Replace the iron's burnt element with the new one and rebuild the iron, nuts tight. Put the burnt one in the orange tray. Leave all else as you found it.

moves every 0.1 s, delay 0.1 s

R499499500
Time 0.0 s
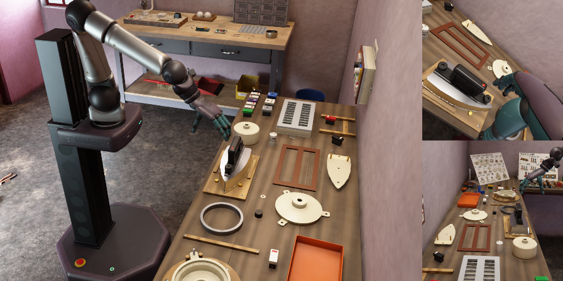C532 R506671534500600500598500478096t515488623i521606624m504606625r487607622l472604602e402584566

R499497500
R499491500e500492500
R499482500e500483500
R499473500e500475501
R499469500e499472502
R499469501e499472502
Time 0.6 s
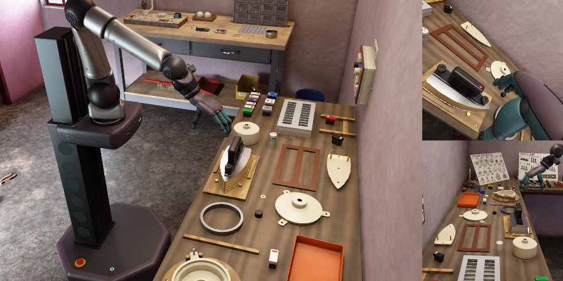C532 R505665533500600500598500478096t515488623i521606624m504606625r487607622l472604602e402578567

R499471501e500473501
R499473500e500474500
R499474500e500474500
R499474500e500474499
R499478500e501474497
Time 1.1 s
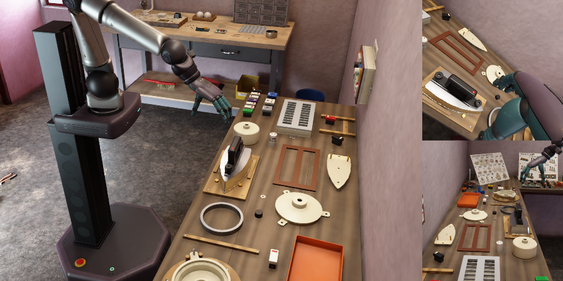C532 R505653533500600500598500478096t515488623i521606624m504606625r487607622l472604602e402566567

R499486500e501481496
hold
hold
hold
hold
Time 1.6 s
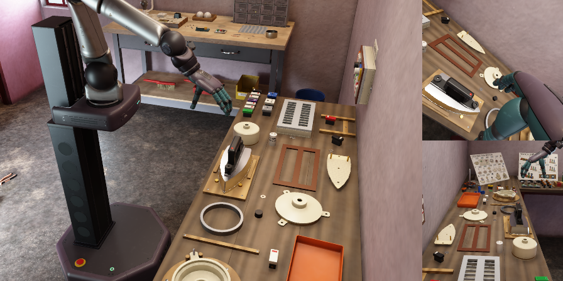C532 R505649533500600500598500478096t515488623i521606624m504606625r487607622l472604602e402561566

hold
Ri499500500m500490500r500497501
Ri497500500m500466493r500476499l501488505
Ri495500500m501445471r501442481l505457504
Ri495500500m502450457r502439455l507437481
Rm502472461r502460450l505449457
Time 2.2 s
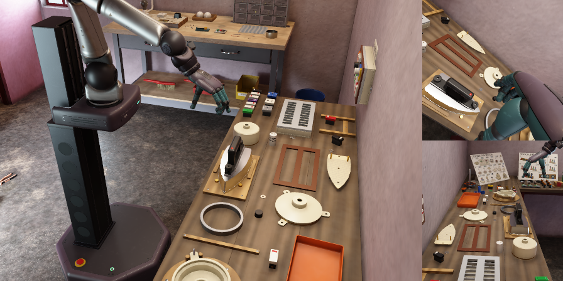C532 R505648533500600500598500478076t515488623i517605624m505552600r488552604l476562606e402561566

Rm501491479r502488466l503476457
Rm501498492
Rm500499494l501501491
Rr500500498
Rm500500497r500500498l500501497
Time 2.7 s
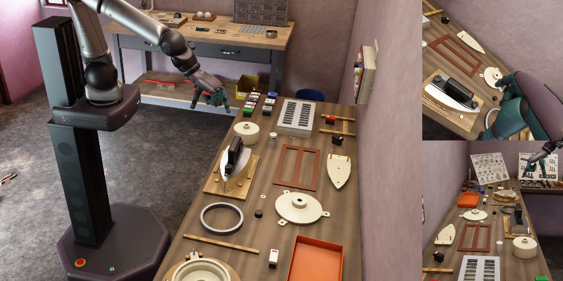C532 R505648533500600500598500478072t515488623i515605624m506543575r490540570l479539561e402561566

Rr500500498
Rr500500498
Rr500500498
hold
Rr500501499
hold
Re503498506
Re507496512
Re510495517
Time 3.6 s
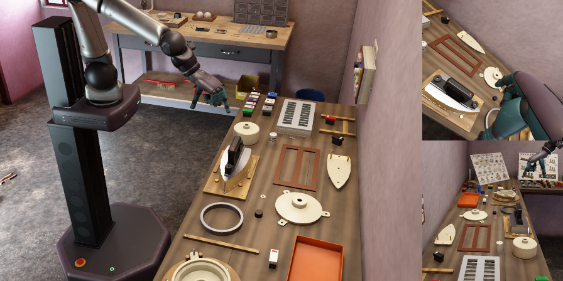C532 R505649533500600500598500478072t515488623i515605624m506543574r490540566l479539560e403561567

Re511495518
Re511496517
Re510497516
Re509498515
Re509498514
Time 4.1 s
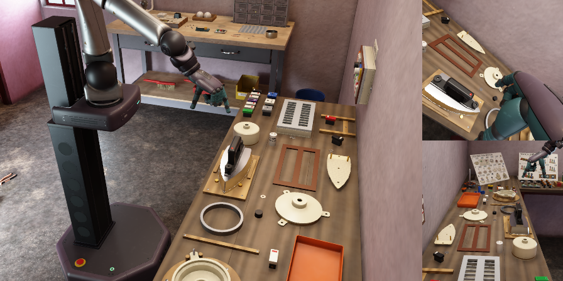C532 R505649533500600500598500478072t515488623i515605624m506543574r490540566l479539560e408559575

Re508498512
Re508498511
Re507499511
hold
Re507499510
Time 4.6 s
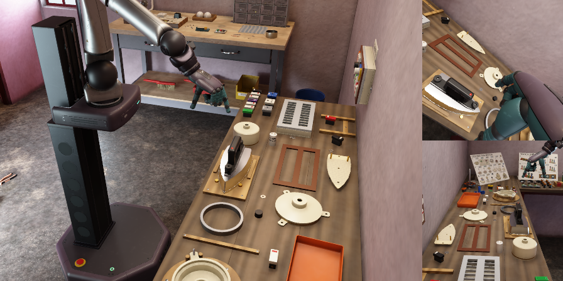C532 R505649534500600500598500478072t515488623i515605624m506543574r490540566l479539560e411559579

R499499500
Re508499511
hold
Re508500510
hold
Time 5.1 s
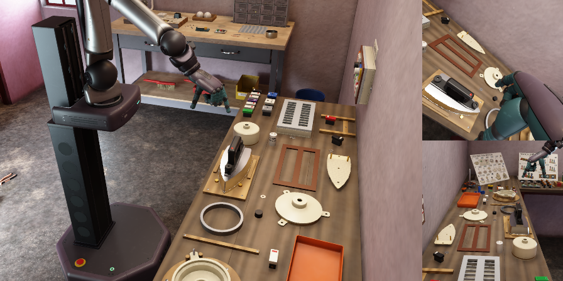C532 R505648534500600500598500478072t515488623i515605624m506543574r490540566l479539560e413558583

Re508500510
R499501504t500509502i500485502
R498504514t500512502i500483502
R497509527t500512501i500485501
R496513542500501500500t500511500i500489500
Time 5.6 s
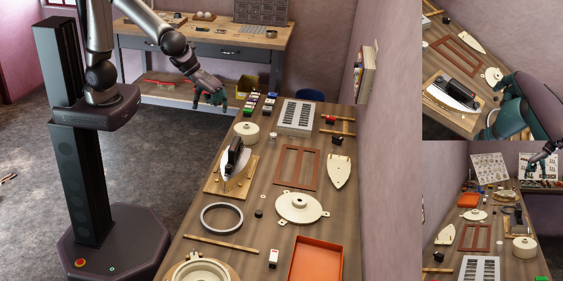C532 R505650537500600500598500478053t515499625i515589626m506543574r490540566l479539560e414558587

R495517553t500509500i500489500
R492517561500502500500t500510500i500489500
R489515563t500510500i500490500
R486512565500502500500t500509500i500495500
R483510564t500509500i500497500
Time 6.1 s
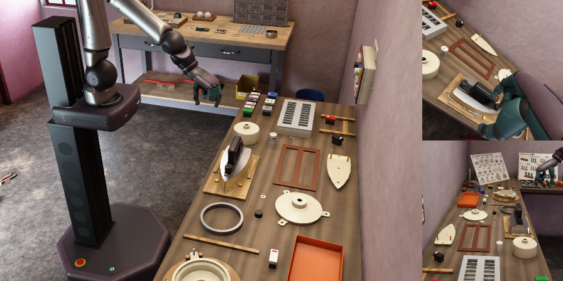C532 R502656562500600500597500476031t515513625i515575626m506543574r490540566l479539560e404557592

R480508564500502500500t500501499i500494499
R477507562t501519496i502478494m500500498r500500498l500500498
R475506558t500501500i500498500m499500500r500500499l501500500
R475506551500502500500t500501500i500506501m500500501
R479504541i499513503m500500501r500500501l500500501
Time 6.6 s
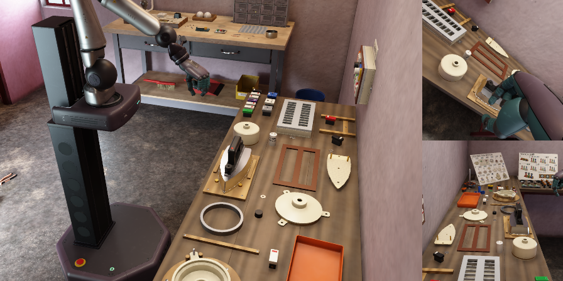C532 R492660588500600499597500474019t515522624i516567625m506543574r490540565l479539559e392558595

R485503529
R491502515501501500500
hold
R499500501
hold
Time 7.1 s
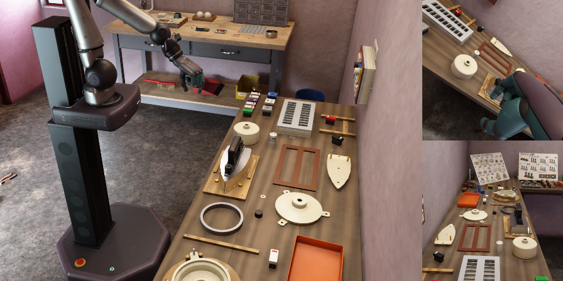C532 R488660595500600499596500472024t515520624i515573626m506543574r490540566l479539560e388559596

hold
hold
B505498500
B516493500
R501500498 B530487500
B543481499
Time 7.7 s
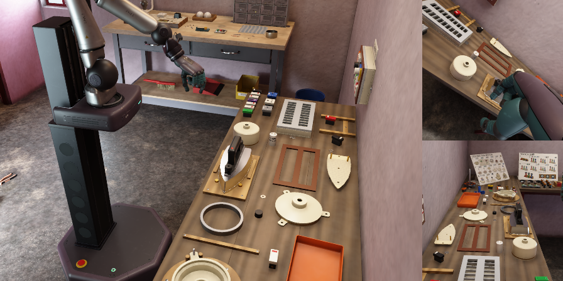C532 R492660592500600499596499472024t515520624i515573626m506543574r490540566l479539560e393559592

B552477499
B557475499
B558475499
B555476499
B549478500
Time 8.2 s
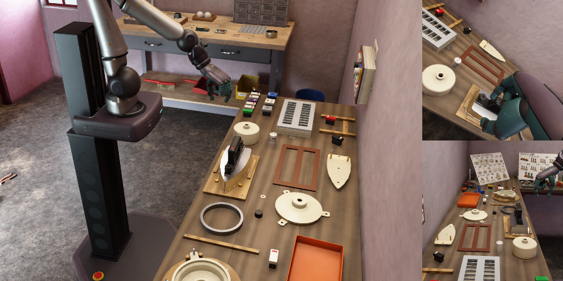C532 R518661573500600500596500472024t515520624i515573626m506543574r490540566l479539560e418559574

B539482500
B527488500
B514494499
hold
hold
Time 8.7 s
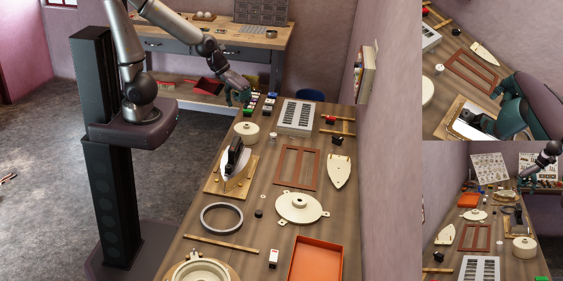C532 R529660564500600500596500472024t515520624i515573626m506543574r490540566l479539560e429559565

hold
hold
hold
hold
hold
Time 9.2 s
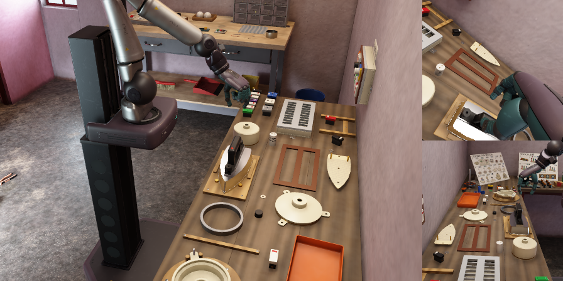C532 R529660564500600500596500472024t515520624i515573626m506543574r490540566l479539560e429559565

R500506499500493500500
R502513499500485500500
R503518498500480500500
R503519497501479500500
R503517497500481500500
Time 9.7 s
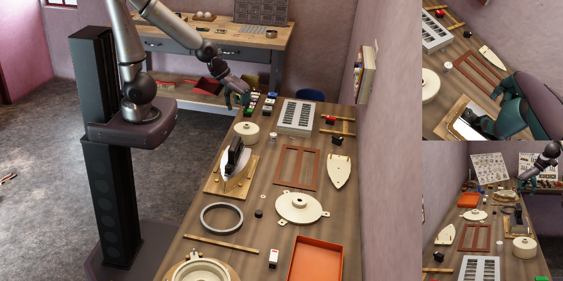C532 R530666564499600500600501491024t515520624i515573626m506543574r490540566l479539560e434558562

R502515497500483499500
R502513498499485500500
R501512498500486500500
R501512498500486500500
R501513498500486499500
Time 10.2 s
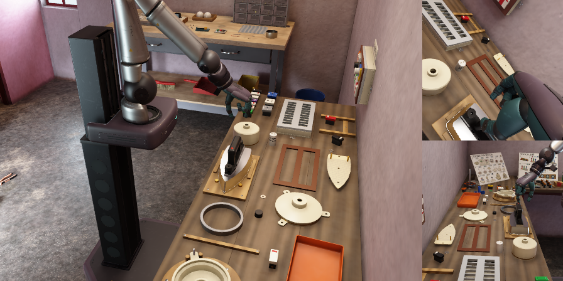C532 R531672563499600500599501513024t515520624i515573626m506543574r490540566l479539560e442557561

R502513498500486499500
R503518498500483499500
R504524498500480500500e546504512
R504531498500481499500e555508513
R503535498500484499500
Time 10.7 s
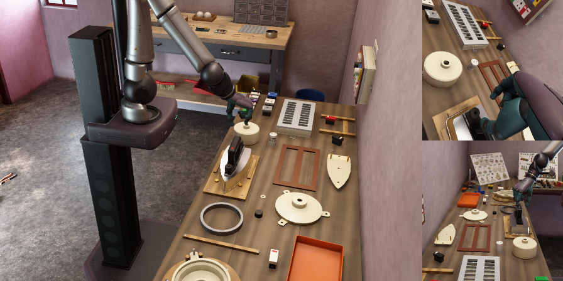C532 R532680563499600500593501537024t515520624i515573626m506543574r490540566l479539560e458558565

R501530498500490499500
R500520499
R499509500
hold
hold
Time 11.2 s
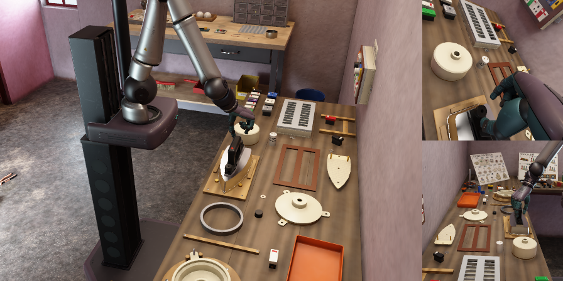C532 R533689563500600500589500545024t515520624i515573626m506543574r490540566l479539560e470561567

hold
hold
hold
R498499499
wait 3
R499510499
R500519498
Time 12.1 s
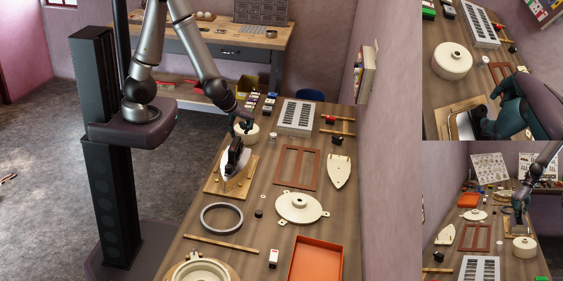C532 R532689563500600500589500545024t515520624i515573626m506543574r490540566l479539560e471562567

R500525498
R500521498
R499513499
hold
hold
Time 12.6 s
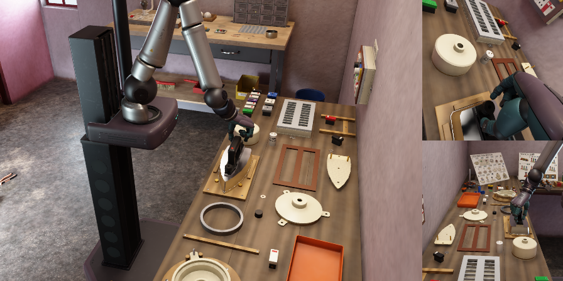C532 R533697562500600500589500545024t515520624i515573626m506543574r490540566l479539560e481566569

R499500500
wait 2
Rt500504501i500494500
hold
Rt500505500i500494499
Rt500506500i500494500
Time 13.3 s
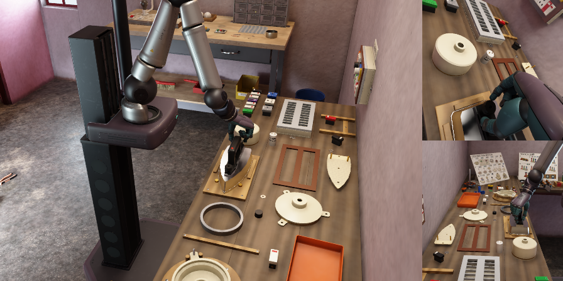C532 R533697562500600500589500545018t515523625i516569626m506543574r490540566l479539560e481566569

Rt500506500i500495500
Ri500496500
Rt500505500i500500499
Rt500503499i500495499
Rt500507498i501491498m500500498r500500498l500500499
Rt501510497i502486497m500500497r500500497l501500497
Rt501511497m500500497
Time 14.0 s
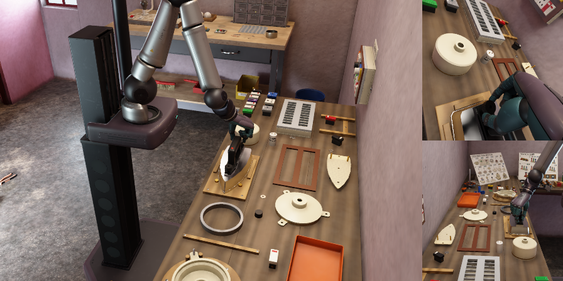C532 R533697562500600500589500545010t515529625i515564626m506543573r490540565l478539559e481566569

Rt501512497i502487496m500500497r500500497
Rm500500497r500500497l501500498
Rm500500497l501500498
Rm500500497r500500497l500500498
Rm500500497r500500497l500500498
hold
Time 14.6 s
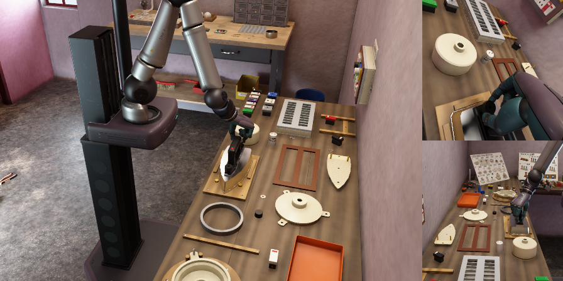C532 R533697562500600500589500545010t515529625i516564626m506544568r491540560l479539555e481566569

Rm500500497r500501497l500501498
hold
hold
Rm500501498r499501499l500501499
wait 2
Rr500502499l500501499
hold
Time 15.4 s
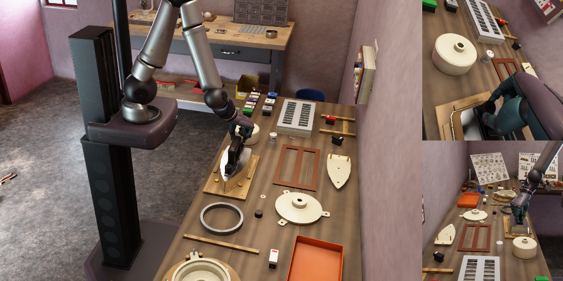C532 R533697562500600500589500545010t515529625i516564626m507545563r490543556l478542551e481566569

hold
Rt501506498i501494498m500500501r500499501l500499501
Rt500496500i500504500m500500502r500498503l500499502
Rt500495500i500505500m500500503l501499503
Rm500500503r500499503
Rt501498500i499502500l501500502
Rt502499500m500500502r500500502
Rt502501500i499498500l500500501
Rt501506499i500494499m500500502l500500501
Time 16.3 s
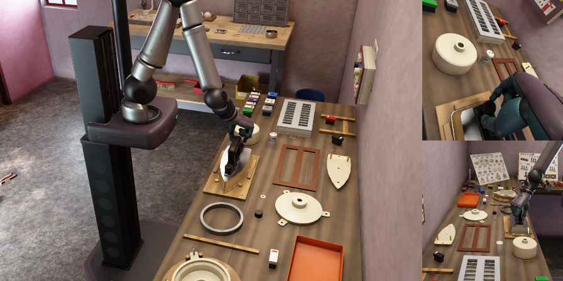C532 R533697562500600500589500545017t517525624i515569626m507544567r490541561l479541555e481566569

Rt500513498i501487498r500500501
Rt500516497i502484497l500500501
Rt497513497i502485497m500500501
Rt497513497i503486496r500500501
Rt496513497i504486496
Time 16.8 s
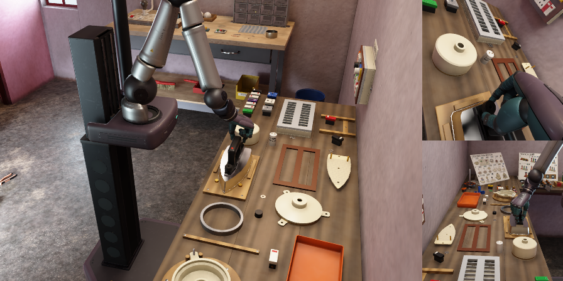C532 R533697562500600500589500545010t516530624i515564626m507544569r490541562l478541556e481566569

Rt496514496i505485495
Rt496516496i504485495
Rt497517497i503484495
Ri502484495m500500501l501500501
Rt500517498i501484496
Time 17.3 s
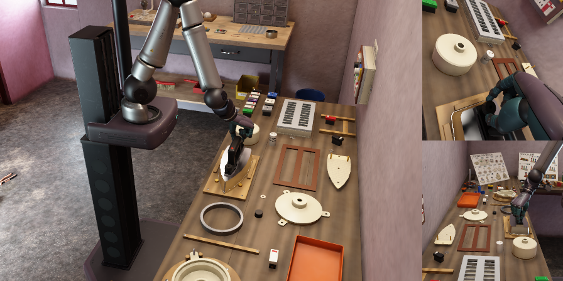C532 R533697562500600500589500545007t507532625i524562626m507544569r490541562l478541556e481566569

Rt502517497
Rt496503500i504497500
Rt495500499i505500499
Rt495498499i504501499
Rt500496500i499505500
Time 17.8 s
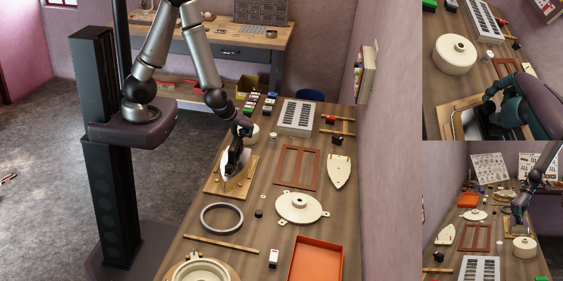C532 R533697562500600500589500545003t500534624i531560625m507544570r490541562l479541557e481566569

Rt508492500i492508500
Rt514492500i486508500
Rt515494500i486505500
Rt510500500i492498500
Rt505509499i498490499
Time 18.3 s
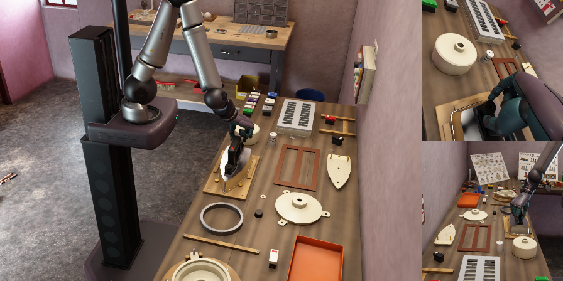C532 R533697562500600500589500545016t516526625i516568626m507544570r490541562l479541557e481566569

Rt501515497i501484497
Rt498514496i502485496
Rt497513497
Ri503486496
Rt497514497i504486496
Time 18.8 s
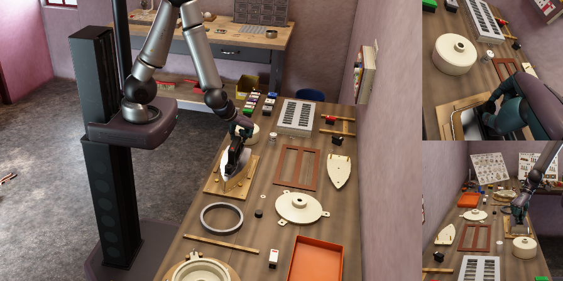C532 R533697562500600500589500545010t515530625i516564626m507544570r490541562l479541557e481566569

R499499499t496515496i504485495
Rt497516496i504484495
Rt498517497i503484495
Ri502484495
Rt501517498i500484496
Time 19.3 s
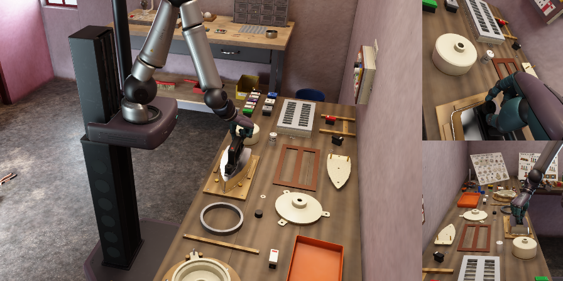C532 R533697562500600500589500545005t506533625i526561626m507544570r490541562l479541557e481566569

Rt496503500i503496500
Rt495500500i503499500
Rt495498500i504502500
Rt498497499i501503499
Rt505494500i495507500
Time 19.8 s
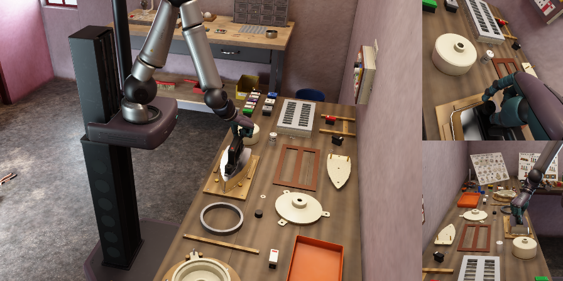C532 R533697562500600500589500545005t499533625i531560626m507544570r490541562l479541557e481566569

Rt513492500i488508500
Rt516493500i485506500
Rt512497499i489501499
Rt506505499i495493499
Rt502513498i500487498
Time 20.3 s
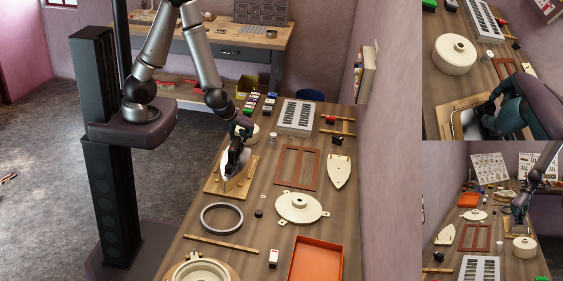C532 R533697562500600500589500545014t516527624i515566625m507544570r490541562l479541557e481566569

Rt501516497i502485497
Rt497513497i502486496
Rt497513496i503486496
Ri504486496
Rt497515496i505485495
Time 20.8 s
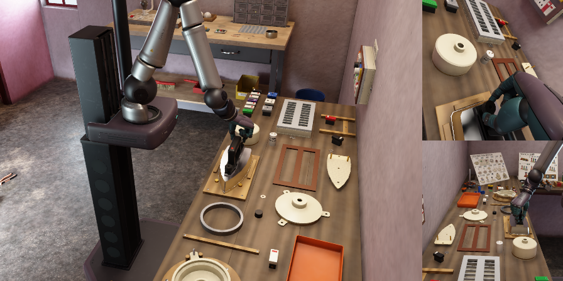C532 R533697562500600500589500545009t514530624i517564626m507544570r490541562l479541557e481566569

Rt497515497
Rt498516497i503484495
Rt499517498i502484496
Rt501517497i501484496
Ri498484496
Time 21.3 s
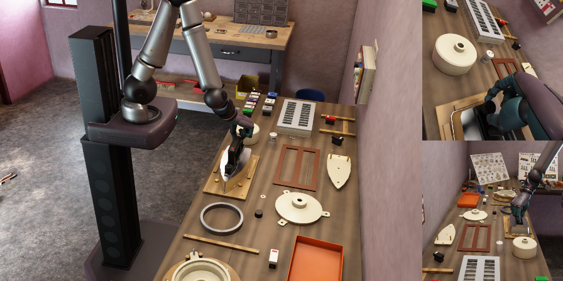C532 R533697562500600500589500545003t504534625i527560626m507544570r490541562l479541557e481566569

Rt496501500i502499500
Rt495498500i504501500
Ri503503499
Rt502495500i499505500
Rt509492500i491508500
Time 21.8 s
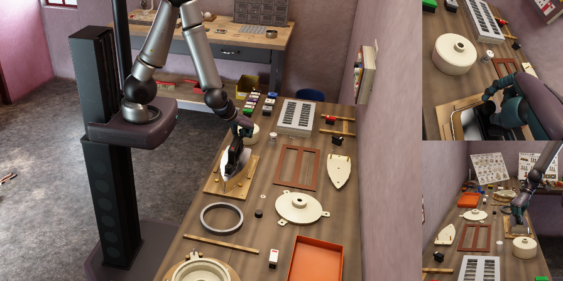C532 R533697562500600500589500545005t500533625i531561625m507544570r490541562l479541557e481566569

Rt515492500i485507500
Rt514495500i487503500
Rt509502499i493497499
Rt504510498i499489498
Rt501515497i501485497
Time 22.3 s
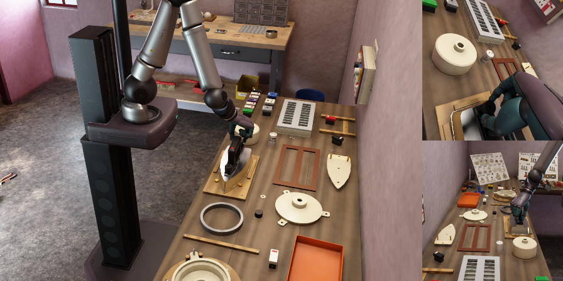C532 R533697562500600500589500545012t516529624i516565625m507544570r490541562l479541557e481566569

Rt498514497i502485497
Rt497513497i502486496
Ri503486496
Rt497514496i504485495
Rt497515496i505485495
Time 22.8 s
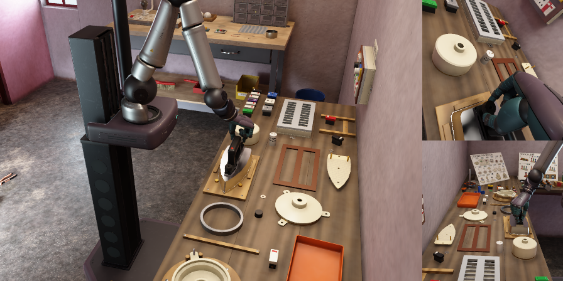C532 R533697562500600500589500545010t513530625i517564626m507544570r490541562l479541557e481566569

Rt497516497i504485495
Rt498517497i503484495
Rt500517498i501484496
Rt502517498
Rt497502500i503497500
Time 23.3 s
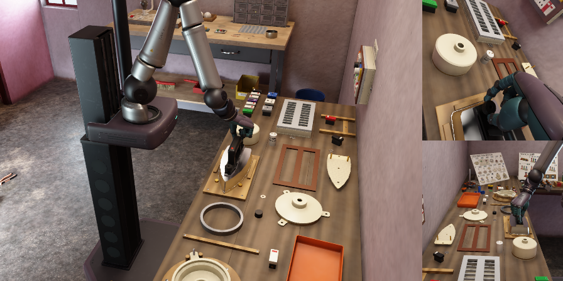C532 R533697562500600500589500545003t504535625i527559626m507544570r490541562l479541557e481566569

Rt496499500i504500500
Rt495498499i504502499
Rt499496500i500504500
Rt506493500i494507500
Rt513492500i487508500
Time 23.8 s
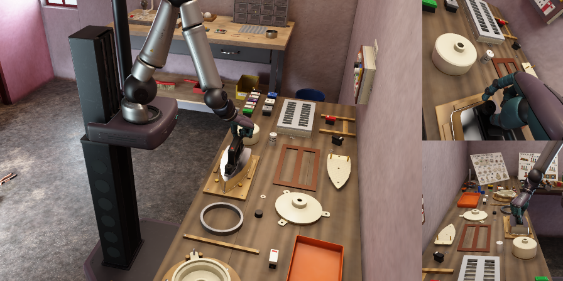C532 R533697562500600500589500545008t501531625i529563626m507544570r490541562l479541557e481566569

Rt515493500i485505500
Rt511499499i490500499
Rt506507499i496492499
Rt502514497i501486497
Rt501515497i502485497
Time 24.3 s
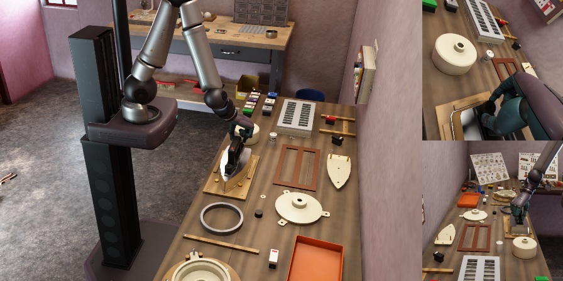C532 R533697562500600500589500545011t516529624i515565626m507544570r490541562l479541557e481566569

Rt497513497i502486496
Rt497513497i503486496
Rt496514497i504485496
Rt497515497i505485496
Rt497516497i504485496
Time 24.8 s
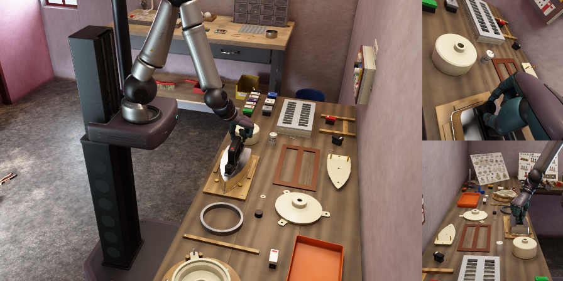C532 R533697562500600500589500545009t512530625i519564626m507544570r490541562l479541557e481566569

Rt498517497i503484496
Rt500517497i502484495
Rt501517497i500484495
Ri498485495
Rt496500500i503499500
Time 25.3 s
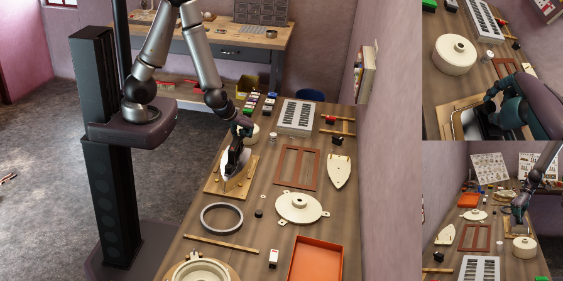C532 R533697562500600500589500545002t503535625i527559626m507544570r490541562l479541557e481566569

Rt495498500i505501500
Rt497496500i503503500
Rt503494500i497506500
Rt511492500i489508500
Rt516493500i485507500
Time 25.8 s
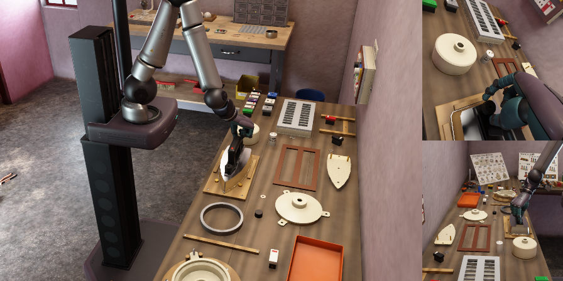C532 R533697562500600500589500545010t504530625i527565626m507544570r490541562l479541557e481566569

Rt513496500i488502500
Rt508503499i494495499
Rt503511498i499488498
Rt501516497i502484497
Rt497514497i502485496
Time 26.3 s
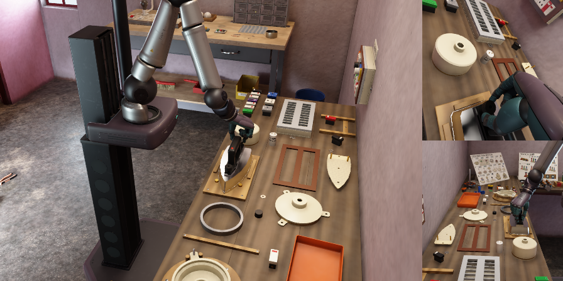C532 R533697562500600500589500545010t517529624i515564626m507544570r490541562l479541557e481566569

Ri503486496
Rt497514496i504486495
Rt497515496i505485495
Rt497516496i504485495
Rt498516497i503484496
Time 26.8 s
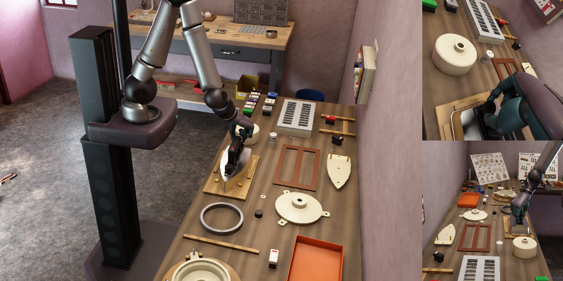C532 R533697562500600500589500545008t510531624i521563626m507544570r490541562l479541557e481566569

Rt500517497i502484495
Rt501517498i501484496
Ri499484495
Rt496502500i502498500
Rt495498500i503501500
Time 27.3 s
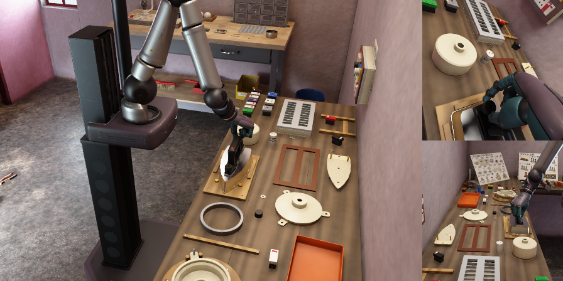C532 R533697562500600500589500545001t502536625i529558626m507544570r490541562l479541557e481566569

Rt496497500i503503500
Rt501495500i499505500
Rt508492500i492508500
Rt515492500i486507500
Rt515494500i486505500
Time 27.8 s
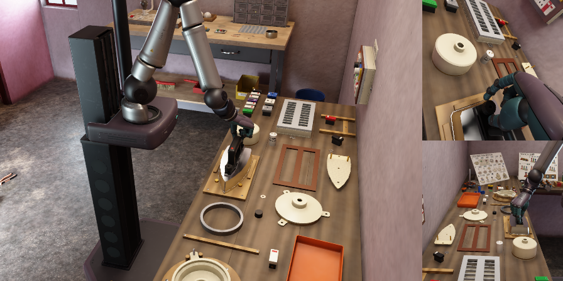C532 R533697562500600500589500545013t507528625i523567626m507544570r490541562l479541557e481566569

Rt510500499i492498499
Rt505509498i498491498
Rt501515497i501485497
Rt498514497i502485497
Rt497513497
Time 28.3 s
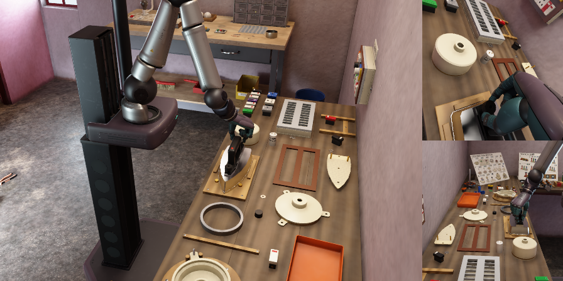C532 R533697562500600500589500545010t516530624i515564626m507544570r490541562l479541557e481566569

Rt497513497i503486496
Rt497514496i504485495
Rt497515496
Rt497516497i504485496
Rt498517497i503484495
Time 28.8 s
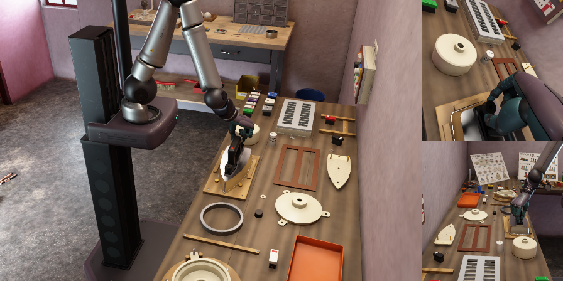C532 R533697562500600500589500545008t510530624i521563626m507544570r490541562l479541557e481566569

Rt499517498i502484496
Rt501517497i500484495
Rt496503500i503497500
Rt496500500i504499500
Rt495498500i504501500
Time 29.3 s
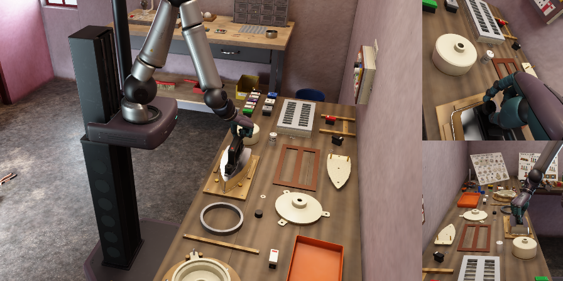C532 R533697562500600500589500545003t501534625i529560626m507544570r490541562l479541557e481566569

Rt499497500i502503500
Rt505493500i495507500
Rt512492500i488508500
Rt516493500i485506500
Rt512497499i489501499
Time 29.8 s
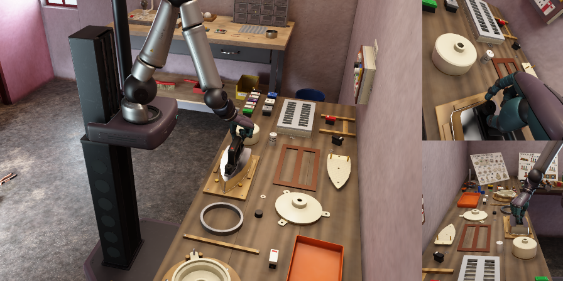C532 R533697562500600500589500545015t510527625i520568626m507544570r490541562l479541557e481566569

Rt507505499i495494499
Rt502513497i500487497
Rt501516497i502484497
Rt497513497i502485496
Rt497513497i503486496
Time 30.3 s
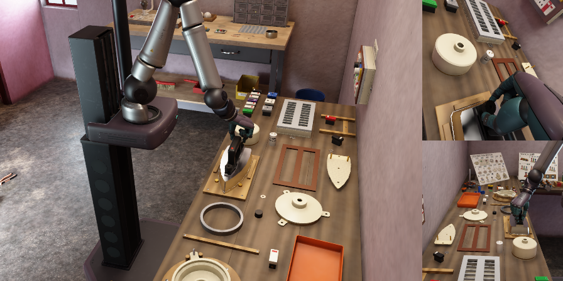C532 R533697562500600500589500545010t517530625i515564626m507544570r490541562l479541557e481566569

Rt496514496i504486495
Rt497515496i505485495
Rt497516497i504485496
Rt498517497i503484496
Ri502484496
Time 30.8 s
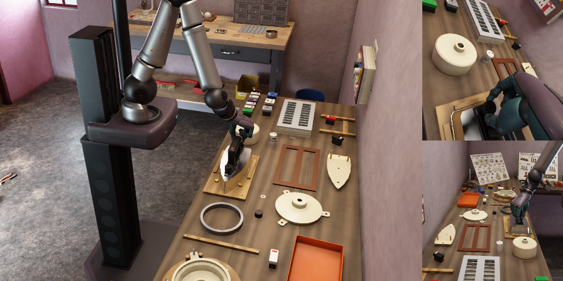C532 R533697562500600500589500545007t508531625i522562626m507544570r490541562l479541557e481566569

Rt501517497i501484495
Ri499484495
Rt496501500i503498499
Rt495498500i504502500
Rt496497500
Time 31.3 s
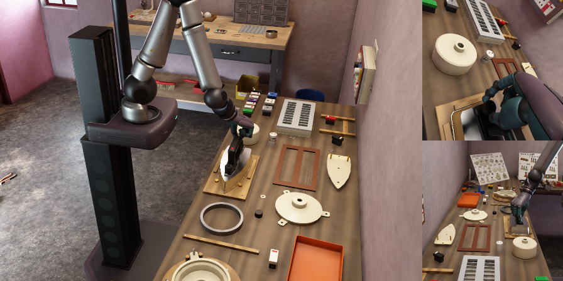C532 R533697562500600500589500545003t501534624i530559625m507544570r490541562l479541557e481566569

Rt502494500i498506500
Rt510492500i491508500
Rt515492500i485507500
Rt514495500i487503500
Rt508502499i492497499
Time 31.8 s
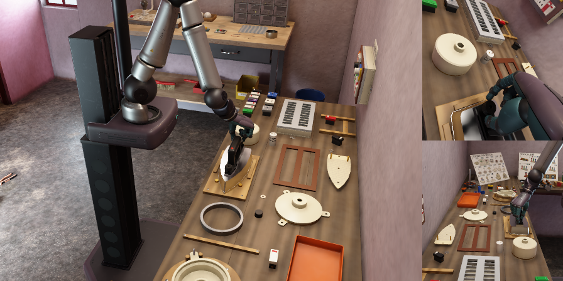C532 R533697562500600500589500545016t513526625i518568626m507544570r490541562l479541557e481566569

Rt504510498i499489498
Rt501516497i501485497
Rt498514498i502485497
Rt497513497
Rt497513497i504486496
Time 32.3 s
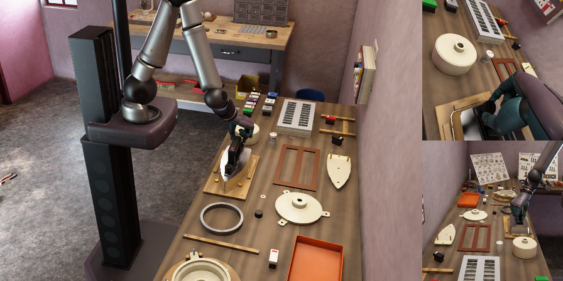C532 R533697562500600500589500545010t515530625i515564626m507544570r490541562l479541557e481566569

Rt497514496
Rt497515496i505485495
Rt498516496i504484495
Rt498517497
Rt500517498i501484496
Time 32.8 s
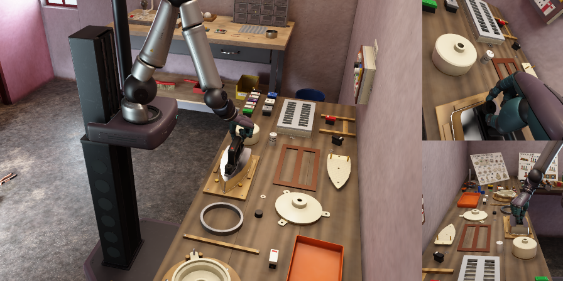C532 R533697562500600500589500545006t507532624i524562626m507544570r490541562l479541557e481566569

Rt502517498i499484496
Rt496503500i503497500
Rt496499500i504500500
Rt496498500i504502500
Rt500496500i501504499
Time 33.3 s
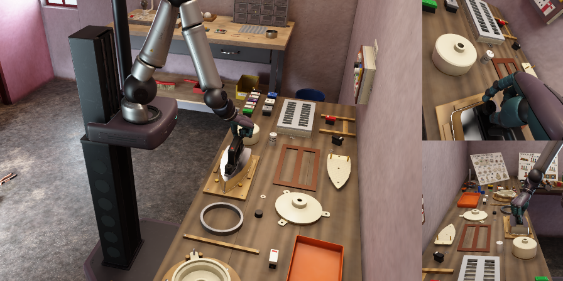C532 R533697562500600500589500545003t500534625i531559626m507544570r490541562l479541557e481566569

Rt507493500i494507500
Rt514492500i487508500
Rt516493500i485506500
Rt511499499i490500499
Rt505507498i496492498
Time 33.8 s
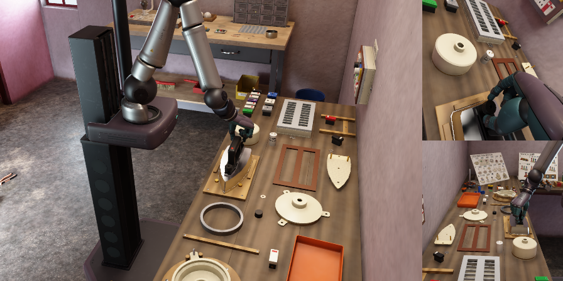C532 R533697562500600500589500545016t516526625i516568626m507544570r490541562l479541557e481566569

Rt501514497i500486497
Rt501515497i502485497
Rt497513497i502486497
Ri503486496
Rt496514497i504485496
Rt496515497i505485496
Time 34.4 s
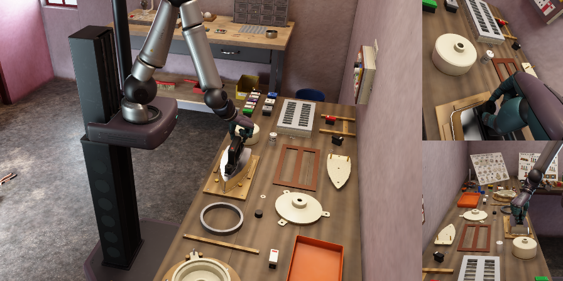C532 R533697562500600500589500545010t515530624i516564626m507544570r490541562l479541557e481566569

Rt497516497i505485496
Rt498517497i503484496
Rt500517497i502484495
Rt501517497
Ri498485495
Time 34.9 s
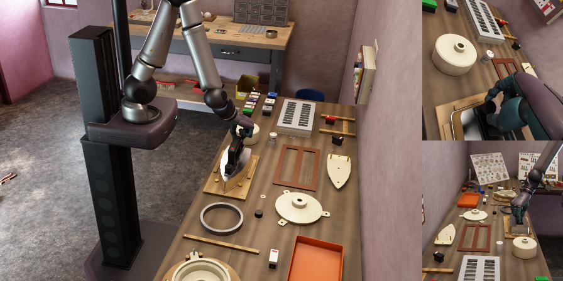C532 R533697562500600500589500545004t505533625i526560626m507544570r490541562l479541557e481566569

Rt496501500i503499500
Rt495498500i504502500
Rt497496500i502503500
Rt503493500i497506500
Rt511491500i490508500
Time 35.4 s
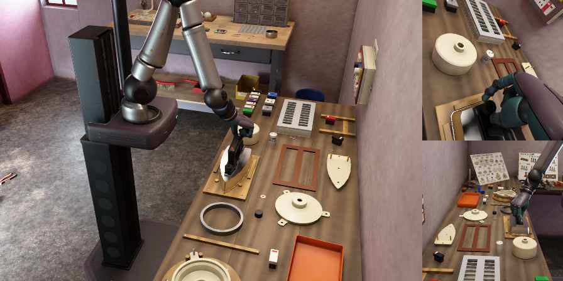C532 R533697562500600500589500545005t499533625i531561626m507544570r490541562l479541557e481566569

Rt516493500i486507500
Rt513496500i488503500
Rt507504499i493495499
Rt503512498i499488498
Rt501516497i501484497
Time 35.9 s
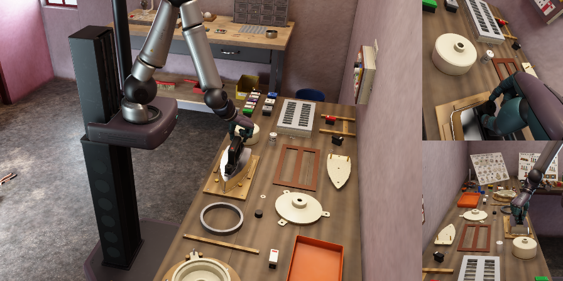C532 R533697562500600500589500545013t516528624i515566625m507544570r490541562l479541557e481566569

Rt498513497i502485497
Rt497513497i503486496
Rt497514496i504486495
Rt497515496i505485495
Rt497516496
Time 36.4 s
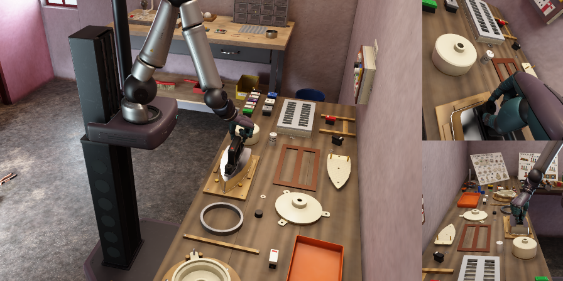C532 R533697562500600500589500545010t513530625i517564626m507544570r490541562l479541557e481566569

Rt498516497i503485496
Rt499517497i502484495
Ri501484496
Rt502517498i499484496
Rt496502500i503497500
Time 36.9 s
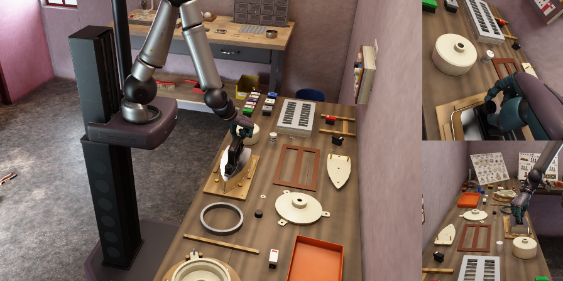C532 R533697562500600500589500545003t504534624i526560626m507544570r490541562l479541557e481566569

Rt495499500i505500499
Ri504502499
Rt501495500i500505500
Rt508492500i492508500
Rt514492500i486507500
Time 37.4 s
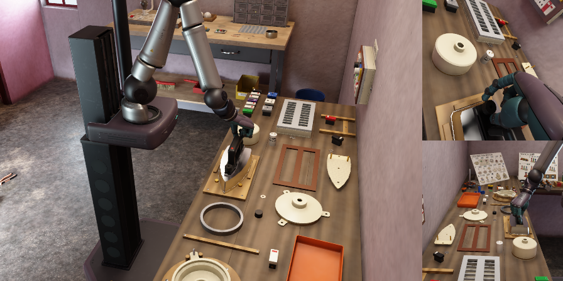C532 R533697562500600500589500545007t501532625i530562626m507544570r490541562l479541557e481566569

Rt515494500i486505500
Rt510500499i492498499
Rt505509498i498491498
Rt501515497i501485497
Rt498514497i502485497
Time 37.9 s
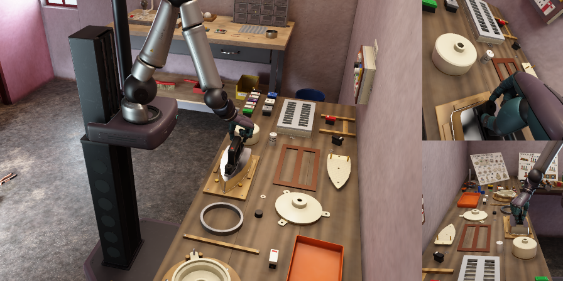C532 R533697562500600500589500545011t517529624i516565625m507544570r490541562l479541557e481566569

Rt497513497
Rt497513497i503486496
Rt497514497i504485496
Rt497515497
Rt498516497i504485496
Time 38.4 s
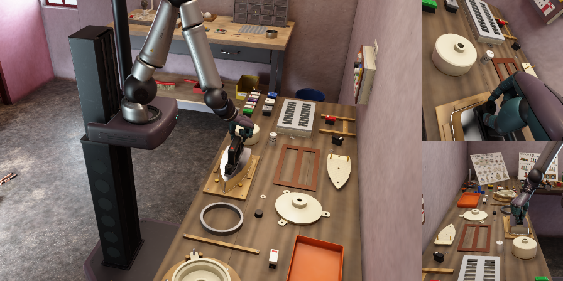C532 R533697562500600500589500545009t512530625i519564626m507544570r490541562l479541557e481566569

Rt499517497i503484495
Rt500517497
Rt501517497i499484495
Rt505512499i498487497
Rt502507499i499492498
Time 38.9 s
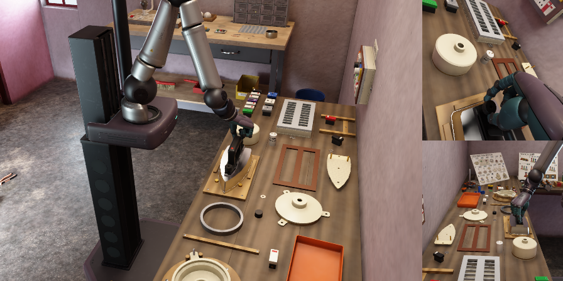C532 R533697562500600500589500545002t504535625i527559626m507544570r490541562l479541557e481566569

Rt497500500i503499499
Rt495498499i504502499
Rt498496500i501504500
Rt505493500i495507500
Rt511492500i488508500
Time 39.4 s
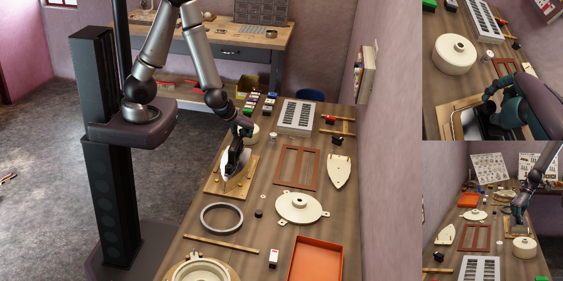C532 R533697562500600500589500545006t500532625i531561625m507544570r490541562l479541557e481566569

Rt514494500i487506500
Rt499501500i501499500
Rt503499500i498500500m500499503r500500502l500499501
Rt503499500i495501500m500499505r500499503l500498503
Rt506503500i492502500r500499503
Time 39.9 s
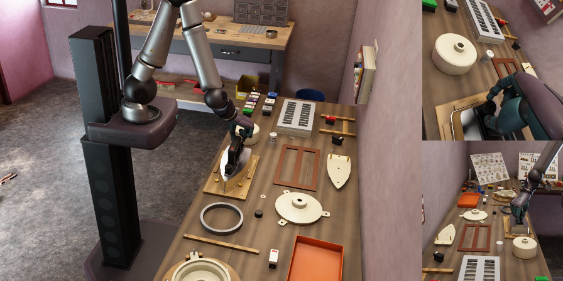C532 R533697562500600500589500545013t510527625i522567626m507544571r490541563l479540557e481566569

Rt503508500i495497500
Rt501507500i499495500
Rt501502499i500494500
Rt501506498i500497499
Rt501510497i501493498m500500498r500500499l500500499
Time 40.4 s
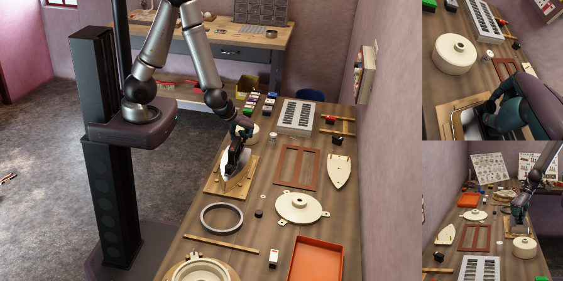C532 R533697562500600500589500545011t514529625i515566626m507543575r490540566l479539560e481566569

Rt502515496i502490497m500500497r500500497l501500497
Rt502516496i502488497
Rm500500497r500500497
Rm500500497r500500497l501500497
Rm500500497
Rm500500497r500500497
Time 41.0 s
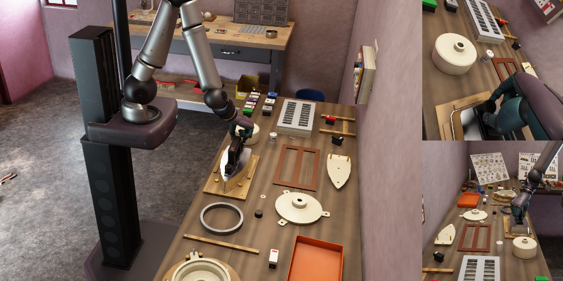C532 R533697562500600500589500545009t514531625i515565626m507544570r491540561l479539556e481566569

Rm500500497r500500497l500500498
hold
Rm500500497r499501498l500501498
hold
Rm500500497
Rm500501498r500501499l500501499
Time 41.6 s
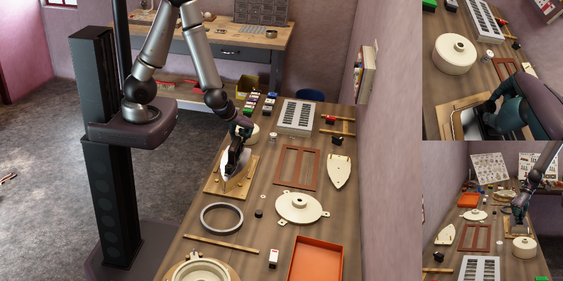C532 R533697562500600500589500545009t514531625i515565626m507544564r490540558l479540552e481566569

hold
hold
Rr500501499l500501499
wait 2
Rt501509498i501491498m500500501r500500501l500500501
Rt500498500i500502500m500500502r500499502l500499502
Rt500495500i500505500m500500503r500499503
Rm500500503r500499503l501499502
Rt501498500i499503500l501500502
Rm500500502r500500502
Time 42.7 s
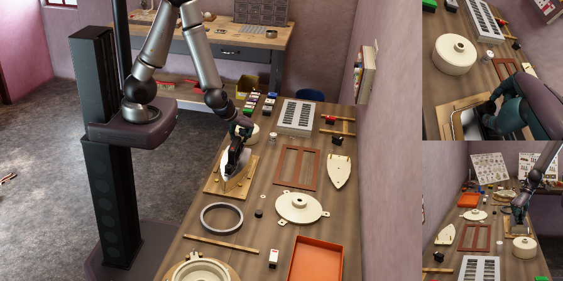C532 R533697562500600500589500545016t514526625i515570626m507544567r490540560l479540554e481566569

Rt502500500
Rt501504499i500496499m500500502l500500501
Rt501511498i501489498r500500501
Rt501516497i503484497l500499501
Rt497515497i502485497r500500501
Rm500500501
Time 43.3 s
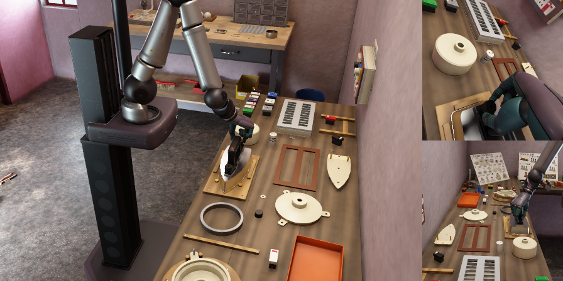C532 R533697562500600500589500545010t515530625i515565625m507544569r490541562l478540556e481566569

Rt497515496i503486496r500500501
Rt497515496i504486496l501500501
Rt497516496i505486496
Rt498517497i505485496
Rt499518497
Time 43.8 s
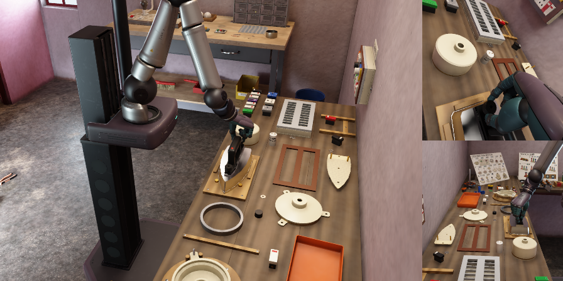C532 R533697562500600500589500545007t508532625i521563626m507544570r491541563l479540557e481566569

Rt501518498i502485496
Rt503517498i500485496
Rt496503500i503497500
Rt496500499i504500500
Rt495499499i504502500m500500501
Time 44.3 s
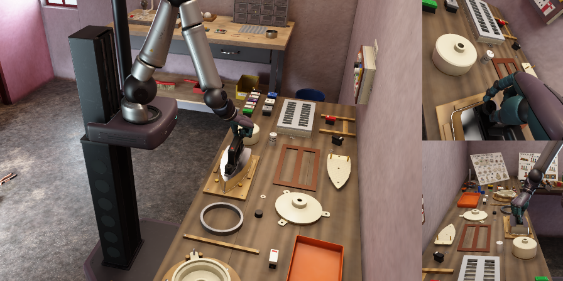C532 R533697562500600500589500545002t500535625i529560626m507544570r491541563l479540557e481566569

Rt499497500i501504500
Rt505493500i494507500
Rt513491501i487508500
Rt516493500i485506500
Rt512498500i490501500
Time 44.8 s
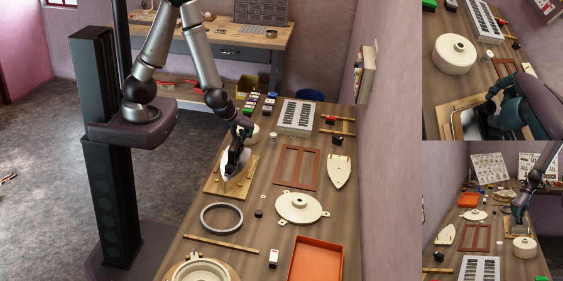C532 R533697562500600500589500545014t510528625i519569626m507544570r491541563l479540557e481566569

Rt506506499i496493499
Rt502513497i501486497
Rt501516496i502485496
Rt498514496
Rt498514496i503486496
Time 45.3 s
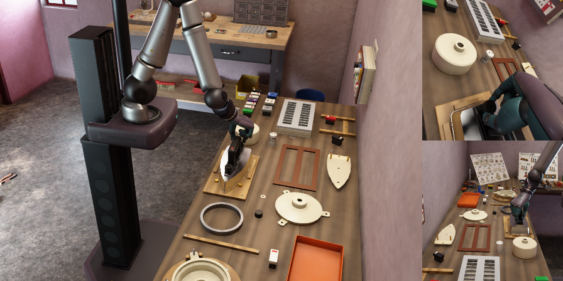C532 R533697562500600500589500545010t514530625i515565625m507544570r491541563l479540557e481566569

Rt497515496i504486496
Rt497516497
Rt498517497i505485496
Rt499518497i504485496
Rt500518497i503484496
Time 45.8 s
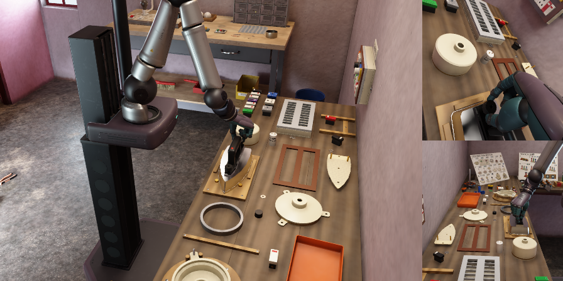C532 R533697562500600500589500545006t506533625i522563626m507544570r491541563l479540557e481566569

Rt502518498
Ri499485496
Rt497501500i504499500
Rt495499499i505501500
Rt497497500i503503500
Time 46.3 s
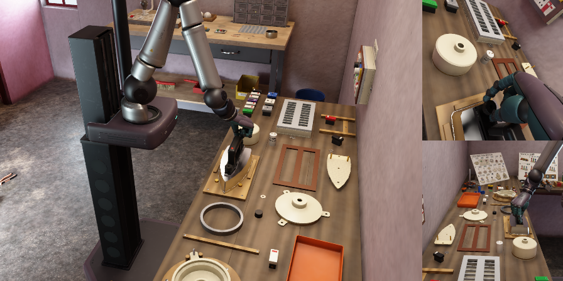C532 R533697562500600500589500545003t500535625i529560626m507545570r491541563l479540557e481566569

Rt502495500i498506500
Rt510492500i490508500
Rt515492500i485507500
Rt514496500i488503500
Rt508503499i493496499
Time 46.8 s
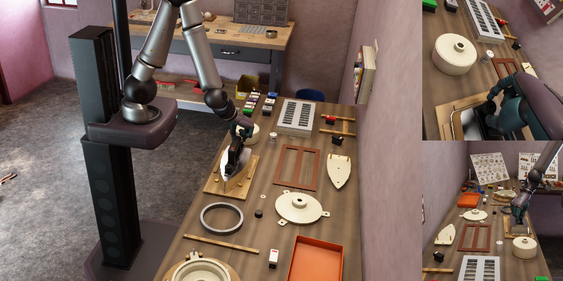C532 R533697562500600500589500545015t512527625i517569626m507544571r491541563l479540557e481566569

Rt503511498i499489498
Rt501516497i501485497
Rt498515497i502486497
hold
Rt498514496i504486496
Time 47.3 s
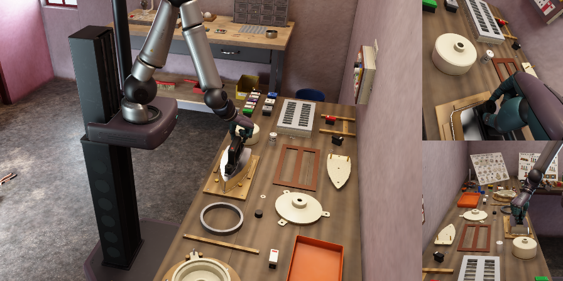C532 R533697562500600500589500545009t513530625i515565626m507544571r491541563l479540557e481566569

Rt498515496
Rt497516496i505485495
Rt498517497i504485496
Rt499518497i503485496
Rt501518498i502485496
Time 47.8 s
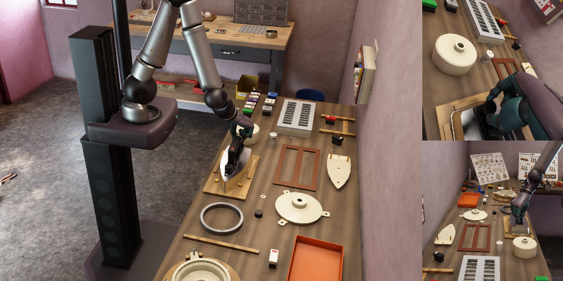C532 R533697562500600500589500545005t505533625i523562626m507544571r491541563l479540557e481566569

Rt503517498i500485496
Rt497503500i504498500
Rt496499499i504501499
Rt496498499i504502499
Rt500496500i500504500
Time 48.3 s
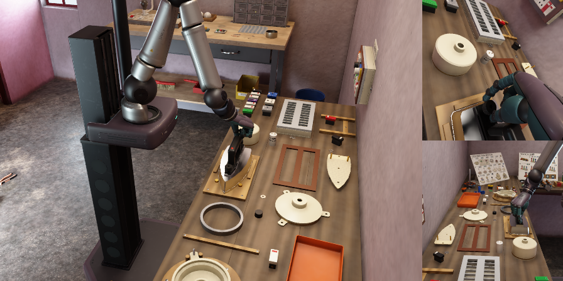C532 R533697562500600500589500545002t499535624i530561625m507544571r491541563l479540557e481566569

Rt507492500i493507500
Rt514492500i487508500
Rt515494500i486506500
Rt510500500i491500500
Rt505508499i497491499
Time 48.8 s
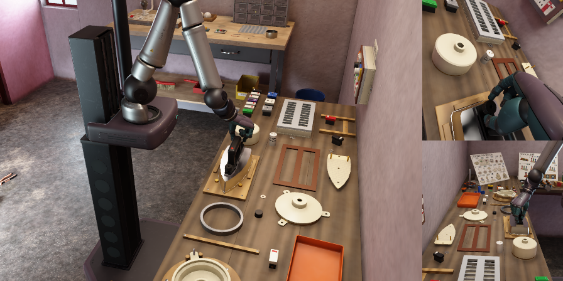C532 R533697562500600500589500545015t514527625i516570626m507544571r491541563l479540557e481566569

Rt502514497i501485497
Rt498515497i502485497
hold
Rt498514496i503486496
Rt498515496i504486496
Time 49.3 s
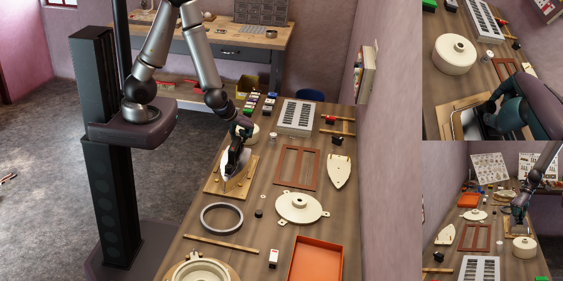C532 R533697562500600500589500545010t512530625i515565626m507544571r491541563l479540557e481566569

Rt498516496i505486496
Rt498517497i504485496
Rt499518497i503485496
Ri502484496
Rt502518498
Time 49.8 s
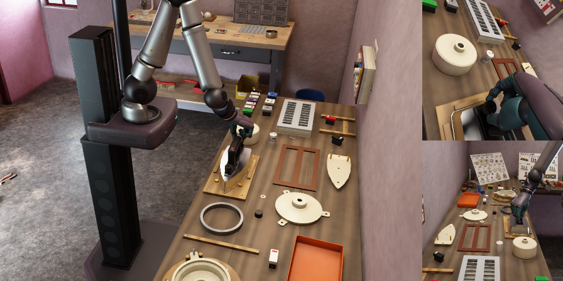C532 R533697562500600500589500545004t504534625i524562626m507544571r491541563l479540557e481566569

Rt497504500i504497500
Rt496501500i504500500
Rt496499499i505501499
Rt498498500i502503499
Rt504494500i496506500
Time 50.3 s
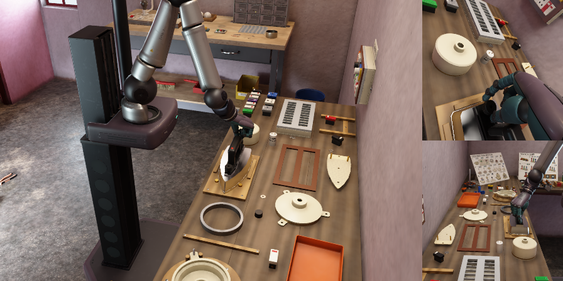C532 R533697562500600500589500545003t498535625i531561625m507544571r491541563l479540557e481566569

Rt512491500i489508500
Rt516492500i485507500
Rt513497500i489502500
Rt507505499i495495499
Rt502513498i500487498
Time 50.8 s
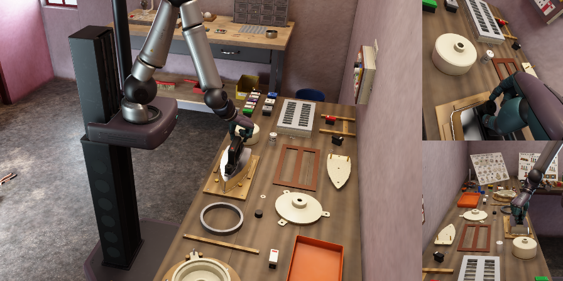C532 R533697562500600500589500545014t515528625i515568626m507544571r491541563l479540557e481566569

Rt501516497i502484497
Rt498514497i502486497
Rt497514496
Rt497515496i503486496
Rt497516496i504486496
Rt497516496i505485495
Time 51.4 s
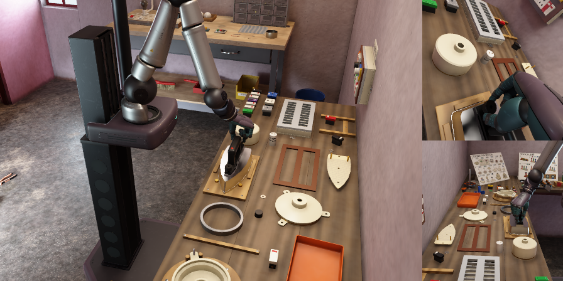C532 R533697562500600500589500545009t512530625i517565626m507544571r491541563l479540557e481566569

Rt497517497i504485496
Rt499518497i503484496
Rt501518498i501484496
hold
Rt497502500i503499500
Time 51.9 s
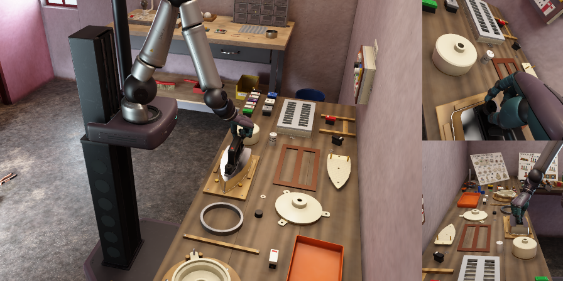C532 R533697562500600500589500545002t502535625i526560626m507544571r491541563l479540557e481566569

Rt496499499i505502499
Rt496498500
Rt501495500i499505500
Rt508492500i491508500
Rt514492500i485508500
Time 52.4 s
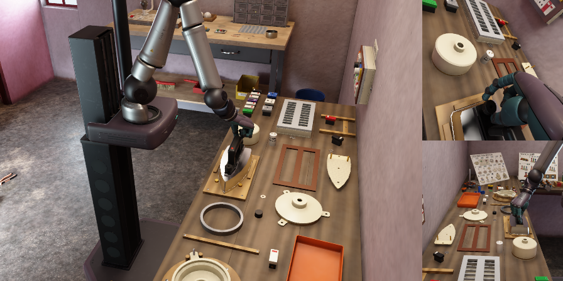C532 R533697562500600500589500545006t499533625i530563625m507544571r491541563l479540557e481566569

Rt515494500i487505500
Rt510501500i493498500
Rt504510499i498490499
Rt501516497i501484497
Rt498515497i502485497
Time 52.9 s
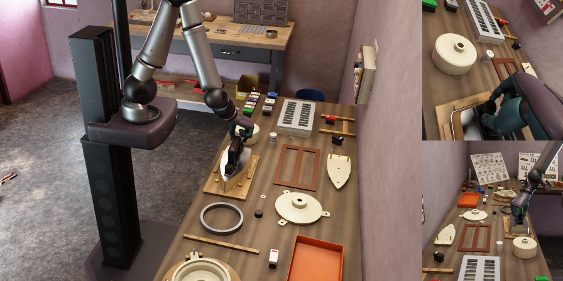C532 R533697562500600500589500545011t515529625i515566626m507544571r491541563l479540557e481566569

Rt498514496
Rt497514496i503486496
Rt497515496i504486496
Rt497516496i505485495
Rt498517497i505485496
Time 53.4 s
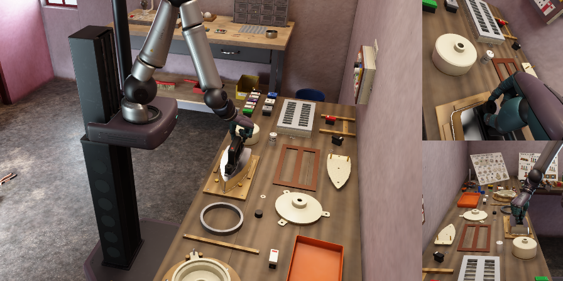C532 R533697562500600500589500545009t510531625i519564626m507544571r491541563l479540557e481566569

Rt499518497i503485496
Rt501518498i501485496
Rt502517498i499485496
Rt497503500i503497500
Rt496500499i505500499
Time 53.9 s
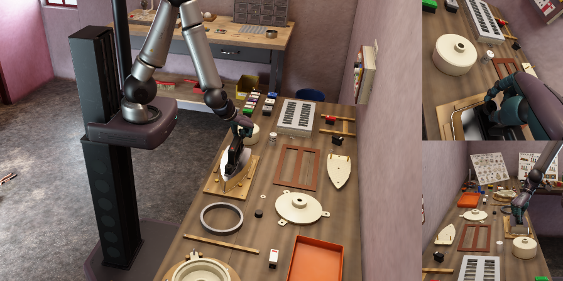C532 R533697562500600500589500545002t501535625i527560626m507544571r491541563l479540557e481566569

Rt496499499i505501499
Rt498497500i501504500
Rt505493500i494507500
Rt513492500i488508500
Rt516493500i485506500
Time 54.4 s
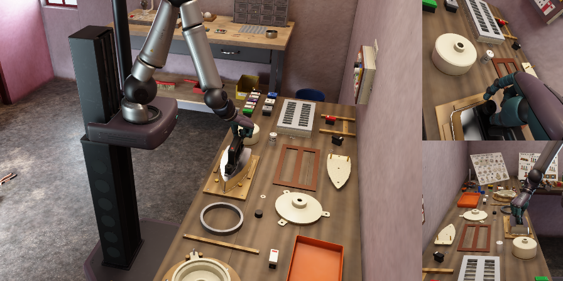C532 R533697562500600500589500545010t504530625i525567626m507544571r491541563l479540557e481566569

Rt512498499i490501500
Rt506506499i496493499
Rt502514497i501486497
Rt501516497i502485497
Rt498514497i502486497
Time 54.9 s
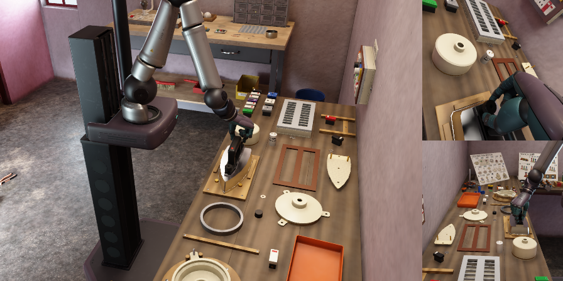C532 R533697562500600500589500545010t514530625i515565626m507544571r491541563l479540557e481566569

Rt497514497
Rt497515496i503486496
Rt497516496i505486496
Rt497517496i505485495
Rt497518497i504485496
Rt499518497i502484495
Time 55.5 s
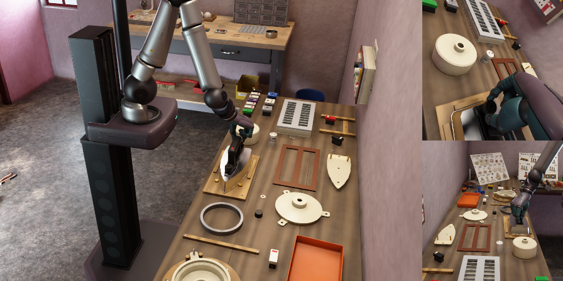C532 R533697562500600500589500545007t506532625i522563626m507544571r491541563l479540557e481566569

Rt502518498i501484496
hold
Rt498501500i504499500
Rt497498500i505502500
Rt498496500i503503500
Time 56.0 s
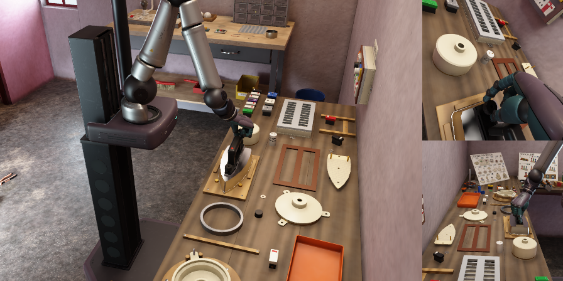C532 R533697562500600500589500545001t499536625i529560626m507544570r491541563l479540557e481566569

Rt503494500i498506500
Rt510492500i490508500
Rt515492500i485508500
Rt513496500i487504500
Rt508503499i494496499
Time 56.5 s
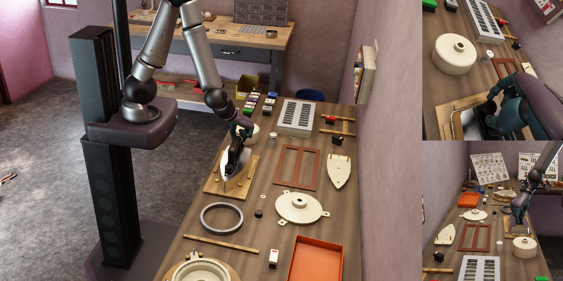C532 R533697562500600500589500545015t512527625i517570626m507544571r491541563l479540557e481566569

Rt503511498i499488498
Rt502515497i502484497
Rt498514497i502486497
hold
Rt497514496i503486496
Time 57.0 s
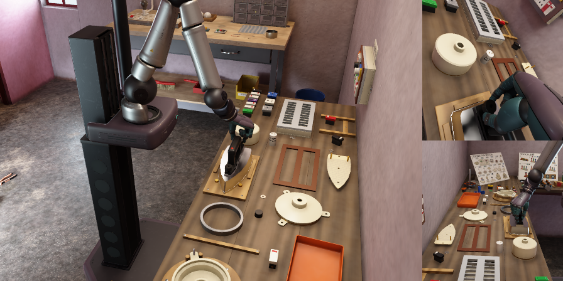C532 R533697562500600500589500545009t513531625i515565626m507544571r491541563l479540557e481566569

Rt498515497i504486496
Rt499516497i505485496
Rt499517497i504485496
Rt501518497i503485496
Rt502517498i501485496
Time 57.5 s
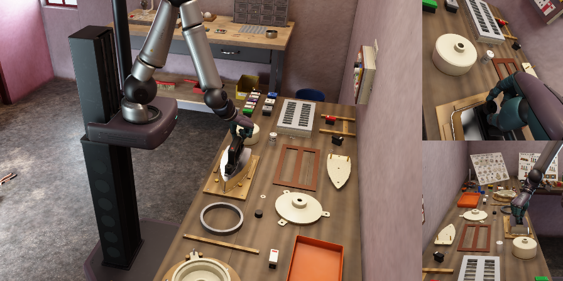C532 R533697562500600500589500545005t504534625i523562626m507544571r491541563l479540557e481566569

Rt504517498i500485496
Rt498502500i503498500
Rt497499500i505501500
Rt497497500i504502500
Rt500495500i500505499
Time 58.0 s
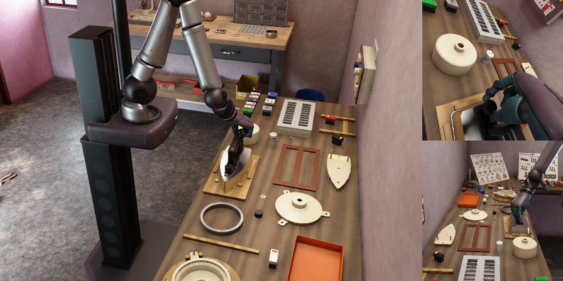C532 R533697562500600500589500545002t499535625i530561626m507544571r491541563l479540557e481566569

Rt507492500i493508499
Rt514492500i487508500
Rt515493500i486506500
Rt510500499i491499500
Rt505508499i497491499
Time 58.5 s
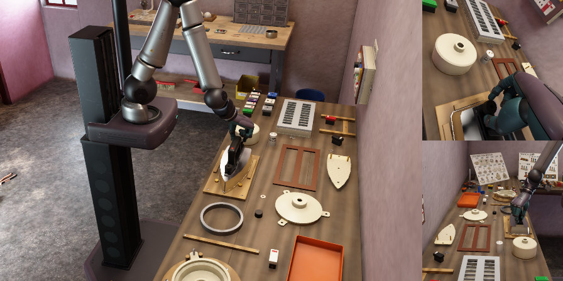C532 R533697562500600500589500545015t514527625i516569625m507544571r491541563l479540557e481566569

Rt502515497i501485497
Rt498515497i502485497
hold
Rt498514496i503486496
Rt499515496i504486496
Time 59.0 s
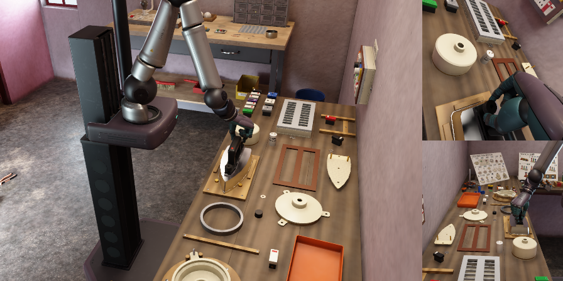C532 R533697562500600500589500545009t511530625i516564626m507544571r491541563l479540557e481566569

Rt499516497i504486496
Rt499517497i504486496
Ri503485496
Rt501517498i502485496
Rt503517498i500485496
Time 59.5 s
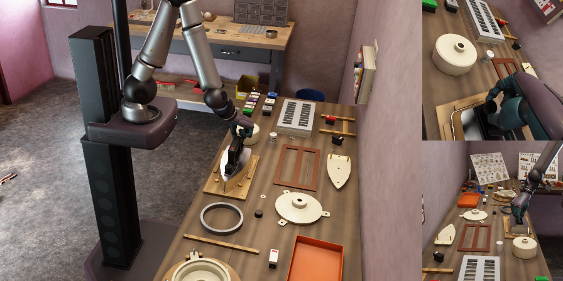C532 R533697562500600500589500545004t503534625i525561626m507544571r491541563l479540557e481566569

Rt497503500i503497500
Rt497500500i504500500
Rt496498499i505502499
Rt499497500i502503499
Rt504494500i496506500
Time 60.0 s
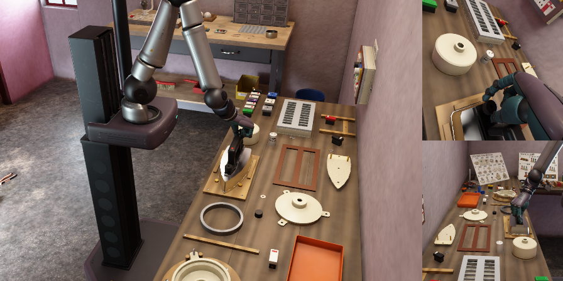C532 R533697562500600500589500545003t498535624i531561625m507544571r491541563l479540557e481566569

Rt512492500i489508500
Rt516493500i485507500
Rt513497500i489502500
Rt507504499i495495499
Rt503512498i500487498
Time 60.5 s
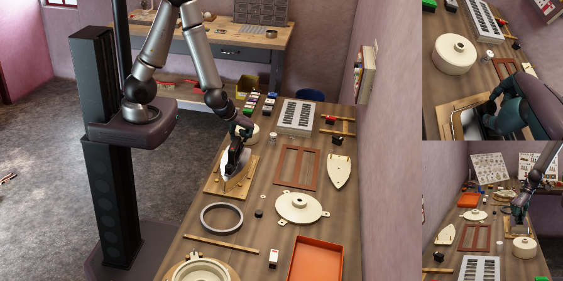C532 R533697562500600500589500545013t515528625i515568625m507544571r491541563l479540557e481566569

Rt501516497i502484497
Rt498514497
Rt497514496
Ri503486496
Rt498515496i504486495
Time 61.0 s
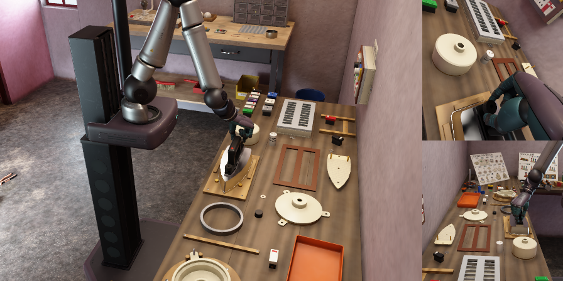C532 R533697562500600500589500545009t511531625i516565626m507544571r491541563l479540557e481566569

Rt498516497i504485496
Rt499517497i504485496
Rt501518498i503485496
Ri501485496
Rt504517498i499486496
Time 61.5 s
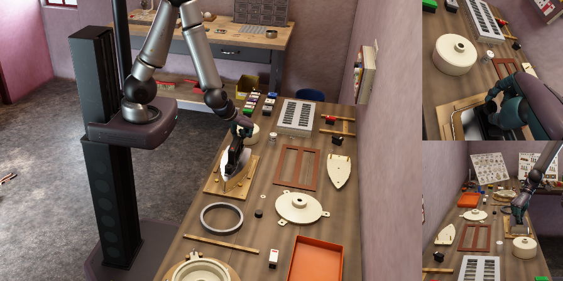C532 R533697562500600500589500545002t503535625i526560626m507544571r491541563l479540557e481566569

Rt497502500i503499500
Rt496499500i505501500
Rt497497500i504503500
Rt501495500i499505500
Rt508493500i491508500
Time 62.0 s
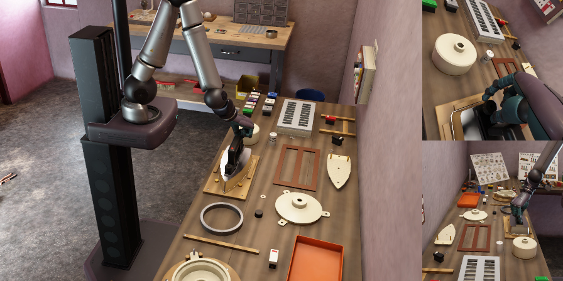C532 R533697562500600500589500545005t499534625i531562626m507544571r491541563l479540557e481566569

Rt515492500i486508500
Rt515494500i487505500
Rt509501499i492498499
Rt504510498i498490498
Rt501515497i501484497
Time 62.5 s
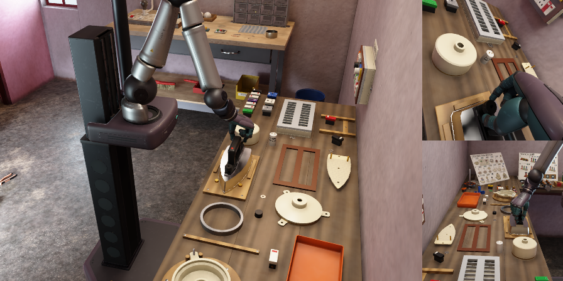C532 R533697562500600500589500545011t515529624i515566625m507544571r491541563l479540557e481566569

Rt498514497i502485497
hold
Rt498513497
hold
Rt500514496i503487496
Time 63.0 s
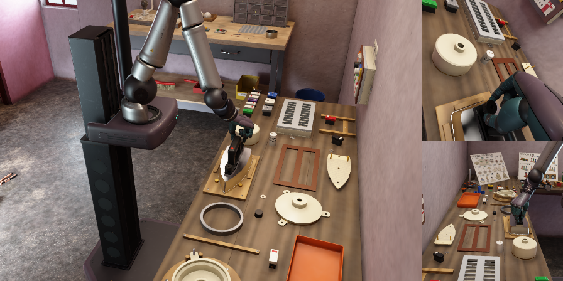C532 R533697562500600500589500545009t511530625i515564626m507544571r491541563l479540557e481566569

hold
Rt500515496i503487496
hold
Ri502487496
Rt505513497i501489496
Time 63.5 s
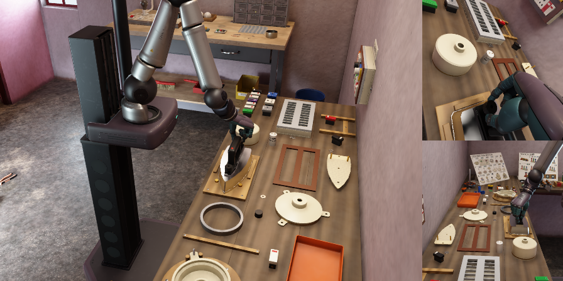C532 R533697562500600500589500545008t509531624i518564626m507544571r491541563l479540557e481566569

Rt503506499i500495498
Rt501498500i500503499
Rt499495500i501505500
Rt500496500i500504500
Rt502497500i499503500
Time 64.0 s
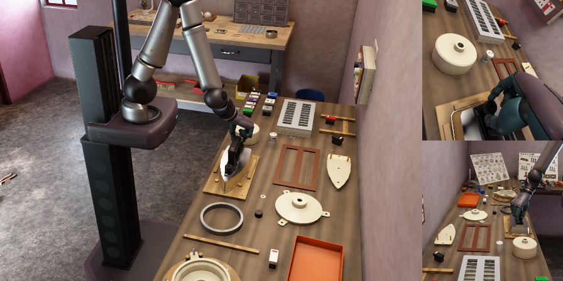C532 R533697562500600500589500545014t509527625i519568625m507544571r491541563l479540557e481566569

Rt504499500i497502500
Rt504499500i497501500
Rt499500500i500499500
Rt502499500i499499500m499499503r500500502l500500501
Rt502499500i499499500m499499504l500500502
Rt503505500i498498500r500500503l500499503
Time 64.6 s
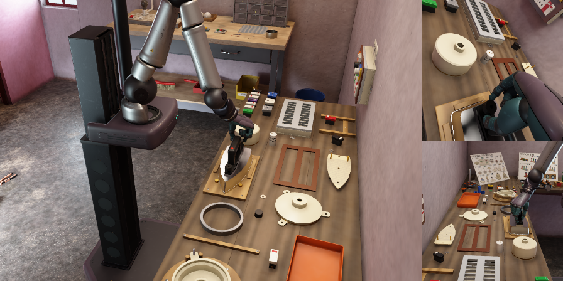C532 R533697562500600500589500545016t513526625i516569625m507544572r491541564l479540557e481566569

Rt501506500i499491500
Rt501506500i500496500
Rt500500499i500498500
Rt501507498i501496498m500500499l500500499
Rt501512496i501490497m500500497r499500497l500500498
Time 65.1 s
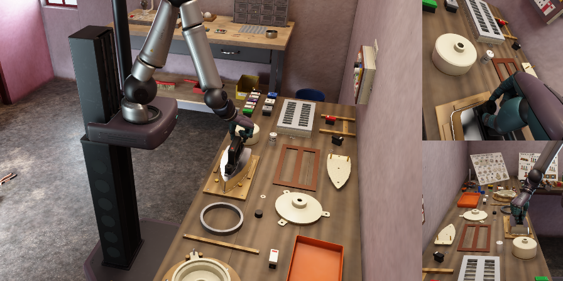C532 R533697562500600500589500545012t515529625i515566626m506543574r491540566l479539560e481566569

Rt502516496i502486496l501500497
Rt501515496m500500497
Rm500500497r500500497l501501497
Rm500500497
Rm500500497r500500497l500500498
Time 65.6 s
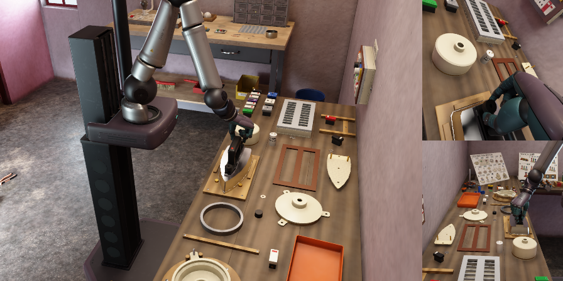C532 R533697562500600500589500545009t515531624i515565625m506543570r490540562l479539556e481566569

Rm500500497r500500497l500500498
hold
Rt502514496m500500497r500501497l500501498
R499498500
R499497500m500500497r500501498l500501498
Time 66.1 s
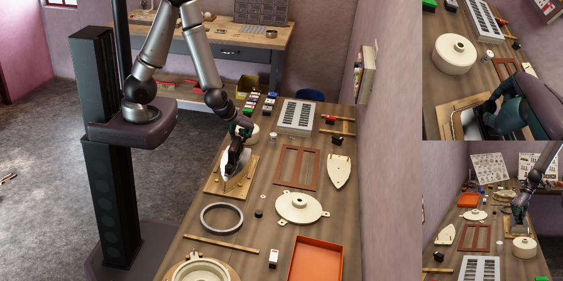C532 R533697562500600500589500545009t515531624i515565625m506544566r490541558l479540553e481566569

R499496500
R499495500
R499495500m500501499r500501499l500501499
R499494500
R499493500
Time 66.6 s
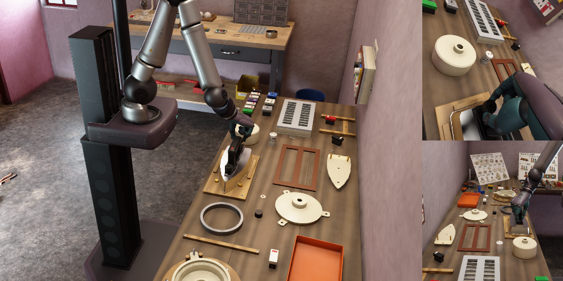C532 R533696562500600500589500545009t515531624i515565625m506544563r490542556l478541551e479565568

R499493499
R499495499t502512497i502489497m500501500r499501499
Rt502508498i501493498
Rt501506499i500495499r500501500l501500501
Rm500500501r500500501
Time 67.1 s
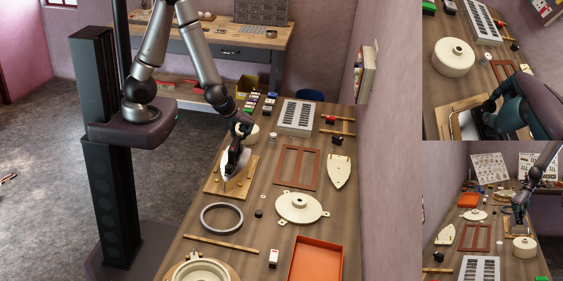C532 R533694562500600500589500545010t516530624i516566625m506545563r490543556l478542551e476564568

Rm500499502r500500502
Ri501493498l500500501
R499490500
R499478500t500507498
R500467496500501499500i501493498
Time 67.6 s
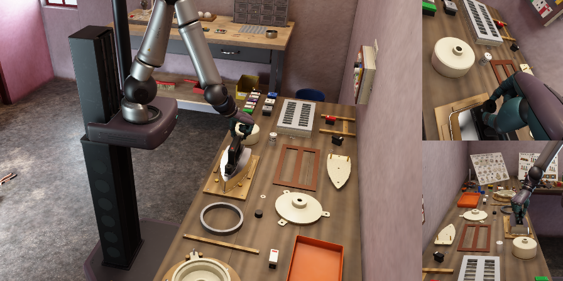C532 R533693562500600500589500545010t516530625i515566625m506544564r490543558l478542552e473562567

R502463491500504500500r500500499
R508468481500509500500t500508498i502492498m500501499
R514476470500515500500l500500499
R518486462500519500500i501491498
R520493458500521500500m500500499r500500499
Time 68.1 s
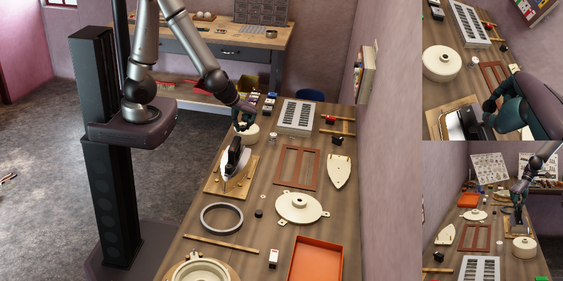C532 R536680556500600500594500535010t515530624i516566625m506545564r490543557l478542552e462559565

R520498458500522500500
R520499457500522500500
R520500458500522500500
R520500458500522500500
R520501458500522500500e526509504
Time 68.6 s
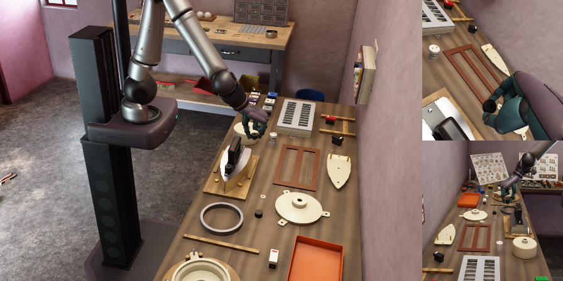C532 R545679538500600500600500504010t515530624i515566625m506545563r490543556l478542551e470561565

R520502458500521499500e529510504
R518514463499519499500
R515529469499516500500
R509546480499511500500t500509498e549525495
R504554489t500511497i502489497e554532500
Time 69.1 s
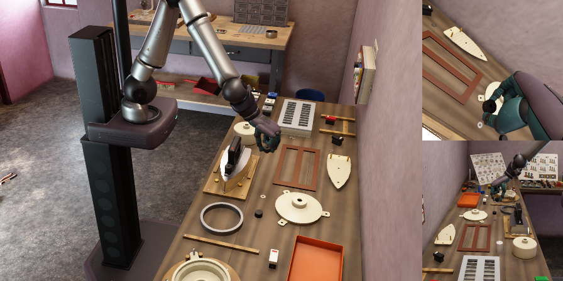C532 R554685523500600500597500475010t515530624i515566625m506545563r490543556l478542551e486568565

R500558496t500512497i502488497
R499557499t501511497i502489497r500501499
R499551500t501506498i501494498
R499543499i501494499m500500501r500500501
R499532499l501500501
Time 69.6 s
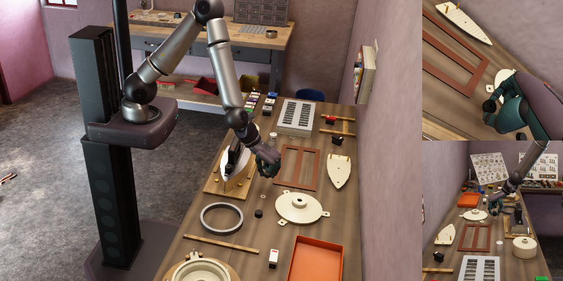C532 R554709521500600500596500473010t514530624i515566625m506545563r490543556l478542551e508585569

R499523499m500500502
R499513500
hold
hold
hold
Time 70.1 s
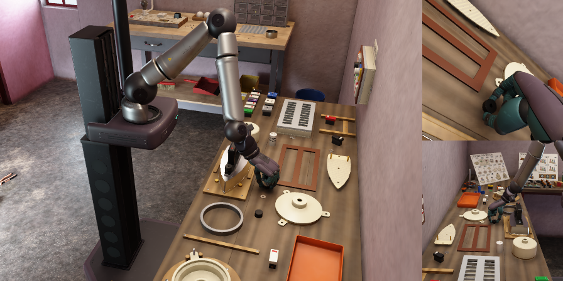C532 R554717521500600500596500473010t515531624i515566625m506545565r490543557l478542552e513591571

Rt500505499i500494498r500500501
Rt500502500i500498500r500500501
Rt500499500i500501500r500500499
Rt500498500i500503500r500500499
Rt500495500i500505500
Rt500492500i500506500m500500502r500499502l500499502
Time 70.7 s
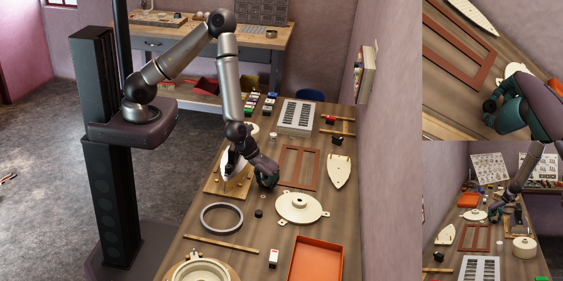C532 R554717521500600500596500473013t514529624i515568625m506545565r490543557l478542552e513591571

Ri500503500m500499505r500500504
Rt501496500i500501500m500500506r500500504l501497504
Rm500500506r500500504
Rm500499505r500499502l501499503
Rm500500502r500500502l500500502
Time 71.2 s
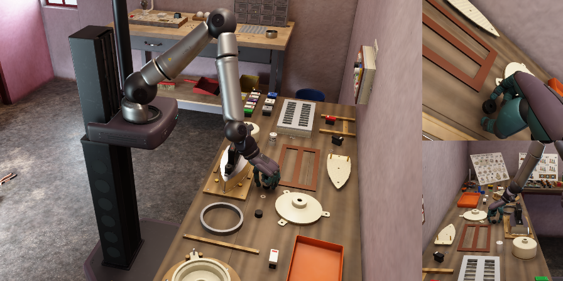C532 R554717521500600500596500473022t515521624i515573626m507544572r490542562l479538556e513591571

Rm500500501r500500502l500500502
Rm500500501l500500502
hold
Rr500499501
R499496499
R499486499l500500501
R499471499r500499501
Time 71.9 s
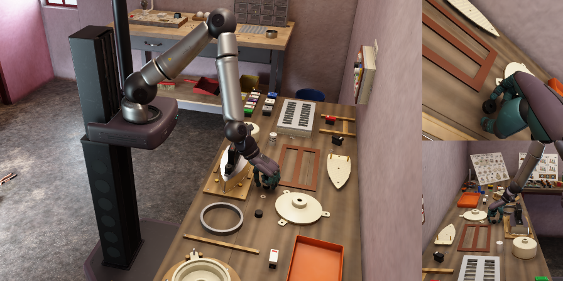C532 R554716521500600500596500473022t515521624i515573626m507544574r490541565l479539559e512590571

R499456500
R499444500e449451484
R499437500501500500500e439449480
R497437499
R493444498500500500500
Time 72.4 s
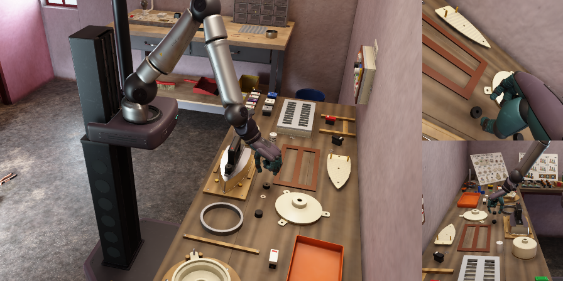C532 R554696521500600500596500473022t515521624i515573626m507544574r490540566l478539560e492571565

R484456499t500499500i500501500
R467470500
R452482502
R442491502
R440498501
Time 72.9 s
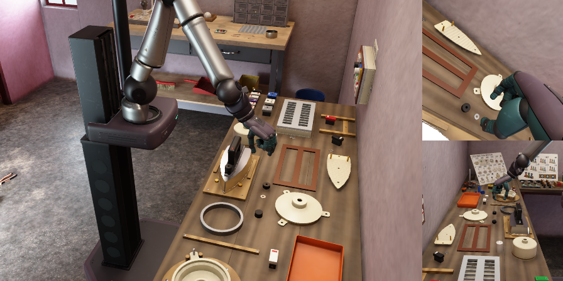C532 R543680521500600500596500472023t515521624i515573626m507544574r490540566l478539560e470561563

R441506501
R449514502
R464522502
R480524501
R492519499
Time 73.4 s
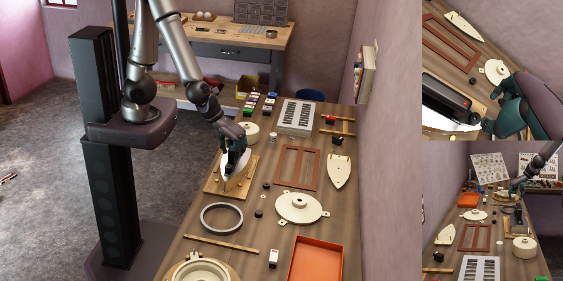C532 R522685522501600500596500473023t515521624i515573626m507544574r490540566l478539560e464560561

R497511499
hold
hold
R499500500
hold
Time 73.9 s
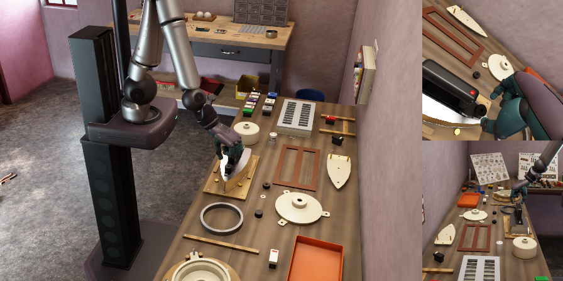C532 R521689521500600500596500472023t515521624i515573626m507544574r490540566l478539560e468561561

hold
R500510500
R500520500
R500525500
R500522499
R499514499
hold
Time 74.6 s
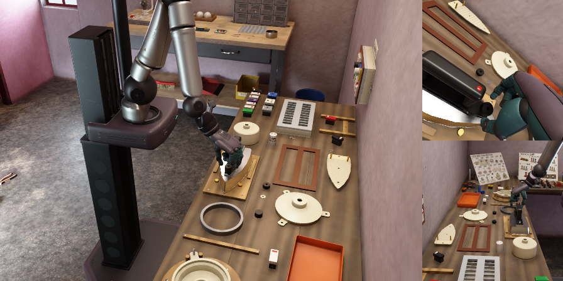C532 R521696522500600500596500472023t515521624i515573626m507544574r490540566l478539560e482566561

hold
hold
Rt500505500i500495500
hold
Rt500505500i500494500
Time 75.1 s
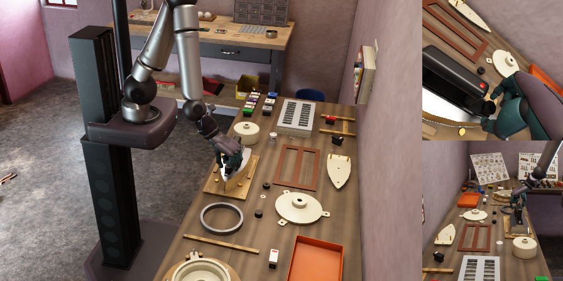C532 R521698521500600500596500472018t515524624i515570626m507544574r490540566l478539560e483566561

Rt500504500i500494500
Rt500504500i500494500
Rt500504500i500494500
Rt500501500i500499500
Rt500503499i500494498l500500499
Rt500508498i501490497m500500497r500500498l501501498
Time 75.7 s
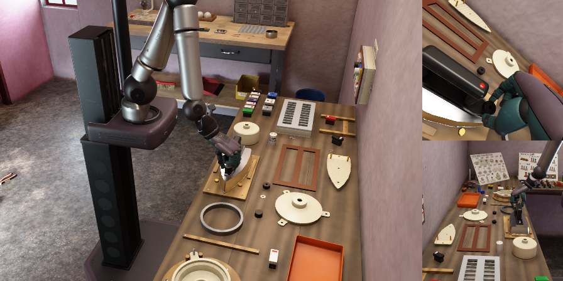C532 R521698521500600500596500473011t515528624i515564626m507544574r490540565l479539559e483566561

Rt501511497i502487496r500500497l501500497
Rm500500497l501501497
Rt501511497m500500497r500500497
Rm500500497r500500497l501500497
Rm500500497l500500498
Rm500500497r500500497l500500498
Rm500500497l500500498
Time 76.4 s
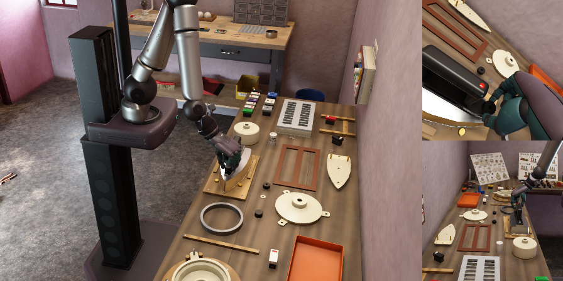C532 R521698521500600500596500472011t515529624i515564625m507544568r491540561l479539555e483566561

Rm500500497r500501497l500501498
hold
Rm500500497l500501498
Rm500501498r499501499
hold
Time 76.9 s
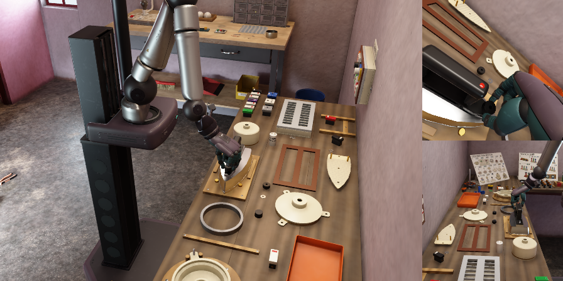C532 R521698521500600500596500472011t515529624i515564625m507545563r490541557l479541551e483566561

hold
Rm500500499r500501499l500501500
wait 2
Rt501506498i501494498m500500502r500499501l500499501
Rt500496500i500504500m500500503r500499502l500499502
Rt500495500i500505500m500500503r500499503
Rm500500503r500500503l501499502
hold
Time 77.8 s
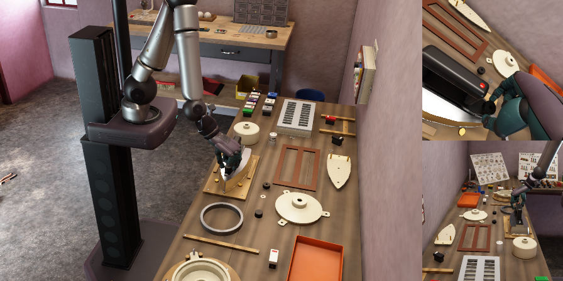C532 R521698521500600500596500473017t515524624i515568625m507545566r490541559l478540553e483566561

Rm500500502r500500502l501500502
Rt500501500i500498500m500500502
Rt500506499i500494499
Rt501513498i501487498r500500501l500500501
Rt501516497i502484497m500500501
Rt498514497
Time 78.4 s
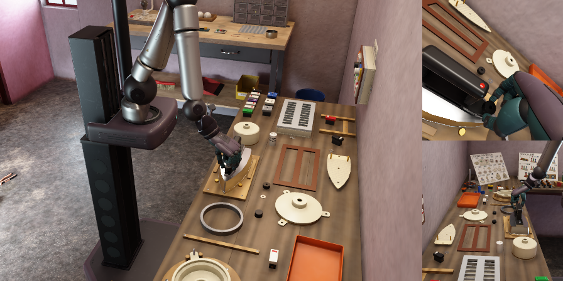C532 R521698521500600500596500473011t515529624i515564625m507544568r490541562l479540556e483566561

Ri503486496r500499501
Rt497514497i504486496
Rt497514497m500500501
Rt497515497i504485495
Rt499516497i504484495
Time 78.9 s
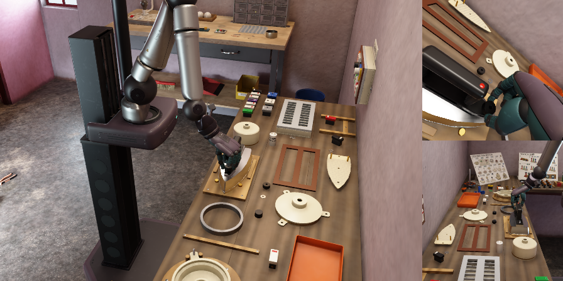C532 R521697522500600500596500472009t509530624i519563626m507544570r490540563l478540556e483566561

Rt499517497l501500501
Ri501484495
Rt503516498
Rt497501500i503498500
Rt496498500i504502500
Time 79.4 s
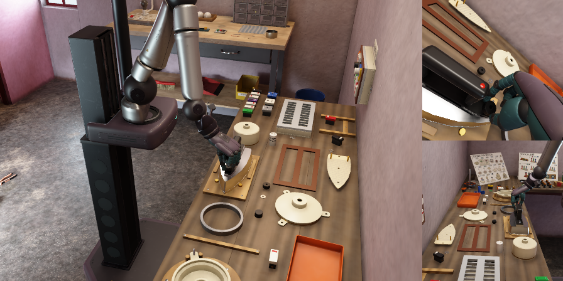C532 R521697522500600500596500472001t502535624i528558625m507544570r490540563l479540557e483566561

Rt496496500
Rt500494500i499505500
Rt507492500i493507500
Rt513492500i487508500
Rt514494500i487505500
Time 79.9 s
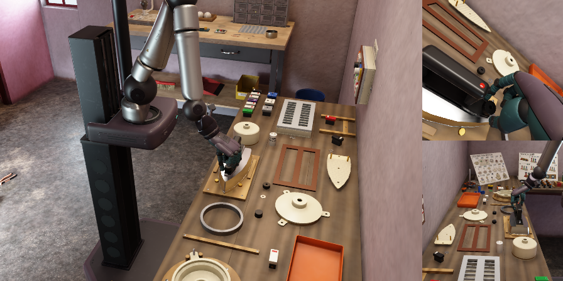C532 R521698521500600500596500472014t506527624i524566625m507544570r490540563l479540557e483566561

Rt510501500i492499500
Rt505509498i497491498
Rt502515497i500485497
Rt499514497i502485497
Rt498513497
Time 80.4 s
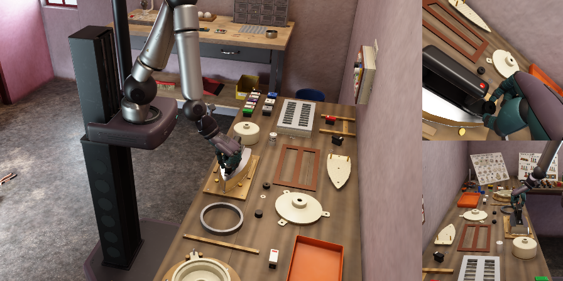C532 R521698521500600500596500473011t514529624i515564625m507544570r490540563l479540557e483566561

Rt498513497i504486496
Rt498514496
Rt498515497i504485495
Rt498516497i503485495
Rt499517497i503485495
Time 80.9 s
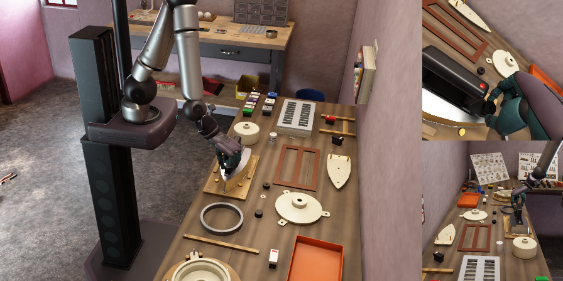C532 R521697522500600500596500472008t508530624i522562626m507544570r490540563l479540557e483566561

Ri501485496
Rt502516498i500485496
Rt497502500i503497500
Rt496499500i504500500
Rt495497500i504502500
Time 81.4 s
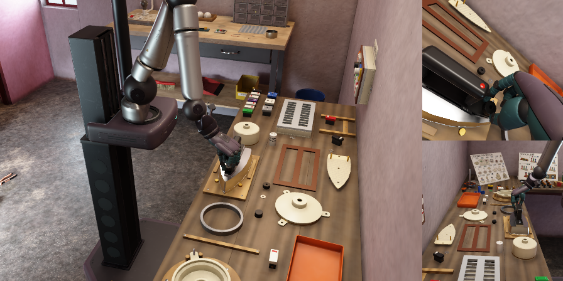C532 R521697522500600500596500472003t501534624i529559626m507544570r490540563l479540557e483566561

Rt498496500i501503500
Rt505493500i496506500
Rt511492500i489508500
Rt515493500i487507500
Rt511498500i489502500
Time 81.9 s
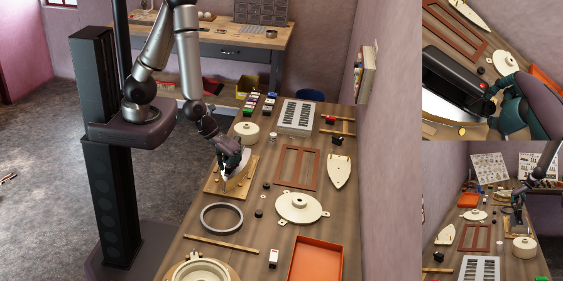C532 R521698521500600500596500472016t509525624i521567626m507544570r490540563l479540557e483566561

Rt507506499i495494499
Rt503513497i499486497
Rt502516497i501484496
Rt498513497i502486496
Rt498513497i503486496
Rt497514497i504486496
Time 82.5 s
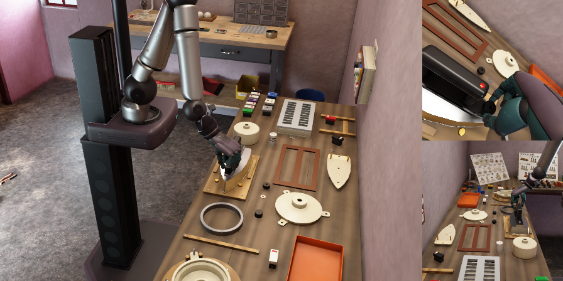C532 R521697521500600500596500473010t514529624i515564625m507544570r490540563l479540557e483566561

Ri504485496
Rt497515497i504485496
Rt498516497i503484496
Rt499517497i502484495
Rt501517497i501484495
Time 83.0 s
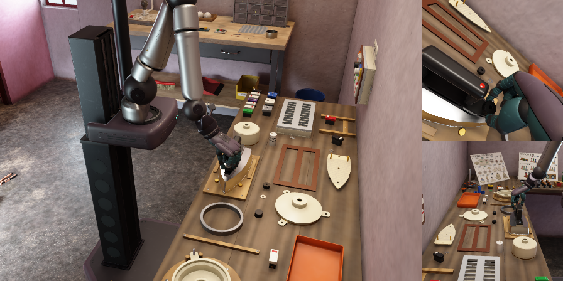C532 R521697522500600500596500472007t506531624i523562626m507544570r490540563l479540557e483566561

Ri499485495
Rt496501500i503499500
Rt495497500i504502500
Rt496496500i503503500
Rt502494500i499505500
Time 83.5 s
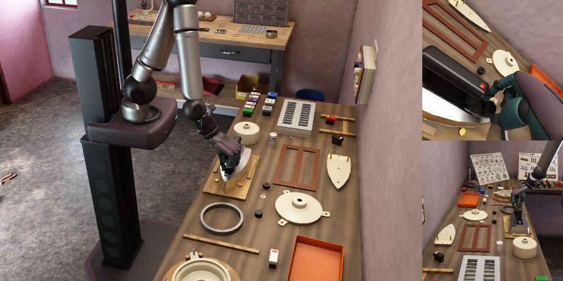C532 R521697522500600500596500472004t499534624i530559626m507544570r490540563l479540557e483566561

Rt509492500i492507500
Rt514492500i486507500
Rt513496500i487504500
Rt508502499i492497499
Rt504510498i498490498
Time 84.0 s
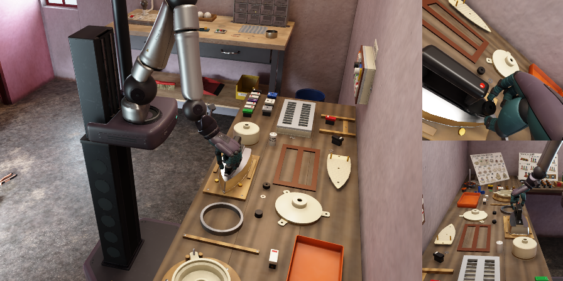C532 R521698521500600500596500472016t513525624i517568626m507544570r490540563l479540557e483566561

Rt502515497i501485497
Rt499514497i502485496
Ri503486496
Rt498513497
Rt498514497i504486496
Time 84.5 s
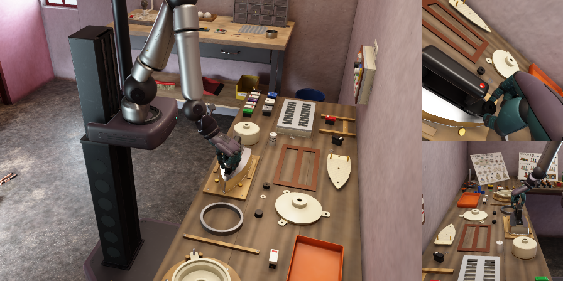C532 R521697521500600500596500473010t513529624i517564625m507544570r490540563l479540557e483566561

Rt497515497i504485496
Rt497516497i504485496
Rt499516497i503484495
Rt500517497i501484495
Ri499484495
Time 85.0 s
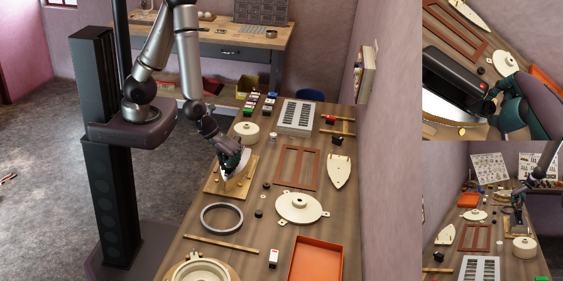C532 R521697522500600500596500472004t504533624i526560626m507544570r490540563l479540557e483566561

Rt497502500i502498500
Rt496498500i504501500
Rt496497501i504502500
Rt500495501i501504500
Rt506493500i494507500
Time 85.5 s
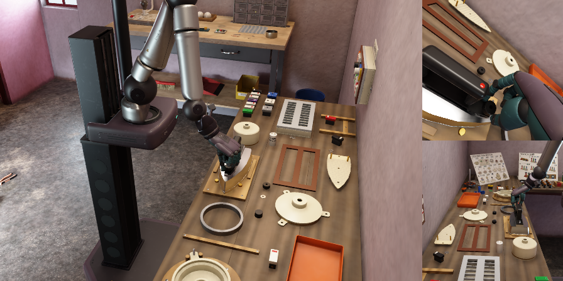C532 R521698521500600500596500472006t498532624i531560625m507544570r490540563l479540557e483566561

Rt513492500i488508500
Rt514494500i486506500
Rt510499499i490500499
Rt506507498i496492498
Rt503514497i500486497
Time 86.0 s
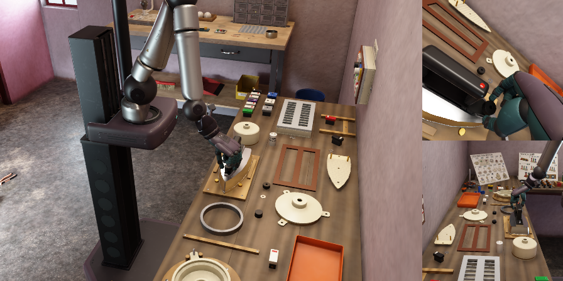C532 R521698521500600500596500472013t514527624i515566625m507544570r490540563l479540557e483566561

Rt502515497i502485497
Rt498513497
Rt498513497i503486496
Rt497514497i504486496
Rt497515497i504485496
Rt497516497i504485496
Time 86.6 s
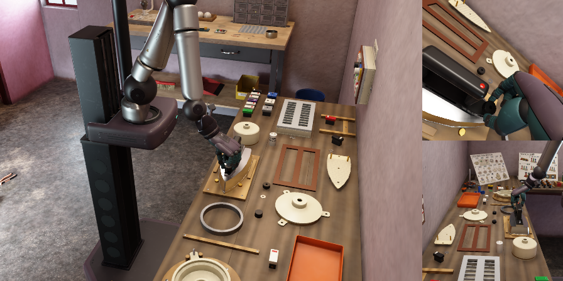C532 R521697521500600500596500472010t512529624i518563626m507544570r490540563l479540557e483566561

Rt498516497i503484496
Rt500517497i502484495
Ri500484495
Rt504515497
Rt496500500i503500500
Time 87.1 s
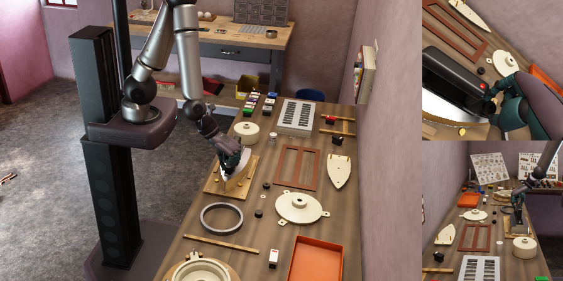C532 R521697522500600500596500472002t503535624i527559625m507544570r490540563l479540557e483566561

Rt495497500i504502500
Rt497496500i503504500
Rt503493500i497506500
Rt510492500i490508500
Rt514492500i486507500
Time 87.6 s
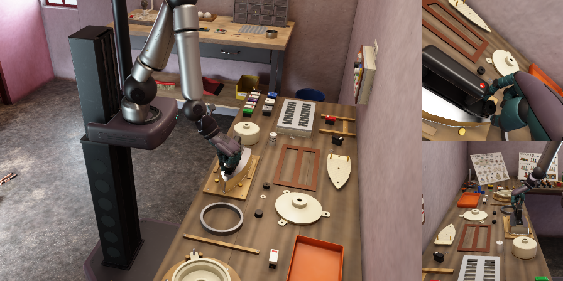C532 R521698521500600500596500472009t501530624i529563625m507544570r490540563l479540557e483566561

Rt513496500i489502500
Rt508504499i494495499
Rt504512498i499488498
Rt502516497i501485497
Rt498513497i502486496
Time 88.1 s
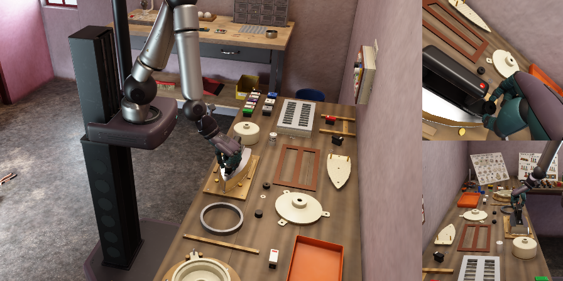C532 R521698521500600500596500473011t515528623i516564625m507544570r490540563l479540557e483566561

Rt498513497i503486496
Rt498514497
Rt498514497i504486496
Rt497515497i504485496
Rt498516497i504484496
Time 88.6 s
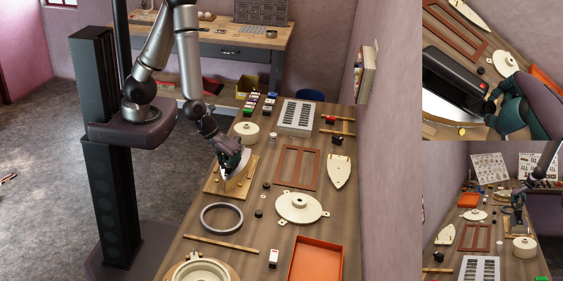C532 R521697521500600500596500472009t510530624i520563626m507544570r490540563l479540557e483566561

Rt498517497
Ri500484495
Rt503516497
Rt497501500i503498499
Rt496498500i505501500
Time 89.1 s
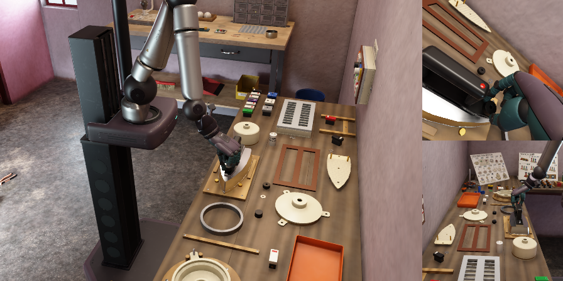C532 R521697522500600500596500472002t502535624i528559626m507544570r490540563l479540557e483566561

Rt496497500i504502500
Rt500495500i500504500
Rt507492500i493507500
Rt513492500i487508500
Rt514494500i487506500
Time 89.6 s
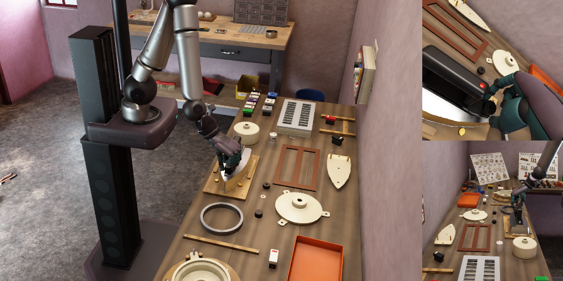C532 R521698521500600500596500472014t506527624i524566626m507544570r490540563l479540557e483566561

Rt509501499i491499499
Rt505509498i497491498
Rt502515497i500485497
Rt499514498i502485497
hold
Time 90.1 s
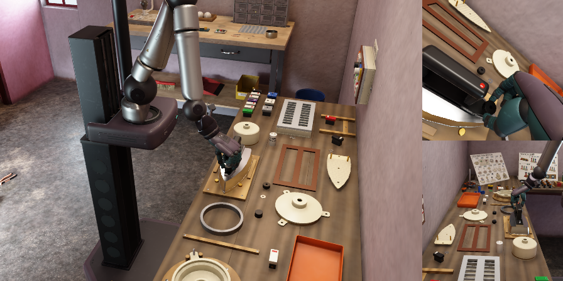C532 R521697521500600500596500473010t514529624i515564625m507544570r490540563l479540557e483566561

Rt498513497i503486496
Rt498514497i504486496
Rt497515496
Rt498516497i504485496
Rt499516497i503484495
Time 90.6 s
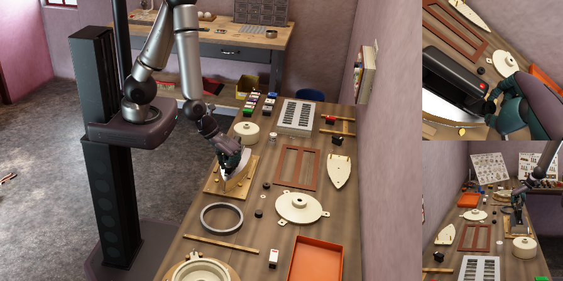C532 R521697522500600500596500472008t509531624i521563626m507544570r490540563l479540557e483566561

Rt500517497
Rt501516497i499484495
Rt496503500i502497500
Rt496499500i504499500
Rt496498500i505501500
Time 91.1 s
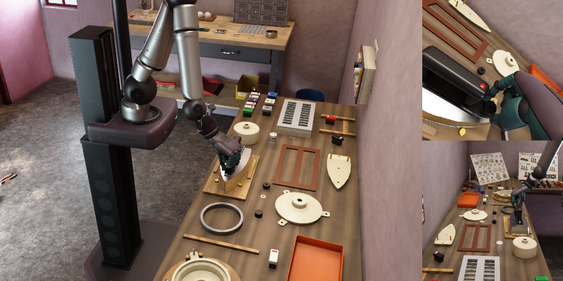C532 R521697522500600500596500472003t501534624i528559626m507544570r490540563l479540557e483566561

Rt499496500i502503500
Rt504493500i496506500
Rt511492500i489508500
Rt514493500i486506500
Rt511498500i489502500
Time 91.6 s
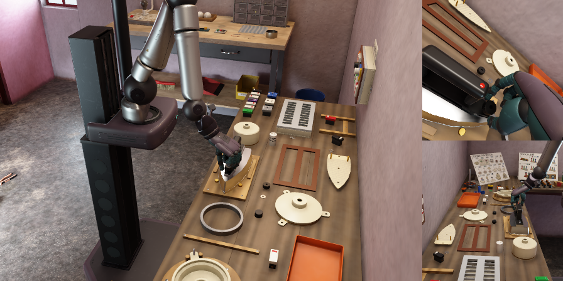C532 R521698521500600500596500472015t509526624i521567626m507544570r490540563l479540557e483566561

Rt507505499i495494499
Rt503513498i499487497
Rt502516497i501484496
Rt498513497i502486496
Rt498513497i503486496
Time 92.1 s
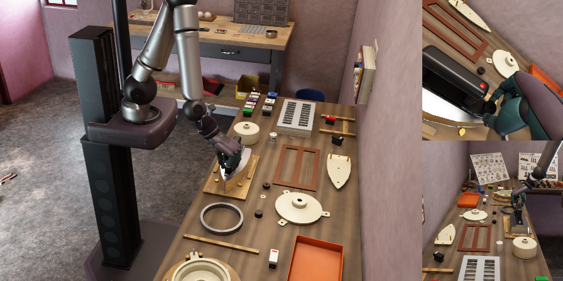C532 R521697521500600500596500473010t514529624i515564625m507544570r490540563l479540557e483566561

Rt497513497i504486496
Rt497514497i504486496
Rt497515497i504485496
Rt498516497i503485496
Rt499517497i502484496
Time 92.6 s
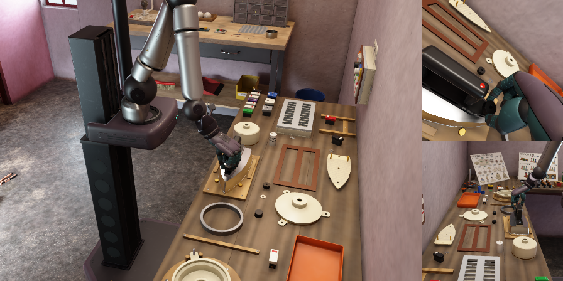C532 R521697522500600500596500472008t507531624i522562626m507544570r490540563l479540557e483566561

Ri501484495
Rt502516497
Rt496501499i504498499
Rt495498500i504501500
Rt496497500i503503500
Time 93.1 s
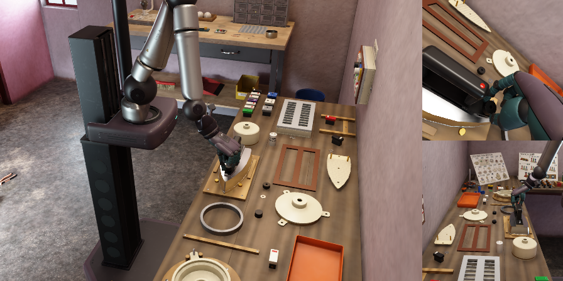C532 R521697522500600500596500472003t500534624i530559626m507544570r490540563l479540557e483566561

Rt501494500i498505500
Rt509492500i492507500
Rt514492500i487507500
Rt514496500i488504500
Rt508502499i492497499
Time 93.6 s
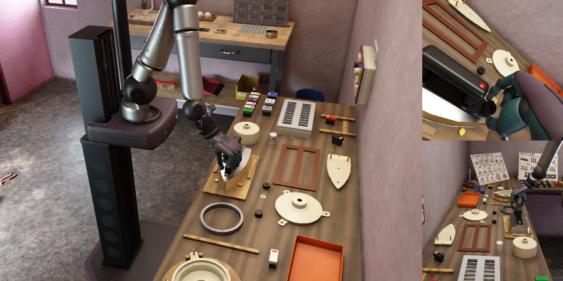C532 R521698521500600500596500472017t511525624i519568626m507544570r490540563l479540557e483566561

Rt504510498i497489498
Rt502515497i501485497
Rt498514497i502486496
Ri503486496
Ri503486496
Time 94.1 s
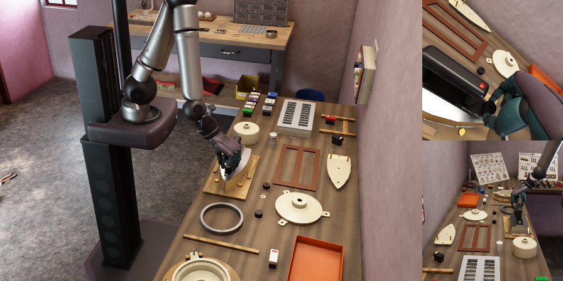C532 R521697521500600500596500473010t513529624i516563625m507544570r490540563l479540557e483566561

Rt498514497i504486496
Rt498515497i504486496
Rt498516497i504485495
Rt499516497i503485495
Rt500516497i501484495
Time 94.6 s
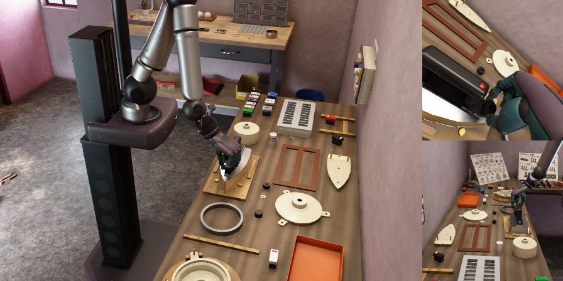C532 R521697522500600500596500472006t506532624i524561625m507544570r490540563l479540557e483566561

Rt502516498
Rt497502500i503497500
Rt496499500i504500500
Rt495497500i504502500
Rt499495500i501504500
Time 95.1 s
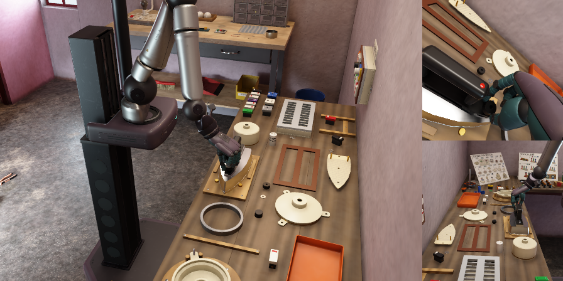C532 R521697521500600500596500472004t500533624i530559625m507544570r490540563l479540557e483566561

Rt505493500i494507500
Rt513492500i488508500
Rt514494500i486506500
Rt511499500i491500500
Rt506507499i496492499
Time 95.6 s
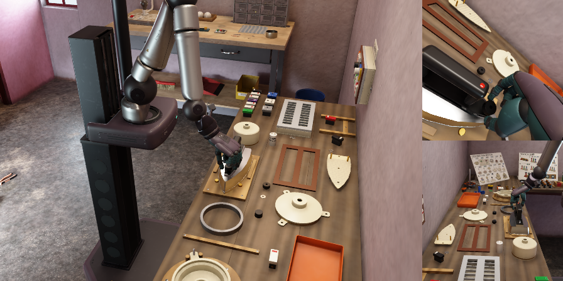C532 R521698521500600500596500472017t513525624i517568626m507544570r490540563l479540557e483566561

Rt503514497i500485497
Rt501515497i501485497
Rt498513497i502486496
Rt497513497i503486496
Rt497514496i504486495
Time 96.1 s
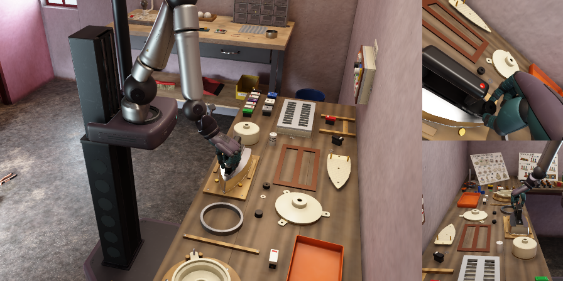C532 R521697522500600500596500472010t514529624i516563626m507544570r490540563l479540557e483566561

Rt497515496i504486495
Rt498516497i504485496
Rt499516497i503485496
Rt500517498i502485496
Ri500485495
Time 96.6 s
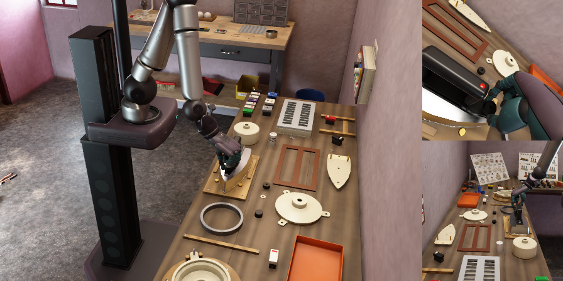C532 R521697522500600500596500472005t505532624i525560626m507544570r490540563l479540557e483566561

Rt503516497i498485495
Rt496500500i503499500
Rt495497500i505502500
Rt497496500i503503500
Rt502493500i497506500
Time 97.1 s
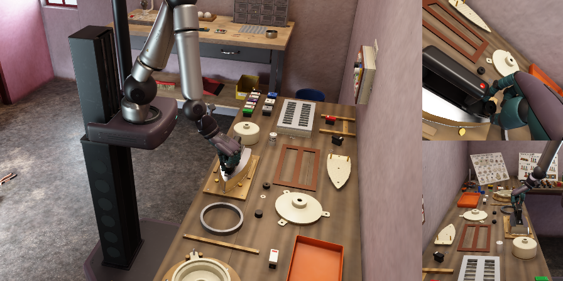C532 R521698521500600500596500472005t499533624i531560625m507544570r490540563l479540557e483566561

Rt510492500i490508500
Rt514493500i486507500
Rt513497500i489503500
Rt508504499i494495499
Rt504511498i499488498
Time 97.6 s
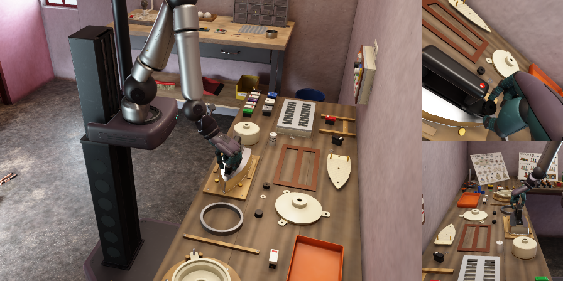C532 R521698521500600500596500472015t514526624i516567625m507544570r490540563l479540557e483566561

Rt502515497i501485497
Rt498514497i502486497
Ri502486496
Rt497514496i503486495
Rt498515496i504485495
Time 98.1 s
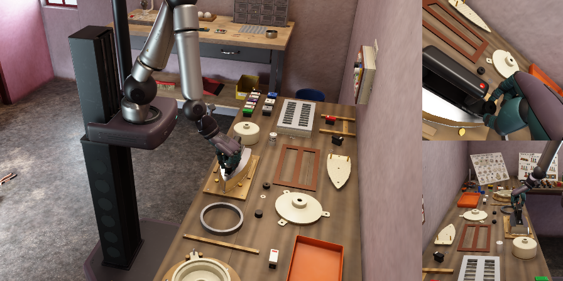C532 R521697522500600500596500472010t513529624i517563626m507544570r490540563l479540557e483566561

Rt497515496
Rt498516497i503485496
Rt500516498i502485496
Rt501517498i501484496
hold
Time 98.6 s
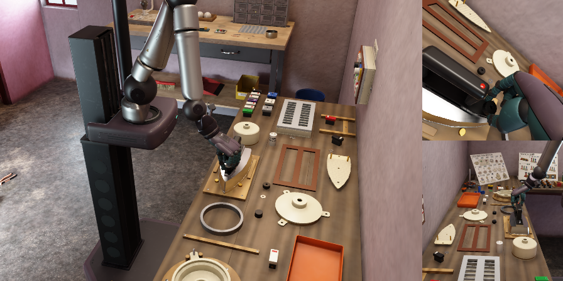C532 R521697522500600500596500472004t504533624i526560626m507544570r490540563l479540557e483566561

Rt496502500i503498500
Rt495498500i504501500
Rt496497500i504502500
Rt501495500i500505500
Rt507492500i493507500
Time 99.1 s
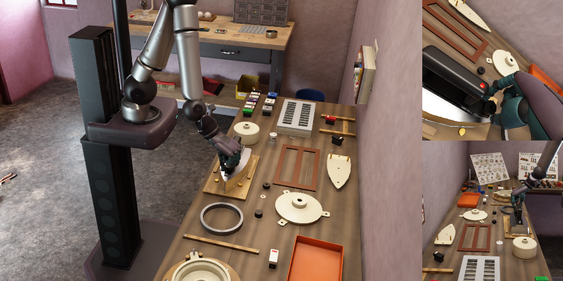C532 R521698521500600500596500472006t499532624i531561626m507544570r490540563l479540557e483566561

Rt513492500i487508500
Rt514494499i487505499
Rt510501499i492499499
Rt505509498i497491498
Rt502515497i500485497
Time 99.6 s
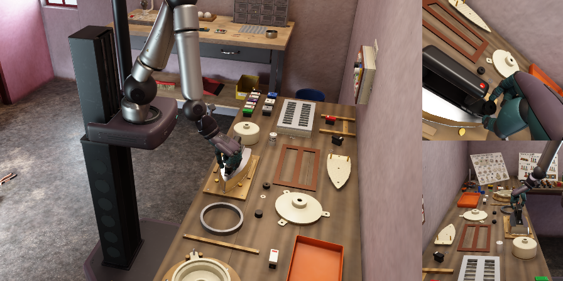C532 R521698521500600500596500472013t515527624i516565625m507544570r490540563l479540557e483566561

Rt498514497i501485497
Ri502486496
Rt498513497i504486496
Rt498514497
Rt497515497i504485496
Rt497516497i503485496
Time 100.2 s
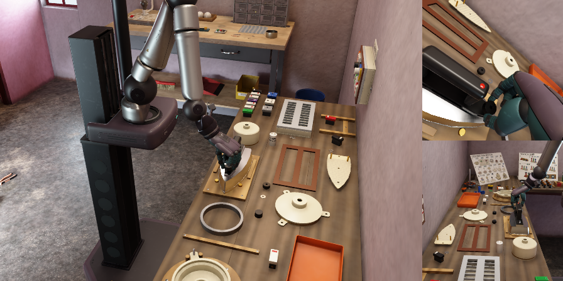C532 R521697522500600500596500472010t512529624i518563626m507544570r490540563l479540557e483566561

Rt498517497i503484496
Rt500517497i502484495
Rt502516497i500484495
Rt505512498i499488496
Rt502506500i499493498
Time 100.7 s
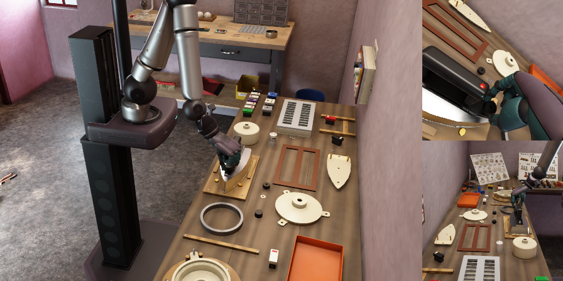C532 R521697522500600500596500472002t503535624i527558626m507544570r490540563l479540557e483566561

Rt497500500i502500499
Rt495497500i504502500
Rt498495500i501505500
Rt505492500i495507500
Rt512492500i488508500
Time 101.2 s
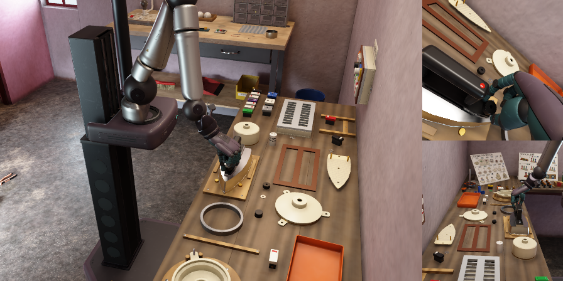C532 R521698521500600500596500472007t499531624i530561625m507544570r490540563l479540557e483566561

Rt514494500i486506500
Rt499501500i501499500
Rt503499500i498501500m499499503r500500502l500500501
Rt504499500i497501500m499499504l500499503
Rt507504500r500500503
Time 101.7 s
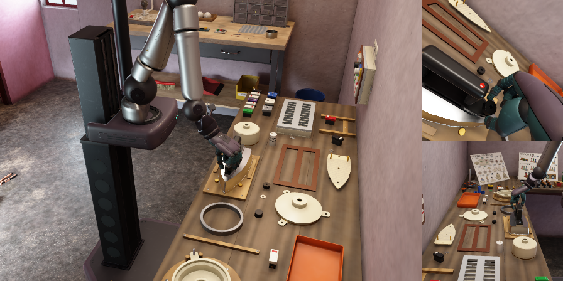C532 R521698521500600500596500472015t509526624i521567626m506544571r490540564l479540557e483566561

Rt504506500i496497500m500500502
Ri498496500
Rt501500500i499495500
Ri500494500
Rt501505499i501495499
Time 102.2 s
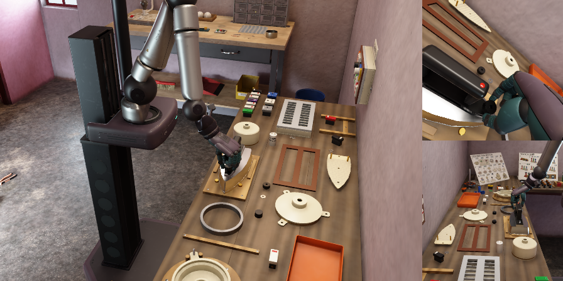C532 R521697521500600500596500473012t514528625i515566626m506543574r490540566l479539560e483566561

Rt501511497i501492497m500500498r500500498l500500498
Rt502515496i502490496m500500497r500500497
Rt501514496l501500497
Rm500500497r500500497
Ri501489497m500500497r500500497l501501497
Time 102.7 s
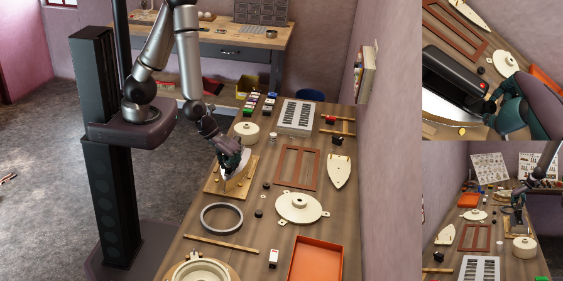C532 R521698521500600500596500473010t514530624i516565625m506544571r490540563l479539557e483566561

Rm500500497
Rt502512497m500500497r500500497l500500498
Rm500500497r500500497l500500498
hold
Rm500500497r500501498l500501498
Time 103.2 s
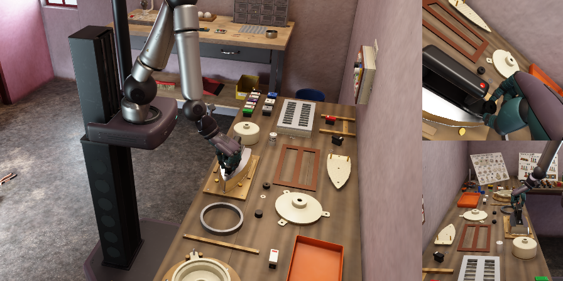C532 R521698521500600500596500473010t514530624i515564625m507544566r491540558l479540553e483566561

hold
hold
Rm500501498r499501499l500501499
hold
hold
Rr500501499
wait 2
Rt501509498i501491498m500500501r500500501l500500501
Rt500498500i500502500m500500502r500499502
Rt500495500i500505500m500500503r500499503l500499502
Rl501499502
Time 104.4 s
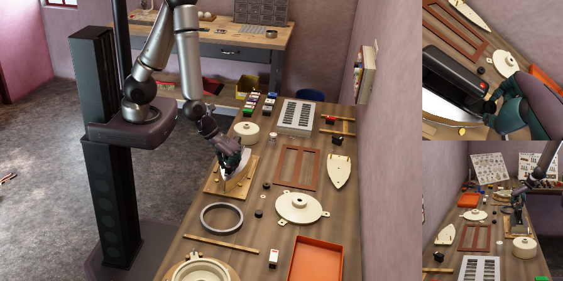C532 R521698521500600500596500473012t514528624i515566625m507545564r490541558l478542552e483566561

Rm500500502r500500502l501499502
Rm500500502r500500502
Rl500500501
Rt500504499i500496499m500500502l500500501
Rt501511498i501489498r500500501l500500501
Rt501516497i502484497
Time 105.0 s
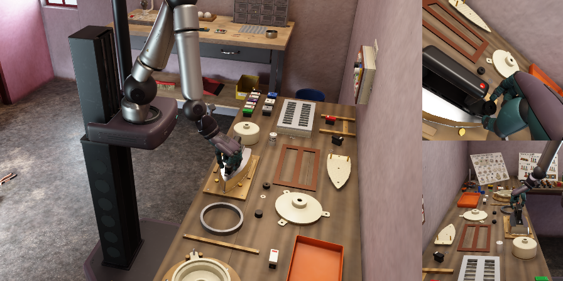C532 R521697521500600500596500473015t514526624i515568625m507545568r490541561l478540555e483566561

Rt498515497i502485497m500500501r500500501
Rl501500501
Rt498514497i503486496
Rt498515497i504486496r500500501
Rt497516497i505486496m500500501
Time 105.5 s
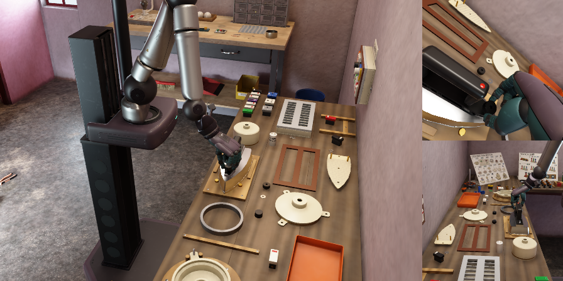C532 R521697522500600500596500472010t512530624i516564625m507544569r490541562l479540556e483566561

Rt497517497i504485496
Ri503485496
Rt501517497i502484495
Rt503517497
Rt497503500i503498500
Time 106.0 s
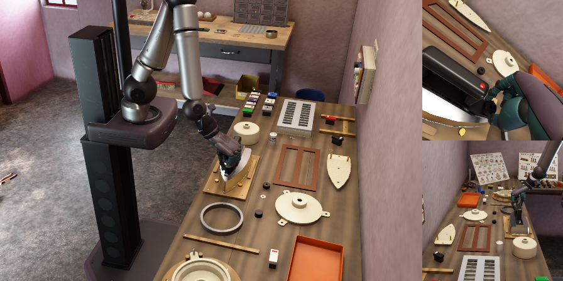C532 R521697522500600500596500472003t503535624i526560625m507544570r490541563l479540556e483566561

Rt496499500i503501500
Rt496497500i504502500
Rt499496500i501504500
Rt505493500i495507500
Rt512492500i489508500
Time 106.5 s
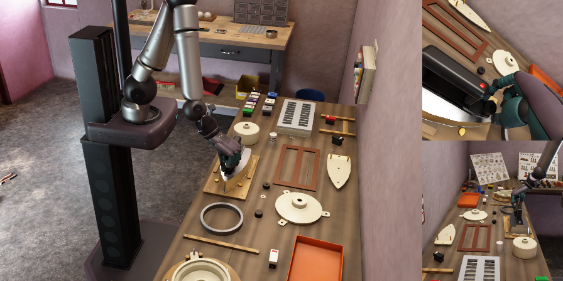C532 R521698521500600500596500472006t498533624i530562625m507544570r490541563l479540556e483566561

Rt514493500i486506500
Rt511498500i490501500
Rt506506499i495493499
Rt503513497i500486497
Rt502515497i502485497
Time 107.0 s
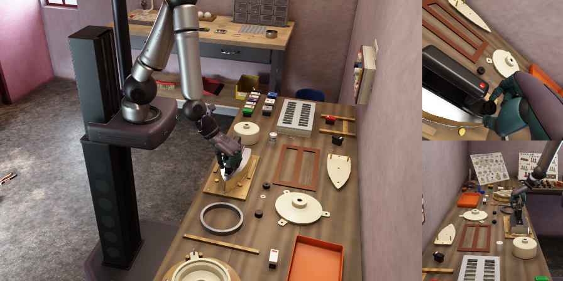C532 R521698521500600500596500472012t514528624i516565625m507544570r490541563l479540556e483566561

Rt498514497i502486497
Ri503487496
Rt498515496i503486495
Rt498515496i504486495
Rt498516497i504486496
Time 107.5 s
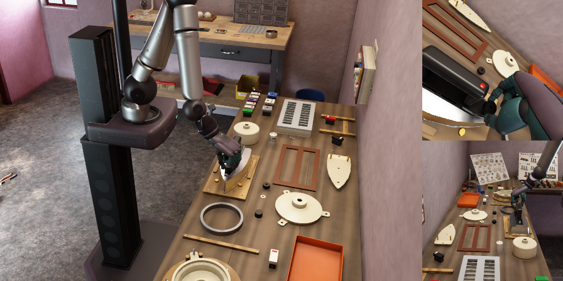C532 R521697522500600500596500472009t510530624i519563625m507544570r490541563l479540556e483566561

Rt498517497i503485496
Rt500518497i502485496
Rt502517497i500484495
hold
Rt497501500i503499500
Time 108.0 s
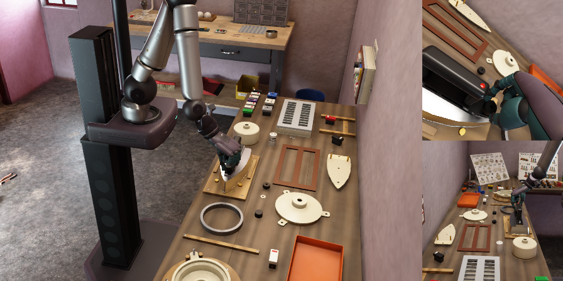C532 R521697522500600500596500472001t502536624i527559625m507544570r490541563l479540556e483566561

Rt495498500i504502500
Rt497496500i503504500
Rt502494500i498506500
Rt509492500i491508500
Rt514492500i487507500
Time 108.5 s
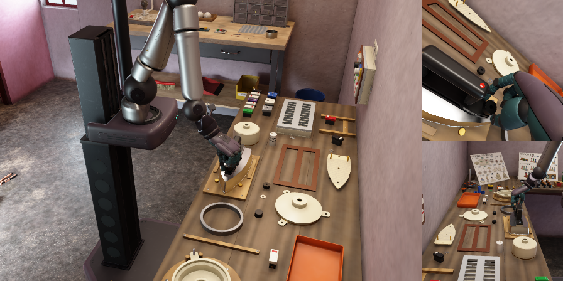C532 R521698521500600500596500472010t502530624i527565625m507544570r490541563l479540556e483566561

Rt513496500i488503500
Rt508503499i493496499
Rt504511498i498489498
Rt502515497i501485497
Rt499514497i502486497
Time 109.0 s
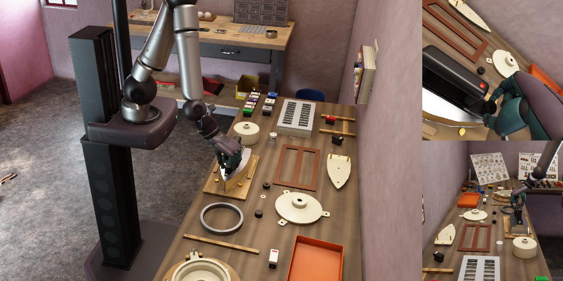C532 R521698521500600500596500473010t514529624i515564625m507544570r490541563l479540556e483566561

Rt498514497
Ri503486496
Rt498515497i504486496
Rt498516497i505486496
Rt498517497i504485496
Rt499517497i502484496
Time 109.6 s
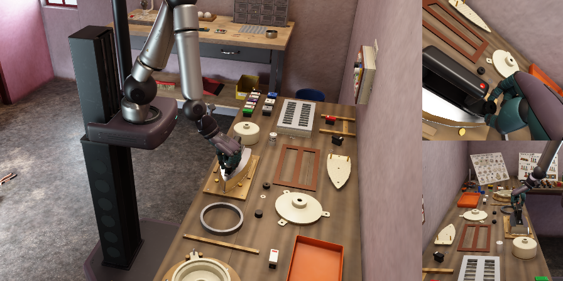C532 R521697521500600500596500472008t508531625i521563626m507544570r490541563l479540556e483566561

Rt501517497i501484495
hold
Rt497502500i503498499
Rt496498500i504501500
Rt496497500i503503500
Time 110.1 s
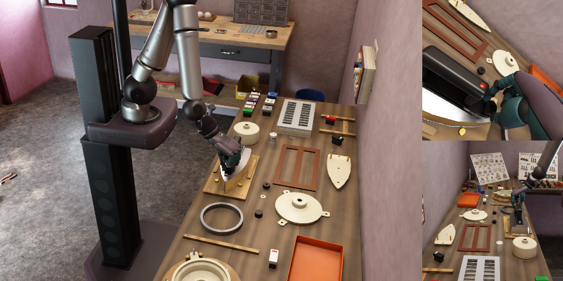C532 R521697522500600500596500472001t500536624i528559625m507544570r490541563l479540556e483566561

Rt500495500i500505500
Rt507493500i494507500
Rt513492500i488508500
Rt514494500i487506500
Rt510499500i491500500
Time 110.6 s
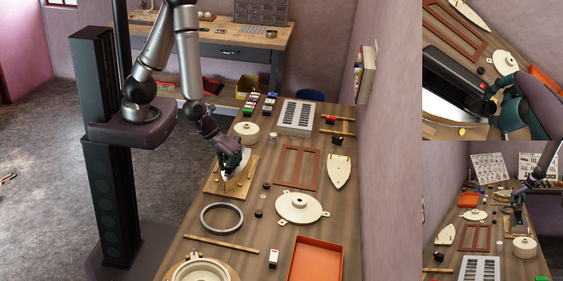C532 R521698521500600500596500472014t507528624i522568625m507544570r490541563l479540556e483566561

Rt505508499i496491499
Rt502514497i500485497
Rt499515496i502485496
hold
Rt498514496i503486496
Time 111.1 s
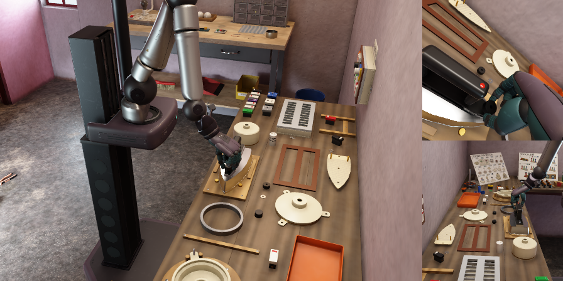C532 R521698521500600500596500473010t513530624i516564625m507544570r490541563l479540556e483566561

Rt498515497i503486496
Rt498515497i504486496
Rt498516497i504485496
Rt498517497i503485496
Rt500517497i502484496
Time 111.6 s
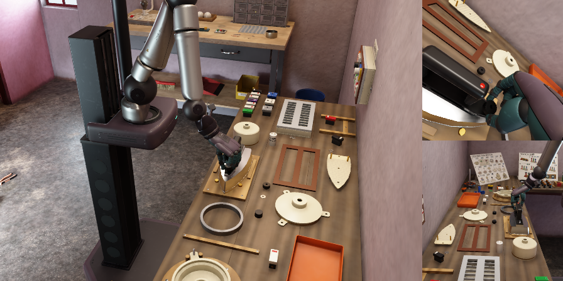C532 R521697521500600500596500472007t506532624i523562625m507544570r490541563l479540556e483566561

Rt502517497
Rt497503500i503497500
Rt496500500i503500500
Rt495498500i504502499
Rt498497500i502503499
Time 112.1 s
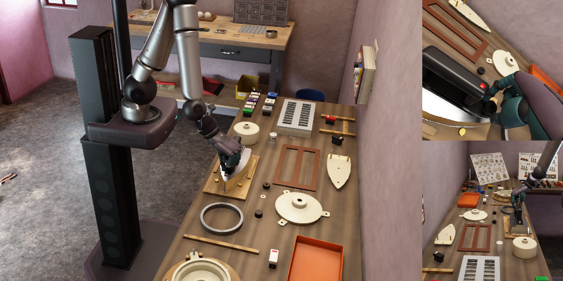C532 R521697521500600500596500472003t499534624i530560625m507544570r490541563l479540556e483566561

Rt504494500i497506500
Rt511492500i490508500
Rt514493500i486507500
Rt512497500i489502500
Rt507504499i494495499
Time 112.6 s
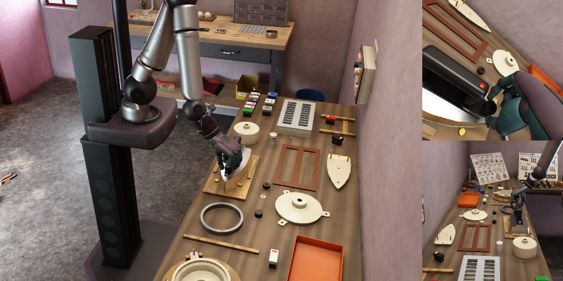C532 R521698521500600500596500472016t512526624i517569625m507544570r490541563l479540556e483566561

Rt504512498i499488498
Rt502516497i501485497
Rt499514497i502486497
Rt498514496
Rt498514496i504486496
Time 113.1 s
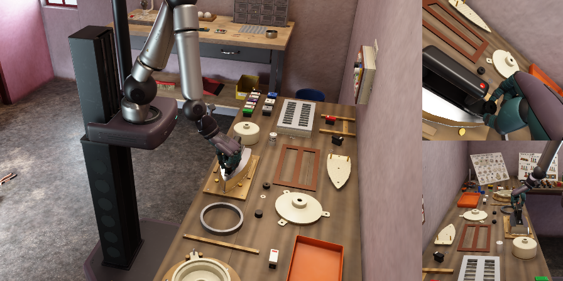C532 R521697522500600500596500473010t513530624i516564625m507544570r490541563l479540556e483566561

Rt497515496
Rt497516496i504486495
Rt498517497i503485495
Rt500517497i503485495
Rt501517498i501485496
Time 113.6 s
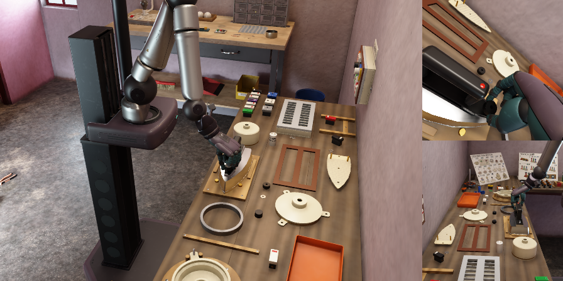C532 R521697522500600500596500472006t505533624i524562625m507544570r490541563l479540556e483566561

Rt503517498i499485496
Rt496502500i503498500
Rt496498500i505501500
Ri504502500
Rt501495500i499505500
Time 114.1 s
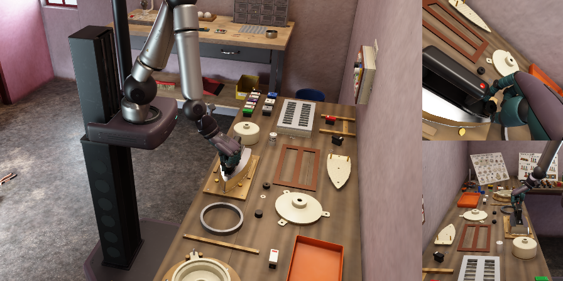C532 R521697521500600500596500472003t498534624i531560625m507544570r490541563l479540556e483566561

Rt507492500i492507500
Rt513492500i487508500
Rt513494500i487505500
Rt509501499i492498499
Rt505509498i497490498
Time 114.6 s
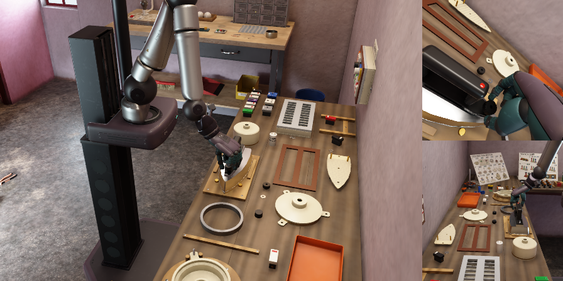C532 R521698521500600500596500472015t513526625i516568625m507544570r490541563l479540556e483566561

Rt503515497i501485497
Rt499514497i502486497
hold
Rt498514496i503487496
Ri504486496
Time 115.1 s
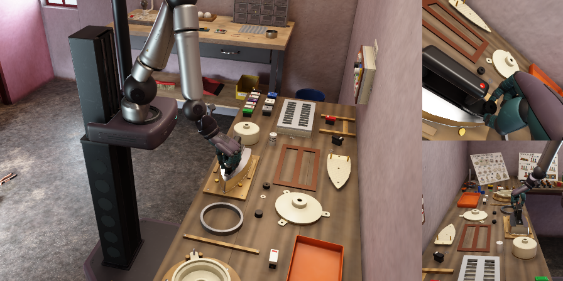C532 R521697521500600500596500472010t512530624i516564625m507544570r490541563l479540556e483566561

Rt498516497
Rt498516497i504485496
Rt499517497
Rt500517497i502485496
Rt502517497i500485495
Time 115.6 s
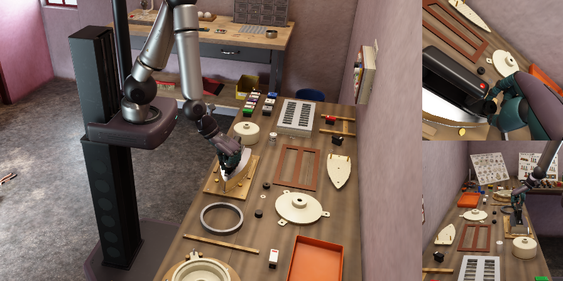C532 R521697522500600500596500472005t504533624i525561626m507544570r490541563l479540556e483566561

Rt496503500i503497500
Rt495500500i504500500
Rt495498500i504502500
Rt499496500i501503499
Rt505493500i495507500
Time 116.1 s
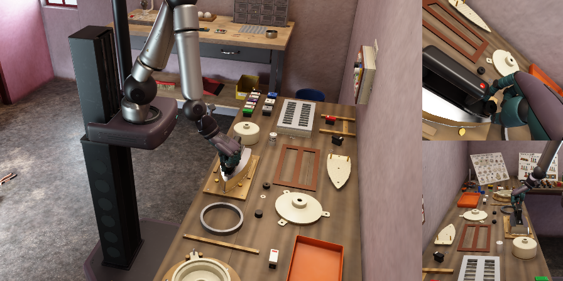C532 R521698521500600500596500472004t498533624i531561625m507544570r490541563l479540556e483566561

Rt512492500i489508500
Rt514493500i486506500
Rt511498499i490501499
Rt506506499i495493499
Rt503513497i500487497
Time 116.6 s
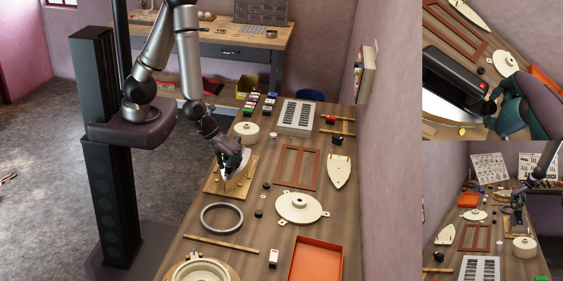C532 R521698521500600500596500473013t513527624i516567625m507544570r490541563l479540556e483566561

Rt502515497i501485497
Rt499514497i502486497
Rt498514497i503487497
Rt497515497i504487496
Ri505486495
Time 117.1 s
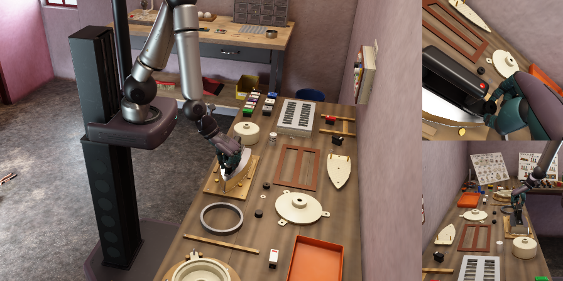C532 R521697522500600500596500472009t511530624i517564625m507544570r490541563l479540556e483566561

Rt498516497
Rt499517497i503485496
Rt501517497i502485496
Rt502517497
Ri498486496
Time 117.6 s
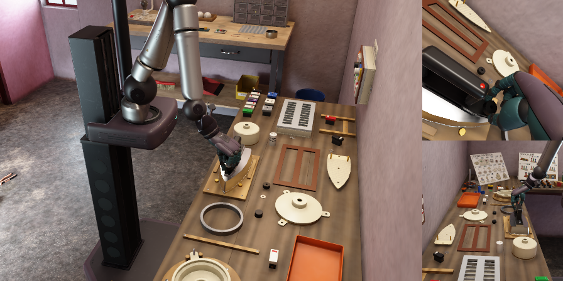C532 R521697522500600500596500472002t503535624i527559625m507544570r490541563l479540556e483566561

Rt497500500i503500500
Rt496497500i505502500
Rt497496501i503503500
Rt502494500i498506500
Rt509492500i491508500
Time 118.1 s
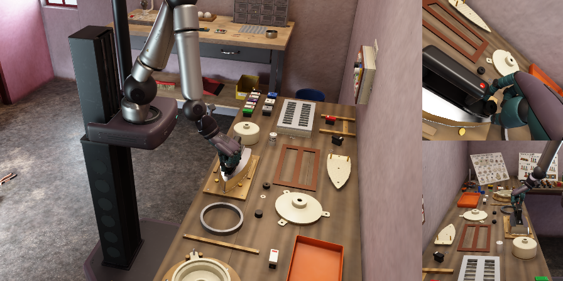C532 R521698521500600500596500472006t498532625i530562625m507544570r490541563l479540556e483566561

Rt514493500i487507500
Rt513496500i488503500
Rt508503499i493496499
Rt504511498i498489498
Rt502515497i501485497
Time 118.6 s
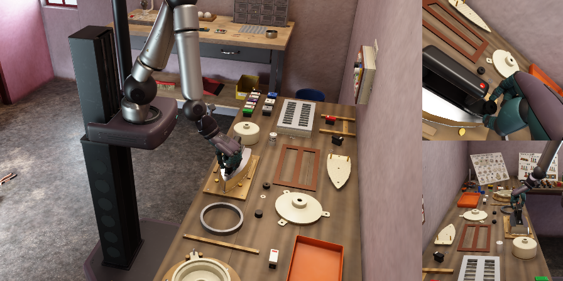C532 R521698521500600500596500472011t514529624i516565625m507544570r490541563l479540556e483566561

Rt499514497i502486497
Rt498514496
Rt498514496i503486496
Rt499515496i504486495
Rt499515497i504486496
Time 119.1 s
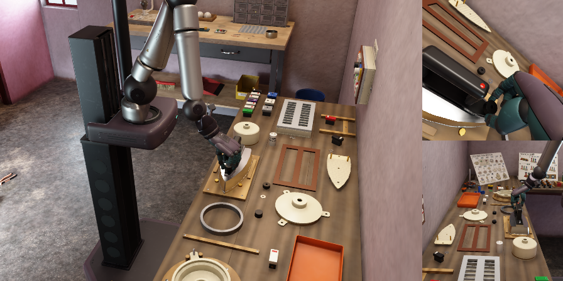C532 R521697522500600500596500473009t509530624i518563625m507544570r490541563l479540556e483566561

Rt500516497i504485495
Rt501517498
Ri501485496
Rt504516498
Rt498502500i503498500
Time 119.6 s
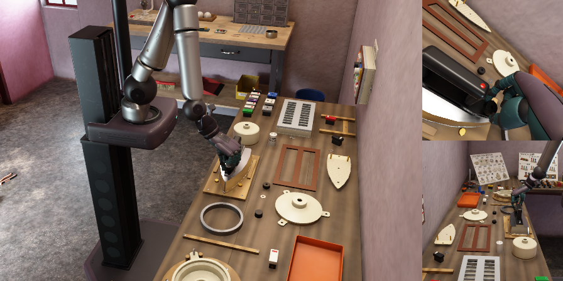C532 R521697522500600500596500473001t501536624i526559625m507544570r490541563l479540556e483566561

Rt496498500i504501500
Rt496497500i504502500
Rt500495500i500504500
Rt507493500i494507500
Rt513492500i488508500
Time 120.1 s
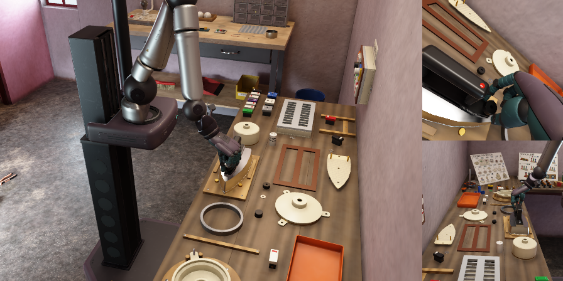C532 R521698521500600500596500472008t500531624i528563625m507544570r490541563l479540556e483566561

Rt514493500i487506500
Rt510499499i491500499
Rt505508498i496492498
Rt502515497i500486497
Rt499515497i502485497
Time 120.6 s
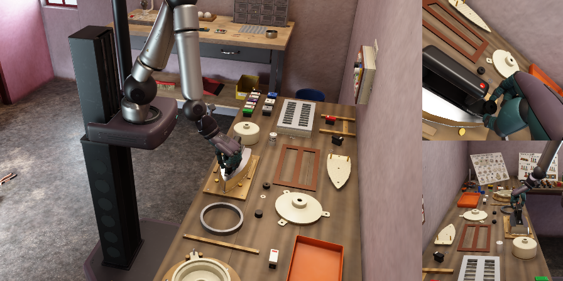C532 R521698521500600500596500473011t514529624i515565625m507544570r490541563l479540556e483566561

hold
Rt498514497i503486496
Ri504486496
Rt499515497i504486496
Rt500516497i504486496
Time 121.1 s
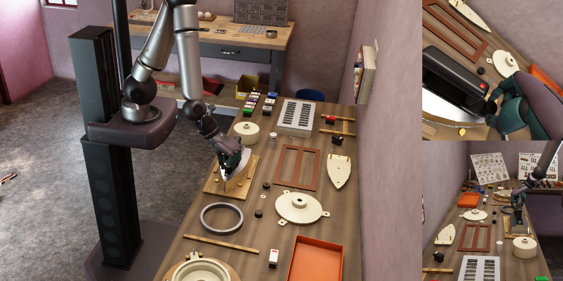C532 R521697522500600500596500473008t508531624i520563625m507544570r490541563l479540556e483566561

Rt501517497i503485496
hold
Rt503516498i499485496
Rt498502501i503498500
Rt497500501i504500500
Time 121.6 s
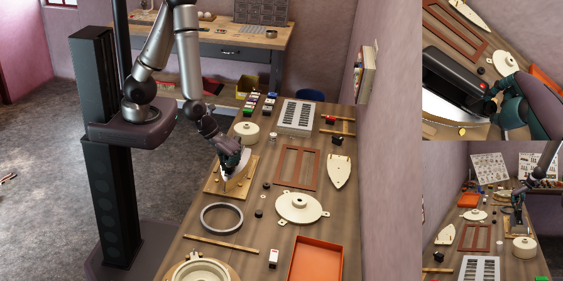C532 R521697522500600500596500473001t501535624i527559626m507544570r490541563l479540556e483566561

Rt496498500i505502500
Rt499497499i502503499
Rt503494500i496506500
Rt511491500i490508500
Rt514492500i486507500
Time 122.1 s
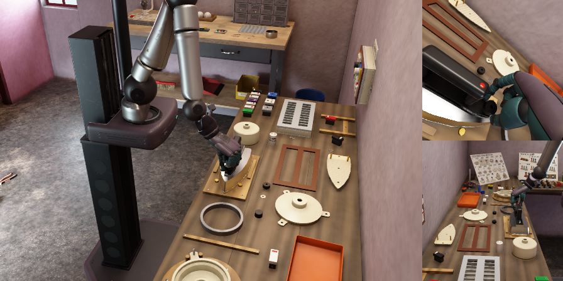C532 R521698521500600500596500472010t502530625i526565625m507544570r490541563l479540556e483566561

Rt512497499i489503499
Rt507505499i494495499
Rt503512498i499488498
Rt502515497i501485497
Rt499514497i502486497
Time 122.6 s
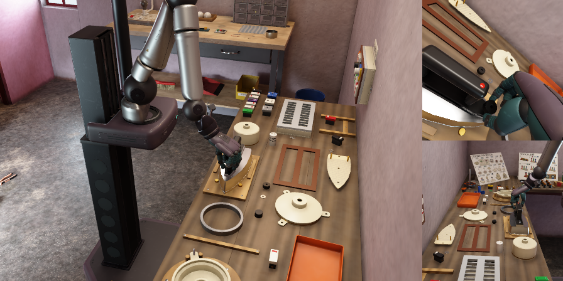C532 R521697521500600500596500473010t514529624i515564625m507544570r490541563l479540556e483566561

Rt498514496i503486496
hold
Rt499515497i504486496
Rt500516497i504486496
Rt500516497i504485496
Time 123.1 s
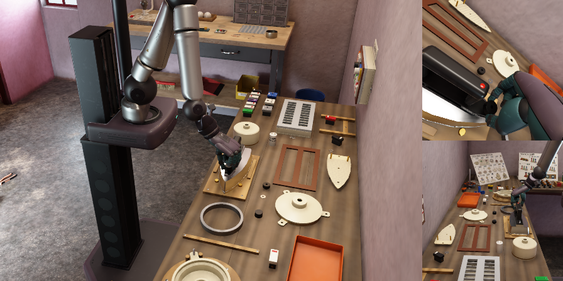C532 R521697522500600500596500473008t507531624i521562625m507544570r490541563l479540556e483566561

Rt501517498i502485496
Ri500485496
Rt504516498
Rt498501500i503500500
Rt496498500i504502500
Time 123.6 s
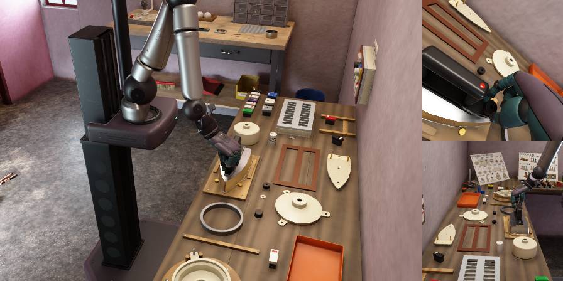C532 R521697522500600500596500473000t501536624i528558625m507544570r490541563l479540556e483566561

Rt497496500i504503500
Rt501494500i499505500
Rt508492500i493507500
Rt513492500i487508500
Rt513494500i487505500
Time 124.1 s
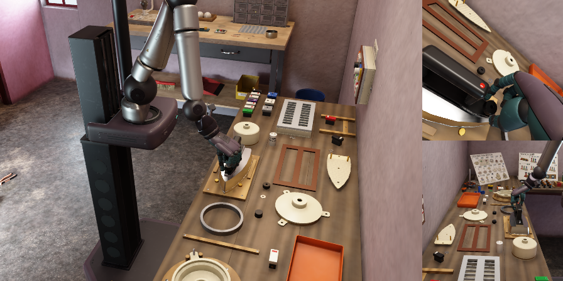C532 R521698521500600500596500472013t505528624i524567626m507544570r490541563l479540556e483566561

Rt509501499i492498499
Rt505510498i497490498
Rt503516497i501485497
Rt499514497i502486497
Rt498513497i502486496
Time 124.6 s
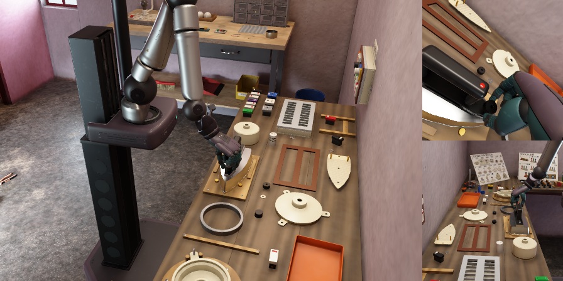C532 R521697521500600500596500473010t514530624i516564625m507544570r490541563l479540556e483566561

Rt498514497i503486496
Rt499515497i503486496
Rt499516497i504486496
Rt500516497i503486496
Rt501517497i503485496
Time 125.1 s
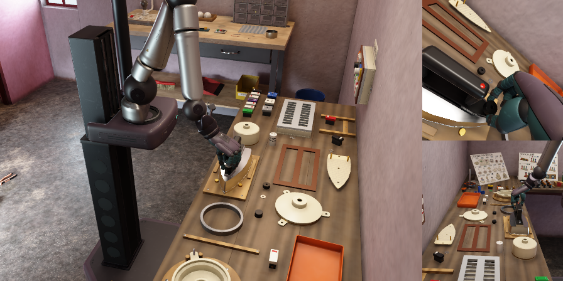C532 R521697522500600500596500473007t506532624i522562625m507544570r490541563l479540556e483566561

Rt502517497
Ri500485496
Rt498502500i503498500
Rt497499500i504501499
Rt496496501i504503500
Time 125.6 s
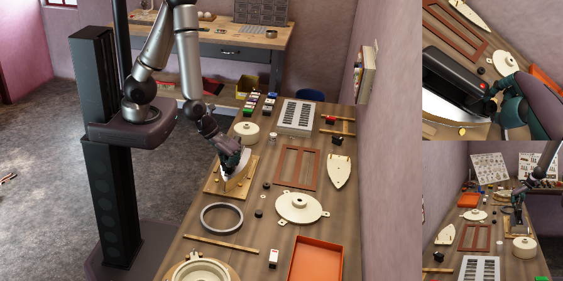C532 R521697521500600500596500472001t500536624i529559625m507544570r490541563l479540556e483566561

Rt499496500i501504499
Rt505493500i495507500
Rt512492500i489508500
Rt514493500i486506500
Rt511498500i490501500
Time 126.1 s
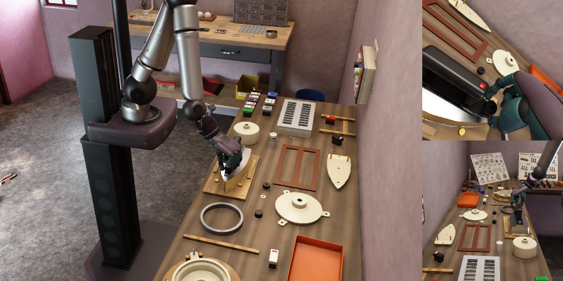C532 R521698521500600500596500472015t508527625i521568625m507544570r490541563l479540556e483566561

Rt506506499i495493499
Rt503513497i500486497
Rt502516497i501485497
Rt499514497i502486497
hold
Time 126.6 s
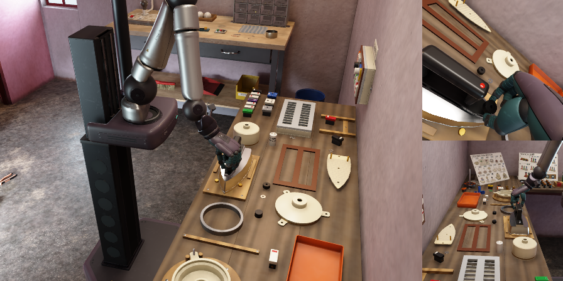C532 R521697521500600500596500473010t513530624i515564625m507544570r490541563l479540556e483566561

Rt499514496
Rt500514496i503487496
Rt500514496
Rt500514496i503486495
Rt501514497
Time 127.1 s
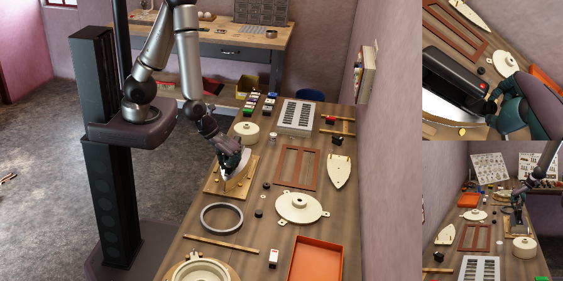C532 R521697522500600500596500473009t508530624i519563625m507544570r490541563l479540556e483566561

Rt502514497
Rt503514497i501487496
Rt505509498i501492497
Rt502501500i501500500
Rt500495500i501505500
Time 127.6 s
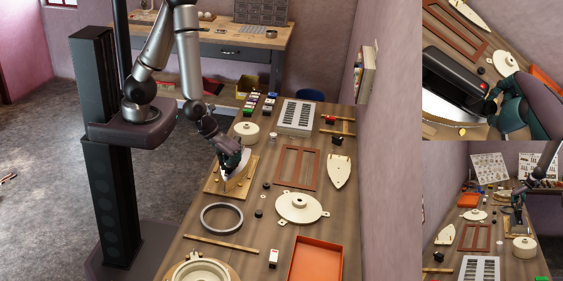C532 R521697521500600500596500472008t507531624i522563625m507544570r490541563l479540556e483566561

Rt500495500i501505500
Rt502496500i498504500
Rt505497500i495503500
Rt507498500i494502500
Rt499500500i501500500
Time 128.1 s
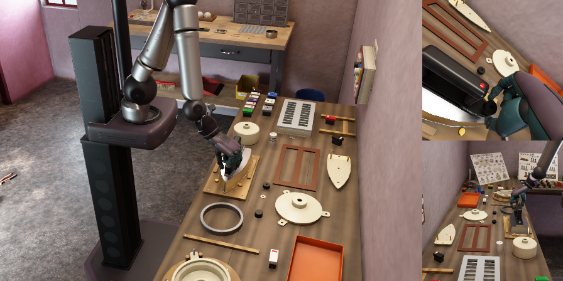C532 R521698521500600500596500472017t511525624i518569625m507544570r490541563l479540556e483566561

Rt501500500i499500500m500499502r500500501l500500501
Rt503500500i498500500m499499505r500500502l500499503
Rt505499500
Rt503505500i498493500r500499503
Rt501504500i499491500
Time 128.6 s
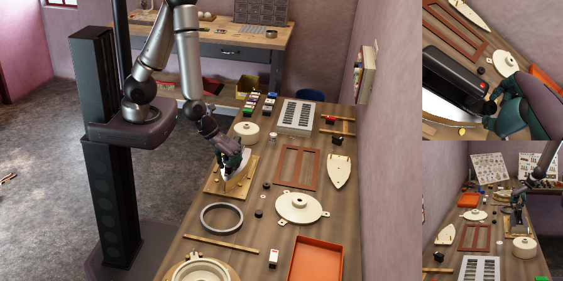C532 R521698521500600500596500473015t515525624i516568625m506543574r490541565l479539559e483566561

Rt500504500i499496500
Rt500501500
Rt501507498i501494498m500500498r500500498l500500499
Rt501512496i502488496m500500497r500500497l500500497
Rt501514496i502486496
Rm500500497r500500497
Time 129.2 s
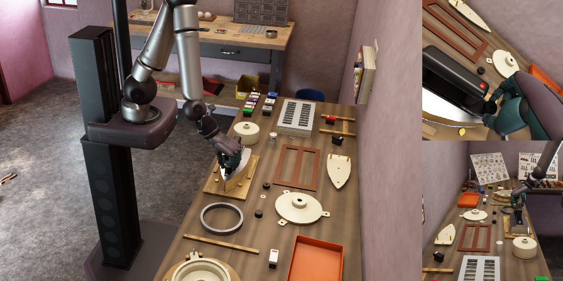C532 R521698521500600500596500473010t515529624i515564625m506544572r490540564l479539557e483566561

Rt501513497m500500497r500500497l501501498
Rm500500497l501501498
Rm500500497r500500497l501501498
Rm500500497r500500497l500500498
hold
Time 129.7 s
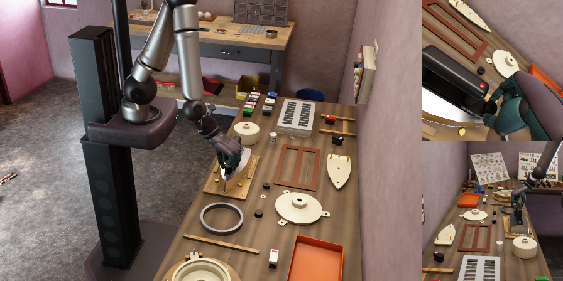C532 R521698521500600500596500473010t515529624i515563625m506544568r491540560l479540554e483566561

R499498500m500500497r499501497l500500498
R499497500
R499496500m500500497l500501498
R499496500
R499495500m500501498r500502499l500501499
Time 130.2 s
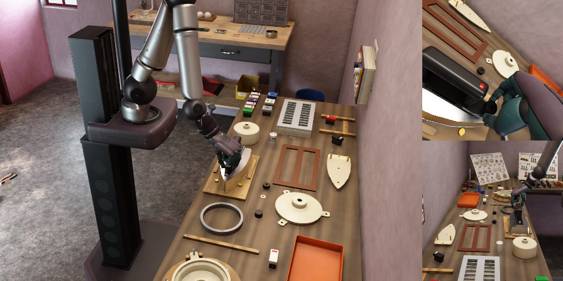C532 R521697522500600500596500473010t514529624i515563625m506544564r490541557l478541552e481566561

R499494500
R499493500
R499493500
hold
R499497500
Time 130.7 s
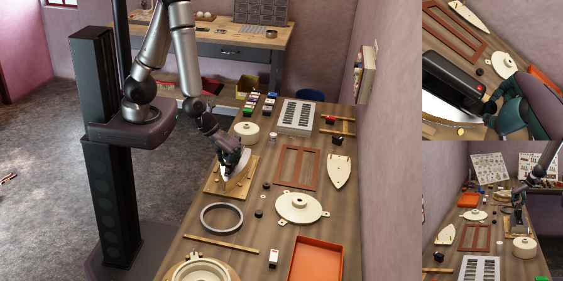C532 R521694522500600500596500472010t514529624i515563625m506545563r490542556l478542551e477564561

hold
hold
hold
R499488500
R499476499
R499465495
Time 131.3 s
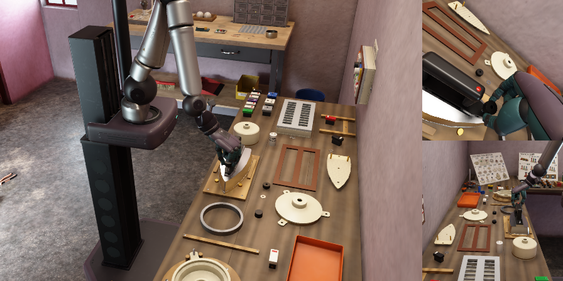C532 R521692522500600500596500473010t514529624i515563625m506545563r490542556l478542551e472562561

R497463488
R495469471
R491478455
R488489442
R487496437
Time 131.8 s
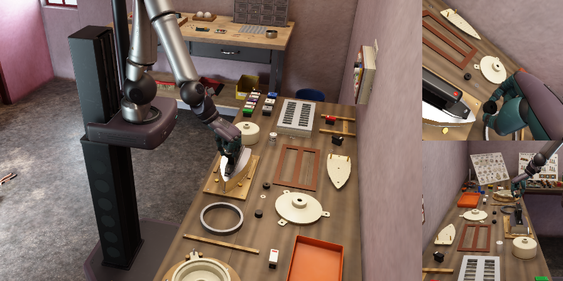C532 R520679512501600500596499472010t514529624i515563625m506545563r490542556l478542551e461559559

R487500436
R488504437e545517471
R489518446
R492534458
R495548475
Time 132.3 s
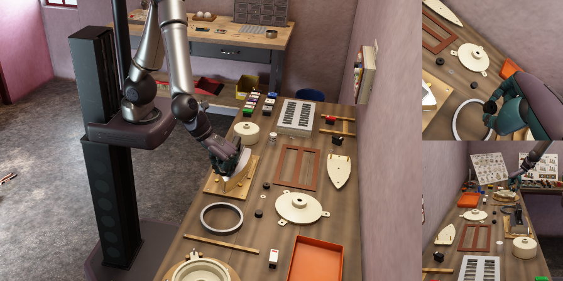C532 R515682486500600501596500473010t514529624i515563625m506545563r490542556l478542551e480567546

R497556489
R498558498
R499557501e536538466
R499550501e531536472
R499542501
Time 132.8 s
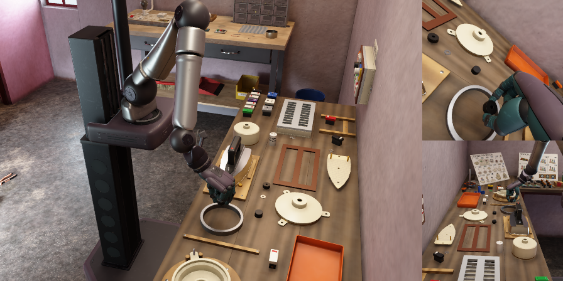C532 R515706481500600501596500473010t514529624i515563625m506545563r490542556l478542551e496582530

R499531500
R499521500
R499511500
hold
R499501501
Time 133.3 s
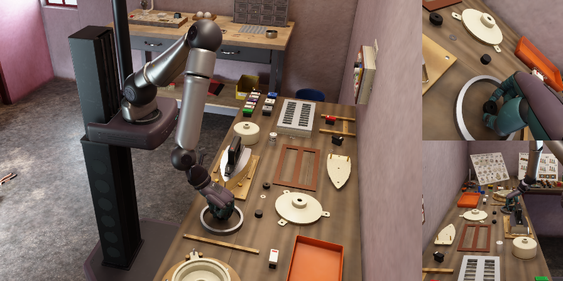C532 R514717481500600500596500473010t514529624i515563625m506545563r490542556l478542551e501589525

hold
hold
hold
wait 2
R500499501
hold
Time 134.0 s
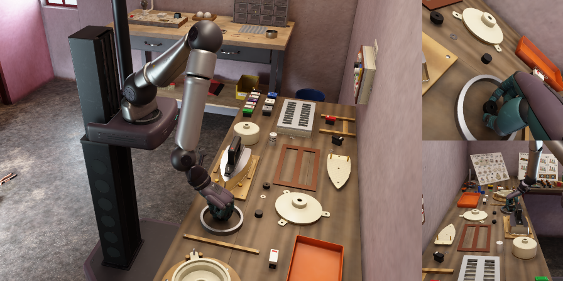C532 R514717481500600500596500473010t514529624i515563625m506545563r490542556l478542551e501589525

hold
Rt501507498i501493498
Rt499500500i500499500
Rt500498500i500502500
Rt500496500i500504500
Rt501493500i500508500m500500502r500499502l500499501
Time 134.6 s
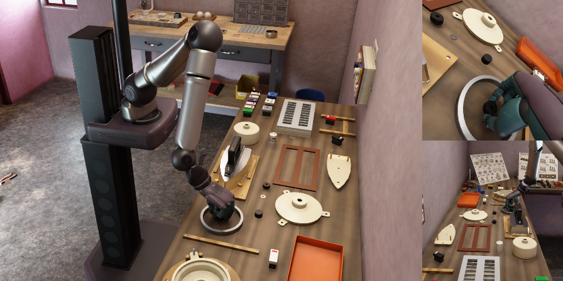C532 R515717482500600500596500473014t514526624i515566625m506545563r490542556l478542551e501589526

Rm500497504r500497503l501497503
Rt501497500m500498508r500498506l501498505
Ri500501500m500499507r500499504l500499503
Rm500501506r500500503l500500502
Rm500501504r500500502l500500502
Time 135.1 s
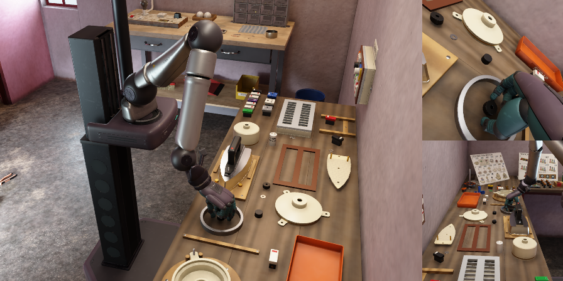C532 R515717482500600500596500473021t515521624i515572625m506543571r490540562l478539555e501589526

Rr500500502
Rr500500502
Rm500500501r500500502l501500502
Rr500500502
R499498501
R499489501r500500501l500500501
R499476500
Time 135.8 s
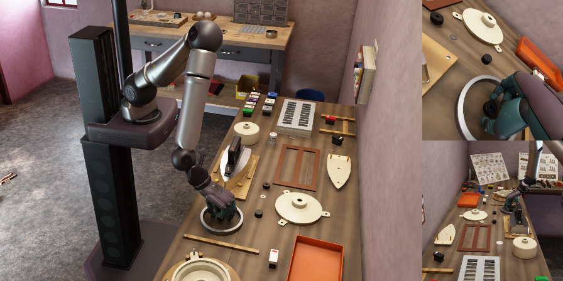C532 R515716482500600500596500472022t515522624i515572625m506543574r490540566l479539559e501588526

R499460500
R499447500
R499438501
R499436501
R500442505
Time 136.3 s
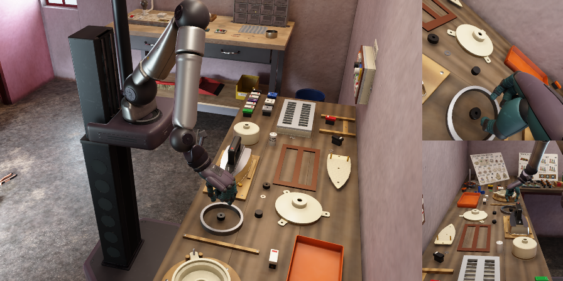C532 R515695482500600500596500473022t515522624i515572625m506543574r490540566l479539559e488573538

R502452511
R506466530
R509478546
R510488552e467483533
R508495544e475489525
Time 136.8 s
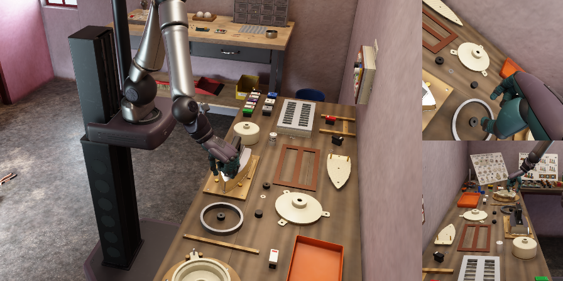C532 R517681494500600500596500472022t515522624i515572625m506543574r490540566l479539559e471562553

R505499527
R502500512
hold
hold
hold
Rt500499500i500502500m500500501
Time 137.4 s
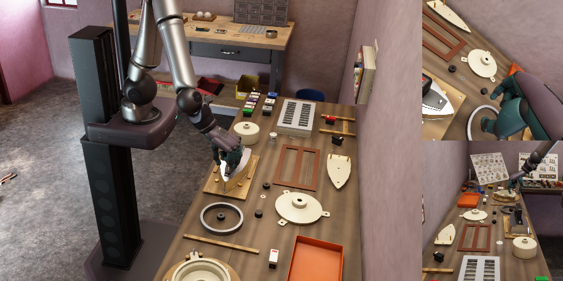C532 R519680501500600500596500473022t515522624i515572625m506543574r490540566l479539559e468561556

Rt500492502i501510502m499501512
Rt500480502i504521502m498512533
Rt500472500i507527499m498541547
Rt500474497i506522497m499555539
Ri505513497m502547520
Rm502530503
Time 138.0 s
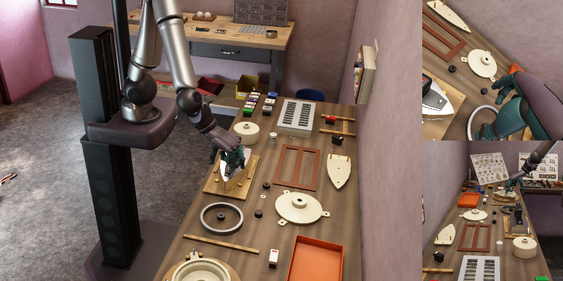C532 R519680501500600500596500473088t515492624i522603625m504586625r490540566l479539559e468561556

Rm502513499
hold
hold
Re509502506
Re516504511
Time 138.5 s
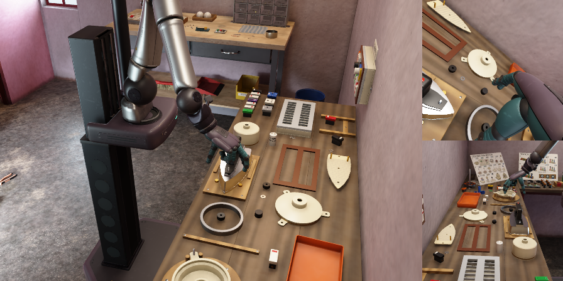C532 R519680501500600500596500473096t515488623i524606624m506606626r490540566l479539559e468561557

Re522507515
Re524508517
Re527510518
R499500500e529512519
Re532515521
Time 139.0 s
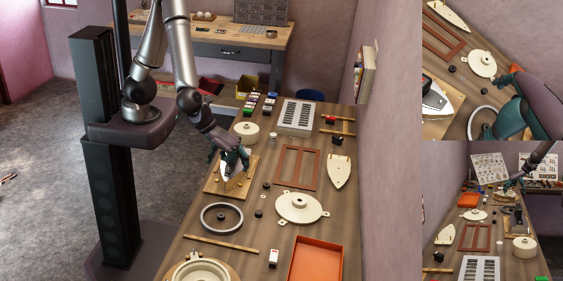C532 R519680501500600500596500472096t515488623i524606624m507606626r490540566l479539559e479564564

Re534519522
R499499501t500507502i500497501m500497500e535521523
R501493507t500516502i500488501m500488500e518512525
R503486517e493500529
R506479530t500511500i500489500m500489500e468489534
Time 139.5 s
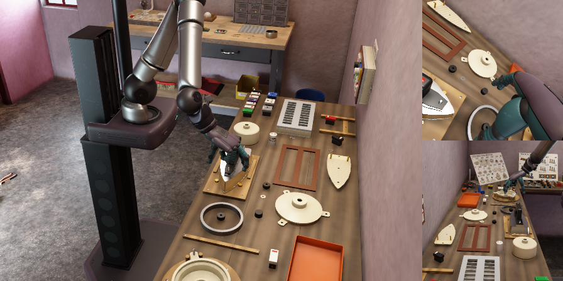C532 R519679502500600500596500473086t515498625i523597626m506599626r490540566l479539559e488570574

R507477540t500508499i500490499m500489499e456488541
R509479548t500509500i500489500m500488500e460496552
R511488557t500511500i500489500m500488500e467507561
R513499562t500501500i500499500m500500501e473515563
R514512563t500505500i500498500m500499500r500500499e477518555
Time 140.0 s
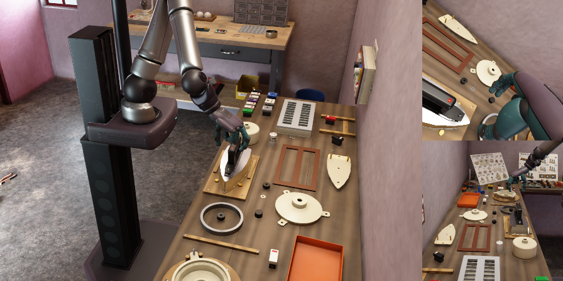C532 R522672521500600500596500472054t515513625i523581626m506582625r490540566l479539559e472569596

R512521556t500502500i500495500m500495500r500501500e484516541
R508524544i500495500m500494500e491513527
R505520529t500503500i500496500m500495500r500500501
R502512515t500505499i500498500m500498499r499500500
Rt500501500m500498500
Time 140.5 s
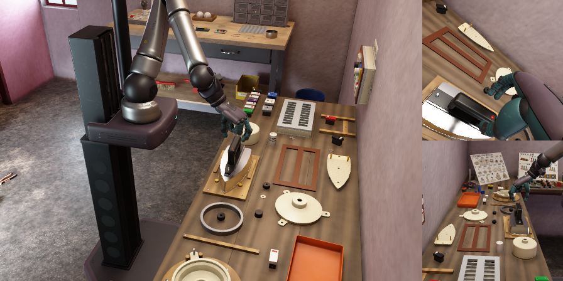C532 R527679541500600500596500472047t515516625i523577625m506578626r490540566l479539559e468575608

Rt500503499i500497499m500497499
Rt500499500i501500500m500499500
Ri500501500r501500500
Rm500501500
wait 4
R500500498
hold
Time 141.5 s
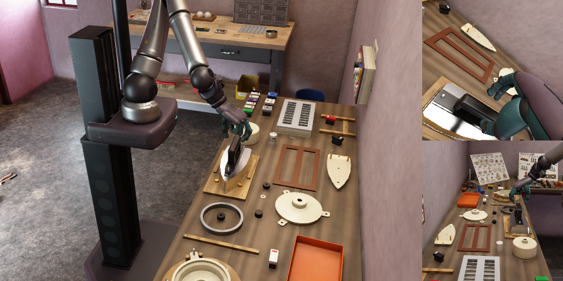C532 R527680542500600500596500473044t515518624i523577625m506576625r490540566l479539559e468575608

hold
hold
R499509499
R499518499
R499522499
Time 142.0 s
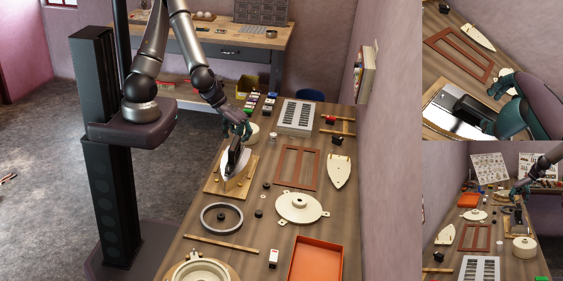C532 R527682542500600500596500473044t515518624i523577625m506576625r490540566l479539559e471576608

R499520499
R499512499
hold
R499501499
hold
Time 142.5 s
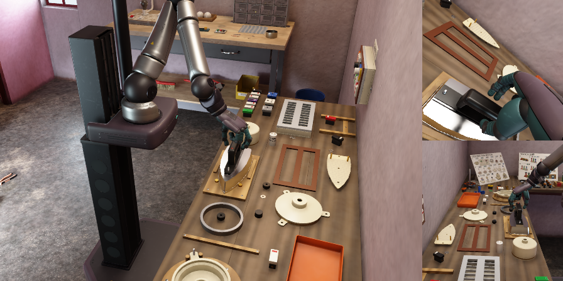C532 R527688542500600500596500472044t515518624i523577625m506576625r490540566l479539559e478579609

hold
Rt500512500i500488500m500489500
hold
Rt500512500i500488500m500488500
Rt500502500i500500499m500499500
Rt501507498i500498499m500499499r500500499l500500499
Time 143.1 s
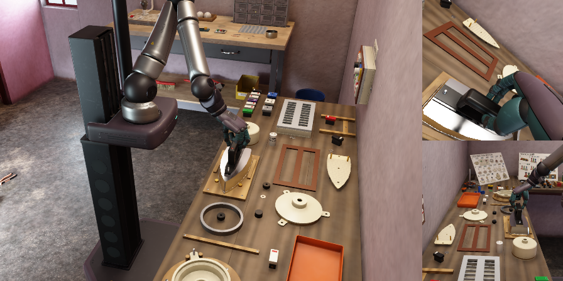C532 R527688542500600500596500472025t515526625i524566626m506566626r490540566l479539559e478579609

Rt502516495i499494498m499495497r500500497l501500497
Rt502521493i499490497m499491496
Rt502519494i499489497r500500497
Rt502520494i498487497m500488496r500500497l501500498
Rl500500498
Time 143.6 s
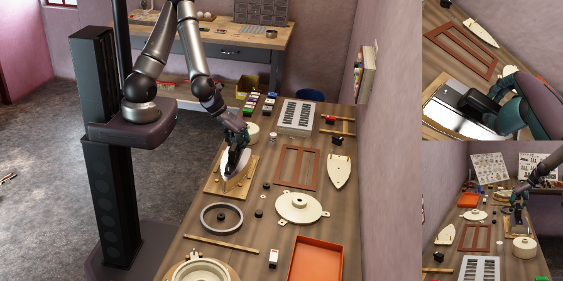C532 R527688542500600500596500473023t515529624i524567625m506567625r491540563l479539556e478579609

Rm500489496r499500497l500500498
Rt502521493r499500497l500500498
hold
Rr500501497l500501498
hold
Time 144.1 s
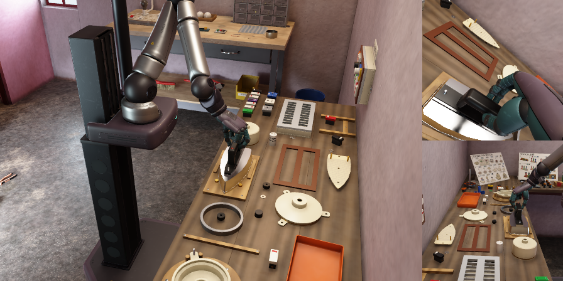C532 R527688542500600500596500473023t515528624i523566625m506566625r490540558l479540553e478579609

R499498499
R499494500500499500500r500501499l500501499
R499481500
R499468500
R501465499t501521493r500501499l500501499
R505470502
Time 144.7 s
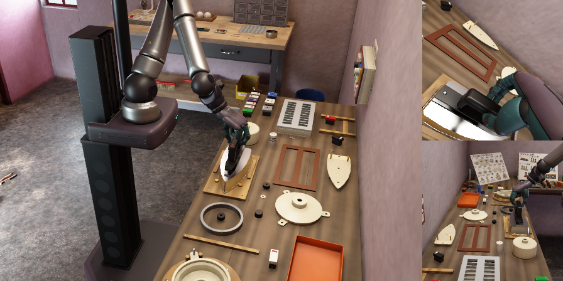C532 R527681542500600500596500473023t515528624i523566625m506566625r490542557l478541551e467573606

R520480509
R536487517
R550493524e514518520
R558496528e522524523
R562499530e526527523
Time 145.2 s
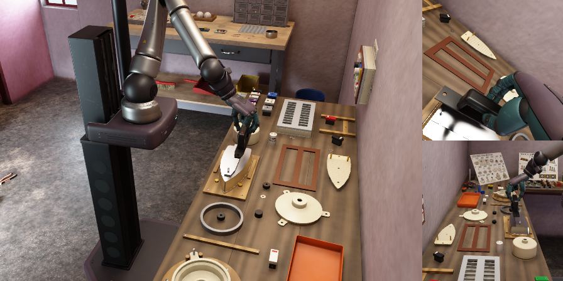C532 R540674548500600500596500473023t514528624i523566625m506566625r490542556l478542551e467577612

R562503530e528528520
R554517526e532529515
R542534521e535530511
R525550512e536530507
R511559505e535532506
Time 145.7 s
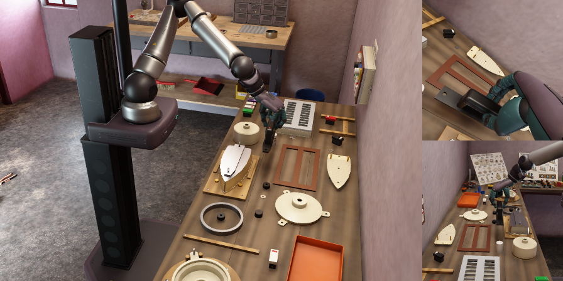C532 R563681560499600500596501473023t514528624i523566625m506566625r490542556l478542551e481590619

R501557500e531534507
R498550498
R498536498
R498525499
R498513499
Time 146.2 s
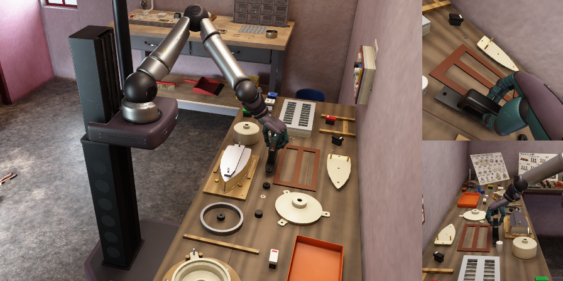C532 R565703561500600500596500473023t514528624i523566625m506566625r490542556l478542551e492603622

hold
hold
R499499499
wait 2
Rt501511497i500494498m500495498
Rt501500500i500500501m500499500
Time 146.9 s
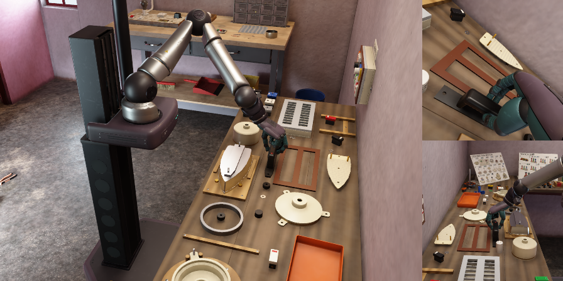C532 R564705561500600500596500473023t514528624i523566625m506566625r490542556l478542551e492604623

Rt500498500i500502500m500502500
Rt500496500i499504500m500504500
Rt500493500i500508499m500509500r500499502l500499501
Rt500493500m500507500r500498506l501497503
Rt500496500m500504500r500499505l500499504
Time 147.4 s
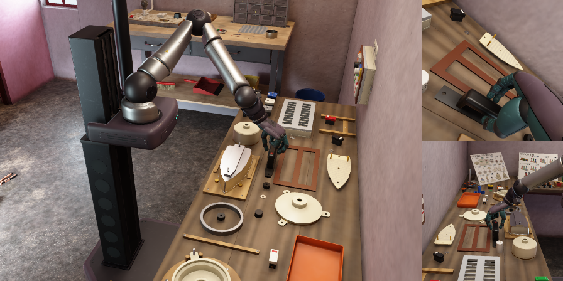C532 R564705561500600500596500473038t514521624i523573625m507574625r490541558l478541552e492604623

Rr500499503l501499503
Rr500500502l501500506
Rt501500500r500500502
Rr500500502
Rr500500502
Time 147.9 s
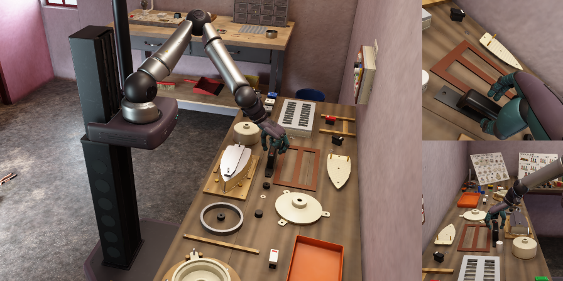C532 R564705561500600500596500473041t515519624i523574625m507575625r490540563l479539559e492604623

Rr500500502
Rr500500502
Rr500500502
R499493499
R498485499
R495473498
R489467495t500494500i500506500m500506500
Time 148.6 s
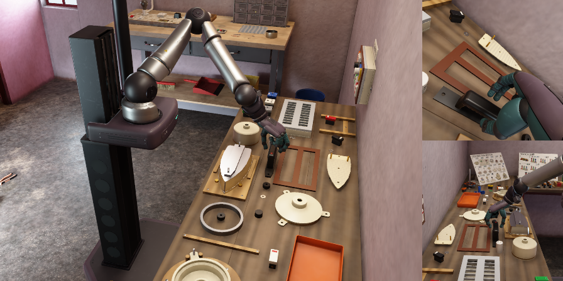C532 R564701561500600500596500473041t515519624i523574625m507575625r490540566l479540559e490601621

R476470488t500492500i500508500m500508500
R463478482
R453488477e486486498
R448495475
R447499474
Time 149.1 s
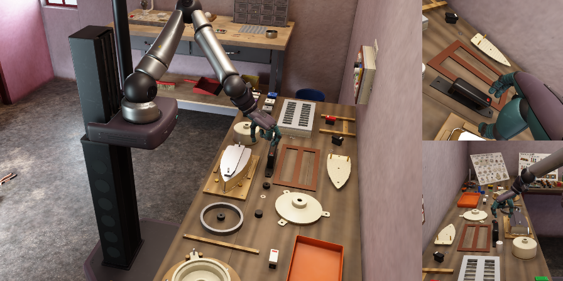C532 R550693553500600500596500473056t515512624i523582625m507582625r490540566l479540559e483591619

R447500474500501500500
R450500476
R455500478
R466503483
R476506488
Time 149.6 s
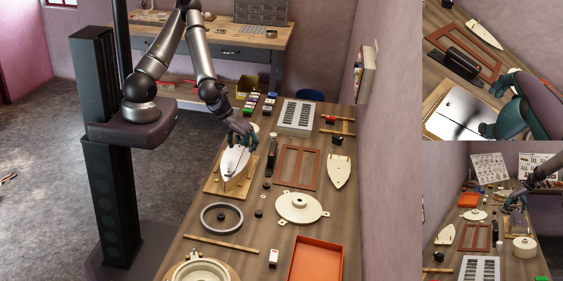C532 R530693544501600500596499472056t515511624i523582625m507582625r490540566l479540559e485590617

R487507494
R494504497
hold
hold
hold
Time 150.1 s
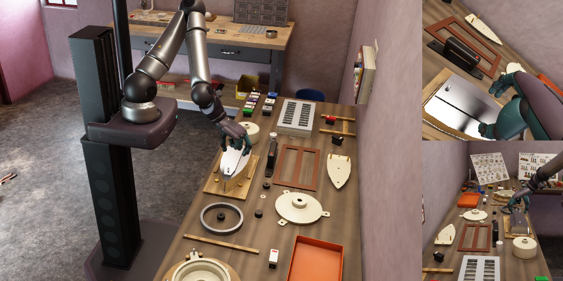C532 R527695542500600500596500472056t515511624i523582625m507582625r490540566l479540559e487592616

hold
R499510500
R499519500
R499524499
R499521499
R499513499
hold
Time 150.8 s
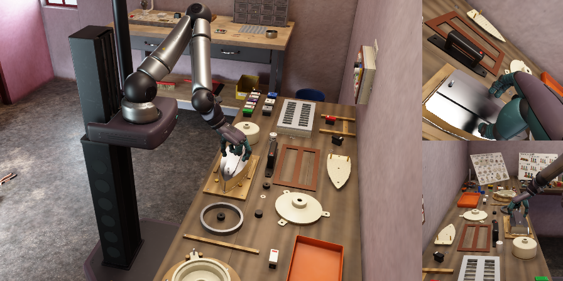C532 R527702542500600500596500472056t515511624i523582625m507582625r490540566l479540559e495600617

hold
hold
Rt500507500i500494500m500494500
Rt500513500i500488500m500488500
Ri500488500
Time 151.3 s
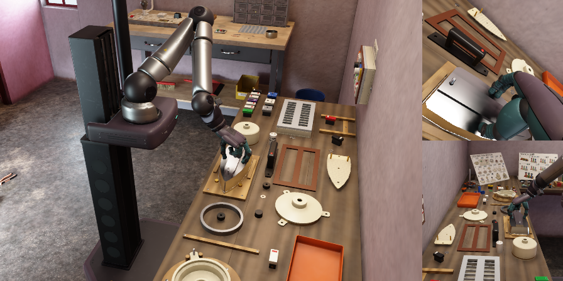C532 R527703542500600500596500472047t515515624i523577625m507577625r490540566l479540559e495600617

R499501499t500511500i500489500m500488500
Rt500510500i500495501m500495501
Rt500506499i500497500m499497499
Rt502522494i499490497m499491496r500500498l500500498
Rt504536486i498482494m499483493r500500497
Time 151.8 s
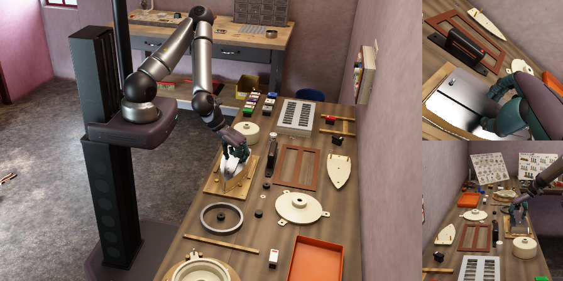C532 R527703542500600500596500472034t515522625i524571626m506571625r490540566l479540559e495600617

Rt504540483i498480493m499481492l500500497
Rt504541483i497477493m499478492r500500497
Rr500500497l501500498
Rl501501498
Rm499479491r500500497l500501498
hold
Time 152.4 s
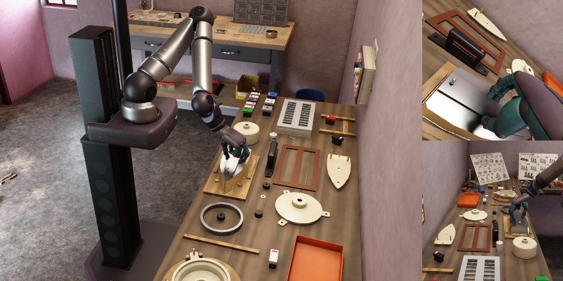C532 R527703542500600500596500473032t515523624i523570625m506570625r491540560l479540554e495600617

Rt505541482r499500497l500500498
R498500499
R498497499r500501498l500501498
R499490499
R499479500
R499468500r499501499l500501499
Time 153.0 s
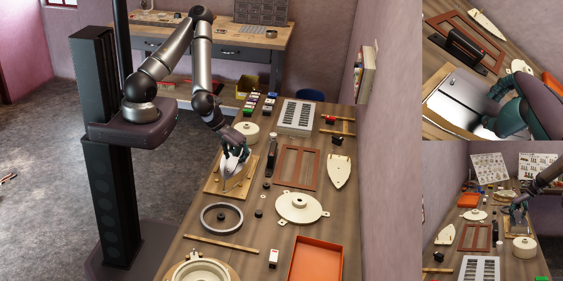C532 R527700542500600500596500473032t515523624i523570626m505570625r490541557l478541552e493597617

R499461499
R499458499e457463494
R499458499t504541482r500502499e455467495
R500461499e459475497
R502467500e466484499
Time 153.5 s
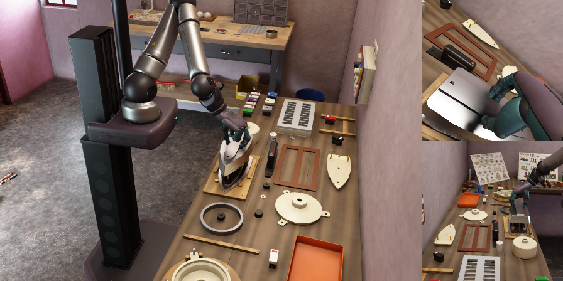C532 R527684542500600500596500472032t515524624i523570626m505570625r490543556l478542551e475582614

R513476503e480493502
R530484508e495502505
R547490512e509510506
R559495516e519516507
R565498517e525520507
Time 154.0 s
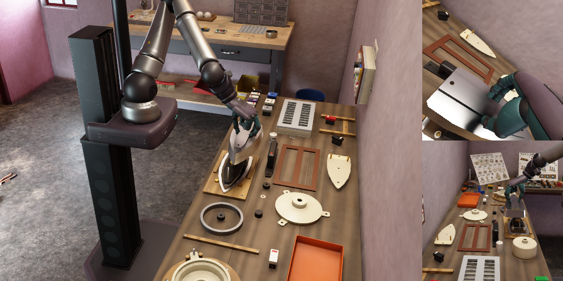C532 R540677546500600500596500473032t515524624i523570626m505570625r490543556l478542551e473583616

R567499518t503540483e529523507
R567499518e530525506
R567499518e531527505
R567499518e532529503
R567499518e532530501
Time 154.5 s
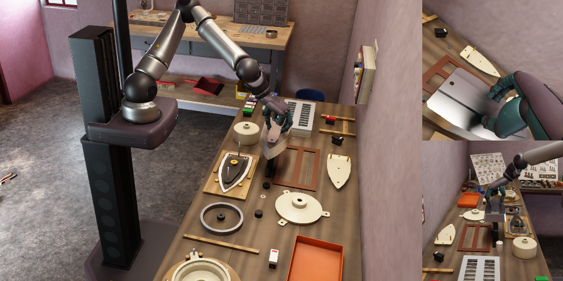C532 R569677554499600500596500472032t515523624i523570626m505570625r490543556l478542551e486594619

R561508517e533532499
R551525515e532533498
R535543510e529533498
R518556505e525531498
R505556501e520527498
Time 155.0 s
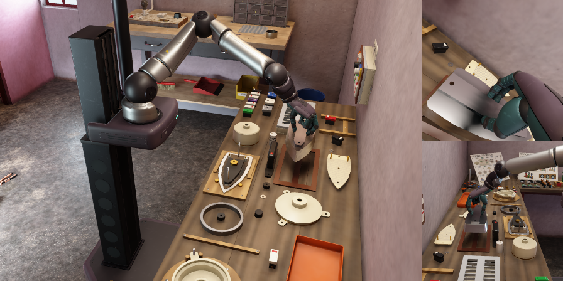C532 R590689561499600500596501473032t515524624i523570626m505570625r490543556l478542551e499608619

R499547498e515522498
R497532498e510516499
R498517498
hold
hold
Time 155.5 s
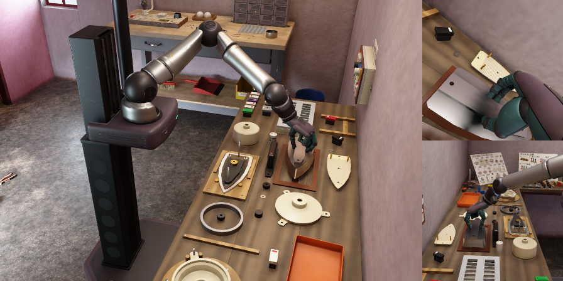C532 R590703560500600500596500472032t515523624i523570626m505570625r490543556l478542551e503614618

hold
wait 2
R498497499
Rt502540483i498477492
hold
hold
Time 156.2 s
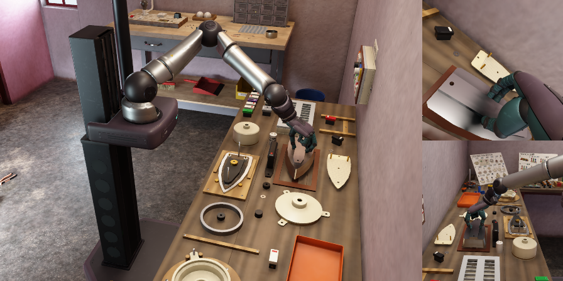C532 R590703560500600500596500472032t514523624i523570626m505570625r490543556l478542551e503614618

hold
R499500500
R499502500
R499504500
R499504499
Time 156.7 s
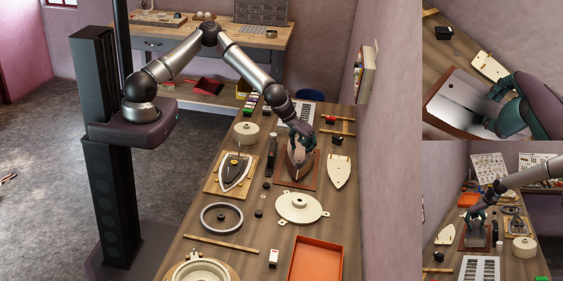C532 R590703561500600500596500472032t512523624i522569625m505570625r490543556l478542551e503614618

R499504499t506541483
R499503499
R499503499
R499502499
R499503499
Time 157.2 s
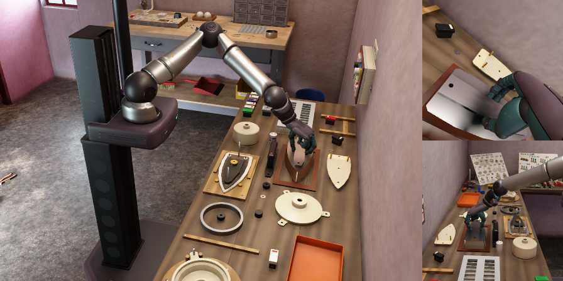C532 R590705560500600500596500472032t513523624i522569625m505570625r490543556l478542551e504615618

R499503500
R499503500
R499498499
hold
hold
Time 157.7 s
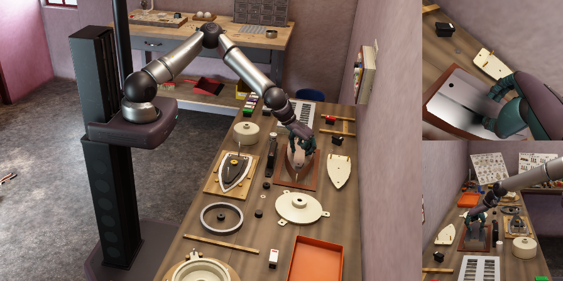C532 R590706560500600500596500472032t513523624i522569625m505570625r490543556l478542551e504615618

R498499499
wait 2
R499499500t505534488i499482494m500482493
R499499500t502513497i500493498m500493498
Rt500499500i500501500m500501500
Rt500497500i499503500m500503500
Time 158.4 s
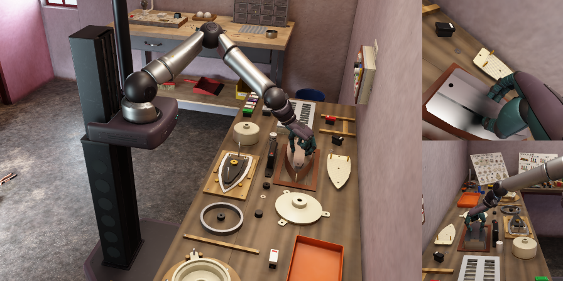C532 R590706560500600500596500472034t513521624i523570625m505570625r490543556l478542551e504615618

Rt500496500i499505500m500505500
Rt501488499i500514500m500514500r500499502l500500502
Rt502489500i501510500m501510500r500498506l501498505
Rt502494500i501506500m501506500r500498504l501496505
Rt501500500i501500500r500498507l501498505
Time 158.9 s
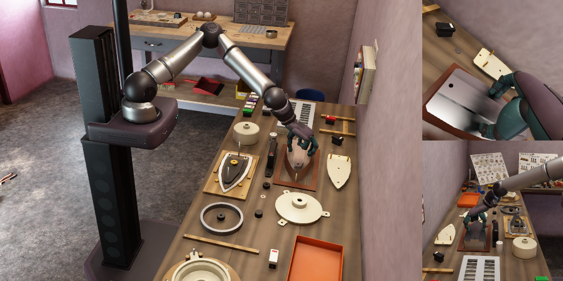C532 R590706561500600500596500472058t514510624i523582625m506583626r490541560l479540555e504615618

Rm500499500l500500503
Rt500502500m500499500r500499505l500500503
Rr500500502
Rr500500501
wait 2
R499491499
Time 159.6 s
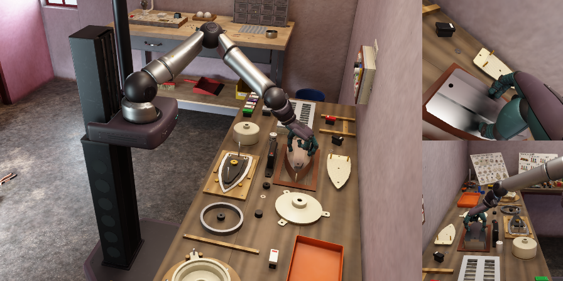C532 R590706561500600500596500472055t515512624i523582625m506582626r490540566l478539559e504615618

R498481499
R494470498
R487466496e486479502
R470469492e481475503
R453478487e477473504
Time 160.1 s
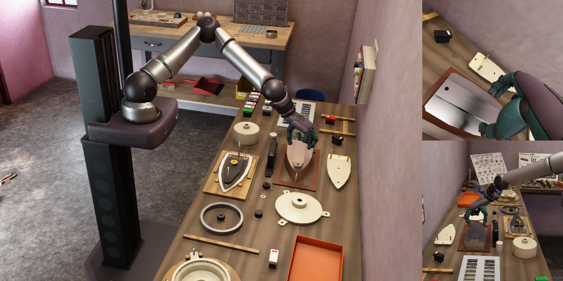C532 R586696559500600500596500472055t515512624i523582625m506582626r490540566l478539559e500608618

R448488486e478475503
R456495488e483482502
R473499493e491491501
R487500496e497497500
hold
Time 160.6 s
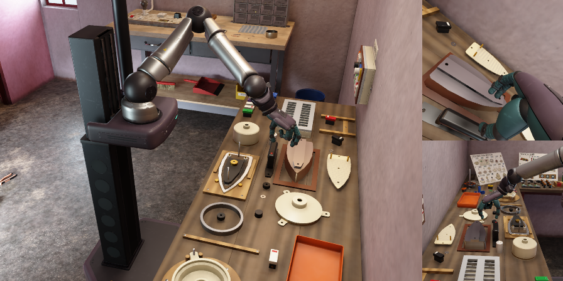C532 R571693555500600500596500473055t515512624i523582625m506582626r490540566l478539559e493600619

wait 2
Rt500499500i500501500m500499499
Rt500494501i498507501m500489495
Rt500485501i495516501m499470479
Rt500479500i493521499m500465461
Rt501482498i494516497m501475457
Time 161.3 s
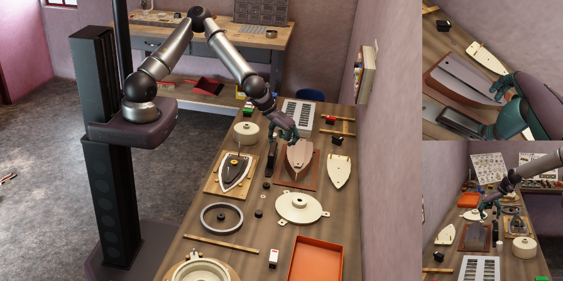C532 R571693555500600500596500472060t515502625i520594627m505560613r490540566l478539559e493600619

Rm501490474
Rm501497490
Rm500500495
hold
hold
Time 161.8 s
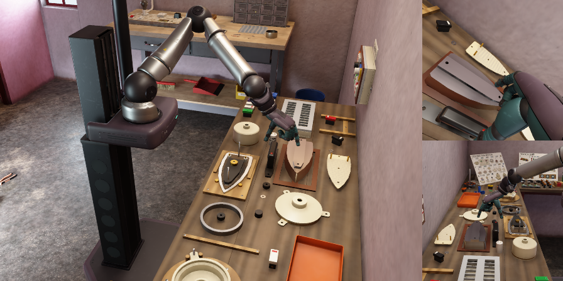C532 R571693555500600500596500472071t516488623i516605624m506543576r490540566l478539559e493600619

hold
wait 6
R489499497t499511501i499488502
R478499494t499516501i499482502
R463499490
R453499486t500511500i500489500e487490502
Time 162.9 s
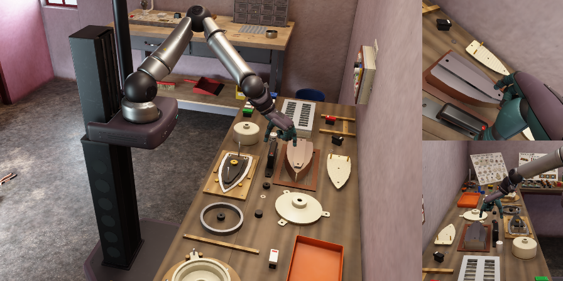C532 R567693554500600500596500472052t515501625i515591626m506544575r490540566l478539559e491598619

R445499484t500512500i500490500e487491503
R441499484t500514500i500490500e487492502
R439499483t500512500i500490500e489492501
R439501483t501509499i501491499m500500499e493494499
R443504484t500501500i500496500e500498498
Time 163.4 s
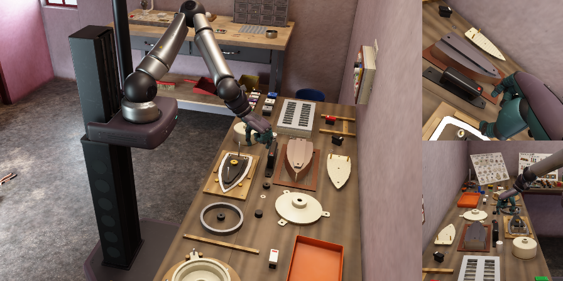C532 R544692547501600500596499472027t515518624i515576626m506544575r490540566l478539559e486595620

R449509486t500501499i500495499e507503497
R464515490t501516497i502482496m500500498r500501498l501500498e515511498
R479518494t500501500i500501500m500500501r500500501l501500500e518516499
R492515497m500500501r500500501l500500501e514514500
Re508508500
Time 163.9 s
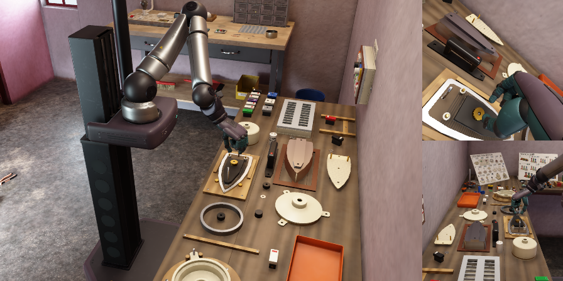C532 R527697543500600500596500473014t515526623i516566624m506544573r490540565l479539559e491599620

Rt500496501
hold
hold
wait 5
Re498489492
Re495470477
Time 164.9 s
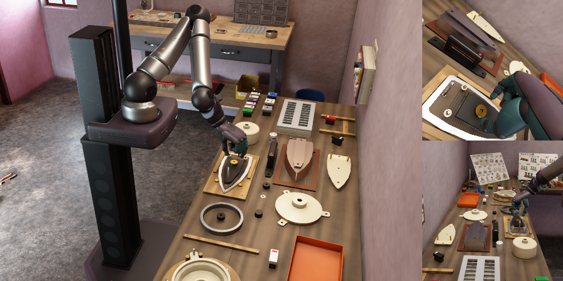C532 R527699542500600500596500472024t515520625i515574625m506544574r490540566l478539560e492599619

R499500499e491454463
Re488449454
Re486453451
Re486458451
Re486464452
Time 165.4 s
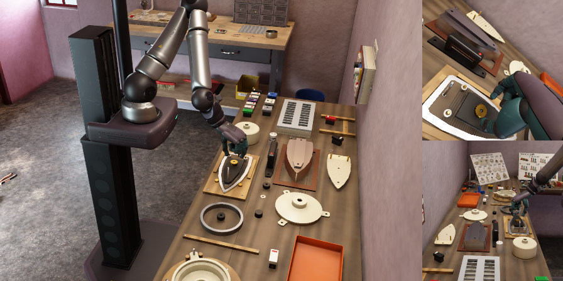C532 R527699542500600500596500472024t515520625i515574625m506544574r490540566l478539560e488580601

Re487469454
Re488474456
Re488479458
Re489483461
Re489486464
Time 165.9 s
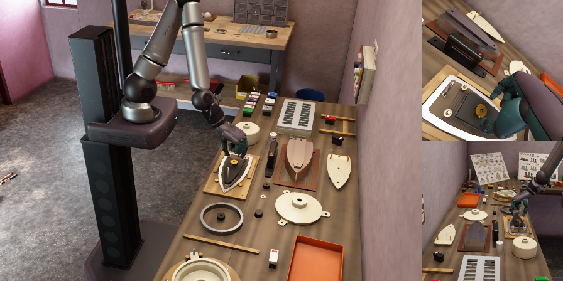C532 R527699542500600500596500472024t515520625i515574625m506544574r490540566l478539560e483569583

Re490488466
Re492491471
hold
hold
hold
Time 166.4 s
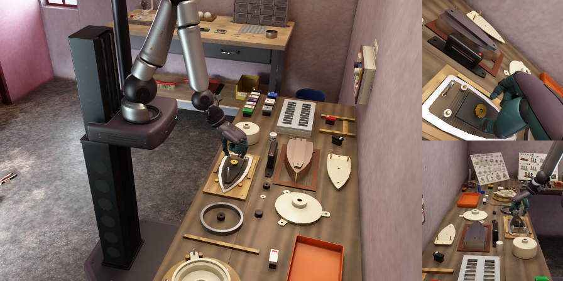C532 R527699542500600500596500472024t515520625i515574625m506544574r490540566l478539560e480566572

hold
R499509500
R499518500e531518515
R499524500e539526522
R500521500e535526523
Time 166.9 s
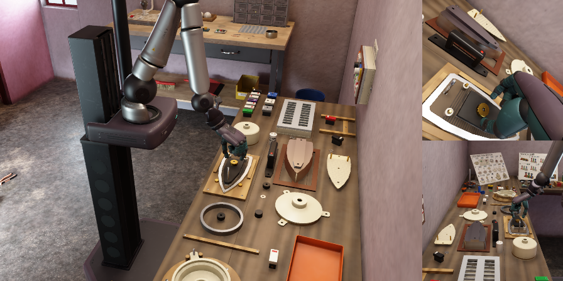C532 R527704543500600500596500472024t515520625i515574625m506544574r490540566l478539560e488570576

R499513500e522518516
R499506499e511509509
Re503503503
hold
hold
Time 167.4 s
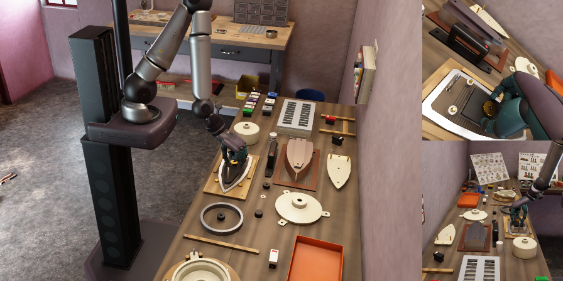C532 R527707543500600500596500472024t515520625i515574625m506544574r490540566l478539560e493575580

hold
Rt500507500i500495500
hold
Ri500495500
Rt500505500i500495500
Rt500502500i500495500
Rt500500499i500495500
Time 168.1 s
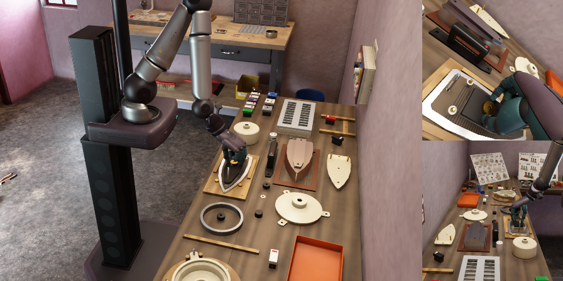C532 R527707543500600500596500472014t515527625i515568626m506544574r490540566l478539560e493575580

Ri500495500
Rt500503499i500498499
Rt500509499i500495499m500500499r500500499l501500499
Rt501513498i501491497m500500497r500500497l501500497
Rt501513497i501489497
Rt501513497i502488497m500500497r500500497
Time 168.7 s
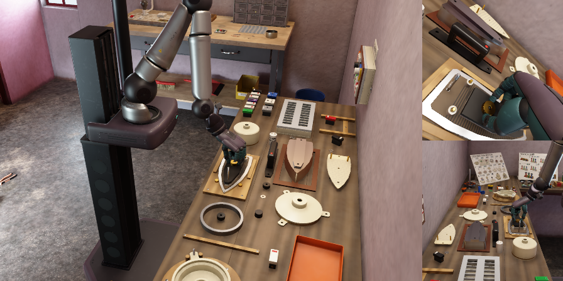C532 R527707543500600500596500472011t515528624i515565625m506544572r490540564l479539558e493575580

Rm500500497r500500497l501500497
Rt501511497i501490497m500500497r500500497
Rt501507498i501494498m500500497r500500497
Rt501506499i501495499m500500497r500501497l500501498
Rm500500497r500501498
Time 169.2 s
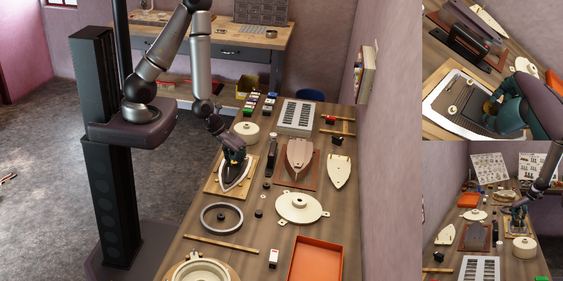C532 R527707542500600500596500472012t515528624i515565625m507544568r490540560l479539554e493575580

Rm500500499
Rr499501500
hold
hold
Rt501507498
Ri500494498
Rt501508498
Ri501493498m500500499r500501499l500501500
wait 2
Rt501506498i501494498m500500502r500499502l500499501
Rt500496500i500504500m500500503l500499502
Rt500495500i500505500m500500504r500499503
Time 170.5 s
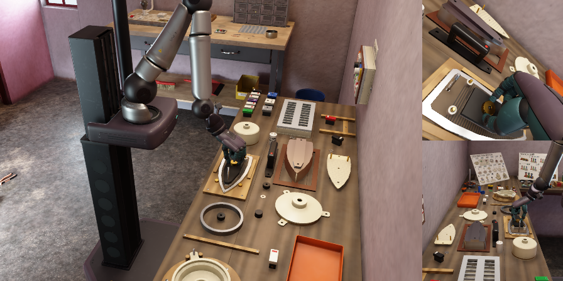C532 R527707542500600500596500472013t515527624i515565625m507544567r490541560l478540554e493575580

Rm500500503r500500503l501500502
Rm500500503l501500502
Rr500500502
Rt500501500i500499500m500500502l500500502
Rt500506499i500494499r500500501
Rt501513498i501487498r500500501
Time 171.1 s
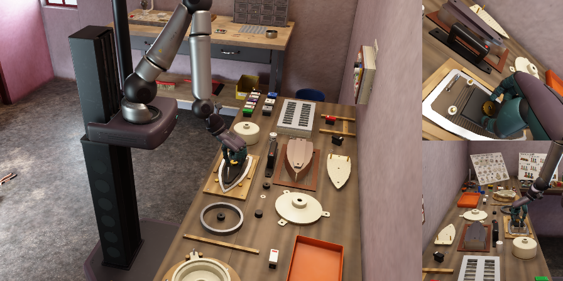C532 R527707543500600500596500472017t515524624i516568625m507544572r490541564l478540558e493575580

Rt501516497i501484497r500500501
Rt498514497i502486497m500500501r500500501
hold
Rt497514497i504487496r500500501
Rt497515497i504486496l501500501
Rt497516497i505486496
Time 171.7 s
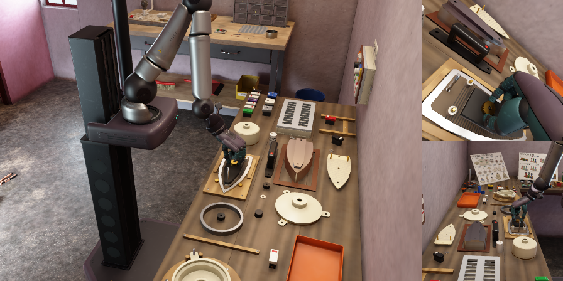C532 R527707543500600500596500472011t512528624i517564625m507544573r490541565l478540558e493575580

Rt498517497i504485496m500501501
Rt499517497
Rt501517498i501485496
Ri499485496
R499500499t497502500i504498500
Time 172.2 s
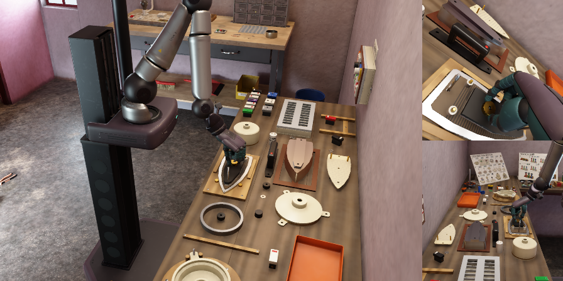C532 R527707543500600500596500472004t502534624i527559625m507545574r490541565l479540559e493575580

Rt495498500i504502500
Rt496497500i504503500
Rt500494500i499506500
Rt508492500i493508500
Rt514492500i487508500
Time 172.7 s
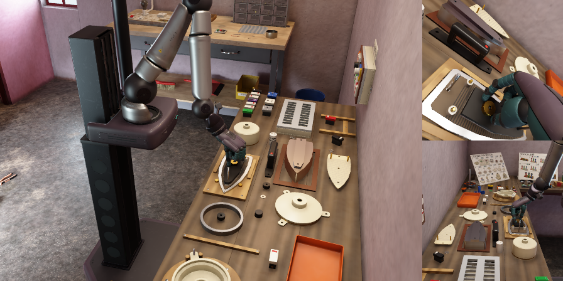C532 R527707543500600500596500472008t499531624i530562626m507545574r490541565l479540559e493575580

Rt514494500i486505500
Rt510500499i491499499
Rt505509498i497491498
Rt503515497i501485497
Rt499514497i502485497
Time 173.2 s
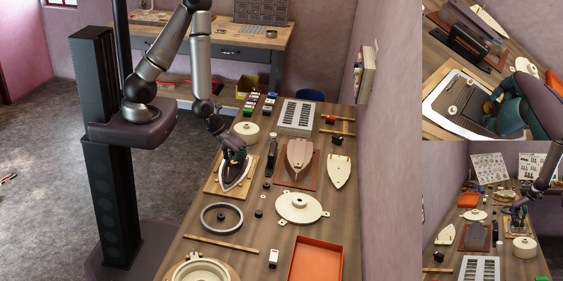C532 R527707543500600500596500472013t514527624i516565625m507545574r490541565l479540559e493575580

Rt498513497
Rt498514497i503487496
Rt497514497i503487496
Rt497515497i504486496
Rt498516497i504486496
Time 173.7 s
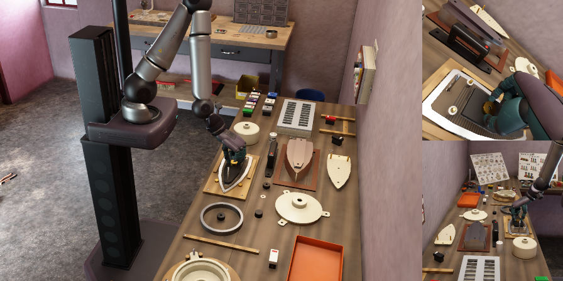C532 R527707543500600500596500472011t511528624i519563625m507545574r490541565l479540559e493575580

Rt498517497i503485495
Rt500517498i501485496
Rt501517498i499485496
Rt497502500i503498500
Rt496500500i504500500
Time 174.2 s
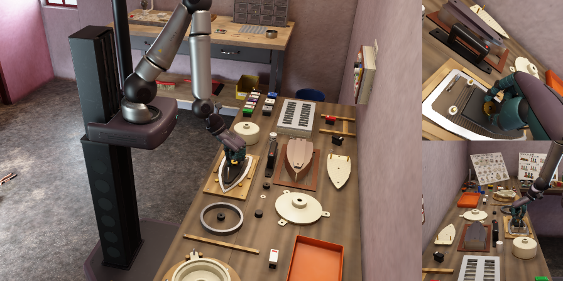C532 R527707543500600500596500472003t501534624i527559626m507545574r490541565l479540559e493575580

Rt496497500i505502500
Rt498496500i502504500
Rt505493500i496507500
Rt512492500i489508500
Rt515493500i485507500
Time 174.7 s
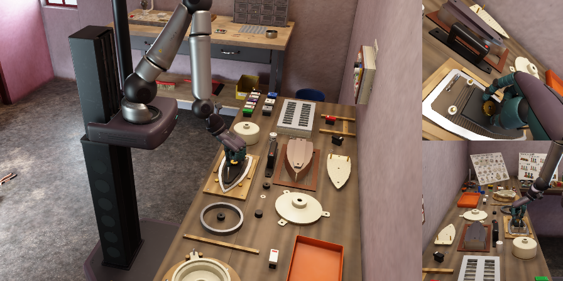C532 R527707543500600500596500472011t501529625i529564626m507545574r490541565l479540559e493575580

Rt512497499i489502499
Rt506505499i494494499
Rt503513498i499487498
Rt501516497i501485497
Rt498513497i502486496
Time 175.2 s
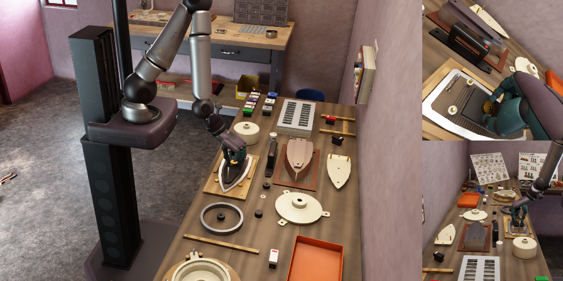C532 R527707543500600500596500472012t514528624i515564625m507545574r490541565l479540559e493575580

Rt498513497i503487496
Rt498514497i504487496
Rt497515497i504486496
Rt497516497i504486496
Rt498516497i504485496
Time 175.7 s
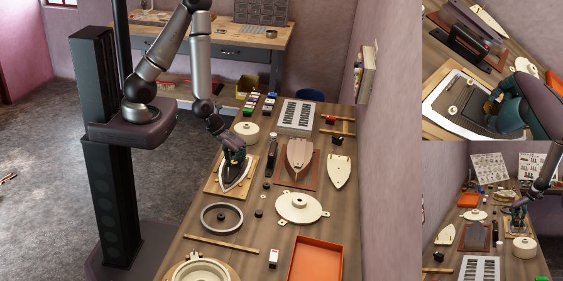C532 R527707543500600500596500472010t509529625i520563625m507545574r490541565l479540559e493575580

Rt499517497i503485496
Rt501517498i501485496
Ri499485496
Rt496501500i503499500
Rt495498500i505502500
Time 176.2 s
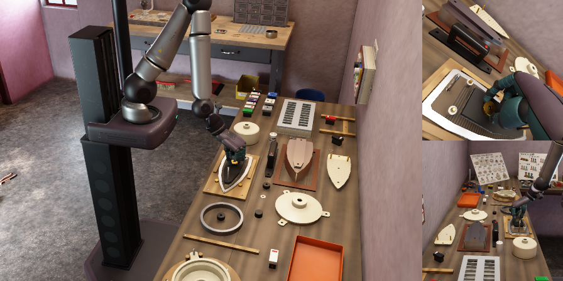C532 R527707543500600500596500472002t501535624i529558626m507545574r490541565l479540559e493575580

Rt496496500i503504500
Rt502494500i499506500
Rt509492500i491507500
Rt515492500i486507500
Rt514495500i487504500
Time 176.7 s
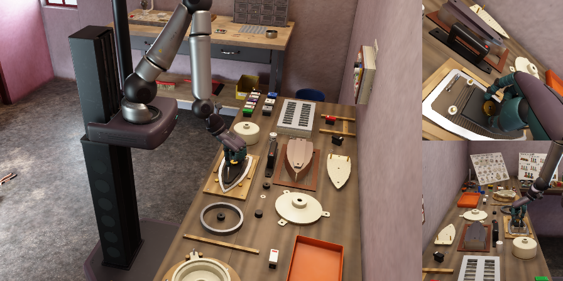C532 R527707543500600500596500472015t506526625i523567626m507545574r490541565l479540559e493575580

Rt509502499i492497499
Rt504510498i498490498
Rt502515497i501485497
Rt498514497i502486497
hold
Rt497514497i503487496
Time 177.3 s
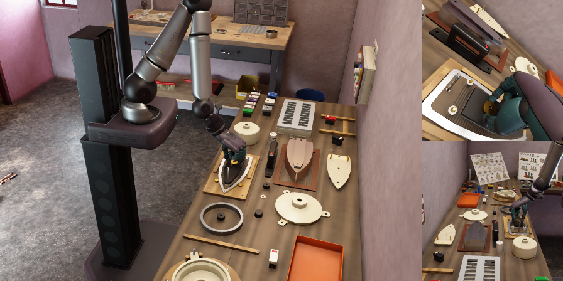C532 R527707543500600500596500473011t514528624i516564625m507545574r490541565l479540559e493575580

Ri504487496
Rt497515497i504486496
Rt498516497i504486496
Rt499517497i503485495
Rt500517497i502485495
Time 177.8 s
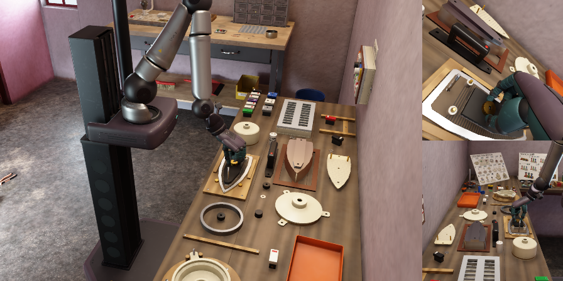C532 R527707543500600500596500472008t507530625i523562626m507545574r490541565l479540559e493575580

Rt501517498i499485496
Rt496502500i503498500
Rt495499500i503501500
Rt496497500i504503500
Rt499495500i500505500
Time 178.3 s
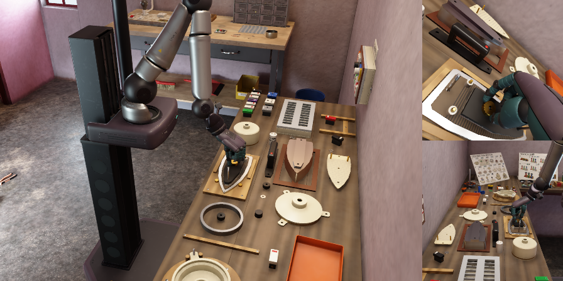C532 R527707543500600500596500472004t499533624i530559625m507545574r490541565l479540559e493575580

Rt506493500i494507500
Rt513492500i488508500
Rt515493500i486506500
Rt511499500i490500500
Rt506507499i496492499
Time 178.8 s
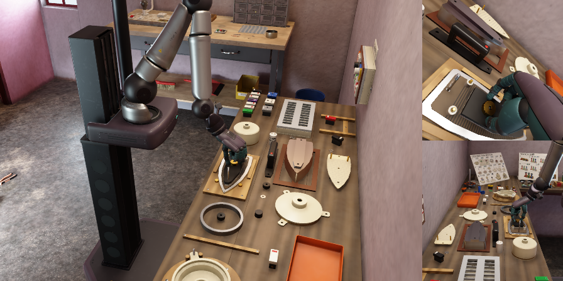C532 R527707543500600500596500472018t511524625i518569625m507545574r490541565l479540559e493575580

Rt503514497i500486497
Rt501515497i501485497
Rt498513497i502487497
Rt497513497
Rt497514497i504487496
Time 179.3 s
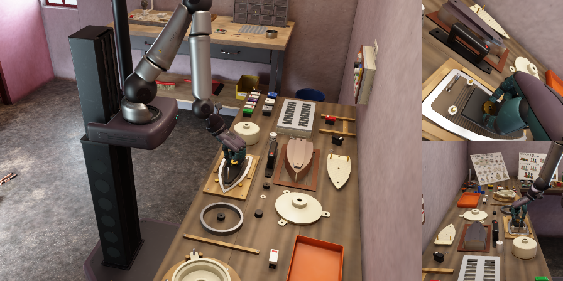C532 R527707543500600500596500472011t514528624i516564625m507545574r490541565l479540559e493575580

Rt497515497i504486496
Rt498516497i505486496
Rt498517497i504485496
Rt499517497
Rt501517497i500485495
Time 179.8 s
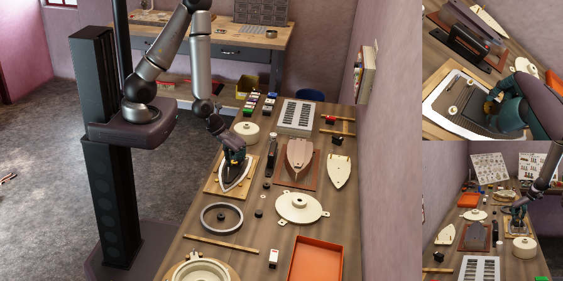C532 R527707543500600500596500472007t505531625i525561626m507545574r490541565l479540559e493575580

hold
Rt496500500i504500500
Rt495497500i505503500
Rt497496500i503504500
Rt503493500i497507500
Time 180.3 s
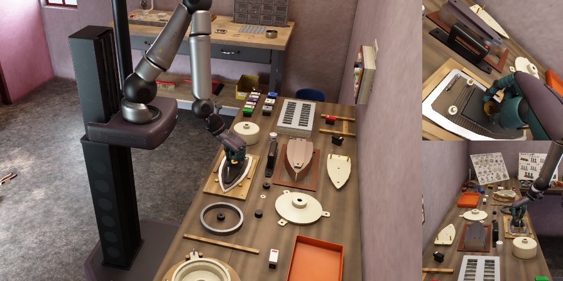C532 R527707543500600500596500472005t498533624i531560625m507545574r490541565l479540559e493575580

Rt510492500i490508500
Rt515492500i486507500
Rt513496500i488503500
Rt508504499i493496499
Rt503512498i498488498
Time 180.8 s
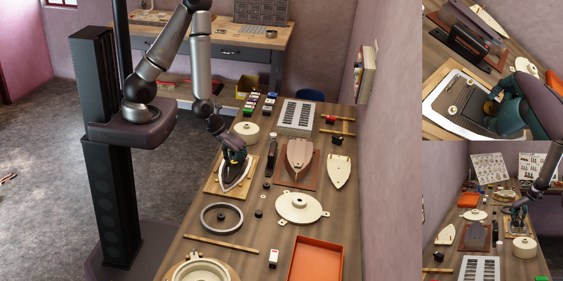C532 R527707543500600500596500472018t513524624i517569625m507545574r490541565l479540559e493575580

Rt502516497i501484497
Rt498514497i502486497
hold
Rt497514497i504487496
Rt497515497i504487496
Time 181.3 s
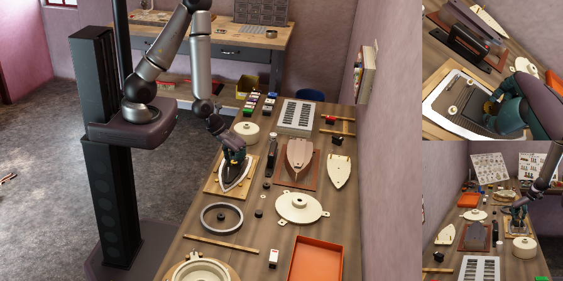C532 R527707543500600500596500472011t513528624i516564625m507545574r490541565l479540559e493575580

Rt497516497i505486496
Rt498516497i504486496
Rt499517497i503485496
Ri501485496
Rt503516498
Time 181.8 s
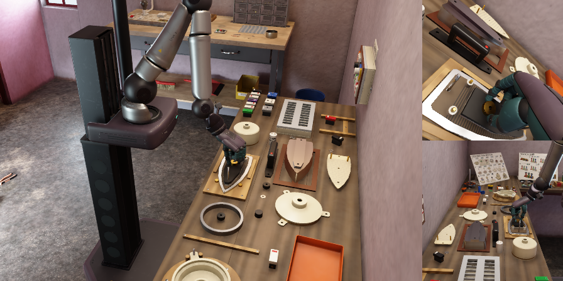C532 R527707543500600500596500472005t504533624i526560625m507545574r490541565l479540559e493575580

Rt497501500i503499500
Rt495498500i504502500
Rt496497500i504504500
Rt500494500i499506500
Rt508492500i493508500
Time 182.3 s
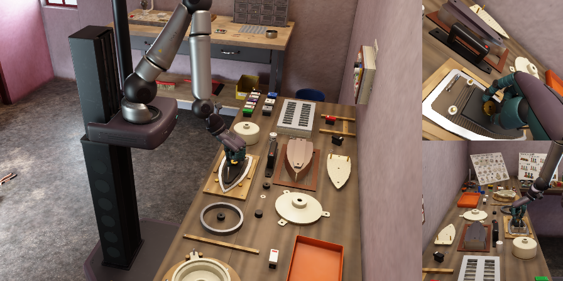C532 R527707543500600500596500472006t498532624i532560625m507545574r490541565l479540559e493575580

Rt514492500i487508500
Rt514494500i486505500
Rt510500500i491499500
Rt505509498i496491498
Rt502515497i500485497
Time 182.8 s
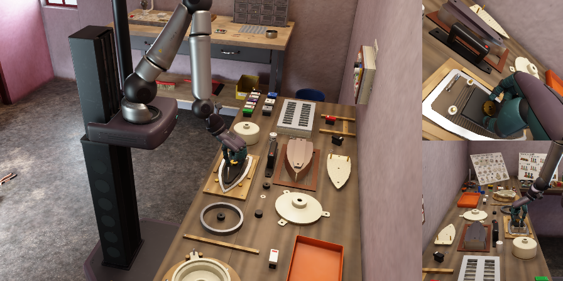C532 R527707543500600500596500472017t514525624i516568625m507545574r490541565l479540559e493575580

Rt499515497i502485497
Rt498513497
Rt497514497i503487496
Ri504487496
Rt497515497i504486496
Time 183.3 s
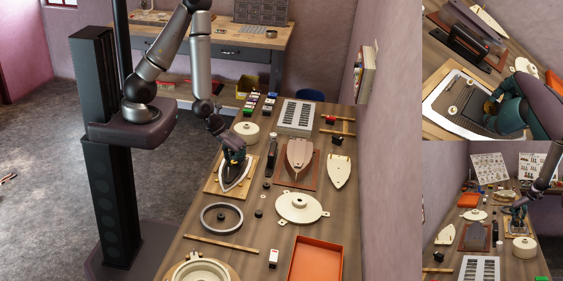C532 R527707543500600500596500472011t512528624i517563625m507545574r490541565l479540559e493575580

Rt498516497i504486496
Rt499517498i503485496
Rt500517498i502485496
Rt502517498i500485496
Rt497502500i503498500
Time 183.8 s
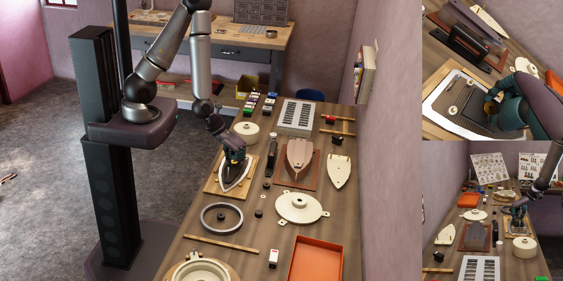C532 R527707543500600500596500472004t503533625i527559626m507545574r490541565l479540559e493575580

Rt496499500i504501500
Rt495497500i504503500
Rt498496500i501504500
Rt505493500i496507500
Rt512492500i489508500
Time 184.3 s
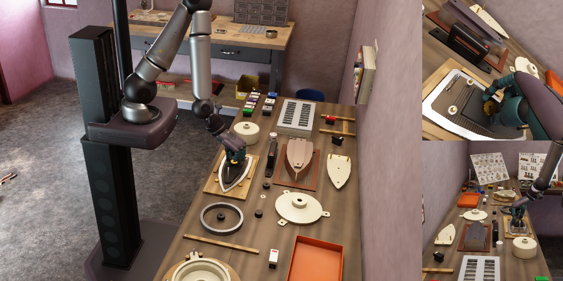C532 R527707543500600500596500472007t498531625i531562626m507545574r490541565l479540559e493575580

Rt515493500i486507500
Rt512498499i489502499
Rt507505498i494494498
Rt503513497i499487497
Rt502515497i501485497
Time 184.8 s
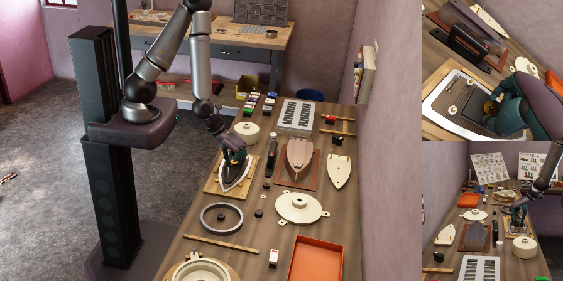C532 R527707543500600500596500472014t514527624i516566625m507545574r490541565l479540559e493575580

Rt498514497i502486497
Ri503487497
Rt497514497i504487496
Rt497515497i504486496
Rt497516497i504486496
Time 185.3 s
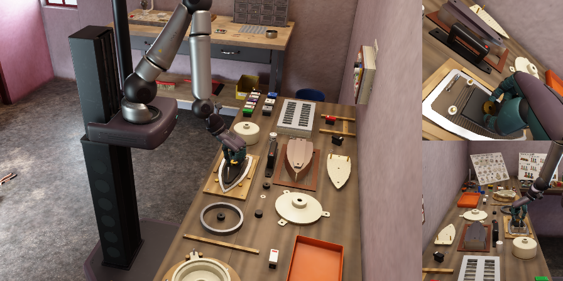C532 R527707543500600500596500472011t511528624i518563625m507545574r490541565l479540559e493575580

Rt499517497i504485496
Rt500517497
Rt502517498i501485496
hold
Rt496501500i503499500
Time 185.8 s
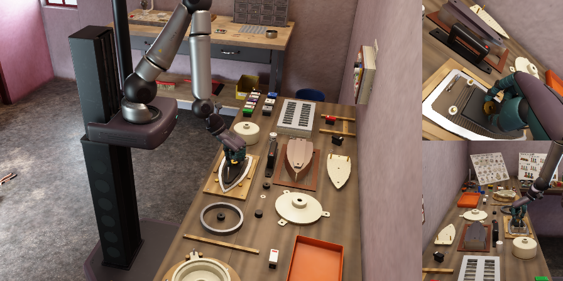C532 R527707543500600500596500472003t502534624i527559625m507545574r490541565l479540559e493575580

Rt495497500i504503500
Rt496496500i503504500
Rt502494500i499506500
Rt509492500i491508500
Rt514492500i486507500
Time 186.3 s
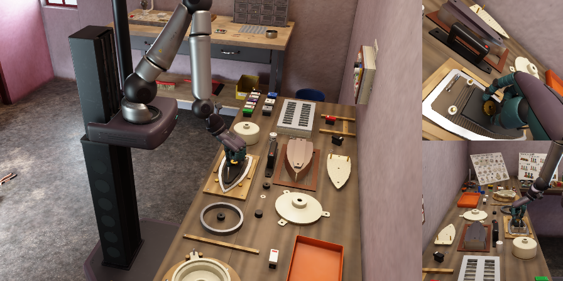C532 R527707543500600500596500472009t499530624i530563625m507545574r490541565l479540559e493575580

Rt514495500i487504500
Rt509502499i493497499
Rt505510498i498490498
Rt502515497i501485497
Rt498514497i501486497
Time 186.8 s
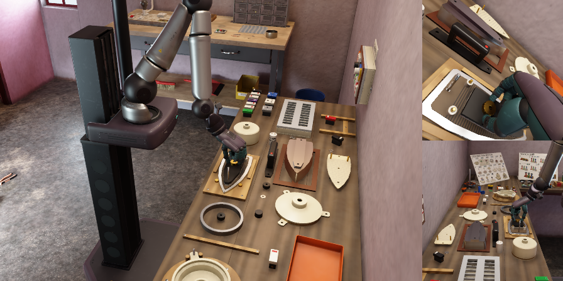C532 R527707543500600500596500472013t515527624i516565625m507545574r490541565l479540559e493575580

Ri502487497
Rt497514497i503487496
Ri505486496
Rt498515497i505486496
Rt498516497i504485496
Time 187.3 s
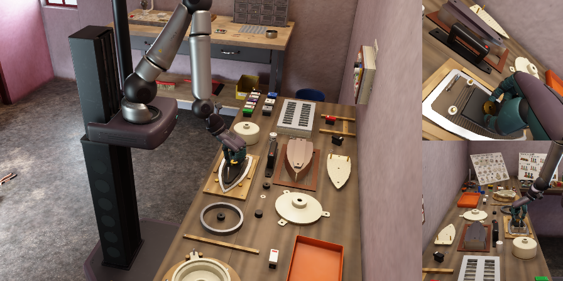C532 R527707543500600500596500472011t510529624i519563625m507545574r490541565l479540559e493575580

Rt499517498i502485496
Rt501517498i501485496
hold
Rt497502500i504498500
Rt495499500i504501500
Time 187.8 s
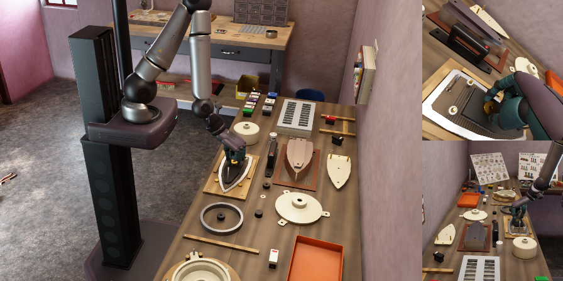C532 R527707543500600500596500472003t502534624i527558625m507545574r490541565l479540559e493575580

Rt495497500i504503500
Rt499496500i500505500
Rt506493500i494507500
Rt513492500i488508500
Rt515493500i486506500
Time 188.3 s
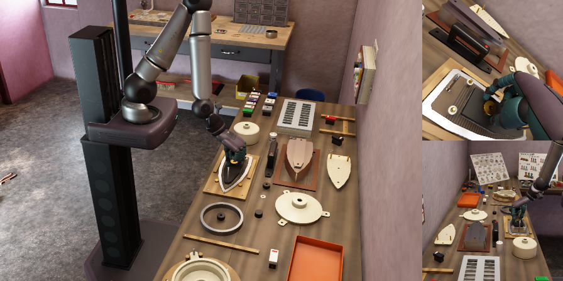C532 R527707543500600500596500472011t501529625i527565626m507545574r490541565l479540559e493575580

Rt511498499i490501499
Rt506507498i496492498
Rt503514497i500486497
Rt502515497i502485497
Rt498513497
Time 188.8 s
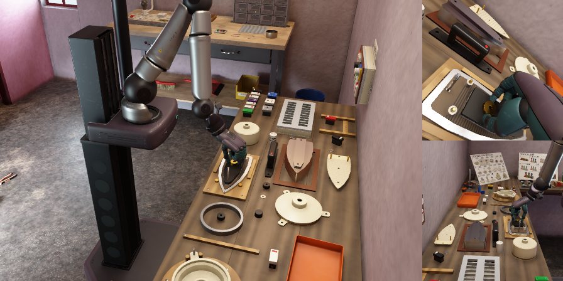C532 R527707543500600500596500472012t514528624i515564625m507545574r490541565l479540559e493575580

Rt498513497i503487496
Rt497514497i503487496
Rt497515497i504486496
Rt497516497i504486496
Rt498517497i504485496
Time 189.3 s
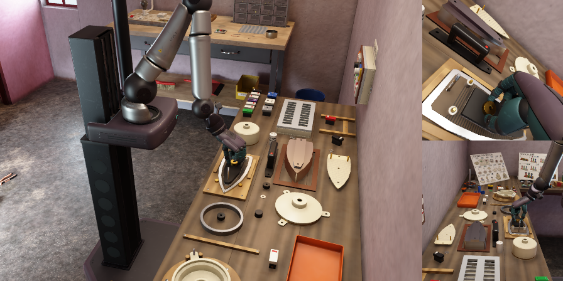C532 R527707543500600500596500472010t509529624i521563625m507545574r490541565l479540559e493575580

Rt499517498i502485496
Rt501517498i500485496
Ri498486496
Rt496500500i504500500
Rt495497500i505502500
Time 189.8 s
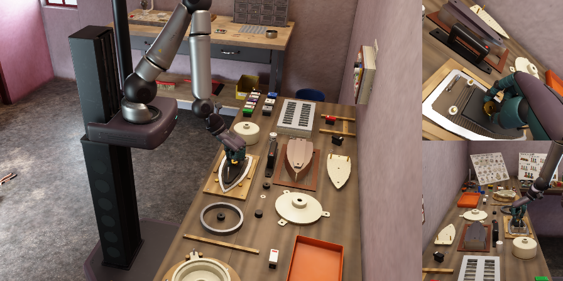C532 R527707543500600500596500472002t501535624i528558625m507545574r490541565l479540559e493575580

Rt497496500i503504500
Rt503493500i497507500
Rt511492500i490508500
Rt515492500i486507500
Rt513496500i488503500
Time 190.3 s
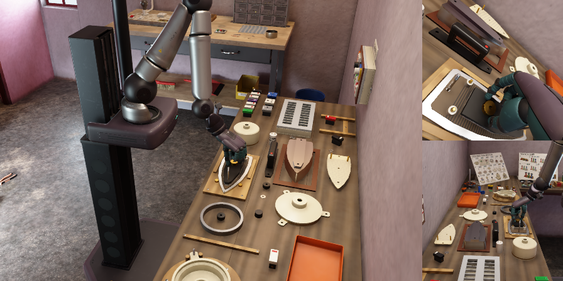C532 R527707543500600500596500472016t507526625i522568625m507545574r490541565l479540559e493575580

Rt508503499i494496499
Rt504512498i499488498
Rt502516497i501484497
Rt498514497i502486497
hold
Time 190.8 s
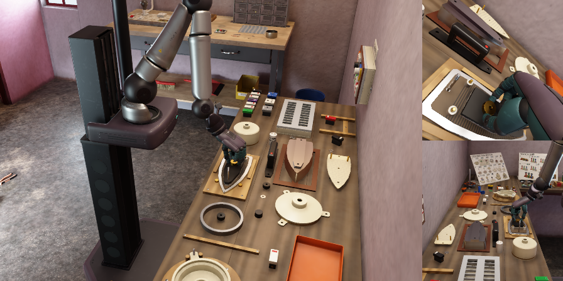C532 R527707543500600500596500473011t514528624i516564625m507545574r490541565l479540559e493575580

Rt497514497i503487496
Rt497515497i504486496
Rt497516497i505486496
Rt497516497i504485496
Rt499517497i502485495
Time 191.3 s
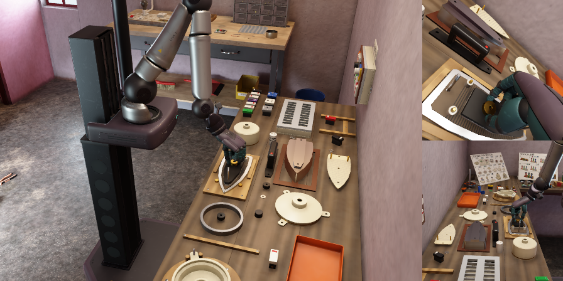C532 R527707543500600500596500472009t507530625i523562626m507545574r490541565l479540559e493575580

Rt500517497i500485495
Ri499485495
Rt497502500i504498500
Rt496498500i505502500
Rt496497500i504503500
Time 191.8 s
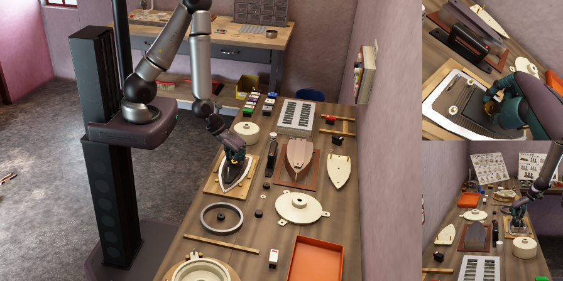C532 R527707543500600500596500472003t500534624i530559625m507545574r490541565l479540559e493575580

Rt500495500i499506500
Rt507492500i492508500
Rt514491500i487508500
Rt514493500i486505500
Rt510500500i491499500
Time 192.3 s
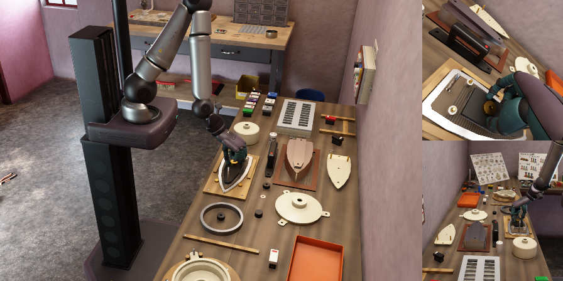C532 R527707543500600500596500472018t510524624i519569625m507545574r490541565l479540559e493575580

Rt505509499i497491499
Rt503515497i501485497
Rt499515497i502485497
Rt498513497
Rt498514497i503487496
Rt498514497i504487496
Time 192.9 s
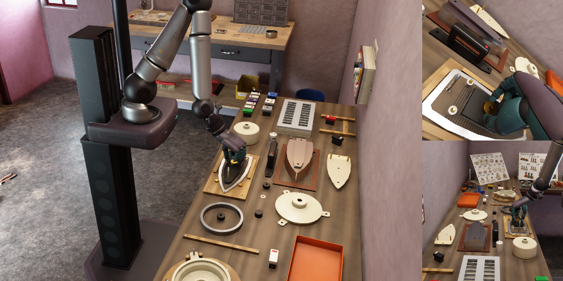C532 R527707543500600500596500473011t513528624i516564626m507545574r490541565l479540559e493575580

Rt497515497i504486496
Rt498516497i504486496
Rt498517497i502485495
Rt500517497i502485495
Rt501517498i499485496
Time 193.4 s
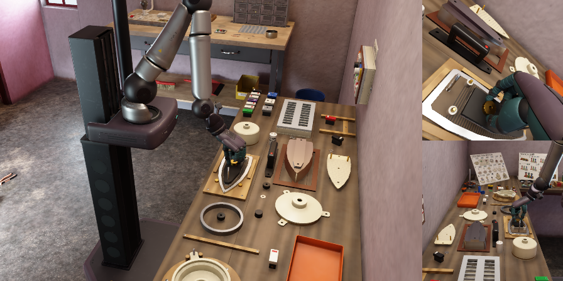C532 R527707543500600500596500472007t505531625i524562625m507545574r490541565l479540559e493575580

Rt505512499i499488497
Rt502506500i499493498
Rt497500500i503500500
Rt495497500i504503500
Rt498495500i501505500
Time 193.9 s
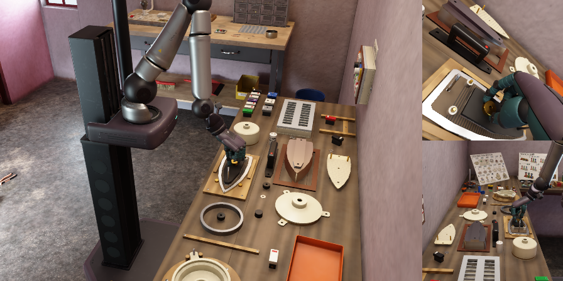C532 R527707543500600500596500472003t500534625i530559625m507545574r490541565l479540559e493575580

Rt506492500i495508500
Rt513492500i488508500
Rt515493499i486506500
Rt499501500i501499500
Rt503499500i498501500m500499500
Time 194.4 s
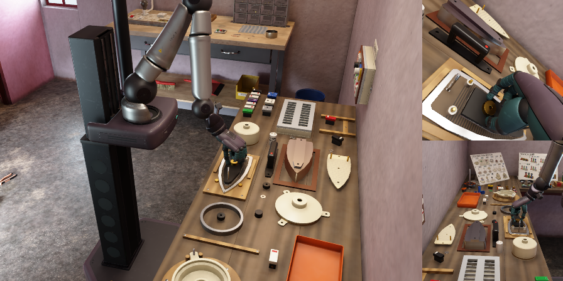C532 R527707543500600500596500472017t511524625i518569626m507545574r490541565l479540559e493575580

Rt504499500i497502500r500500501l500499501
Ri492503500
Rt504505500i496500500
Rt501507500i498495500
hold
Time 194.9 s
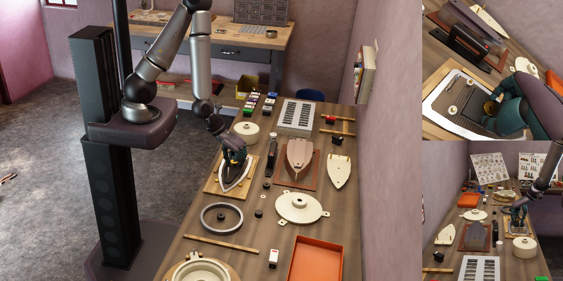C532 R527707543500600500596500472016t515526625i515570626m507544574r490541566l479539560e493575580

Rt500501500i500494500
Rt500501499i501493500
Rt501507498i501495498r500500499
Rt501513497i501492497m500500498r500500497l500500498
Rt501514497i501492497m500500497
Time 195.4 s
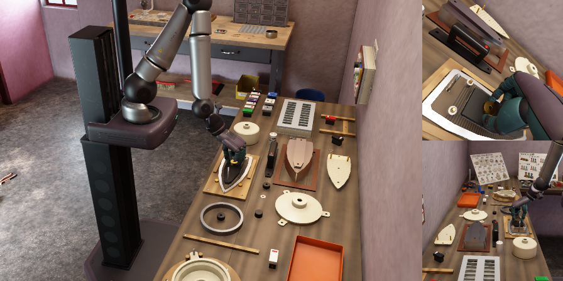C532 R527707543500600500596500472012t515528625i515565625m507544573r490541565l479539559e493575580

Rt501510498i501494499r500500497l501500497
Rt501509498m500500497r500500497
Rm500500497r500500497l501501497
Rm500500497r500500497
hold
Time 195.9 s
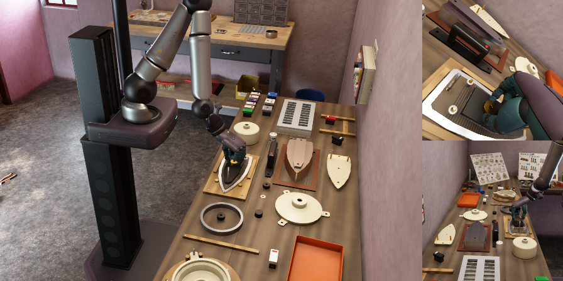C532 R527707543500600500596500472011t515529625i516565626m507544568r490541560l479540555e493575580

Ri500493498m500500497r500501498l500500498
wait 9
Ri502491498m500500501r500500501l500500501
Rt500498500i500502500m500500502r500500502l500500502
Rt500495500i500505500m500500503r500500503
Rm500500503l500499502
Rm500500503r500499502l501499502
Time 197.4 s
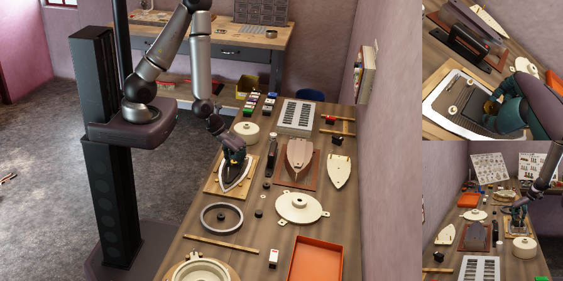C532 R527707543500600500596500472016t515525625i515568626m507544568r491541561l479540555e493575580

Rr500499502
Rm500500502
Rt500504500i500496500r500500502l500500501
Rt501511498i501489498
Rt501516497i502484497m500500501l500500501
Rt498515497i502485497
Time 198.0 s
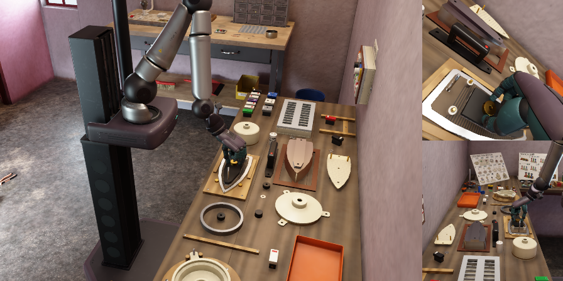C532 R527707543500600500596500472012t515528625i515565625m507544571r491540564l479539558e493575580

hold
Rt497514497i503487496m500500501r500500501l500500501
Rt497515497i504487496
Rt497516497i505486496
Rt498517497i504486496
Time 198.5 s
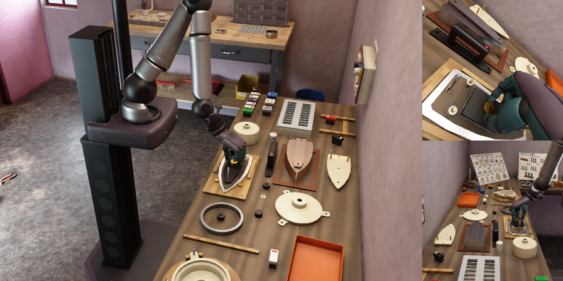C532 R527707543500600500596500472010t510529625i520563626m507543572r491540565l479539559e493575580

Rt499518497i503485496
Rt500518497i501485495
Ri500485496
Rt496503500i503497500
Rt496500500i504500500
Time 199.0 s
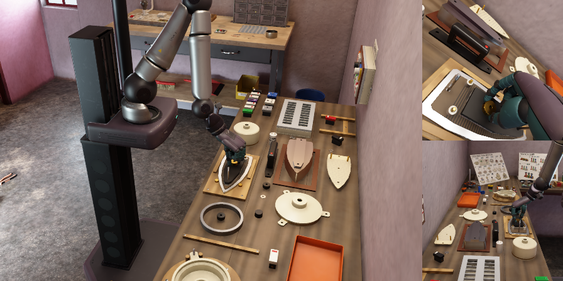C532 R527707543500600500596500472002t501535625i528559626m507544572r491540565l479539559e493575580

Rt495498500i504502500
Rt499496500i501504500
Rt505493500i495507500
Rt512492500i488508500
Rt515493500i486506500
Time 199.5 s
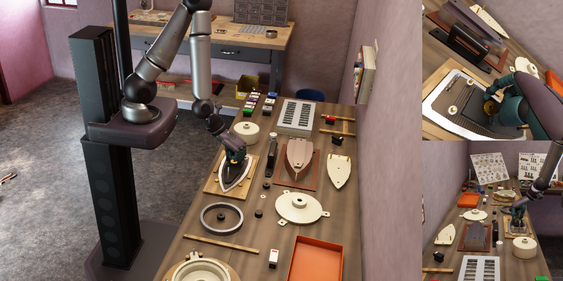C532 R527707543500600500596500472012t503529625i526566626m507544573r491540565l479539559e493575580

Rt512498499i490501499
Rt506506499i495493499
Rt503513497i500487497
Rt502515497i501485497
Rt498514497i502487497
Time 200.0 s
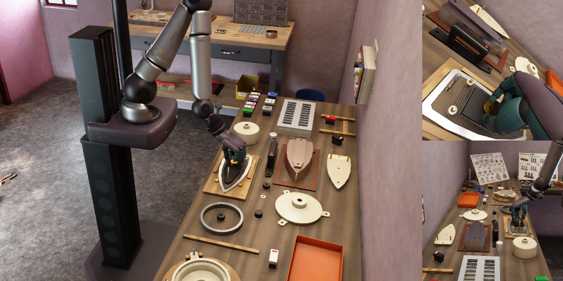C532 R527707543500600500596500472011t514528625i516564625m507544573r491540565l479539559e493575580

Ri503487497
Rt497515497i504487496
Rt497516497i504486496
Rt498516497i504486496
Rt499517497i503485496
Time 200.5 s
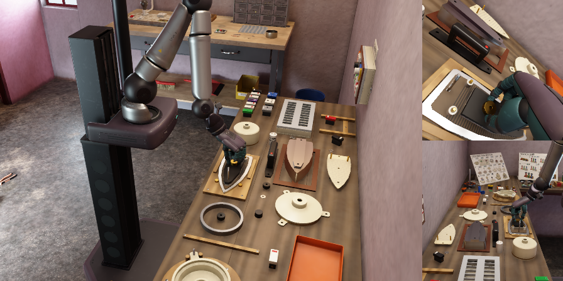C532 R527707543500600500596500472008t508530625i521563626m507544573r491540565l479539559e493575580

Rt500517497i502485496
Rt502517498i500485496
hold
Rt496501500i503500500
Rt495498500i505503500
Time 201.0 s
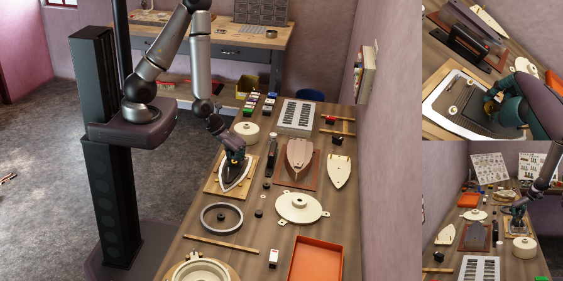C532 R527707543500600500596500472002t501534625i528559626m507544573r491540565l479539559e493575580

Rt496497500i503504500
Rt502494500i498506500
Rt510492500i491508500
Rt515492500i486507500
Rt513496500i488503500
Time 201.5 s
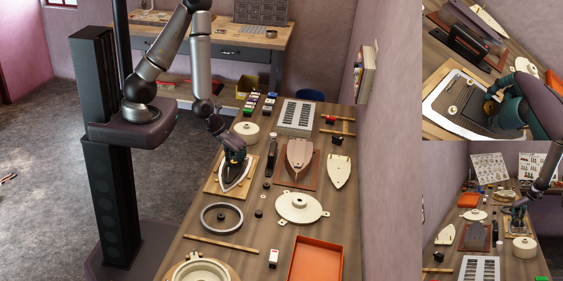C532 R527707543500600500596500472015t507527625i523568626m507544573r491540565l479539559e493575580

Rt508503499i493496499
Rt504511498i498489498
Rt502516497i501485497
Rt499515497i502486497
Rt498514497
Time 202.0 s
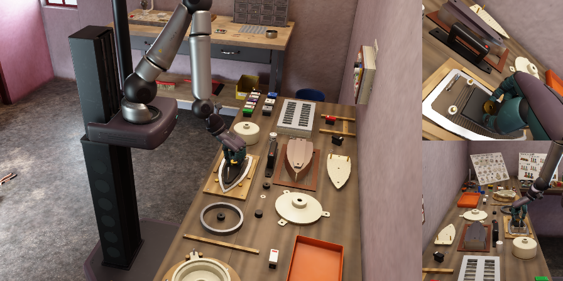C532 R527707543500600500596500472011t514528625i515564626m507544573r491540565l479539559e493575580

Rt498514496i504486496
Rt498515497
Rt498516497i504486496
Rt498517497i503485495
Rt500518497i503485496
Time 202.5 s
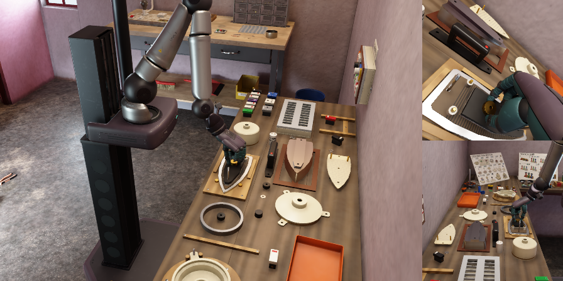C532 R527707543500600500596500472008t506530625i522562626m507544573r491540565l479539559e493575580

Rt501517498i501485496
Rt503517498i499485496
Rt497502500i503499500
Rt496499500i505501500
Rt496498500i505503500
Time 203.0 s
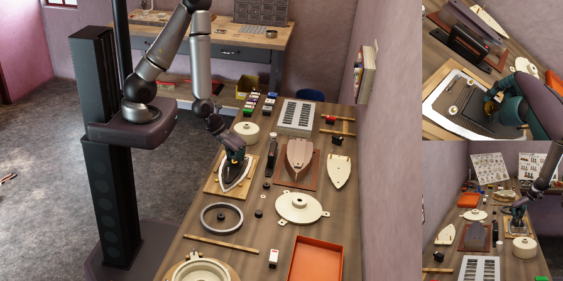C532 R527707543500600500596500472003t500534625i529559626m507544573r491540565l479539559e493575580

Rt500496500i501505500
Rt507493500i494507500
Rt513492500i487508500
Rt515493500i486506500
Rt510499499i490500499
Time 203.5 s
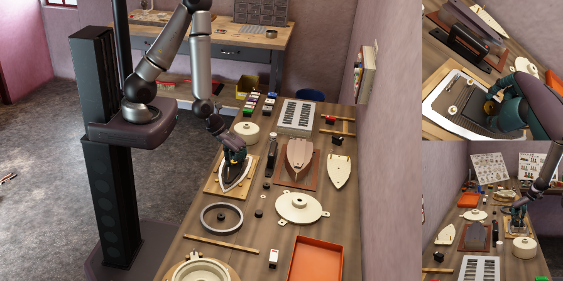C532 R527707543500600500596500472016t510526625i520569626m507544573r491540565l479539559e493575580

Rt505508498i496491498
Rt502515497i500485497
Rt498515497i502485497
hold
Rt498514497i503486496
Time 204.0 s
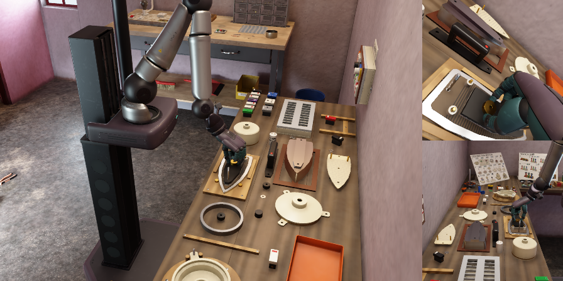C532 R527707543500600500596500472011t513529625i516564626m507544573r491540565l479539559e493575580

Rt498515497i504486496
Rt498516497i505486496
Rt498517497i504485496
Rt499517497i503485496
Rt500517498i501485496
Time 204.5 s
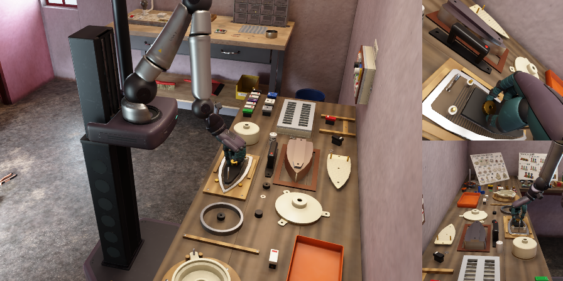C532 R527707543500600500596500472007t505531625i523562626m507544573r491540565l479539559e493575580

Rt502517498i500485496
Rt497503500i503498500
Rt497500500i504500500
Rt496498500i505503500
Rt498497500i502503500
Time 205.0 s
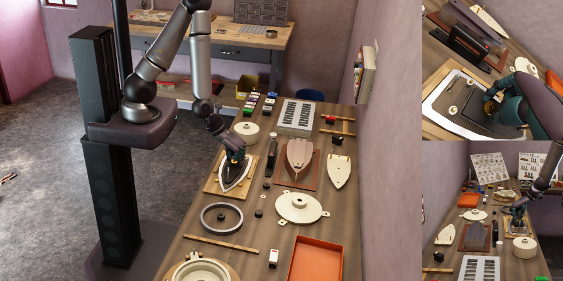C532 R527707543500600500596500472004t499533625i530560626m507544573r491540565l479539559e493575580

Rt504494500i497506500
Rt511492500i489508500
Rt515493500i486507500
Rt512496499i488503499
Rt507504499i494495499
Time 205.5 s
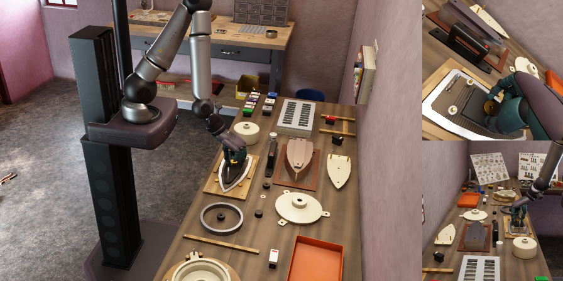C532 R527707543500600500596500472016t512525625i517569626m507544573r491540565l479539559e493575580

Rt503512498i499487498
Rt502516497i501484497
Rt498514497i502486497
Rt498514497i503487496
Rt498514497i504486496
Rt498515497i504486496
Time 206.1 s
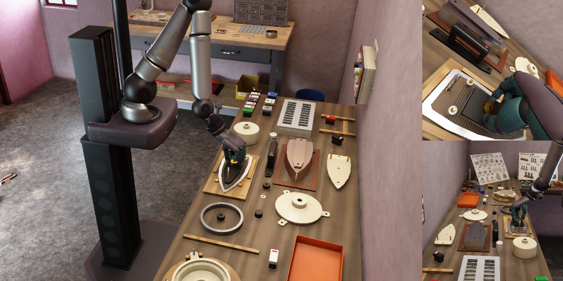C532 R527707543500600500596500472010t512529625i517564626m507544573r491540565l479539559e493575580

Rt498516497i504486496
Rt498517497i503485496
Rt499518497i502485495
Ri501484495
Rt502517498
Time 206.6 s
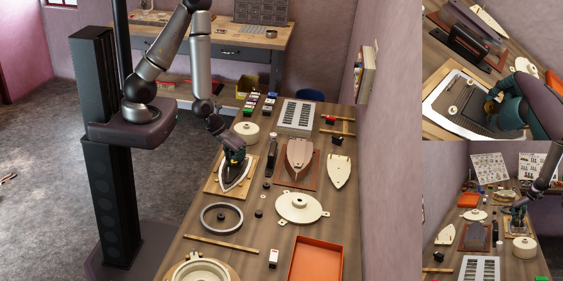C532 R527707543500600500596500472006t504532625i525561626m507544573r491540565l479539559e493575580

Rt496502500i503498500
Rt496498500i504502500
Rt497497500i503504500
Rt501495500i499506500
Rt508492500i492508500
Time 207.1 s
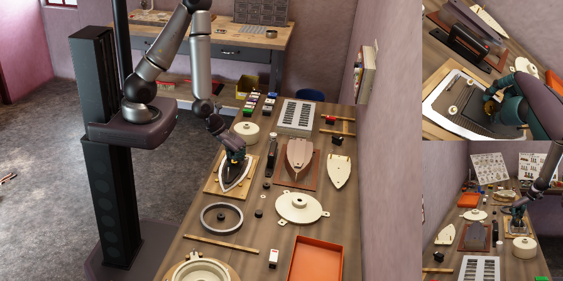C532 R527707543500600500596500472005t498533625i531561625m507544573r491540565l479539559e493575580

Rt514492500i487507500
Rt514493500i487505500
Rt509501499i492498499
Rt505509498i497490498
Rt502516497i500485497
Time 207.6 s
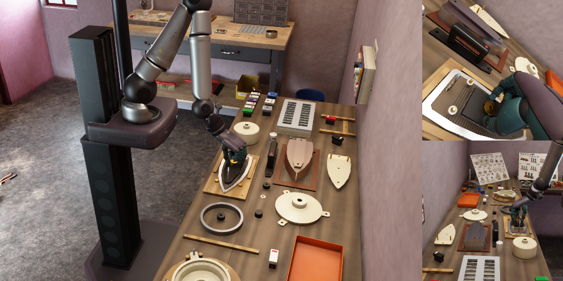C532 R527707543500600500596500472015t514526625i516567625m507544573r491540565l479539559e493575580

Rt499515497i502486497
Rt498514497
Rt498514497i503487497
Rt498515497i504486497
Rt498516497i505486496
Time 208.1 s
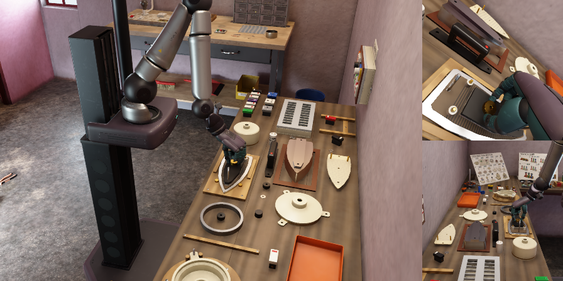C532 R527707543500600500596500472010t512529625i517564625m507544573r491540565l479539559e493575580

Rt498517497i505485496
Rt499517497
Rt500518498i500485496
Ri499485496
Rt497503500i503497500
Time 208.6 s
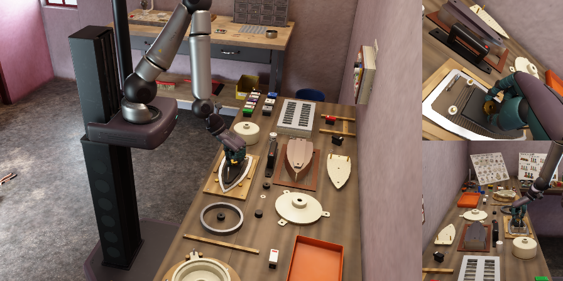C532 R527707543500600500596500472004t502533625i526560626m507544573r491540565l479539559e493575580

Rt496500500i504501500
Rt496498500i504503500
Rt499496500i501504500
Rt505493500i495507500
Rt512492500i488508500
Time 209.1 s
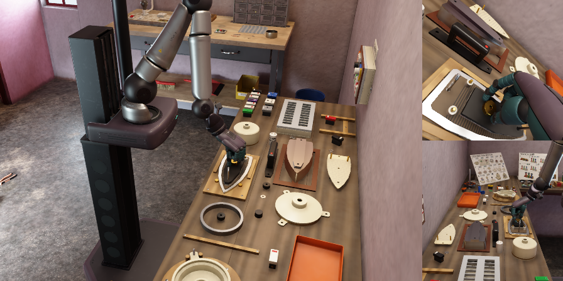C532 R527707543500600500596500472006t498532625i530562626m507544573r491540565l479539559e493575580

Rt515493500i486506500
Rt512498499i490501499
Rt507506499i496493499
Rt503513497i500486497
Rt501515497i501485497
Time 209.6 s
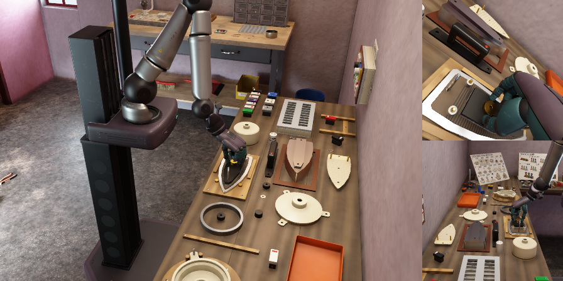C532 R527707543500600500596500472012t514527624i516565625m507544573r491540565l479539559e493575580

Rt498514497i502487497
Rt498514497i503487496
Rt498515497i504487496
Rt497515497i504486496
Rt497516497i504486496
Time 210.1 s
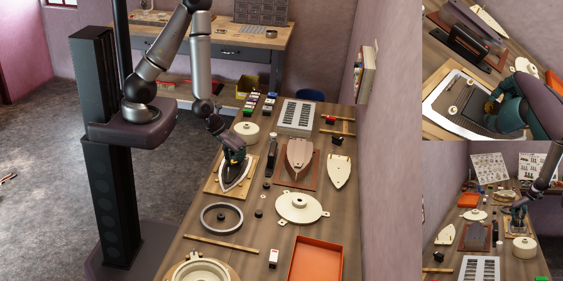C532 R527707543500600500596500472010t510529625i519563626m507544573r491540565l479539559e493575580

Rt498517497i503485496
Rt500518498i502485496
Rt501517498i500485496
Rt503517498i498485496
Rt496501500i503499500
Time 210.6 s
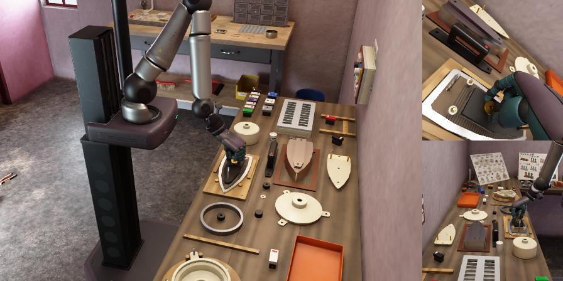C532 R527707543500600500596500472002t502534625i527559626m507544573r491540565l479539559e493575580

Rt495498500i505502500
Rt497497500i503503500
Rt503495500i498506500
Rt510492500i491508500
Rt514492500i486507500
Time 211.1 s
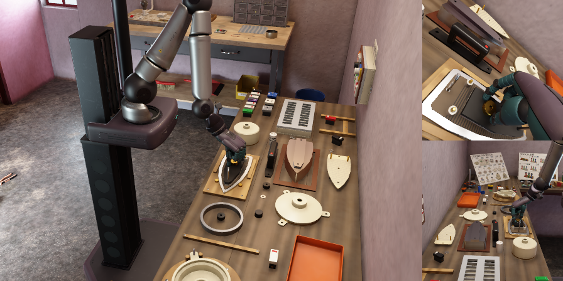C532 R527707543500600500596500472010t502530625i527565626m507544573r491540565l479539559e493575580

Rt513495499i488503499
Rt508503499i493496499
Rt504511498i498489498
Rt502516497i501485497
Rt498514497i502486497
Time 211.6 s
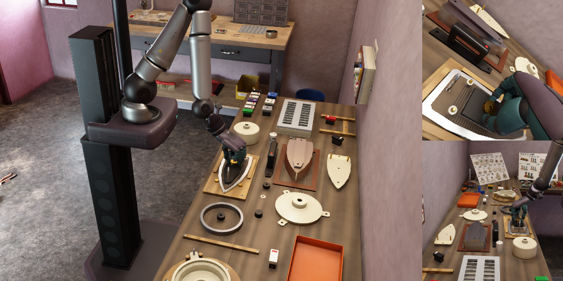C532 R527707543500600500596500472011t514528625i515564625m507544573r491540565l479539559e493575580

Rt498514497
Rt497514497i503487496
Rt498515497i504486496
Rt498516497i505486496
Rt498517497i504486496
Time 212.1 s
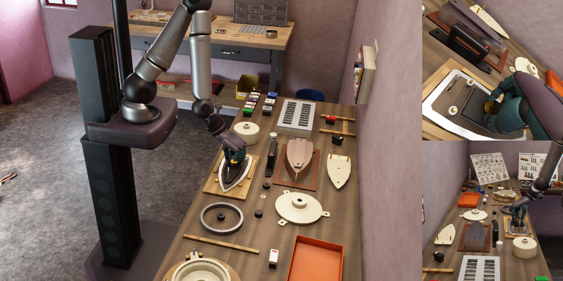C532 R527707543500600500596500472009t509529625i520563626m507544573r491540565l479539559e493575580

Rt499517497i502485495
Rt502517498i501485496
hold
Rt497502500i503499500
Rt496498500i504502500
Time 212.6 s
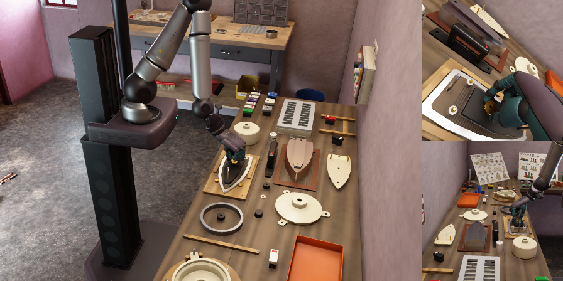C532 R527707543500600500596500472001t501535625i528558626m507544573r491540565l479539559e493575580

Rt496497500i504503500
Rt500495500i500505500
Rt507493500i493507500
Rt513492500i487508500
Rt515493500i486506500
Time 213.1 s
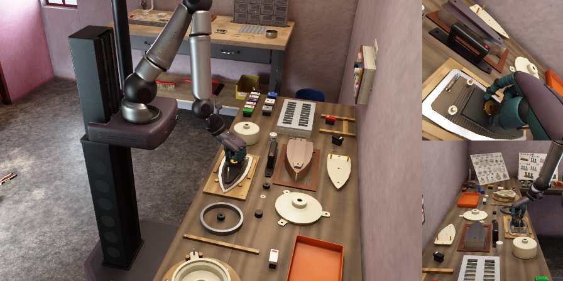C532 R527707543500600500596500472013t504528625i524567626m507544573r491540565l479539559e493575580

Rt510499499i491500499
Rt505508498i496492498
Rt502515497i500485497
Rt499515497i502485497
hold
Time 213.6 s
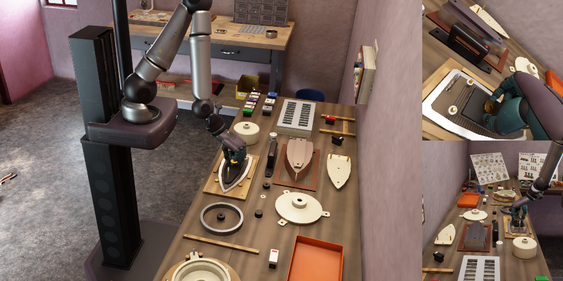C532 R527707543500600500596500472010t514529624i515564625m507544573r491540565l479539559e493575580

Rt498514497i503487496
Rt499515497i504487496
Rt499515497i504486496
Rt499516497i504486496
Rt500517497i502485496
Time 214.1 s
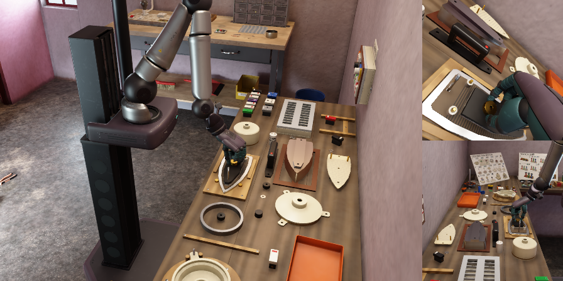C532 R527707543500600500596500472008t506531624i521562625m507544573r491540565l479539559e493575580

Rt501517498i501485496
Rt503517498i500486496
Rt498503500i504498500
Rt497500500i504501500
Rt496497500i505502500
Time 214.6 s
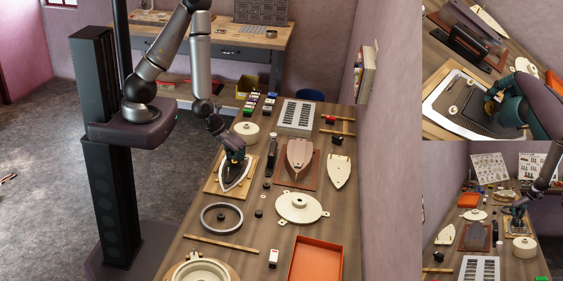C532 R527707543500600500596500472003t500534625i529559626m507544573r491540565l479539559e493575580

Rt498497500i502503500
Rt504494500i496506500
Rt511492500i489508500
Rt515492500i486507500
Rt512496500i489503500
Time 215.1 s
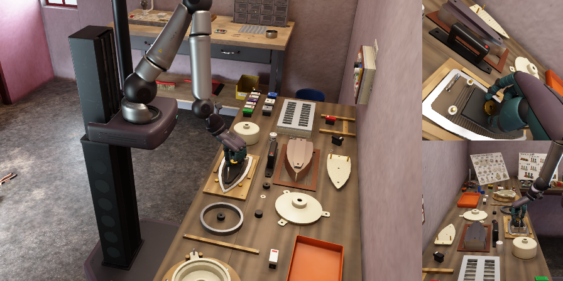C532 R527707543500600500596500472015t508526625i521568626m507544573r491540565l479539559e493575580

Rt507504499i494495499
Rt504513498i499487498
Rt502516497i501484497
Rt498514497i502486497
Ri503487496
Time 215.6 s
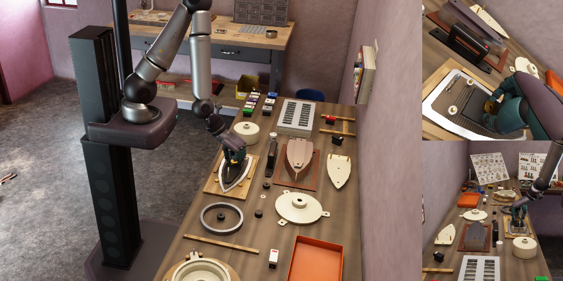C532 R527707543500600500596500472010t514529625i515564626m507544573r491540565l479539559e493575580

Rt498514497i504487496
Rt498515497i504486496
Rt499516497i504486496
Rt500517497i503486496
Rt501517498i502486496
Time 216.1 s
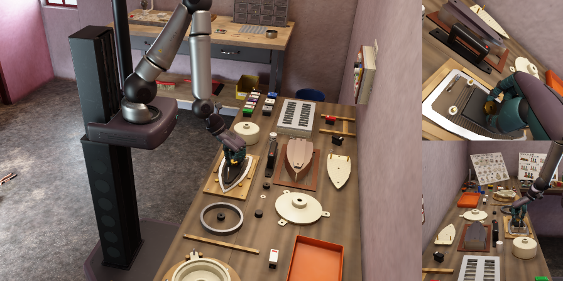C532 R527707543500600500596500473006t505531624i523561626m507544573r491540565l479539559e493575580

Rt503517498i500486496
Rt504516498i499486496
Rt497501500i503499500
Rt496498500i505502500
Rt497496500i504503500
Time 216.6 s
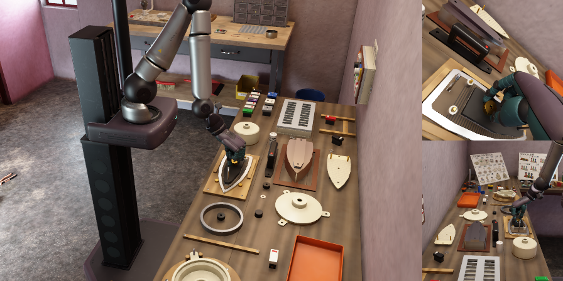C532 R527707543500600500596500472002t499534625i529559626m507544573r491540565l479539559e493575580

Rt501494500i499506500
Rt508492500i492508500
Rt514492500i486508500
Rt514494500i487505500
Rt510501499i492498499
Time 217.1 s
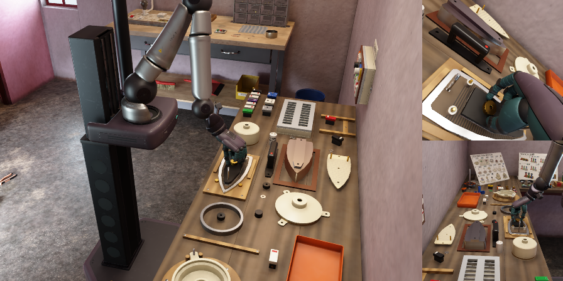C532 R527707543500600500596500472016t510525625i519569626m507544573r491540565l479539559e493575580

Rt505510498i498490498
Rt502516497i500485497
Rt498514497i501486497
Rt498513497i502487497
Rt498514497i504487497
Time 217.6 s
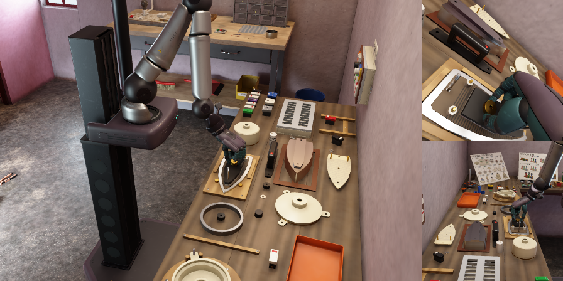C532 R527707543500600500596500473010t512529624i515564625m507544573r491540565l479539559e493575580

Rt498515497i504486496
Rt498516497i504486496
Rt499516497i503486496
Rt500517498i503485496
Rt502517498
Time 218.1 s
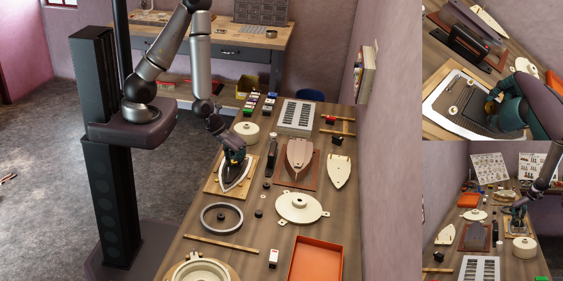C532 R527707543500600500596500473006t504532625i523561626m507544573r491540565l479539559e493575580

Ri500486496
Rt498502500i503499500
Rt496499500i504501500
Rt496498500i505503500
Rt499496500i501504500
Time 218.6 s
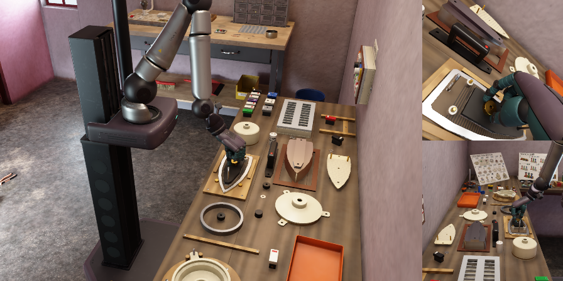C532 R527707543500600500596500472004t498533625i530560626m507544573r491540565l479539559e493575580

Rt505493500i495507500
Rt512492500i488508500
Rt515493500i486506500
Rt512498500i490501500
Rt506506499i495493499
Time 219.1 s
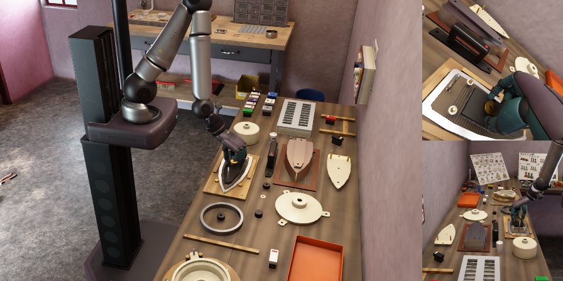C532 R527707543500600500596500472017t513525625i517569626m507544573r491540565l479539559e493575580

Rt503514497i500486497
Rt501516497i501485497
Rt498514497i502486497
hold
Ri503487496
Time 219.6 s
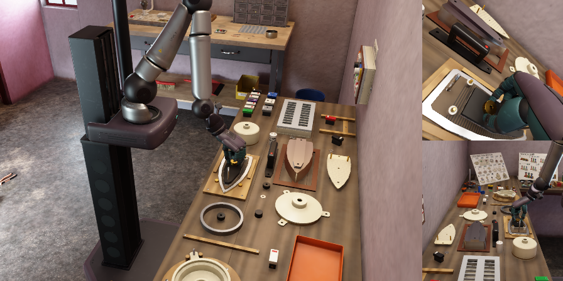C532 R527707543500600500596500473010t512529625i516564626m507544573r491540565l479539559e493575580

Rt500514497
Rt500514497i503487496
Rt500515497
Ri502487496
hold
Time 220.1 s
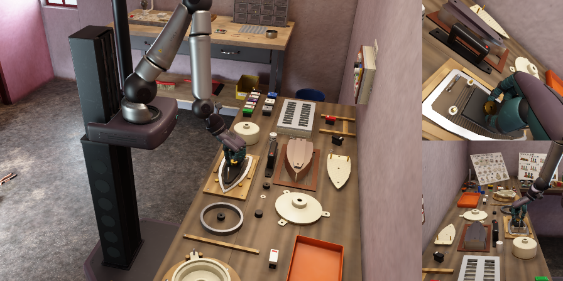C532 R527707543500600500596500473009t508530625i519563626m507544573r491540565l479539559e493575580

Rt502515497i501487496
Rt504509498i501492497
Rt501501499i501500499
Rt500495500i502505500
Ri501505500
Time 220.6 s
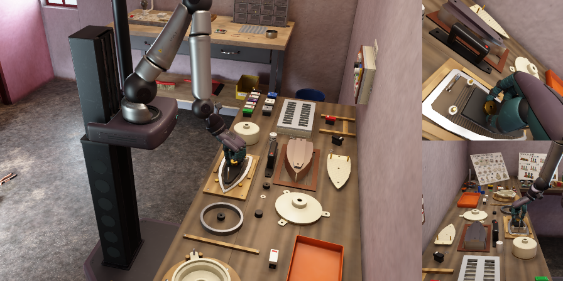C532 R527707543500600500596500472010t507529625i522564625m507544573r491540565l479539559e493575580

Rt502496500i498505500
Rt505497500i494503500
Rt507498500i493502500
Rt499500500i501500500
Rt501500500i499500500m500500501
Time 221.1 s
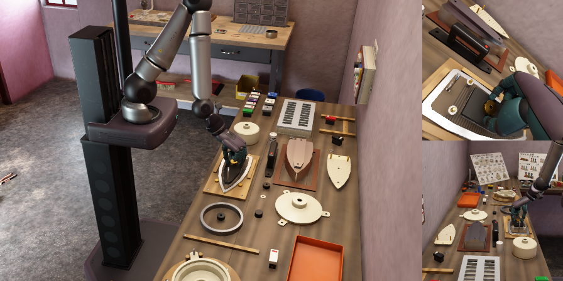C532 R527707543500600500596500472017t512524625i517570625m507544573r491540565l479539559e493575580

Rt503499500i498500500m499500502l500500501
Ri497501500r499500501
Rt503507500i498491500
Rt501507500i499495500
Ri499494500
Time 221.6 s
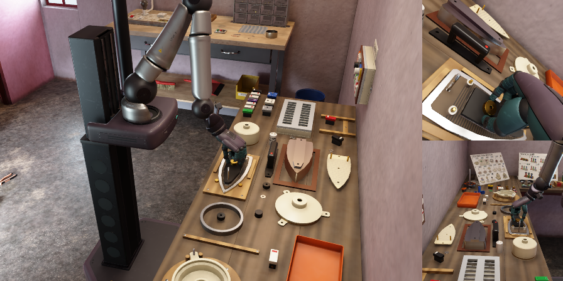C532 R527707543500600500596500472012t515527625i515565626m506543574r490540566l479539560e493575580

Rt500504499i500496499
Rt501509497i501491497m500500498r500500498l500500498
Rt501514496i502485496m500500497r500500497l501500497
Rt502516495i503485495m500500497
Rm500500497r500500497l501501497
Rm500500497r500500497
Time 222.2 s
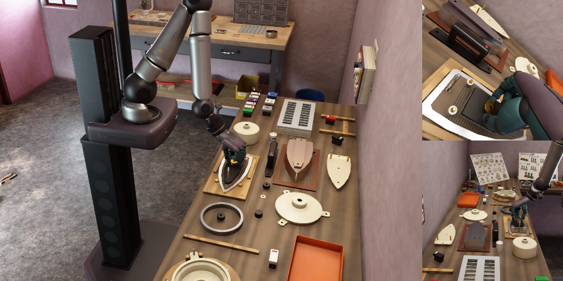C532 R527707543500600500596500472010t515529624i516564625m506544572r490540563l479539557e493575580

Rt501515496m500500497l501501498
Rm500500497r500500497l500500498
hold
Rt502515496m500500497r500501497l500500498
R499498500e499499502
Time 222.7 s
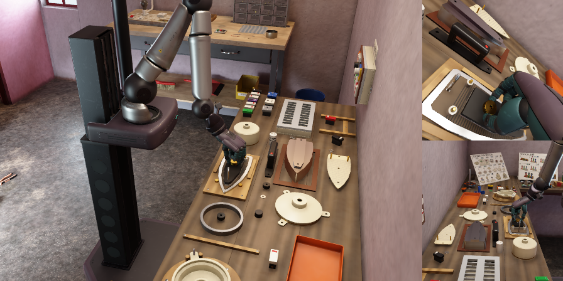C532 R527707543500600500596500472010t514529624i516564625m506544567r490540559l479540554e493575580

R499497500t503515496m500500497r500501498l500501498e498499504
R499496500e497499506
R499496499e496499507
R498495499i501486496m500501498r500501499l500501499e495497504
R498494499e493495501
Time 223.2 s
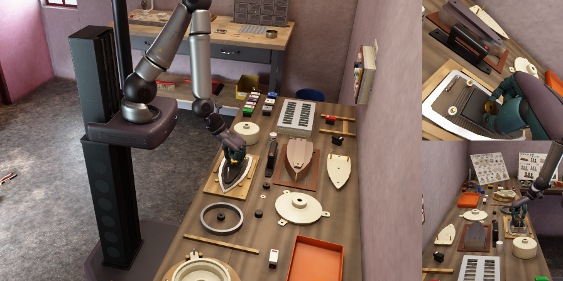C532 R527706543500600500596500473010t514529624i516564625m506544564r490541557l478541552e492575582

R499493499e491493498
R499493499r500501499e490493498
R499494499e492494498
Re496497499
hold
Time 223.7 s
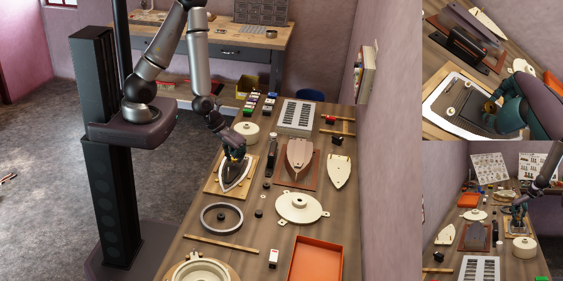C532 R527704543500600500596500472011t515529624i515564625m506545562r490543556l478542551e489572581

hold
R499495500
R499488499
R501477496
R503470490
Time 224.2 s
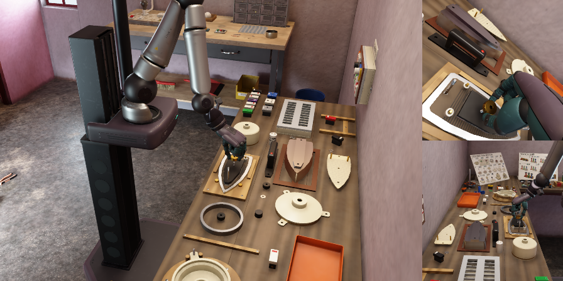C532 R527700542500600500596500472011t515529624i515564625m506545562r490543556l478542551e484569580

R510471476
R516478462
R521487451
R523494448
R523498447
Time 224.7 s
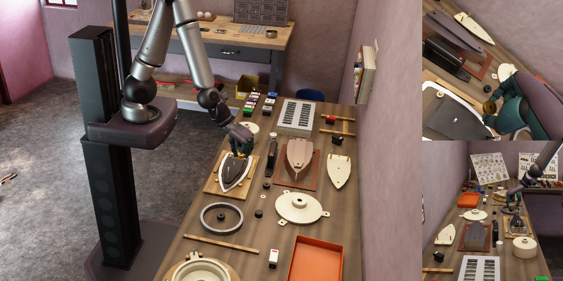C532 R534692528500600500596500472011t515529624i515564625m506545562r490543556l478542551e479565566

R523500447
R523501447
R522505449
R518518457
R513533468
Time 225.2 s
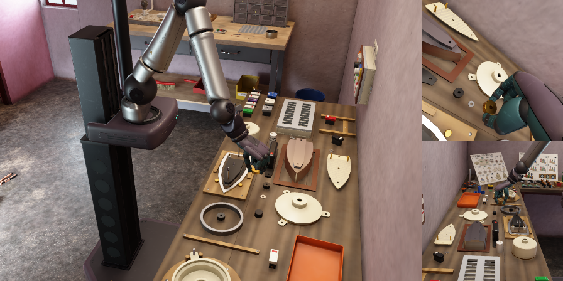C532 R545694506500600500596500472011t515529624i515564625m506545562r490543556l478542551e492572556

R507550482
R503558492
R500553498
R499539500
R498521500
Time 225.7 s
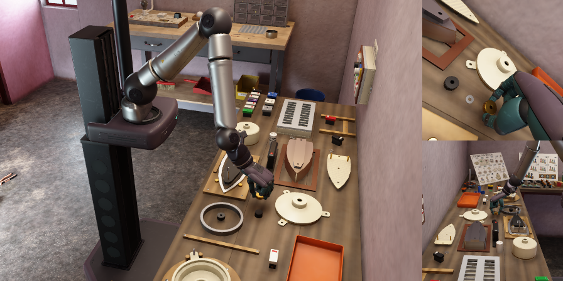C532 R547715502500600500596500473011t515529624i515564625m506545562r490543556l478542551e510588550

hold
R499502500
hold
hold
R499499500
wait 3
R499500500t501513496i502487496
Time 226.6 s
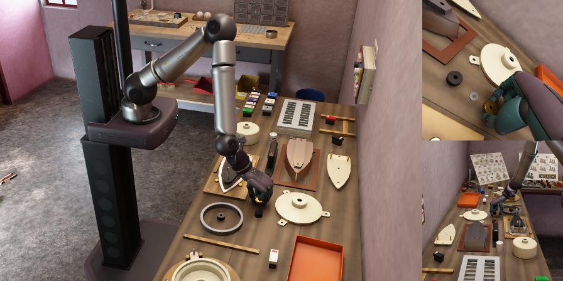C532 R547717502500600500596500472011t515529624i515564625m506545562r490543556l478542551e512590550

Rt500505499i501495499
Rt500499500i500501500
Rt500497500i500503500
Rt501496500i500505500
Rt501492500i500509500m500499504r500500503l500499503
Rt501492500i500509500m500499506r500499504
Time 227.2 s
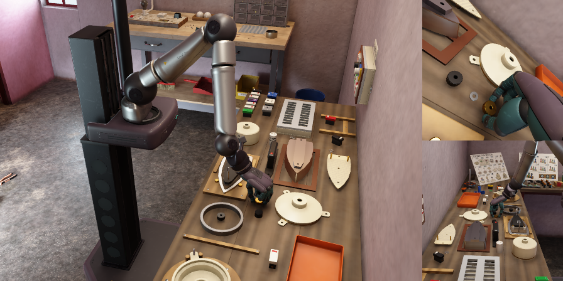C532 R547717502500600500596500472016t515525624i515567625m506545562r490543556l478542551e512590550

Rt500493500i500508500m500501507r500498507l501498506
Rt500498500m500500506
Rt500501500m500500506r500500503l500500503
Rt500506500i500498500r500499503l500500503
Rt501511499i501491499m500500501r500500501l500500501
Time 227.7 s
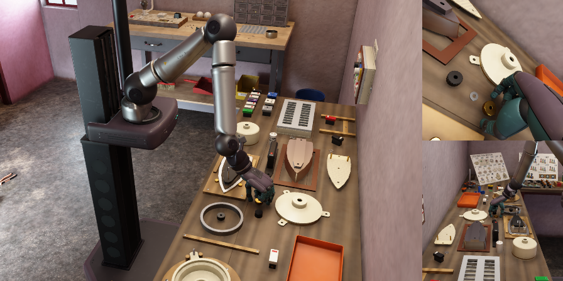C532 R547717502500600500596500472026t515519624i515576625m506544573r490541563l478540557e512590550

Rt501516497i501486498m500500497r500500498l501500498
Rt500498500i499500500m500500501r500500502l501500501
Ri499505501r500500502
Rt499490501i499507501m500500502r500500502l500500502
Rt499493501i499506501m500500501r500500501l500500501
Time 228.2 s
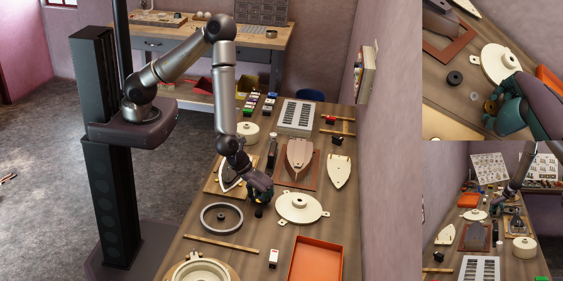C532 R547717502500600500596500472020t515523624i515571625m506544574r490540566l479539559e512590550

R499498500t500495500i500507500
R499496500i500507500
R499489500i500503500
R499480500i500499500
R499466500i500497500
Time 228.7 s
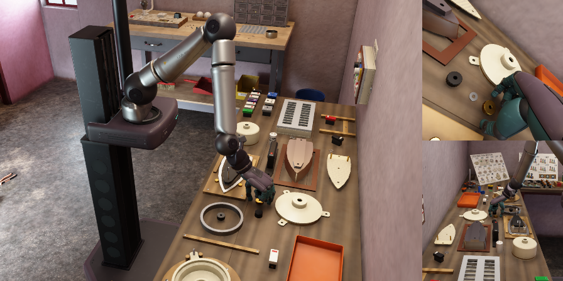C532 R547716502500600500596500473030t515517624i515579626m506544574r490540566l479539560e510588551

R499454500
R499449502500501500500
R499449506500502500500
R500451518500506500500
R500453530500511500500
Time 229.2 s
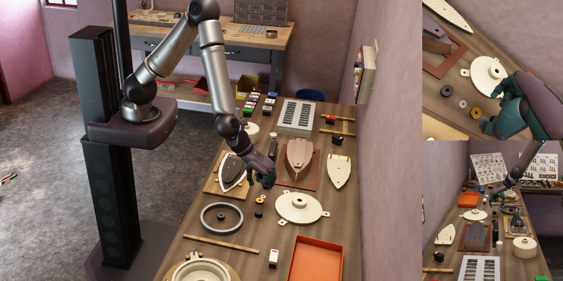C532 R547697503500600500596500471028t515517624i515576625m506544574r490540566l479539560e494573555

R499460539500513500500
R498467541500513500500e455477528
R495475540500511501500e463484531
R487485542e465487526
R477496544e465489514
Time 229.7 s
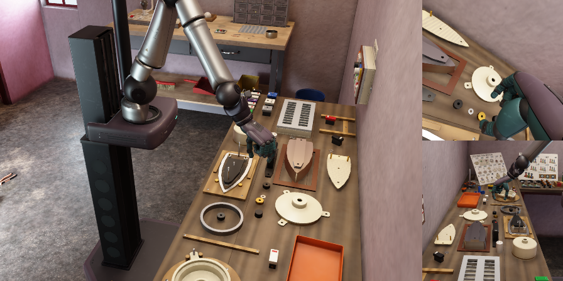C532 R546682519500600500589500455028t515517624i515576625m506544574r490540566l479539560e474563567

R474505536501499500500e476493511
R477510524501496500500e492499516
R482511513501495500500e505504522
R485511509500494500500
R485511508500494500500
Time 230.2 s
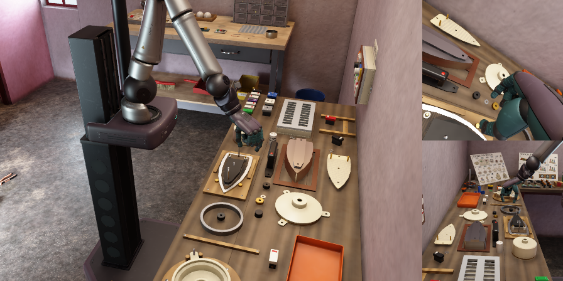C532 R537684531499600500591501458028t515517624i515576625m506544574r490540566l479539560e470562574

R484512508500494500500
R480521511500492500500
R474532514500490500500
R476538513500491500500
R483538508500494499500
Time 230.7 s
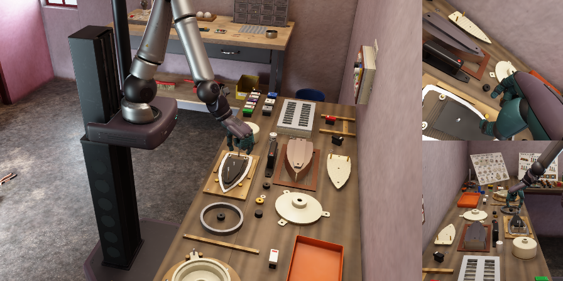C532 R529693536499600500595501469028t515517624i515576625m506544574r490540566l479539560e481569585

R491528503500497499500
R496518500
hold
hold
hold
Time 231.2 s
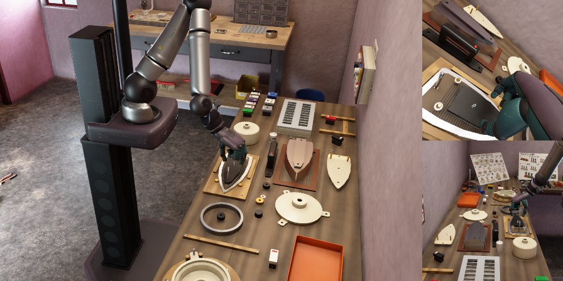C532 R526702537500600500596500472028t515517624i515576625m506544574r490540566l479539560e493578591

hold
R499500499t500498500i501503500m500500502
Rt500490502i502512502m499503518
Rt500480501i505522501m498516539
Rt500475499i506523499m499548547
Rt500480497i507517497m500552533
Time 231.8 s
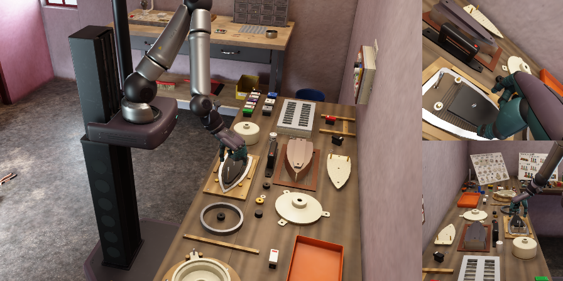C532 R526702537500600500596500472065t515499626i519597627m504559613r490540566l479539560e493578591

Rm502543512
Rm502524501
Rm501512499
Rt500503501i500497501m500497500
R499501500t500512501i500488501m500489499
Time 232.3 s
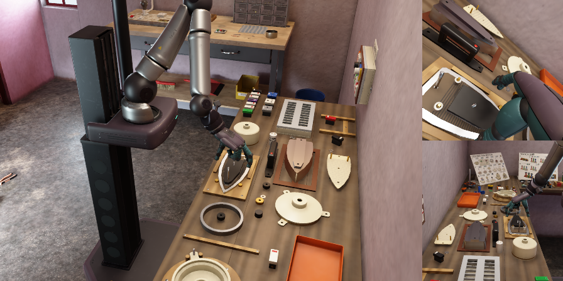C532 R526702537500600500596500472096t515488623i524605624m506604626r490540566l479539560e493578591

R498504499m500489500
R498506499t500506501i500494500m500496500
R499507499t500504500i500497500m500497500
R499506499t500508501i500497500m500495500r500500499l500500499
R499506499t500501500i500499500m500498500r499500500l500499500
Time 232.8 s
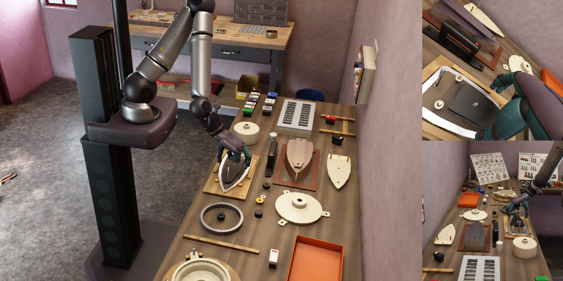C532 R526705537500600500596500472077t515501625i524593626m506592625r490540566l479539560e497581592

R499508499t500509501i500495501m500494500r500500499l500500499
R499511499t500498499i500501500m500501500r500500501l500500501
R499514500m500502500
R499515500i500502499
R499512499
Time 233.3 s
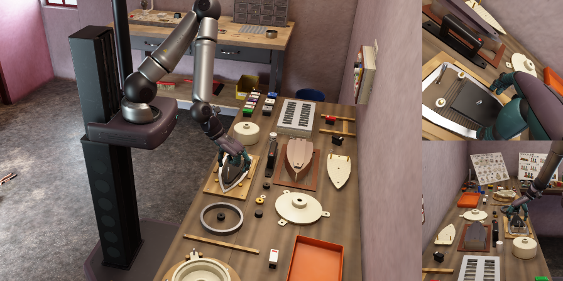C532 R526709537500600500596500472075t515502624i524592626m506592625r490540566l478539560e503588593

R499507499
hold
hold
hold
Rt500505500i500496500m500497500
Rt500514500i500488500m500488500
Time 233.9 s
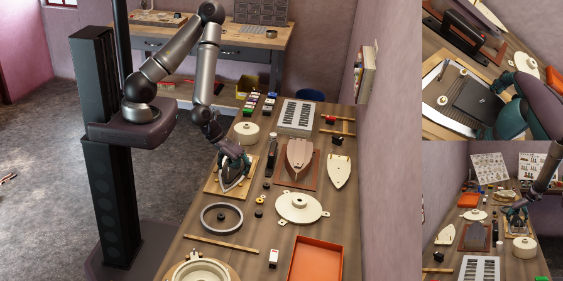C532 R526711537500600500596500472075t515502624i524591625m506592625r490540566l478539560e505590594

Ri500488500
Rt500512500i500488500m500488500
Rt500502500i500499500m500498500
Rt501520497i499491499m500492498r500500498l501500498
Rt503537491i498483497m499485495r500500497l501500497
Rt504545486i498478496m499480494
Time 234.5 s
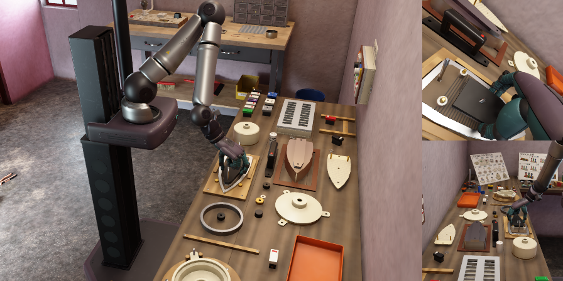C532 R526711537500600500596500472053t515513624i524581625m506581625r490540566l479539559e505590594

Rr500500497l501500497
Rt505545485i498475495m500477493r500500497
R499499499l500500498
Rr500500497l500500498
R499499499500500500500
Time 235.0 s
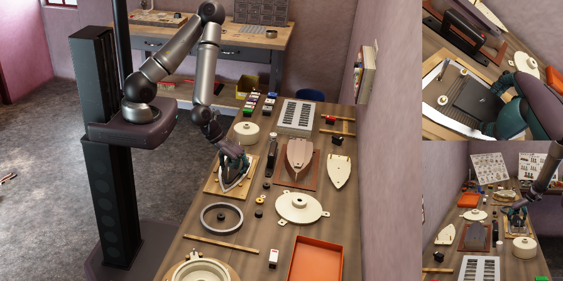C532 R526711537500600500596500472052t515514624i523580625m507581625r490540560l479539555e505590594

Rr500500497l500501498
hold
Rr500501498l500501498
R499497500
R499492500
R498483500r499501499l500501499
R498473499
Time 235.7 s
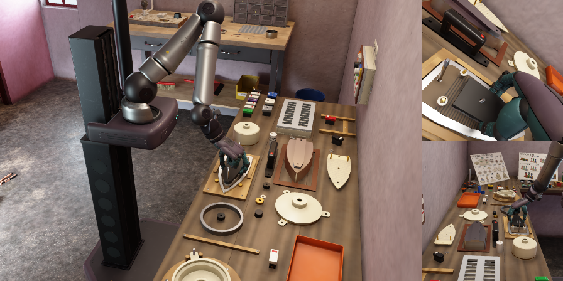C532 R526710537500600500596500472052t515514624i523580625m507580625r490541557l479541552e502588594

R499465499
R500462499t504546484r500501499
R499461500e442455478
R500463499e441459474
R502467499e446467474
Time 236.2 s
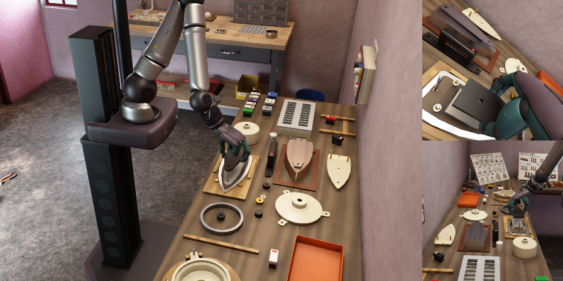C532 R526695537500600500596500472052t515514624i523580625m507580625r490542556l478541551e482570587

R509474501e459477478
R522482506e477489486
R537488510500499500500e496497493
R550493513e512505498
R556496514500499500500e520509499
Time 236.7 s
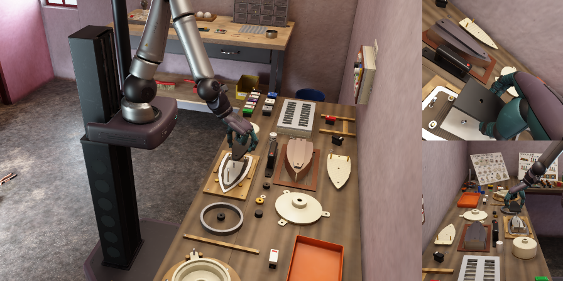C532 R536688540499600500596501473052t515514624i523580625m507580625r490542556l478541551e474565582

R559498515e524511498
R559498516500499500500e525512496
R559498516e527513497
R559497515e529517506
R559497515501499499500e532524519
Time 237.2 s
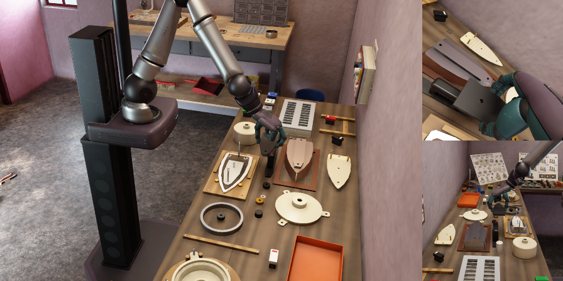C532 R562688547499600500597501474052t515514624i523580625m507580625r490542556l478541551e485570582

R559499515
R558502516
R552510514
R538521510
R523528505500500499500e527525500
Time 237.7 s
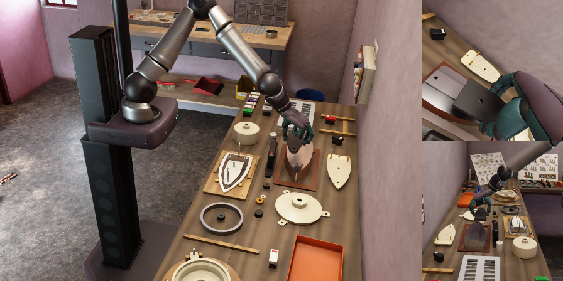C532 R585691554499600501597501475052t515514624i523580625m507581625r490542556l478541551e499584592

R510526501
R502518500
hold
R498502499500500500500
hold
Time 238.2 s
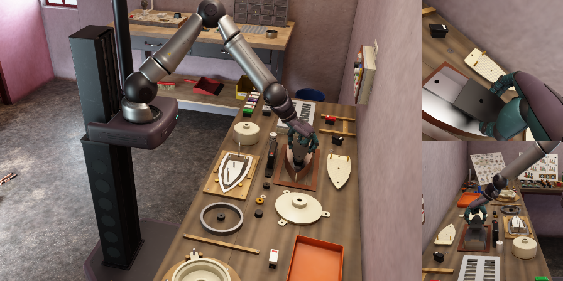C532 R588699555499600501597501475052t515514624i523580625m507580625r490542556l478541551e504588590

hold
hold
R498504499501500499500
R498510499
R498513499
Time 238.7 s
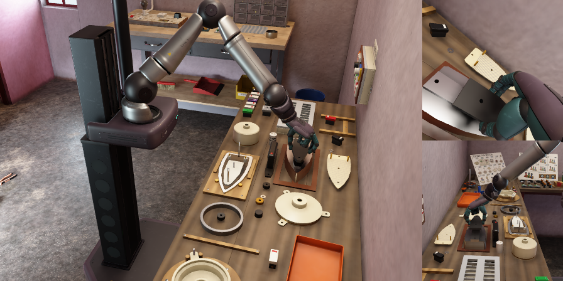C532 R588701554499600501597501475052t515514624i523580625m507580625r490542556l478541551e505588588

R498512499
R499507499
hold
R499499499
hold
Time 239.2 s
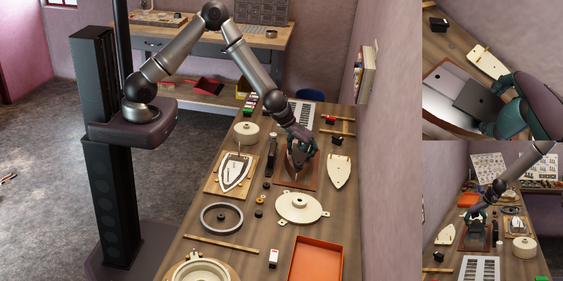C532 R588705554500600501597501475052t515514624i523580625m507581625r490542556l478541551e507589586

hold
R498500500t502525496i500488499m499488498
Rt500499500i500499500m500499500
Rt500498500i500502500m500502500
Rt500496500i499504500m500504500
Rt500489499i500510500m500510500r500499502l500499501
Rt500487499i500513500m500513500r500497503l500499504
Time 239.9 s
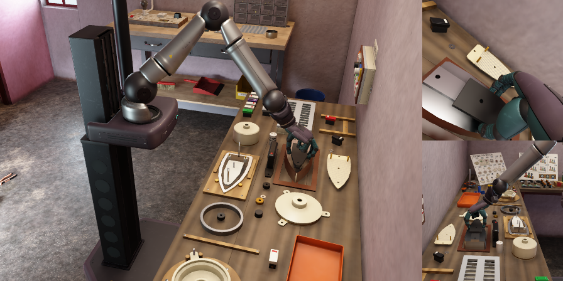C532 R588705554500600501597501475062t515508624i523585626m507585625r490542557l478541551e507589586

Rt500493500i500506500m500507500r500499506l500499503
R499499499t500499500i500500499m500500499r500499504l501499506
Rt500503501i500497500m500497500r500500503l501499504
Rr500500502l501499504
Rr500500502l500500502
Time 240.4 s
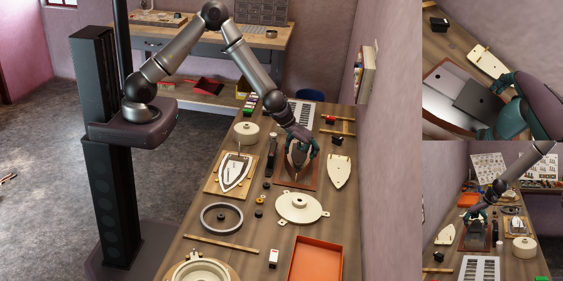C532 R588705554500600501597501475073t515503625i523591625m507591625r490540563l479539558e507589586

Rr500500502
Rr500500502l500500501
Rr500500502
R499498499
R499493499
R498486499
R494476499500502500500
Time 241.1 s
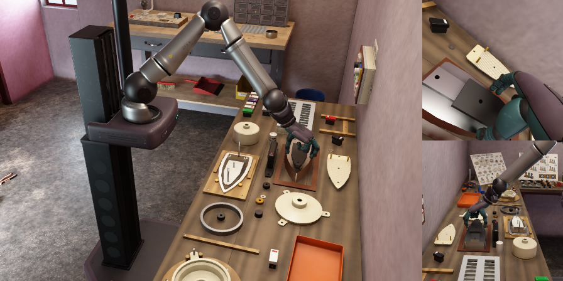C532 R588703554500600501597501475073t515503625i523591626m507591625r490540566l479539560e506588586

R487469497500504500500t500503500i500495500m500494500
R470470492500510500500t500509500i500489500m500488500
R452478487500515500500t500509500i500489500e466478516
R437488483500518500500t500509500i500496500m500495500e464475509
R433495482500517500500t500501500i500498500m500498500
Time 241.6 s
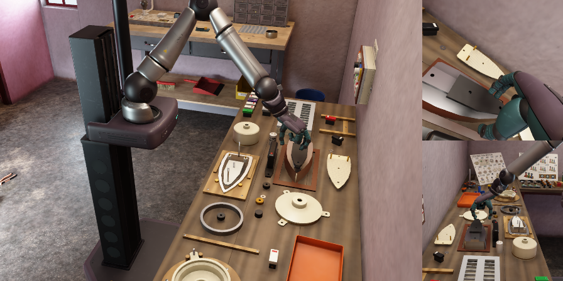C532 R575693551500600501592500461053t515512625i523580626m507580625r490540566l479539560e494580592

R441500484500513500500t501515498i500491499m500491498r500500498l500500498e472470471
R452502487500508501500t500503499i500498499m500497499r500501500l501500500e477469446
R462502489t501520497i499490499m500491498r500501498l500500498e480473439
R467500490499501500500t500495500i500504500m500505501r500500501l500500501
R462499489499498500500
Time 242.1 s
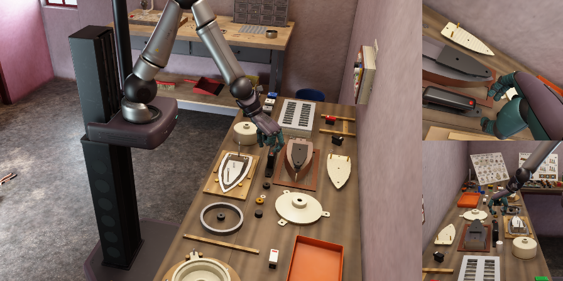C532 R555693545500600501587501450032t515526623i523573625m507572624r490541564l479539558e484567572

R453499488499495500500
R445500486500492500500
R442503485500489500500e467489459
R444507485500488500500e473493466
R456517489500490500500
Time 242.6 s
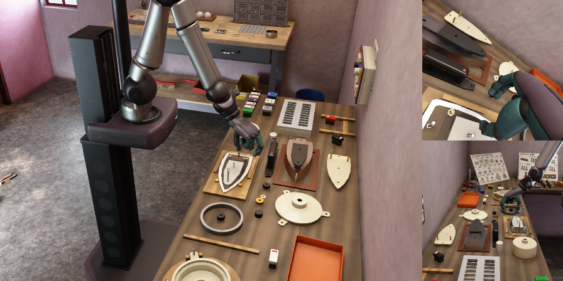C532 R533694539500600500592500460048t515515624i523578625m507579625r490540566l478539560e471562554

R470526494500493500500
R485525498
R494517499
hold
hold
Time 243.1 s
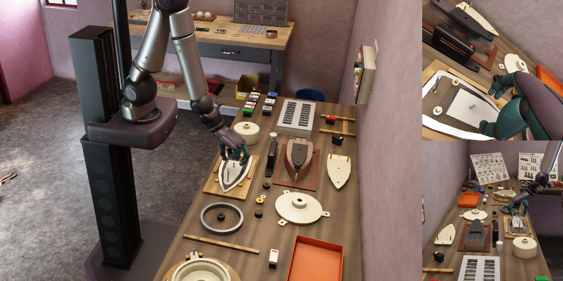C532 R526702537500600500594500466048t515515624i523578625m507579625r490540566l478539560e477565545

hold
R500511499
R500522500500499500500
R500528500
R500525500
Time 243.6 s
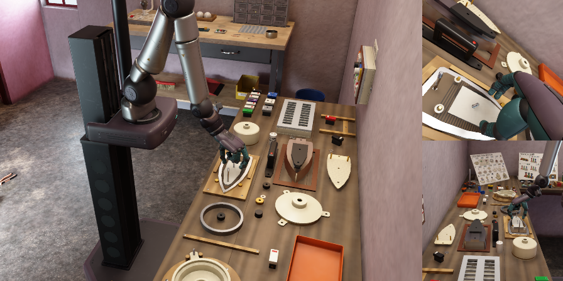C532 R526708537500600500594500466049t515515624i523578625m507579625r490540566l478539560e484569541

R499516499
hold
hold
hold
Rt500506500i500495500
Rt500512500i500489500
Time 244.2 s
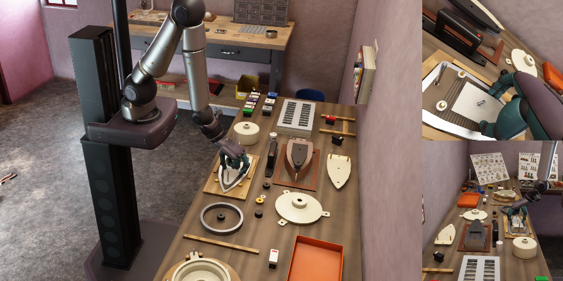C532 R526711537500600500594500466049t515515624i523578625m507579625r490540566l478539560e489573539

Ri500501500
Rt500511500i500502500
R499503500500500500500t500501500i500498500m500498500
Rt500504499i500493499m500495499r500500499l501500499
Rt500505499i500494500r500500497l501500497
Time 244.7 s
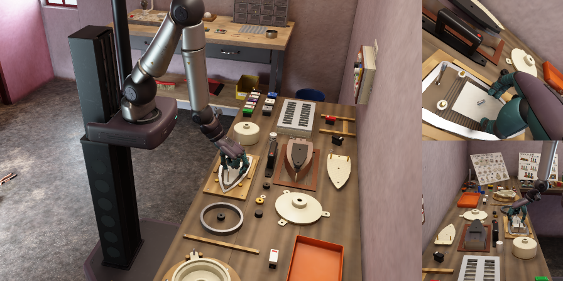C532 R526711537500600500594500466044t515519624i524576625m507579625r490540566l479539559e488572539

hold
Ri499496500r500500497
Rt501508499m500497500r500500497l500500498
Rt501510499i499495499m500497500l500500498
hold
Rt501512498i500494499m499496499r500501498l500501498
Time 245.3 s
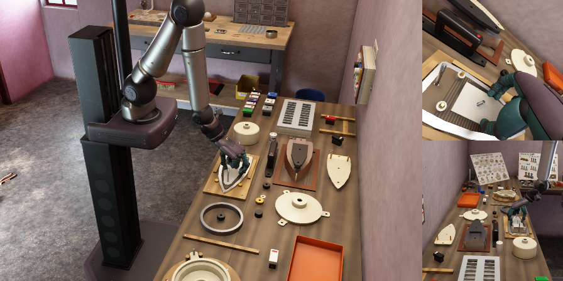C532 R526711537500600500594500466042t515519624i523573625m507577625r490540561l479539555e488572539

hold
Rt501512498m499495499r500501497l501501498
Rl500501498
hold
Rr499501498l500501498
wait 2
R499500500
R499496500r500502499
R499490500
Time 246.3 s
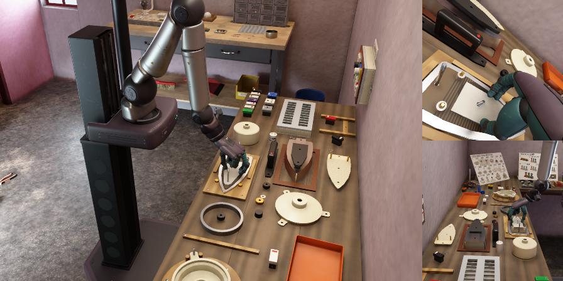C532 R526711537500600500594500466042t515519624i524573625m506577625r490542556l478542551e488572540

R499485500
R498482500
R499481500
R499481500
R499481500
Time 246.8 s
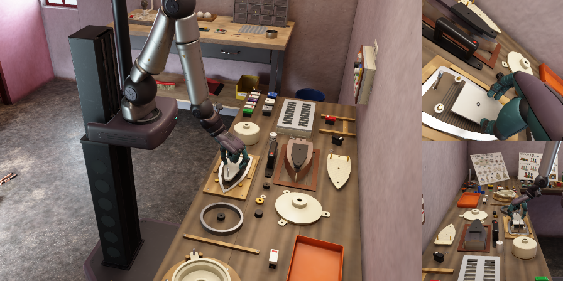C532 R526704537500600500594500466042t515519624i524574625m506577625r490543555l478542551e480567544

R499481500
R499482500
R499488500
hold
hold
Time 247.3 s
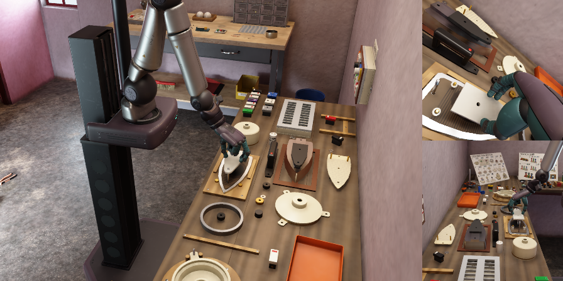C532 R526698537500600500594500466042t515519624i524574625m506577625r490543555l478542551e472563548

hold
R499494499
R499489499
R499485500
R499485500
R499485500
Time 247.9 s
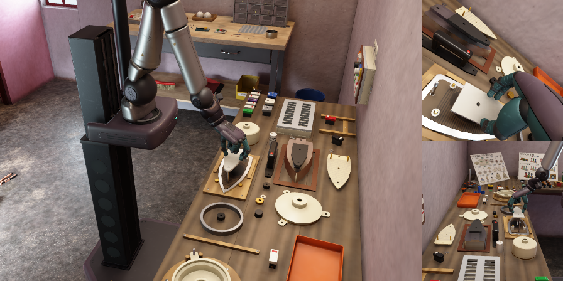C532 R526695537500600500594500466042t515519624i524574625m506577625r490543555l478542551e467561551

R500485500
R502482500
R506481501
R514483501
R523488503
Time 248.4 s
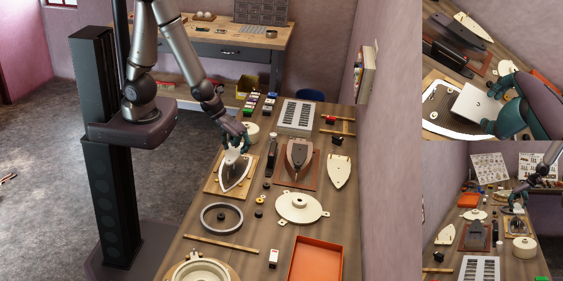C532 R527688538500600500594500466042t515519624i524574625m506577625r490543555l478542551e459559556

R537493504
R549497506500499500500
R558499508
R562499508
R563499509500499499500
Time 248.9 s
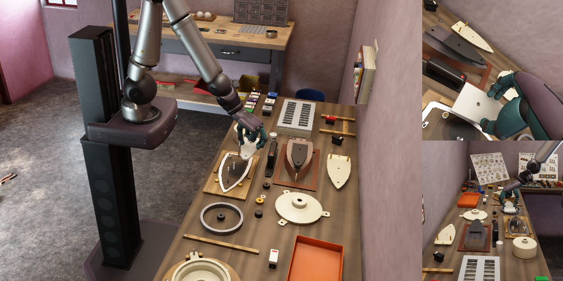C532 R545685540499600500594501467042t515519624i524574625m506577625r490543555l478542551e472562562

R563499509500499499500
R562499509
R562500508500499500500
R560504508
R556511507500498499500
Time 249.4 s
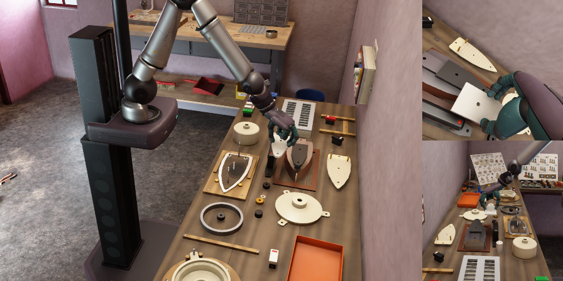C532 R573685544499600500595501468042t515519624i524574625m506577625r490543555l478542551e490571572

R541520506
R524526503
R509522501
R502514500
R500506499
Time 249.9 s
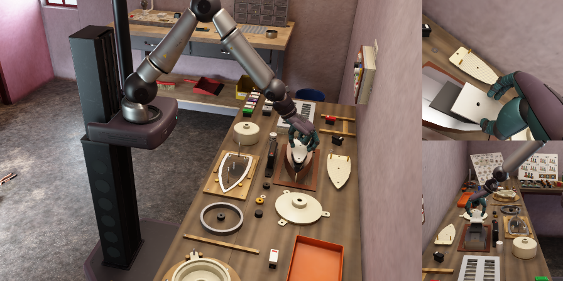C532 R587694547500600500595500470042t515519624i524574625m506577625r490543555l478542551e501579571

hold
hold
hold
R497507499
R496515499501500499500
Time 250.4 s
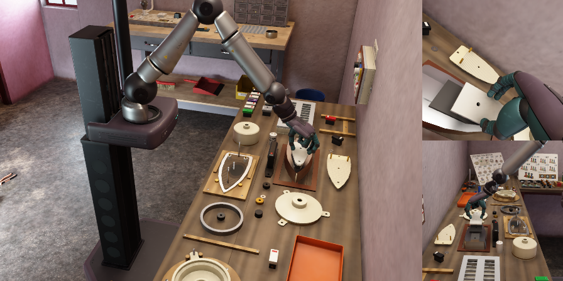C532 R587695547500600500595500470042t515519624i524574625m506577625r490543555l478542551e502579571

R496517499
R497512499
hold
R499501500
hold
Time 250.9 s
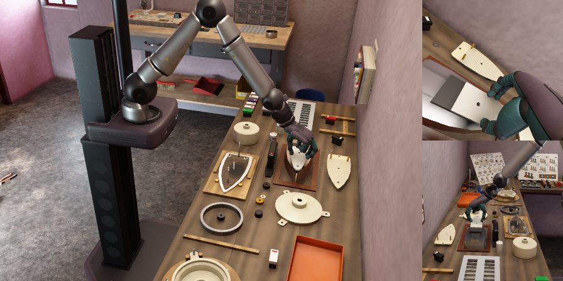C532 R586700547501600501595499470042t515519624i524574625m506577625r490543555l478542551e504581567

hold
Rt501510498i499496499m500496499r500499501l500500501
Rt501503500i500502500m501500500r500498504l501499503
Rt500494500i500508500m500504500r500498508l501498507
Rt500491500i500510500m500506500r500499506l500499505
Rt500490500i500509500m500506500r500499503l500499503
Rt501491500i500504500r500500502l500500502
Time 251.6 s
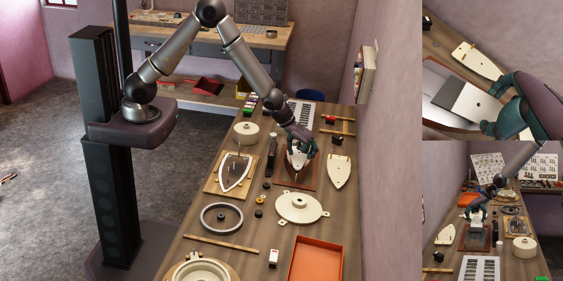C532 R586700547501600501595500470055t515513624i524583625m506582625r490541563l478540557e504581567

Rt501494500r500500502
Rt500499500r500500502l500500502
Rt500502500r500500502
hold
Rr500499501
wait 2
R499498499
R498495499
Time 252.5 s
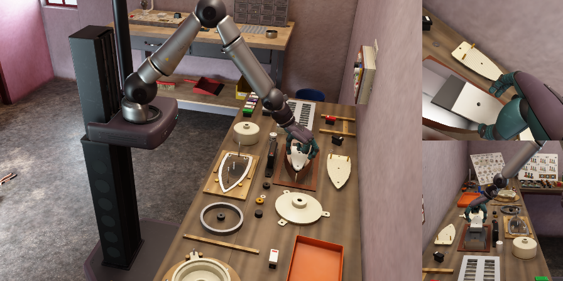C532 R586700547501600501595499470059t515510624i524584625m506584625r490540566l478540559e504581567

R495486500500499500500
R489479501500497500500
R470478504500491500500
R452483507500485500500
R447490507500483500500
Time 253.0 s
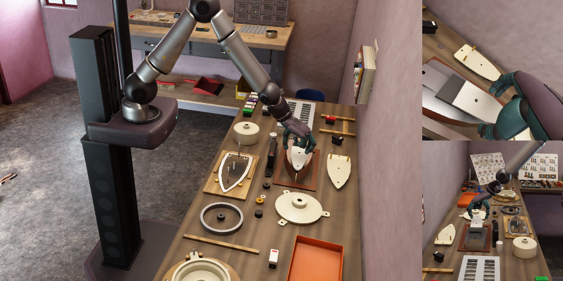C532 R578694548501600501598500478059t515510624i524584625m506584625r490540566l478540559e496574561

R455494507500485500500
R472497506500491500500
R486499503
hold
hold
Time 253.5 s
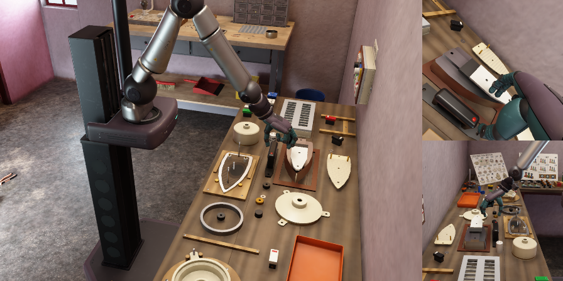C532 R566693549501600501600499491059t515510624i524584625m506584625r490540566l478540559e487569550

hold
Rt500500501i500501501m500499500
Rt499495501i498506501m499489497
Rt500487501i495514501m498468479
Rt500481499i493518499m499463461
Rt500483498i493515498m501473456
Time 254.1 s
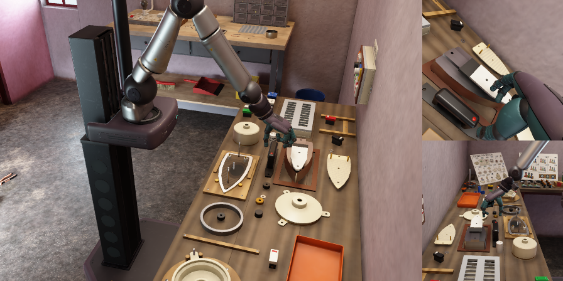C532 R566693549501600501600500491063t515498625i519598626m505553605r490540566l478540559e487569550

Rm502490474
Rm501497490
Rm500500495
hold
hold
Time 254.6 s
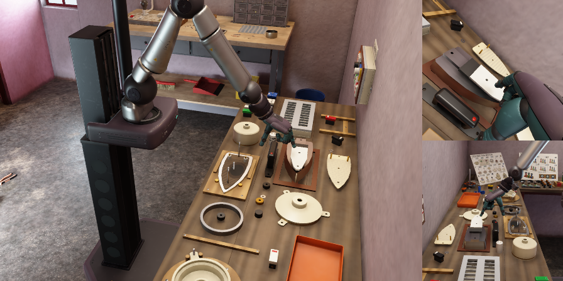C532 R566693549501600501600500491071t515488623i515604624m506543575r490540566l478540559e487569550

Rm500500499
hold
R493500501500498500500t500516501i500488501
R483500503500495500500
R468499505500490500500t500514501i500487501
R454499507500486500500t500511500i500489500
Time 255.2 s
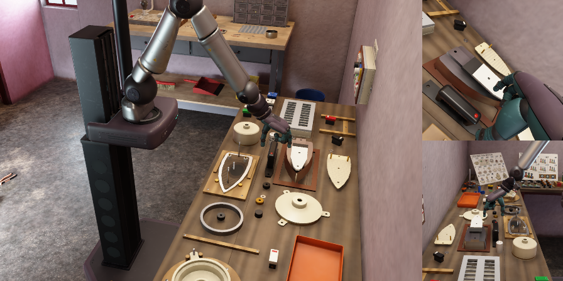C532 R562693550500600501600500496050t515503624i515592625m506544574r490540566l478540559e484568546

R444502508500482500500t500513500i500488500
R440505509500481500500t500512500i500490500
R448513508500483500500t500510500i500489500
R464522506500489500500t500509500i500488500
R481525504500494501500t500508500i500493500
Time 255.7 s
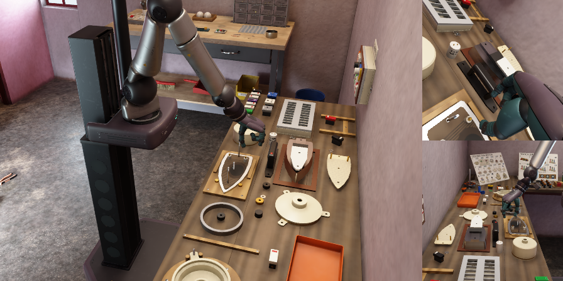C532 R540696553501600500598499520025t515519625i515575626m506543574r490540566l478540559e473569529

R492519502t500502500i500494500
R497510501t500504500
Rt500503499i500494499
Rt500503500i500498500
hold
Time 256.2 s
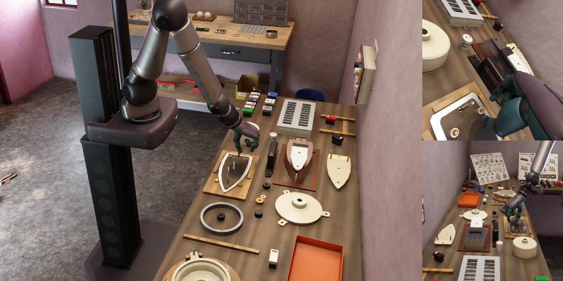C532 R538702554499600500598501522016t515525625i515568626m506543574r490540566l478540559e476572526

R499500500
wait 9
R499511500e509511487
R499522500e519520481
R499529499e525525479
R499525499500499499500e522522485
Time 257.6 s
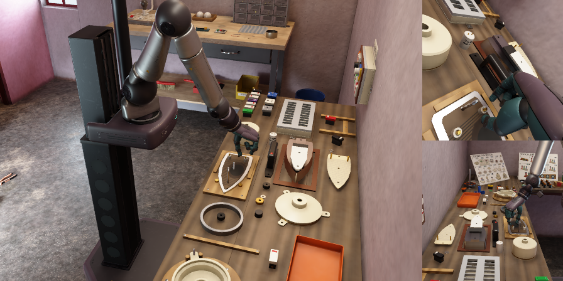C532 R538707554499600500598501521016t515525625i515568626m506543574r490540566l478540559e481577521

R499516500
hold
hold
hold
Rt500506500i500494500
hold
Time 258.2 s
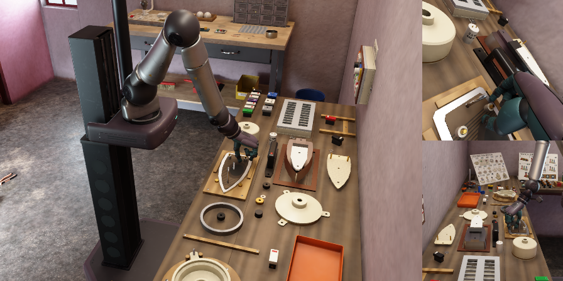C532 R538712554500600500597500522016t515526625i515568626m506543574r490540566l478540559e485580519

Ri500493500
Rt500506500i500493500
Rt500506500i501493500
Rt500506499i501493499
Rt500507499i500498499
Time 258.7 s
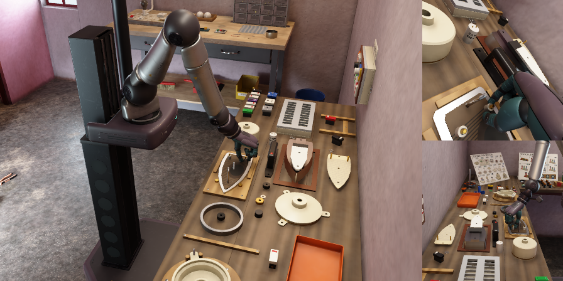C532 R538711554500600500597500522004t515533625i516559626m506543574r490540566l478540559e485580519

Rt500505498i501494498
Rt501509497i502490497m500500497r500501498l501500498
Ri502489497r500500497
R499500500m500500497l501500497
Rm500500497r500500497
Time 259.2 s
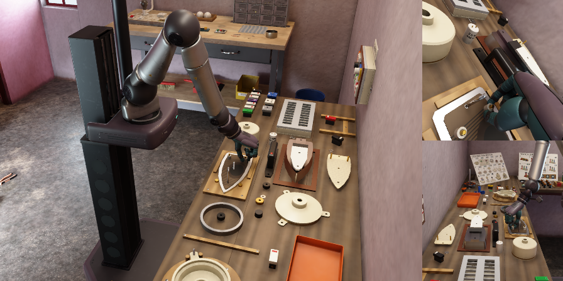C532 R539711554500600500597500522002t515534624i516558626m506544572r490540564l479540557e485580519

Rm500500497r500500497l500500498
hold
Rm500500497r500500497l500500498
hold
Rm500500497r500501498l500501498
R499495500
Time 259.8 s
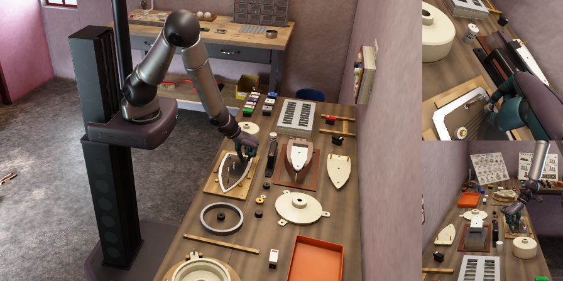C532 R539712554500600500597500522002t515534624i516558626m506544567r490540559l479540554e485580519

R499486500m500501498
R499476500t502508498r499501499l500501499
R499469500
R501465500500501500500
R506462500
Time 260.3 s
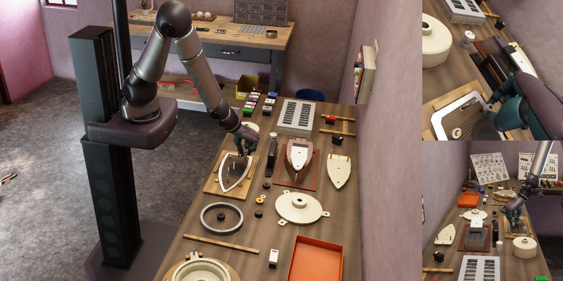C532 R539702554500600500598500522003t515534625i516557626m506545565r490541558l478541552e477573524

R517465500500504500500
R531473501500506500500
R546483502500509500500
R558492503500511500500
R565496503500512500500
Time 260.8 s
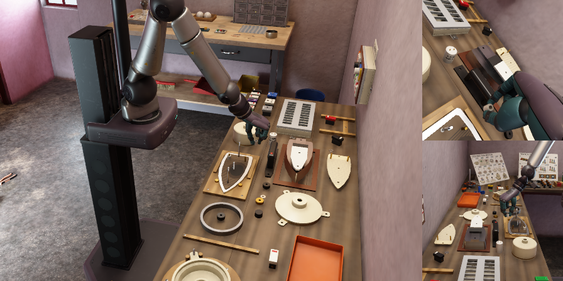C532 R552692554500600500599500513003t515534625i516557626m506545565r490541558l478541552e477567537

R567498503500513500500
R568499502500513499500
R567499503500513499500
R567499502499513499500
R567499503499513500500
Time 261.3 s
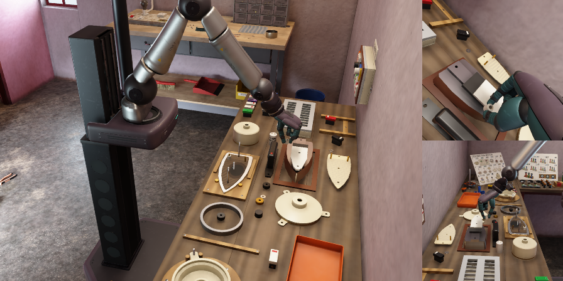C532 R582692556500600501600501494003t515534625i516557626m506545565r490541558l478541552e496574559

R567499503499514499500
R568499503499514499500
R568499502499513499500
R567499502499513499500
R567499501500513499500
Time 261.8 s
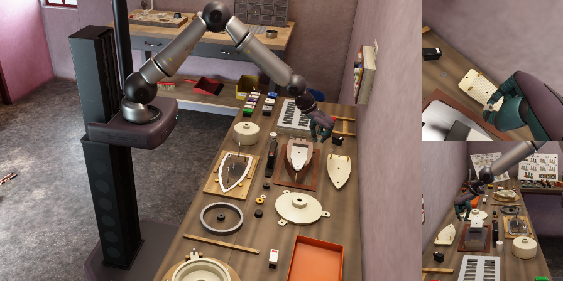C532 R611692557499600500597501474003t515534625i516557626m506545565r490541558l478541552e512592580

R567500502500513499500
R560510502500512499500
R547525502500509499500
R530536501500506499500
R515536500
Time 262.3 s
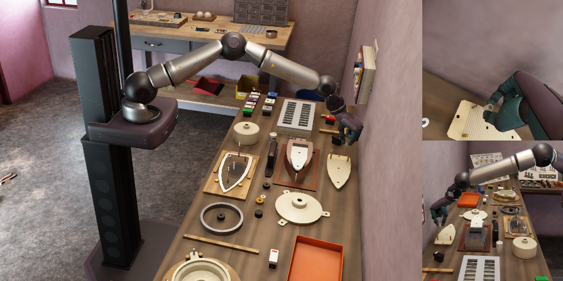C532 R635699559499600500591501459003t515534625i516557626m506545565r490541558l478541552e525619583

R505527500
R500514499
hold
hold
hold
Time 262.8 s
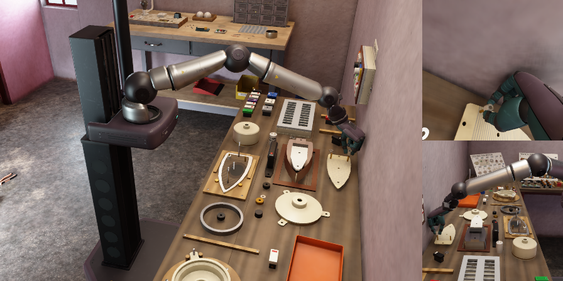C532 R636706559500600500591500459003t515534625i516557626m506545565r490541558l478541552e527625582

hold
hold
hold
R498498499
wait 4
R499500499
R499501499
R499503499
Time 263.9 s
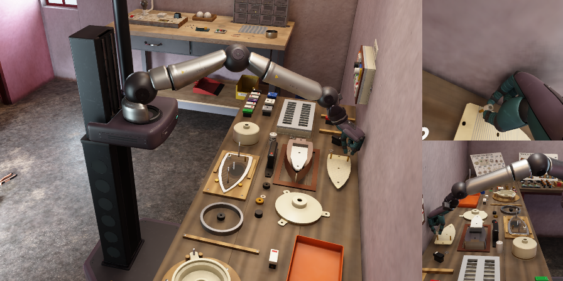C532 R636706559500600500591500459003t515534625i516557626m506545565r490541558l478541552e527624582

R499505499
R499505499
R499504499
R499504499
R499505500
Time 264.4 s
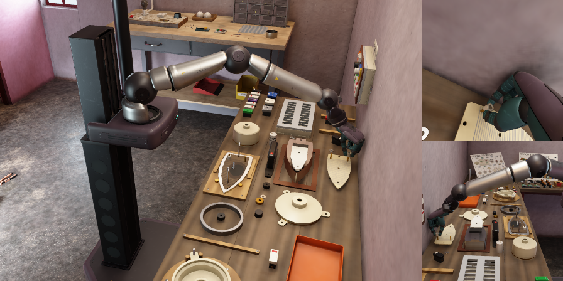C532 R636708559500600500591500459003t515534625i516557626m506545565r490541558l478541552e527626582

R499506500
R499506500
R498506499
R498507499
R498507499
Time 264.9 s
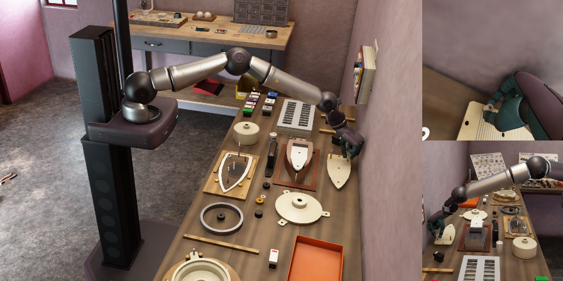C532 R636711559500600500591500459003t515534625i516557626m506545565r490541558l478541552e528628582

R499506499
R499504499
hold
hold
hold
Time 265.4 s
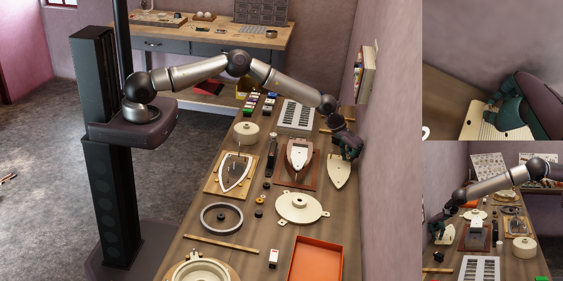C532 R636713558500600500591500459003t515534625i516557626m506545565r490541558l478541552e528629582

Rt502507498i501494498
Rt500502499i500498499
R499499500t500499500i500501500
Rt500497500i500503500
Rt500495500i500505500
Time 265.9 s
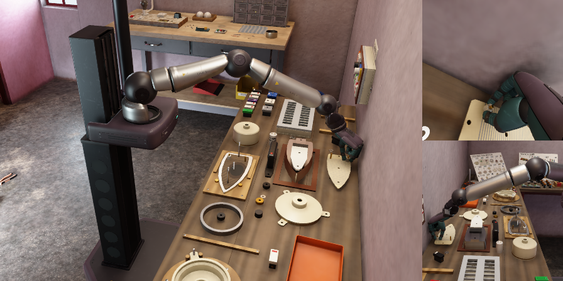C532 R636713559500600500591500459005t515532625i516559626m506545565r490541558l478541552e528629582

Rt500492499i499510499m500500502r500500502l500499502
Rt500496500i499507500m500499506l501497503
Ri499504500m500499506r500499506l501498504
Rm500500504l500500502
Rt500501500m500500502r500499505l500500502
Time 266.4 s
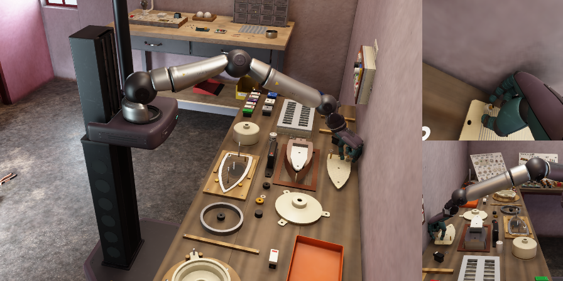C532 R636713559500600500591500459014t515526625i515567626m506544571r490540563l479539556e528629582

Rm500500502r500500502l500500502
Rm500500502r500500502
Rm500500502l501500502
Rm500500502
hold
R498495499l500500501
R498487499
R499476499
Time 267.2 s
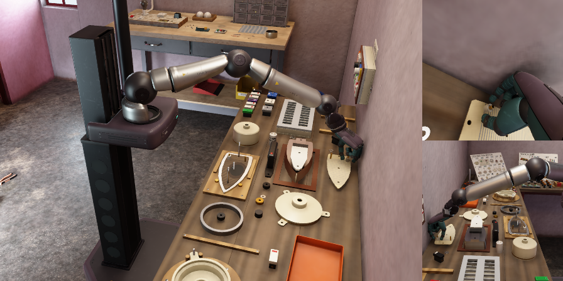C532 R636713558500600500591500459014t515527624i515567626m506544574r490540566l479539559e528628582

R499465500
R497459500e494480505
R492457500e491474507
R479462499t500498500i500501500
R459471499
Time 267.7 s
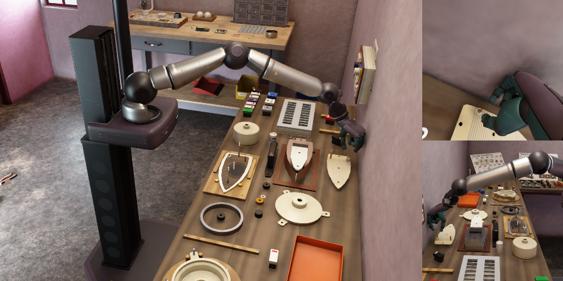C532 R635698559500600500591500459014t515527624i515567626m506544574r490540566l478539559e524617584

R441482500
R431492500
R428497500
R427500500
R427500500
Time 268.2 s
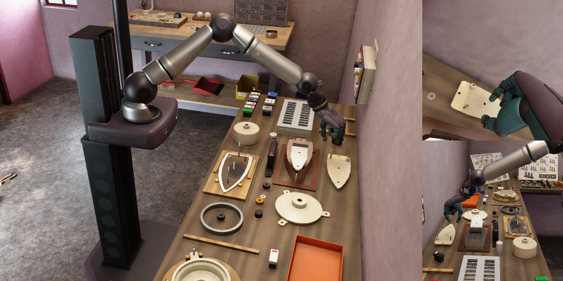C532 R610692558501600500591499459016t515525624i515568626m506544574r490540566l478539559e509594590

R427500500
R427500500
R427500500
R427500500
R427500500
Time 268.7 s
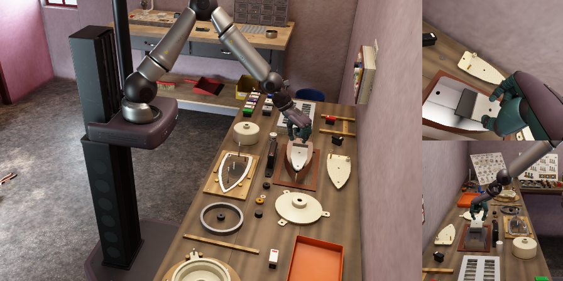C532 R580692558501600500591499459016t515525624i515568626m506544574r490540566l478539559e493577589

R428500500
R428500499
R428500500
R428500500
R428501500
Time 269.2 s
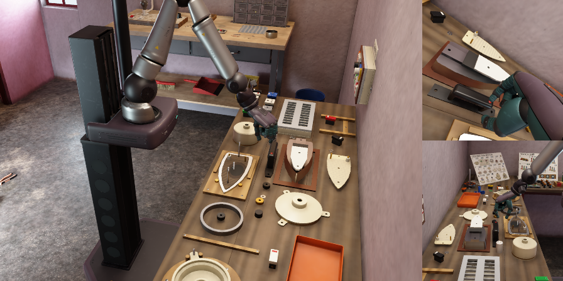C532 R550692558501600500591499459016t515525624i515568626m506544574r490540566l478539559e476567586

R430504500
R440513499
R458523499
R477526499
R490520500500500501500
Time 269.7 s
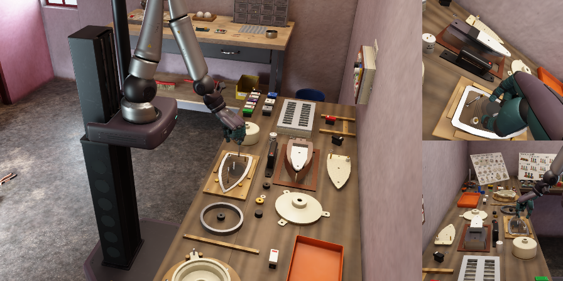C532 R525697558501600500591499459016t515525624i515568626m506544574r490540566l478539559e472565583

R496511500
R498504500
hold
hold
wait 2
R500500499
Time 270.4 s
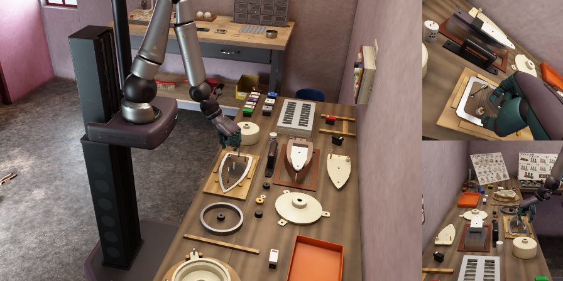C532 R523701558500600500591500458016t515525624i515568626m506544574r490540566l478539559e476566584

hold
hold
hold
R499511499
R499522499
R498529499
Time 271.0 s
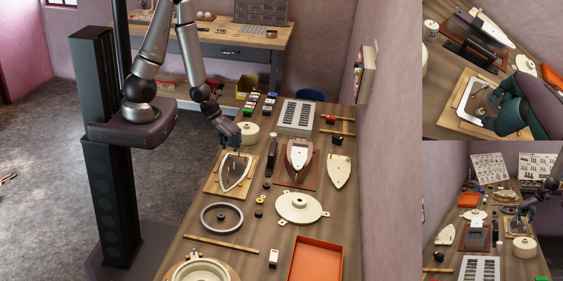C532 R523705558500600500591500459016t515525624i515568626m506544574r490540566l478539559e481569585

R499526499
R498517499
hold
hold
hold
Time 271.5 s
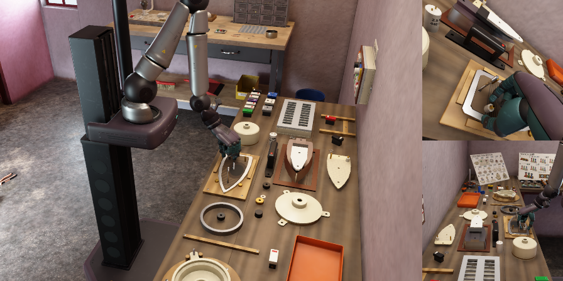C532 R523712558500600500591500459016t515525624i516568626m506544574r490540566l478539559e491575586

hold
Rt500506500i500494500
hold
Ri500493500
Rt500505500i501493500
Rt500504500i501493500
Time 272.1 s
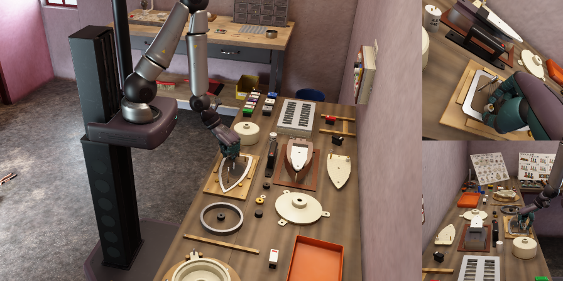C532 R523711558500600500591500458007t515531625i515563626m506544574r490540566l478539559e491575587

Rt500504500i501492499
Rt500505500i501491499
R499501500t500502499i501495498
Rt500507498i501491497m500500498r500500499l501500499
Rt500508497i501491496m500500497r500500497l501500497
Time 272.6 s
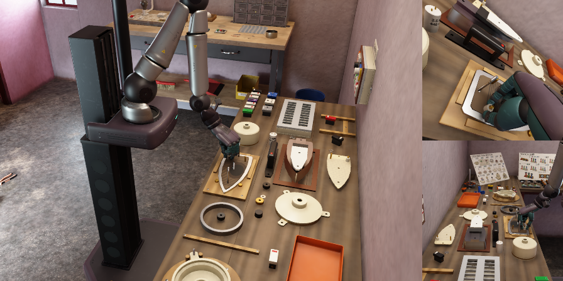C532 R523711558500600500591500458003t515533625i516558626m506544574r490540566l479539559e491575587

Rt501509497i501491497m500500497
Rm500500497r500500497
Rt502508498m500500497r500500497l500500498
hold
Rm500500497r500500497l500501498
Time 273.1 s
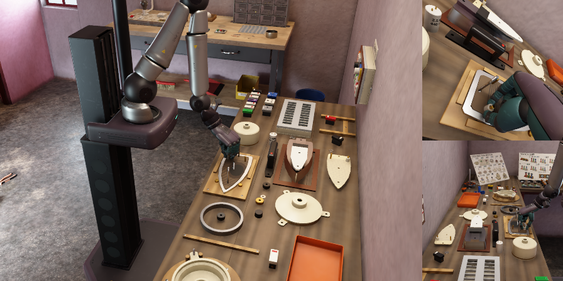C532 R523711558500600500591500458002t515534624i516557626m506544569r490540561l479539555e491575587

hold
R498499499m500500497r500501498l501501498
R498491499
R499481499
R499471499m500500498r500501498l500501499
R500466499
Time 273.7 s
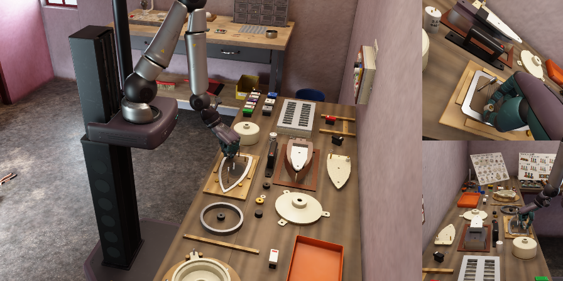C532 R523708558500600500591500459002t515534624i516557626m507544566r490541559l479541553e484570585

R504464500
R510464500
R524470501
R538478501
R553488502
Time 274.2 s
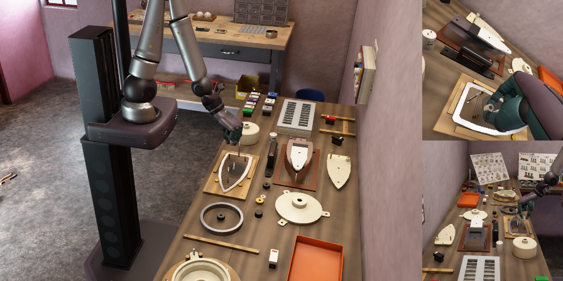C532 R528694558500600500591500459002t515534624i516557626m507544564r490542558l479542552e467563584

R562494502
R567498502
R568500501
R568500501
R568499501
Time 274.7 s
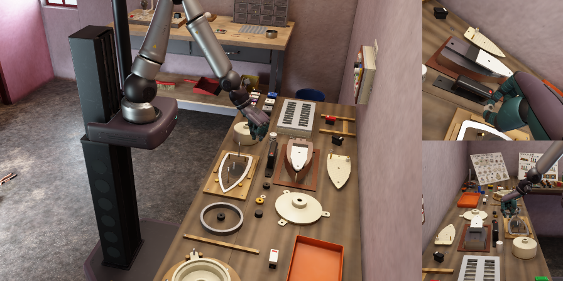C532 R555692560499600500591500459002t515534624i516557626m507544564r490542558l479542552e482571590

R567499502
R567499502
R567499502
R567499501
R567499502
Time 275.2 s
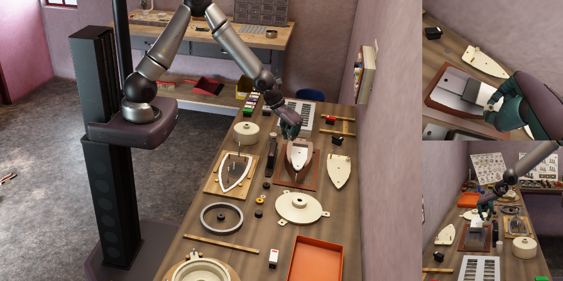C532 R584692561499600500591501459002t515534624i516557626m507544564r490542558l479542552e498583594

R567499502
R568500502
R565504502
R554517501
R540531501
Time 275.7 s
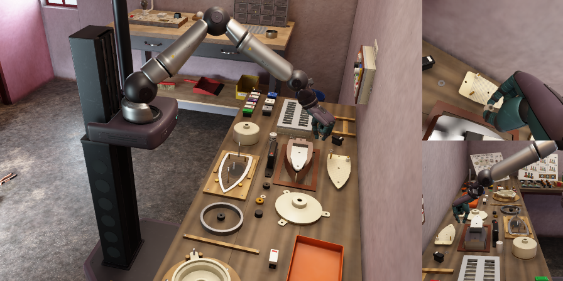C532 R613693562499600500591501458002t515534624i516557626m507544564r490542558l479542552e513602593

R522537500
R510533501
R502520500
R499509500
hold
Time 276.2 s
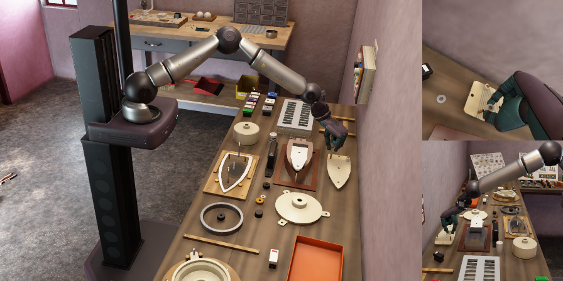C532 R621706563499600500591500459002t515534624i516557626m507544564r490542558l479542552e520612592

hold
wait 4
R498498499
hold
hold
R499499500
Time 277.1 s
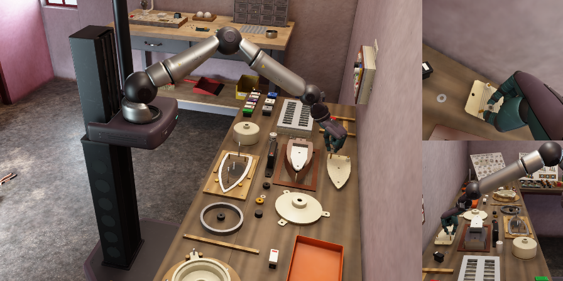C532 R621706563500600500591500459002t515534624i516557626m507544564r490542558l479542552e519612592

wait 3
R499500499
R499502499
R499504499
R499505500
R499505500
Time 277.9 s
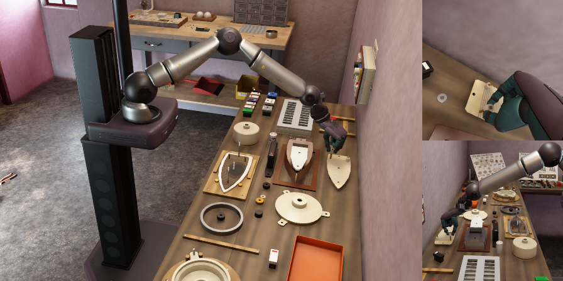C532 R621707563500600500591500459002t515534624i516557626m507544564r490542558l479542552e520613592

R499505500
R499505499
R499506499t501509497i501492498r500501500
R498506499
R498506499
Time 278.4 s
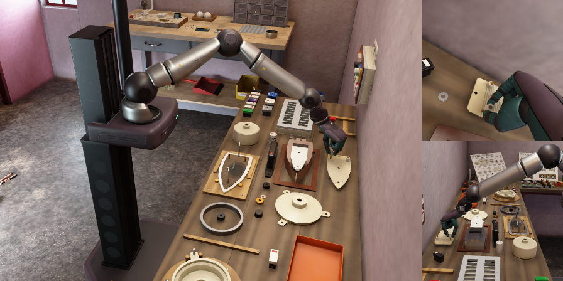C532 R621710563500600500591500459002t515534624i516558626m507544564r490542558l479542552e520614592

R499506499
R499506499
R499506500
R499505500
R499504500
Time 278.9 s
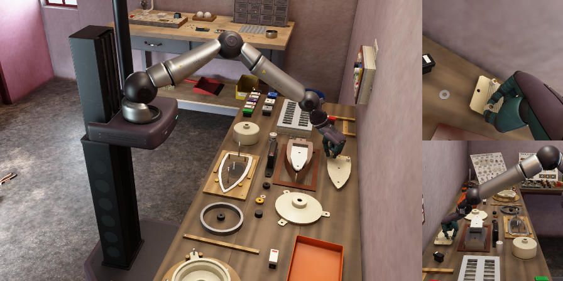C532 R621713563500600500591500458002t515535624i516558626m507544564r490542558l479542552e521616592

R499502499
hold
hold
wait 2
Rt501504499i501495499
Rt500501500i500499500
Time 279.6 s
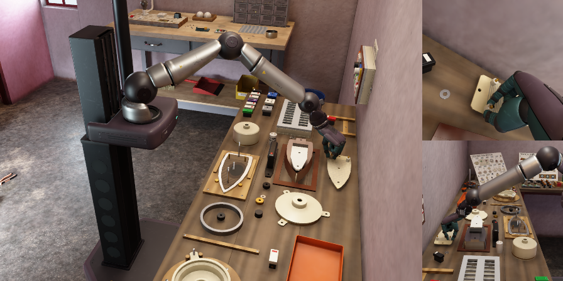C532 R621713563500600500591500459002t515534624i516558626m507544564r490542558l479542552e521616592

Rt500498500i500502500
Rt500496500i499504500
Rt500492500i499511499m500500502r500500502l500499502
Rt500492500i499511499r500500503
Rt500497500i499511498m500499507r500500504l501498503
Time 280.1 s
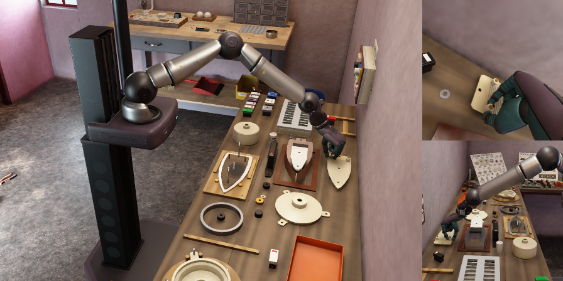C532 R621713563500600500591500459011t515528624i515563626m507544565r490542559l479541553e521617592

Rm500500505r499500504l500498503
Ri500502499m500500504r499500502l500498503
Ri500497501m500500502r500500502
Ri500495501m500499503r500500502l501500502
Rm500500502
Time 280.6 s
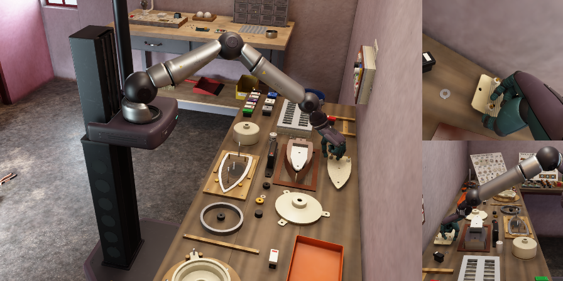C532 R621714563500600500591500458015t515527624i515570625m507543571r490542563l478538557e521617592

Rm499500502r500499501
Rr500499501l500500501
R499498500
R499491500r500499501
R499482500m500501501e496494505
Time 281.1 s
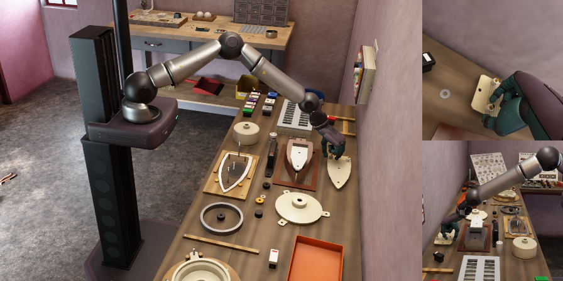C532 R621713563500600500591500458013t515527624i515567625m506543573r490541565l479539559e521616592

R498470499e493487505
R498461499e491482504
R495457499e488475501
R488459497
R470467494
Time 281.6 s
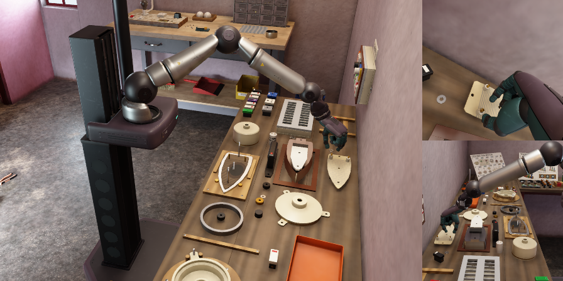C532 R621700563500600500591500459014t515527624i515567625m506544574r490540566l479539559e517607593

R453477491500499500500
R439487489500498500500
R434494488500497500500
R432498487500497500500
R432500488500497501500
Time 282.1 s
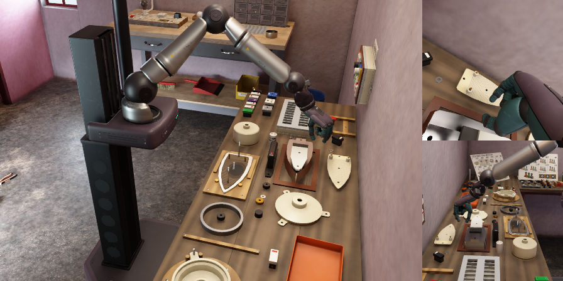C532 R600692559501600500592499460014t515527624i515567625m506544574r490540566l479539559e504587590

R432500487500497501500
R432500488500497501500
R432499487500497500500
R432499487500497500500
R432499487500497501500
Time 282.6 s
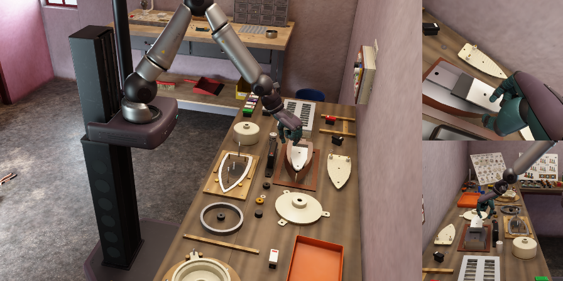C532 R571693553501600500593499465014t515527624i515567625m506544574r490540566l479539559e490572578

R433500488500497501500
R433500488500497501500
R433501488
R434504487500497500500
R438510489
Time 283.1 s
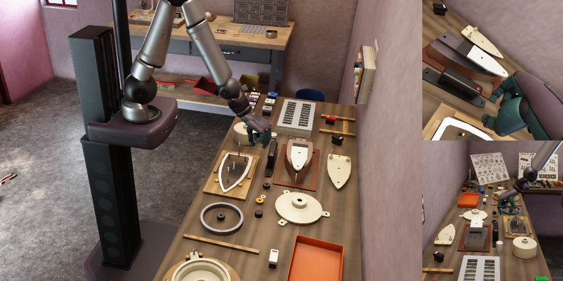C532 R543693548500600499595500468014t515527624i515567625m506544574r490540566l479539559e475563564

R453520491
R470528495501499501500
R486526498
R494518499
hold
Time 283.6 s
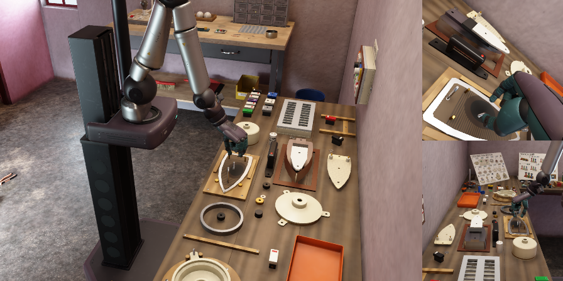C532 R528702545500600500596500470014t515527624i515567625m506544574r490540566l479539559e480565556

hold
hold
hold
Rt500499501i500502501m500500501
Rt500491502i500511502m500501511
Rt500477502i504525502m499509532
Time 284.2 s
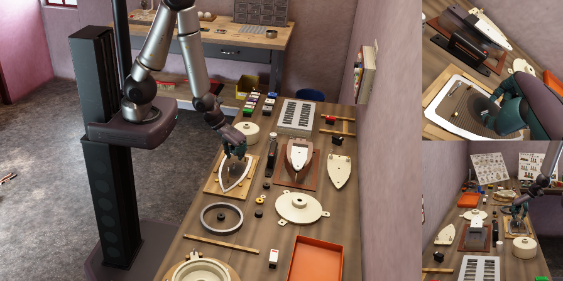C532 R527703545500600500596501470017t515525625i515570626m506543577r490540566l479539559e481565556

Rt500467499i507529500m498538547
Rt500470497i506527497m499558539
Ri506516497m501548519
Rm502531503
Rt500497499
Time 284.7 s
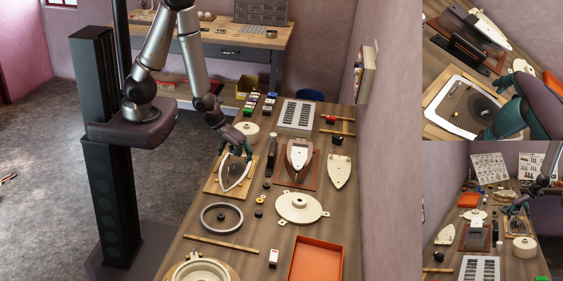C532 R527703545500600500596501470096t515489623i523604625m506600626r490540566l479539559e481565556

hold
hold
R499506499t500508502i500496501m500496500
R499512499t500509502m500489500
R499518499i500497500m500490500
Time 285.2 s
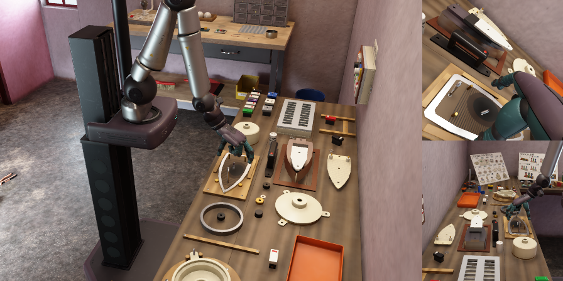C532 R527704545500600500595500470092t515494624i524598627m506602625r490540566l479539559e483567555

R499520499t500505500i500501499m500496500
R499520499500499499500m500498500
R499519499i500504498
R499513500i500507498
R499507500t500507501i500503499m500495500r500500499l500501499
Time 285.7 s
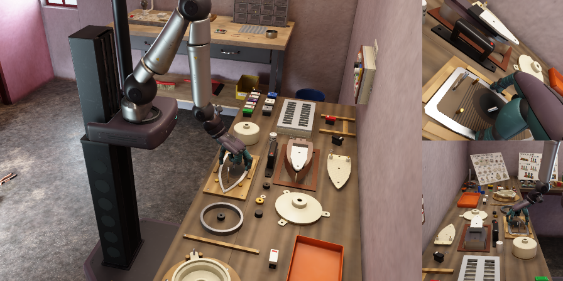C532 R527712544500600500596500471082t515499625i523596627m506595625r490540566l479539559e494573552

R499502500t500499500i501504498m500501500r500500501l500501500
Rt500499500i501502498m500501500
Ri501503498r500500501
Ri500503498
Ri500497498m500489500
Rt500499500i500500499m500488501
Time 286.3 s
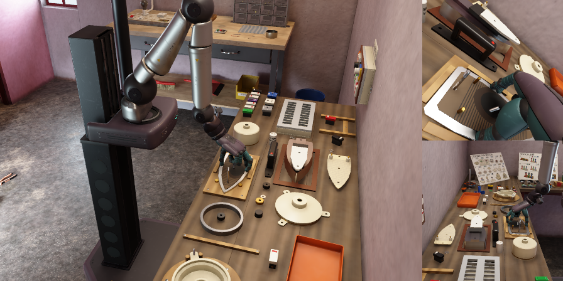C532 R528713544501600500596499471082t515498625i523596627m506594625r490540566l478539559e495574552

Ri500508498m500488501
Rt500505500i500506499m500500501
Rt500509501i500501500m500499500r500500498l501500499
Rr500500497l501500498
hold
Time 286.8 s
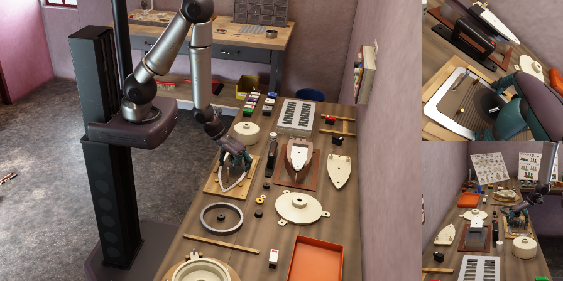C532 R528713544501600500596499471078t515500625i523595627m506590625r490540565l479540558e495574552

Ri500502499r500500497l500500498
Rl500500498
Rr500501498
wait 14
R499500500500500500500
hold
hold
R499500499
R499500500
hold
R499500500
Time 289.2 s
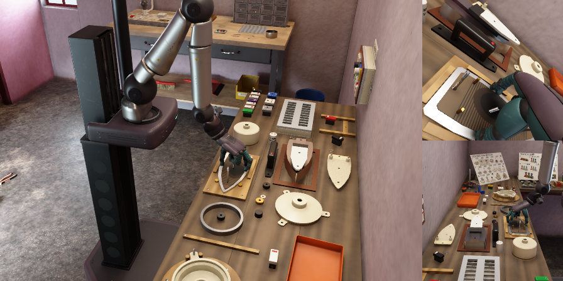C532 R528712545501600500596499471076t515501625i523594628m506590625r490541562l479540556e495574552

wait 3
R499498499
R498490499500500501500
R498481499t501505500m500501500r500500499
R498474499t500505500i501503499l500501499
R498473500t500493499i501502498m500507500r500499505l500499504
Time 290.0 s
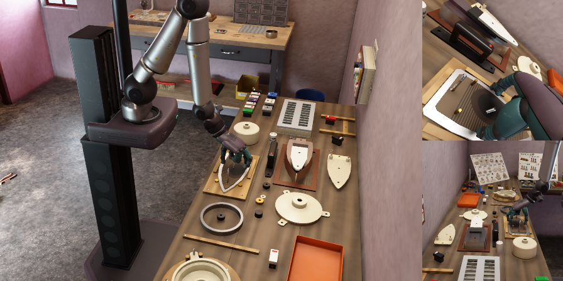C532 R528707544500600500596500471070t515506625i523593628m506590625r490541561l479540555e488569554

R498481500i501498499l500499504
Ri500502498
hold
Ri500503499
hold
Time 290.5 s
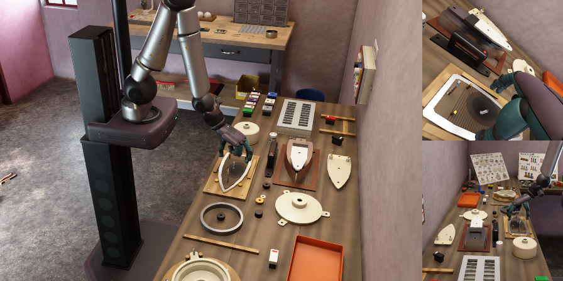C532 R527703544500600500596500471082t515498624i523595626m506595625r490540566l478539559e481566555

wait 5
R499500499
R500501500
hold
R499500500
hold
hold
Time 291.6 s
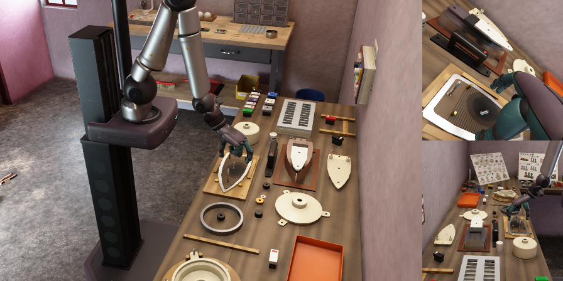C532 R527703544500600500596500471082t515498624i524595626m506595625r490540566l478539559e482566555

R499512500500501500500
R500523500
R500529500
R500526500
R499516500
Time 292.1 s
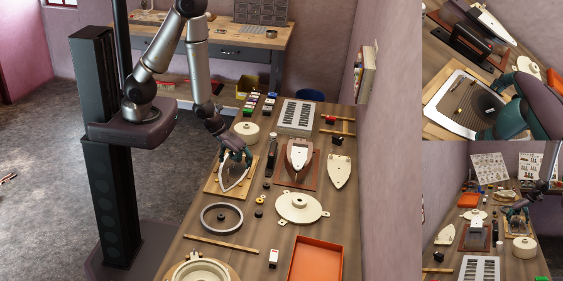C532 R528711544500600500595500470082t515498624i524595626m506595625r490540566l478539559e493572553

R499508500
hold
R499502500501500501500
Rm500501501
hold
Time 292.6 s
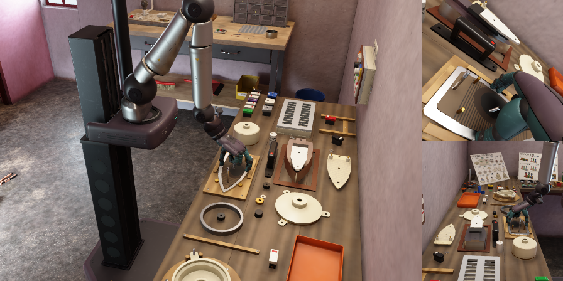C532 R528713545501600500595499470082t515498624i524595626m506594625r490540566l478539559e495574553

Rm500502501
hold
Rt500512500i500489500m500488501
hold
Rt500501500i500495500m500488500
Rt500504501m500499500
R497503500t501511500i500496500m500496499r500500498l501501499
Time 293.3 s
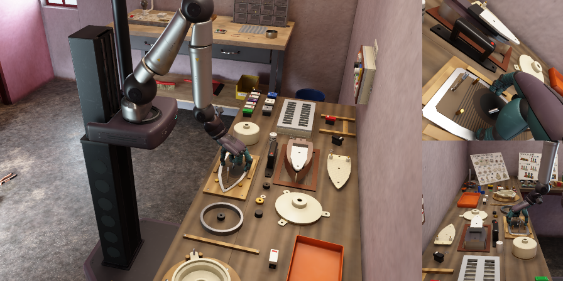C532 R528712544501600500595499470072t514502624i524589626m506588625r490540566l478539559e495574553

Rt501513500i500495500m500496499r500500497l501500497
Rt501513500m500494500
Rt501512500i500494500m500493500r500500497l500500497
Rt501513500i499493500r500500497
Rt501514499m500492499l500500498
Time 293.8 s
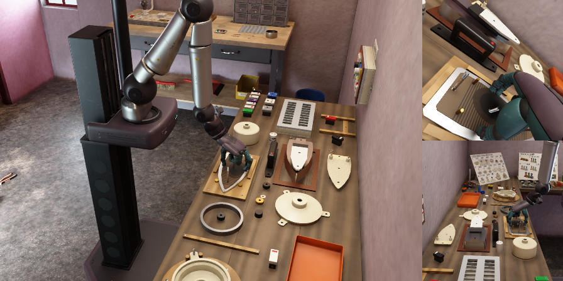C532 R528712545500600500595500470065t515507624i524586625m506588625r490540562l479539556e494573553

Rt501515499i499494500m500491499r500500497l501501498
Rt501517499i500493500l501501498
hold
Rr500501498l500501498
hold
hold
Ri499493500r499501498l500501499
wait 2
R498500500
R498496500r500502499
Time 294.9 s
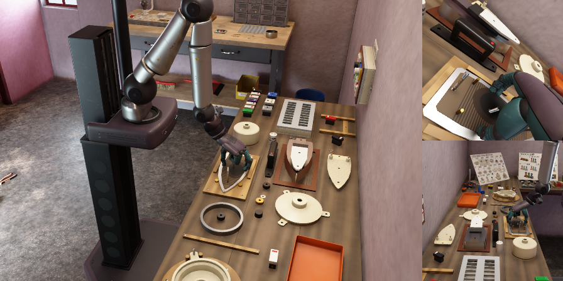C532 R528712545500600500595500470065t515507624i524586625m506588625r490542557l478542551e494573553

R498490500
R498484499
R498480499
R499479499
R499479500
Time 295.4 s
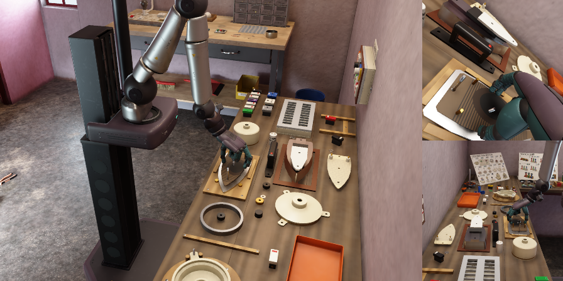C532 R527707544500600500595500470065t514507624i523586625m506588625r490543556l478542551e486568554

R499480500
R499480500
R499482500
R499487500
hold
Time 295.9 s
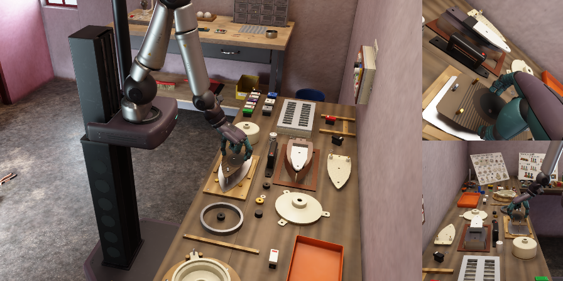C532 R528699545500600500595500470065t514507624i523586625m506588625r490543556l478542551e476563557

hold
R499499499
hold
hold
R499495500
R499490500
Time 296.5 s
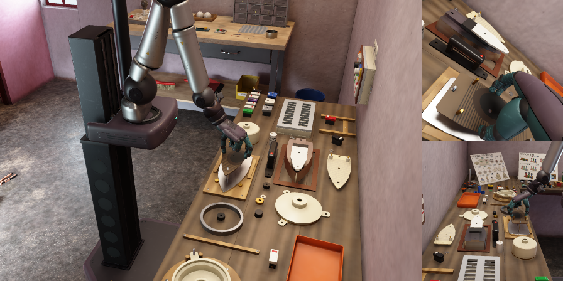C532 R528698545500600500595500470065t514507624i523586625m506588625r490543556l478542551e475563557

R499486500
R499484499
R499484500
R499484499
R501482498500501500500
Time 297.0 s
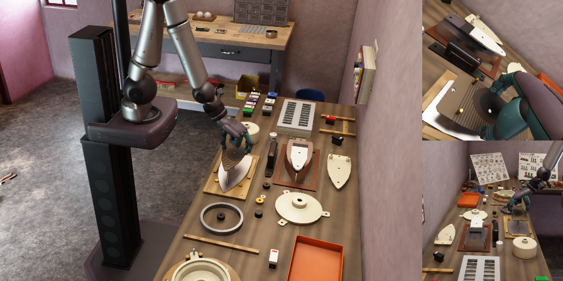C532 R528693545500600500595500470065t514507624i523586625m506588625r490543556l478542551e466560559

R503481494
R509483487500502500500
R515487478500504500500
R525493466500506500500
R533497457500508500500
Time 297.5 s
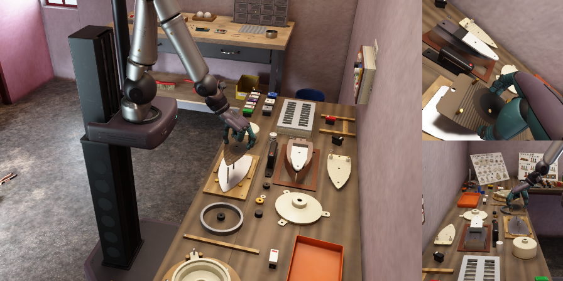C532 R531686540499600500594501467065t514507624i523586625m506588625r490543556l478542551e462559559

R539499449500509500500
R541500446500510499500
R540500444499510499500
R539499444499509499500
R538499443499508499500
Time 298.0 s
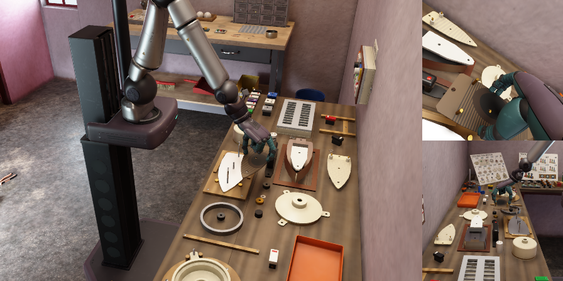C532 R548686519500600500589501455065t514507624i523586625m506588625r490543556l478542551e476564550

R535499441500507500500
R532499439500505500500
R529499438500503499500
R525499436
R521499435
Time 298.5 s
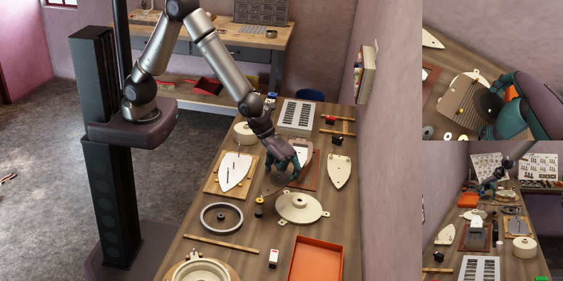C532 R563686494500600500585501448065t514507624i523586625m506588625r490543556l478542551e486572535

R517499434500498499500
R514499433500496499500
R511498432499495499500
R508498431499494499500
R506498432500493500500
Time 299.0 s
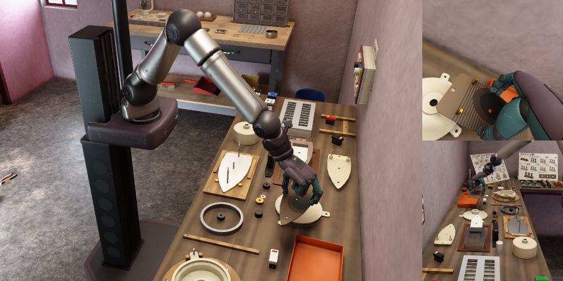C532 R571686465500600500587500452065t514507624i523586625m506588625r490543556l478542551e485584513

R504499432500492500500
R504500432500492499500
R504504434499492499500
R503517445499493499500
R502531459499495499500
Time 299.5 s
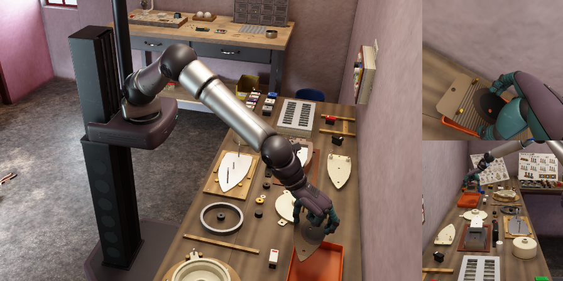C532 R574687436500600501593500462065t514507624i523586625m506588625r490543556l478542551e484604495

R501536477
R500532490
R500519498
R499509501
hold
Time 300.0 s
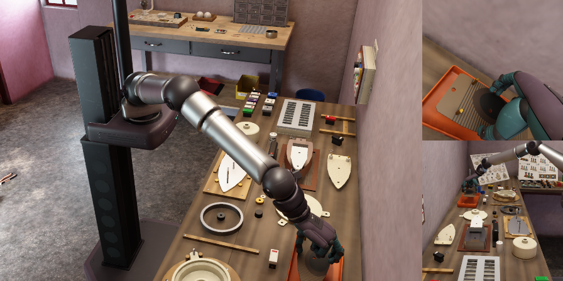C532 R574700428501600500594500465065t514507624i523586625m506588625r490543556l478542551e486616490

hold
hold
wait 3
R500498503
hold
hold
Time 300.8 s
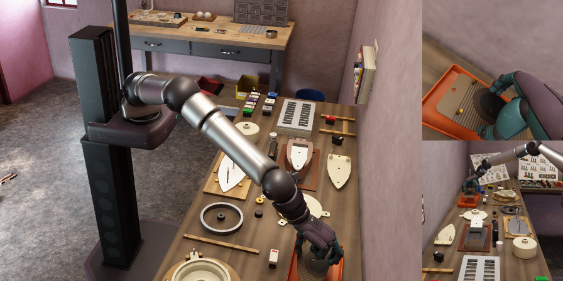C532 R574700428501600500594499465065t514507624i523586625m506588625r490543556l478542551e486616490

hold
R499498501
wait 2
R503514500501500500500
R506529499502499500500
R507539500
R504535500
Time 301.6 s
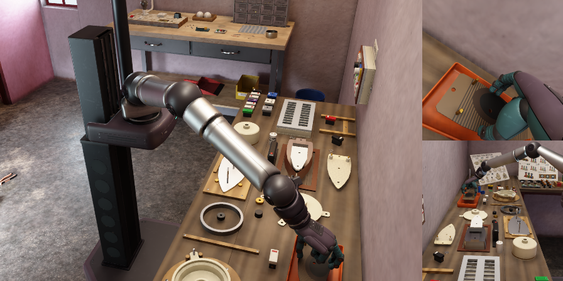C532 R576708428500600502594500466065t514507624i523586625m506588625r490543556l478542551e488623489

R501526501
R499518502
R499510502
hold
hold
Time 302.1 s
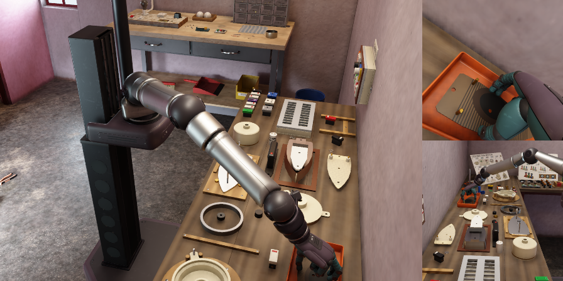C532 R576716428501600502594500466065t514507624i523586625m506588625r490543556l478542551e489629488

hold
R499499501t501515499i500494500m500492499r500500501
Rt501505500i500501500m500498500r500499502l501499503
Rt501494500i500508500m500505500r500499505l501497505
Rt501490500i500510500m500508500r500498505l500498505
Rt501488500i500511500m500508500l500499503
Rt500490499i500505500r500500502l500500502
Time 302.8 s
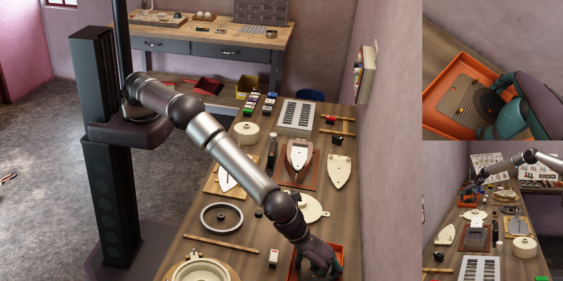C532 R576716428501600502594500466081t515499625i524596626m506595625r490541562l479539556e489629488

Rt500497500i500501500r500500502l500500502
Rr500500502
Rt500502500i500499500r500500502l500500502
Rr500500502
hold
Rr500499501
Rr500499501
hold
R500497501
R500489501
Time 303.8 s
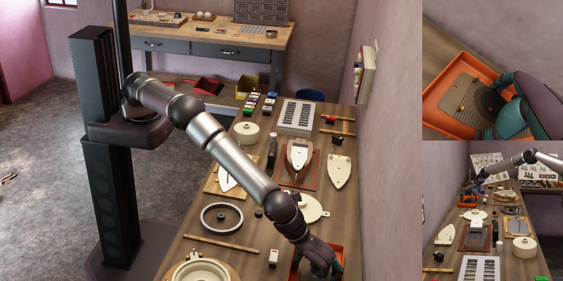C532 R576716428501600502594500466085t515497624i524596626m506597625r490540566l478539559e489629488

R500478501
R499463501
R499454502
R500451505
R503456511t500495500i500505500m500505500
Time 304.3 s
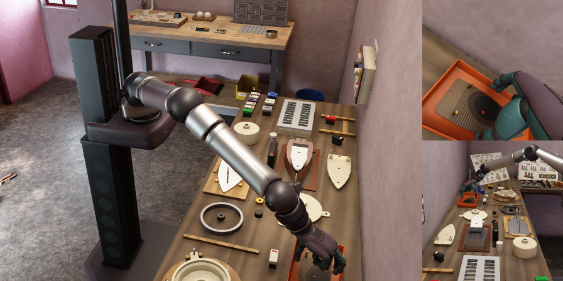C532 R577704428501600502594500466085t515497624i524596626m506597625r490540566l478539559e488620490

R510467528
R518477544
R523487558
R525493562
R525498564500499500500
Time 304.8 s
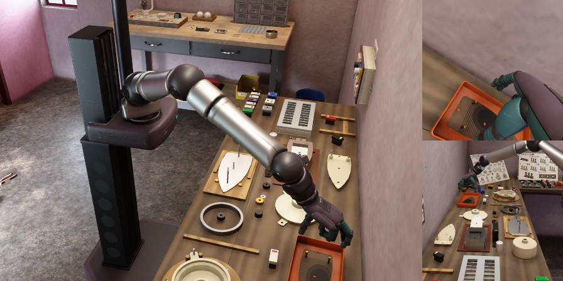C532 R583693443501600502594500466095t515492624i524602626m506602625r490540566l478539559e490605498

R525499564
R525499564
R525499564500499500500
R525499563
R525499563
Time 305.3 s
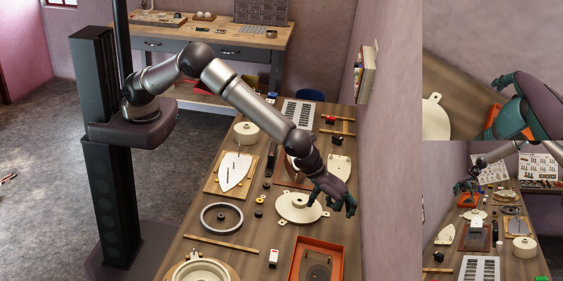C532 R593693470501600502594500467095t515492624i524601626m506602625r490540566l478539559e498597512

R526499563
R525499564499499500500
R525499564
R525499563
R525498563
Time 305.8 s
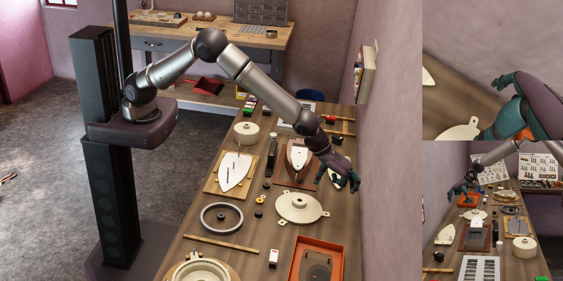C532 R604693497500600501595500468095t515492624i524601626m506602625r490540566l478539559e508593530

R525499563
R525499563500499500500
R525499563
R525499562
R525499563499499500500
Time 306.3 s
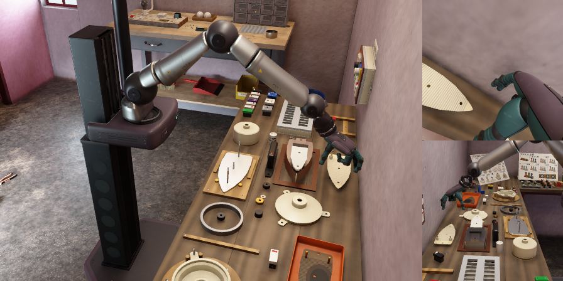C532 R615693524500600501595500469095t515492624i524601626m506602625r490540566l478539559e515594549

R525501562
R524505560
R519518548
R513531534
R506534518
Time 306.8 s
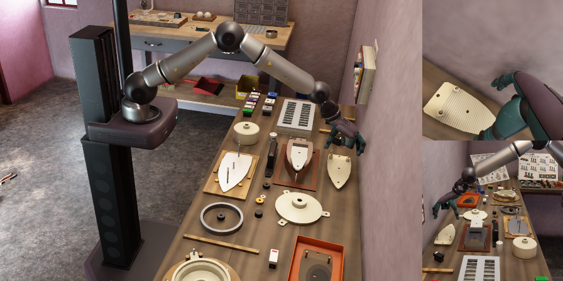C532 R625696548500600500595500470095t515492624i524601626m506602625r490540566l478539559e521603566

R502527507
R500514501
hold
hold
hold
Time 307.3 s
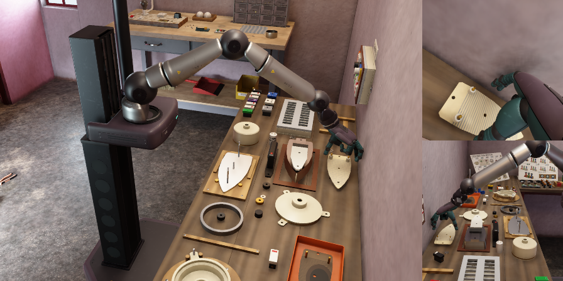C532 R626705551500600500595500469095t515492624i524601626m506602625r490540566l478539559e523607567

hold
hold
R498499498
hold
hold
R499499498
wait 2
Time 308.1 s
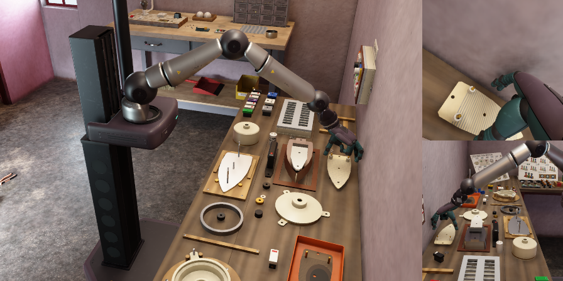C532 R626705551500600500595500469095t515492624i524601626m506602625r490540566l478539559e523607567

hold
R499511500500499500500
R499523500
R499530500
R499526499
R499515499
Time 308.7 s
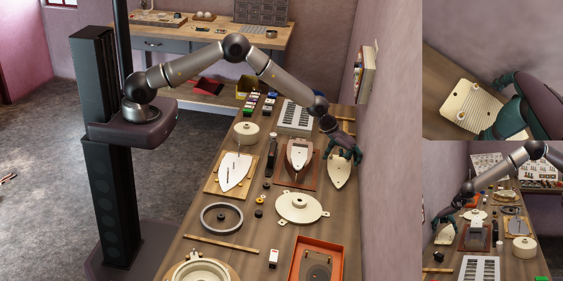C532 R626712551500600500595500470095t515492624i524601626m506602625r490540566l478539559e525612567

R498507500
hold
hold
R499499499
hold
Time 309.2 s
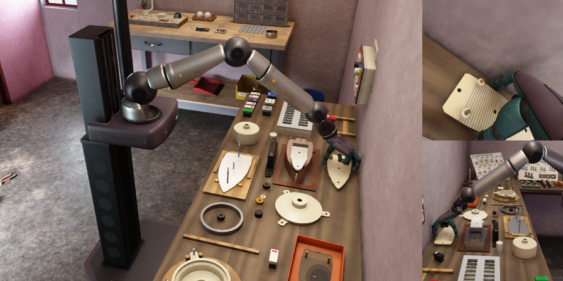C532 R626715551500600500595500470095t515492624i524601626m506602625r490540566l478539559e526613567

Rt500513500i500489500m500488500
hold
Rt500512500i500490499m500488500
Rt500503501i500501500m500499500
Rt500507501i500500501m500498500r500500499l501500499
Rt500510501i500498501m500495500r500500498l501500498
Ri500495501r500500497
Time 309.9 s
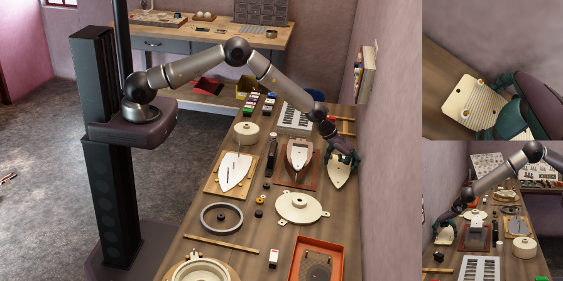C532 R626715551500600500596500470080t515500625i524595626m507594625r490540565l479539559e526613567

Ri500494500l500500498
Rm500494500r500501498
hold
Rt501509500i499497500
hold
hold
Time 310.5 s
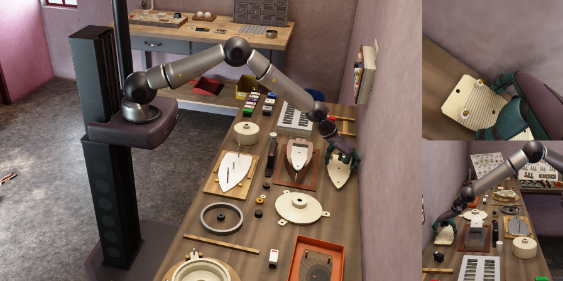C532 R626714551500600500596500470074t515503624i524592625m507591625r490541562l479539556e526613567

Rt500508500i500496500m500494499
Rt500509500i500495500m500493499r500500499
Rt500510500i500494500m500493500l500501499
Rt500511500i500494500m500493500
Rt501512500m500492500r500500499l500501498
Rt501513499i500495500m500491499r500501498
Rt501514499
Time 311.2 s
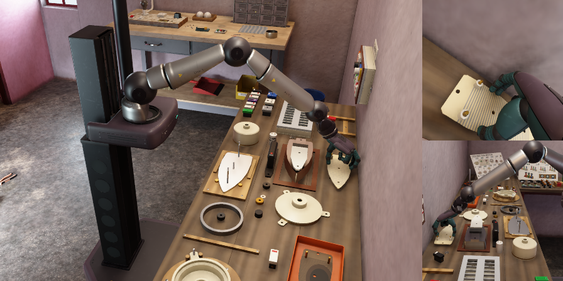C532 R626714551501600500595499470066t515507624i523586625m507589625r490542560l478540554e526613567

Rt501516499i500495500m499490499
hold
Rt501518499i500494500m499489499r500500499l500500499
Rt501520499i500493501m500488499r499500498
hold
Rt501522498i500492500m500487498l500501499
Rt501523498i500491500r500501499l501501498
Rt501524497m499486498r500501498
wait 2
R498501500
R498497499
R498490499
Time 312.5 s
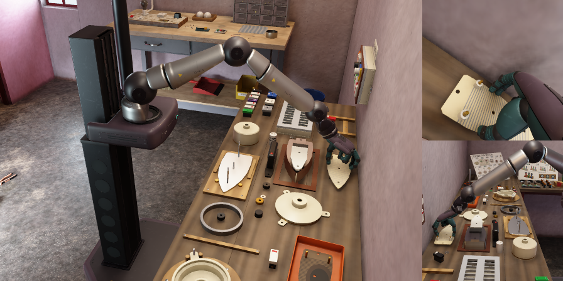C532 R626714551501600500595499470065t515508624i523586626m507589625r490543556l479542551e526613567

R498480499
R499465500
R498455500
R495453500
R487456499
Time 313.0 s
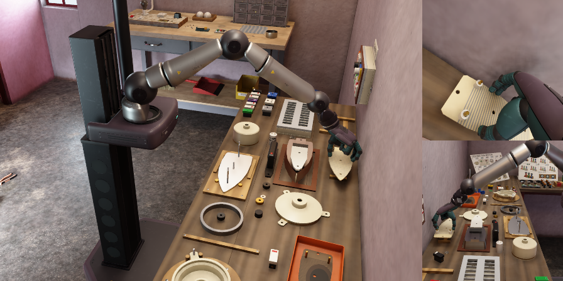C532 R626701551500600500595500470065t514508624i523586626m507589626r490543556l479542551e522604566

R470466498
R452477497
R438487497
R432494497
R430498498
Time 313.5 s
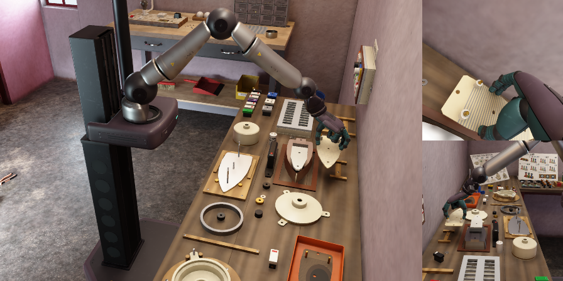C532 R607692550501600500595499470065t514508624i523586626m507589626r490543556l479542551e510586568

R430499497
R430499497
R430499497
R430500497
R430499497
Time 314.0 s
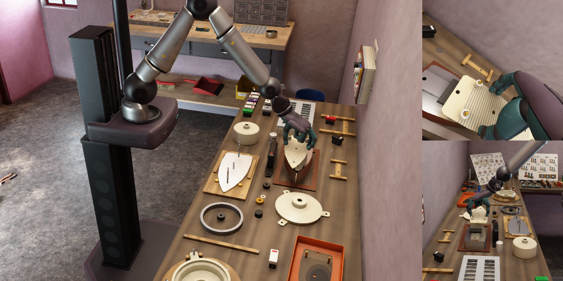C532 R577692549501600500595499470065t514508624i523586626m507589626r490543556l479542551e494573569

R430499497
R431499497
R431500497
R431500497
R433499497
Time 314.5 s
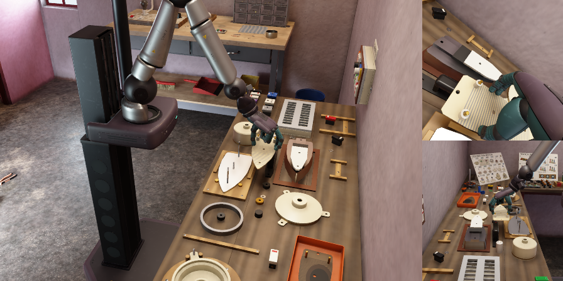C532 R548692547501600500596499470065t514508624i523586626m507589626r490543556l479542551e478564568

R437500497
R450503498
R464506499
R480505499
hold
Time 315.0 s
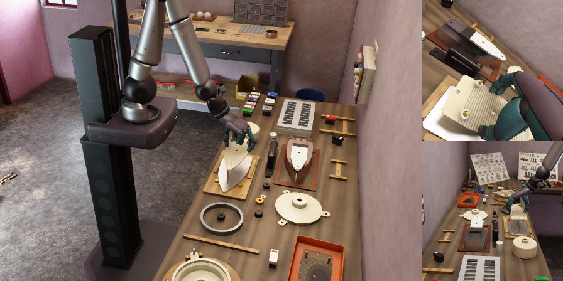C532 R529693546500600500596500470065t514508624i523586626m507589626r490543556l479542551e469561566

hold
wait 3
R500500500
hold
hold
hold
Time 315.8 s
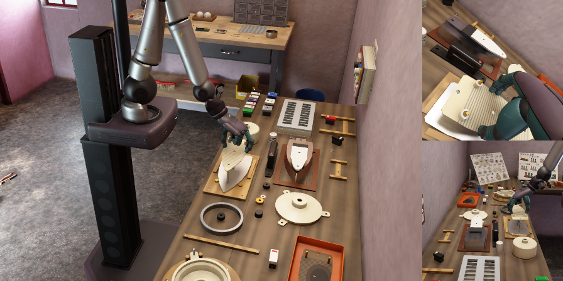C532 R528693546500600500596500470065t514508624i523586626m507589626r490543556l479542551e470561566

R499500499500501499500
hold
R498502500501502498500
R498503500
R498505500
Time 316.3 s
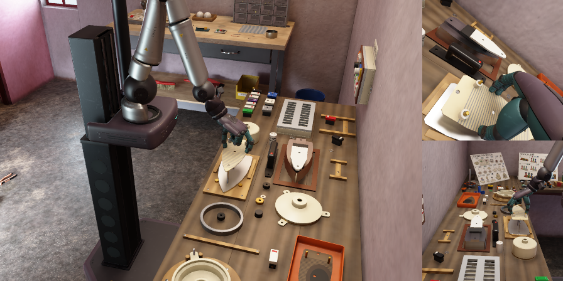C532 R528694547502600501595499469065t514508624i523586626m507589626r490543556l479542551e471561567

R499505499
R500505499
hold
R500502500
R499501500
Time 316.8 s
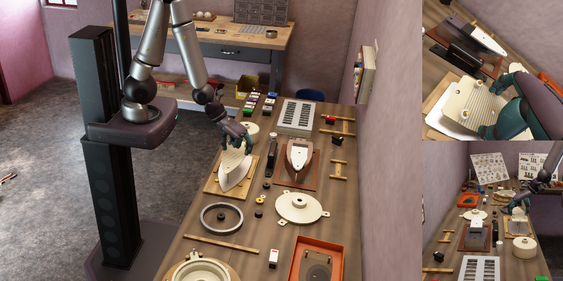C532 R528696546502600501595499468065t514508624i523586626m507589626r490543556l479542551e474562567

hold
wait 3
R499500499
R499501499
R499503499
R499505500
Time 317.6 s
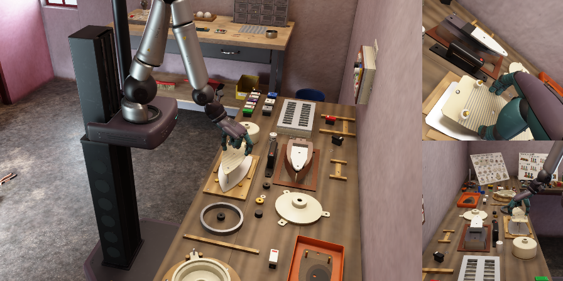C532 R528697546502600501595498468065t514508624i523586626m507589626r490543556l479542551e475563567

R499506500
R499507500
R499507499
R499507499
R499506499
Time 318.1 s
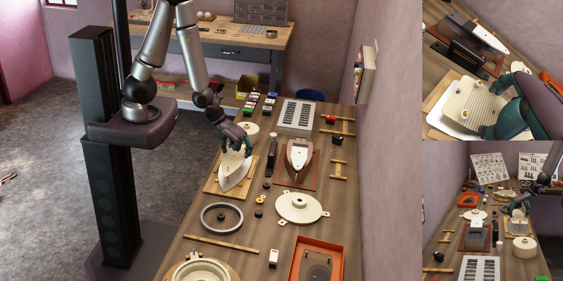C532 R528700547502600501595499469065t514508624i523586626m507589626r490543556l479542551e480565567

R499506500
R499506500
R499506500
R499507499e512506504
R499507499
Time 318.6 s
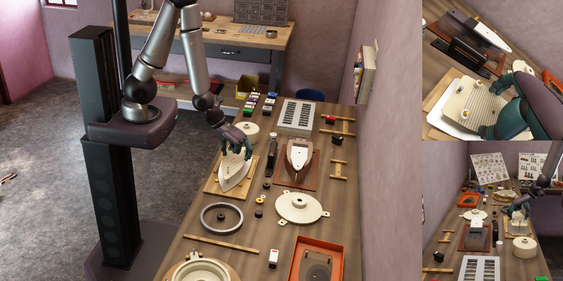C532 R528703547502600501595499468065t514508624i523586626m507589626r490543556l479542551e485567568

R499506499
R499505500
R499504500
R499505500
R498506499
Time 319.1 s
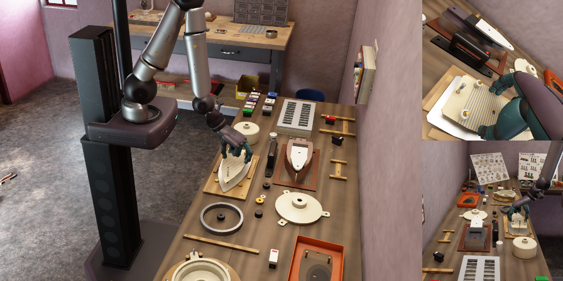C532 R528706547502600501595498469065t514508624i523586626m507589626r490543556l479542551e489569569

R499507499
R499507499
R499507499
R499506499
R499506500
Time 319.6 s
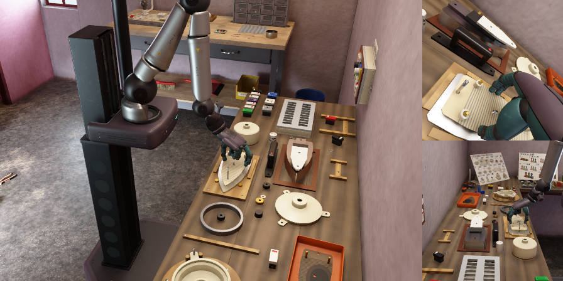C532 R528709546502600501595499468065t514508624i523586626m507589626r490543556l479542551e493572569

R499506500
R498506500
R499506499
R499504499
R499503500
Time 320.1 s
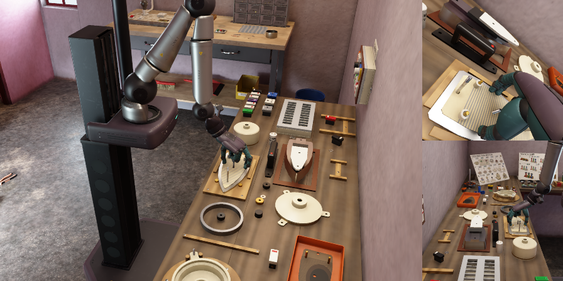C532 R528712546502600501595498468065t514508624i524586626m507589626r490543556l479542551e497575569

R499502500
hold
R499499499
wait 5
Rt502521498i499492499m500487498
Rt502509500i500499500m500495499r500500503l500500502
Rt501495501i500507500m500504500r500499504l501497505
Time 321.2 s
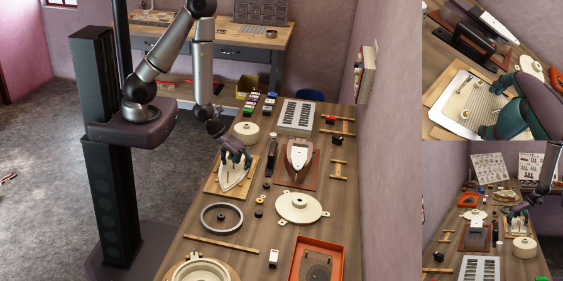C532 R528712546502600501595499468065t514508624i523586626m507589626r490543556l479542551e497575569

Rt501490500i500510500m500507500r500498506l501498505
R499500500t501488499i500511499m500508499r500499504l500499503
Rt501488499i500505500m500505500l500500502
Rt501494499i500501500r500500502l500499502
Rt500499500i500499500r500500502l501499502
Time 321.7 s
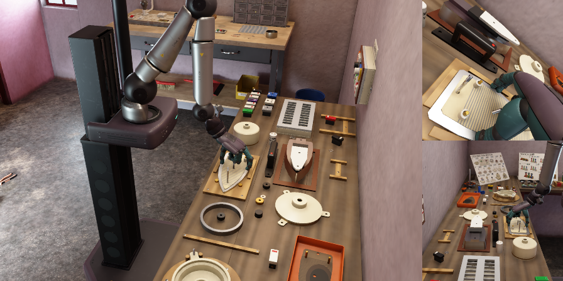C532 R528712546502600501595499468087t515495624i524598626m507597625r490541563l478539557e497575569

Rt500503500r500500502l500500502
Rr500500502
hold
Rr500499501
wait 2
R499479499
R499460499
R503449500
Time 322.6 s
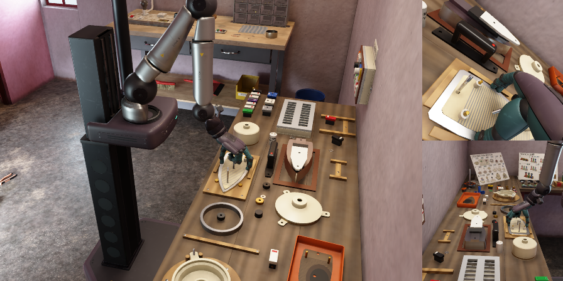C532 R528709546502600501595499468085t515497624i524596625m507597625r490540566l478539559e490570568

R508454500500499500500t500505500i500495500m500495500
R526467499
R543478498500498501500
R557488498500498501500t500507501i500498501m500497500
R562494498500498501500t499500500i500499500m500499500
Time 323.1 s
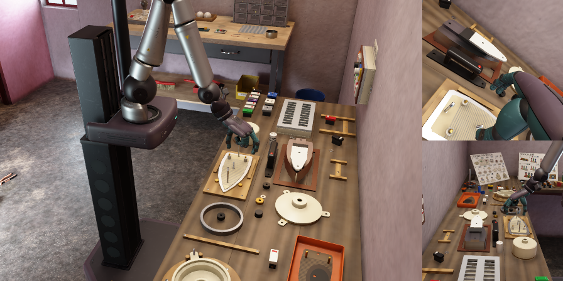C532 R538693546502600501595499470075t516502624i523592625m507592625r490540566l478539559e476563567

R563498498500498500500
R562499499500497500500
R562499499t500499500i500501500
R562499499500498500500
R559499498499498500500
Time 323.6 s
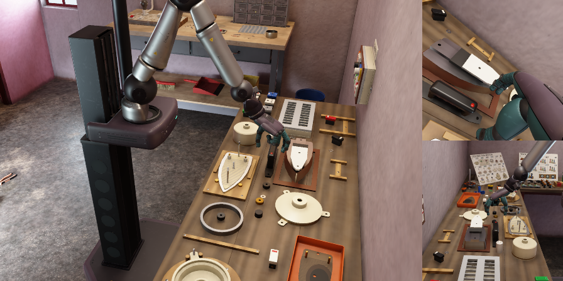C532 R565693546500600501596500473074t515502624i523591626m507591625r490540566l478539559e490570563

R554499499
R543502498500498499500
R530504499
R516504499
hold
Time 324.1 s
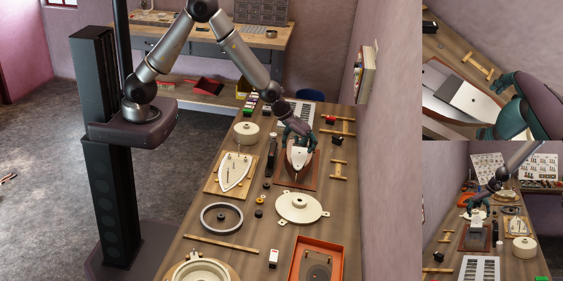C532 R585694546500600500597500476074t515502624i523592626m507591625r490540566l478539559e499577561

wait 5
R498499499
hold
hold
hold
R499509499
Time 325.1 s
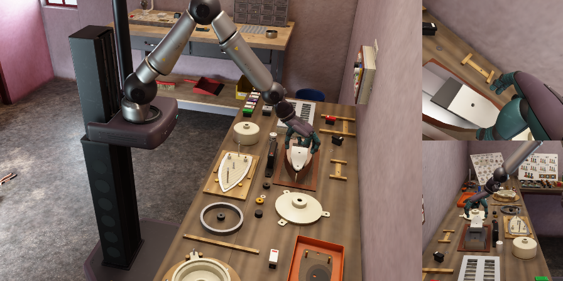C532 R586694546500600500597500476074t515502624i523592626m507591625r490540566l478539559e500577561

R499518499499499501500
R499523500
R500521500
R499513500
hold
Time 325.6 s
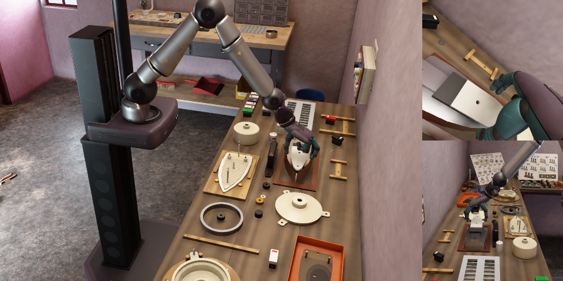C532 R586701546499600499597501477074t515502624i523592626m507591625r490540566l478539559e504581562

hold
hold
hold
Rt500512500i500489500m500488500
hold
Rt500511500i500490500m500488500
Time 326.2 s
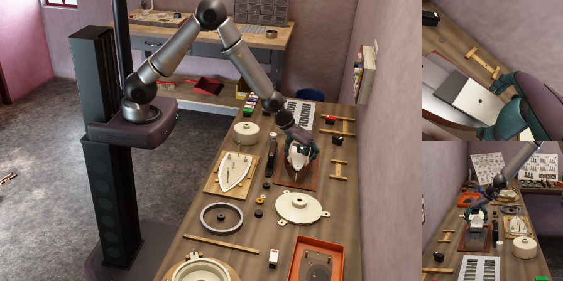C532 R586702546499600499597500477058t515511625i523583626m507583626r490540566l478539559e505581562

Ri500489500
Rt501512499i500495500m500494499r500500499l501500499
Rt502529495i499489498m499487496r500500497l501501497
Rt504542489i498484497m499482494
Rt503540489r500500497
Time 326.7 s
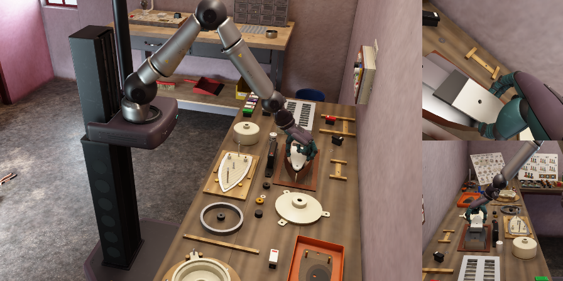C532 R586702546499600499597500477052t515513625i523580626m506580625r490540563l479540557e505581562

Rt503541488i499479496m499479494r500500497l500500498
R499499499l500500498
Rm500478494r500500497l500500498
Rr500501497l501501498
hold
Ri498479496r500501497l500501498
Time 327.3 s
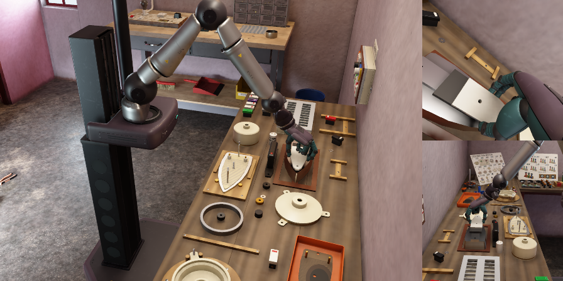C532 R586702546499600499597500477052t515513625i524580626m507580625r490541559l479541553e505581562

hold
R499497499
R498494499r500501499l500501499
R495483499
R488474498
R471472496r499501499
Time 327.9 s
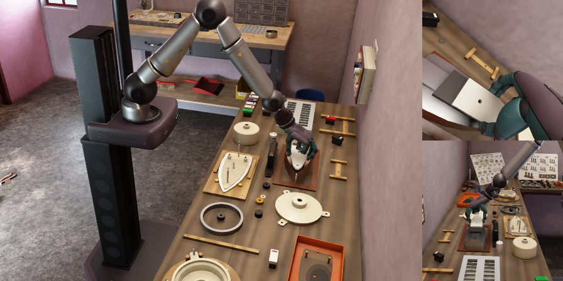C532 R585699546499600499597500477052t515513625i524580626m507580625r490542556l478542551e502578561

R454478493500501500500
R440488492
R434494491501502500500
R432498491
R432500490
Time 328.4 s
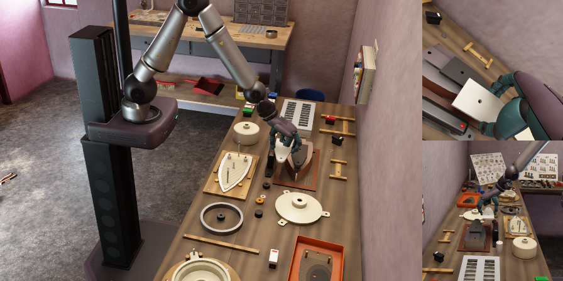C532 R564692543500600500597500475052t515513625i524580626m507580625r490542556l478542551e486568560

R432500491500501500500
R433500491
R435500492
R439500492500501501500
R452504494
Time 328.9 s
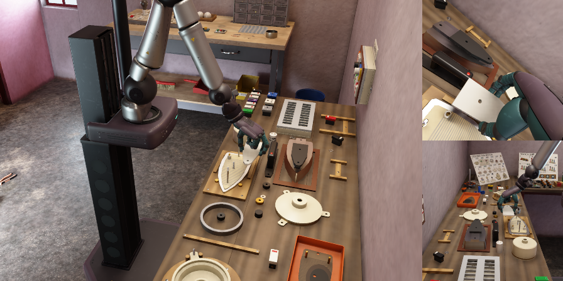C532 R536693539500600500597500474052t515513625i524580626m507580625r490542556l478542551e471561557

R466508495
R482508497e504501501
Re505501503
hold
hold
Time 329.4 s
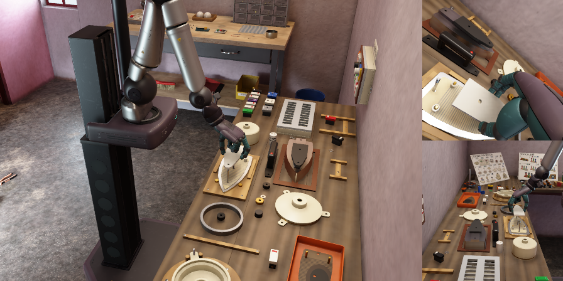C532 R525695537499600500596500473052t515513625i524580626m507580625r490542556l478542551e470561557

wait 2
R499500500
R499502500499501500500
R499504500
R500505500
R500505500
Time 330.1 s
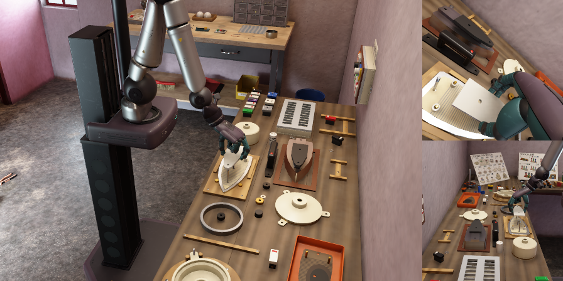C532 R525696537499600499596500473052t515513625i524580626m507580625r490542556l478542551e472562557

R499505500
R499505500
R499505500
R499504499
hold
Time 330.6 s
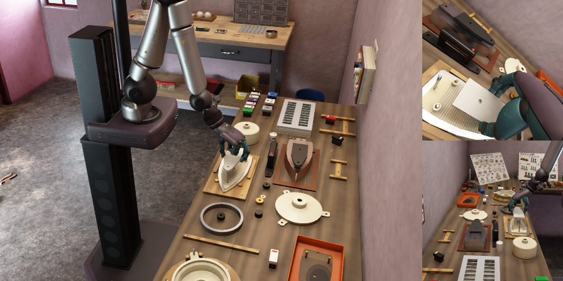C532 R525698537499600499596500472052t515513625i524580626m507580625r490542556l478542551e476563557

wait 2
R499500500
hold
R499502500
R499503500
R499505500
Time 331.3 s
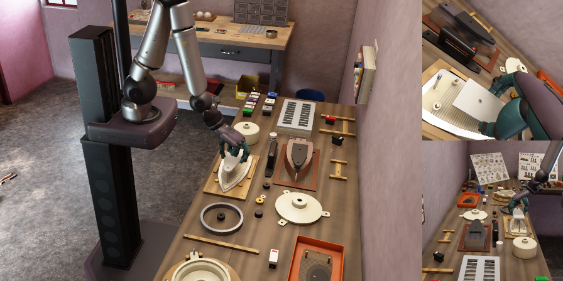C532 R525699537499600499596500472052t515513625i524580626m507580625r490542556l478542551e477563557

R499506500
R499507500
R499507500
R499507500
R499507500
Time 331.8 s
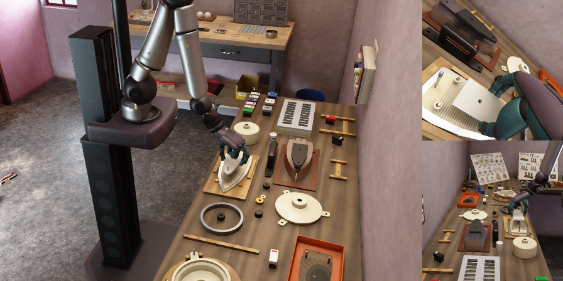C532 R525702537499600499596501472052t515513625i524580626m507580625r490542556l478542551e482565557

R499507499
R499507499
R499507499
R499505500
R499505500
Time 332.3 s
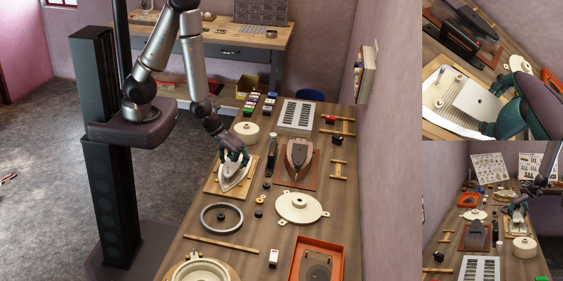C532 R525705537499600499596500472052t515513625i524580626m507580625r490542556l478542551e486568556

R499504500
R499504500
R499505500
R499505500
R499506500
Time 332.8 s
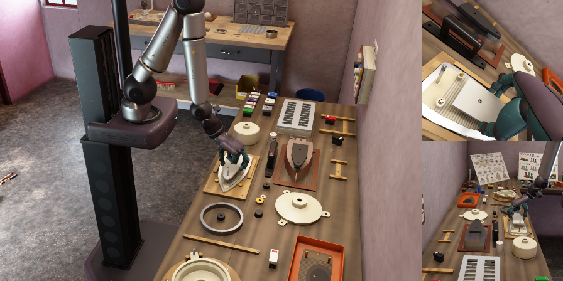C532 R525707537499600499596501472052t515513625i524580626m507580625r490542556l478542551e489570556

R499506500
R499507500
R499507499
R499507499
R499506499
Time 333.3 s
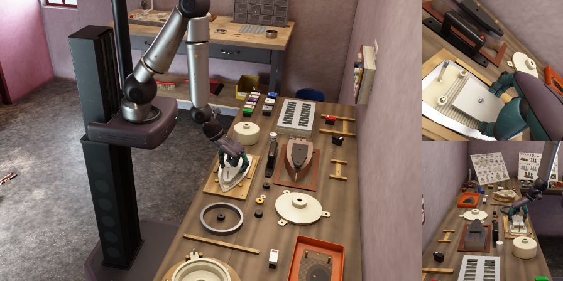C532 R525710537499600499596501472052t515513625i524580626m507580625r490542556l478542551e493572555

hold
hold
hold
hold
hold
hold
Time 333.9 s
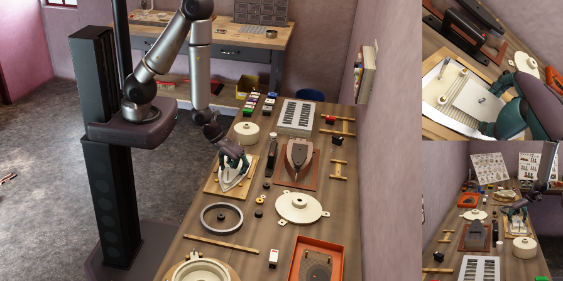C532 R525712537499600499596500472052t515513625i524580626m507580625r490542556l478542551e495573555

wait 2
Rt503537490i498481497m499481495r500501500
Rt501518497i499491499m499491498
Rt500499500i500501500m500501500r500499500
Rt500498500i500503500m500503500r500499500
Rt500496500i500505500m500505500
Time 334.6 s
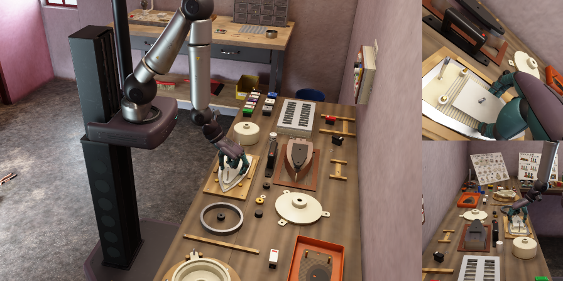C532 R525712537499600499596500472056t515510625i524581626m507581625r490542556l478542551e495573555

Rt500489499i500512500m500512500r500499502l500499501
Rt500491500i500512500m500512500r500499506l501498505
Rt500495500i500507500m500511500r500499506l500499503
Rt500501500i500498500m499500500r500499504l501498505
Rm499496500r500500502l500500503
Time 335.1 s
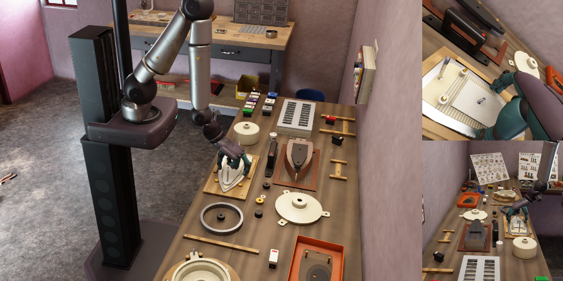C532 R525712537499600499596500472077t515502624i524593626m507595626r490541562l478540555e495573555

Rt500502500r500500502l500500502
R499499500r500500502l500500502
Rr500500502l501499502
Rr500500502
Rr500500502
R499494500
R499477500
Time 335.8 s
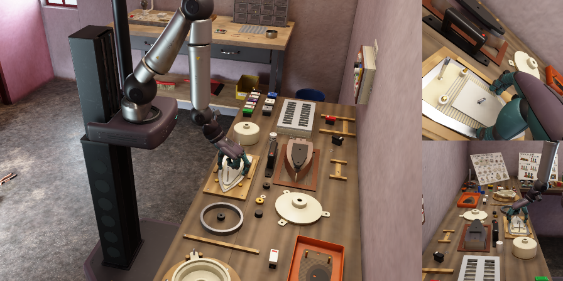C532 R525711537499600499596501472071t515504624i524590626m506590626r490540566l479539559e494573555

R500460500
R503452501
R512457503t500497500i500503500m500502500
R532469508
R551480512501499500500
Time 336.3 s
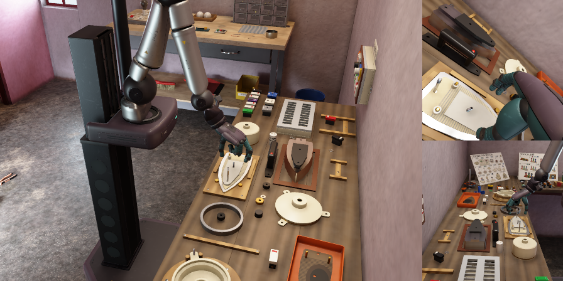C532 R529695538499600499596500472075t515502624i524592626m506591626r490540566l479539559e473562559

R563490516
R567496517
R568499518500499500500
R568499518500499499500
R567499517500499499500
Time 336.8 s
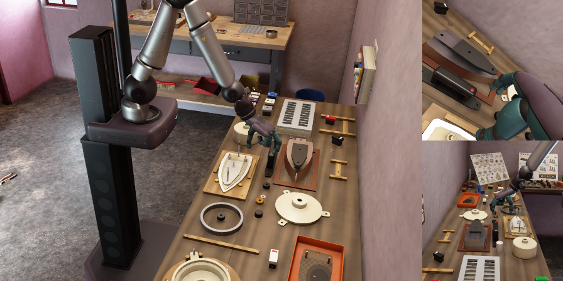C532 R557693546499600500596501474076t515501624i524592626m506592626r490540566l479539559e485567564

R566499517500499499500
R565499516500499499500
R559501515
R545506511500499499500
R528509507
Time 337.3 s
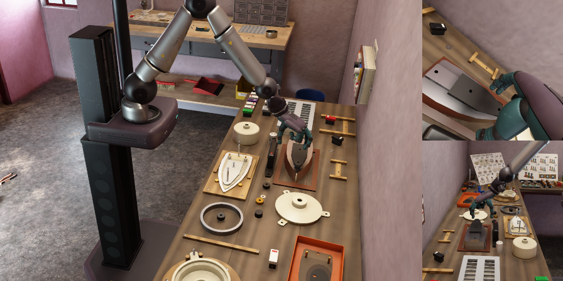C532 R584693553499600500597501475076t515501624i524592626m506592626r490540566l479539559e498576569

R513507503
hold
hold
hold
R500511499
R501522499501501499500
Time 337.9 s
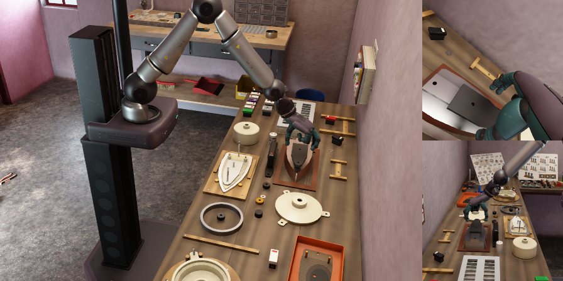C532 R587695554500600500597500475076t515501624i524592626m506592626r490540566l479539559e502579570

R501527500
R500522500
R499513500500500500500
hold
hold
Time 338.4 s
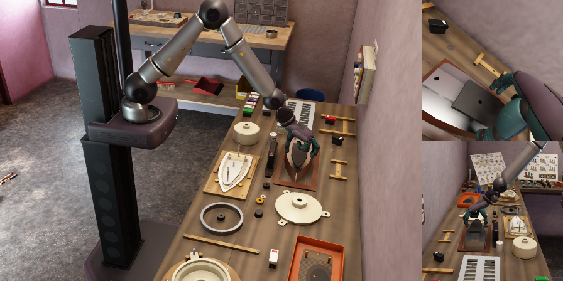C532 R588704554500600500597500475076t515501624i524592626m506592626r490540566l479539559e507584570

hold
hold
Rt500512500i500490500m500488500
hold
Rt500511500i500490500m500488500
Rt500510500i500490500m500493500
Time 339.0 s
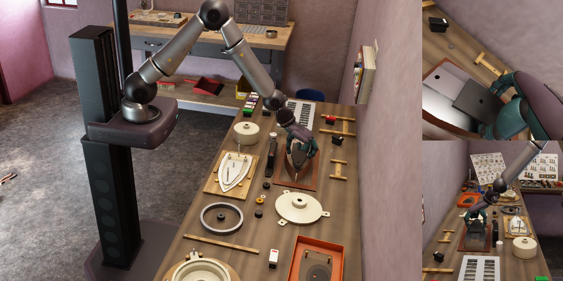C532 R588705554500600500597500475057t515511625i524583626m506582626r490540566l479539559e507584571

Rt500506500i499498500m500496499
Rt502523497i499491499m500488497r500500498l500500498
Rt503540489i498483497m500480494r500500497
Rt504544486i498480496m500478493l501500497
R499499499t504546485i498477495m499475492r500500497
Ri498476495m499474492r500500497l501501497
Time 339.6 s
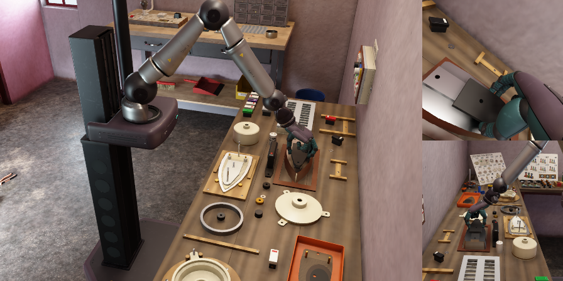C532 R588705554500600500597500475052t515514625i524581626m507581625r490540563l479539557e507584570

hold
Rt504545484r500500497l500500498
Rl500500498
Rr500501497l500500498
R499498499
R499493499
R498487499r500501498l500501499
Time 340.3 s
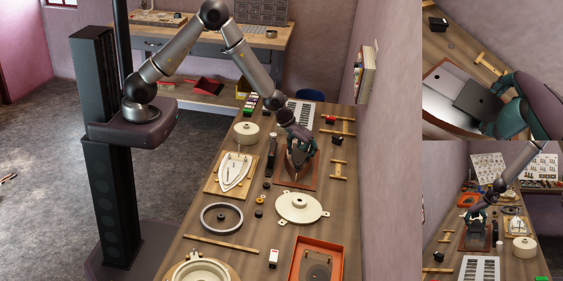C532 R588705554500600500597500475052t515514624i524580626m506580626r490541558l479540553e507584570

R495475498
R488467497
R471466492r499501499l500501499
R452474488500501500500
R437485484
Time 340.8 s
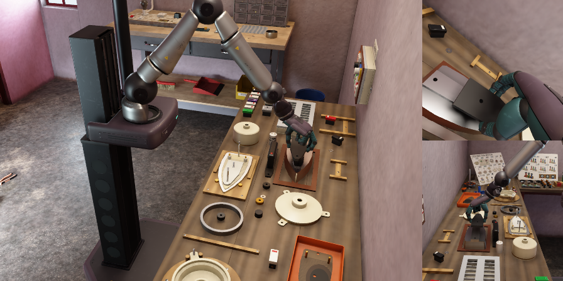C532 R583695553500600500597500475052t515514625i524580626m506580626r490542556l478541551e497575568

R432493483500501500500
R430498482
R430499483500501500500
R430498482
R431498483500501500500
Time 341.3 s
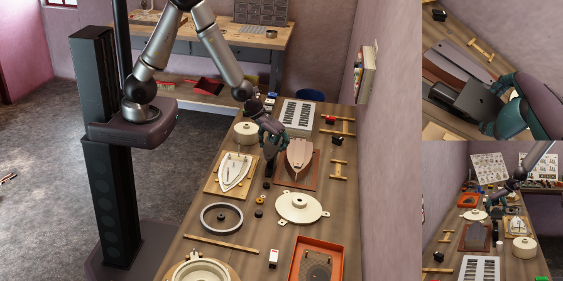C532 R554693545501600500596499473052t515514625i524580626m506580626r490542556l478542551e481565563

R433498483
R436500484
R449503487
R464506491
R481505496
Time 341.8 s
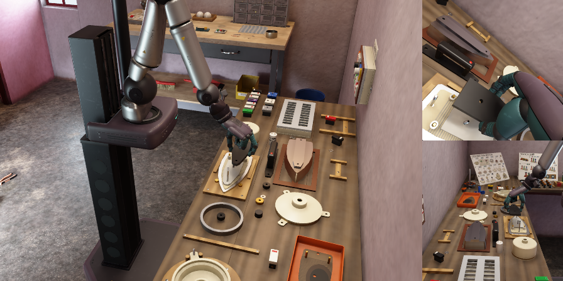C532 R528693538501600500596499473052t515514625i524580626m506580626r490542556l478542551e469561556

R491502499500501501500
R497500500
Re502500504
hold
hold
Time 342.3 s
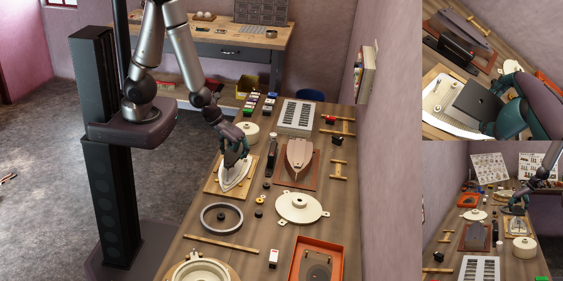C532 R525695538500600500596500472052t515514625i524580626m506580626r490542556l478542551e470561557

hold
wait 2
R499499499
R499500499
R499502499
R499502500
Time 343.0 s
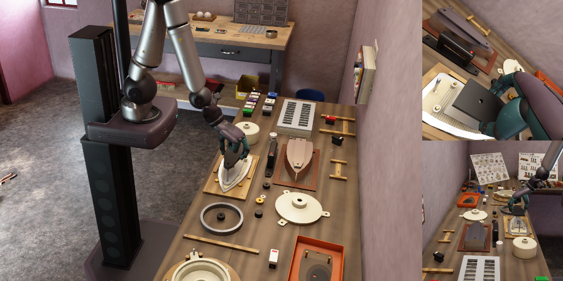C532 R525695537500600500596500472052t515514625i524580626m506580626r490542556l478542551e471561557

R499503500
R499503500
R499504500
R499504500
R499503500
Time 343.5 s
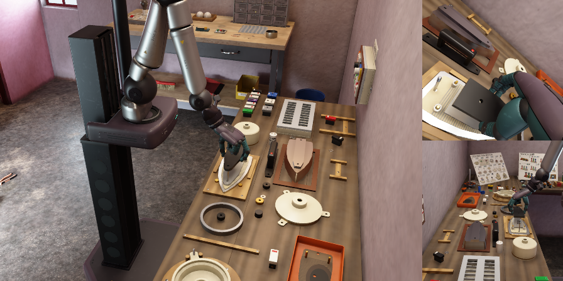C532 R525698538500600500596500472052t515514625i524580626m506580626r490542556l478542551e475562556

hold
hold
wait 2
R499499500
R499500500
R499502500
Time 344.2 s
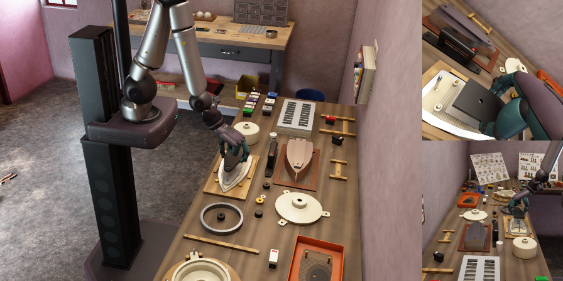C532 R525699538500600500596500472052t515514625i524580626m506580626r490542556l478542551e476563556

R499504499
R499505499
R499506499
R499506500
R498506500
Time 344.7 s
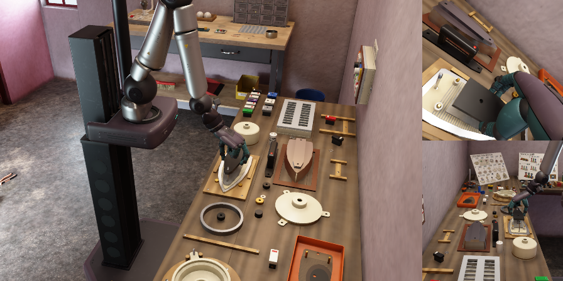C532 R525701537500600500596500472052t515514625i524580626m506580626r490542556l478542551e480565556

R498505500
R499505500t503545484i499477495r500501500
R499505500
R499505500
R499504500
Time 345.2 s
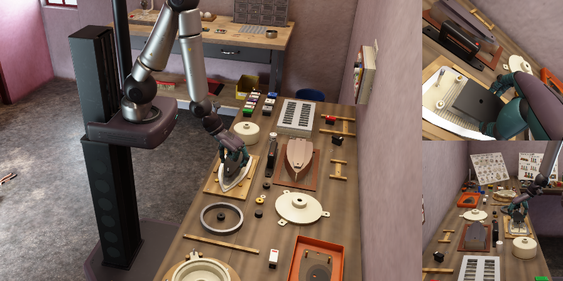C532 R525704538500600500596500472052t515514624i525580626m507580626r490543556l478542551e485567555

R499504500
R499503500
R499503499
R499503499
R499505499
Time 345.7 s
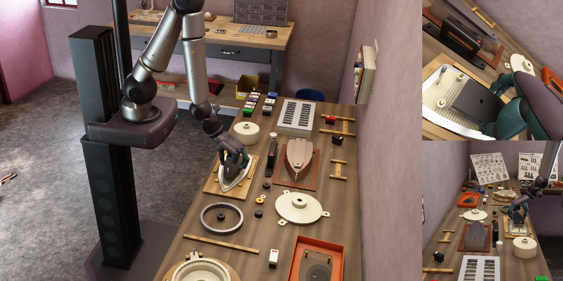C532 R525707537500600500596500472052t514514624i525580625m507580626r490543556l478542551e488569554

R499505500
R499505500
R499505500
R499505500t505545485i498479496
R499505500
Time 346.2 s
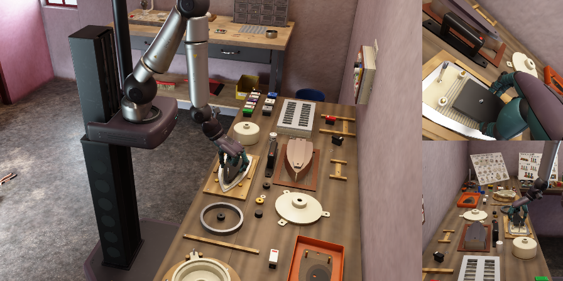C532 R525710537500600500596500472052t514514624i525580625m507580626r490543556l478542551e492571554

R499504500
hold
hold
R499499500t505543486m499476492
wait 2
R499500500t503534491i498484497m499481495
Rt501512499i499495500m499493499
Rt500499500i500501500m500501500
Rt500497500i500503500m500503500
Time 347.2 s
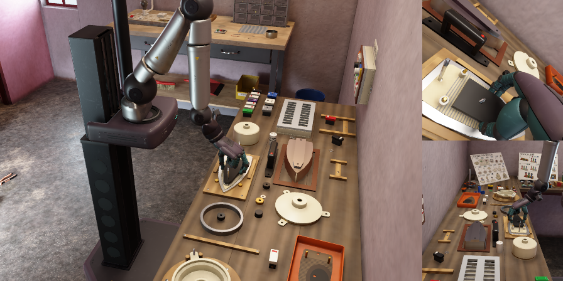C532 R525711538500600500596500472053t515512624i524580626m506581626r490543556l478542551e494573554

Rt500496500i501505500m500505500
Rt501486499i500514500m500514500r500498503l500498504
R499500499t501490500i499510500m500511500r500497504l500499503
Rt500495500i499504500m500504500r500499505l501498506
Rr500500503
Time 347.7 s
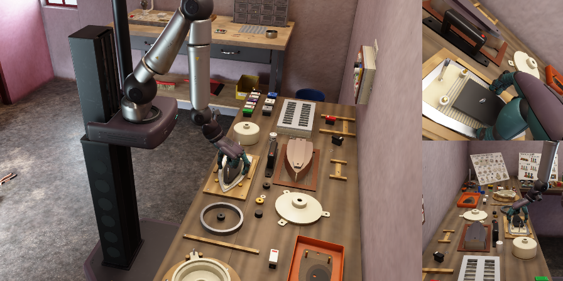C532 R525711538500600500596500472078t515500624i524593626m507594626r490541559l478540554e494573554

Rt500503500r500500502l500500503
Rr500500502l500500502
Rr500500502
Rr500500502
Rr500500502l501500501
Rr500500502l501500501
R499489500
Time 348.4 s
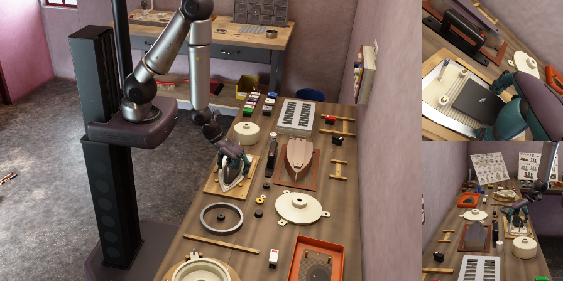C532 R525711537500600500596500472073t515503624i524591626m507591626r490541565l479539559e494573553

R499472500
R500457498500500499500r500499501
R501454494
R508461482
R519473465
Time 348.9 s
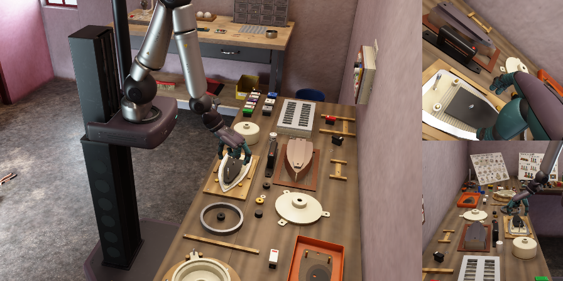C532 R526697536501600500596499472073t515503624i524591626m507591626r490540566l479539559e474562555

R525483454
R524491455
R517496467
R509498482500499500500
hold
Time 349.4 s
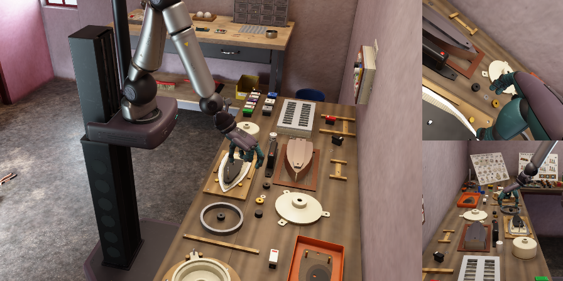C532 R535693520500600500596500472073t515503624i524591626m507591626r490540566l479539559e472563544

hold
hold
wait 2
R499500501
hold
hold
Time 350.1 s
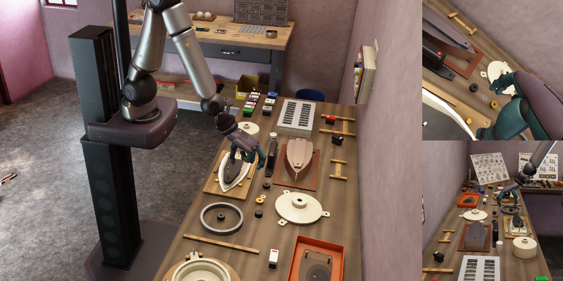C532 R535693520500600500596500473073t515503624i524591626m507591626r490540566l479539559e472563544

R499500501
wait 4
Rt500498500i499502500m499494498
Rt500494500i496507500m498477490
Rt500488500i493512499m499457469
Rt500487499i493512498m500461455
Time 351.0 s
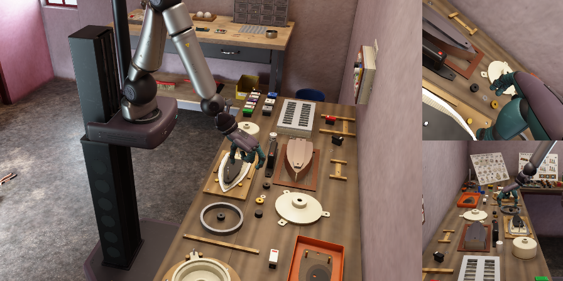C532 R535693520500600500596500473072t515500624i522596626m505576620r490540566l479539559e472563544

Ri495507498
Rt500496499
Rm501498493
Rm501500495
R500499498t500505501i499495501
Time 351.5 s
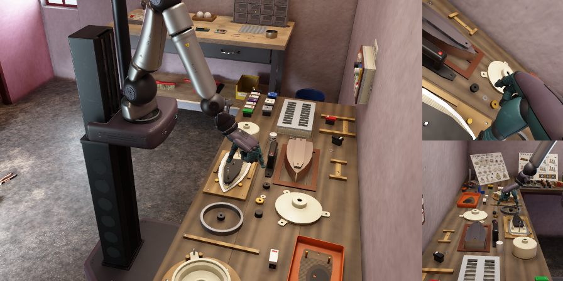C532 R535693520500600500596500473071t515488623i515605624m506543577r490540566l479539559e472563544

R505499490t500511501i499489501m500500498
R511499479t500513501i500488501
R519501465t500513500i500487500
R524504456t500512500i500487500
R524518457t500512500i500487500
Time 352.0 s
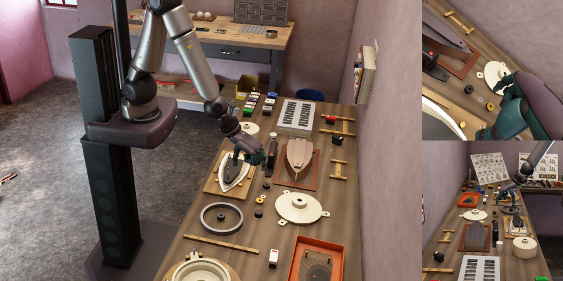C532 R540693513500600500596500473048t515503624i515590625m506543574r490540566l479539559e472566534

R519532464t500513500i500487500e532528469
R511541479t500511500i500495500e545528487
R505540490t500503500i500495500e544525498
R501527497t500502500i500497500e532516503
R499513499t500498500i500499500
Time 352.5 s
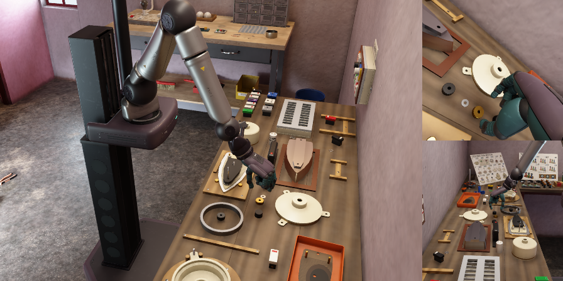C532 R547707502500600500596500473028t515517624i515576625m506543574r490540566l479539559e487577526

Rt501510498i501490498m500500499r500500499l500500499
Rt500502500i500499500m500500501r500501500l500500501
Rt501512498i501488498m500500499r500501499l500500499
Rt499497501i499504501m500500501r500500501l500500501
hold
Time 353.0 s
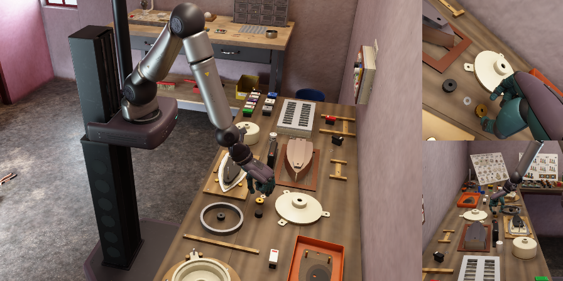C532 R547709502500600500596500473016t516525624i516568624m506543574r490541566l479539559e488577527

hold
Rt500498500
Ri500501500
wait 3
R500510500
R500519500
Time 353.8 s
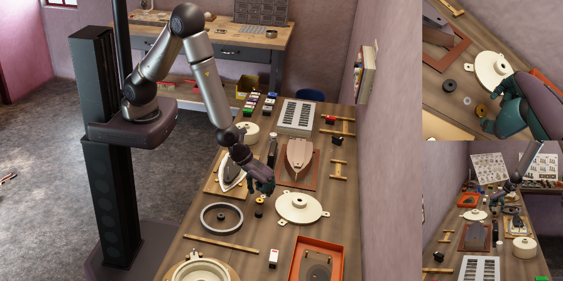C532 R547709502500600500596500473024t515520624i515574625m506543574r490540566l478539560e489578527

R500525500
R500521500
R499513500
hold
hold
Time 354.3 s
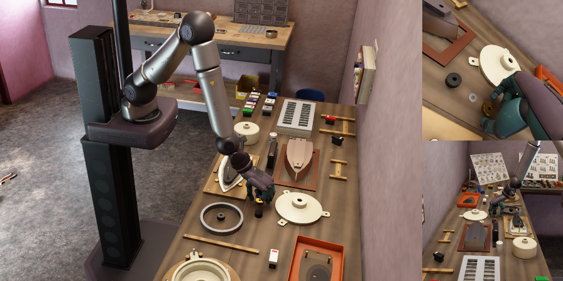C532 R547717501500600500596500473024t515520624i515574625m506543574r490540566l478539560e496583526

hold
Rt500506500i500494500
Rt500512500i500488500
Ri500488500
Rt500502500i500497500r500500499
Rt501505498i501494498m500500498r500500498l501500498
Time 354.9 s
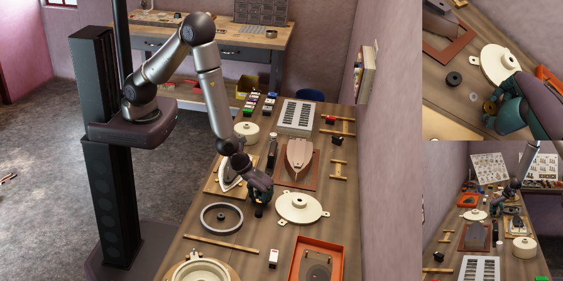C532 R547717501500600500596500473011t515528625i515565626m506543574r490540566l478539560e496583526

Rt501511496i502489496m500500497r500500497
Rt501514496i502487496r500500497l501500497
Rt501514496m500500497r500500497
Rm500500497r500500497l501500497
Rm500500497r500500497
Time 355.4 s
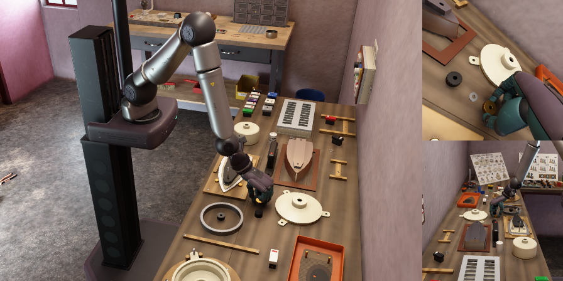C532 R547717501500600500596500473010t515529624i515564625m506543571r490540563l479539557e496583526

Rm500500497r500500497l500500498
Rm500500497r500500497l500500498
hold
R499493500m500500497r500501498l500501498
R499483500
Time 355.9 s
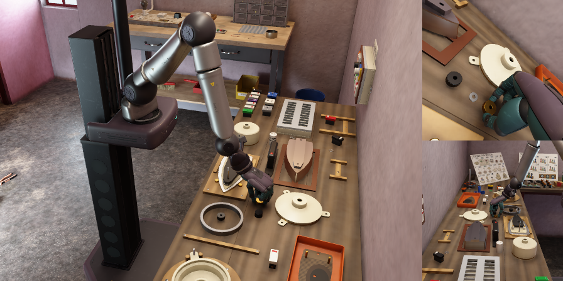C532 R547717501500600500596500473010t515529624i515564625m507544567r490540559l479539553e496583526

R499467500
R499453500501500500500t502513497m500501498r500501499l500501499
R498447502
R496449505
R491459516m500501499r499501499l500501499
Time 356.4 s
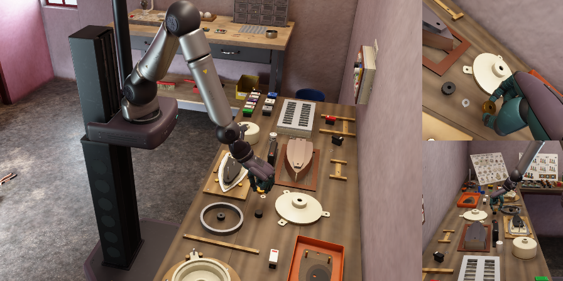C532 R547701502500600501596500473011t515529624i515564625m507545563r490541557l478541552e478572525

R484471532499500500500
R478484548
R475492556r500502499
R474497557
R473499556
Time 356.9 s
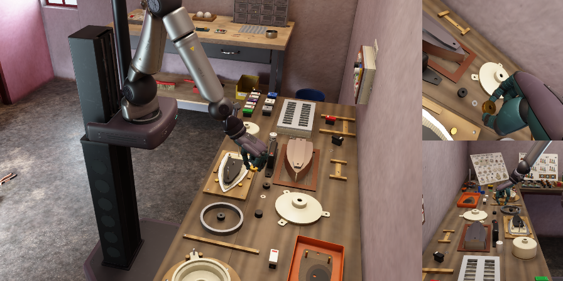C532 R539692518500600500596500473011t515529624i515564625m507545563r490543556l478542551e472563544

R473502556
R473506556
R477514548
R483525534
R491529518
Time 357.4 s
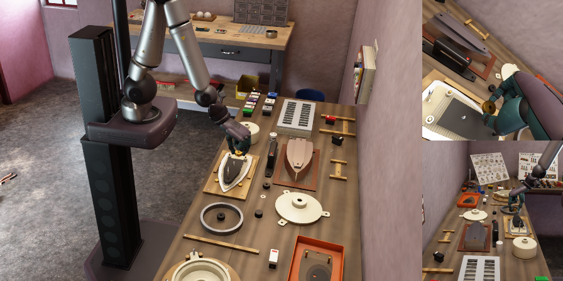C532 R528694540501600500596499473011t515529624i515564625m507545563r490543556l478542551e473562561

R496525507
R498515502
hold
hold
R499500500
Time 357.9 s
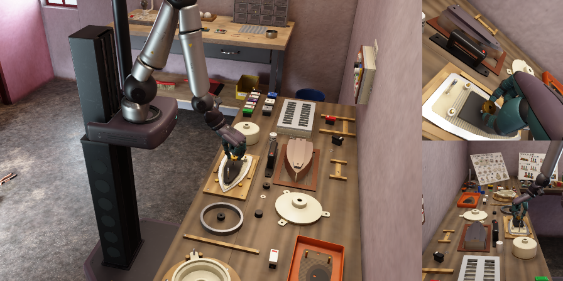C532 R527703543500600500596500472011t515529624i515564625m507545563r490543556l478542551e483566562

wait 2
R499500499
R499501499
R499502498
R499504499
R499505499
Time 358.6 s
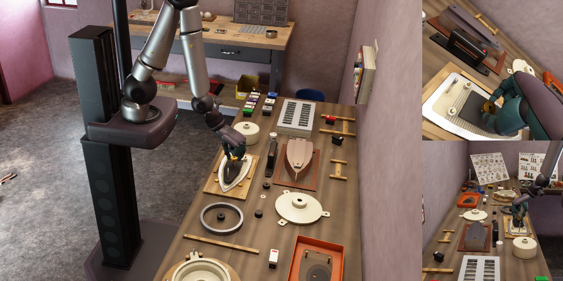C532 R527703543500600500596500473011t515529624i515564625m507545563r490543556l478542551e484567562

R499505500
R499505499
R499505500
R499505499
R499504500
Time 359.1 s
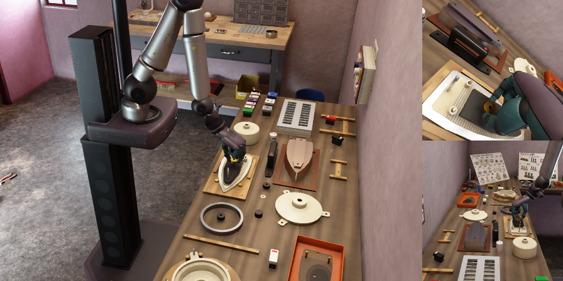C532 R527706543500600500596500472011t515529624i515564625m507545563r490543556l478542551e488569562

R499503500
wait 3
Rt501507498i501494498
Rt501500500i500499500
Rt500498500i500502500
R500500499t500496500i500504500
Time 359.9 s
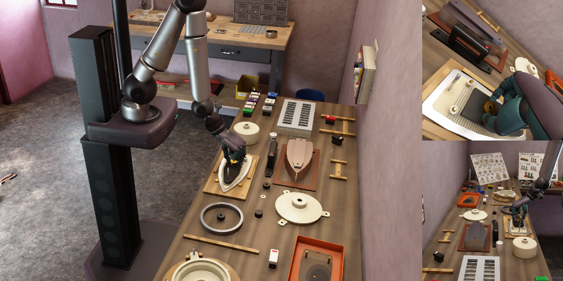C532 R527707543500600500596500473013t515528624i515566625m507545563r490543556l478542551e489569562

hold
hold
Rt500498500m500499504r500499502l500499501
Ri500501500m500499506r500498506l501498505
Rr500498504l500498503
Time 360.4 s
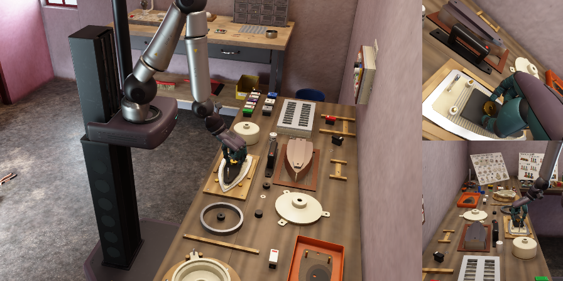C532 R527707543500600500596500473018t515524624i515569625m507544566r490542558l478541552e489569562

Rm500500506r500497504l501498506
Ri500501500m500499505r500498504
hold
R498500499m500500503l500500502
Rr500500502
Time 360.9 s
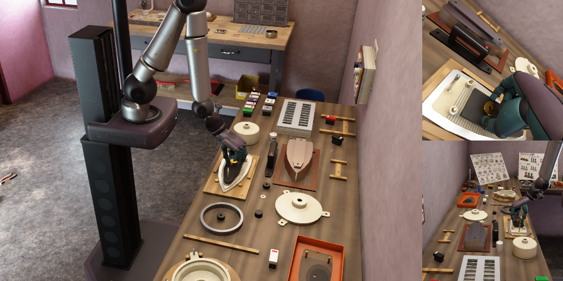C532 R527707543500600500596500473019t515524624i515571625m507543573r490539564l479539558e489569562

hold
hold
Rt500504500i500496500r500501501
hold
hold
Rt500503500i500496500
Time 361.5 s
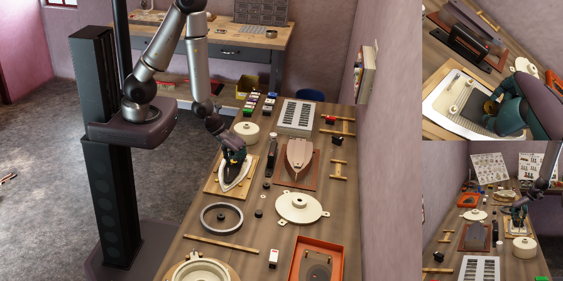C532 R527707543500600500596500473014t515527624i515567625m507544574r490540566l478539559e490570561

Rt500501500i500496500
Rt500499500
Rt500501500i500499500
Rt501506499i501496499m500500499r500500499l501500499
Rt501509498i501492498m500500497r500500497l501500497
hold
Rt501508498i501492498m500500497r500500497
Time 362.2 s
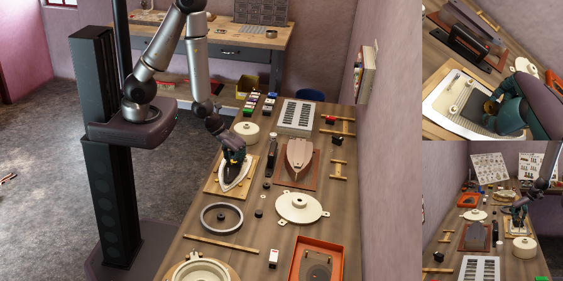C532 R527707543500600500596500473011t515528624i515564625m507544572r490540564l479539557e490570561

Rm500500497r500500497l501501498
Rt500508498m500500497l501501498
Rm500500497r500500497l500501498
hold
Rm500500497r500500497l500500498
hold
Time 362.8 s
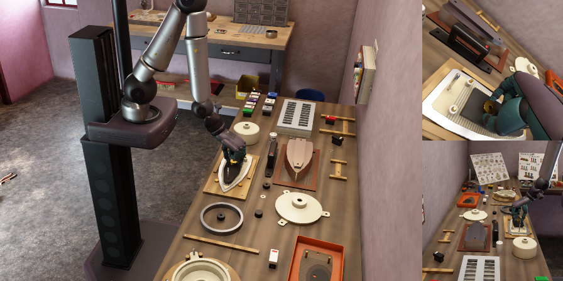C532 R527707543500600500596500472011t515528624i516564625m507544567r490540559l479540554e490570561

Rm500500497r500501498l500501498
hold
Rm500501498l500501499
Rr499501499l500501499
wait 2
Rt501504499i501496499m500500501r500499502l500499501
Rt500496500i500504500m500500502l500499502
Rt498495500i501505500m500499503r501499503l501499503
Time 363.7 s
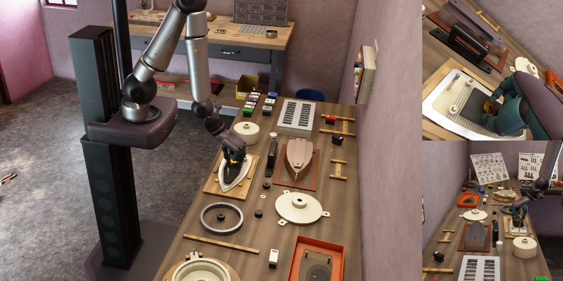C532 R527707543500600500596500472013t515527624i516565625m507545564r490541558l478541552e490570561

Rt493497500i507503500m500500503r500500503
Rt487502500i512498500m500500503l501500502
Rt485507500i514493500r500500502
Rt490509500i510492500m500500502
Rt498509500i503492499r500500501l500500501
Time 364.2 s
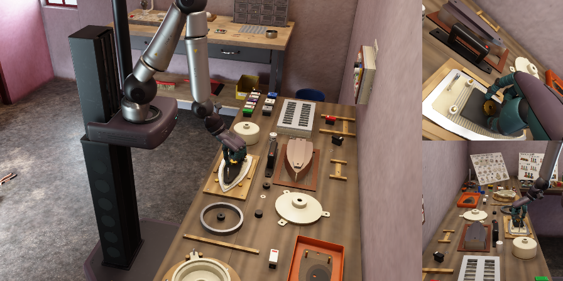C532 R527707543500600500596500473010t499529624i531563625m507545568r490540561l479541555e490570561

Rt505510499i496490498r500500501
Rt508510499i493490497m500500501
Rt508506500r500500501
Rt508504500i495494498
Rt509504499i495494498l500500501
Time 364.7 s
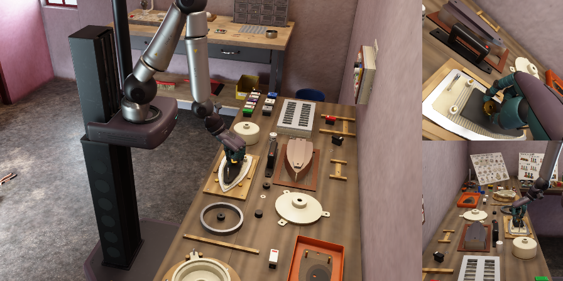C532 R527707543500600500596500473003t502534624i528559625m507545569r490540563l479541556e490570561

Rt510505498i494494497
Rt511505498i494494497r500500501
Rt511506498i493494497m500500501
Rt511508497i493493497
R499499500t510509497
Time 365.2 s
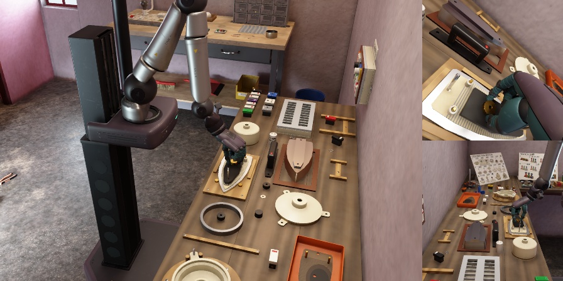C532 R527707543500600500596500473010t510529624i519563625m507545570r490540564l478541557e490570561

Rt508510497
Rt504499500i498501500
Rt503496500i499504500
Rt502496500i499505500
Rt496497500i503503500
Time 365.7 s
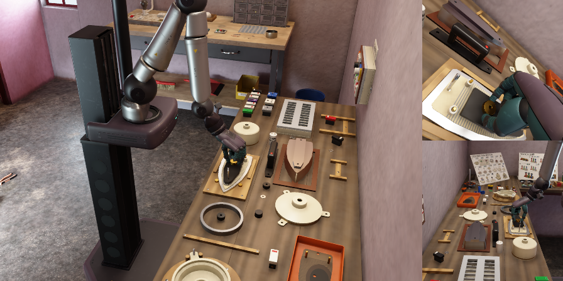C532 R527707543500600500596500473016t517525624i515567625m507545570r490540564l478541557e490569561

Rt488501500i510500500
Rt484505500i515495500
Rt485508500i514493500
Rt493509500i506492500
Rt502510500i498490499
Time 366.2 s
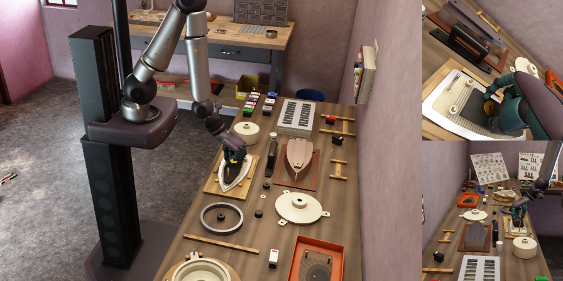C532 R527707543500600500596500473008t498531624i532562625m507545570r490540564l478541557e490569561

Rt508511499i494489498
Rt510507500i495492498
Ri495494498
Rt509504499i495494497
Rt510505498i494494497
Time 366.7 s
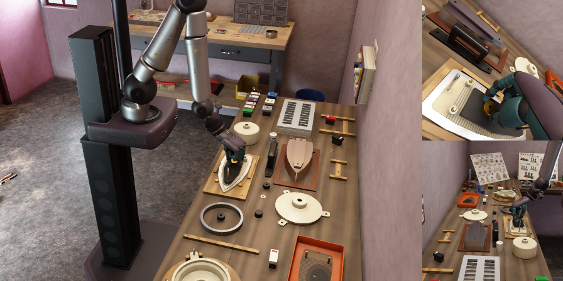C532 R527707543500600500596500473004t503534625i528559626m507545570r490540564l478541557e489569561

Rt511505498i494494497
Rt511506498i493494497
Rt511507498i493493497
Rt511509497i494492497
Rt510510497
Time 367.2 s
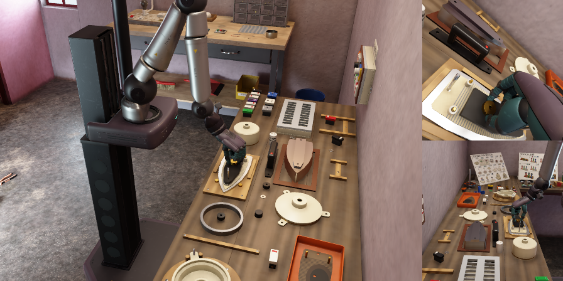C532 R527707543500600500596500473011t511529625i518563625m507545570r490540564l478541557e490570561

Rt505500499i497501500
Rt503497500i498503500
Rt503496500i499505500
Rt499497500i501504500
Rt492499500i508502500
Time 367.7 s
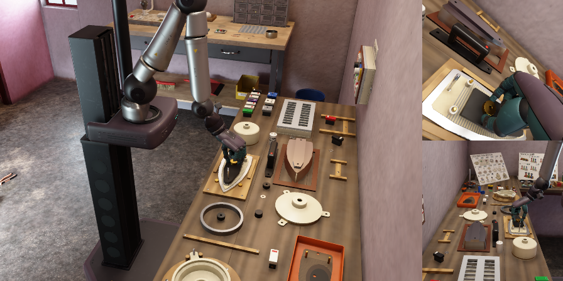C532 R527707543500600500596500473017t516525624i515568625m507545570r490540564l478541557e490569561

Rt485504500i514497500
Rt484507500i515493500
Rt490509500i509492500
Rt498509499i501491499
Rt506511499i495489498
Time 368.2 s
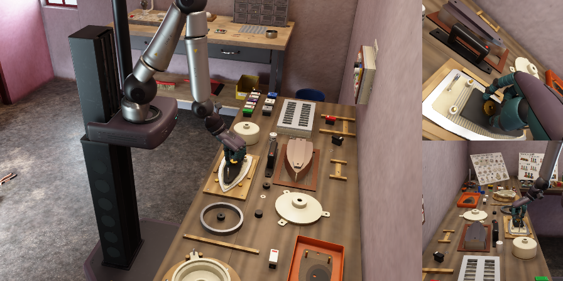C532 R527707543500600500596500473005t499533624i531560625m507545570r490540564l478541557e490569561

Rt509510499i494489497
Rt509505500i495493498
Ri495494498
Rt509504499i494495497
Rt511505498i494494497
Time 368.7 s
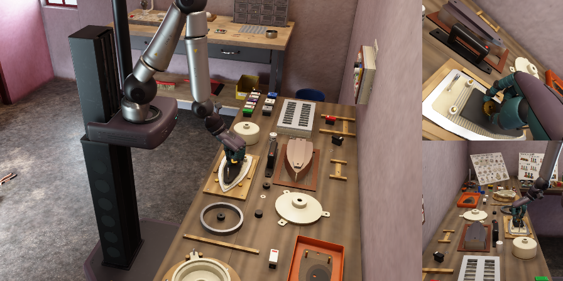C532 R527707543500600500596500473004t503533624i527560626m507545570r490540564l478541557e489569561

Rt511506498i493494497
Rt511507498i493493497
Rt511508497i493492497
Rt510509497
Rt508510497i498491497
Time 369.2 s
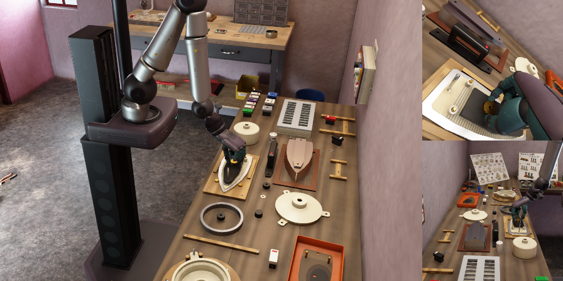C532 R527707543500600500596500473011t513528624i516563625m507545570r490540564l478541557e490570561

Rt504499500i499502500
Rt502496500i499505500
Rt501496500i500505500
Rt495497500i505503500
Rt488502500i512499500
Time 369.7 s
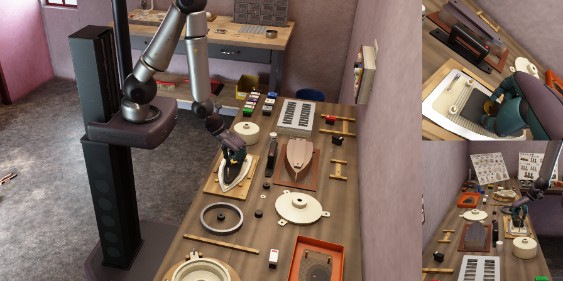C532 R527707543500600500596500473018t515524624i516568625m507545570r490540564l478541557e489569561

Rt483506500i515494500
Rt487509500i512492500
Rt495509499i504491499
Rt504510499i497490498
Rt508510499i494489498
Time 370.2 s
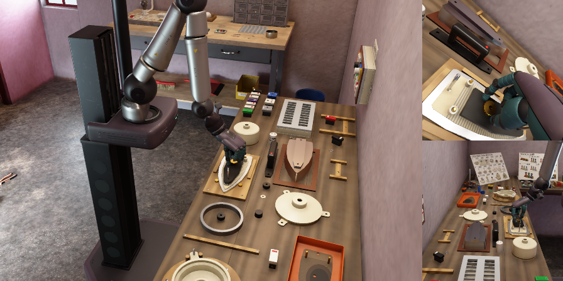C532 R527707543500600500596500473003t500534624i530558625m507545570r490540564l478541557e490569561

Rt509506500i495493498
Ri495494498
Rt510505499i495495497
Ri494494497
Rt511505498i494494497
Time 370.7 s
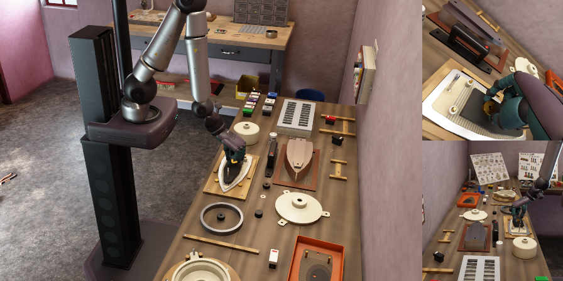C532 R527707543500600500596500473005t504533624i526560625m507545570r490540564l478541557e489569561

Rt511506498i493494497
Rt512507497i493493497
Rt511509497i494492497
Rt509510497
Rt504500500i497501500
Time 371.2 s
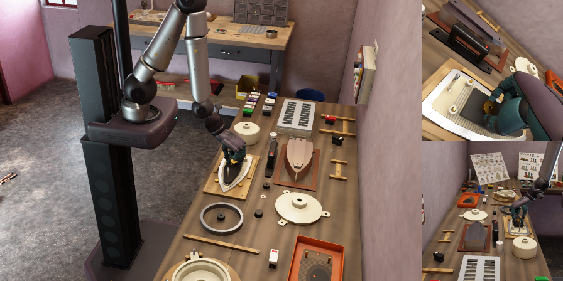C532 R527707543500600500596500473011t514528624i516564625m507545570r490540564l478541557e490570561

Rt503497500i499504500
Rt502496500i499505500
Rt498497500i503504500
Rt490500500i509501500
Rt484504500i514496500
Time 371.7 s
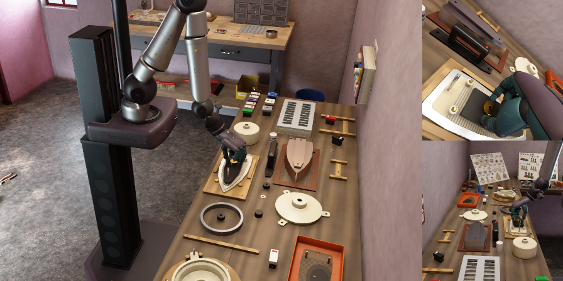C532 R527707543500600500596500473018t513524624i518569625m507545570r490540564l478541557e490569561

Rt484508500i514492500
Rt492509500i508492500
Rt501510499i500491499
Rt507511499i494490498
Rt508509499i494490498
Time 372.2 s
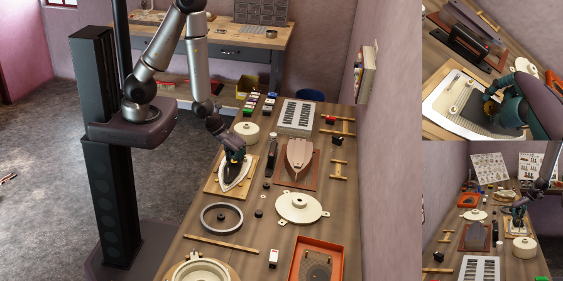C532 R527707543500600500596500473002t501535624i530558625m507545570r490540564l478541557e489569561

Rt508505500i495493498
Rt509504499i495494497
Rt510504499i494494497
Rt511505498i494494497
Rt511506498i494494497
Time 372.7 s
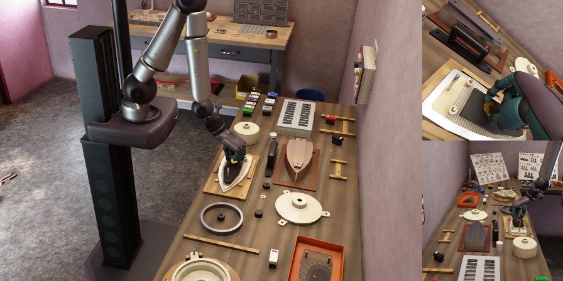C532 R527707543500600500596500473007t505532624i525561625m507545570r490540564l478541557e490570561

Rt512507498i494493497
Rt511508497i494492497
Rt510509497
Ri498491498
Rt503498500i498503500
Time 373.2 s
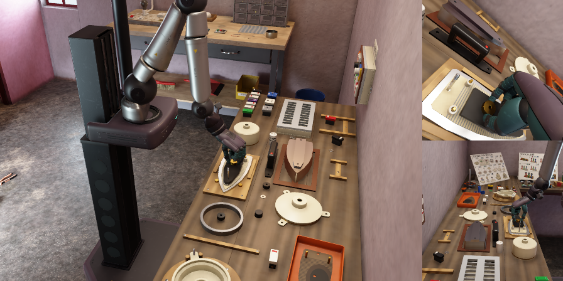C532 R527707543500600500596500473011t514528624i516564625m507545570r490540564l478541557e490570561

Rt502496500i498505500
Rt500496500i500505500
Rt493498500i506502500
Rt487502500i513498500
Rt484507500i515493500
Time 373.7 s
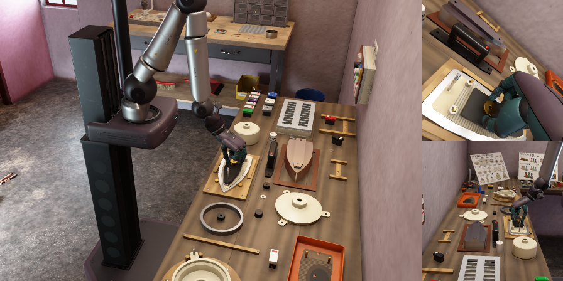C532 R527707543500600500596500473017t509524624i521568625m507545570r490540564l478541557e490569561

Rt489509500i511492500
Rt497509500i503491499
Rt505510499i497490498
Rt508510499i493490497
Rt509506500i495493498
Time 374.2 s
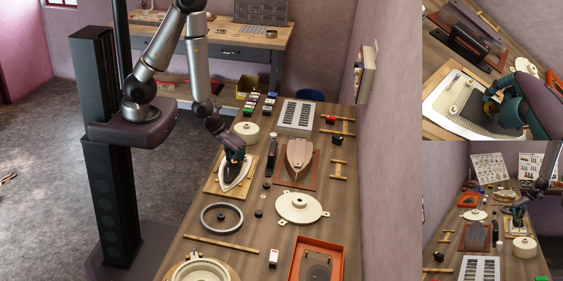C532 R527707543500600500596500473001t501535624i530557625m507545570r490540564l478541557e490569561

Ri495494498
Rt509505499i495494498
Rt510505498i494495497
Rt511506498i493494497
Rt512507498i493494497
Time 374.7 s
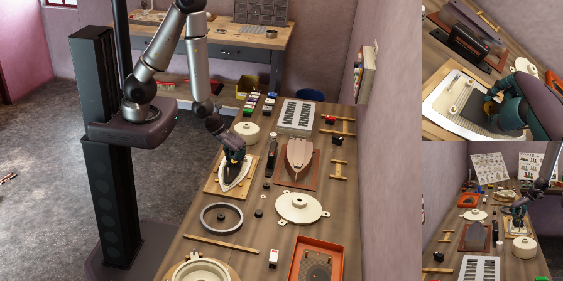C532 R527707543500600500596500473007t506531624i524561625m507545570r490540564l478541557e490570561

Rt511508497i493493497
Rt510509497
Rt508510497
Rt504499500i498501500
Rt503496500i498505500
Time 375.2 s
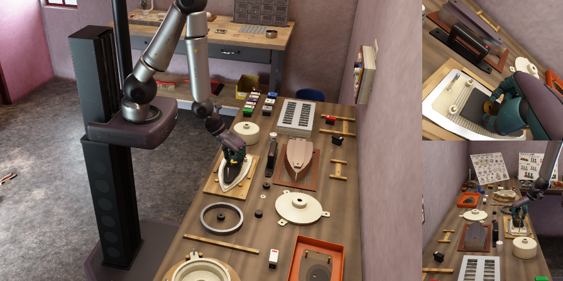C532 R527707543500600500596500473012t515528624i516564625m507545570r490540564l478541557e490570561

Rt502496500
Rt496497500i503503500
Rt488501500i510499500
Rt483505500i515495500
Rt485508500i514493500
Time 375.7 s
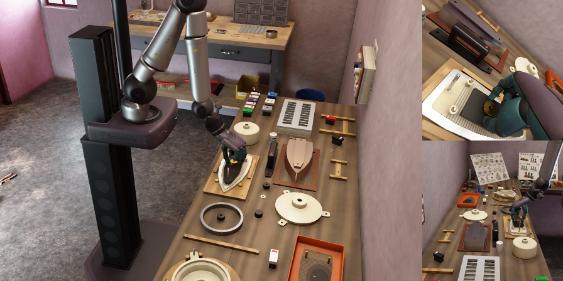C532 R527707543500600500596500473016t506525625i524567625m507545570r490540564l478541557e490569561

Rt494509499i507492499
Rt503510499i499491499
Rt508511499i494489498
Rt509506500i494492498
hold
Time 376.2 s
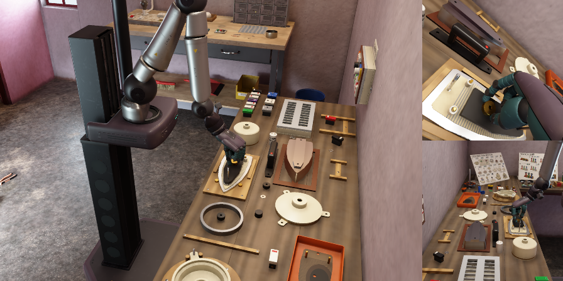C532 R527707543500600500596500473001t501535624i529558625m507545570r490540564l478541557e489569561

Rt509505499i495494497
Rt509505498i494495497
Rt511505498i493495497
Rt511506498i493494497
Rt511507498i493493498
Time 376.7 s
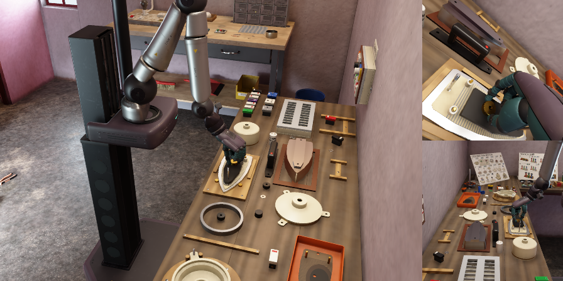C532 R527707543500600500596500473009t507530624i523562625m507545570r490540564l478541557e490570561

Rt511509497i494492497
hold
Rt505500500i497501500
Rt503497500i499503500
Rt502496500i499505500
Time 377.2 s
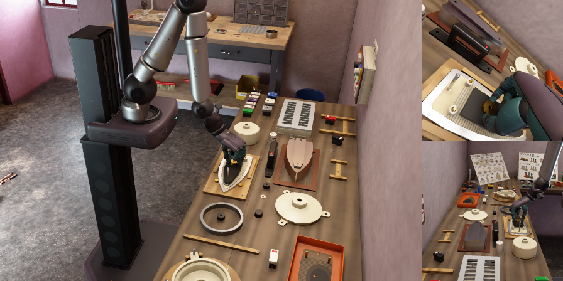C532 R527707543500600500596500473013t515527624i515565625m507545570r490540564l478541557e490570561

Rt499497500i502504500
Rt492499500i508501500
Rt485503500i514497500
Rt484507500i515493500
Rt490509500i509492500
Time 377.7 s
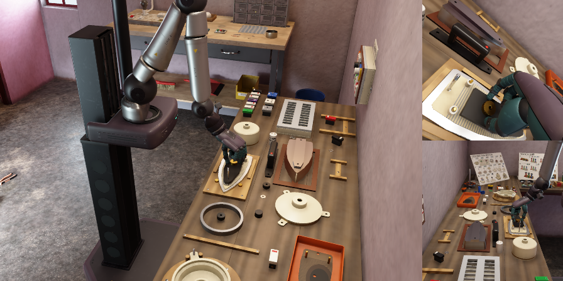C532 R527707543500600500596500473014t503527625i528566625m507545570r490540564l478541557e490569561

Rt499510499i501491499
Rt506511499i495490498
Rt508510498i493490497
Rt508505500i495493498
Rt509504500i495494498
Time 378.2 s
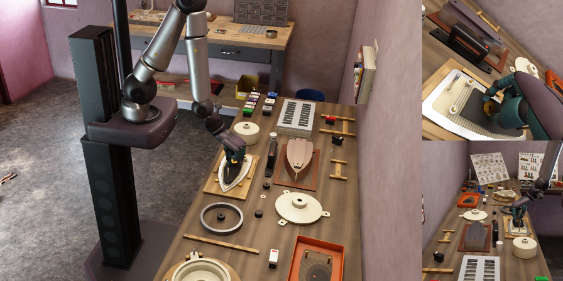C532 R527707543500600500596500473002t501535624i528559625m507545570r490540564l478541557e490570561

Rt510504499i495494497
Rt510505498i494494497
Rt511506498i494494497
Rt511507498i493493497
Rt511508497i494492497
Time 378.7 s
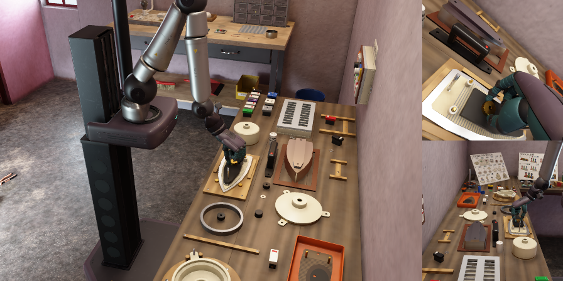C532 R527707543500600500596500473009t508530624i522563625m507545570r490540564l478541557e490570561

Rt510509497i495492497
hold
Rt504499500i498502500
Rt503496500i499505500
Rt501496500
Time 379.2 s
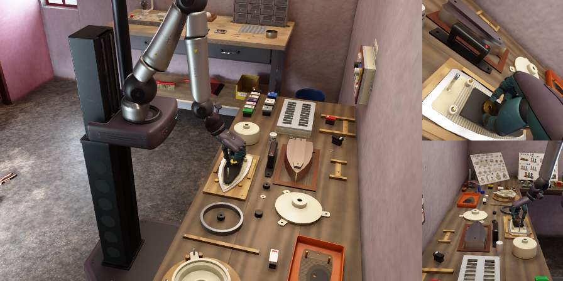C532 R527707543500600500596500473014t516527624i515566625m507545570r490540564l478541557e490570561

Rt495498500i505503500
Rt487502500i511499500
Rt483506500i515494500
Rt487508500i512492500
Rt495509500i505492500
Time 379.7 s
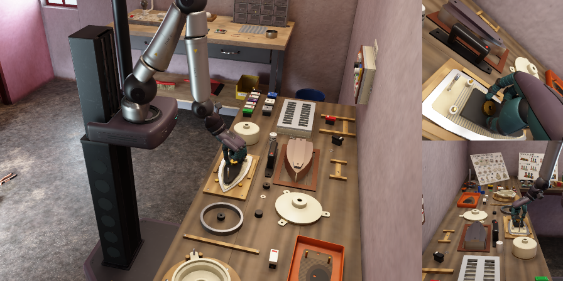C532 R527707543500600500596500473011t500529624i530563625m507545570r490540564l478541557e490569561

Rt504510499i498491498
Rt508511499i494489498
Rt509506500i495492498
Ri495494498
Rt509504499i494494497
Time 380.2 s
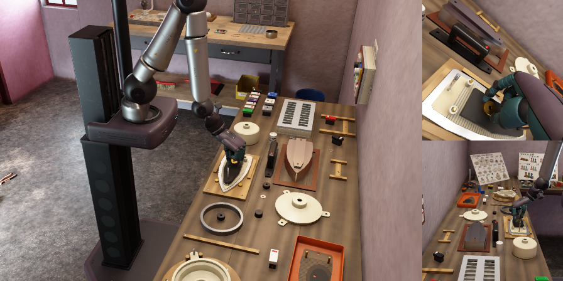C532 R527707543500600500596500473003t502534625i529558625m507545570r490540564l478541557e489569561

Rt510505498i494495497
Rt511505498i493494497
Rt511506498i493494497
Rt511508497i493493497
Rt511509497i495492497
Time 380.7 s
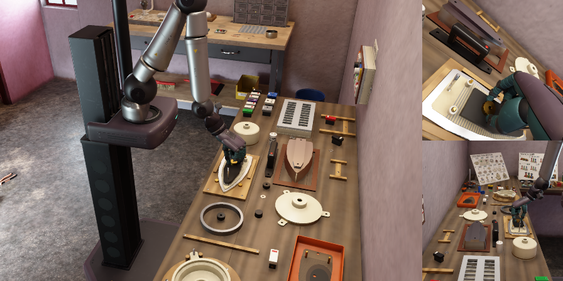C532 R527707543500600500596500473010t510529624i519563625m507545570r490540564l478541557e490570561

hold
Rt505500500i498501500
Rt503497500i499504500
Rt502496500i499505500
Rt497497500i502504500
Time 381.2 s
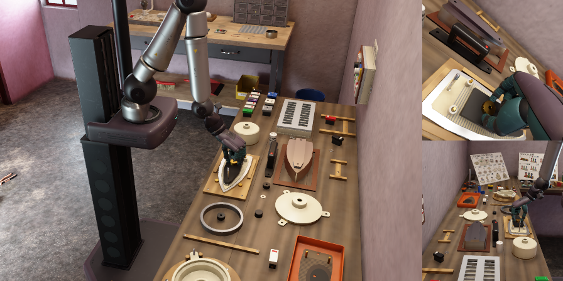C532 R527707543500600500596500473015t517526624i515567625m507545570r490540564l478541557e490569561

Rt490500500i509501500
Rt484504500i514496500
Rt484508500i514492500
Rt492509500i508491500
Rt501510499i500491499
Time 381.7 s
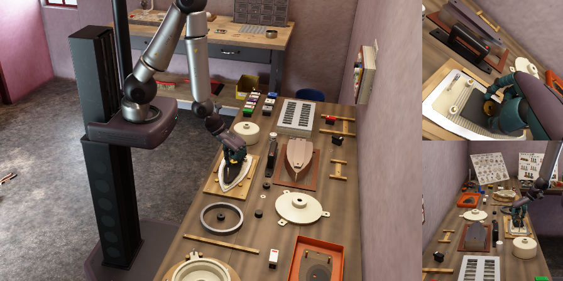C532 R527707543500600500596500473008t498530625i531562625m507545570r490540564l478541557e490569561

Rt508511499i495490498
Rt508509498i494490497
Rt508505500i495493498
Rt509504500i495494498
Rt510504499i494495497
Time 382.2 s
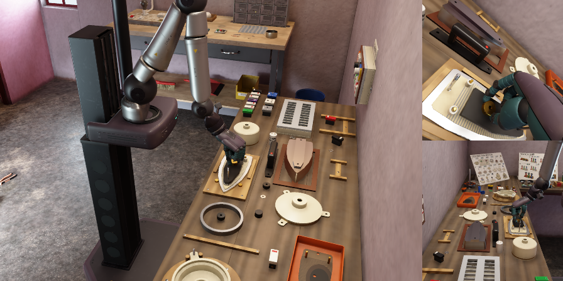C532 R527707543500600500596500473003t502534624i528559625m507545570r490540564l478541557e490569561

Rt511505498i494495497
Rt511506498i493494497
Rt511507497i493493497
Rt511508497i494492497
Rt510509497i496491497
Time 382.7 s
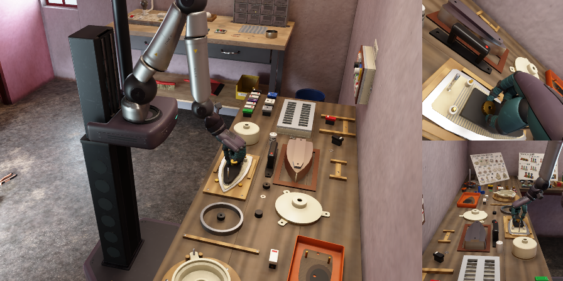C532 R527707543500600500596500473011t511529624i518563625m507545570r490540564l478541557e490570561

Ri498491498
Rt504498500i498503500
Rt503496500i499505500
Rt500496500i501505500
Rt493498500i506503500
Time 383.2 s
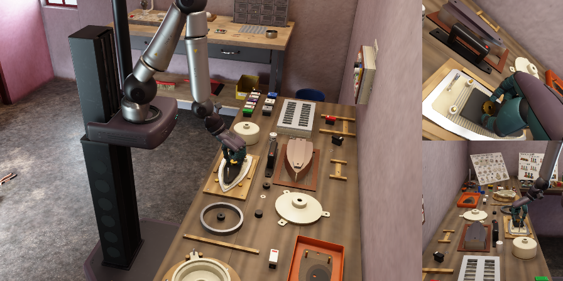C532 R527707543500600500596500473017t517525624i515568625m507545570r490540564l478541557e490569561

Rt486502500i513498500
Rt483507500i515493500
Rt488509500i511492500
Rt497509500i503491499
Rt505510499i496490498
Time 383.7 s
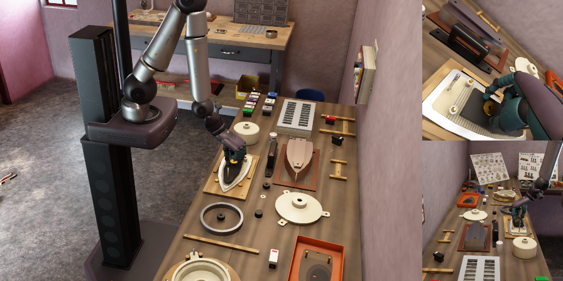C532 R527707543500600500596500473006t499532624i532561625m507545570r490540564l478541557e490569561

Rt508510499i493489497
Rt509506499i495493498
Ri495494498
Rt510505499i495495498
Rt510505499i494495498
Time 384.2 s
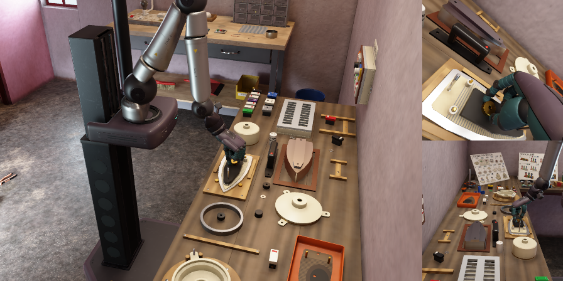C532 R527707543500600500596500473004t503533624i527559625m507545570r490540564l478541557e490569561

Rt511506498i493494497
Rt511507498i493494497
Rt511508497i493493497
Rt510509497i495492497
hold
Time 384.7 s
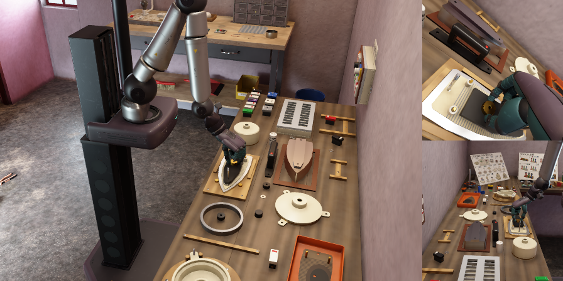C532 R527707543500600500596500473011t513528624i517564625m507545570r490540564l478541557e490570561

Rt504499500i498502500
Rt503496500i499505500
Rt502496500i499505500
Rt496497500i504503500
Rt488501500i510499500
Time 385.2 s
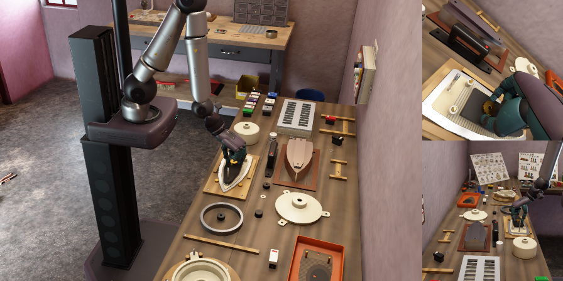C532 R527707543500600500596500473018t516524624i516568625m507545570r490540564l478541557e489569561

Rt484505500i515495500
Rt485508500i513493500
Rt493509500i506492500
Rt502510499i499490498
Rt508511499i494489498
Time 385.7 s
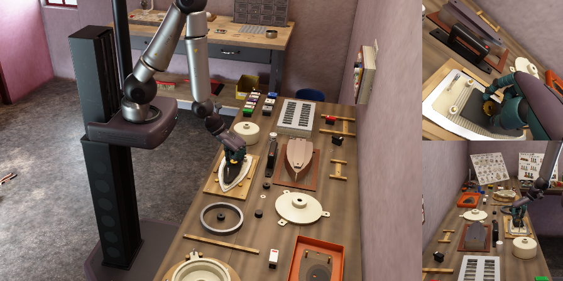C532 R527707543500600500596500473004t499534624i531559625m507545570r490540564l478541557e489569561

Rt510507500
Rt509505500i495494498
Ri495494497
Rt509505498i494494497
Rt510505498i493494497
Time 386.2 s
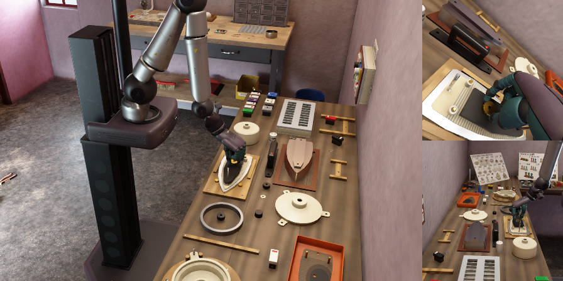C532 R527707543500600500596500473005t503533625i527560625m507545570r490540564l478541557e489569561

Rt511506497i493494497
Rt512507497i494493497
Rt511509497i494492497
Rt510510497
Rt505510498
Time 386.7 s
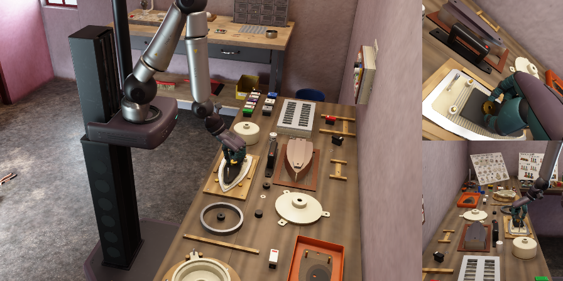C532 R527707543500600500596500473011t514528624i516563625m507545570r490540564l478541557e490570561

Rt503505499i500496499
Rt502498500i500503500
Rt502496500i499505500
hold
hold
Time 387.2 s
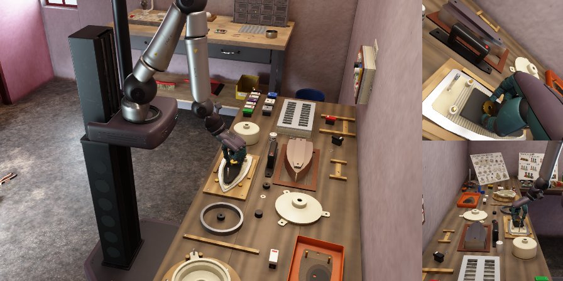C532 R527707543500600500596500473017t516525624i515568625m507545570r490540564l478541557e490569561

Rt499499500i501501500
Ri501501500
Rt499500500i500501500
Rm499499503r500500501l500499501
Rm499499504r500500502
Rt500502500i500499500r500500502l501499503
Rt500505500i500496500
hold
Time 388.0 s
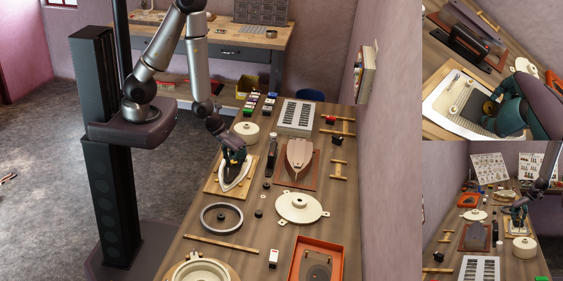C532 R527707543500600500596500473017t515525624i515569625m506544574r490540565l479540559e489569561

Rt499505500i500496500
Rt499499500i500496500
Ri500495500
Rt500502500i500499500
Rt501508498i501495498m500500499r500500499l500500499
Rt501511497i501492497m500500497r500500497l500500497
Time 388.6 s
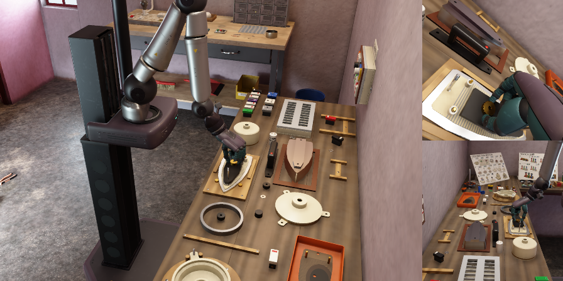C532 R527707543500600500596500473012t515527625i515564625m506544574r490540566l479540560e489569561

hold
Rt500509498m500500497r500500497
Rm500500497r500500497l501500498
Rm500500497l501500498
Rm500500497r500500497l500500498
Rm500500497r500500497l500500498
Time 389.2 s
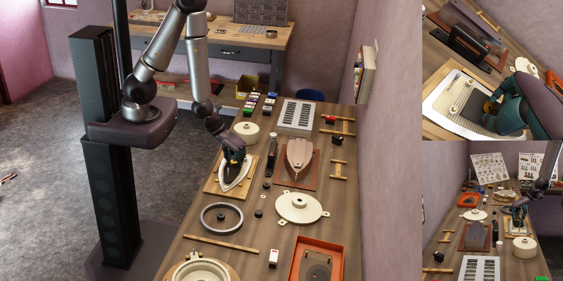C532 R527707543500600500596500473011t515528624i515564625m506544569r491540561l479540555e490570561

hold
Rm500500497r499501497l500501498
hold
Rm500500497l500501498
hold
Rm500501498r500502499l500501499
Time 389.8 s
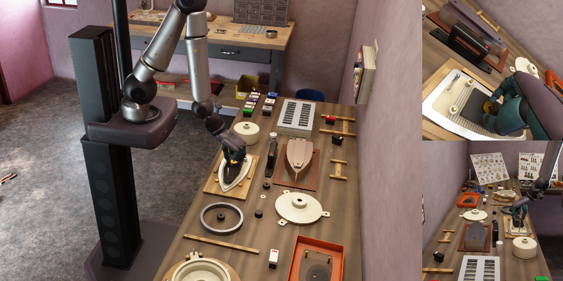C532 R527707543500600500596500473011t515528624i515564625m506544563r490541557l478541552e490570561

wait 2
Rt501507498i501494498m500500501r500499501l500500501
Rt500498500i500503500m500499502r500499502l500499502
Rt499495500i500505500m500499503r500499503
Rt495496500i505504500m500499503l501499502
Rt489500500i511500500m500500503r500499502
Rt485505500i514494500r500499502l501500502
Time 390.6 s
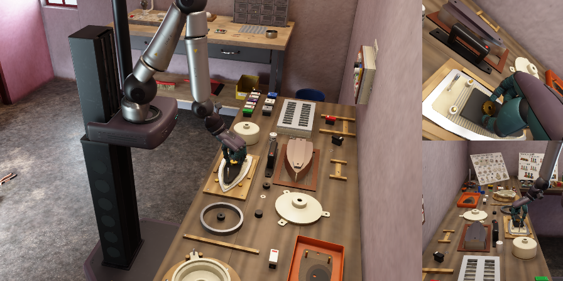C532 R527707543500600500596500473017t512524624i518568625m506544566r490541559l478541554e489569561

Rt487508500i512493500m500500502
Rt495509500i505492500
Rt503510500i498491499r500500501l500500501
Rt508511499i494489497m500500501
Rt509506500i494492498r500500501
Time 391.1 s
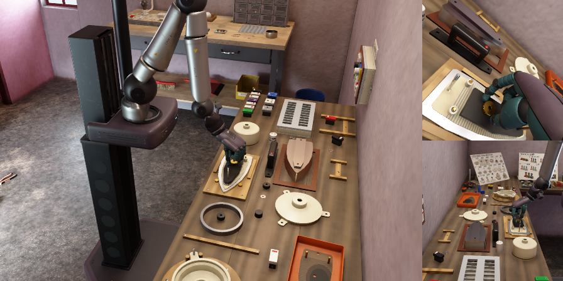C532 R527707543500600500596500473002t500534625i530558625m506544568r490540561l478541556e489569561

hold
Rt509504499i495494497m500500501
Rt510505499i495494497
Rt510506498i494494497r500500501
Rt511506498i494494497l500500501
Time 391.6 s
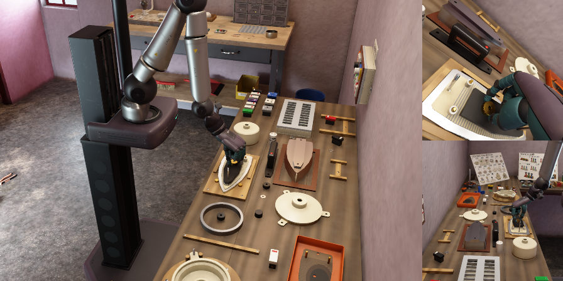C532 R527707543500600500596500473006t504532625i526560625m506544570r490540562l478540556e490570561

Rt511507498i494493497
Rt510508497i494492497
Rt509509497
Rt504499500i496501500
Rt502497500i498504500
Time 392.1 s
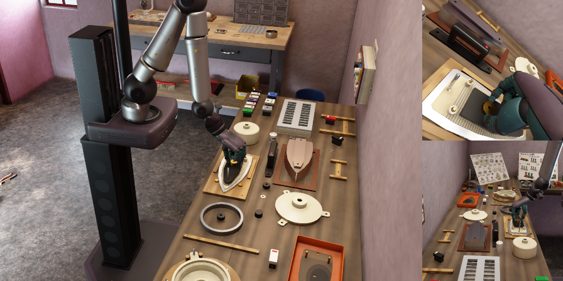C532 R527707543500600500596500473011t513528624i516563625m506544570r490540563l478540557e490570561

Rt501496500i499505500
Rt498497500i503503500
Rt492500500i509500500
Rt486504500i513496500
Rt485507500i513493500
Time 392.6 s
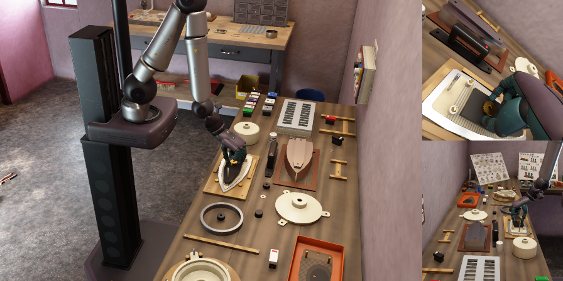C532 R527707543500600500596500473016t510524625i521567625m506544570r490540563l478540557e490569561

Rt492508500i508493500
Rt500509500i500491499
Rt507511499i495490498
Rt509510499i494490497
Rt508506500i495493498
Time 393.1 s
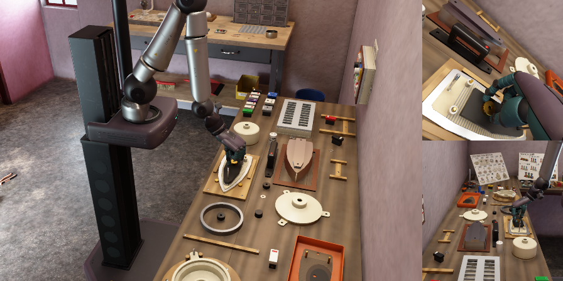C532 R527707543500600500596500473002t501535625i529558625m506544570r490540563l478540557e490569561

Rt509505499
Rt510504499i495494497
Rt511505499i494494497
Rt511505498i493494496
Rt511506498i493493497
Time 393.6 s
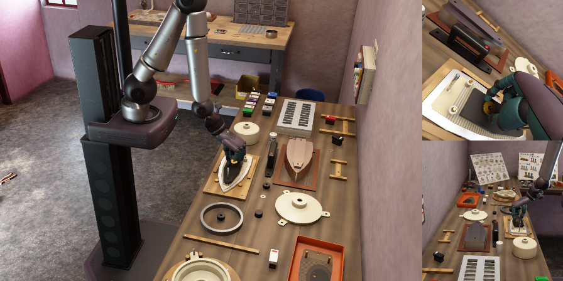C532 R527707543500600500596500473006t505531625i525561625m506544570r490540563l478540557e490570561

Rt511508497i494492497
Rt509509497i495491497
Rt508510497
Rt503498500i498502500
Rt501495500i500505500
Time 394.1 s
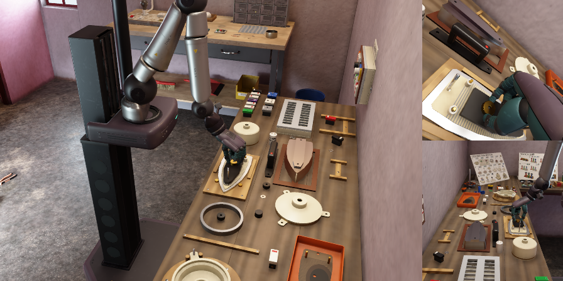C532 R527707543500600500596500473011t514528624i515564625m506544570r490540563l478540557e490570561

Rt499496500i501505500
Rt494498500i506502500
Rt488503500i512498500
Rt485507500i514494500
Rt489508500i510492500
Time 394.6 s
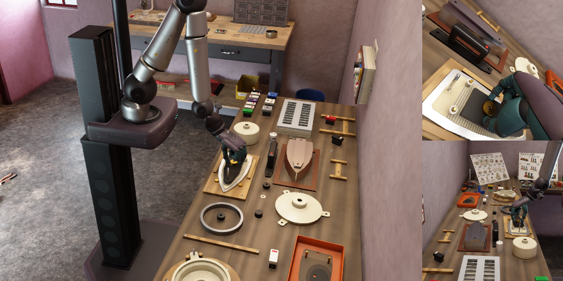C532 R527707543500600500596500473015t506525625i524567625m506544570r490540563l478540557e490569561

Rt497509499i503492499
Rt505510499i497490498
Rt508510499i494490497
Rt509506500i495493498
Ri495493498
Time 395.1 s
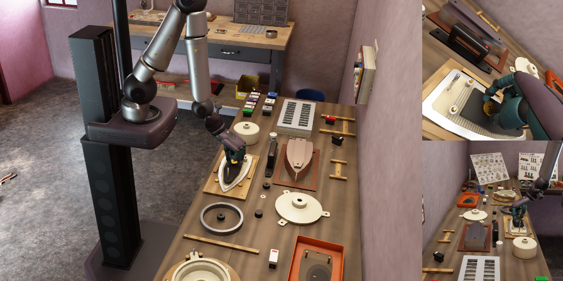C532 R527707543500600500596500473001t501535624i529558625m506544570r490540563l478540557e490569561

Rt509504500i495494498
Rt510505499i494494497
Rt511505498i494494497
Rt512506498i494493497
Rt511507498i494492497
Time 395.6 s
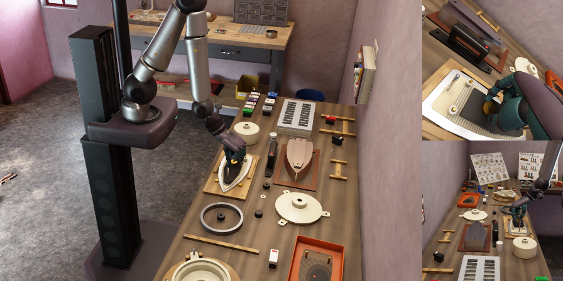C532 R527707543500600500596500473007t506531624i523562625m506544570r490540563l478540557e490570561

Rt510508497i494492497
Rt509510497
Rt504499500i497501500
Rt502496500i499504500
Rt501495500i500505500
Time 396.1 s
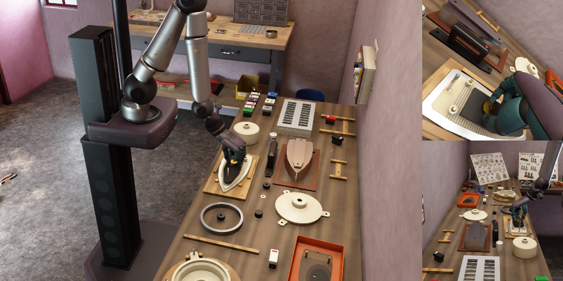C532 R527707543500600500596500473012t514527625i515565625m506544570r490540563l478540557e490570561

Rt497497500i504503500
Rt490501500i510500500
Rt485505500i514495500
Rt486508500i513493500
Rt493508500i506492500
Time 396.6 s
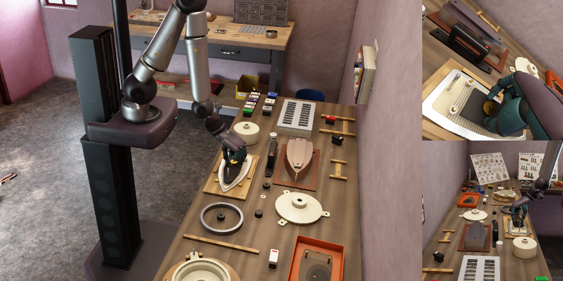C532 R527707543500600500596500473014t503526625i527566625m506544570r490540563l478540557e490569561

Rt502510500i499491499
Rt508511499i494489497
Rt510507500i494492498
hold
Rt509505499i495494497
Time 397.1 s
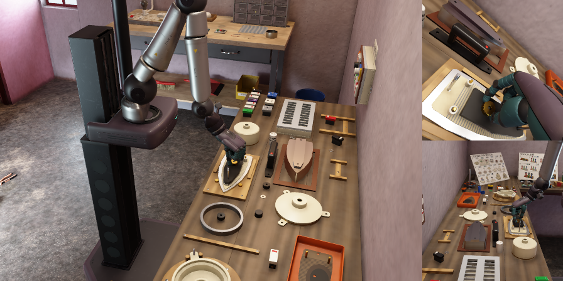C532 R527707543500600500596500473002t501535625i528559625m506544570r490540563l478540557e490569561

Rt510505499i495494497
Rt510505498i494494497
Rt511506498i494493497
Rt511507498i493493497
Rt511508498i494492497
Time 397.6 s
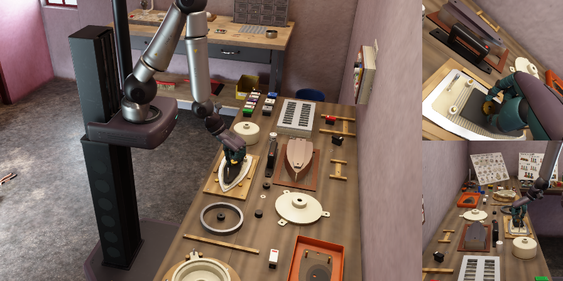C532 R527707543500600500596500473008t507530625i522562625m506544570r490540563l478540557e490570561

Rt509509497i495491497
Rt504500500i496500500
Rt502498500i498503500
Rt501496500i500505500
Rt499497499i502504499
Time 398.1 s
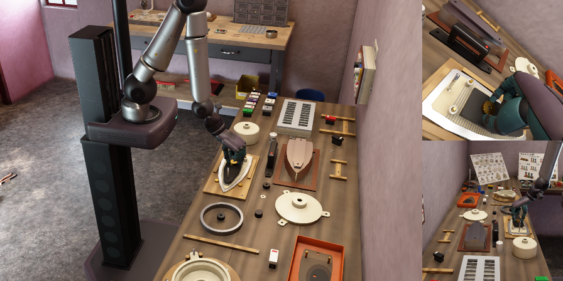C532 R527707543500600500596500473014t514526625i515566625m506544570r490540563l478540557e490569561

Rt493499500i508501500
Rt487503500i513497500
Rt485507500i514493500
Rt490508500i509492500
Rt498509499i501492499
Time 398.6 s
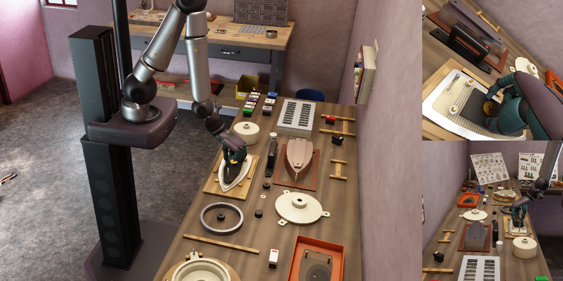C532 R527707543500600500596500473011t500528625i530564625m506544570r490540563l478540557e490569561

Rt506510499i495490498
Rt509511498i494490497
Rt509505500i495493498
hold
Rt510504500i495494498
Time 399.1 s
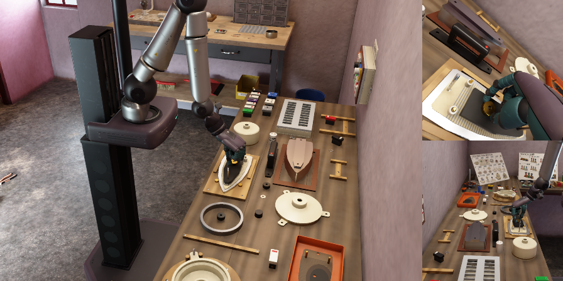C532 R527707543500600500596500473002t501535624i528559625m506544570r490540563l478540557e490569561

Rt510504499i494494497
Rt511505498i493494497
Rt512506498i494493497
Rt511507498i494492497
Rt511508498
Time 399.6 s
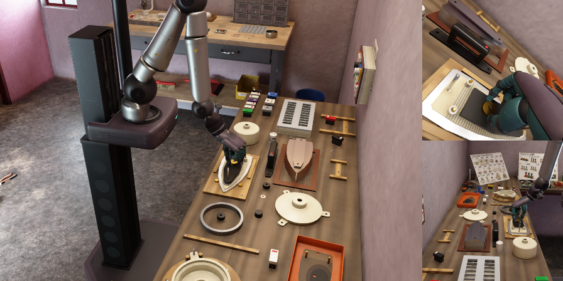C532 R527707543500600500596500473009t508530624i521563625m506544570r490540563l478540557e490570561

Ri497491497
Rt504499500i497502500
Rt502496500i498505500
Rt501495500i500505500
Rt496497500i505502500
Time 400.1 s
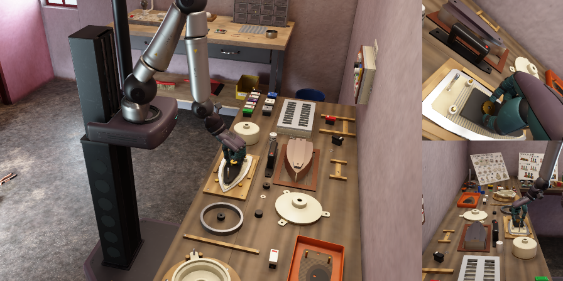C532 R527707543500600500596500473015t514526625i515567625m506544570r490540563l478540557e490569561

Rt489501500i511498500
Rt485506500i514494500
Rt487508500i512493500
Rt495509499i505492499
Rt504510499i498491498
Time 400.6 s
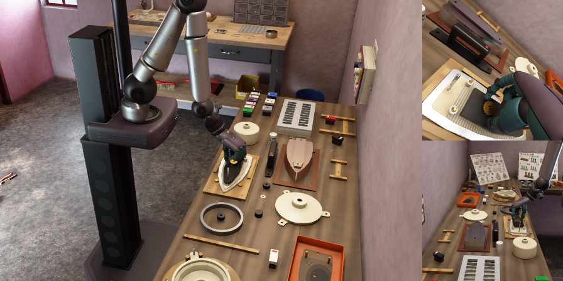C532 R527707543500600500596500473009t499529625i531562625m506544570r490540563l478540557e490569561

Rt509511499i494489498
Rt509506500i494492498
Ri495493498
Rt509505499i495494497
Rt510505499i495494497
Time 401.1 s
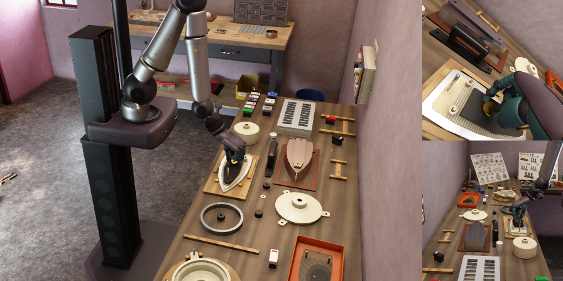C532 R527707543500600500596500473003t502534625i528559625m506544570r490540563l478540557e489569561

Rt511505498i494494497
Rt511506498i493494497
Rt511507498i493493497
Rt511508498i495492497
Ri496491497
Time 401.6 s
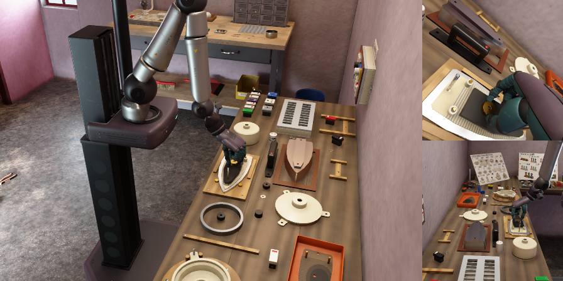C532 R527707543500600500596500473010t509529625i519563625m506544570r490540563l478540557e490570561

Rt505500500i497501500
Rt502497500i498503500
Rt501496500i500505500
Rt498497499i503503499
Rt491500500i508501500
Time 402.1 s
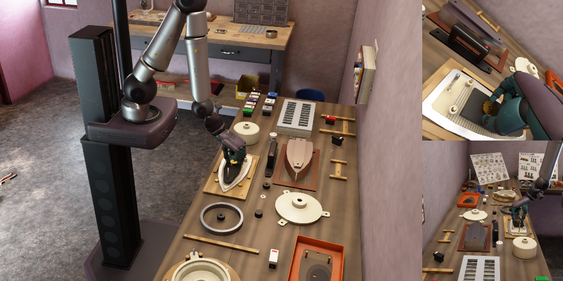C532 R527707543500600500596500473016t515525625i515567625m506544570r490540563l478540557e489569561

Rt486504500i513496500
Rt485507500i513493500
Rt492508500i508492500
Rt500509499i500491499
Rt507511499i495490498
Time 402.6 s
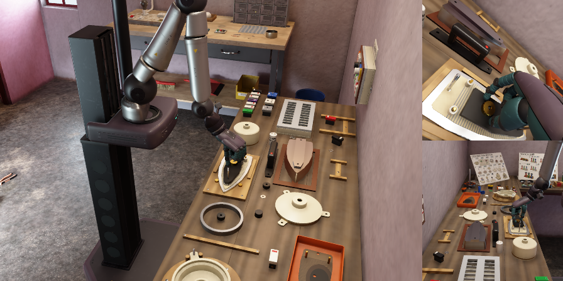C532 R527707543500600500596500473007t498531625i531561625m506544570r490540563l478540557e489569561

Rt509510498i494490497
Rt509505500i495493498
hold
Rt510505499i495494497
Rt510505499i494494497
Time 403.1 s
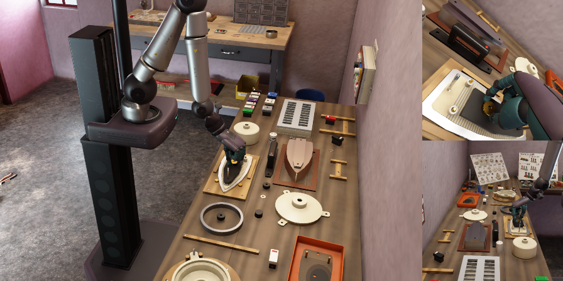C532 R527707543500600500596500473003t502533625i527559625m506544570r490540563l478540557e489569561

Rt511505498i493494497
Rt512506498i493493497
Rt511508498i494492497
Rt511509498i496492497
Ri498491497
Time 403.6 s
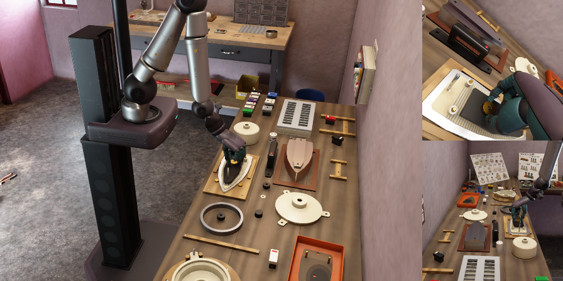C532 R527707543500600500596500473010t510529625i518563625m506544570r490540563l478540557e490570561

Rt505498500i498502500
Rt503495500i499505500
Rt502495500i501505500
Rt495498500i506502500
Rt488502500i511498500
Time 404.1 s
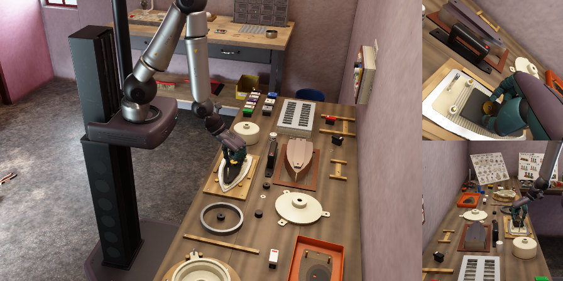C532 R527707543500600500596500473017t514524625i516568625m506544570r490540563l478540557e489569561

Rt485507500i514494500
Rt489508499i510492499
Rt497509499i504492499
Rt505510499i497490498
Rt508511499i494490498
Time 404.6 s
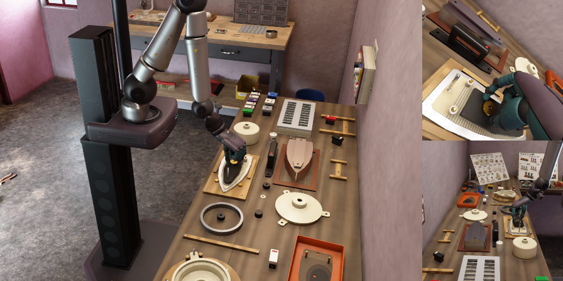C532 R527707543500600500596500473004t499533624i531559624m506544570r490540563l478540557e490569561

Rt509506500
Ri495494498
Rt509505500i495494498
Rt510505499i494495497
Rt511505498i494495497
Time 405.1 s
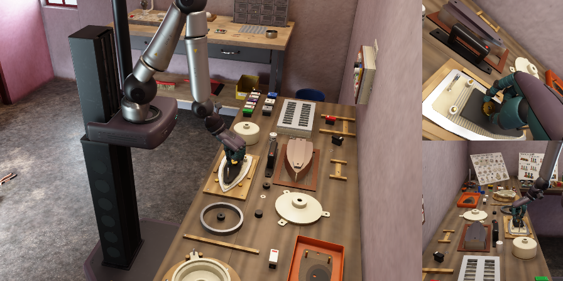C532 R527707543500600500596500473003t502534625i527559625m506544570r490540563l478540557e489569561

Rt512506498i493494497
Rt512507498i493493497
Rt512508498
Ri496492498
Rt507498500i497502500
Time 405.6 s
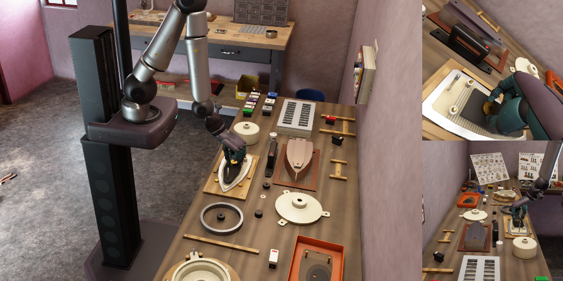C532 R527707543500600500596500473010t509529624i518563625m506544570r490540563l478540557e490570561

Rt506496500i498504500
Rt504495500i500505500
Rt498497500i504503500
Rt490500500i509500500
Rt485505500i513495500
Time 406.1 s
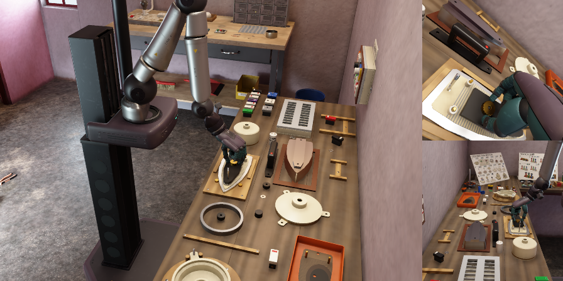C532 R527707543500600500596500473017t513524624i518568625m506544570r490540563l478540557e489569561

Rt486508500i513493500
Rt494509500i507492500
Rt502510499i499491498
Rt508511499i494489497
Rt509507500i494492498
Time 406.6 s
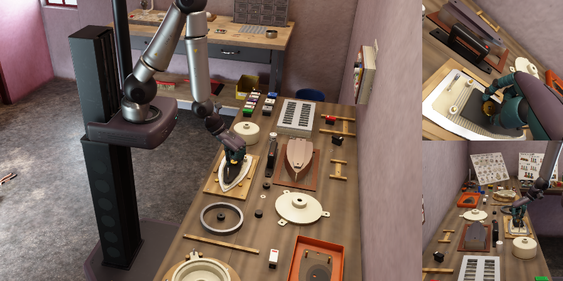C532 R527707543500600500596500473002t500534624i530558625m506544570r490540563l478540557e490569561

Rt508505500
Rt508505500i495494498
Rt510505499i495494497
Rt511505499i494494497
Rt512505498i493494497
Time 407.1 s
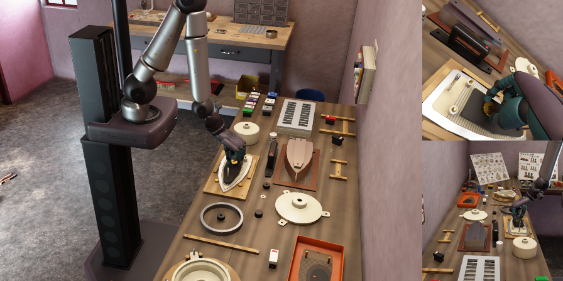C532 R527707543500600500596500473004t502534624i525560625m506544570r490540563l478540557e490569561

Rt513505498i493494497
Rt514506498i494493497
Rt513507498i496492497
Rt509507498
Rt508503499i499496498
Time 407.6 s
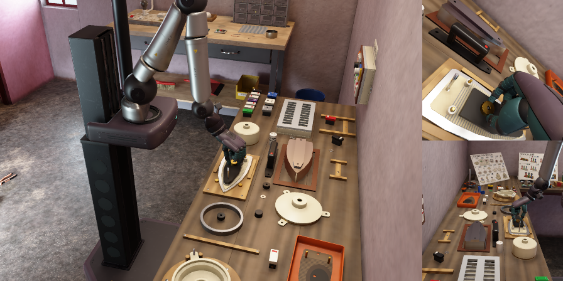C532 R527707542500600500596500473008t508530623i516563625m506544570r490540563l478540557e490570561

Rt507497501i499502500
Rt507493501i499506500
hold
Ri500503500
hold
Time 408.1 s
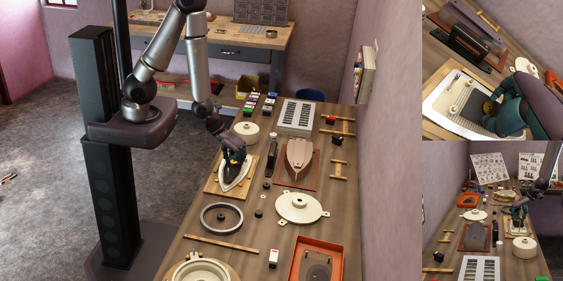C532 R527707543500600500596500473018t515524624i515569625m506544570r490540563l478540557e489569562

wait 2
Rm500500502r500500502l500499501
Rt500501500m500499504l500500501
Rt500498500i499503500r500500502l500500502
Rt500497500i499504500m500500502r500500502
Rm500501501
Ri500502500m500501501l501499501
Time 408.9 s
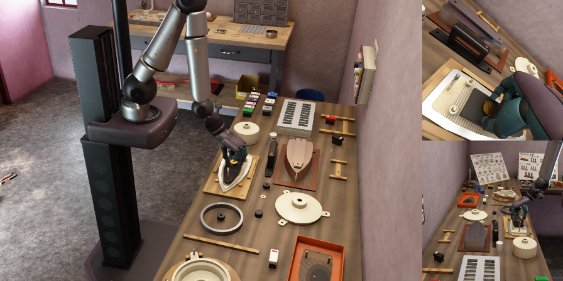C532 R527707543500600500596500473022t515521624i515573625m506543574r490540566l478540559e490569561

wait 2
R499489499
R499478500
R503467500
R509464503
R528470507
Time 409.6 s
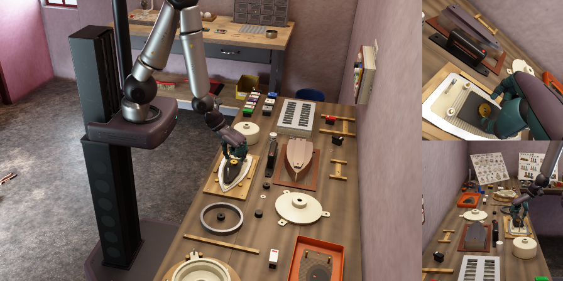C532 R528700543500600500596500473023t515521624i515573625m506544574r490540566l479539560e477563562

R545478512
R550488513
R543494511500499500500
R526498507
hold
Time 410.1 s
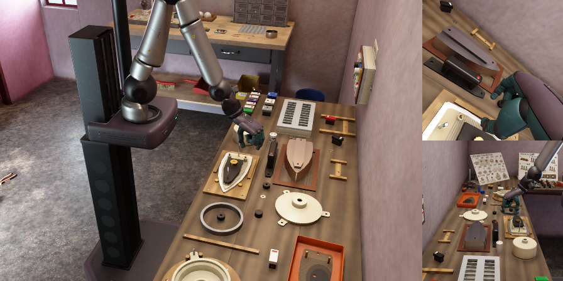C532 R545693548500600500596500473023t515521624i515573625m506544574r490540566l479539560e478564566

hold
hold
hold
Rt500496501i501505502m500500504
Rt500487502i501515502m499501521
Rt500476501i503524501m498522542
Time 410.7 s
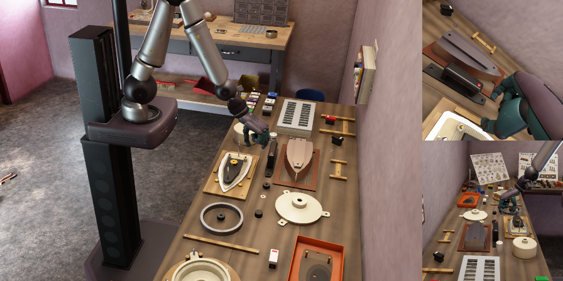C532 R546693548500600500596500473026t515519625i515576626m506543577r490540566l479539560e478564566

Rt501472498i507525498m499555545
Rt501479497i507518497m501555529
Ri506508498m502543509
Ri503504499
hold
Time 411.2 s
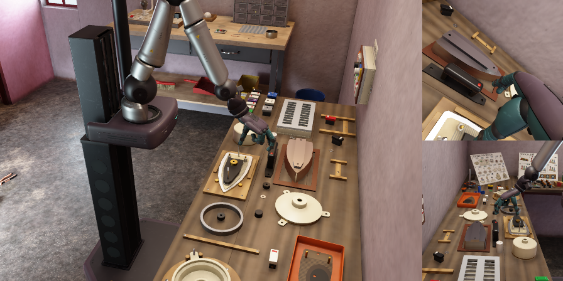C532 R546693548500600500596500473096t515488623i523605625m506602625r490540566l479539560e478564566

R501500500t500505501i500494501m500493500
R508500502t500516501i500488501m500488500
R519499505t500516501i500488500m500488500
R533499508t499513500m500488500
R544499511t499510500i500492499m500488500
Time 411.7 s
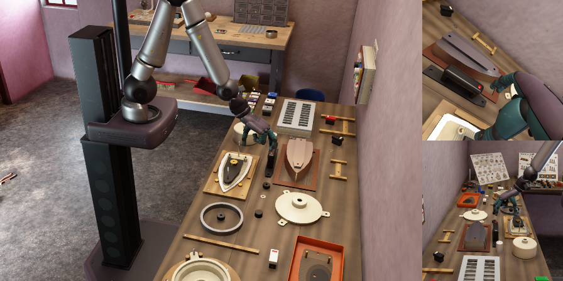C532 R550693549500600500596500473075t516503624i524592626m506593625r490540566l479539560e481565568

R552499513500499500500i500495500m500495500
R556499515t500505500i500494500m500495500
R558499515t501500500i500499500m500499500
R557500515500499500500t501504500i500498500m500497500r500500499
R554502514t500501500i500497500r499500500
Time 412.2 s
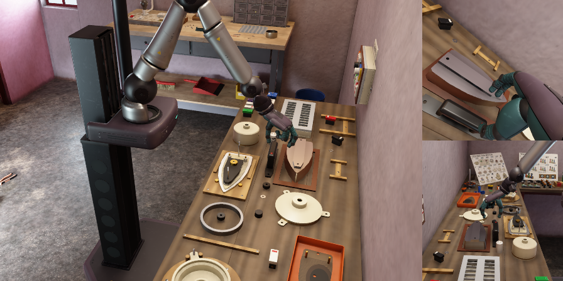C532 R573693556500600500597500474060t515510624i524586625m506584625r490540566l479539560e493573573

R548505512t500505500m500497500r500500499
R534511509501499499500t500499500m500499500r500500501
R519515505t500499500i500499500
R506513501m500501500
hold
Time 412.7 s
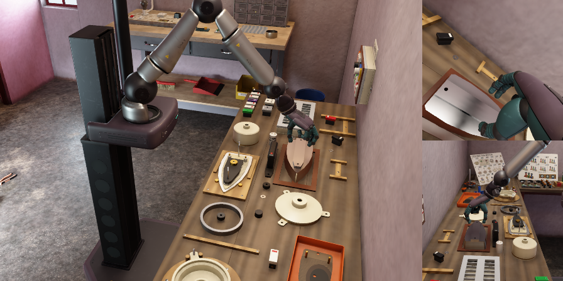C532 R589697560499600501597501475055t515512624i524583625m506582625r490540566l479539560e503581575

hold
hold
R499509499
R499519500499500500500
R499524500
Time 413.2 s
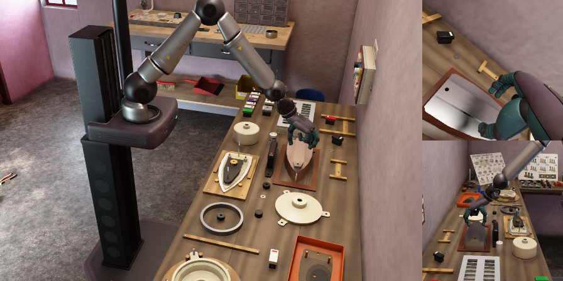C532 R589701560500600500597500475056t515512624i524583625m506582625r490540567l479539560e505582575

R499521500
R499513499
hold
hold
hold
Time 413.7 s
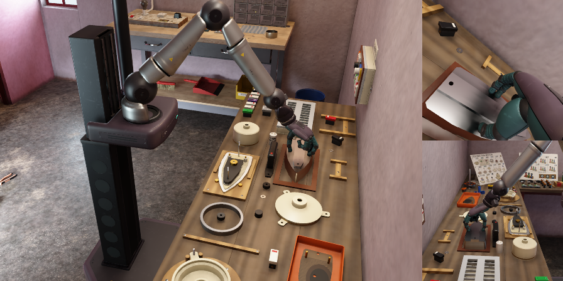C532 R590706560500600500597500475056t515512624i524583625m506582625r490540567l479539560e508586576

Rt500506500i500494500m500494500
Rt500512500i500488500m500488500
Ri500488500m500488500
Rt500511500i500488500m500488500
Rt500511500i500489500m500492500
Rt500506499i499497499m500497499r500500499
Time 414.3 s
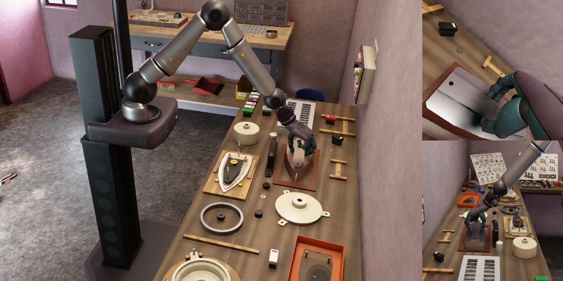C532 R590706560500600500597500475035t515521625i524570626m506570626r490540567l479539560e508586576

Rt502523494i498491497m500491496r500500497l500500498
Rt504537485i497484494m499484492
Rt504540483i498480493m499481491r500500497l501500497
Rt505541483i498477493m499478491r500500497
Rr500500497l501501497
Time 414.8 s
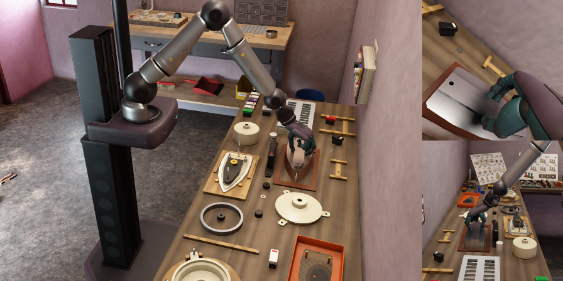C532 R590706560500600500597500475032t515523624i523570625m506570625r490540563l479539557e508586576

Rr500500497
Rr500500497l500500498
Rt504541482r500500497l500500498
hold
R498499499r500501498l500501498
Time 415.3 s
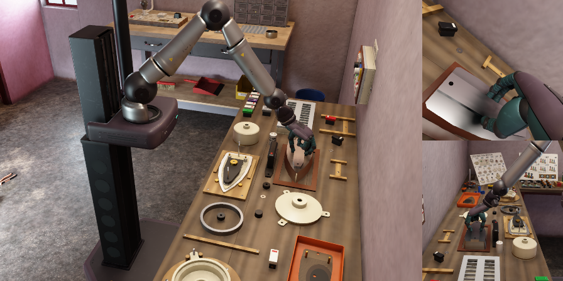C532 R590706560500600500597500475032t515523624i524569625m506570625r491540558l479540553e508586576

R498497499
R499490499
R499480499r499501499l500501499
R500466500
R499451500
R497445499t505541483r500501499
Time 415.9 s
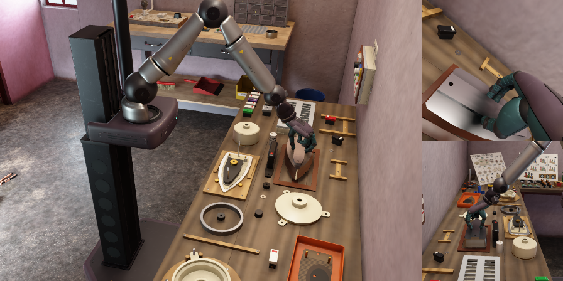C532 R589699560500600500597500475032t515523624i524570626m506570625r490541557l478542551e503581576

R493447498
R480458494
R461471489500501500500
R444483484
R435491482
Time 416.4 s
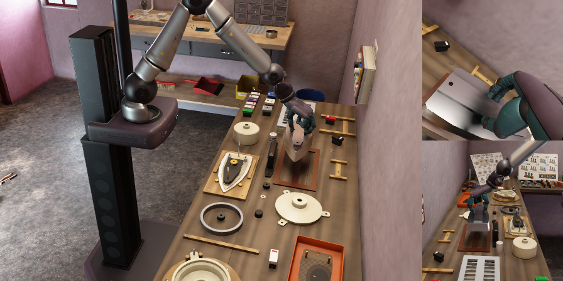C532 R582681558500600500597500475032t515523624i524569626m506570625r490542556l478542551e487569573

R433496482500501500500
R433499482
R432500482500501500500
R432500482
R432500481500501500500
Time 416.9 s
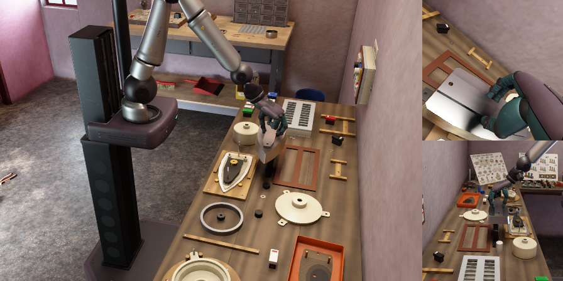C532 R554680550501600499596499474032t515523624i524569626m506570625r490542556l478542551e469561567

R432501482500501501500
R440511484
R454525488500501501500
R471534492e527505496
R486533496e539508501
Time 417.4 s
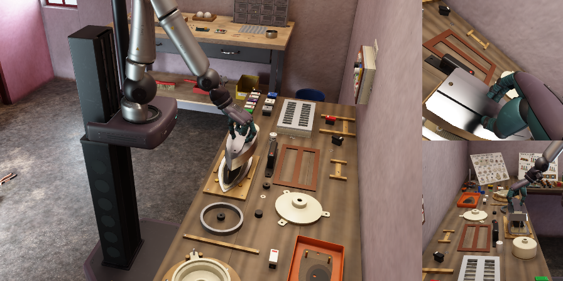C532 R529685543500600499596499472032t515523624i524569626m506570625r490542556l478542551e461558562

R494523499e532508502
Re517506501
hold
hold
hold
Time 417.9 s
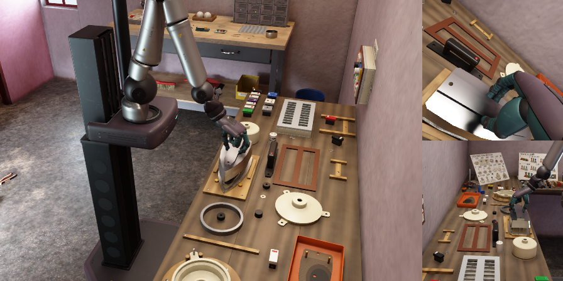C532 R527693543500600499596500472032t515523624i524569626m506570625r490542556l478542551e469560563

R500499499
R500500499501500499500
R499502499502500499500
R499503499
R499504499
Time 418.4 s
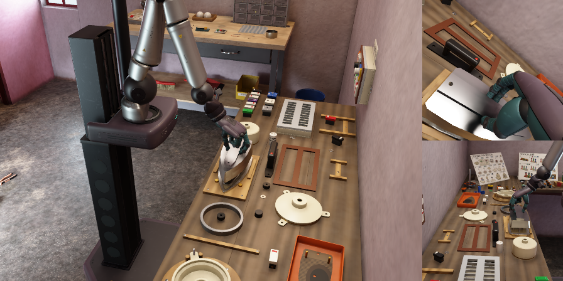C532 R527694542501600501596500472032t515523624i524569626m506570625r490542556l478542551e470561562

R499503500
R499504500
R499504500
R499506499
R499506499
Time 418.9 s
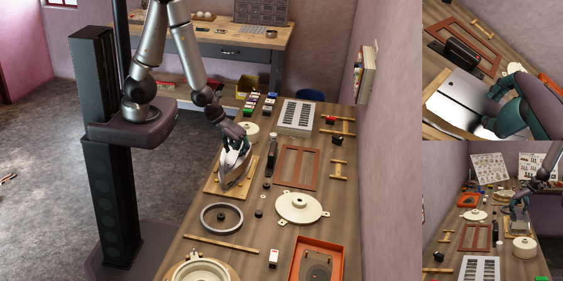C532 R527696542501600501596500472032t515523624i524569626m506570625r490542556l478542551e473562562

R499506499
R499506500
R499506500
R499506500
R499506499
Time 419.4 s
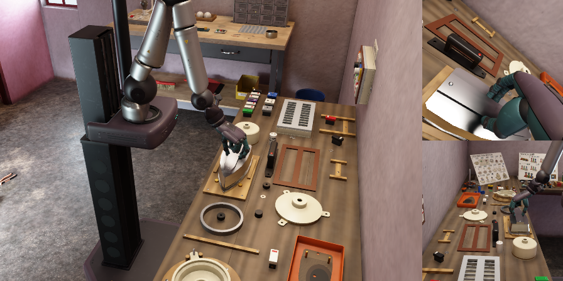C532 R527699542501600501596500472032t515523624i524569626m506570625r490542556l478542551e478564562

R499506499
R499506499
R499506500
R499505500
R499503500
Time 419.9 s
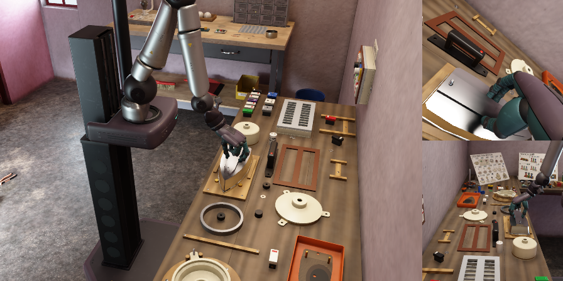C532 R527702542501600501596500472032t515523624i524569626m506570625r490542556l478542551e483566561

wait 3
R499501500t502522494i499488497m500489496
Rt501500500i500499500m500499500
Rt500498500i500502500m500502500
Rt500496500i500504500m500504500
R498500500t500490500i500510500m500511500r500499502l500499501
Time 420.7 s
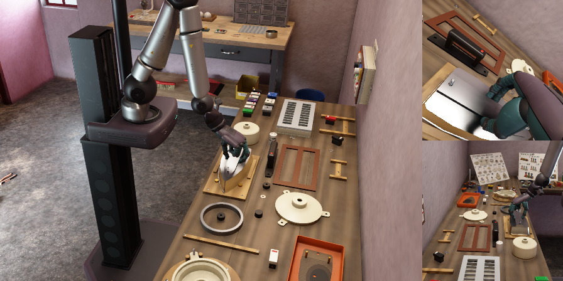C532 R527703542501600501596500472036t515520624i524571626m506571625r490542556l478542551e484566562

Rt500487500i500513500m500515500r500497503l500498504
Rt500488499i500510499m500515499r500499506l500499503
Rt500495499i500503499m500511499l501499505
Rt500502500i500499500m500504500r500500503l501499504
Rm500495501r500500502l501499504
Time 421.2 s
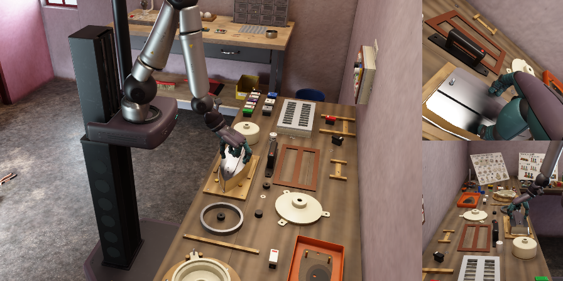C532 R527703542501600501596500472063t515508624i524583625m506589624r490540562l478540556e484566562

Rt500504501m500493501r500500502
Ri500499500m500492500r500500502l500500502
Rt500501500m500494500r500500502
Rt500502500i500499500m500498500r500500502
Rt501510499i499495499m500496499r500501500l500500499
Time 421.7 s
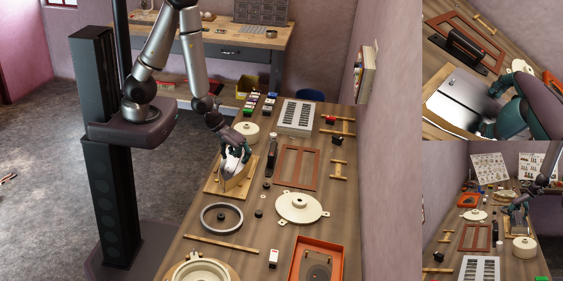C532 R527703542501600501596500472054t515512625i524581625m506580625r490540565l479539560e483566562

Rt501517498i499492499m500494499r500500497l501500497
Rt501511499i499495500m500495499
Rt499492501i500504501m500504501r500500502l500500501
Rt499487501r500500502l500500502
R500500499t499486500
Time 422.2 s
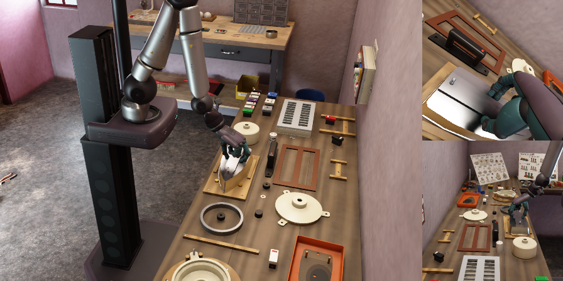C532 R527703542501600501596500472044t515519624i523578626m506578625r490540564l479539558e483566561

Rt500490500r500500501
Rt500497500
Rt500502500
R499498500t500504500
R499494500t500504500
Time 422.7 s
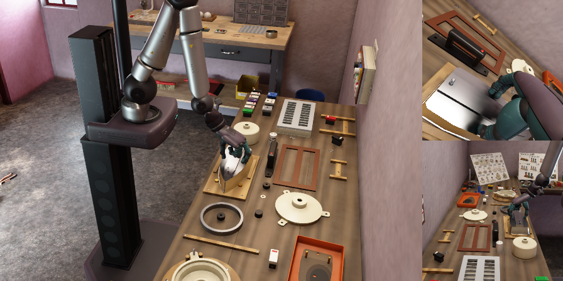C532 R527703542501600501596500472056t515510624i523581626m506581625r490540566l479539559e483566561

R503483501
R509473504t500505500i500495500m500495500
R523471511t500505500
R536478518t500501500i500500499m500499500
R547488523t501511499i500496499m500495499r500500499l500500499
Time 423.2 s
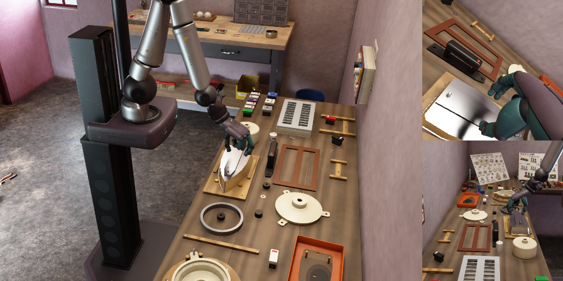C532 R533694545501600501596500472047t515515624i523577626m506577625r490540566l479539559e473562564

R552494525t500502500i500499500m500499500r499500500l500500501
R553498525499499500500t500509499i500494500m500494499r500500499l500500499
R553499526t499497500i500501500m500501500r500500501l500500501
R550501524
R544504522
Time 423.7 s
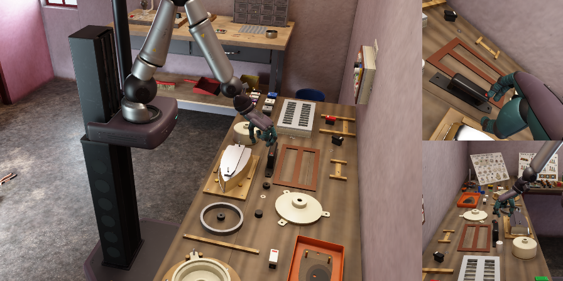C532 R556693556500600500596500473041t515520624i523575625m506575625r490540566l479539560e483567575

R531510515
R517514508
R506512502
hold
hold
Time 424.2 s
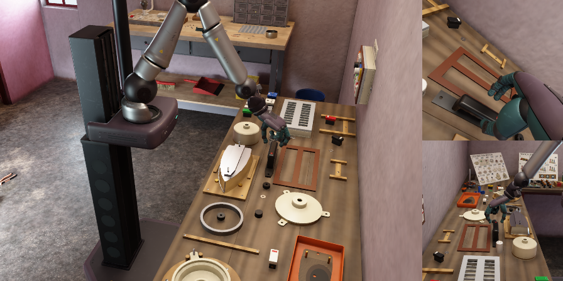C532 R564697561500600500596500473044t515518624i523576625m506576625r490540566l478539560e490572579

R499500500500500500500
hold
hold
R499508499500499500500
R499517499500498500500
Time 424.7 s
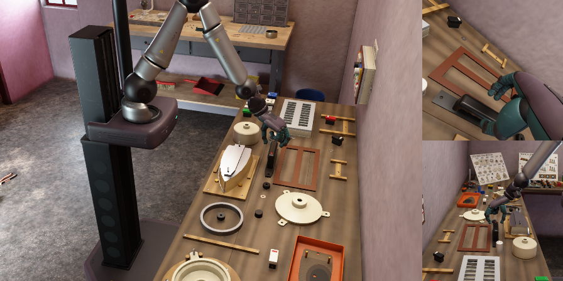C532 R564698561500600500596500473044t515518624i523576625m506576625r490540566l478539560e491572579

R499522499
R498520499
R498512499
hold
hold
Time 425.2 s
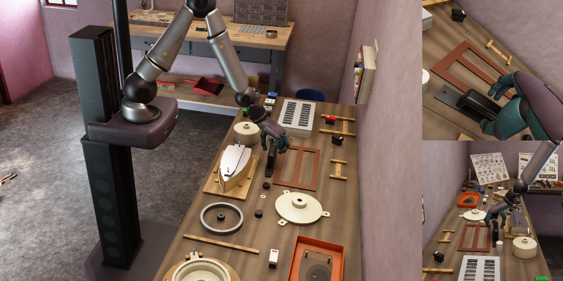C532 R564705561500600500597500475044t515518624i523576625m506576625r490540566l478539560e496576579

hold
R499500500t500506500i500495500m500495500
Rt500512500i500489500m500489500
Ri500489500m500489500
Rt500510500i500489500m500488500
R499499499t501501500i500501500m500500499
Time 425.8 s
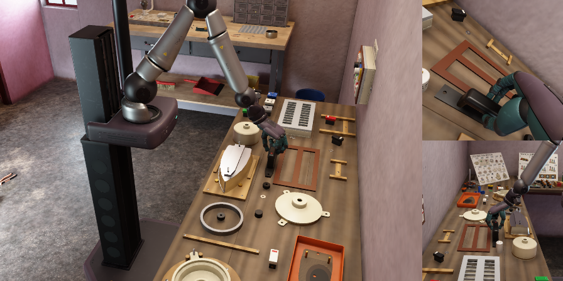C532 R564705561500600500597500474025t515527625i524566625m506566626r490540566l478539560e497576579

Rt501510497i499498499m500497498r500500497l500500498
Rt502520493i499495497m499494496l501500497
Rt502520493i499491497m499491496r500500497
Rt502520493i499488497m499488496r500500497l501501497
Rr500500497
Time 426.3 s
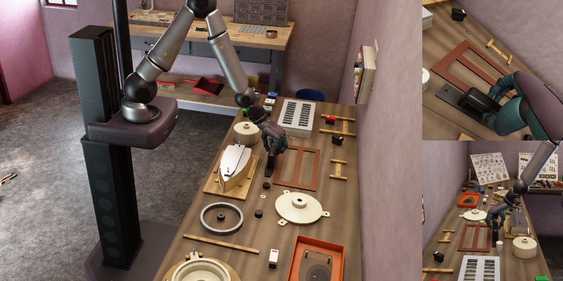C532 R564706561500600500597500474023t515529624i523567625m506567625r490540563l479539557e497577579

Rr500500497l501500498
Rr500500497l500500498
hold
Rt501521493i499490497r500501497l500500498
hold
R499493499l500501498
R499483499
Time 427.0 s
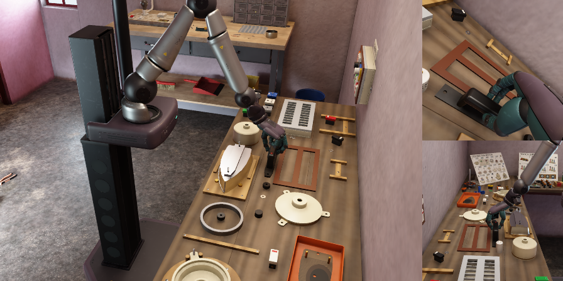C532 R564705561500600500597500474023t515528624i523566625m506566625r490541558l479540553e496576579

R499467499r499501499
R499452500
R497446499l500501499
R493449497r500501499
R480460491
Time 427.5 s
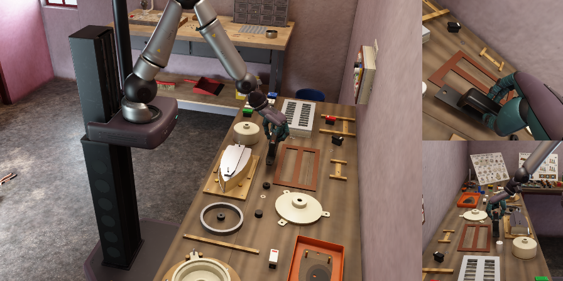C532 R564688561500600500597500474023t515529624i523566625m506566625r490542557l478542551e482567577

R463471482
R447482474
R437491470
R438497470
R444499473
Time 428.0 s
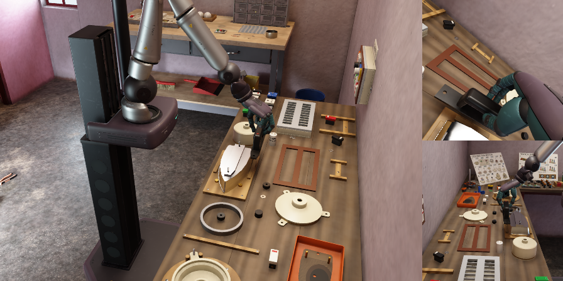C532 R544680551500600500597500474023t515529624i523566625m506566625r490542556l478542551e463559567

R451500477
R459502481
R469505485
R481505491
R491503495
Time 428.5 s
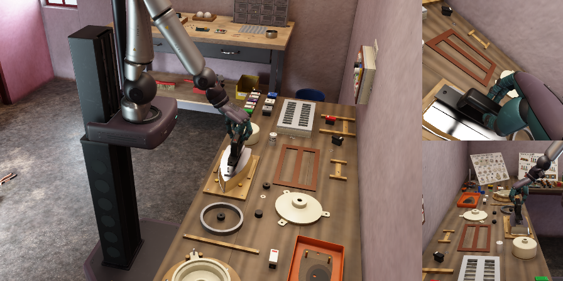C532 R527681543500600500597500474023t515529624i523566625m506566625r490542556l478542551e452557560

hold
hold
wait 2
R499500500
R499501500499501499500
R499502500
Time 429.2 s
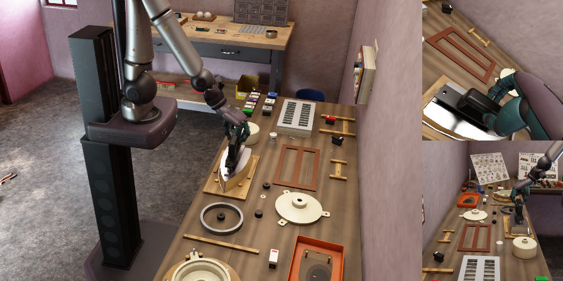C532 R527682542500600500597500474023t515529624i523566625m506566625r490542556l478542551e452557560

R499504500499501499500
R499505499
R499505499
R499505499
R499505500
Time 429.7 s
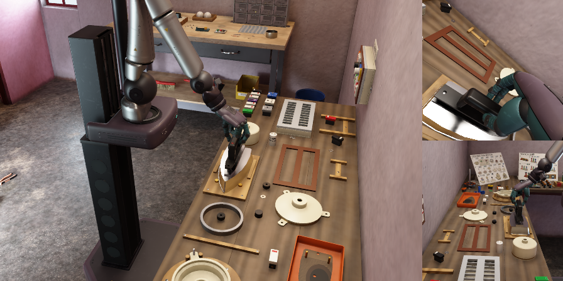C532 R527684542501600499596499473023t515529624i523566625m506566625r490542556l478542551e455558560

R499506500
R499506500
R499507499
R499507499
R499506499
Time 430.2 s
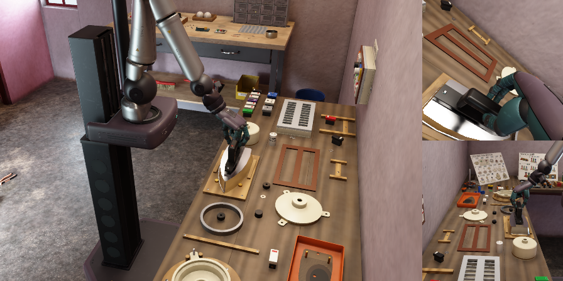C532 R527687542501600499596499473023t515529624i523566625m506566625r490542556l478542551e459558560

R499504500
R499503500
hold
R499499500
hold
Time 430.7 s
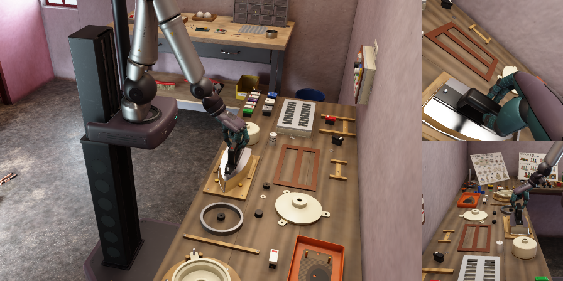C532 R527688542501600499596499473023t514528624i523566625m506566625r490542556l478542551e461559560

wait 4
R500500499t501517495i499491497m500491496r500501500
Rt500507498i500496499m500496498
Rt500499500i500501500m500501500r500499500
Rt500498500i500503500m500503500r500499500
Rt500496500i500505500m500505500
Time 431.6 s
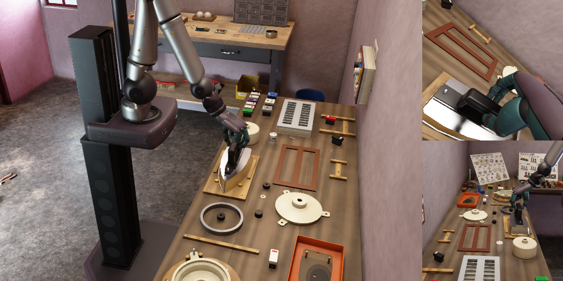C532 R527688542501600499596499473026t514526624i524567625m506567625r490542556l478542551e461559560

Rt500493500i500508500m500508500r500500503l500499503
Ri500505500m500506500r500499504
Rr500497505l501498506
Rr500499506
Rl500500503
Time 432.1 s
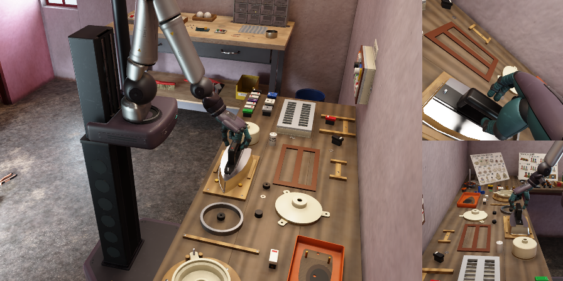C532 R527688542501600499596499473040t514520624i524574625m506575625r490540561l478540555e461559560

Rr500501503l500500502
Rr500500502l500500502
Rr500500502
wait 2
R499498500
R499495499
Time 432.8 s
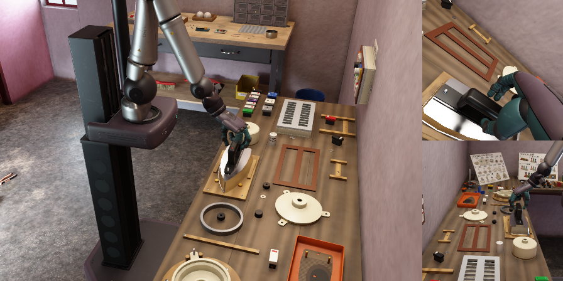C532 R527688542501600499596499473040t514519624i524574625m506575625r490540566l478540559e461559560

R498486496
R497478492
R496479486
R495486480
R495493476
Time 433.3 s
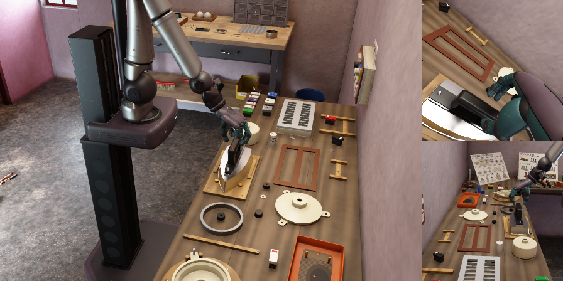C532 R526682539501600499596499473040t514519624i524574625m506575625r490540566l478540559e451557559

R495495474
R494496474
R493496473
R492498470e501501493
R492499472
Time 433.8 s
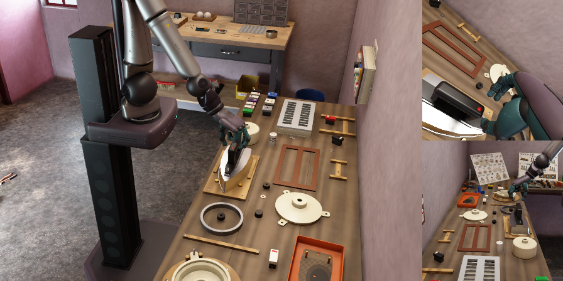C532 R524680527501600499596498473040t514519624i524574625m506575625r490540566l478540559e449557554

R495500481
hold
hold
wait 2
Rt501499501i500502501m500499500
Rt501494502i499509502m499490495
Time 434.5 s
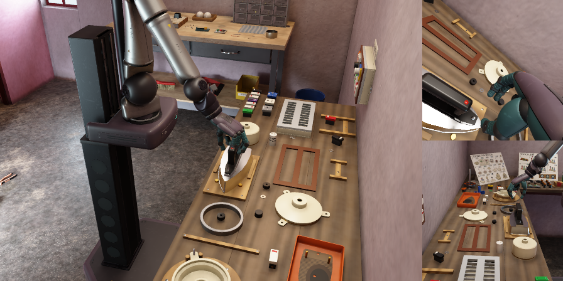C532 R523680523501600499596499473041t514519624i524574625m506575625r490540566l478540559e450558553

Rt500483502i496520502m499479482
Rt500474499i495526499m500471463
Rt500475497i494522496m501480458
Ri495512497m501490472
Rm501499487
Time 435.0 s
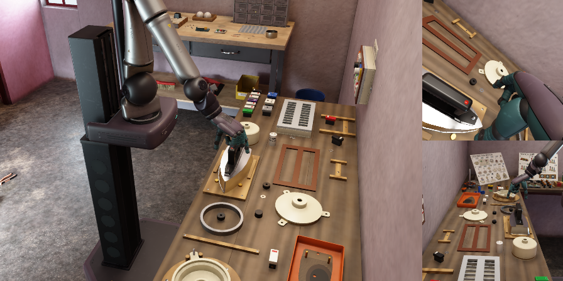C532 R523680523501600499596499473069t515490624i517604624m506544580r490540566l478540559e450558554

Rm500500494
Ri499500500m500500496
hold
hold
R497499490t500508501i500496501
R494499478t500517502i500489502
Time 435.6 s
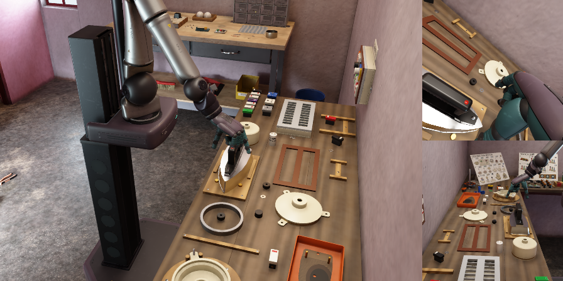C532 R523680523501600499596499473072t515488623i515605624m506544574r490540566l478540559e450558553

R491499462501501500500t500516501i500488501
R489500451t500513500i500486500
R487500443501501501500t500511500i500489500
R485500440t500514500i500488500
R485501438t500513500i500487500
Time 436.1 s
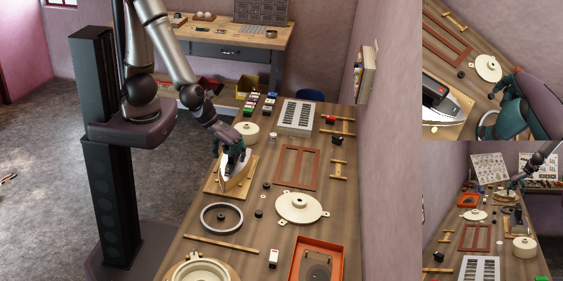C532 R519680505501600500596499473041t515510624i515586625m506544574r490540566l478540559e454559545

R485504440t500504500i500489500
R488518448t500502500i500495500e509514456
R490533460t500501500i500497500e508519449
R494545477e505523445
R497548489i500496500e503524448
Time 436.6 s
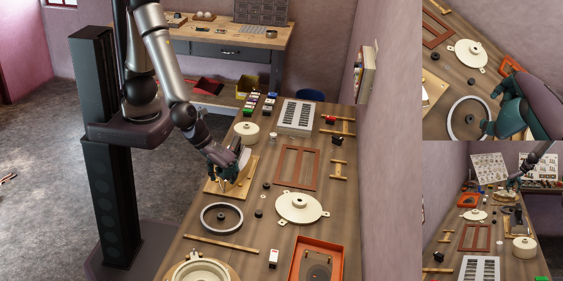C532 R515687483500600500596500473026t515518625i515575625m506544574r490540566l478540559e458565527

R499546498t501509498i501489498m500500498r500500498l501500499e501524454
R499541501t500505499i500496499m500500499r500500499l501499500e502524460
R499532501t500499500i500503500m500500501r500500501e503520470
R499524501t499496501i499506501r500500501e504515479
Rm500500501l500500501
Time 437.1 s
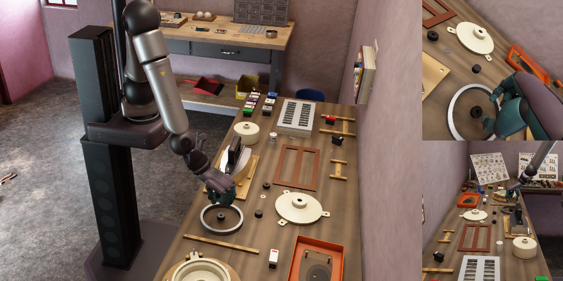C532 R514705481500600500596500472020t515522624i516571625m506543574r490540566l479539559e459575511

R499506501
hold
hold
hold
hold
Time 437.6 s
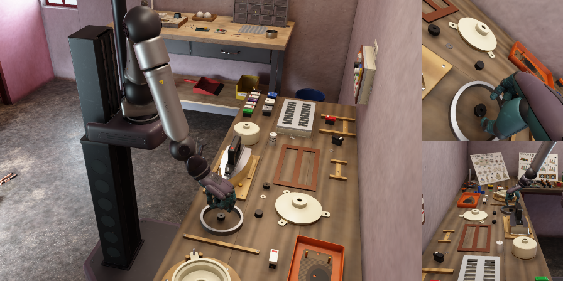C532 R514708481500600500596500472023t515520624i515573625m506543574r490540566l479539560e460576510

hold
R500499501
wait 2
R500510502
R500520502
R500526502
R500522500
R499514500
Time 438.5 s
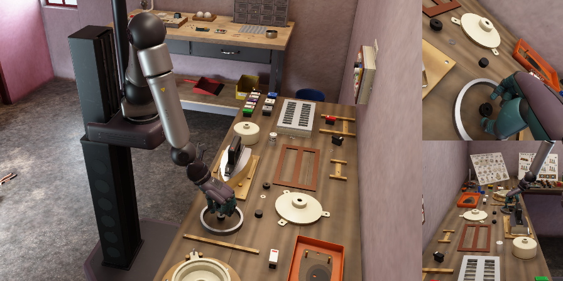C532 R514715482500600500596500472023t515520624i515573625m506543574r490540566l479539560e464580505

hold
hold
hold
Rt500507500i500495500
Rt500513500i500489500
Ri500488500
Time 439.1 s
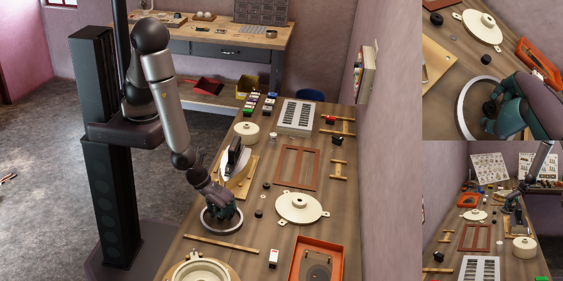C532 R514716482500600500596500472019t515523624i515571625m506543574r490540566l479539560e465582504

Rt500503499i500497499
Rt501507498i501493498m500500498r500500498l500500498
Rt502512496i502489496m500500497r500500497
Rt502514496i502488496l501500497
Rt502514496i502487496m500500497r500500497l501501497
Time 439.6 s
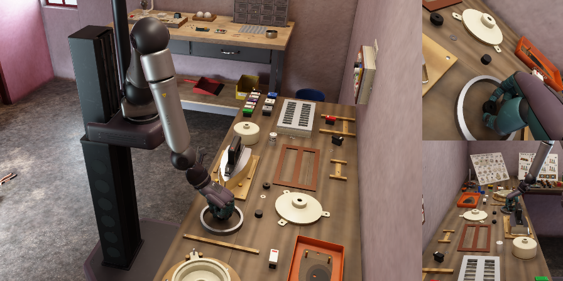C532 R514716482500600500596500472010t515530624i515565625m506544572r490540564l479539558e465582504

Rm500500497r500500497
Rm500500497r500500497l500500498
Rm500500497r500500497l500500498
hold
Rm500500497r500501497l500501498
R500493501
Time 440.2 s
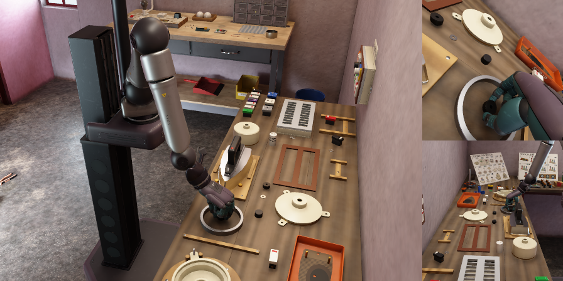C532 R514716482500600500596500472009t515530624i516564625m506544567r491540559l479540554e465582504

R500482500m500500497l500501498
R500466500m500500497r499501498
R499450500
R499439501
R499433501m500501499r500502499l500501499
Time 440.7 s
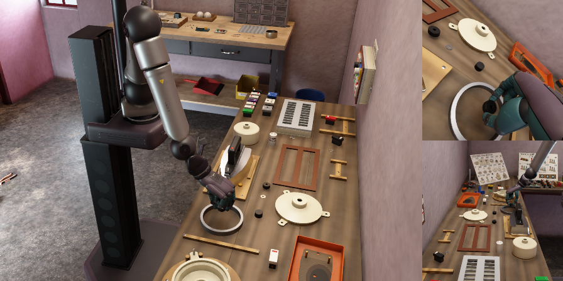C532 R515702481501600500596499472009t515530624i515564625m507544563r490541556l478541552e457572514

R500437504
R501446508
R503459520
R505472538
R508483554
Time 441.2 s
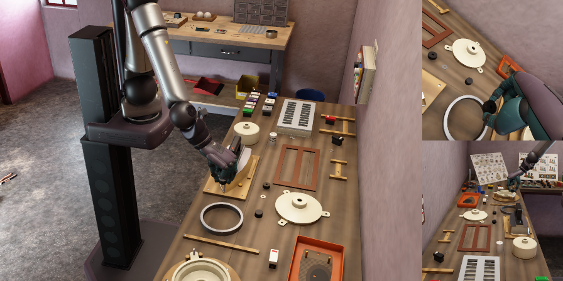C532 R516680487500600500596500472010t515530624i515564625m507545562r490543556l478542551e455561537

R510492564
R511498566
R510502566
R509507557
R506513541
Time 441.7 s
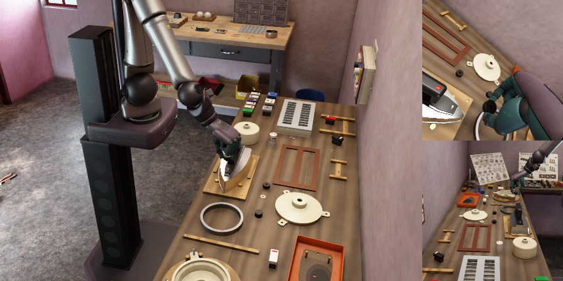C532 R520679514500600500596499472010t515530624i515564625m507545562r490543556l478542551e450558552

R503520525
R502523516
R501526511501500500500
R500527507
R499525502
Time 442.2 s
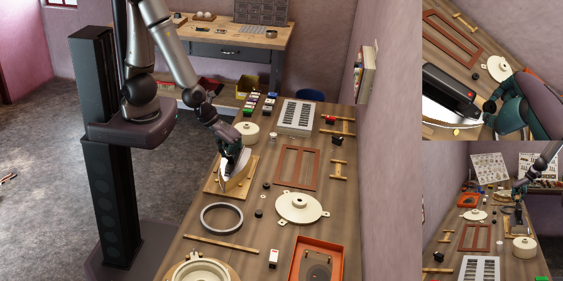C532 R521689522500600501596500473010t515530624i515564625m507545562r490543556l478542551e458559547

hold
hold
hold
R499500500
hold
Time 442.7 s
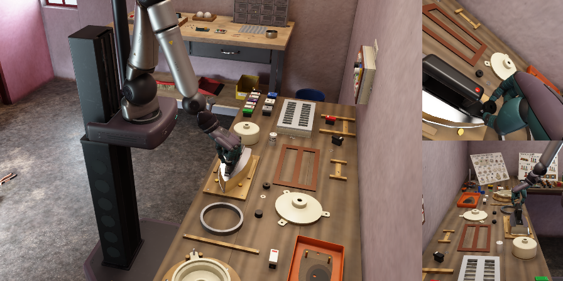C532 R521693522500600500596500473010t515530624i515564625m507545562r490543556l478542551e463561545

hold
hold
R499500500499500500500
R499501499
R499503499
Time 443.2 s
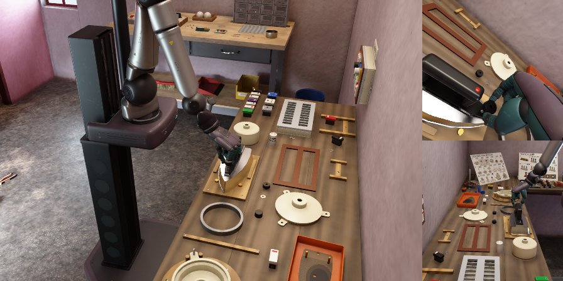C532 R521693522500600500596500473010t515530624i515564625m507545562r490543556l478542551e463561545

R499505499
R499506500
R500505500
R500505500
R499506499
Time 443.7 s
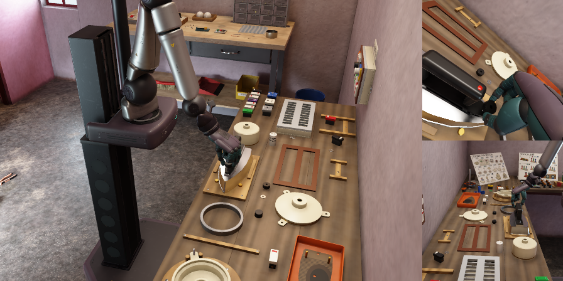C532 R521695522500600500596500473010t515530624i515564625m507545562r490543556l478542551e466562544

R499506500
R499505500
R500503500500500500500
R499501500
hold
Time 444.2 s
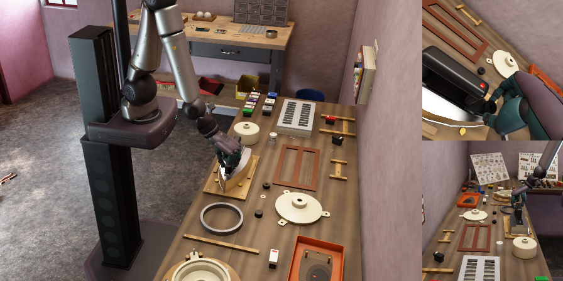C532 R521697522500600500596500472010t515530624i515564625m507545562r490543556l478542551e469563543

hold
Rt501508498i501493498
Rt500501500i500499500
R500500500t500498500i500502500
R501501499t500496500i500504500
hold
Ri500502500
hold
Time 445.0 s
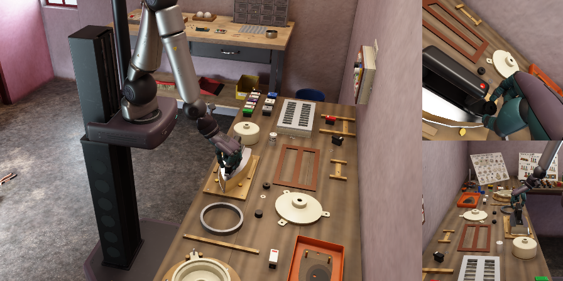C532 R521697522500600500596500472016t515526624i515568625m507545562r490543556l478542551e469563542

Ri500499500
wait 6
Rt501504500i500497500m500499512r500497510l501497509
hold
Rr500498509
R499500499t500499500i500497501
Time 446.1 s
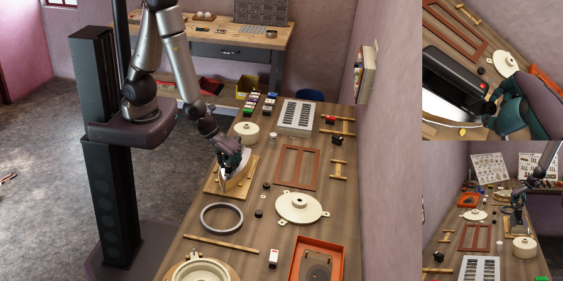C532 R521697522500600500596500472013t515527624i515565625m507543574r490540565l479539559e469563542

hold
Ri500496500
Rt500501500i500498500
Rt501506499i501494498m500500499r500500499l500500499
Rt501510498i501491497m500500497r500500497l500500497
Ri501491497l501500497
Rm500500497r500500497
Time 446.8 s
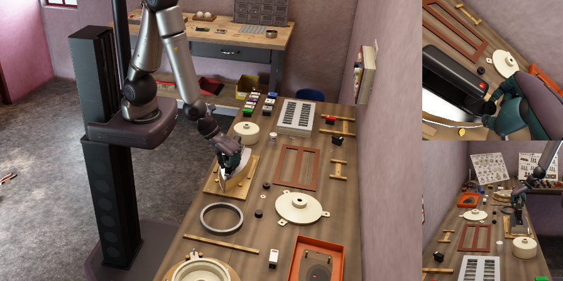C532 R521698522500600500596500472011t515527624i515562625m507544572r490540563l479539557e470563542

Rt500509498m500500497r500500497l501501497
Rm500500497
Ri501491498m500500497r500500497
Rm500500497r500500497l500500498
hold
Rm500500497r500501497l500500498
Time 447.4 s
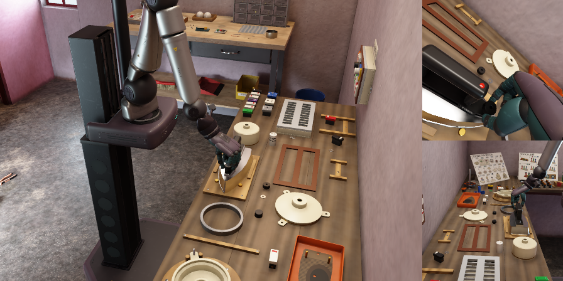C532 R521698522500600500596500472011t515527624i515562626m507544567r490540559l479540554e470563542

hold
Rm500500497l500501499
hold
Rm500501498r499501499l500501499
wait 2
Rt501504499i501496499m500499502r500499501l500500501
Rt500496500i500504500m500499503r501499503l500499502
Rt498495500i501505500m500499503l501499503
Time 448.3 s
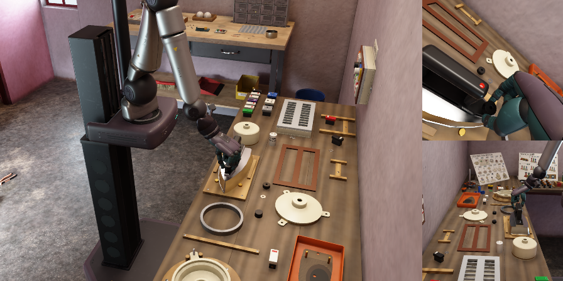C532 R521698522500600500596500472012t515527624i515563626m507544564r490541557l478541552e470563542

Rt493497500i507503500m500500503r500500503
Rt487502500i512498500l501500502
Rt485506500i514494500m500500502r500500502
Rt490508500i509492500m500500502l500500501
R499499500t498509500i502492499l500500501
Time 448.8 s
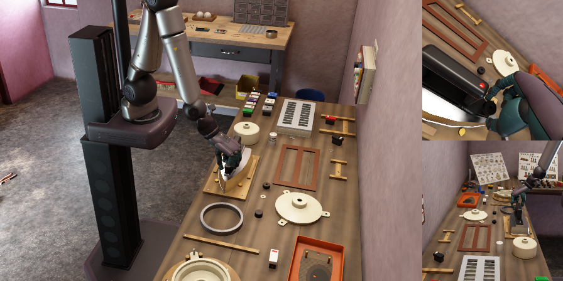C532 R521698522500600500596500472012t501527624i529562626m507544568r490541561l479540555e470563542

Rt505510499i496490498r500500501
Rt509511499i494489497m500500501l500500501
Rt509505500i495492498
Ri495493498r500499501
Rt508504499i494493497
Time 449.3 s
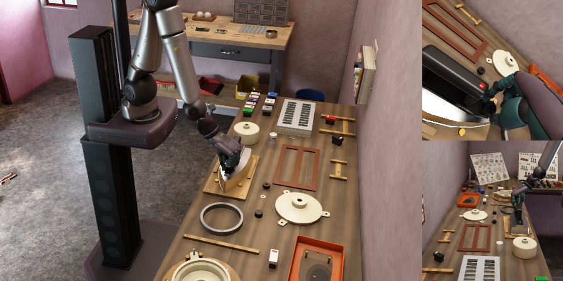C532 R521697522500600500596500472002t503534624i529557626m507544569r491541562l478540556e469563542

Rt509505499i494493497
Rt510505498i494493496
Rt511506498i494493497m500500501l501500501
Rt511507498i494492497
Rt510508498i495491497
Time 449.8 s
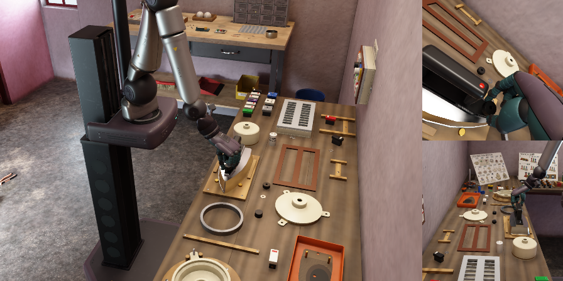C532 R521698521500600500596500472009t509529624i522561626m507544570r491540563l479540557e469563542

Ri496490497
Rt503498500i497501500
Rt501496500i498504500
Rt500495500i500504500
Rt496497499i504503499
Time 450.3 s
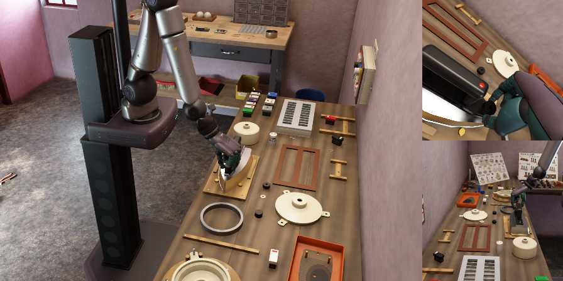C532 R521697522500600500596500472014t514525625i515565626m507544570r491540563l479540557e469563542

Rt490501500i510499500
Rt486505500i514495500
Rt487507500i512493500
Rt494508499i505492499
Rt503510499i498491498r500500501
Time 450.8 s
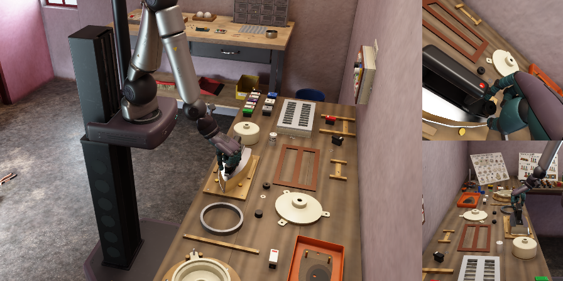C532 R521697522500600500596500472010t499528625i531561626m507544570r491540563l479540557e469563542

Rt508511499i494489497
Rt509507500
Rt508505500i495493498
Rt509504500i495493498
Rt509504499i494493497
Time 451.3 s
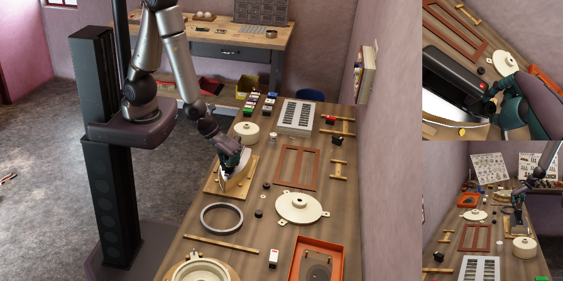C532 R521697522500600500596500472003t503533624i528557626m507544570r491540564l479540557e469563542

Rt510505499i494493497
Rt510506498i493493497
Rt510507498i493492497
Rt510508498i494492497
Ri496491497
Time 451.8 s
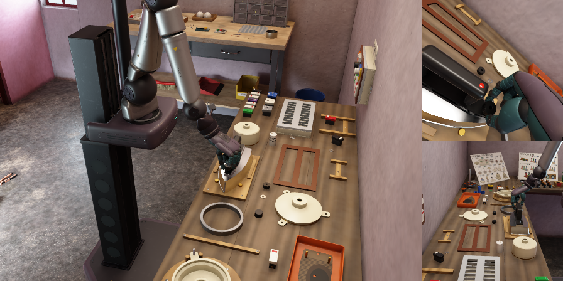C532 R521697522500600500596500472009t510529625i520562626m507544570r491540564l479540557e469563542

Rt504499499i497500499
Rt502497499i498503499
Rt501495500i499504500
Rt498496500i502503500
Rt492499500i508501500
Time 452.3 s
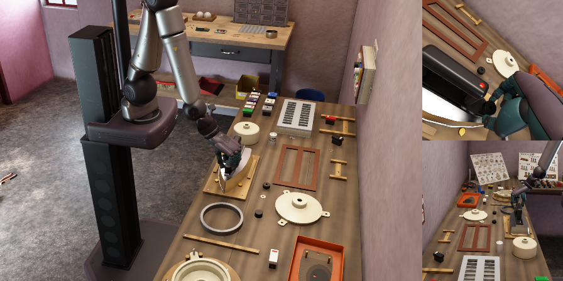C532 R521697522500600500596500472016t514524624i515565626m507544571r491540564l479540557e469563542

Rt487504500i513497500
Rt486507500i514493500
Rt491508500i508492500
Rt500509500i501491499
Rt507510499i495490498
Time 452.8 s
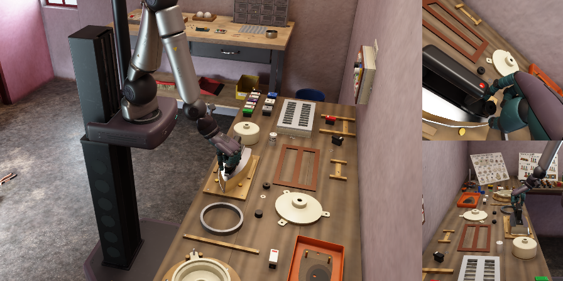C532 R521697522500600500596500472007t499530625i531559626m507544571r491540564l479540557e469563542

Rt509510499i494490497
Rt508505500i494492498
Rt508504500
Rt509504499i494493497
Rt510505499i494493497
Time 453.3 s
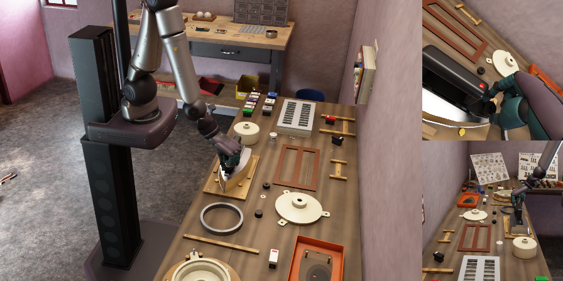C532 R521697522500600500596500472003t503533625i528558626m507544571r491540564l479540557e469563542

Rt510505498i493493496
Rt511506498i494492497
Rt510508497i494492496
Rt509509498i495491497
hold
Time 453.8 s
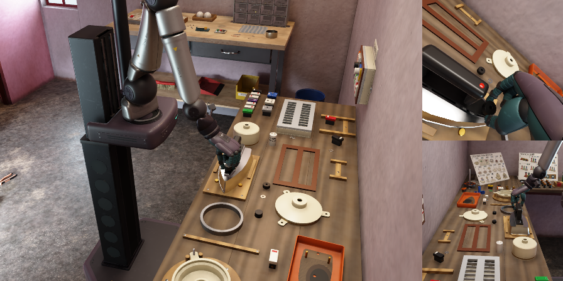C532 R521698521500600500596500472010t512528624i518562626m507544571r491540564l479540557e469563542

Rt502498500i498501500
Rt501495500i500504500
Rt499495500i501504500
Rt495497500i506502500
Rt489502500i511498500
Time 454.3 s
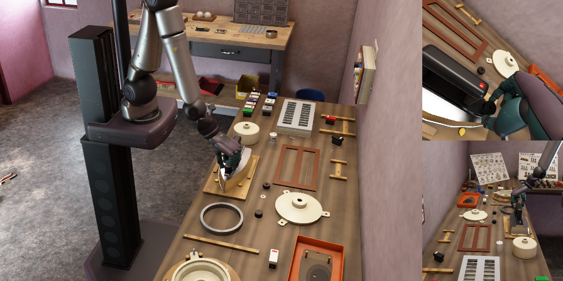C532 R521697522500600500596500472017t514524625i516566626m507544571r491540564l479540557e469563542

Rt486506500i514494500
Rt489508499i511492499
Rt496508499i504492499
Rt504510499i497491498
Rt508510500i493490498
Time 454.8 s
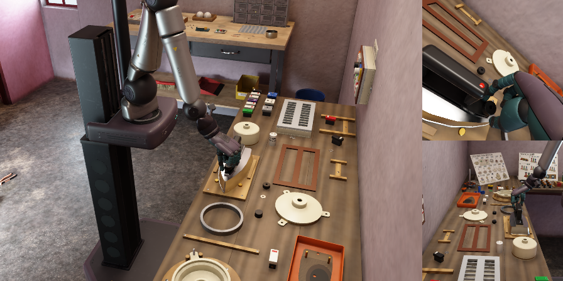C532 R521697522500600500596500472005t500531624i531558625m507544571r491540564l479540557e469563542

Rt509506500i494492498
hold
Rt509505499i495493497
Rt509505499i494493497
Rt510505498i493493496
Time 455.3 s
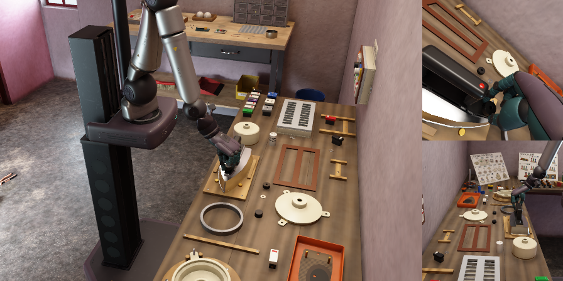C532 R521697522500600500596500472004t504532625i527558626m507544571r491540564l479540557e469563542

Rt510506498i493493497
Rt510507498i494492497
Rt509508498i495491497
Rt508509497
Rt503499500i497501500
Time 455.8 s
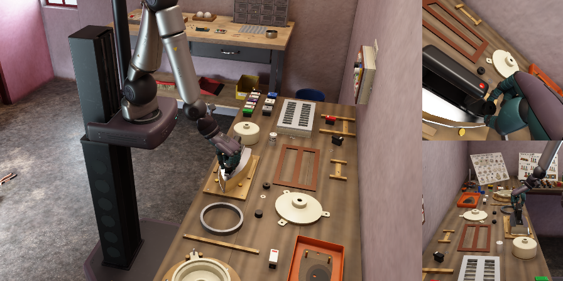C532 R521697522500600500596500472010t513528625i517562626m507544571r491540564l479540557e469563542

Rt501496500i498503500
Rt500495500i499505500
Rt497497500i503503500
Rt491500500i509500500
Rt486505500i513495500
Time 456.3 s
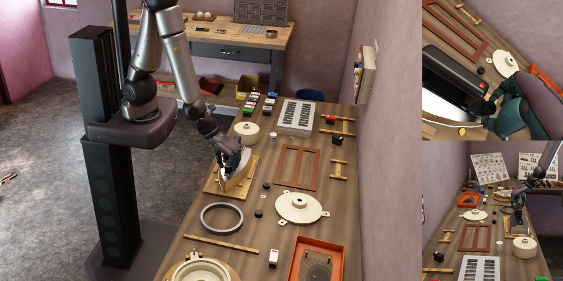C532 R521697522500600500596500472017t513523625i517567626m507544571r491540564l479540557e469563542

Rt487507500i513493500
Rt493508499i507492499
Rt501509499i500491498
Rt507511499i494490497
Rt508510499i493490497
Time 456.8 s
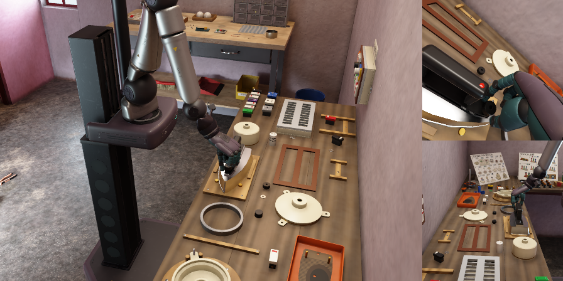C532 R521697522500600500596500472003t501533624i530557625m507544571r491540564l479540557e469563542

Rt508505500i494492498
Rt509504500i495493498
Rt510504499i495493497
Rt510505499i494493497
Rt511505498i494493496
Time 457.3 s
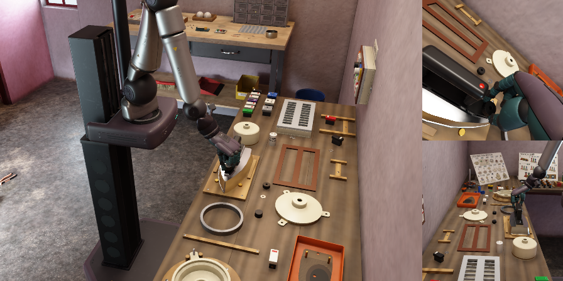C532 R521697522500600500596500472005t504532624i526559626m507544571r491540564l479540557e469563542

Rt511506498i494492497
Rt510508498i495491497
Rt509509498i496490497
hold
Rt502497500i498502500
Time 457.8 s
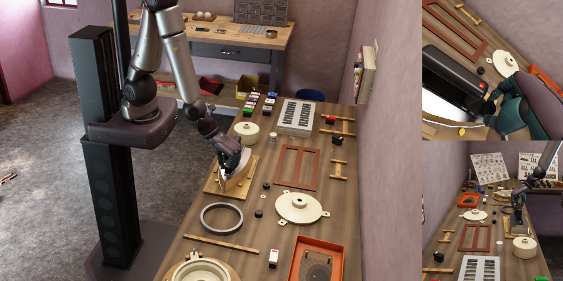C532 R521697521500600500596500472010t514528625i517562626m507544571r491540564l479540557e469563542

Rt501495500i499504500
Rt499495500i501504500
Rt493498500i506502500
Rt488502500i512498500
Rt485507500i514494500
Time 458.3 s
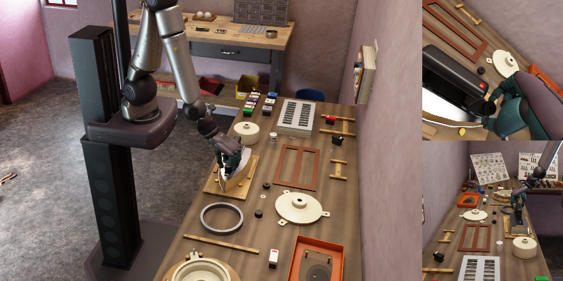C532 R521697522500600500596500472017t511523625i519566626m507544571r491540564l479540557e469563542

Rt490508499i510492499
Rt497509500i502491499
Rt505510499i496490498
Rt508510499i493489497
Rt509505500i495492498
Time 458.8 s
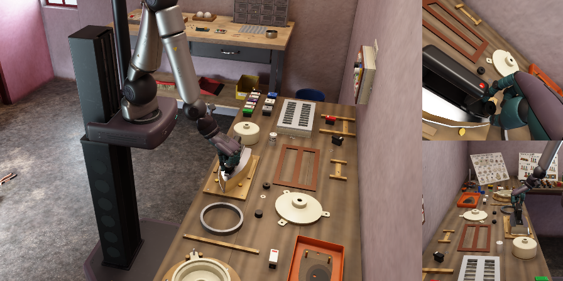C532 R521697522500600500596500472001t501534624i530557626m507544571r491540564l479540557e469563542

Rt509504500i495493498
Rt509504499i494493497
Rt510504499
Rt510505498i493493496
Rt511506498i494492496
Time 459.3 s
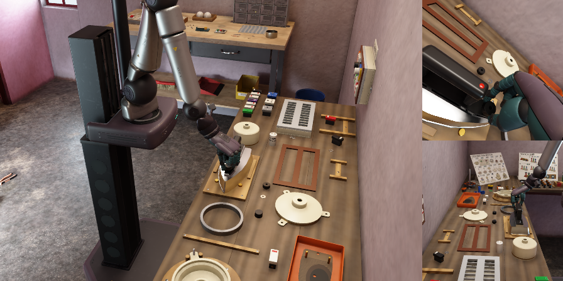C532 R521697522500600500596500472006t505531624i525559626m507544571r491540564l479540557e469563542

Rt511507498i494492497
Ri495491497
Rt508509497
Rt503498500i497501500
Rt501495500i499504500
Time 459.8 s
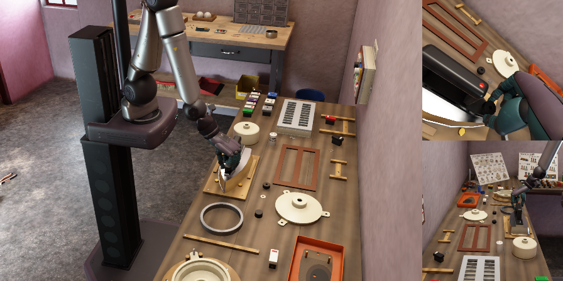C532 R521698521500600500596500472011t514528624i516562626m507544571r491540564l479540557e469563542

Rt500495500i500504500
Rt496497500i505503500
Rt490501500i510499500
Rt486506500i514495500
Rt487508500i512493500
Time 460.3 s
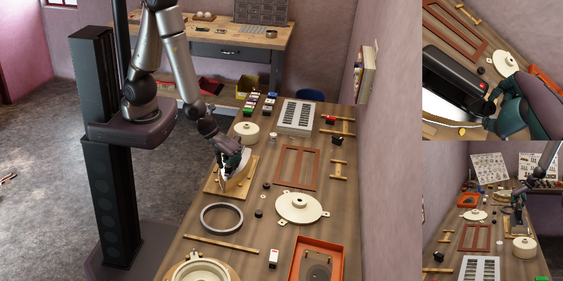C532 R521697522500600500596500472016t508524625i523566626m507544571r491540564l479540557e469563542

Rt494508499i505492499
Rt502509499i498491498
Rt508510499i494489497
Rt509506500i494491498
Rt508505500i495493498
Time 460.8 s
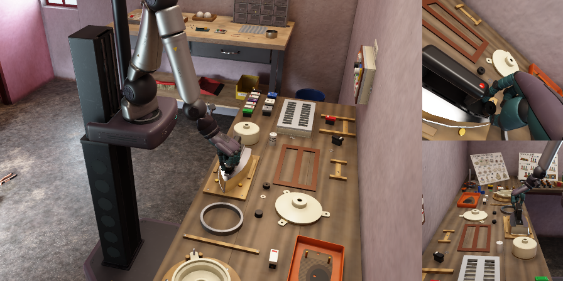C532 R521697522500600500596500472002t502534624i529557625m507544571r491540564l479540557e469563542

Rt509505500i495493498
Rt509505499i494493497
Rt510505499i493493497
Rt511506498i493493496
Rt511507498i494492497
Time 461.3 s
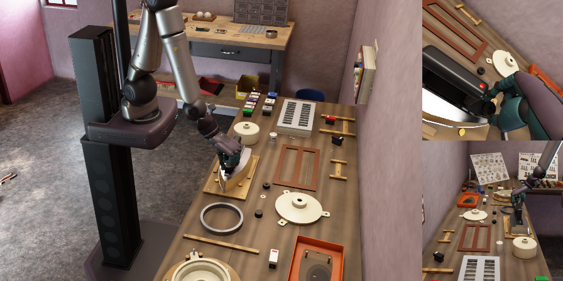C532 R521697522500600500596500472007t506530625i524560626m507544571r491540564l479540557e469563542

Rt510508497i495491496
Rt508509497i496490497
Rt504499500i497500500
Rt502497500i499503500
Rt501495500i500504500
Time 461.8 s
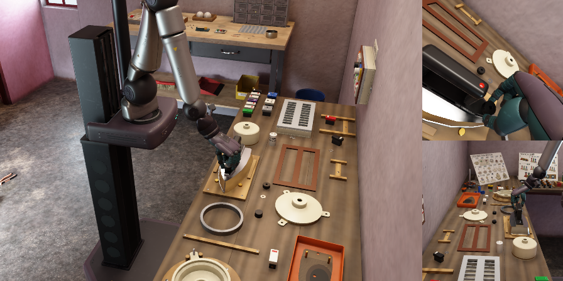C532 R521697521500600500596500472012t515527625i515563626m507544571r491540564l479540557e469563542

Rt498496499i502503499
Rt492499500i508501500
Rt486504500i512497500
Rt485507500i513493500
Rt491508500i508492500
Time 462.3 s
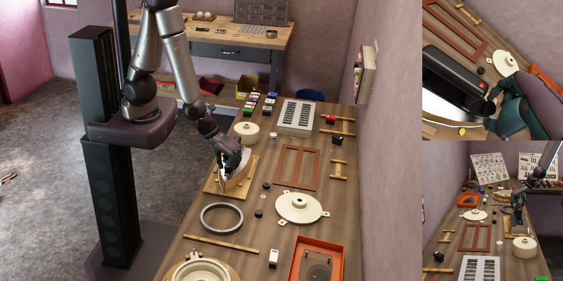C532 R521697522500600500596500472015t505525625i525565626m507544571r491540564l479540557e469563542

Rt499509500i501491499
Rt506510500i495490498
Rt509510499i494489497
Rt509505500i495492498
Rt509504499i495493497
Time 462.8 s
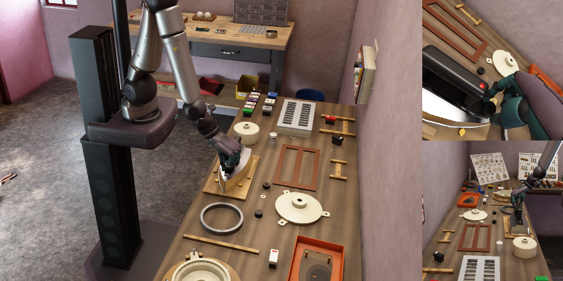C532 R521697522500600500596500472001t501535624i529557626m507544571r491540564l479540557e469563542

Rt509504499i494493497
Rt510504499i494493497
Rt510505498i493493496
Rt510506498i493492496
Rt510507498i494492497
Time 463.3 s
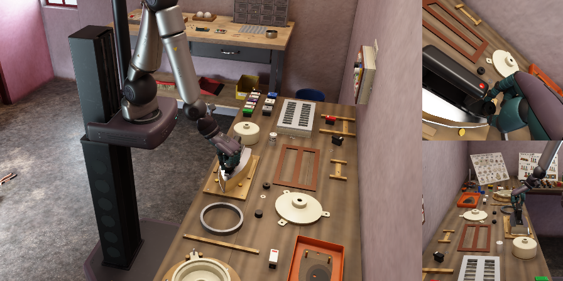C532 R521697522500600500596500472008t507530624i523561626m507544571r491540564l479540557e469563542

Rt509509498i495491497
hold
Rt503498500i498501500
Rt501495500i500504500
Rt500495500i501504500
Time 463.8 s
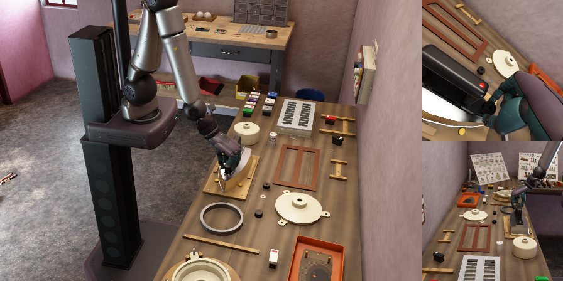C532 R521698521500600500596500472012t514527625i515563626m507544571r491540564l479540557e469563542

Rt495497500i506502500
Rt489502500i511498500
Rt485506500i513494500
Rt488508499i510492499
Rt496509499i504492499
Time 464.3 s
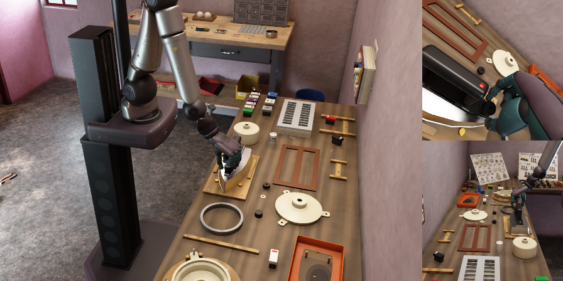C532 R521697522500600500596500472012t502526625i528563626m507544571r491540564l479540557e469563542

Rt504510499i497491498
Rt508510500i494490498
Rt509506500i494492498
hold
Rt509504499i495493497
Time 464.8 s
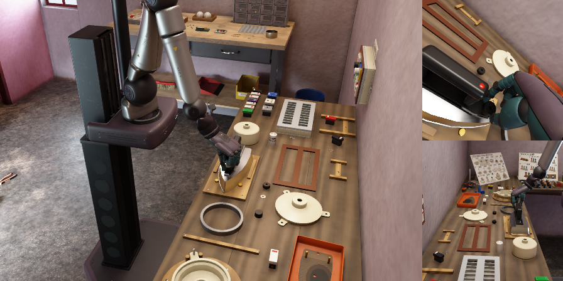C532 R521697522500600500596500472002t502534624i528557626m507544571r491540564l479540557e469563542

Rt509504499i494493497
Rt510505498
Rt511506498i494493497
Rt511507498i494492497
Rt510508498i494491497
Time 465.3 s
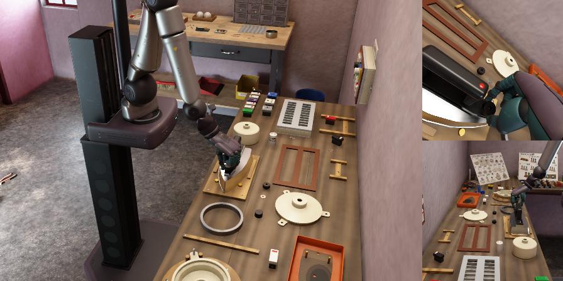C532 R521697521500600500596500472008t508529624i522561626m507544571r491540564l479540557e469563542

Rt508509498
Rt503499500i497501500
Rt502496499i499503499
Rt501495499i500504499
Rt497497500i503503500
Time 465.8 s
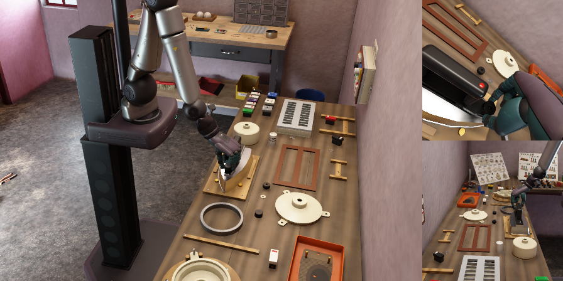C532 R521697522500600500596500472014t515526624i516564626m507544571r491540564l479540557e469563542

Rt491500500i509500500
Rt486504500i513496500
Rt487507500i513493500
Rt493508500i507492499
Rt501509500i499491499
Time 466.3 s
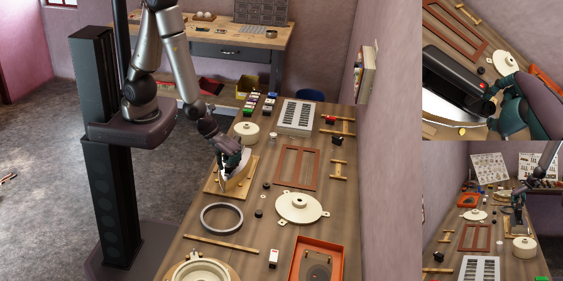C532 R521697522500600500596500472010t500528624i530562626m507544571r491540564l479540557e469563542

Rt507511500i494489498
Rt508510499i494490497
Rt508505500i495492498
Rt509505499i495493497
Ri494494497
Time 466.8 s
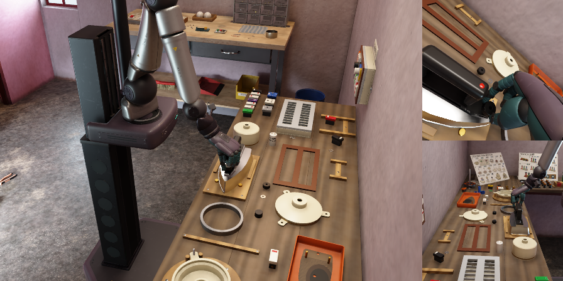C532 R521697522500600500596500472002t502534624i529557626m507544571r491540564l479540557e469563542

Rt510505499i493493497
Rt511505498i493493496
Rt511506498i493492497
Rt510508498i494491497
Rt509509497
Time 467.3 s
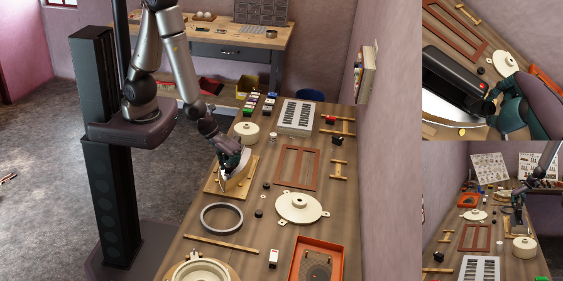C532 R521698522500600500596500472010t510528625i520562626m507544571r491540564l479540557e469563542

Ri498490497
Rt502497499i499502499
Rt500495500i499504500
Rt498495500i501504500
Rt493498500i506502500
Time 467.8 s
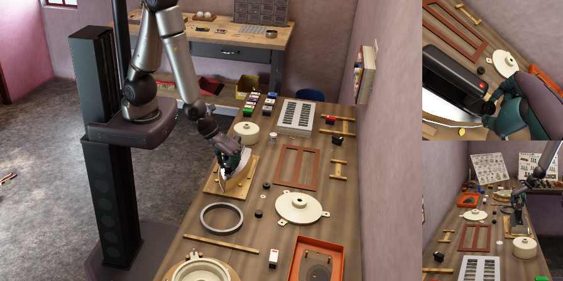C532 R521698522500600500596500472015t515525624i515565626m507544571r491540564l479540557e469563542

Rt488503500i512498500
Rt485507500i514494500
Rt490508500i510492500
Rt498509500i503492499
Rt505510500i496490498
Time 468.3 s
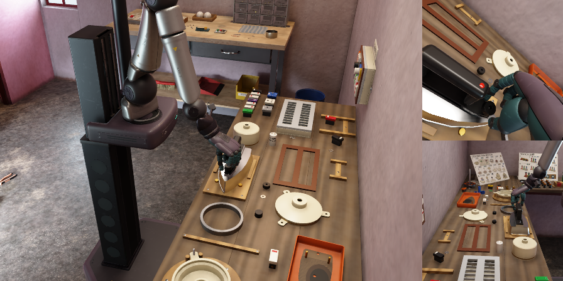C532 R521697522500600500596500472008t499530624i531560626m507544571r491540564l479540557e469563542

Rt508510499i493489497
Rt508505500i494492498
Rt509504499
Ri495493497
Rt510505499i495493497
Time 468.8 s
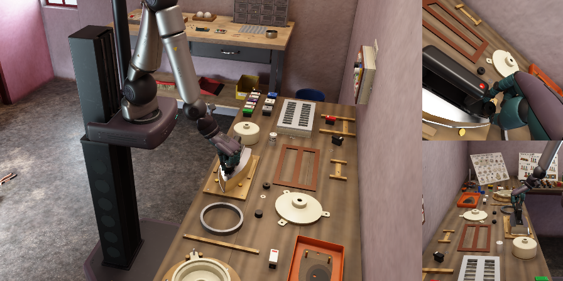C532 R521697522500600500596500472003t503533624i527558626m507544571r491540564l479540557e469563542

Rt510505498i494493496
Rt510506498i493493496
Rt510507498i493492497
Rt510508498i495491497
Ri497490497
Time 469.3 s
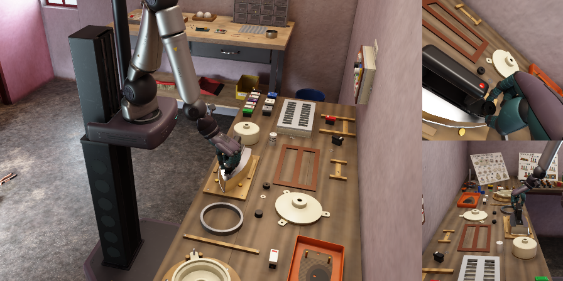C532 R521698522500600500596500472010t511528624i518562626m507544571r491540564l479540557e469563542

Rt503498500i498501500
Rt501495500i499504500
Ri500504500
Rt496497500i504503500
Rt490501500i510499500
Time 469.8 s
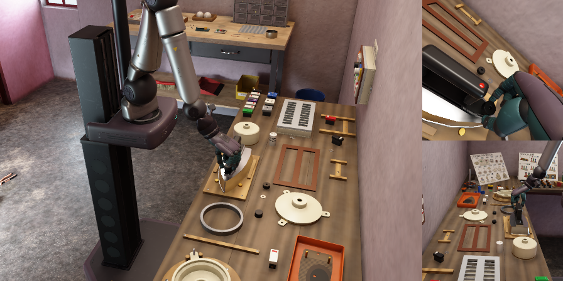C532 R521697522500600500596500472016t514524625i515566626m507544571r491540564l479540557e469563542

Rt486505500i514495500
Rt487508500i512493500
Rt494508499i505492499
Rt502510499i498491498
Rt508511499i494489497
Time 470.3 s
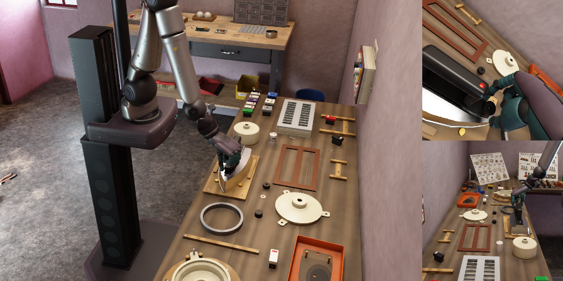C532 R521697522500600500596500472005t499531624i531559626m507544571r491540564l479540557e469563542

Rt509506500
Rt508505500i495493498
Rt509504500i495493498
Rt509504499i494493497
Rt510505499i494493497
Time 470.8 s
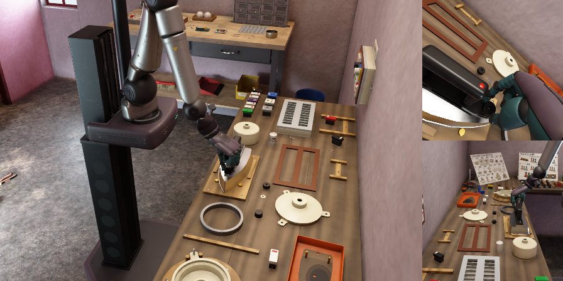C532 R521697522500600500596500472004t503533625i527558626m507544571r491540564l479540557e469563542

Rt510506498i493493497
Rt511507498i494492497
Rt510508497i494491496
Rt509509497
Rt504509497i498490497
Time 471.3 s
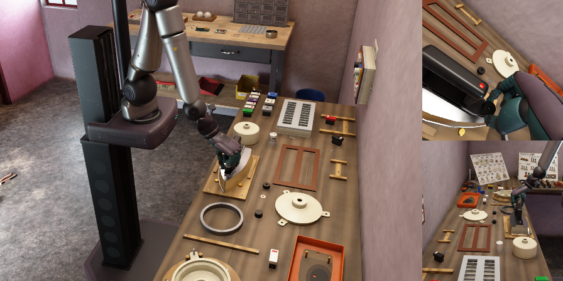C532 R521697521500600500596500472010t512528625i517562626m507544571r491540564l479540557e469563542

Rt502505498i499495498
Rt501498500i500502500
Rt501495500i500505500
hold
Rt501497500
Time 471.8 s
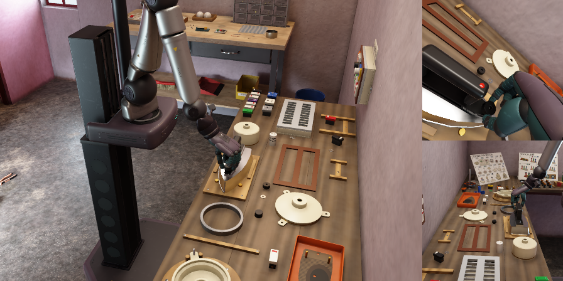C532 R521697522500600500596500472015t514525624i515565626m507544571r491540564l479540557e469563542

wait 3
Rt500501500i500502499m499500502r500500501l500500501
Rt500502500r499500502l500500502
Ri500497500m499500503r499501502l500499502
Rt500505500i500497500
Rm500500502
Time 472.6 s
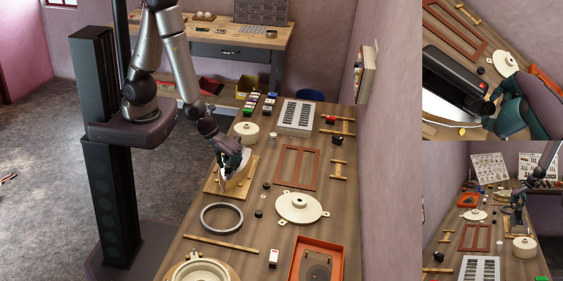C532 R521697522500600500596500472016t515524624i515567625m506544573r490540566l479540559e469563542

Rt500504500i500495500
Rt500499500
hold
Rt500504499i500498499
Rt501509499i501494498m500500497r500500498l500500498
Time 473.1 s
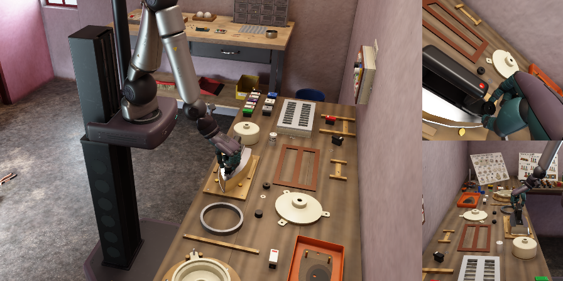C532 R521697522500600500596500472012t515526624i516563625m506544574r490540566l479539560e469563542

Rt501510498i501493497r500500497
Ri501492498m500500497l501500497
Rm500500497r500500497
Rt500509498i501492498m500500497r500500497l501501497
Rm500500497
Rm500500497r500500497l500500498
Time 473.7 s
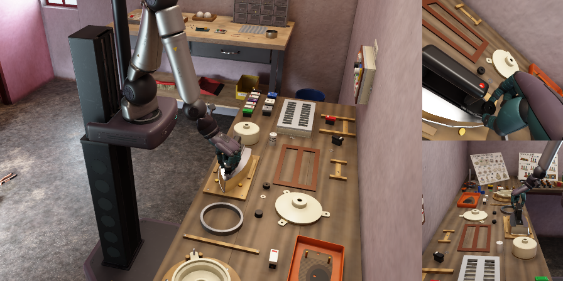C532 R521697522500600500596500472011t515528624i516563625m506544569r490540561l479540555e469563542

Rm500500497r500501497l500500498
hold
Rt501509498m500500497r500501497l500501498
hold
hold
Rm500501498r500501499l500501499
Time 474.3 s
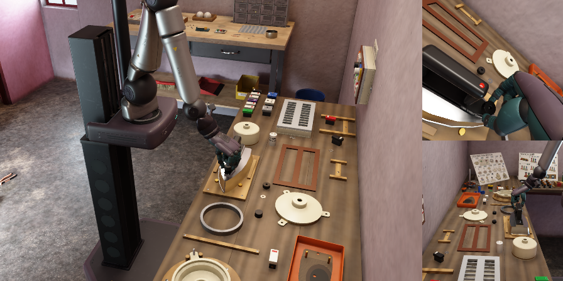C532 R521697522500600500596500472011t515528624i516563625m506545564r490541557l478541552e469563542

hold
hold
Rr499501499
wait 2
Rt501507498i501493498m500500501r500500501l500500501
Rt500498500i500503500m500500502r500499502
Rt499495500i501505500m500500503r500499503l500499502
Rt495496500i505504500l501499502
Rt489500500i511500500m500500502r500500502l501499502
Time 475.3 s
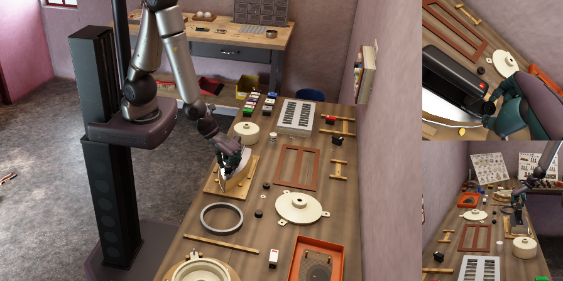C532 R521697522500600500596500472017t514524624i517567625m506545565r490541559l478541553e469563542

Rt485506500i513494500m500500502r500500502
Rt487508500i511493500l500500501
Rt495509500i504492500m500500502l500500501
Rt504510500i498491499r500500501
Rt509511499i494489497l501500501
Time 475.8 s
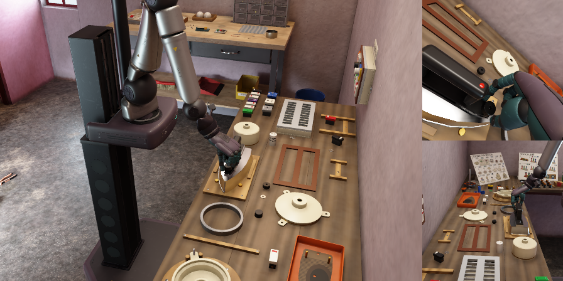C532 R521697522500600500596500472003t500534625i530558625m506545568r490541561l478541555e469563542

Rt509506500
Rt509504500i495493498m500500501r500500501
Rt509504499i495494497
Rt510504499i494494497l500500501
Rt511505498i493494496
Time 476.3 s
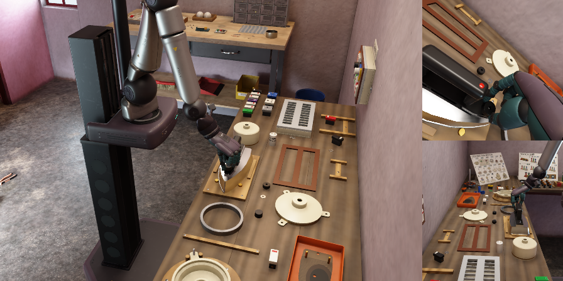C532 R521697521500600500596500472005t504533624i527559625m506545569r490541562l479541556e469563542

Rt511506498i492493497
Rt511507498i493492497
Rt511508497i495491497
Rt509510497i497491497
Rt505500500i498501500
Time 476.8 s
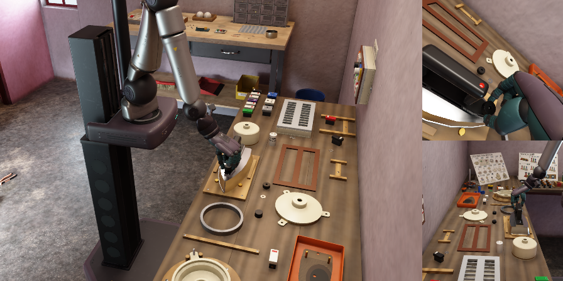C532 R521698521500600500596500472011t514528624i516562625m506545569r490541562l478541556e469563542

Rt503497500i499503500
Rt502496500i499505500
Rt498497500i502503500
Rt491499500i508501500
Rt485504500i514496500
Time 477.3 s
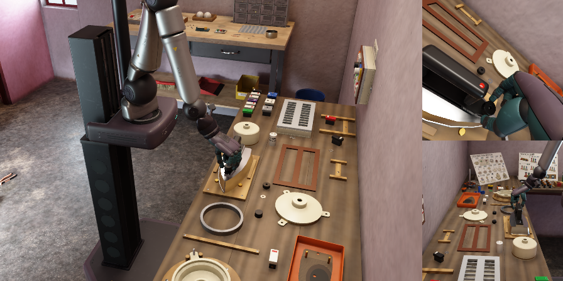C532 R521697522500600500596500472017t513524625i518567626m506545569r490541562l478541556e469563542

Rt484507500i514493500
Rt491509500i508492500
Rt500510500i500491499
Rt507511499i495490498
Rt509510499i494490497
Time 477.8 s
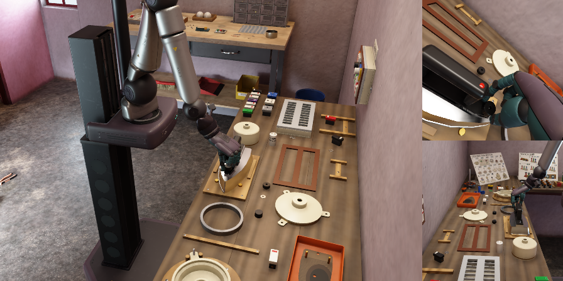C532 R521697522500600500596500472002t501534625i530557625m506545569r490541562l478541556e469563542

Rt509505499i495493497
Ri495494497
Rt509503499i494494497
Rt510504499i493494497
Rt511505498i493493497
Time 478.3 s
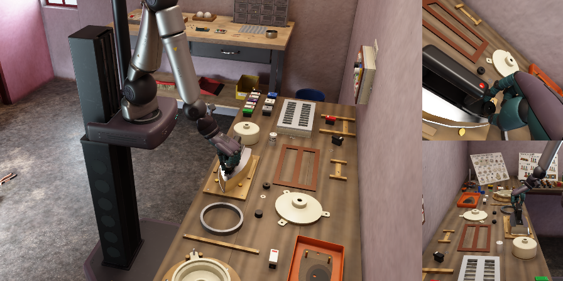C532 R521697522500600500596500472006t505532625i525560626m506545569r490541562l478541556e469563542

Rt511507498i493493497
Rt511508497i494492497
Rt510509497
Rt508510497
Rt503498500i498502500
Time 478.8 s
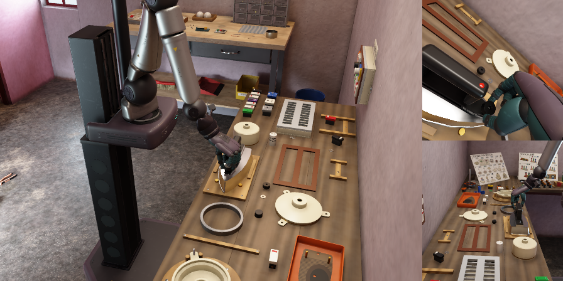C532 R521698521500600500596500472011t515528624i516562625m506545569r490541562l478541556e470563542

Rt502496500i499505500
Rt500496500i500505500
Rt494498500i506503500
Rt487502500i512498500
Rt484506500i515494500
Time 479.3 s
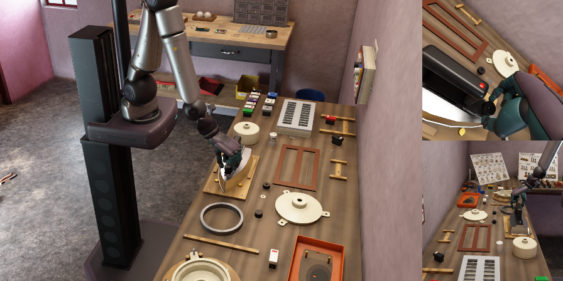C532 R521697522500600500596500472017t510524625i521567626m506545569r490541562l478541556e469563542

Rt488508500i511492500
Rt496509500i503492499
Rt504510499i496490498
Rt509511499i494489497
Rt509506500i495492498
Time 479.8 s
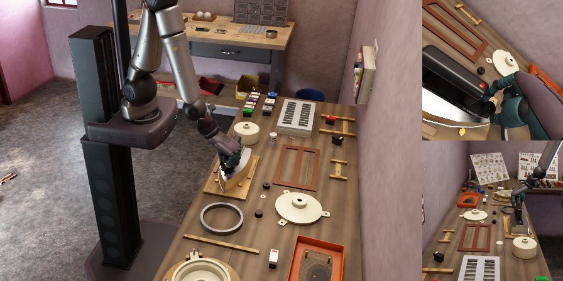C532 R521697522500600500596500472001t501535624i529557625m506545569r490541562l478541556e469563542

Ri495493498
Rt509504499i494494497
Rt510505498i494494497
Rt511505498i493494497
Rt511506498i493493497
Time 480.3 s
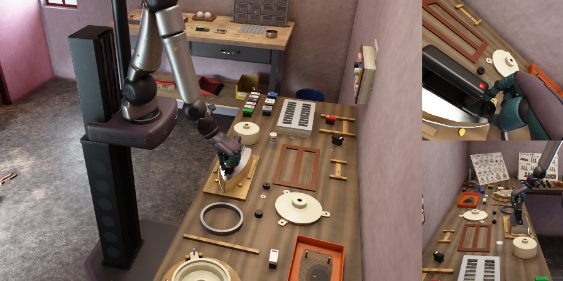C532 R521697522500600500596500472007t506531624i524560626m506545569r490541562l478541556e469563542

Rt511507498i493493497
Rt510509497i495492497
Rt509510497
Rt504499500i498501500
Rt503496500i499504500
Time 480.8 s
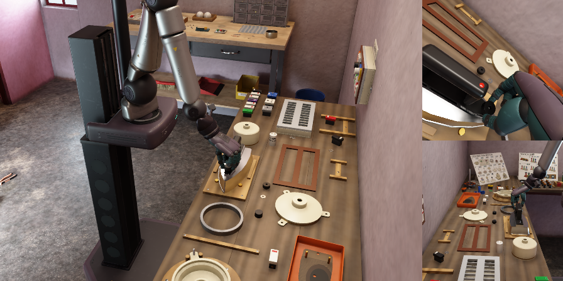C532 R521698521500600500596500472012t515527625i516563625m506545569r490541562l478541556e469563542

Rt501496500i499505500
Rt497497500i503503500
Rt489500500i509500500
Rt484505500i514495500
Rt485508500i513493500
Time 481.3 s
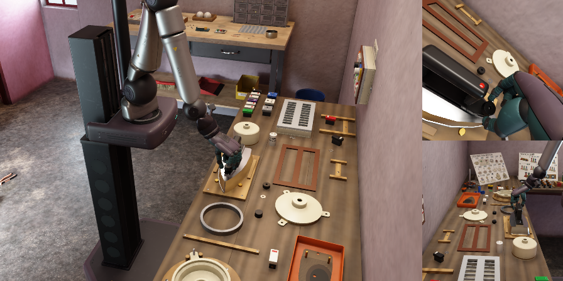C532 R521697522500600500596500472016t507525625i524565626m506545569r490541562l478541556e469563542

Rt493509499i507492499
Rt502510499i499491498
Rt508511499i495490498
Rt509506500i494492498
Rt508505500
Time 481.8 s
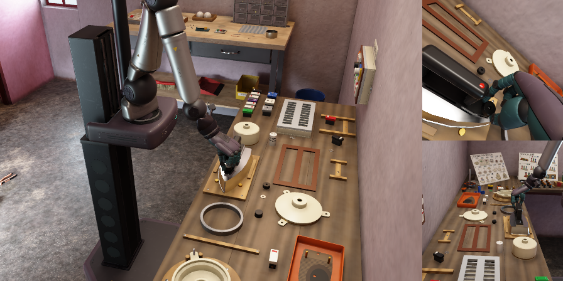C532 R521697522500600500596500472002t502535624i529557625m506545569r490541562l478541556e469563542

Rt509504499i495494497
Rt509505499i494494497
Rt510505498i494494497
Rt511506498i494493497
Rt511507498i494493497
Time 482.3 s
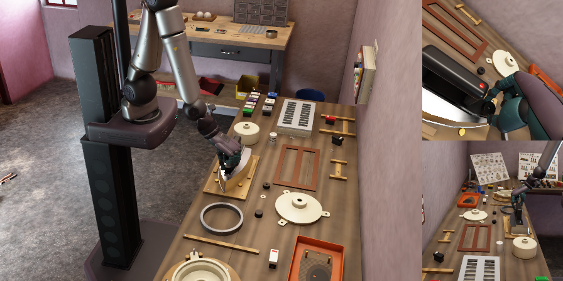C532 R521697522500600500596500472008t507530624i523561626m506545569r490541562l478541556e469563542

Rt511508498i494492497
hold
Rt505500500i497501500
Rt503498500i498503500
Rt503496500i499505500
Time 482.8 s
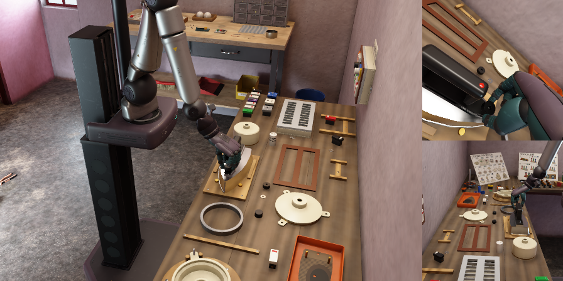C532 R521697521500600500596500472013t515527625i516564626m506545569r490541562l478541556e469563542

Rt500496500i501504500
Rt493498500i507502500
Rt486503500i513497500
Rt484507500i515493500
Rt489509499i509492499
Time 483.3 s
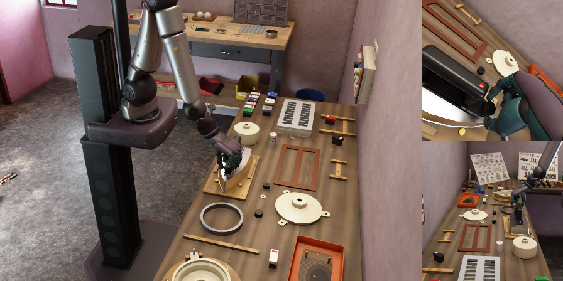C532 R521697522500600500596500472014t504526625i528564626m506545569r490541562l478541556e469563542

Rt498510499i502491499
Rt505511499i495490498
Rt508510499i493490497
Rt509505500i495493498
Ri495493498
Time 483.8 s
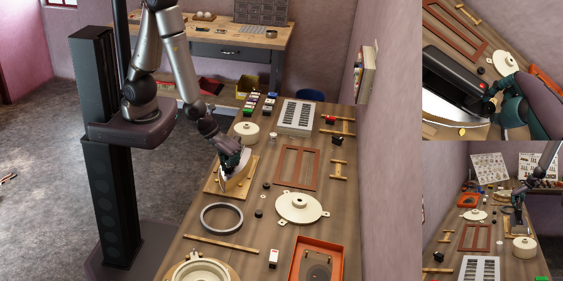C532 R521697522500600500596500472002t501535624i528557625m506545569r490541562l478541556e469563542

Rt510504499i495494497
Rt510505499i494494497
Rt511505498i494494497
Rt511506498i493493497
Rt511508497i493492497
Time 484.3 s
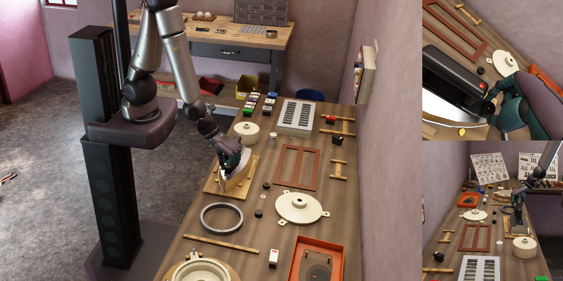C532 R521697521500600500596500472009t508530625i522561626m506545569r490541562l478541556e469563542

Rt510509497
hold
Rt504499500i499502500
Rt503496500i499505500
Rt502496500i499505500
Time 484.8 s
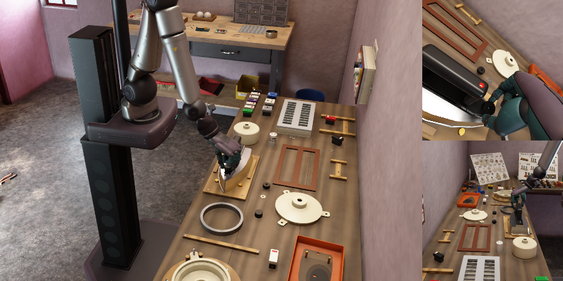C532 R521697521500600500596500472014t516526625i516564625m506545569r490541562l478541556e469563542

Rt496497500i504503500
Rt488501500i510499500
Rt484506500i515494500
Rt486508500i513493500
Rt494509500i505492499
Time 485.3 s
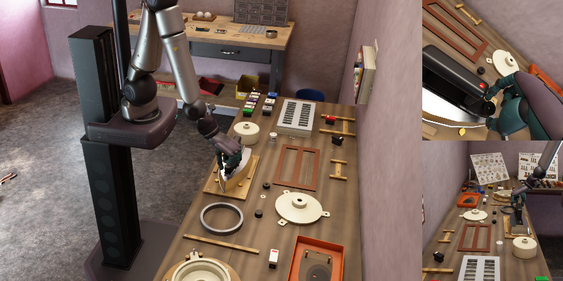C532 R521697522500600500596500472011t501528625i530562626m506545569r490541562l478541556e469563542

Rt503510499i498491498
Rt508511499i493489497
Rt509506500i494492498
Rt509504500
Ri495494497
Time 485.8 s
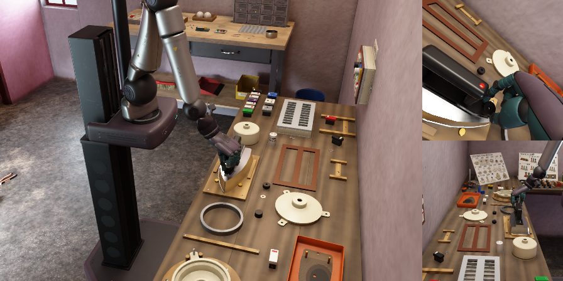C532 R521697522500600500596500472003t503534625i528558625m506545569r490541562l478541556e469563542

Rt509505498i494494497
Rt510505498i493494497
Rt511506498i493493497
Rt511507498i494492497
Rt510509497i495492497
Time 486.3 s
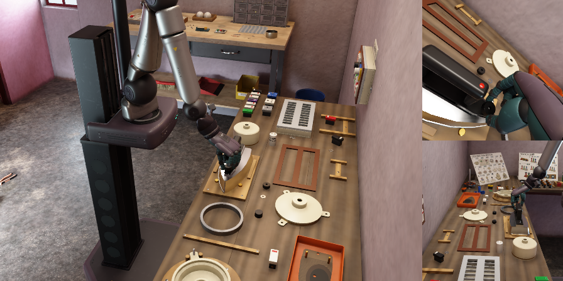C532 R521697522500600500596500472010t510529625i519562625m506545569r490541562l478541556e469563542

Rt509510497
Rt505500500i498501500
Rt503497500i499504500
Rt502496500i499505500
Rt498497500i502504500
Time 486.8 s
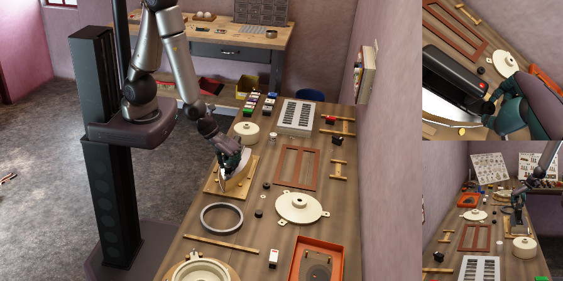C532 R521697522500600500596500472015t516525625i515565625m506545569r490541562l478541556e469563542

Rt491499500i508501500
Rt485504500i514496500
Rt484508500i514492500
Rt491509500i508492500
Rt500510499i500491499
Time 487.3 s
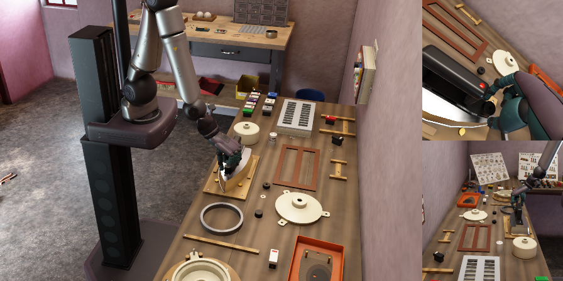C532 R521697522500600500596500472009t499530625i531561626m506545569r490541562l478541556e469563542

Rt507510499i494490498
Rt509510499i494490497
Rt509505500i495493498
Ri495493497
Rt510504499i494494497
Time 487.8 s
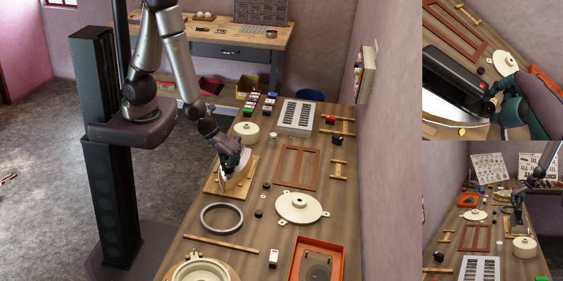C532 R521697522500600500596500472003t503534625i528558626m506545569r490541562l478541556e469563542

Rt510505498i494494497
Rt511506498i493493497
Rt511507498i493493497
Rt511508498i494492497
Rt510509497
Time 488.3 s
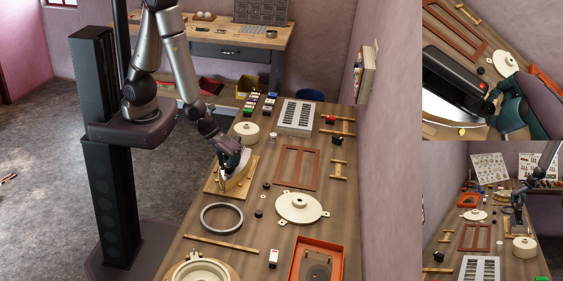C532 R521698522500600500596500473010t510528625i518562626m506545569r490541562l478541556e469563542

Rt509510497
Rt505498500i498503500
Rt504496500i498505500
Rt502496500i499505500
Rt494498500i505503500
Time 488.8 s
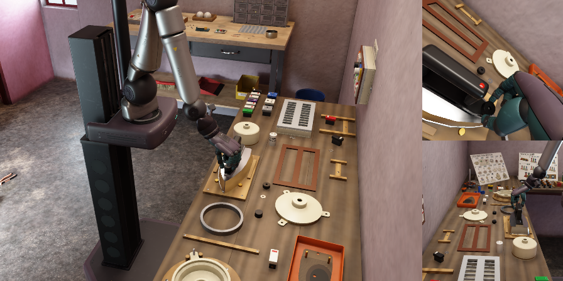C532 R521697522500600500596500472016t516524625i515566626m506545569r490541562l478541556e469563542

Rt487502500i512498500
Rt484507500i515494500
Rt488509499i511492499
Rt497509499i504492499
Rt505510499i497490498
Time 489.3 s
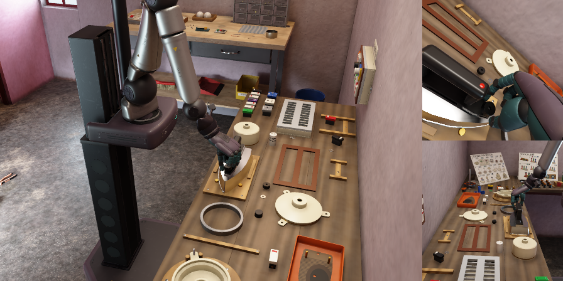C532 R521697522500600500596500472006t499532624i531559625m506545569r490541562l478541556e469563542

Rt509510500i494490498
Rt509506500
Ri495494498
Rt509505499i494494497
Rt510505499
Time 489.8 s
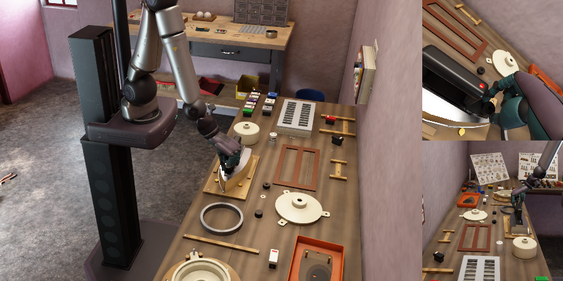C532 R521697522500600500596500472003t502534624i527558625m506545569r490541562l478541556e469563542

Rt512505499i493494497
Rt513505498i493494497
Rt514506498i493493497
Rt514508498i495492497
hold
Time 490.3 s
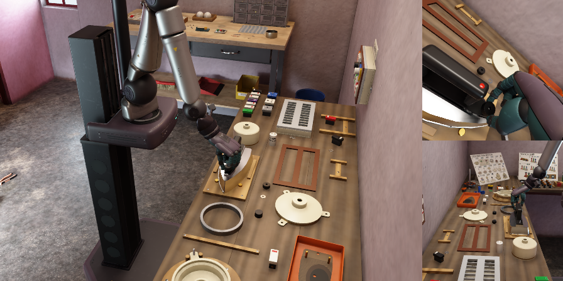C532 R521698521500600500596500473009t508529624i518561625m506545569r490541562l478541556e469563542

Rt509498500i498502500
Rt508495500i498505500
Rt507495500i498506500
Rt499497500i503504500
Rt490500500i510500500
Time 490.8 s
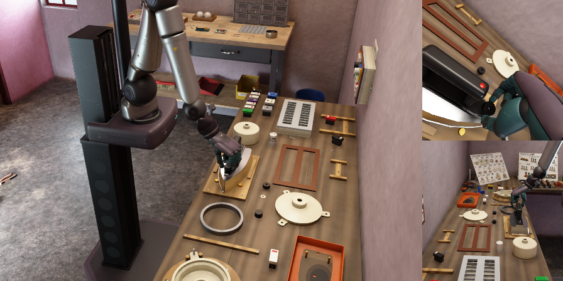C532 R521697522500600500596500473017t516524624i515567625m506545569r490541562l478541556e469563542

Rt484505500i514495500
Rt485508500i513492500
Rt493509500i507492499
Rt502510500i499491499
Rt508511499i494490497
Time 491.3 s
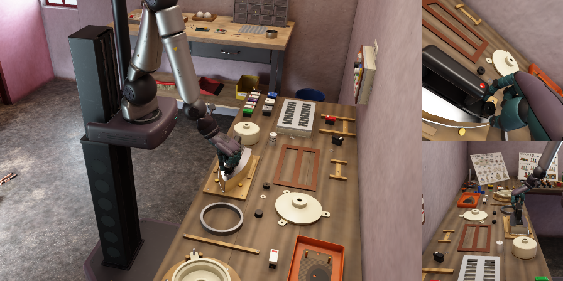C532 R521697522500600500596500472004t500533624i531558625m506545569r490541562l478541556e469563542

Rt510507500i494492498
hold
Rt509504500i495494498
Rt510505499i495494497
Rt511505498i493494497
Rt512505498i493494497
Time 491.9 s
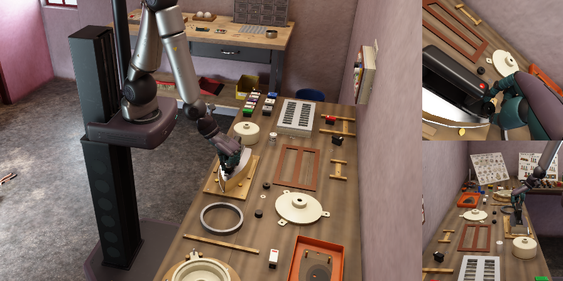C532 R521697522500600500596500473004t503533624i526558625m506545569r490541562l478541556e469563542

Rt513506498i493494497
Rt514507498i494493497
Rt514508498
Rt510509498
Rt508504499i500496499
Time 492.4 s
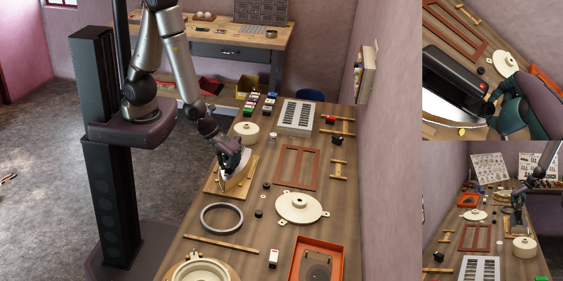C532 R521698521500600500596500473009t509529624i516561625m506545569r490541562l478541556e469563542

Rt507497500i499503500
Rt508494500i499506500
hold
Rt501497500
hold
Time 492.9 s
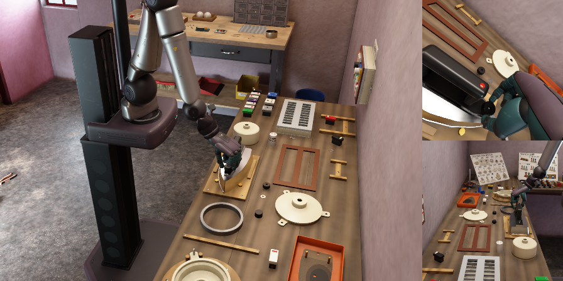C532 R521697522500600500596500473017t517524624i515567625m506545569r490541562l478541556e469563542

hold
Rt500501500
Ri500501500m500500502r500500502l500499501
Rt500502500i500502500r500498503l500500502
Rt499499500i500504500m500500502r500499503
Rt500497500i500504500m500500502r500500502l501500501
hold
Rt500498500r500500501
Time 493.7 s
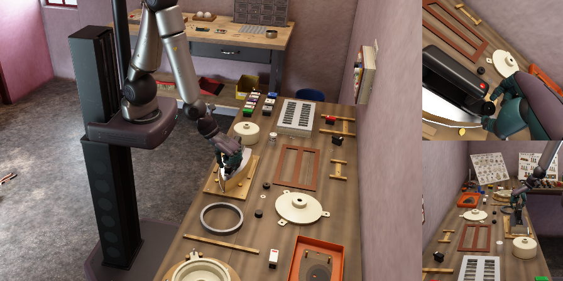C532 R521697522500600500596500472021t515522624i515571625m506545572r490540565l478540558e469563542

Rm500499501l500499501
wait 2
R499484501m500499501
R500469501501500500500
R502461502
R504464503
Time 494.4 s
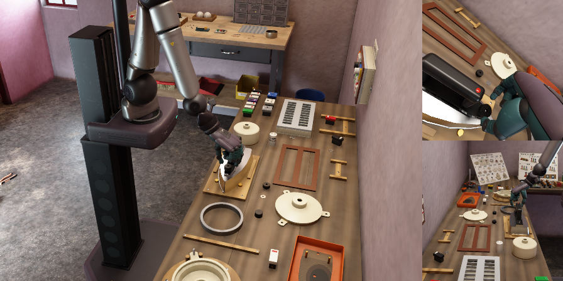C532 R521690522500600501596500472022t515521624i515572625m507543574r490540566l478539559e459560546

R510471506t500499500i500501500
R524477514
R538484519499500500500e499501491
R550491518e515506476
R555496508e525511463
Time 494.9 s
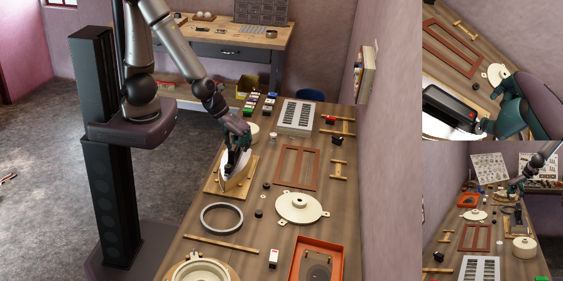C532 R532681528499600499596500473023t515520624i515573625m507543574r490540566l478539559e453559546

R556500493e529515455
R551505481e531519454
R539518478
R527531480e537523467
R514542488500500500500e531529459
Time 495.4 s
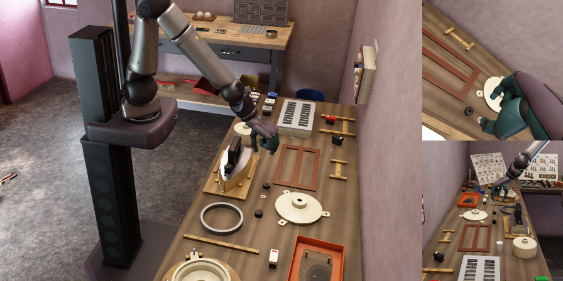C532 R552686522499600500596500473023t515520624i515573625m507543574r490540566l478539559e468567529

R506546494
R502544498
R500539499
R500532500
R499524501
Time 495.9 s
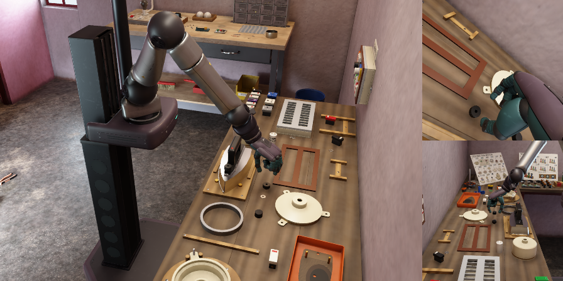C532 R554704521499600500596501472023t515520624i515573625m507543574r490540566l478539559e476582508

R499514501
hold
R499502500
hold
hold
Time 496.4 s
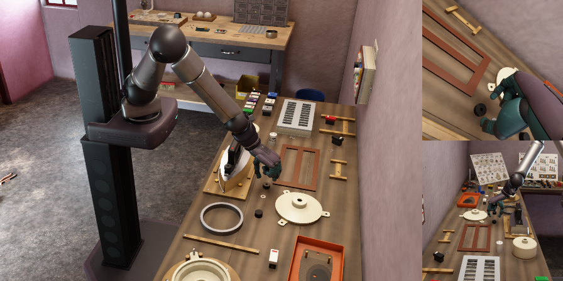C532 R554708521499600500596500472023t515520624i515573625m507543574r490540566l478539559e477587504

hold
R500510501
R501520501
R501525501
R500522500
R499513501
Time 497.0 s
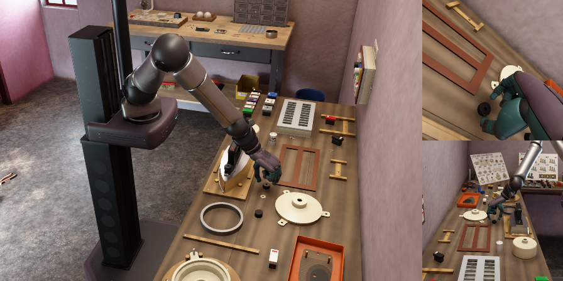C532 R555714521499600500596501472023t515520624i515573625m507543574r490540566l478539559e479594499

hold
R499501500500500499500
R499500500
hold
hold
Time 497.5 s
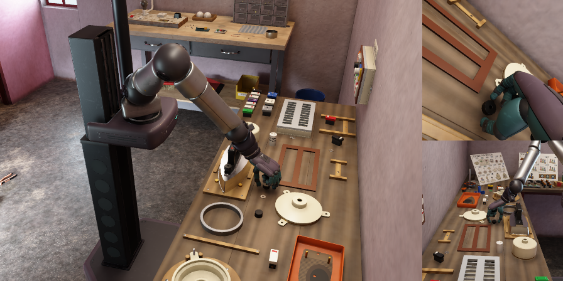C532 R555717521500600500596500472023t515520624i515573625m507543574r490540566l478539559e479597497

Rt500511500i500489500
hold
Rt499511500i500489500
Rt500501500i500498500
Rt500505499i501494498m500500498r500500498l501500499
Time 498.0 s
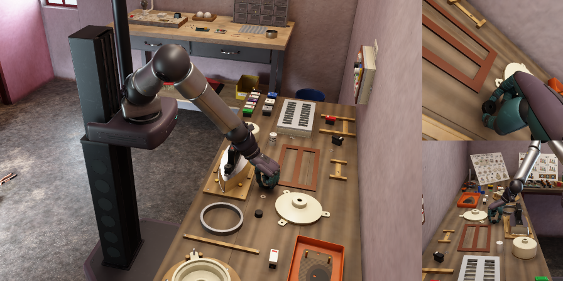C532 R555717521500600500596500472011t515528625i515565626m507543574r490540566l478539559e479597497

Rt502510497i502489496m500500497r500500497l501500497
Rt502512496i502488496m500500497
Rt502515496i502487496m500500497r500500497
Rt501514496m500500497r500500497l501500498
Rm500500497l501501498
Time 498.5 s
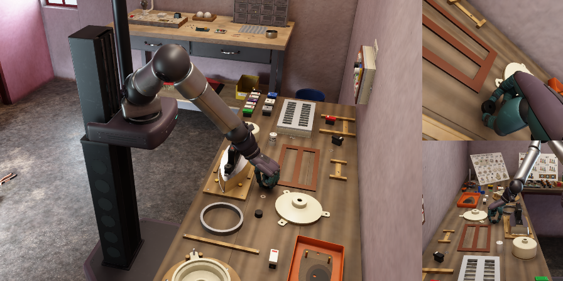C532 R555717521500600500596500472010t516529624i516563625m507544570r490540562l479539556e479597497

Rm500500497r500500497l501501498
Rm500500497r500500497l500500498
R499497501
R499488500m500500497r500501497l500500498
R499475500e495472521
R499458500e490454536
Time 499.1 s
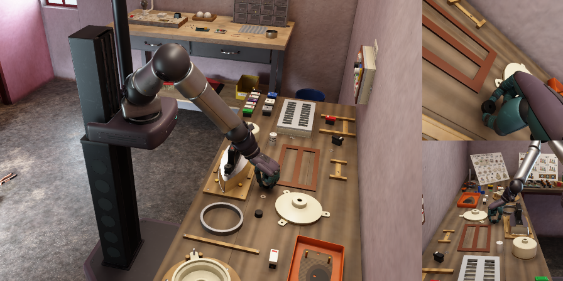C532 R555715521500600500596500472010t515529624i516563625m507544565r490540558l479540553e478593499

R499446501m500501498r499501499l500501499e487443552
R500445501e486445557
R500451501500500501500e489453559
R499458501r500502499l500501499
R499459502500499500500e486470546
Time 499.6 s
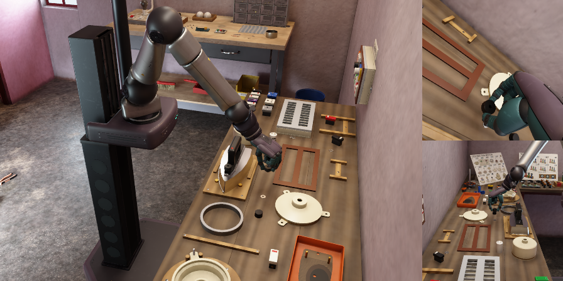C532 R555695521499600500596501472010t515529624i516563625m507545563r490541557l478541552e473572521

R498460505500498499500e476479525
R494465512500494499500e468488505
R487474524501488500500e466494495
R481483534501482500500e468498489
R478491540500479500500e472501486
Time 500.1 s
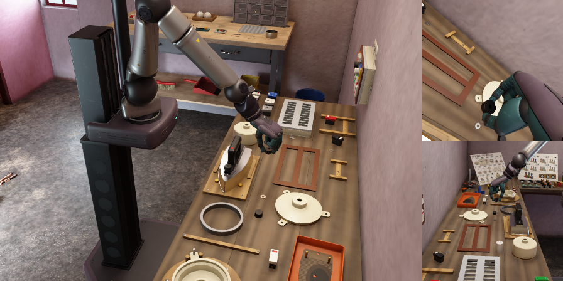C532 R552680526500600500598500481010t515529624i516563625m507545563r490543556l478542551e461566527

R478496542500478500500e476505481
R478499542500478500500e479508478
R478500542501478500500e482511475
R478500542501478500500e484514473
R477501542501478500500
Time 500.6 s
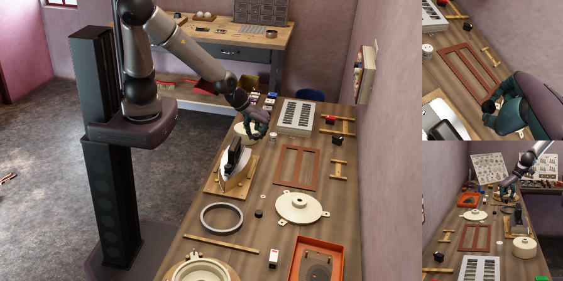C532 R543679544500600500599500513010t515529624i516563625m507545563r490543556l478542551e452568519

R477503542500478501500
R479509539500479500500
R483523533500483500500
R487534525501487500500
R492537515501493501500
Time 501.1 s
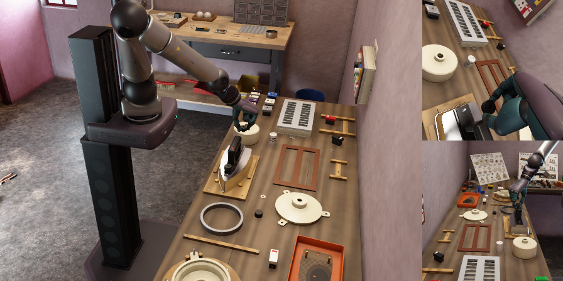C532 R534683560500600499591500541010t515529624i516563625m507545563r490543556l478542551e456571515

R496530507
R499517501500499500500
hold
hold
R499500499
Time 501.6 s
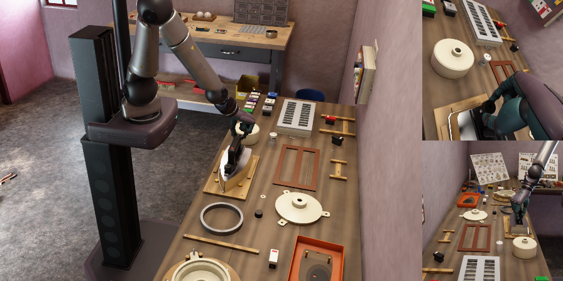C532 R533693562499600500589500546010t515529624i516563625m507545563r490543556l478542551e466567527

hold
hold
hold
hold
R499501499
R499502499
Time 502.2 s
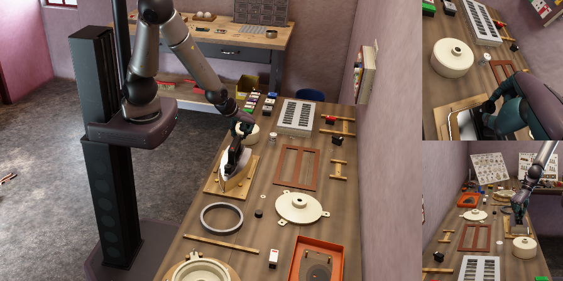C532 R533693562500600500589500545010t515529624i516563625m507545563r490543556l478542551e467567527

R499503499
R499503500
R499504500
R499504500500500499500
R499505500
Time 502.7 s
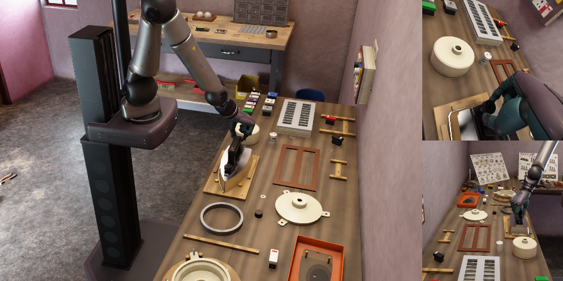C532 R533695562500600500589500545010t515529624i516563625m507545563r490543556l478542551e469567530

R499506500
R499505500
R499504500
R499502500
hold
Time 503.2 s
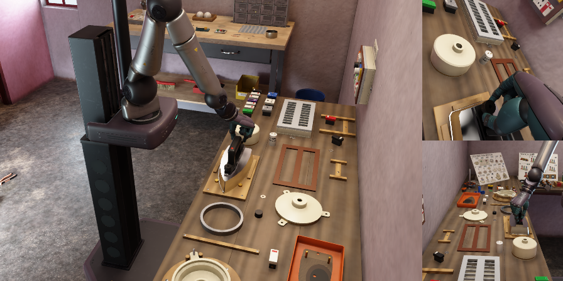C532 R533697562500600500589500545010t515529624i516563625m507545563r490543556l478542551e472567532

hold
R499500500
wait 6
Ri501488497
Rt501506499i501494499
Rt500499500i500501500
R499500500t500498500i500502500
R499500501t500496500i500504500
hold
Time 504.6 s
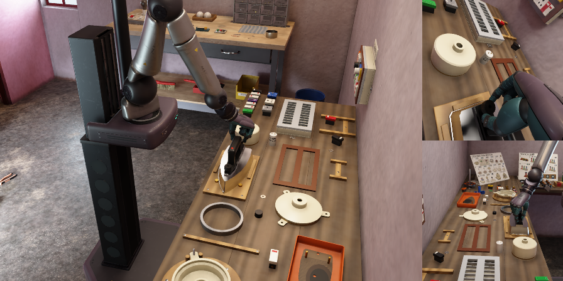C532 R533697562500600500589500545014t515526624i515566625m507545563r490543556l478542551e473567533

R498500501
Ri500502500m500499504r500499504l500499503
Rt500499500i500502500m500498507
Rm500498508r500498507l501498506
Rm499500506l500499504
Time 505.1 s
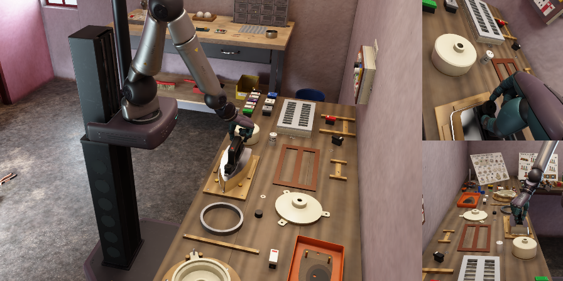C532 R533697562500600500589500545017t515524624i515569625m507543569r490541560l478540554e473567533

Ri500501500m499501505r500500504l500500503
Rt500504500i500495500r500500504l501499503
Ri500495500l501499503
Rr500499502
Rt500504500i500495500
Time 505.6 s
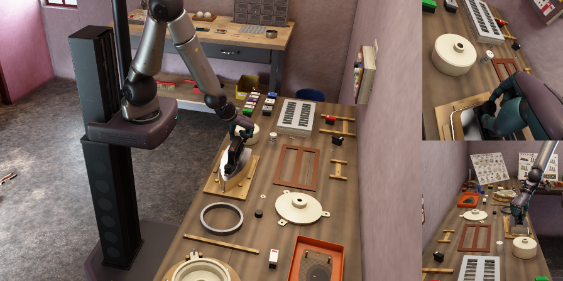C532 R533697562500600500589500545012t515527624i515565626m506543574r490540566l479539560e473567533

Rt500499500i500495500
Rt499500500i500498500
Rt500505499i500495498m500500499r500500499l500500499
Rt500509498i501492497m500500497r500500497l501500497
hold
Rt500508498i501491498m500500497r500500497
Rt501508498m500500497r500500497l501500497
Rt501505499i501494499m500500497
Rt501503500i501496499m500500497r500500497
Rr500501498l500501499
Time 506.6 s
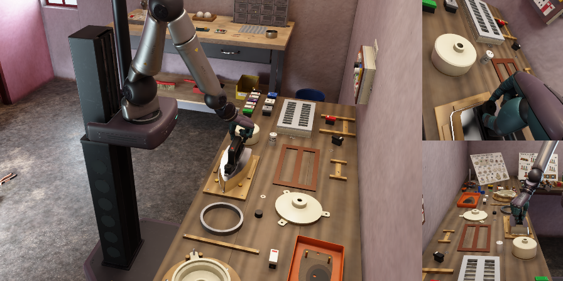C532 R533697562500600500589500545011t515528624i515564626m506544569r490540561l480539555e473567533

hold
Rt500504499l499501500
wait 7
Rt501508498i501493498m500500501r500500501l500500501
Rt500498500i500502500m500500502r500500502
Rt499495500i500505500m500500503r500500503l500500502
Rt495496500i504504500m500500503l500500502
Rt489500500i510500500m500500503r500500502l500500502
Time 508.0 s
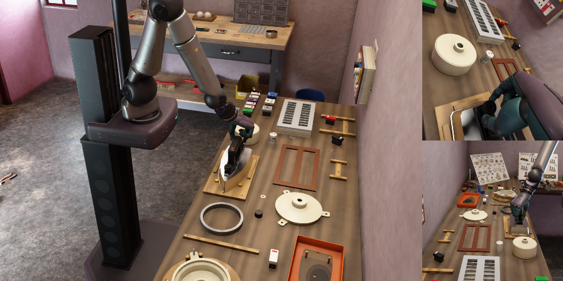C532 R533697562500600500589500545017t514525624i516568625m506544570r490541562l478540556e473567533

Rt485505500i514495500r500500502l501500502
Rt487507500i513493500m500500502
Rt493509500i506492500r500500502l501500502
Rt500509500i498491499
Rt507510499i494489498m500501501
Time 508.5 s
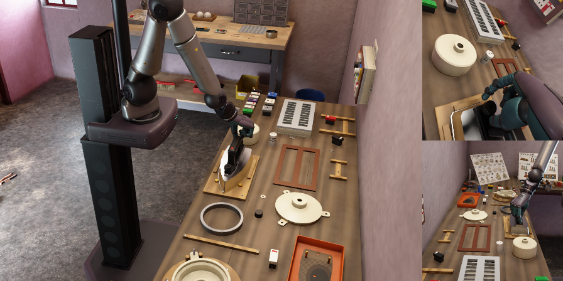C532 R533697562500600500589500545003t499533625i531559626m506544573r490541565l479540559e473567533

Rt509507500i494492498
hold
Rt508504499i495494497m500500501r500500501
Rt509504498i494494497
Rt511504498i494495497
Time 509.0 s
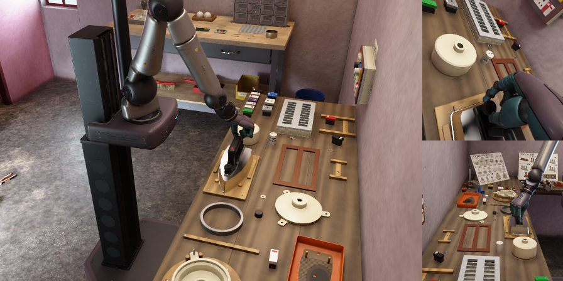C532 R533697562500600500589500545004t504534625i527560626m506544574r490541566l479540559e473567533

Rt511505498i493494497l500500501
R499499500t511506498i493493497
Rt511508497i494492497
hold
Rt505499500i497501500
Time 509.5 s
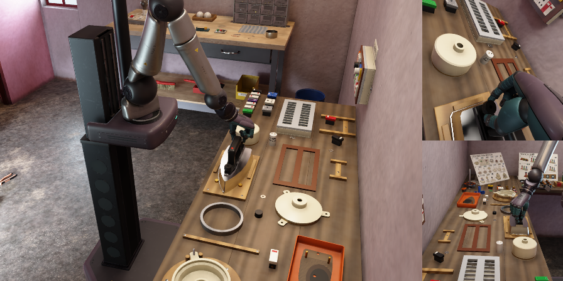C532 R533698562500600500589500545010t513529624i516563625m506544574r490541566l479540560e473567533

Rt503497500i498504500
Rt503495500i499505500
Rt499496500i501504500
Rt492499500i508502500
Rt485504500i514497500
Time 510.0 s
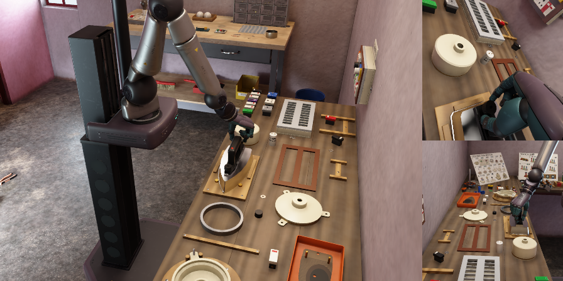C532 R533697563500600500589500545018t514524624i517568626m506544574r490541566l479540560e473567533

Rt484508500i515493500
Rt490509500i510492500
Rt497509499i501491499
Rt505510499i495490498
Rt508510499i493489497
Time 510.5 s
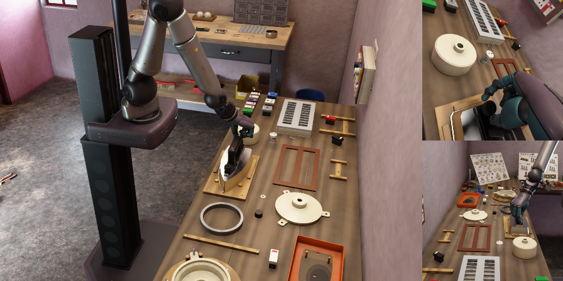C532 R533697563500600500589500545001t501535624i530558625m506544574r490541566l479540560e473567533

Rt508505500i495493498
Rt508504500i495494498
Rt509504499i495495498
Rt510504499i494495498
Rt511505498i493495497
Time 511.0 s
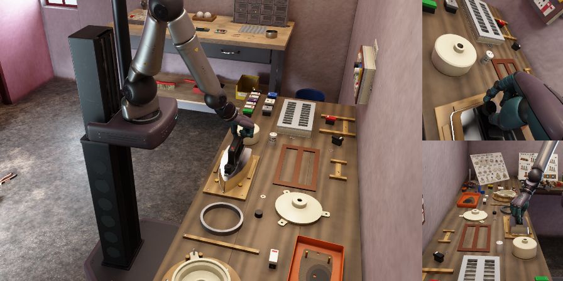C532 R533697563500600500589500545005t504533624i525560626m506544574r490541566l479540560e473567533

Rt512506498i493494497
Rt512507498i494493497
Ri496492497
Rt508510497
Rt504498499i498503500
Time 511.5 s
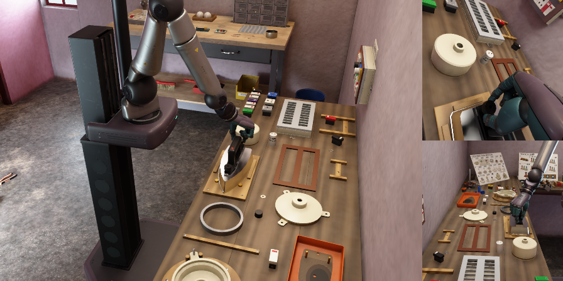C532 R533697562500600500589500545010t514529625i516563625m506544574r490541566l479540560e473567533

Rt503495499i499505500
Rt501495500i499505500
Rt495497500i505503500
Rt487501500i511499500
Rt483506500i515494500
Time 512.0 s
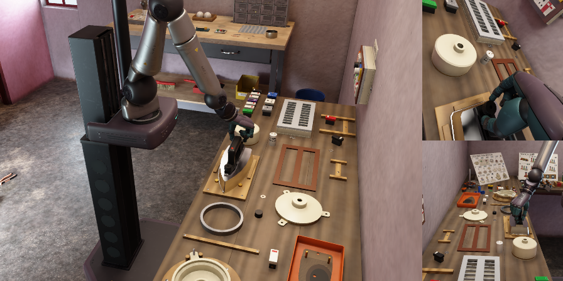C532 R533697563500600500589500545018t511524624i520568626m506544574r490541566l479540560e473567533

Rt487509500i512492500
Rt494510500i505492500
Rt502510499i498490498
Rt508510499i494489497
Rt509506500i495493498
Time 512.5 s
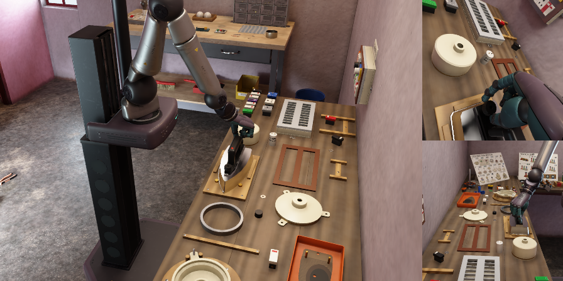C532 R533697562500600500589500545000t501535624i530557625m506544574r490541566l479540560e473567533

Rt508504500i495494498
Rt509504499i495495498
Rt509504499i494495498
Rt510504498i493495497
Rt511505498i493494497
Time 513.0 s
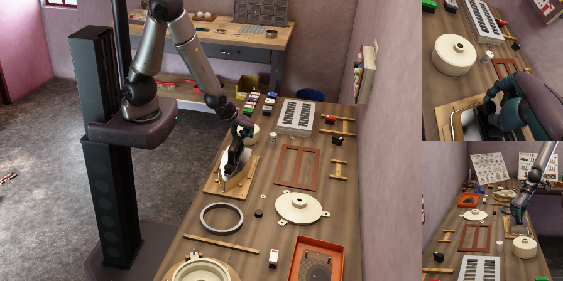C532 R533697563500600500589500545006t505532624i524560626m506544574r490541566l479540560e473567533

Rt511507498i493493497
Rt511508498i495492498
Rt510509498i497492498
Rt505499500i498502500
Rt503496500i498504500
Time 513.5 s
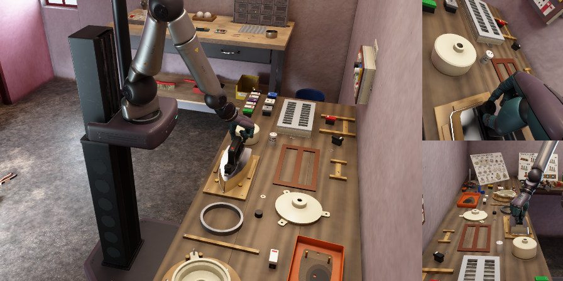C532 R533697562500600500589500545011t515528625i516564626m506544574r490541566l479540560e473567533

Rt502495500i499505500
Rt498496500i502504500
Rt490500500i509501500
Rt484505500i514496500
Rt484508500i514492500
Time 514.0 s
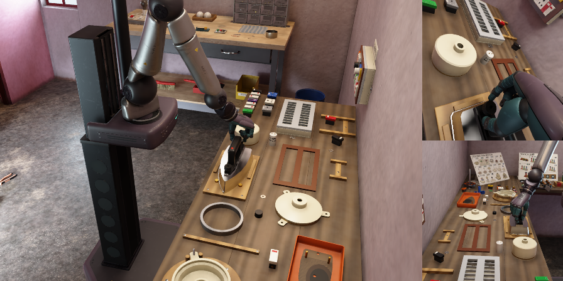C532 R533697563500600500589500545016t507525625i523567626m506544574r490541566l479540560e473567533

Rt492509499i508492499
Rt500509499i500491499
Rt507511499i495490498
Rt508509499i494490498
Rt508505500i495494498
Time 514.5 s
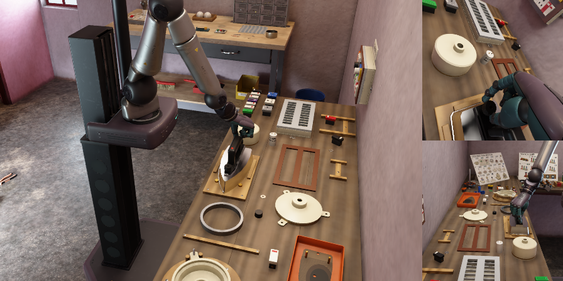C532 R533697563500600500589500545001t501535625i529557626m506544574r490541566l479540560e473567533

hold
Rt509504499i494495497
Rt510504498i494495497
Rt511505498i493495497
Rt512506498i494494497
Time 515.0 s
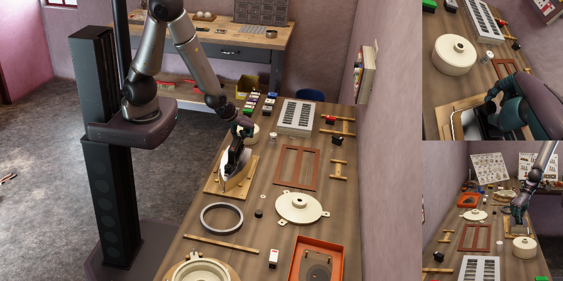C532 R533697563500600500589500545007t506531624i523561626m506544574r490541566l479540560e473567533

Rt512507498i494493498
Ri496492498
Rt508510497
Rt504497500i498503500
Rt503495500i499506500
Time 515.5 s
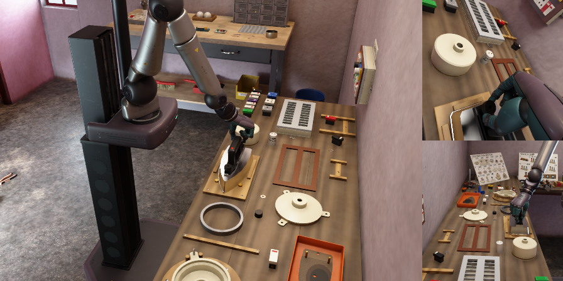C532 R533697562500600500589500545011t515528625i516564626m506544574r490541566l479540560e473567533

Rt500495500i500505500
Rt493498500i506503500
Rt486502500i513498500
Rt483507500i515493500
Rt489509500i511492500
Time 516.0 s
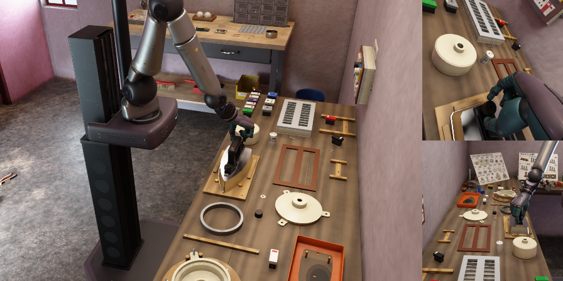C532 R533697563500600500589500545015t505526625i527566626m506544574r490541566l479540560e473567533

Rt496509499i503491499
Rt504510499i496490498
Rt508510499i493489497
Rt508505500i495493498
Rt508504500i495494498
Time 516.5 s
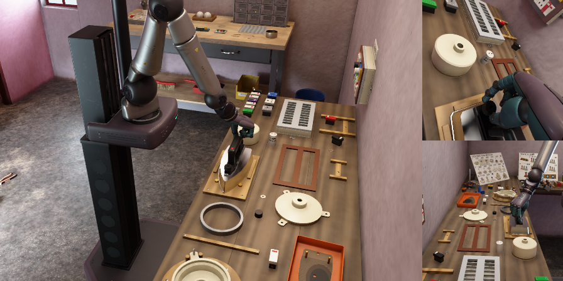C532 R533697563500600500589500545001t502535625i528557625m506544574r490541566l479540560e473567533

Rt509504499i495495498
Rt510504499i494495498
Rt511505498i494495497
Rt511506498i493494497
Rt511507498i493493497
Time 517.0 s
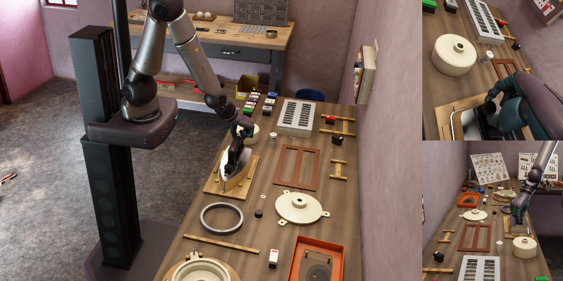C532 R533697563500600500589500545008t508530625i522562626m506544574r490541566l479540560e473567533

Rt511508497
hold
Rt504499500i498502500
Rt503496500i499505500
Rt502495500i499506500
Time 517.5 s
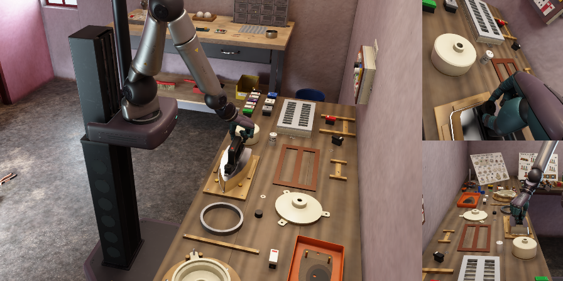C532 R533697562500600500589500545013t515527625i515565626m506544574r490541566l479540560e473567533

Rt496497500i503504500
Rt488500500i510500500
Rt484505500i515495500
Rt486508500i514492500
Rt493509500i507491500
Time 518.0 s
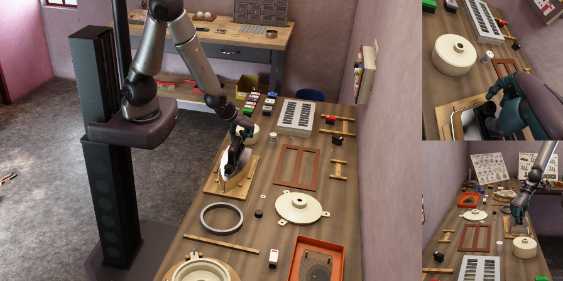C532 R533697563500600500589500545012t503528625i530564626m506544574r490541566l479540560e473567533

Rt500510499i498490498
Rt507511499i493489497
Rt509507500i494492498
hold
Rt508504499i495494498
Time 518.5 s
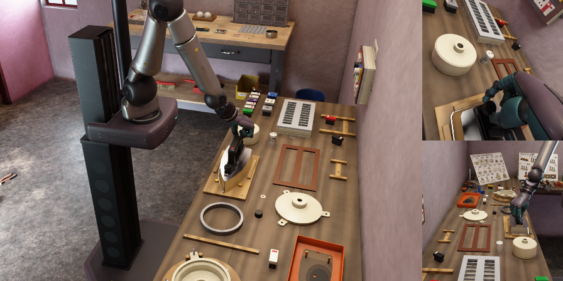C532 R533697563500600500589500545002t502535625i528558626m506544574r490541566l479540560e473567533

Rt509504498i494495497
Rt511504498i494495497
Rt511505498i493495497
Rt511507498i493494497
Rt511508498i494493498
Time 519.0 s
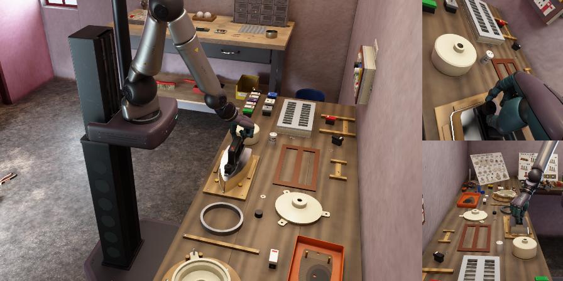C532 R533697563500600500589500545009t509529624i520562626m506544574r490541566l479540560e473567533

Rt510509498
Rt505499500i497501500
Rt503497500i498503500
Rt502495500i498505500
Rt499496500i502504500
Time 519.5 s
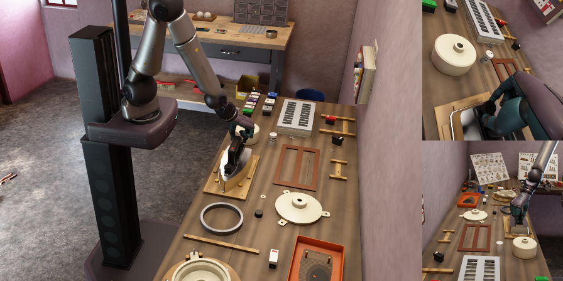C532 R533697562500600500589500545015t516526625i515566626m506544574r490541566l479540560e473567533

Rt492499500i508502500
Rt485504500i514497500
Rt484508500i515493500
Rt490509499i509492499
Rt498509499i501491499
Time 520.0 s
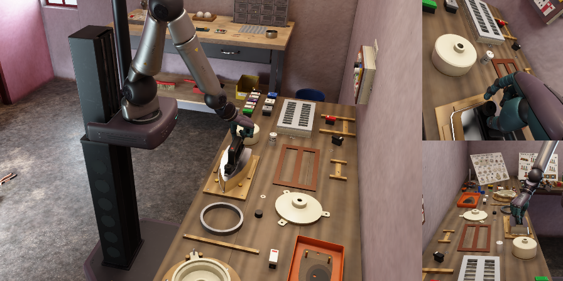C532 R533697563500600500589500545009t499530625i531562626m506544574r490541566l479540560e473567533

Rt506510499i495490498
Rt508510499i494490498
Rt508505500i495494498
Rt508504500
Rt509504499i495495497
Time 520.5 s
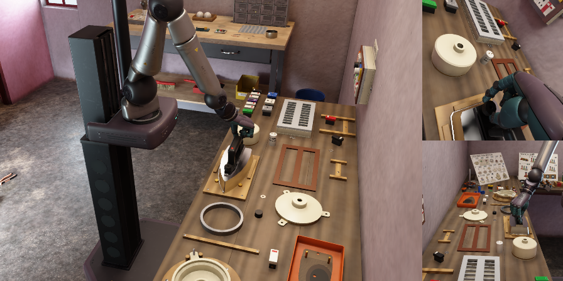C532 R533697563500600500589500545002t502534625i528558626m506544574r490541566l479540560e473567533

Rt510504498i494495497
Rt511505498i493495497
Rt511506498i493494498
Rt511507498i494493498
Rt510509498i495492498
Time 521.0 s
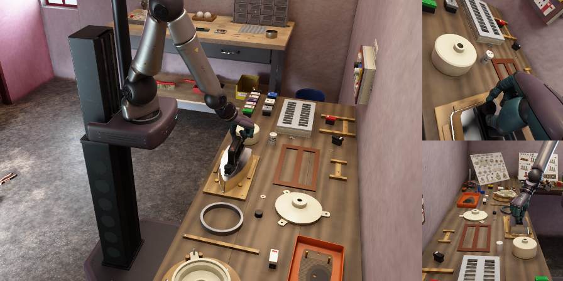C532 R533697562500600500589500545010t510529624i519563626m506544574r490541566l479540560e473567533

Rt509509497
Rt504498500i498502500
Rt503495500i499505500
Rt501495500i500505500
Rt495497500i505503500
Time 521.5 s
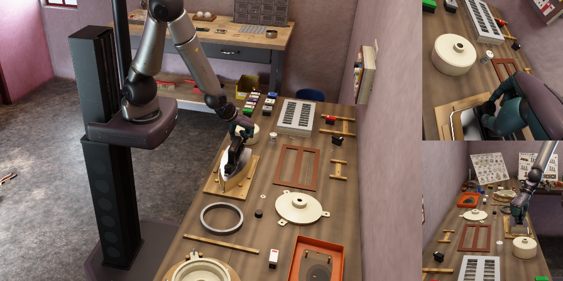C532 R533697563500600500589500545016t516525625i515567626m506544574r490541566l479540560e473567533

Rt487501500i512499500
Rt483506500i515494500
Rt487509500i512492500
Rt494510499i504492499
Rt503510499i498491498
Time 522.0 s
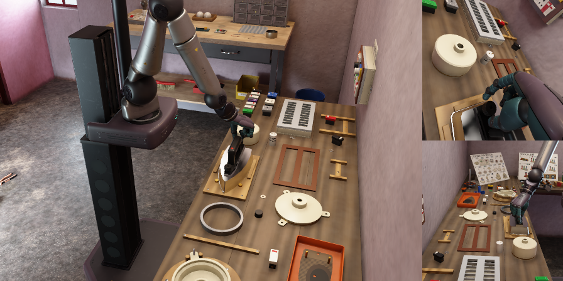C532 R533697563500600500589500545007t499531625i531560626m506544574r490541566l479540560e473567533

Rt508511499i494490497
Rt509506500i495493498
Rt508504500
Rt509504499i495495498
Rt509504499i494495498
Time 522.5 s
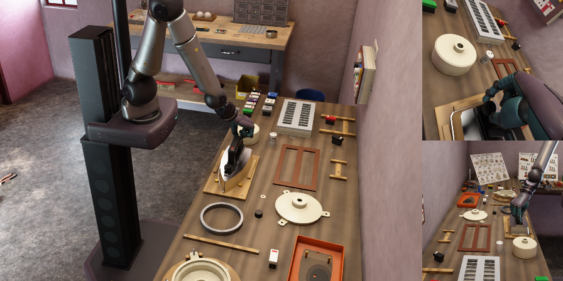C532 R533697563500600500589500545002t503534625i528558625m506544574r490541566l479540560e473567533

Rt510504498i493495497
Rt511505498i493494497
Rt512507497i494493497
Rt511508498i494492498
Rt510509498
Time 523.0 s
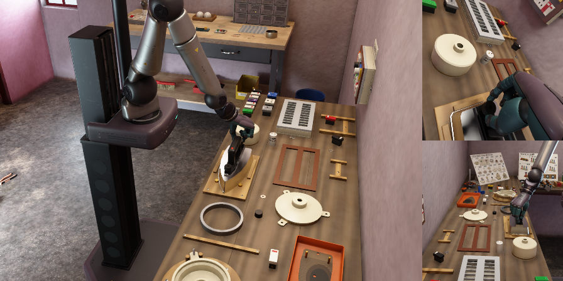C532 R533697562500600500589500545010t512529624i518563626m506544574r490541566l479540560e473567533

Rt505499500i497502500
Rt503496500i499504500
Rt502495500i499505500
Rt498496500i503504500
Rt490500500i509501500
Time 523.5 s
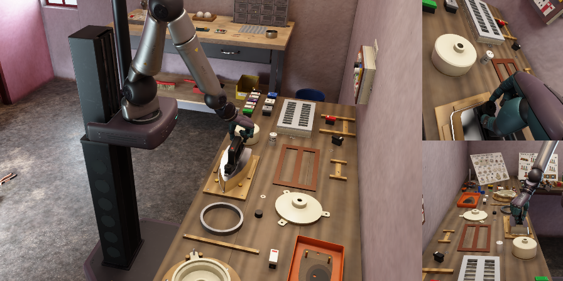C532 R533697563500600500589500545017t516524625i515568626m506544574r490541566l479540560e473567533

Rt484505500i515496500
Rt484508500i514493500
Rt491509500i508492500
Rt499509499i500491498
Rt507511499i495489498
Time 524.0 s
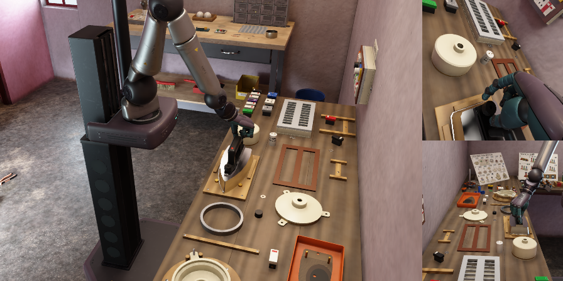C532 R533697563500600500589500545004t499533625i531560626m506544574r490541566l479540560e473567533

Rt509510499i494490497
Rt508505500i495494499
Rt509504500i495495498
Rt509504499i494495498
Rt511504498i494495497
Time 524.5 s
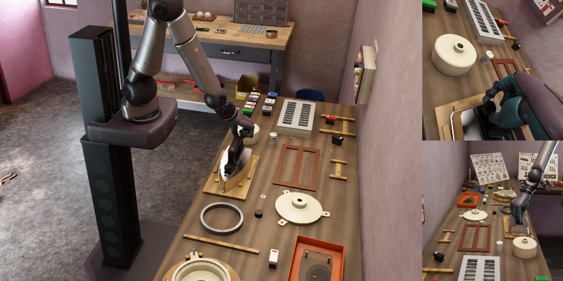C532 R533697563500600500589500545004t503533625i527559626m506544574r490541566l479540560e473567533

Rt511505498i493495497
Rt512506498i494494497
Rt511508497i494493497
Rt510509497i496492497
hold
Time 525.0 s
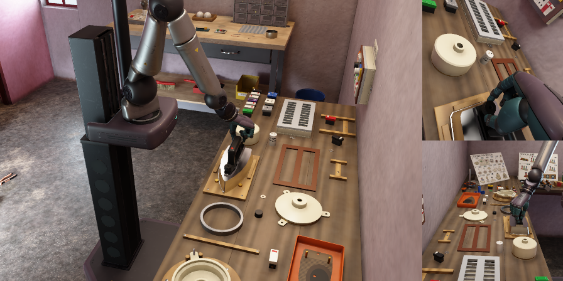C532 R533698562500600500589500545010t513529624i517563625m506544574r490541566l479540560e473567533

Rt504497500i498503500
Rt503495500i499505500
Rt500495500i500505500
Rt493498500i506503500
Rt486502500i512498500
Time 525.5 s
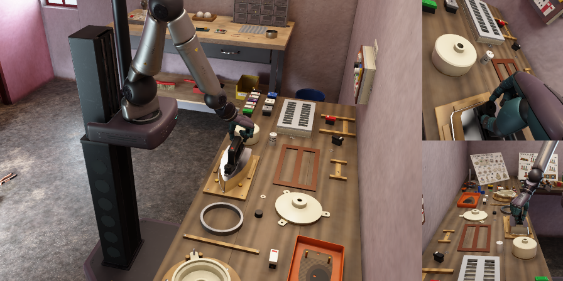C532 R533697563500600500589500545018t514524624i517568625m506544574r490541566l479540560e473567533

Rt483507500i515493500
Rt489509500i511492500
Rt495509499i503491499
Rt504510499i496490498
Rt508510499i494489498
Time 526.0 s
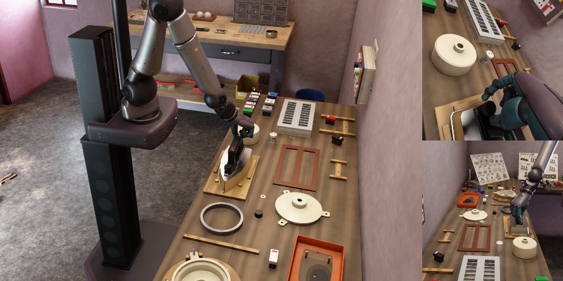C532 R533697563500600500589500545002t500534624i530558625m506544574r490541566l479540560e473567533

Rt508505500i495493498
Rt508504500i495494498
Rt509504499i495495497
Rt510504499i494495498
Rt511505498i494495497
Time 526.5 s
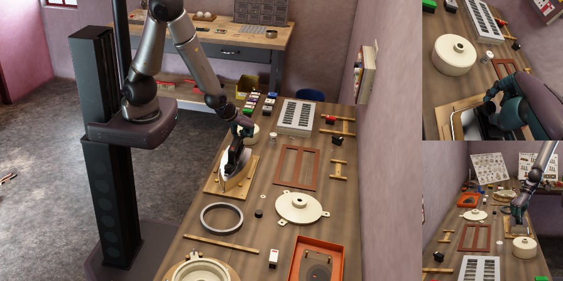C532 R533697563500600500589500545005t504533624i526559625m506544574r490541566l479540560e473567533

Rt512506498i493494497
Rt512507498i494493497
Rt511508498i494492498
hold
Rt504498500i497502500
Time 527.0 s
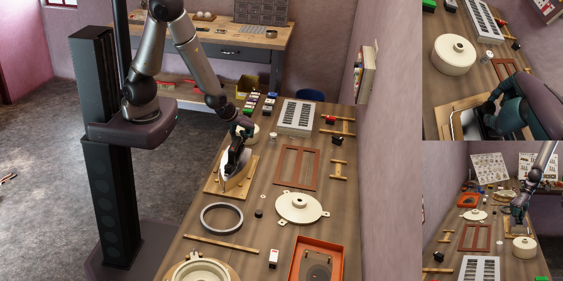C532 R533697562500600500589500545011t514529625i516563626m506544574r490541566l479540560e473567533

Rt503495500i499505500
Rt501495500i499505500
Rt496497500i504504500
Rt489501500i511500500
Rt484506500i515495500
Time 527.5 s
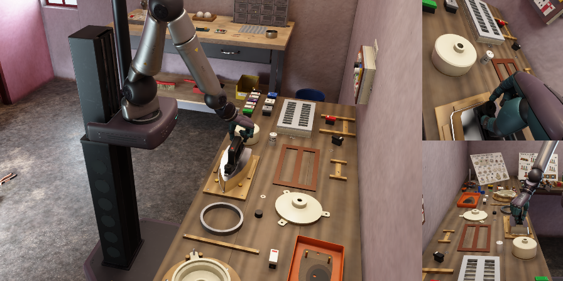C532 R533697563500600500589500545018t512524625i519568626m506544574r490541566l479540560e473567533

Rt485508500i513492500
Rt493509499i506491499
Rt501510499i498491498
Rt508511499i494490498
Rt509506500
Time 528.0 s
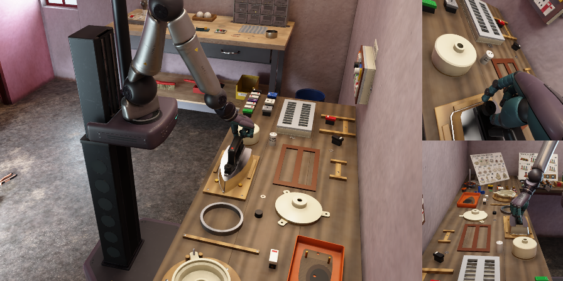C532 R533697563500600500589500545001t501535624i529558625m506544574r490541566l479540560e473567533

hold
Rt509504499i496494497
Rt509504499i494495497
Rt511504498i493495497
Rt512505498i493495497
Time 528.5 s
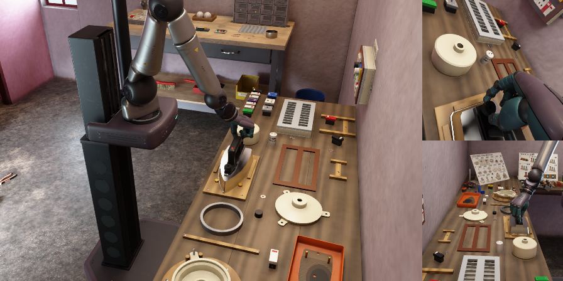C532 R533697563500600500589500545006t504532624i525560626m506544574r490541566l479540560e473567533

Rt512506498i494493498
Rt511508498i494492498
Rt510509498
Rt505499500i496501500
Rt503497500i499504500
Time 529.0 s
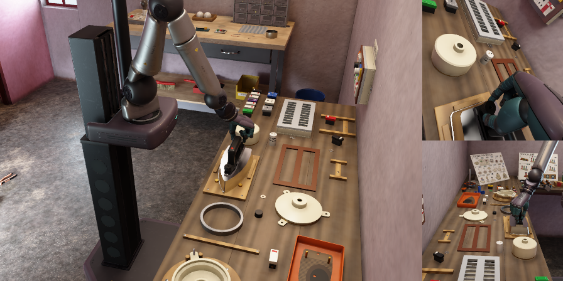C532 R533697562500600500589500545011t515528625i515564626m506544574r490541566l479540560e473567533

Rt502495500i499505500
Rt499496500i502504500
Rt491499500i507502500
Rt485503500i514497500
Rt484508499i515493499
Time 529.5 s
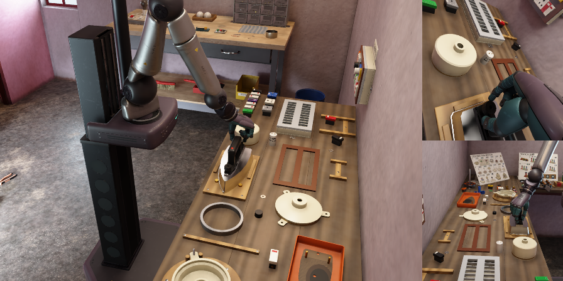C532 R533697563500600500589500545017t508524625i522568626m506544574r490541566l479540560e473567533

Rt490509499i510492499
Rt497509499i501491499
Rt505510499i495490498
Rt508510500i493489498
Rt508505500i495493498
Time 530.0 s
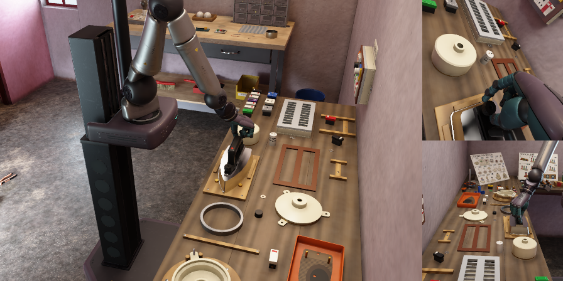C532 R533697563500600500589500545001t501535624i529558625m506544574r490541566l479540560e473567533

Rt508504500i495494498
Rt509504499i495495497
Rt510504499i494495497
Rt512505498i494494497
Rt512505498i493494497
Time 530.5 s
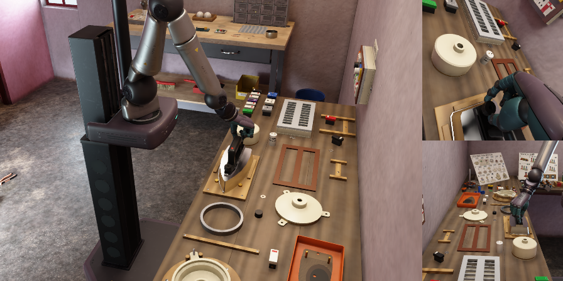C532 R533697563500600500589500545007t505532624i524561626m506544574r490541566l479540560e473567533

Rt512507498i494493498
Rt510508498i495492498
Rt508509498
Rt504507498i499493498
Rt502500499i499500499
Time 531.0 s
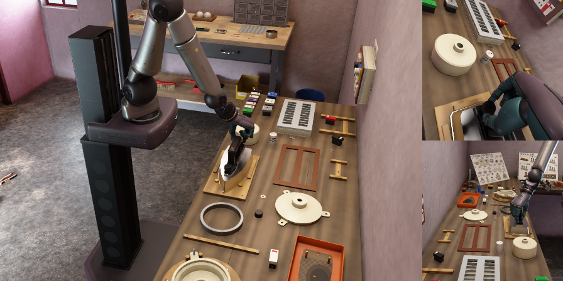C532 R533697562500600500589500545011t515529625i516563626m506544574r490541566l479540560e473567533

Rt502495500i499505500
Rt502495500i499505500
Rt501496500
Rt499498500i500502500
Ri501501500
Rt501500500i499500500
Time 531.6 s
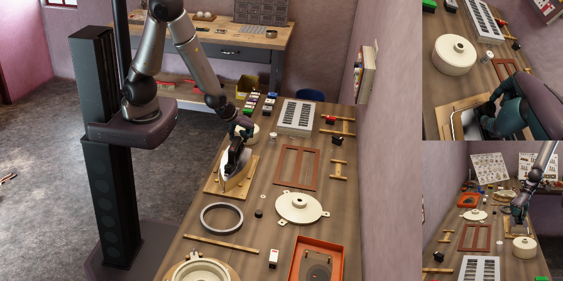C532 R533697563500600500589500545018t516524624i515569626m506544575r490541566l479539560e473567533

Rt500501500i500501500
Rt499501500m500499500l500499500
hold
Rt499505500i500494500
hold
Rt500505500i500494500
Rt500502500i501493500
Rt500504499i501494498m500500499r500500499l500500499
Rt500508498i501491497m500500497r500500497l501500497
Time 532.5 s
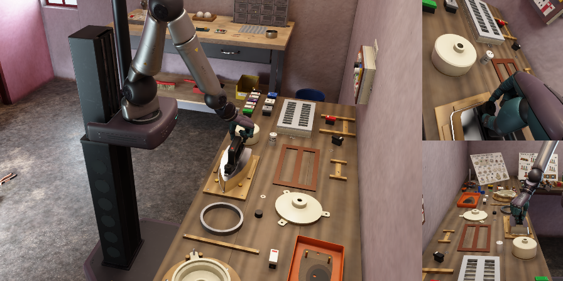C532 R533697563500600500589500545011t515527625i515563626m506544574r490541566l479539560e473567533

Rt501509497i501491496
Rt501510497i501490497m500500497r500500497
Rt501510498m500500497r500500497l501500497
Rm500500497
Rt501509498m500500497r499500497
Rm500500497r499500497l500500498
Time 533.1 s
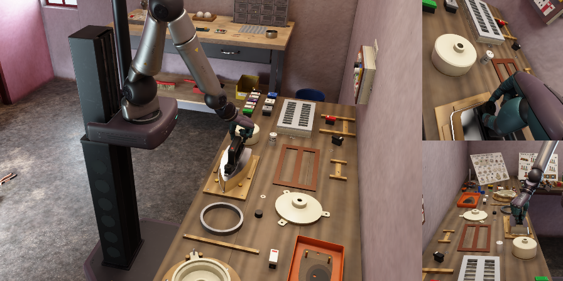C532 R533697563500600500589500545010t515528624i515563626m506544569r490540561l480539555e473567533

hold
Rm500500497r500501497l500500498
hold
Rm500500497r500501498l500501498
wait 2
Rm500501499r500501499l500501499
hold
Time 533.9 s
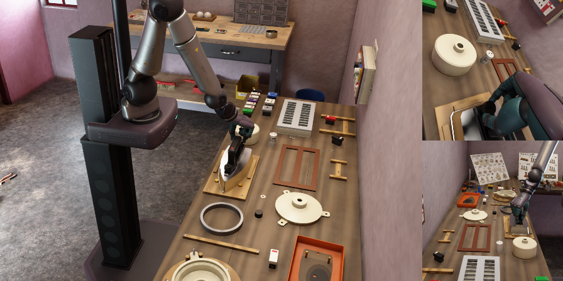C532 R533697563500600500589500545011t515528624i515563626m507545563r490542556l478541551e473567533

hold
Rt501506499i501494499m500499501r500499501l500499501
Rt500497500i500503500m500499502r500499502l500499502
Rt499495500i501505500m500499503r500499503
Rt494497500i505503500m500500503r500500503l501500502
Rt489501500i511499500m500500503l501500502
Rt486506500i514494500r500500502
Rt489508500i511493500m500500502l500500502
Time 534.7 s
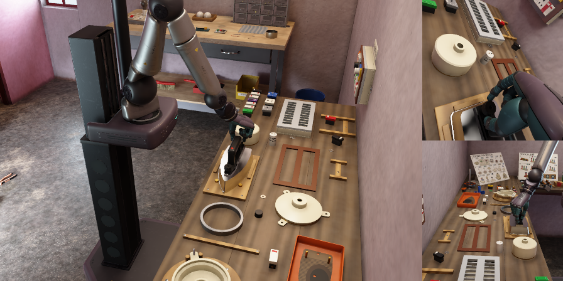C532 R533697563500600500589500545013t506526625i526565626m507544567r490541560l479540554e473567533

Rt495508499i504492499r500499502
Rt502509499i497491498
Rt508510499i494489497m500500501
Rt509506500i495492498
Ri495493498m500500501
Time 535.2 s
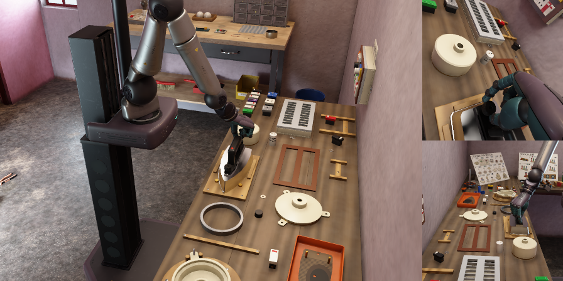C532 R533697563500600500589500545001t502534624i529557625m507544569r490540562l478540556e473567533

Rt509505500i495494498l501499501
Rt510505499i494494497
Rt511505498i494493497r500500501
Rt511506498i493493497
Rt511507498i494492497m500500501
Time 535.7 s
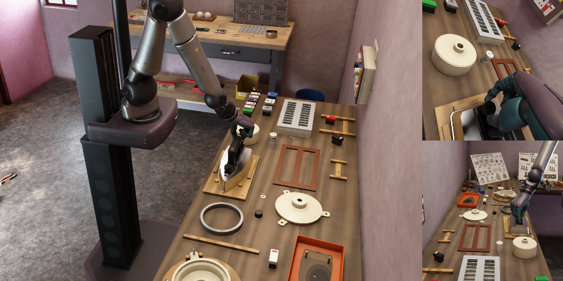C532 R533697563500600500589500545008t508530624i523561626m507544570r490540563l479539557e473567533

Ri495491497
Rt508510497i496491497
Rt504499499i497501499
Rt502497500i499504500
Rt501495500i500505500
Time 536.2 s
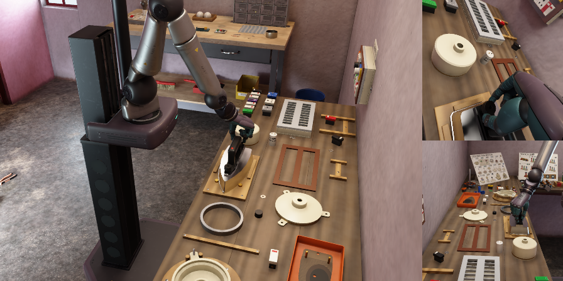C532 R533697562500600500589500545013t515527624i515565626m507544571r490540563l479539557e473567533

Rt497497500i503503500
Rt491500500i509500500
Rt486505500i513495500
Rt486507500i513493500
Rt493508500i507492500
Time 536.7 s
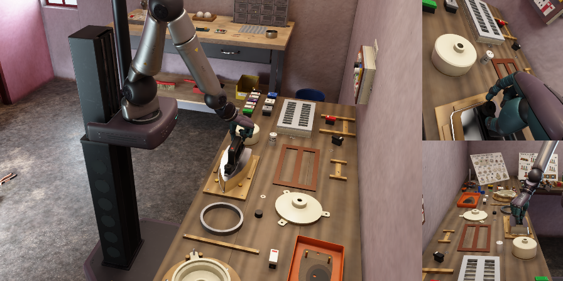C532 R533697563500600500589500545011t503528625i528563626m507544571r490540563l479539557e473567533

Rt500509499i500491498
Rt507511499i495490498
Rt508510499i494490497
Rt508505500i494493498
Rt509505499
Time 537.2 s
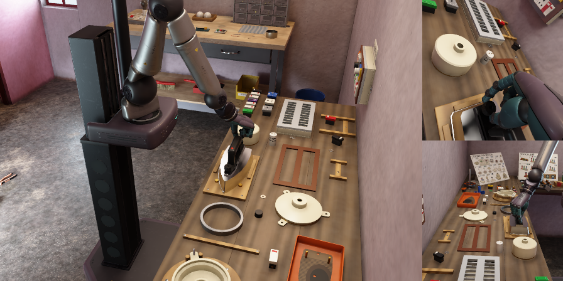C532 R533697563500600500589500545001t502535625i528557626m507544571r490540563l479539557e473567533

Rt510505499i494494497
Rt510506498i494494497
Rt510506498i493493497
Rt511507498i494493497
Ri495492497
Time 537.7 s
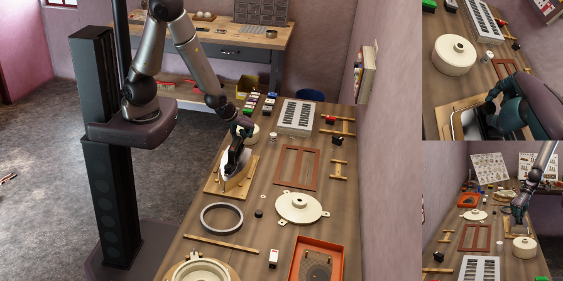C532 R533697563500600500589500545009t509529625i520562626m507544571r490540563l479539557e473567533

Rt509509497i496491497
Rt507510497
Rt502498500i498502500
Rt501495500i500505500
Rt499496500i502505500
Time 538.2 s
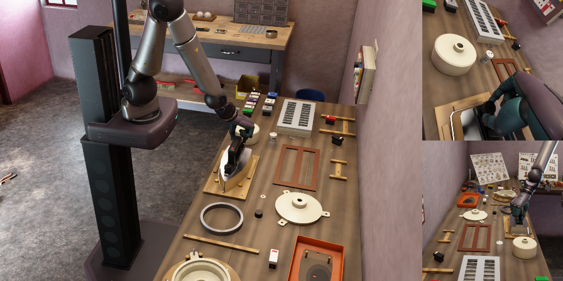C532 R533697562500600500589500545013t515526625i515565626m507544571r490540563l479539557e473567533

Rt493498500i506502500
Rt487503500i511497500
Rt485507500i513493500
Rt490508499i510492499
Rt497508499i503492499
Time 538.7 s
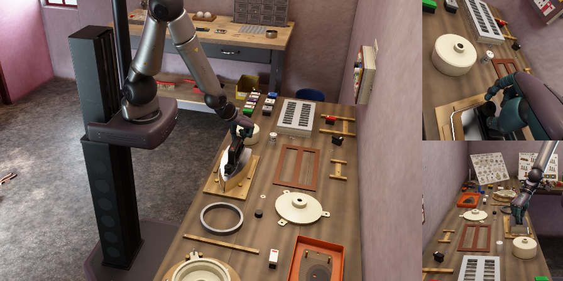C532 R533697563500600500589500545008t500530625i530562626m507544571r490540563l479539557e473567533

Rt505510499i497491498
Rt508510499i493490498
Rt509506500i495493498
Ri495493498
Rt509505499i495493497
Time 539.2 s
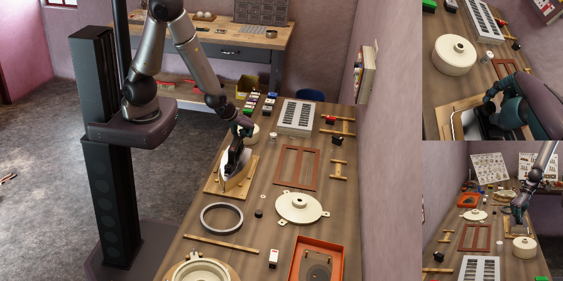C532 R533697563500600500589500545003t503534625i528558626m507544571r490540563l479539557e473567533

Rt509505499i494494497
Rt511506498i494494497
Rt511507498i494493497
Rt510508497i494492497
Rt509509497i495491497
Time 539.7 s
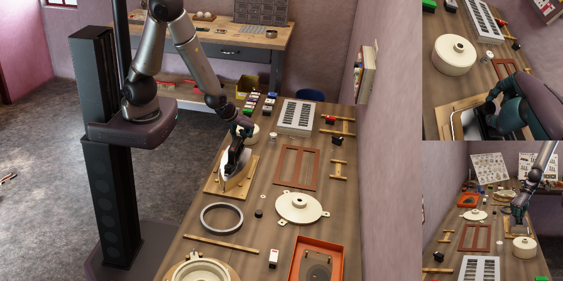C532 R533697563500600500589500545009t510529625i520562626m507544571r490540563l479539557e473567533

Rt508510497
Rt503499500i497501500
Rt502496500i499504500
Rt500495500i500505500
Rt496497500i504503500
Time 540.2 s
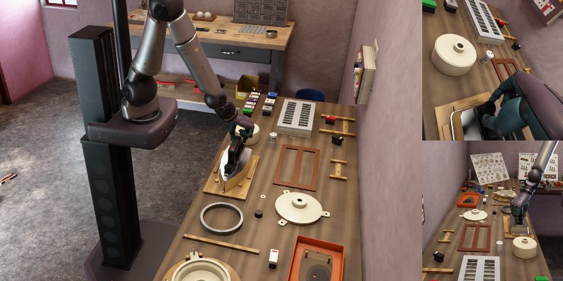C532 R533697563500600500589500545015t515525625i515566626m507544571r490540563l479539557e473567533

Rt490501500i510499500
Rt486506500i514495500
Rt487508500i512493500
Rt493508499i505492499
Rt501509499i498491498
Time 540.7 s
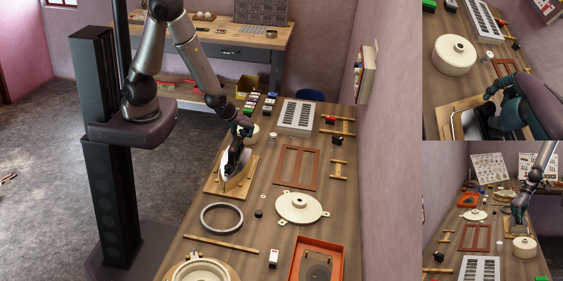C532 R533697563500600500589500545007t499531625i531561626m507544571r490540563l479539557e473567533

Rt508510499i494489497
Rt510506500
Ri495493498
Rt509505500
Rt509505499i494494497
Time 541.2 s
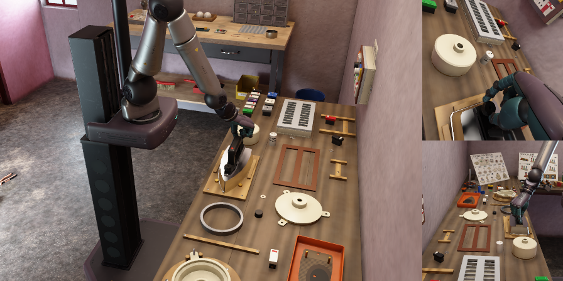C532 R533697563500600500589500545003t503533625i527559626m507544571r490540563l479539557e473567533

Rt510506498i494494497
Rt511506498i493493497
Rt511507498i494492497
Rt510508497i495491497
Rt509509497i497491497
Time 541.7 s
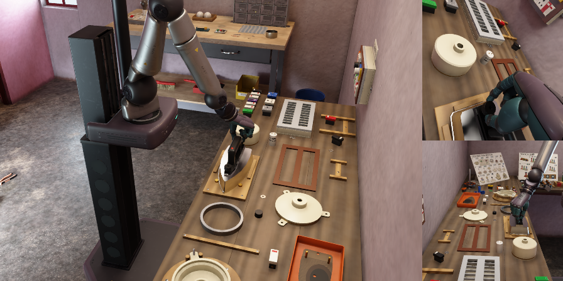C532 R533697563500600500589500545010t511529625i518562626m507544571r490540563l479539557e473567533

Rt504500500i497500500
Rt502497500i498503500
Rt501495500i499505500
Rt499497500i502503500
Rt493499500i508501500
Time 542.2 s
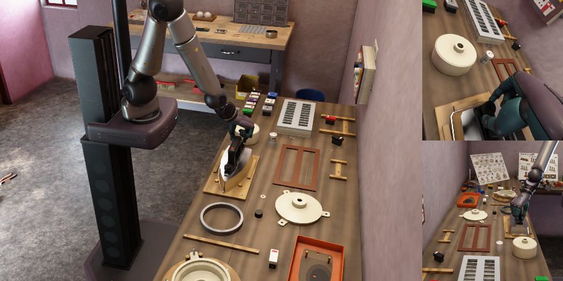C532 R533697563500600500589500545016t514524625i516567626m507544571r490540563l479539557e473567533

Rt487504500i513496500
Rt485507500i513493500
Rt491508499i508493499
Rt498509499i500492499
Rt506510499i495490498
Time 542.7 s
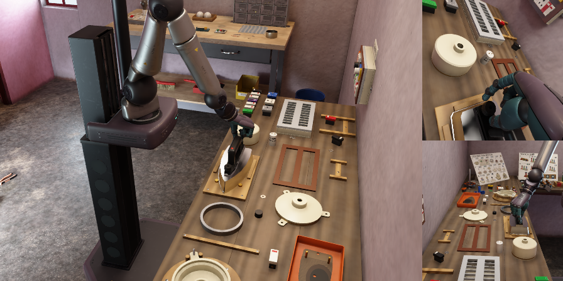C532 R533697563500600500589500545004t499532624i530559625m507544571r490540563l479539557e473567533

Rt508510499i494490497
Rt508506500i495492498
Rt509505500i496493498
Rt510505499i495494497
Rt510505499i494494497
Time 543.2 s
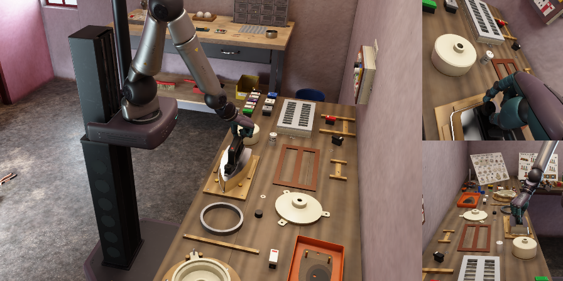C532 R533697563500600500589500545003t503534624i527559626m507544571r490540563l479539557e473567533

Rt511505498i493493496
Rt512506498i494492497
Rt511507498i494492497
Rt510509497
Rt508510497
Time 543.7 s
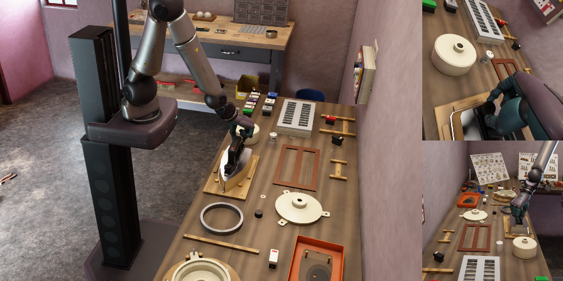C532 R533697562500600500589500545010t512529625i517563626m507544571r490540563l479539557e473567533

Rt503498500i498502500
Rt502495500i499504500
Rt500495500i500504500
Rt495498500i505502500
Rt489502500i511499500
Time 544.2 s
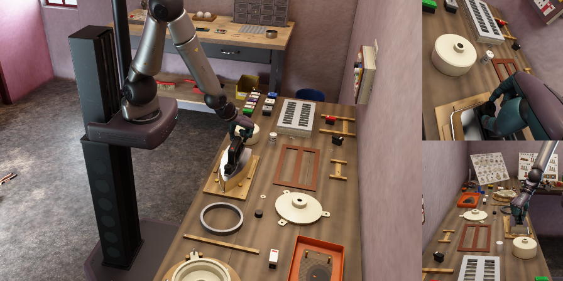C532 R533697563500600500589500545017t514524624i517567626m507544571r490540563l479539557e473567533

Rt485506500i514495500
Rt489508500i511493500
Rt495509499i504492499
Rt503510499i497490498
Rt508510499i494489497
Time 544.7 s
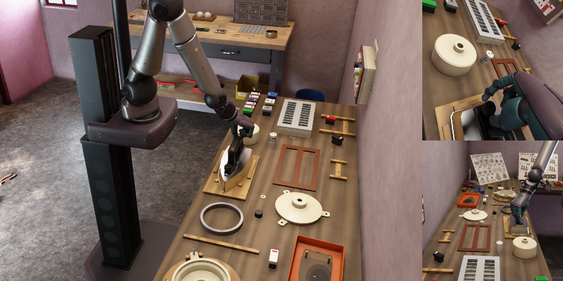C532 R533697563500600500589500545002t501534624i530558625m507544571r490540563l479539557e473567533

Rt509506500i495492498
Ri495493498
Rt509505499i495493497
Rt509505499i494494497
Rt510506498i493494497
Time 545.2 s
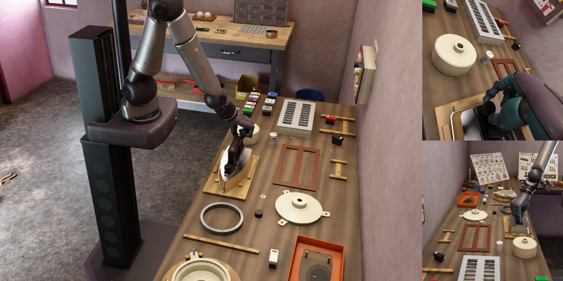C532 R533697563500600500589500545004t504532624i526559626m507544571r490540563l479539557e473567533

Rt511506498i493493497
Rt511507498i494492497
Rt510508498i495491497
Rt509510497
Rt504500500i497501500
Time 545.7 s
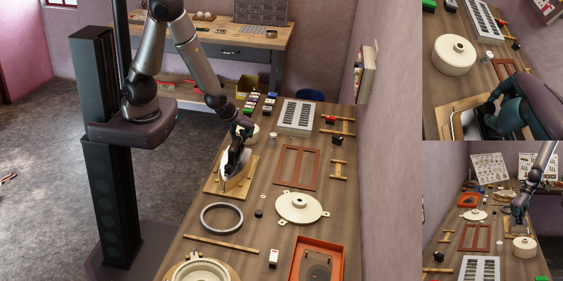C532 R533697563500600500589500545010t513528625i516563626m507544571r490540563l479539557e473567533

Rt502497500i499504500
Rt501496500i500505500
Rt497497500i503503500
Rt491500500i509500500
Rt486504500i513495500
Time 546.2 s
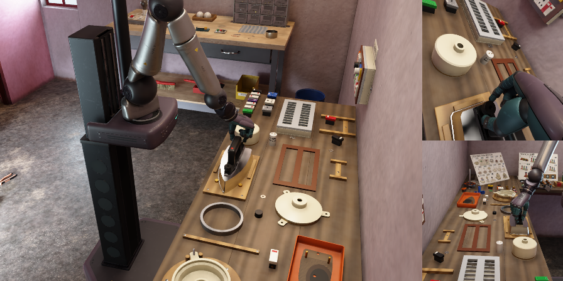C532 R533697563500600500589500545016t511524625i519567626m507544571r490540563l479539557e473567533

Rt486507500i513493500
Rt493508499i507492499
Rt500509499i499491499
Rt507511499i494490498
Rt508509499i494490497
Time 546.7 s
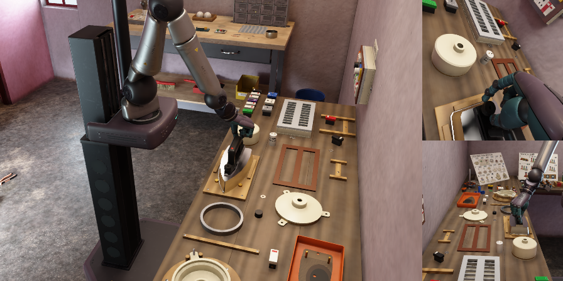C532 R533697563500600500589500545002t501534624i529558626m507544571r490540563l479539557e473567533

Rt508505500i495493498
Rt509505499
Rt510505499i495494497
Rt510505499i494494497
Rt511506498i494494496
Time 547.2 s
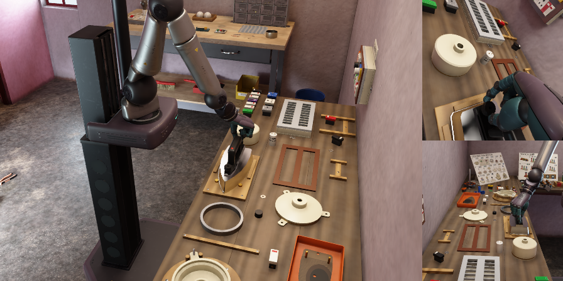C532 R533697563500600500589500545005t504532624i525560626m507544571r490540563l479539557e473567533

Rt512507498i494493497
Ri495492497
Rt510509497i495491497
hold
Rt504498500i498502500
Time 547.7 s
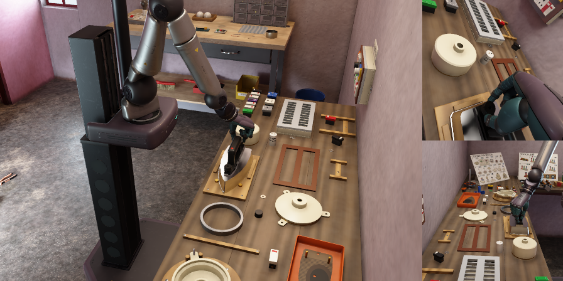C532 R533697562500600500589500545010t512529624i516563625m507544571r490540563l479539557e473567533

Rt503495500i500505500
Rt501496500i502505500
Rt495498500i507502500
Rt488503500i512498500
Rt485506500i513494500
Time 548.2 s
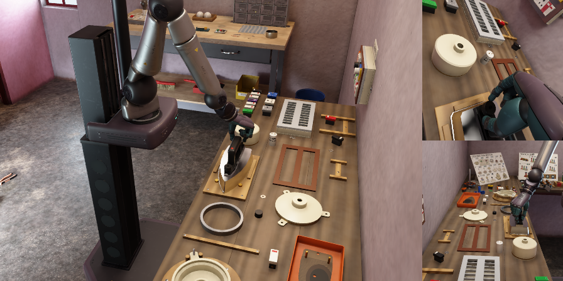C532 R533697563500600500589500545016t509525625i522567626m507544571r490540563l479539557e473567533

Rt490508500i509492500
Rt497509499i502491499
Rt504510499i496490498
Rt508510499i494489497
Rt508506500i495493498
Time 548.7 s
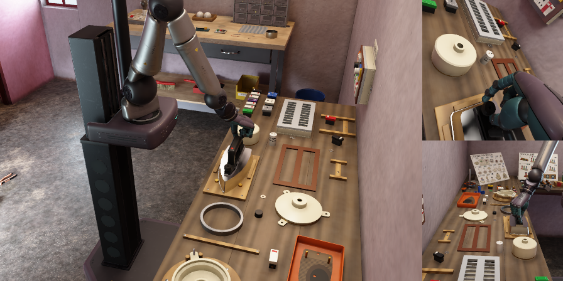C532 R533697563500600500589500545001t502535624i529557625m507544571r490540563l479539557e473567533

Rt508505500i495494498
Rt509505499
Rt510505499i494494498
Rt511505498i494494497
Rt512506498i493494497
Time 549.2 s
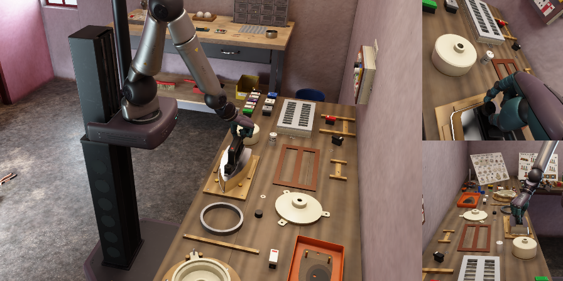C532 R533697563500600500589500546005t504532624i524560626m507544571r490540563l479539557e473567533

Rt513507498i494493497
Rt512508498i495492497
Rt512509498
Rt507498500i497502500
Rt506495500i498505500
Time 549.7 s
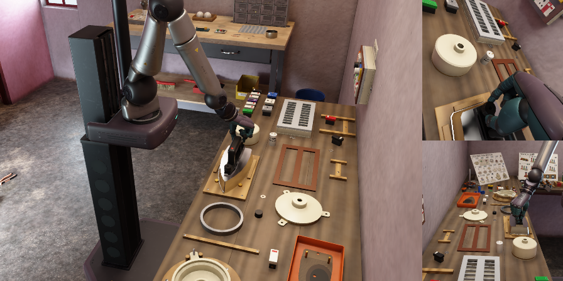C532 R533697563500600500589500546010t510528624i517563626m507544571r490540563l479539557e473567533

Ri499505500
Rt498497500i504503500
Rt491501500i510499500
Rt486505500i514495500
Rt487508500i512493500
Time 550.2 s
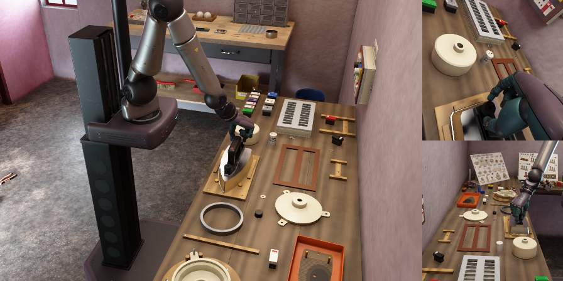C532 R533697563500600500589500545014t507525624i525565626m507544571r490540563l479539557e473567533

Rt493509500i505492499
Rt501509499i498491498
Rt507510499i494489497
Rt509506500i494492498
Rt508505500
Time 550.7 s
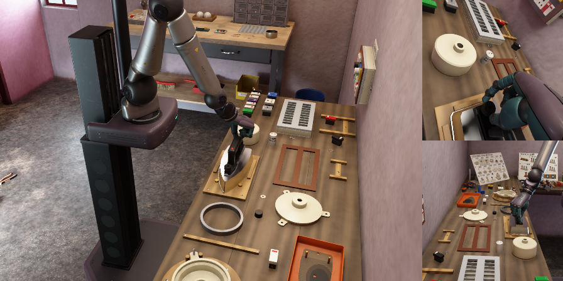C532 R533697563500600500589500545002t502534624i528557625m507544571r490540563l479539557e473567533

Rt508505500i495494498
Rt510505499i495494498
Rt511505498i494494497
Rt513505498i494494497
Ri494494497
Rt514506498i494493497
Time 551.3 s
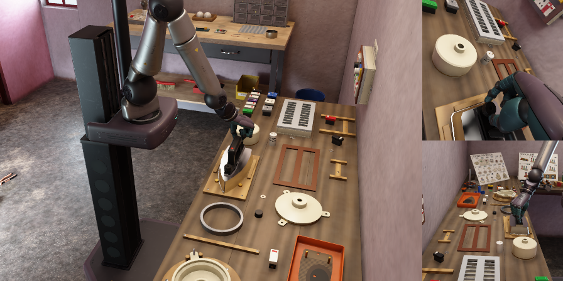C532 R533697563500600500589500546005t503532623i522560626m507544571r490540563l479539557e473567533

hold
Rt510508498
Rt508503500i499496499
Rt508496501i499503500
Rt508493501i499506500
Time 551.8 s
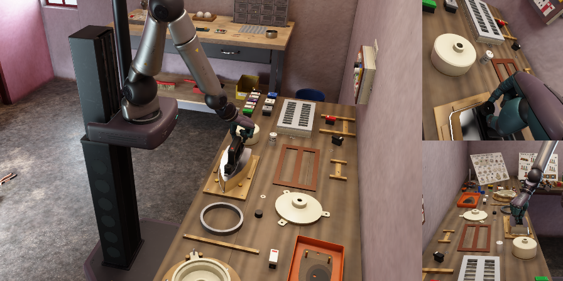C532 R533697562500600500589500546009t508530623i516562625m507544571r490540563l479539557e473567533

hold
hold
Rt500499500
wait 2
Rt500501500i500501500m500500502r500500502l500500501
Rm500499503l500500502
Rt500499500i500504500m500500502
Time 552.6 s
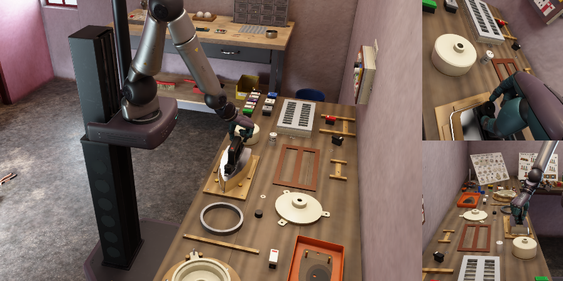C532 R533697563500600500589500545018t515524624i516568625m507544572r491540564l479539557e473567533

Rt500497500m499500502r500500502l500500502
hold
Rm500500501
Ri499501500
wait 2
R499492500
R499484500
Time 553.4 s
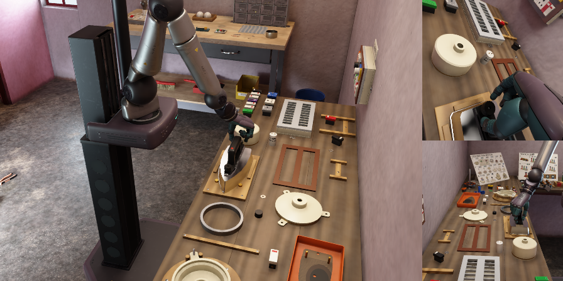C532 R533697563500600500589500545022t515521624i515572625m507543574r491540566l479539560e473567533

R498478500e470499479
R498478500500500501500e467508461
R499478499e465518447
R501475500500500500500e465524445
R502469502e465522454
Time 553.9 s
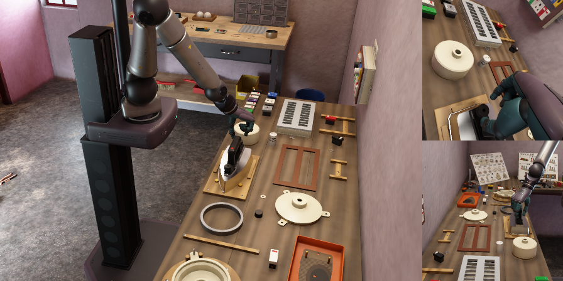C532 R533689563499600500589501545022t515521624i515572625m507543574r491540566l479539560e459571517

R503463509t500492500i500508500e471516469
R505461520t500480500i500520500e483506488
R508463530t500470499i500530499e496497503
R509468536t500474499i500525498e506492513
R510474535e510490516
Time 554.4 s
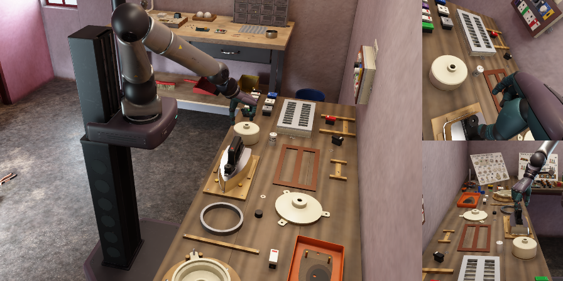C532 R535674569500600500589500545058t515498625i515598626m507543574r491540566l479539560e453573512

R507480529t500494499e510492514
R505486521e507494511
R502492512e504497506
Re502499503
hold
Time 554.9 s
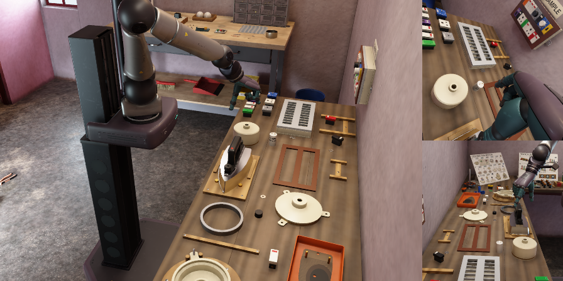C532 R538667579500600500589500545072t515488623i515605624m507543574r491540566l479539560e456570516

hold
hold
hold
hold
hold
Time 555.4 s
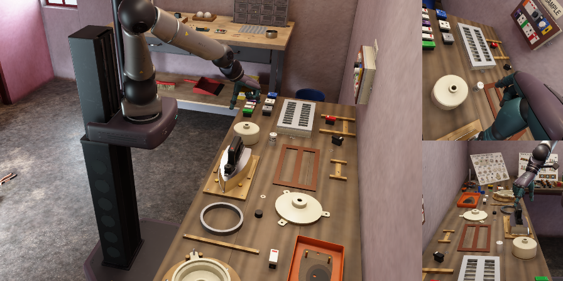C532 R538667579500600500589500545072t515488623i515605624m507543574r491540566l479539560e456570516

hold
hold
hold
hold
hold
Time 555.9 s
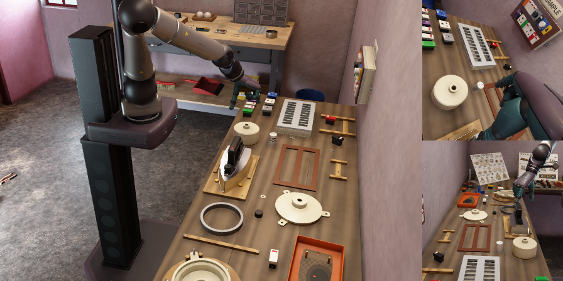C532 R538667579500600500589500545072t515488623i515605624m507543574r491540566l479539560e456570516

done
